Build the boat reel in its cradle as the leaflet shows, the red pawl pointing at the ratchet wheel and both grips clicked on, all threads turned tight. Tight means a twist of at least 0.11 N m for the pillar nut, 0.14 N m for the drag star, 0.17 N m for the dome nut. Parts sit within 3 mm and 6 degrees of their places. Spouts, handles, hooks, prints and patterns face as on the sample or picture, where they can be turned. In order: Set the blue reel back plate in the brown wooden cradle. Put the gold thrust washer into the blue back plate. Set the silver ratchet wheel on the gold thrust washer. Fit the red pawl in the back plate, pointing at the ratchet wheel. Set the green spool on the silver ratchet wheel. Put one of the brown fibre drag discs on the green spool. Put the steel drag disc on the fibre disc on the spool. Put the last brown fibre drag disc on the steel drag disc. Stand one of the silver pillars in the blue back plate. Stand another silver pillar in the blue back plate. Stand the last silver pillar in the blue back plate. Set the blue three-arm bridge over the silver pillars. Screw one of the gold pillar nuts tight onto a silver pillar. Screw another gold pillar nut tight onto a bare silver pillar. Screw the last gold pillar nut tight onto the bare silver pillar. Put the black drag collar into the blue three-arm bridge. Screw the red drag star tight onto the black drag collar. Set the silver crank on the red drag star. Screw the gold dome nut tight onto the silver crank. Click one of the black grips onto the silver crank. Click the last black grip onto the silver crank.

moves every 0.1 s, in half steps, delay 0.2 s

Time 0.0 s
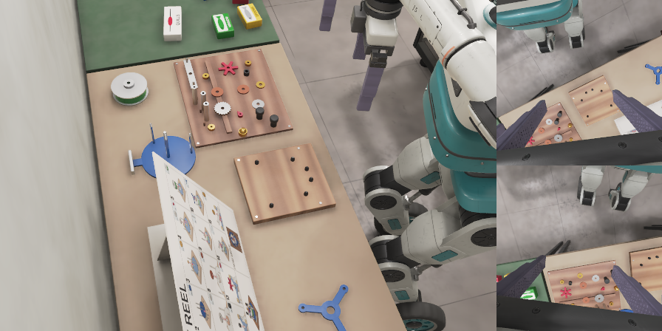C554 R548700509500600500493500400128e594645568 L558689440500600500493500400128e589634372

hold
B504500505
B514500517
B528501533
L494502498 B540502549
R495502496 L495502496 B549503560
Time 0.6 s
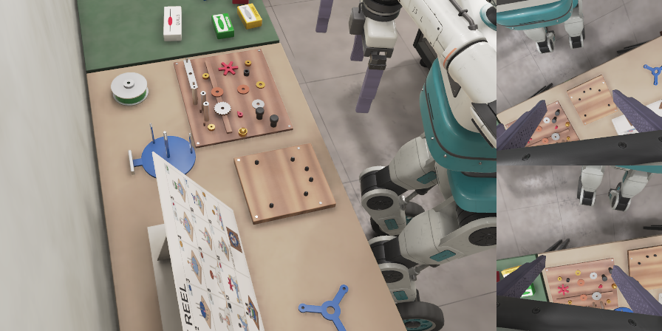C554 R543700506499600500496500400128e590645567 L556689437500600500496500400128e588634371

B555503566
R499500497 B556503567
B553503564
B546503556
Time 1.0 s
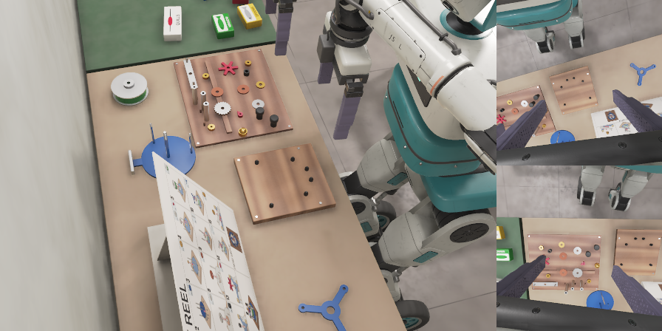C554 R515700485500600500514500401128e553645555 L540689420500600500515500401128e585634362

B536502544
B523501529
B510500513
R504498506 L502498505
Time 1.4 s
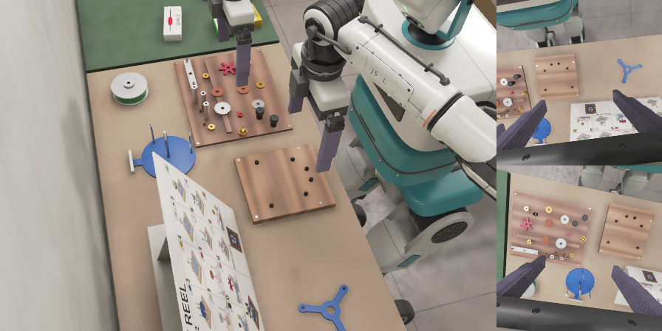C554 R494700463500600500530500405128e518645536 L529689403500600501530500405128e583634352

hold
hold
hold
hold
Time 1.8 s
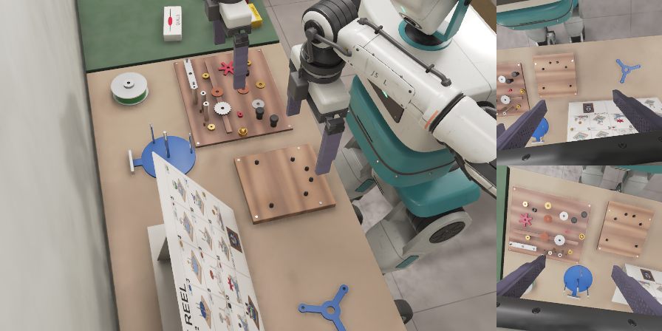C554 R494700463500600500531500405128e514645534 L529689402500600500531500405128e582634351

hold
L506510485
L511522466
L521540437
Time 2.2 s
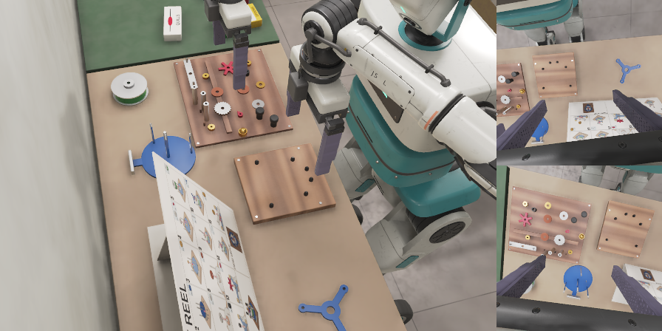C554 R493700463500600500531500405128e514645534 L529689402500600500531500405128e582634351

L529556415
L532566401e557556432
L533566399e563560438
L535566400e564568442
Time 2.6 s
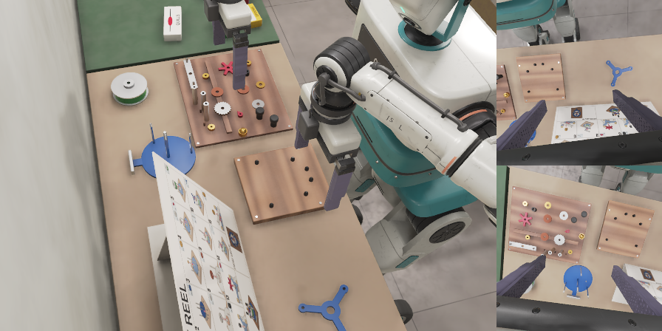C554 R493700462500600500531500405128e514645534 L534699387500600501531501405128e589641340

R498502499 L535566400e564574449
R486512493500502500500 L532564401e562574459
R469528486500506500460 L532560407e559572468
R444550477500510500460 L524546430
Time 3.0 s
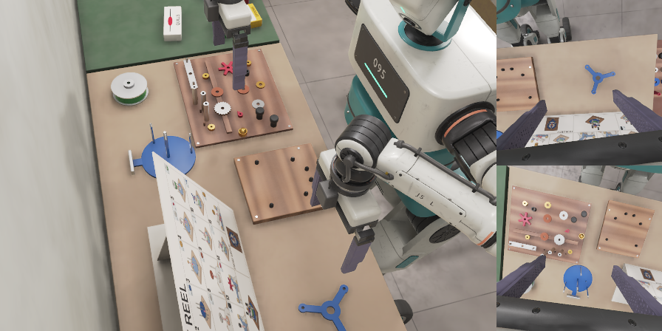C554 R493701462500600499531500405128e514645534 L541714365500600501531501405128e603656327

R423568467500512500460 L515530454
R411580463500514500460 L506514479
R408582460499516502460e467538439
R410582461499516502460e471540434
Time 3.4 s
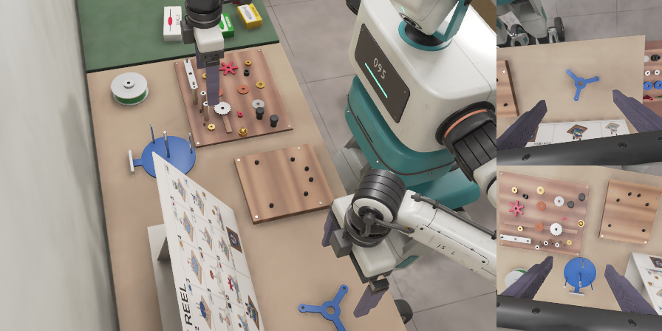C554 R480713456501600500523500403090e508650527 L546723352500600501531501405128e614669322

R416576463499514502476
R434558471499510502500
R458536482499506502500
R480516491
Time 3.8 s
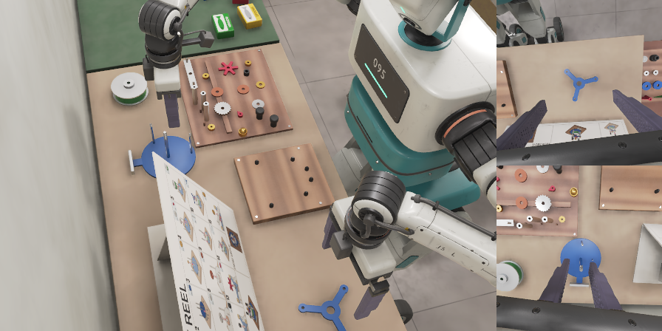C554 R461730448501600500512500401037e502659513 L546723351500600500531500405128e614670322

L500500500
hold
hold
hold
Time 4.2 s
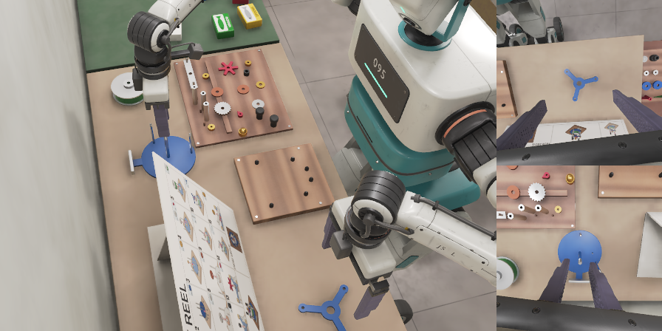C554 R457733447501600500511500401037e500663508 L546723351500600500531500405128e614669322

hold
R500512500
R498526499
R498540499
R501546498
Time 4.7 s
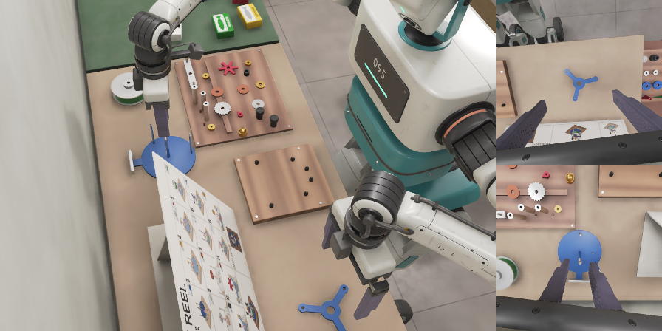C554 R457734447500600500511500401037e500663508 L546723351500600500531500405128e614669322

R501540498
R501530498
R500516500
R500506500
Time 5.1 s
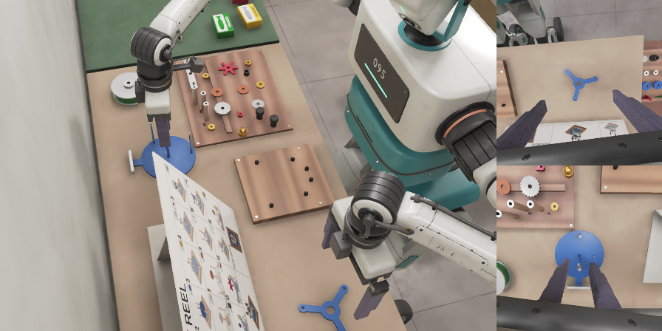C554 R457743446501600500511500401037e499667508 L546723351500600500531500405128e614669322

hold
R500500500499500502462
hold
hold
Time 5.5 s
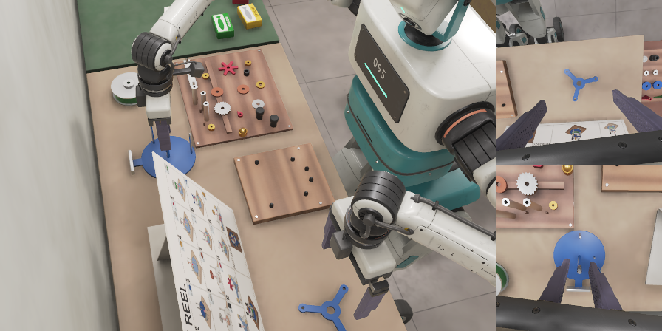C554 R457745446500600500511500401037e498668508 L546723351500600500531500405128e614669322

hold
hold
hold
hold
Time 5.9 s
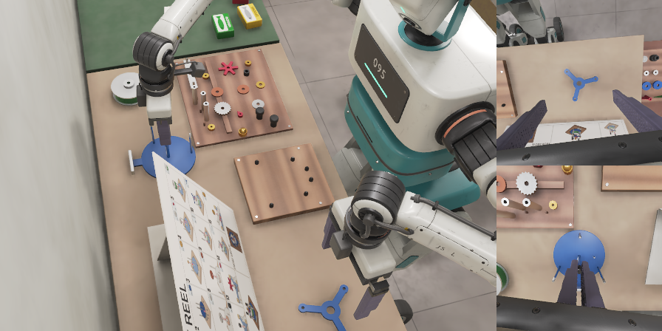C554 R457745446500600500511500401007e498668509 L546723351500600500531500405128e614669322

hold
R500488500
R500474500
R501448498
R500424500
R500410500e514458490
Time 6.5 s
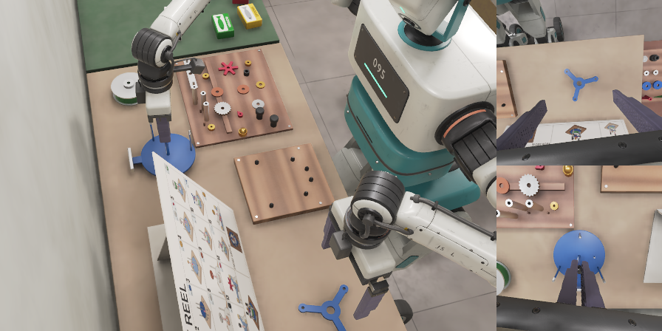C554 R457741446500600500511500401007e499667509 L546723351500600500531500405128e614669322

R501410498500502500500
R503416499502504501500
R507426498500510500500
R522448493500530500500
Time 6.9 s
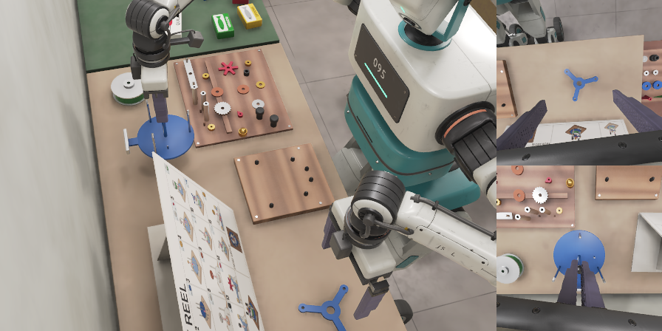C554 R457723446500600500510500400007e501660507 L546723351500600500531500405128e614669322

R536470490500550500500
R545486487500560500500
R547496488500562500500e515472512
R547500488500564500500e516472508
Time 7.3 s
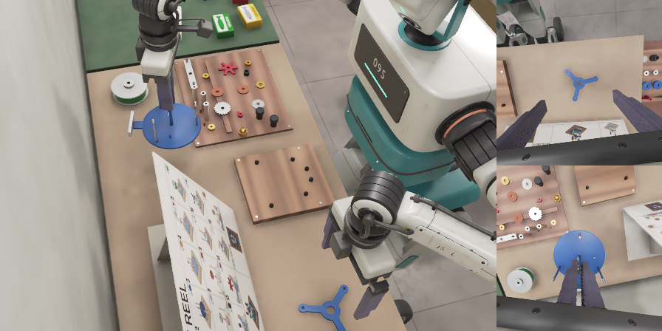C554 R463713445500600500482500402007e504654506 L546723351500600500531500405128e614669322

R548498486500564500500e515476506
R548498486500564500500e516476504
R545498487500564500500e518474502
R547498488498564499500e519474501
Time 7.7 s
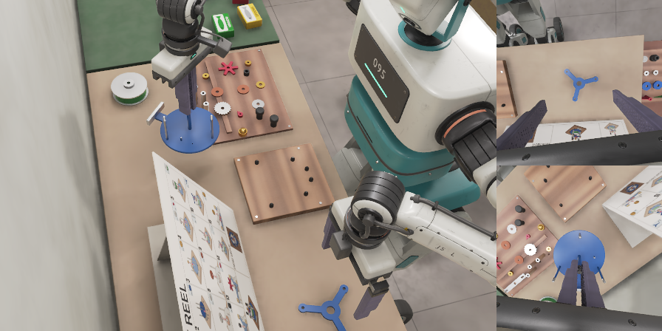C554 R473713442500600500439500421007e507648508 L546723351500600500531500405128e614669322

R547500488500566500500
R548500486500566500500
R546498485500564500500
R547498488500564500500
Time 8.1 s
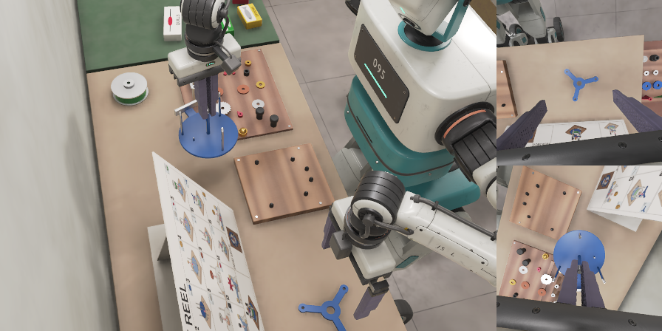C554 R484713439500600500409500459007e512643508 L546723351500600500531500405128e614670322

R547498488500564500500e527468491
R547498488500564500500e532468488
R546498485500564500500e533470486
R547500488500564500500e533472486
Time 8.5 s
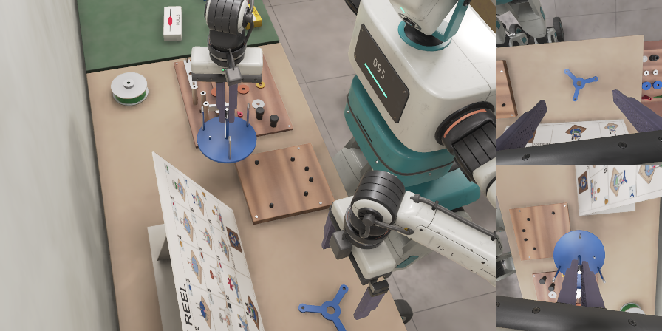C554 R494713436500600500400500506007e516637507 L546723351500600500531500405128e614669322

R547498488500564500500e535470485
R547498488500566500500e539472482
R546498485500566500500e537474481
R545498487500564500500e524484487
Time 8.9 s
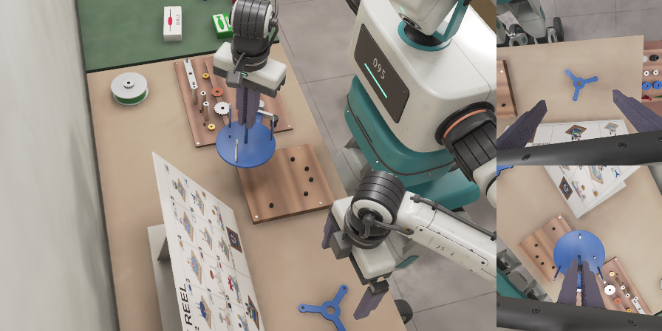C554 R504713433500600500415500553007e524630504 L546723351500600500531500405128e614669322

R545498487500564500500e521486489
R547500488500564500500e519490490
R547504488500562500500e519490488
R540518489500554500500e509498488
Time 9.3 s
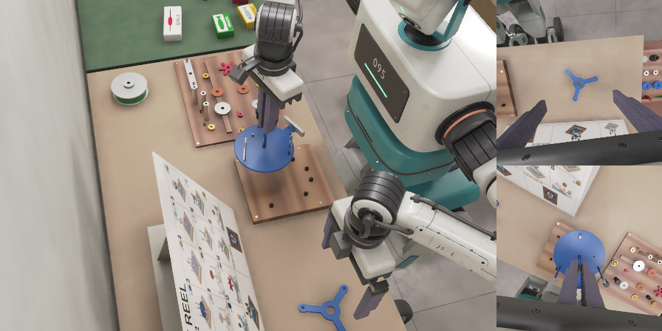C554 R514713430499600500450500587007e530626501 L546723351500600500531500405128e614669322

R531534490500542500500e502502484
R517552494501524498500
R504562500
R499566502
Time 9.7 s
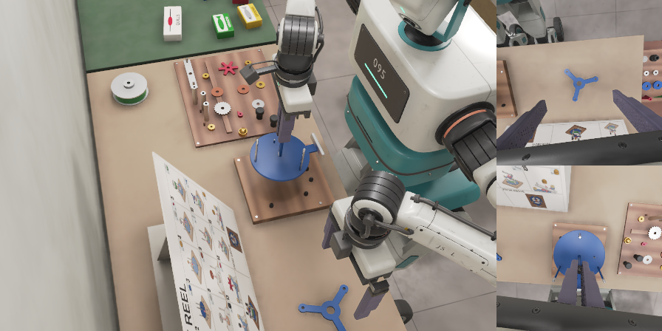C554 R522719427499600500484500599007e533625498 L546723351500600500531500405128e614670322

R500562500
R500546500
R500530500
R500514500
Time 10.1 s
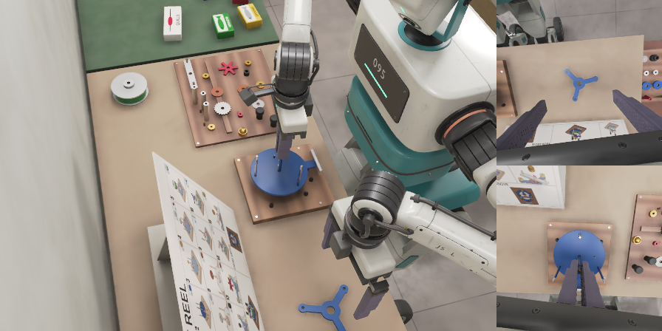C554 R523733428500600500486500599007e530628493 L546723351500600500531500405128e614669322

hold
hold
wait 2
R502502501
R502506501
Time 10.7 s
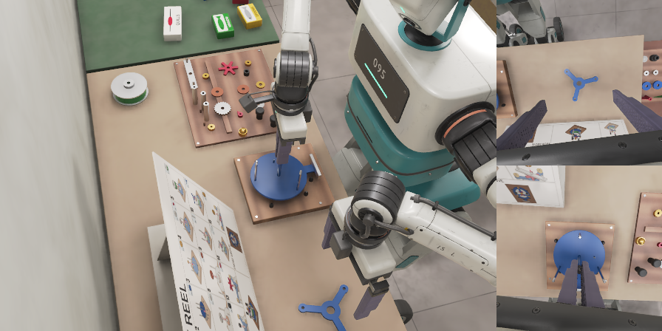C554 R523736427500600500485500599007e529629491 L546723351500600500531500405128e614669322

R502506501500498500500
R501504498
R501506498
R500510500
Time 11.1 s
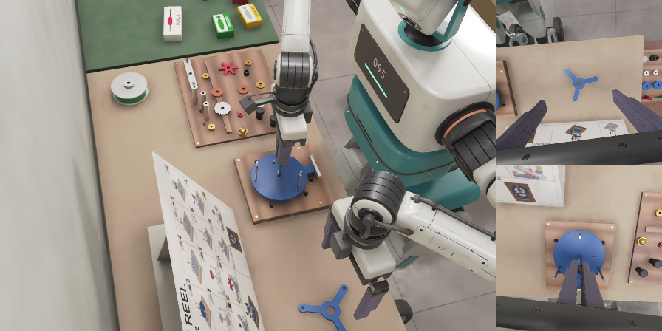C554 R523737427500600500485500599007e529630491 L546723351500600500531500405128e614669322

R499514502
R500514500
R502510501
hold
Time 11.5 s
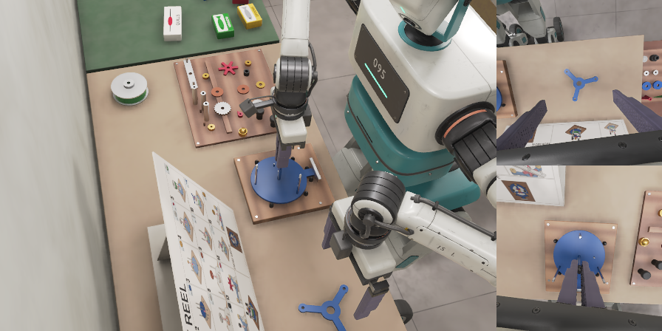C554 R523740427500600500485500599007e528630490 L546723351500600500531500405128e614669322

hold
hold
R499502502500500500512
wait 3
R500500500
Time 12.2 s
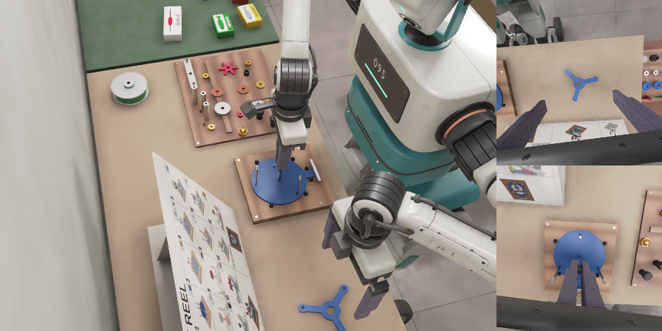C554 R523741427500600500485500599007e528631489 L546723351500600500531500405128e614669322

hold
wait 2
R500480500
R500458500
R500436504
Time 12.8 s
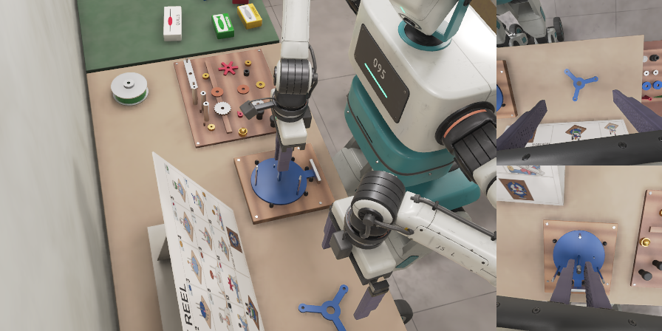C554 R523741428500600500485500599019e528631489 L546723351500600500531500405128e614669322

R498432516
R494464547500498500500
R492506580500496500520
R489532605e478506588
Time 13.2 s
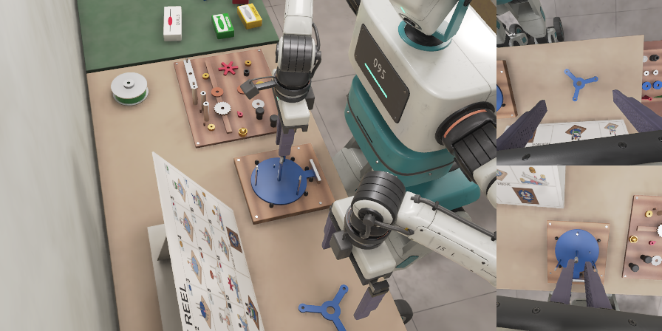C554 R523728430500600500484500599019e530627496 L546723351500600500531500405128e614669322

R489542617501496498500e461526607
R487546621503494499500e454546619
R487546621502494501500e454566630
R487544621502496501500e461590641
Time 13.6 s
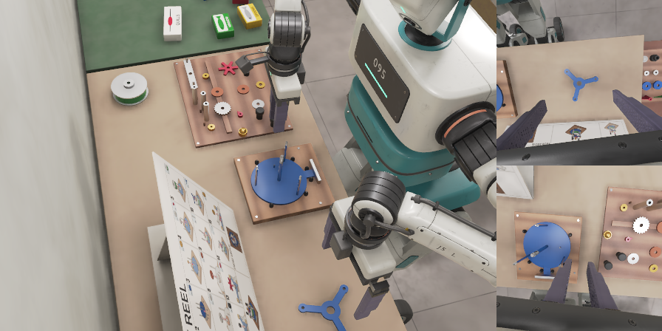C554 R520735453500600499481501598039e526628515 L546723351500600500531500405128e614670322

R487544621502496501500e477612649
R487546623502496501500e502632652
R486546620502496501500e530642645
R488542613502496501500e556638625
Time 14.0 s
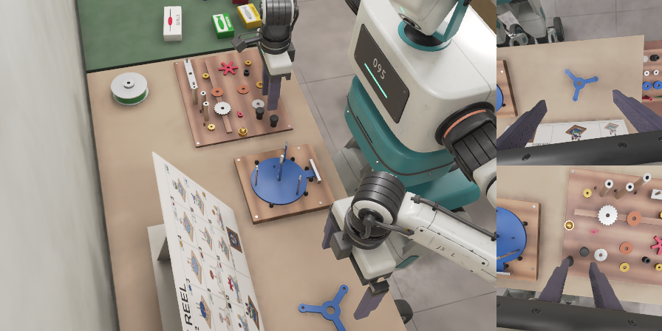C554 R518745480500600499477501597039e518648547 L546723351500600500531500405128e614670322

R489538600504496501500e569616596
R492532569e552576555
R495524537
R496512516
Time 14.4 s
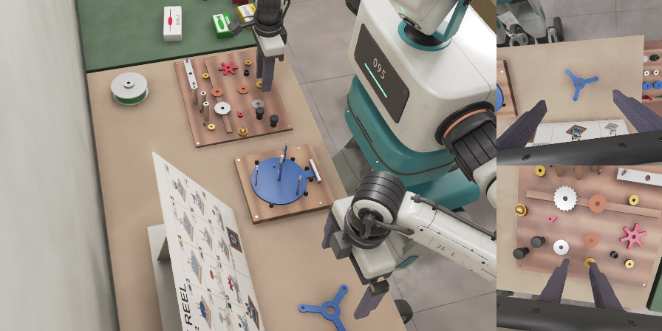C554 R515754502500600498475501597039e529677575 L546723352500600500531500405128e614670322

hold
hold
hold
R496506500
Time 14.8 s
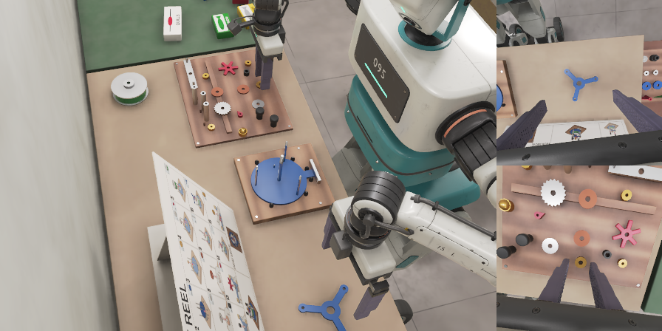C554 R515756505500600500475500597039e533682578 L546723351500600500531500405128e614669322

R492514504
R495522502
R499522502
R500514500
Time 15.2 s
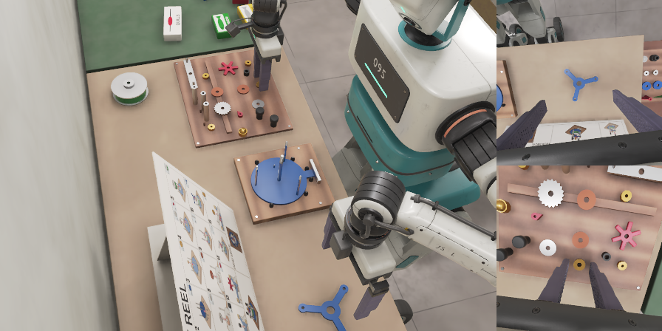C554 R514758506500600500475500597039e533682578 L546723351500600500531500405128e614669322

hold
R500504500500500500461
hold
hold
hold
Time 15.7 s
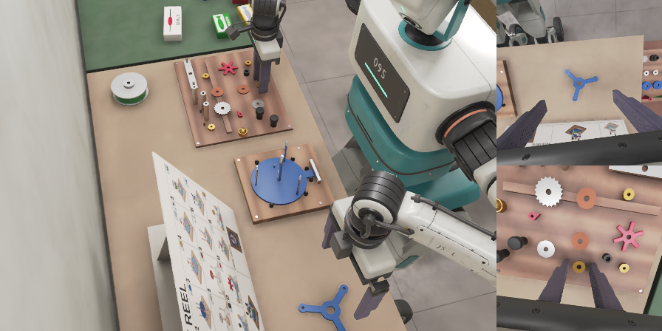C554 R514760506500600500475500597039e533683578 L546723351500600500531500405128e614669322

hold
hold
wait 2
R500486500
R500468494
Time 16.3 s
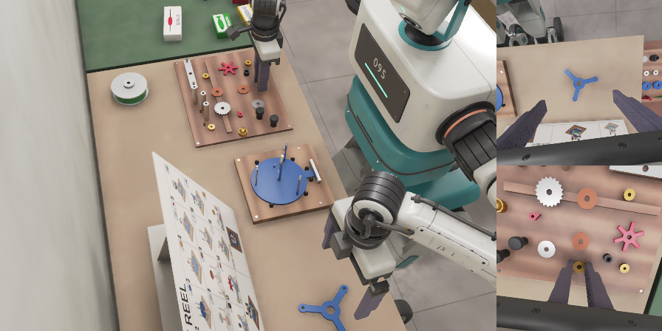C554 R514760505500600500475500597022e533683578 L546723351500600500531500405128e614669322

R504456472
R507454445
R508454415
R511458395
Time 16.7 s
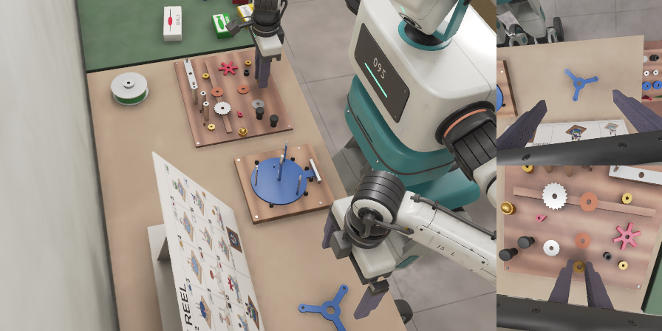C554 R514754503499600500475500597022e531680576 L546723352500600500531500405128e614669322

R512462385
R513462383
R513460383
R511460383e467454381
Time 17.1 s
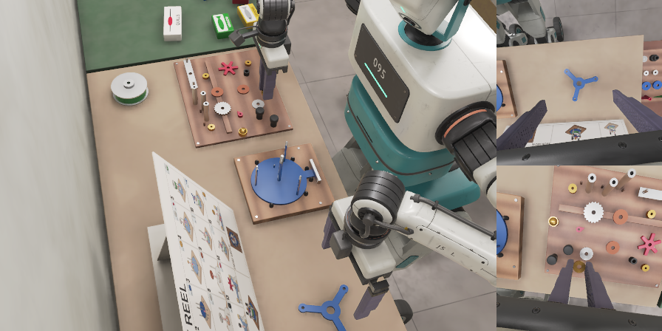C554 R516745482499600501475499597022e513666555 L546723351500600500531500405128e614669322

R511460383e480458382
R513460383e489468385
R512462385e498474389
R511464389e507480394
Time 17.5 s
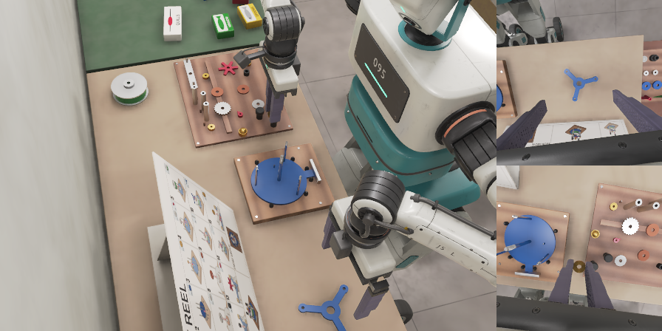C554 R519736456500600501475499597022e505655528 L546723351500600500531500405128e614669322

R510472403e509488412
R506488426e508496433
R503510458
R499526485
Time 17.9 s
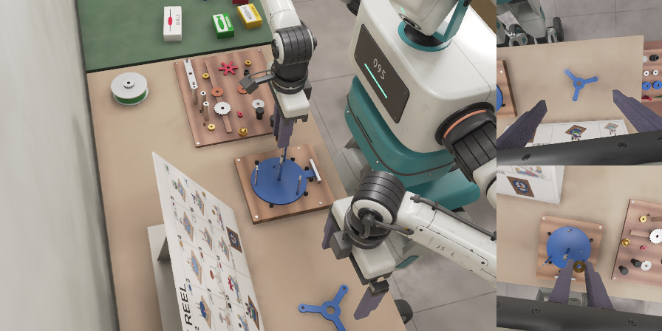C554 R522728433500600501475499597022e506651505 L546723351500600500531500405128e614670322

R499520497
R500508500
hold
hold
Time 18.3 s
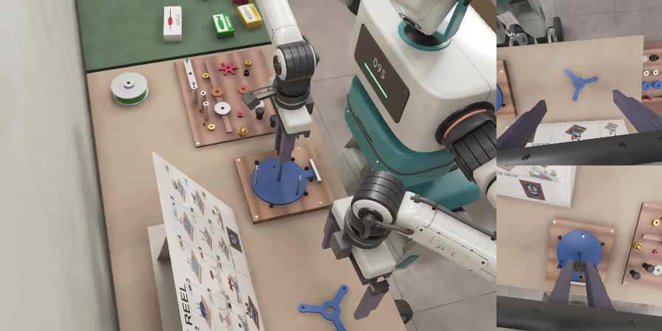C554 R523732427500600500475500597022e506652499 L546723351500600500531500405128e614669322

R499504502
R499506502
R500510500
R500512500
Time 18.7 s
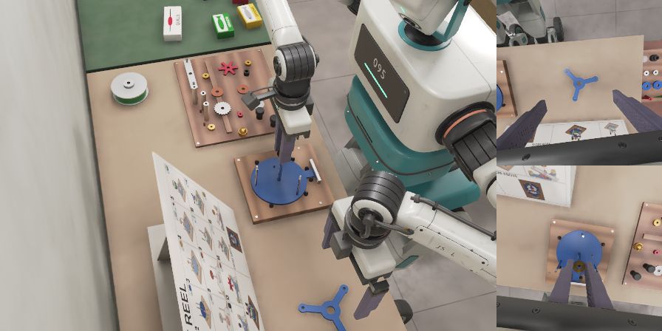C554 R523732427500600500475500597022e506652499 L546723351500600500531500405128e614669322

R500520500
R500526500
R500530500
R500526500
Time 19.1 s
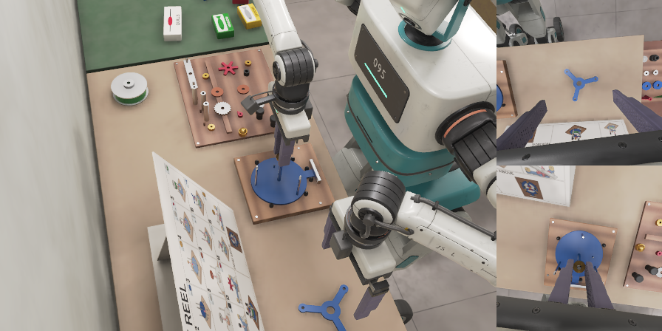C554 R523736427500600500475500597022e506653499 L546723351500600500531500405128e614669322

R500516500
hold
hold
hold
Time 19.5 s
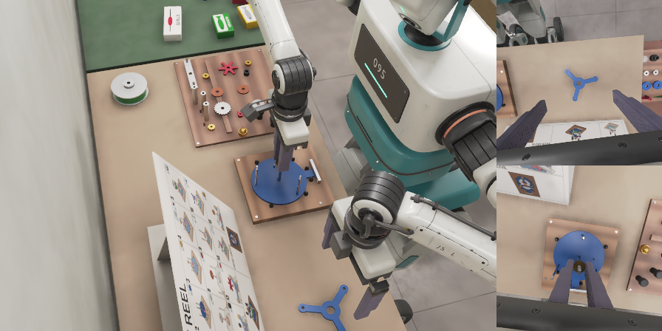C554 R523740427500600500475500597022e505655498 L546723351500600500531500405128e614669322

R500510500
R500524500
R500542500
R500552500
R500552500
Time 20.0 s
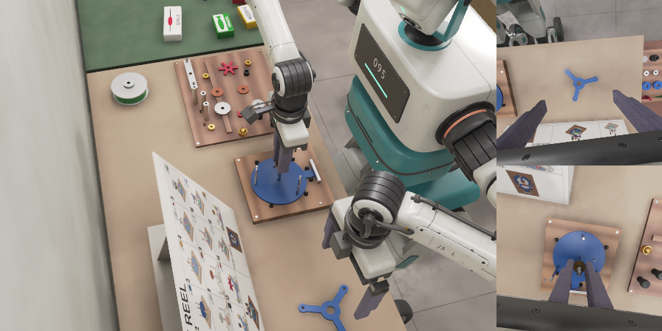C554 R523743427500600500475500597022e504657498 L546723351500600500531500405128e614669322

R500546500
R501534498
R500522500
hold
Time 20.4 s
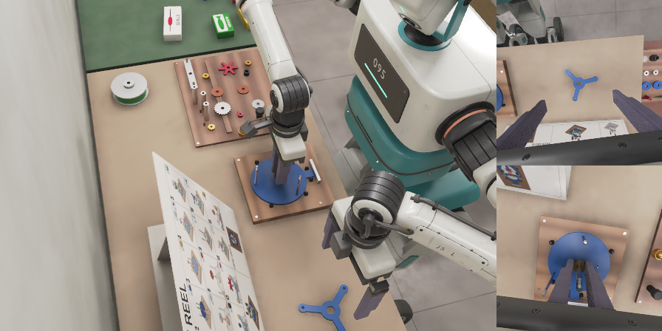C554 R523754427500600500475500597022e502662495 L546723351500600500531500405128e614669322

R500502500
hold
hold
R500500500500500500510
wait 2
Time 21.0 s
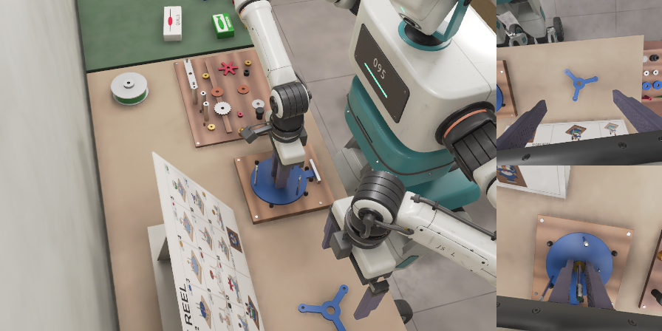C554 R523757427500600500475500597022e502663495 L546723351500600500531500405128e614669322

hold
hold
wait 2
R500484500
R500460500
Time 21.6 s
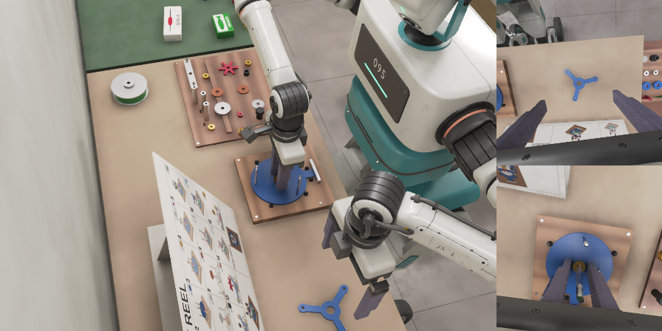C554 R523757427500600500475500597032e502663495 L546723351500600500531500405128e614669322

R500428500
R500406500
R500398500
R496404505501494498500
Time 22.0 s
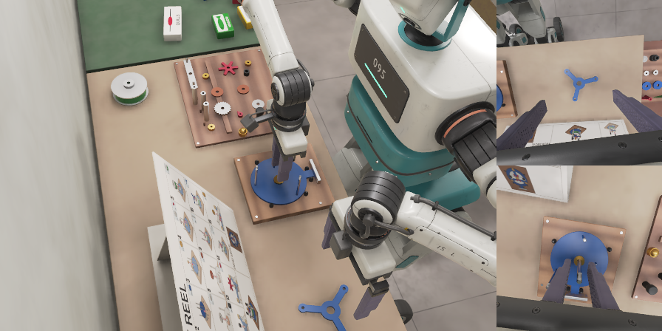C554 R523745427500600500475500597032e503659497 L546723351500600500531500405128e614669322

R488434521501474498500
R477470539502450501527e495500543
R465500555502426501500e485520558
R458514568500410500500e479536573
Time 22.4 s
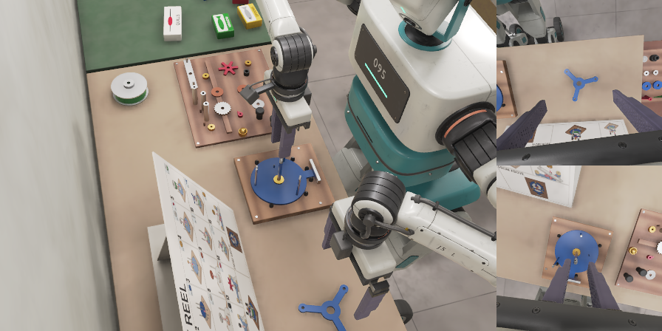C554 R521728430500600500462500592032e505652502 L546723351500600500531500405128e614669322

R455522575500402500500
R455522577502402501500
R456522573502402501500
R456520573502400501500
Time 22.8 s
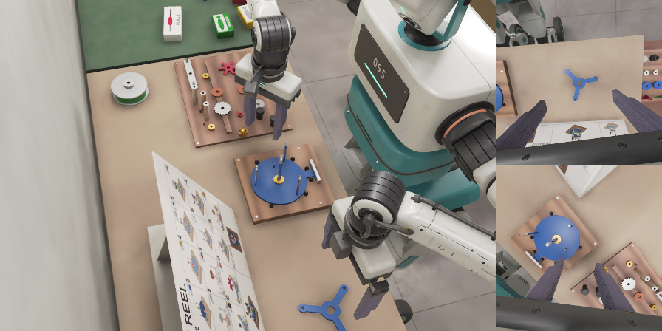C554 R512731445500600499412500548059e502659518 L546723351500600500531500405128e614669322

R455520575503400499500e508536576
R453520575501402498500e514534571
R456522573500402500500e518536568
R456522573500402500500e521530563
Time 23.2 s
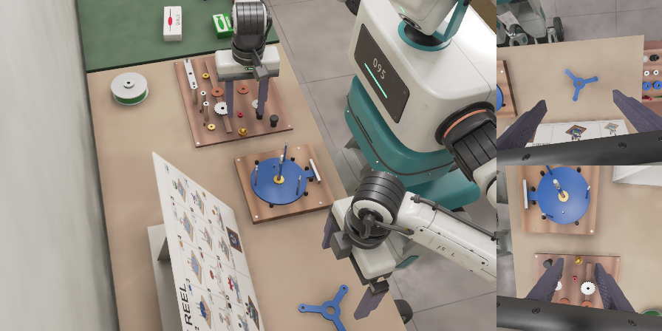C554 R502735461500600500403500476059e502669535 L546723351500600500531500405128e614670322

R457522571502404501500
R459524566502412501500
R472542547502438501500
R484558526500464500500
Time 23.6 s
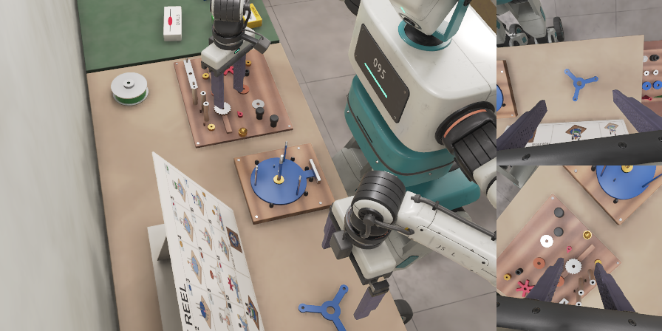C554 R492740477500600500442500418059e506676549 L546723351500600500531500405128e614670322

R494558511500484500500
R497546501
R501524498501500503500
R501508498
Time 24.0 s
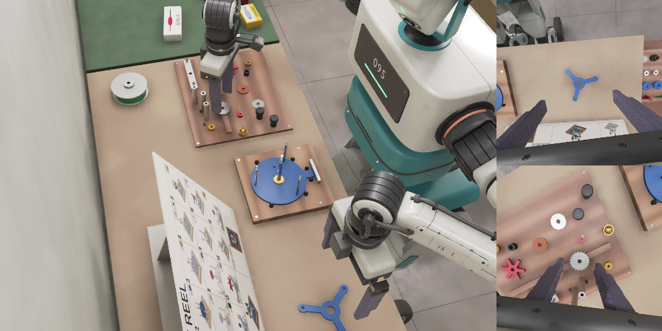C554 R489752483501600500464500407059e509682555 L546723351500600500531500405128e614670322

R500500500
hold
R500500500
R500508500
R500516500
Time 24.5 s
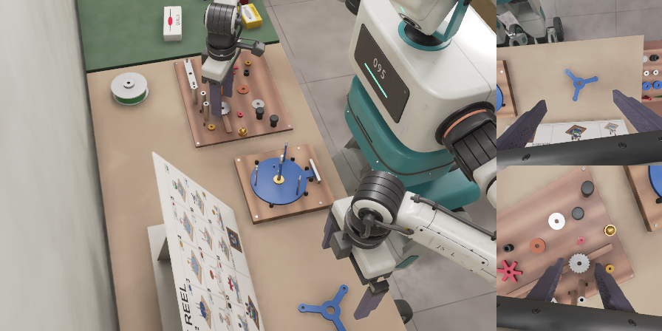C554 R489754482500600500464500407059e509684555 L546723351500600500531500405128e614669322

R500520500
R500518500
R500512500
hold
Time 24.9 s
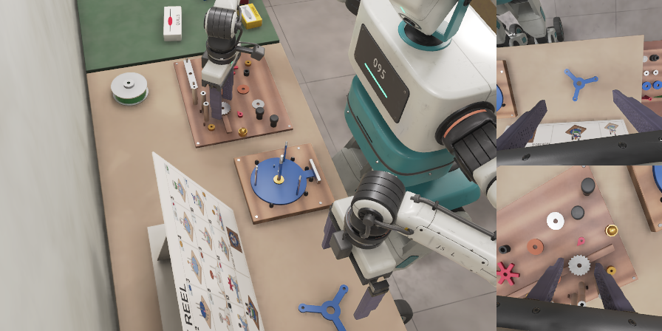C554 R489757482500600500463500407059e508685555 L546723351500600500531500405128e614669322

hold
R500498500500500500460
R500498500500500500460
R500500500500500500460
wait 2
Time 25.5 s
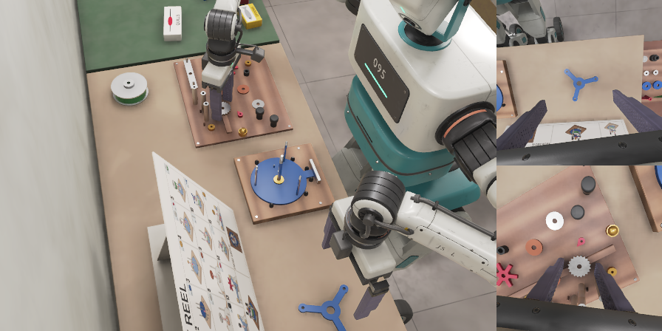C554 R489758482500600500463500407059e508685555 L546723351500600500531500405128e614669322

R500500500500500500460
R500500500500500500490
R500500500500500500490
R500500500500500500490
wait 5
R500480500
R501456498
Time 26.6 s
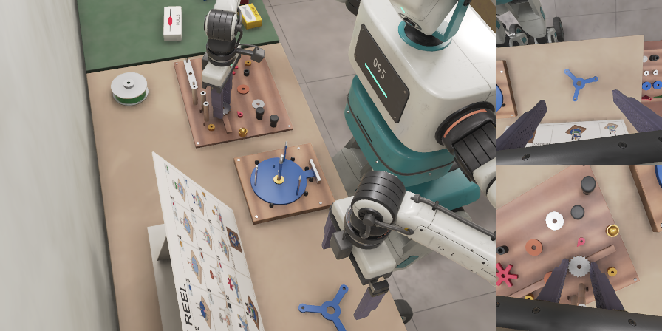C554 R489758482500600500463500407042e508685555 L546723351500600500531500405128e614669322

R504430495e501468496
R509416488500502500500e498462489
R523430461501508498500e486464469
R540456432501514498500e472468443
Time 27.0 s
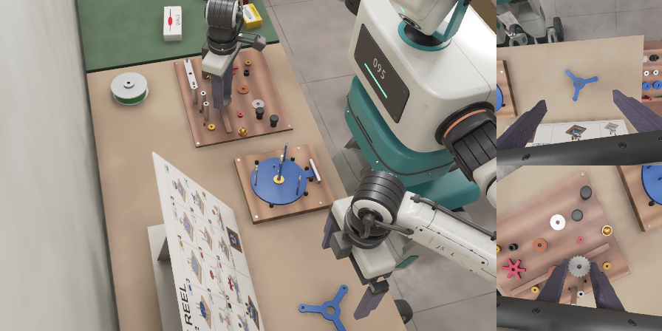C554 R490747481499600500463500407042e509682554 L546723351500600500531500405128e614670322

R555468407500520500500e466468424
R564470396500522500500e466466407
R568472391498524499500e473464394
R567472388498524499500
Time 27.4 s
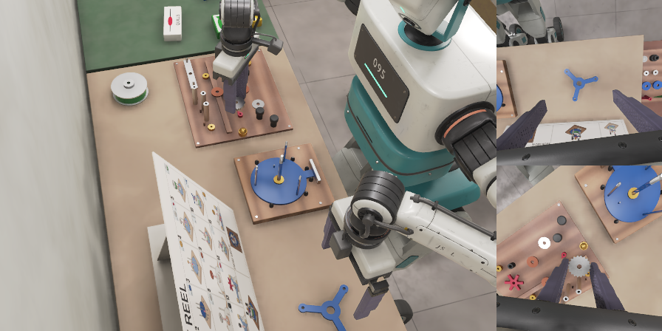C554 R499736466500600501452500412042e504674543 L546723351500600500531500405128e614669322

R566472390498524499500
R565472394498524499500
R559478404497522501500
R548488422498518499500
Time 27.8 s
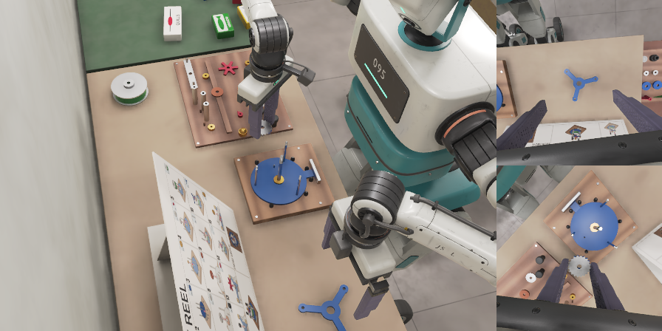C554 R514730442500600501437501422042e499666518 L546723351500600500531500405128e614669322

R528508453498510499500
R511524481498504499500
R501520496e499502497
hold
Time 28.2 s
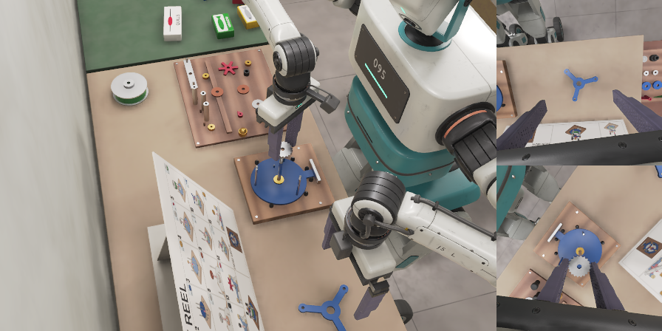C554 R523730428500600501429500429042e501663500 L546723351500600500531500405128e614669322

R500500500
hold
hold
R499504502
R499508502
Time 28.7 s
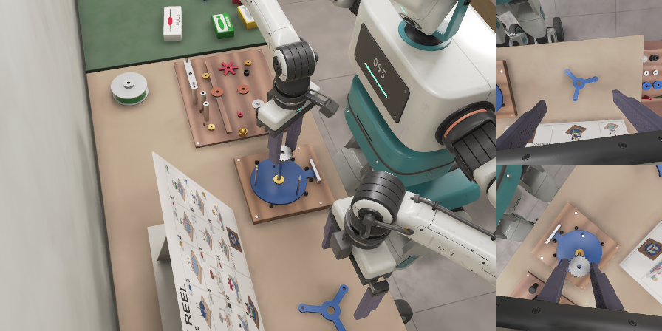C554 R523732427500600500429500430042e501663499 L546723351500600500531500405128e614669322

R497510501
R500512500
R500518500
R500526500
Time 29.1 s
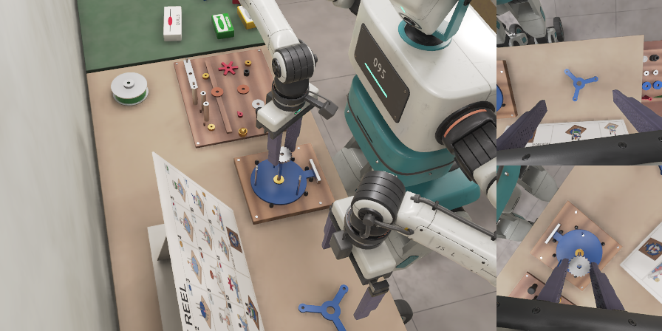C554 R522733428500600500429500430042e501664499 L546723351500600500531500405128e614669322

R500530500
R500526500
R500516500
hold
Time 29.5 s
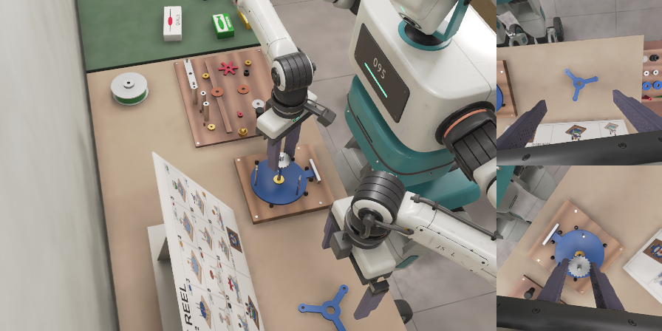C554 R522739428500600500429500430042e500666499 L546723351500600500531500405128e614669322

hold
hold
R500516500
R500536500
R500554500
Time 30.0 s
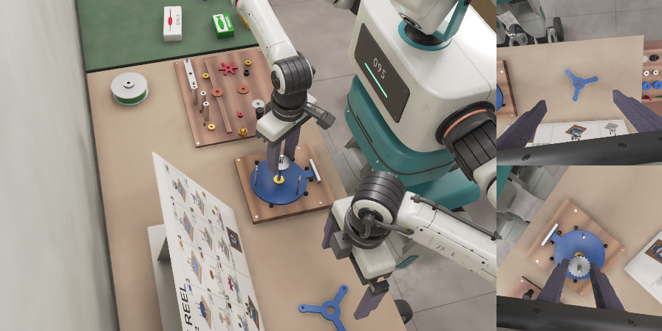C554 R522740428500600500429500430042e500667499 L546723351500600500531500405128e614669322

R500562500
R500552500
R500534500
R500516500
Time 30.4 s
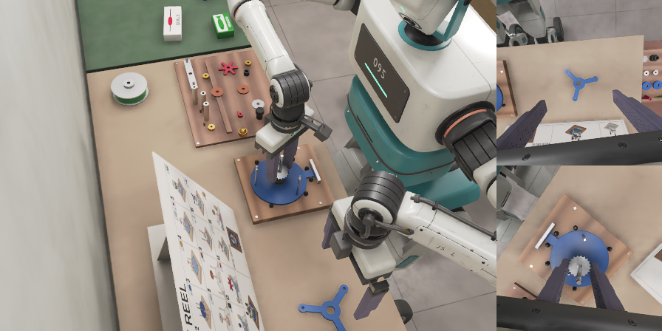C554 R522751428500600500429500430042e498673498 L546723351500600500531500405128e614669322

hold
hold
R500500500500500500510
R500500500500500500509
hold
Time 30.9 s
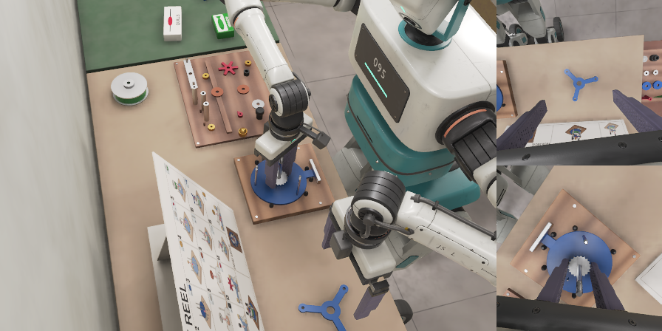C554 R522755428500600500429500430042e498675497 L546723351500600500531500405128e614669322

hold
hold
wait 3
R500480500
R500456500
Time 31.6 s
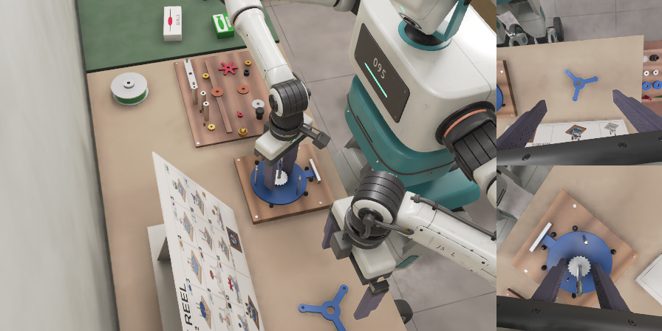C554 R522755428500600500429500430051e498675497 L546723351500600500531500405128e614669322

R500426500
R500402500
R499394502e516444508
R497404508500502500500
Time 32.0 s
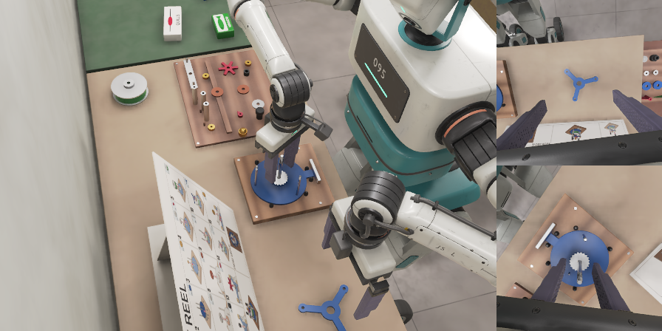C554 R522746428500600500429500430051e499671498 L546723351500600500531500405128e614669322

R487442529500510500500
R476488555500516500478
R463524582500524500500
R456544601502530501500
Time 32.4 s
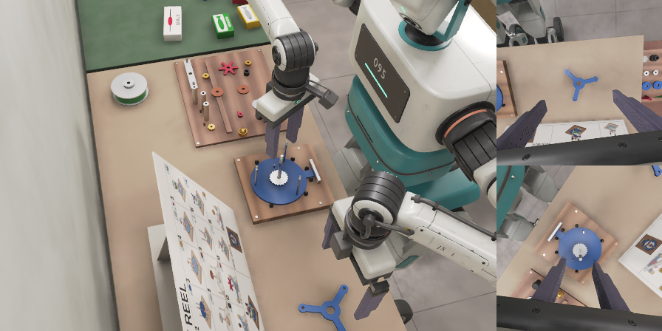C554 R521727430500600500427499432051e501661503 L546723351500600500531500405128e614669322

R454552609503532499500
R454552609501532498500e514530614
R454552609500534500500
R455550605502532501500
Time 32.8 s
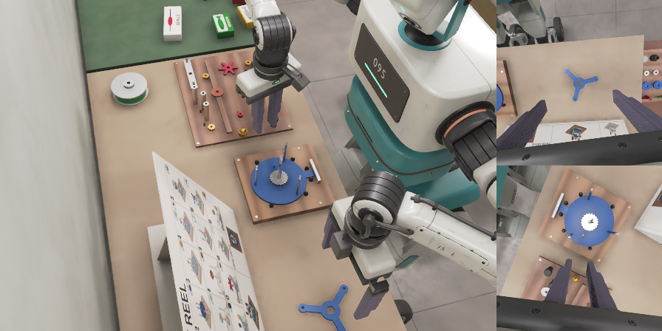C554 R512735451500600500414500448029e500667525 L546723351500600500531500405128e614669322

R462550591502526501500
R471550568502520501500
R484548539502512501500
R493544514
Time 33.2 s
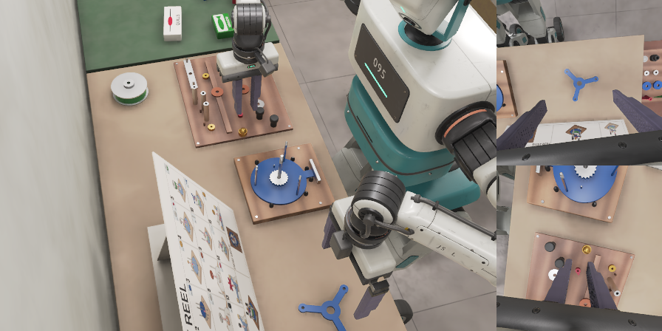C554 R503746473500600499405500470029e506675548 L546723352500600500531500405128e614669322

R497526503
hold
hold
hold
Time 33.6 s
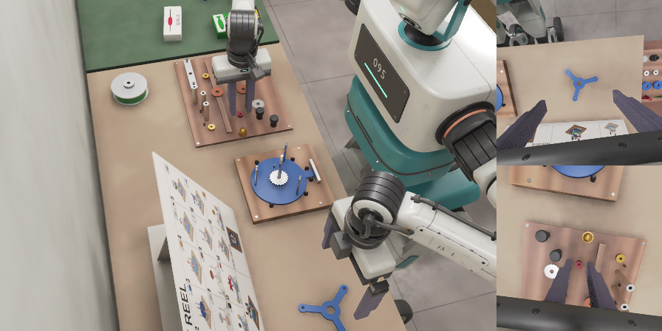C554 R500755478500600500403500475029e508679552 L546723351500600500531500405128e614669322

R501508498500502500500
R500518500
R500522500
R500520500
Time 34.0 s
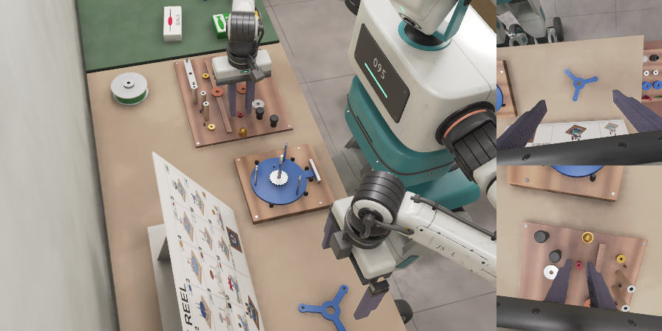C554 R501756478500600500403500475029e508679552 L546723351500600500531500405128e614669322

R502512501
hold
R500500500
R500500500500502500471
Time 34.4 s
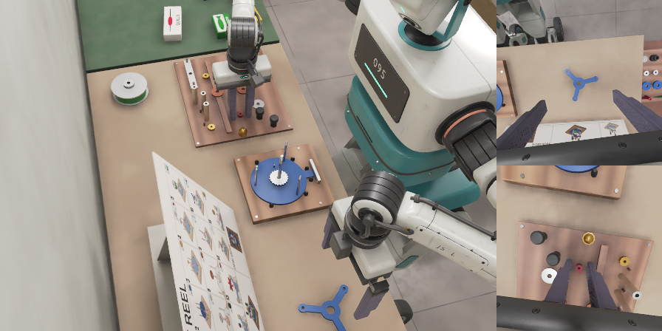C554 R501759478500600500403500475029e507681552 L546723351500600500531500405128e614669322

hold
R500500500500500500500
hold
hold
hold
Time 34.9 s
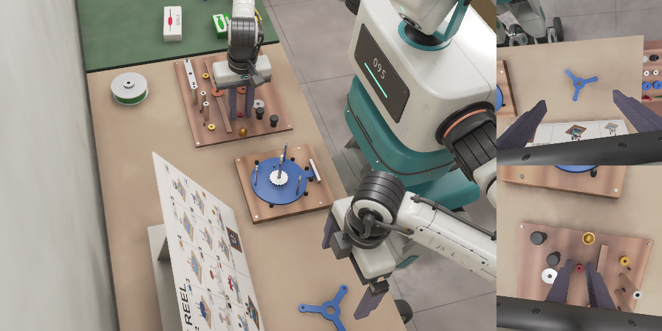C554 R501759478500600500403500476016e507681552 L546723351500600500531500405128e614669322

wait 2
R500482500e503486503
R501462498500498500500e504478501
R503448492500486500500e503474499
R508444484500468500500
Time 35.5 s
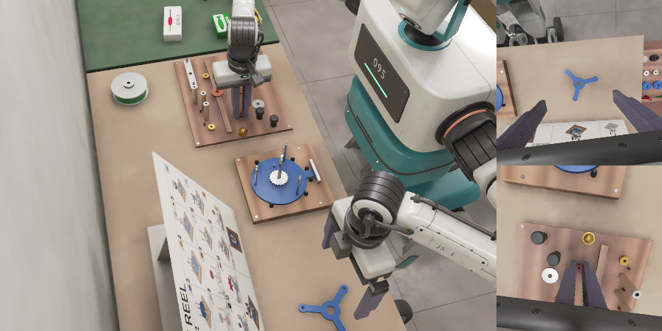C554 R501758478500600500403500476011e507680552 L546723351500600500531500405128e614669322

R514454469500442500500
R520470458503418499500
R522478451501406498500
R523480449500404500500e479488452
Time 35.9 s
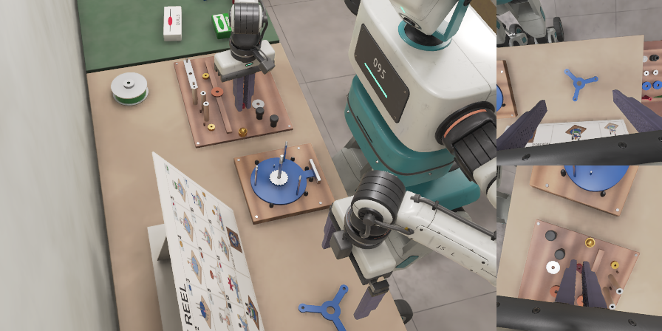C554 R502747474500600500412499453011e507675550 L546723351500600500531500405128e614669322

R523480449500404500500e481486453
R525478450498402499500e484490450
R525478450498402499500e485496448
R522478451500402500500e486496446
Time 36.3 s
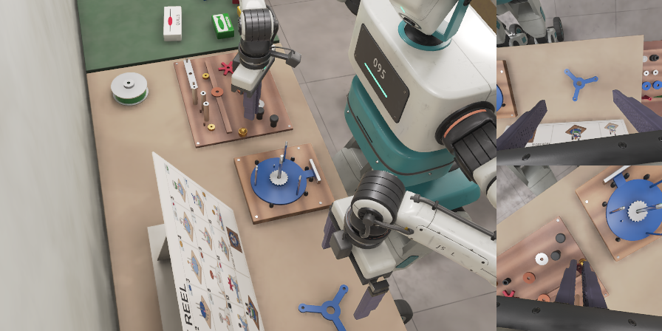C554 R507742464500600500465500406011e502673538 L546723351500600500531500405128e614669322

R525480450500402500500e487496442
R525480450500402500500e489498443
R523478449500402500500e491498443
R522478451500402500500e495496443
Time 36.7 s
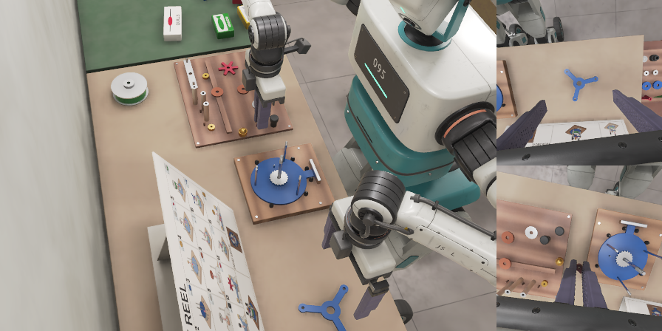C554 R513737453500600500537500407011e499671526 L546723351500600500531500405128e614669322

R522480453500406500500
R521482454498414499500
R516494468498438499500
R509512482500464500500
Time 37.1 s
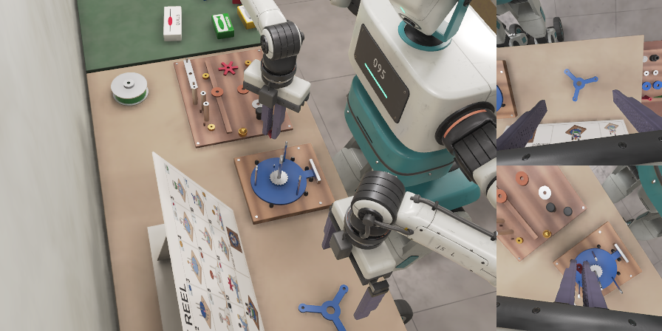C554 R518733442500600500590500456011e498671513 L546723351500600500531500405128e614670322

R503536492500484500500
R501556498
R500566500
R499564502500500500500
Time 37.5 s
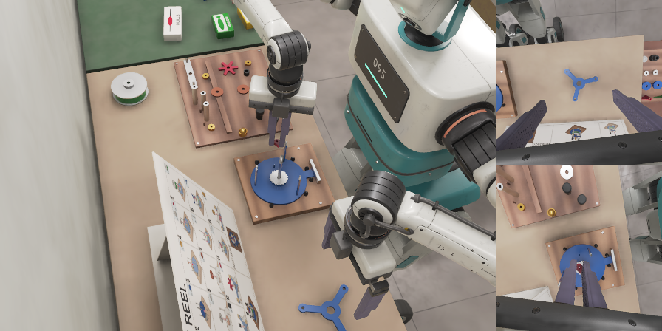C554 R520735437500600500599500487011e497674508 L546723351500600500531500405128e614670322

R499554502
R500542500e498516499
R500524500e499502502
hold
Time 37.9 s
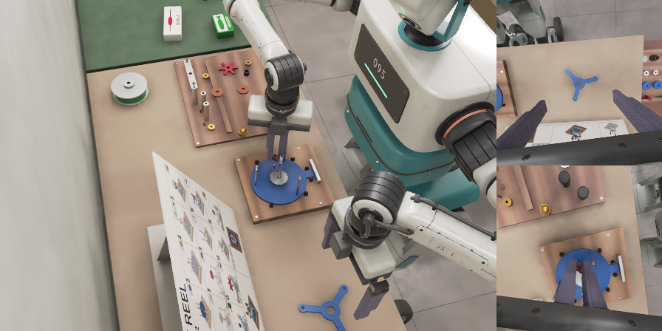C554 R520749437500600500599500487011e496681508 L546723351500600500531500405128e614670322

hold
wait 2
R501500498500498500500
R501502498
R501504498
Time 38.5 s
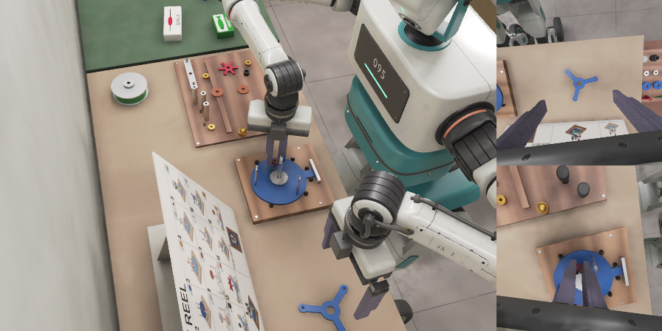C554 R520752437500600500599500487011e496682508 L546723351500600500531500405128e614670322

R500506500
R500508500
R500512500
R500516500
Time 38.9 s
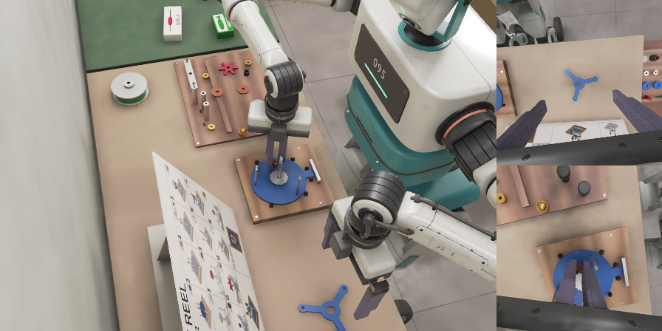C554 R520752437500600500599500488011e496682508 L546723351500600500531500405128e614670322

R500518500
R500512500
hold
hold
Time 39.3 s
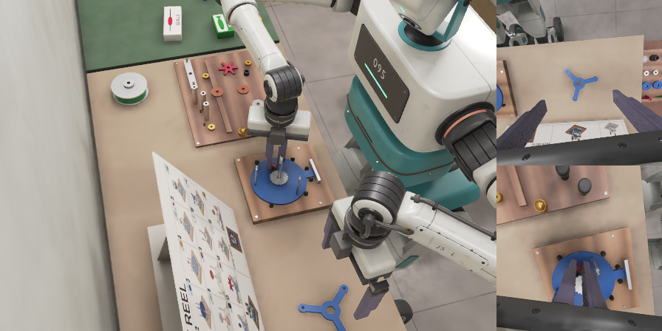C554 R520756437500600500599500488011e496684507 L546723351500600500531500405128e614670322

R500500500500500500510
R500500500500500500506
hold
hold
hold
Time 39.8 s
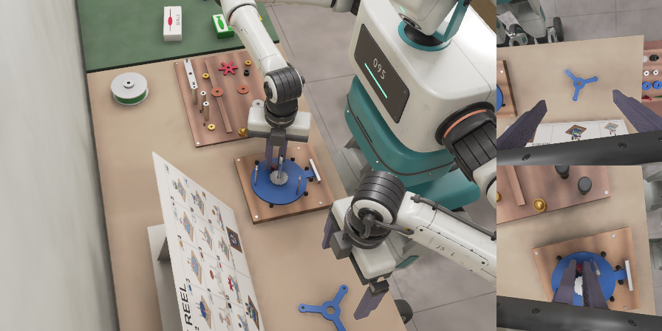C554 R520756437500600500599500488021e496684507 L546723351500600500531500405128e614670322

hold
hold
hold
R500480500
R500454500
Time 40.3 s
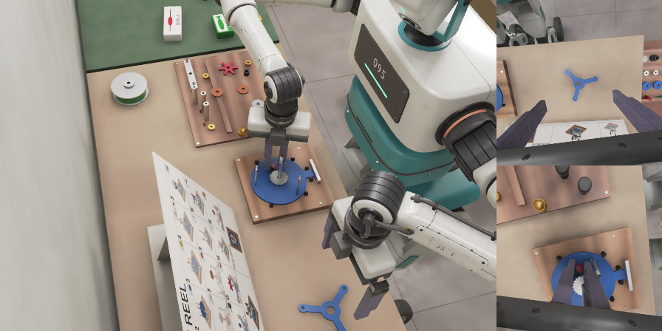C554 R520756437500600500599500488017e496684507 L546723351500600500531500405128e614670322

R500422500
R500400500
R494400504500504500500
R483416511500512500500
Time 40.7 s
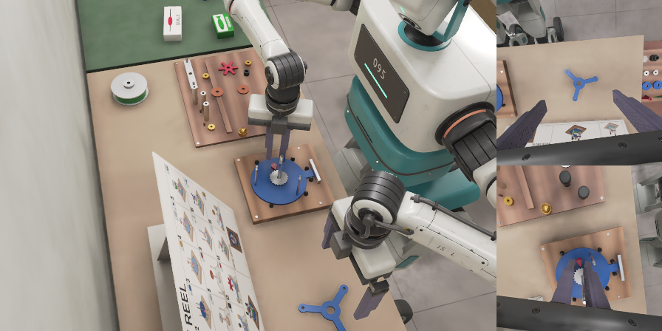C554 R520744437500600500599500488017e496679508 L546723351500600500531500405128e614670322

R455454530500534500500
R428492550500556500540
R408514566501570498540
R397520573502578501540e508510582
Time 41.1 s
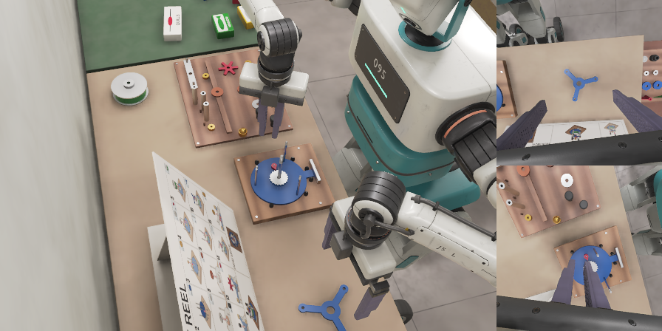C554 R513729441500600499595500470017e497671512 L546723351500600500531500405128e614670322

R392522573502582501540e512508572
R392520573500582500540e512512560
R391522575502580501540e512516554
R393522576501580503540e512512543
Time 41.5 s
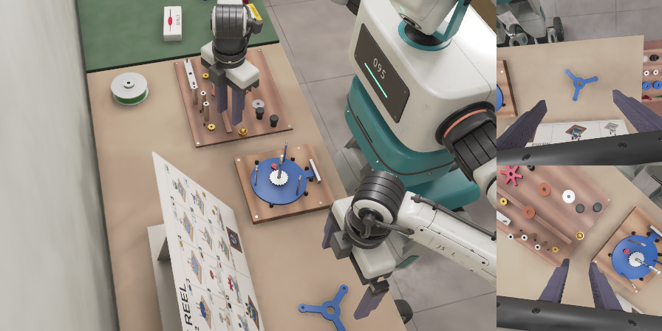C554 R491733457501600500562499422049e499674529 L546723351500600500531500405128e614669322

R394520574501582503530
R394520574501582503500
R392522573500580500500
R392522573500580500500
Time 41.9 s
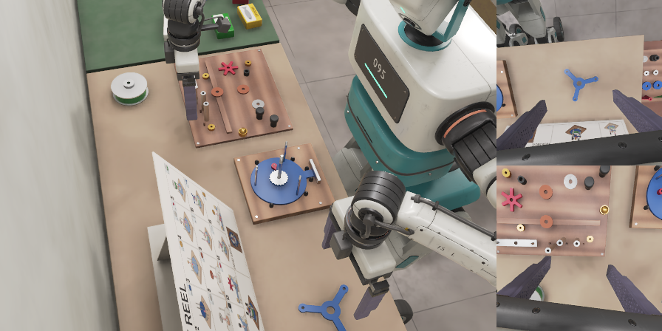C554 R468738473500600500505500400107e501677539 L546723351500600500531500405128e614670322

R392520573501580503500
R393520570501580503500
R404518563501572503500
R419520553501560503500
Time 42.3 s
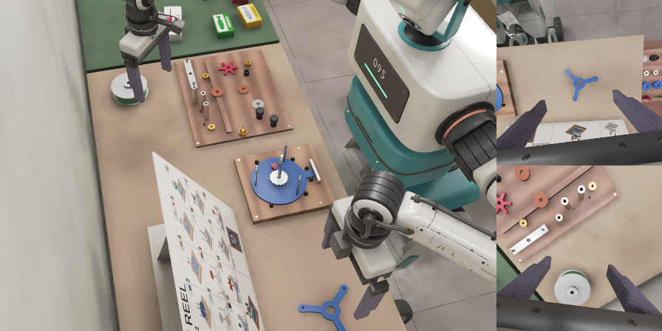C554 R444743490501600500446500416107e501680539 L546723351500600500531500405128e614670322

R448524532501538503500
R476530513501516503500
R491520501
hold
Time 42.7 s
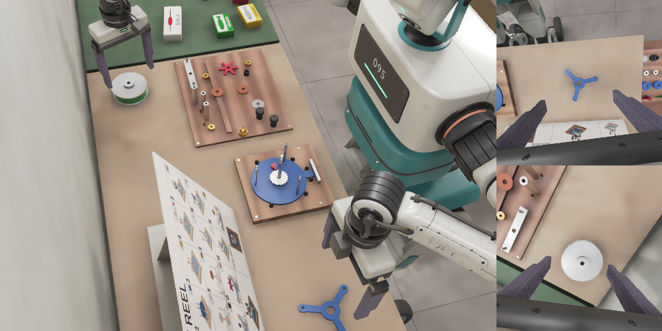C554 R430748500501600500418501442107e498683531 L546723351500600500531500405128e614670322

hold
R501500498
hold
hold
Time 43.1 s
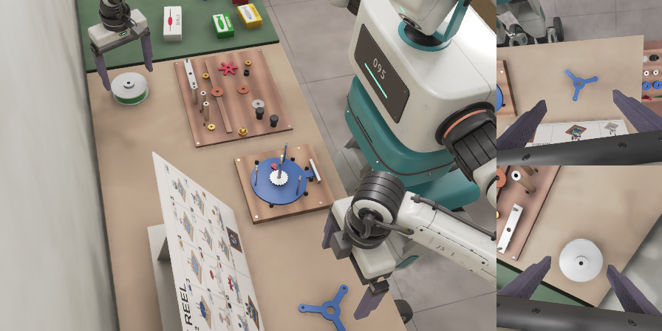C554 R429749500500600500418500442107e498684530 L546723351500600500531500405128e614670322

R498506495
R496512494
R498522495
R498530499
R500538500
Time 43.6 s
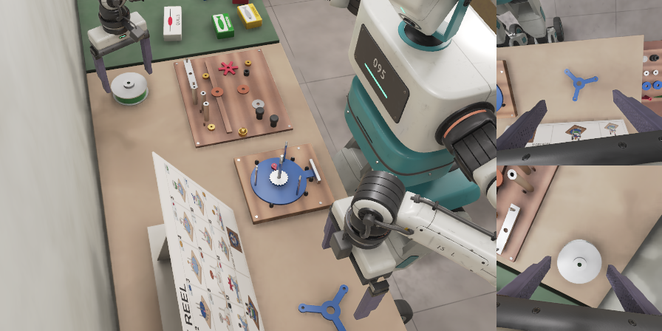C554 R429751499500600500418500442107e497685529 L546723351500600500531500405128e614670322

R500540500
R500534500
R500524500
R500512500
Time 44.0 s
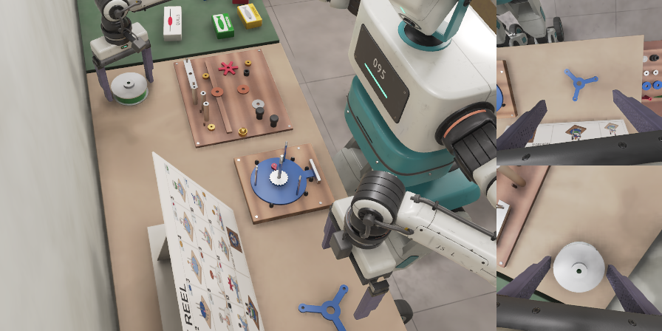C554 R429759499500600500418500442107e497688529 L546723351500600500531500405128e614670322

hold
R500500500
R500500500500500500460
R500500500500500500460
R500500500500500500460
hold
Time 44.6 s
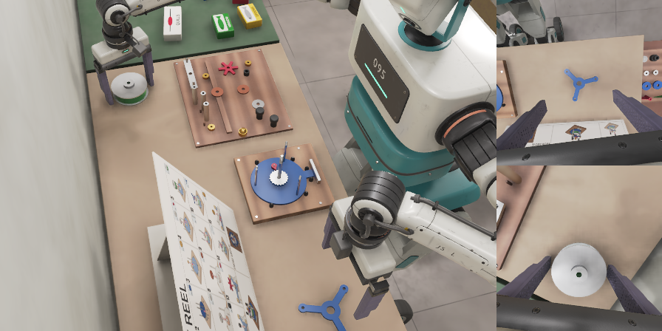C554 R429762499500600500418500442107e497690529 L546723351500600500531500405128e614670322

R500500500500500500460
R500500500500500500490
R500500500500500500490
R500500500500500500490
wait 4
R500480500
R500458500
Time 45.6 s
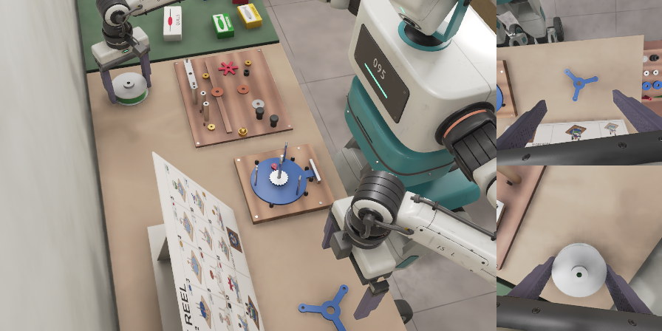C554 R429762499500600500418500442090e497690529 L546723351500600500531500405128e614670322

R503432497
R514420490
R538434471e507462522
R563460451500498500500e513470535
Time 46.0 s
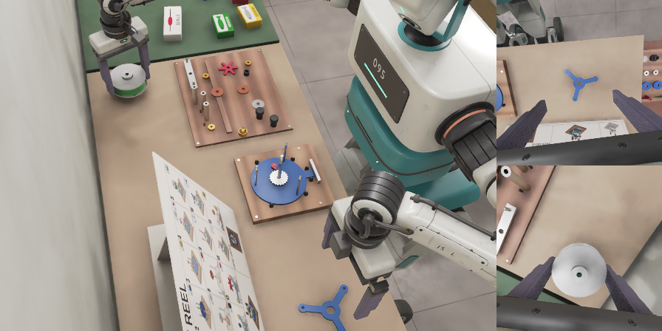C554 R429751498500600500418500442090e497686530 L546723351500600500531500405128e614670322

R584474435
R597478427501496498500
R603478423
R601478422499498497500
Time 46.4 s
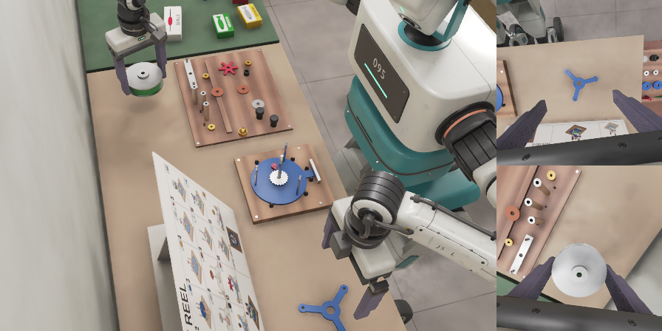C554 R444742487499600500419499441090e500679536 L546723351500600500531500405128e614669322

R602478420499496497500
R602478420
R604478421498496499500
R602478420498496499500e494476464
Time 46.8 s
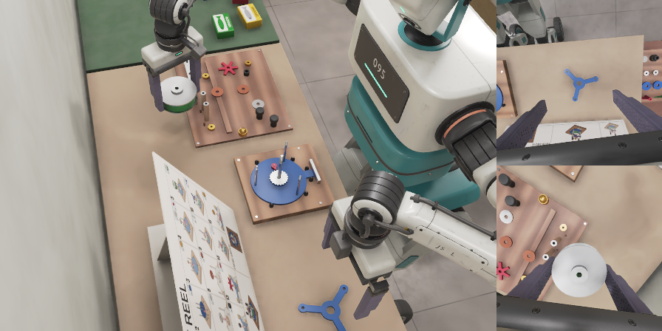C554 R466738470499600501421500439090e501677537 L546723351500600500531500405128e614669322

R601478422e493474450
R601480422499498497500e492476440
R601480422499496497500e494476434
R601478422
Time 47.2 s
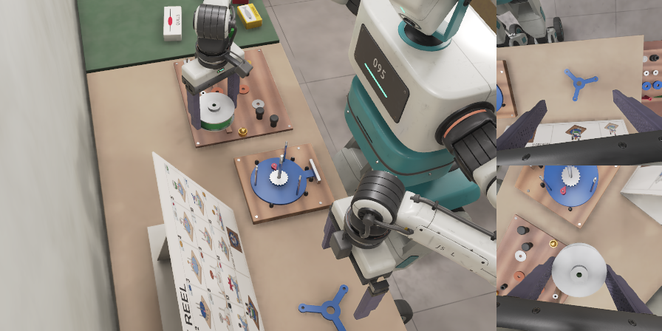C554 R488733454499600501422500438090e499672529 L546723351500600500531500405128e614669322

R601478422500496500500
R599478423
R586486434498496499500
R566494448
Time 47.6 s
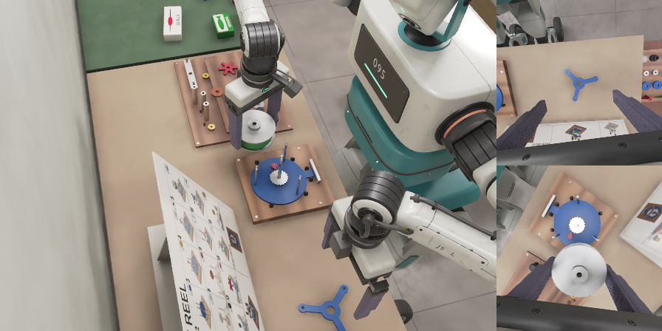C554 R510729437499600501424500435090e499666513 L546723351500600500531500405128e614669322

R539512470
R516526487
R505520498
R500506500
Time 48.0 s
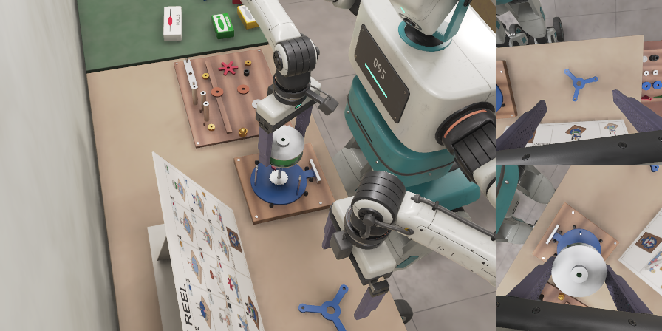C554 R522730427499600500424500434090e501664499 L546723351500600500531500405128e614669322

hold
hold
R500502500
R500506500
R500508500
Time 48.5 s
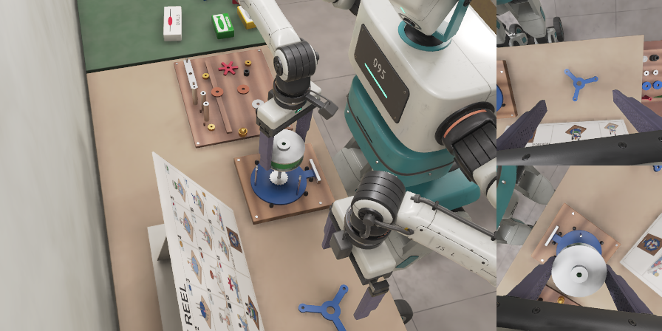C554 R523732427500600500424500434090e500665499 L546723351500600500531500405128e614670322

R500512500
R500518500
R500526500
R500528500
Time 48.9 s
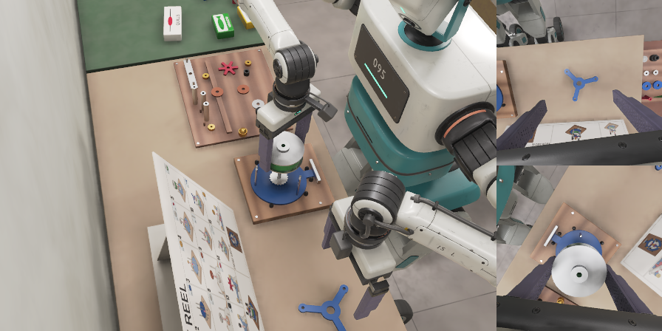C554 R523734427500600500424500434090e500666499 L546723351500600500531500405128e614670322

R500526500
R500514500
R500504500
hold
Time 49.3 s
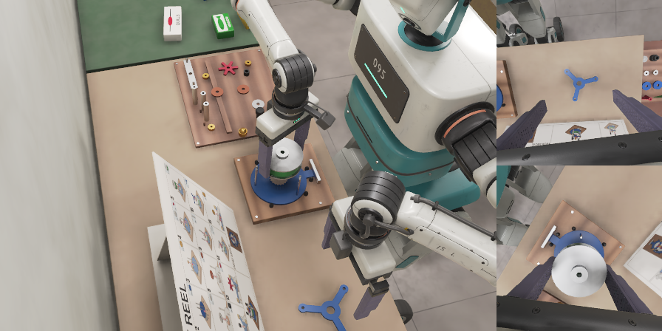C554 R523739427500600500424500434090e499669499 L546723351500600500531500405128e614670322

hold
R500514500e500500500
R500530500e498506499
R500546500
R500556500
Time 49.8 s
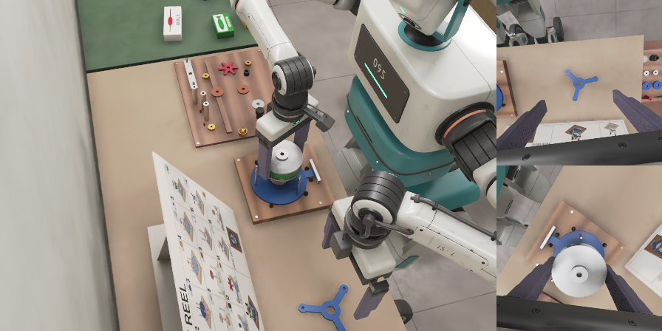C554 R523741427500600500424500435090e499670498 L546723351500600500531500405128e614670322

R500548500
R500530500
R500512500
hold
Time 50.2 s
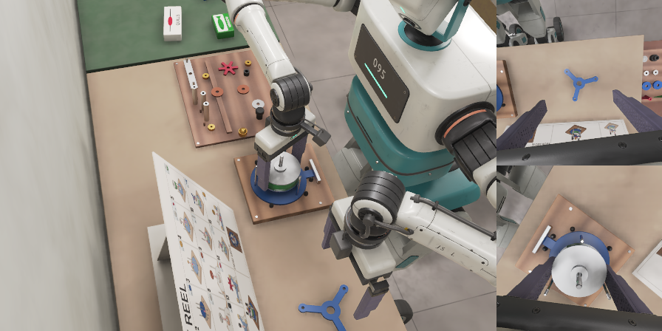C554 R523752427500600500424500435090e498675497 L546723351500600500531500405128e614669322

hold
R500500500500500500510
hold
hold
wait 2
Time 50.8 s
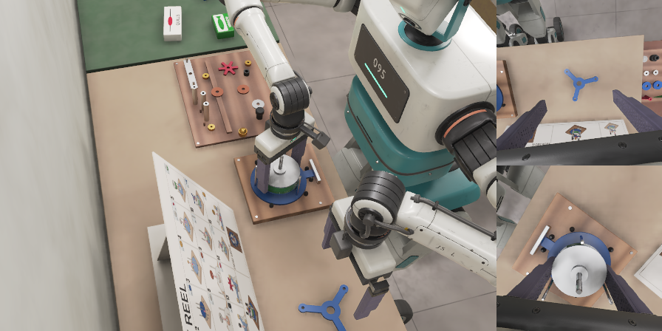C554 R523754427500600500424500434090e498675497 L546723351500600500531500405128e614669322

hold
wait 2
R500484500
R500460500
R500430500
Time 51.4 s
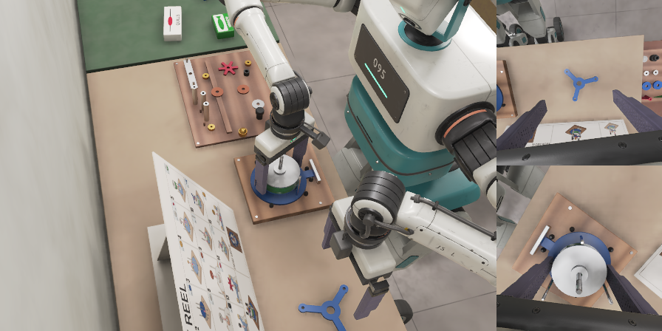C554 R523754427500600500424500434100e498675497 L546723351500600500531500405128e614670322

R500408500
R500398500
R500404506
R493436525
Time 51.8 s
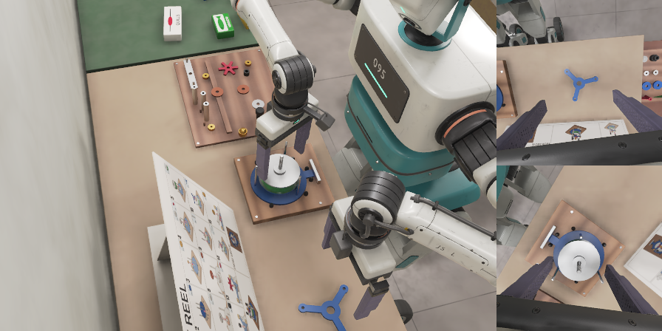C554 R523737427500600499424499434100e499669499 L546723351500600500531500405128e614669322

R487474548501500498460
R478508577501500498460e493506578
R472530599502500501460
R470538610
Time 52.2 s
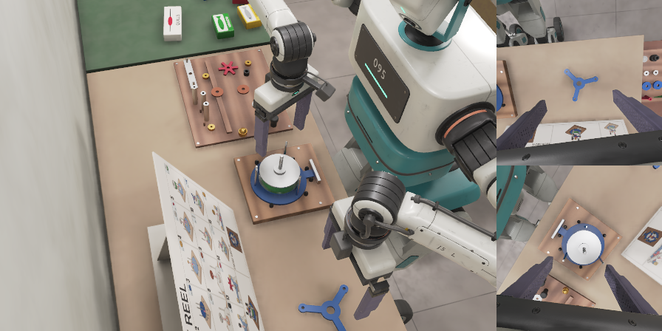C554 R521726434500600499425500434100e500663505 L546723351500600500531500405128e614670322

R469540612
R469540612501500498464
R471540613
R471540613e546534613
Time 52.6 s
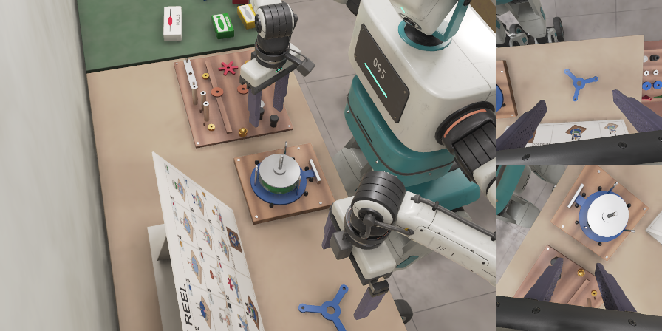C554 R514734458500600499425499434060e500669529 L546723351500600500531500405128e614670322

R469540612e557532606
R470538610
R471538607502500501500
R475540591
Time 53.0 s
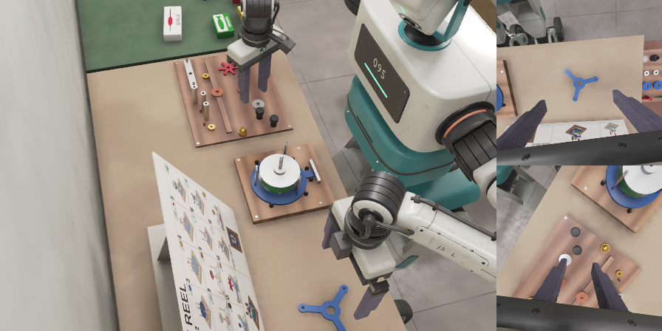C554 R507743483500600499425500434048e510678556 L546723351500600500531500405128e614670322

R481542568
R489542536
R495538513
R499522502
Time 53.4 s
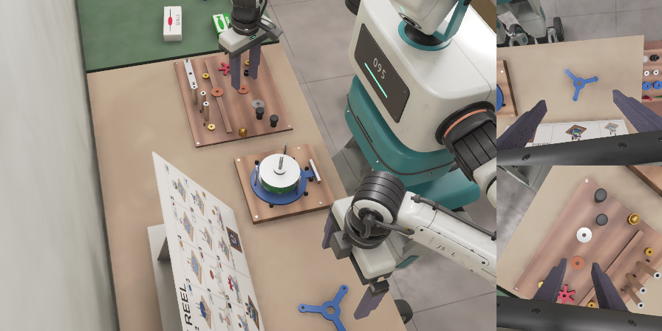C554 R503752501500600499425500434048e524685572 L546723351500600500531500405128e614670322

R500506500
hold
hold
R500508500
R500516500
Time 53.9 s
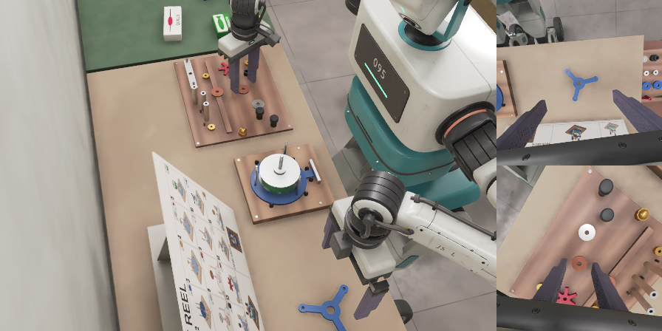C554 R502756501500600500425500434048e525687573 L546723351500600500531500405128e614669322

R500520500
R500518500
R500512500
hold
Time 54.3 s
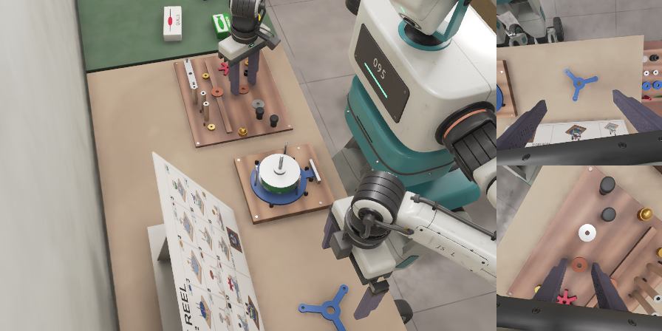C554 R502759501500600500425500434048e525688573 L546723351500600500531500405128e614669322

hold
R500502500500500500460
R500502500500500500460
R500502500500500500460
R500502500500500500462
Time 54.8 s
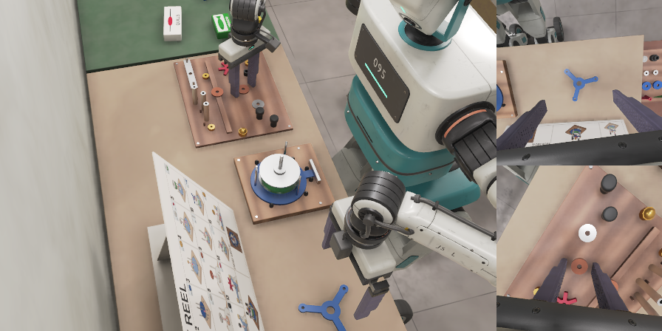C554 R502760501500600500425500434048e525688573 L546723351500600500531500405128e614669322

hold
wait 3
R501484498
R501466492
R506456472
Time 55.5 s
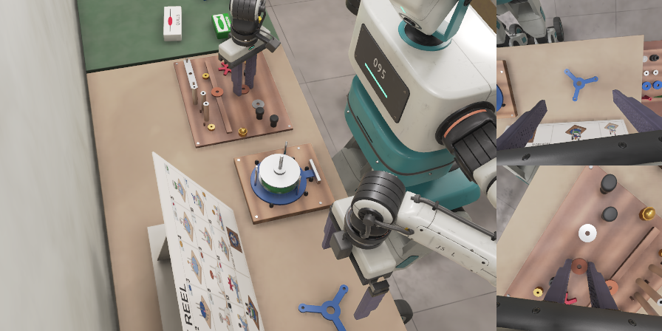C554 R502760501500600500425500434030e525688573 L546723351500600500531500405128e614669322

R512454449e459472461
R522456423
R528458401
R530460390
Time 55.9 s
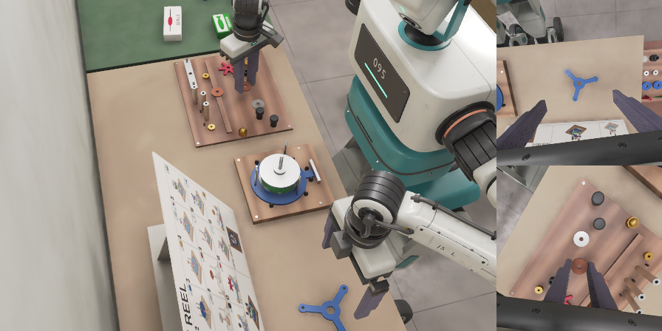C554 R504751495500600500425500434030e520685569 L546723352500600500531500405128e614670322

R530460390e439460394
R530460390e452456388
R528460389
R528460389
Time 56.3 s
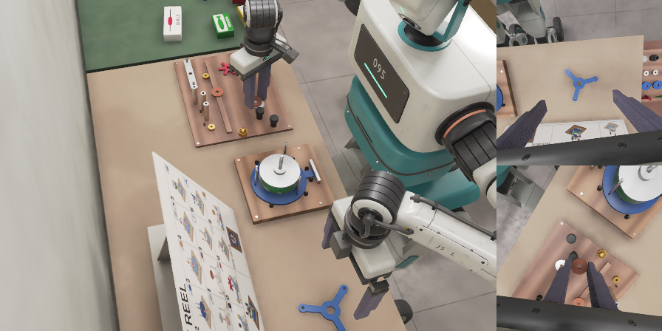C554 R510742473500600501425500434030e505677547 L546723351500600500531500405128e614669322

R530460390
R532460390
R529462393
R524476413
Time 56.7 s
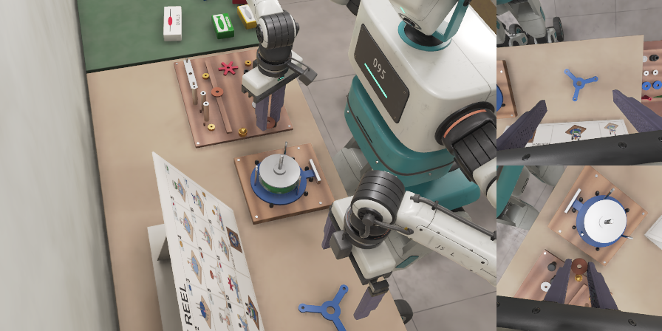C554 R517733449500600501425501434030e499669521 L546723351500600500531500405128e614669322

R518492434e511486436
R509512463
R503526486
R500522500
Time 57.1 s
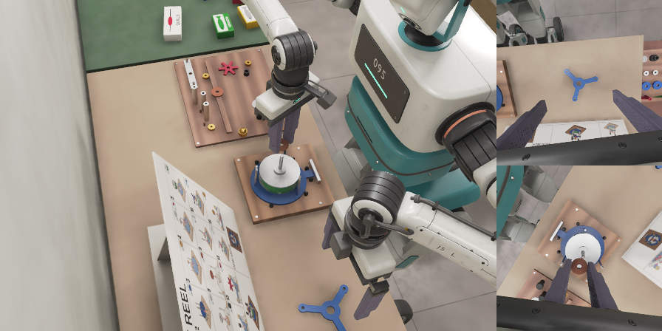C554 R522728429500600501425501434030e500664501 L546723351500600500531500405128e614669322

hold
R500502500
hold
hold
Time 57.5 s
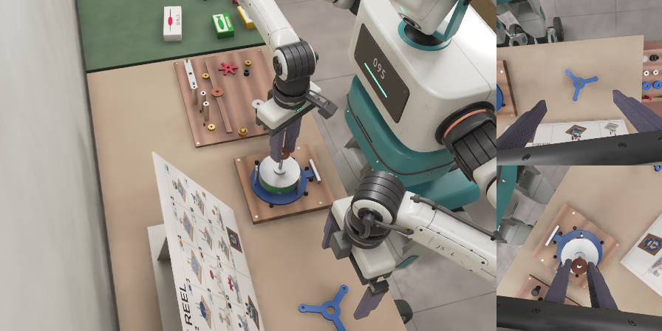C554 R523732427500600500425500434030e500666499 L546723351500600500531500405128e614669322

hold
R498502499
R498506499
R500510500
R500514500
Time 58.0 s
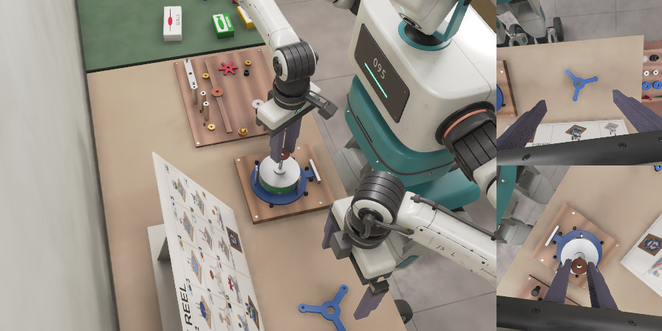C554 R523732427500600500425500434030e500666499 L546723351500600500531500405128e614669322

R500520500
R500526500
R500528500
R500526500
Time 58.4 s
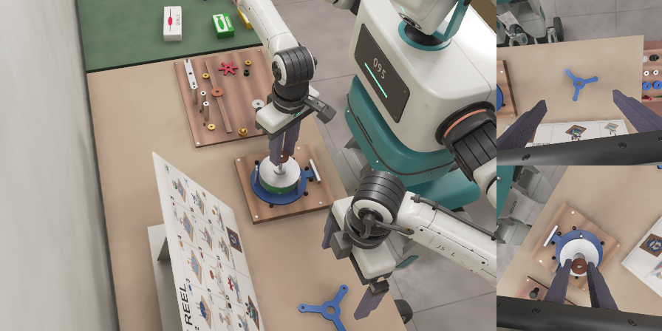C554 R522735427500600500425500434030e500667499 L546723351500600500531500405128e614669322

R500516500
R500506500
hold
hold
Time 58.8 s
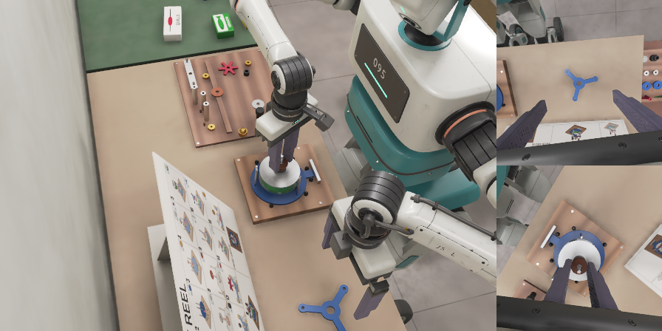C554 R522740427500600500425500434030e499670499 L546723351500600500531500405128e614669322

R500508500
R500518500
R500520500
R500518500
hold
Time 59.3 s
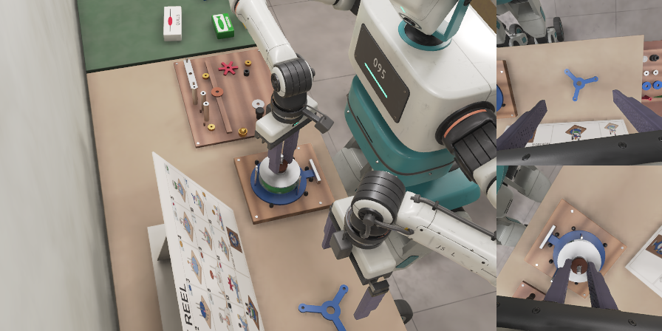C554 R522742427500600500425500434030e499671499 L546723351500600500531500405128e614669322

hold
hold
R500500500500500500510
hold
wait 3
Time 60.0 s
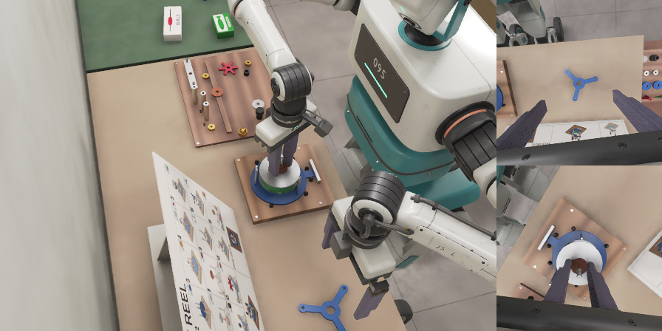C554 R522745427500600500425500434030e498672498 L546723351500600500531500405128e614669322

hold
hold
hold
R500482500
R500460500
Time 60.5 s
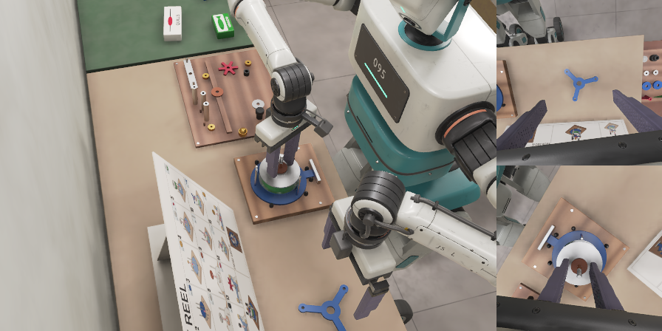C554 R522745427500600500425500434040e498672498 L546723351500600500531500405128e614669322

R498432499
R499418504
R496436522
R494470547500500500508
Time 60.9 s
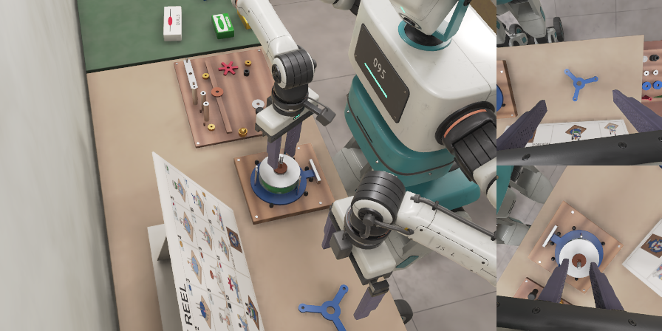C554 R522734427500600500425500434040e499668499 L546723351500600500531500405128e614669322

R486506578e495500577
R482530602
R482542613
R481544615
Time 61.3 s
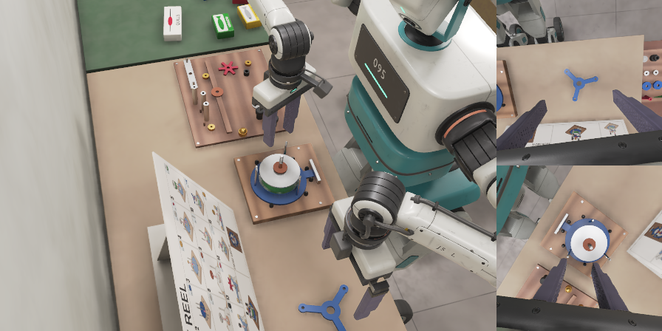C554 R520729440500600499425499434048e499665509 L546723351500600500531500405128e614670322

R481542615
R481542615
R482542613
R482542608e558534609
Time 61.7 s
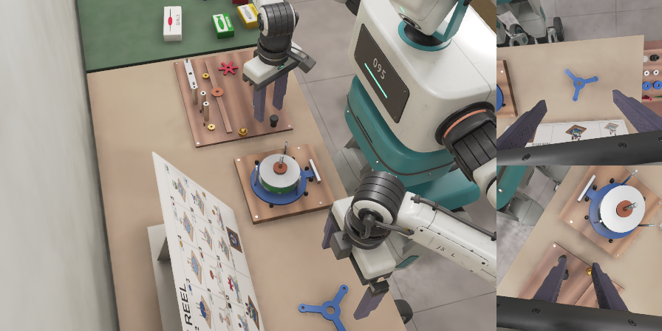C554 R516739465500600499425499434048e501673536 L546723351500600500531500405128e614670322

R485546586e553528581
R489552560
R495550532
R498542510
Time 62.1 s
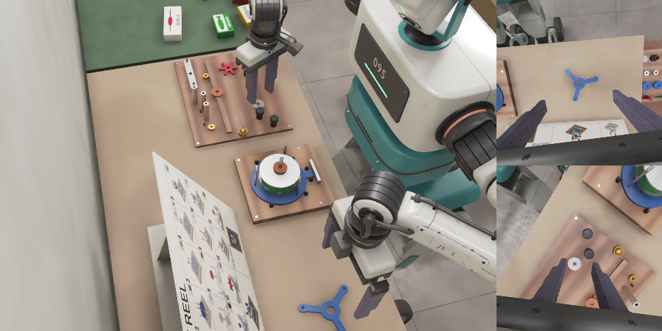C554 R513749486500600499425499434048e513681560 L546723352500600500531500405128e614670322

R500524500
hold
hold
hold
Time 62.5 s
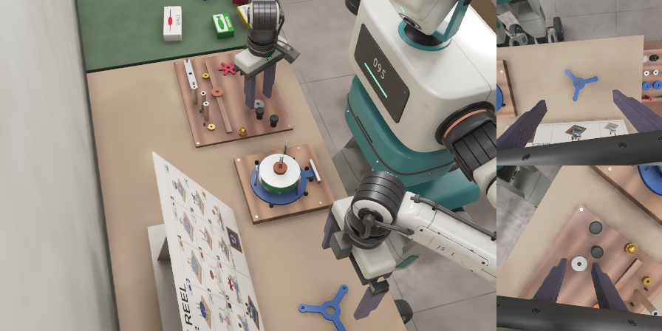C554 R512756488500600500425500434048e515685564 L546723351500600500531500405128e614669322

R500508500
R500516500
R500518500
R500516500
R500510500
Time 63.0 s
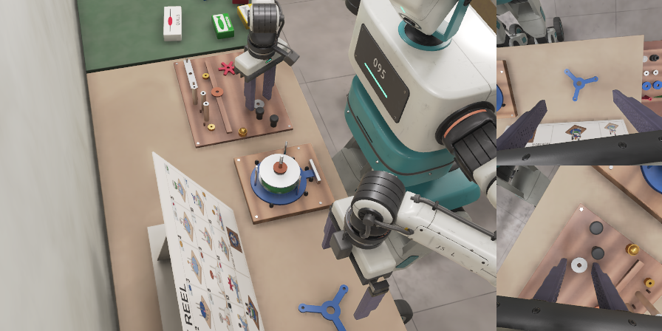C554 R512758488500600500425500434048e515686563 L546723351500600500531500405128e614669322

hold
R500502500500500500460
R500502500500500500460
R500502500500500500460
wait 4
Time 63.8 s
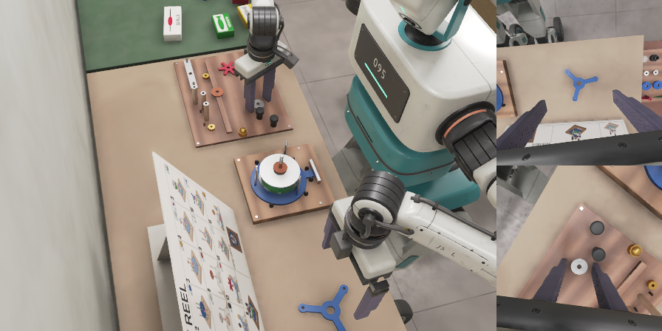C554 R512760488500600500425500434048e515687563 L546723351500600500531500405128e614669322

R500502500500500500468
hold
hold
R500484500
R499462497
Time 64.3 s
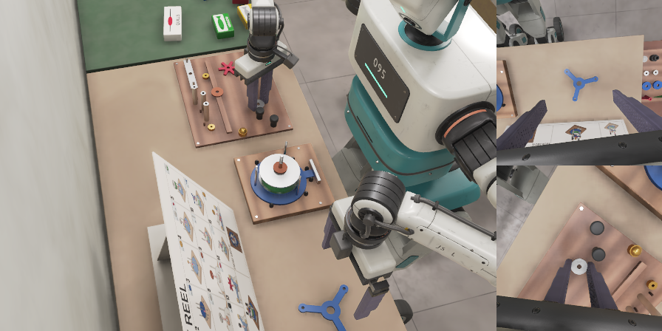C554 R512760488500600500425500434029e515687563 L546723351500600500531500405128e614669322

R502442488
R506434472
R509440441e459458438
R513452411e443456405
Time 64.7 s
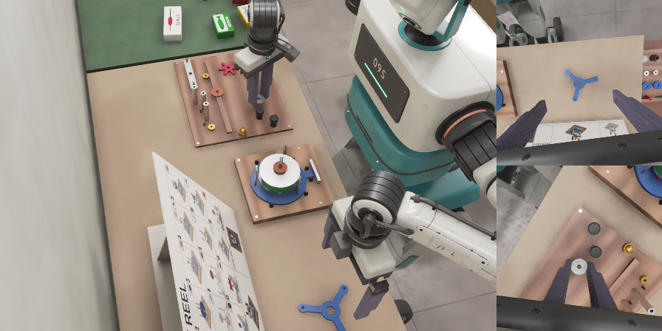C554 R512753487500600500425500434029e514684562 L546723351500600500531500405128e614669322

R517458391e443458383
R519458384e454460376
R522458382e467462375
R522458382e480464380
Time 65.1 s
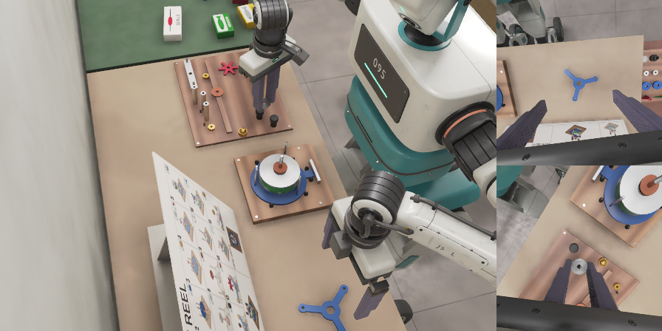C554 R515741470500600501425501434029e504675544 L546723351500600500531500405128e614669322

R520458382
R519460385
R516472404
R512488426
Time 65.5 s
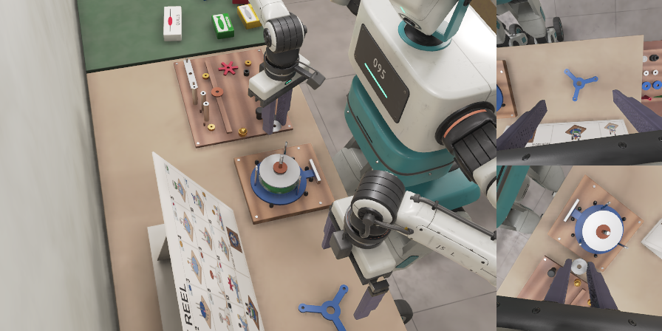C554 R520732444500600501425501434029e499667516 L546723351500600500531500405128e614669322

R505510457
R502528484
R499522497
R500508500
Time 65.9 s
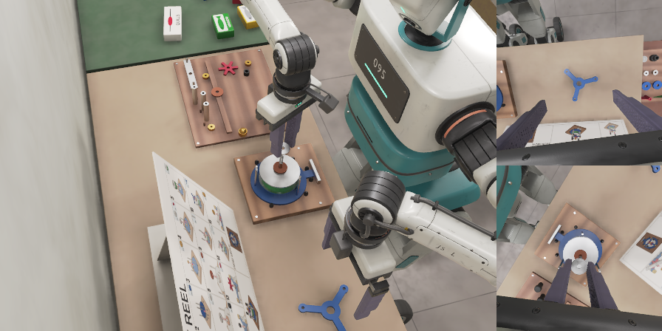C554 R523729428500600501425500434029e501665499 L546723351500600500531500405128e614669322

hold
hold
R499504502
R497508501
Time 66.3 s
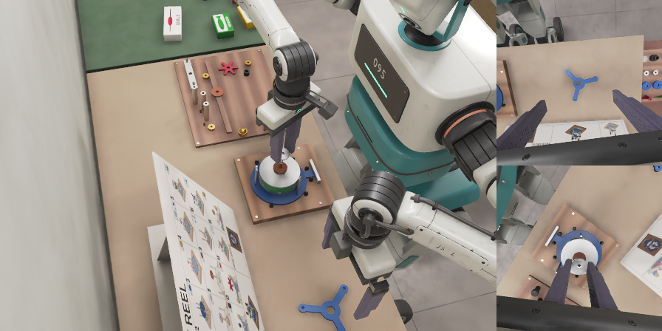C554 R523732427500600500425500434029e500666499 L546723351500600500531500405128e614669322

R498512499
R500512500
R502518501
R500526500
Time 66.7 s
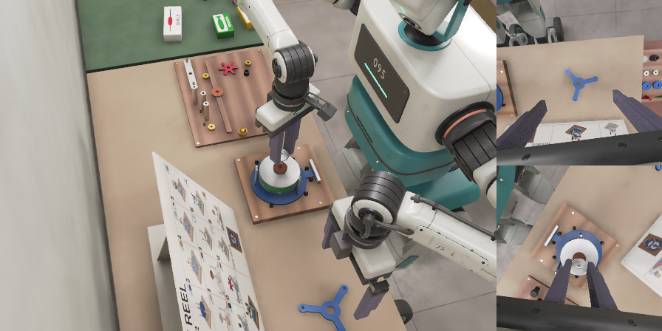C554 R522733427500600500425500434029e500667499 L546723351500600500531500405128e614669322

R500530500
R500528500
R500516500
hold
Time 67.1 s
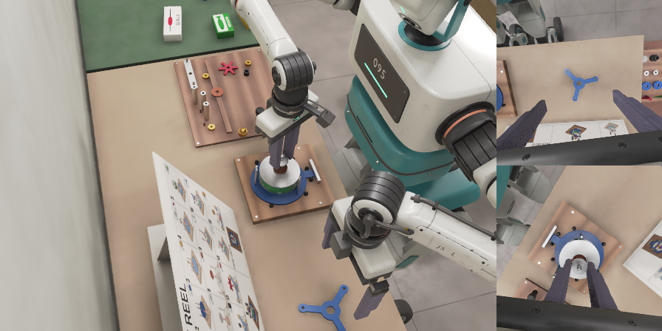C554 R523738427500600500425500434029e499670499 L546723351500600500531500405128e614669322

R500500500
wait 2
R500506500
R500512500
R500516500
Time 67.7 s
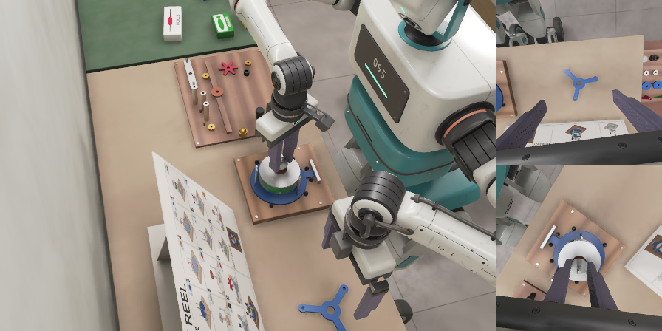C554 R523740427500600500425500434029e499671499 L546723351500600500531500405128e614669322

R500514500
R500508500
hold
hold
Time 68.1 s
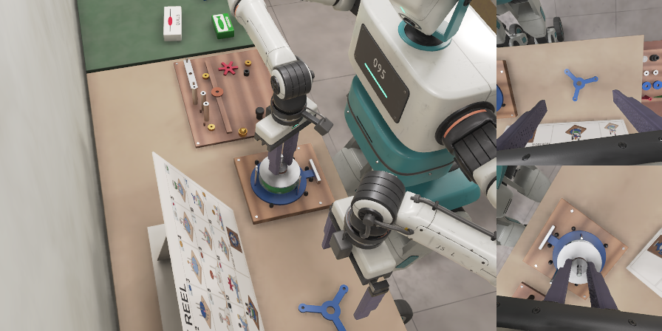C554 R522743427500600500425500434029e498672498 L546723351500600500531500405128e614669322

R500502500500500500510
hold
hold
hold
hold
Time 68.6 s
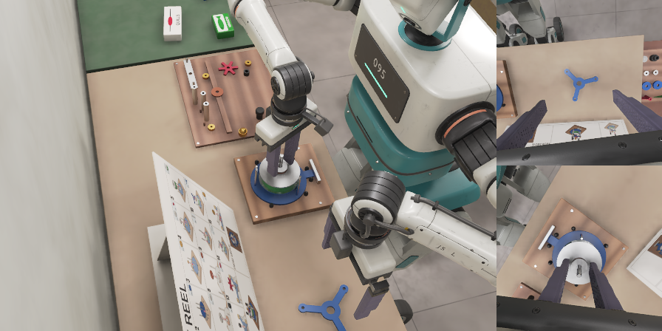C554 R522744427500600500425500434039e498672498 L546723351500600500531500405128e614669322

hold
R500480500
R500458500
R497436503e511460506
R494426511e510460512
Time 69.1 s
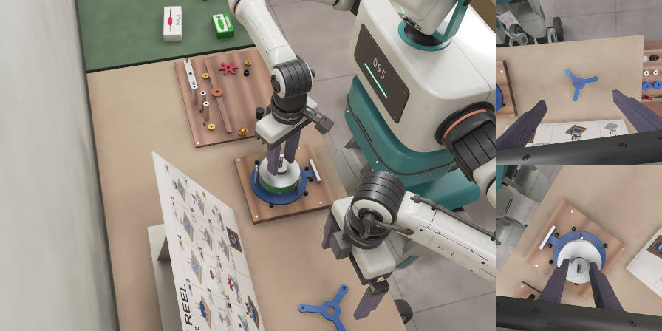C554 R523741427500600500425500434039e499672498 L546723351500600500531500405128e614669322

R483448534500504500500e503476539
R468482563500506500508
R453508587500508500500
R446520601501508498500
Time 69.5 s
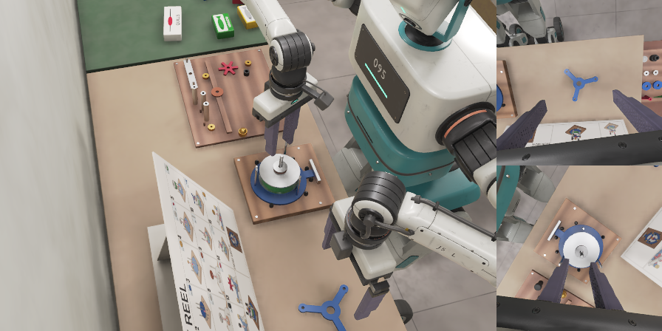C554 R520729432500600500424500436039e500665503 L546723351500600500531500405128e614669322

R443524609503510499500
R442524611502510501500
R443524609502508501500
R443524609502508501500e536524605
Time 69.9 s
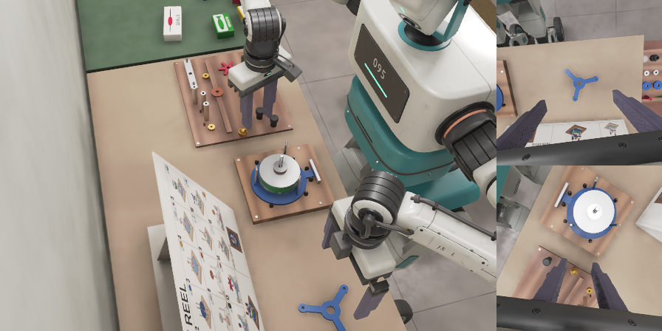C554 R508733455500600500419500441047e499670526 L546723351500600500531500405128e614670322

R441524608502510501500e542522594
R442522606502510501500e546528589
R445524603502510501500e546530577
R451526593502508501500e545522563
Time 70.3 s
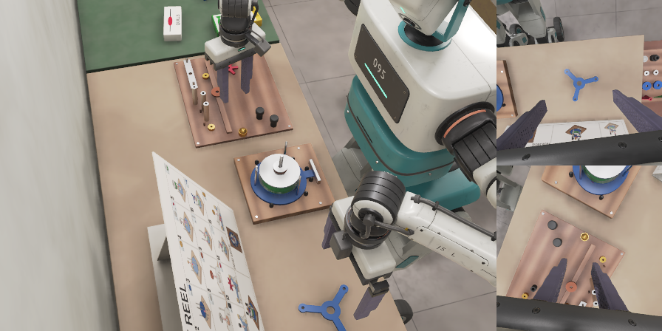C554 R495738478500600499416500447047e507676550 L546723351500600500531500405128e614670322

R465542566502506501500
R480558537
R492558516
R497546503
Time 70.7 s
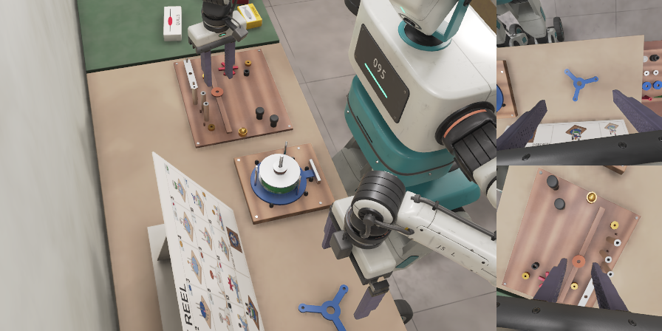C554 R486746496500600500413500451047e516682564 L546723352500600500531500405128e614670322

R500524500
R500508500
hold
hold
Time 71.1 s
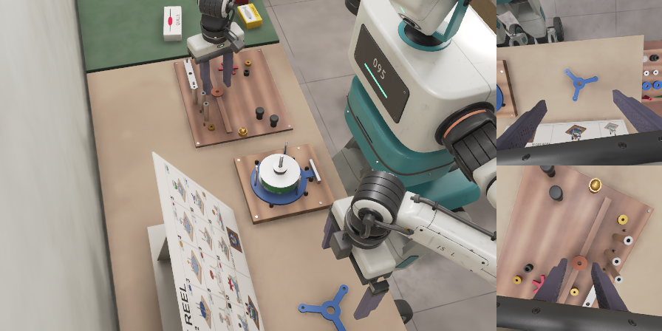C554 R485754497500600500413500451047e517685565 L546723351500600500531500405128e614670322

R501506498
R501514498
R501520498
R500518500
R500510500
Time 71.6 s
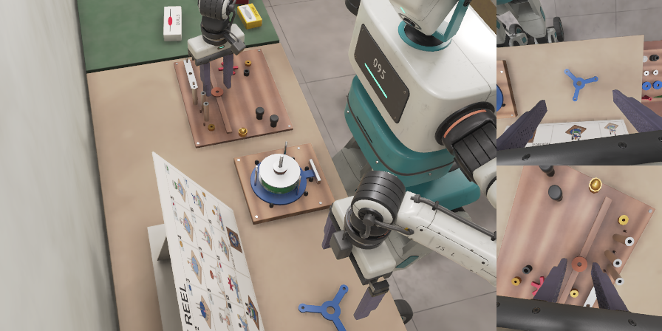C554 R485756497500600500413500451047e517686565 L546723351500600500531500405128e614670322

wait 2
R500500500500500500460
R500500500500500500460
R500500500500500500460
hold
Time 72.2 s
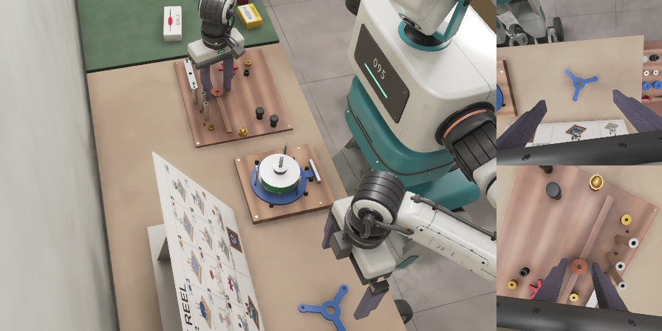C554 R485758497500600500413500451047e516686565 L546723351500600500531500405128e614670322

R500500500500500500461
hold
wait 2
R501482498
R503464492
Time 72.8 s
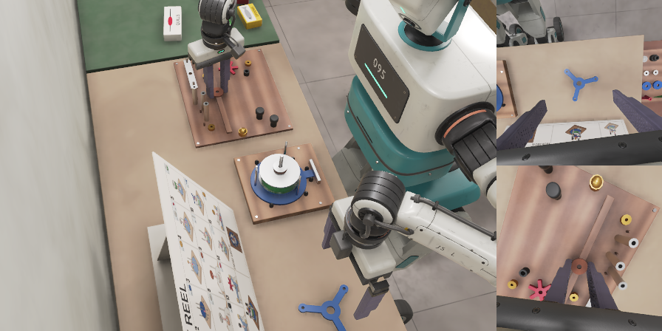C554 R485758497500600500413500451030e516686565 L546723351500600500531500405128e614670322

R514458473500498500500
R526458452500496500500
R540460425500494500500e463472450
R550462405501492498500e453466431
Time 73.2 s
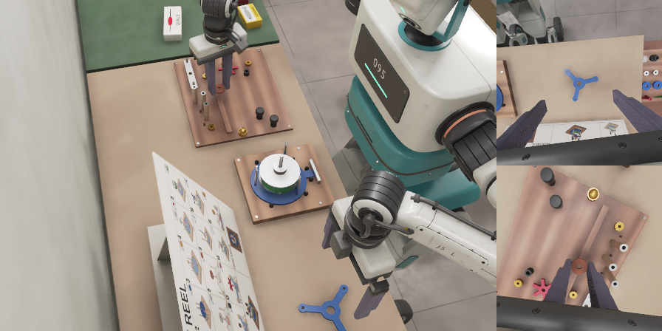C554 R488751493500600500413500450030e515685564 L546723351500600500531500405128e614670322

R554462399501490498500
R554464399498492499500
R554464399498492499500
R555462397498490499500
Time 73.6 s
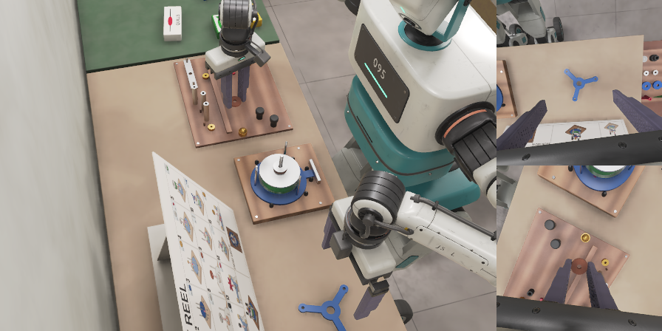C554 R498742473500600501417500445030e506678549 L546723351500600500531500405128e614669322

R555462397498490499500e478464396
R552464398498492499500e488464393
R552464398498492499500e497468392
R554466400498492499500e504472395
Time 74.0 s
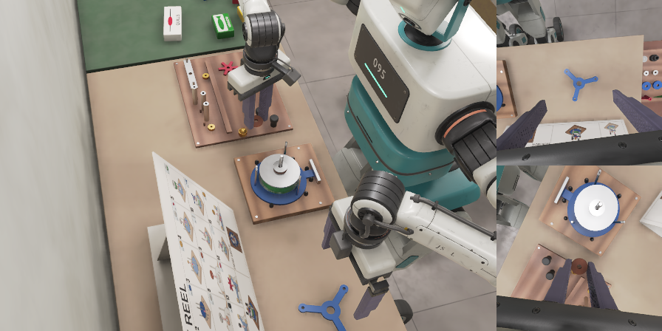C554 R510734450500600501420500440030e499671527 L546723351500600500531500405128e614669322

R546476417498492499500
R534492438498494499500
R518512464
R506526485
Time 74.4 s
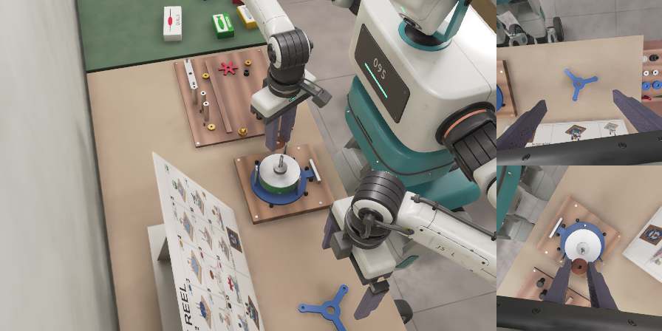C554 R521728431500600501424501435030e500665504 L546723351500600500531500405128e614669322

R501520498
hold
hold
hold
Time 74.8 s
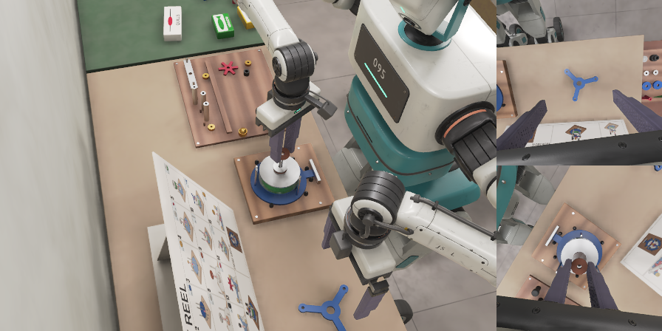C554 R523732427500600500424500435030e500666499 L546723351500600500531500405128e614669322

R498504499
R498508499
R500512500
R500514500
R500520500
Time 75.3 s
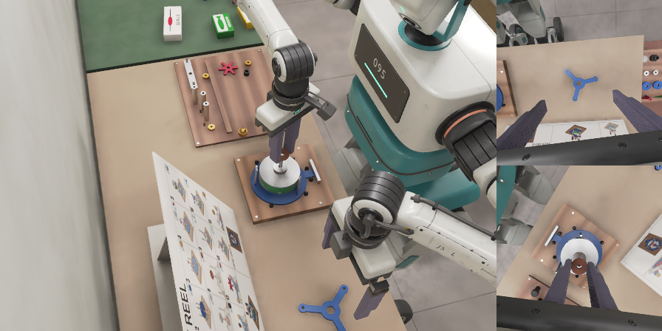C554 R522733427500600500424500435030e500667499 L546723351500600500531500405128e614669322

R500526500
R500528500
R500526500
R500516500
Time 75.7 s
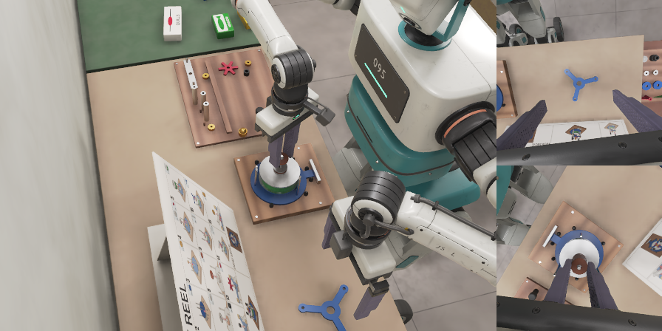C554 R522737427500600500424500435030e499669499 L546723351500600500531500405128e614669322

hold
hold
R500500500
hold
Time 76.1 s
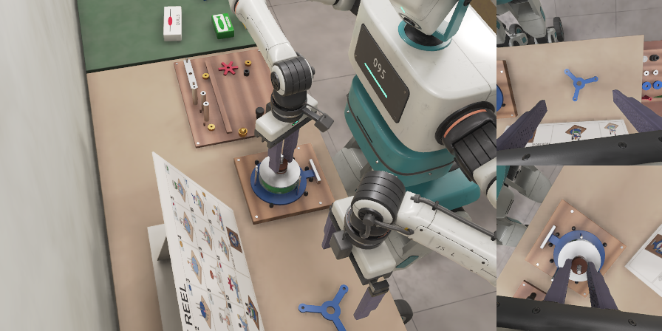C554 R522741427500600500424500435030e499671499 L546723351500600500531500405128e614669322

R500504500
R500510500
R500512500
R500510500
R500506500
hold
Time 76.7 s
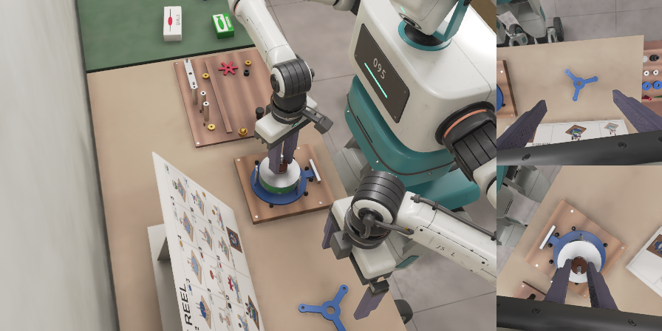C554 R522742427500600500424500435030e498672499 L546723351500600500531500405128e614669322

hold
R500502500500498500510
hold
R500502500500500500500
hold
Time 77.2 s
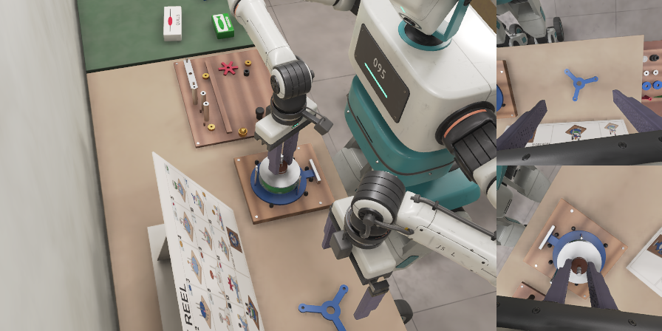C554 R522743427500600500425500434030e498672499 L546723351500600500531500405128e614669322

hold
hold
R500482500
R500462500
R497440501
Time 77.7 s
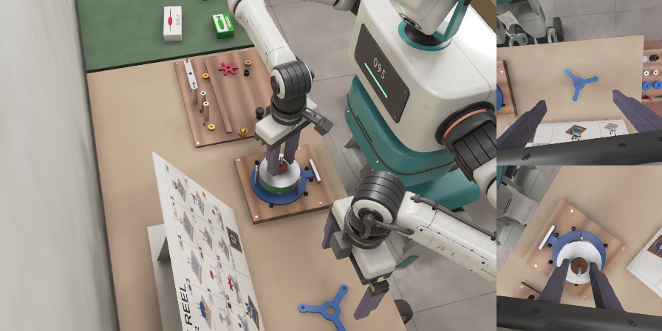C554 R522743427500600500425500434040e498672498 L546723351500600500531500405128e614669322

R493430508
R476450525
R457484546500500500489
R439510567e493510578
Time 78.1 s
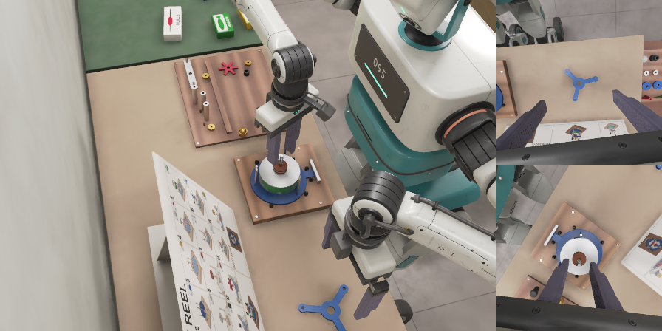C554 R522731428500600500425500434040e500667500 L546723351500600500531500405128e614669322

R427522582
R423526587
R423528589
R423528587
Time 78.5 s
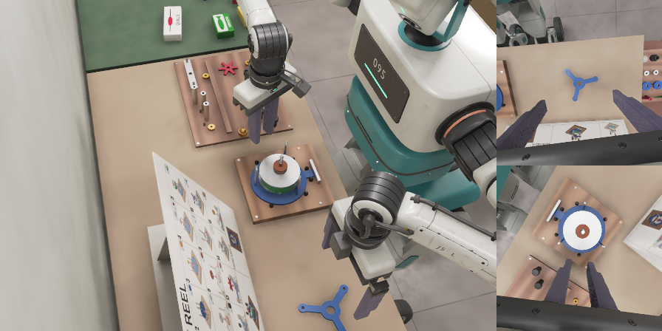C554 R509731441500600499425500434029e498669516 L546723351500600500531500405128e614670322

R421528586
R424528585
R431524577e520512556
R449518558e516504538
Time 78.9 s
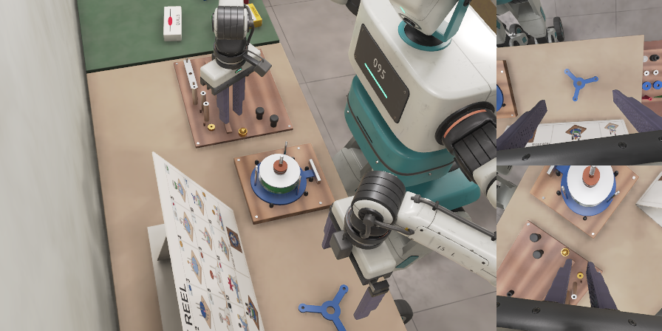C554 R492738460500600499425500434029e500676535 L546723351500600500531500405128e614670322

R467510537e509508522
R483506517
hold
hold
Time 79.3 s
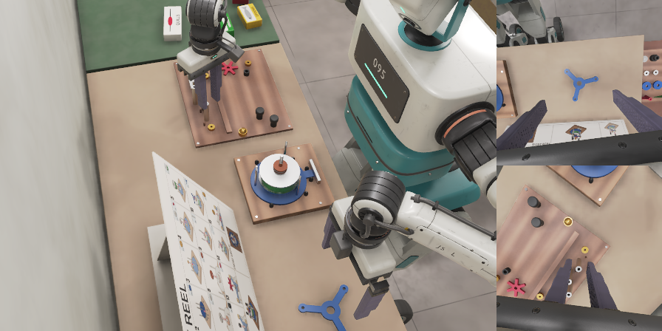C554 R481742474501600499425500434029e504679545 L546723351500600500531500405128e614669322

hold
hold
hold
R500508500
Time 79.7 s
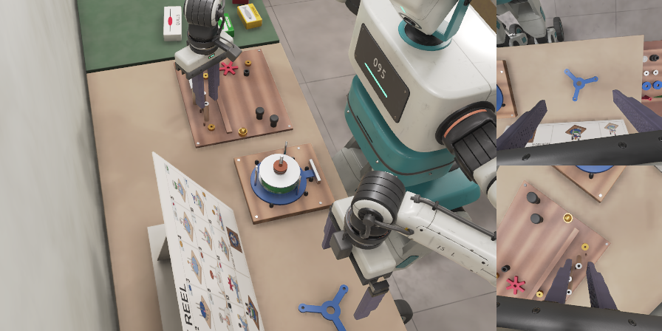C554 R480742474500600500425500434029e504679546 L546723351500600500531500405128e614669322

R500518500
R500532500
R500540500
R500544500
R500542500
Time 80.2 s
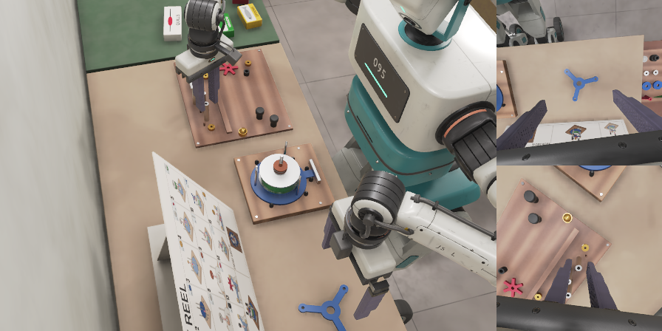C554 R480746474500600500425500434029e504681546 L546723351500600500531500405128e614669322

R500534500
R500524500
R500512500
hold
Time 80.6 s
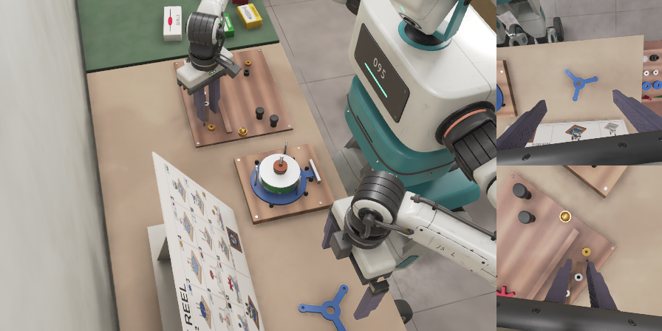C554 R480755474500600500425500434029e503684546 L546723351500600500531500405128e614669322

R500500500
R500500500500500500471
hold
hold
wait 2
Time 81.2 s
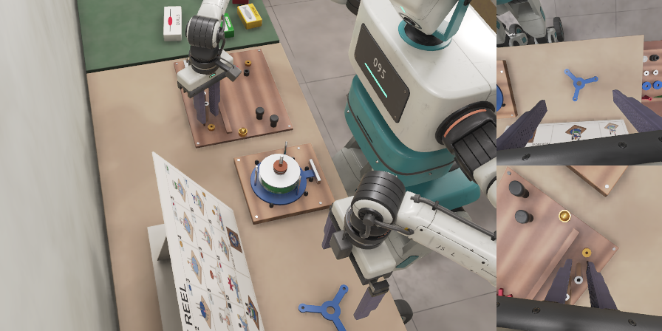C554 R480756474500600500425500434029e503685546 L546723351500600500531500405128e614669322

hold
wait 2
R501480498
R504460495
R520446482
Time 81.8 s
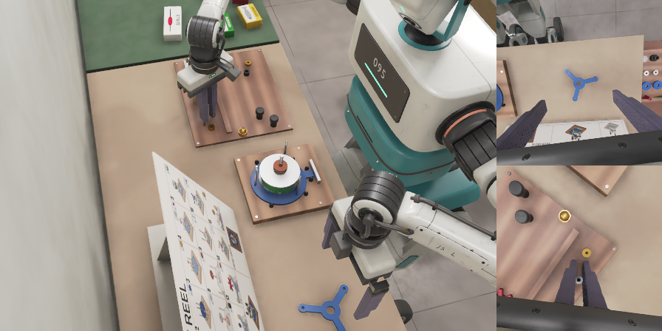C554 R480756474500600500425500434011e503685546 L546723351500600500531500405128e614669322

R535444462500498500500e493466474
R557448438502496501500
R572452420502496501500
R581452413501496498500
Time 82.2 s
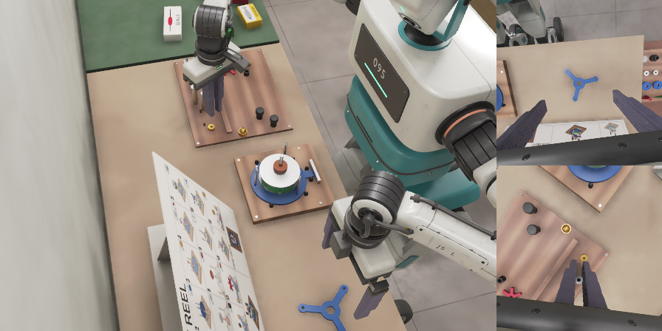C554 R486744468500600500425500434011e502680543 L546723352500600500531500405128e614669322

R582452411499496497500
R582452411498494499500
R582452411e500458406
R582452411498496499500e508458403
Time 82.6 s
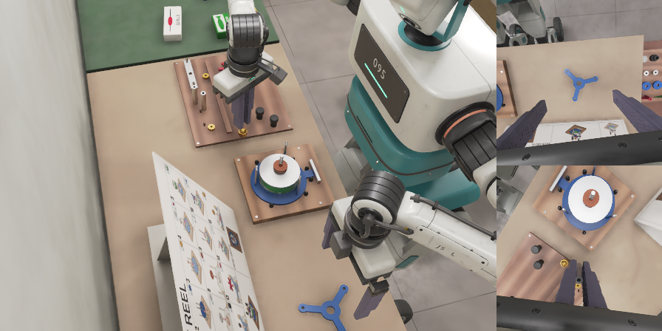C554 R503734449500600501428500431011e499673526 L546723351500600500531500405128e614669322

R581454413498494499500e516462399
R579454412e524464400
R576458415498496499500e531468405
R563480434e528482425
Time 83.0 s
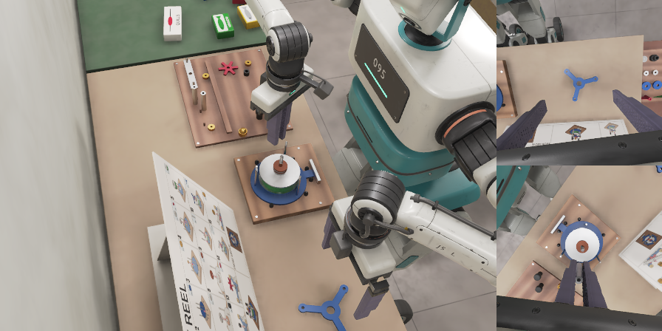C554 R521723430499600501430500428011e500664504 L546723351500600500531500405128e614669322

R543508454498498499500e517498449
R521538478498498499500e503514474
R505558493e493526491
R498560499e490526498
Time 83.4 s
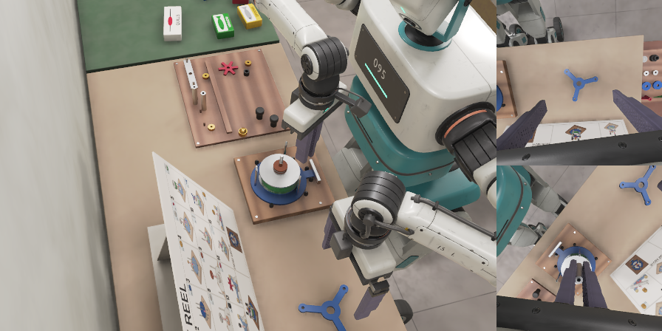C554 R533721417500600500432500427011e506659487 L546723351500600500531500405128e614669322

R500546500
R500526500
hold
R499500502
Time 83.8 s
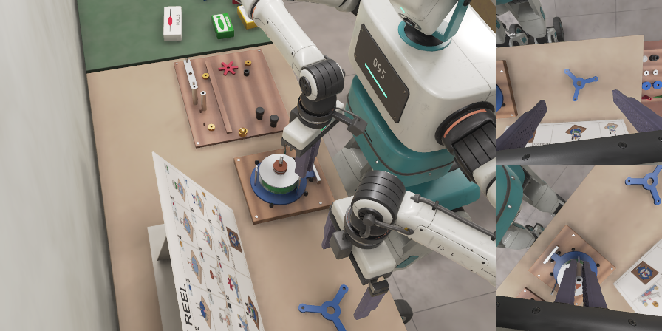C554 R534733416500600500432500427011e504664486 L546723351500600500531500405128e614669322

hold
hold
R498502499
R498506499
R500510500
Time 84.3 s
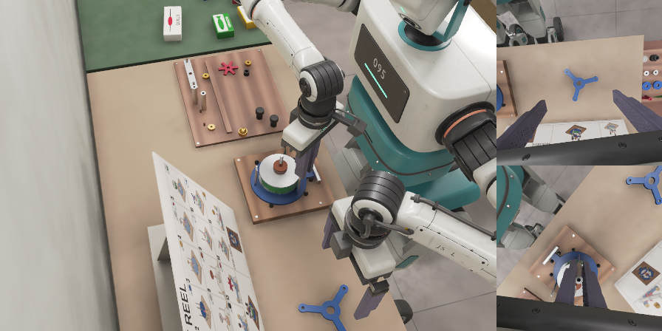C554 R533733417500600500432500427011e504665486 L546723351500600500531500405128e614670322

R500512500
R500514500
R500516500
R500516500
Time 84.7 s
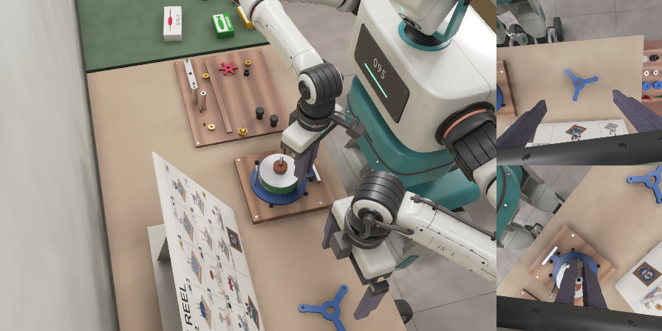C554 R533735416500600500432500427011e504666486 L546723351500600500531500405128e614670322

R500514500
R500512500
hold
hold
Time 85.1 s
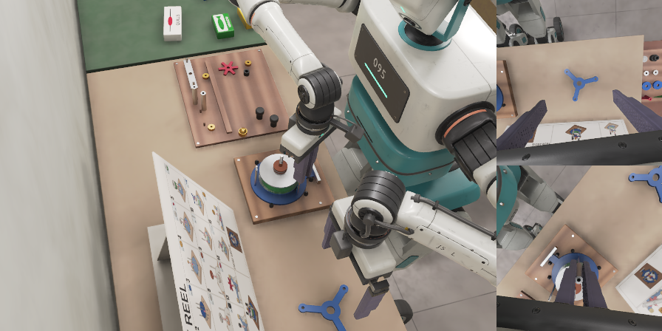C554 R533737417500600500432499427011e503667485 L546723352500600500531500405128e614669322

R500504500
R500500500
R502498501
hold
R500504500
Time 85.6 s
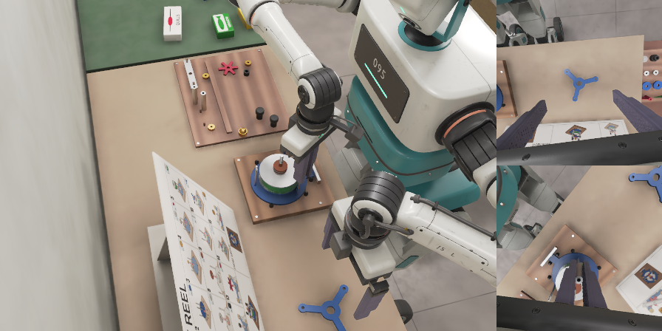C554 R533737417500600500432500427011e504667485 L546723351500600500531500405128e614670322

R500512500
R500510500
hold
hold
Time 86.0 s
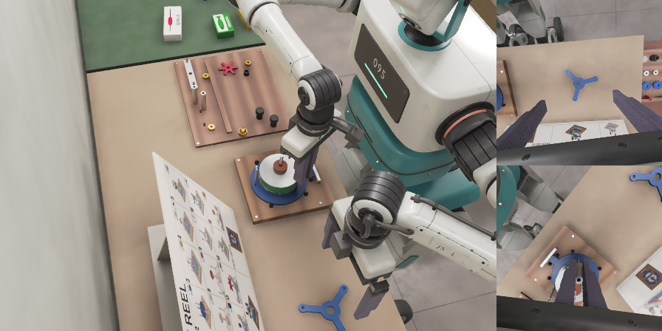C554 R533739417500600500432500427011e503667485 L546723351500600500531500405128e614670322

R500516500
R500534500
R500552500
R500560500
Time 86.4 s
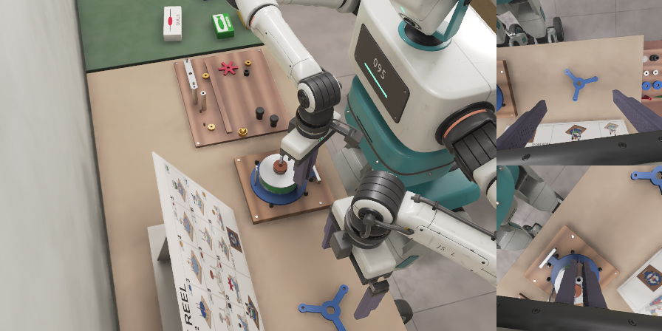C554 R533741417500600500432500427011e503668485 L546723351500600500531500405128e614669322

R500548500
R500530500
R502516501
hold
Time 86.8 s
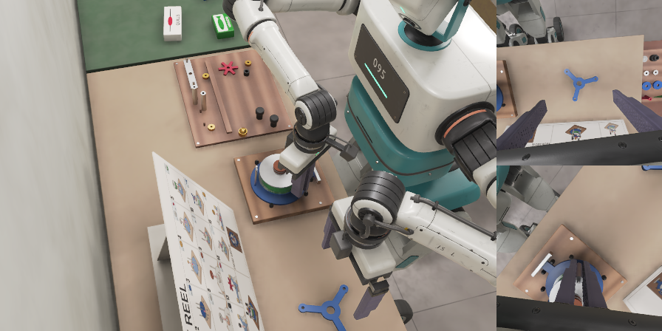C554 R533752417500600500432500427011e502674484 L546723351500600500531500405128e614669322

hold
R500500500500500500510
hold
hold
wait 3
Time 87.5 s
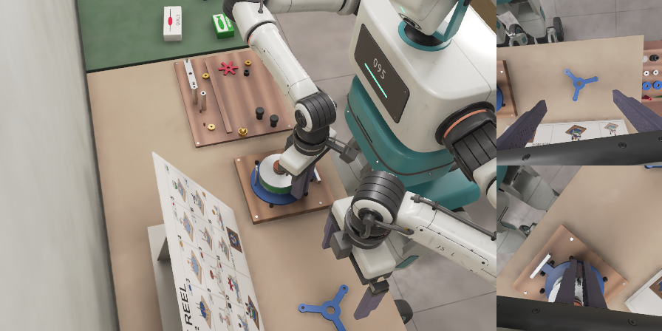C554 R533753417500600500432500427015e502675484 L546723351500600500531500405128e614670322

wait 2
R500480500
R500454500
R500422500
R498400499
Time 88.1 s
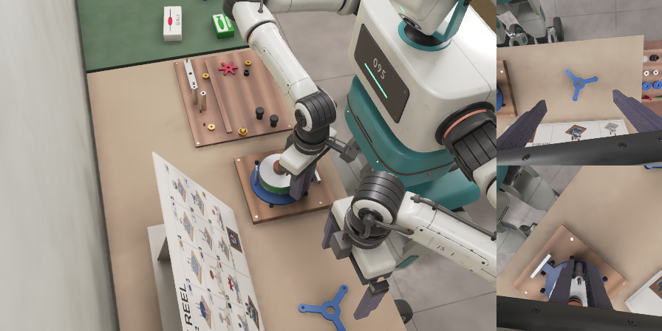C554 R533751417500600500432500427021e502674484 L546723351500600500531500405128e614670322

R494400504
R487418517
R465458543
R443496568501500498508
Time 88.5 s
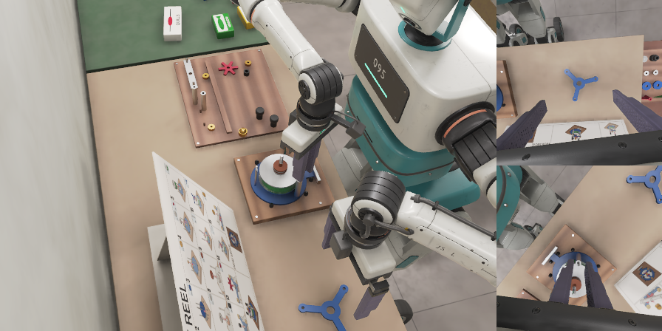C554 R533732417499600500432499427021e504665486 L546723351500600500531500405128e614669322

R425518588e474518601
R420524596e481520610
R418526600
R416526601
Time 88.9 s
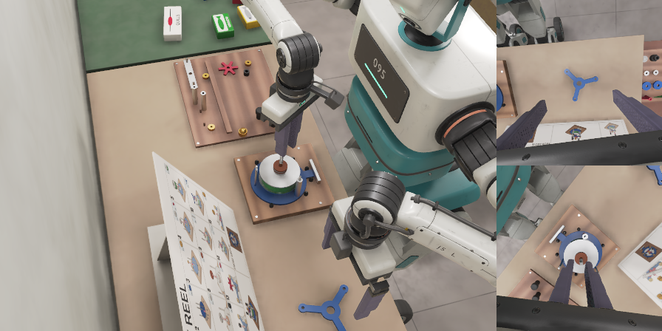C554 R522728430500600499432500427021e500665502 L546723351500600500531500405128e614669322

R416526601
R417526599
R417524597
R417524597e527518582
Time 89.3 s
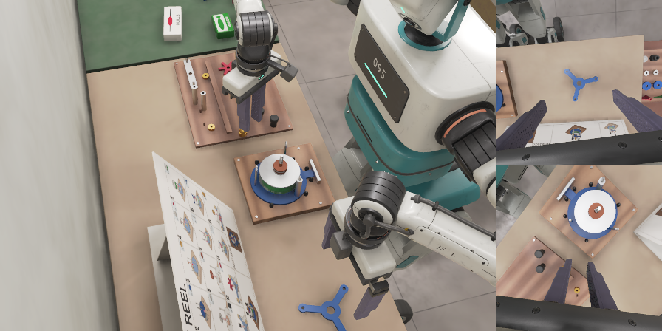C554 R503734452501600499432500427029e499672528 L546723351500600500531500405128e614670322

R417524597
R424522591
R442518570
R462512546
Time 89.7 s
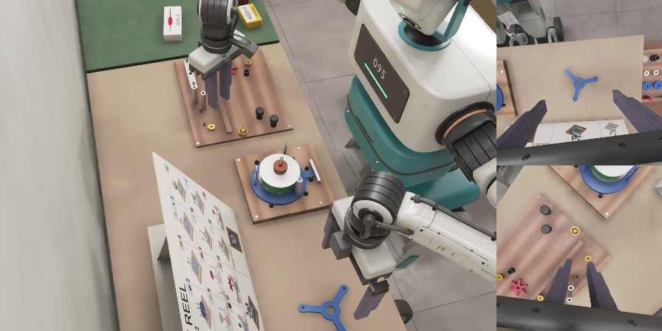C554 R485739474501600499432500427029e505677546 L546723351500600500531500405128e614670322

R482504521
hold
hold
hold
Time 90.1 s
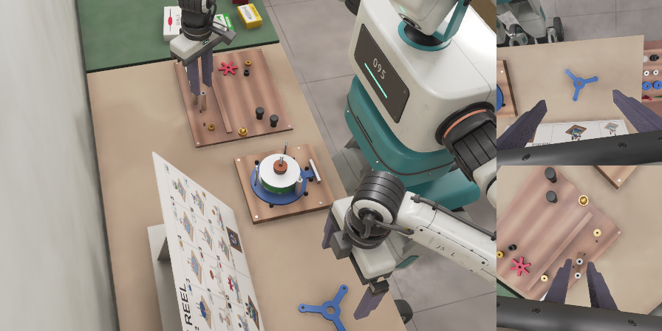C554 R476742485501600500432500427029e508680553 L546723351500600500531500405128e614670322

hold
hold
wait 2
R501508498
R501518498
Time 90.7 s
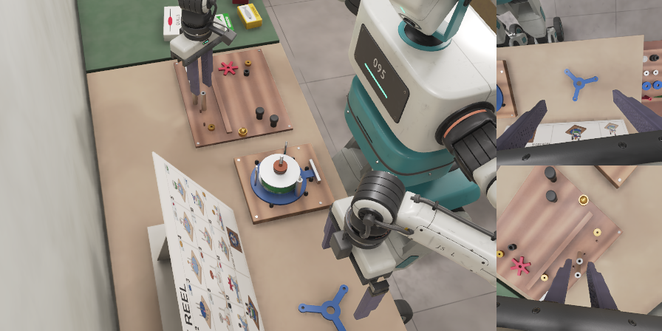C554 R476742485500600500432500427029e508680553 L546723351500600500531500405128e614670322

R500532500
R501542503
R502544501
R500542500
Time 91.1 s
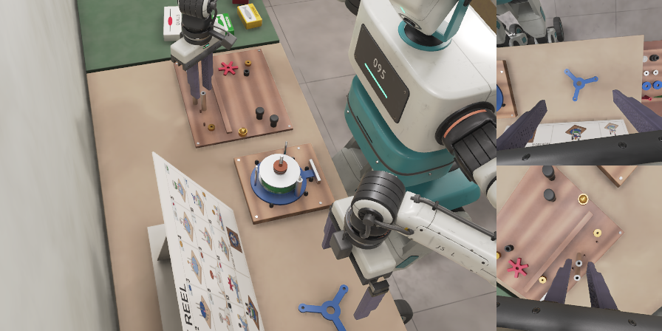C554 R476746484500600500432500427029e507682553 L546723351500600500531500405128e614670322

R500534500
R500524500
R500512500
hold
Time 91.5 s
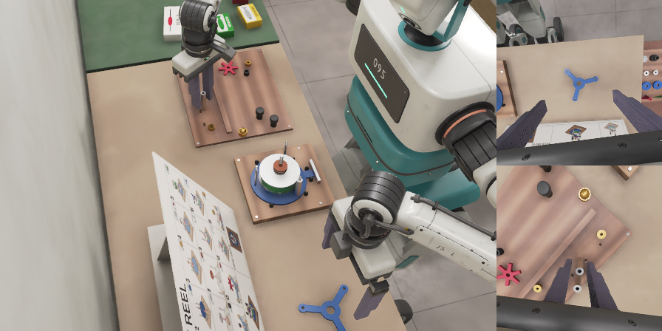C554 R476755485500600500432500427029e507685553 L546723351500600500531500405128e614670322

hold
R500500500500500500471
hold
hold
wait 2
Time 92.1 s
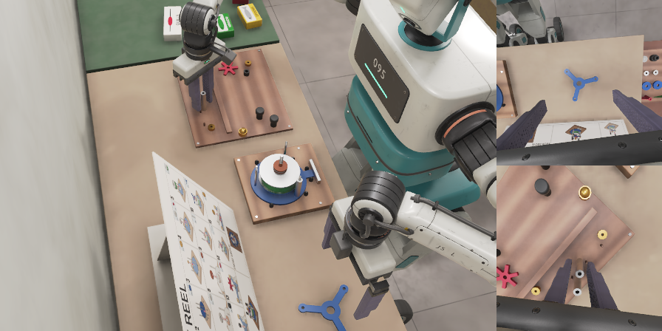C554 R476756485500600500432500427029e507686553 L546723351500600500531500405128e614670322

hold
hold
hold
R500482500
R500460500
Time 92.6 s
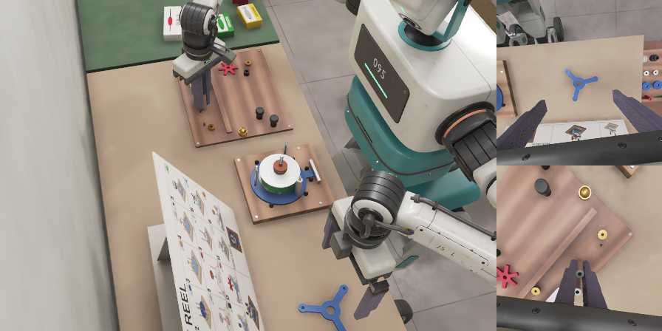C554 R476756485500600500432500427011e507686553 L546723351500600500531500405128e614670322

R501434498
R502416494500498500500e500462494
R513428477500490500500
R525450456502480501500
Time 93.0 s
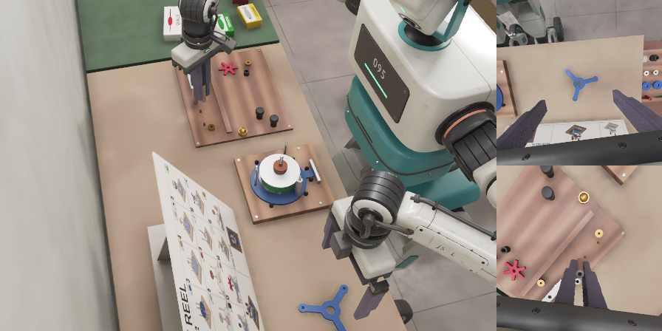C554 R476746484500600500432500427011e508683553 L546723351500600500531500405128e614670322

R538470426502466501500
R548482405500458500500
R554486394499454497500
R555486392499452497500e474482409
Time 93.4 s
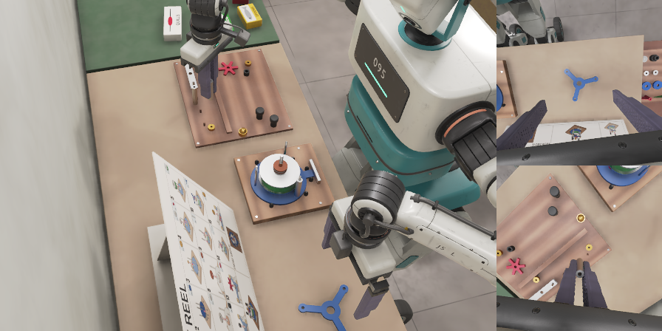C554 R483735472499600501447500415011e504677546 L546723351500600500531500405128e614669322

R555486392498452499500e479480405
R555486392497454501500
R555486392498454499500
R553488396500454500500
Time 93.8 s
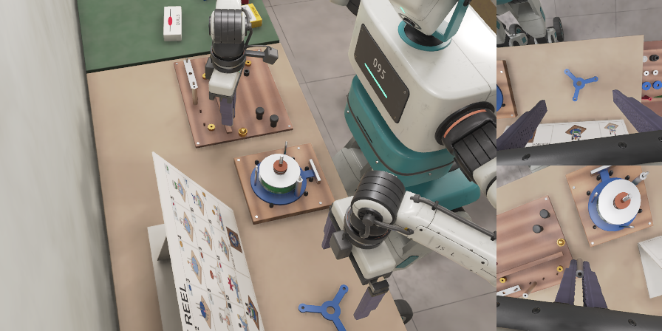C554 R495732449500600501480501402011e498673526 L546723351500600500531500405128e614669322

R549490407500458500500
R538494426498468499500
R522508457498480499500
R509522482
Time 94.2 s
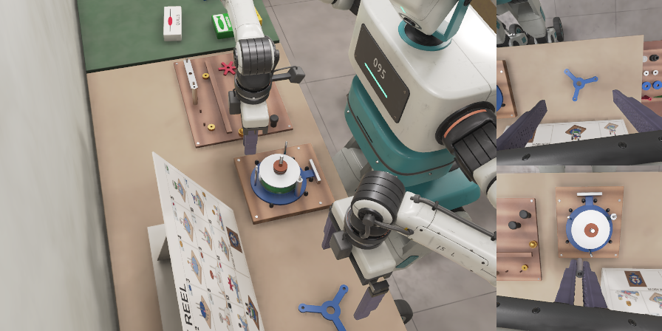C554 R506730428500600501513501401011e498671503 L546723351500600500531500405128e614669322

R502518494497498501500
hold
hold
hold
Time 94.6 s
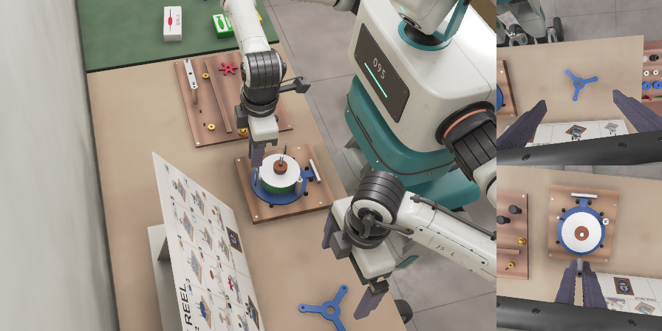C554 R508733423500600500519500402011e498673497 L546723351500600500531500405128e614669322

hold
R499500502
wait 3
R498502499
R499504497
R501504498
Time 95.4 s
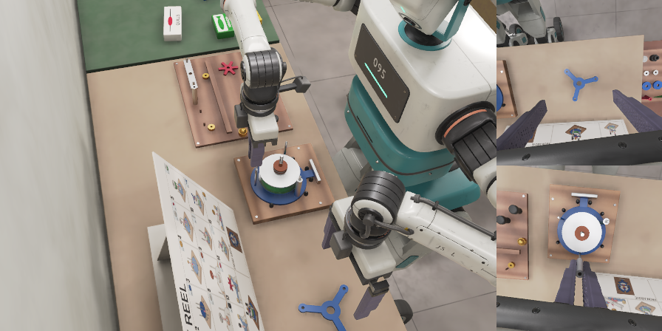C554 R508733424500600500519500402011e498673498 L546723351500600500531500405128e614669322

R501504498
R500508500
R500512500
R500514500
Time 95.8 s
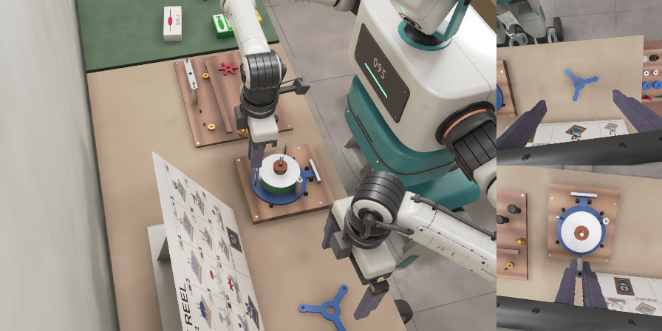C554 R508734423500600500519500402011e498673497 L546723351500600500531500405128e614669322

R500514500
R500516500
R500516500
hold
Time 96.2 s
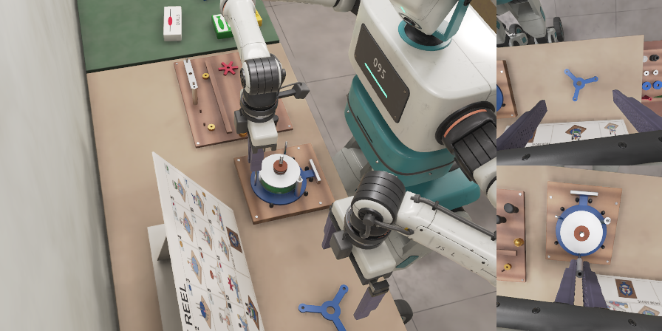C554 R508737423500600500519500402011e498675498 L546723351500600500531500405128e614669322

hold
hold
R500516500
R500534500
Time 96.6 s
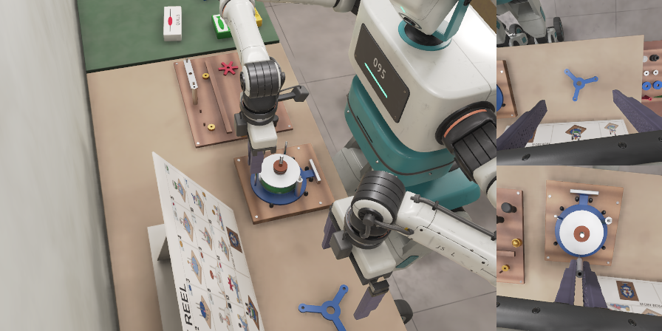C554 R508739423500600500519500402011e498676498 L546723351500600500531500405128e614669322

R500552500
R500560500e497522503
R500550500
R500530500
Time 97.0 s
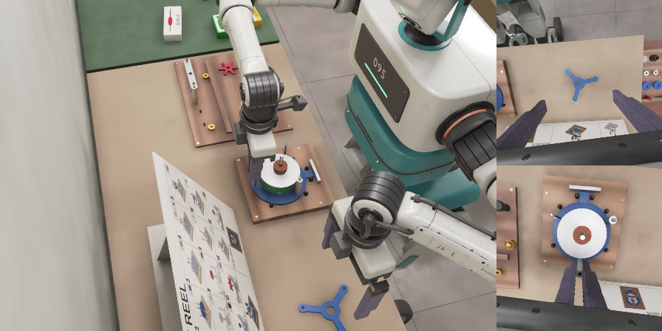C554 R508747423500600500519500402011e497679498 L546723351500600500531500405128e614669322

R500514500
hold
hold
R500502500500500500510
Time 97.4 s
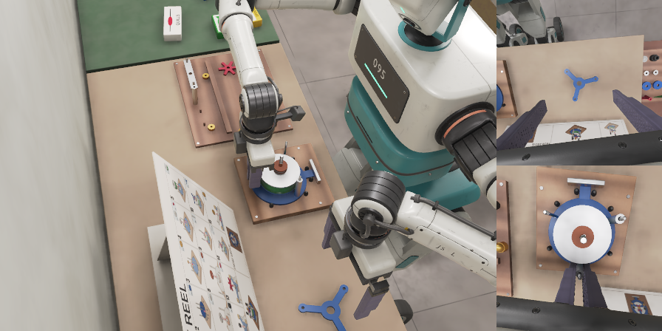C554 R508753423500600500519500402011e497682498 L546723351500600500531500405128e614670322

hold
hold
hold
hold
hold
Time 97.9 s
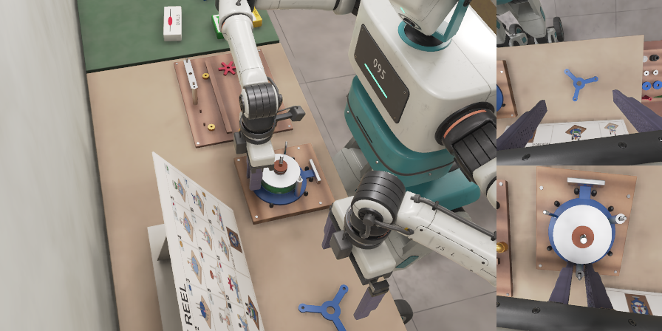C554 R508753423500600500519500402021e497682498 L546723351500600500531500405128e614670322

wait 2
R500480500
R500456500
R498428499
R498414506501504498500
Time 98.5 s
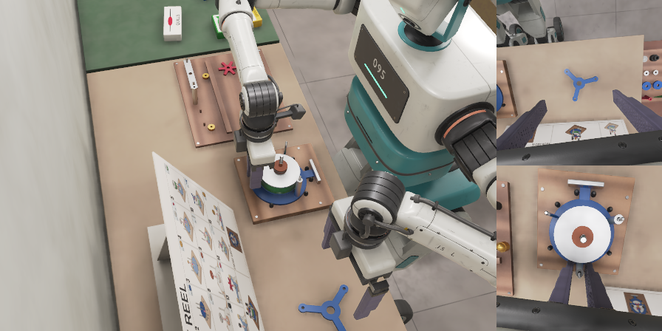C554 R508750423500600500519500402021e497681498 L546723351500600500531500405128e614670322

R489428524501518498500
R475458546500538500508
R457488576500560500500
R446508600500578500500
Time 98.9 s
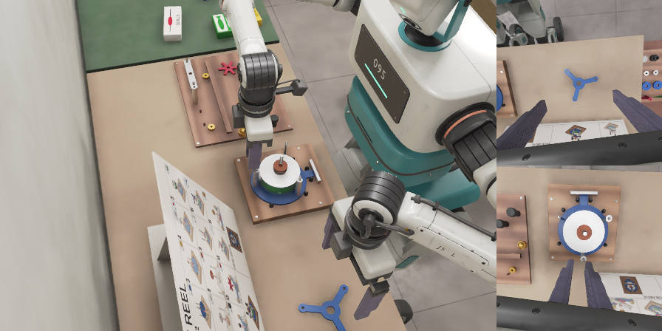C554 R506735427500600500510500400021e498674500 L546723351500600500531500405128e614670322

R442514611502588501500
R442514613503590499500
R440514610501590498500e519504599
R440514610500590500500e526504597
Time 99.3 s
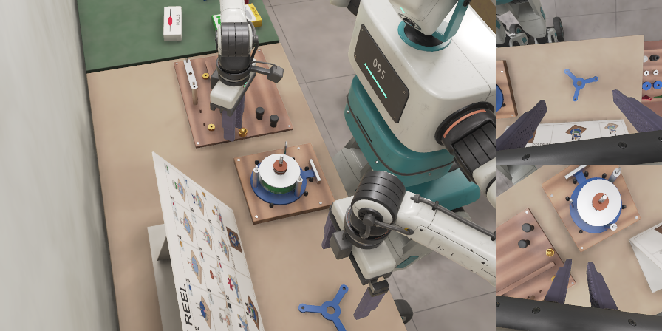C554 R494736448500600500452500412029e497674520 L546723352500600500531500405128e614670322

R440512610502590501500e531508590
R442514611502588501500e533510578
R445514603502584501500
R449512592502574501500
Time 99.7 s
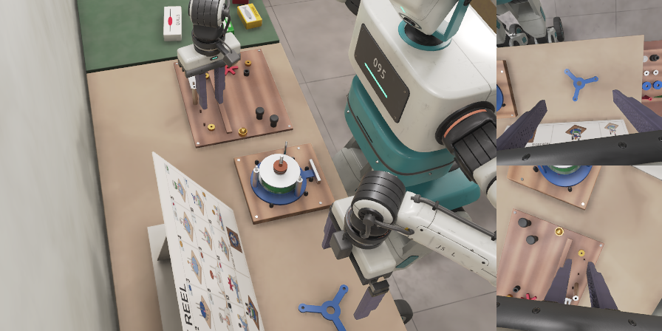C554 R481739472500600500407500462029e503675542 L546723351500600500531500405128e614670322

R466510564502552501500
R482510536502528501500
R493506514502512501500
hold
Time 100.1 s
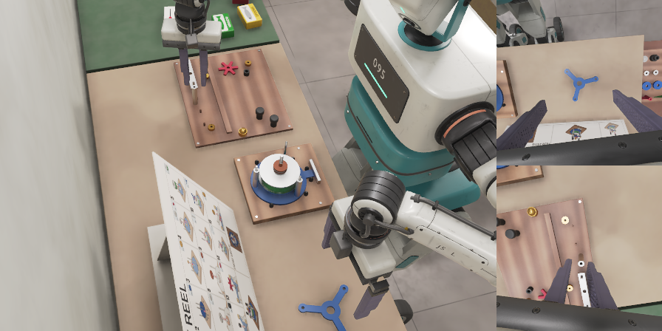C554 R472741490500600500400500509029e509678554 L546723352500600500531500405128e614670322

hold
R501500498500498500500
hold
R501502498
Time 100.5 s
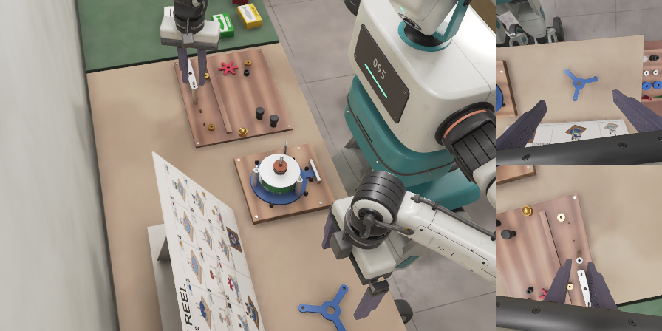C554 R472742491500600500401500513029e510679555 L546723351500600500531500405128e614670322

R501510498
R500518500
R500530500
R500540500
R500544500
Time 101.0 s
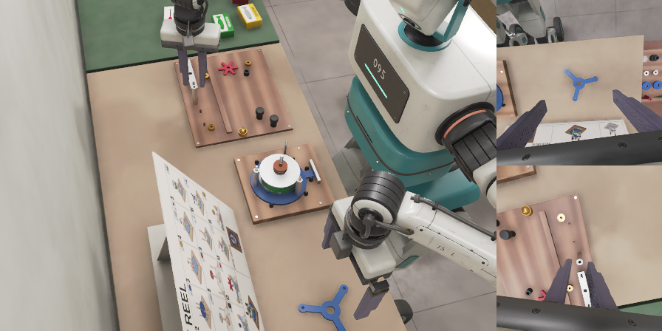C554 R472744490500600500401500512029e509679555 L546723351500600500531500405128e614670322

R500542500
R500534500
R500524500
R500512500
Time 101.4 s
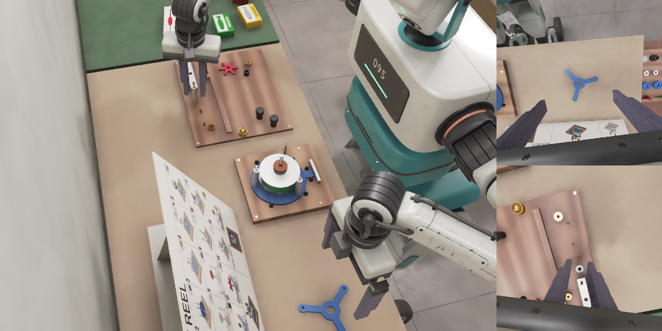C554 R472753490500600500401500512029e509683555 L546723351500600500531500405128e614670322

hold
hold
R500500500500500500470
hold
hold
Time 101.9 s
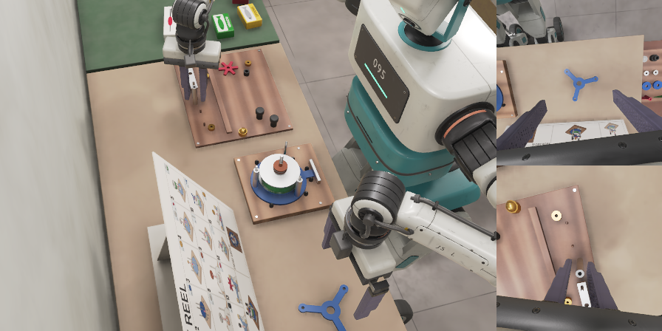C554 R472756490500600500401500512029e509684555 L546723351500600500531500405128e614670322

hold
hold
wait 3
R500478500
R504458495
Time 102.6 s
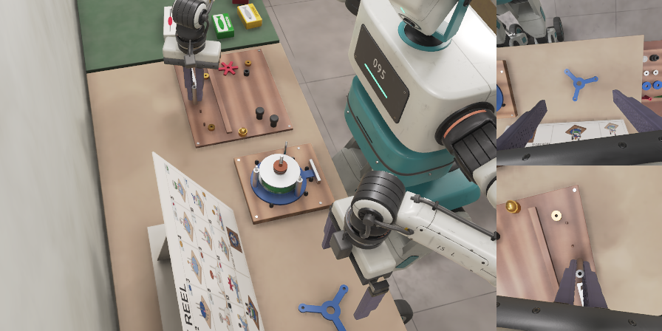C554 R472756490500600500401500512012e509684555 L546723351500600500531500405128e614670322

R520450480e500474496
R542452462
R566458441
R585464425
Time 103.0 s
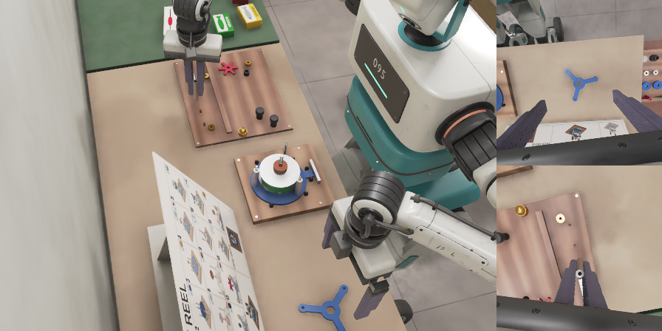C554 R474749489500600500401500512012e509681555 L546723351500600500531500405128e614669322

R594466417
R594466417e477468440
R594468417e479460430
R595468416
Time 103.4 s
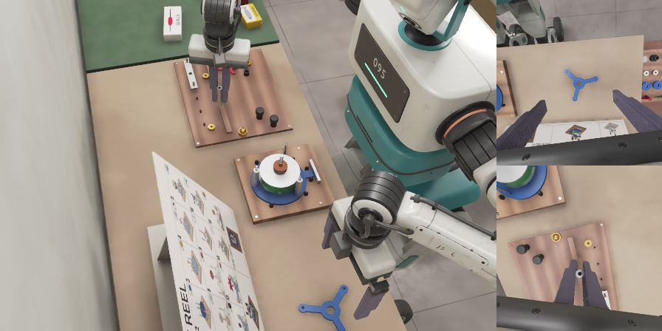C554 R491740473499600501401499512012e505676547 L546723351500600500531500405128e614669322

R595466416
R592468417
R583474426
R566484441
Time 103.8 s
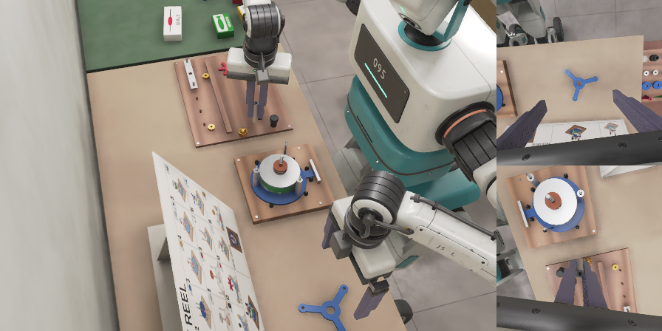C554 R511733455499600501401499512012e501667529 L546723351500600500531500405128e614669322

R540506466
R516524485
R504520495
R500508500
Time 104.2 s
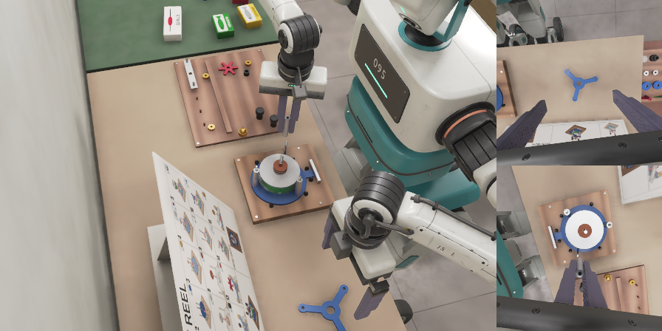C554 R526730443500600501401500512012e500662513 L546723351500600500531500405128e614669322

hold
hold
R498502499
R498506499
R501510498
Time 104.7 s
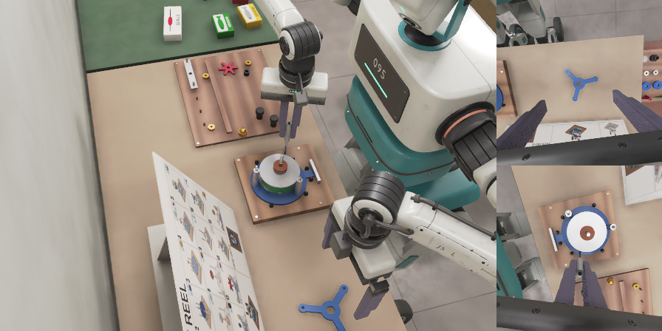C554 R526733442500600500401500512012e500664512 L546723351500600500531500405128e614669322

R501512498
R500514500
R500516500
R500516500
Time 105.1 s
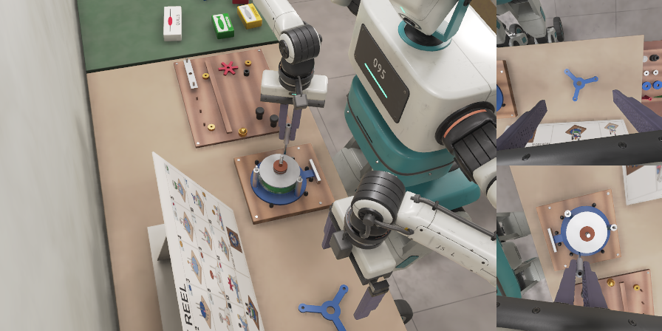C554 R526735442500600500401500512012e499665512 L546723351500600500531500405128e614669322

R500514500
R500512500
hold
hold
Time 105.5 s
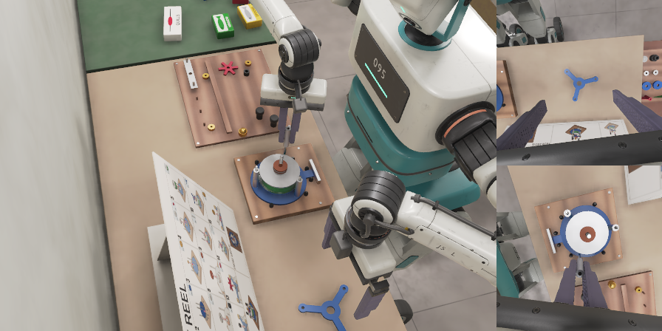C554 R526737442500600500401500512012e499666512 L546723352500600500531500405128e614669322

R500504500500500500500
R499498502
hold
hold
R502506501
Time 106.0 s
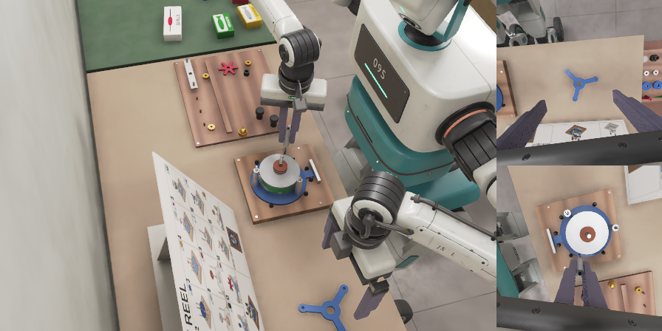C554 R526737442500600500401500512012e499666512 L546723351500600500531500405128e614670322

R502512501
hold
hold
hold
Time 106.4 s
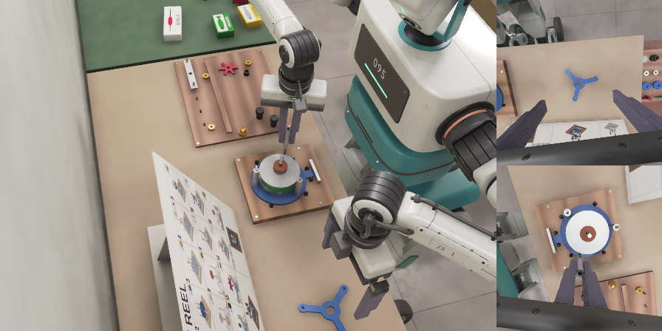C554 R526738442500600500401500512012e499666512 L546723351500600500531500405128e614670322

R500516500e500500500
R500536500
R500552500
R500558500
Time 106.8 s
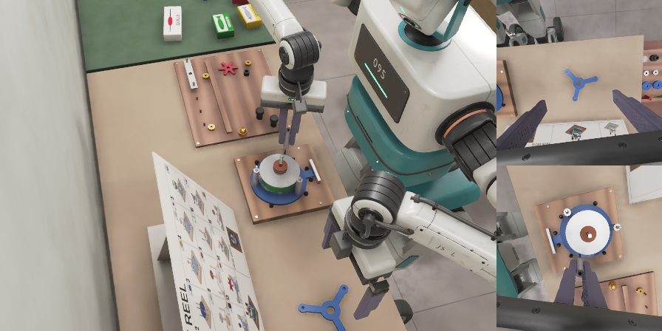C554 R526740442500600500401500512012e499667512 L546723351500600500531500405128e614670322

R500548500
R500532500
R500516500
hold
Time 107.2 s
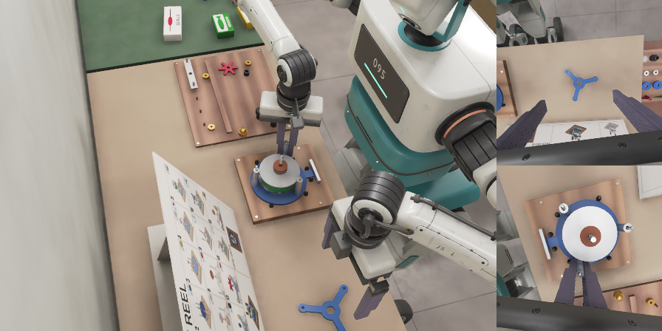C554 R526751442500600500401500512012e497672511 L546723351500600500531500405128e614670322

hold
R500500500500500500510
R500500500500500500509
hold
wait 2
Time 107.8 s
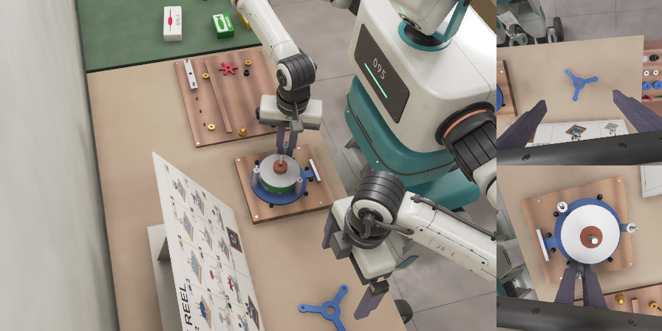C554 R526753442500600500401500512012e497673510 L546723351500600500531500405128e614670322

hold
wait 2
R500480500 L496518500500506500460
R500456500 L489542500500514500460
R498426499 L480574501500524500460
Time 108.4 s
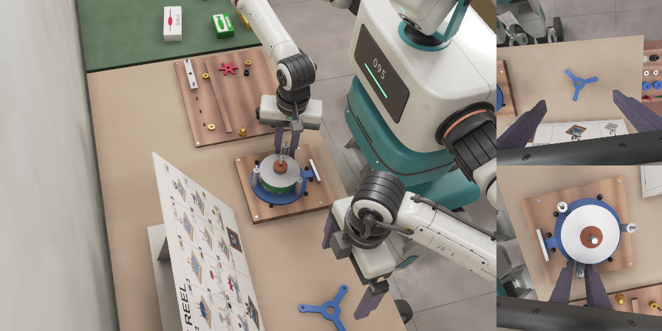C554 R526753442500600500401500512021e497673510 L546723351500600500530500405128e614670322

R496410505 L474600501500534500500
R482422525 L471614502499538502460
R463448548 L473610503499538502460
R443468575e512500594 L478584502499530502460
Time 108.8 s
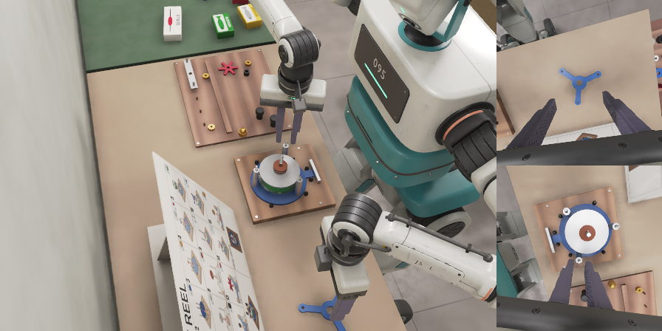C554 R526736443500600500401500512021e499666513 L541741352501600500510500401088e610673321

R427478595e521510612 L485554501499518502460e484522496
R422482603e528520615 L493526502499508502472e496520494
R423484604e533524606
R422484603e538524595
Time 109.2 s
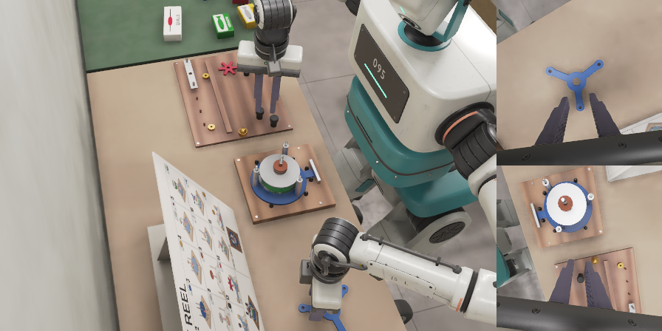C554 R512729461500600499401500512021e502666532 L538757352501600500491500400031e604677321

R421482605e541524581
R422482603e539524568
R426484596e536518554
R443488573
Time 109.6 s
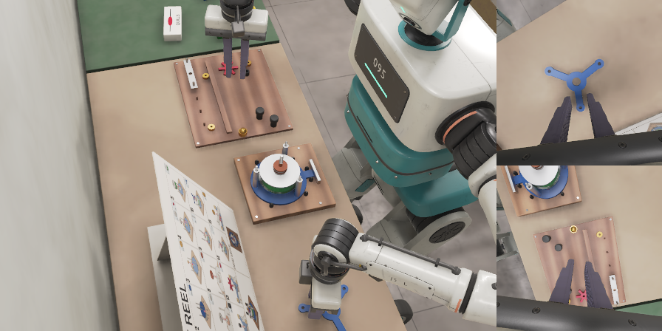C554 R495725483500600499401500512021e510671554 L537758352500600500491500400030e604678320

R461492548
R481496523
hold
hold
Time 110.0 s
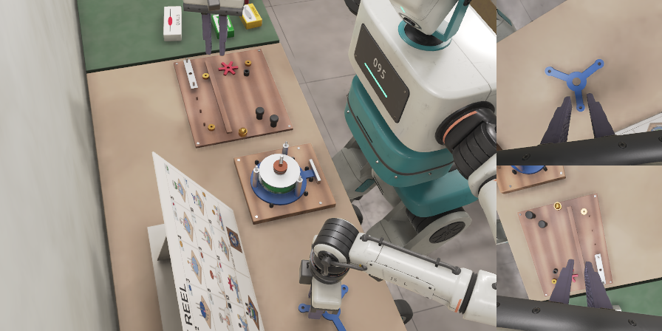C554 R485723497500600499401500512021e516674563 L537758352500600500491500400030e604678320

hold
hold
L500508500
L500518500
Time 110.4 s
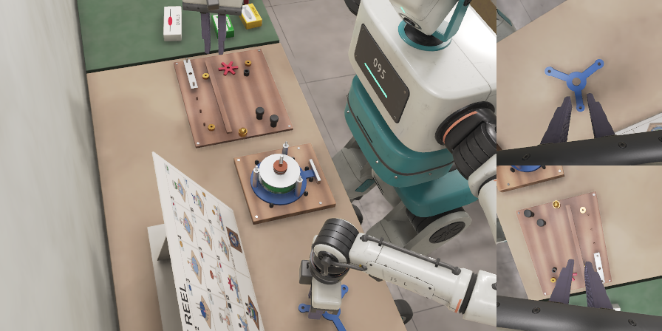C554 R484723498500600500401500512021e517674563 L537758352500600500491500400030e604678320

L500522500
L500520500
L502512501
hold
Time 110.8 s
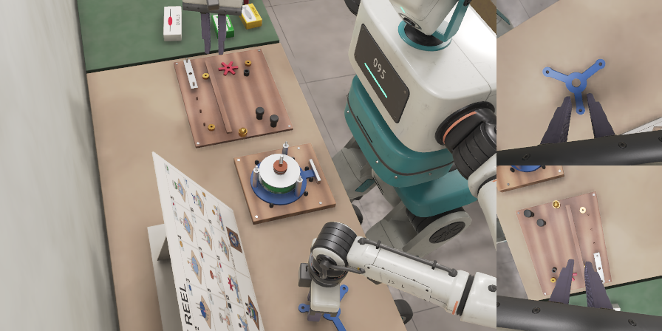C554 R484723498500600500401500512021e516674563 L537761352500600500491500400030e604679320

L500502500500500500470
hold
hold
hold
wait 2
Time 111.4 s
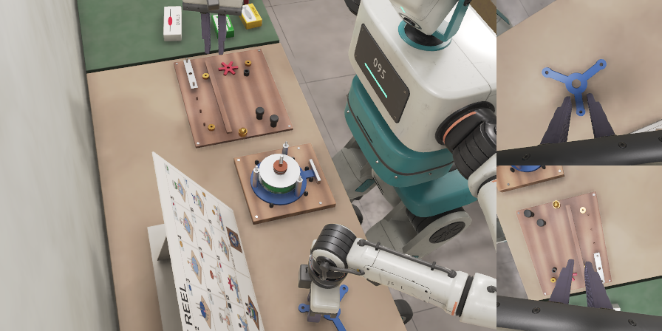C554 R484723498500600500401500512021e516674563 L538762352500600500491500400027e604679320

hold
R498500499
hold
hold
hold
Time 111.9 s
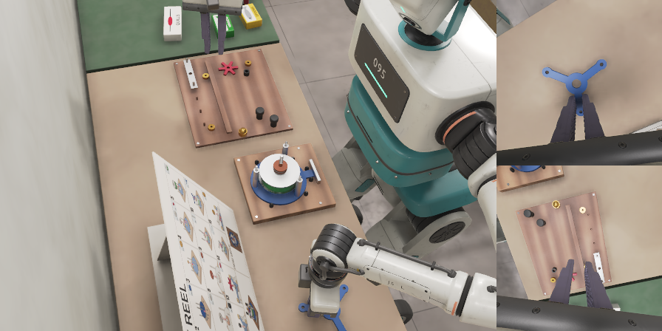C554 R484723498500600500401500512021e516674563 L538762353500600500491500400013e604679320

L501482498
L501460498
L499432504
L496416511500498500500
L488426538501494498500e473464509
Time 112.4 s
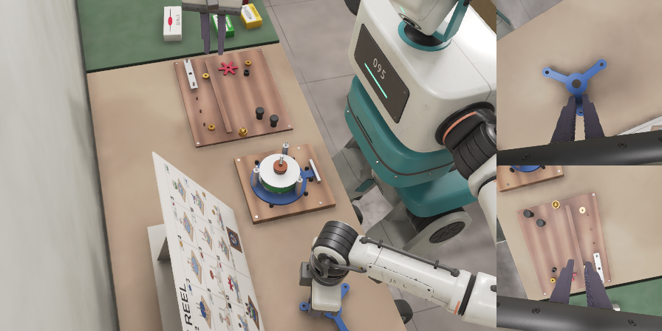C554 R484723497500600500401500512021e516674563 L538758352500600500491500400013e605678320

L478448566501490498500e450452516
L468460593500488500500
L464462610502486501500
L463462618502484501500
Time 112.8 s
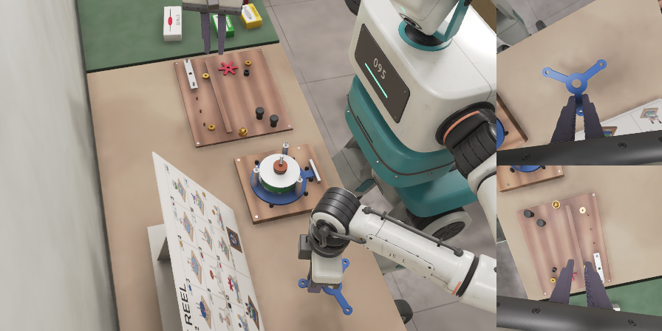C554 R484723497500600500401500512021e516674563 L535743360500600500495500400013e599671322

L463462618502484501500e408446558
L463462618502484501500e413446568
L463462618502484501500e419452575
L463462618502484501500e425458581
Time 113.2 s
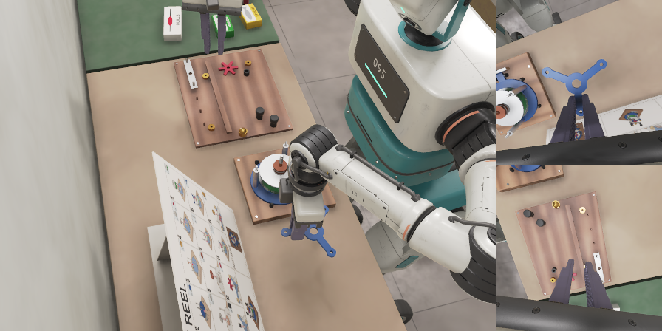C554 R484723497500600500401500512021e516674563 L527735385500600499507499400013e580660332

L462462614502484501500e432464586
L465466607502484501500e444470584
L470472593502486501500e455478575
L479492563502492501500
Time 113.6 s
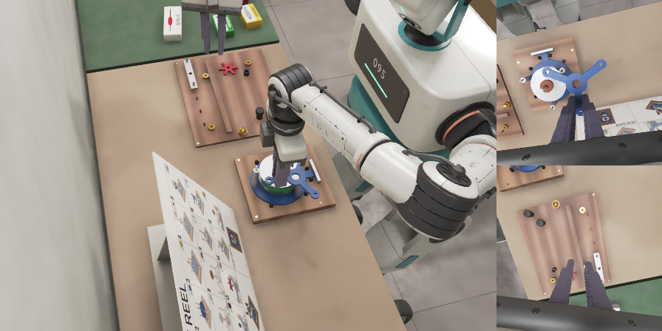C554 R484723498500600500401500512021e516674563 L519726410501600499519499402013e562650350

L489514530
L495542509
L499558502
L501558498
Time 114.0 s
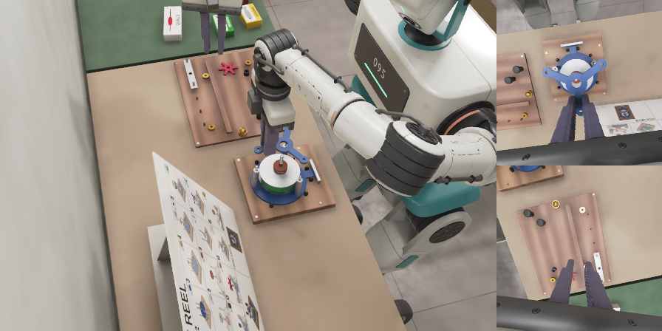C554 R484723498500600500401500512021e516674563 L514724425501600500526499403013e555648363

L501546498
L500524500e497504501
L500508500
hold
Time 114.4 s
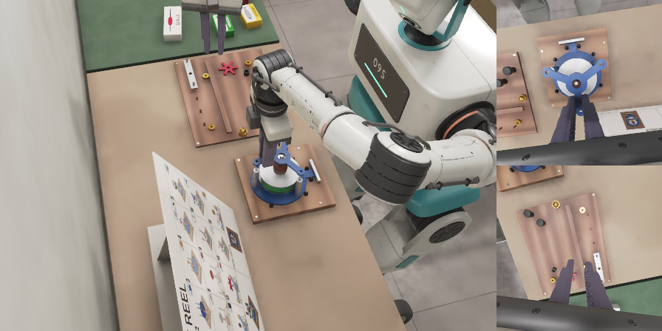C554 R484723498500600500401500512021e516674563 L514736425500600500526500403013e552652362

L500500500500498500500
hold
hold
L501502498
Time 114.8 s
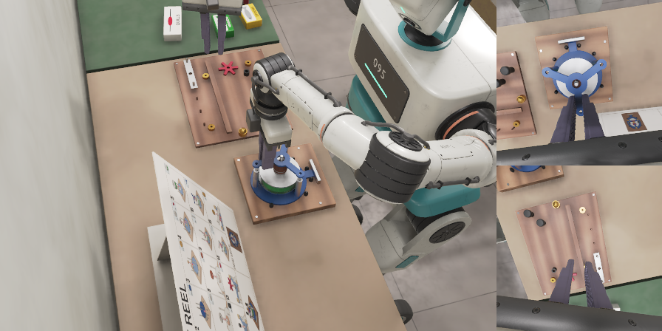C554 R484723498500600500401500512021e516675563 L514737425500600500526500404013e552652362

L503506499
L502510501
L500512500
L500512500
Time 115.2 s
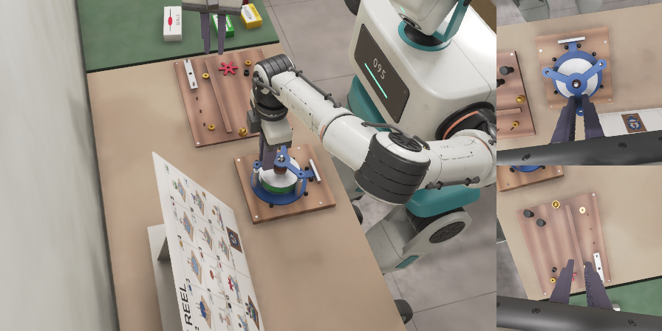C554 R484723497500600500401500512021e516674563 L514738425500600500527500404013e552652362

L500512500
L500512500
L500512500
L500508500
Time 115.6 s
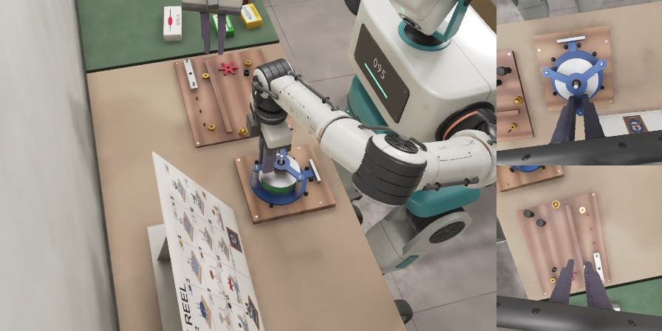C554 R484723497500600500401500512021e516674563 L514741425500600500527500404013e551654362

hold
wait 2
L500500500500500500510
L500500500500500500509
hold
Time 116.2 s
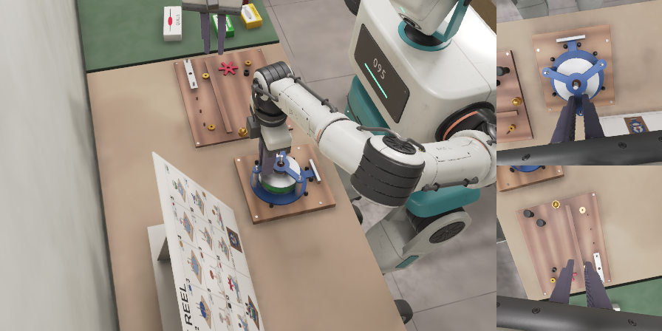C554 R484723497500600500401500512021e516674563 L514742425500600500526500404013e550654362

hold
hold
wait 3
L500480500
L501458498
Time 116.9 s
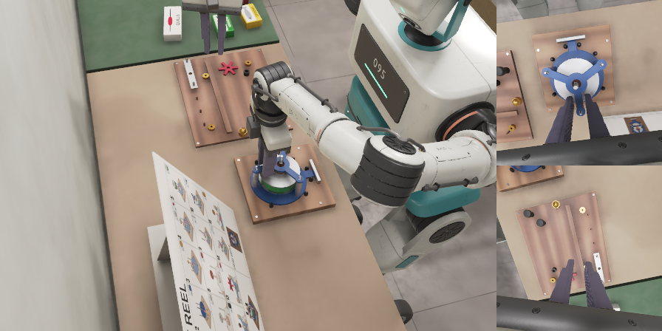C554 R484723498500600500401500512021e516675563 L514742425500600500526500404022e550654362

L507444488
L514442467e536474473
L529458434e554482445
L543478405e569498421
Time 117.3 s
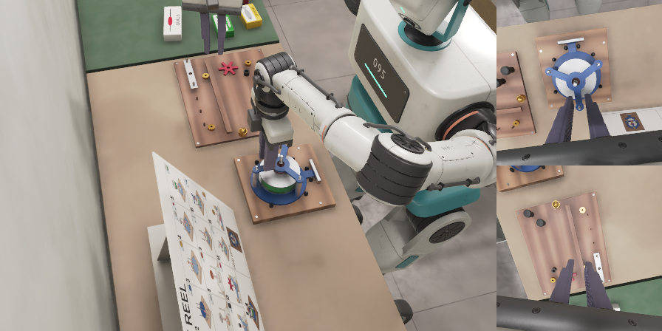C554 R484723498500600500401500512021e516674563 L515734424500600500527500404022e553652361

L550488388e582510411
R501500498500498500500 L552488383e592518412
R500512489500488500500 L555490380e601528418
R498526476500474500513 L553490379e603536427
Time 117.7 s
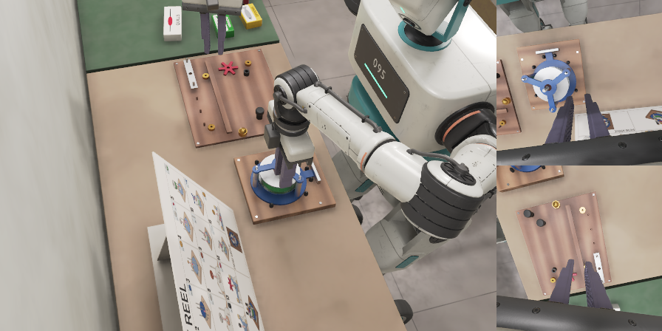C554 R484723497500600500401500512021e516675563 L523728405500600501527501404022e568650345

R498548454500452500500 L553490379e606544437
R496566437500430500500 L553488379e604550449
R495578426500418500500 L552490381e600554460
R495582421500414500500 L550490388
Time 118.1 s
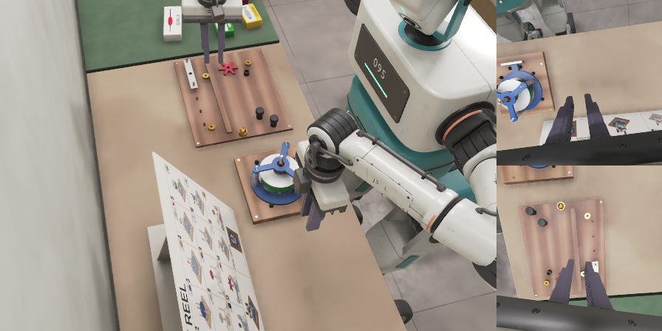C554 R484729492500600500400500491021e514676560 L535725379499600501526501404022e591658329

R494580423500416500500 L538492414
R496572430497422501500 L525496443
R496554447497442501500 L510498472
R497534467499464502500
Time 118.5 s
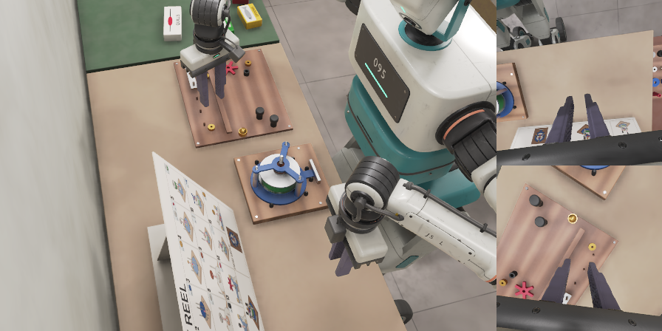C554 R483746475501600501425501434034e504681547 L545723357500600501526501404022e611670322

R499516485499482502500
R500504496
hold
hold
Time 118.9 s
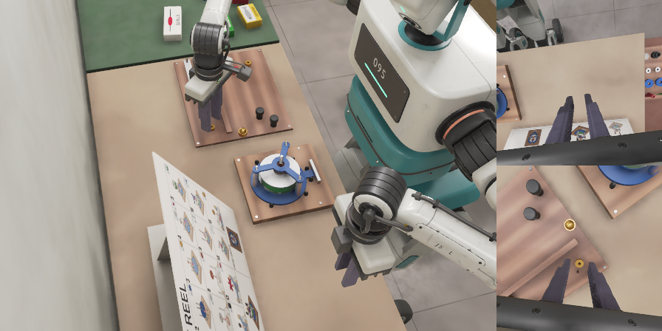C554 R483755467500600500449500414034e501685540 L547723353500600500526500404022e613672321

R499508502
R499518502
R500524500
R500520500
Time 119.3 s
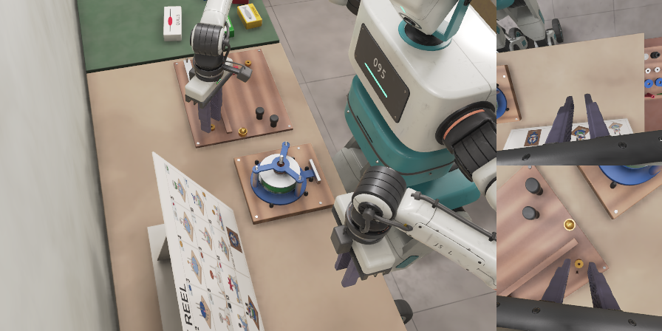C554 R482756467500600500449500414034e501685540 L547723353500600500526500404022e613672321

R502512501
hold
hold
R498500499500500500466
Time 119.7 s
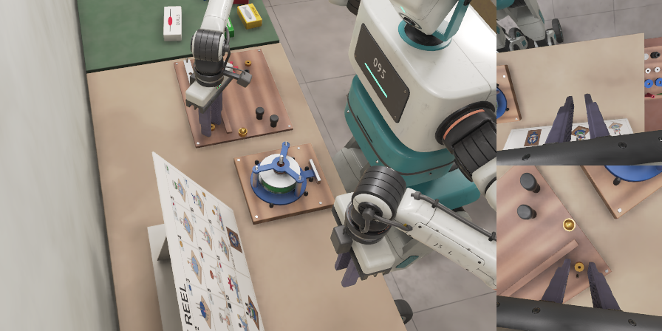C554 R483759467500600500449500414034e501687540 L547723353500600500526500404022e613672321

Re500494500
R500500500
hold
hold
hold
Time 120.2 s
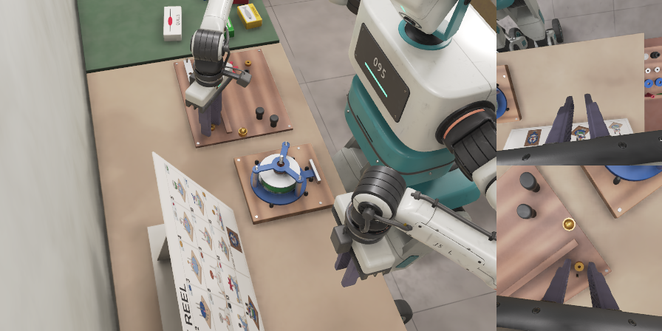C554 R482759467500600500449500414022e501686540 L547723353500600500526500404022e613671321

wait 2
R500482500
R500460500
R504436495501496498500
R513424488501486498500
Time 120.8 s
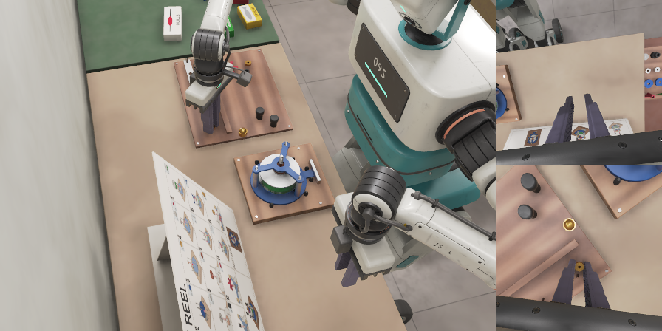C554 R482758467500600500449500414016e501686540 L547723353500600500526500404022e613672321

R534434466500458500500
R555452443500432500500
R571460428500414500500e486474435
R580462421500404500500e487472425
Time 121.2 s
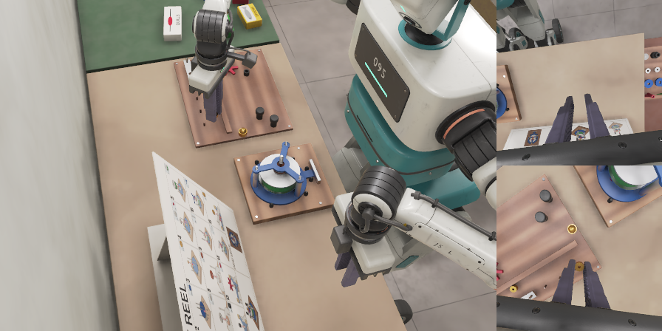C554 R486743464500600500462500407016e500680538 L547723353500600500526500404022e613671321

R581462419500400500500
R581462419501400498500
R583464418501400498500
R582464417498400499500
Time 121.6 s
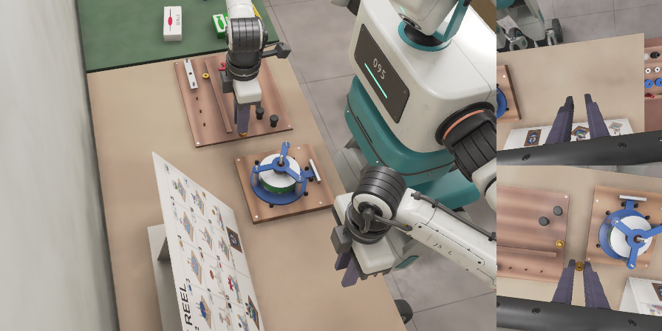C554 R503735447499600500531501405016e497674522 L547723353500600500526500404022e613672321

R582464417498400499500
R578466420498404499500e521482401
R570478432500416500500e523488415
R553496447500434500500e520498435
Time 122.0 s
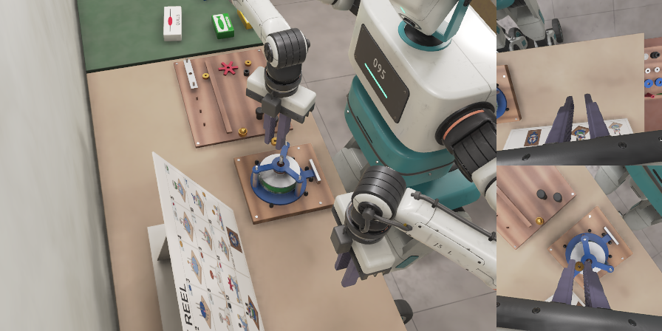C554 R521727429500600500588500453016e498671500 L547723353500600500526500404022e613672321

R531528469499462497500
R511554487499486497500
R501556498498496499500
R500544500
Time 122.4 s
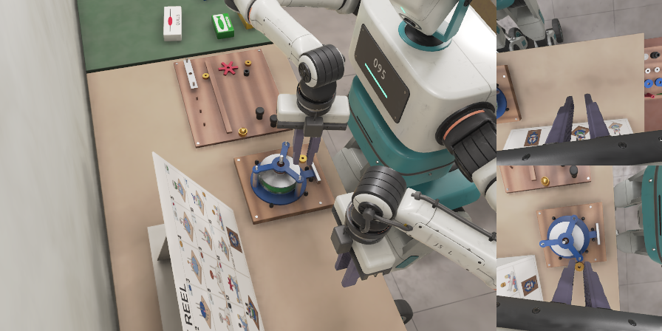C554 R533726418500600501600500500016e502671485 L547723353500600500526500404022e613672321

R499524502
hold
hold
R500500500
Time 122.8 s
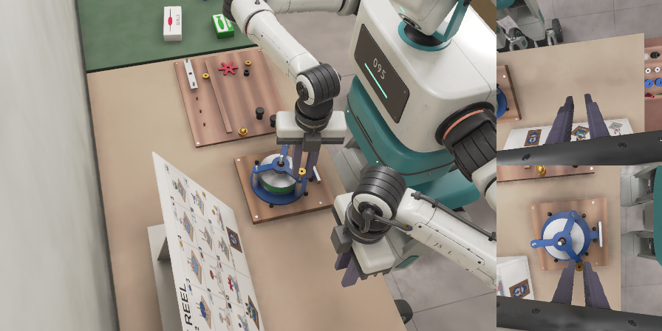C554 R533736417500600500600500502016e501676485 L547723353500600500526500404022e613672321

hold
R499502497
R499504497
R498504499
R500504500
R500508500
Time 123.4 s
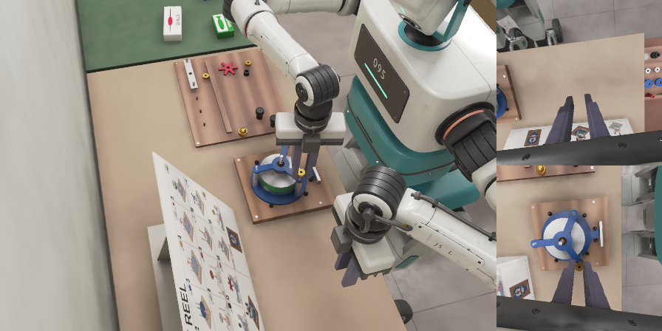C554 R533736417500600500600500502016e501677485 L547723353500600500526500404022e613672321

R500512500
R500512500
R500510500
R500506500
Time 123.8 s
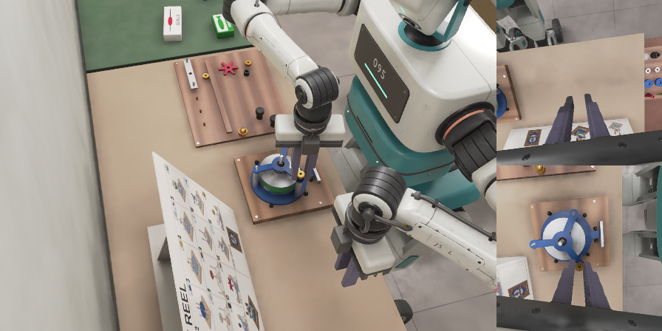C554 R532738417500600500600500502016e501677485 L547723353500600500526500404022e613672321

hold
hold
R500502500500524500500
R500502500500550500500
R500502500500578500500
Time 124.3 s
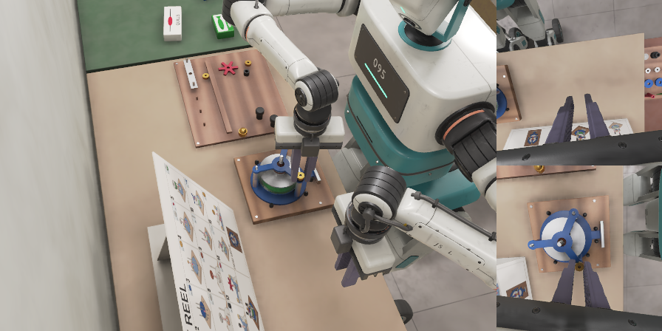C554 R533739417500600500600500502016e501678485 L547723353500600500526500404022e613672321

R498502499500600500500
R500502500500608500500
R499502502500610500500
R499502502500610500500e503480503
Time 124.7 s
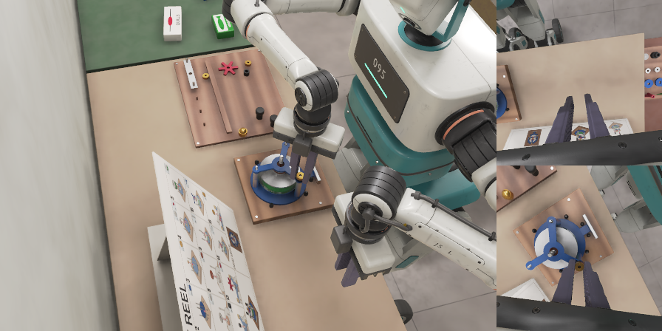C554 R532739417500600500586500450016e501676485 L547723353500600500526500404022e613672321

R500502500500610500500
R500502500500610500500
R500502500500610500500
R500502500500610500500e506476502
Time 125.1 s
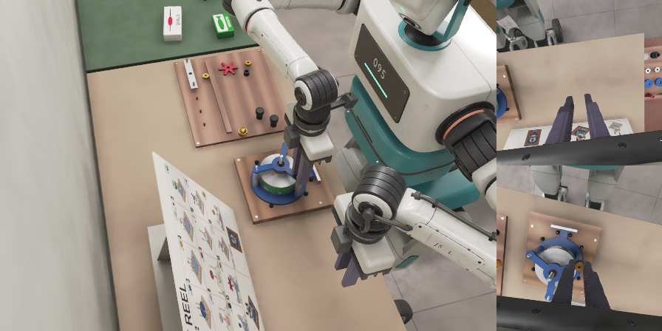C554 R532739417500600500522500402016e502672486 L547723353500600500526500404022e613672321

R500502500500610500500
R500502500500610500500
R500502500500610500500
R500502500500610500500
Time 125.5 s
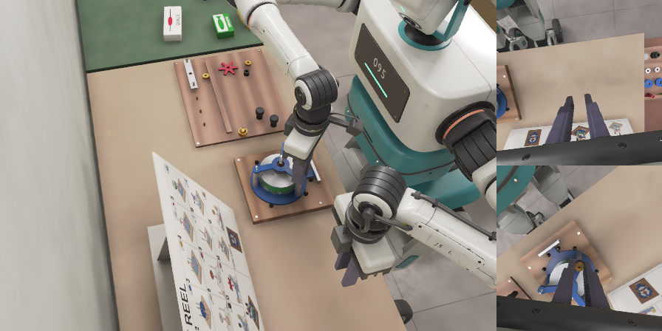C554 R532739418500600500443500418016e503668487 L547723353500600500526500404022e613672321

R500502500500610500500
R500502500500610500500e513470499
R500502500500610500500
R500502500500610500500
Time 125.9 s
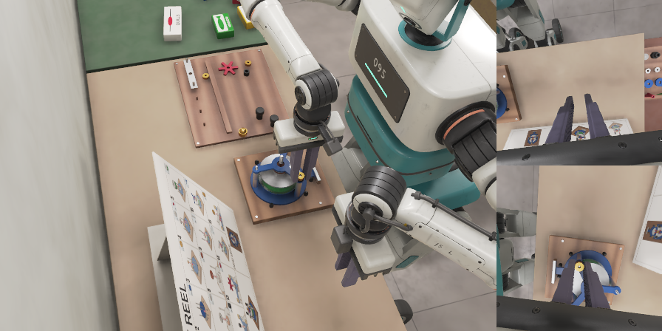C554 R532739418500600500401500487016e504663487 L547723353500600500526500404022e613672321

R500502500500610500500
R501502498502610501500
R498502499502610501500
R498502499500610500500
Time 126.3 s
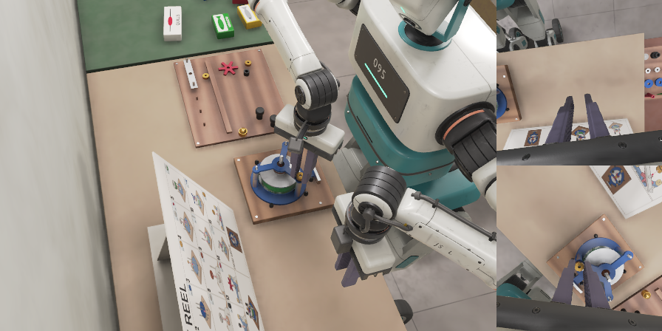C554 R533739418500600500423501564016e507657487 L547723353500600500526500404022e613672321

R498502499499610502500e525462496
R500502500500610500500
R500502500502606501500
R500502500502586501500
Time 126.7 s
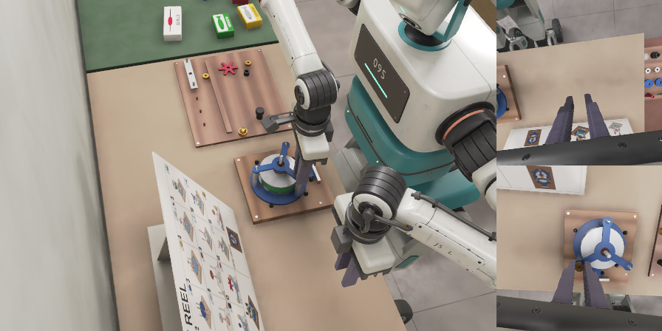C554 R533739417500600500495500600016e511650486 L547723353500600500526500404022e613672321

R500502500500562500500
R500500500500534500500
hold
hold
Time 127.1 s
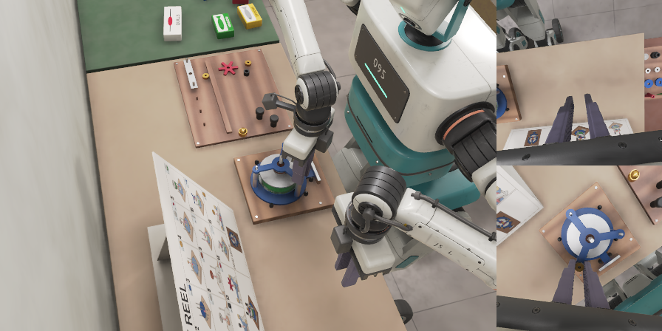C554 R533739417500600500557500582016e516645485 L547723353500600500526500404022e613672321

R500500500500500500510
R500500500500500500509
hold
hold
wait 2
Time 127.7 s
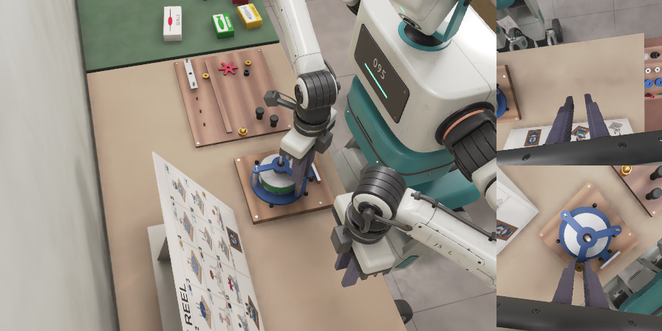C554 R533739417500600500561500579016e516644485 L547723353500600500526500404022e613672321

R500500500500496500500
R500500500500476500500
R500500500500452500500
R500500500500424500500
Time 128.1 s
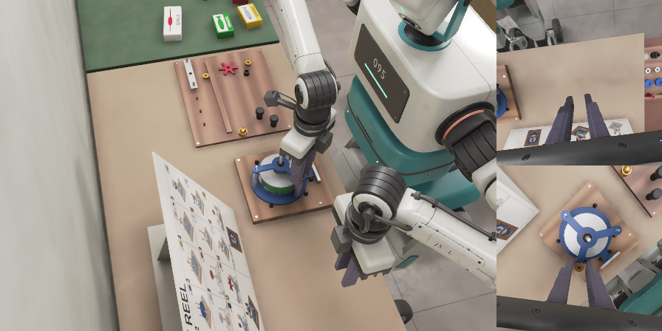C554 R533739417500600500560500580025e516644485 L547723353500600500526500404022e613672321

R500500500500400500500
R500500500500390500500
R500500500500390500500
R500500500500390500500
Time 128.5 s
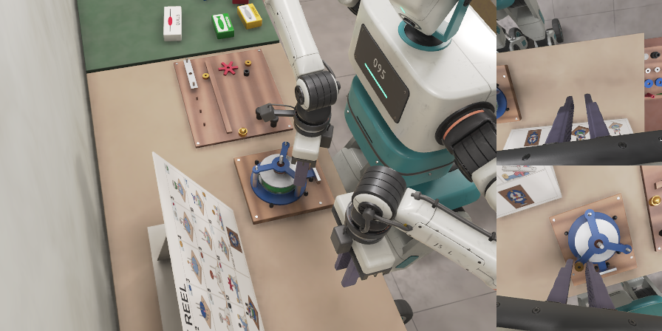C554 R533739417500600500510500599025e512649486 L547723353500600500526500404022e613672321

R497500501500390500500
R497502501500388500500
R500502500500388500500e487526501
R500500500500390500500
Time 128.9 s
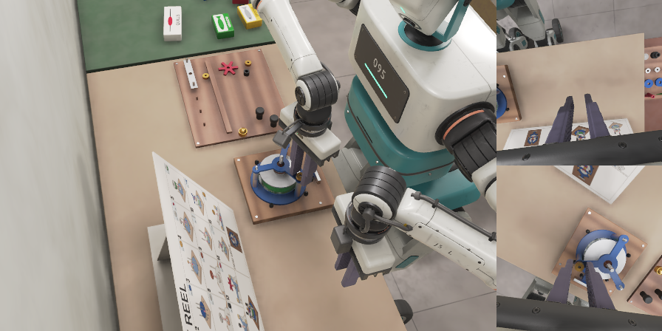C554 R533739417500600500433500574025e507657486 L547723353500600500526500404022e613672321

R500500500500390500500
R500500500500388500500
R500500500500388500500
R500500500500390500500
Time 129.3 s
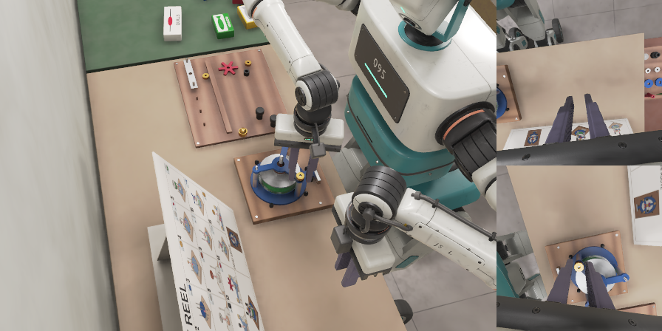C554 R532739417500600500400500500025e505663486 L547723353500600500526500404022e613672321

R500500500501390498500e494518498
R501500498501390498500
R501500498500388500500
R500500500500388500500
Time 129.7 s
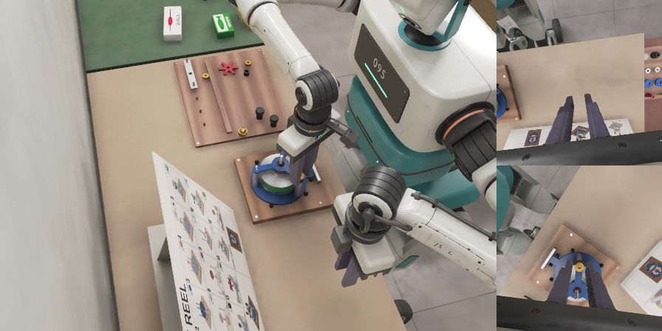C554 R532739418500600500433500426025e503668486 L547723353500600500526500404022e613672321

R500500500500390500500
R500500500500390500500
R500500500500388500500
R500500500500388500500
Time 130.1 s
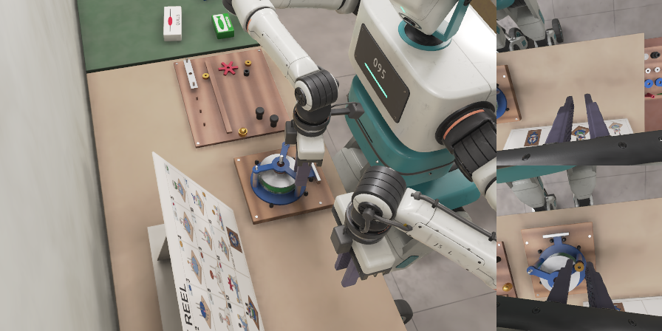C554 R532739417500600500510500400025e502672486 L547723353500600500526500404022e613672321

R500500500500390500500
R502500501500390500500e498510499
R500500500500392500500
R500500500500412500500
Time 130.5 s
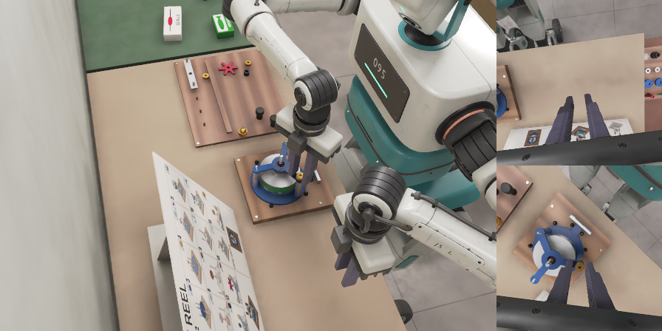C554 R532739417500600500581500441025e501677486 L547723353500600500526500404022e613672321

R500500500500438500475
R500500500499466502500
hold
R500500500500498500500
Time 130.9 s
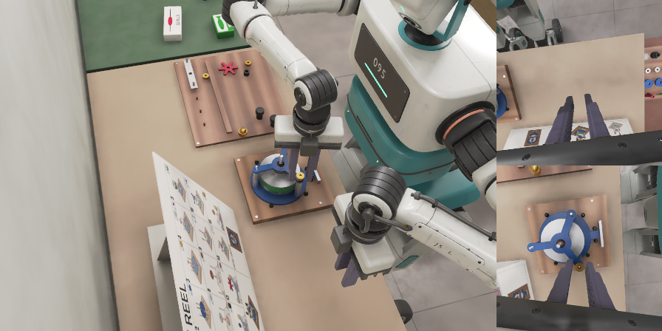C554 R532739417501600500600499502025e501679485 L547723353500600500526500404022e613672321

hold
hold
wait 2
R500500500500524500500
R500500500500552500500
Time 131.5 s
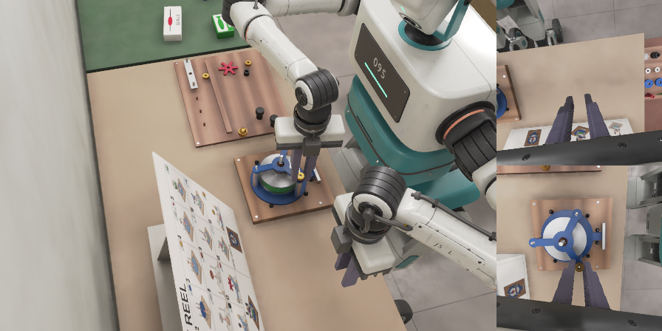C554 R532739417500600500600500508016e501679485 L547723353500600500526500404022e613672321

R500500500500580500500
R500500500500602500500
R500500500500612500500e504480501
R500500500500614500500
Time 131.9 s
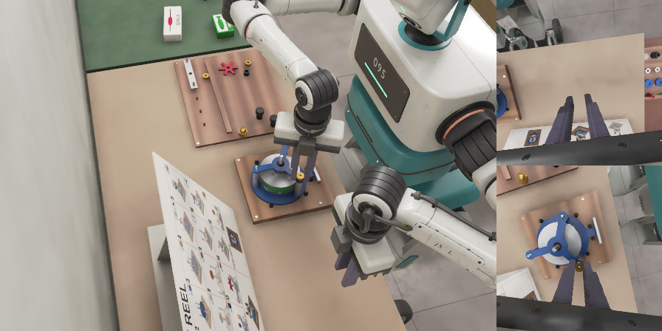C554 R532739417500600500596500472016e501678485 L547723353500600500526500404022e613672321

R500500500500614500500
R500500500500614500500
R500500500500614500500
R500500500500614500500
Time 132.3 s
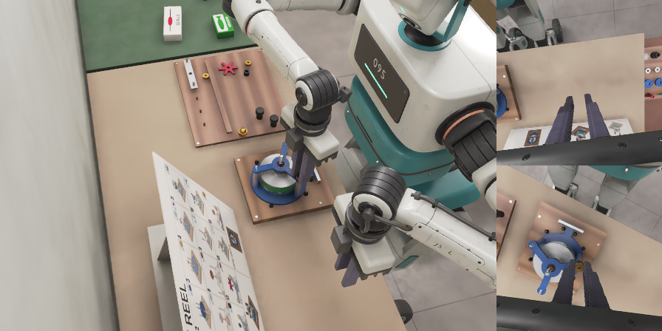C554 R532739417500600500543500410016e501674486 L547723353500600500526500404022e613672321

R500500500500614500500e506476502
R500500500500614500500
R500500500500614500500
R500500500500614500500
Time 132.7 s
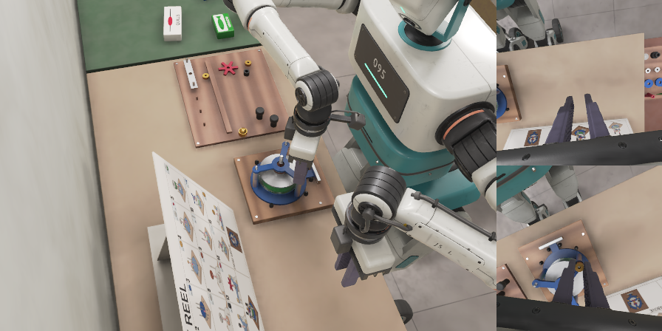C554 R532739417500600500459500409016e502670486 L547723353500600500526500404022e613672321

R500500500500614500500
R500500500500612500500e510470502
R500500500500612500500
R500500500500614500500
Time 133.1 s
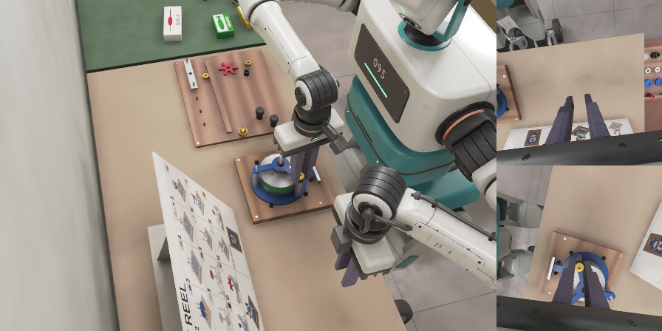C554 R532739417500600500404500471016e504665486 L547723353500600500526500404022e613672321

R500500500500614500500
R500500500500614500500
R500500500500614500500
R500500500500610500500
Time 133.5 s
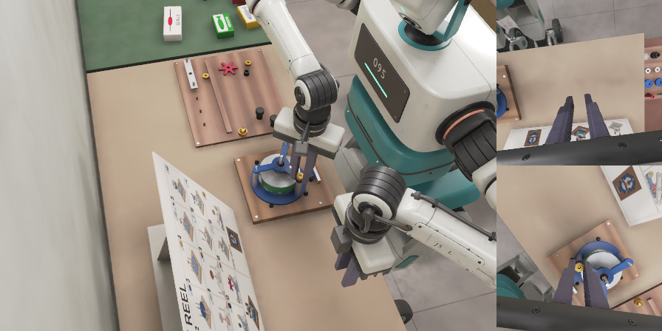C554 R532739417500600500415500553016e506659487 L547723353500600500526500404022e613672321

R500500500500590500500e518470496
R500500500502564501500
R500500500502536501500
R500500500500512500500
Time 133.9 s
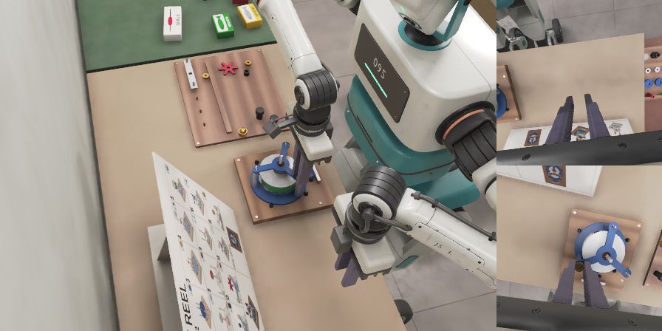C554 R532739417500600500477500597016e510653487 L547723353500600500526500404022e613672321

hold
hold
R500500500500500500510
R500500500500500500509
hold
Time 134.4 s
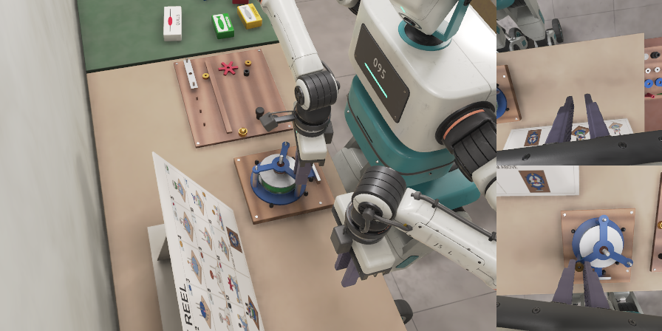C554 R532739417500600500493500600016e511651486 L547723353500600500526500404022e613672321

hold
hold
hold
R500500500500486500500
R500500500500464500500
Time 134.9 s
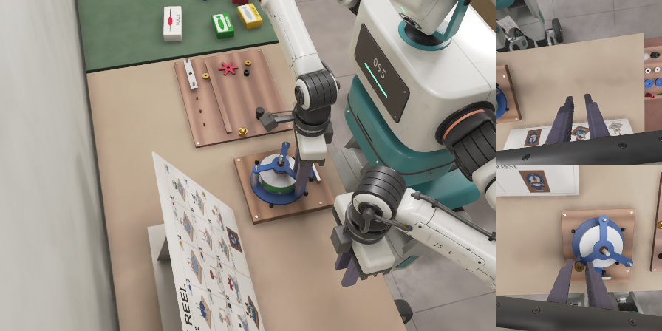C554 R532739417500600500493500600025e511651486 L547723353500600500526500404022e613672321

R500500500500436500500
R500500500500408500500
R500500500500392500500
R498500499500388500500
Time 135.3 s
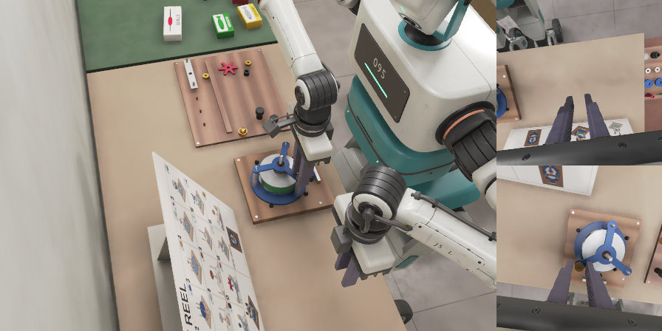C554 R532739417500600500467500594025e509653486 L547723353500600500526500404022e613672321

R498500499500386500500
R500500500500386500500
R502502501500386500500
R500502500500386500500e492522499
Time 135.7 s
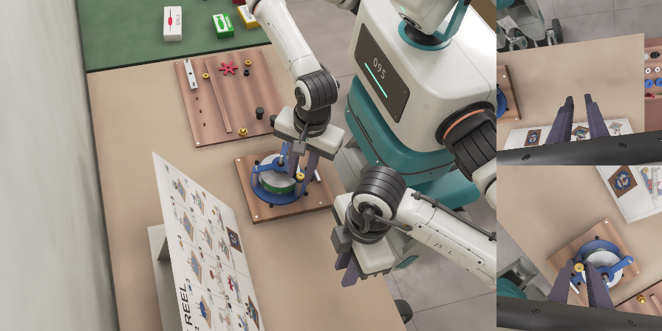C554 R532739417500600500408500539025e506660486 L547723353500600500526500404022e613672321

R500500500500386500500
R500500500500388500500
R500500500500388500500
R500500500500386500500
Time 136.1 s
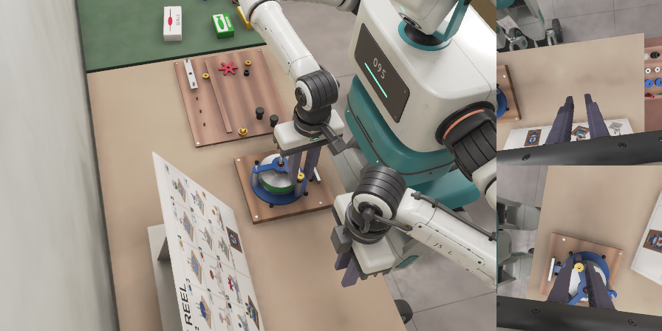C554 R532739417500600500410500456025e503666486 L547723353500600500526500404022e613672321

R500500500500386500500
R500500500502386501500
R500500500502386501500
R500500500501386498500
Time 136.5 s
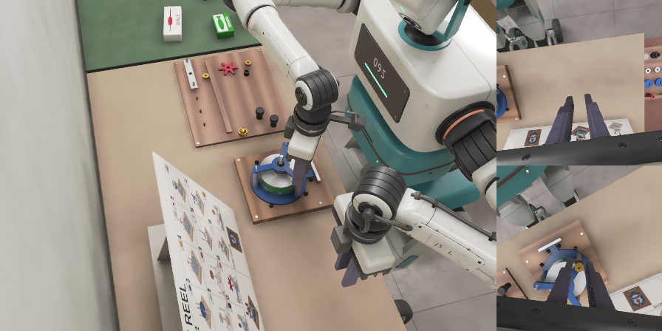C554 R532739417500600500474499403025e502671486 L547723353500600500526500404022e613672321

R500500500501386498500e498512499
R500500500500386500500
R500500500499386502500
R500500500500386500500
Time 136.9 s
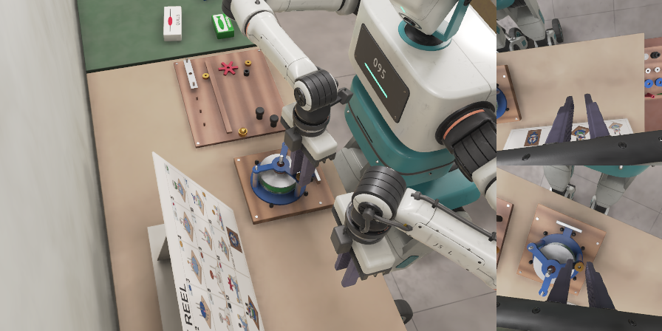C554 R532739417501600500556500417025e501675486 L547723353500600500526500404022e613672321

R500500500500400500500
R500502500500422500500
R500500500500450500475
R500500500500478500500
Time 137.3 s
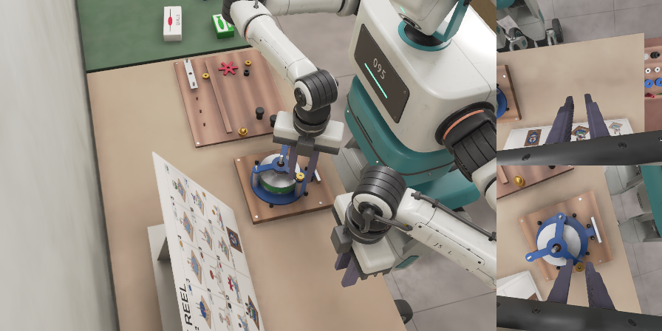C554 R532739417500600500599500485025e501678485 L547723353500600500526500404022e613672321

hold
hold
hold
hold
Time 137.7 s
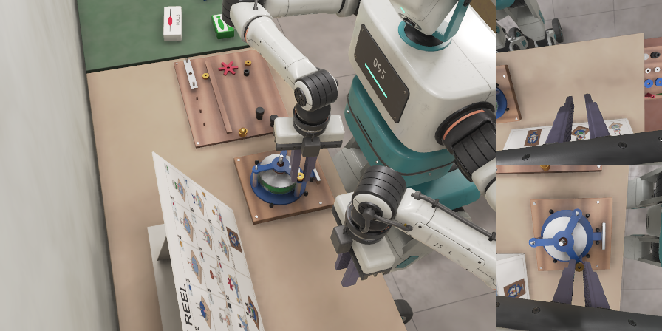C554 R532739417500600500600500508016e501679485 L547723353500600500526500404022e613672321

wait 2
R500500500500524500500
R500500500500552500500
R500500500500580500500
R500500500500602500500
R500500500502612501500e504476501
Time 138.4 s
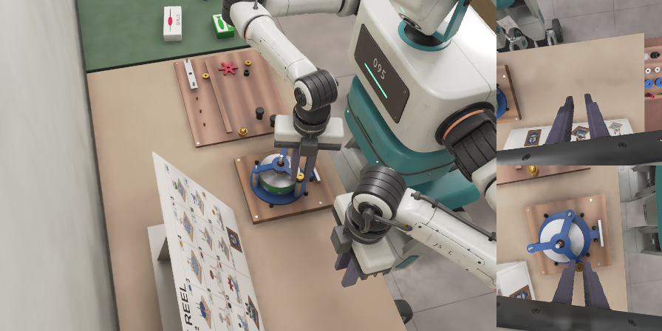C554 R532739417500600500599500489016e501679485 L547723353500600500526500404022e613672321

R500500500502614501500
R500500500500614500500
R500500500500614500500
R500500500500614500500
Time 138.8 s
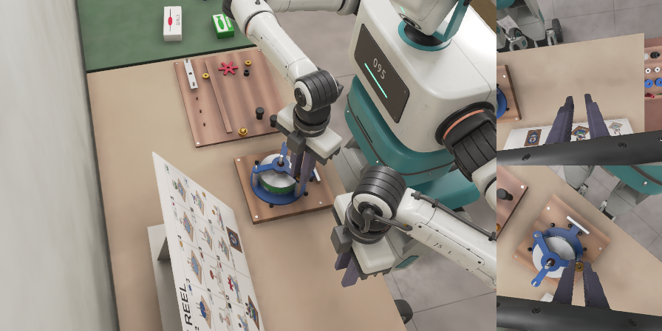C554 R532739417500600500561500421016e501675486 L547723353500600500526500404022e613672321

R500500500500614500500
R500500500500612500500
R500500500500612500500
R500500500500614500500
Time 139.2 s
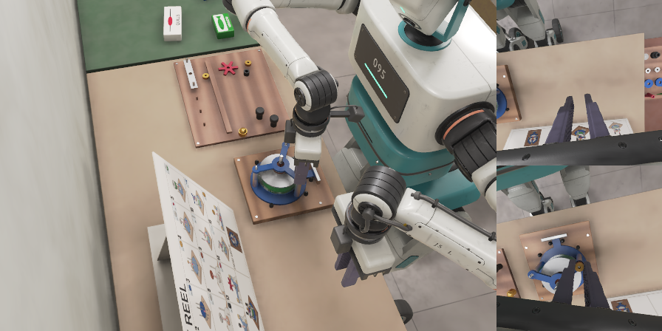C554 R532739417500600500480500402016e502671486 L547723353500600500526500404022e613672321

R500500500500614500500e509472499
R500500500502614501500
R500500500502614501500
R500500500500614500500
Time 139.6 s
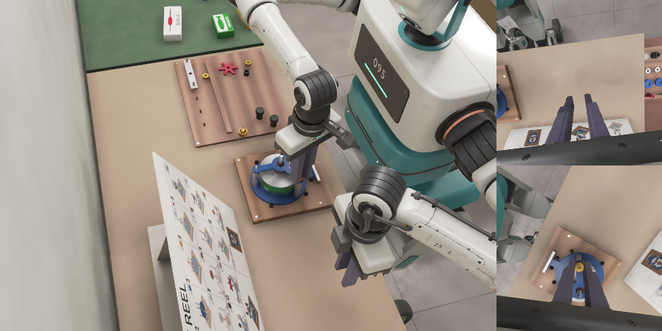C554 R532739417500600500413500451016e503667487 L547723353500600500526500404022e613672321

R500500500499614502500
R500500500499614502500
R500500500500614500500e517466500
R500500500500614500500
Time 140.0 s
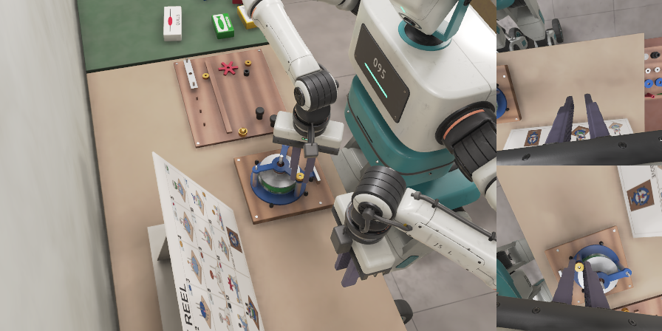C554 R532739417500600500406500534016e505661487 L547723353500600500526500404022e613672321

R500500500500610500500
R500500500500590500500
R500500500502564501500
R500500500502534501500
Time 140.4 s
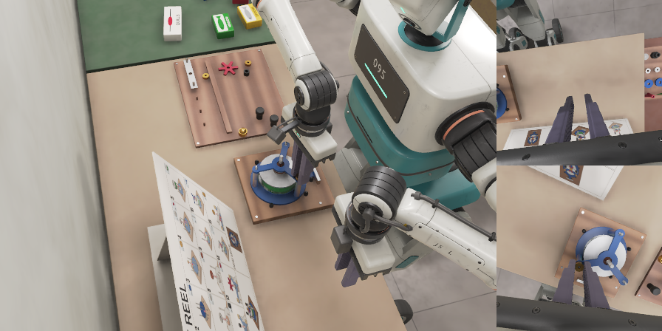C554 R532739417500600500463500593016e509654487 L547723353500600500526500404022e613672321

R500500500500512500500
hold
hold
R500500500500500500510
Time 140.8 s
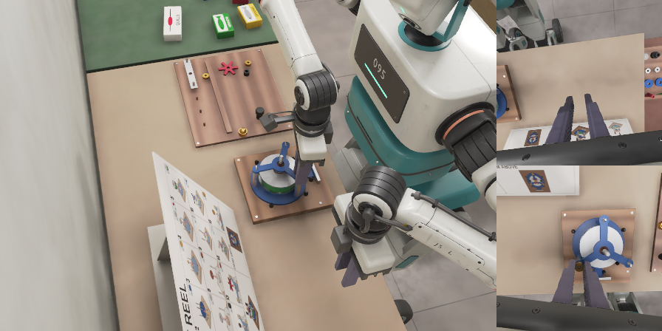C554 R532739417500600500493500600016e510652486 L547723353500600500526500404022e613672321

R500500500500500500509
hold
hold
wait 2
R500500500500496500500
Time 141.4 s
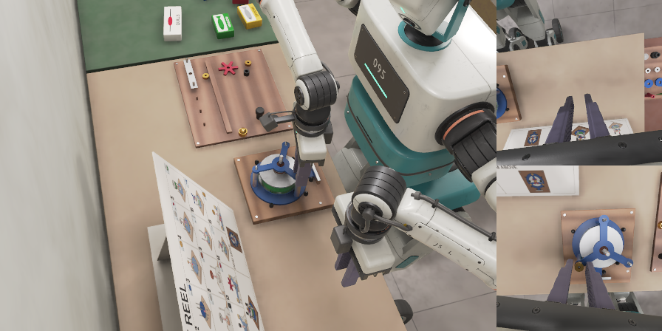C554 R532739417500600500493500600025e510652486 L547723353500600500526500404022e613672321

R500500500500476500500
R500500500500450500500
R500500500500422500500
R500500500500398500500
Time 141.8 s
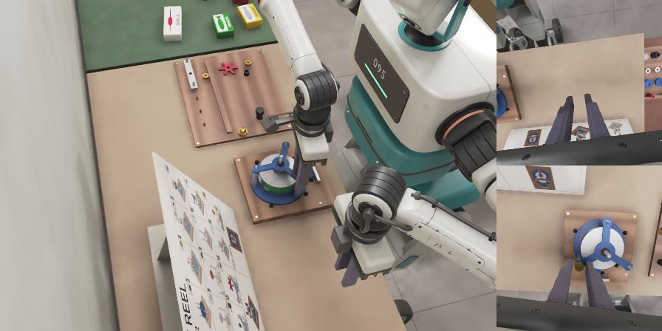C554 R532739417500600500480500598025e510653486 L547723353500600500526500404022e613672321

R500500500500388500500
R500500500500386500500
R500500500500386500500
R500502500500386500500e489524500
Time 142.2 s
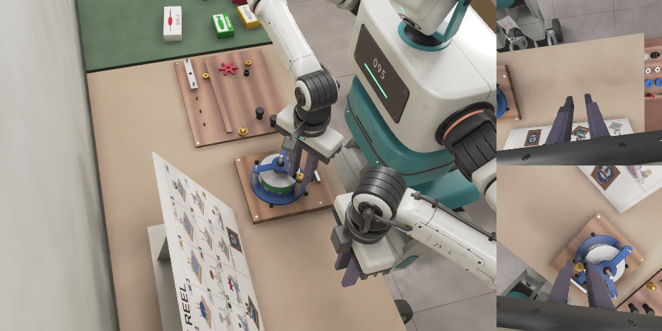C554 R533739417500600500418500558025e507659486 L547723353500600500526500404022e613672321

R500502500500386500500
R500500500500388500500
R500500500500388500500
R500500500500386500500
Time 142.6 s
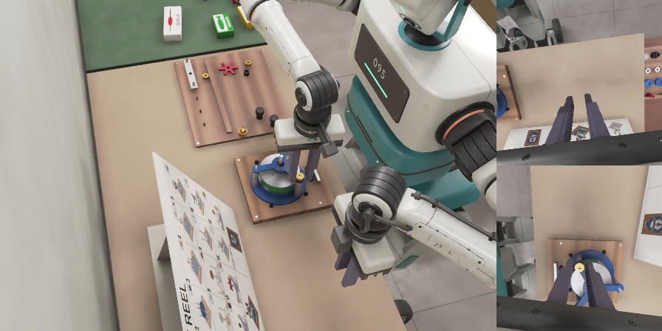C554 R532740417500600500403500476025e504664486 L547723353500600500526500404022e613672321

R500500500500386500500
R500500500500386500500
R500500500500386500500e497516497
R500500500502386501500
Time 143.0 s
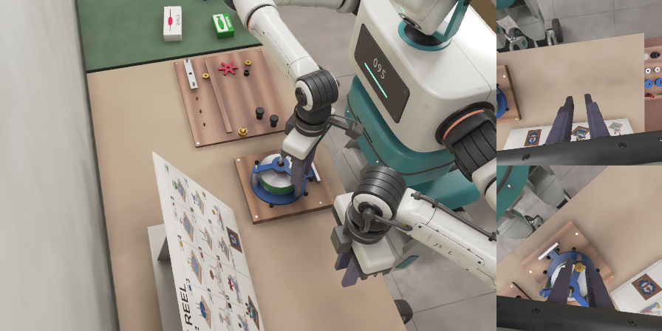C554 R532739417500600500454499411025e502670486 L547723353500600500526500404022e613672321

R500500500502386501500
R500500500501386498500
R500500500500386500500
R500502500500386500500
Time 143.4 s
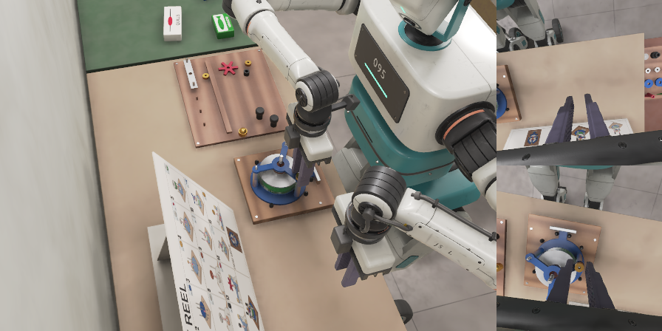C554 R533739417500600500538500407025e501674486 L547723353500600500526500404022e613672321

R503500499500386500500
R500500500500390500500
R500500500500410500500
R500500500500436500475
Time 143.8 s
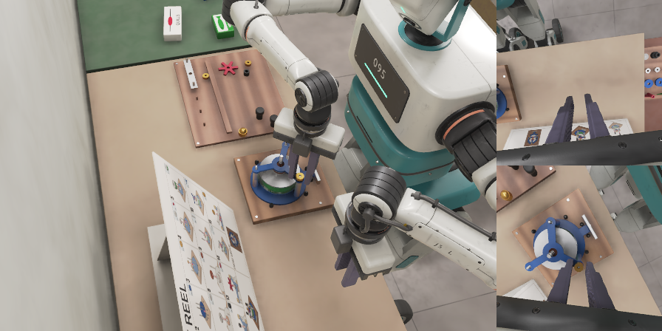C554 R533739417500600500595500468025e501678485 L547723353500600500526500404022e613672321

R500500500500466500500
hold
hold
hold
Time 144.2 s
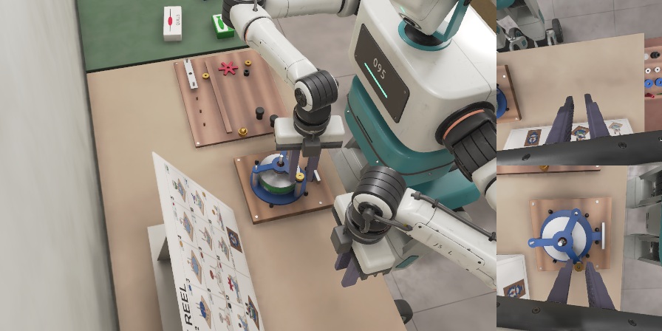C554 R533739417500600500600500507019e501680485 L547723353500600500526500404022e613672321

hold
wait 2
R500500500500524500500e502488501
R500500500500550500500
R500500500500580500500
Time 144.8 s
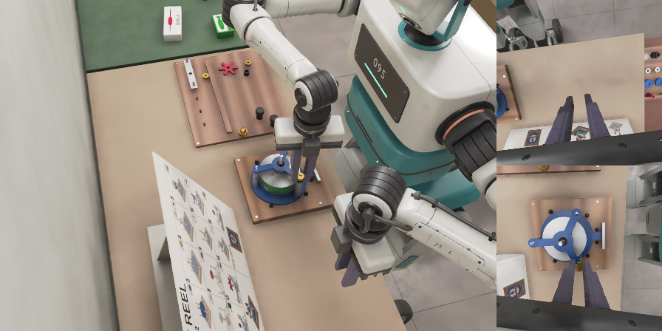C554 R533739417500600500600500505016e501680485 L547723353500600500526500404022e613672321

R500500500500602500500
R500500500502612501500
R500500500502612501500
R500500500500614500500
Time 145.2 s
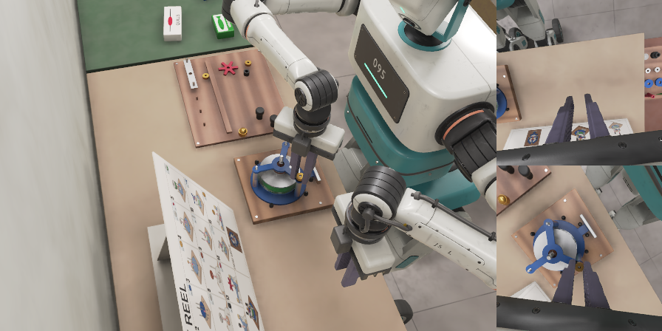C554 R532739417500600500583500444016e501677486 L547723353500600500526500404022e613672321

R500500500500614500500
R500500500500614500500
R500500500499614502500
R500500500499614502500e506474502
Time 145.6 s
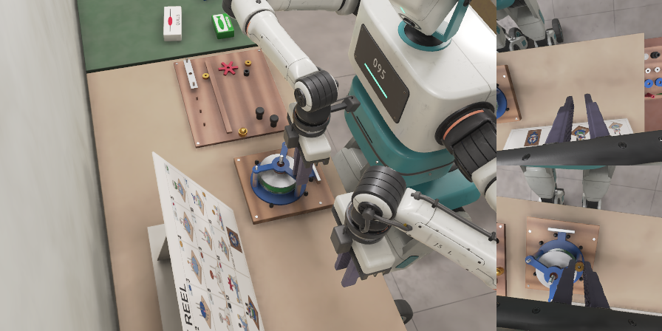C554 R532739417500600500512500401016e501674486 L547723353500600500526500404022e613672321

R500500500500614500500
R500500500500614500500
R500500500500614500500
R500500500500614500500
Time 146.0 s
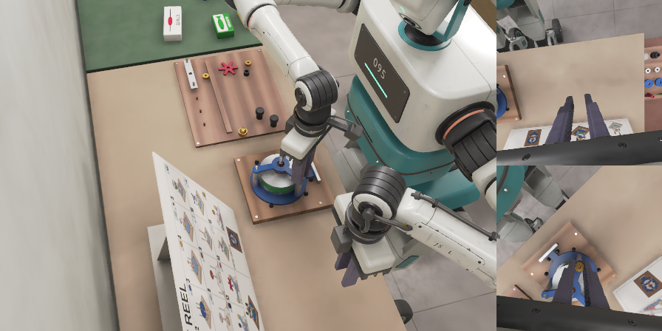C554 R532740417500600500433500426016e502669486 L547723353500600500526500404022e613672321

R500500500500614500500e511472500
R500500500500614500500
R500500500500614500500
R500500500500612500500
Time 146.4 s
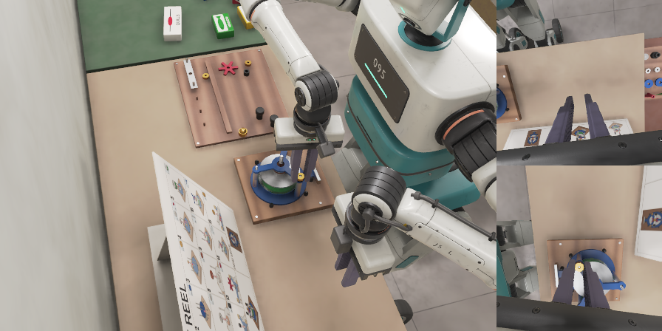C554 R533740417500600500400500503016e504664487 L547723353500600500526500404022e613672321

R498500499500612500500
R498500499500614500500
R498500499500612500500
R500500500502592501500e517470495
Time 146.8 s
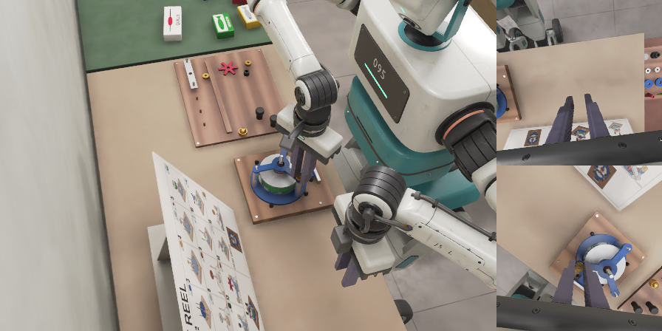C554 R532740417500600500436500577016e506659487 L547723353500600500526500404022e613672321

R500500500502566501500
R503500499500536500500
hold
hold
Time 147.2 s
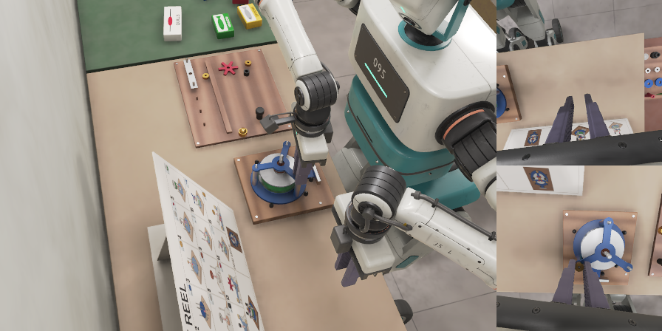C554 R532740417500600500490500600016e509653486 L547723353500600500526500404022e613672321

R503500499500516500500
R501500498500530500500
R501500498500534500500
R501500498500534500500
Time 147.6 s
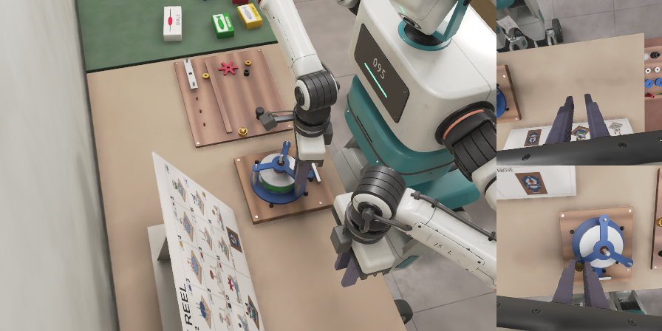C554 R532740417500600500500500600016e510652486 L547723353500600500526500404022e613672321

R501500498498522499500
hold
R500500500500502500500
hold
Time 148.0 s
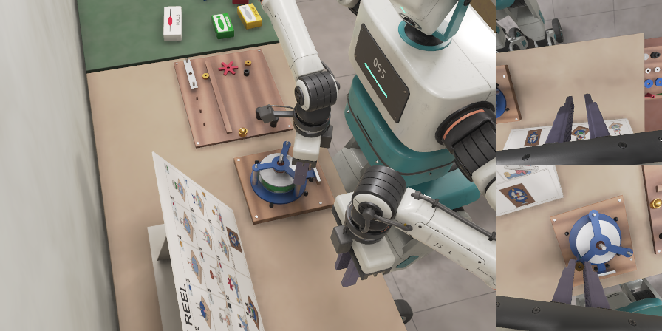C554 R532740417500600500518500598016e511651486 L547723353500600500526500404022e613672321

R500500500500502500510
hold
hold
hold
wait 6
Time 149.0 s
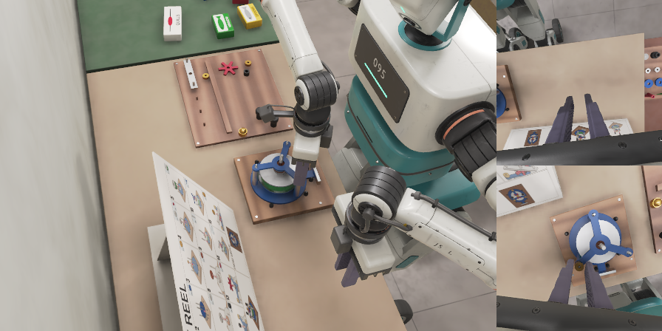C554 R532740417500600500519500598026e511650486 L547723353500600500526500404022e613672321

R500480500
R500458500500498500500
R500438506500494500500
R497434520500488500500
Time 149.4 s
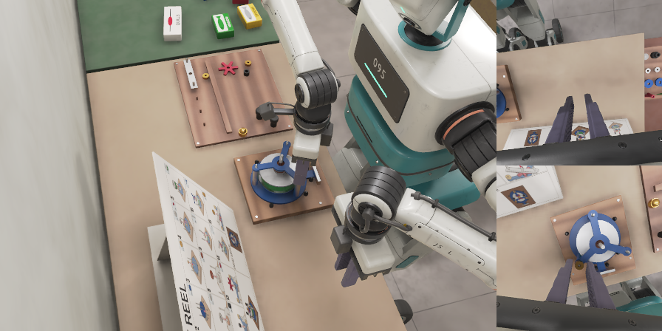C554 R532737417500600500519500598026e511650486 L547723353500600500526500404022e613672321

R487464553500470500500
R480502584500450500508
R473524607500438500500
R473530620502430501500
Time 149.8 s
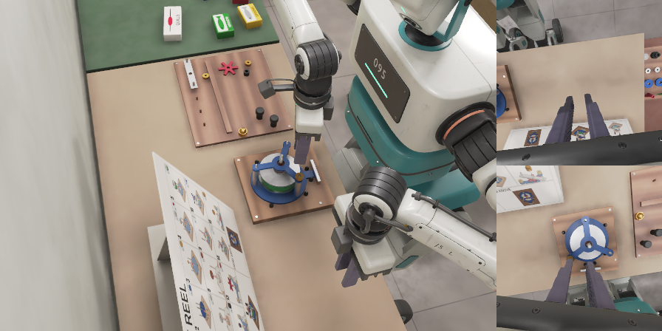C554 R531727425500600500502500600026e511646494 L547723353500600500526500404022e613672321

R472532624503428499500
R472532624503426499500e493548629
R472534624502426501500e509548633
R472534624502426501500
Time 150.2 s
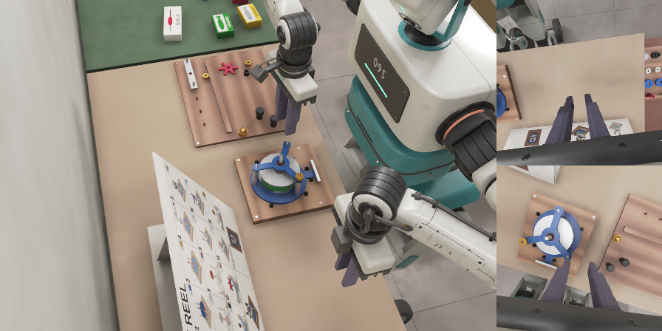C554 R524733451500600499452501587034e504654520 L547723353500600500526500404022e613672321

R472532624502428501500
R471532626502428501500
R471532626503426499500
R471534626503426499500
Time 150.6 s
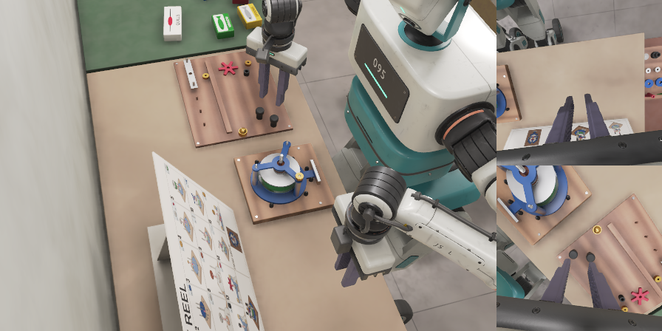C554 R518740478500600499413500549034e509667550 L547723353500600500526500404022e613672321

R469534625502426501500
R470532623504428501500
R472528616504432501500
R475526602502440501500
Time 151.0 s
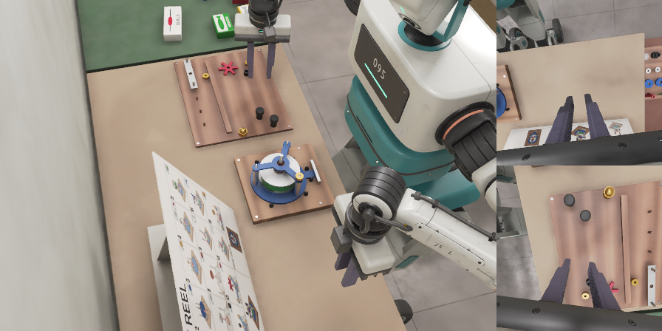C554 R512748505500600499400500495034e529683576 L547723353500600500526500404022e613672321

R483524570502460501500
R489522536502480501500
R493512512502492501500
hold
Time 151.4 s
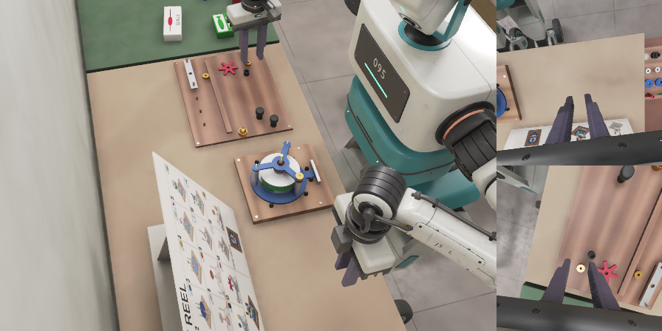C554 R508753523500600499409500459034e549691586 L547723354500600500526500404022e613672321

hold
R500500500
R500500500500500500491
hold
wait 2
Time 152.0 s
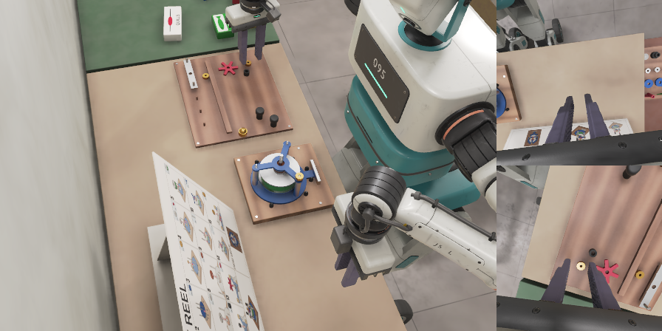C554 R507754524500600500410500457034e550692586 L547723353500600500526500404022e613672321

R499502502
R494508504
R490514505
R491520501
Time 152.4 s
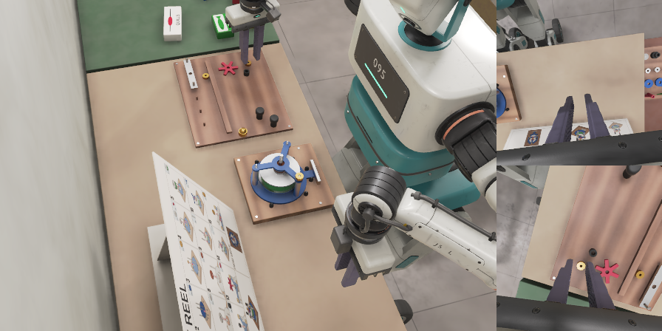C554 R507755524500600500410500457025e550692586 L547723353500600500526500404022e613672321

R496524500
R500516500
hold
R500500500
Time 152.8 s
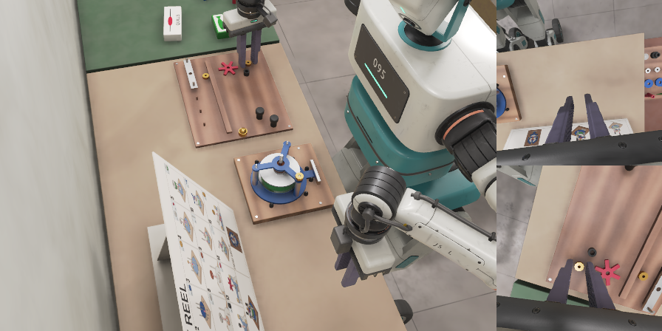C554 R506759525500600500410500457025e550692586 L547723353500600500526500404022e613672321

R500500500500500500475
hold
hold
hold
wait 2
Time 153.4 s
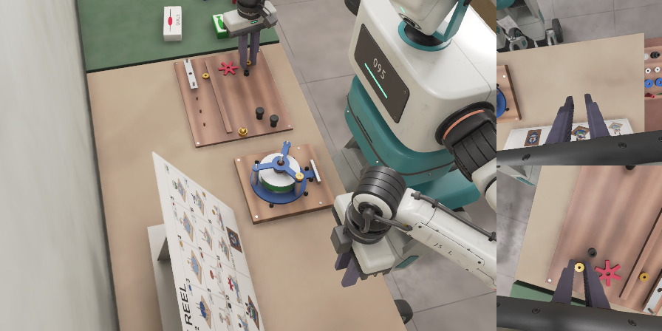C554 R506759525500600500410500457017e550692586 L547723353500600500526500404022e613672321

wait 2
R500482500
R502466494500494500500
R507460470500474500500
R512462445500450500500
R519466420502426501500
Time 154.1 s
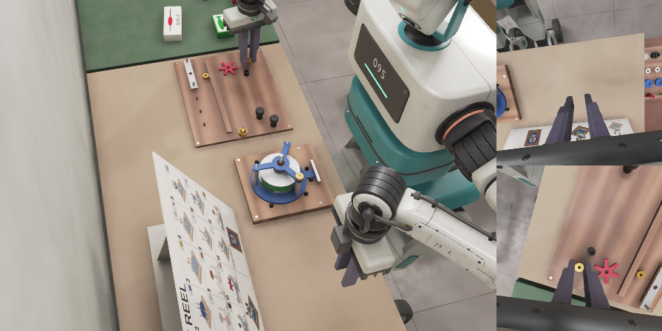C554 R506755524500600500410500456017e550691586 L547723353500600500526500404022e613672321

R523470404500412500500e411454452
R525474396499406497500e405446440
R526474394499404497500e405448427
R526474394498404499500e412450414
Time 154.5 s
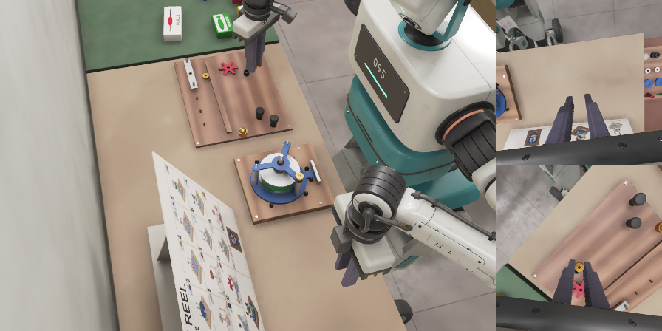C554 R510748508499600501444500417017e534685579 L547723353500600500526500404022e613672321

R524472394498404499500
R524472394498404499500
R526474394499404497500
R524474394498406499500e450470388
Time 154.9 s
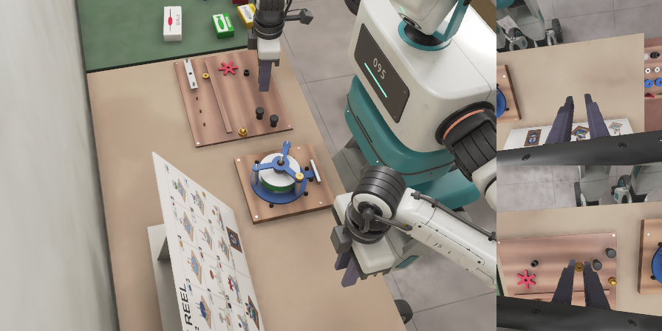C554 R515742485499600501513501401017e514673560 L547723353500600500526500404022e613672321

R524474394498406499500e460472387
R525474396498404499500e469482386
R525476398498406499500e477492389
R520482411498418499500e486498403
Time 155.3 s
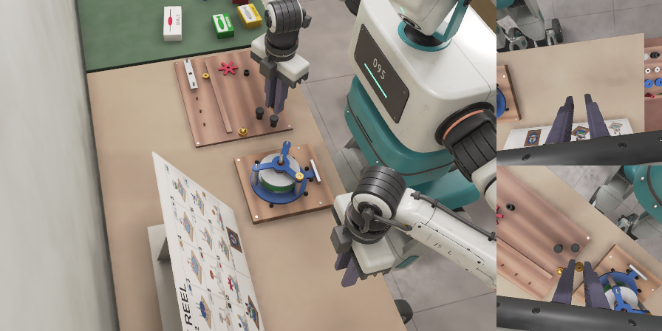C554 R521736462500600501575501434017e502667535 L547723353500600500526500404022e612672321

R517492430498434499500e493504425
R511512457497460501500
R504524484497484501500
R499520497
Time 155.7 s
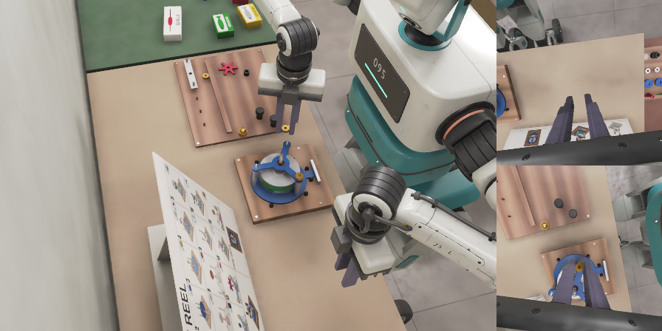C554 R526732443500600501600500490017e499666513 L547723353500600500526500404022e613672321

hold
R500500500500500500500
hold
hold
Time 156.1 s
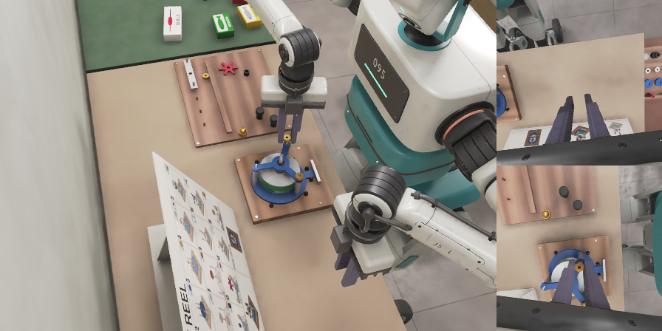C554 R526736441500600500600500498017e498668511 L547723353500600500526500404022e613672321

R502502501
hold
R502504501
R502506501
R500508500
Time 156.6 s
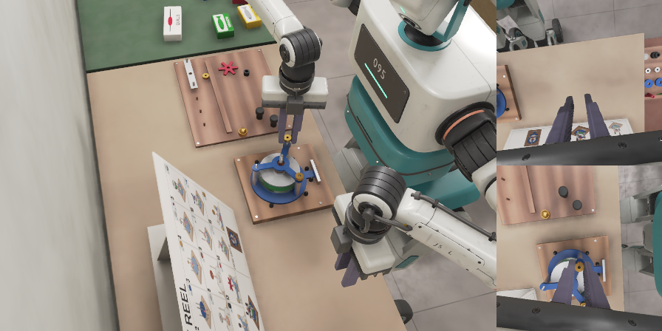C554 R526736441500600500600500498017e498668511 L547723353500600500526500404022e613672321

R500510500
R500512500
R500514500
hold
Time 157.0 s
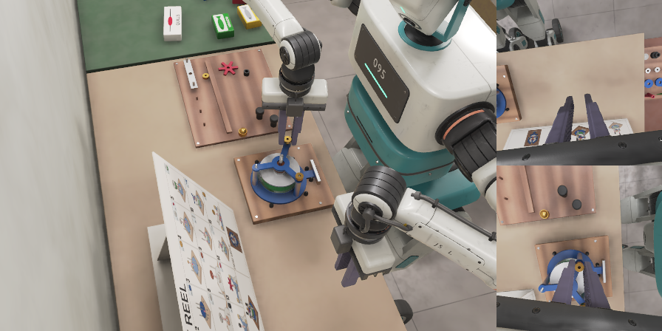C554 R527738441500600500600500498017e498669511 L547723353500600500526500404022e613672321

hold
R500502500500524500500
R500502500500550500500
R500502500500578500500e506480500
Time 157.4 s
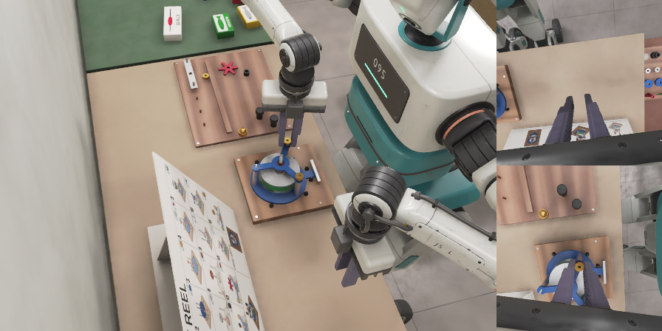C554 R527739441500600500600500496016e498670510 L547723353500600500526500404022e613672321

R500502500500600500500
R500502500500610500500
R500502500500612500500e508474501
R500502500500612500500
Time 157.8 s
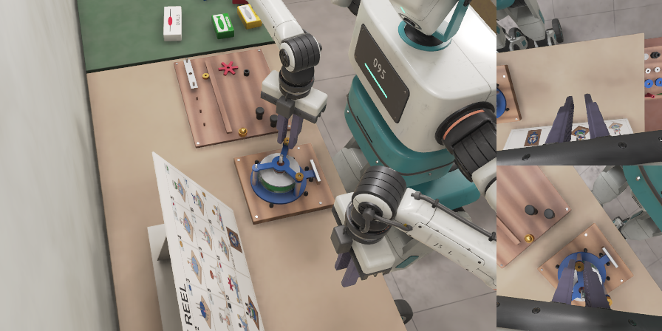C554 R527739441500600500578500438016e499666511 L547723353500600500526500404022e613672321

R500502500500612500500
R500502500500610500500e511472498
R500502500500610500500
R500502500500612500500
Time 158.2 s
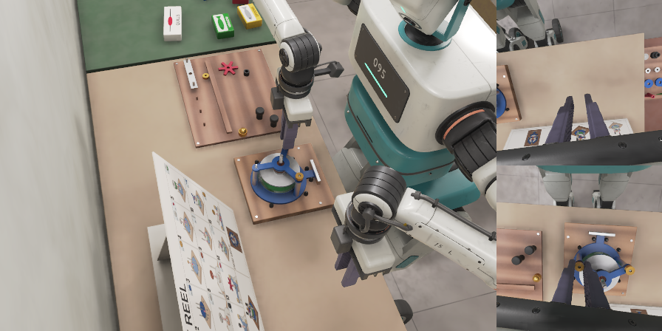C554 R526739441500600500506500400016e501661511 L547723353500600500526500404022e613672321

R501502498500612500500e516470497
R501502498500610500500
R501502498500610500500
R501502498500612500500e518466496
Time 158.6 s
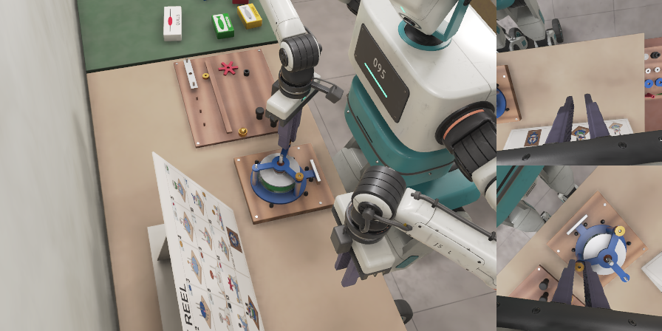C554 R527739441500600500430500429016e504655511 L547723354500600500526500404022e613672321

R501502498500612500500
R501502498499610502500
R499502497499610502500e526464493
R499502497499612502500
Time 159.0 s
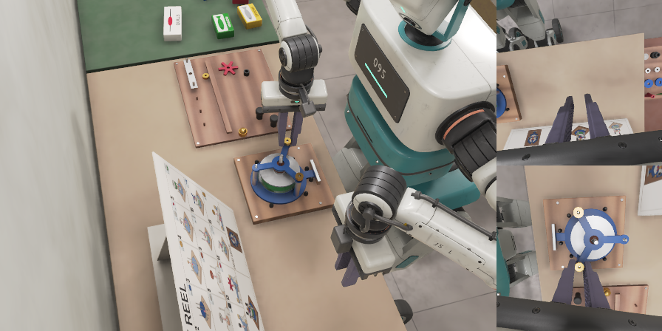C554 R527739441500600500400500504016e508648510 L547723353500600500526500404022e613672321

R499502497500612500500
R499502497500612500500e533462486
R499502497499608502500
R498502499499588502500
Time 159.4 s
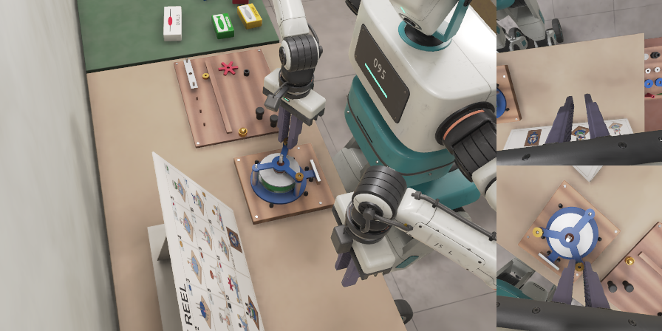C554 R527739441501600500436500577016e513641508 L547723353500600500526500404022e613672321

R498502499499562502500
R498502499500534500500
hold
hold
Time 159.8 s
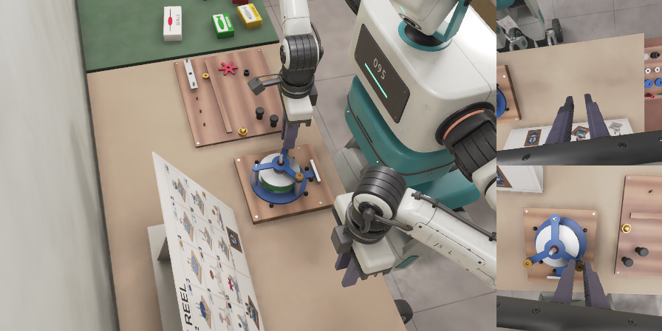C554 R527739441500600500489500599016e520634506 L547723353500600500526500404022e613672321

R498502499502498501510
R498502499502498501509
hold
hold
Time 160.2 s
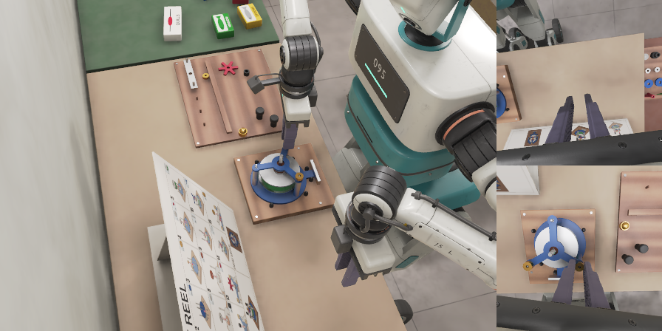C554 R527739441500600500491500600018e520634505 L547723353500600500526500404022e613672321

R500498500500496500500
R500498500500476500500
R500500500500450500500
R500500500498422499500
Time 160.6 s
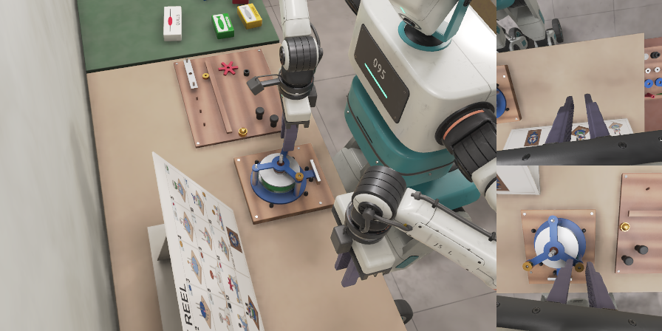C554 R527739441500600500488500599025e520634505 L547723353500600500526500404022e613672321

R500500500498400499500e469530514
R500500500500390500500
R500500500500386500500
R500500500500386500500
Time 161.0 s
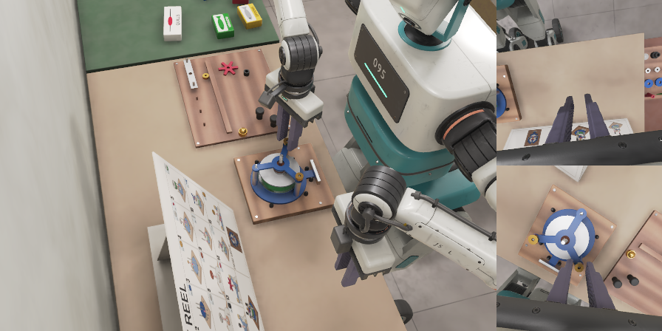C554 R527739441500600500432500573025e514639508 L547723353500600500526500404022e613672321

R500500500500388500500e476534508
R500500500500388500500
R500500500500388500500
R500502500500386500500e482532504
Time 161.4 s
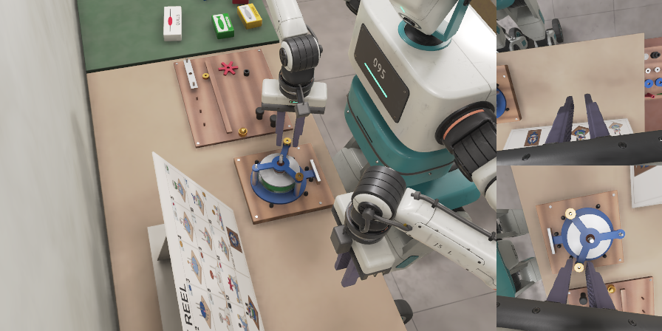C554 R527739441500600500400500497025e508647509 L547723353500600500526500404022e613672321

R500502500500386500500
R500500500500388500500
R500500500501388498500e487526500
R501500498501386498500
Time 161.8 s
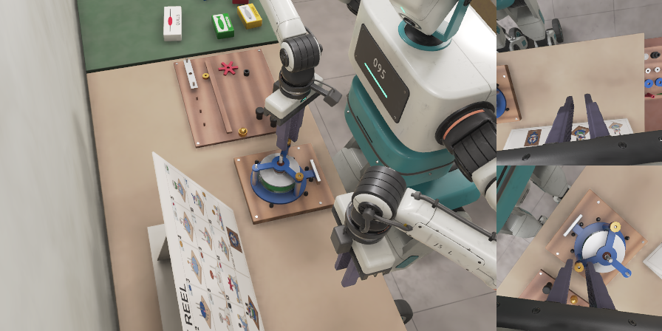C554 R527739441500600500437500422025e504654511 L547723353500600500526500404022e613672321

R501500498500386500500
R498500499500388500500
R500500500500388500500e492522499
R500500500500386500500
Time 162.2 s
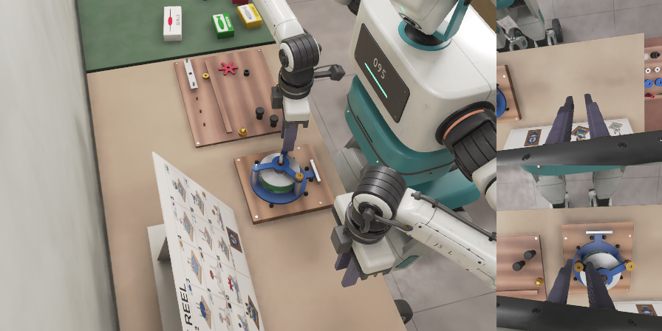C554 R527739441500600500517500401025e501661511 L547723353500600500526500404022e613672321

R500500500500386500500
R501500498500388500500e494518498
R499500497500392500500
R498500499500410500500
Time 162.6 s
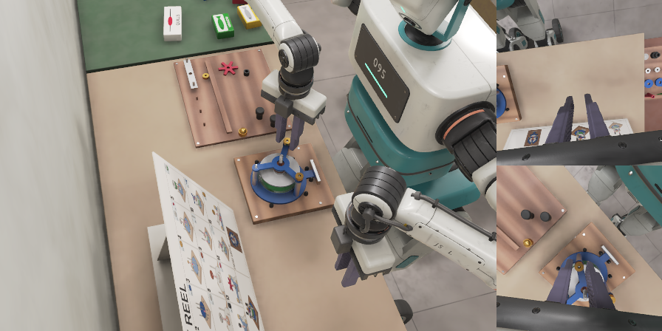C554 R527739441501600500585500448025e499667511 L547723353500600500526500404022e613672321

R500500500500436500475
R500500500500466500500
R500500500499488502500
hold
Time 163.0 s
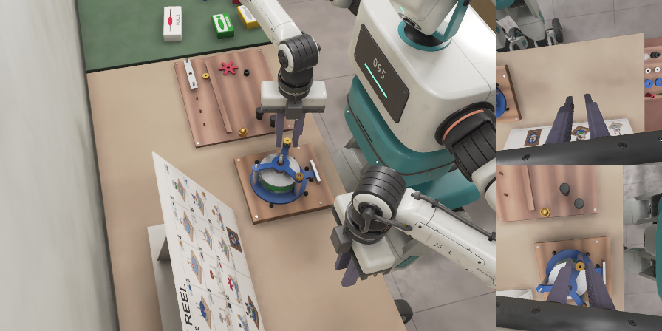C554 R526739441501600500600499504025e498670510 L547723353500600500526500404022e613672321

hold
hold
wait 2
R500500500500524500500
R500500500500552500500
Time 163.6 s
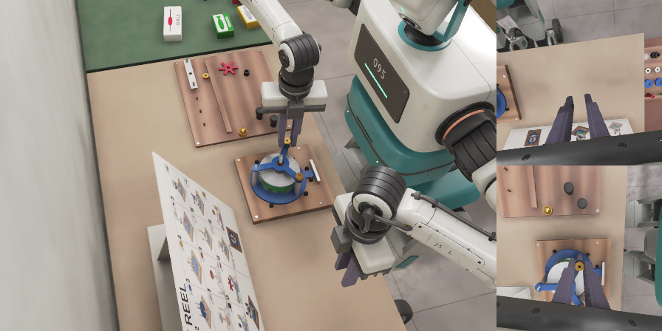C554 R526739441500600500600500507016e498671510 L547723353500600500526500404022e613672321

R500500500500578500500e506480500
R500500500500600500500
R500500500500610500500
R502500501500612500500e509474499
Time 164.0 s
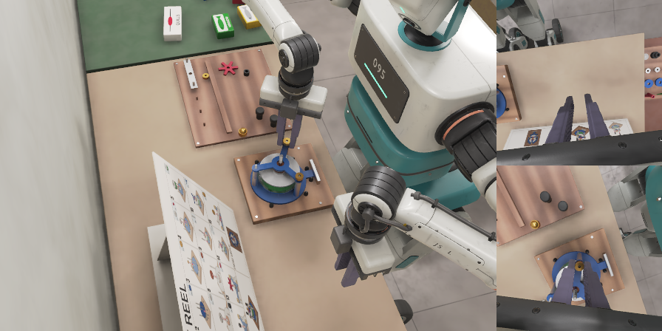C554 R526739441500600500593500462016e498668510 L547723353500600500526500404022e613672321

R503500499500612500500
R503500499500612500500
R501500498500612500500e511472498
R501500498500612500500
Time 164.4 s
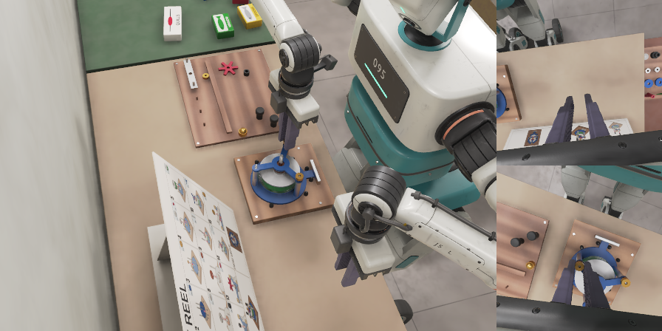C554 R526739441500600500534500406016e500663511 L547723353500600500526500404022e613672321

R501500498500612500500
R501500496498612499500e513470499
R501500496498614499500
R501500496498614499500
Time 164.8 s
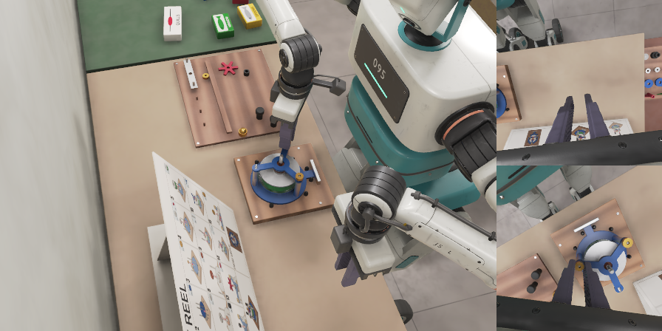C554 R526739441500600501452500412016e502658510 L547723354500600500526500404022e613672321

R500500496497612501500e520466497
R500500494499612502500
R500500496499612502500
R500500496497612501500e524464494
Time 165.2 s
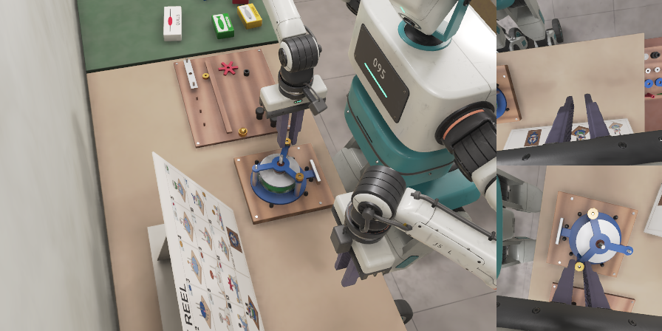C554 R526739441500600500402500478016e506651510 L547723354500600500526500404022e613672321

R500500496497612501500
R500500496500612500500
R499500497500612500500e532462488
R499500497499612502500
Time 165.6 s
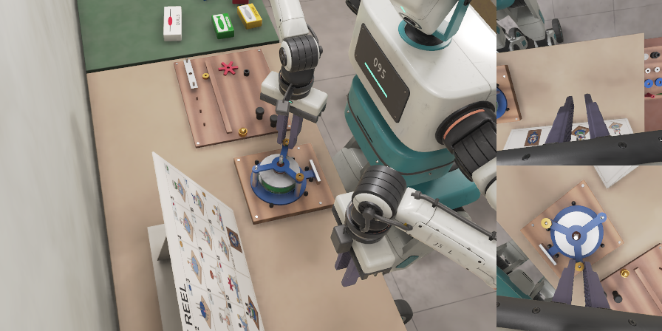C554 R526739441500600500419500558016e511643508 L547723353500600500526500404022e613672321

R499500497499612502500
R500500500500612500500
R500500500500612500500e546462481
R500500500502608501500
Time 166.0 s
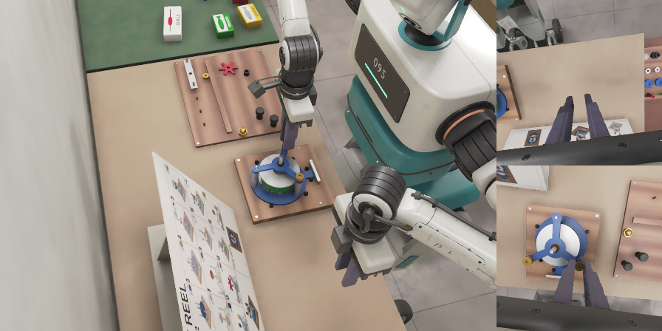C554 R527739441500600500490500599016e518635506 L547723353500600500526500404022e613672321

R499500502502590501500
R499500502500564500500
R499500502500534500500
hold
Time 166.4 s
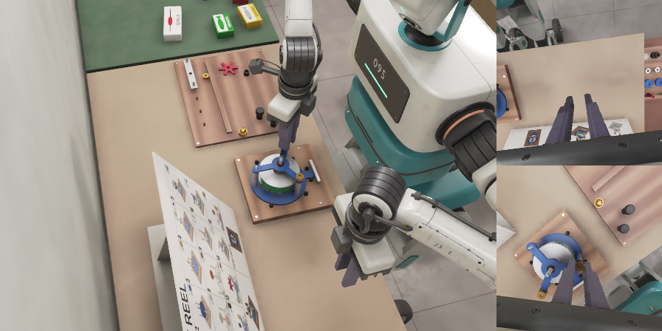C554 R526739440500600500559500581016e527628502 L547723353500600500526500404022e613672321

hold
R499500502502500501510
R499500502502500501509
hold
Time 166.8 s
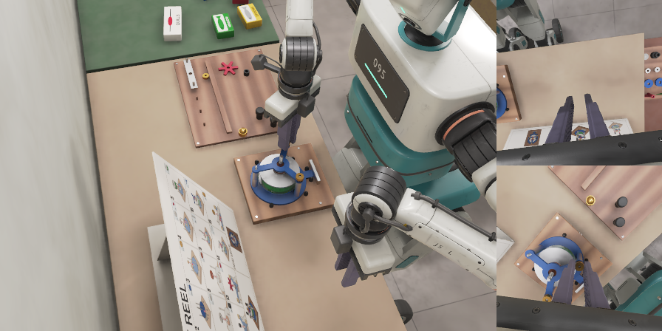C554 R526739440500600500566500575016e529627501 L547723353500600500526500404022e613672321

hold
R500500500500496500500
R500500500500476500500
R500500500500452500500
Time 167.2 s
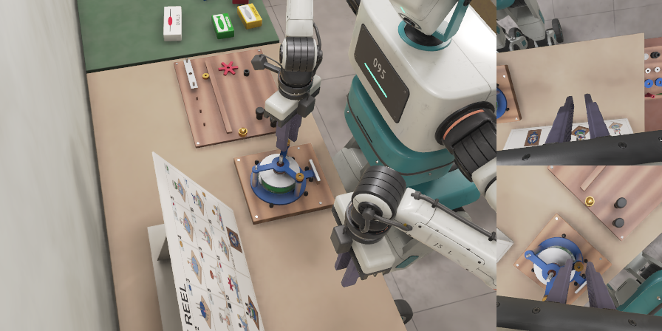C554 R526739441500600500566500575025e529627501 L547723353500600500526500404022e613672321

R501500498500422500500
R501500498500400500500
R500500500498390499500
R500500500498388499500
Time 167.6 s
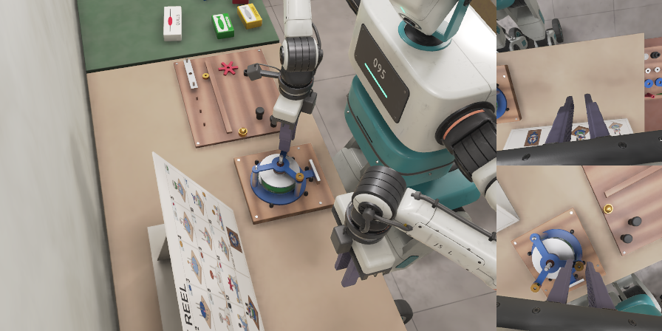C554 R526739441500600500526500596025e525630503 L547723353500600500526500404022e613672321

R500500500500388500500
R500500500500388500500e469534510
R500500500500388500500
R500502500500388500500
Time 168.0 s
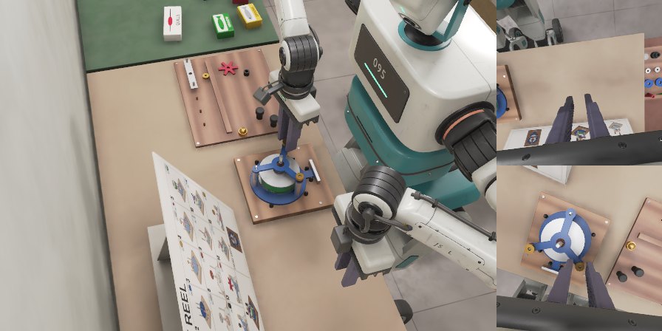C554 R526739441500600500446500584025e515638507 L547723353500600500526500404022e613672321

R500502500500388500500 L500500500
R500500500500388500500e478532507
R500500500500388500500
R500500500500388500500
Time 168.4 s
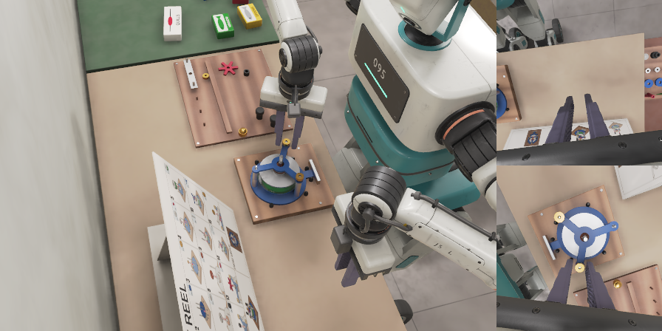C554 R526739441500600500401500515025e509646509 L547723353500600500526500404022e613672321

R500500500501388498500
R500500500501388498500e485528501
R500500500500388500500
R500500500500388500500
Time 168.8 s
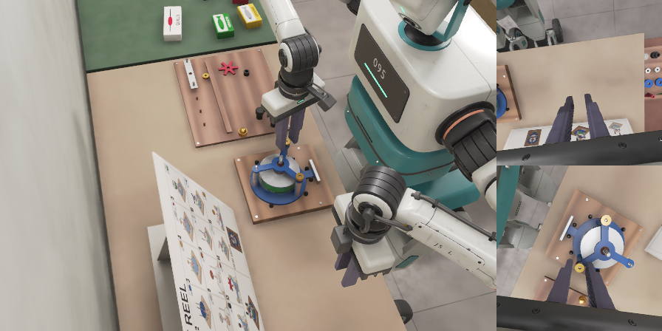C554 R526739441500600500423500436025e504654510 L547723353500600500526500404022e613672321

R500500500500388500500e489526500
R500500500500388500500
R500500500500388500500
R500502500500388500500e492522499
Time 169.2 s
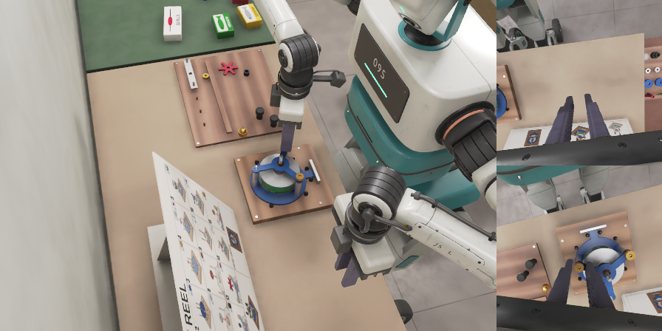C554 R526739441500600500497500400025e501660511 L547723353500600500526500404022e613672321

R500500500500388500500
R502500501500388500500
R501500498500388500500
R500500500500392500500e495518496
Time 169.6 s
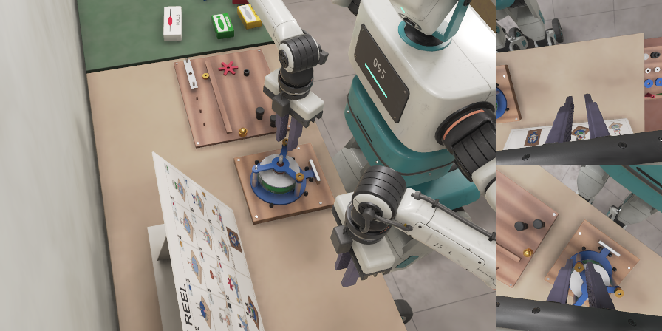C554 R526739441500600500573500431025e499665511 L547723353500600500526500404022e613672321

R500500500500412500500
R500500500500436500475
R500500500500466500500
hold
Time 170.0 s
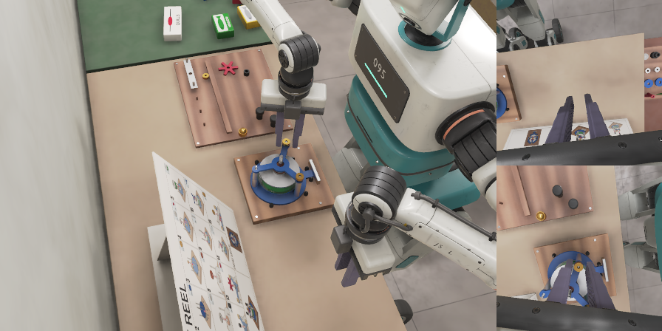C554 R526739441500600500600500497025e498670510 L547723353500600500526500404022e613672321

R500500500500498500500
hold
hold
R500500500500524500500
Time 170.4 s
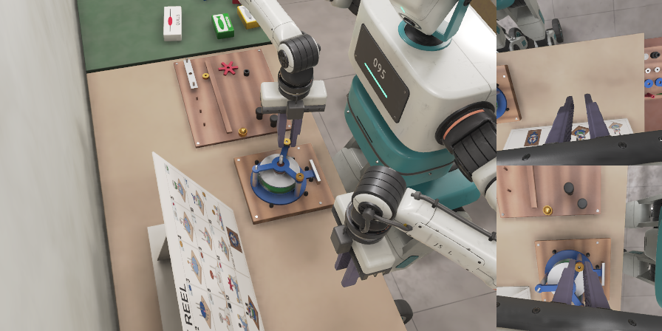C554 R526739441500600500600500507016e498671510 L547723353500600500526500404022e613672321

R500500500500552500500
R500500500500582500500e506480500
R500500500500602500500
R500500500500610500500
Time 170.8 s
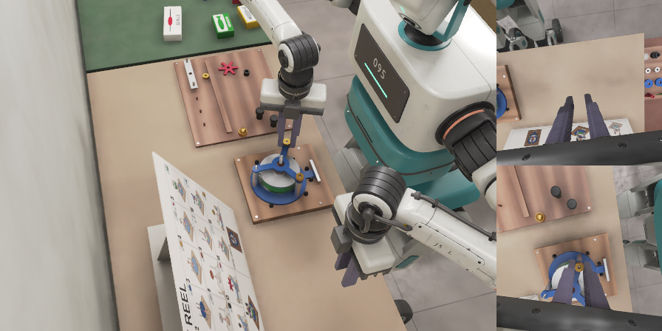C554 R526739441500600500598500480016e498670510 L547723353500600500526500404022e613672321

R500500500500614500500e509474499
R500500500500614500500
R500500500500614500500
R500500500500614500500e511472498
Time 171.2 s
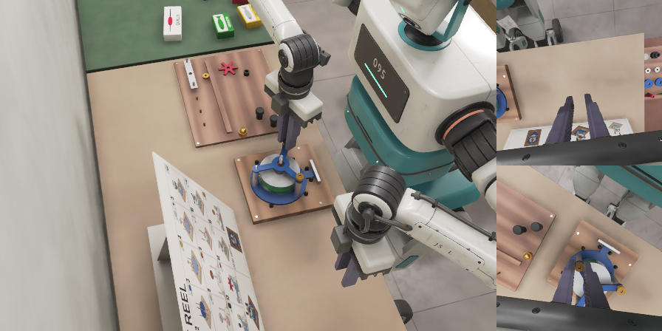C554 R526739441500600500551500414016e499665511 L547723353500600500526500404022e613672321

R500500500500614500500
R500500500500614500500
R500500500500614500500e514470497
R501500498500614500500
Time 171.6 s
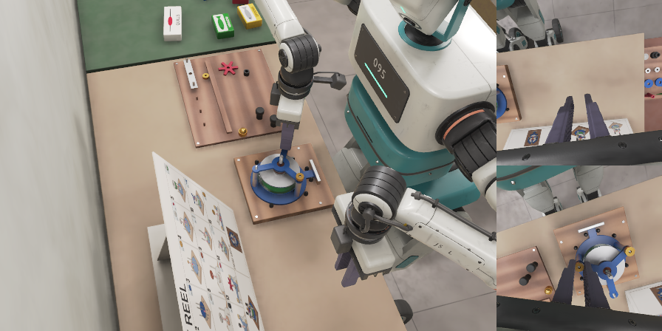C554 R526739441500600500469500405016e502659511 L547723353500600500526500404022e613672321

R501500498500614500500
R500500500500614500500e518466496
R500500500500614500500
R500500500500614500500
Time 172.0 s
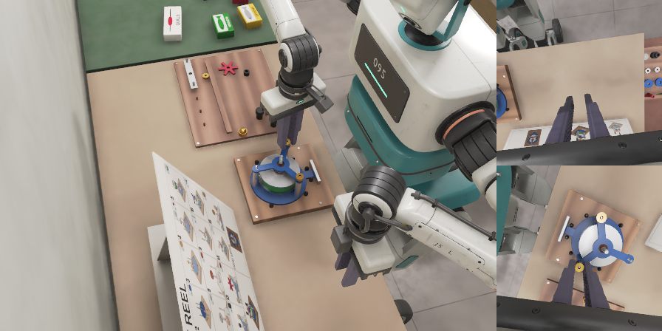C554 R526739441500600500408500462016e504653510 L547723353500600500526500404022e613672321

R500500500500612500500e526464493
R500500500500612500500
R500500500500614500500
R500500500502614501500
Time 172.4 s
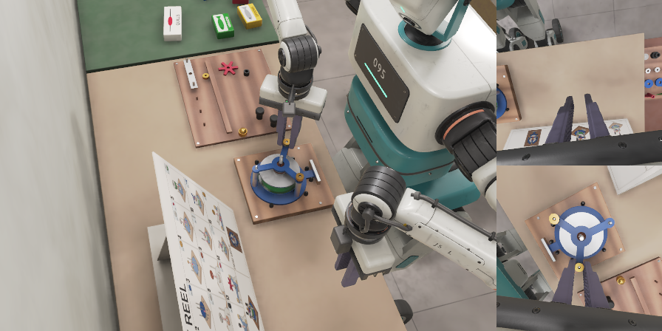C554 R526739441501600500410500544016e509645509 L547723353500600500526500404022e613672321

R500500500502610501500e536460483
R500500500501590503500
R500500500501564503500
R500500500500534500500
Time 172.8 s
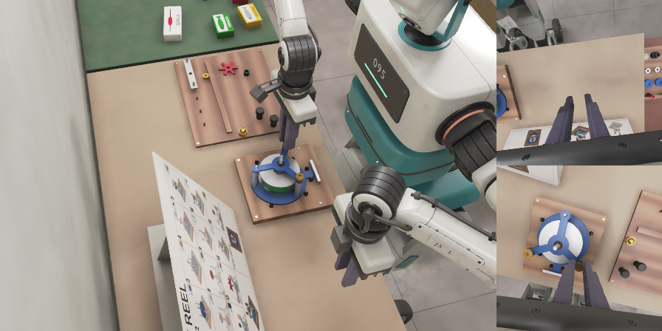C554 R526740441501600500472500596016e516638507 L547723353500600500526500404022e613672321

R500500500500512500500
hold
hold
R500500500500500500510
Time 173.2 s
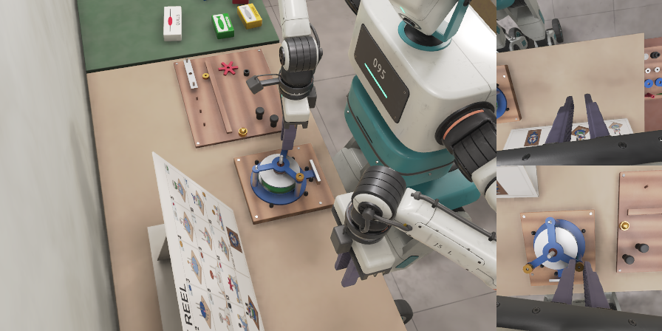C554 R526740441500600500494500600016e519634505 L547723353500600500526500404022e613672321

R500500500500500500509
hold
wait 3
R500500500500496500500
R500500500500476500500
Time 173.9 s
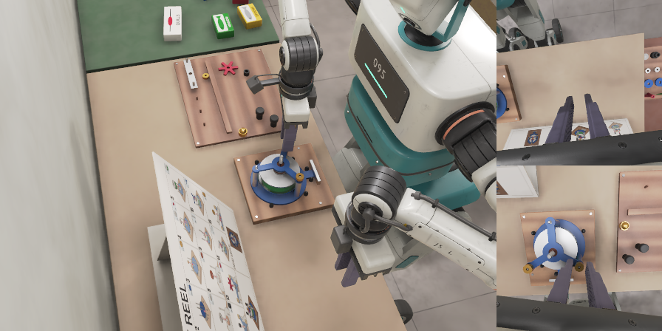C554 R526740441500600500494500600025e519634505 L547723353500600500526500404022e613672321

R500500500500450500500
R500500500500420500500
R500502500500398500500
R500502500500390500500
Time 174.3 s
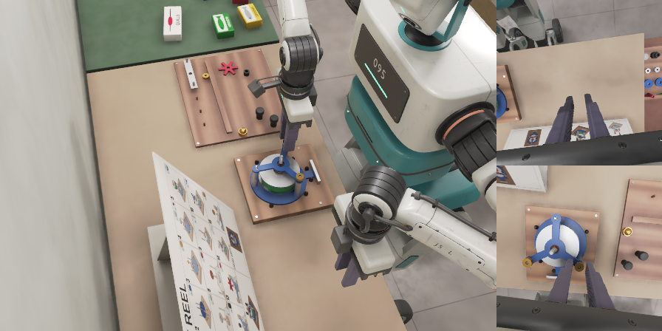C554 R526739441500600500475500597025e517636506 L547723353500600500526500404022e613672321

R500500500500388500500e473534509
R500500500500386500500
R500500500501386498500
R500500500501386498500e479534505
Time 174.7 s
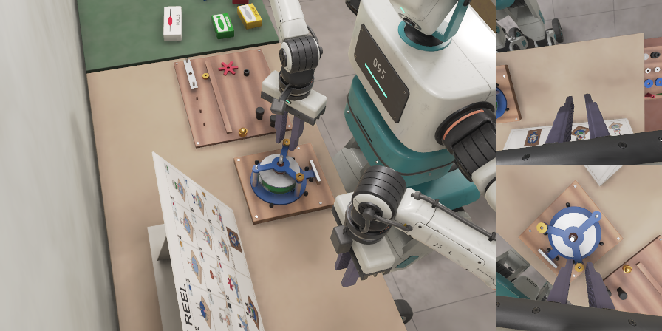C554 R526740441500600500413500550025e510644508 L547723353500600500526500404022e613672321

R498500499500386500500
R500500500500386500500
R502500501500388500500e484530503
R500500500500388500500
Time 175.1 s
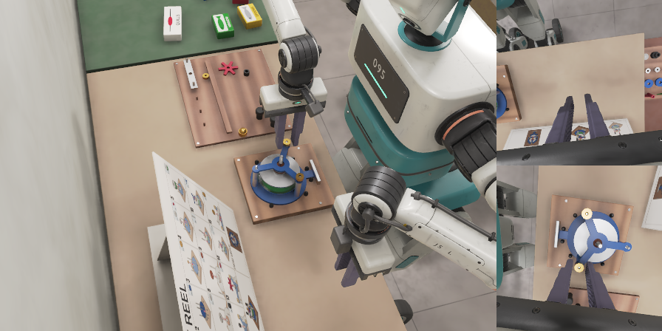C554 R526740441500600500406500466025e505652510 L547723353500600500526500404022e613672321

R500500500500386500500
R500500500500386500500e487526500
R500500500500386500500
R500500500500386500500
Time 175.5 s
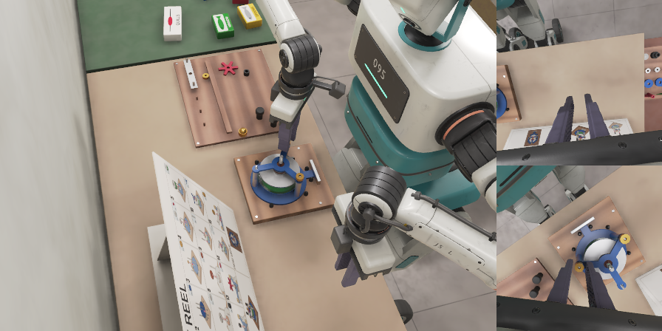C554 R526739441500600500463500407025e502659511 L547723353500600500526500404022e613672321

R500502500500386500500e492524499
R500502500500386500500
R500500500502386501500
R500500500502386501500e493522495
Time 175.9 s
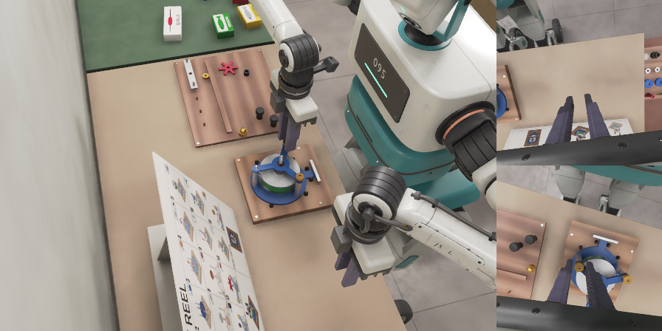C554 R526740441500600499546500411025e499665511 L547723353500600500526500404022e613672321

R500500500500390500500
R500500500500410500500
R500500500500436500475
R500500500500466500500e501500498
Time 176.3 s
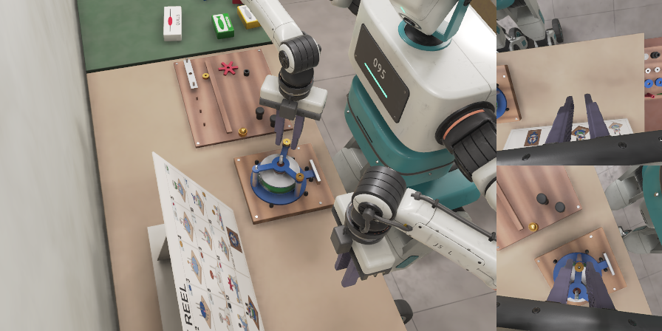C554 R526740441500600500597500476025e498670510 L547723353500600500526500404022e613672321

hold
hold
hold
hold
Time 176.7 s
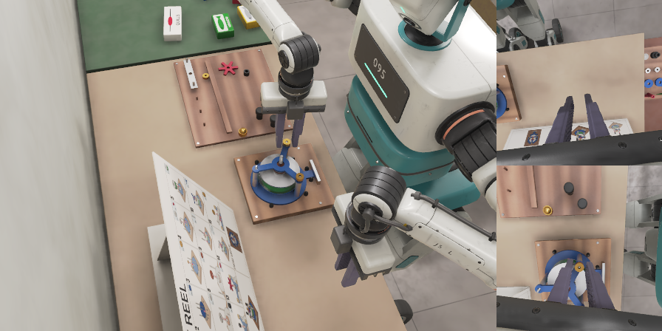C554 R526740441500600500600500507016e498671510 L547723353500600500526500404022e613672321

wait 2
R500500500500524500500
R500500500500552500500
R500500500500580500500
R500500500500600500500e506478500
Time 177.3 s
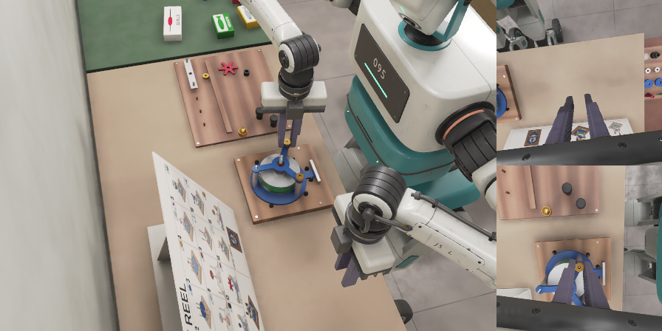C554 R526740441500600500600500499016e498671510 L547723353500600500526500404022e613672321

R500500500500610500500
R500500500500614500500
R500500500500614500500e511472500
R500500500500614500500
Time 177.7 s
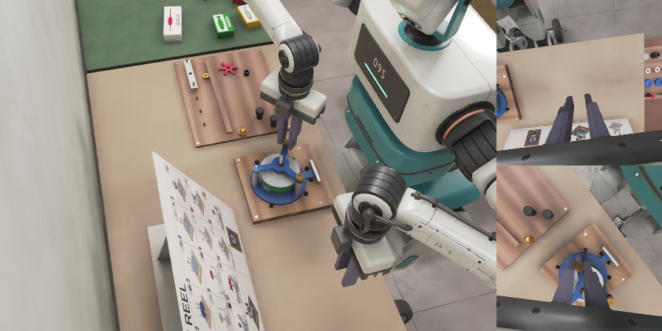C554 R526740441500600500576500435016e499667510 L547723353500600500526500404022e613672321

R500500500500614500500
R500500500500612500500e511472498
R500500500500612500500
R500500500500614500500
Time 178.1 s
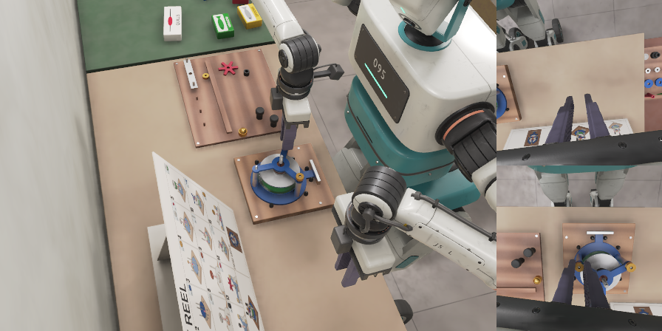C554 R526740441500600500500500400016e501661511 L547723353500600500526500404022e613672321

R500500500500614500500e514470497
R500500500500614500500
R500500500500614500500
R500500500500614500500e522466493
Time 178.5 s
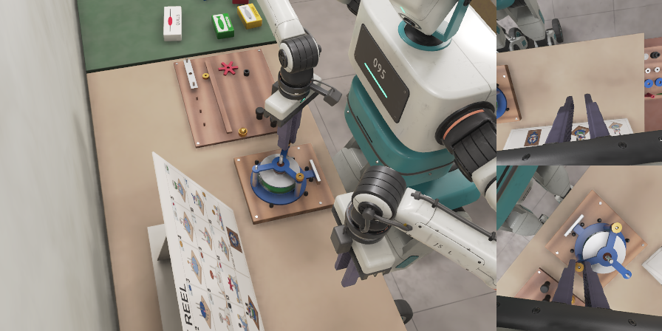C554 R526740441500600500425500434016e503655510 L547723353500600500526500404022e613672321

R500500500500614500500
R500500500500614500500
R500500500500612500500e525464490
R500500500500612500500
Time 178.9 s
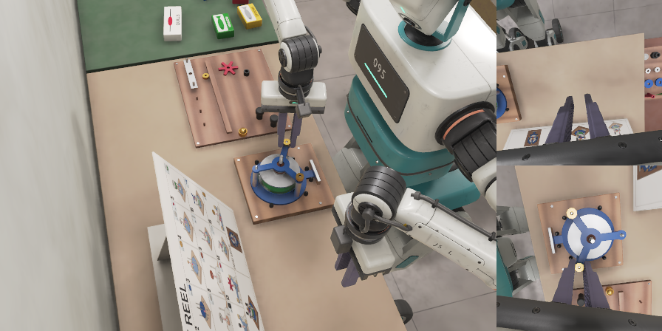C554 R526740441500600500401500514016e508648510 L547723353500600500526500404022e613672321

R500500500500614500500
R500500500500610500500
R500500500502590501500e531468486
R500500500502568501500
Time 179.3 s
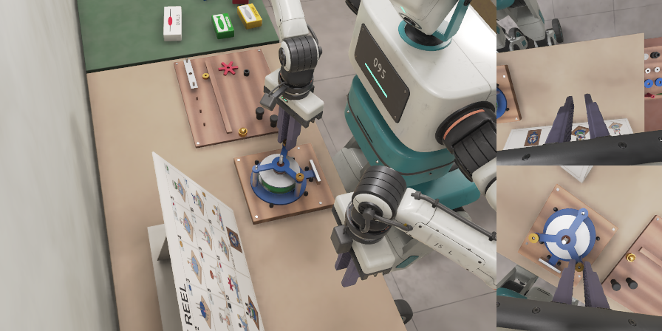C554 R526740441500600500444500583016e513640508 L547723353500600500526500404022e613672321

R499500497500538500500
hold
hold
R501500498499500502510
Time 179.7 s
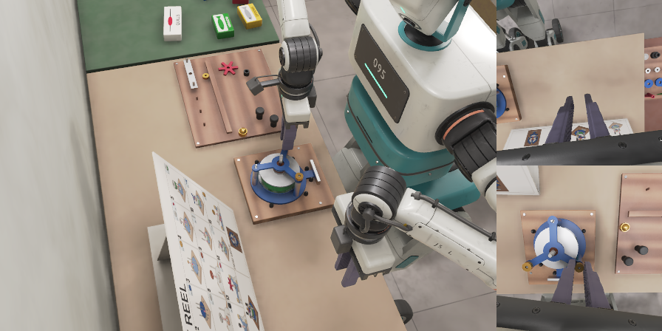C554 R526740441500600501492499600017e518635506 L547723353500600500526500404022e613672321

R501500498499500502509
hold
hold
hold
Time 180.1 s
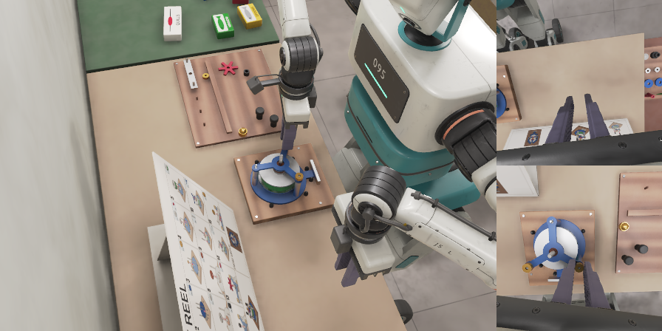C554 R526740441500600501492499600017e518635505 L547723353500600500526500404022e613672321

hold
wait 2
R500482500
R497464503501496498500
R487462517500480500500
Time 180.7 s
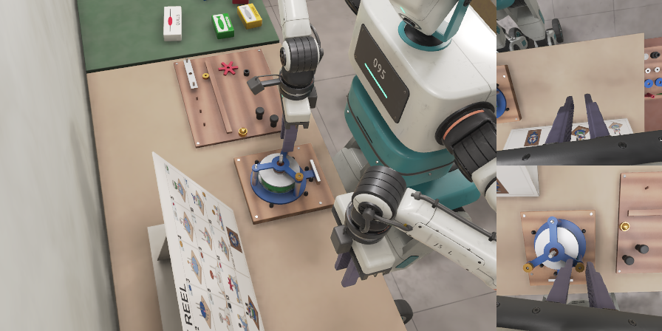C554 R526740441499600500492500600026e518635505 L547723353500600500526500404022e613672321

R476474536500460500500
R459496559500434500500
R446518578501412498508
R442528587501402498500e473558597
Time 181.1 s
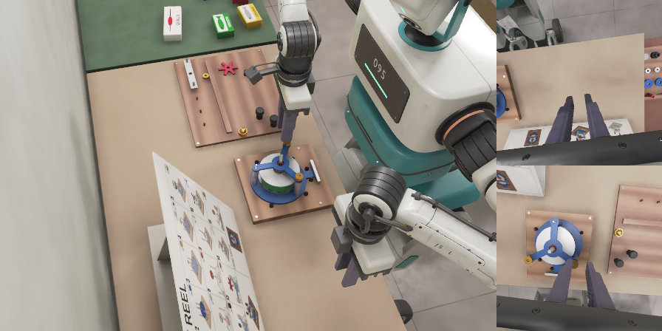C554 R524733445500600500477500597026e517636513 L547723353500600500526500404022e613672321

R442528587500402500500e486556595
R441528585499402502500e494562592
R441528585502400501500e502562586
R441528585502400501500e513558581
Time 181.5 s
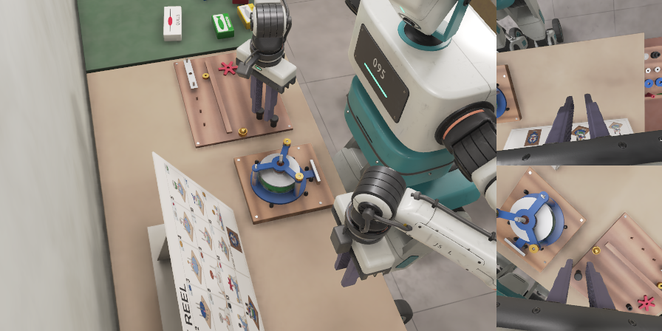C554 R511737462500600499420501560026e512648535 L547723353500600500526500404022e613672321

R441526585502400501500e519552575
R441526585502400501500e523552570
R441528585502400501500e527550565
R441528585500400500500e531542556
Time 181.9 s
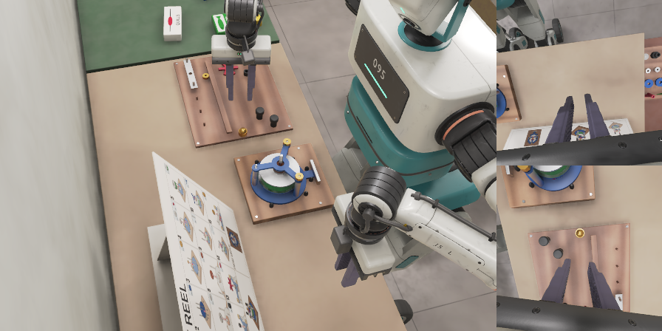C554 R499743481500600500401500490034e514661553 L547723353500600500526500404022e613672321

R441526585500402500500e529546549
R444526582501406503500e524550539
R450524573501414503500
R464520551502438501500
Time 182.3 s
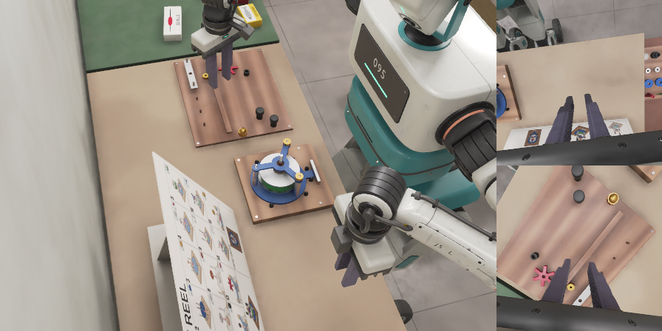C554 R486749500501600499433500425034e520672566 L547723353500600500526500404022e613672321

R480514527502464501500
R490508511
hold
hold
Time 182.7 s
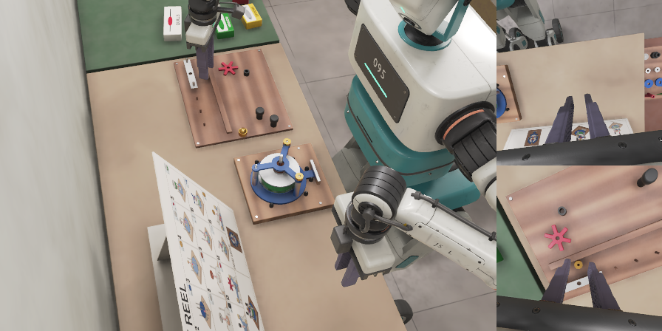C554 R478754511501600500475500403034e523678570 L547723353500600500526500404022e613672321

hold
R501500498500498500500
hold
R501508498
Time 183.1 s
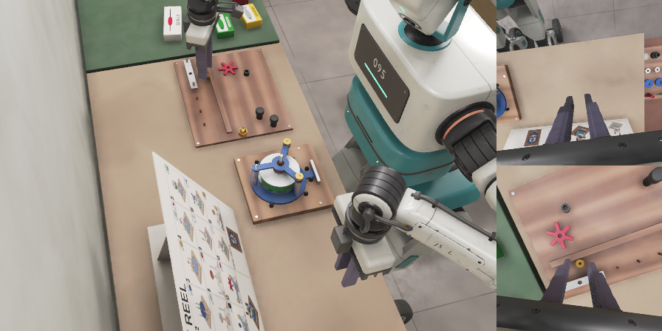C554 R477754512500600500476500403034e523678570 L547723353500600500526500404022e613672321

R501514498
R500518500
R500516500
R498510499
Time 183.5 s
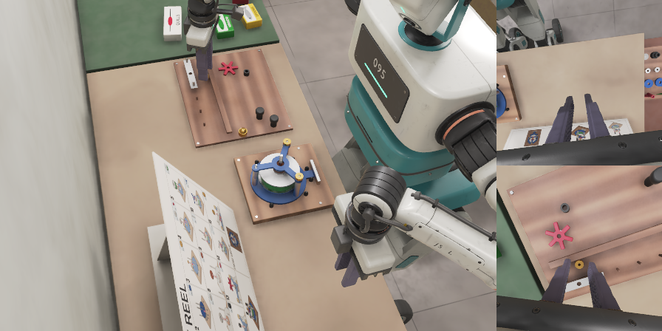C554 R477756512500600500477500403034e523678570 L547723353500600500526500404022e613672321

hold
hold
R500500500500500500466
hold
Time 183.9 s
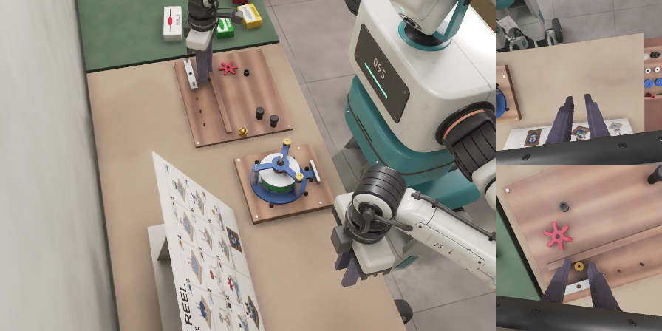C554 R477758512500600500477500403034e523679570 L547723353500600500526500404022e613672321

hold
hold
hold
hold
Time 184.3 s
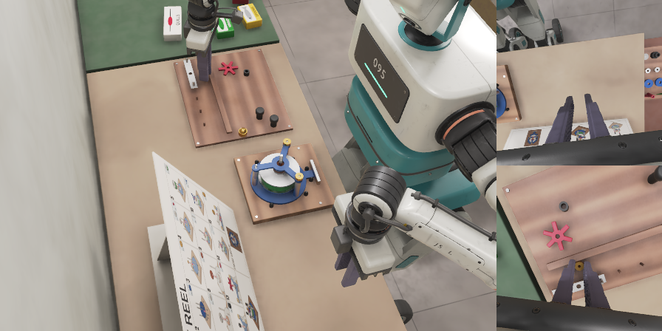C554 R477758511500600500477500403016e523679570 L547723353500600500526500404022e613672321

R500484500
R502466494500498500500
R510460472499486502500
R519462447500474500500
R527466420500460500500e468464460
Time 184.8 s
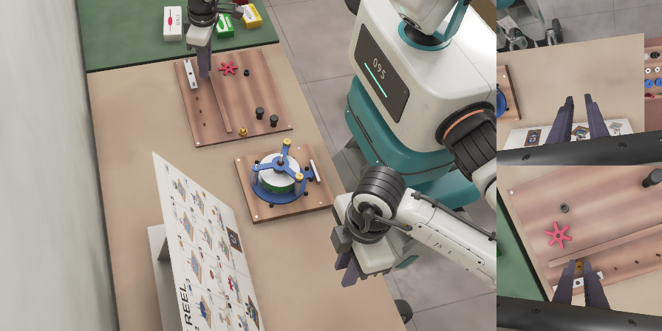C554 R478753510500600500478500402016e523678570 L547723353500600500526500404022e613672321

R537470401500450500500
R540472391500444500500
R541474389499444497500
R539474389499444497500e456468418
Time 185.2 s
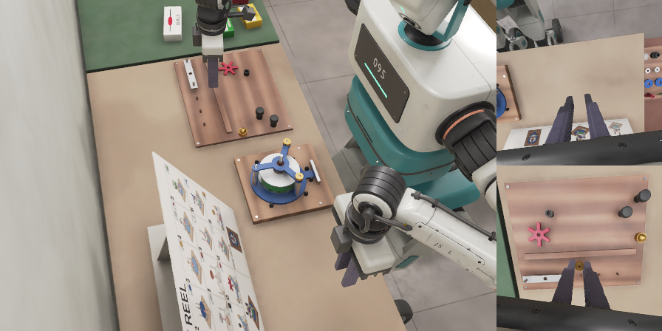C554 R484746492499600501511501401016e517672562 L547723353500600500526500404022e613672321

R539474389498444499500e462468412
R541474389498444499500e468472407
R541474389498444499500e472478402
R538472390498444499500e477482400
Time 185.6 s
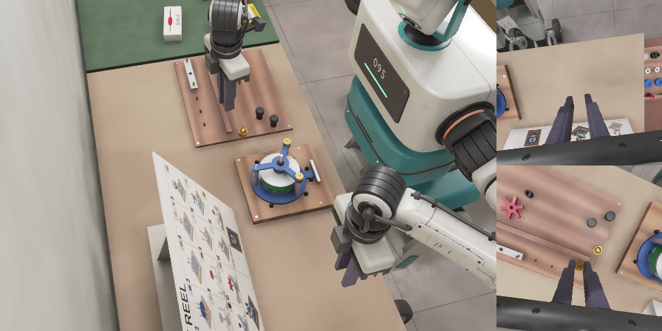C554 R493740468500600501551501414016e507665543 L547723353500600500526500404022e613672321

R538472390498444499500e484486398
R538474390497444501500e492490395
R539476393497446501500e499494397
R534482408498454499500e503500411
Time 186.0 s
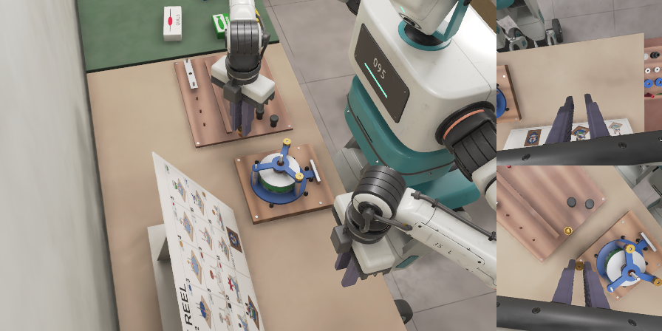C554 R502734443500600501582500443016e502660521 L547723353500600500526500404022e613672321

R526492431498466499500e506502432
R513510460498480499500
R504524482499492502500
R501520496499498502500
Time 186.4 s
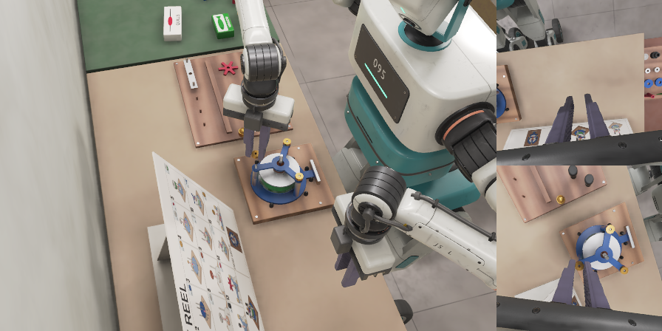C554 R509732425500600500596500471016e502660501 L547723353500600500526500404022e613672321

hold
R499500502
hold
hold
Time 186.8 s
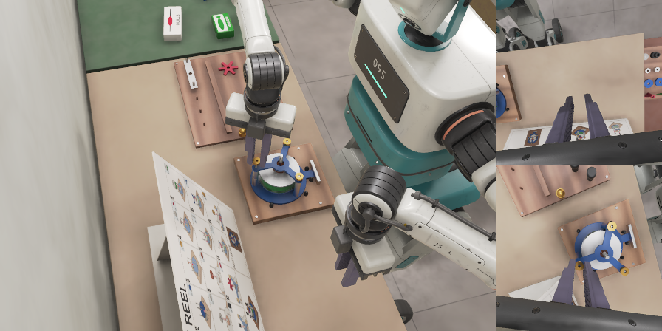C554 R509735424500600500596500474016e502661499 L547723353500600500526500404022e613672321

R498504499
R498506499
R500510500
R500512500
R500512500
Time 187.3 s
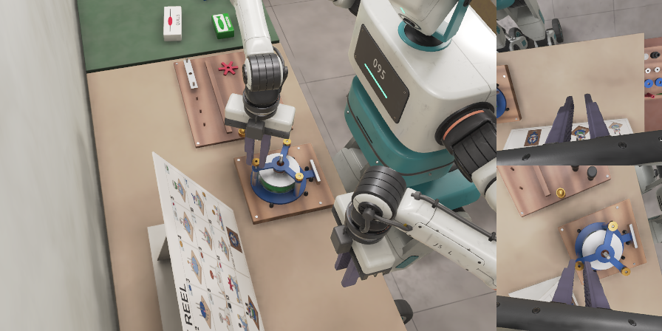C554 R509736424500600500596500473016e502662499 L547723353500600500526500404022e613672321

R500510500
R500506500
hold
R500502500
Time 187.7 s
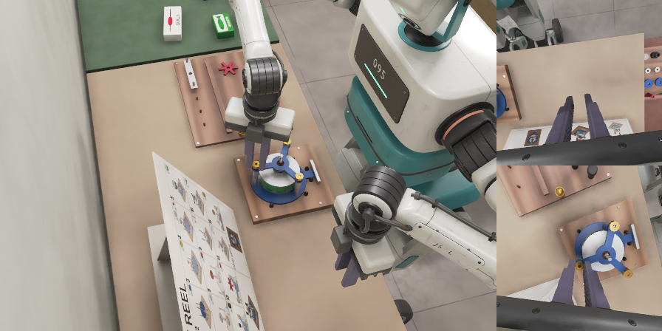C554 R509738424500600500596500473016e501663499 L547723353500600500526500404022e613672321

hold
R500502500500504500500
R500502500500524500500
R500502500500550500500
R500502500500582500500e507482498
R500502500500606500500
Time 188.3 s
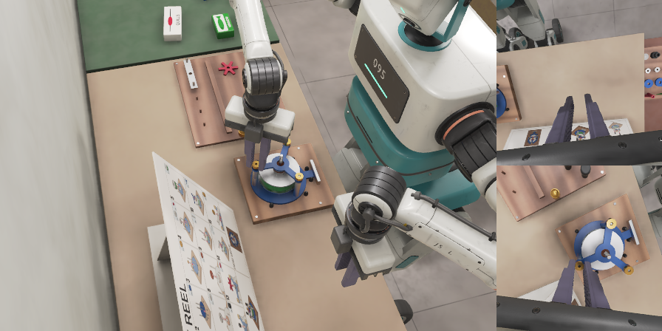C554 R509738424500600500592500461016e501663499 L547723353500600500526500404022e613672321

R500502500500616500500
R500502500500618500500e514472497
R500502500500618500500
R500502500500618500500
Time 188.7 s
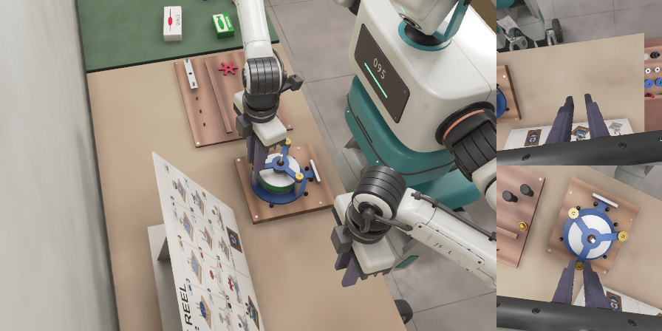C554 R509738425500600500538500407016e503658498 L547723353500600500526500404022e613672321

R500502500500618500500e519468494
R500502500500618500500
R500502500500618500500
R500502500500618500500e523466489
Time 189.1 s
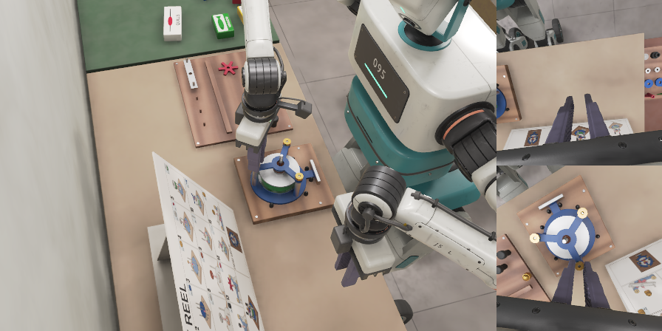C554 R509738425500600500452500412016e507652497 L547723353500600500526500404022e613672321

R500502500500618500500
R500502500502618501500
R501502498502618501500
R501502498500618500500e537466480
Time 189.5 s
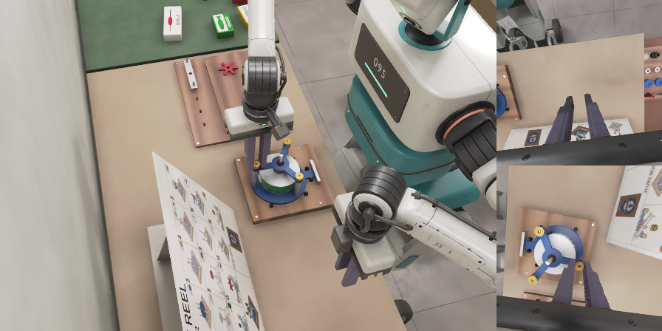C554 R509738425500600500402500482016e512645495 L547723353500600500526500404022e613672321

R501502498499618502500
R501502498499618502500
R500502500500618500500
R500502500502618501500
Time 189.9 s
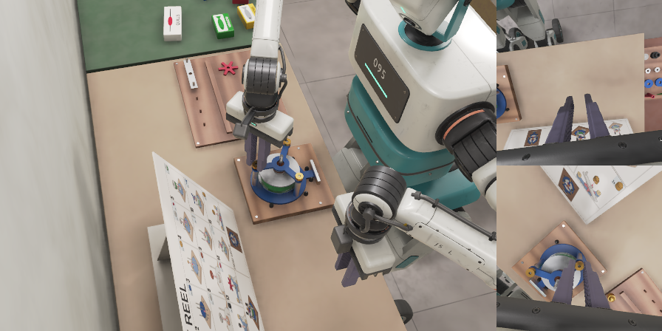C554 R509738425500600500424500565016e519638491 L547723353500600500526500404022e613672321

R498502499502618501500e528484481
R498502499502614501500e512494491
R498502499500594500500e498502499
R498502499500568500500
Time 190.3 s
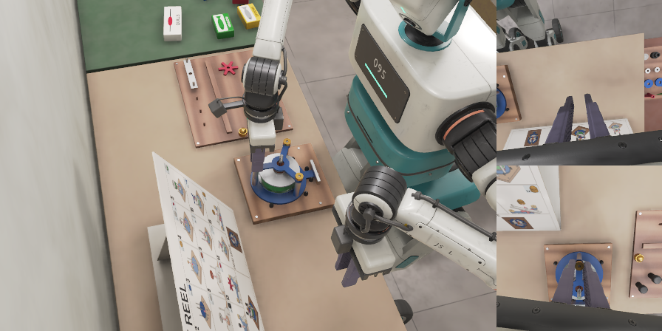C554 R509738425500600500503500600016e526633487 L547723353500600500526500404022e613672321

R498500499502536501500e503498497
hold
hold
hold
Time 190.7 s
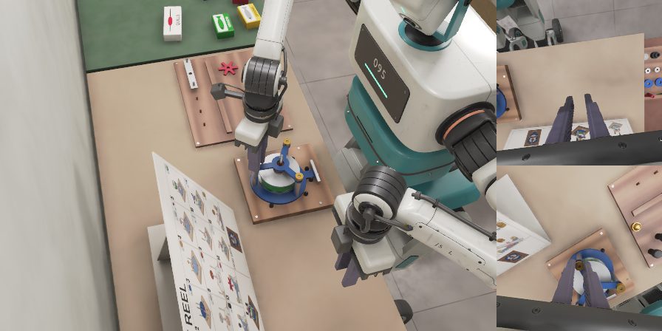C554 R509738424500600500544500590016e527633487 L547723353500600500526500404022e613672321

R498500499500500500510
R498500499500500500509
hold
R500502500
R502502501500486500500
R502500501500466500500
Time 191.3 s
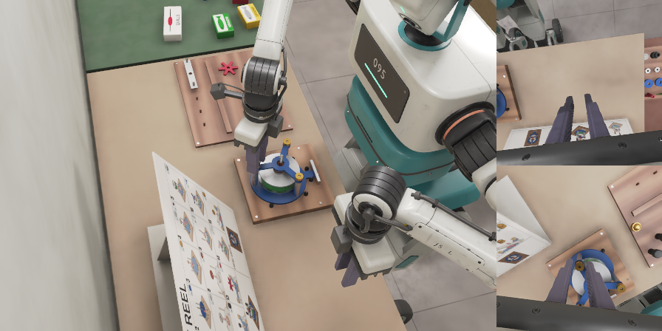C554 R509738424500600500544500590026e527633487 L547723353500600500526500404022e613672321

R500500500500438500500
R500500500500412500500
R500500500500396500500
R500502500500392500500
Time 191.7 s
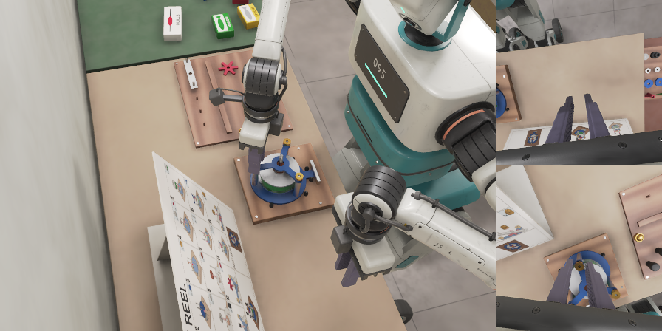C554 R509738424500600500519500598025e524634488 L547723353500600500526500404022e613672321

R500502500500392500500
R500500500500392500500e470528517
R500500500500390500500
R500502500501390498500
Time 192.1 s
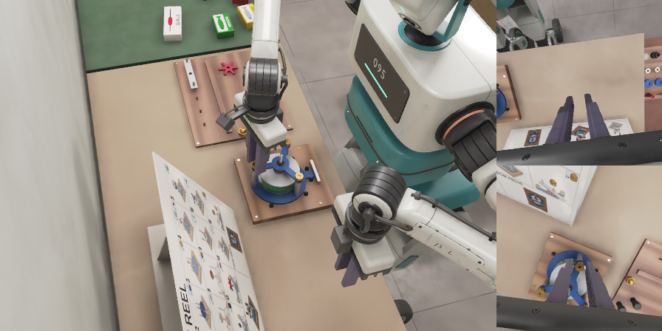C554 R509739424500600500443500582025e516641493 L547723353500600500526500404022e613672321

R499502502501392498500e476528513
R500502500500392500500
R501500498500392500500
R500500500500392500500
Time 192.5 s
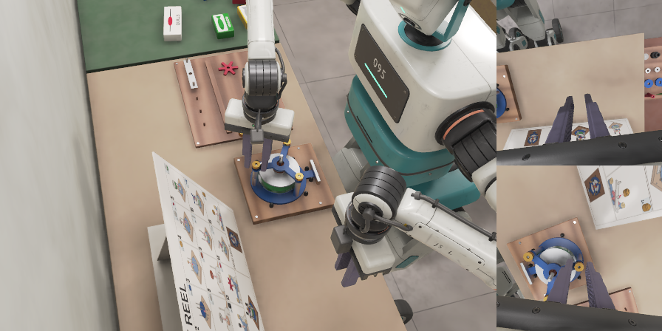C554 R509739425500600500401500514025e510647496 L547723353500600500526500404022e613672321

R500500500500390500500e484526509
R500502500501390498500
R501502498501392498500
R500502500500392500500e488522504
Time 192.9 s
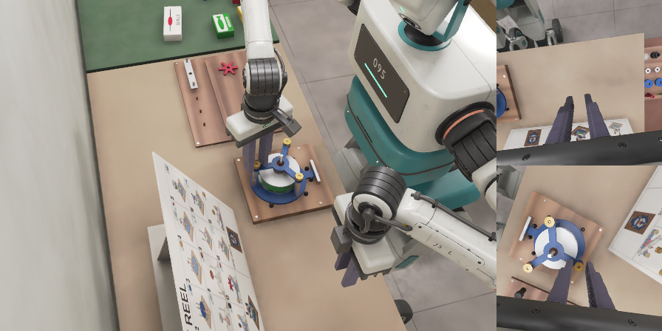C554 R509739425500600500422500437025e506654497 L547723353500600500526500404022e613672321

R500500500500390500500
R500500500500390500500
R500502500500392500500
R500502500500392500500e494518500
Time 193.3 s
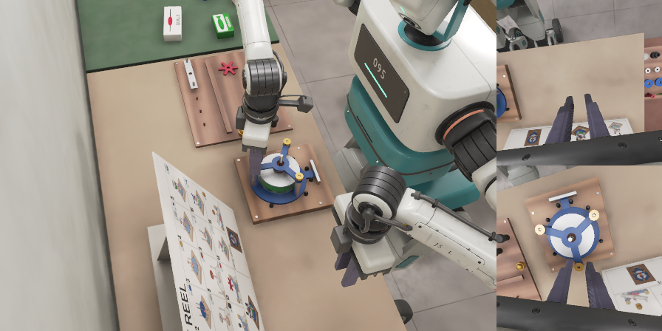C554 R509739424500600500493500400025e503659498 L547723353500600500526500404022e613672321

R503500499500390500500
R503500499500390500500
R500502500500404500500
R498500499500426500500
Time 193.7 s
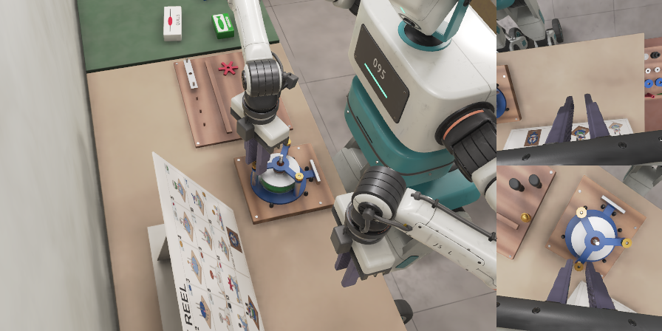C554 R509739424500600500568500427025e501664499 L547723353500600500526500404022e613672321

R500500500500452500475
hold
R500500500502496501500
R500500500e503492497
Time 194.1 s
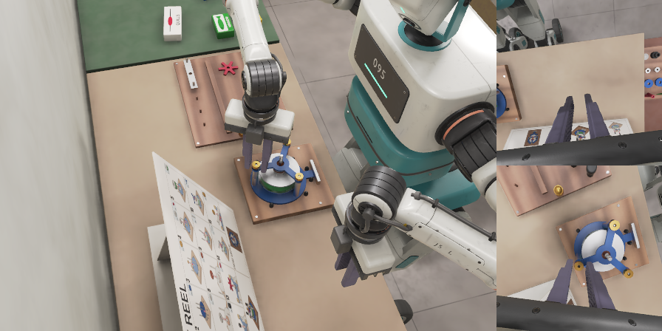C554 R509739424500600500597500476025e499668499 L547723353500600500526500404022e613672321

R500500500500500500500
hold
hold
hold
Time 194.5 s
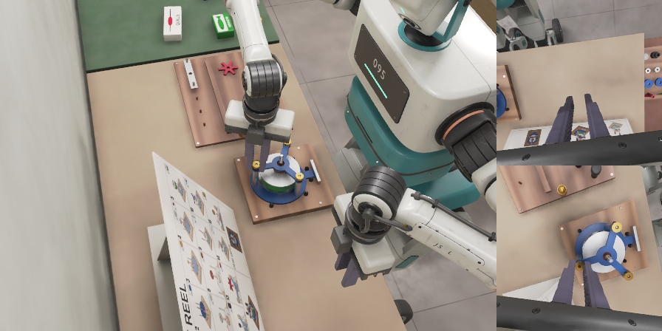C554 R509739424500600500597500477016e500667498 L547723353500600500526500404022e613672321

R500500500500524500500
R500500500500552500500
R502500501500578500500
R502500501500600500500e507478498
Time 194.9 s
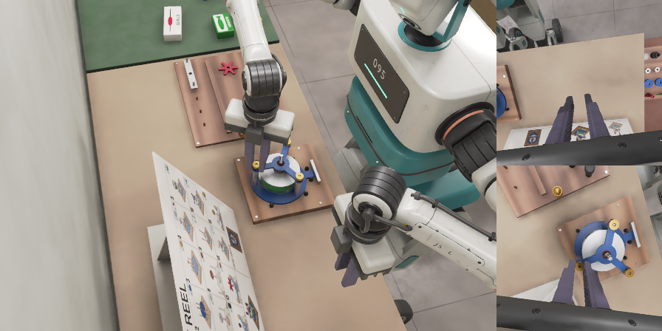C554 R509739424500600500594500465016e500667499 L547723353500600500526500404022e613672321

R503500499500610500500
R503500499500612500500
R503500499500612500500e510476497
R500500500500612500500
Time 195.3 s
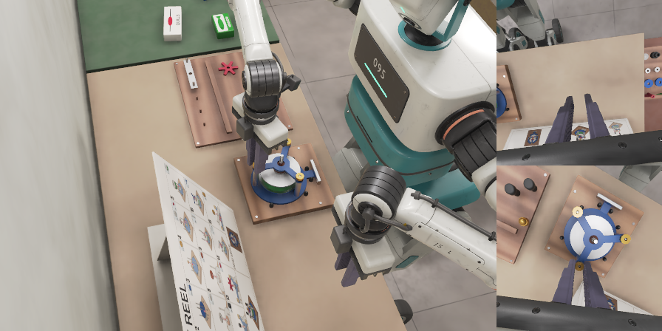C554 R509739424500600500545500411016e501663498 L547723353500600500526500404022e613672321

R500500500500612500500
R500500500500612500500e514474497
R501500498500612500500
R501500498500612500500
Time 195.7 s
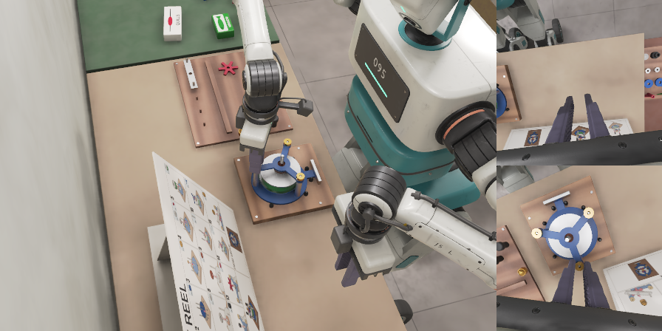C554 R509739424500600500464500407016e503659498 L547723353500600500526500404022e613672321

R499500497500612500500e518470492
R498500499500612500500
R498500499502614501500
R498500499502614501500
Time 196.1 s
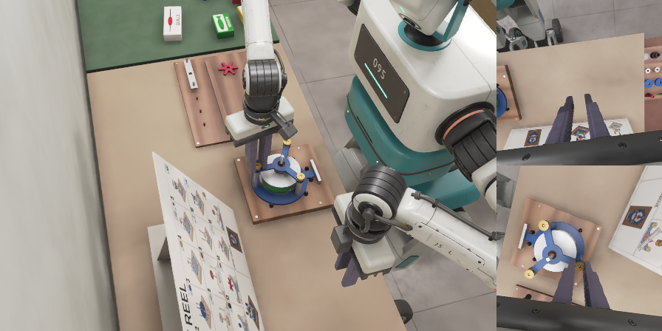C554 R509739424501600500406500465016e507652497 L547723353500600500526500404022e613672321

R498500499499612502500e526466488
R497500501499612502500
R497500501501612503500
R497500501502612501500
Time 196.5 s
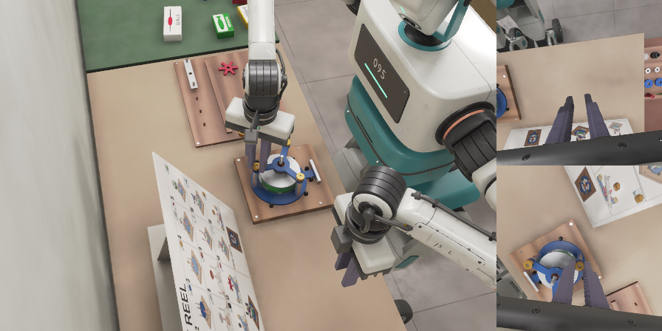C554 R509739424500600500412501548016e511646495 L547723353500600500526500404022e613672321

R497500501502612501500e535468479
R499500502502612501500
R500500500501612503500
R500500500501612503500
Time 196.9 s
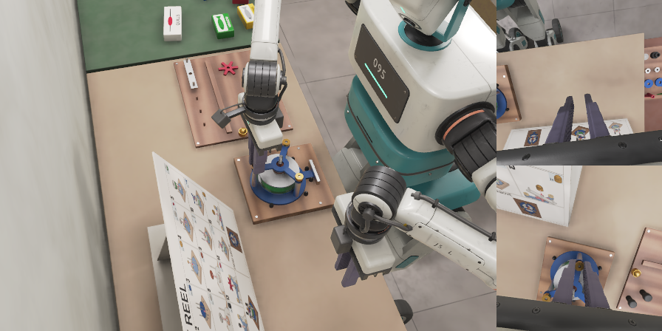C554 R509739424501600500477500597016e518639491 L547723353500600500526500404022e613672321

R500500500500612500500e530480481
R499500502500608500500e516490491
R501500503500588500500e506496496
R501500503500564500500
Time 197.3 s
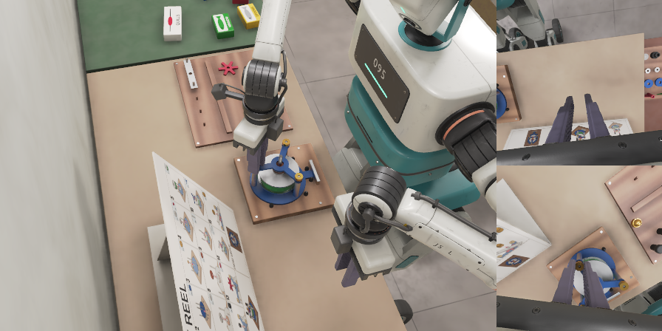C554 R509739424500600500558500582016e525634487 L547723353500600500526500404022e613672321

R501500503502534501500
hold
hold
R501500503500500500510
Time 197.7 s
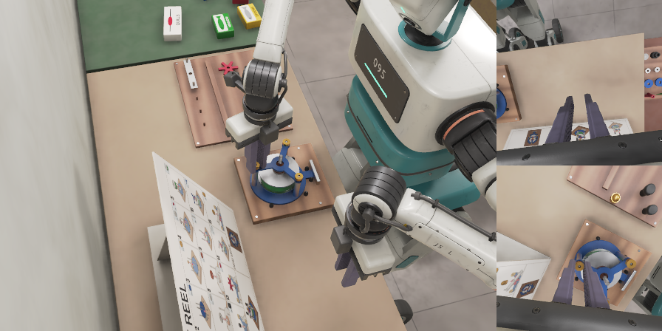C554 R509739424500600500585500553016e527633486 L547723353500600500526500404022e613672321

R501500503500500500509
hold
hold
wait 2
R501500498500496500500
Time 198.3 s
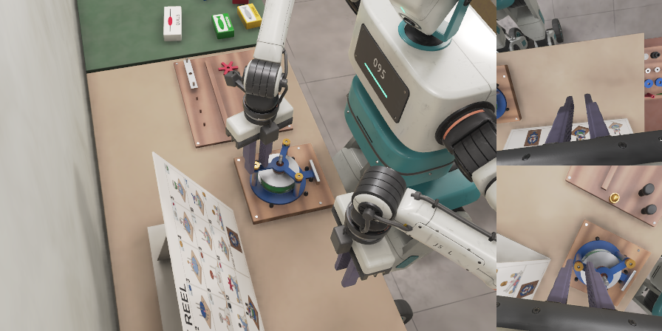C554 R509739424500600500585500553025e527632486 L547723353500600500526500404022e613672321

R501500498500476500500
R500500500500450500500
R500500500501422498500
R500500500501400498500
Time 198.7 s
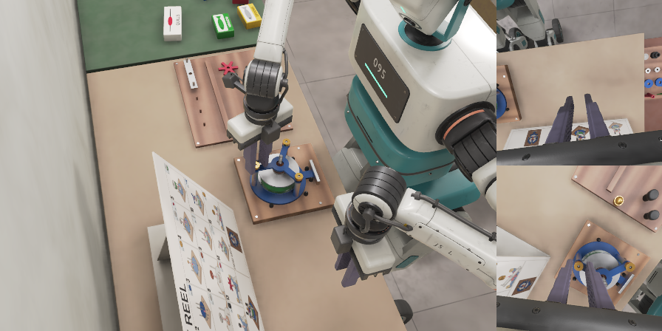C554 R509739424500600500578500563025e527633486 L547723353500600500526500404022e613672321

R500502500500390500500
R500500500500388500500
R500500500500388500500
R498500499498388499500
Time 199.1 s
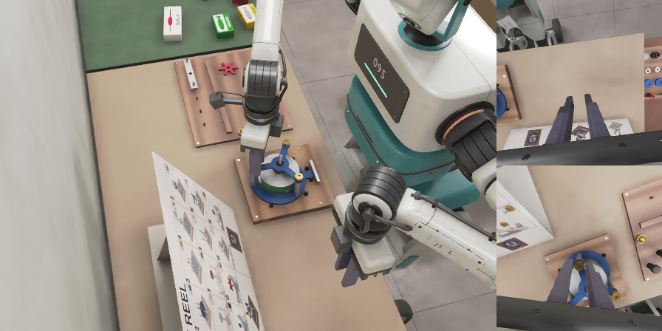C554 R509739424500600500514500599025e519638490 L547723353500600500526500404022e613672321

R500500500498388499500
R500500500500390500500e477528511
R500500500500390500500
R500500500500388500500
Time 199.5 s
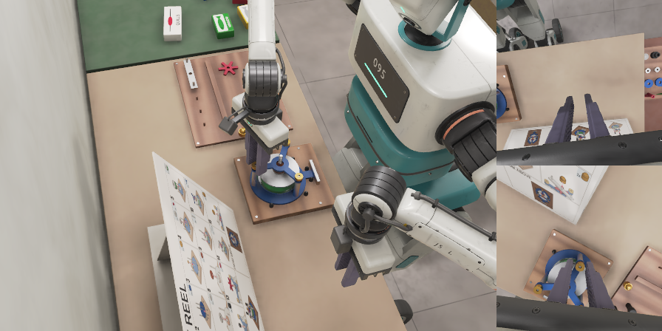C554 R509739424500600500435500576025e511645495 L547723353500600500526500404022e613672321

R500502500500388500500
R500502500500388500500e485524505
R500500500500388500500
R500500500500388500500
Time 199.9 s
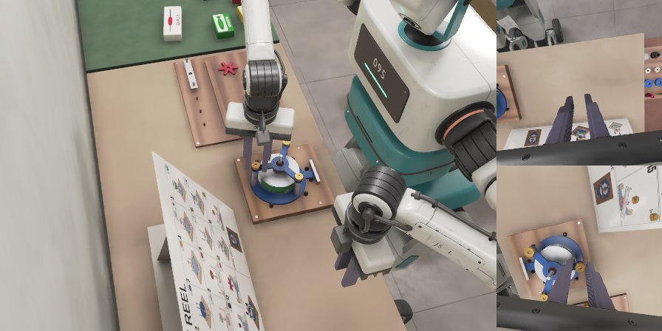C554 R509739424500600500400500502025e507652497 L547723353500600500526500404022e613672321

R500500500500388500500
R500500500500388500500
R500500500500388500500e489524500
R500500500501388498500
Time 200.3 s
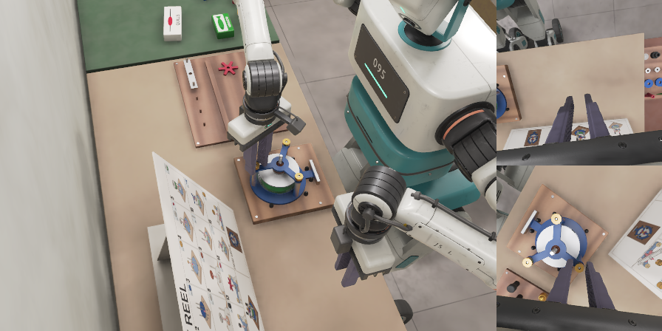C554 R509739424500600500432500427025e503658498 L547723353500600500526500404022e613672321

R500500500500388500500
R500500500500388500500e494518500
R502500501500388500500
R502502501500388500500
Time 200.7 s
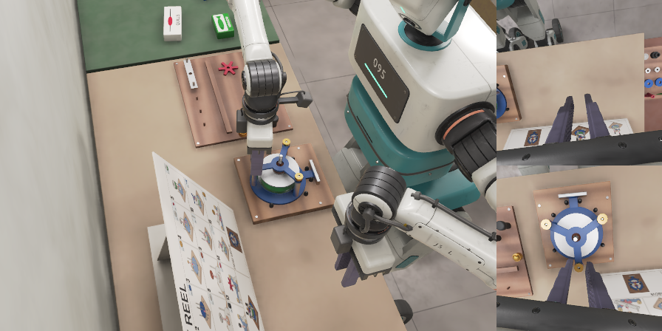C554 R509739424500600499510499400025e501664499 L547723353500600500526500404022e613672321

R500502500500388500500
R500500500502390501500e496512499
R500498500500410500500
R500500500500436500475
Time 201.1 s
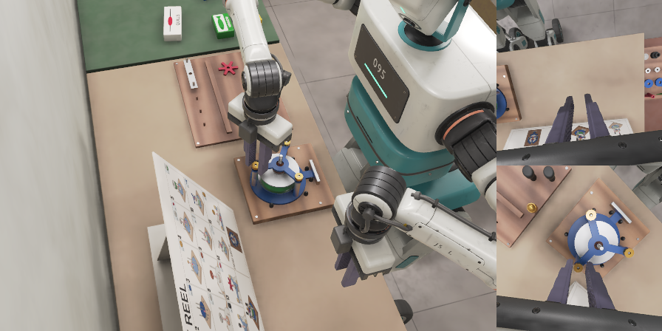C554 R509739424500600500581500441025e499668499 L547723353500600500526500404022e613672321

R498502499500466500500
hold
hold
R502500501
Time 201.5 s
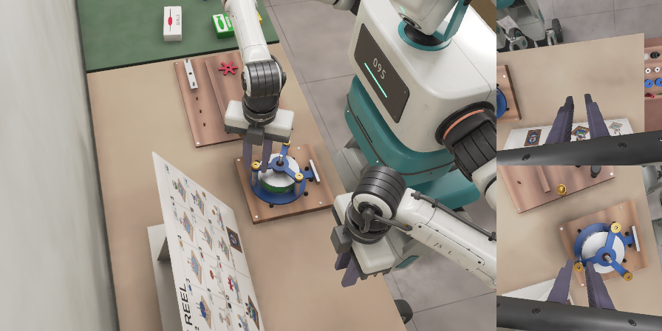C554 R509739424500600500597500478024e499670499 L547723353500600500526500404022e613672321

hold
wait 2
R502500501500524500500
R502500501500552500500
R502500501500580500500
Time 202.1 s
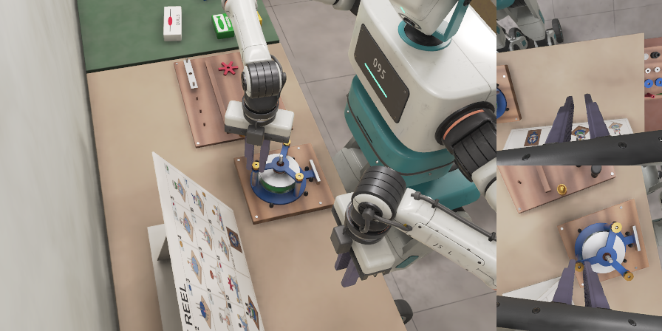C554 R509739424500600500597500475016e499670499 L547723353500600500526500404022e613672321

R502500501500600500500e507478498
R502500501500610500500
R503500499500614500500
R503500499500614500500
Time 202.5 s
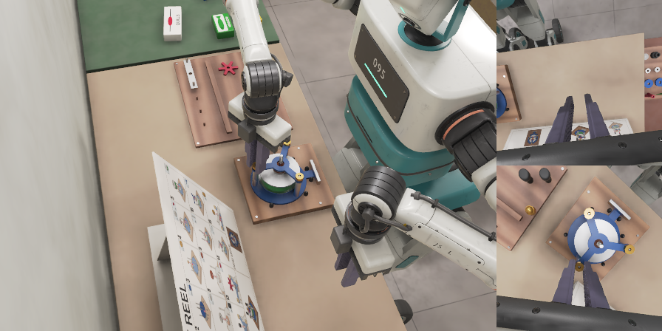C554 R509739424500600500563500422016e500667499 L547723353500600500526500404022e613672321

R503500499500614500500e510476497
R500500500500614500500
R500500500500614500500
R500500500500614500500e513472494
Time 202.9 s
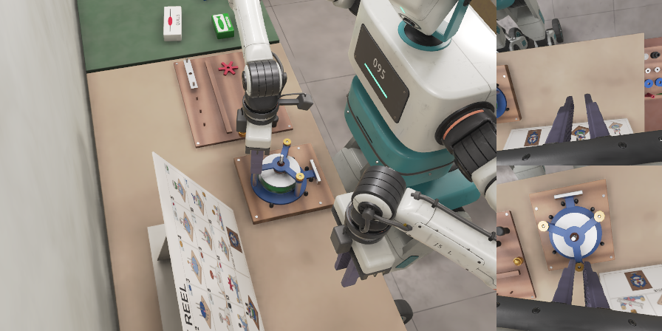C554 R509739424500600500482500402016e501663499 L547723353500600500526500404022e613672321

R500500500500614500500
R501500498500614500500
R501500498500614500500
R501500498500614500500e518470492
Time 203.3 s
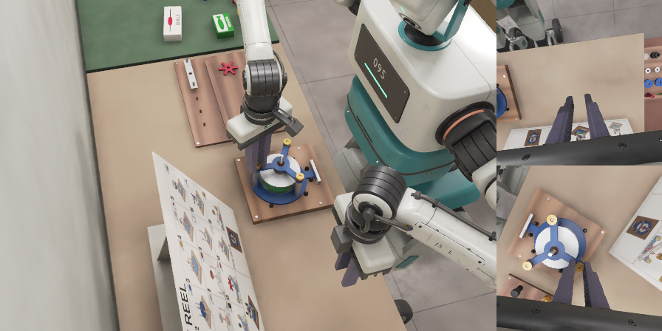C554 R509740424500600500414500449016e504657498 L547723353500600500526500404022e613672321

R500500500500614500500
R498500499500614500500
R498500499500614500500
R498500499500614500500e526466486
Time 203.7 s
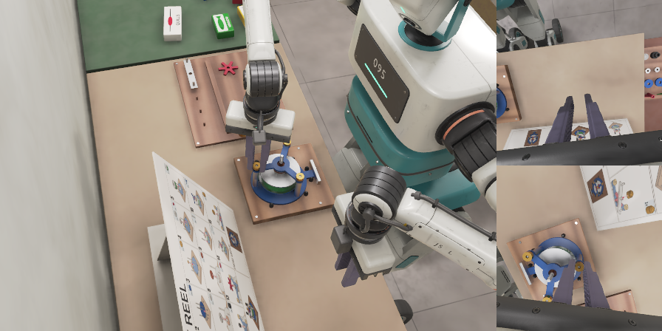C554 R509740424500600500405500532016e507651496 L547723353500600500526500404022e613672321

R498500499500614500500
R498500499502614501500
R498500499502608501500
R497500501500588500500
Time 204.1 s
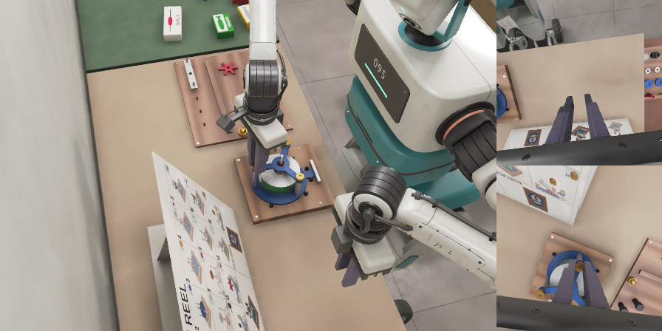C554 R509740424500600500462500593016e512644494 L547723353500600500526500404022e613672321

R497500501500566500500
R500500500502536501500
hold
hold
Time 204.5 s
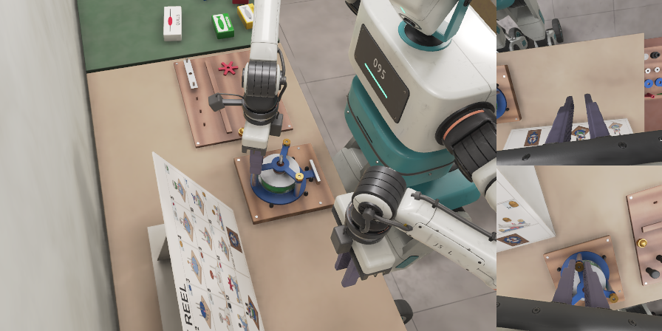C554 R509740424501600500521500598016e517640492 L547723353500600500526500404022e613672321

R500500500500500500510
R500500500500500500509
hold
hold
R500500500500496500500
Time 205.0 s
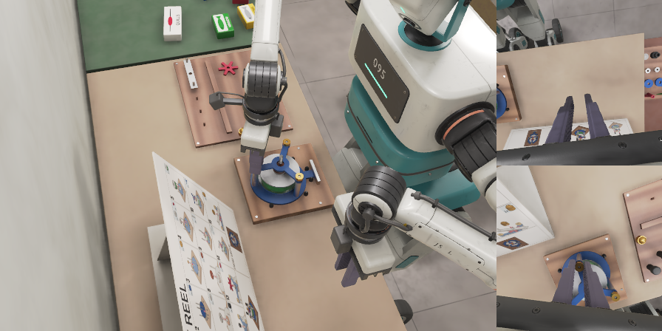C554 R509740424500600500523500597017e518639491 L547723353500600500526500404022e613672321

R500500500500476500500
R500500500500450500500
R500500500500420500500
R500500500500398500500e476524514
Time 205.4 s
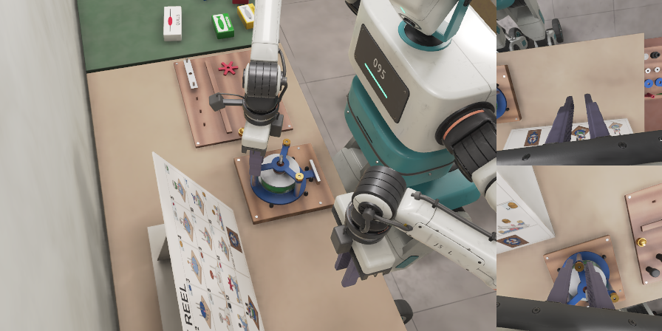C554 R509740424500600500516500599025e517640491 L547723353500600500526500404022e613672321

R500500500500390500500
R500500500500388500500
R499500502500386500500
R499500502500386500500e479528511
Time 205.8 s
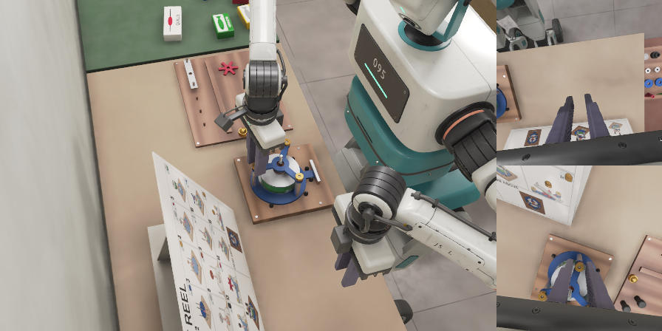C554 R509739424500600500448500585025e512645494 L547723353500600500526500404022e613672321

R500502500500386500500
R501502498501386498500
R500500500501386498500
R500500500500388500500e487522506
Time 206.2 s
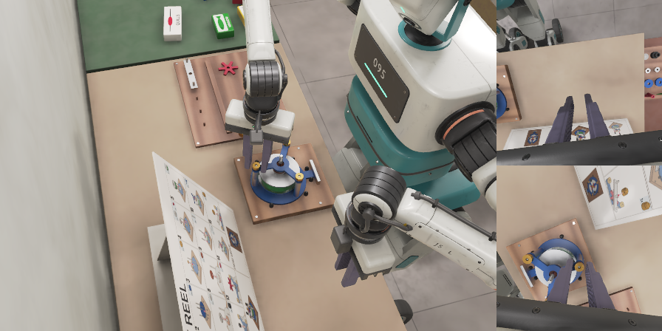C554 R509739424500600500401500516025e507652496 L547723353500600500526500404022e613672321

R502500501500388500500
R500500500500386500500
R500500500500386500500
R500500500500386500500e492520504
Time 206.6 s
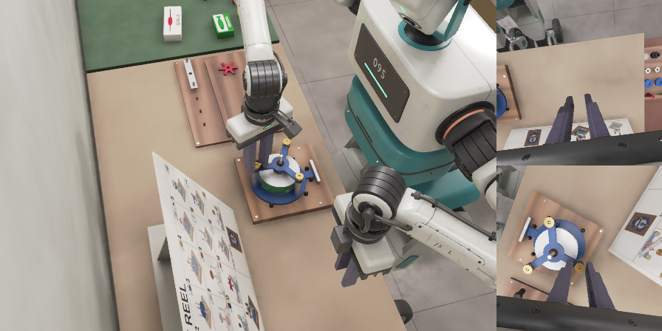C554 R509739424500600500423500437025e503658498 L547723353500600500526500404022e613672321

R500500500500386500500
R500500500500386500500
R500500500500386500500
R500502500502386501500e494516498
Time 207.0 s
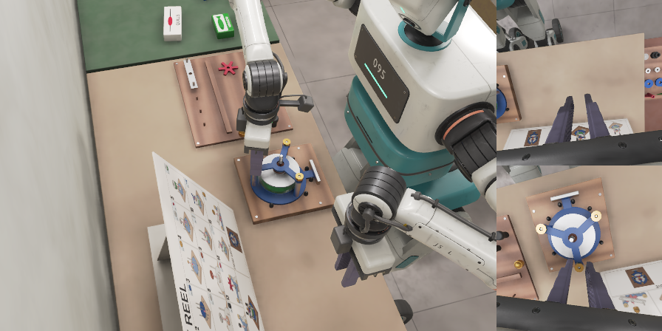C554 R509739424500600500498500400025e501663499 L547723353500600500526500404022e613672321

R500500500502386501500
R500500500500390500500
R500500500500410500500
R500500500500436500475
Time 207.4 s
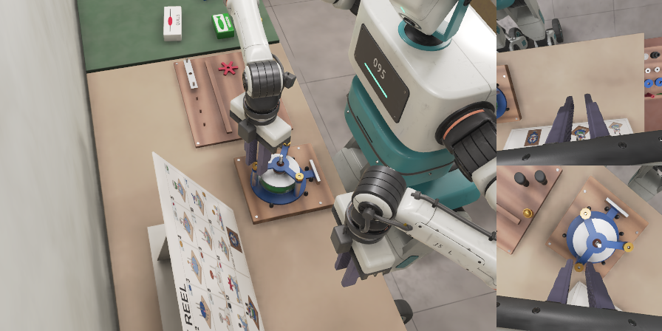C554 R509739424500600500574500433025e500668498 L547723353500600500526500404022e613672321

R500500500500466500500
hold
hold
hold
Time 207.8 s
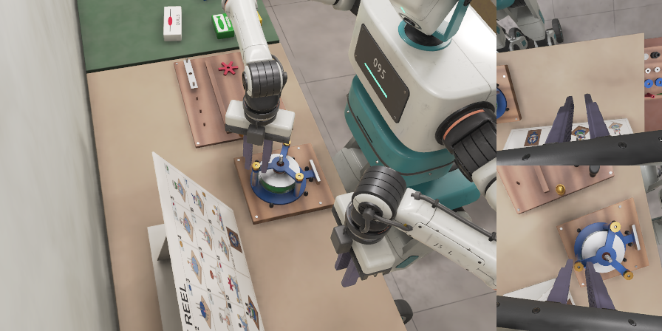C554 R509739424500600500597500477025e499671499 L547723353500600500526500404022e613672321

hold
hold
hold
R500500500500524500500
R500500500500552500500e504484500
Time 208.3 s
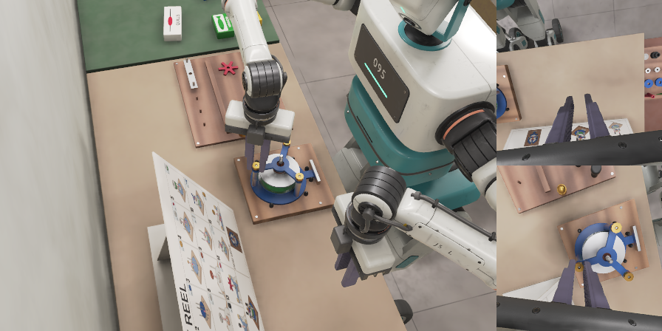C554 R509740424500600500597500477016e499671499 L547723353500600500526500404022e613672321

R500500500500582500500
R500500500500604500500
R500500500500614500500
R500500500500618500500e507478498
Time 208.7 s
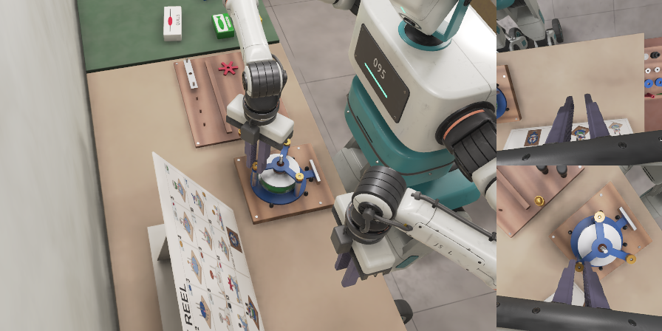C554 R509740424500600500577500436016e499668499 L547723353500600500526500404022e613672321

R500500500500618500500
R500500500500618500500
R500500500500616500500e511474498
R500500500500616500500
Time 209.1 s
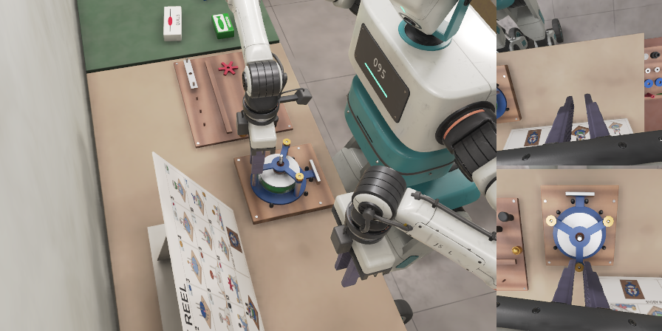C554 R509740424500600500499500400016e501664498 L547723353500600500526500404022e613672321

R500500500500618500500
R500500500500618500500
R500500500500618500500e515470495
R500500500500616500500
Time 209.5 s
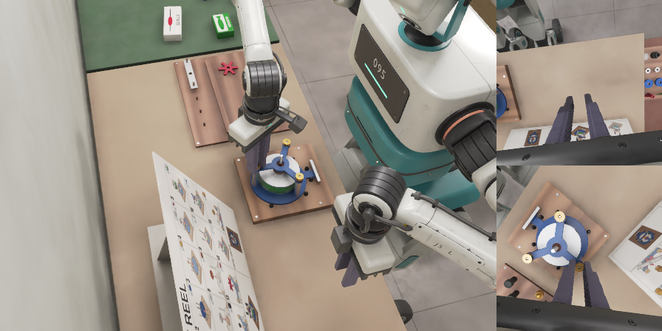C554 R509740424500600500422500437016e503659498 L547723353500600500526500404022e613672321

R500500500500616500500
R502500501500618500500
R502500501500618500500e523466489
R502500501500616500500
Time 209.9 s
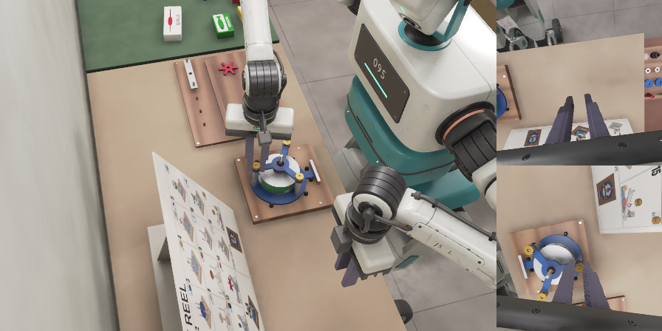C554 R509740424500600500402500520016e506653497 L547723353500600500526500404022e613672321

R502500501502616501500
R500500500502614501500
R500500500500594500500
R500500500500568500500
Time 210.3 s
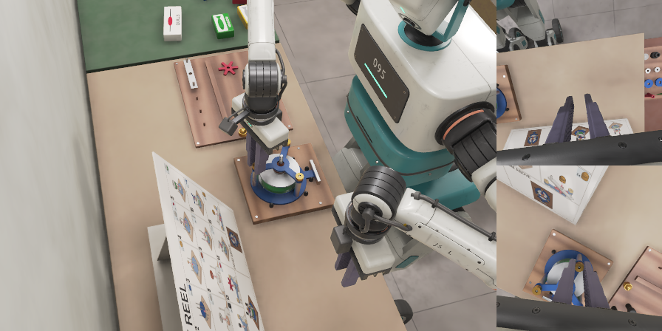C554 R509740424500600500452500588016e511646495 L547723353500600500526500404022e613672321

R500500500500538500500e514484492
hold
R501500498
hold
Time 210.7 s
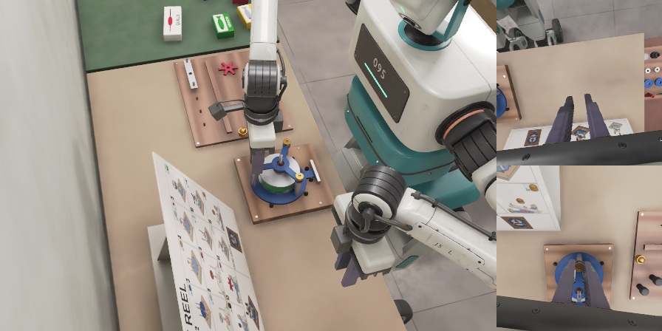C554 R509740424500600500492500600016e515642493 L547723353500600500526500404022e613672321

R501500498500502500510
hold
hold
hold
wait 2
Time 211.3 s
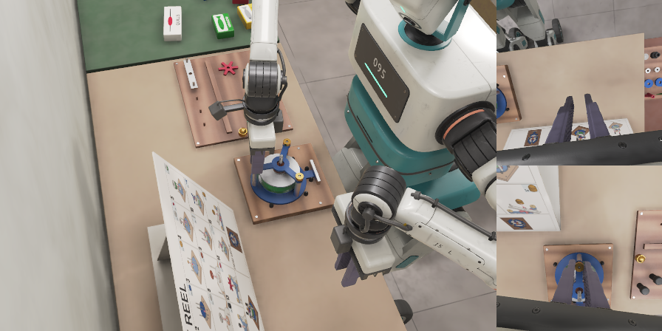C554 R509740424500600500492500600025e515642492 L547723353500600500526500404022e613672321

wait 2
R500480500
R500464506
R499462525
R498476551500498500506
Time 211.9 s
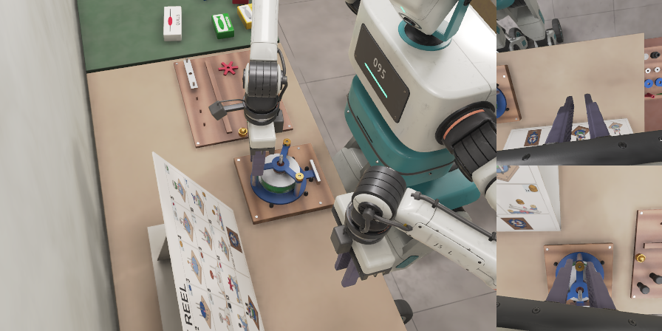C554 R509738424500600500493500600026e515641493 L547723353500600500526500404022e613672321

R495500583500496500500
R493520611500496500500
R494530621500496500500
R495532624500496500500
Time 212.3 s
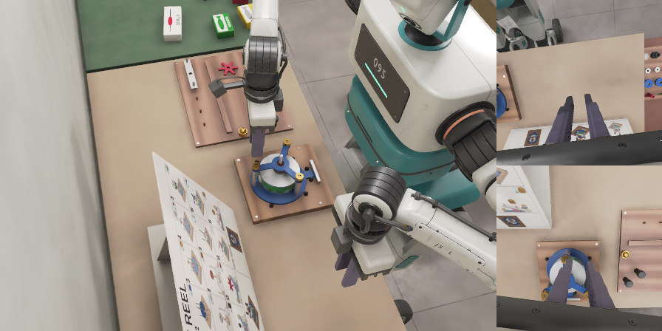C554 R508733435500600500491500600029e516638504 L547723353500600500526500404022e613672321

R497532625503496499500e496538622
R497532625503496499500e488576638
R493532623503496499500e496602645
R492532625502496501500e518608641
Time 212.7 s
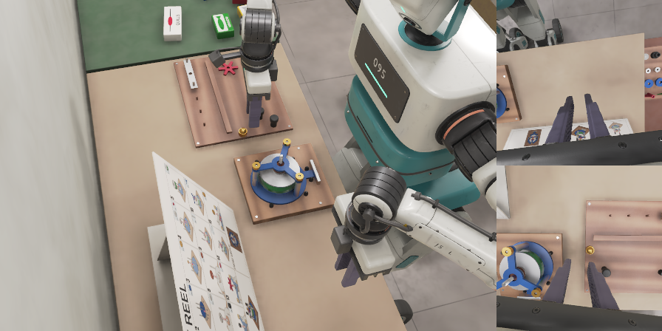C554 R507740462500600499488501599032e515641530 L547723353500600500526500404022e613672321

R492532625502496501500e543608633
R492530625502496501500e565608620
R493530623502496501500e583608605
R493530617504496500500e587594583
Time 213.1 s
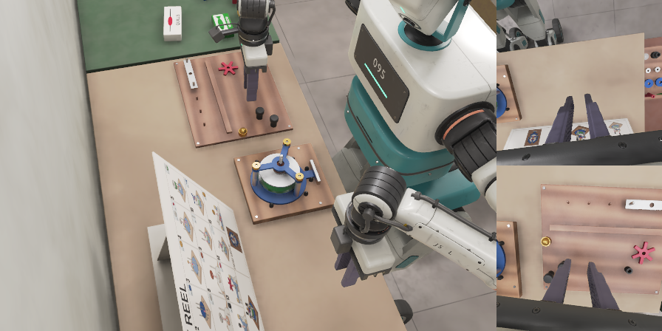C554 R506747488500600499485501599032e519664562 L547723353500600500526500404022e613672321

R495522590504498500500
R498514559
R497506531
hold
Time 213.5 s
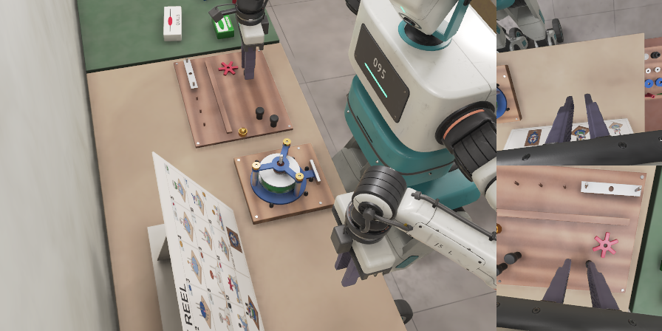C554 R505753512500600499483501598032e537684580 L547723354500600500526500404022e613672321

hold
hold
R500510500
R500518500
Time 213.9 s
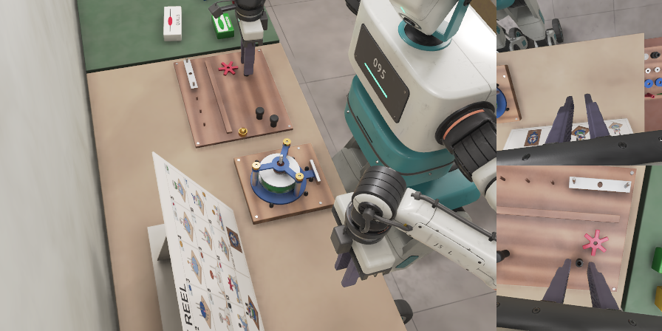C554 R505754516500600500483500598032e540687582 L547723353500600500526500404022e613672321

R500520500
R500518500
R500512500
hold
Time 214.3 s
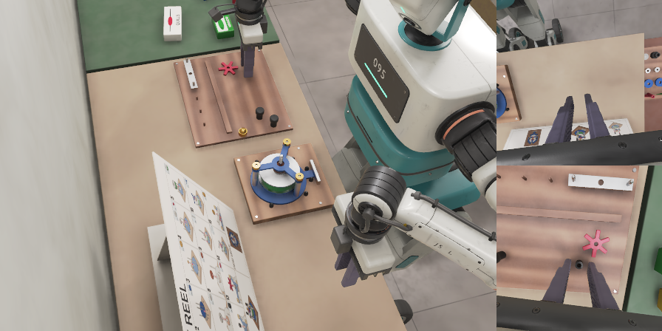C554 R505757516500600500483500598032e540687582 L547723353500600500526500404022e613672321

hold
R500498500500498500468
hold
hold
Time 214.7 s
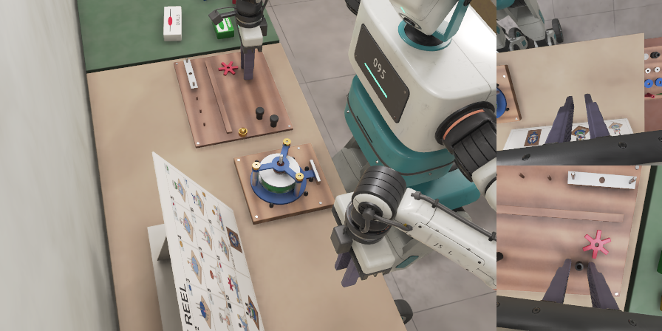C554 R505758516500600500483500598032e540687582 L547723353500600500526500404022e613672321

hold
hold
hold
hold
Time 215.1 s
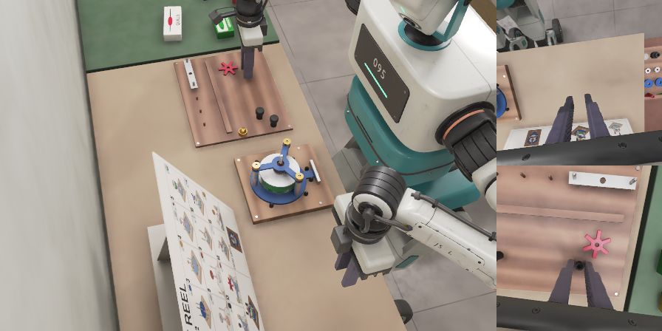C554 R505758516500600500482500598014e540687582 L547723353500600500526500404022e613672321

hold
R499480497
R502462490
R507456464500494500500
R514458433500488500500
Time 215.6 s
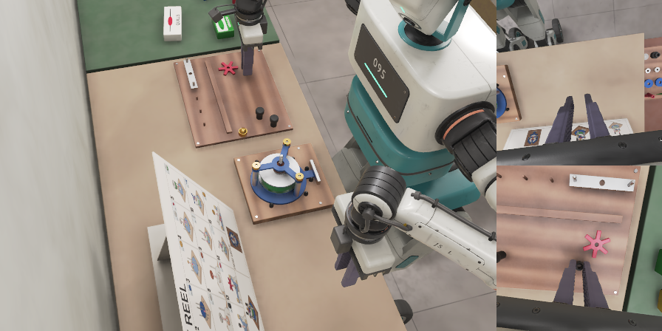C554 R505755515500600500482500598014e540687582 L547723353500600500526500404022e613672321

R519460402500484500500
R524462383500480500500e408420413
R525464375498478499500e413418394
R525464375498478499500e426428388
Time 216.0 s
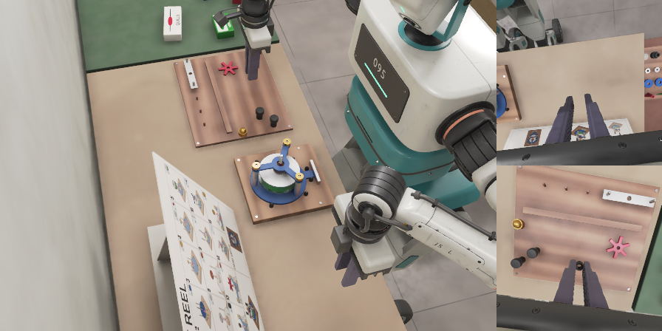C554 R508746499500600501473499596014e528677574 L547723353500600500526500404022e613672321

R525464375496480499500e440440380
R525464373496480499500e452448376
R525464373498478499500e463456374
R525464373498478499500e477464372
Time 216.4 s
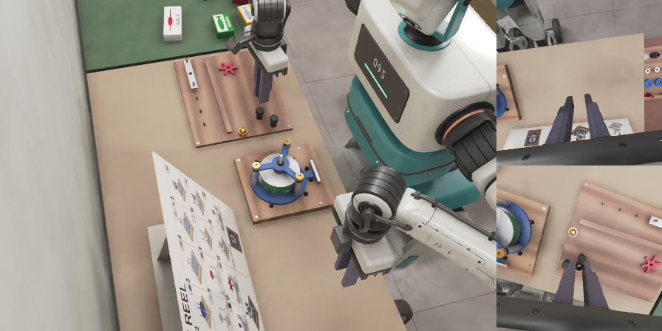C554 R514738472500600501457499591014e511661549 L547723353500600500526500404022e613672321

R523462372498478499500
R522464376498480499500
R521470391496482499500
R516480410496484499500
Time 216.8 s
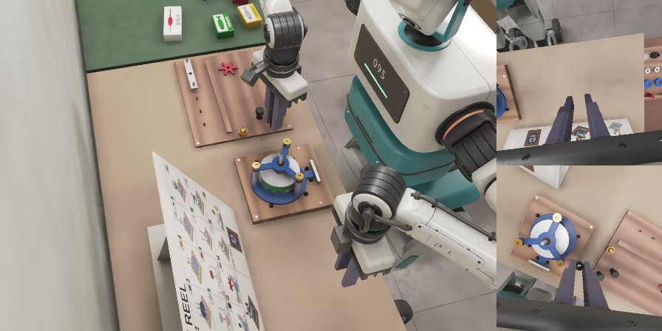C554 R519730444500600501443499582014e506652520 L547723353500600500526500404022e612672321

R508502443497490501500
R503524475
R498520493
hold
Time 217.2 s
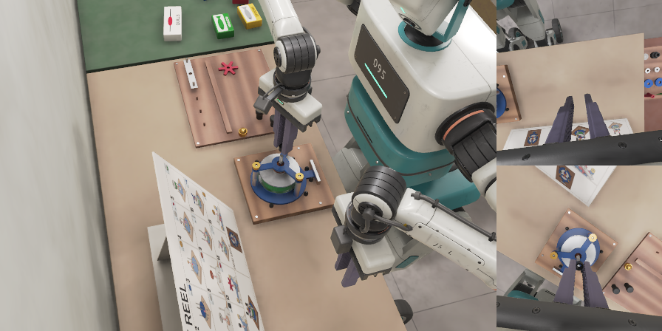C554 R523728428500600501435499576014e506651501 L547723353500600500526500404022e613672321

hold
hold
R500504500
R500508500
R500510500
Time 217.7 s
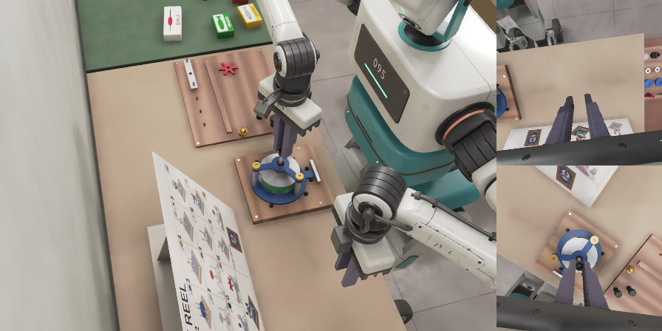C554 R523730428500600500436500577014e506652500 L547723353500600500526500404022e613672321

R500512500
R500520500
R500528500
R500530500
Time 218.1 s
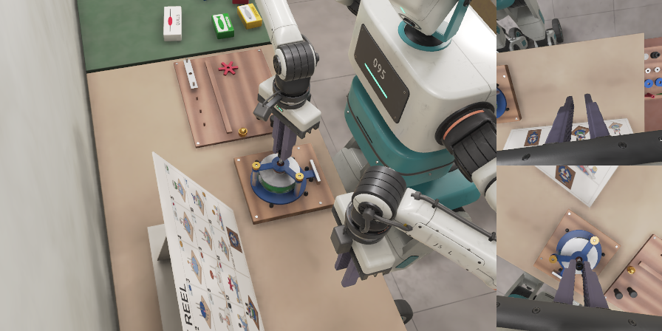C554 R522732428500600500436500577014e506653500 L547723353500600500526500404022e613672321

R500526500
R500516500
hold
hold
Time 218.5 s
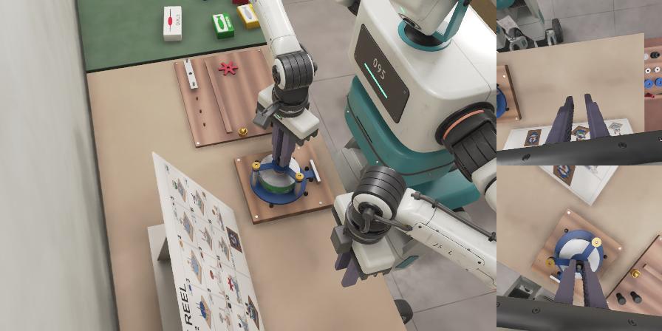C554 R523738428500600500436500577014e504656499 L547723353500600500526500404022e613672321

hold
R500506500
R500510500
R500508500
hold
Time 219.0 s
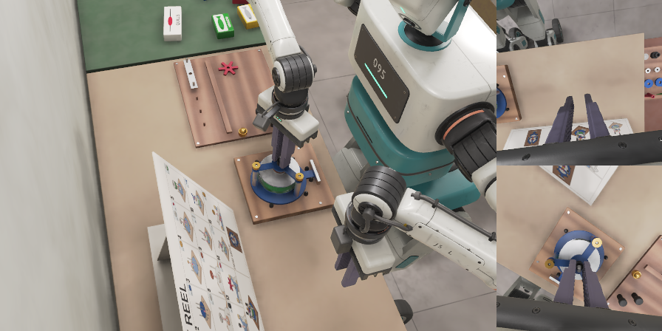C554 R522739428500600500436500577014e504656499 L547723353500600500526500404022e613672321

hold
R500500500500500500510
hold
hold
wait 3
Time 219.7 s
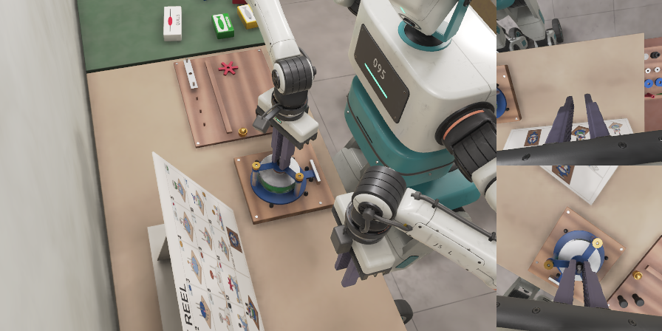C554 R522740428500600500436500577014e504656499 L547723353500600500526500404022e613672321

hold
hold
R500482500
R499460502500498500500
R498438506500496500500e511472517
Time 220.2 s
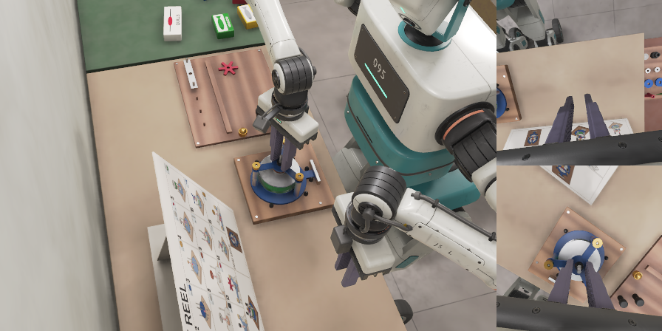C554 R523740428500600500436500577024e504656499 L547723353500600500526500404022e613672321

R496434518500490500500e511472528
R485464546500470500500e497494554
R474502578501450498540e483520581
R467526603501436498540
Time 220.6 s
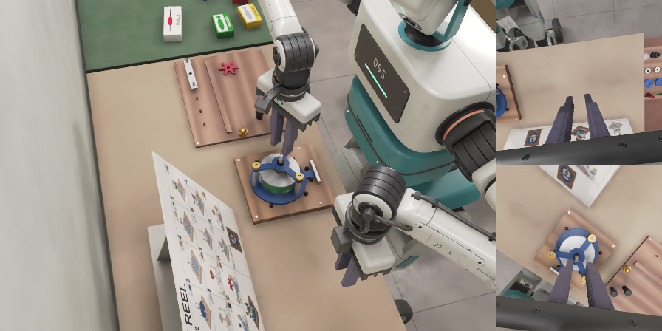C554 R522727431499600500431500572024e506652502 L547723353500600500526500404022e613672321

R464536615500428500540
R464540617502424501540
R462538616502422501532
R461538618502422501500e529552617
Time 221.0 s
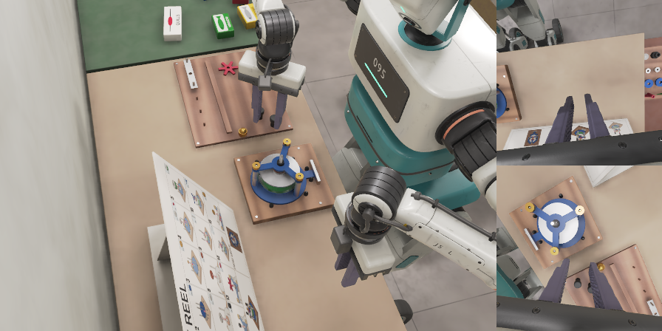C554 R514733453500600499405500530049e503659524 L547723353500600500526500404022e613672321

R463538618502424501500e543550614
R463538618503424499500e554552609
R461538618503424499500e565550603
R461538618502424501500e574546593
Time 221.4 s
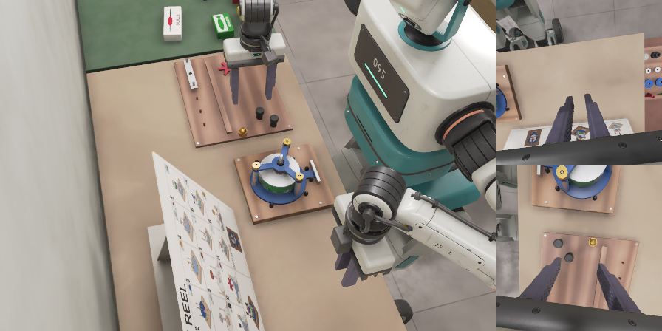C554 R506742479500600499404500473070e509671551 L547723353500600500526500404022e613672321

R462538616502424501500
R462536614502424501500
R463534608502430501500
R472526583502446501500
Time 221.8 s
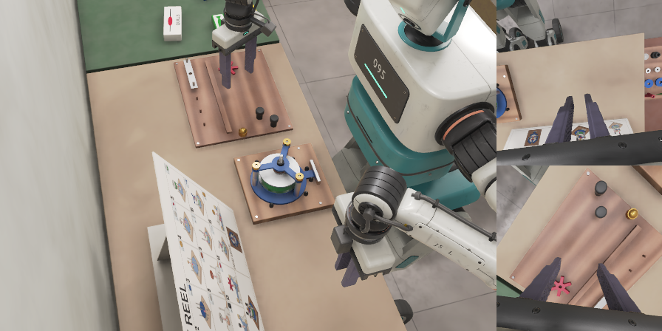C554 R498750504500600499434500425070e525682572 L547723353500600500526500404022e613672321

R480518554502464501500
R488508526502482501500
hold
hold
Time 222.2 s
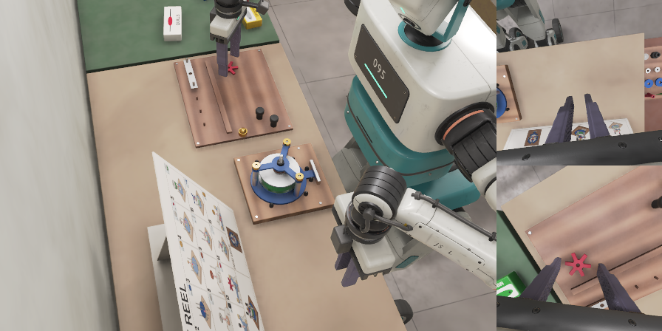C554 R493755520501600500464500407070e537688580 L547723353500600500526500404022e613672321

hold
hold
R500510500
R500518500
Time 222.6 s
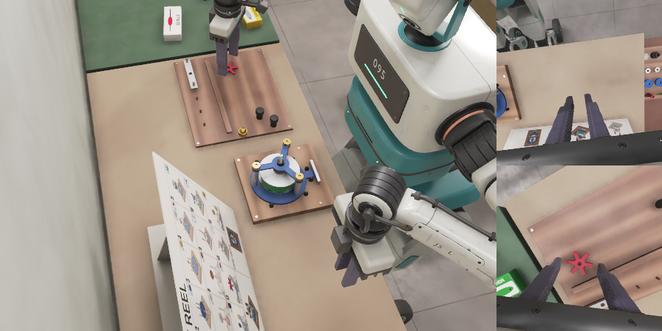C554 R492755520500600500465500406070e537688580 L547723353500600500526500404022e613672321

R500522500
R500520500
R500512500
R500504500
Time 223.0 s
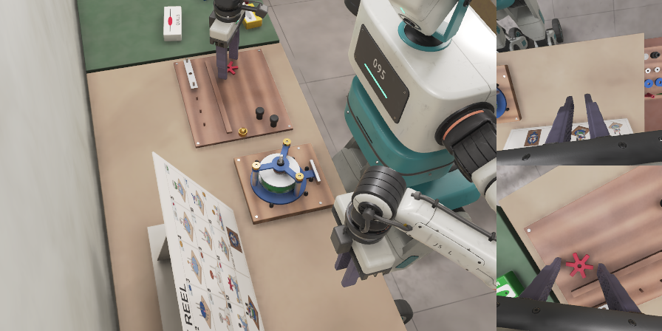C554 R492759520500600500465500406070e537688580 L547723353500600500526500404022e613672321

hold
R500500500500500500460
R500500500500500500460
R500500500500500500460
R500500500500500500460
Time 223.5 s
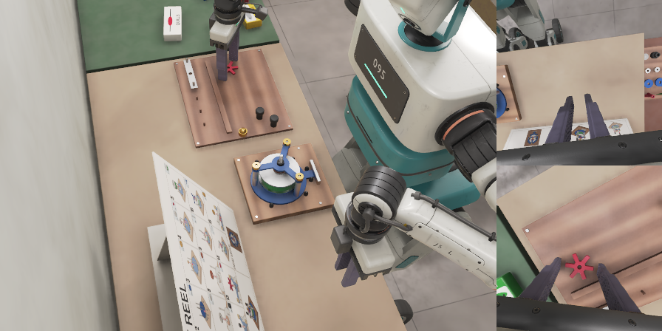C554 R492760520500600500465500407068e537689580 L547723353500600500526500404022e613672321

R500500500500500500490
R500500500500500500490
R500500500500500500490
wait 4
R501482498
R503464491500496500500
R510456467500484500500
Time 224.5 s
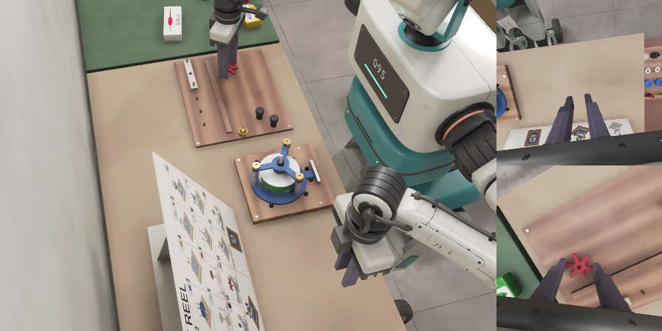C554 R492759520500600500465500407053e537689580 L547723353500600500526500404022e613672321

R518458440500470500500
R528462412500456500500e441468459
R535464393500446500500e427458443
R538466386500442500500
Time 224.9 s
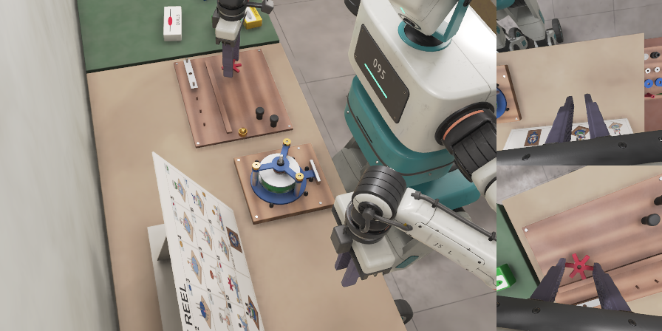C554 R495750511500600500480500402053e532686578 L547723353500600500526500404022e613672321

R538468384499440497500
R539468382499440497500
R537466382498442499500e435456397
R536466383498442499500
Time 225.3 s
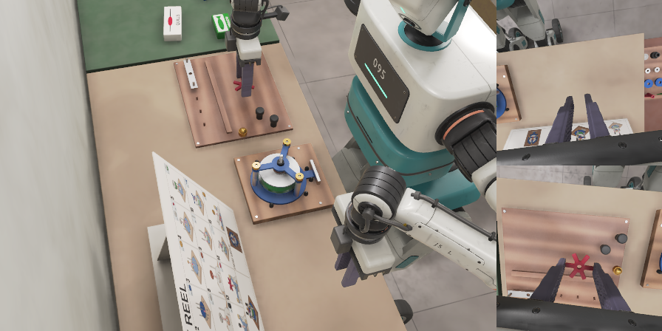C554 R503743486500600501524501403053e516677562 L547723353500600500526500404022e613672321

R536466383498442499500
R538466384498442499500
R538466384498442499500e478472381
R538466384498440499500e488476381
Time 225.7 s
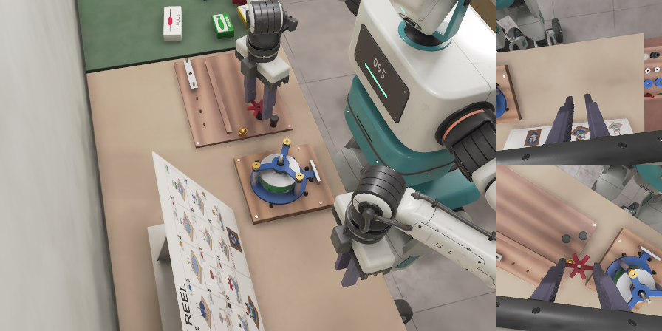C554 R512735460500600501564501423053e503669538 L547723353500600500526500404022e613672321

R535468387498442499500e498482384
R530476402498452499500
R524490424498462499500
R514512456497478501500
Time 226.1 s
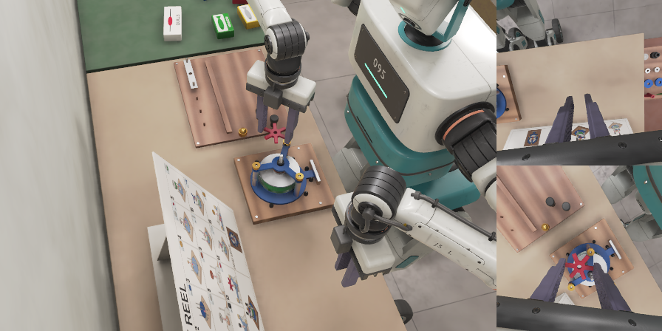C554 R520728436500600501590500457053e500664510 L547723353500600500526500404022e613672321

R504526482497490501500
R500520496
hold
R500502500
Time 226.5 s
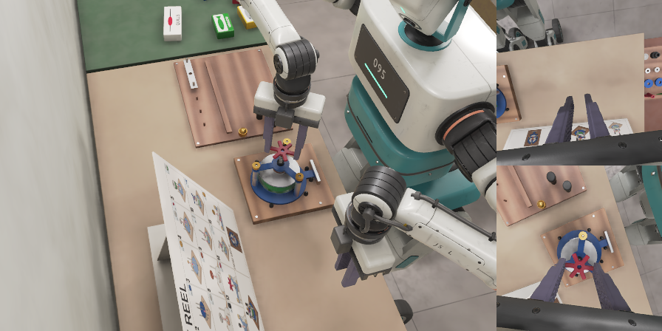C554 R523731427500600500596500471053e500665499 L547723353500600500526500404022e613672321

hold
hold
R499504502
R500510500
R500514500
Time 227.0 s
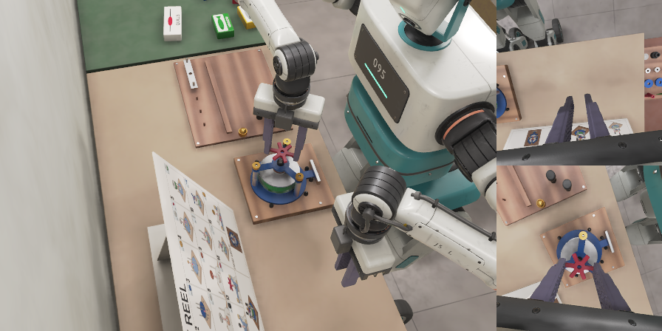C554 R522731427500600500596500471053e500666499 L547723353500600500526500404022e613672321

R500514500
R500514500
R500516500
R500516500
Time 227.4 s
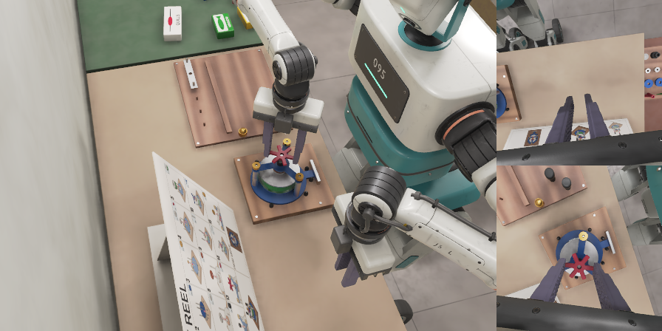C554 R522734427500600500596500471053e500667499 L547723353500600500526500404022e613672321

R500516500
R500510500
hold
hold
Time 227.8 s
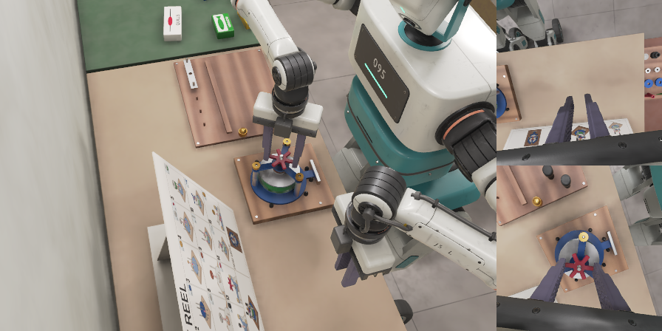C554 R522738427500600500596500471053e499669499 L547723353500600500526500404022e613672321

R500502500500524500500
R500502500500552500500
R500502500500580500500e506480502
R500502500500602500500
R500502500500610500500
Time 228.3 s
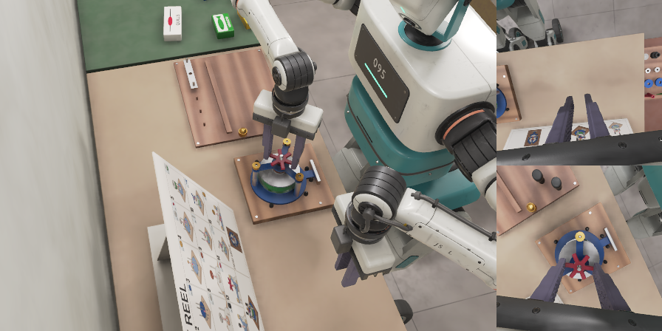C554 R522738427500600500589500454053e499668499 L547723353500600500526500404022e613672321

R500502500500612500500e508476503
R500502500500614500500
R500502500500612500500
R500502500500612500500e513472500
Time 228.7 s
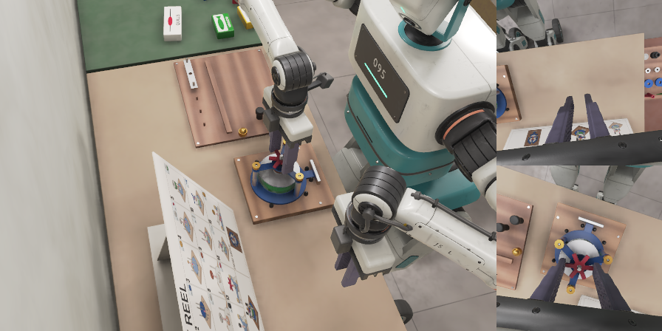C554 R522738428500600500529500404053e501663499 L547723353500600500526500404022e613672321

R500502500500612500500
R500502500499612502500
R500502500499612502500e516468497
R500502500500614500500
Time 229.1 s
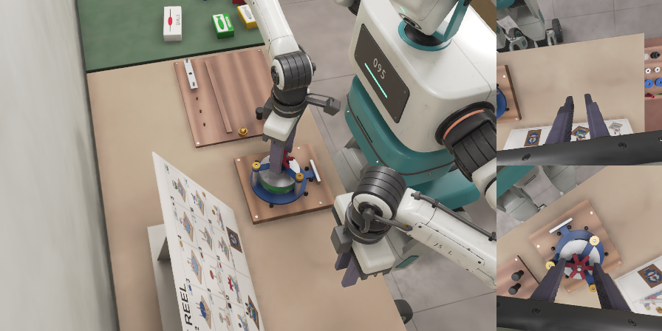C554 R522738428500600500448500415053e504657499 L547723353500600500526500404022e613672321

R500502500500614500500
R500502500500612500500e524464494
R500502500500612500500
R500502500502612501500
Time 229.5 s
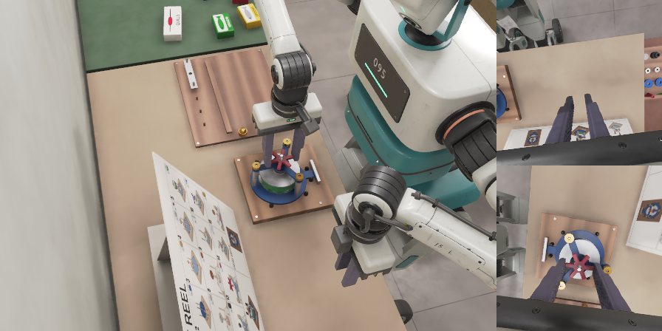C554 R522738428500600500401500483053e507651499 L547723353500600500526500404022e613672321

R500502500502612501500
R500502500500612500500
R500502500499612502500e537462486
R500502500502612501500
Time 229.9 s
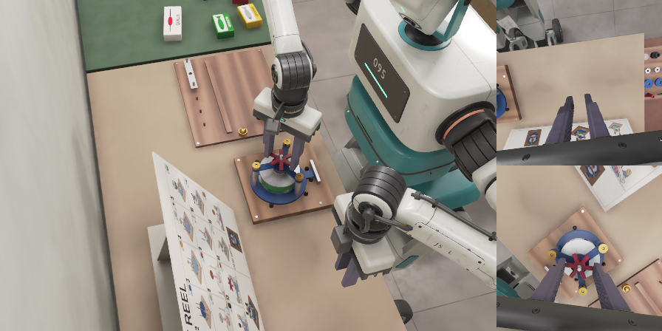C554 R523738428501600500422500562053e512643497 L547723353500600500526500404022e613672321

R500502500502612501500
R500502500502612501500
R500502500502608501500
R500502500502590501500
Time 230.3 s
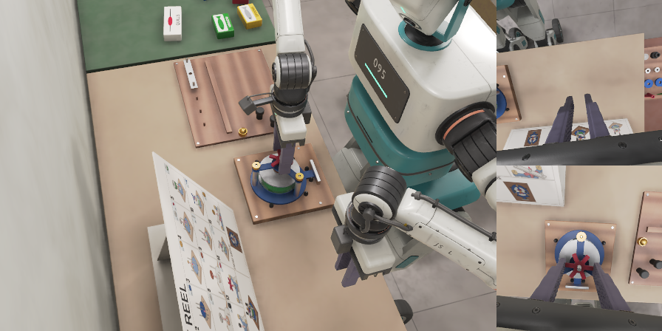C554 R523738428501600500495500600053e520636494 L547723353500600500526500404022e613672321

R500502500502564501500
R500502500502534501500
hold
hold
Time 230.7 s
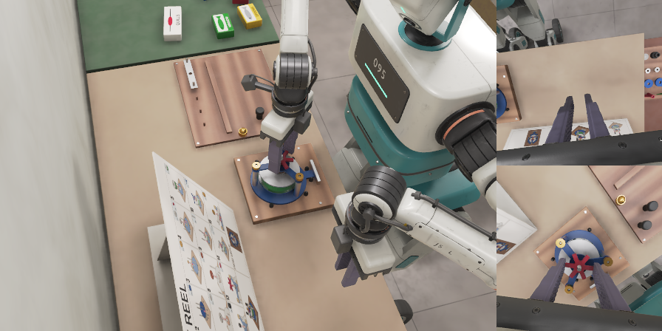C554 R523738427500600499558500581053e528630491 L547723353500600500526500404022e613672321

R500502500500498500510
R500502500500498500507
hold
hold
hold
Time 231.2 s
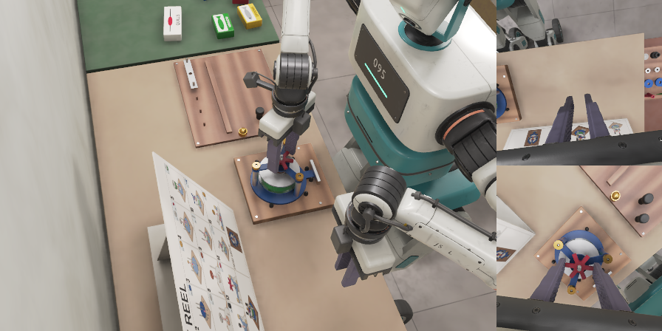C554 R523738427500600499562500578053e528630491 L547723353500600500526500404022e613672321

hold
R500498500500496500500
R500498500500476500500
R500500500500450500500
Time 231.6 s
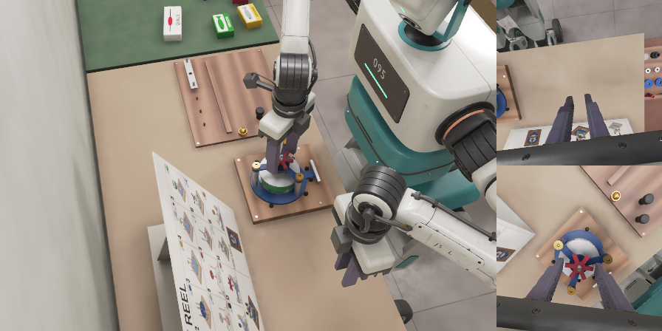C554 R523738427500600500562500579060e528630491 L547723353500600500526500404022e613672321

R500502500500420500500
R500500500500396500500e463526514
R500500500500386500500
R500500500500384500500
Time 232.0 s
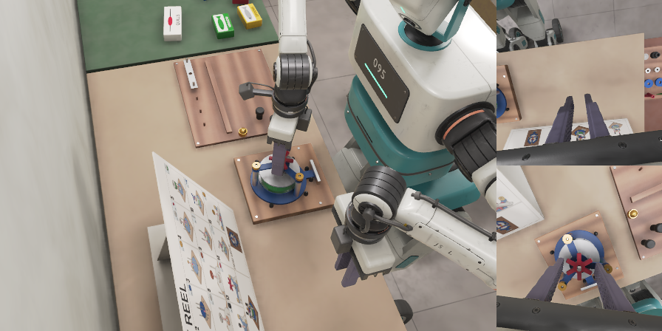C554 R523738427500600500520500598060e524633493 L547723353500600500526500404022e613672321

R499500502500386500500
R500500500500386500500
R500500500500384500500
R498500499500384500500e474534507
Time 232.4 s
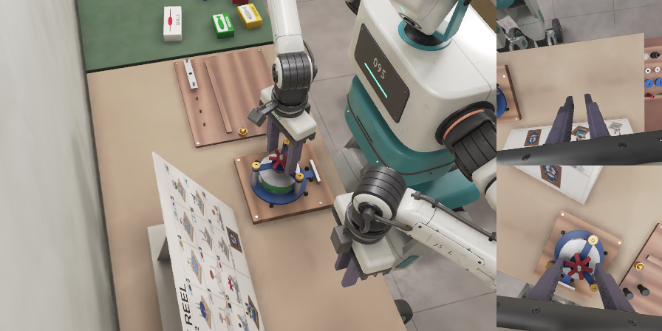C554 R523738428500600500438500579060e515640496 L547723353500600500526500404022e613672321

R500500500500384500500
R500500500500384500500
R500500500501386498500e479532505
R500500500501386498500
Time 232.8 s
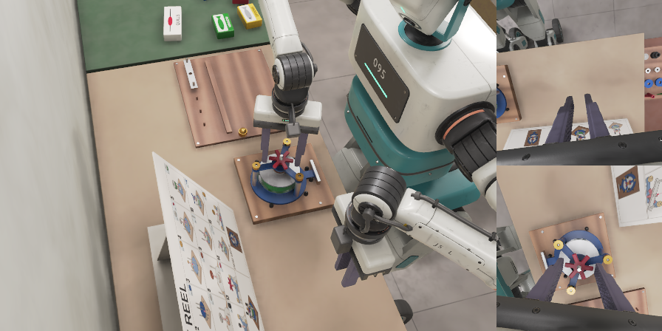C554 R523738428500600500400500503060e509648498 L547723353500600500526500404022e613672321

R501500498500384500500
R500502500500384500500
R500500500500384500500e489526502
R500500500500384500500
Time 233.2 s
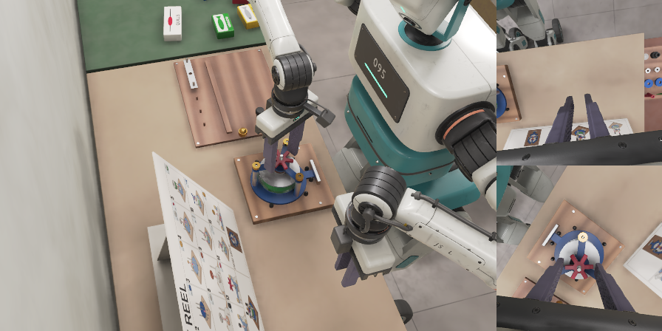C554 R522738427500600500433500425060e504656499 L547723353500600500526500404022e613672321

R501500498500384500500
R503500499500384500500e490524498
R500500500500386500500
R500500500500386500500
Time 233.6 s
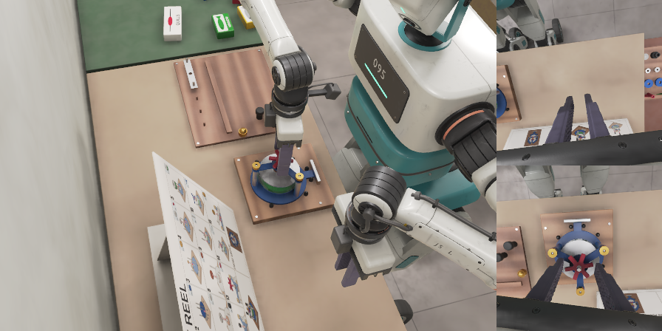C554 R523738427500600500515500401060e502662499 L547723353500600500526500404022e613672321

R500500500500384500500
R500500500500388500500e495518496
R500500500502408501500
R501500498500434500460
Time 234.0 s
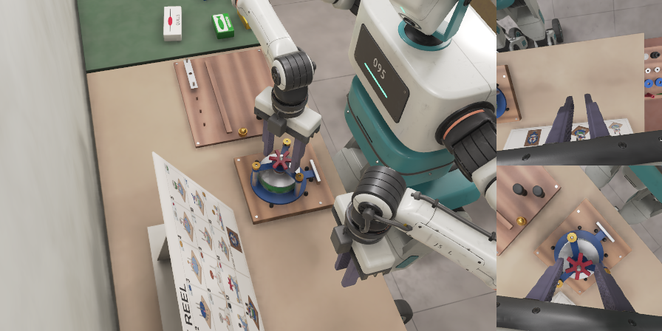C554 R523738427500600500585500447060e499668499 L547723353500600500526500404022e613672321

R500500500500464500460
R500502500500488500460
R502502501500500500460
R500502500500502500490
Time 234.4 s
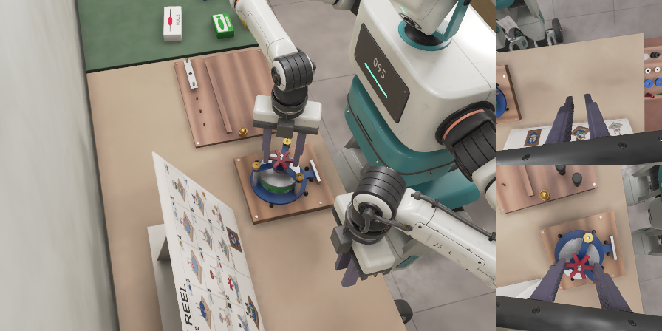C554 R523738427500600500599500486053e499670499 L547723353500600500526500404022e613672321

R500502500500500500490
R500502500500500500490
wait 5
R502502501500524500500
R502502501500554500500
R502502501500582500500e506480500
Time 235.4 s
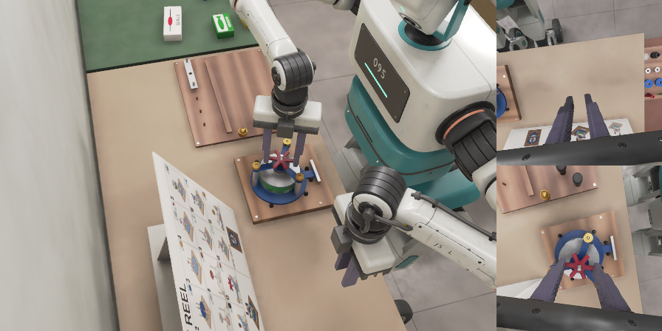C554 R523738427500600500599500486053e499670499 L547723353500600500526500404022e613672321

R502502501500604500500
R502502501500614500500
R502502501500616500500
R503502499500616500500e511470498
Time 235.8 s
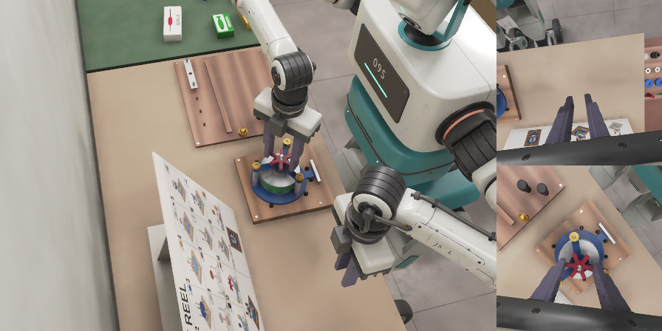C554 R522738427500600500575500434053e500667499 L547723353500600500526500404022e613672321

R503502499500616500500
R503502499500616500500
R503502499500616500500
R503502499500616500500e515470495
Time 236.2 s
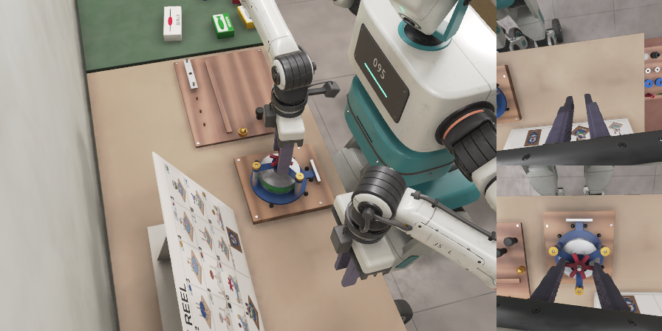C554 R522738428500600500498500400053e502661499 L547723353500600500526500404022e613672321

R503502497500616500500
R501502496500616500500
R501502496500616500500e519466494
R501502496500616500500
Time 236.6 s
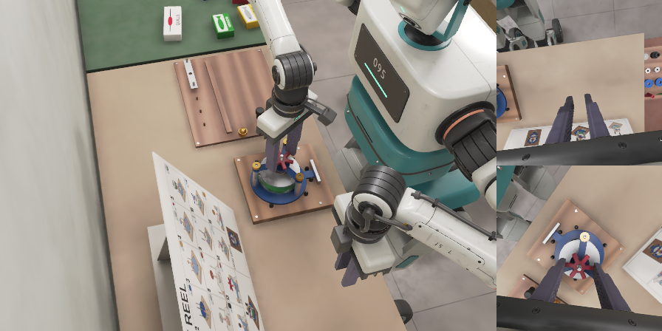C554 R522738428500600500422500437053e505655499 L547723353500600500526500404022e613672321

R501502496500616500500
R501502496498616499500e526464493
R500502496498616499500
R500502496500616500500
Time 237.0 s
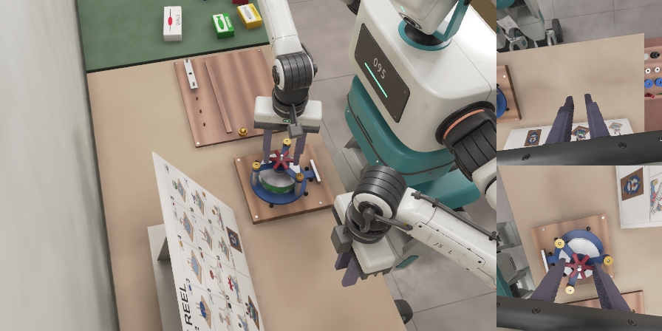C554 R523738428500600501402500519053e509648498 L547723353500600500526500404022e613672321

R499502497499616502500
R499502497499616502500e539460487
R499502497499614502500
R499502497499614502500
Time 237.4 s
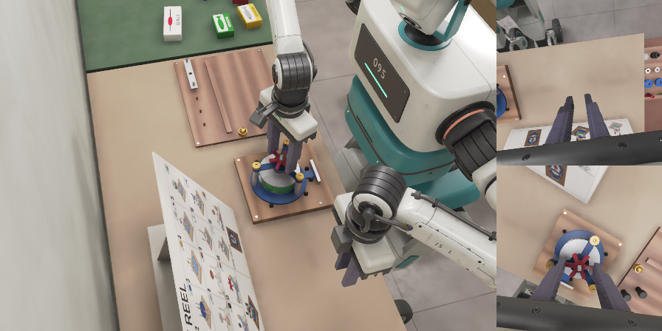C554 R523738428500600500452500588053e515641496 L547723353500600500526500404022e613672321

R499502497500612500500
R498502499500592500500
R498502499501566503500
R498500499501536503500
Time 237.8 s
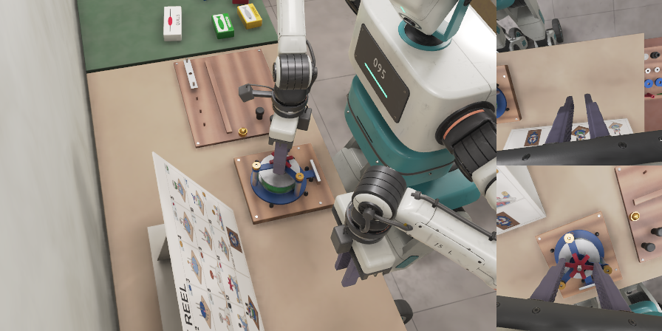C554 R523738427501600500535500594053e524633493 L547723353500600500526500404022e613672321

hold
hold
R498500499500500500510
R498500499500500500507
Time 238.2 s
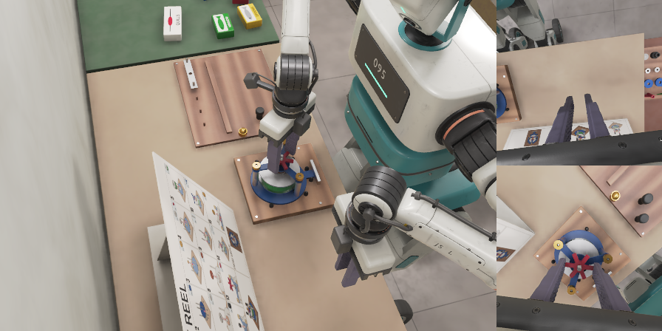C554 R523738427500600500562500578053e528630491 L547723353500600500526500404022e613672321

hold
hold
hold
hold
R502502501500496500500
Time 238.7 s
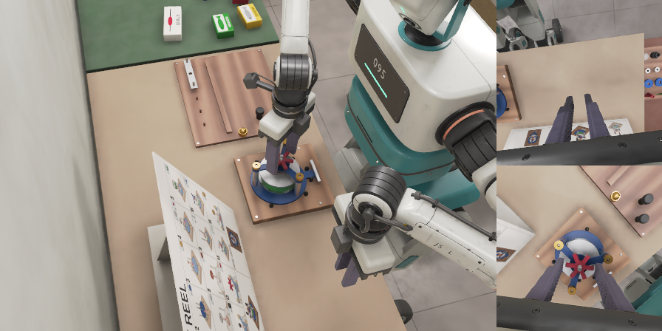C554 R522738427500600500562500578060e528630491 L547723353500600500526500404022e613672321

R502502501500476500500
R500500500500450500500
R500500500500420500500
R500500500500396500500
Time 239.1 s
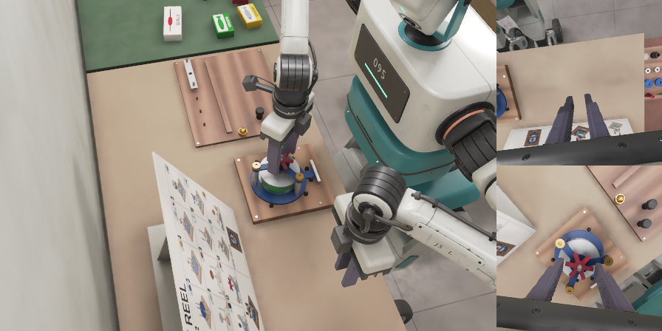C554 R523738427500600500552500586060e527631491 L547723353500600500526500404022e613672321

R500500500500386500500
R500500500500384500500e463532514
R500500500500384500500
R500500500500384500500
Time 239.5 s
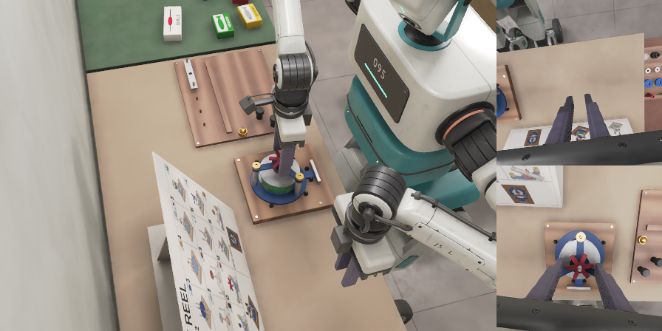C554 R523738427500600500477500597060e518637494 L547723353500600500526500404022e613672321

R500500500501386498500
R500500500500386500500e476534508
R500500500500384500500
R500500500500384500500
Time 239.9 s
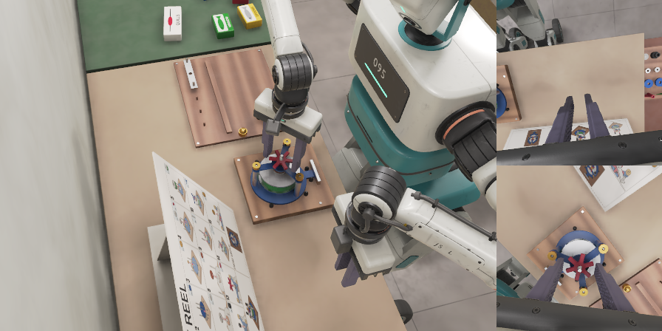C554 R523738427500600500411500545060e511645497 L547723353500600500526500404022e613672321

R500502500500384500500e479532505
R500502500500384500500
R500500500500384500500
R500500500501386498500e487528501
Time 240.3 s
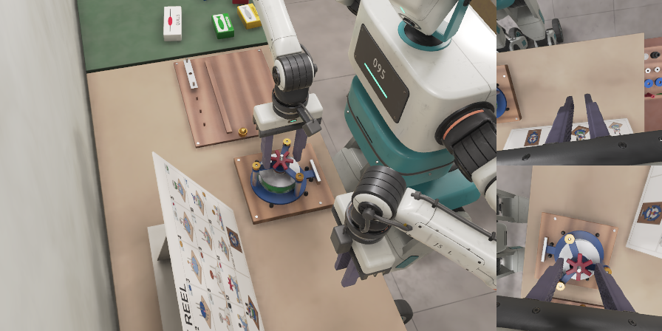C554 R523738427500600500408500460060e506653498 L547723353500600500526500404022e613672321

R500500500501386498500
R500500500500384500500
R500500500499384502500
R502500501500384500500e492520497
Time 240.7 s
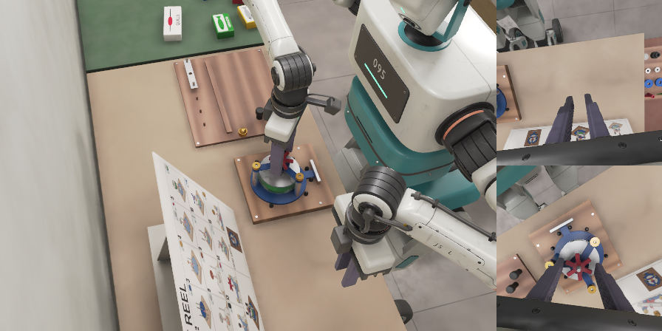C554 R523738427500600500471500404060e503659499 L547723353500600500526500404022e613672321

R500500500500384500500
R498500499500384500500
R500502500502384501500
R500500500500388500500
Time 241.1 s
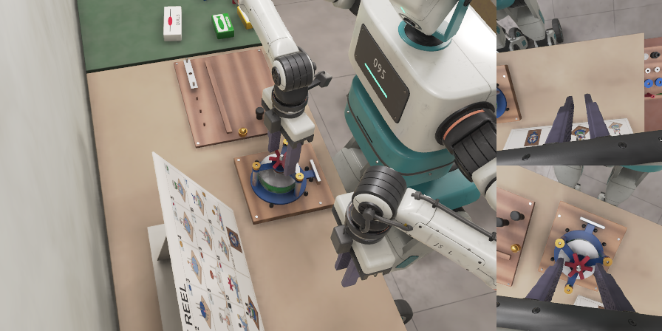C554 R523738427500600499555499416060e500665499 L547723353500600500526500404022e613672321

R500500500500408500500e496512499
R500500500500434500460
R500500500500466500460
R500500500500490500460
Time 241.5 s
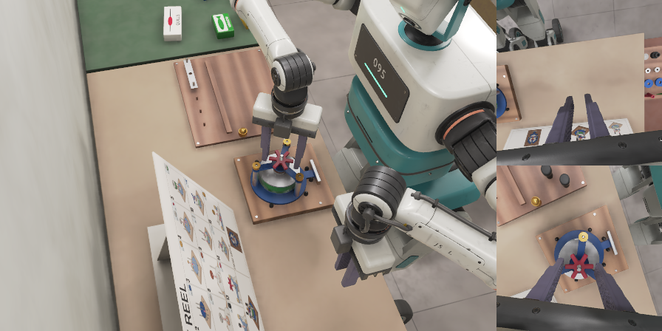C554 R523738427500600500597500476060e499670499 L547723353500600500526500404022e613672321

R500500500500498500460
R500500500500500500490
R500500500500502500490
R500500500500502500490
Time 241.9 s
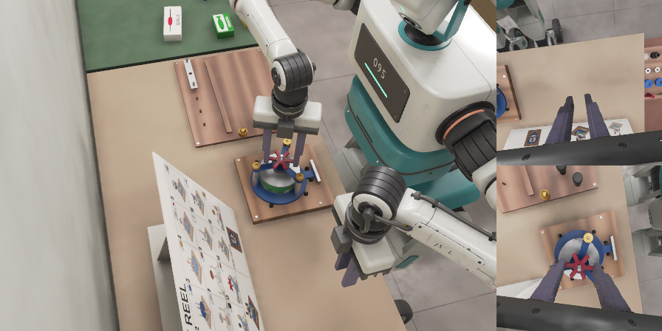C554 R523738427500600500599500486053e499670499 L547723353500600500526500404022e613672321

hold
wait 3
R500500500500522500500
R500500500500550500500
R500500500500578500500
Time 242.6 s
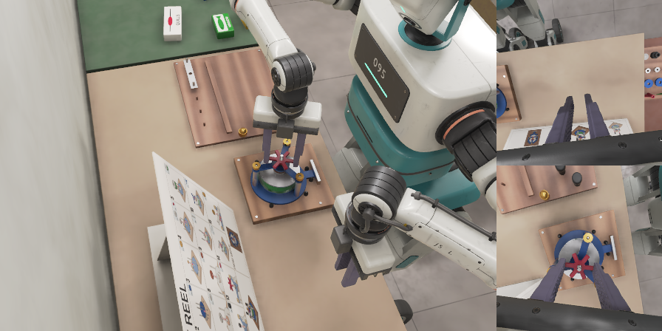C554 R523738427500600500599500485053e499670499 L547723353500600500526500404022e613672321

R502500501500600500500e507480498
R502500501500608500500
R502500501500610500500
R503500499500612500500e510474497
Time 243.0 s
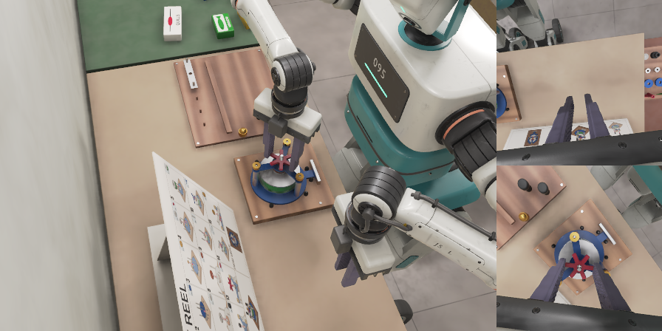C554 R522738427500600500577500436053e500668499 L547723353500600500526500404022e613672321

R503500499500612500500
R503500499500610500500
R503500499500610500500e514468497
R503502499500612500500
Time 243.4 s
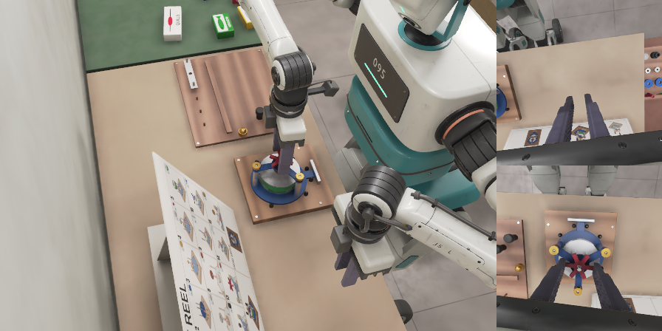C554 R522738427500600500504500400053e501663499 L547723353500600500526500404022e613672321

R503502499500612500500
R501502498500610500500
R501502498500610500500e517470494
R501500496500612500500
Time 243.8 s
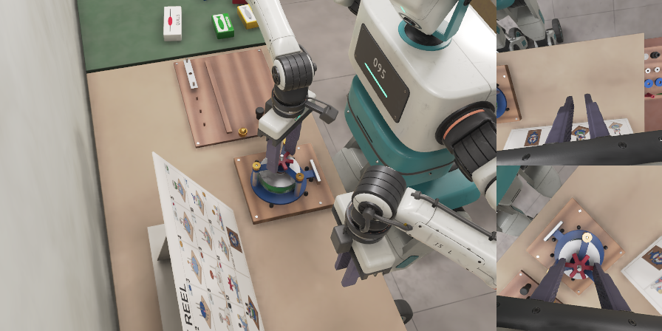C554 R522738428500600500428500431053e504656499 L547723353500600500526500404022e613672321

R501500496500612500500
R501500498500610500500e522468493
R501500498500610500500
R499500497500612500500
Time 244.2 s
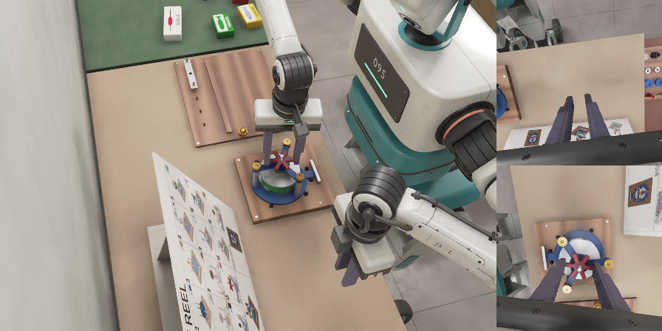C554 R523738428500600500400500507053e508650498 L547723353500600500526500404022e613672321

R499500497500608500500e529466491
R499500497500588500500
R498500499499562502500
R498500499499534502500
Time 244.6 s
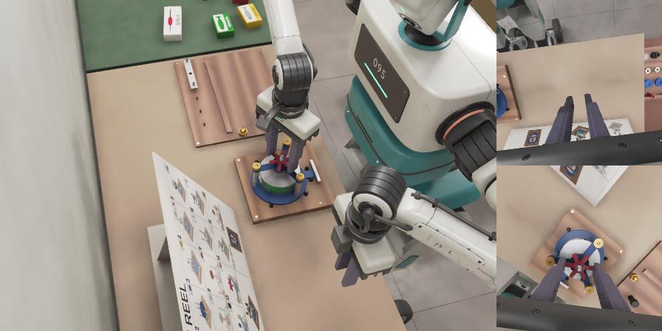C554 R523738427500600500437500578053e513643496 L547723353500600500526500404022e613672321

hold
hold
R498500499500500500510
R498500499500500500507
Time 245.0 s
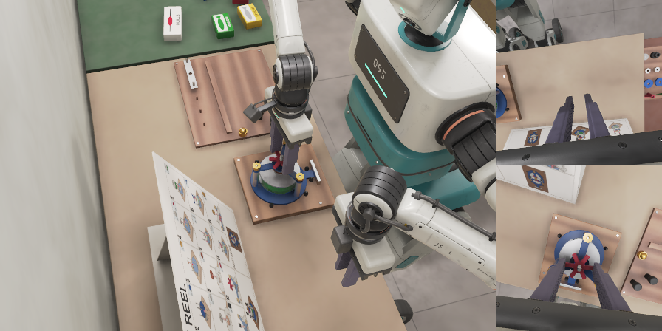C554 R523738427500600500463500593053e516640495 L547723353500600500526500404022e613672321

hold
hold
R500502500500494500500
R500500500500476500500
R500500500500452500500
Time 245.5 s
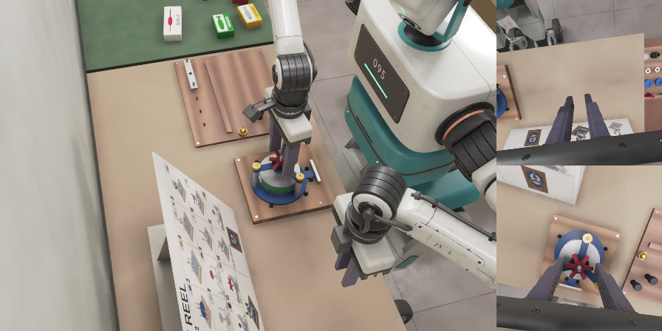C554 R523738427500600500464500593060e516640495 L547723353500600500526500404022e613672321

R500500500500422500500
R502500501500400500500
R500500500500392500500e476530508
R500500500500390500500
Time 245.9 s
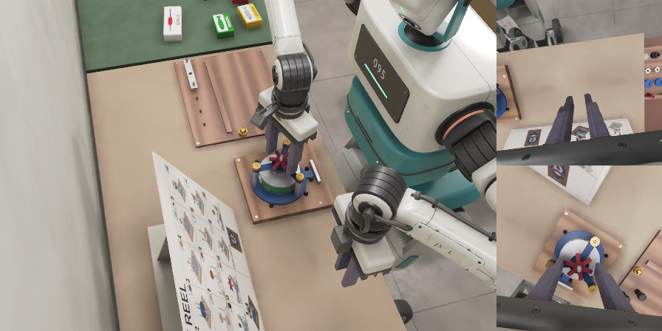C554 R523738427500600500433500575060e513644496 L547723353500600500526500404022e613672321

R500500500500390500500
R500502500500388500500
R500502500500388500500e484528503
R500500500500390500500
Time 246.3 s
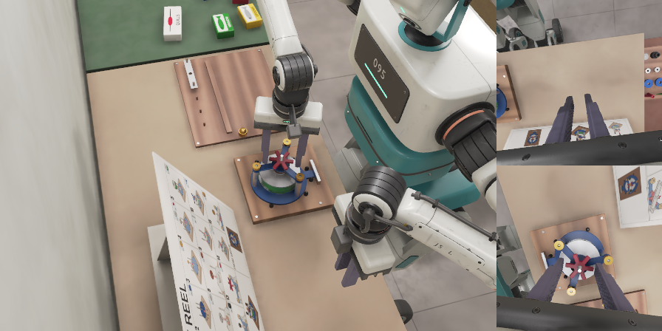C554 R523738427500600500400500502060e507651498 L547723353500600500526500404022e613672321

R500500500500390500500
R500500500501388498500
R500500500501388498500e489524500
R500500500500390500500
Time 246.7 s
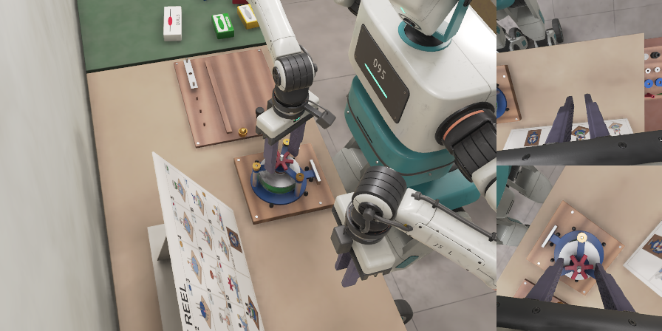C554 R523738427500600500432499427060e504657499 L547723353500600500526500404022e613672321

R500500500499390502500
R500500500500388500500
R500500500502388501500e492520497
R500500500500390500500
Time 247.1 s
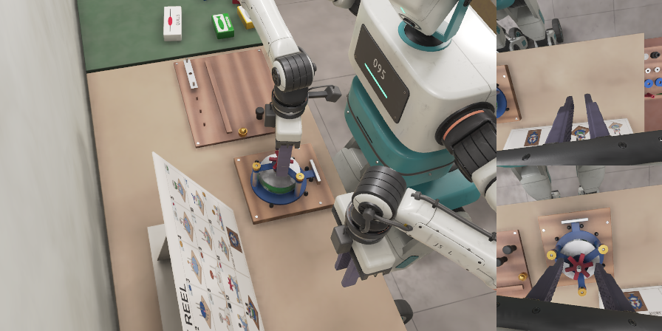C554 R523738427500600500509500400060e501663499 L547723353500600500526500404022e613672321

R502500501500390500500
R500502500500392500500
R500502500500412500500e497514497
R500500500500438500490
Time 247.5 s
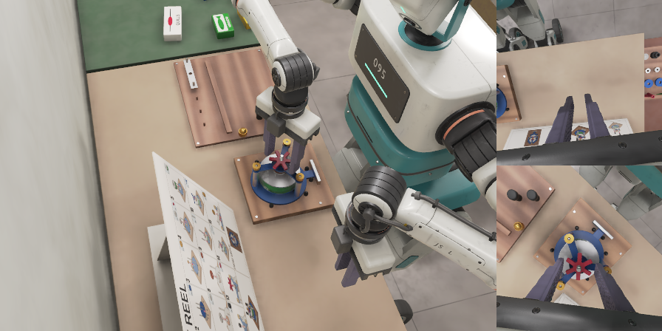C554 R523738427500600500580500440060e499668499 L547723353500600500526500404022e613672321

R500500500500466500500
hold
hold
hold
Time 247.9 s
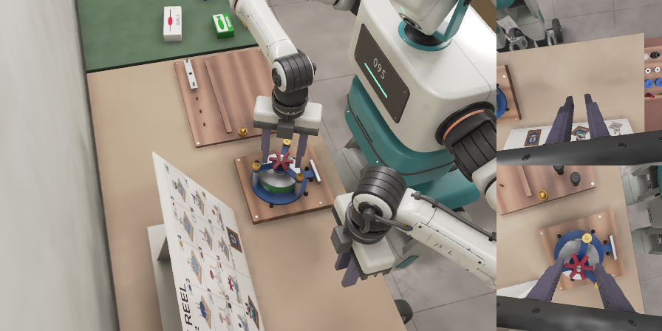C554 R523738427500600500599500485060e499671499 L547723353500600500526500404022e613672321

hold
R500500500500500500496
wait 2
R500500500500522500500
R500500500500550500500
R500500500500578500500
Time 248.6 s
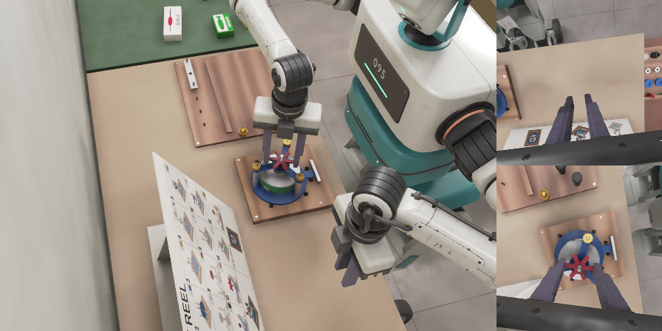C554 R523738427500600500599500484053e499671499 L547723353500600500526500404022e613672321

R500500500500598500500e507478498
R500500500500606500500
R500500500500608500500
R500500500500608500500e509474499
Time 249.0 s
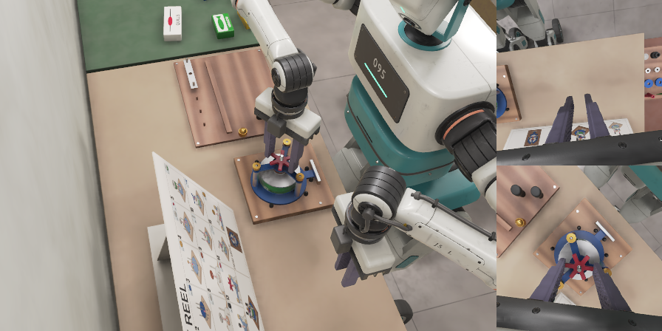C554 R523739427500600500571500429053e499668499 L547723353500600500526500404022e613672321

R500500500500608500500
R500500500502610501500
R500500500502610501500
R500500500500608500500e513470499
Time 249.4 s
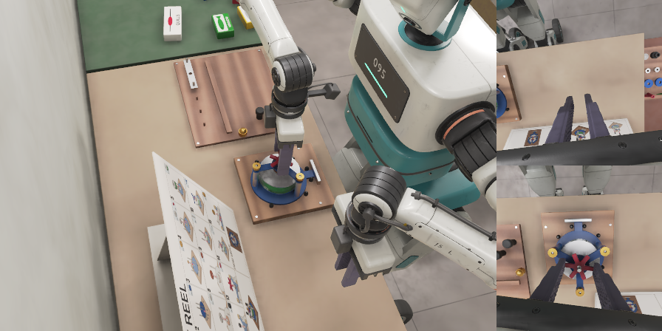C554 R523739427500600500497500400053e501663499 L547723353500600500526500404022e613672321

R500500500500608500500
R500500500500610500500
R501500498500610500500
R501500498500608500500e519468494
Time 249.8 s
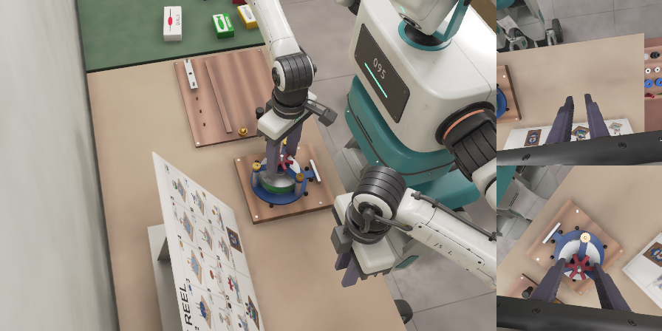C554 R523739427500600500424500434053e504657499 L547723353500600500526500404022e613672321

R501500498500608500500
R501500498500608500500
R501500498500608500500
R501500498500610500500
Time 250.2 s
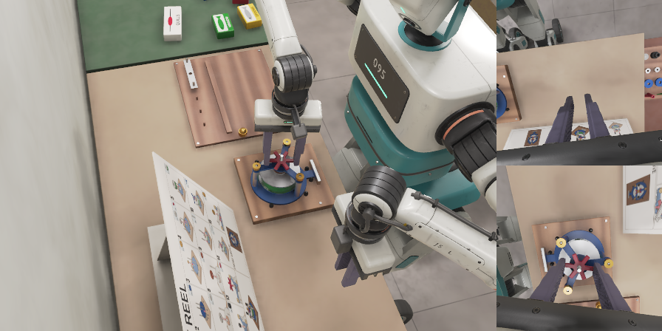C554 R523739427500600500401500510053e507651498 L547723353500600500526500404022e613672321

R501500498500610500500e529462491
R501500498500608500500
R501500498500604500500
R501500498500586500500
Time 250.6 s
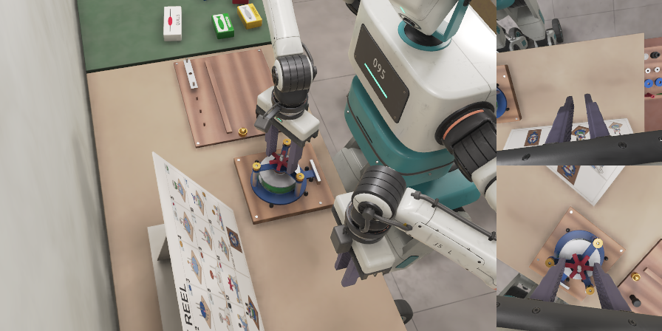C554 R523739427500600500440500580053e512644496 L547723353500600500526500404022e613672321

R501500498499564502500
R501500498500536500504
hold
R501498498500502500500
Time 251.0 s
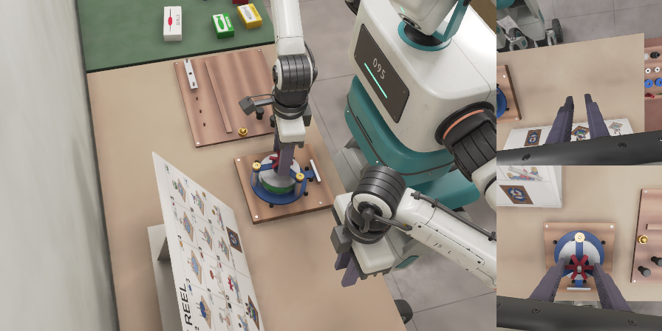C554 R523739427500600500492500600054e518638495 L547723353500600500526500404022e613672321

hold
hold
hold
R501498498500514500500
R501498498500530500500
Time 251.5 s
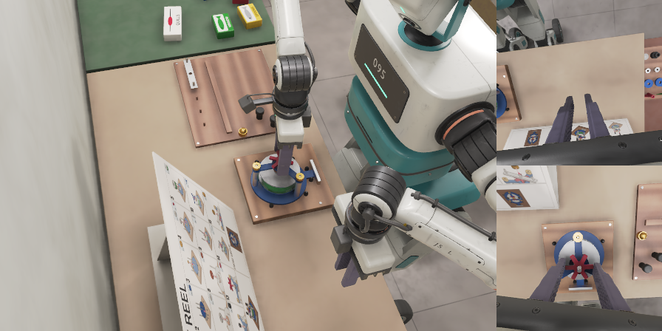C554 R523739427500600500495500600053e518638494 L547723353500600500526500404022e613672321

R501498498500536500500
R501500498500532500500
R499500497498520499506
hold
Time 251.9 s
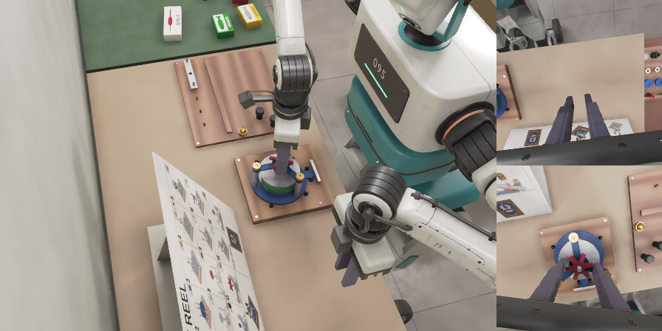C554 R523739427500600501512499599053e520636493 L547723353500600500526500404022e613672321

hold
hold
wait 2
R500500500500498500511
hold
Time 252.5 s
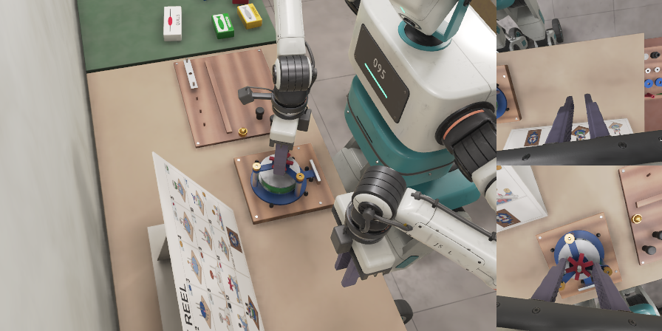C554 R523739427500600500521500598051e520636493 L547723353500600500526500404022e613672321

R500500500
hold
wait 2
R500482500
R499462502
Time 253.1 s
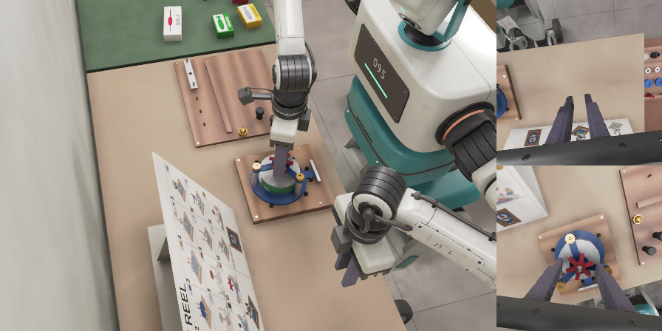C554 R523739427500600500521500598062e520636493 L547723353500600500526500404022e613672321

R495448509499494502500
R485448522500484500500
R467474550500466500500
R451506576500448500472
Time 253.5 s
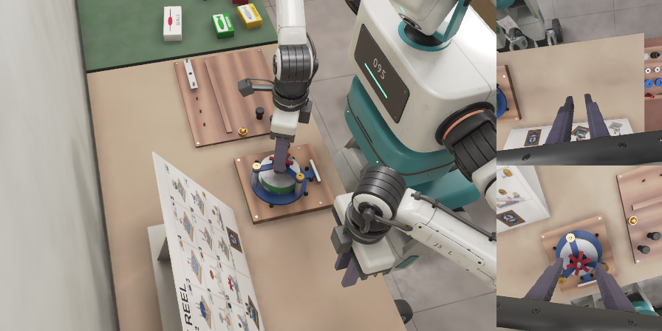C554 R522732428500600500519500598062e521634497 L547723353500600500526500404022e613672321

R440526593500434500500e462534591
R434530597500428500500e467542596
R433532601502428501500e474548599
R433532601502428501500e484552596
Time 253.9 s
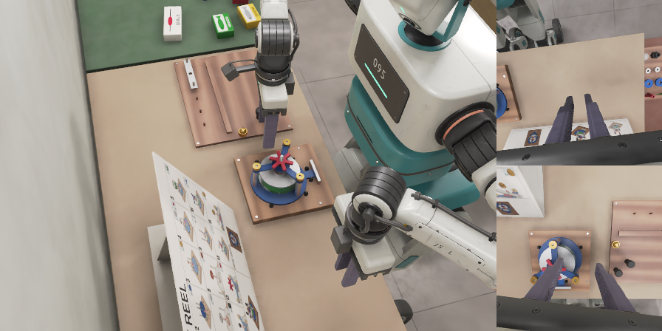C554 R512730442500600499483501599062e515638514 L547723353500600500526500404022e613672321

R433530601502426501500
R433528601502426501500
R433530601502428501500
R431530600502426501500
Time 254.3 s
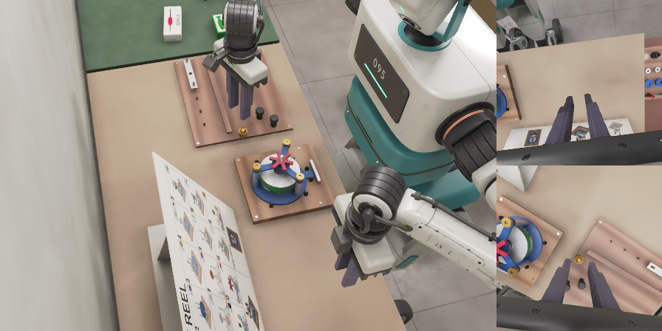C554 R498737464500600499434501575034e511649536 L547723353500600500526500404022e613672321

R432530599502426501500e514562571
R434530599500428500500
R434530597499428502500
R439526591501432503500
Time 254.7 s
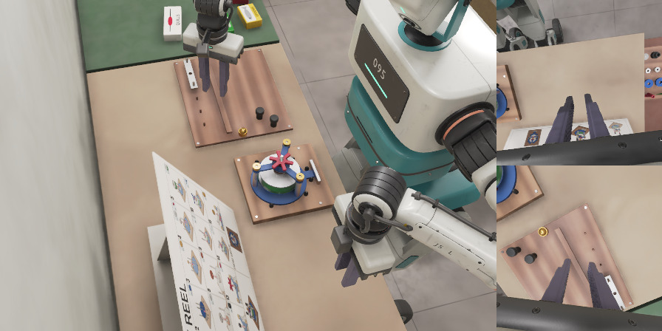C554 R483744486501600500404501529034e514663554 L547723353500600500526500404022e613672321

R454520568502448501500
R469512544502466501500
R484506520
hold
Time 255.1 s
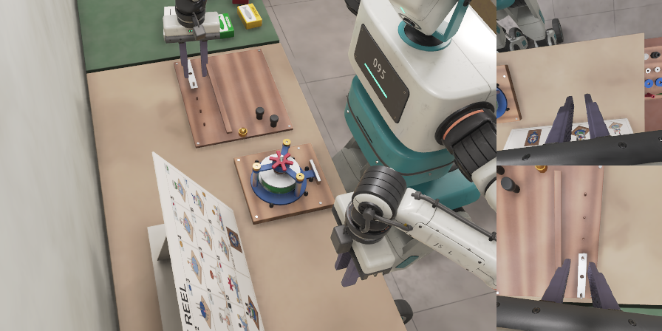C554 R470750506501600499402501483034e518672563 L547723353500600500526500404022e613672321

hold
R501498498500498500500
hold
R497500508
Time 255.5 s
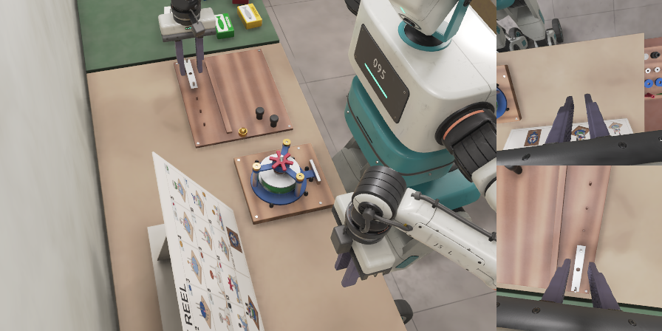C554 R468751508500600500403500476034e518673564 L547723353500600500526500404022e613672321

R494504523
R491506537
R490506545
R491512537
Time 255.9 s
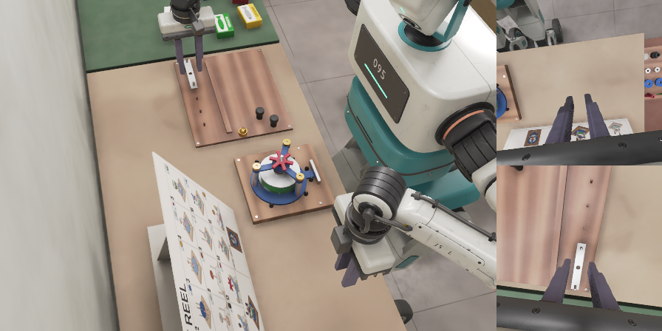C554 R468751510500600500403500475034e519673565 L547723353500600500526500404022e613672321

R496522518
R499528504
R500528500
R500520500
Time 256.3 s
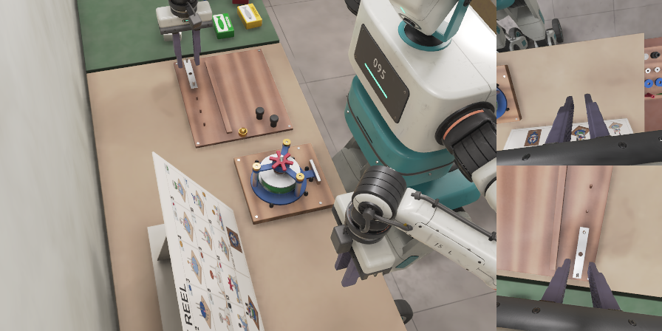C554 R466754518500600500403500475034e521676568 L547723353500600500526500404022e613672321

R500510500
hold
hold
R500500500500500500466
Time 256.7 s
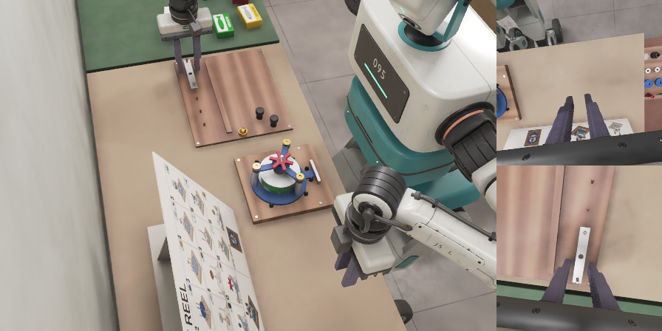C554 R466758518500600500403500475034e520677567 L547723353500600500526500404022e613672321

hold
hold
hold
hold
hold
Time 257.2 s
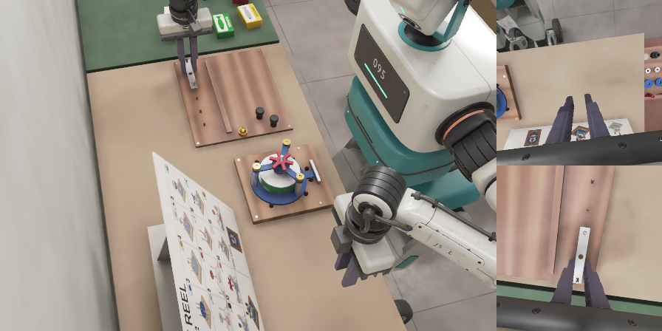C554 R466758518500600500403500475017e520677567 L547723353500600500526500404022e613672321

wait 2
R501480498
R505462491
R520456469
R538460444
R554464417
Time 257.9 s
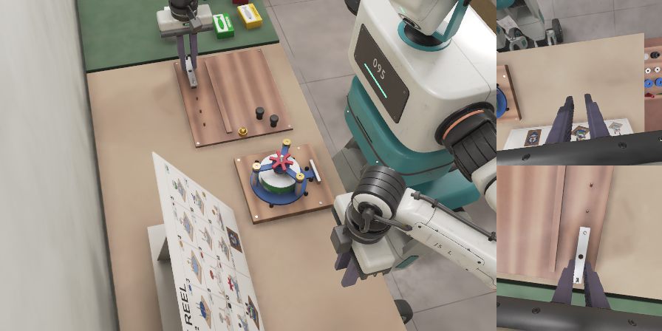C554 R466754517500600500403500475017e521676568 L547723353500600500526500404022e613672321

R564468400500502500500
R568468395
R569468393e469460446
R569468393e467458434
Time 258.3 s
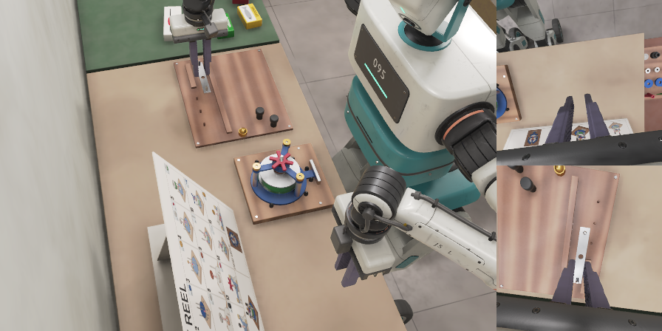C554 R477746500500600501403500476017e518672563 L547723353500600500526500404022e613672321

R569468393e469458429
R569468393e471458421
R567468393e476456410
R567468393e482458404
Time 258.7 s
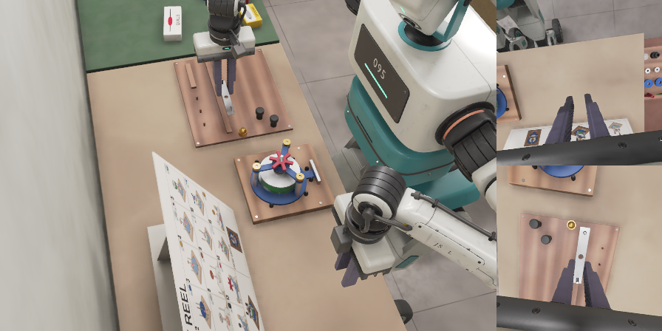C554 R492739477499600501403500476017e511663549 L547723353500600500526500404022e613672321

R567468393e488462400
R568468395e496464396
R566470396e504468397
R557480410e508478409
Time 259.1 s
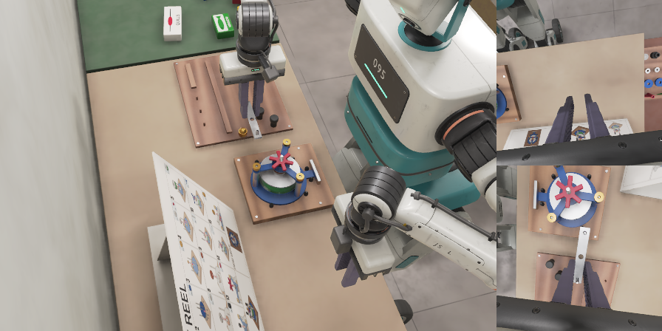C554 R507732454500600501403500476017e506653528 L547723353500600500526500404022e612672321

R545494429498502499500
R526514458
R510530484
R501524498
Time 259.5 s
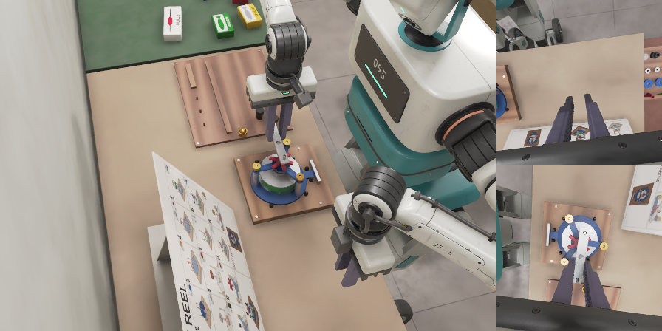C554 R520728434500600501403500477017e508648507 L547723353500600500526500404022e613672321

hold
hold
hold
R498502499500498500500
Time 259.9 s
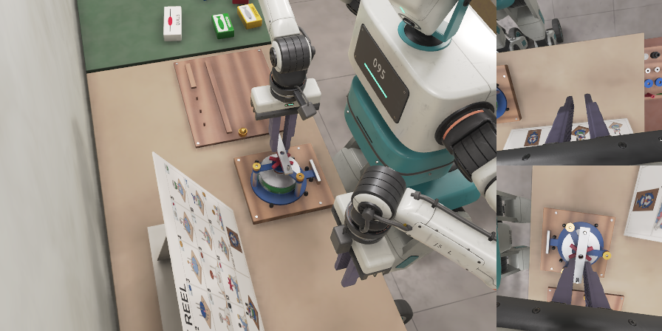C554 R521732432500600500403500477017e507649505 L547723353500600500526500404022e613672321

R499506497500496500500
R501510498
R500512500
R500514500
R500514500
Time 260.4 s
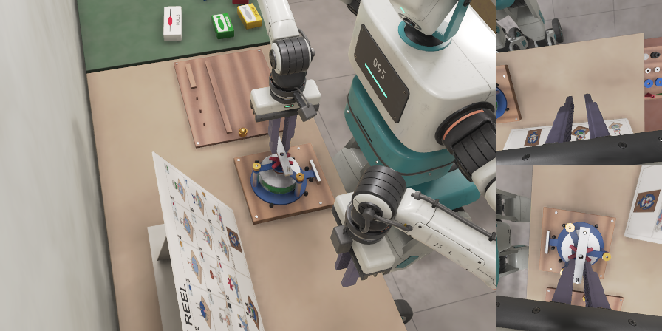C554 R521733432500600500403500475017e507650504 L547723353500600500526500404022e613672321

R500512500
R500512500
hold
hold
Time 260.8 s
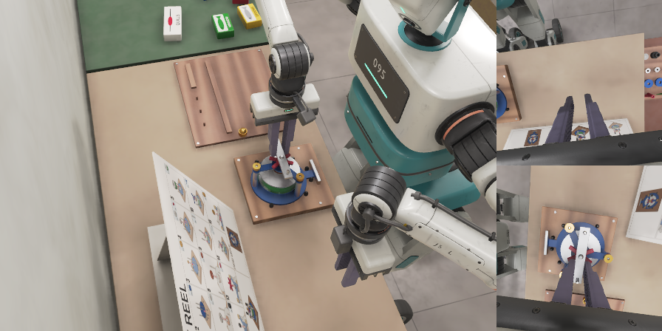C554 R521736432500600500403500475017e506651504 L547723353500600500526500404022e613672321

hold
R500500500500500500510
R500500500500500500509
hold
hold
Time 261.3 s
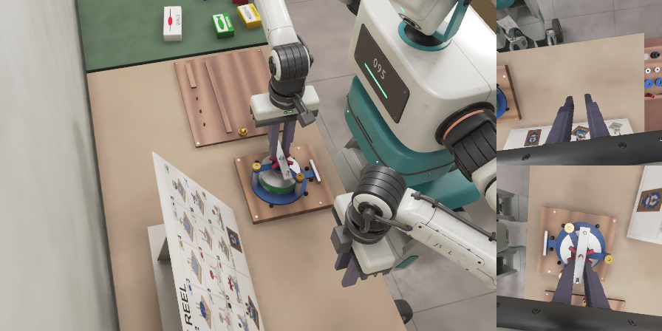C554 R521737432500600500403500475017e506652504 L547723353500600500526500404022e613672321

hold
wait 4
R500480500
R499462504500500500512
R489456519500494500500
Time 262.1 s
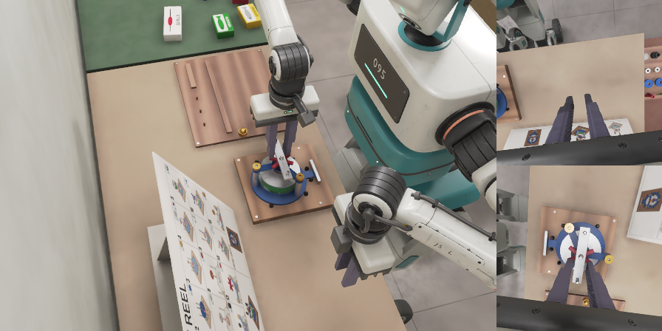C554 R521737432500600500403500475026e506652504 L547723353500600500526500404022e613672321

R477462540500484500500
R459482572500472500500e496506580
R443504596500464500500e494522602
R438514605500460500500
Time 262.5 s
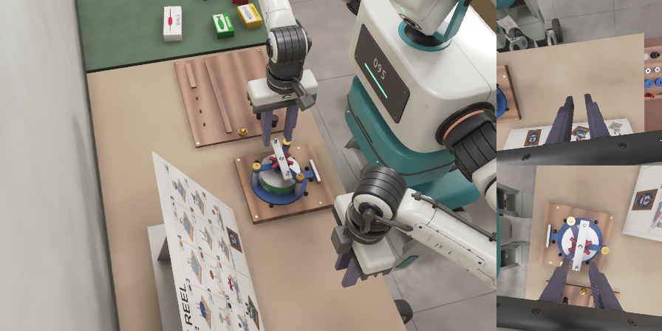C554 R519728436500600500405500470038e506650510 L547723353500600500526500404022e613672321

R444518601502462501500
R458534574502472501500
R475554546502482501500
R488574521
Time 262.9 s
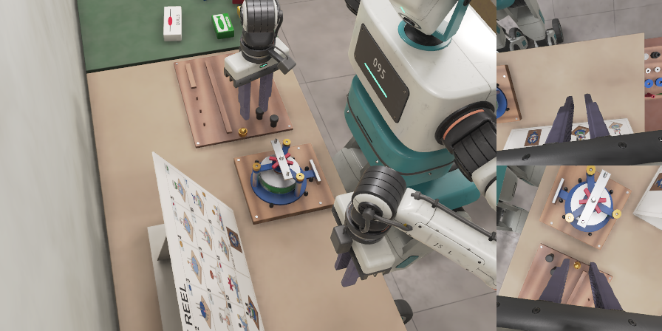C554 R506730458500600499417499445038e506657533 L547723353500600500526500404022e613672321

R496584505e487528495
R500574500
R501552498
R500526500500500500500
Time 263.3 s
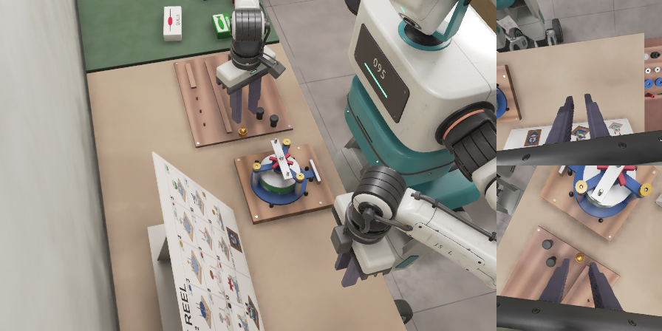C554 R503745464500600500421500438038e504665538 L547723353500600500526500404022e613672321

R500508500
hold
hold
R498504499
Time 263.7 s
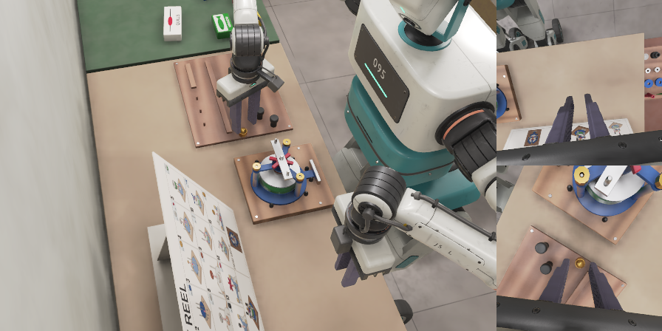C554 R503752464500600500421500438038e503668537 L547723353500600500526500404022e613672321

R496512500
R496520500
R497526501
R500526500
R500520500
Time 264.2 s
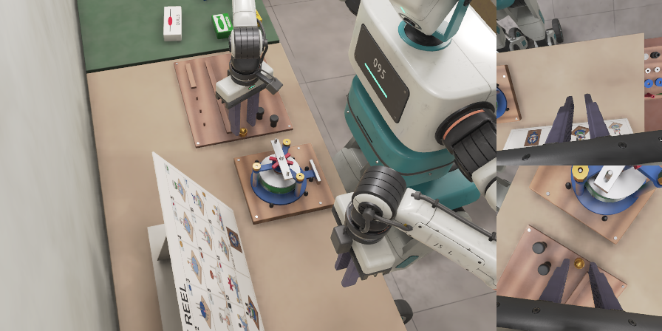C554 R502755464500600500421500438038e503669537 L547723353500600500526500404022e613672321

hold
R500502500
R500500500
R500500500500500500462
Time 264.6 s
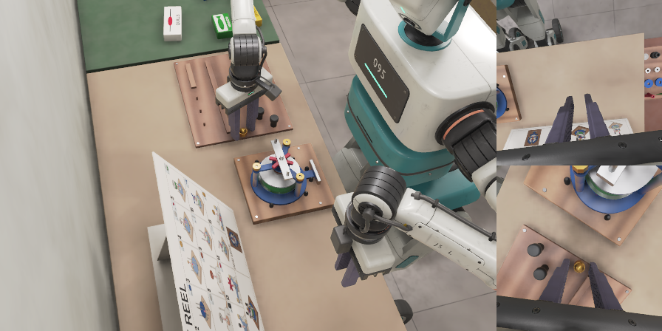C554 R502759464500600500421500438038e502671536 L547723353500600500526500404022e613672321

hold
hold
hold
hold
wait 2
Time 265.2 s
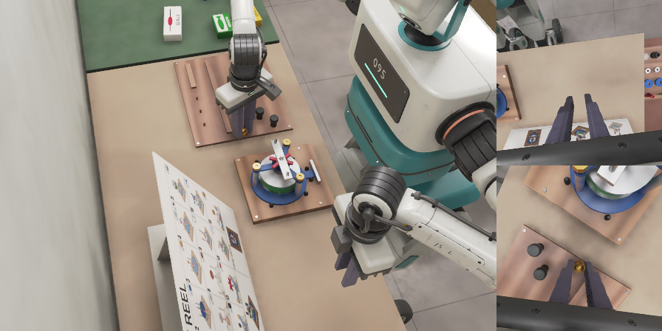C554 R502759464500600500421500438021e502671536 L547723353500600500526500404022e613672321

hold
R500482500
R500460500
R500430500
R500406500e519454507
R501396498
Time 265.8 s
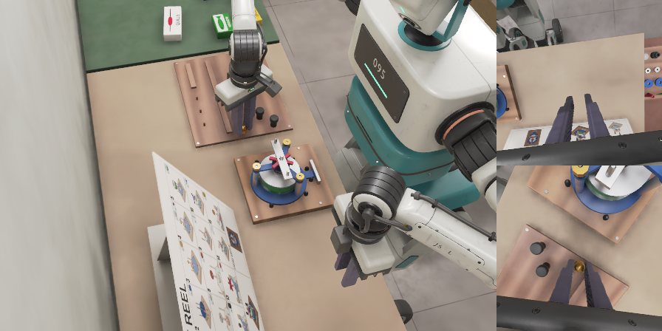C554 R502755464500600500421500438021e502669537 L547723353500600500526500404022e613672321

R501402496500494500500
R507428488501474498500
R515458476503452499500
R521482461502428501500e489492460
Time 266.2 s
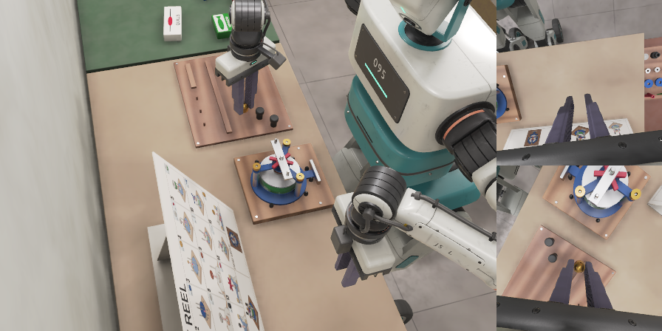C554 R502734464500600499423499437021e506660539 L547723353500600500526500404022e613672321

R526494452500412500500e486498452
R528498446498404499500e483506449
R528500446498402499500e483510447
R528500448500402500500e486510446
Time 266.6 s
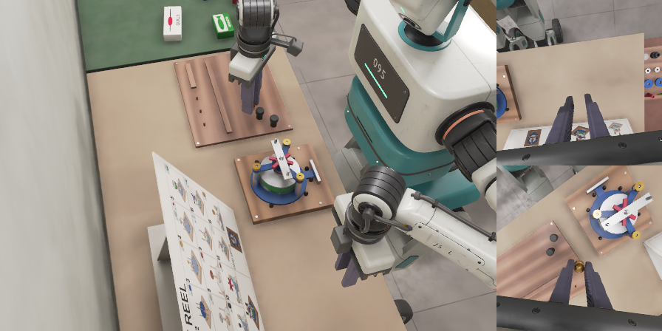C554 R507728456500600501463501407021e505658531 L547723353500600500526500404022e613672321

R529500449500404500500e487514444
R529500449500404500500e489512443
R528500448498402499500e493512444
R529500449498402499500e495514443
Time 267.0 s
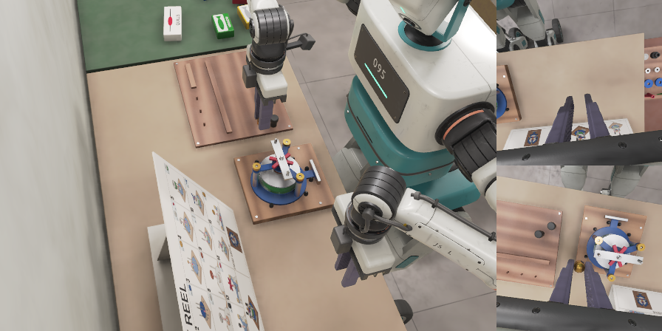C554 R513728445500600500535500406021e501661519 L547723353500600500526500404022e613672321

R529498449500404500500e497516439
R526500452500412500500e499514444
R521504459500424500500e501510456
R513514475498452499500e499514474
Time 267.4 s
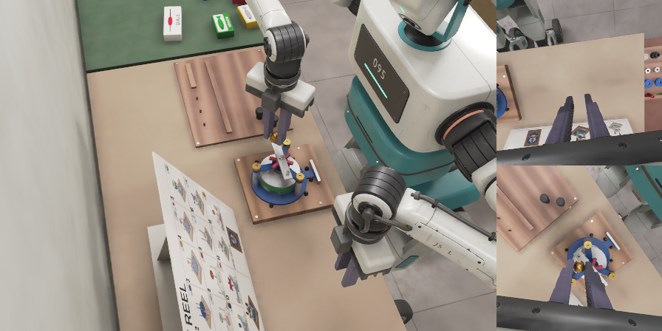C554 R519728433500600500589500454021e500664506 L547723353500600500526500404022e613672321

R506522489498478499500
R503516497
R500506500
R500500500
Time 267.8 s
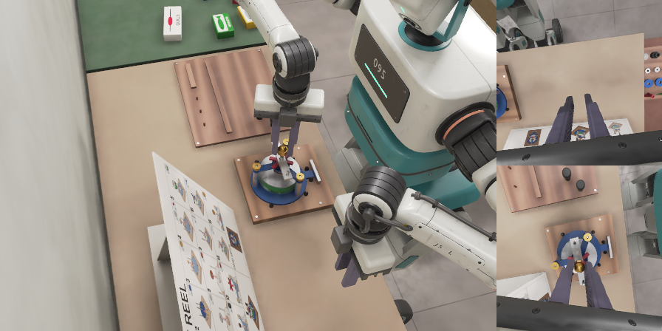C554 R523730427500600500600500491021e500667499 L547723353500600500526500404022e613672321

R500500500500500500500
hold
R500502500
R500506500
R500510500
R500512500
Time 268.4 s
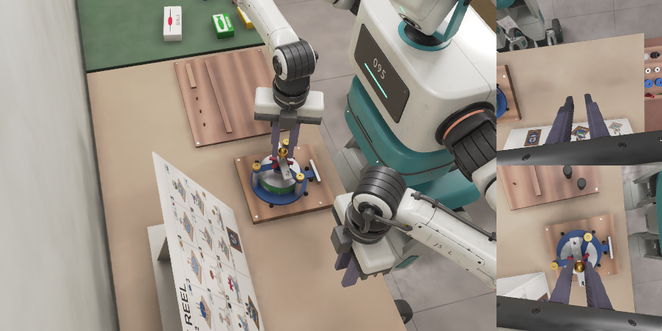C554 R523731427500600500600500491021e500667499 L547723353500600500526500404022e613672321

R500512500
R500508500
R500504500
hold
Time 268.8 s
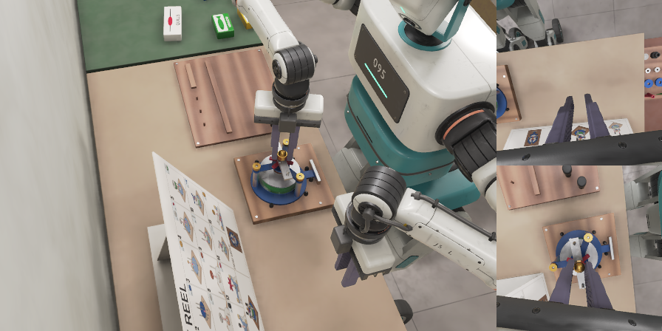C554 R523734427500600500600500491021e499668499 L547723353500600500526500404022e613672321

hold
R500502500500524500500
R500502500500550500500
R500502500500578500500
R500502500500602500500e508476501
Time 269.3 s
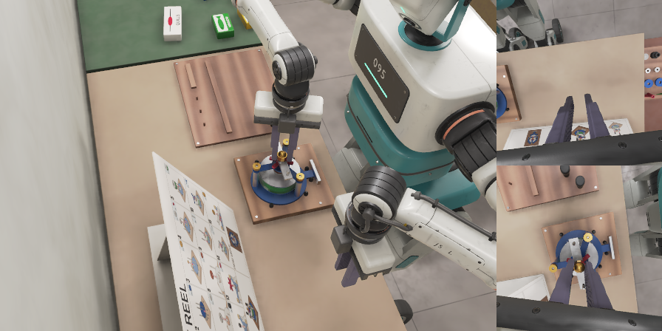C554 R523734427500600500599500484021e499668499 L547723353500600500526500404022e613672321

R500502500500612500500
R500502500500612500500
R500502500500612500500
R500502500500614500500e513470499
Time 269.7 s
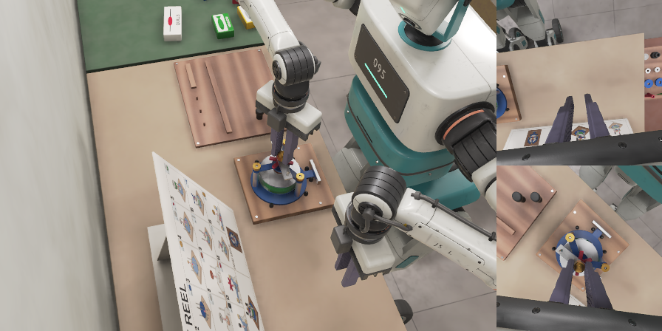C554 R523734427500600500566500425021e501664499 L547723353500600500526500404022e613672321

R500502500500614500500
R500502500500612500500
R500502500500612500500e514470497
R500502500500614500500
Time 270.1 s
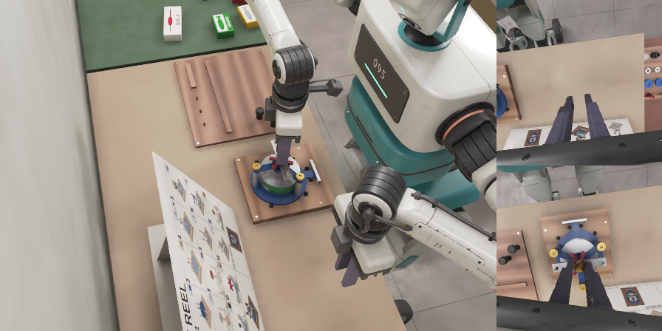C554 R523734427500600500486500401021e503658500 L547723353500600500526500404022e613672321

R500502500500614500500
R500502500500612500500e521466495
R500502500500612500500
R500502500500612500500
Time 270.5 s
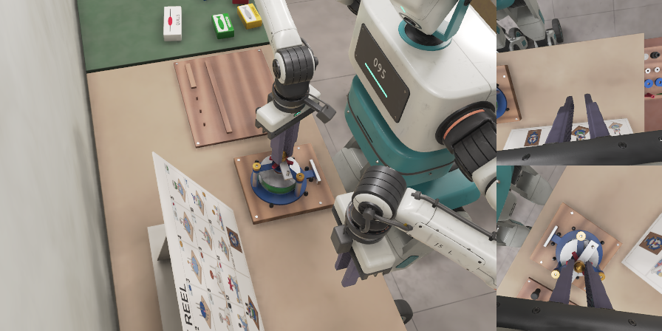C554 R523734427500600500417500445021e506652499 L547723353500600500526500404022e613672321

R500502500500614500500e527466491
R500502500500614500500
R498502499500612500500
R498502499500612500500e535464487
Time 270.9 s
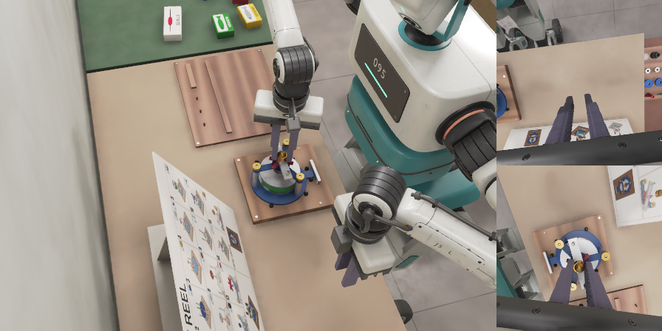C554 R523734427500600500403500526021e511644498 L547723353500600500526500404022e613672321

R498502499500614500500
R498502499500610500500
R498502499500588500500
R498500499500564500500
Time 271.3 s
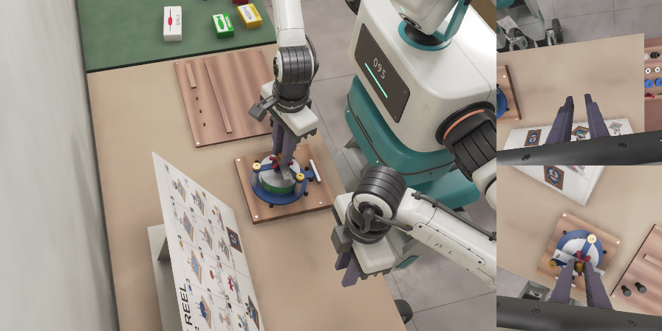C554 R523734427500600500456500590021e519636496 L547723353500600500526500404022e613672321

R498500499500534500500
hold
hold
R498502499500500500510
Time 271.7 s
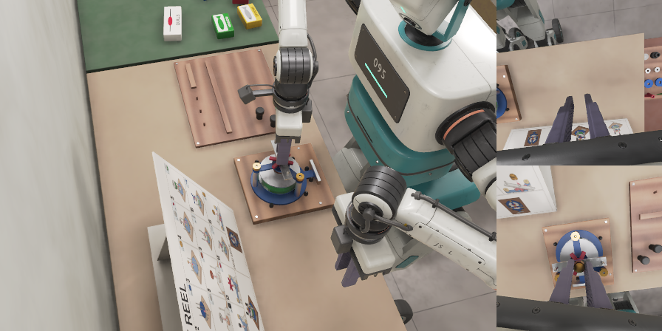C554 R523734427500600500505500600021e523633494 L547723353500600500526500404022e613672321

R498502499500500500508
hold
hold
R500500500
hold
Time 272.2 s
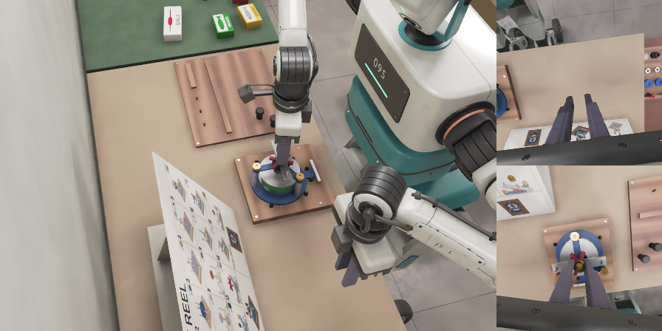C554 R523734427500600500505500600029e523633494 L547723353500600500526500404022e613672321

R502498501500496500500
R500500500500476500500
R500500500500450500500
R500500500500420500500
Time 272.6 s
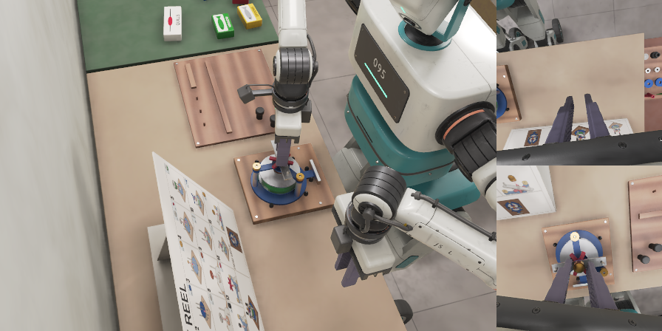C554 R523734427500600500504500600029e523633494 L547723353500600500526500404022e613672321

R500500500500398500500e469528510
R500502500500388500500
R500500500500386500500
R500500500500386500500
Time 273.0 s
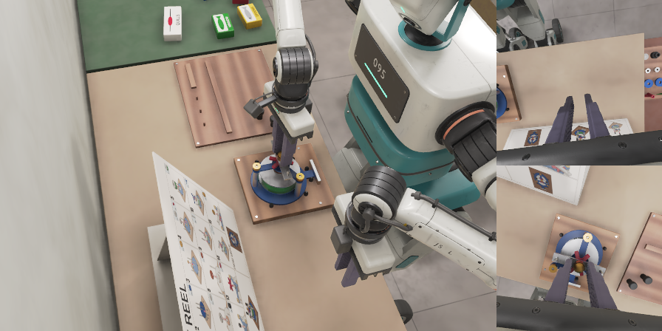C554 R523734427500600500451500587029e518637496 L547723353500600500526500404022e613672321

R500500500500386500500e474534507
R500500500500386500500
R500500500500386500500
R500500500500384500500e477532504
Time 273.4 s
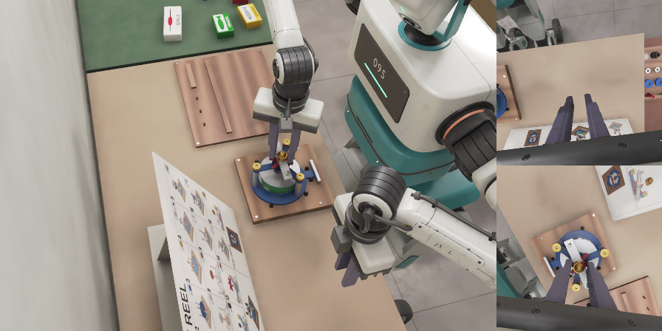C554 R523734427500600500402500519029e511645498 L547723353500600500526500404022e613672321

R500500500500384500500
R500500500500386500500
R500502500501386498500e485530501
R500500500501386498500
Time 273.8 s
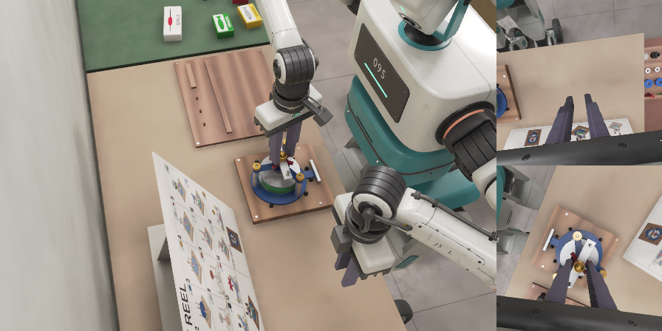C554 R522734427500600500422499437029e506653499 L547723353500600500526500404022e613672321

R500500500500386500500
R502500501500386500500
R500500500500386500500e492522497
R500500500500386500500
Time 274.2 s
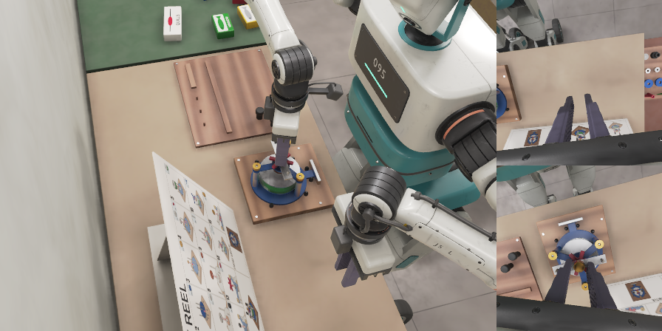C554 R522734427500600500496500400029e502660500 L547723353500600500526500404022e613672321

R500500500500386500500
R500500500500384500500
R500500500500388500500e495518496
R502500501500410500500
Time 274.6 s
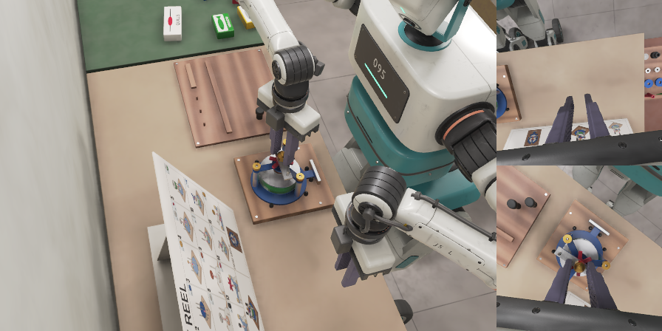C554 R523734427500600500573500432029e500665499 L547723353500600500526500404022e613672321

R500500500499436502471
R500500500499464502500
R500500500
hold
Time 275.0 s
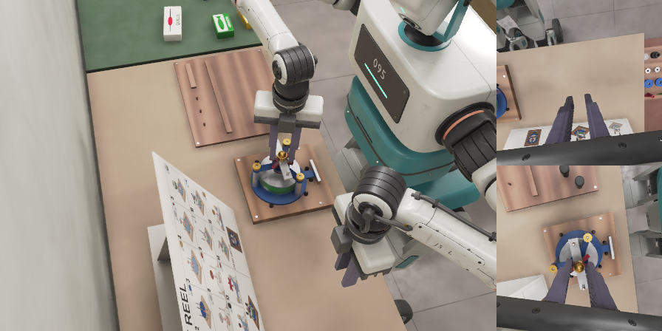C554 R523734427500600500600500493029e499669499 L547723353500600500526500404022e613672321

hold
hold
hold
hold
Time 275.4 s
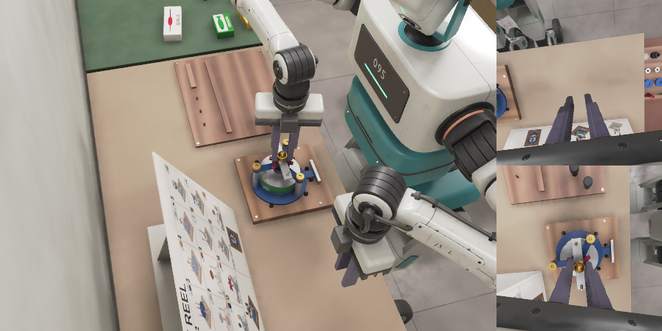C554 R523734427500600500600500499021e499669499 L547723353500600500526500404022e613672321

R500500500500524500500
R500500500500552500500
R500500500500578500500
R500500500500600500500e507478498
R500500500500610500500
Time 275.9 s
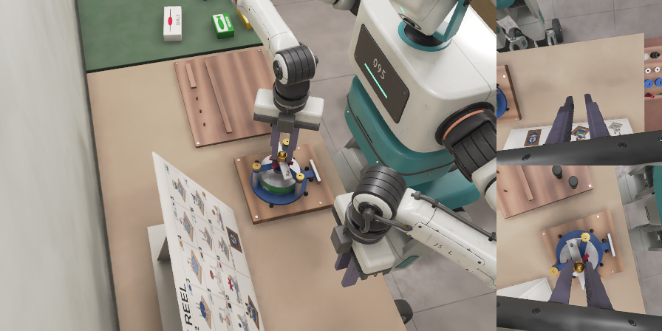C554 R523734427500600500596500473021e499668499 L547723353500600500526500404022e613672321

R500500500500612500500e510472502
R500500500500612500500
R500500500500612500500
R500500500500612500500e510472502
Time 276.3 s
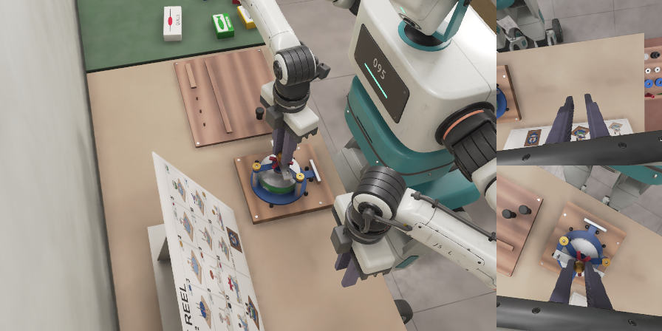C554 R523734427500600500546500411021e501663499 L547723353500600500526500404022e613672321

R500500500500612500500
R500500500500612500500
R499500502500614500500e516468502
R499500502500614500500
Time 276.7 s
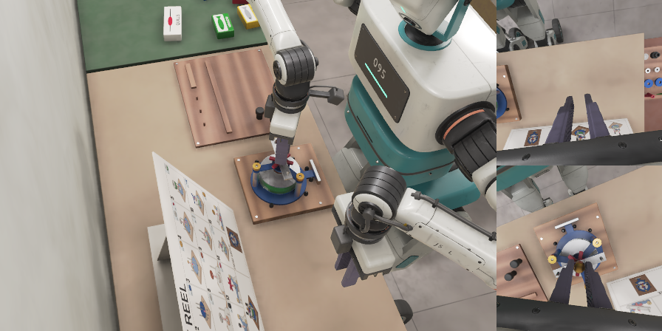C554 R523734427500600500464500407021e503658499 L547723353500600500526500404022e613672321

R499500502500612500500
R500500500500612500500
R500500500500612500500e523464496
R499500502500612500500
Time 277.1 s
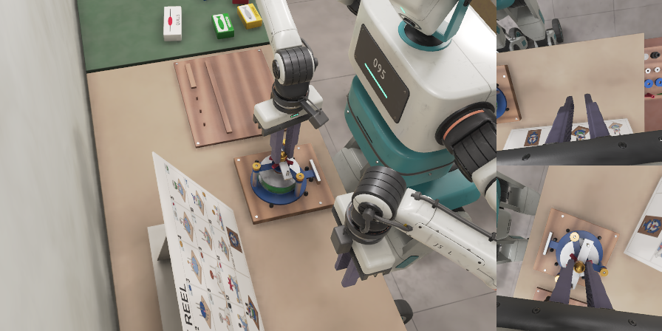C554 R523734427500600500406500465021e507651499 L547723353500600500526500404022e613672321

R499500502502612501500
R501500503502612501500
R502500501500612500500e534462489
R502500501500612500500
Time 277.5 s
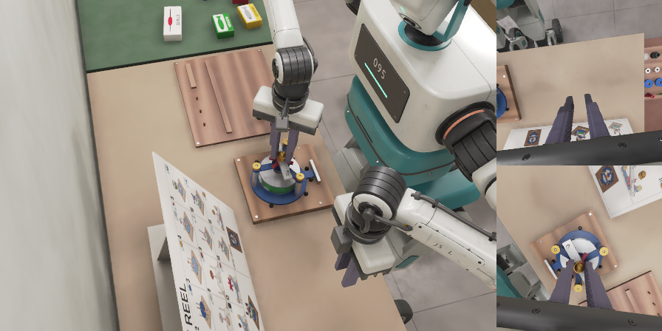C554 R523734427500600500412500547021e512644498 L547723353500600500526500404022e613672321

R502500501502612501500
R502500501502612501500
R502500501502612501500
R502500501502612501500e551464478
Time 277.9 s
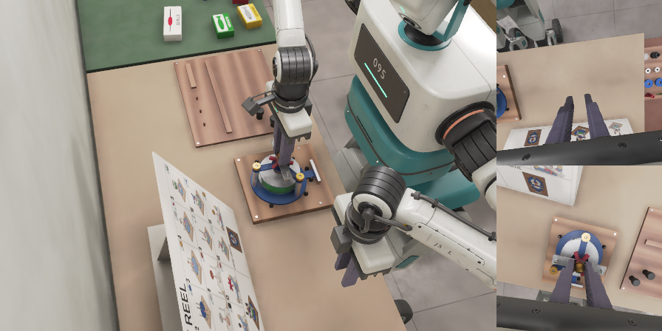C554 R522734427500600500477500597021e519636496 L547723353500600500526500404022e613672321

R500500500502608501500
R500500500502588501500
R500500500500562500500
R500500500500534500500
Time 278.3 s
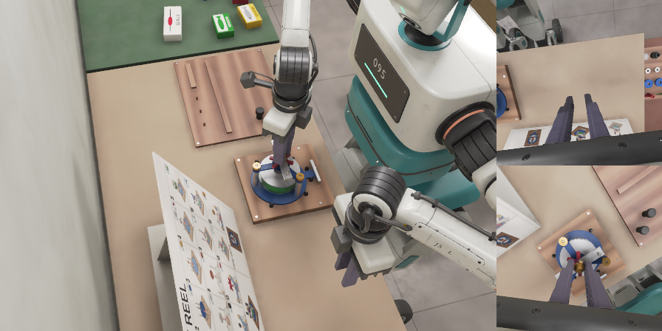C554 R523734427500600500555500584021e529629492 L547723353500600500526500404022e613672321

hold
hold
R500500500500500500510
R500500500500500500508
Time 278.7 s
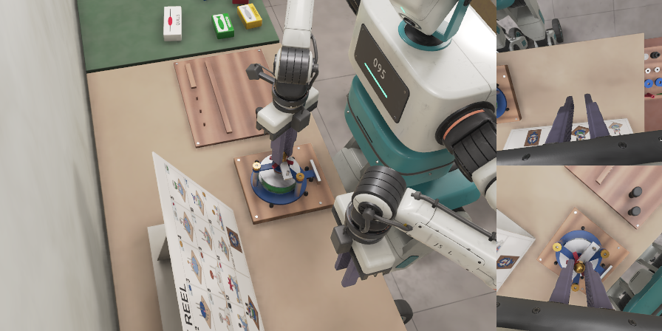C554 R523734427500600500572500570021e533627490 L547723353500600500526500404022e613672321

hold
hold
R501500498500496500500
R501500498500476500500
R500500500500450500500
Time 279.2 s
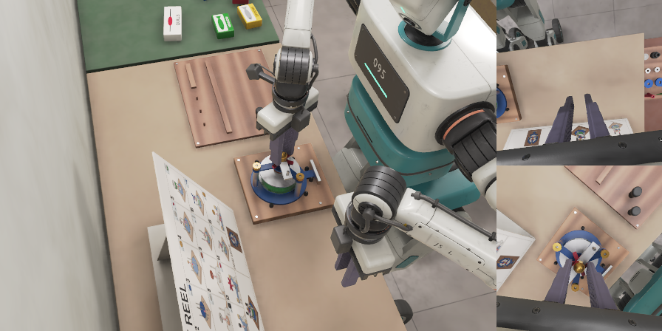C554 R523734427500600500572500570029e533627490 L547723353500600500526500404022e613672321

R499500502500422500500
R499500502500400500500
R500502500500390500500
R500500500500388500500
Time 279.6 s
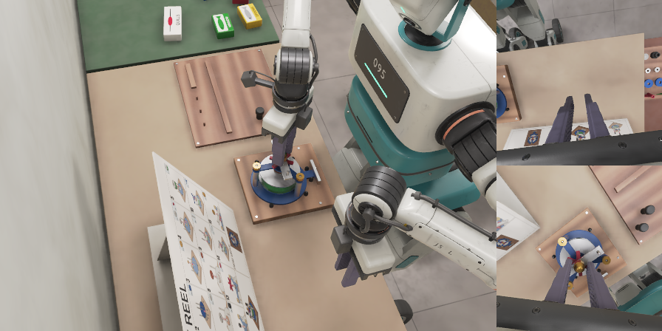C554 R523734427500600500543500590029e528630492 L547723353500600500526500404022e613672321

R500500500500388500500
R500500500500388500500
R500500500500388500500e469532510
R500500500500390500500
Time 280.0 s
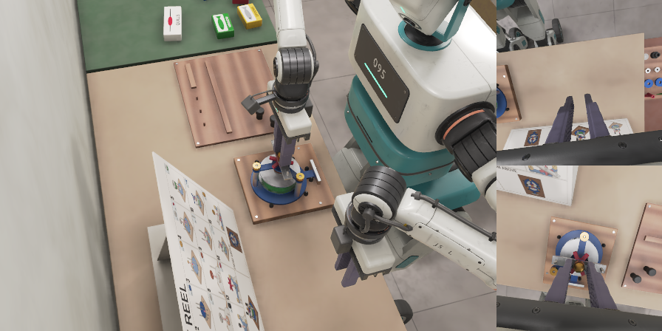C554 R523734427500600500461500592029e518637496 L547723353500600500526500404022e613672321

R501500498500390500500
R500502500500388500500e475534506
R500502500501388498500
R500500500501388498500
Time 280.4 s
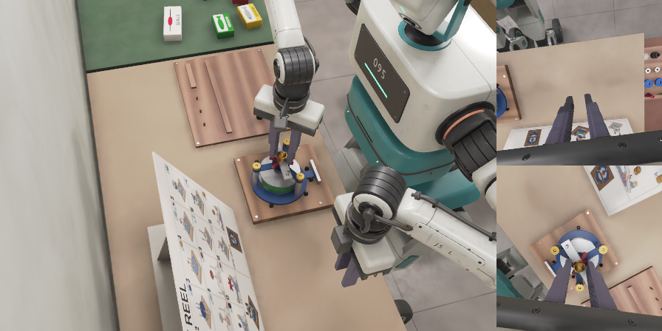C554 R523734427500600500406500533029e511645498 L547723353500600500526500404022e613672321

R500500500500388500500e482530504
R500500500500388500500
R500500500500388500500
R500500500500388500500e485528501
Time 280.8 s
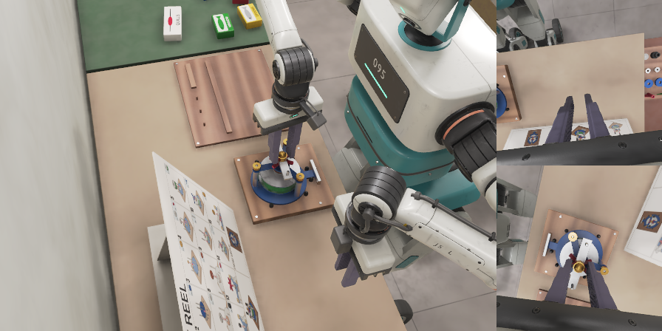C554 R523734427500600500413500451029e506652499 L547723353500600500526500404022e613672321

R500502500500388500500
R500500500500388500500
R500500500500388500500e491526497
R500500500500388500500
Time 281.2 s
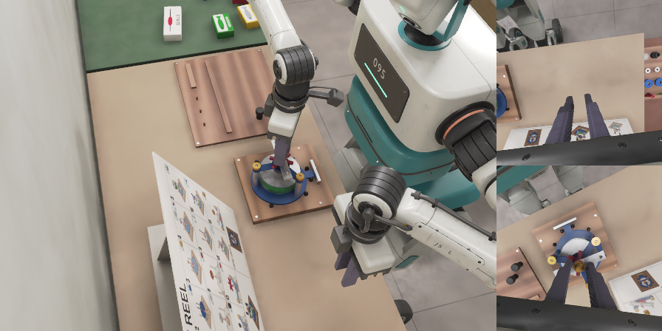C554 R523734427500600500479500402029e503659499 L547723353500600500526500404022e613672321

R500500500502388501500
R500500500502388501500e493520495
R500500500500388500500
R500500500500392500500
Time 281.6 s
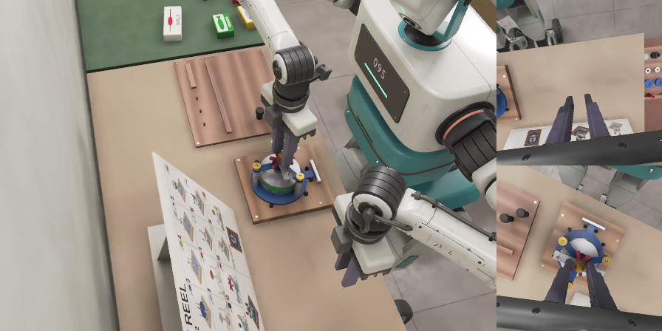C554 R523734427500600500559500419029e500665499 L547723353500600500526500404022e613672321

R500502500500410500500
R500500500500436500471
R500500500500466500500
hold
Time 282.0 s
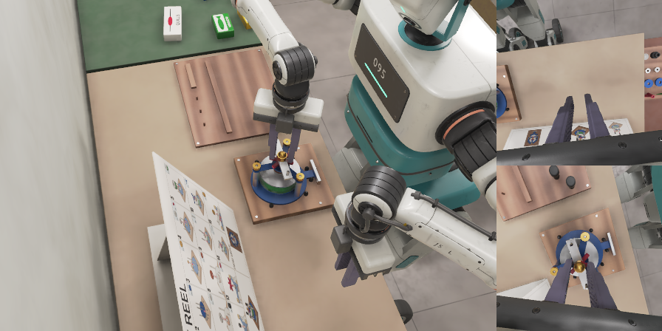C554 R523734427500600500599500484029e499670499 L547723353500600500526500404022e613672321

hold
hold
hold
R500500500502524501500e504486501
R500500500502552501500
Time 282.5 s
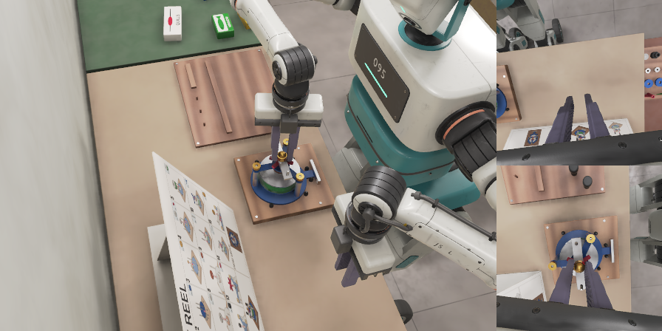C554 R523734427500600500600500499021e499671499 L547723353500600500526500404022e613672321

R500500500500580500500
R500500500500600500500
R500500500500610500500
R500500500500614500500e510470502
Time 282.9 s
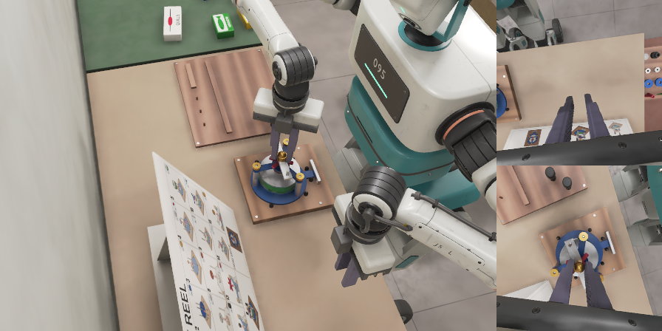C554 R523734427500600500593500464021e500668499 L547723353500600500526500404022e613672321

R500500500500614500500
R500500500500614500500
R500500500500614500500
R500500500500614500500e513470499
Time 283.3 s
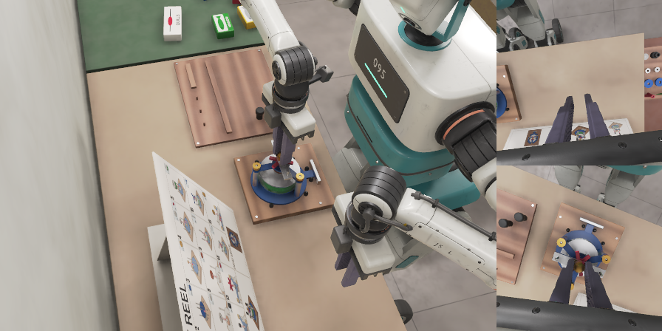C554 R523734427500600500535500406021e501662499 L547723353500600500526500404022e613672321

R500500500500614500500
R500500500500614500500
R500500500502614501500
R500500500502614501500e521464495
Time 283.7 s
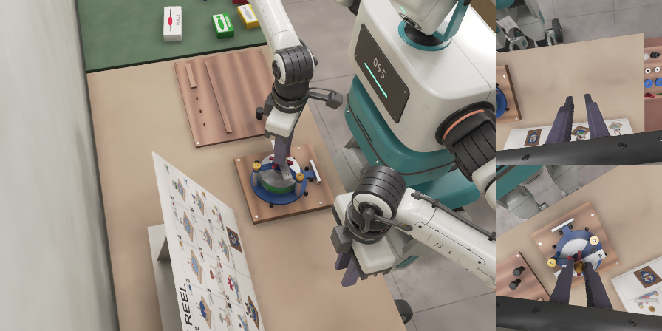C554 R523734427500600500452500412021e504657500 L547723353500600500526500404022e613672321

R500500500500614500500
R500500500500614500500
R500500500500612500500
R500500500500612500500e528462493
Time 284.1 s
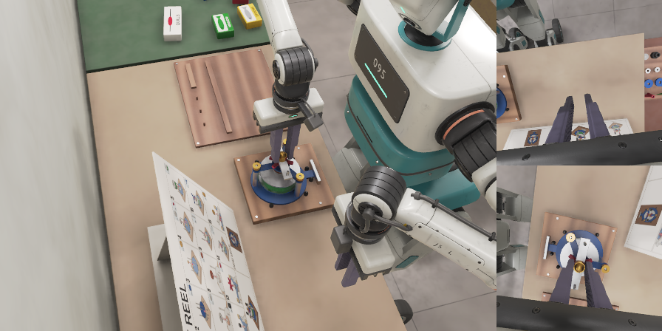C554 R523735427500600500402500479021e508650499 L547723353500600500526500404022e613672321

R500500500500614500500
R500500500500614500500
R500500500500614500500
R500500500502610501500
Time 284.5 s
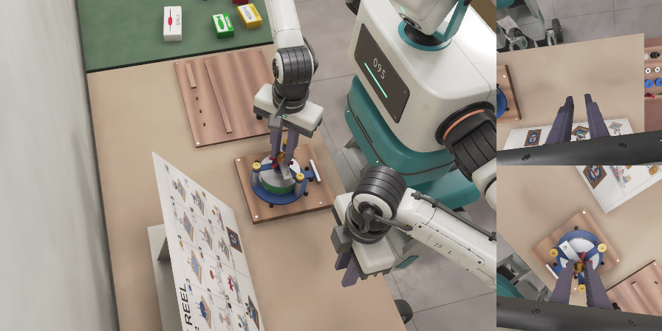C554 R523735427500600500420500560021e513642498 L547723353500600500526500404022e613672321

R500500500502590501500
R500500500500564500500e530476488
R500500500500534500500
R500500500501512503500
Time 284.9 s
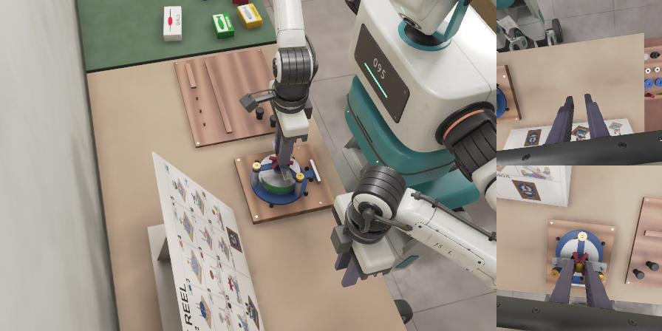C554 R523735427500600500486500599021e520636496 L547723353500600500526500404022e613672321

hold
hold
R500500500500498500510
R500500500500498500508
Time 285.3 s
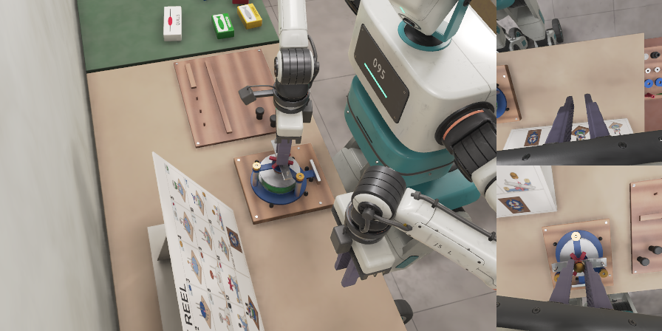C554 R523735427500600500502500600021e523633494 L547723353500600500526500404022e613672321

hold
hold
hold
hold
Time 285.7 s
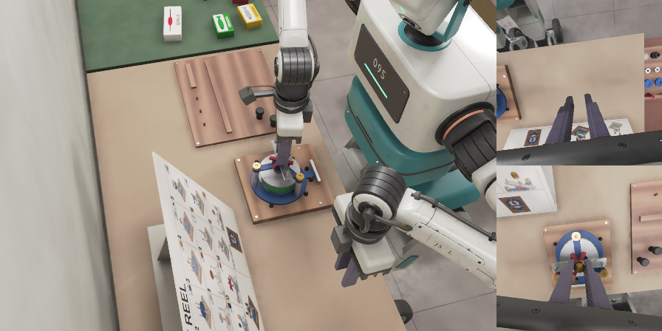C554 R523735427500600500501500600021e523633495 L547723353500600500526500404022e613672321

R500500500500496500500
R500500500500478500500
R500500500501452498500
R500500500501422498500
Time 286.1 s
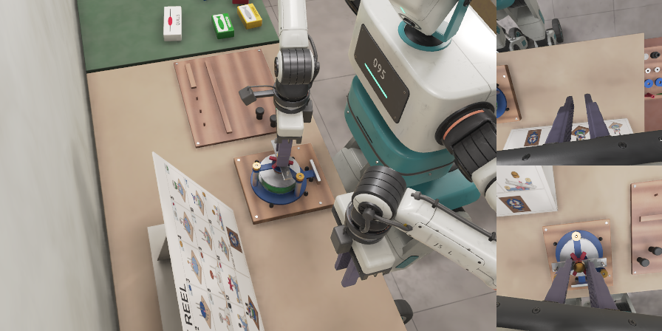C554 R523735427500600500500500600029e523633495 L547723353500600500526500404022e613672321

R500500500500398500500
R500500500500388500500
R500502500500386500500
R498502499500386500500e471534509
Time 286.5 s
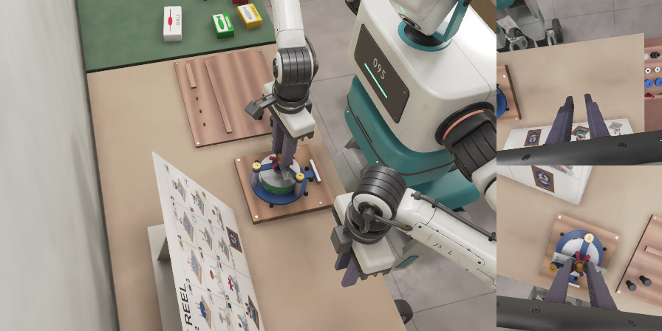C554 R523734427500600500448500585029e516639497 L547723353500600500526500404022e613672321

R500500500500386500500
R500500500500388500500
R500500500501388498500e479532505
R500500500501386498500
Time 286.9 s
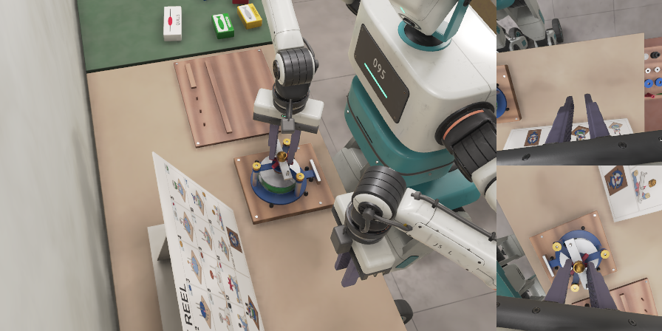C554 R523735427500600500401500516029e510647498 L547723353500600500526500404022e613672321

R500500500500386500500
R500500500500386500500
R500500500500386500500e487526501
R500502500500388500500
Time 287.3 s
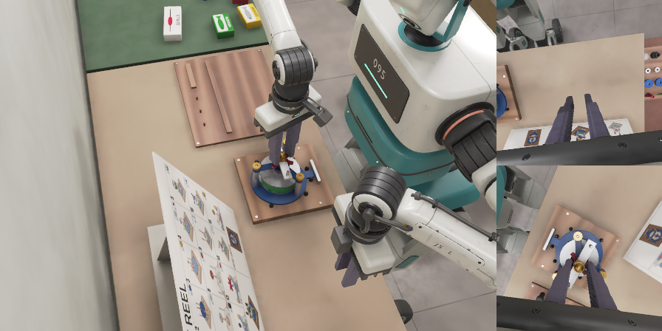C554 R523735427500600500423500436029e505654499 L547723353500600500526500404022e613672321

R502500501500386500500
R500500500500386500500
R500500500500386500500e491524495
R500502500502386501500
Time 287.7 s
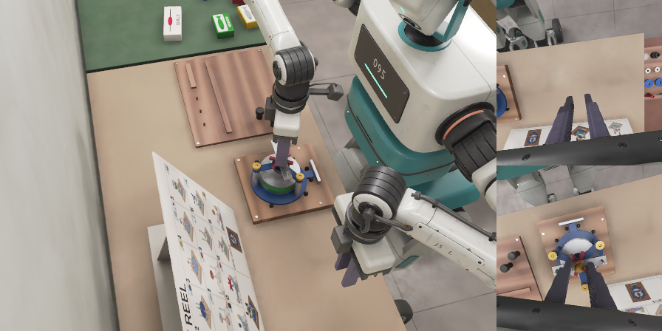C554 R523735427500600500498500400029e502661500 L547723353500600500526500404022e613672321

R500500500500386500500
R500500500500388500500e494520498
R500500500500392500500
R501500498500410500500
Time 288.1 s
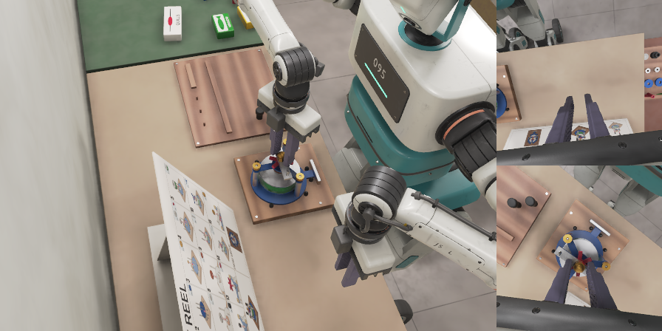C554 R523735427500600500574500433029e500667499 L547723353500600500526500404022e613672321

R500500500500434500471
R500500500500464500500
hold
hold
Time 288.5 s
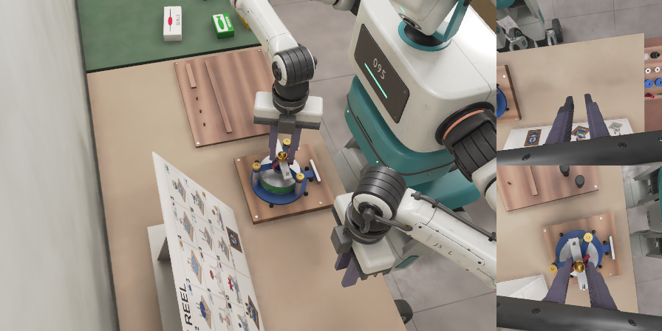C554 R523735427500600500600500494029e499670499 L547723353500600500526500404022e613672321

hold
hold
hold
hold
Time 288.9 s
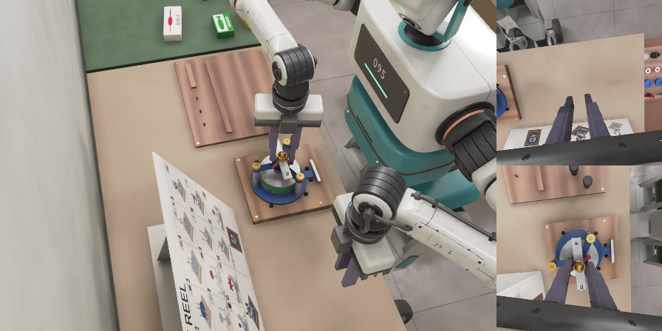C554 R523735427500600500600500499023e499671499 L547723353500600500526500404022e613672321

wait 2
R500500500500524500500
R500500500500550500500e504484500
R500500500500578500500
R500500500500600500500
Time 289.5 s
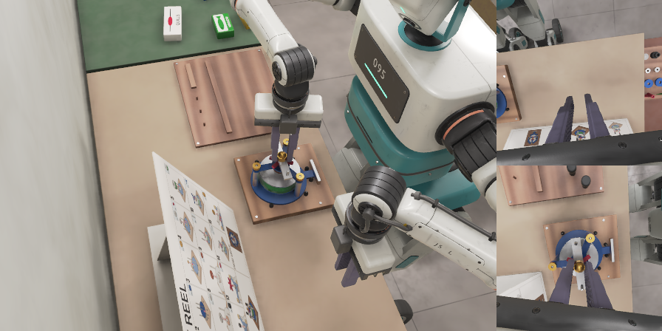C554 R523735427500600500600500492021e499671499 L547723353500600500526500404022e613672321

R500500500502610501500
R500500500502612501500e509474499
R500500500500612500500
R500500500500612500500
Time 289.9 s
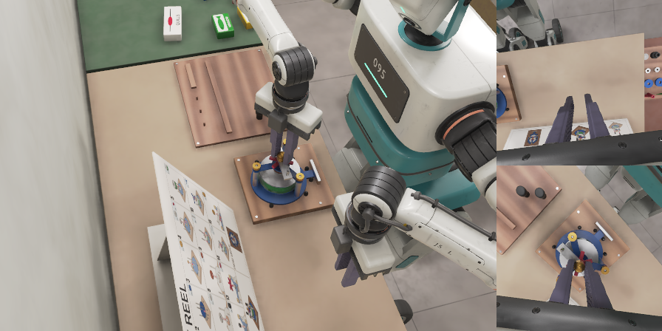C554 R523735427500600500572500430021e500666499 L547723353500600500526500404022e613672321

R500500500500612500500e513468500
R500500500500610500500
R501500498500610500500
R501500498500612500500
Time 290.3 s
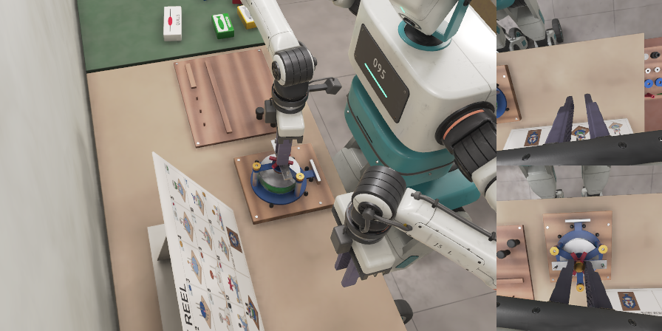C554 R523735427500600500495500400021e502660499 L547723353500600500526500404022e613672321

R501500498500612500500
R501500498500612500500e518466496
R501500498500612500500
R501500498500612500500
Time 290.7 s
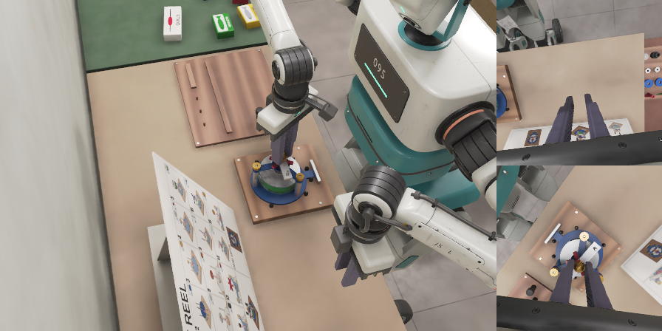C554 R523735427500600500423500437021e505655500 L547723353500600500526500404022e613672321

R501500498500612500500
R501500498500612500500e527464491
R501500498500612500500
R501500498500612500500
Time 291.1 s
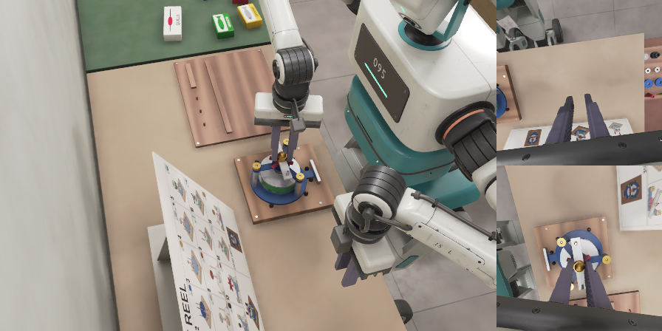C554 R523735427500600500401500516021e509648499 L547723353500600500526500404022e613672321

R499500497500612500500
R501500498500608500500e537464486
R503500499500588500500
R503500499500564500500
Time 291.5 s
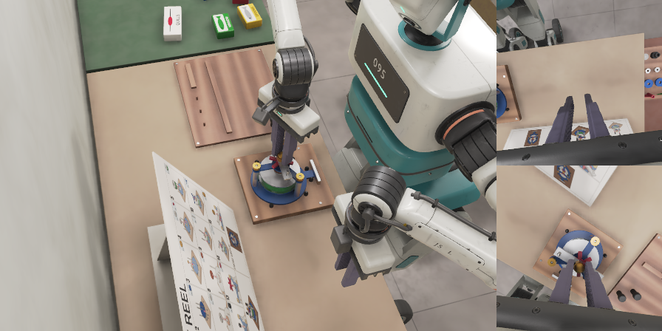C554 R523735427500600500446500584021e515640497 L547723353500600500526500404022e613672321

R503500499500536500500
hold
hold
R503500499501516498500
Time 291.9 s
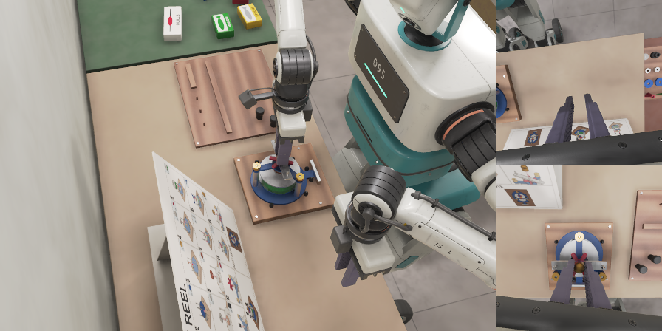C554 R522735427500600500491500600019e520635495 L547723353500600500526500404022e613672321

R503500499501530498500
R501500498500536500500
R501500498500534500500
R501500498500522500500
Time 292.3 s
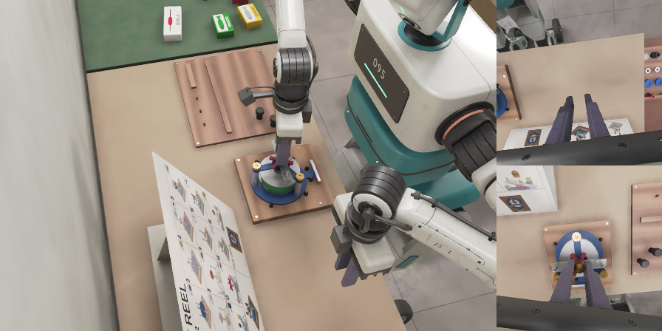C554 R522735427500600500502500600019e521634495 L547723353500600500526500404022e613672321

hold
hold
R501500498500502500510
hold
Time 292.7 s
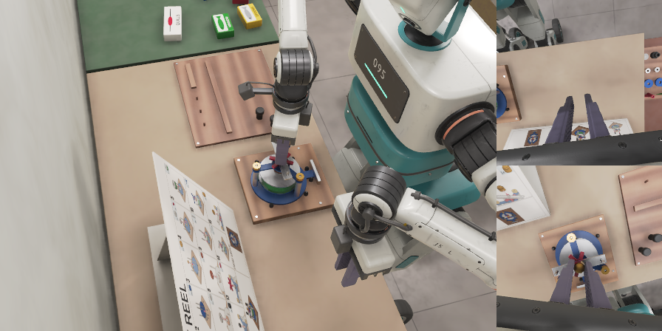C554 R523735427500600500518500598020e523633494 L547723353500600500526500404022e613672321

hold
hold
hold
hold
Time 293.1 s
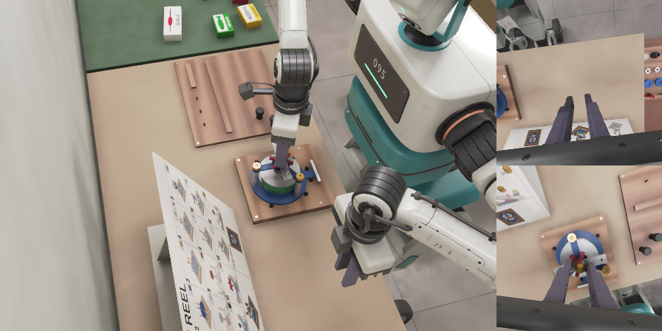C554 R523735427500600500519500598030e523633494 L547723353500600500526500404022e613672321

R502482501
R500466504
R496460522500498500500
R490466543500494500508
R485486575500490500500
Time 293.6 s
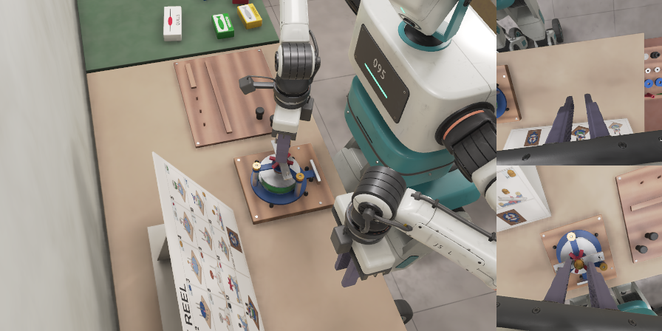C554 R523730428500600500519500598030e524632495 L547723353500600500526500404022e613672321

R480504601500488500500
R477514615501486498500
R476516619501486498500e501512613
R478516618500486500500e496534622
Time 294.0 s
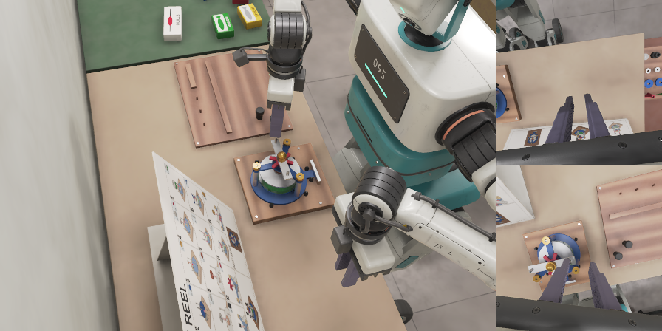C554 R519728446500600500511500599038e523630512 L547723353500600500526500404022e613672321

R480516612502486501500e483568628
R480526595502488501500e485570603
R485538569502492501500e489560571
R493558538e478552530
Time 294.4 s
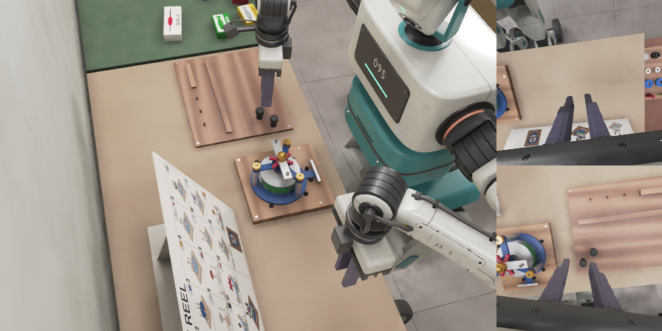C554 R514732470500600499501501600038e521639539 L547723353500600500526500404022e613672321

R497574514e465550502
R499566502e465544491
R500546500e477530492
R500522500
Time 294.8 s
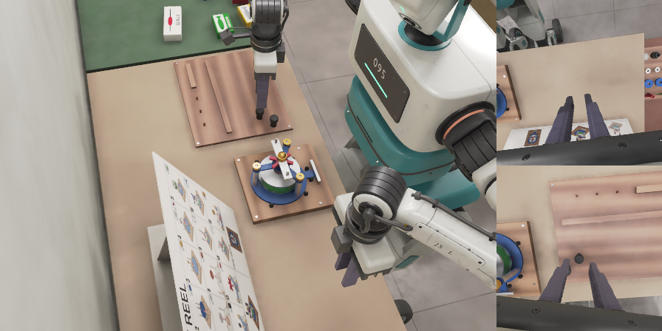C554 R513745478500600500498500600038e517652549 L547723353500600500526500404022e613672321

R500506500
hold
hold
R500512500
R500526500e487522495
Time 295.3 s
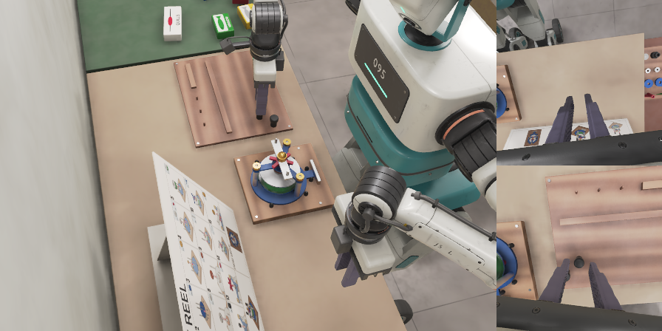C554 R513749477500600500498500600038e514655548 L547723353500600500526500404022e613672321

R501530498e482532498
R499528497500500500500e484526496
R498516499
R500506500
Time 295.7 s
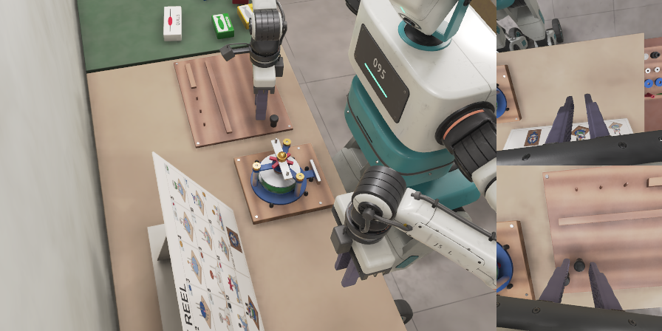C554 R513754477500600500498500600038e511659548 L547723353500600500526500404022e613672321

hold
R500500500500500500462
hold
hold
hold
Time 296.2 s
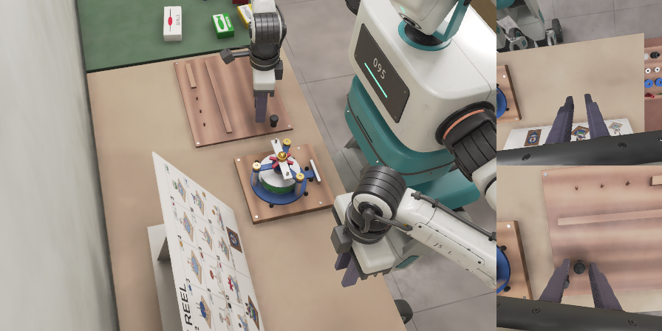C554 R513756477500600500498500600038e510661547 L547723353500600500526500404022e613672321

hold
hold
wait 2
R500480500
R500458500
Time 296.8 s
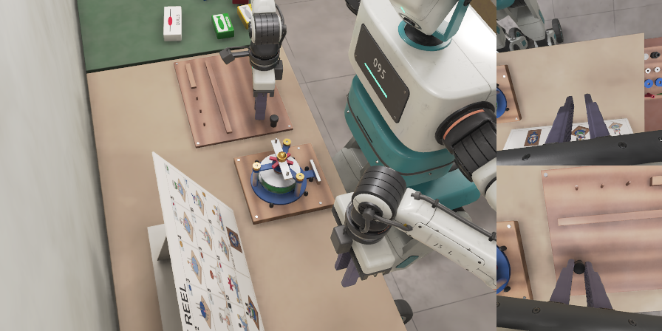C554 R513756477500600500498500600020e510661547 L547723353500600500526500404022e613672321

R500428500
R500404500
R502400494501502498500
R504412484501506498500e521460491
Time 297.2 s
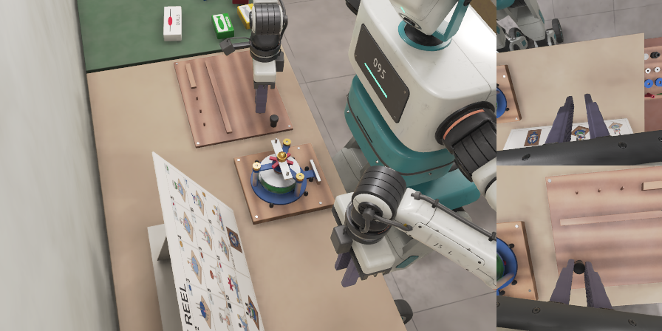C554 R513747477500600500498500600020e513658549 L547723353500600500526500404022e613672321

R510440455502516501500
R516464423502526501500
R521480397500534500500
R523486380498540499500
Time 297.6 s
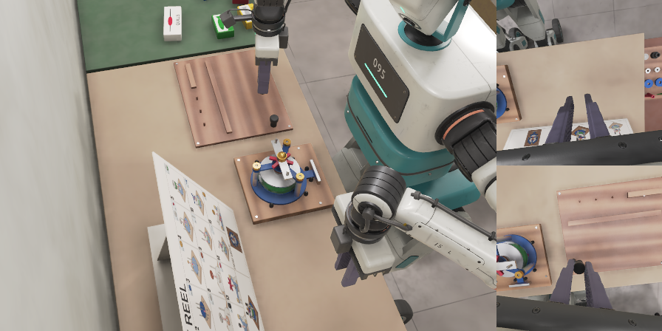C554 R514728473500600500504500600020e517649547 L547723354500600500526500404022e613672321

R525488375498542499500e499458374
R525488375498544499500
R524486377497544501500
R525488379497542501500
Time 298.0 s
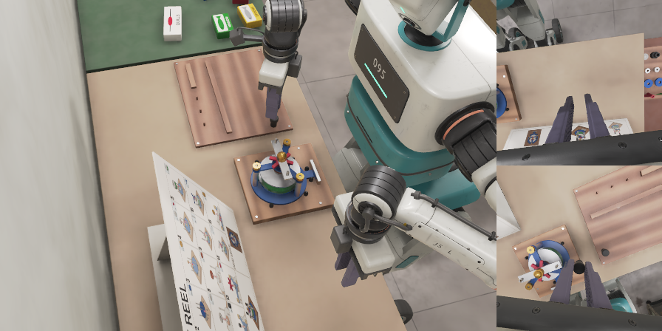C554 R519725448500600501532499595020e515639520 L547723353500600500526500404022e613672321

R522494395497536501500
R515502418498528499500
R506518453496518499500
R501530481
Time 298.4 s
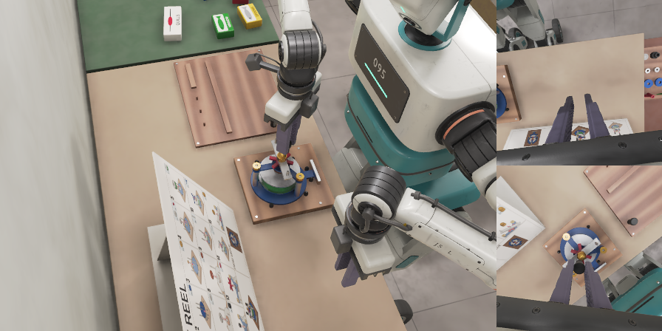C554 R524722423500600501559499581020e520636495 L547723353500600500526500404022e613672321

R500522496
hold
hold
hold
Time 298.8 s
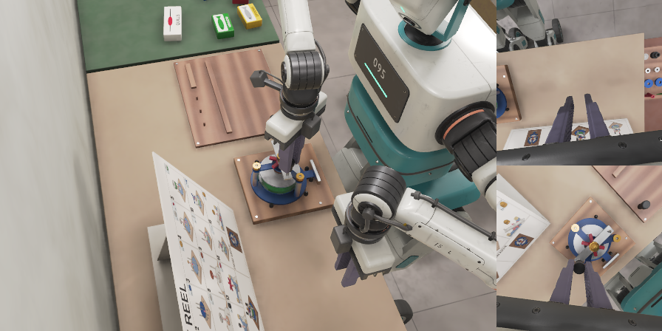C554 R525727416500600500565500576020e520638488 L547723353500600500526500404022e613672321

R497504501
R497508501
R499510502
R499512502
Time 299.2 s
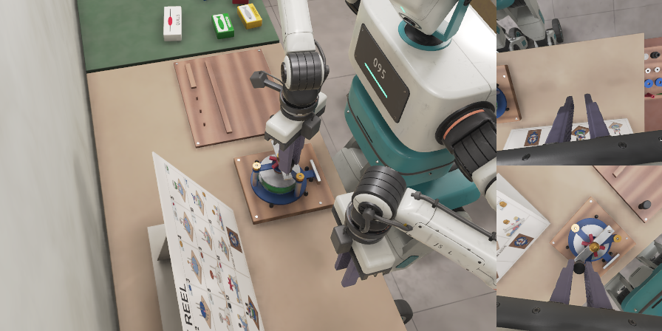C554 R525727416500600500565500576020e520638488 L547723353500600500526500404022e613672321

R499512502
R500514500
R500514500
R500512500
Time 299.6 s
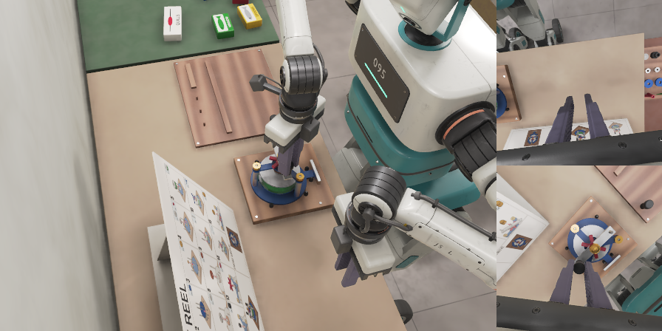C554 R525730417500600500565500576020e519639488 L547723353500600500526500404022e613672321

R500508500
hold
hold
R500510500502500501500
R499518502
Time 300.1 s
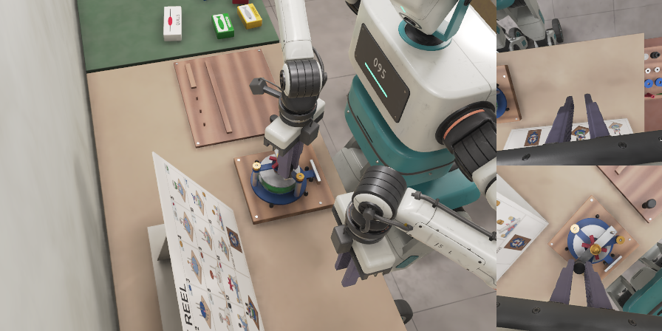C554 R525731417500600499565500576020e519639488 L547723353500600500526500404022e613672321

R499524502
R499528502
R499530502
hold
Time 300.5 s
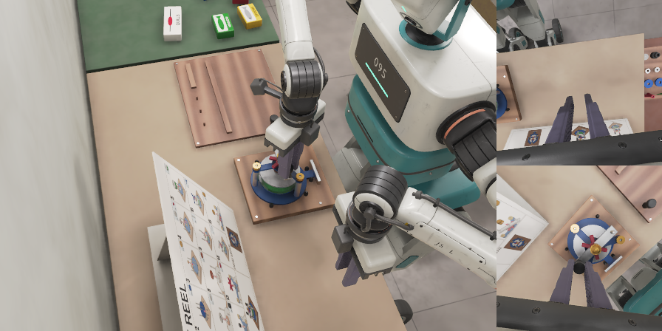C554 R525732416500600500565501576020e519639487 L547723354500600500526500404022e613672321

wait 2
R499520502
R499512502
R499504502
R499498502
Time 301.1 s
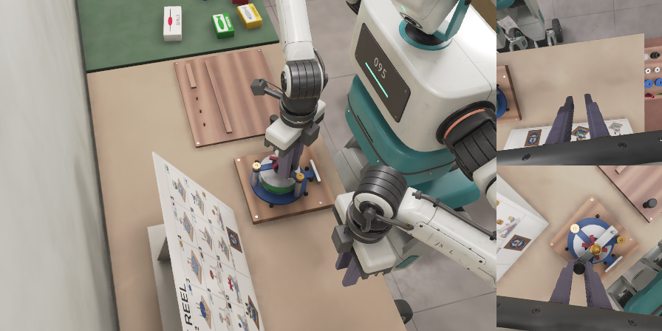C554 R525732416500600499565501576020e519640487 L547723354500600500526500404022e613672321

R499496502
hold
hold
hold
R500496500500500500510
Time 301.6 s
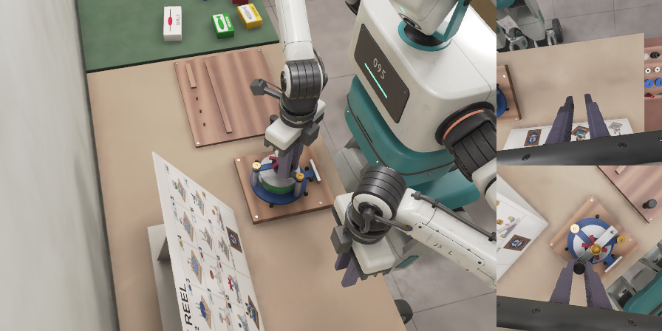C554 R525732417500600500565500576020e519639487 L547723353500600500526500404022e613672321

hold
hold
hold
hold
hold
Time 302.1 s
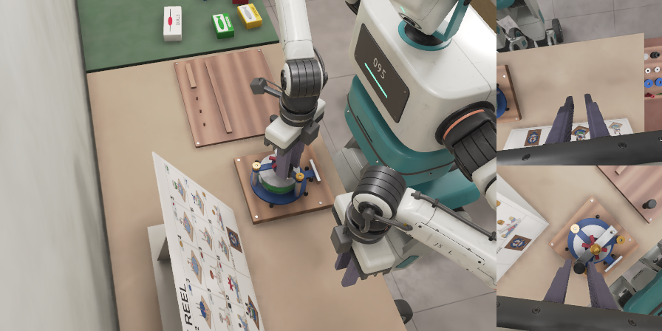C554 R525731417500600499565501576030e519639488 L547723353500600500526500404022e613672321

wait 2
R500482500
R500464504500498500500
R498458516500480500500
R498466533500458500508
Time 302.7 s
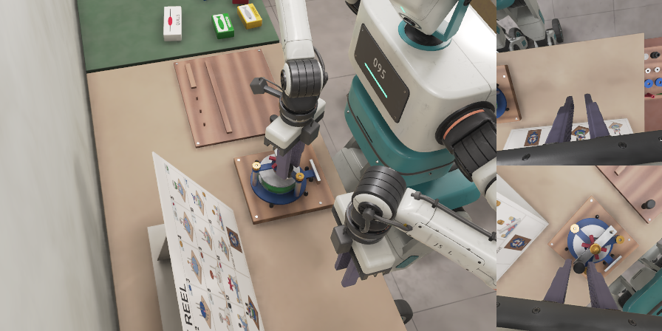C554 R525730417500600500565500576030e519639488 L547723353500600500526500404022e613672321

R497486554501432498500
R495508571503410499500
R493518578502400501500
R494516579500400500500
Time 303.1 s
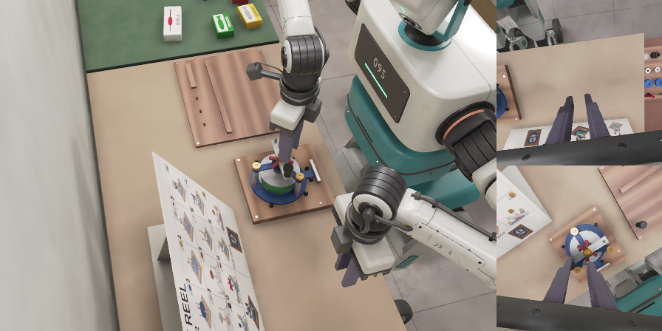C554 R525723424500600499539500592030e517638497 L547723353500600500526500404022e613672321

R496516581500400500500e473534580
R494518581500398500500e479536580
R494516579503398499500e482540579
R494516579503398499500e487544576
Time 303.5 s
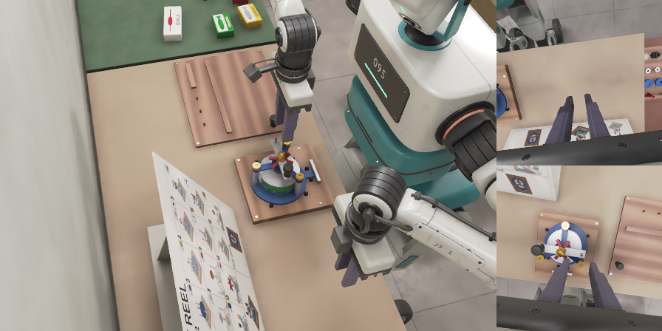C554 R523727441500600499466500594038e509645514 L547723353500600500526500404022e613672321

R494516579502398501500e494546581
R494518579500400500500e501550579
R495522571501410498500e505546572
R498532559503424499500
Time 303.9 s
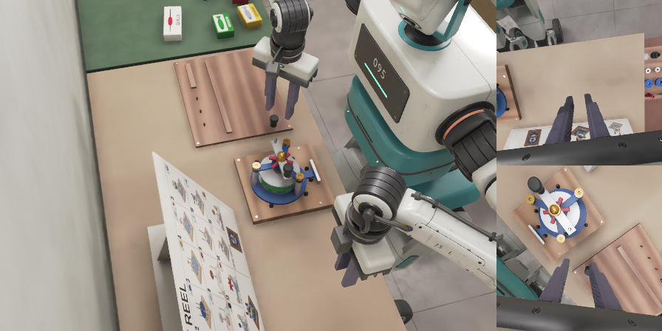C554 R522730458500600500410500543038e506655532 L547723353500600500526500404022e613672321

R498554535502452501500
R499572515502480501500
R500568504502494501500
R500550500
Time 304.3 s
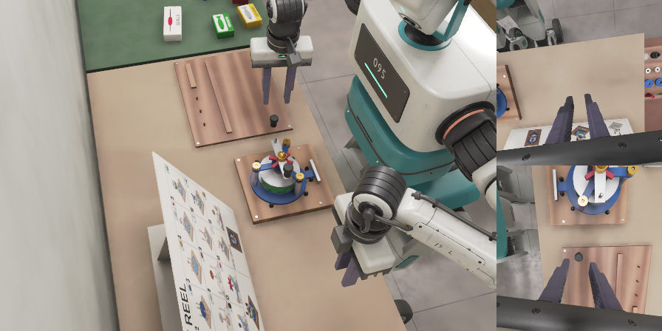C554 R521738471500600500400500490038e507665545 L547723353500600500526500404022e613672321

R500526500
hold
hold
hold
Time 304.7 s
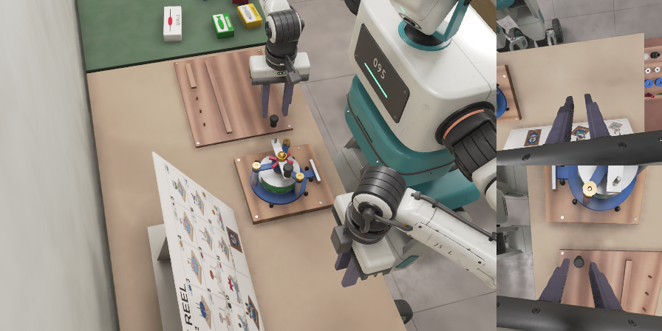C554 R521749471500600500401500487038e505670543 L547723353500600500526500404022e613672321

R500512500
R501524498
R501530498
R500528500e496508499
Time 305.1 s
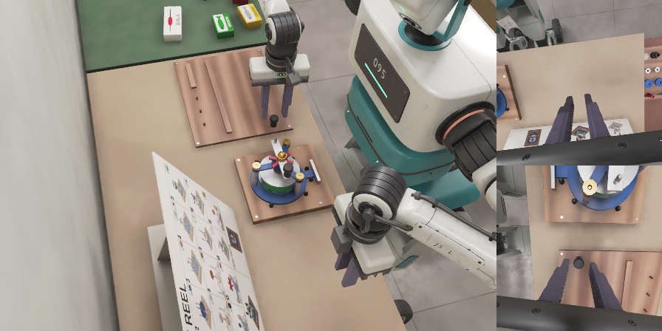C554 R521751471500600500401500487038e505671543 L547723353500600500526500404022e613672321

R500516500e498504499
R500504500
hold
R500500500500500500462
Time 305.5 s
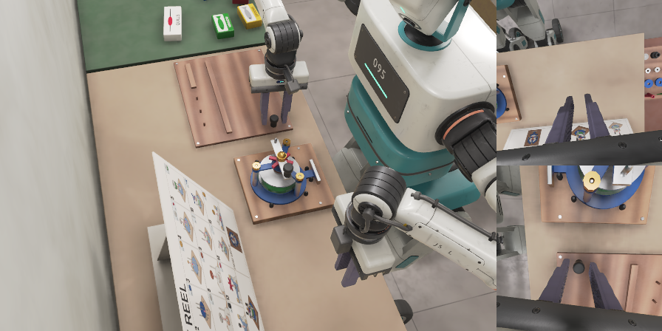C554 R521756471500600500401500487038e504673542 L547723353500600500526500404022e613672321

hold
hold
hold
hold
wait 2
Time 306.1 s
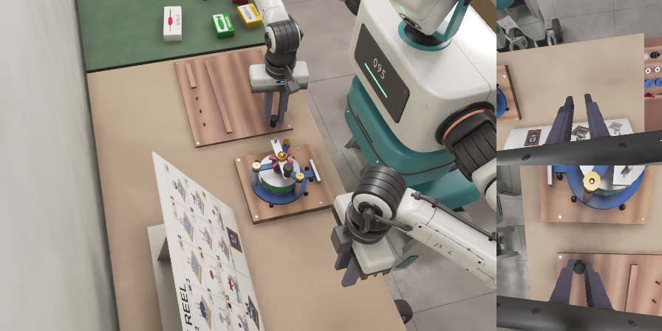C554 R521756471500600500401500487020e503673542 L547723353500600500526500404022e613672321

hold
R500484500
R500462500
R500434500
R501412498e518456509
R500412487e513452499
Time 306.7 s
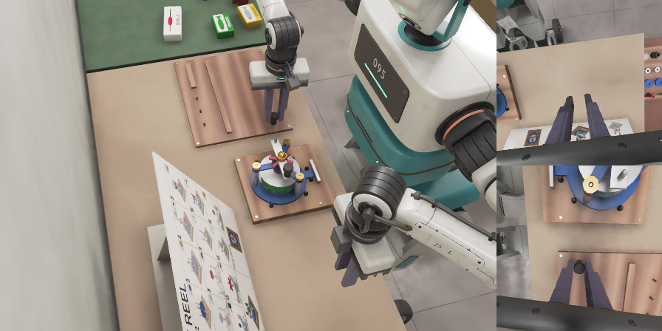C554 R521752471500600500401500487020e504671543 L547723353500600500526500404022e613672321

R500426472e503458474
R496444441e490462441
R496454413e483464413
R495458398e486466399
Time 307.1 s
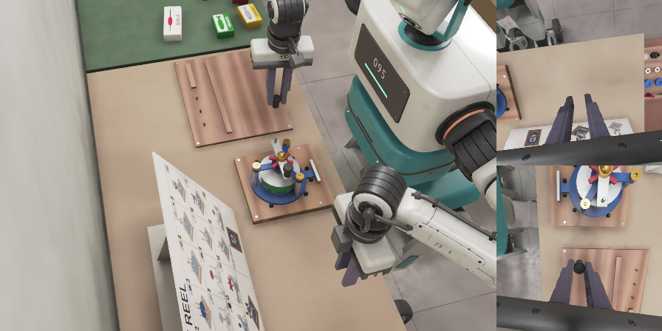C554 R521734468500600500401500488020e507662542 L547723353500600500526500404022e613672321

R496460396e492472399
R496472411e499482416
R497490433e501490441
R497512463
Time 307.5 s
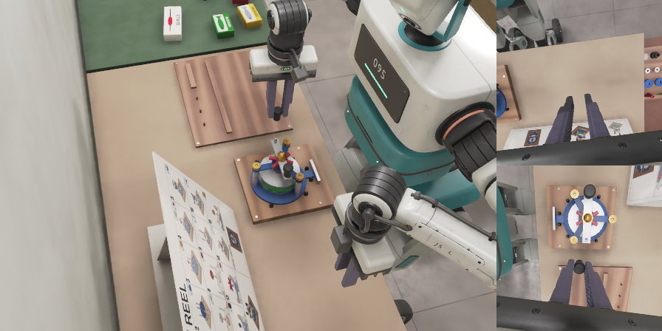C554 R520724448500600501401500487020e504655520 L547723353500600500526500404022e613672321

R499526487
R499522497
R500508500498500499500
hold
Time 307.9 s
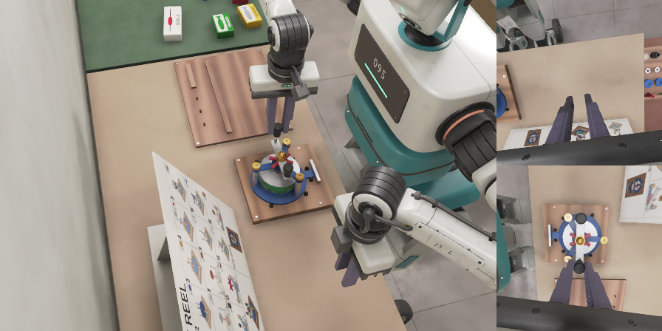C554 R520725438500600501401500487020e504655511 L547723353500600500526500404022e613672321

hold
R499502502
R497502503
R497504501
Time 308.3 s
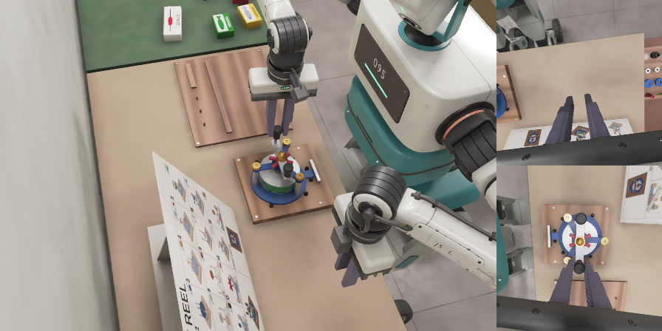C554 R520726438500600500401500487020e503655511 L547723353500600500526500404022e613672321

R500506500
R500508500
R500510500
R500514500
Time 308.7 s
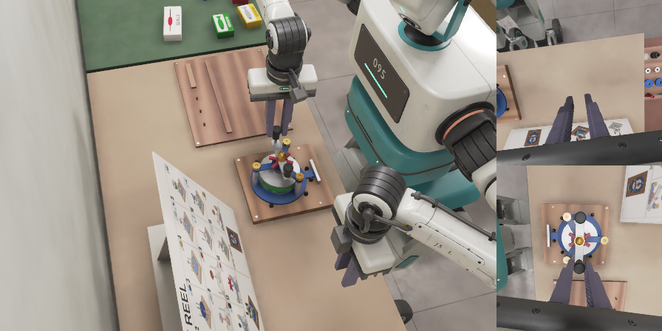C554 R520727438500600500401500487020e503656512 L547723353500600500526500404022e613672321

R500514500
R500514500
R500512500
R500508500
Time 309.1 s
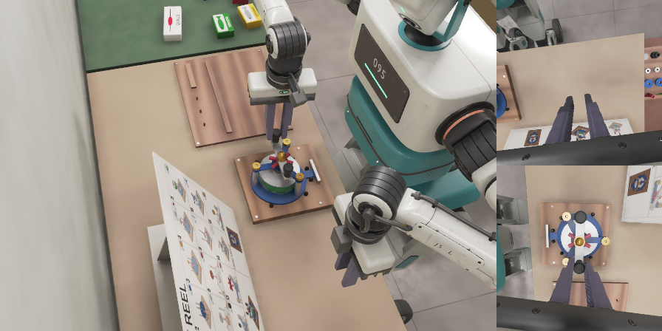C554 R520730438500600500401500487020e503657512 L547723353500600500526500404022e613672321

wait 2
R500510500
R500518500
R500524500
R499530502
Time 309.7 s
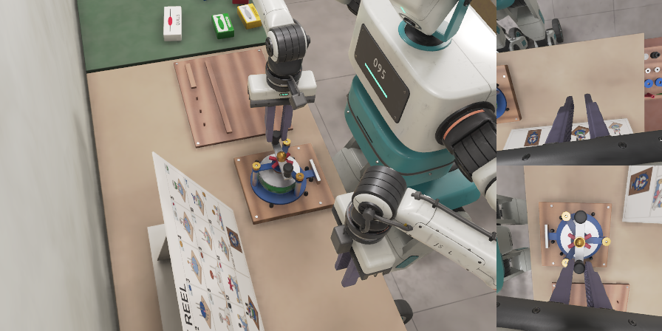C554 R520731438500600500401500487020e502657511 L547723353500600500526500404022e613672321

hold
hold
hold
R499518502
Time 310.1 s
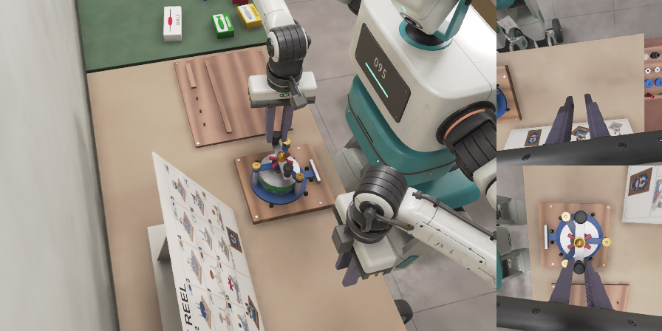C554 R520732438499600499401499488020e502658511 L547723354500600500526500404022e613672321

R499512502
R499504502
R499498502
R499496502
hold
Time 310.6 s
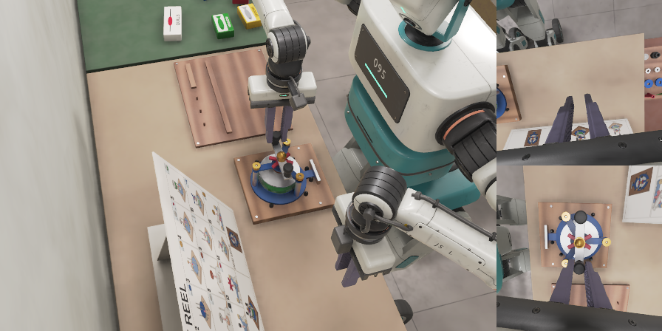C554 R520732438500600499401500487020e502658511 L547723353500600500526500404022e613672321

hold
R500496500500500500510
hold
hold
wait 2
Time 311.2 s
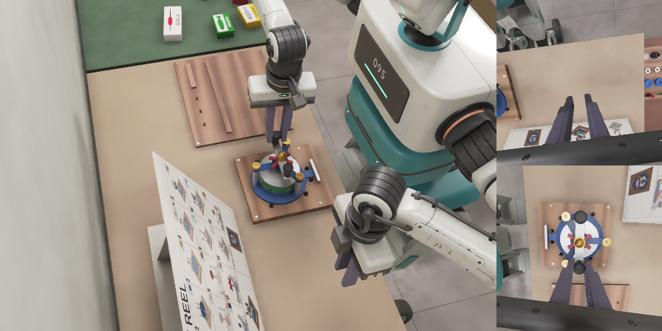C554 R520732438500600499401500487020e502658511 L547723353500600500526500404022e613672321

hold
hold
hold
R502480501
R504456500500500500540
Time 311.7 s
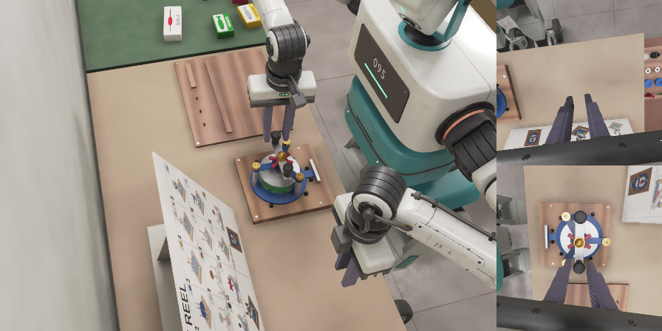C554 R520731438500600500401500487030e502658512 L547723353500600500526500404022e613672321

R513432494502500501540
R526422488502500501540
R528432487500500500540e522462487
R522452491500500500536
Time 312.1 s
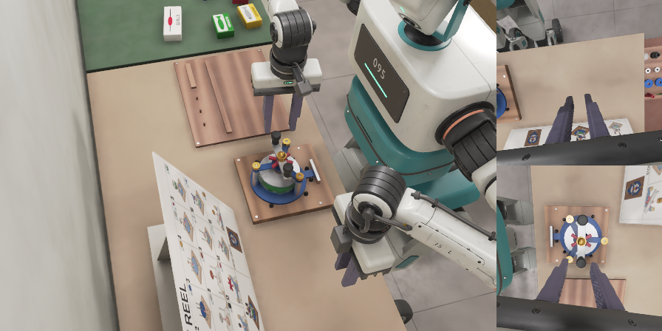C554 R522720438500600500401500487053e504654511 L547723353500600500526500404022e613672321

R512474496
hold
hold
hold
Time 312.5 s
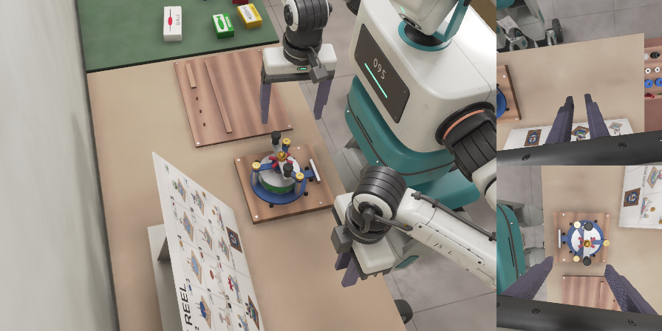C554 R526711436499600500401499487100e508648509 L547723353500600500526500404022e613672321

hold
hold
hold
hold
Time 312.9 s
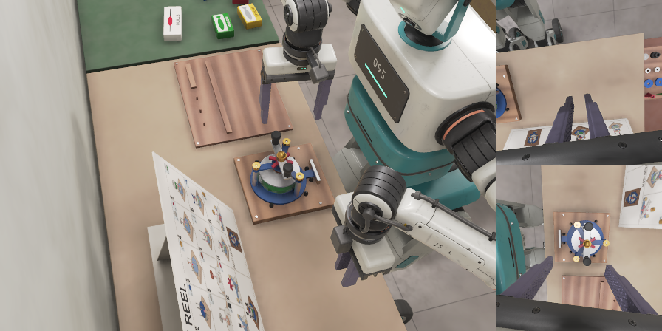C554 R526711436500600500401500487100e508648509 L547723353500600500526500404022e613672321

hold
hold
hold
hold
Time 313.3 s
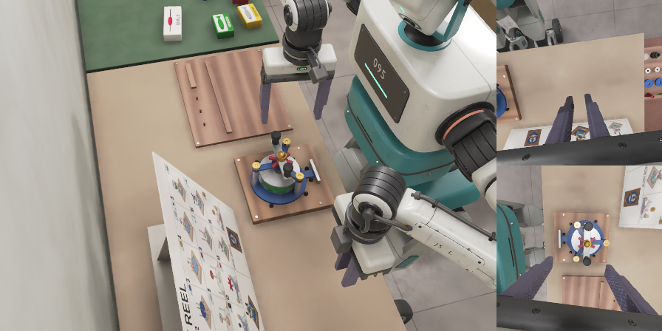C554 R526712436500600500401500487100e508648509 L547723353500600500526500404022e613672321

done
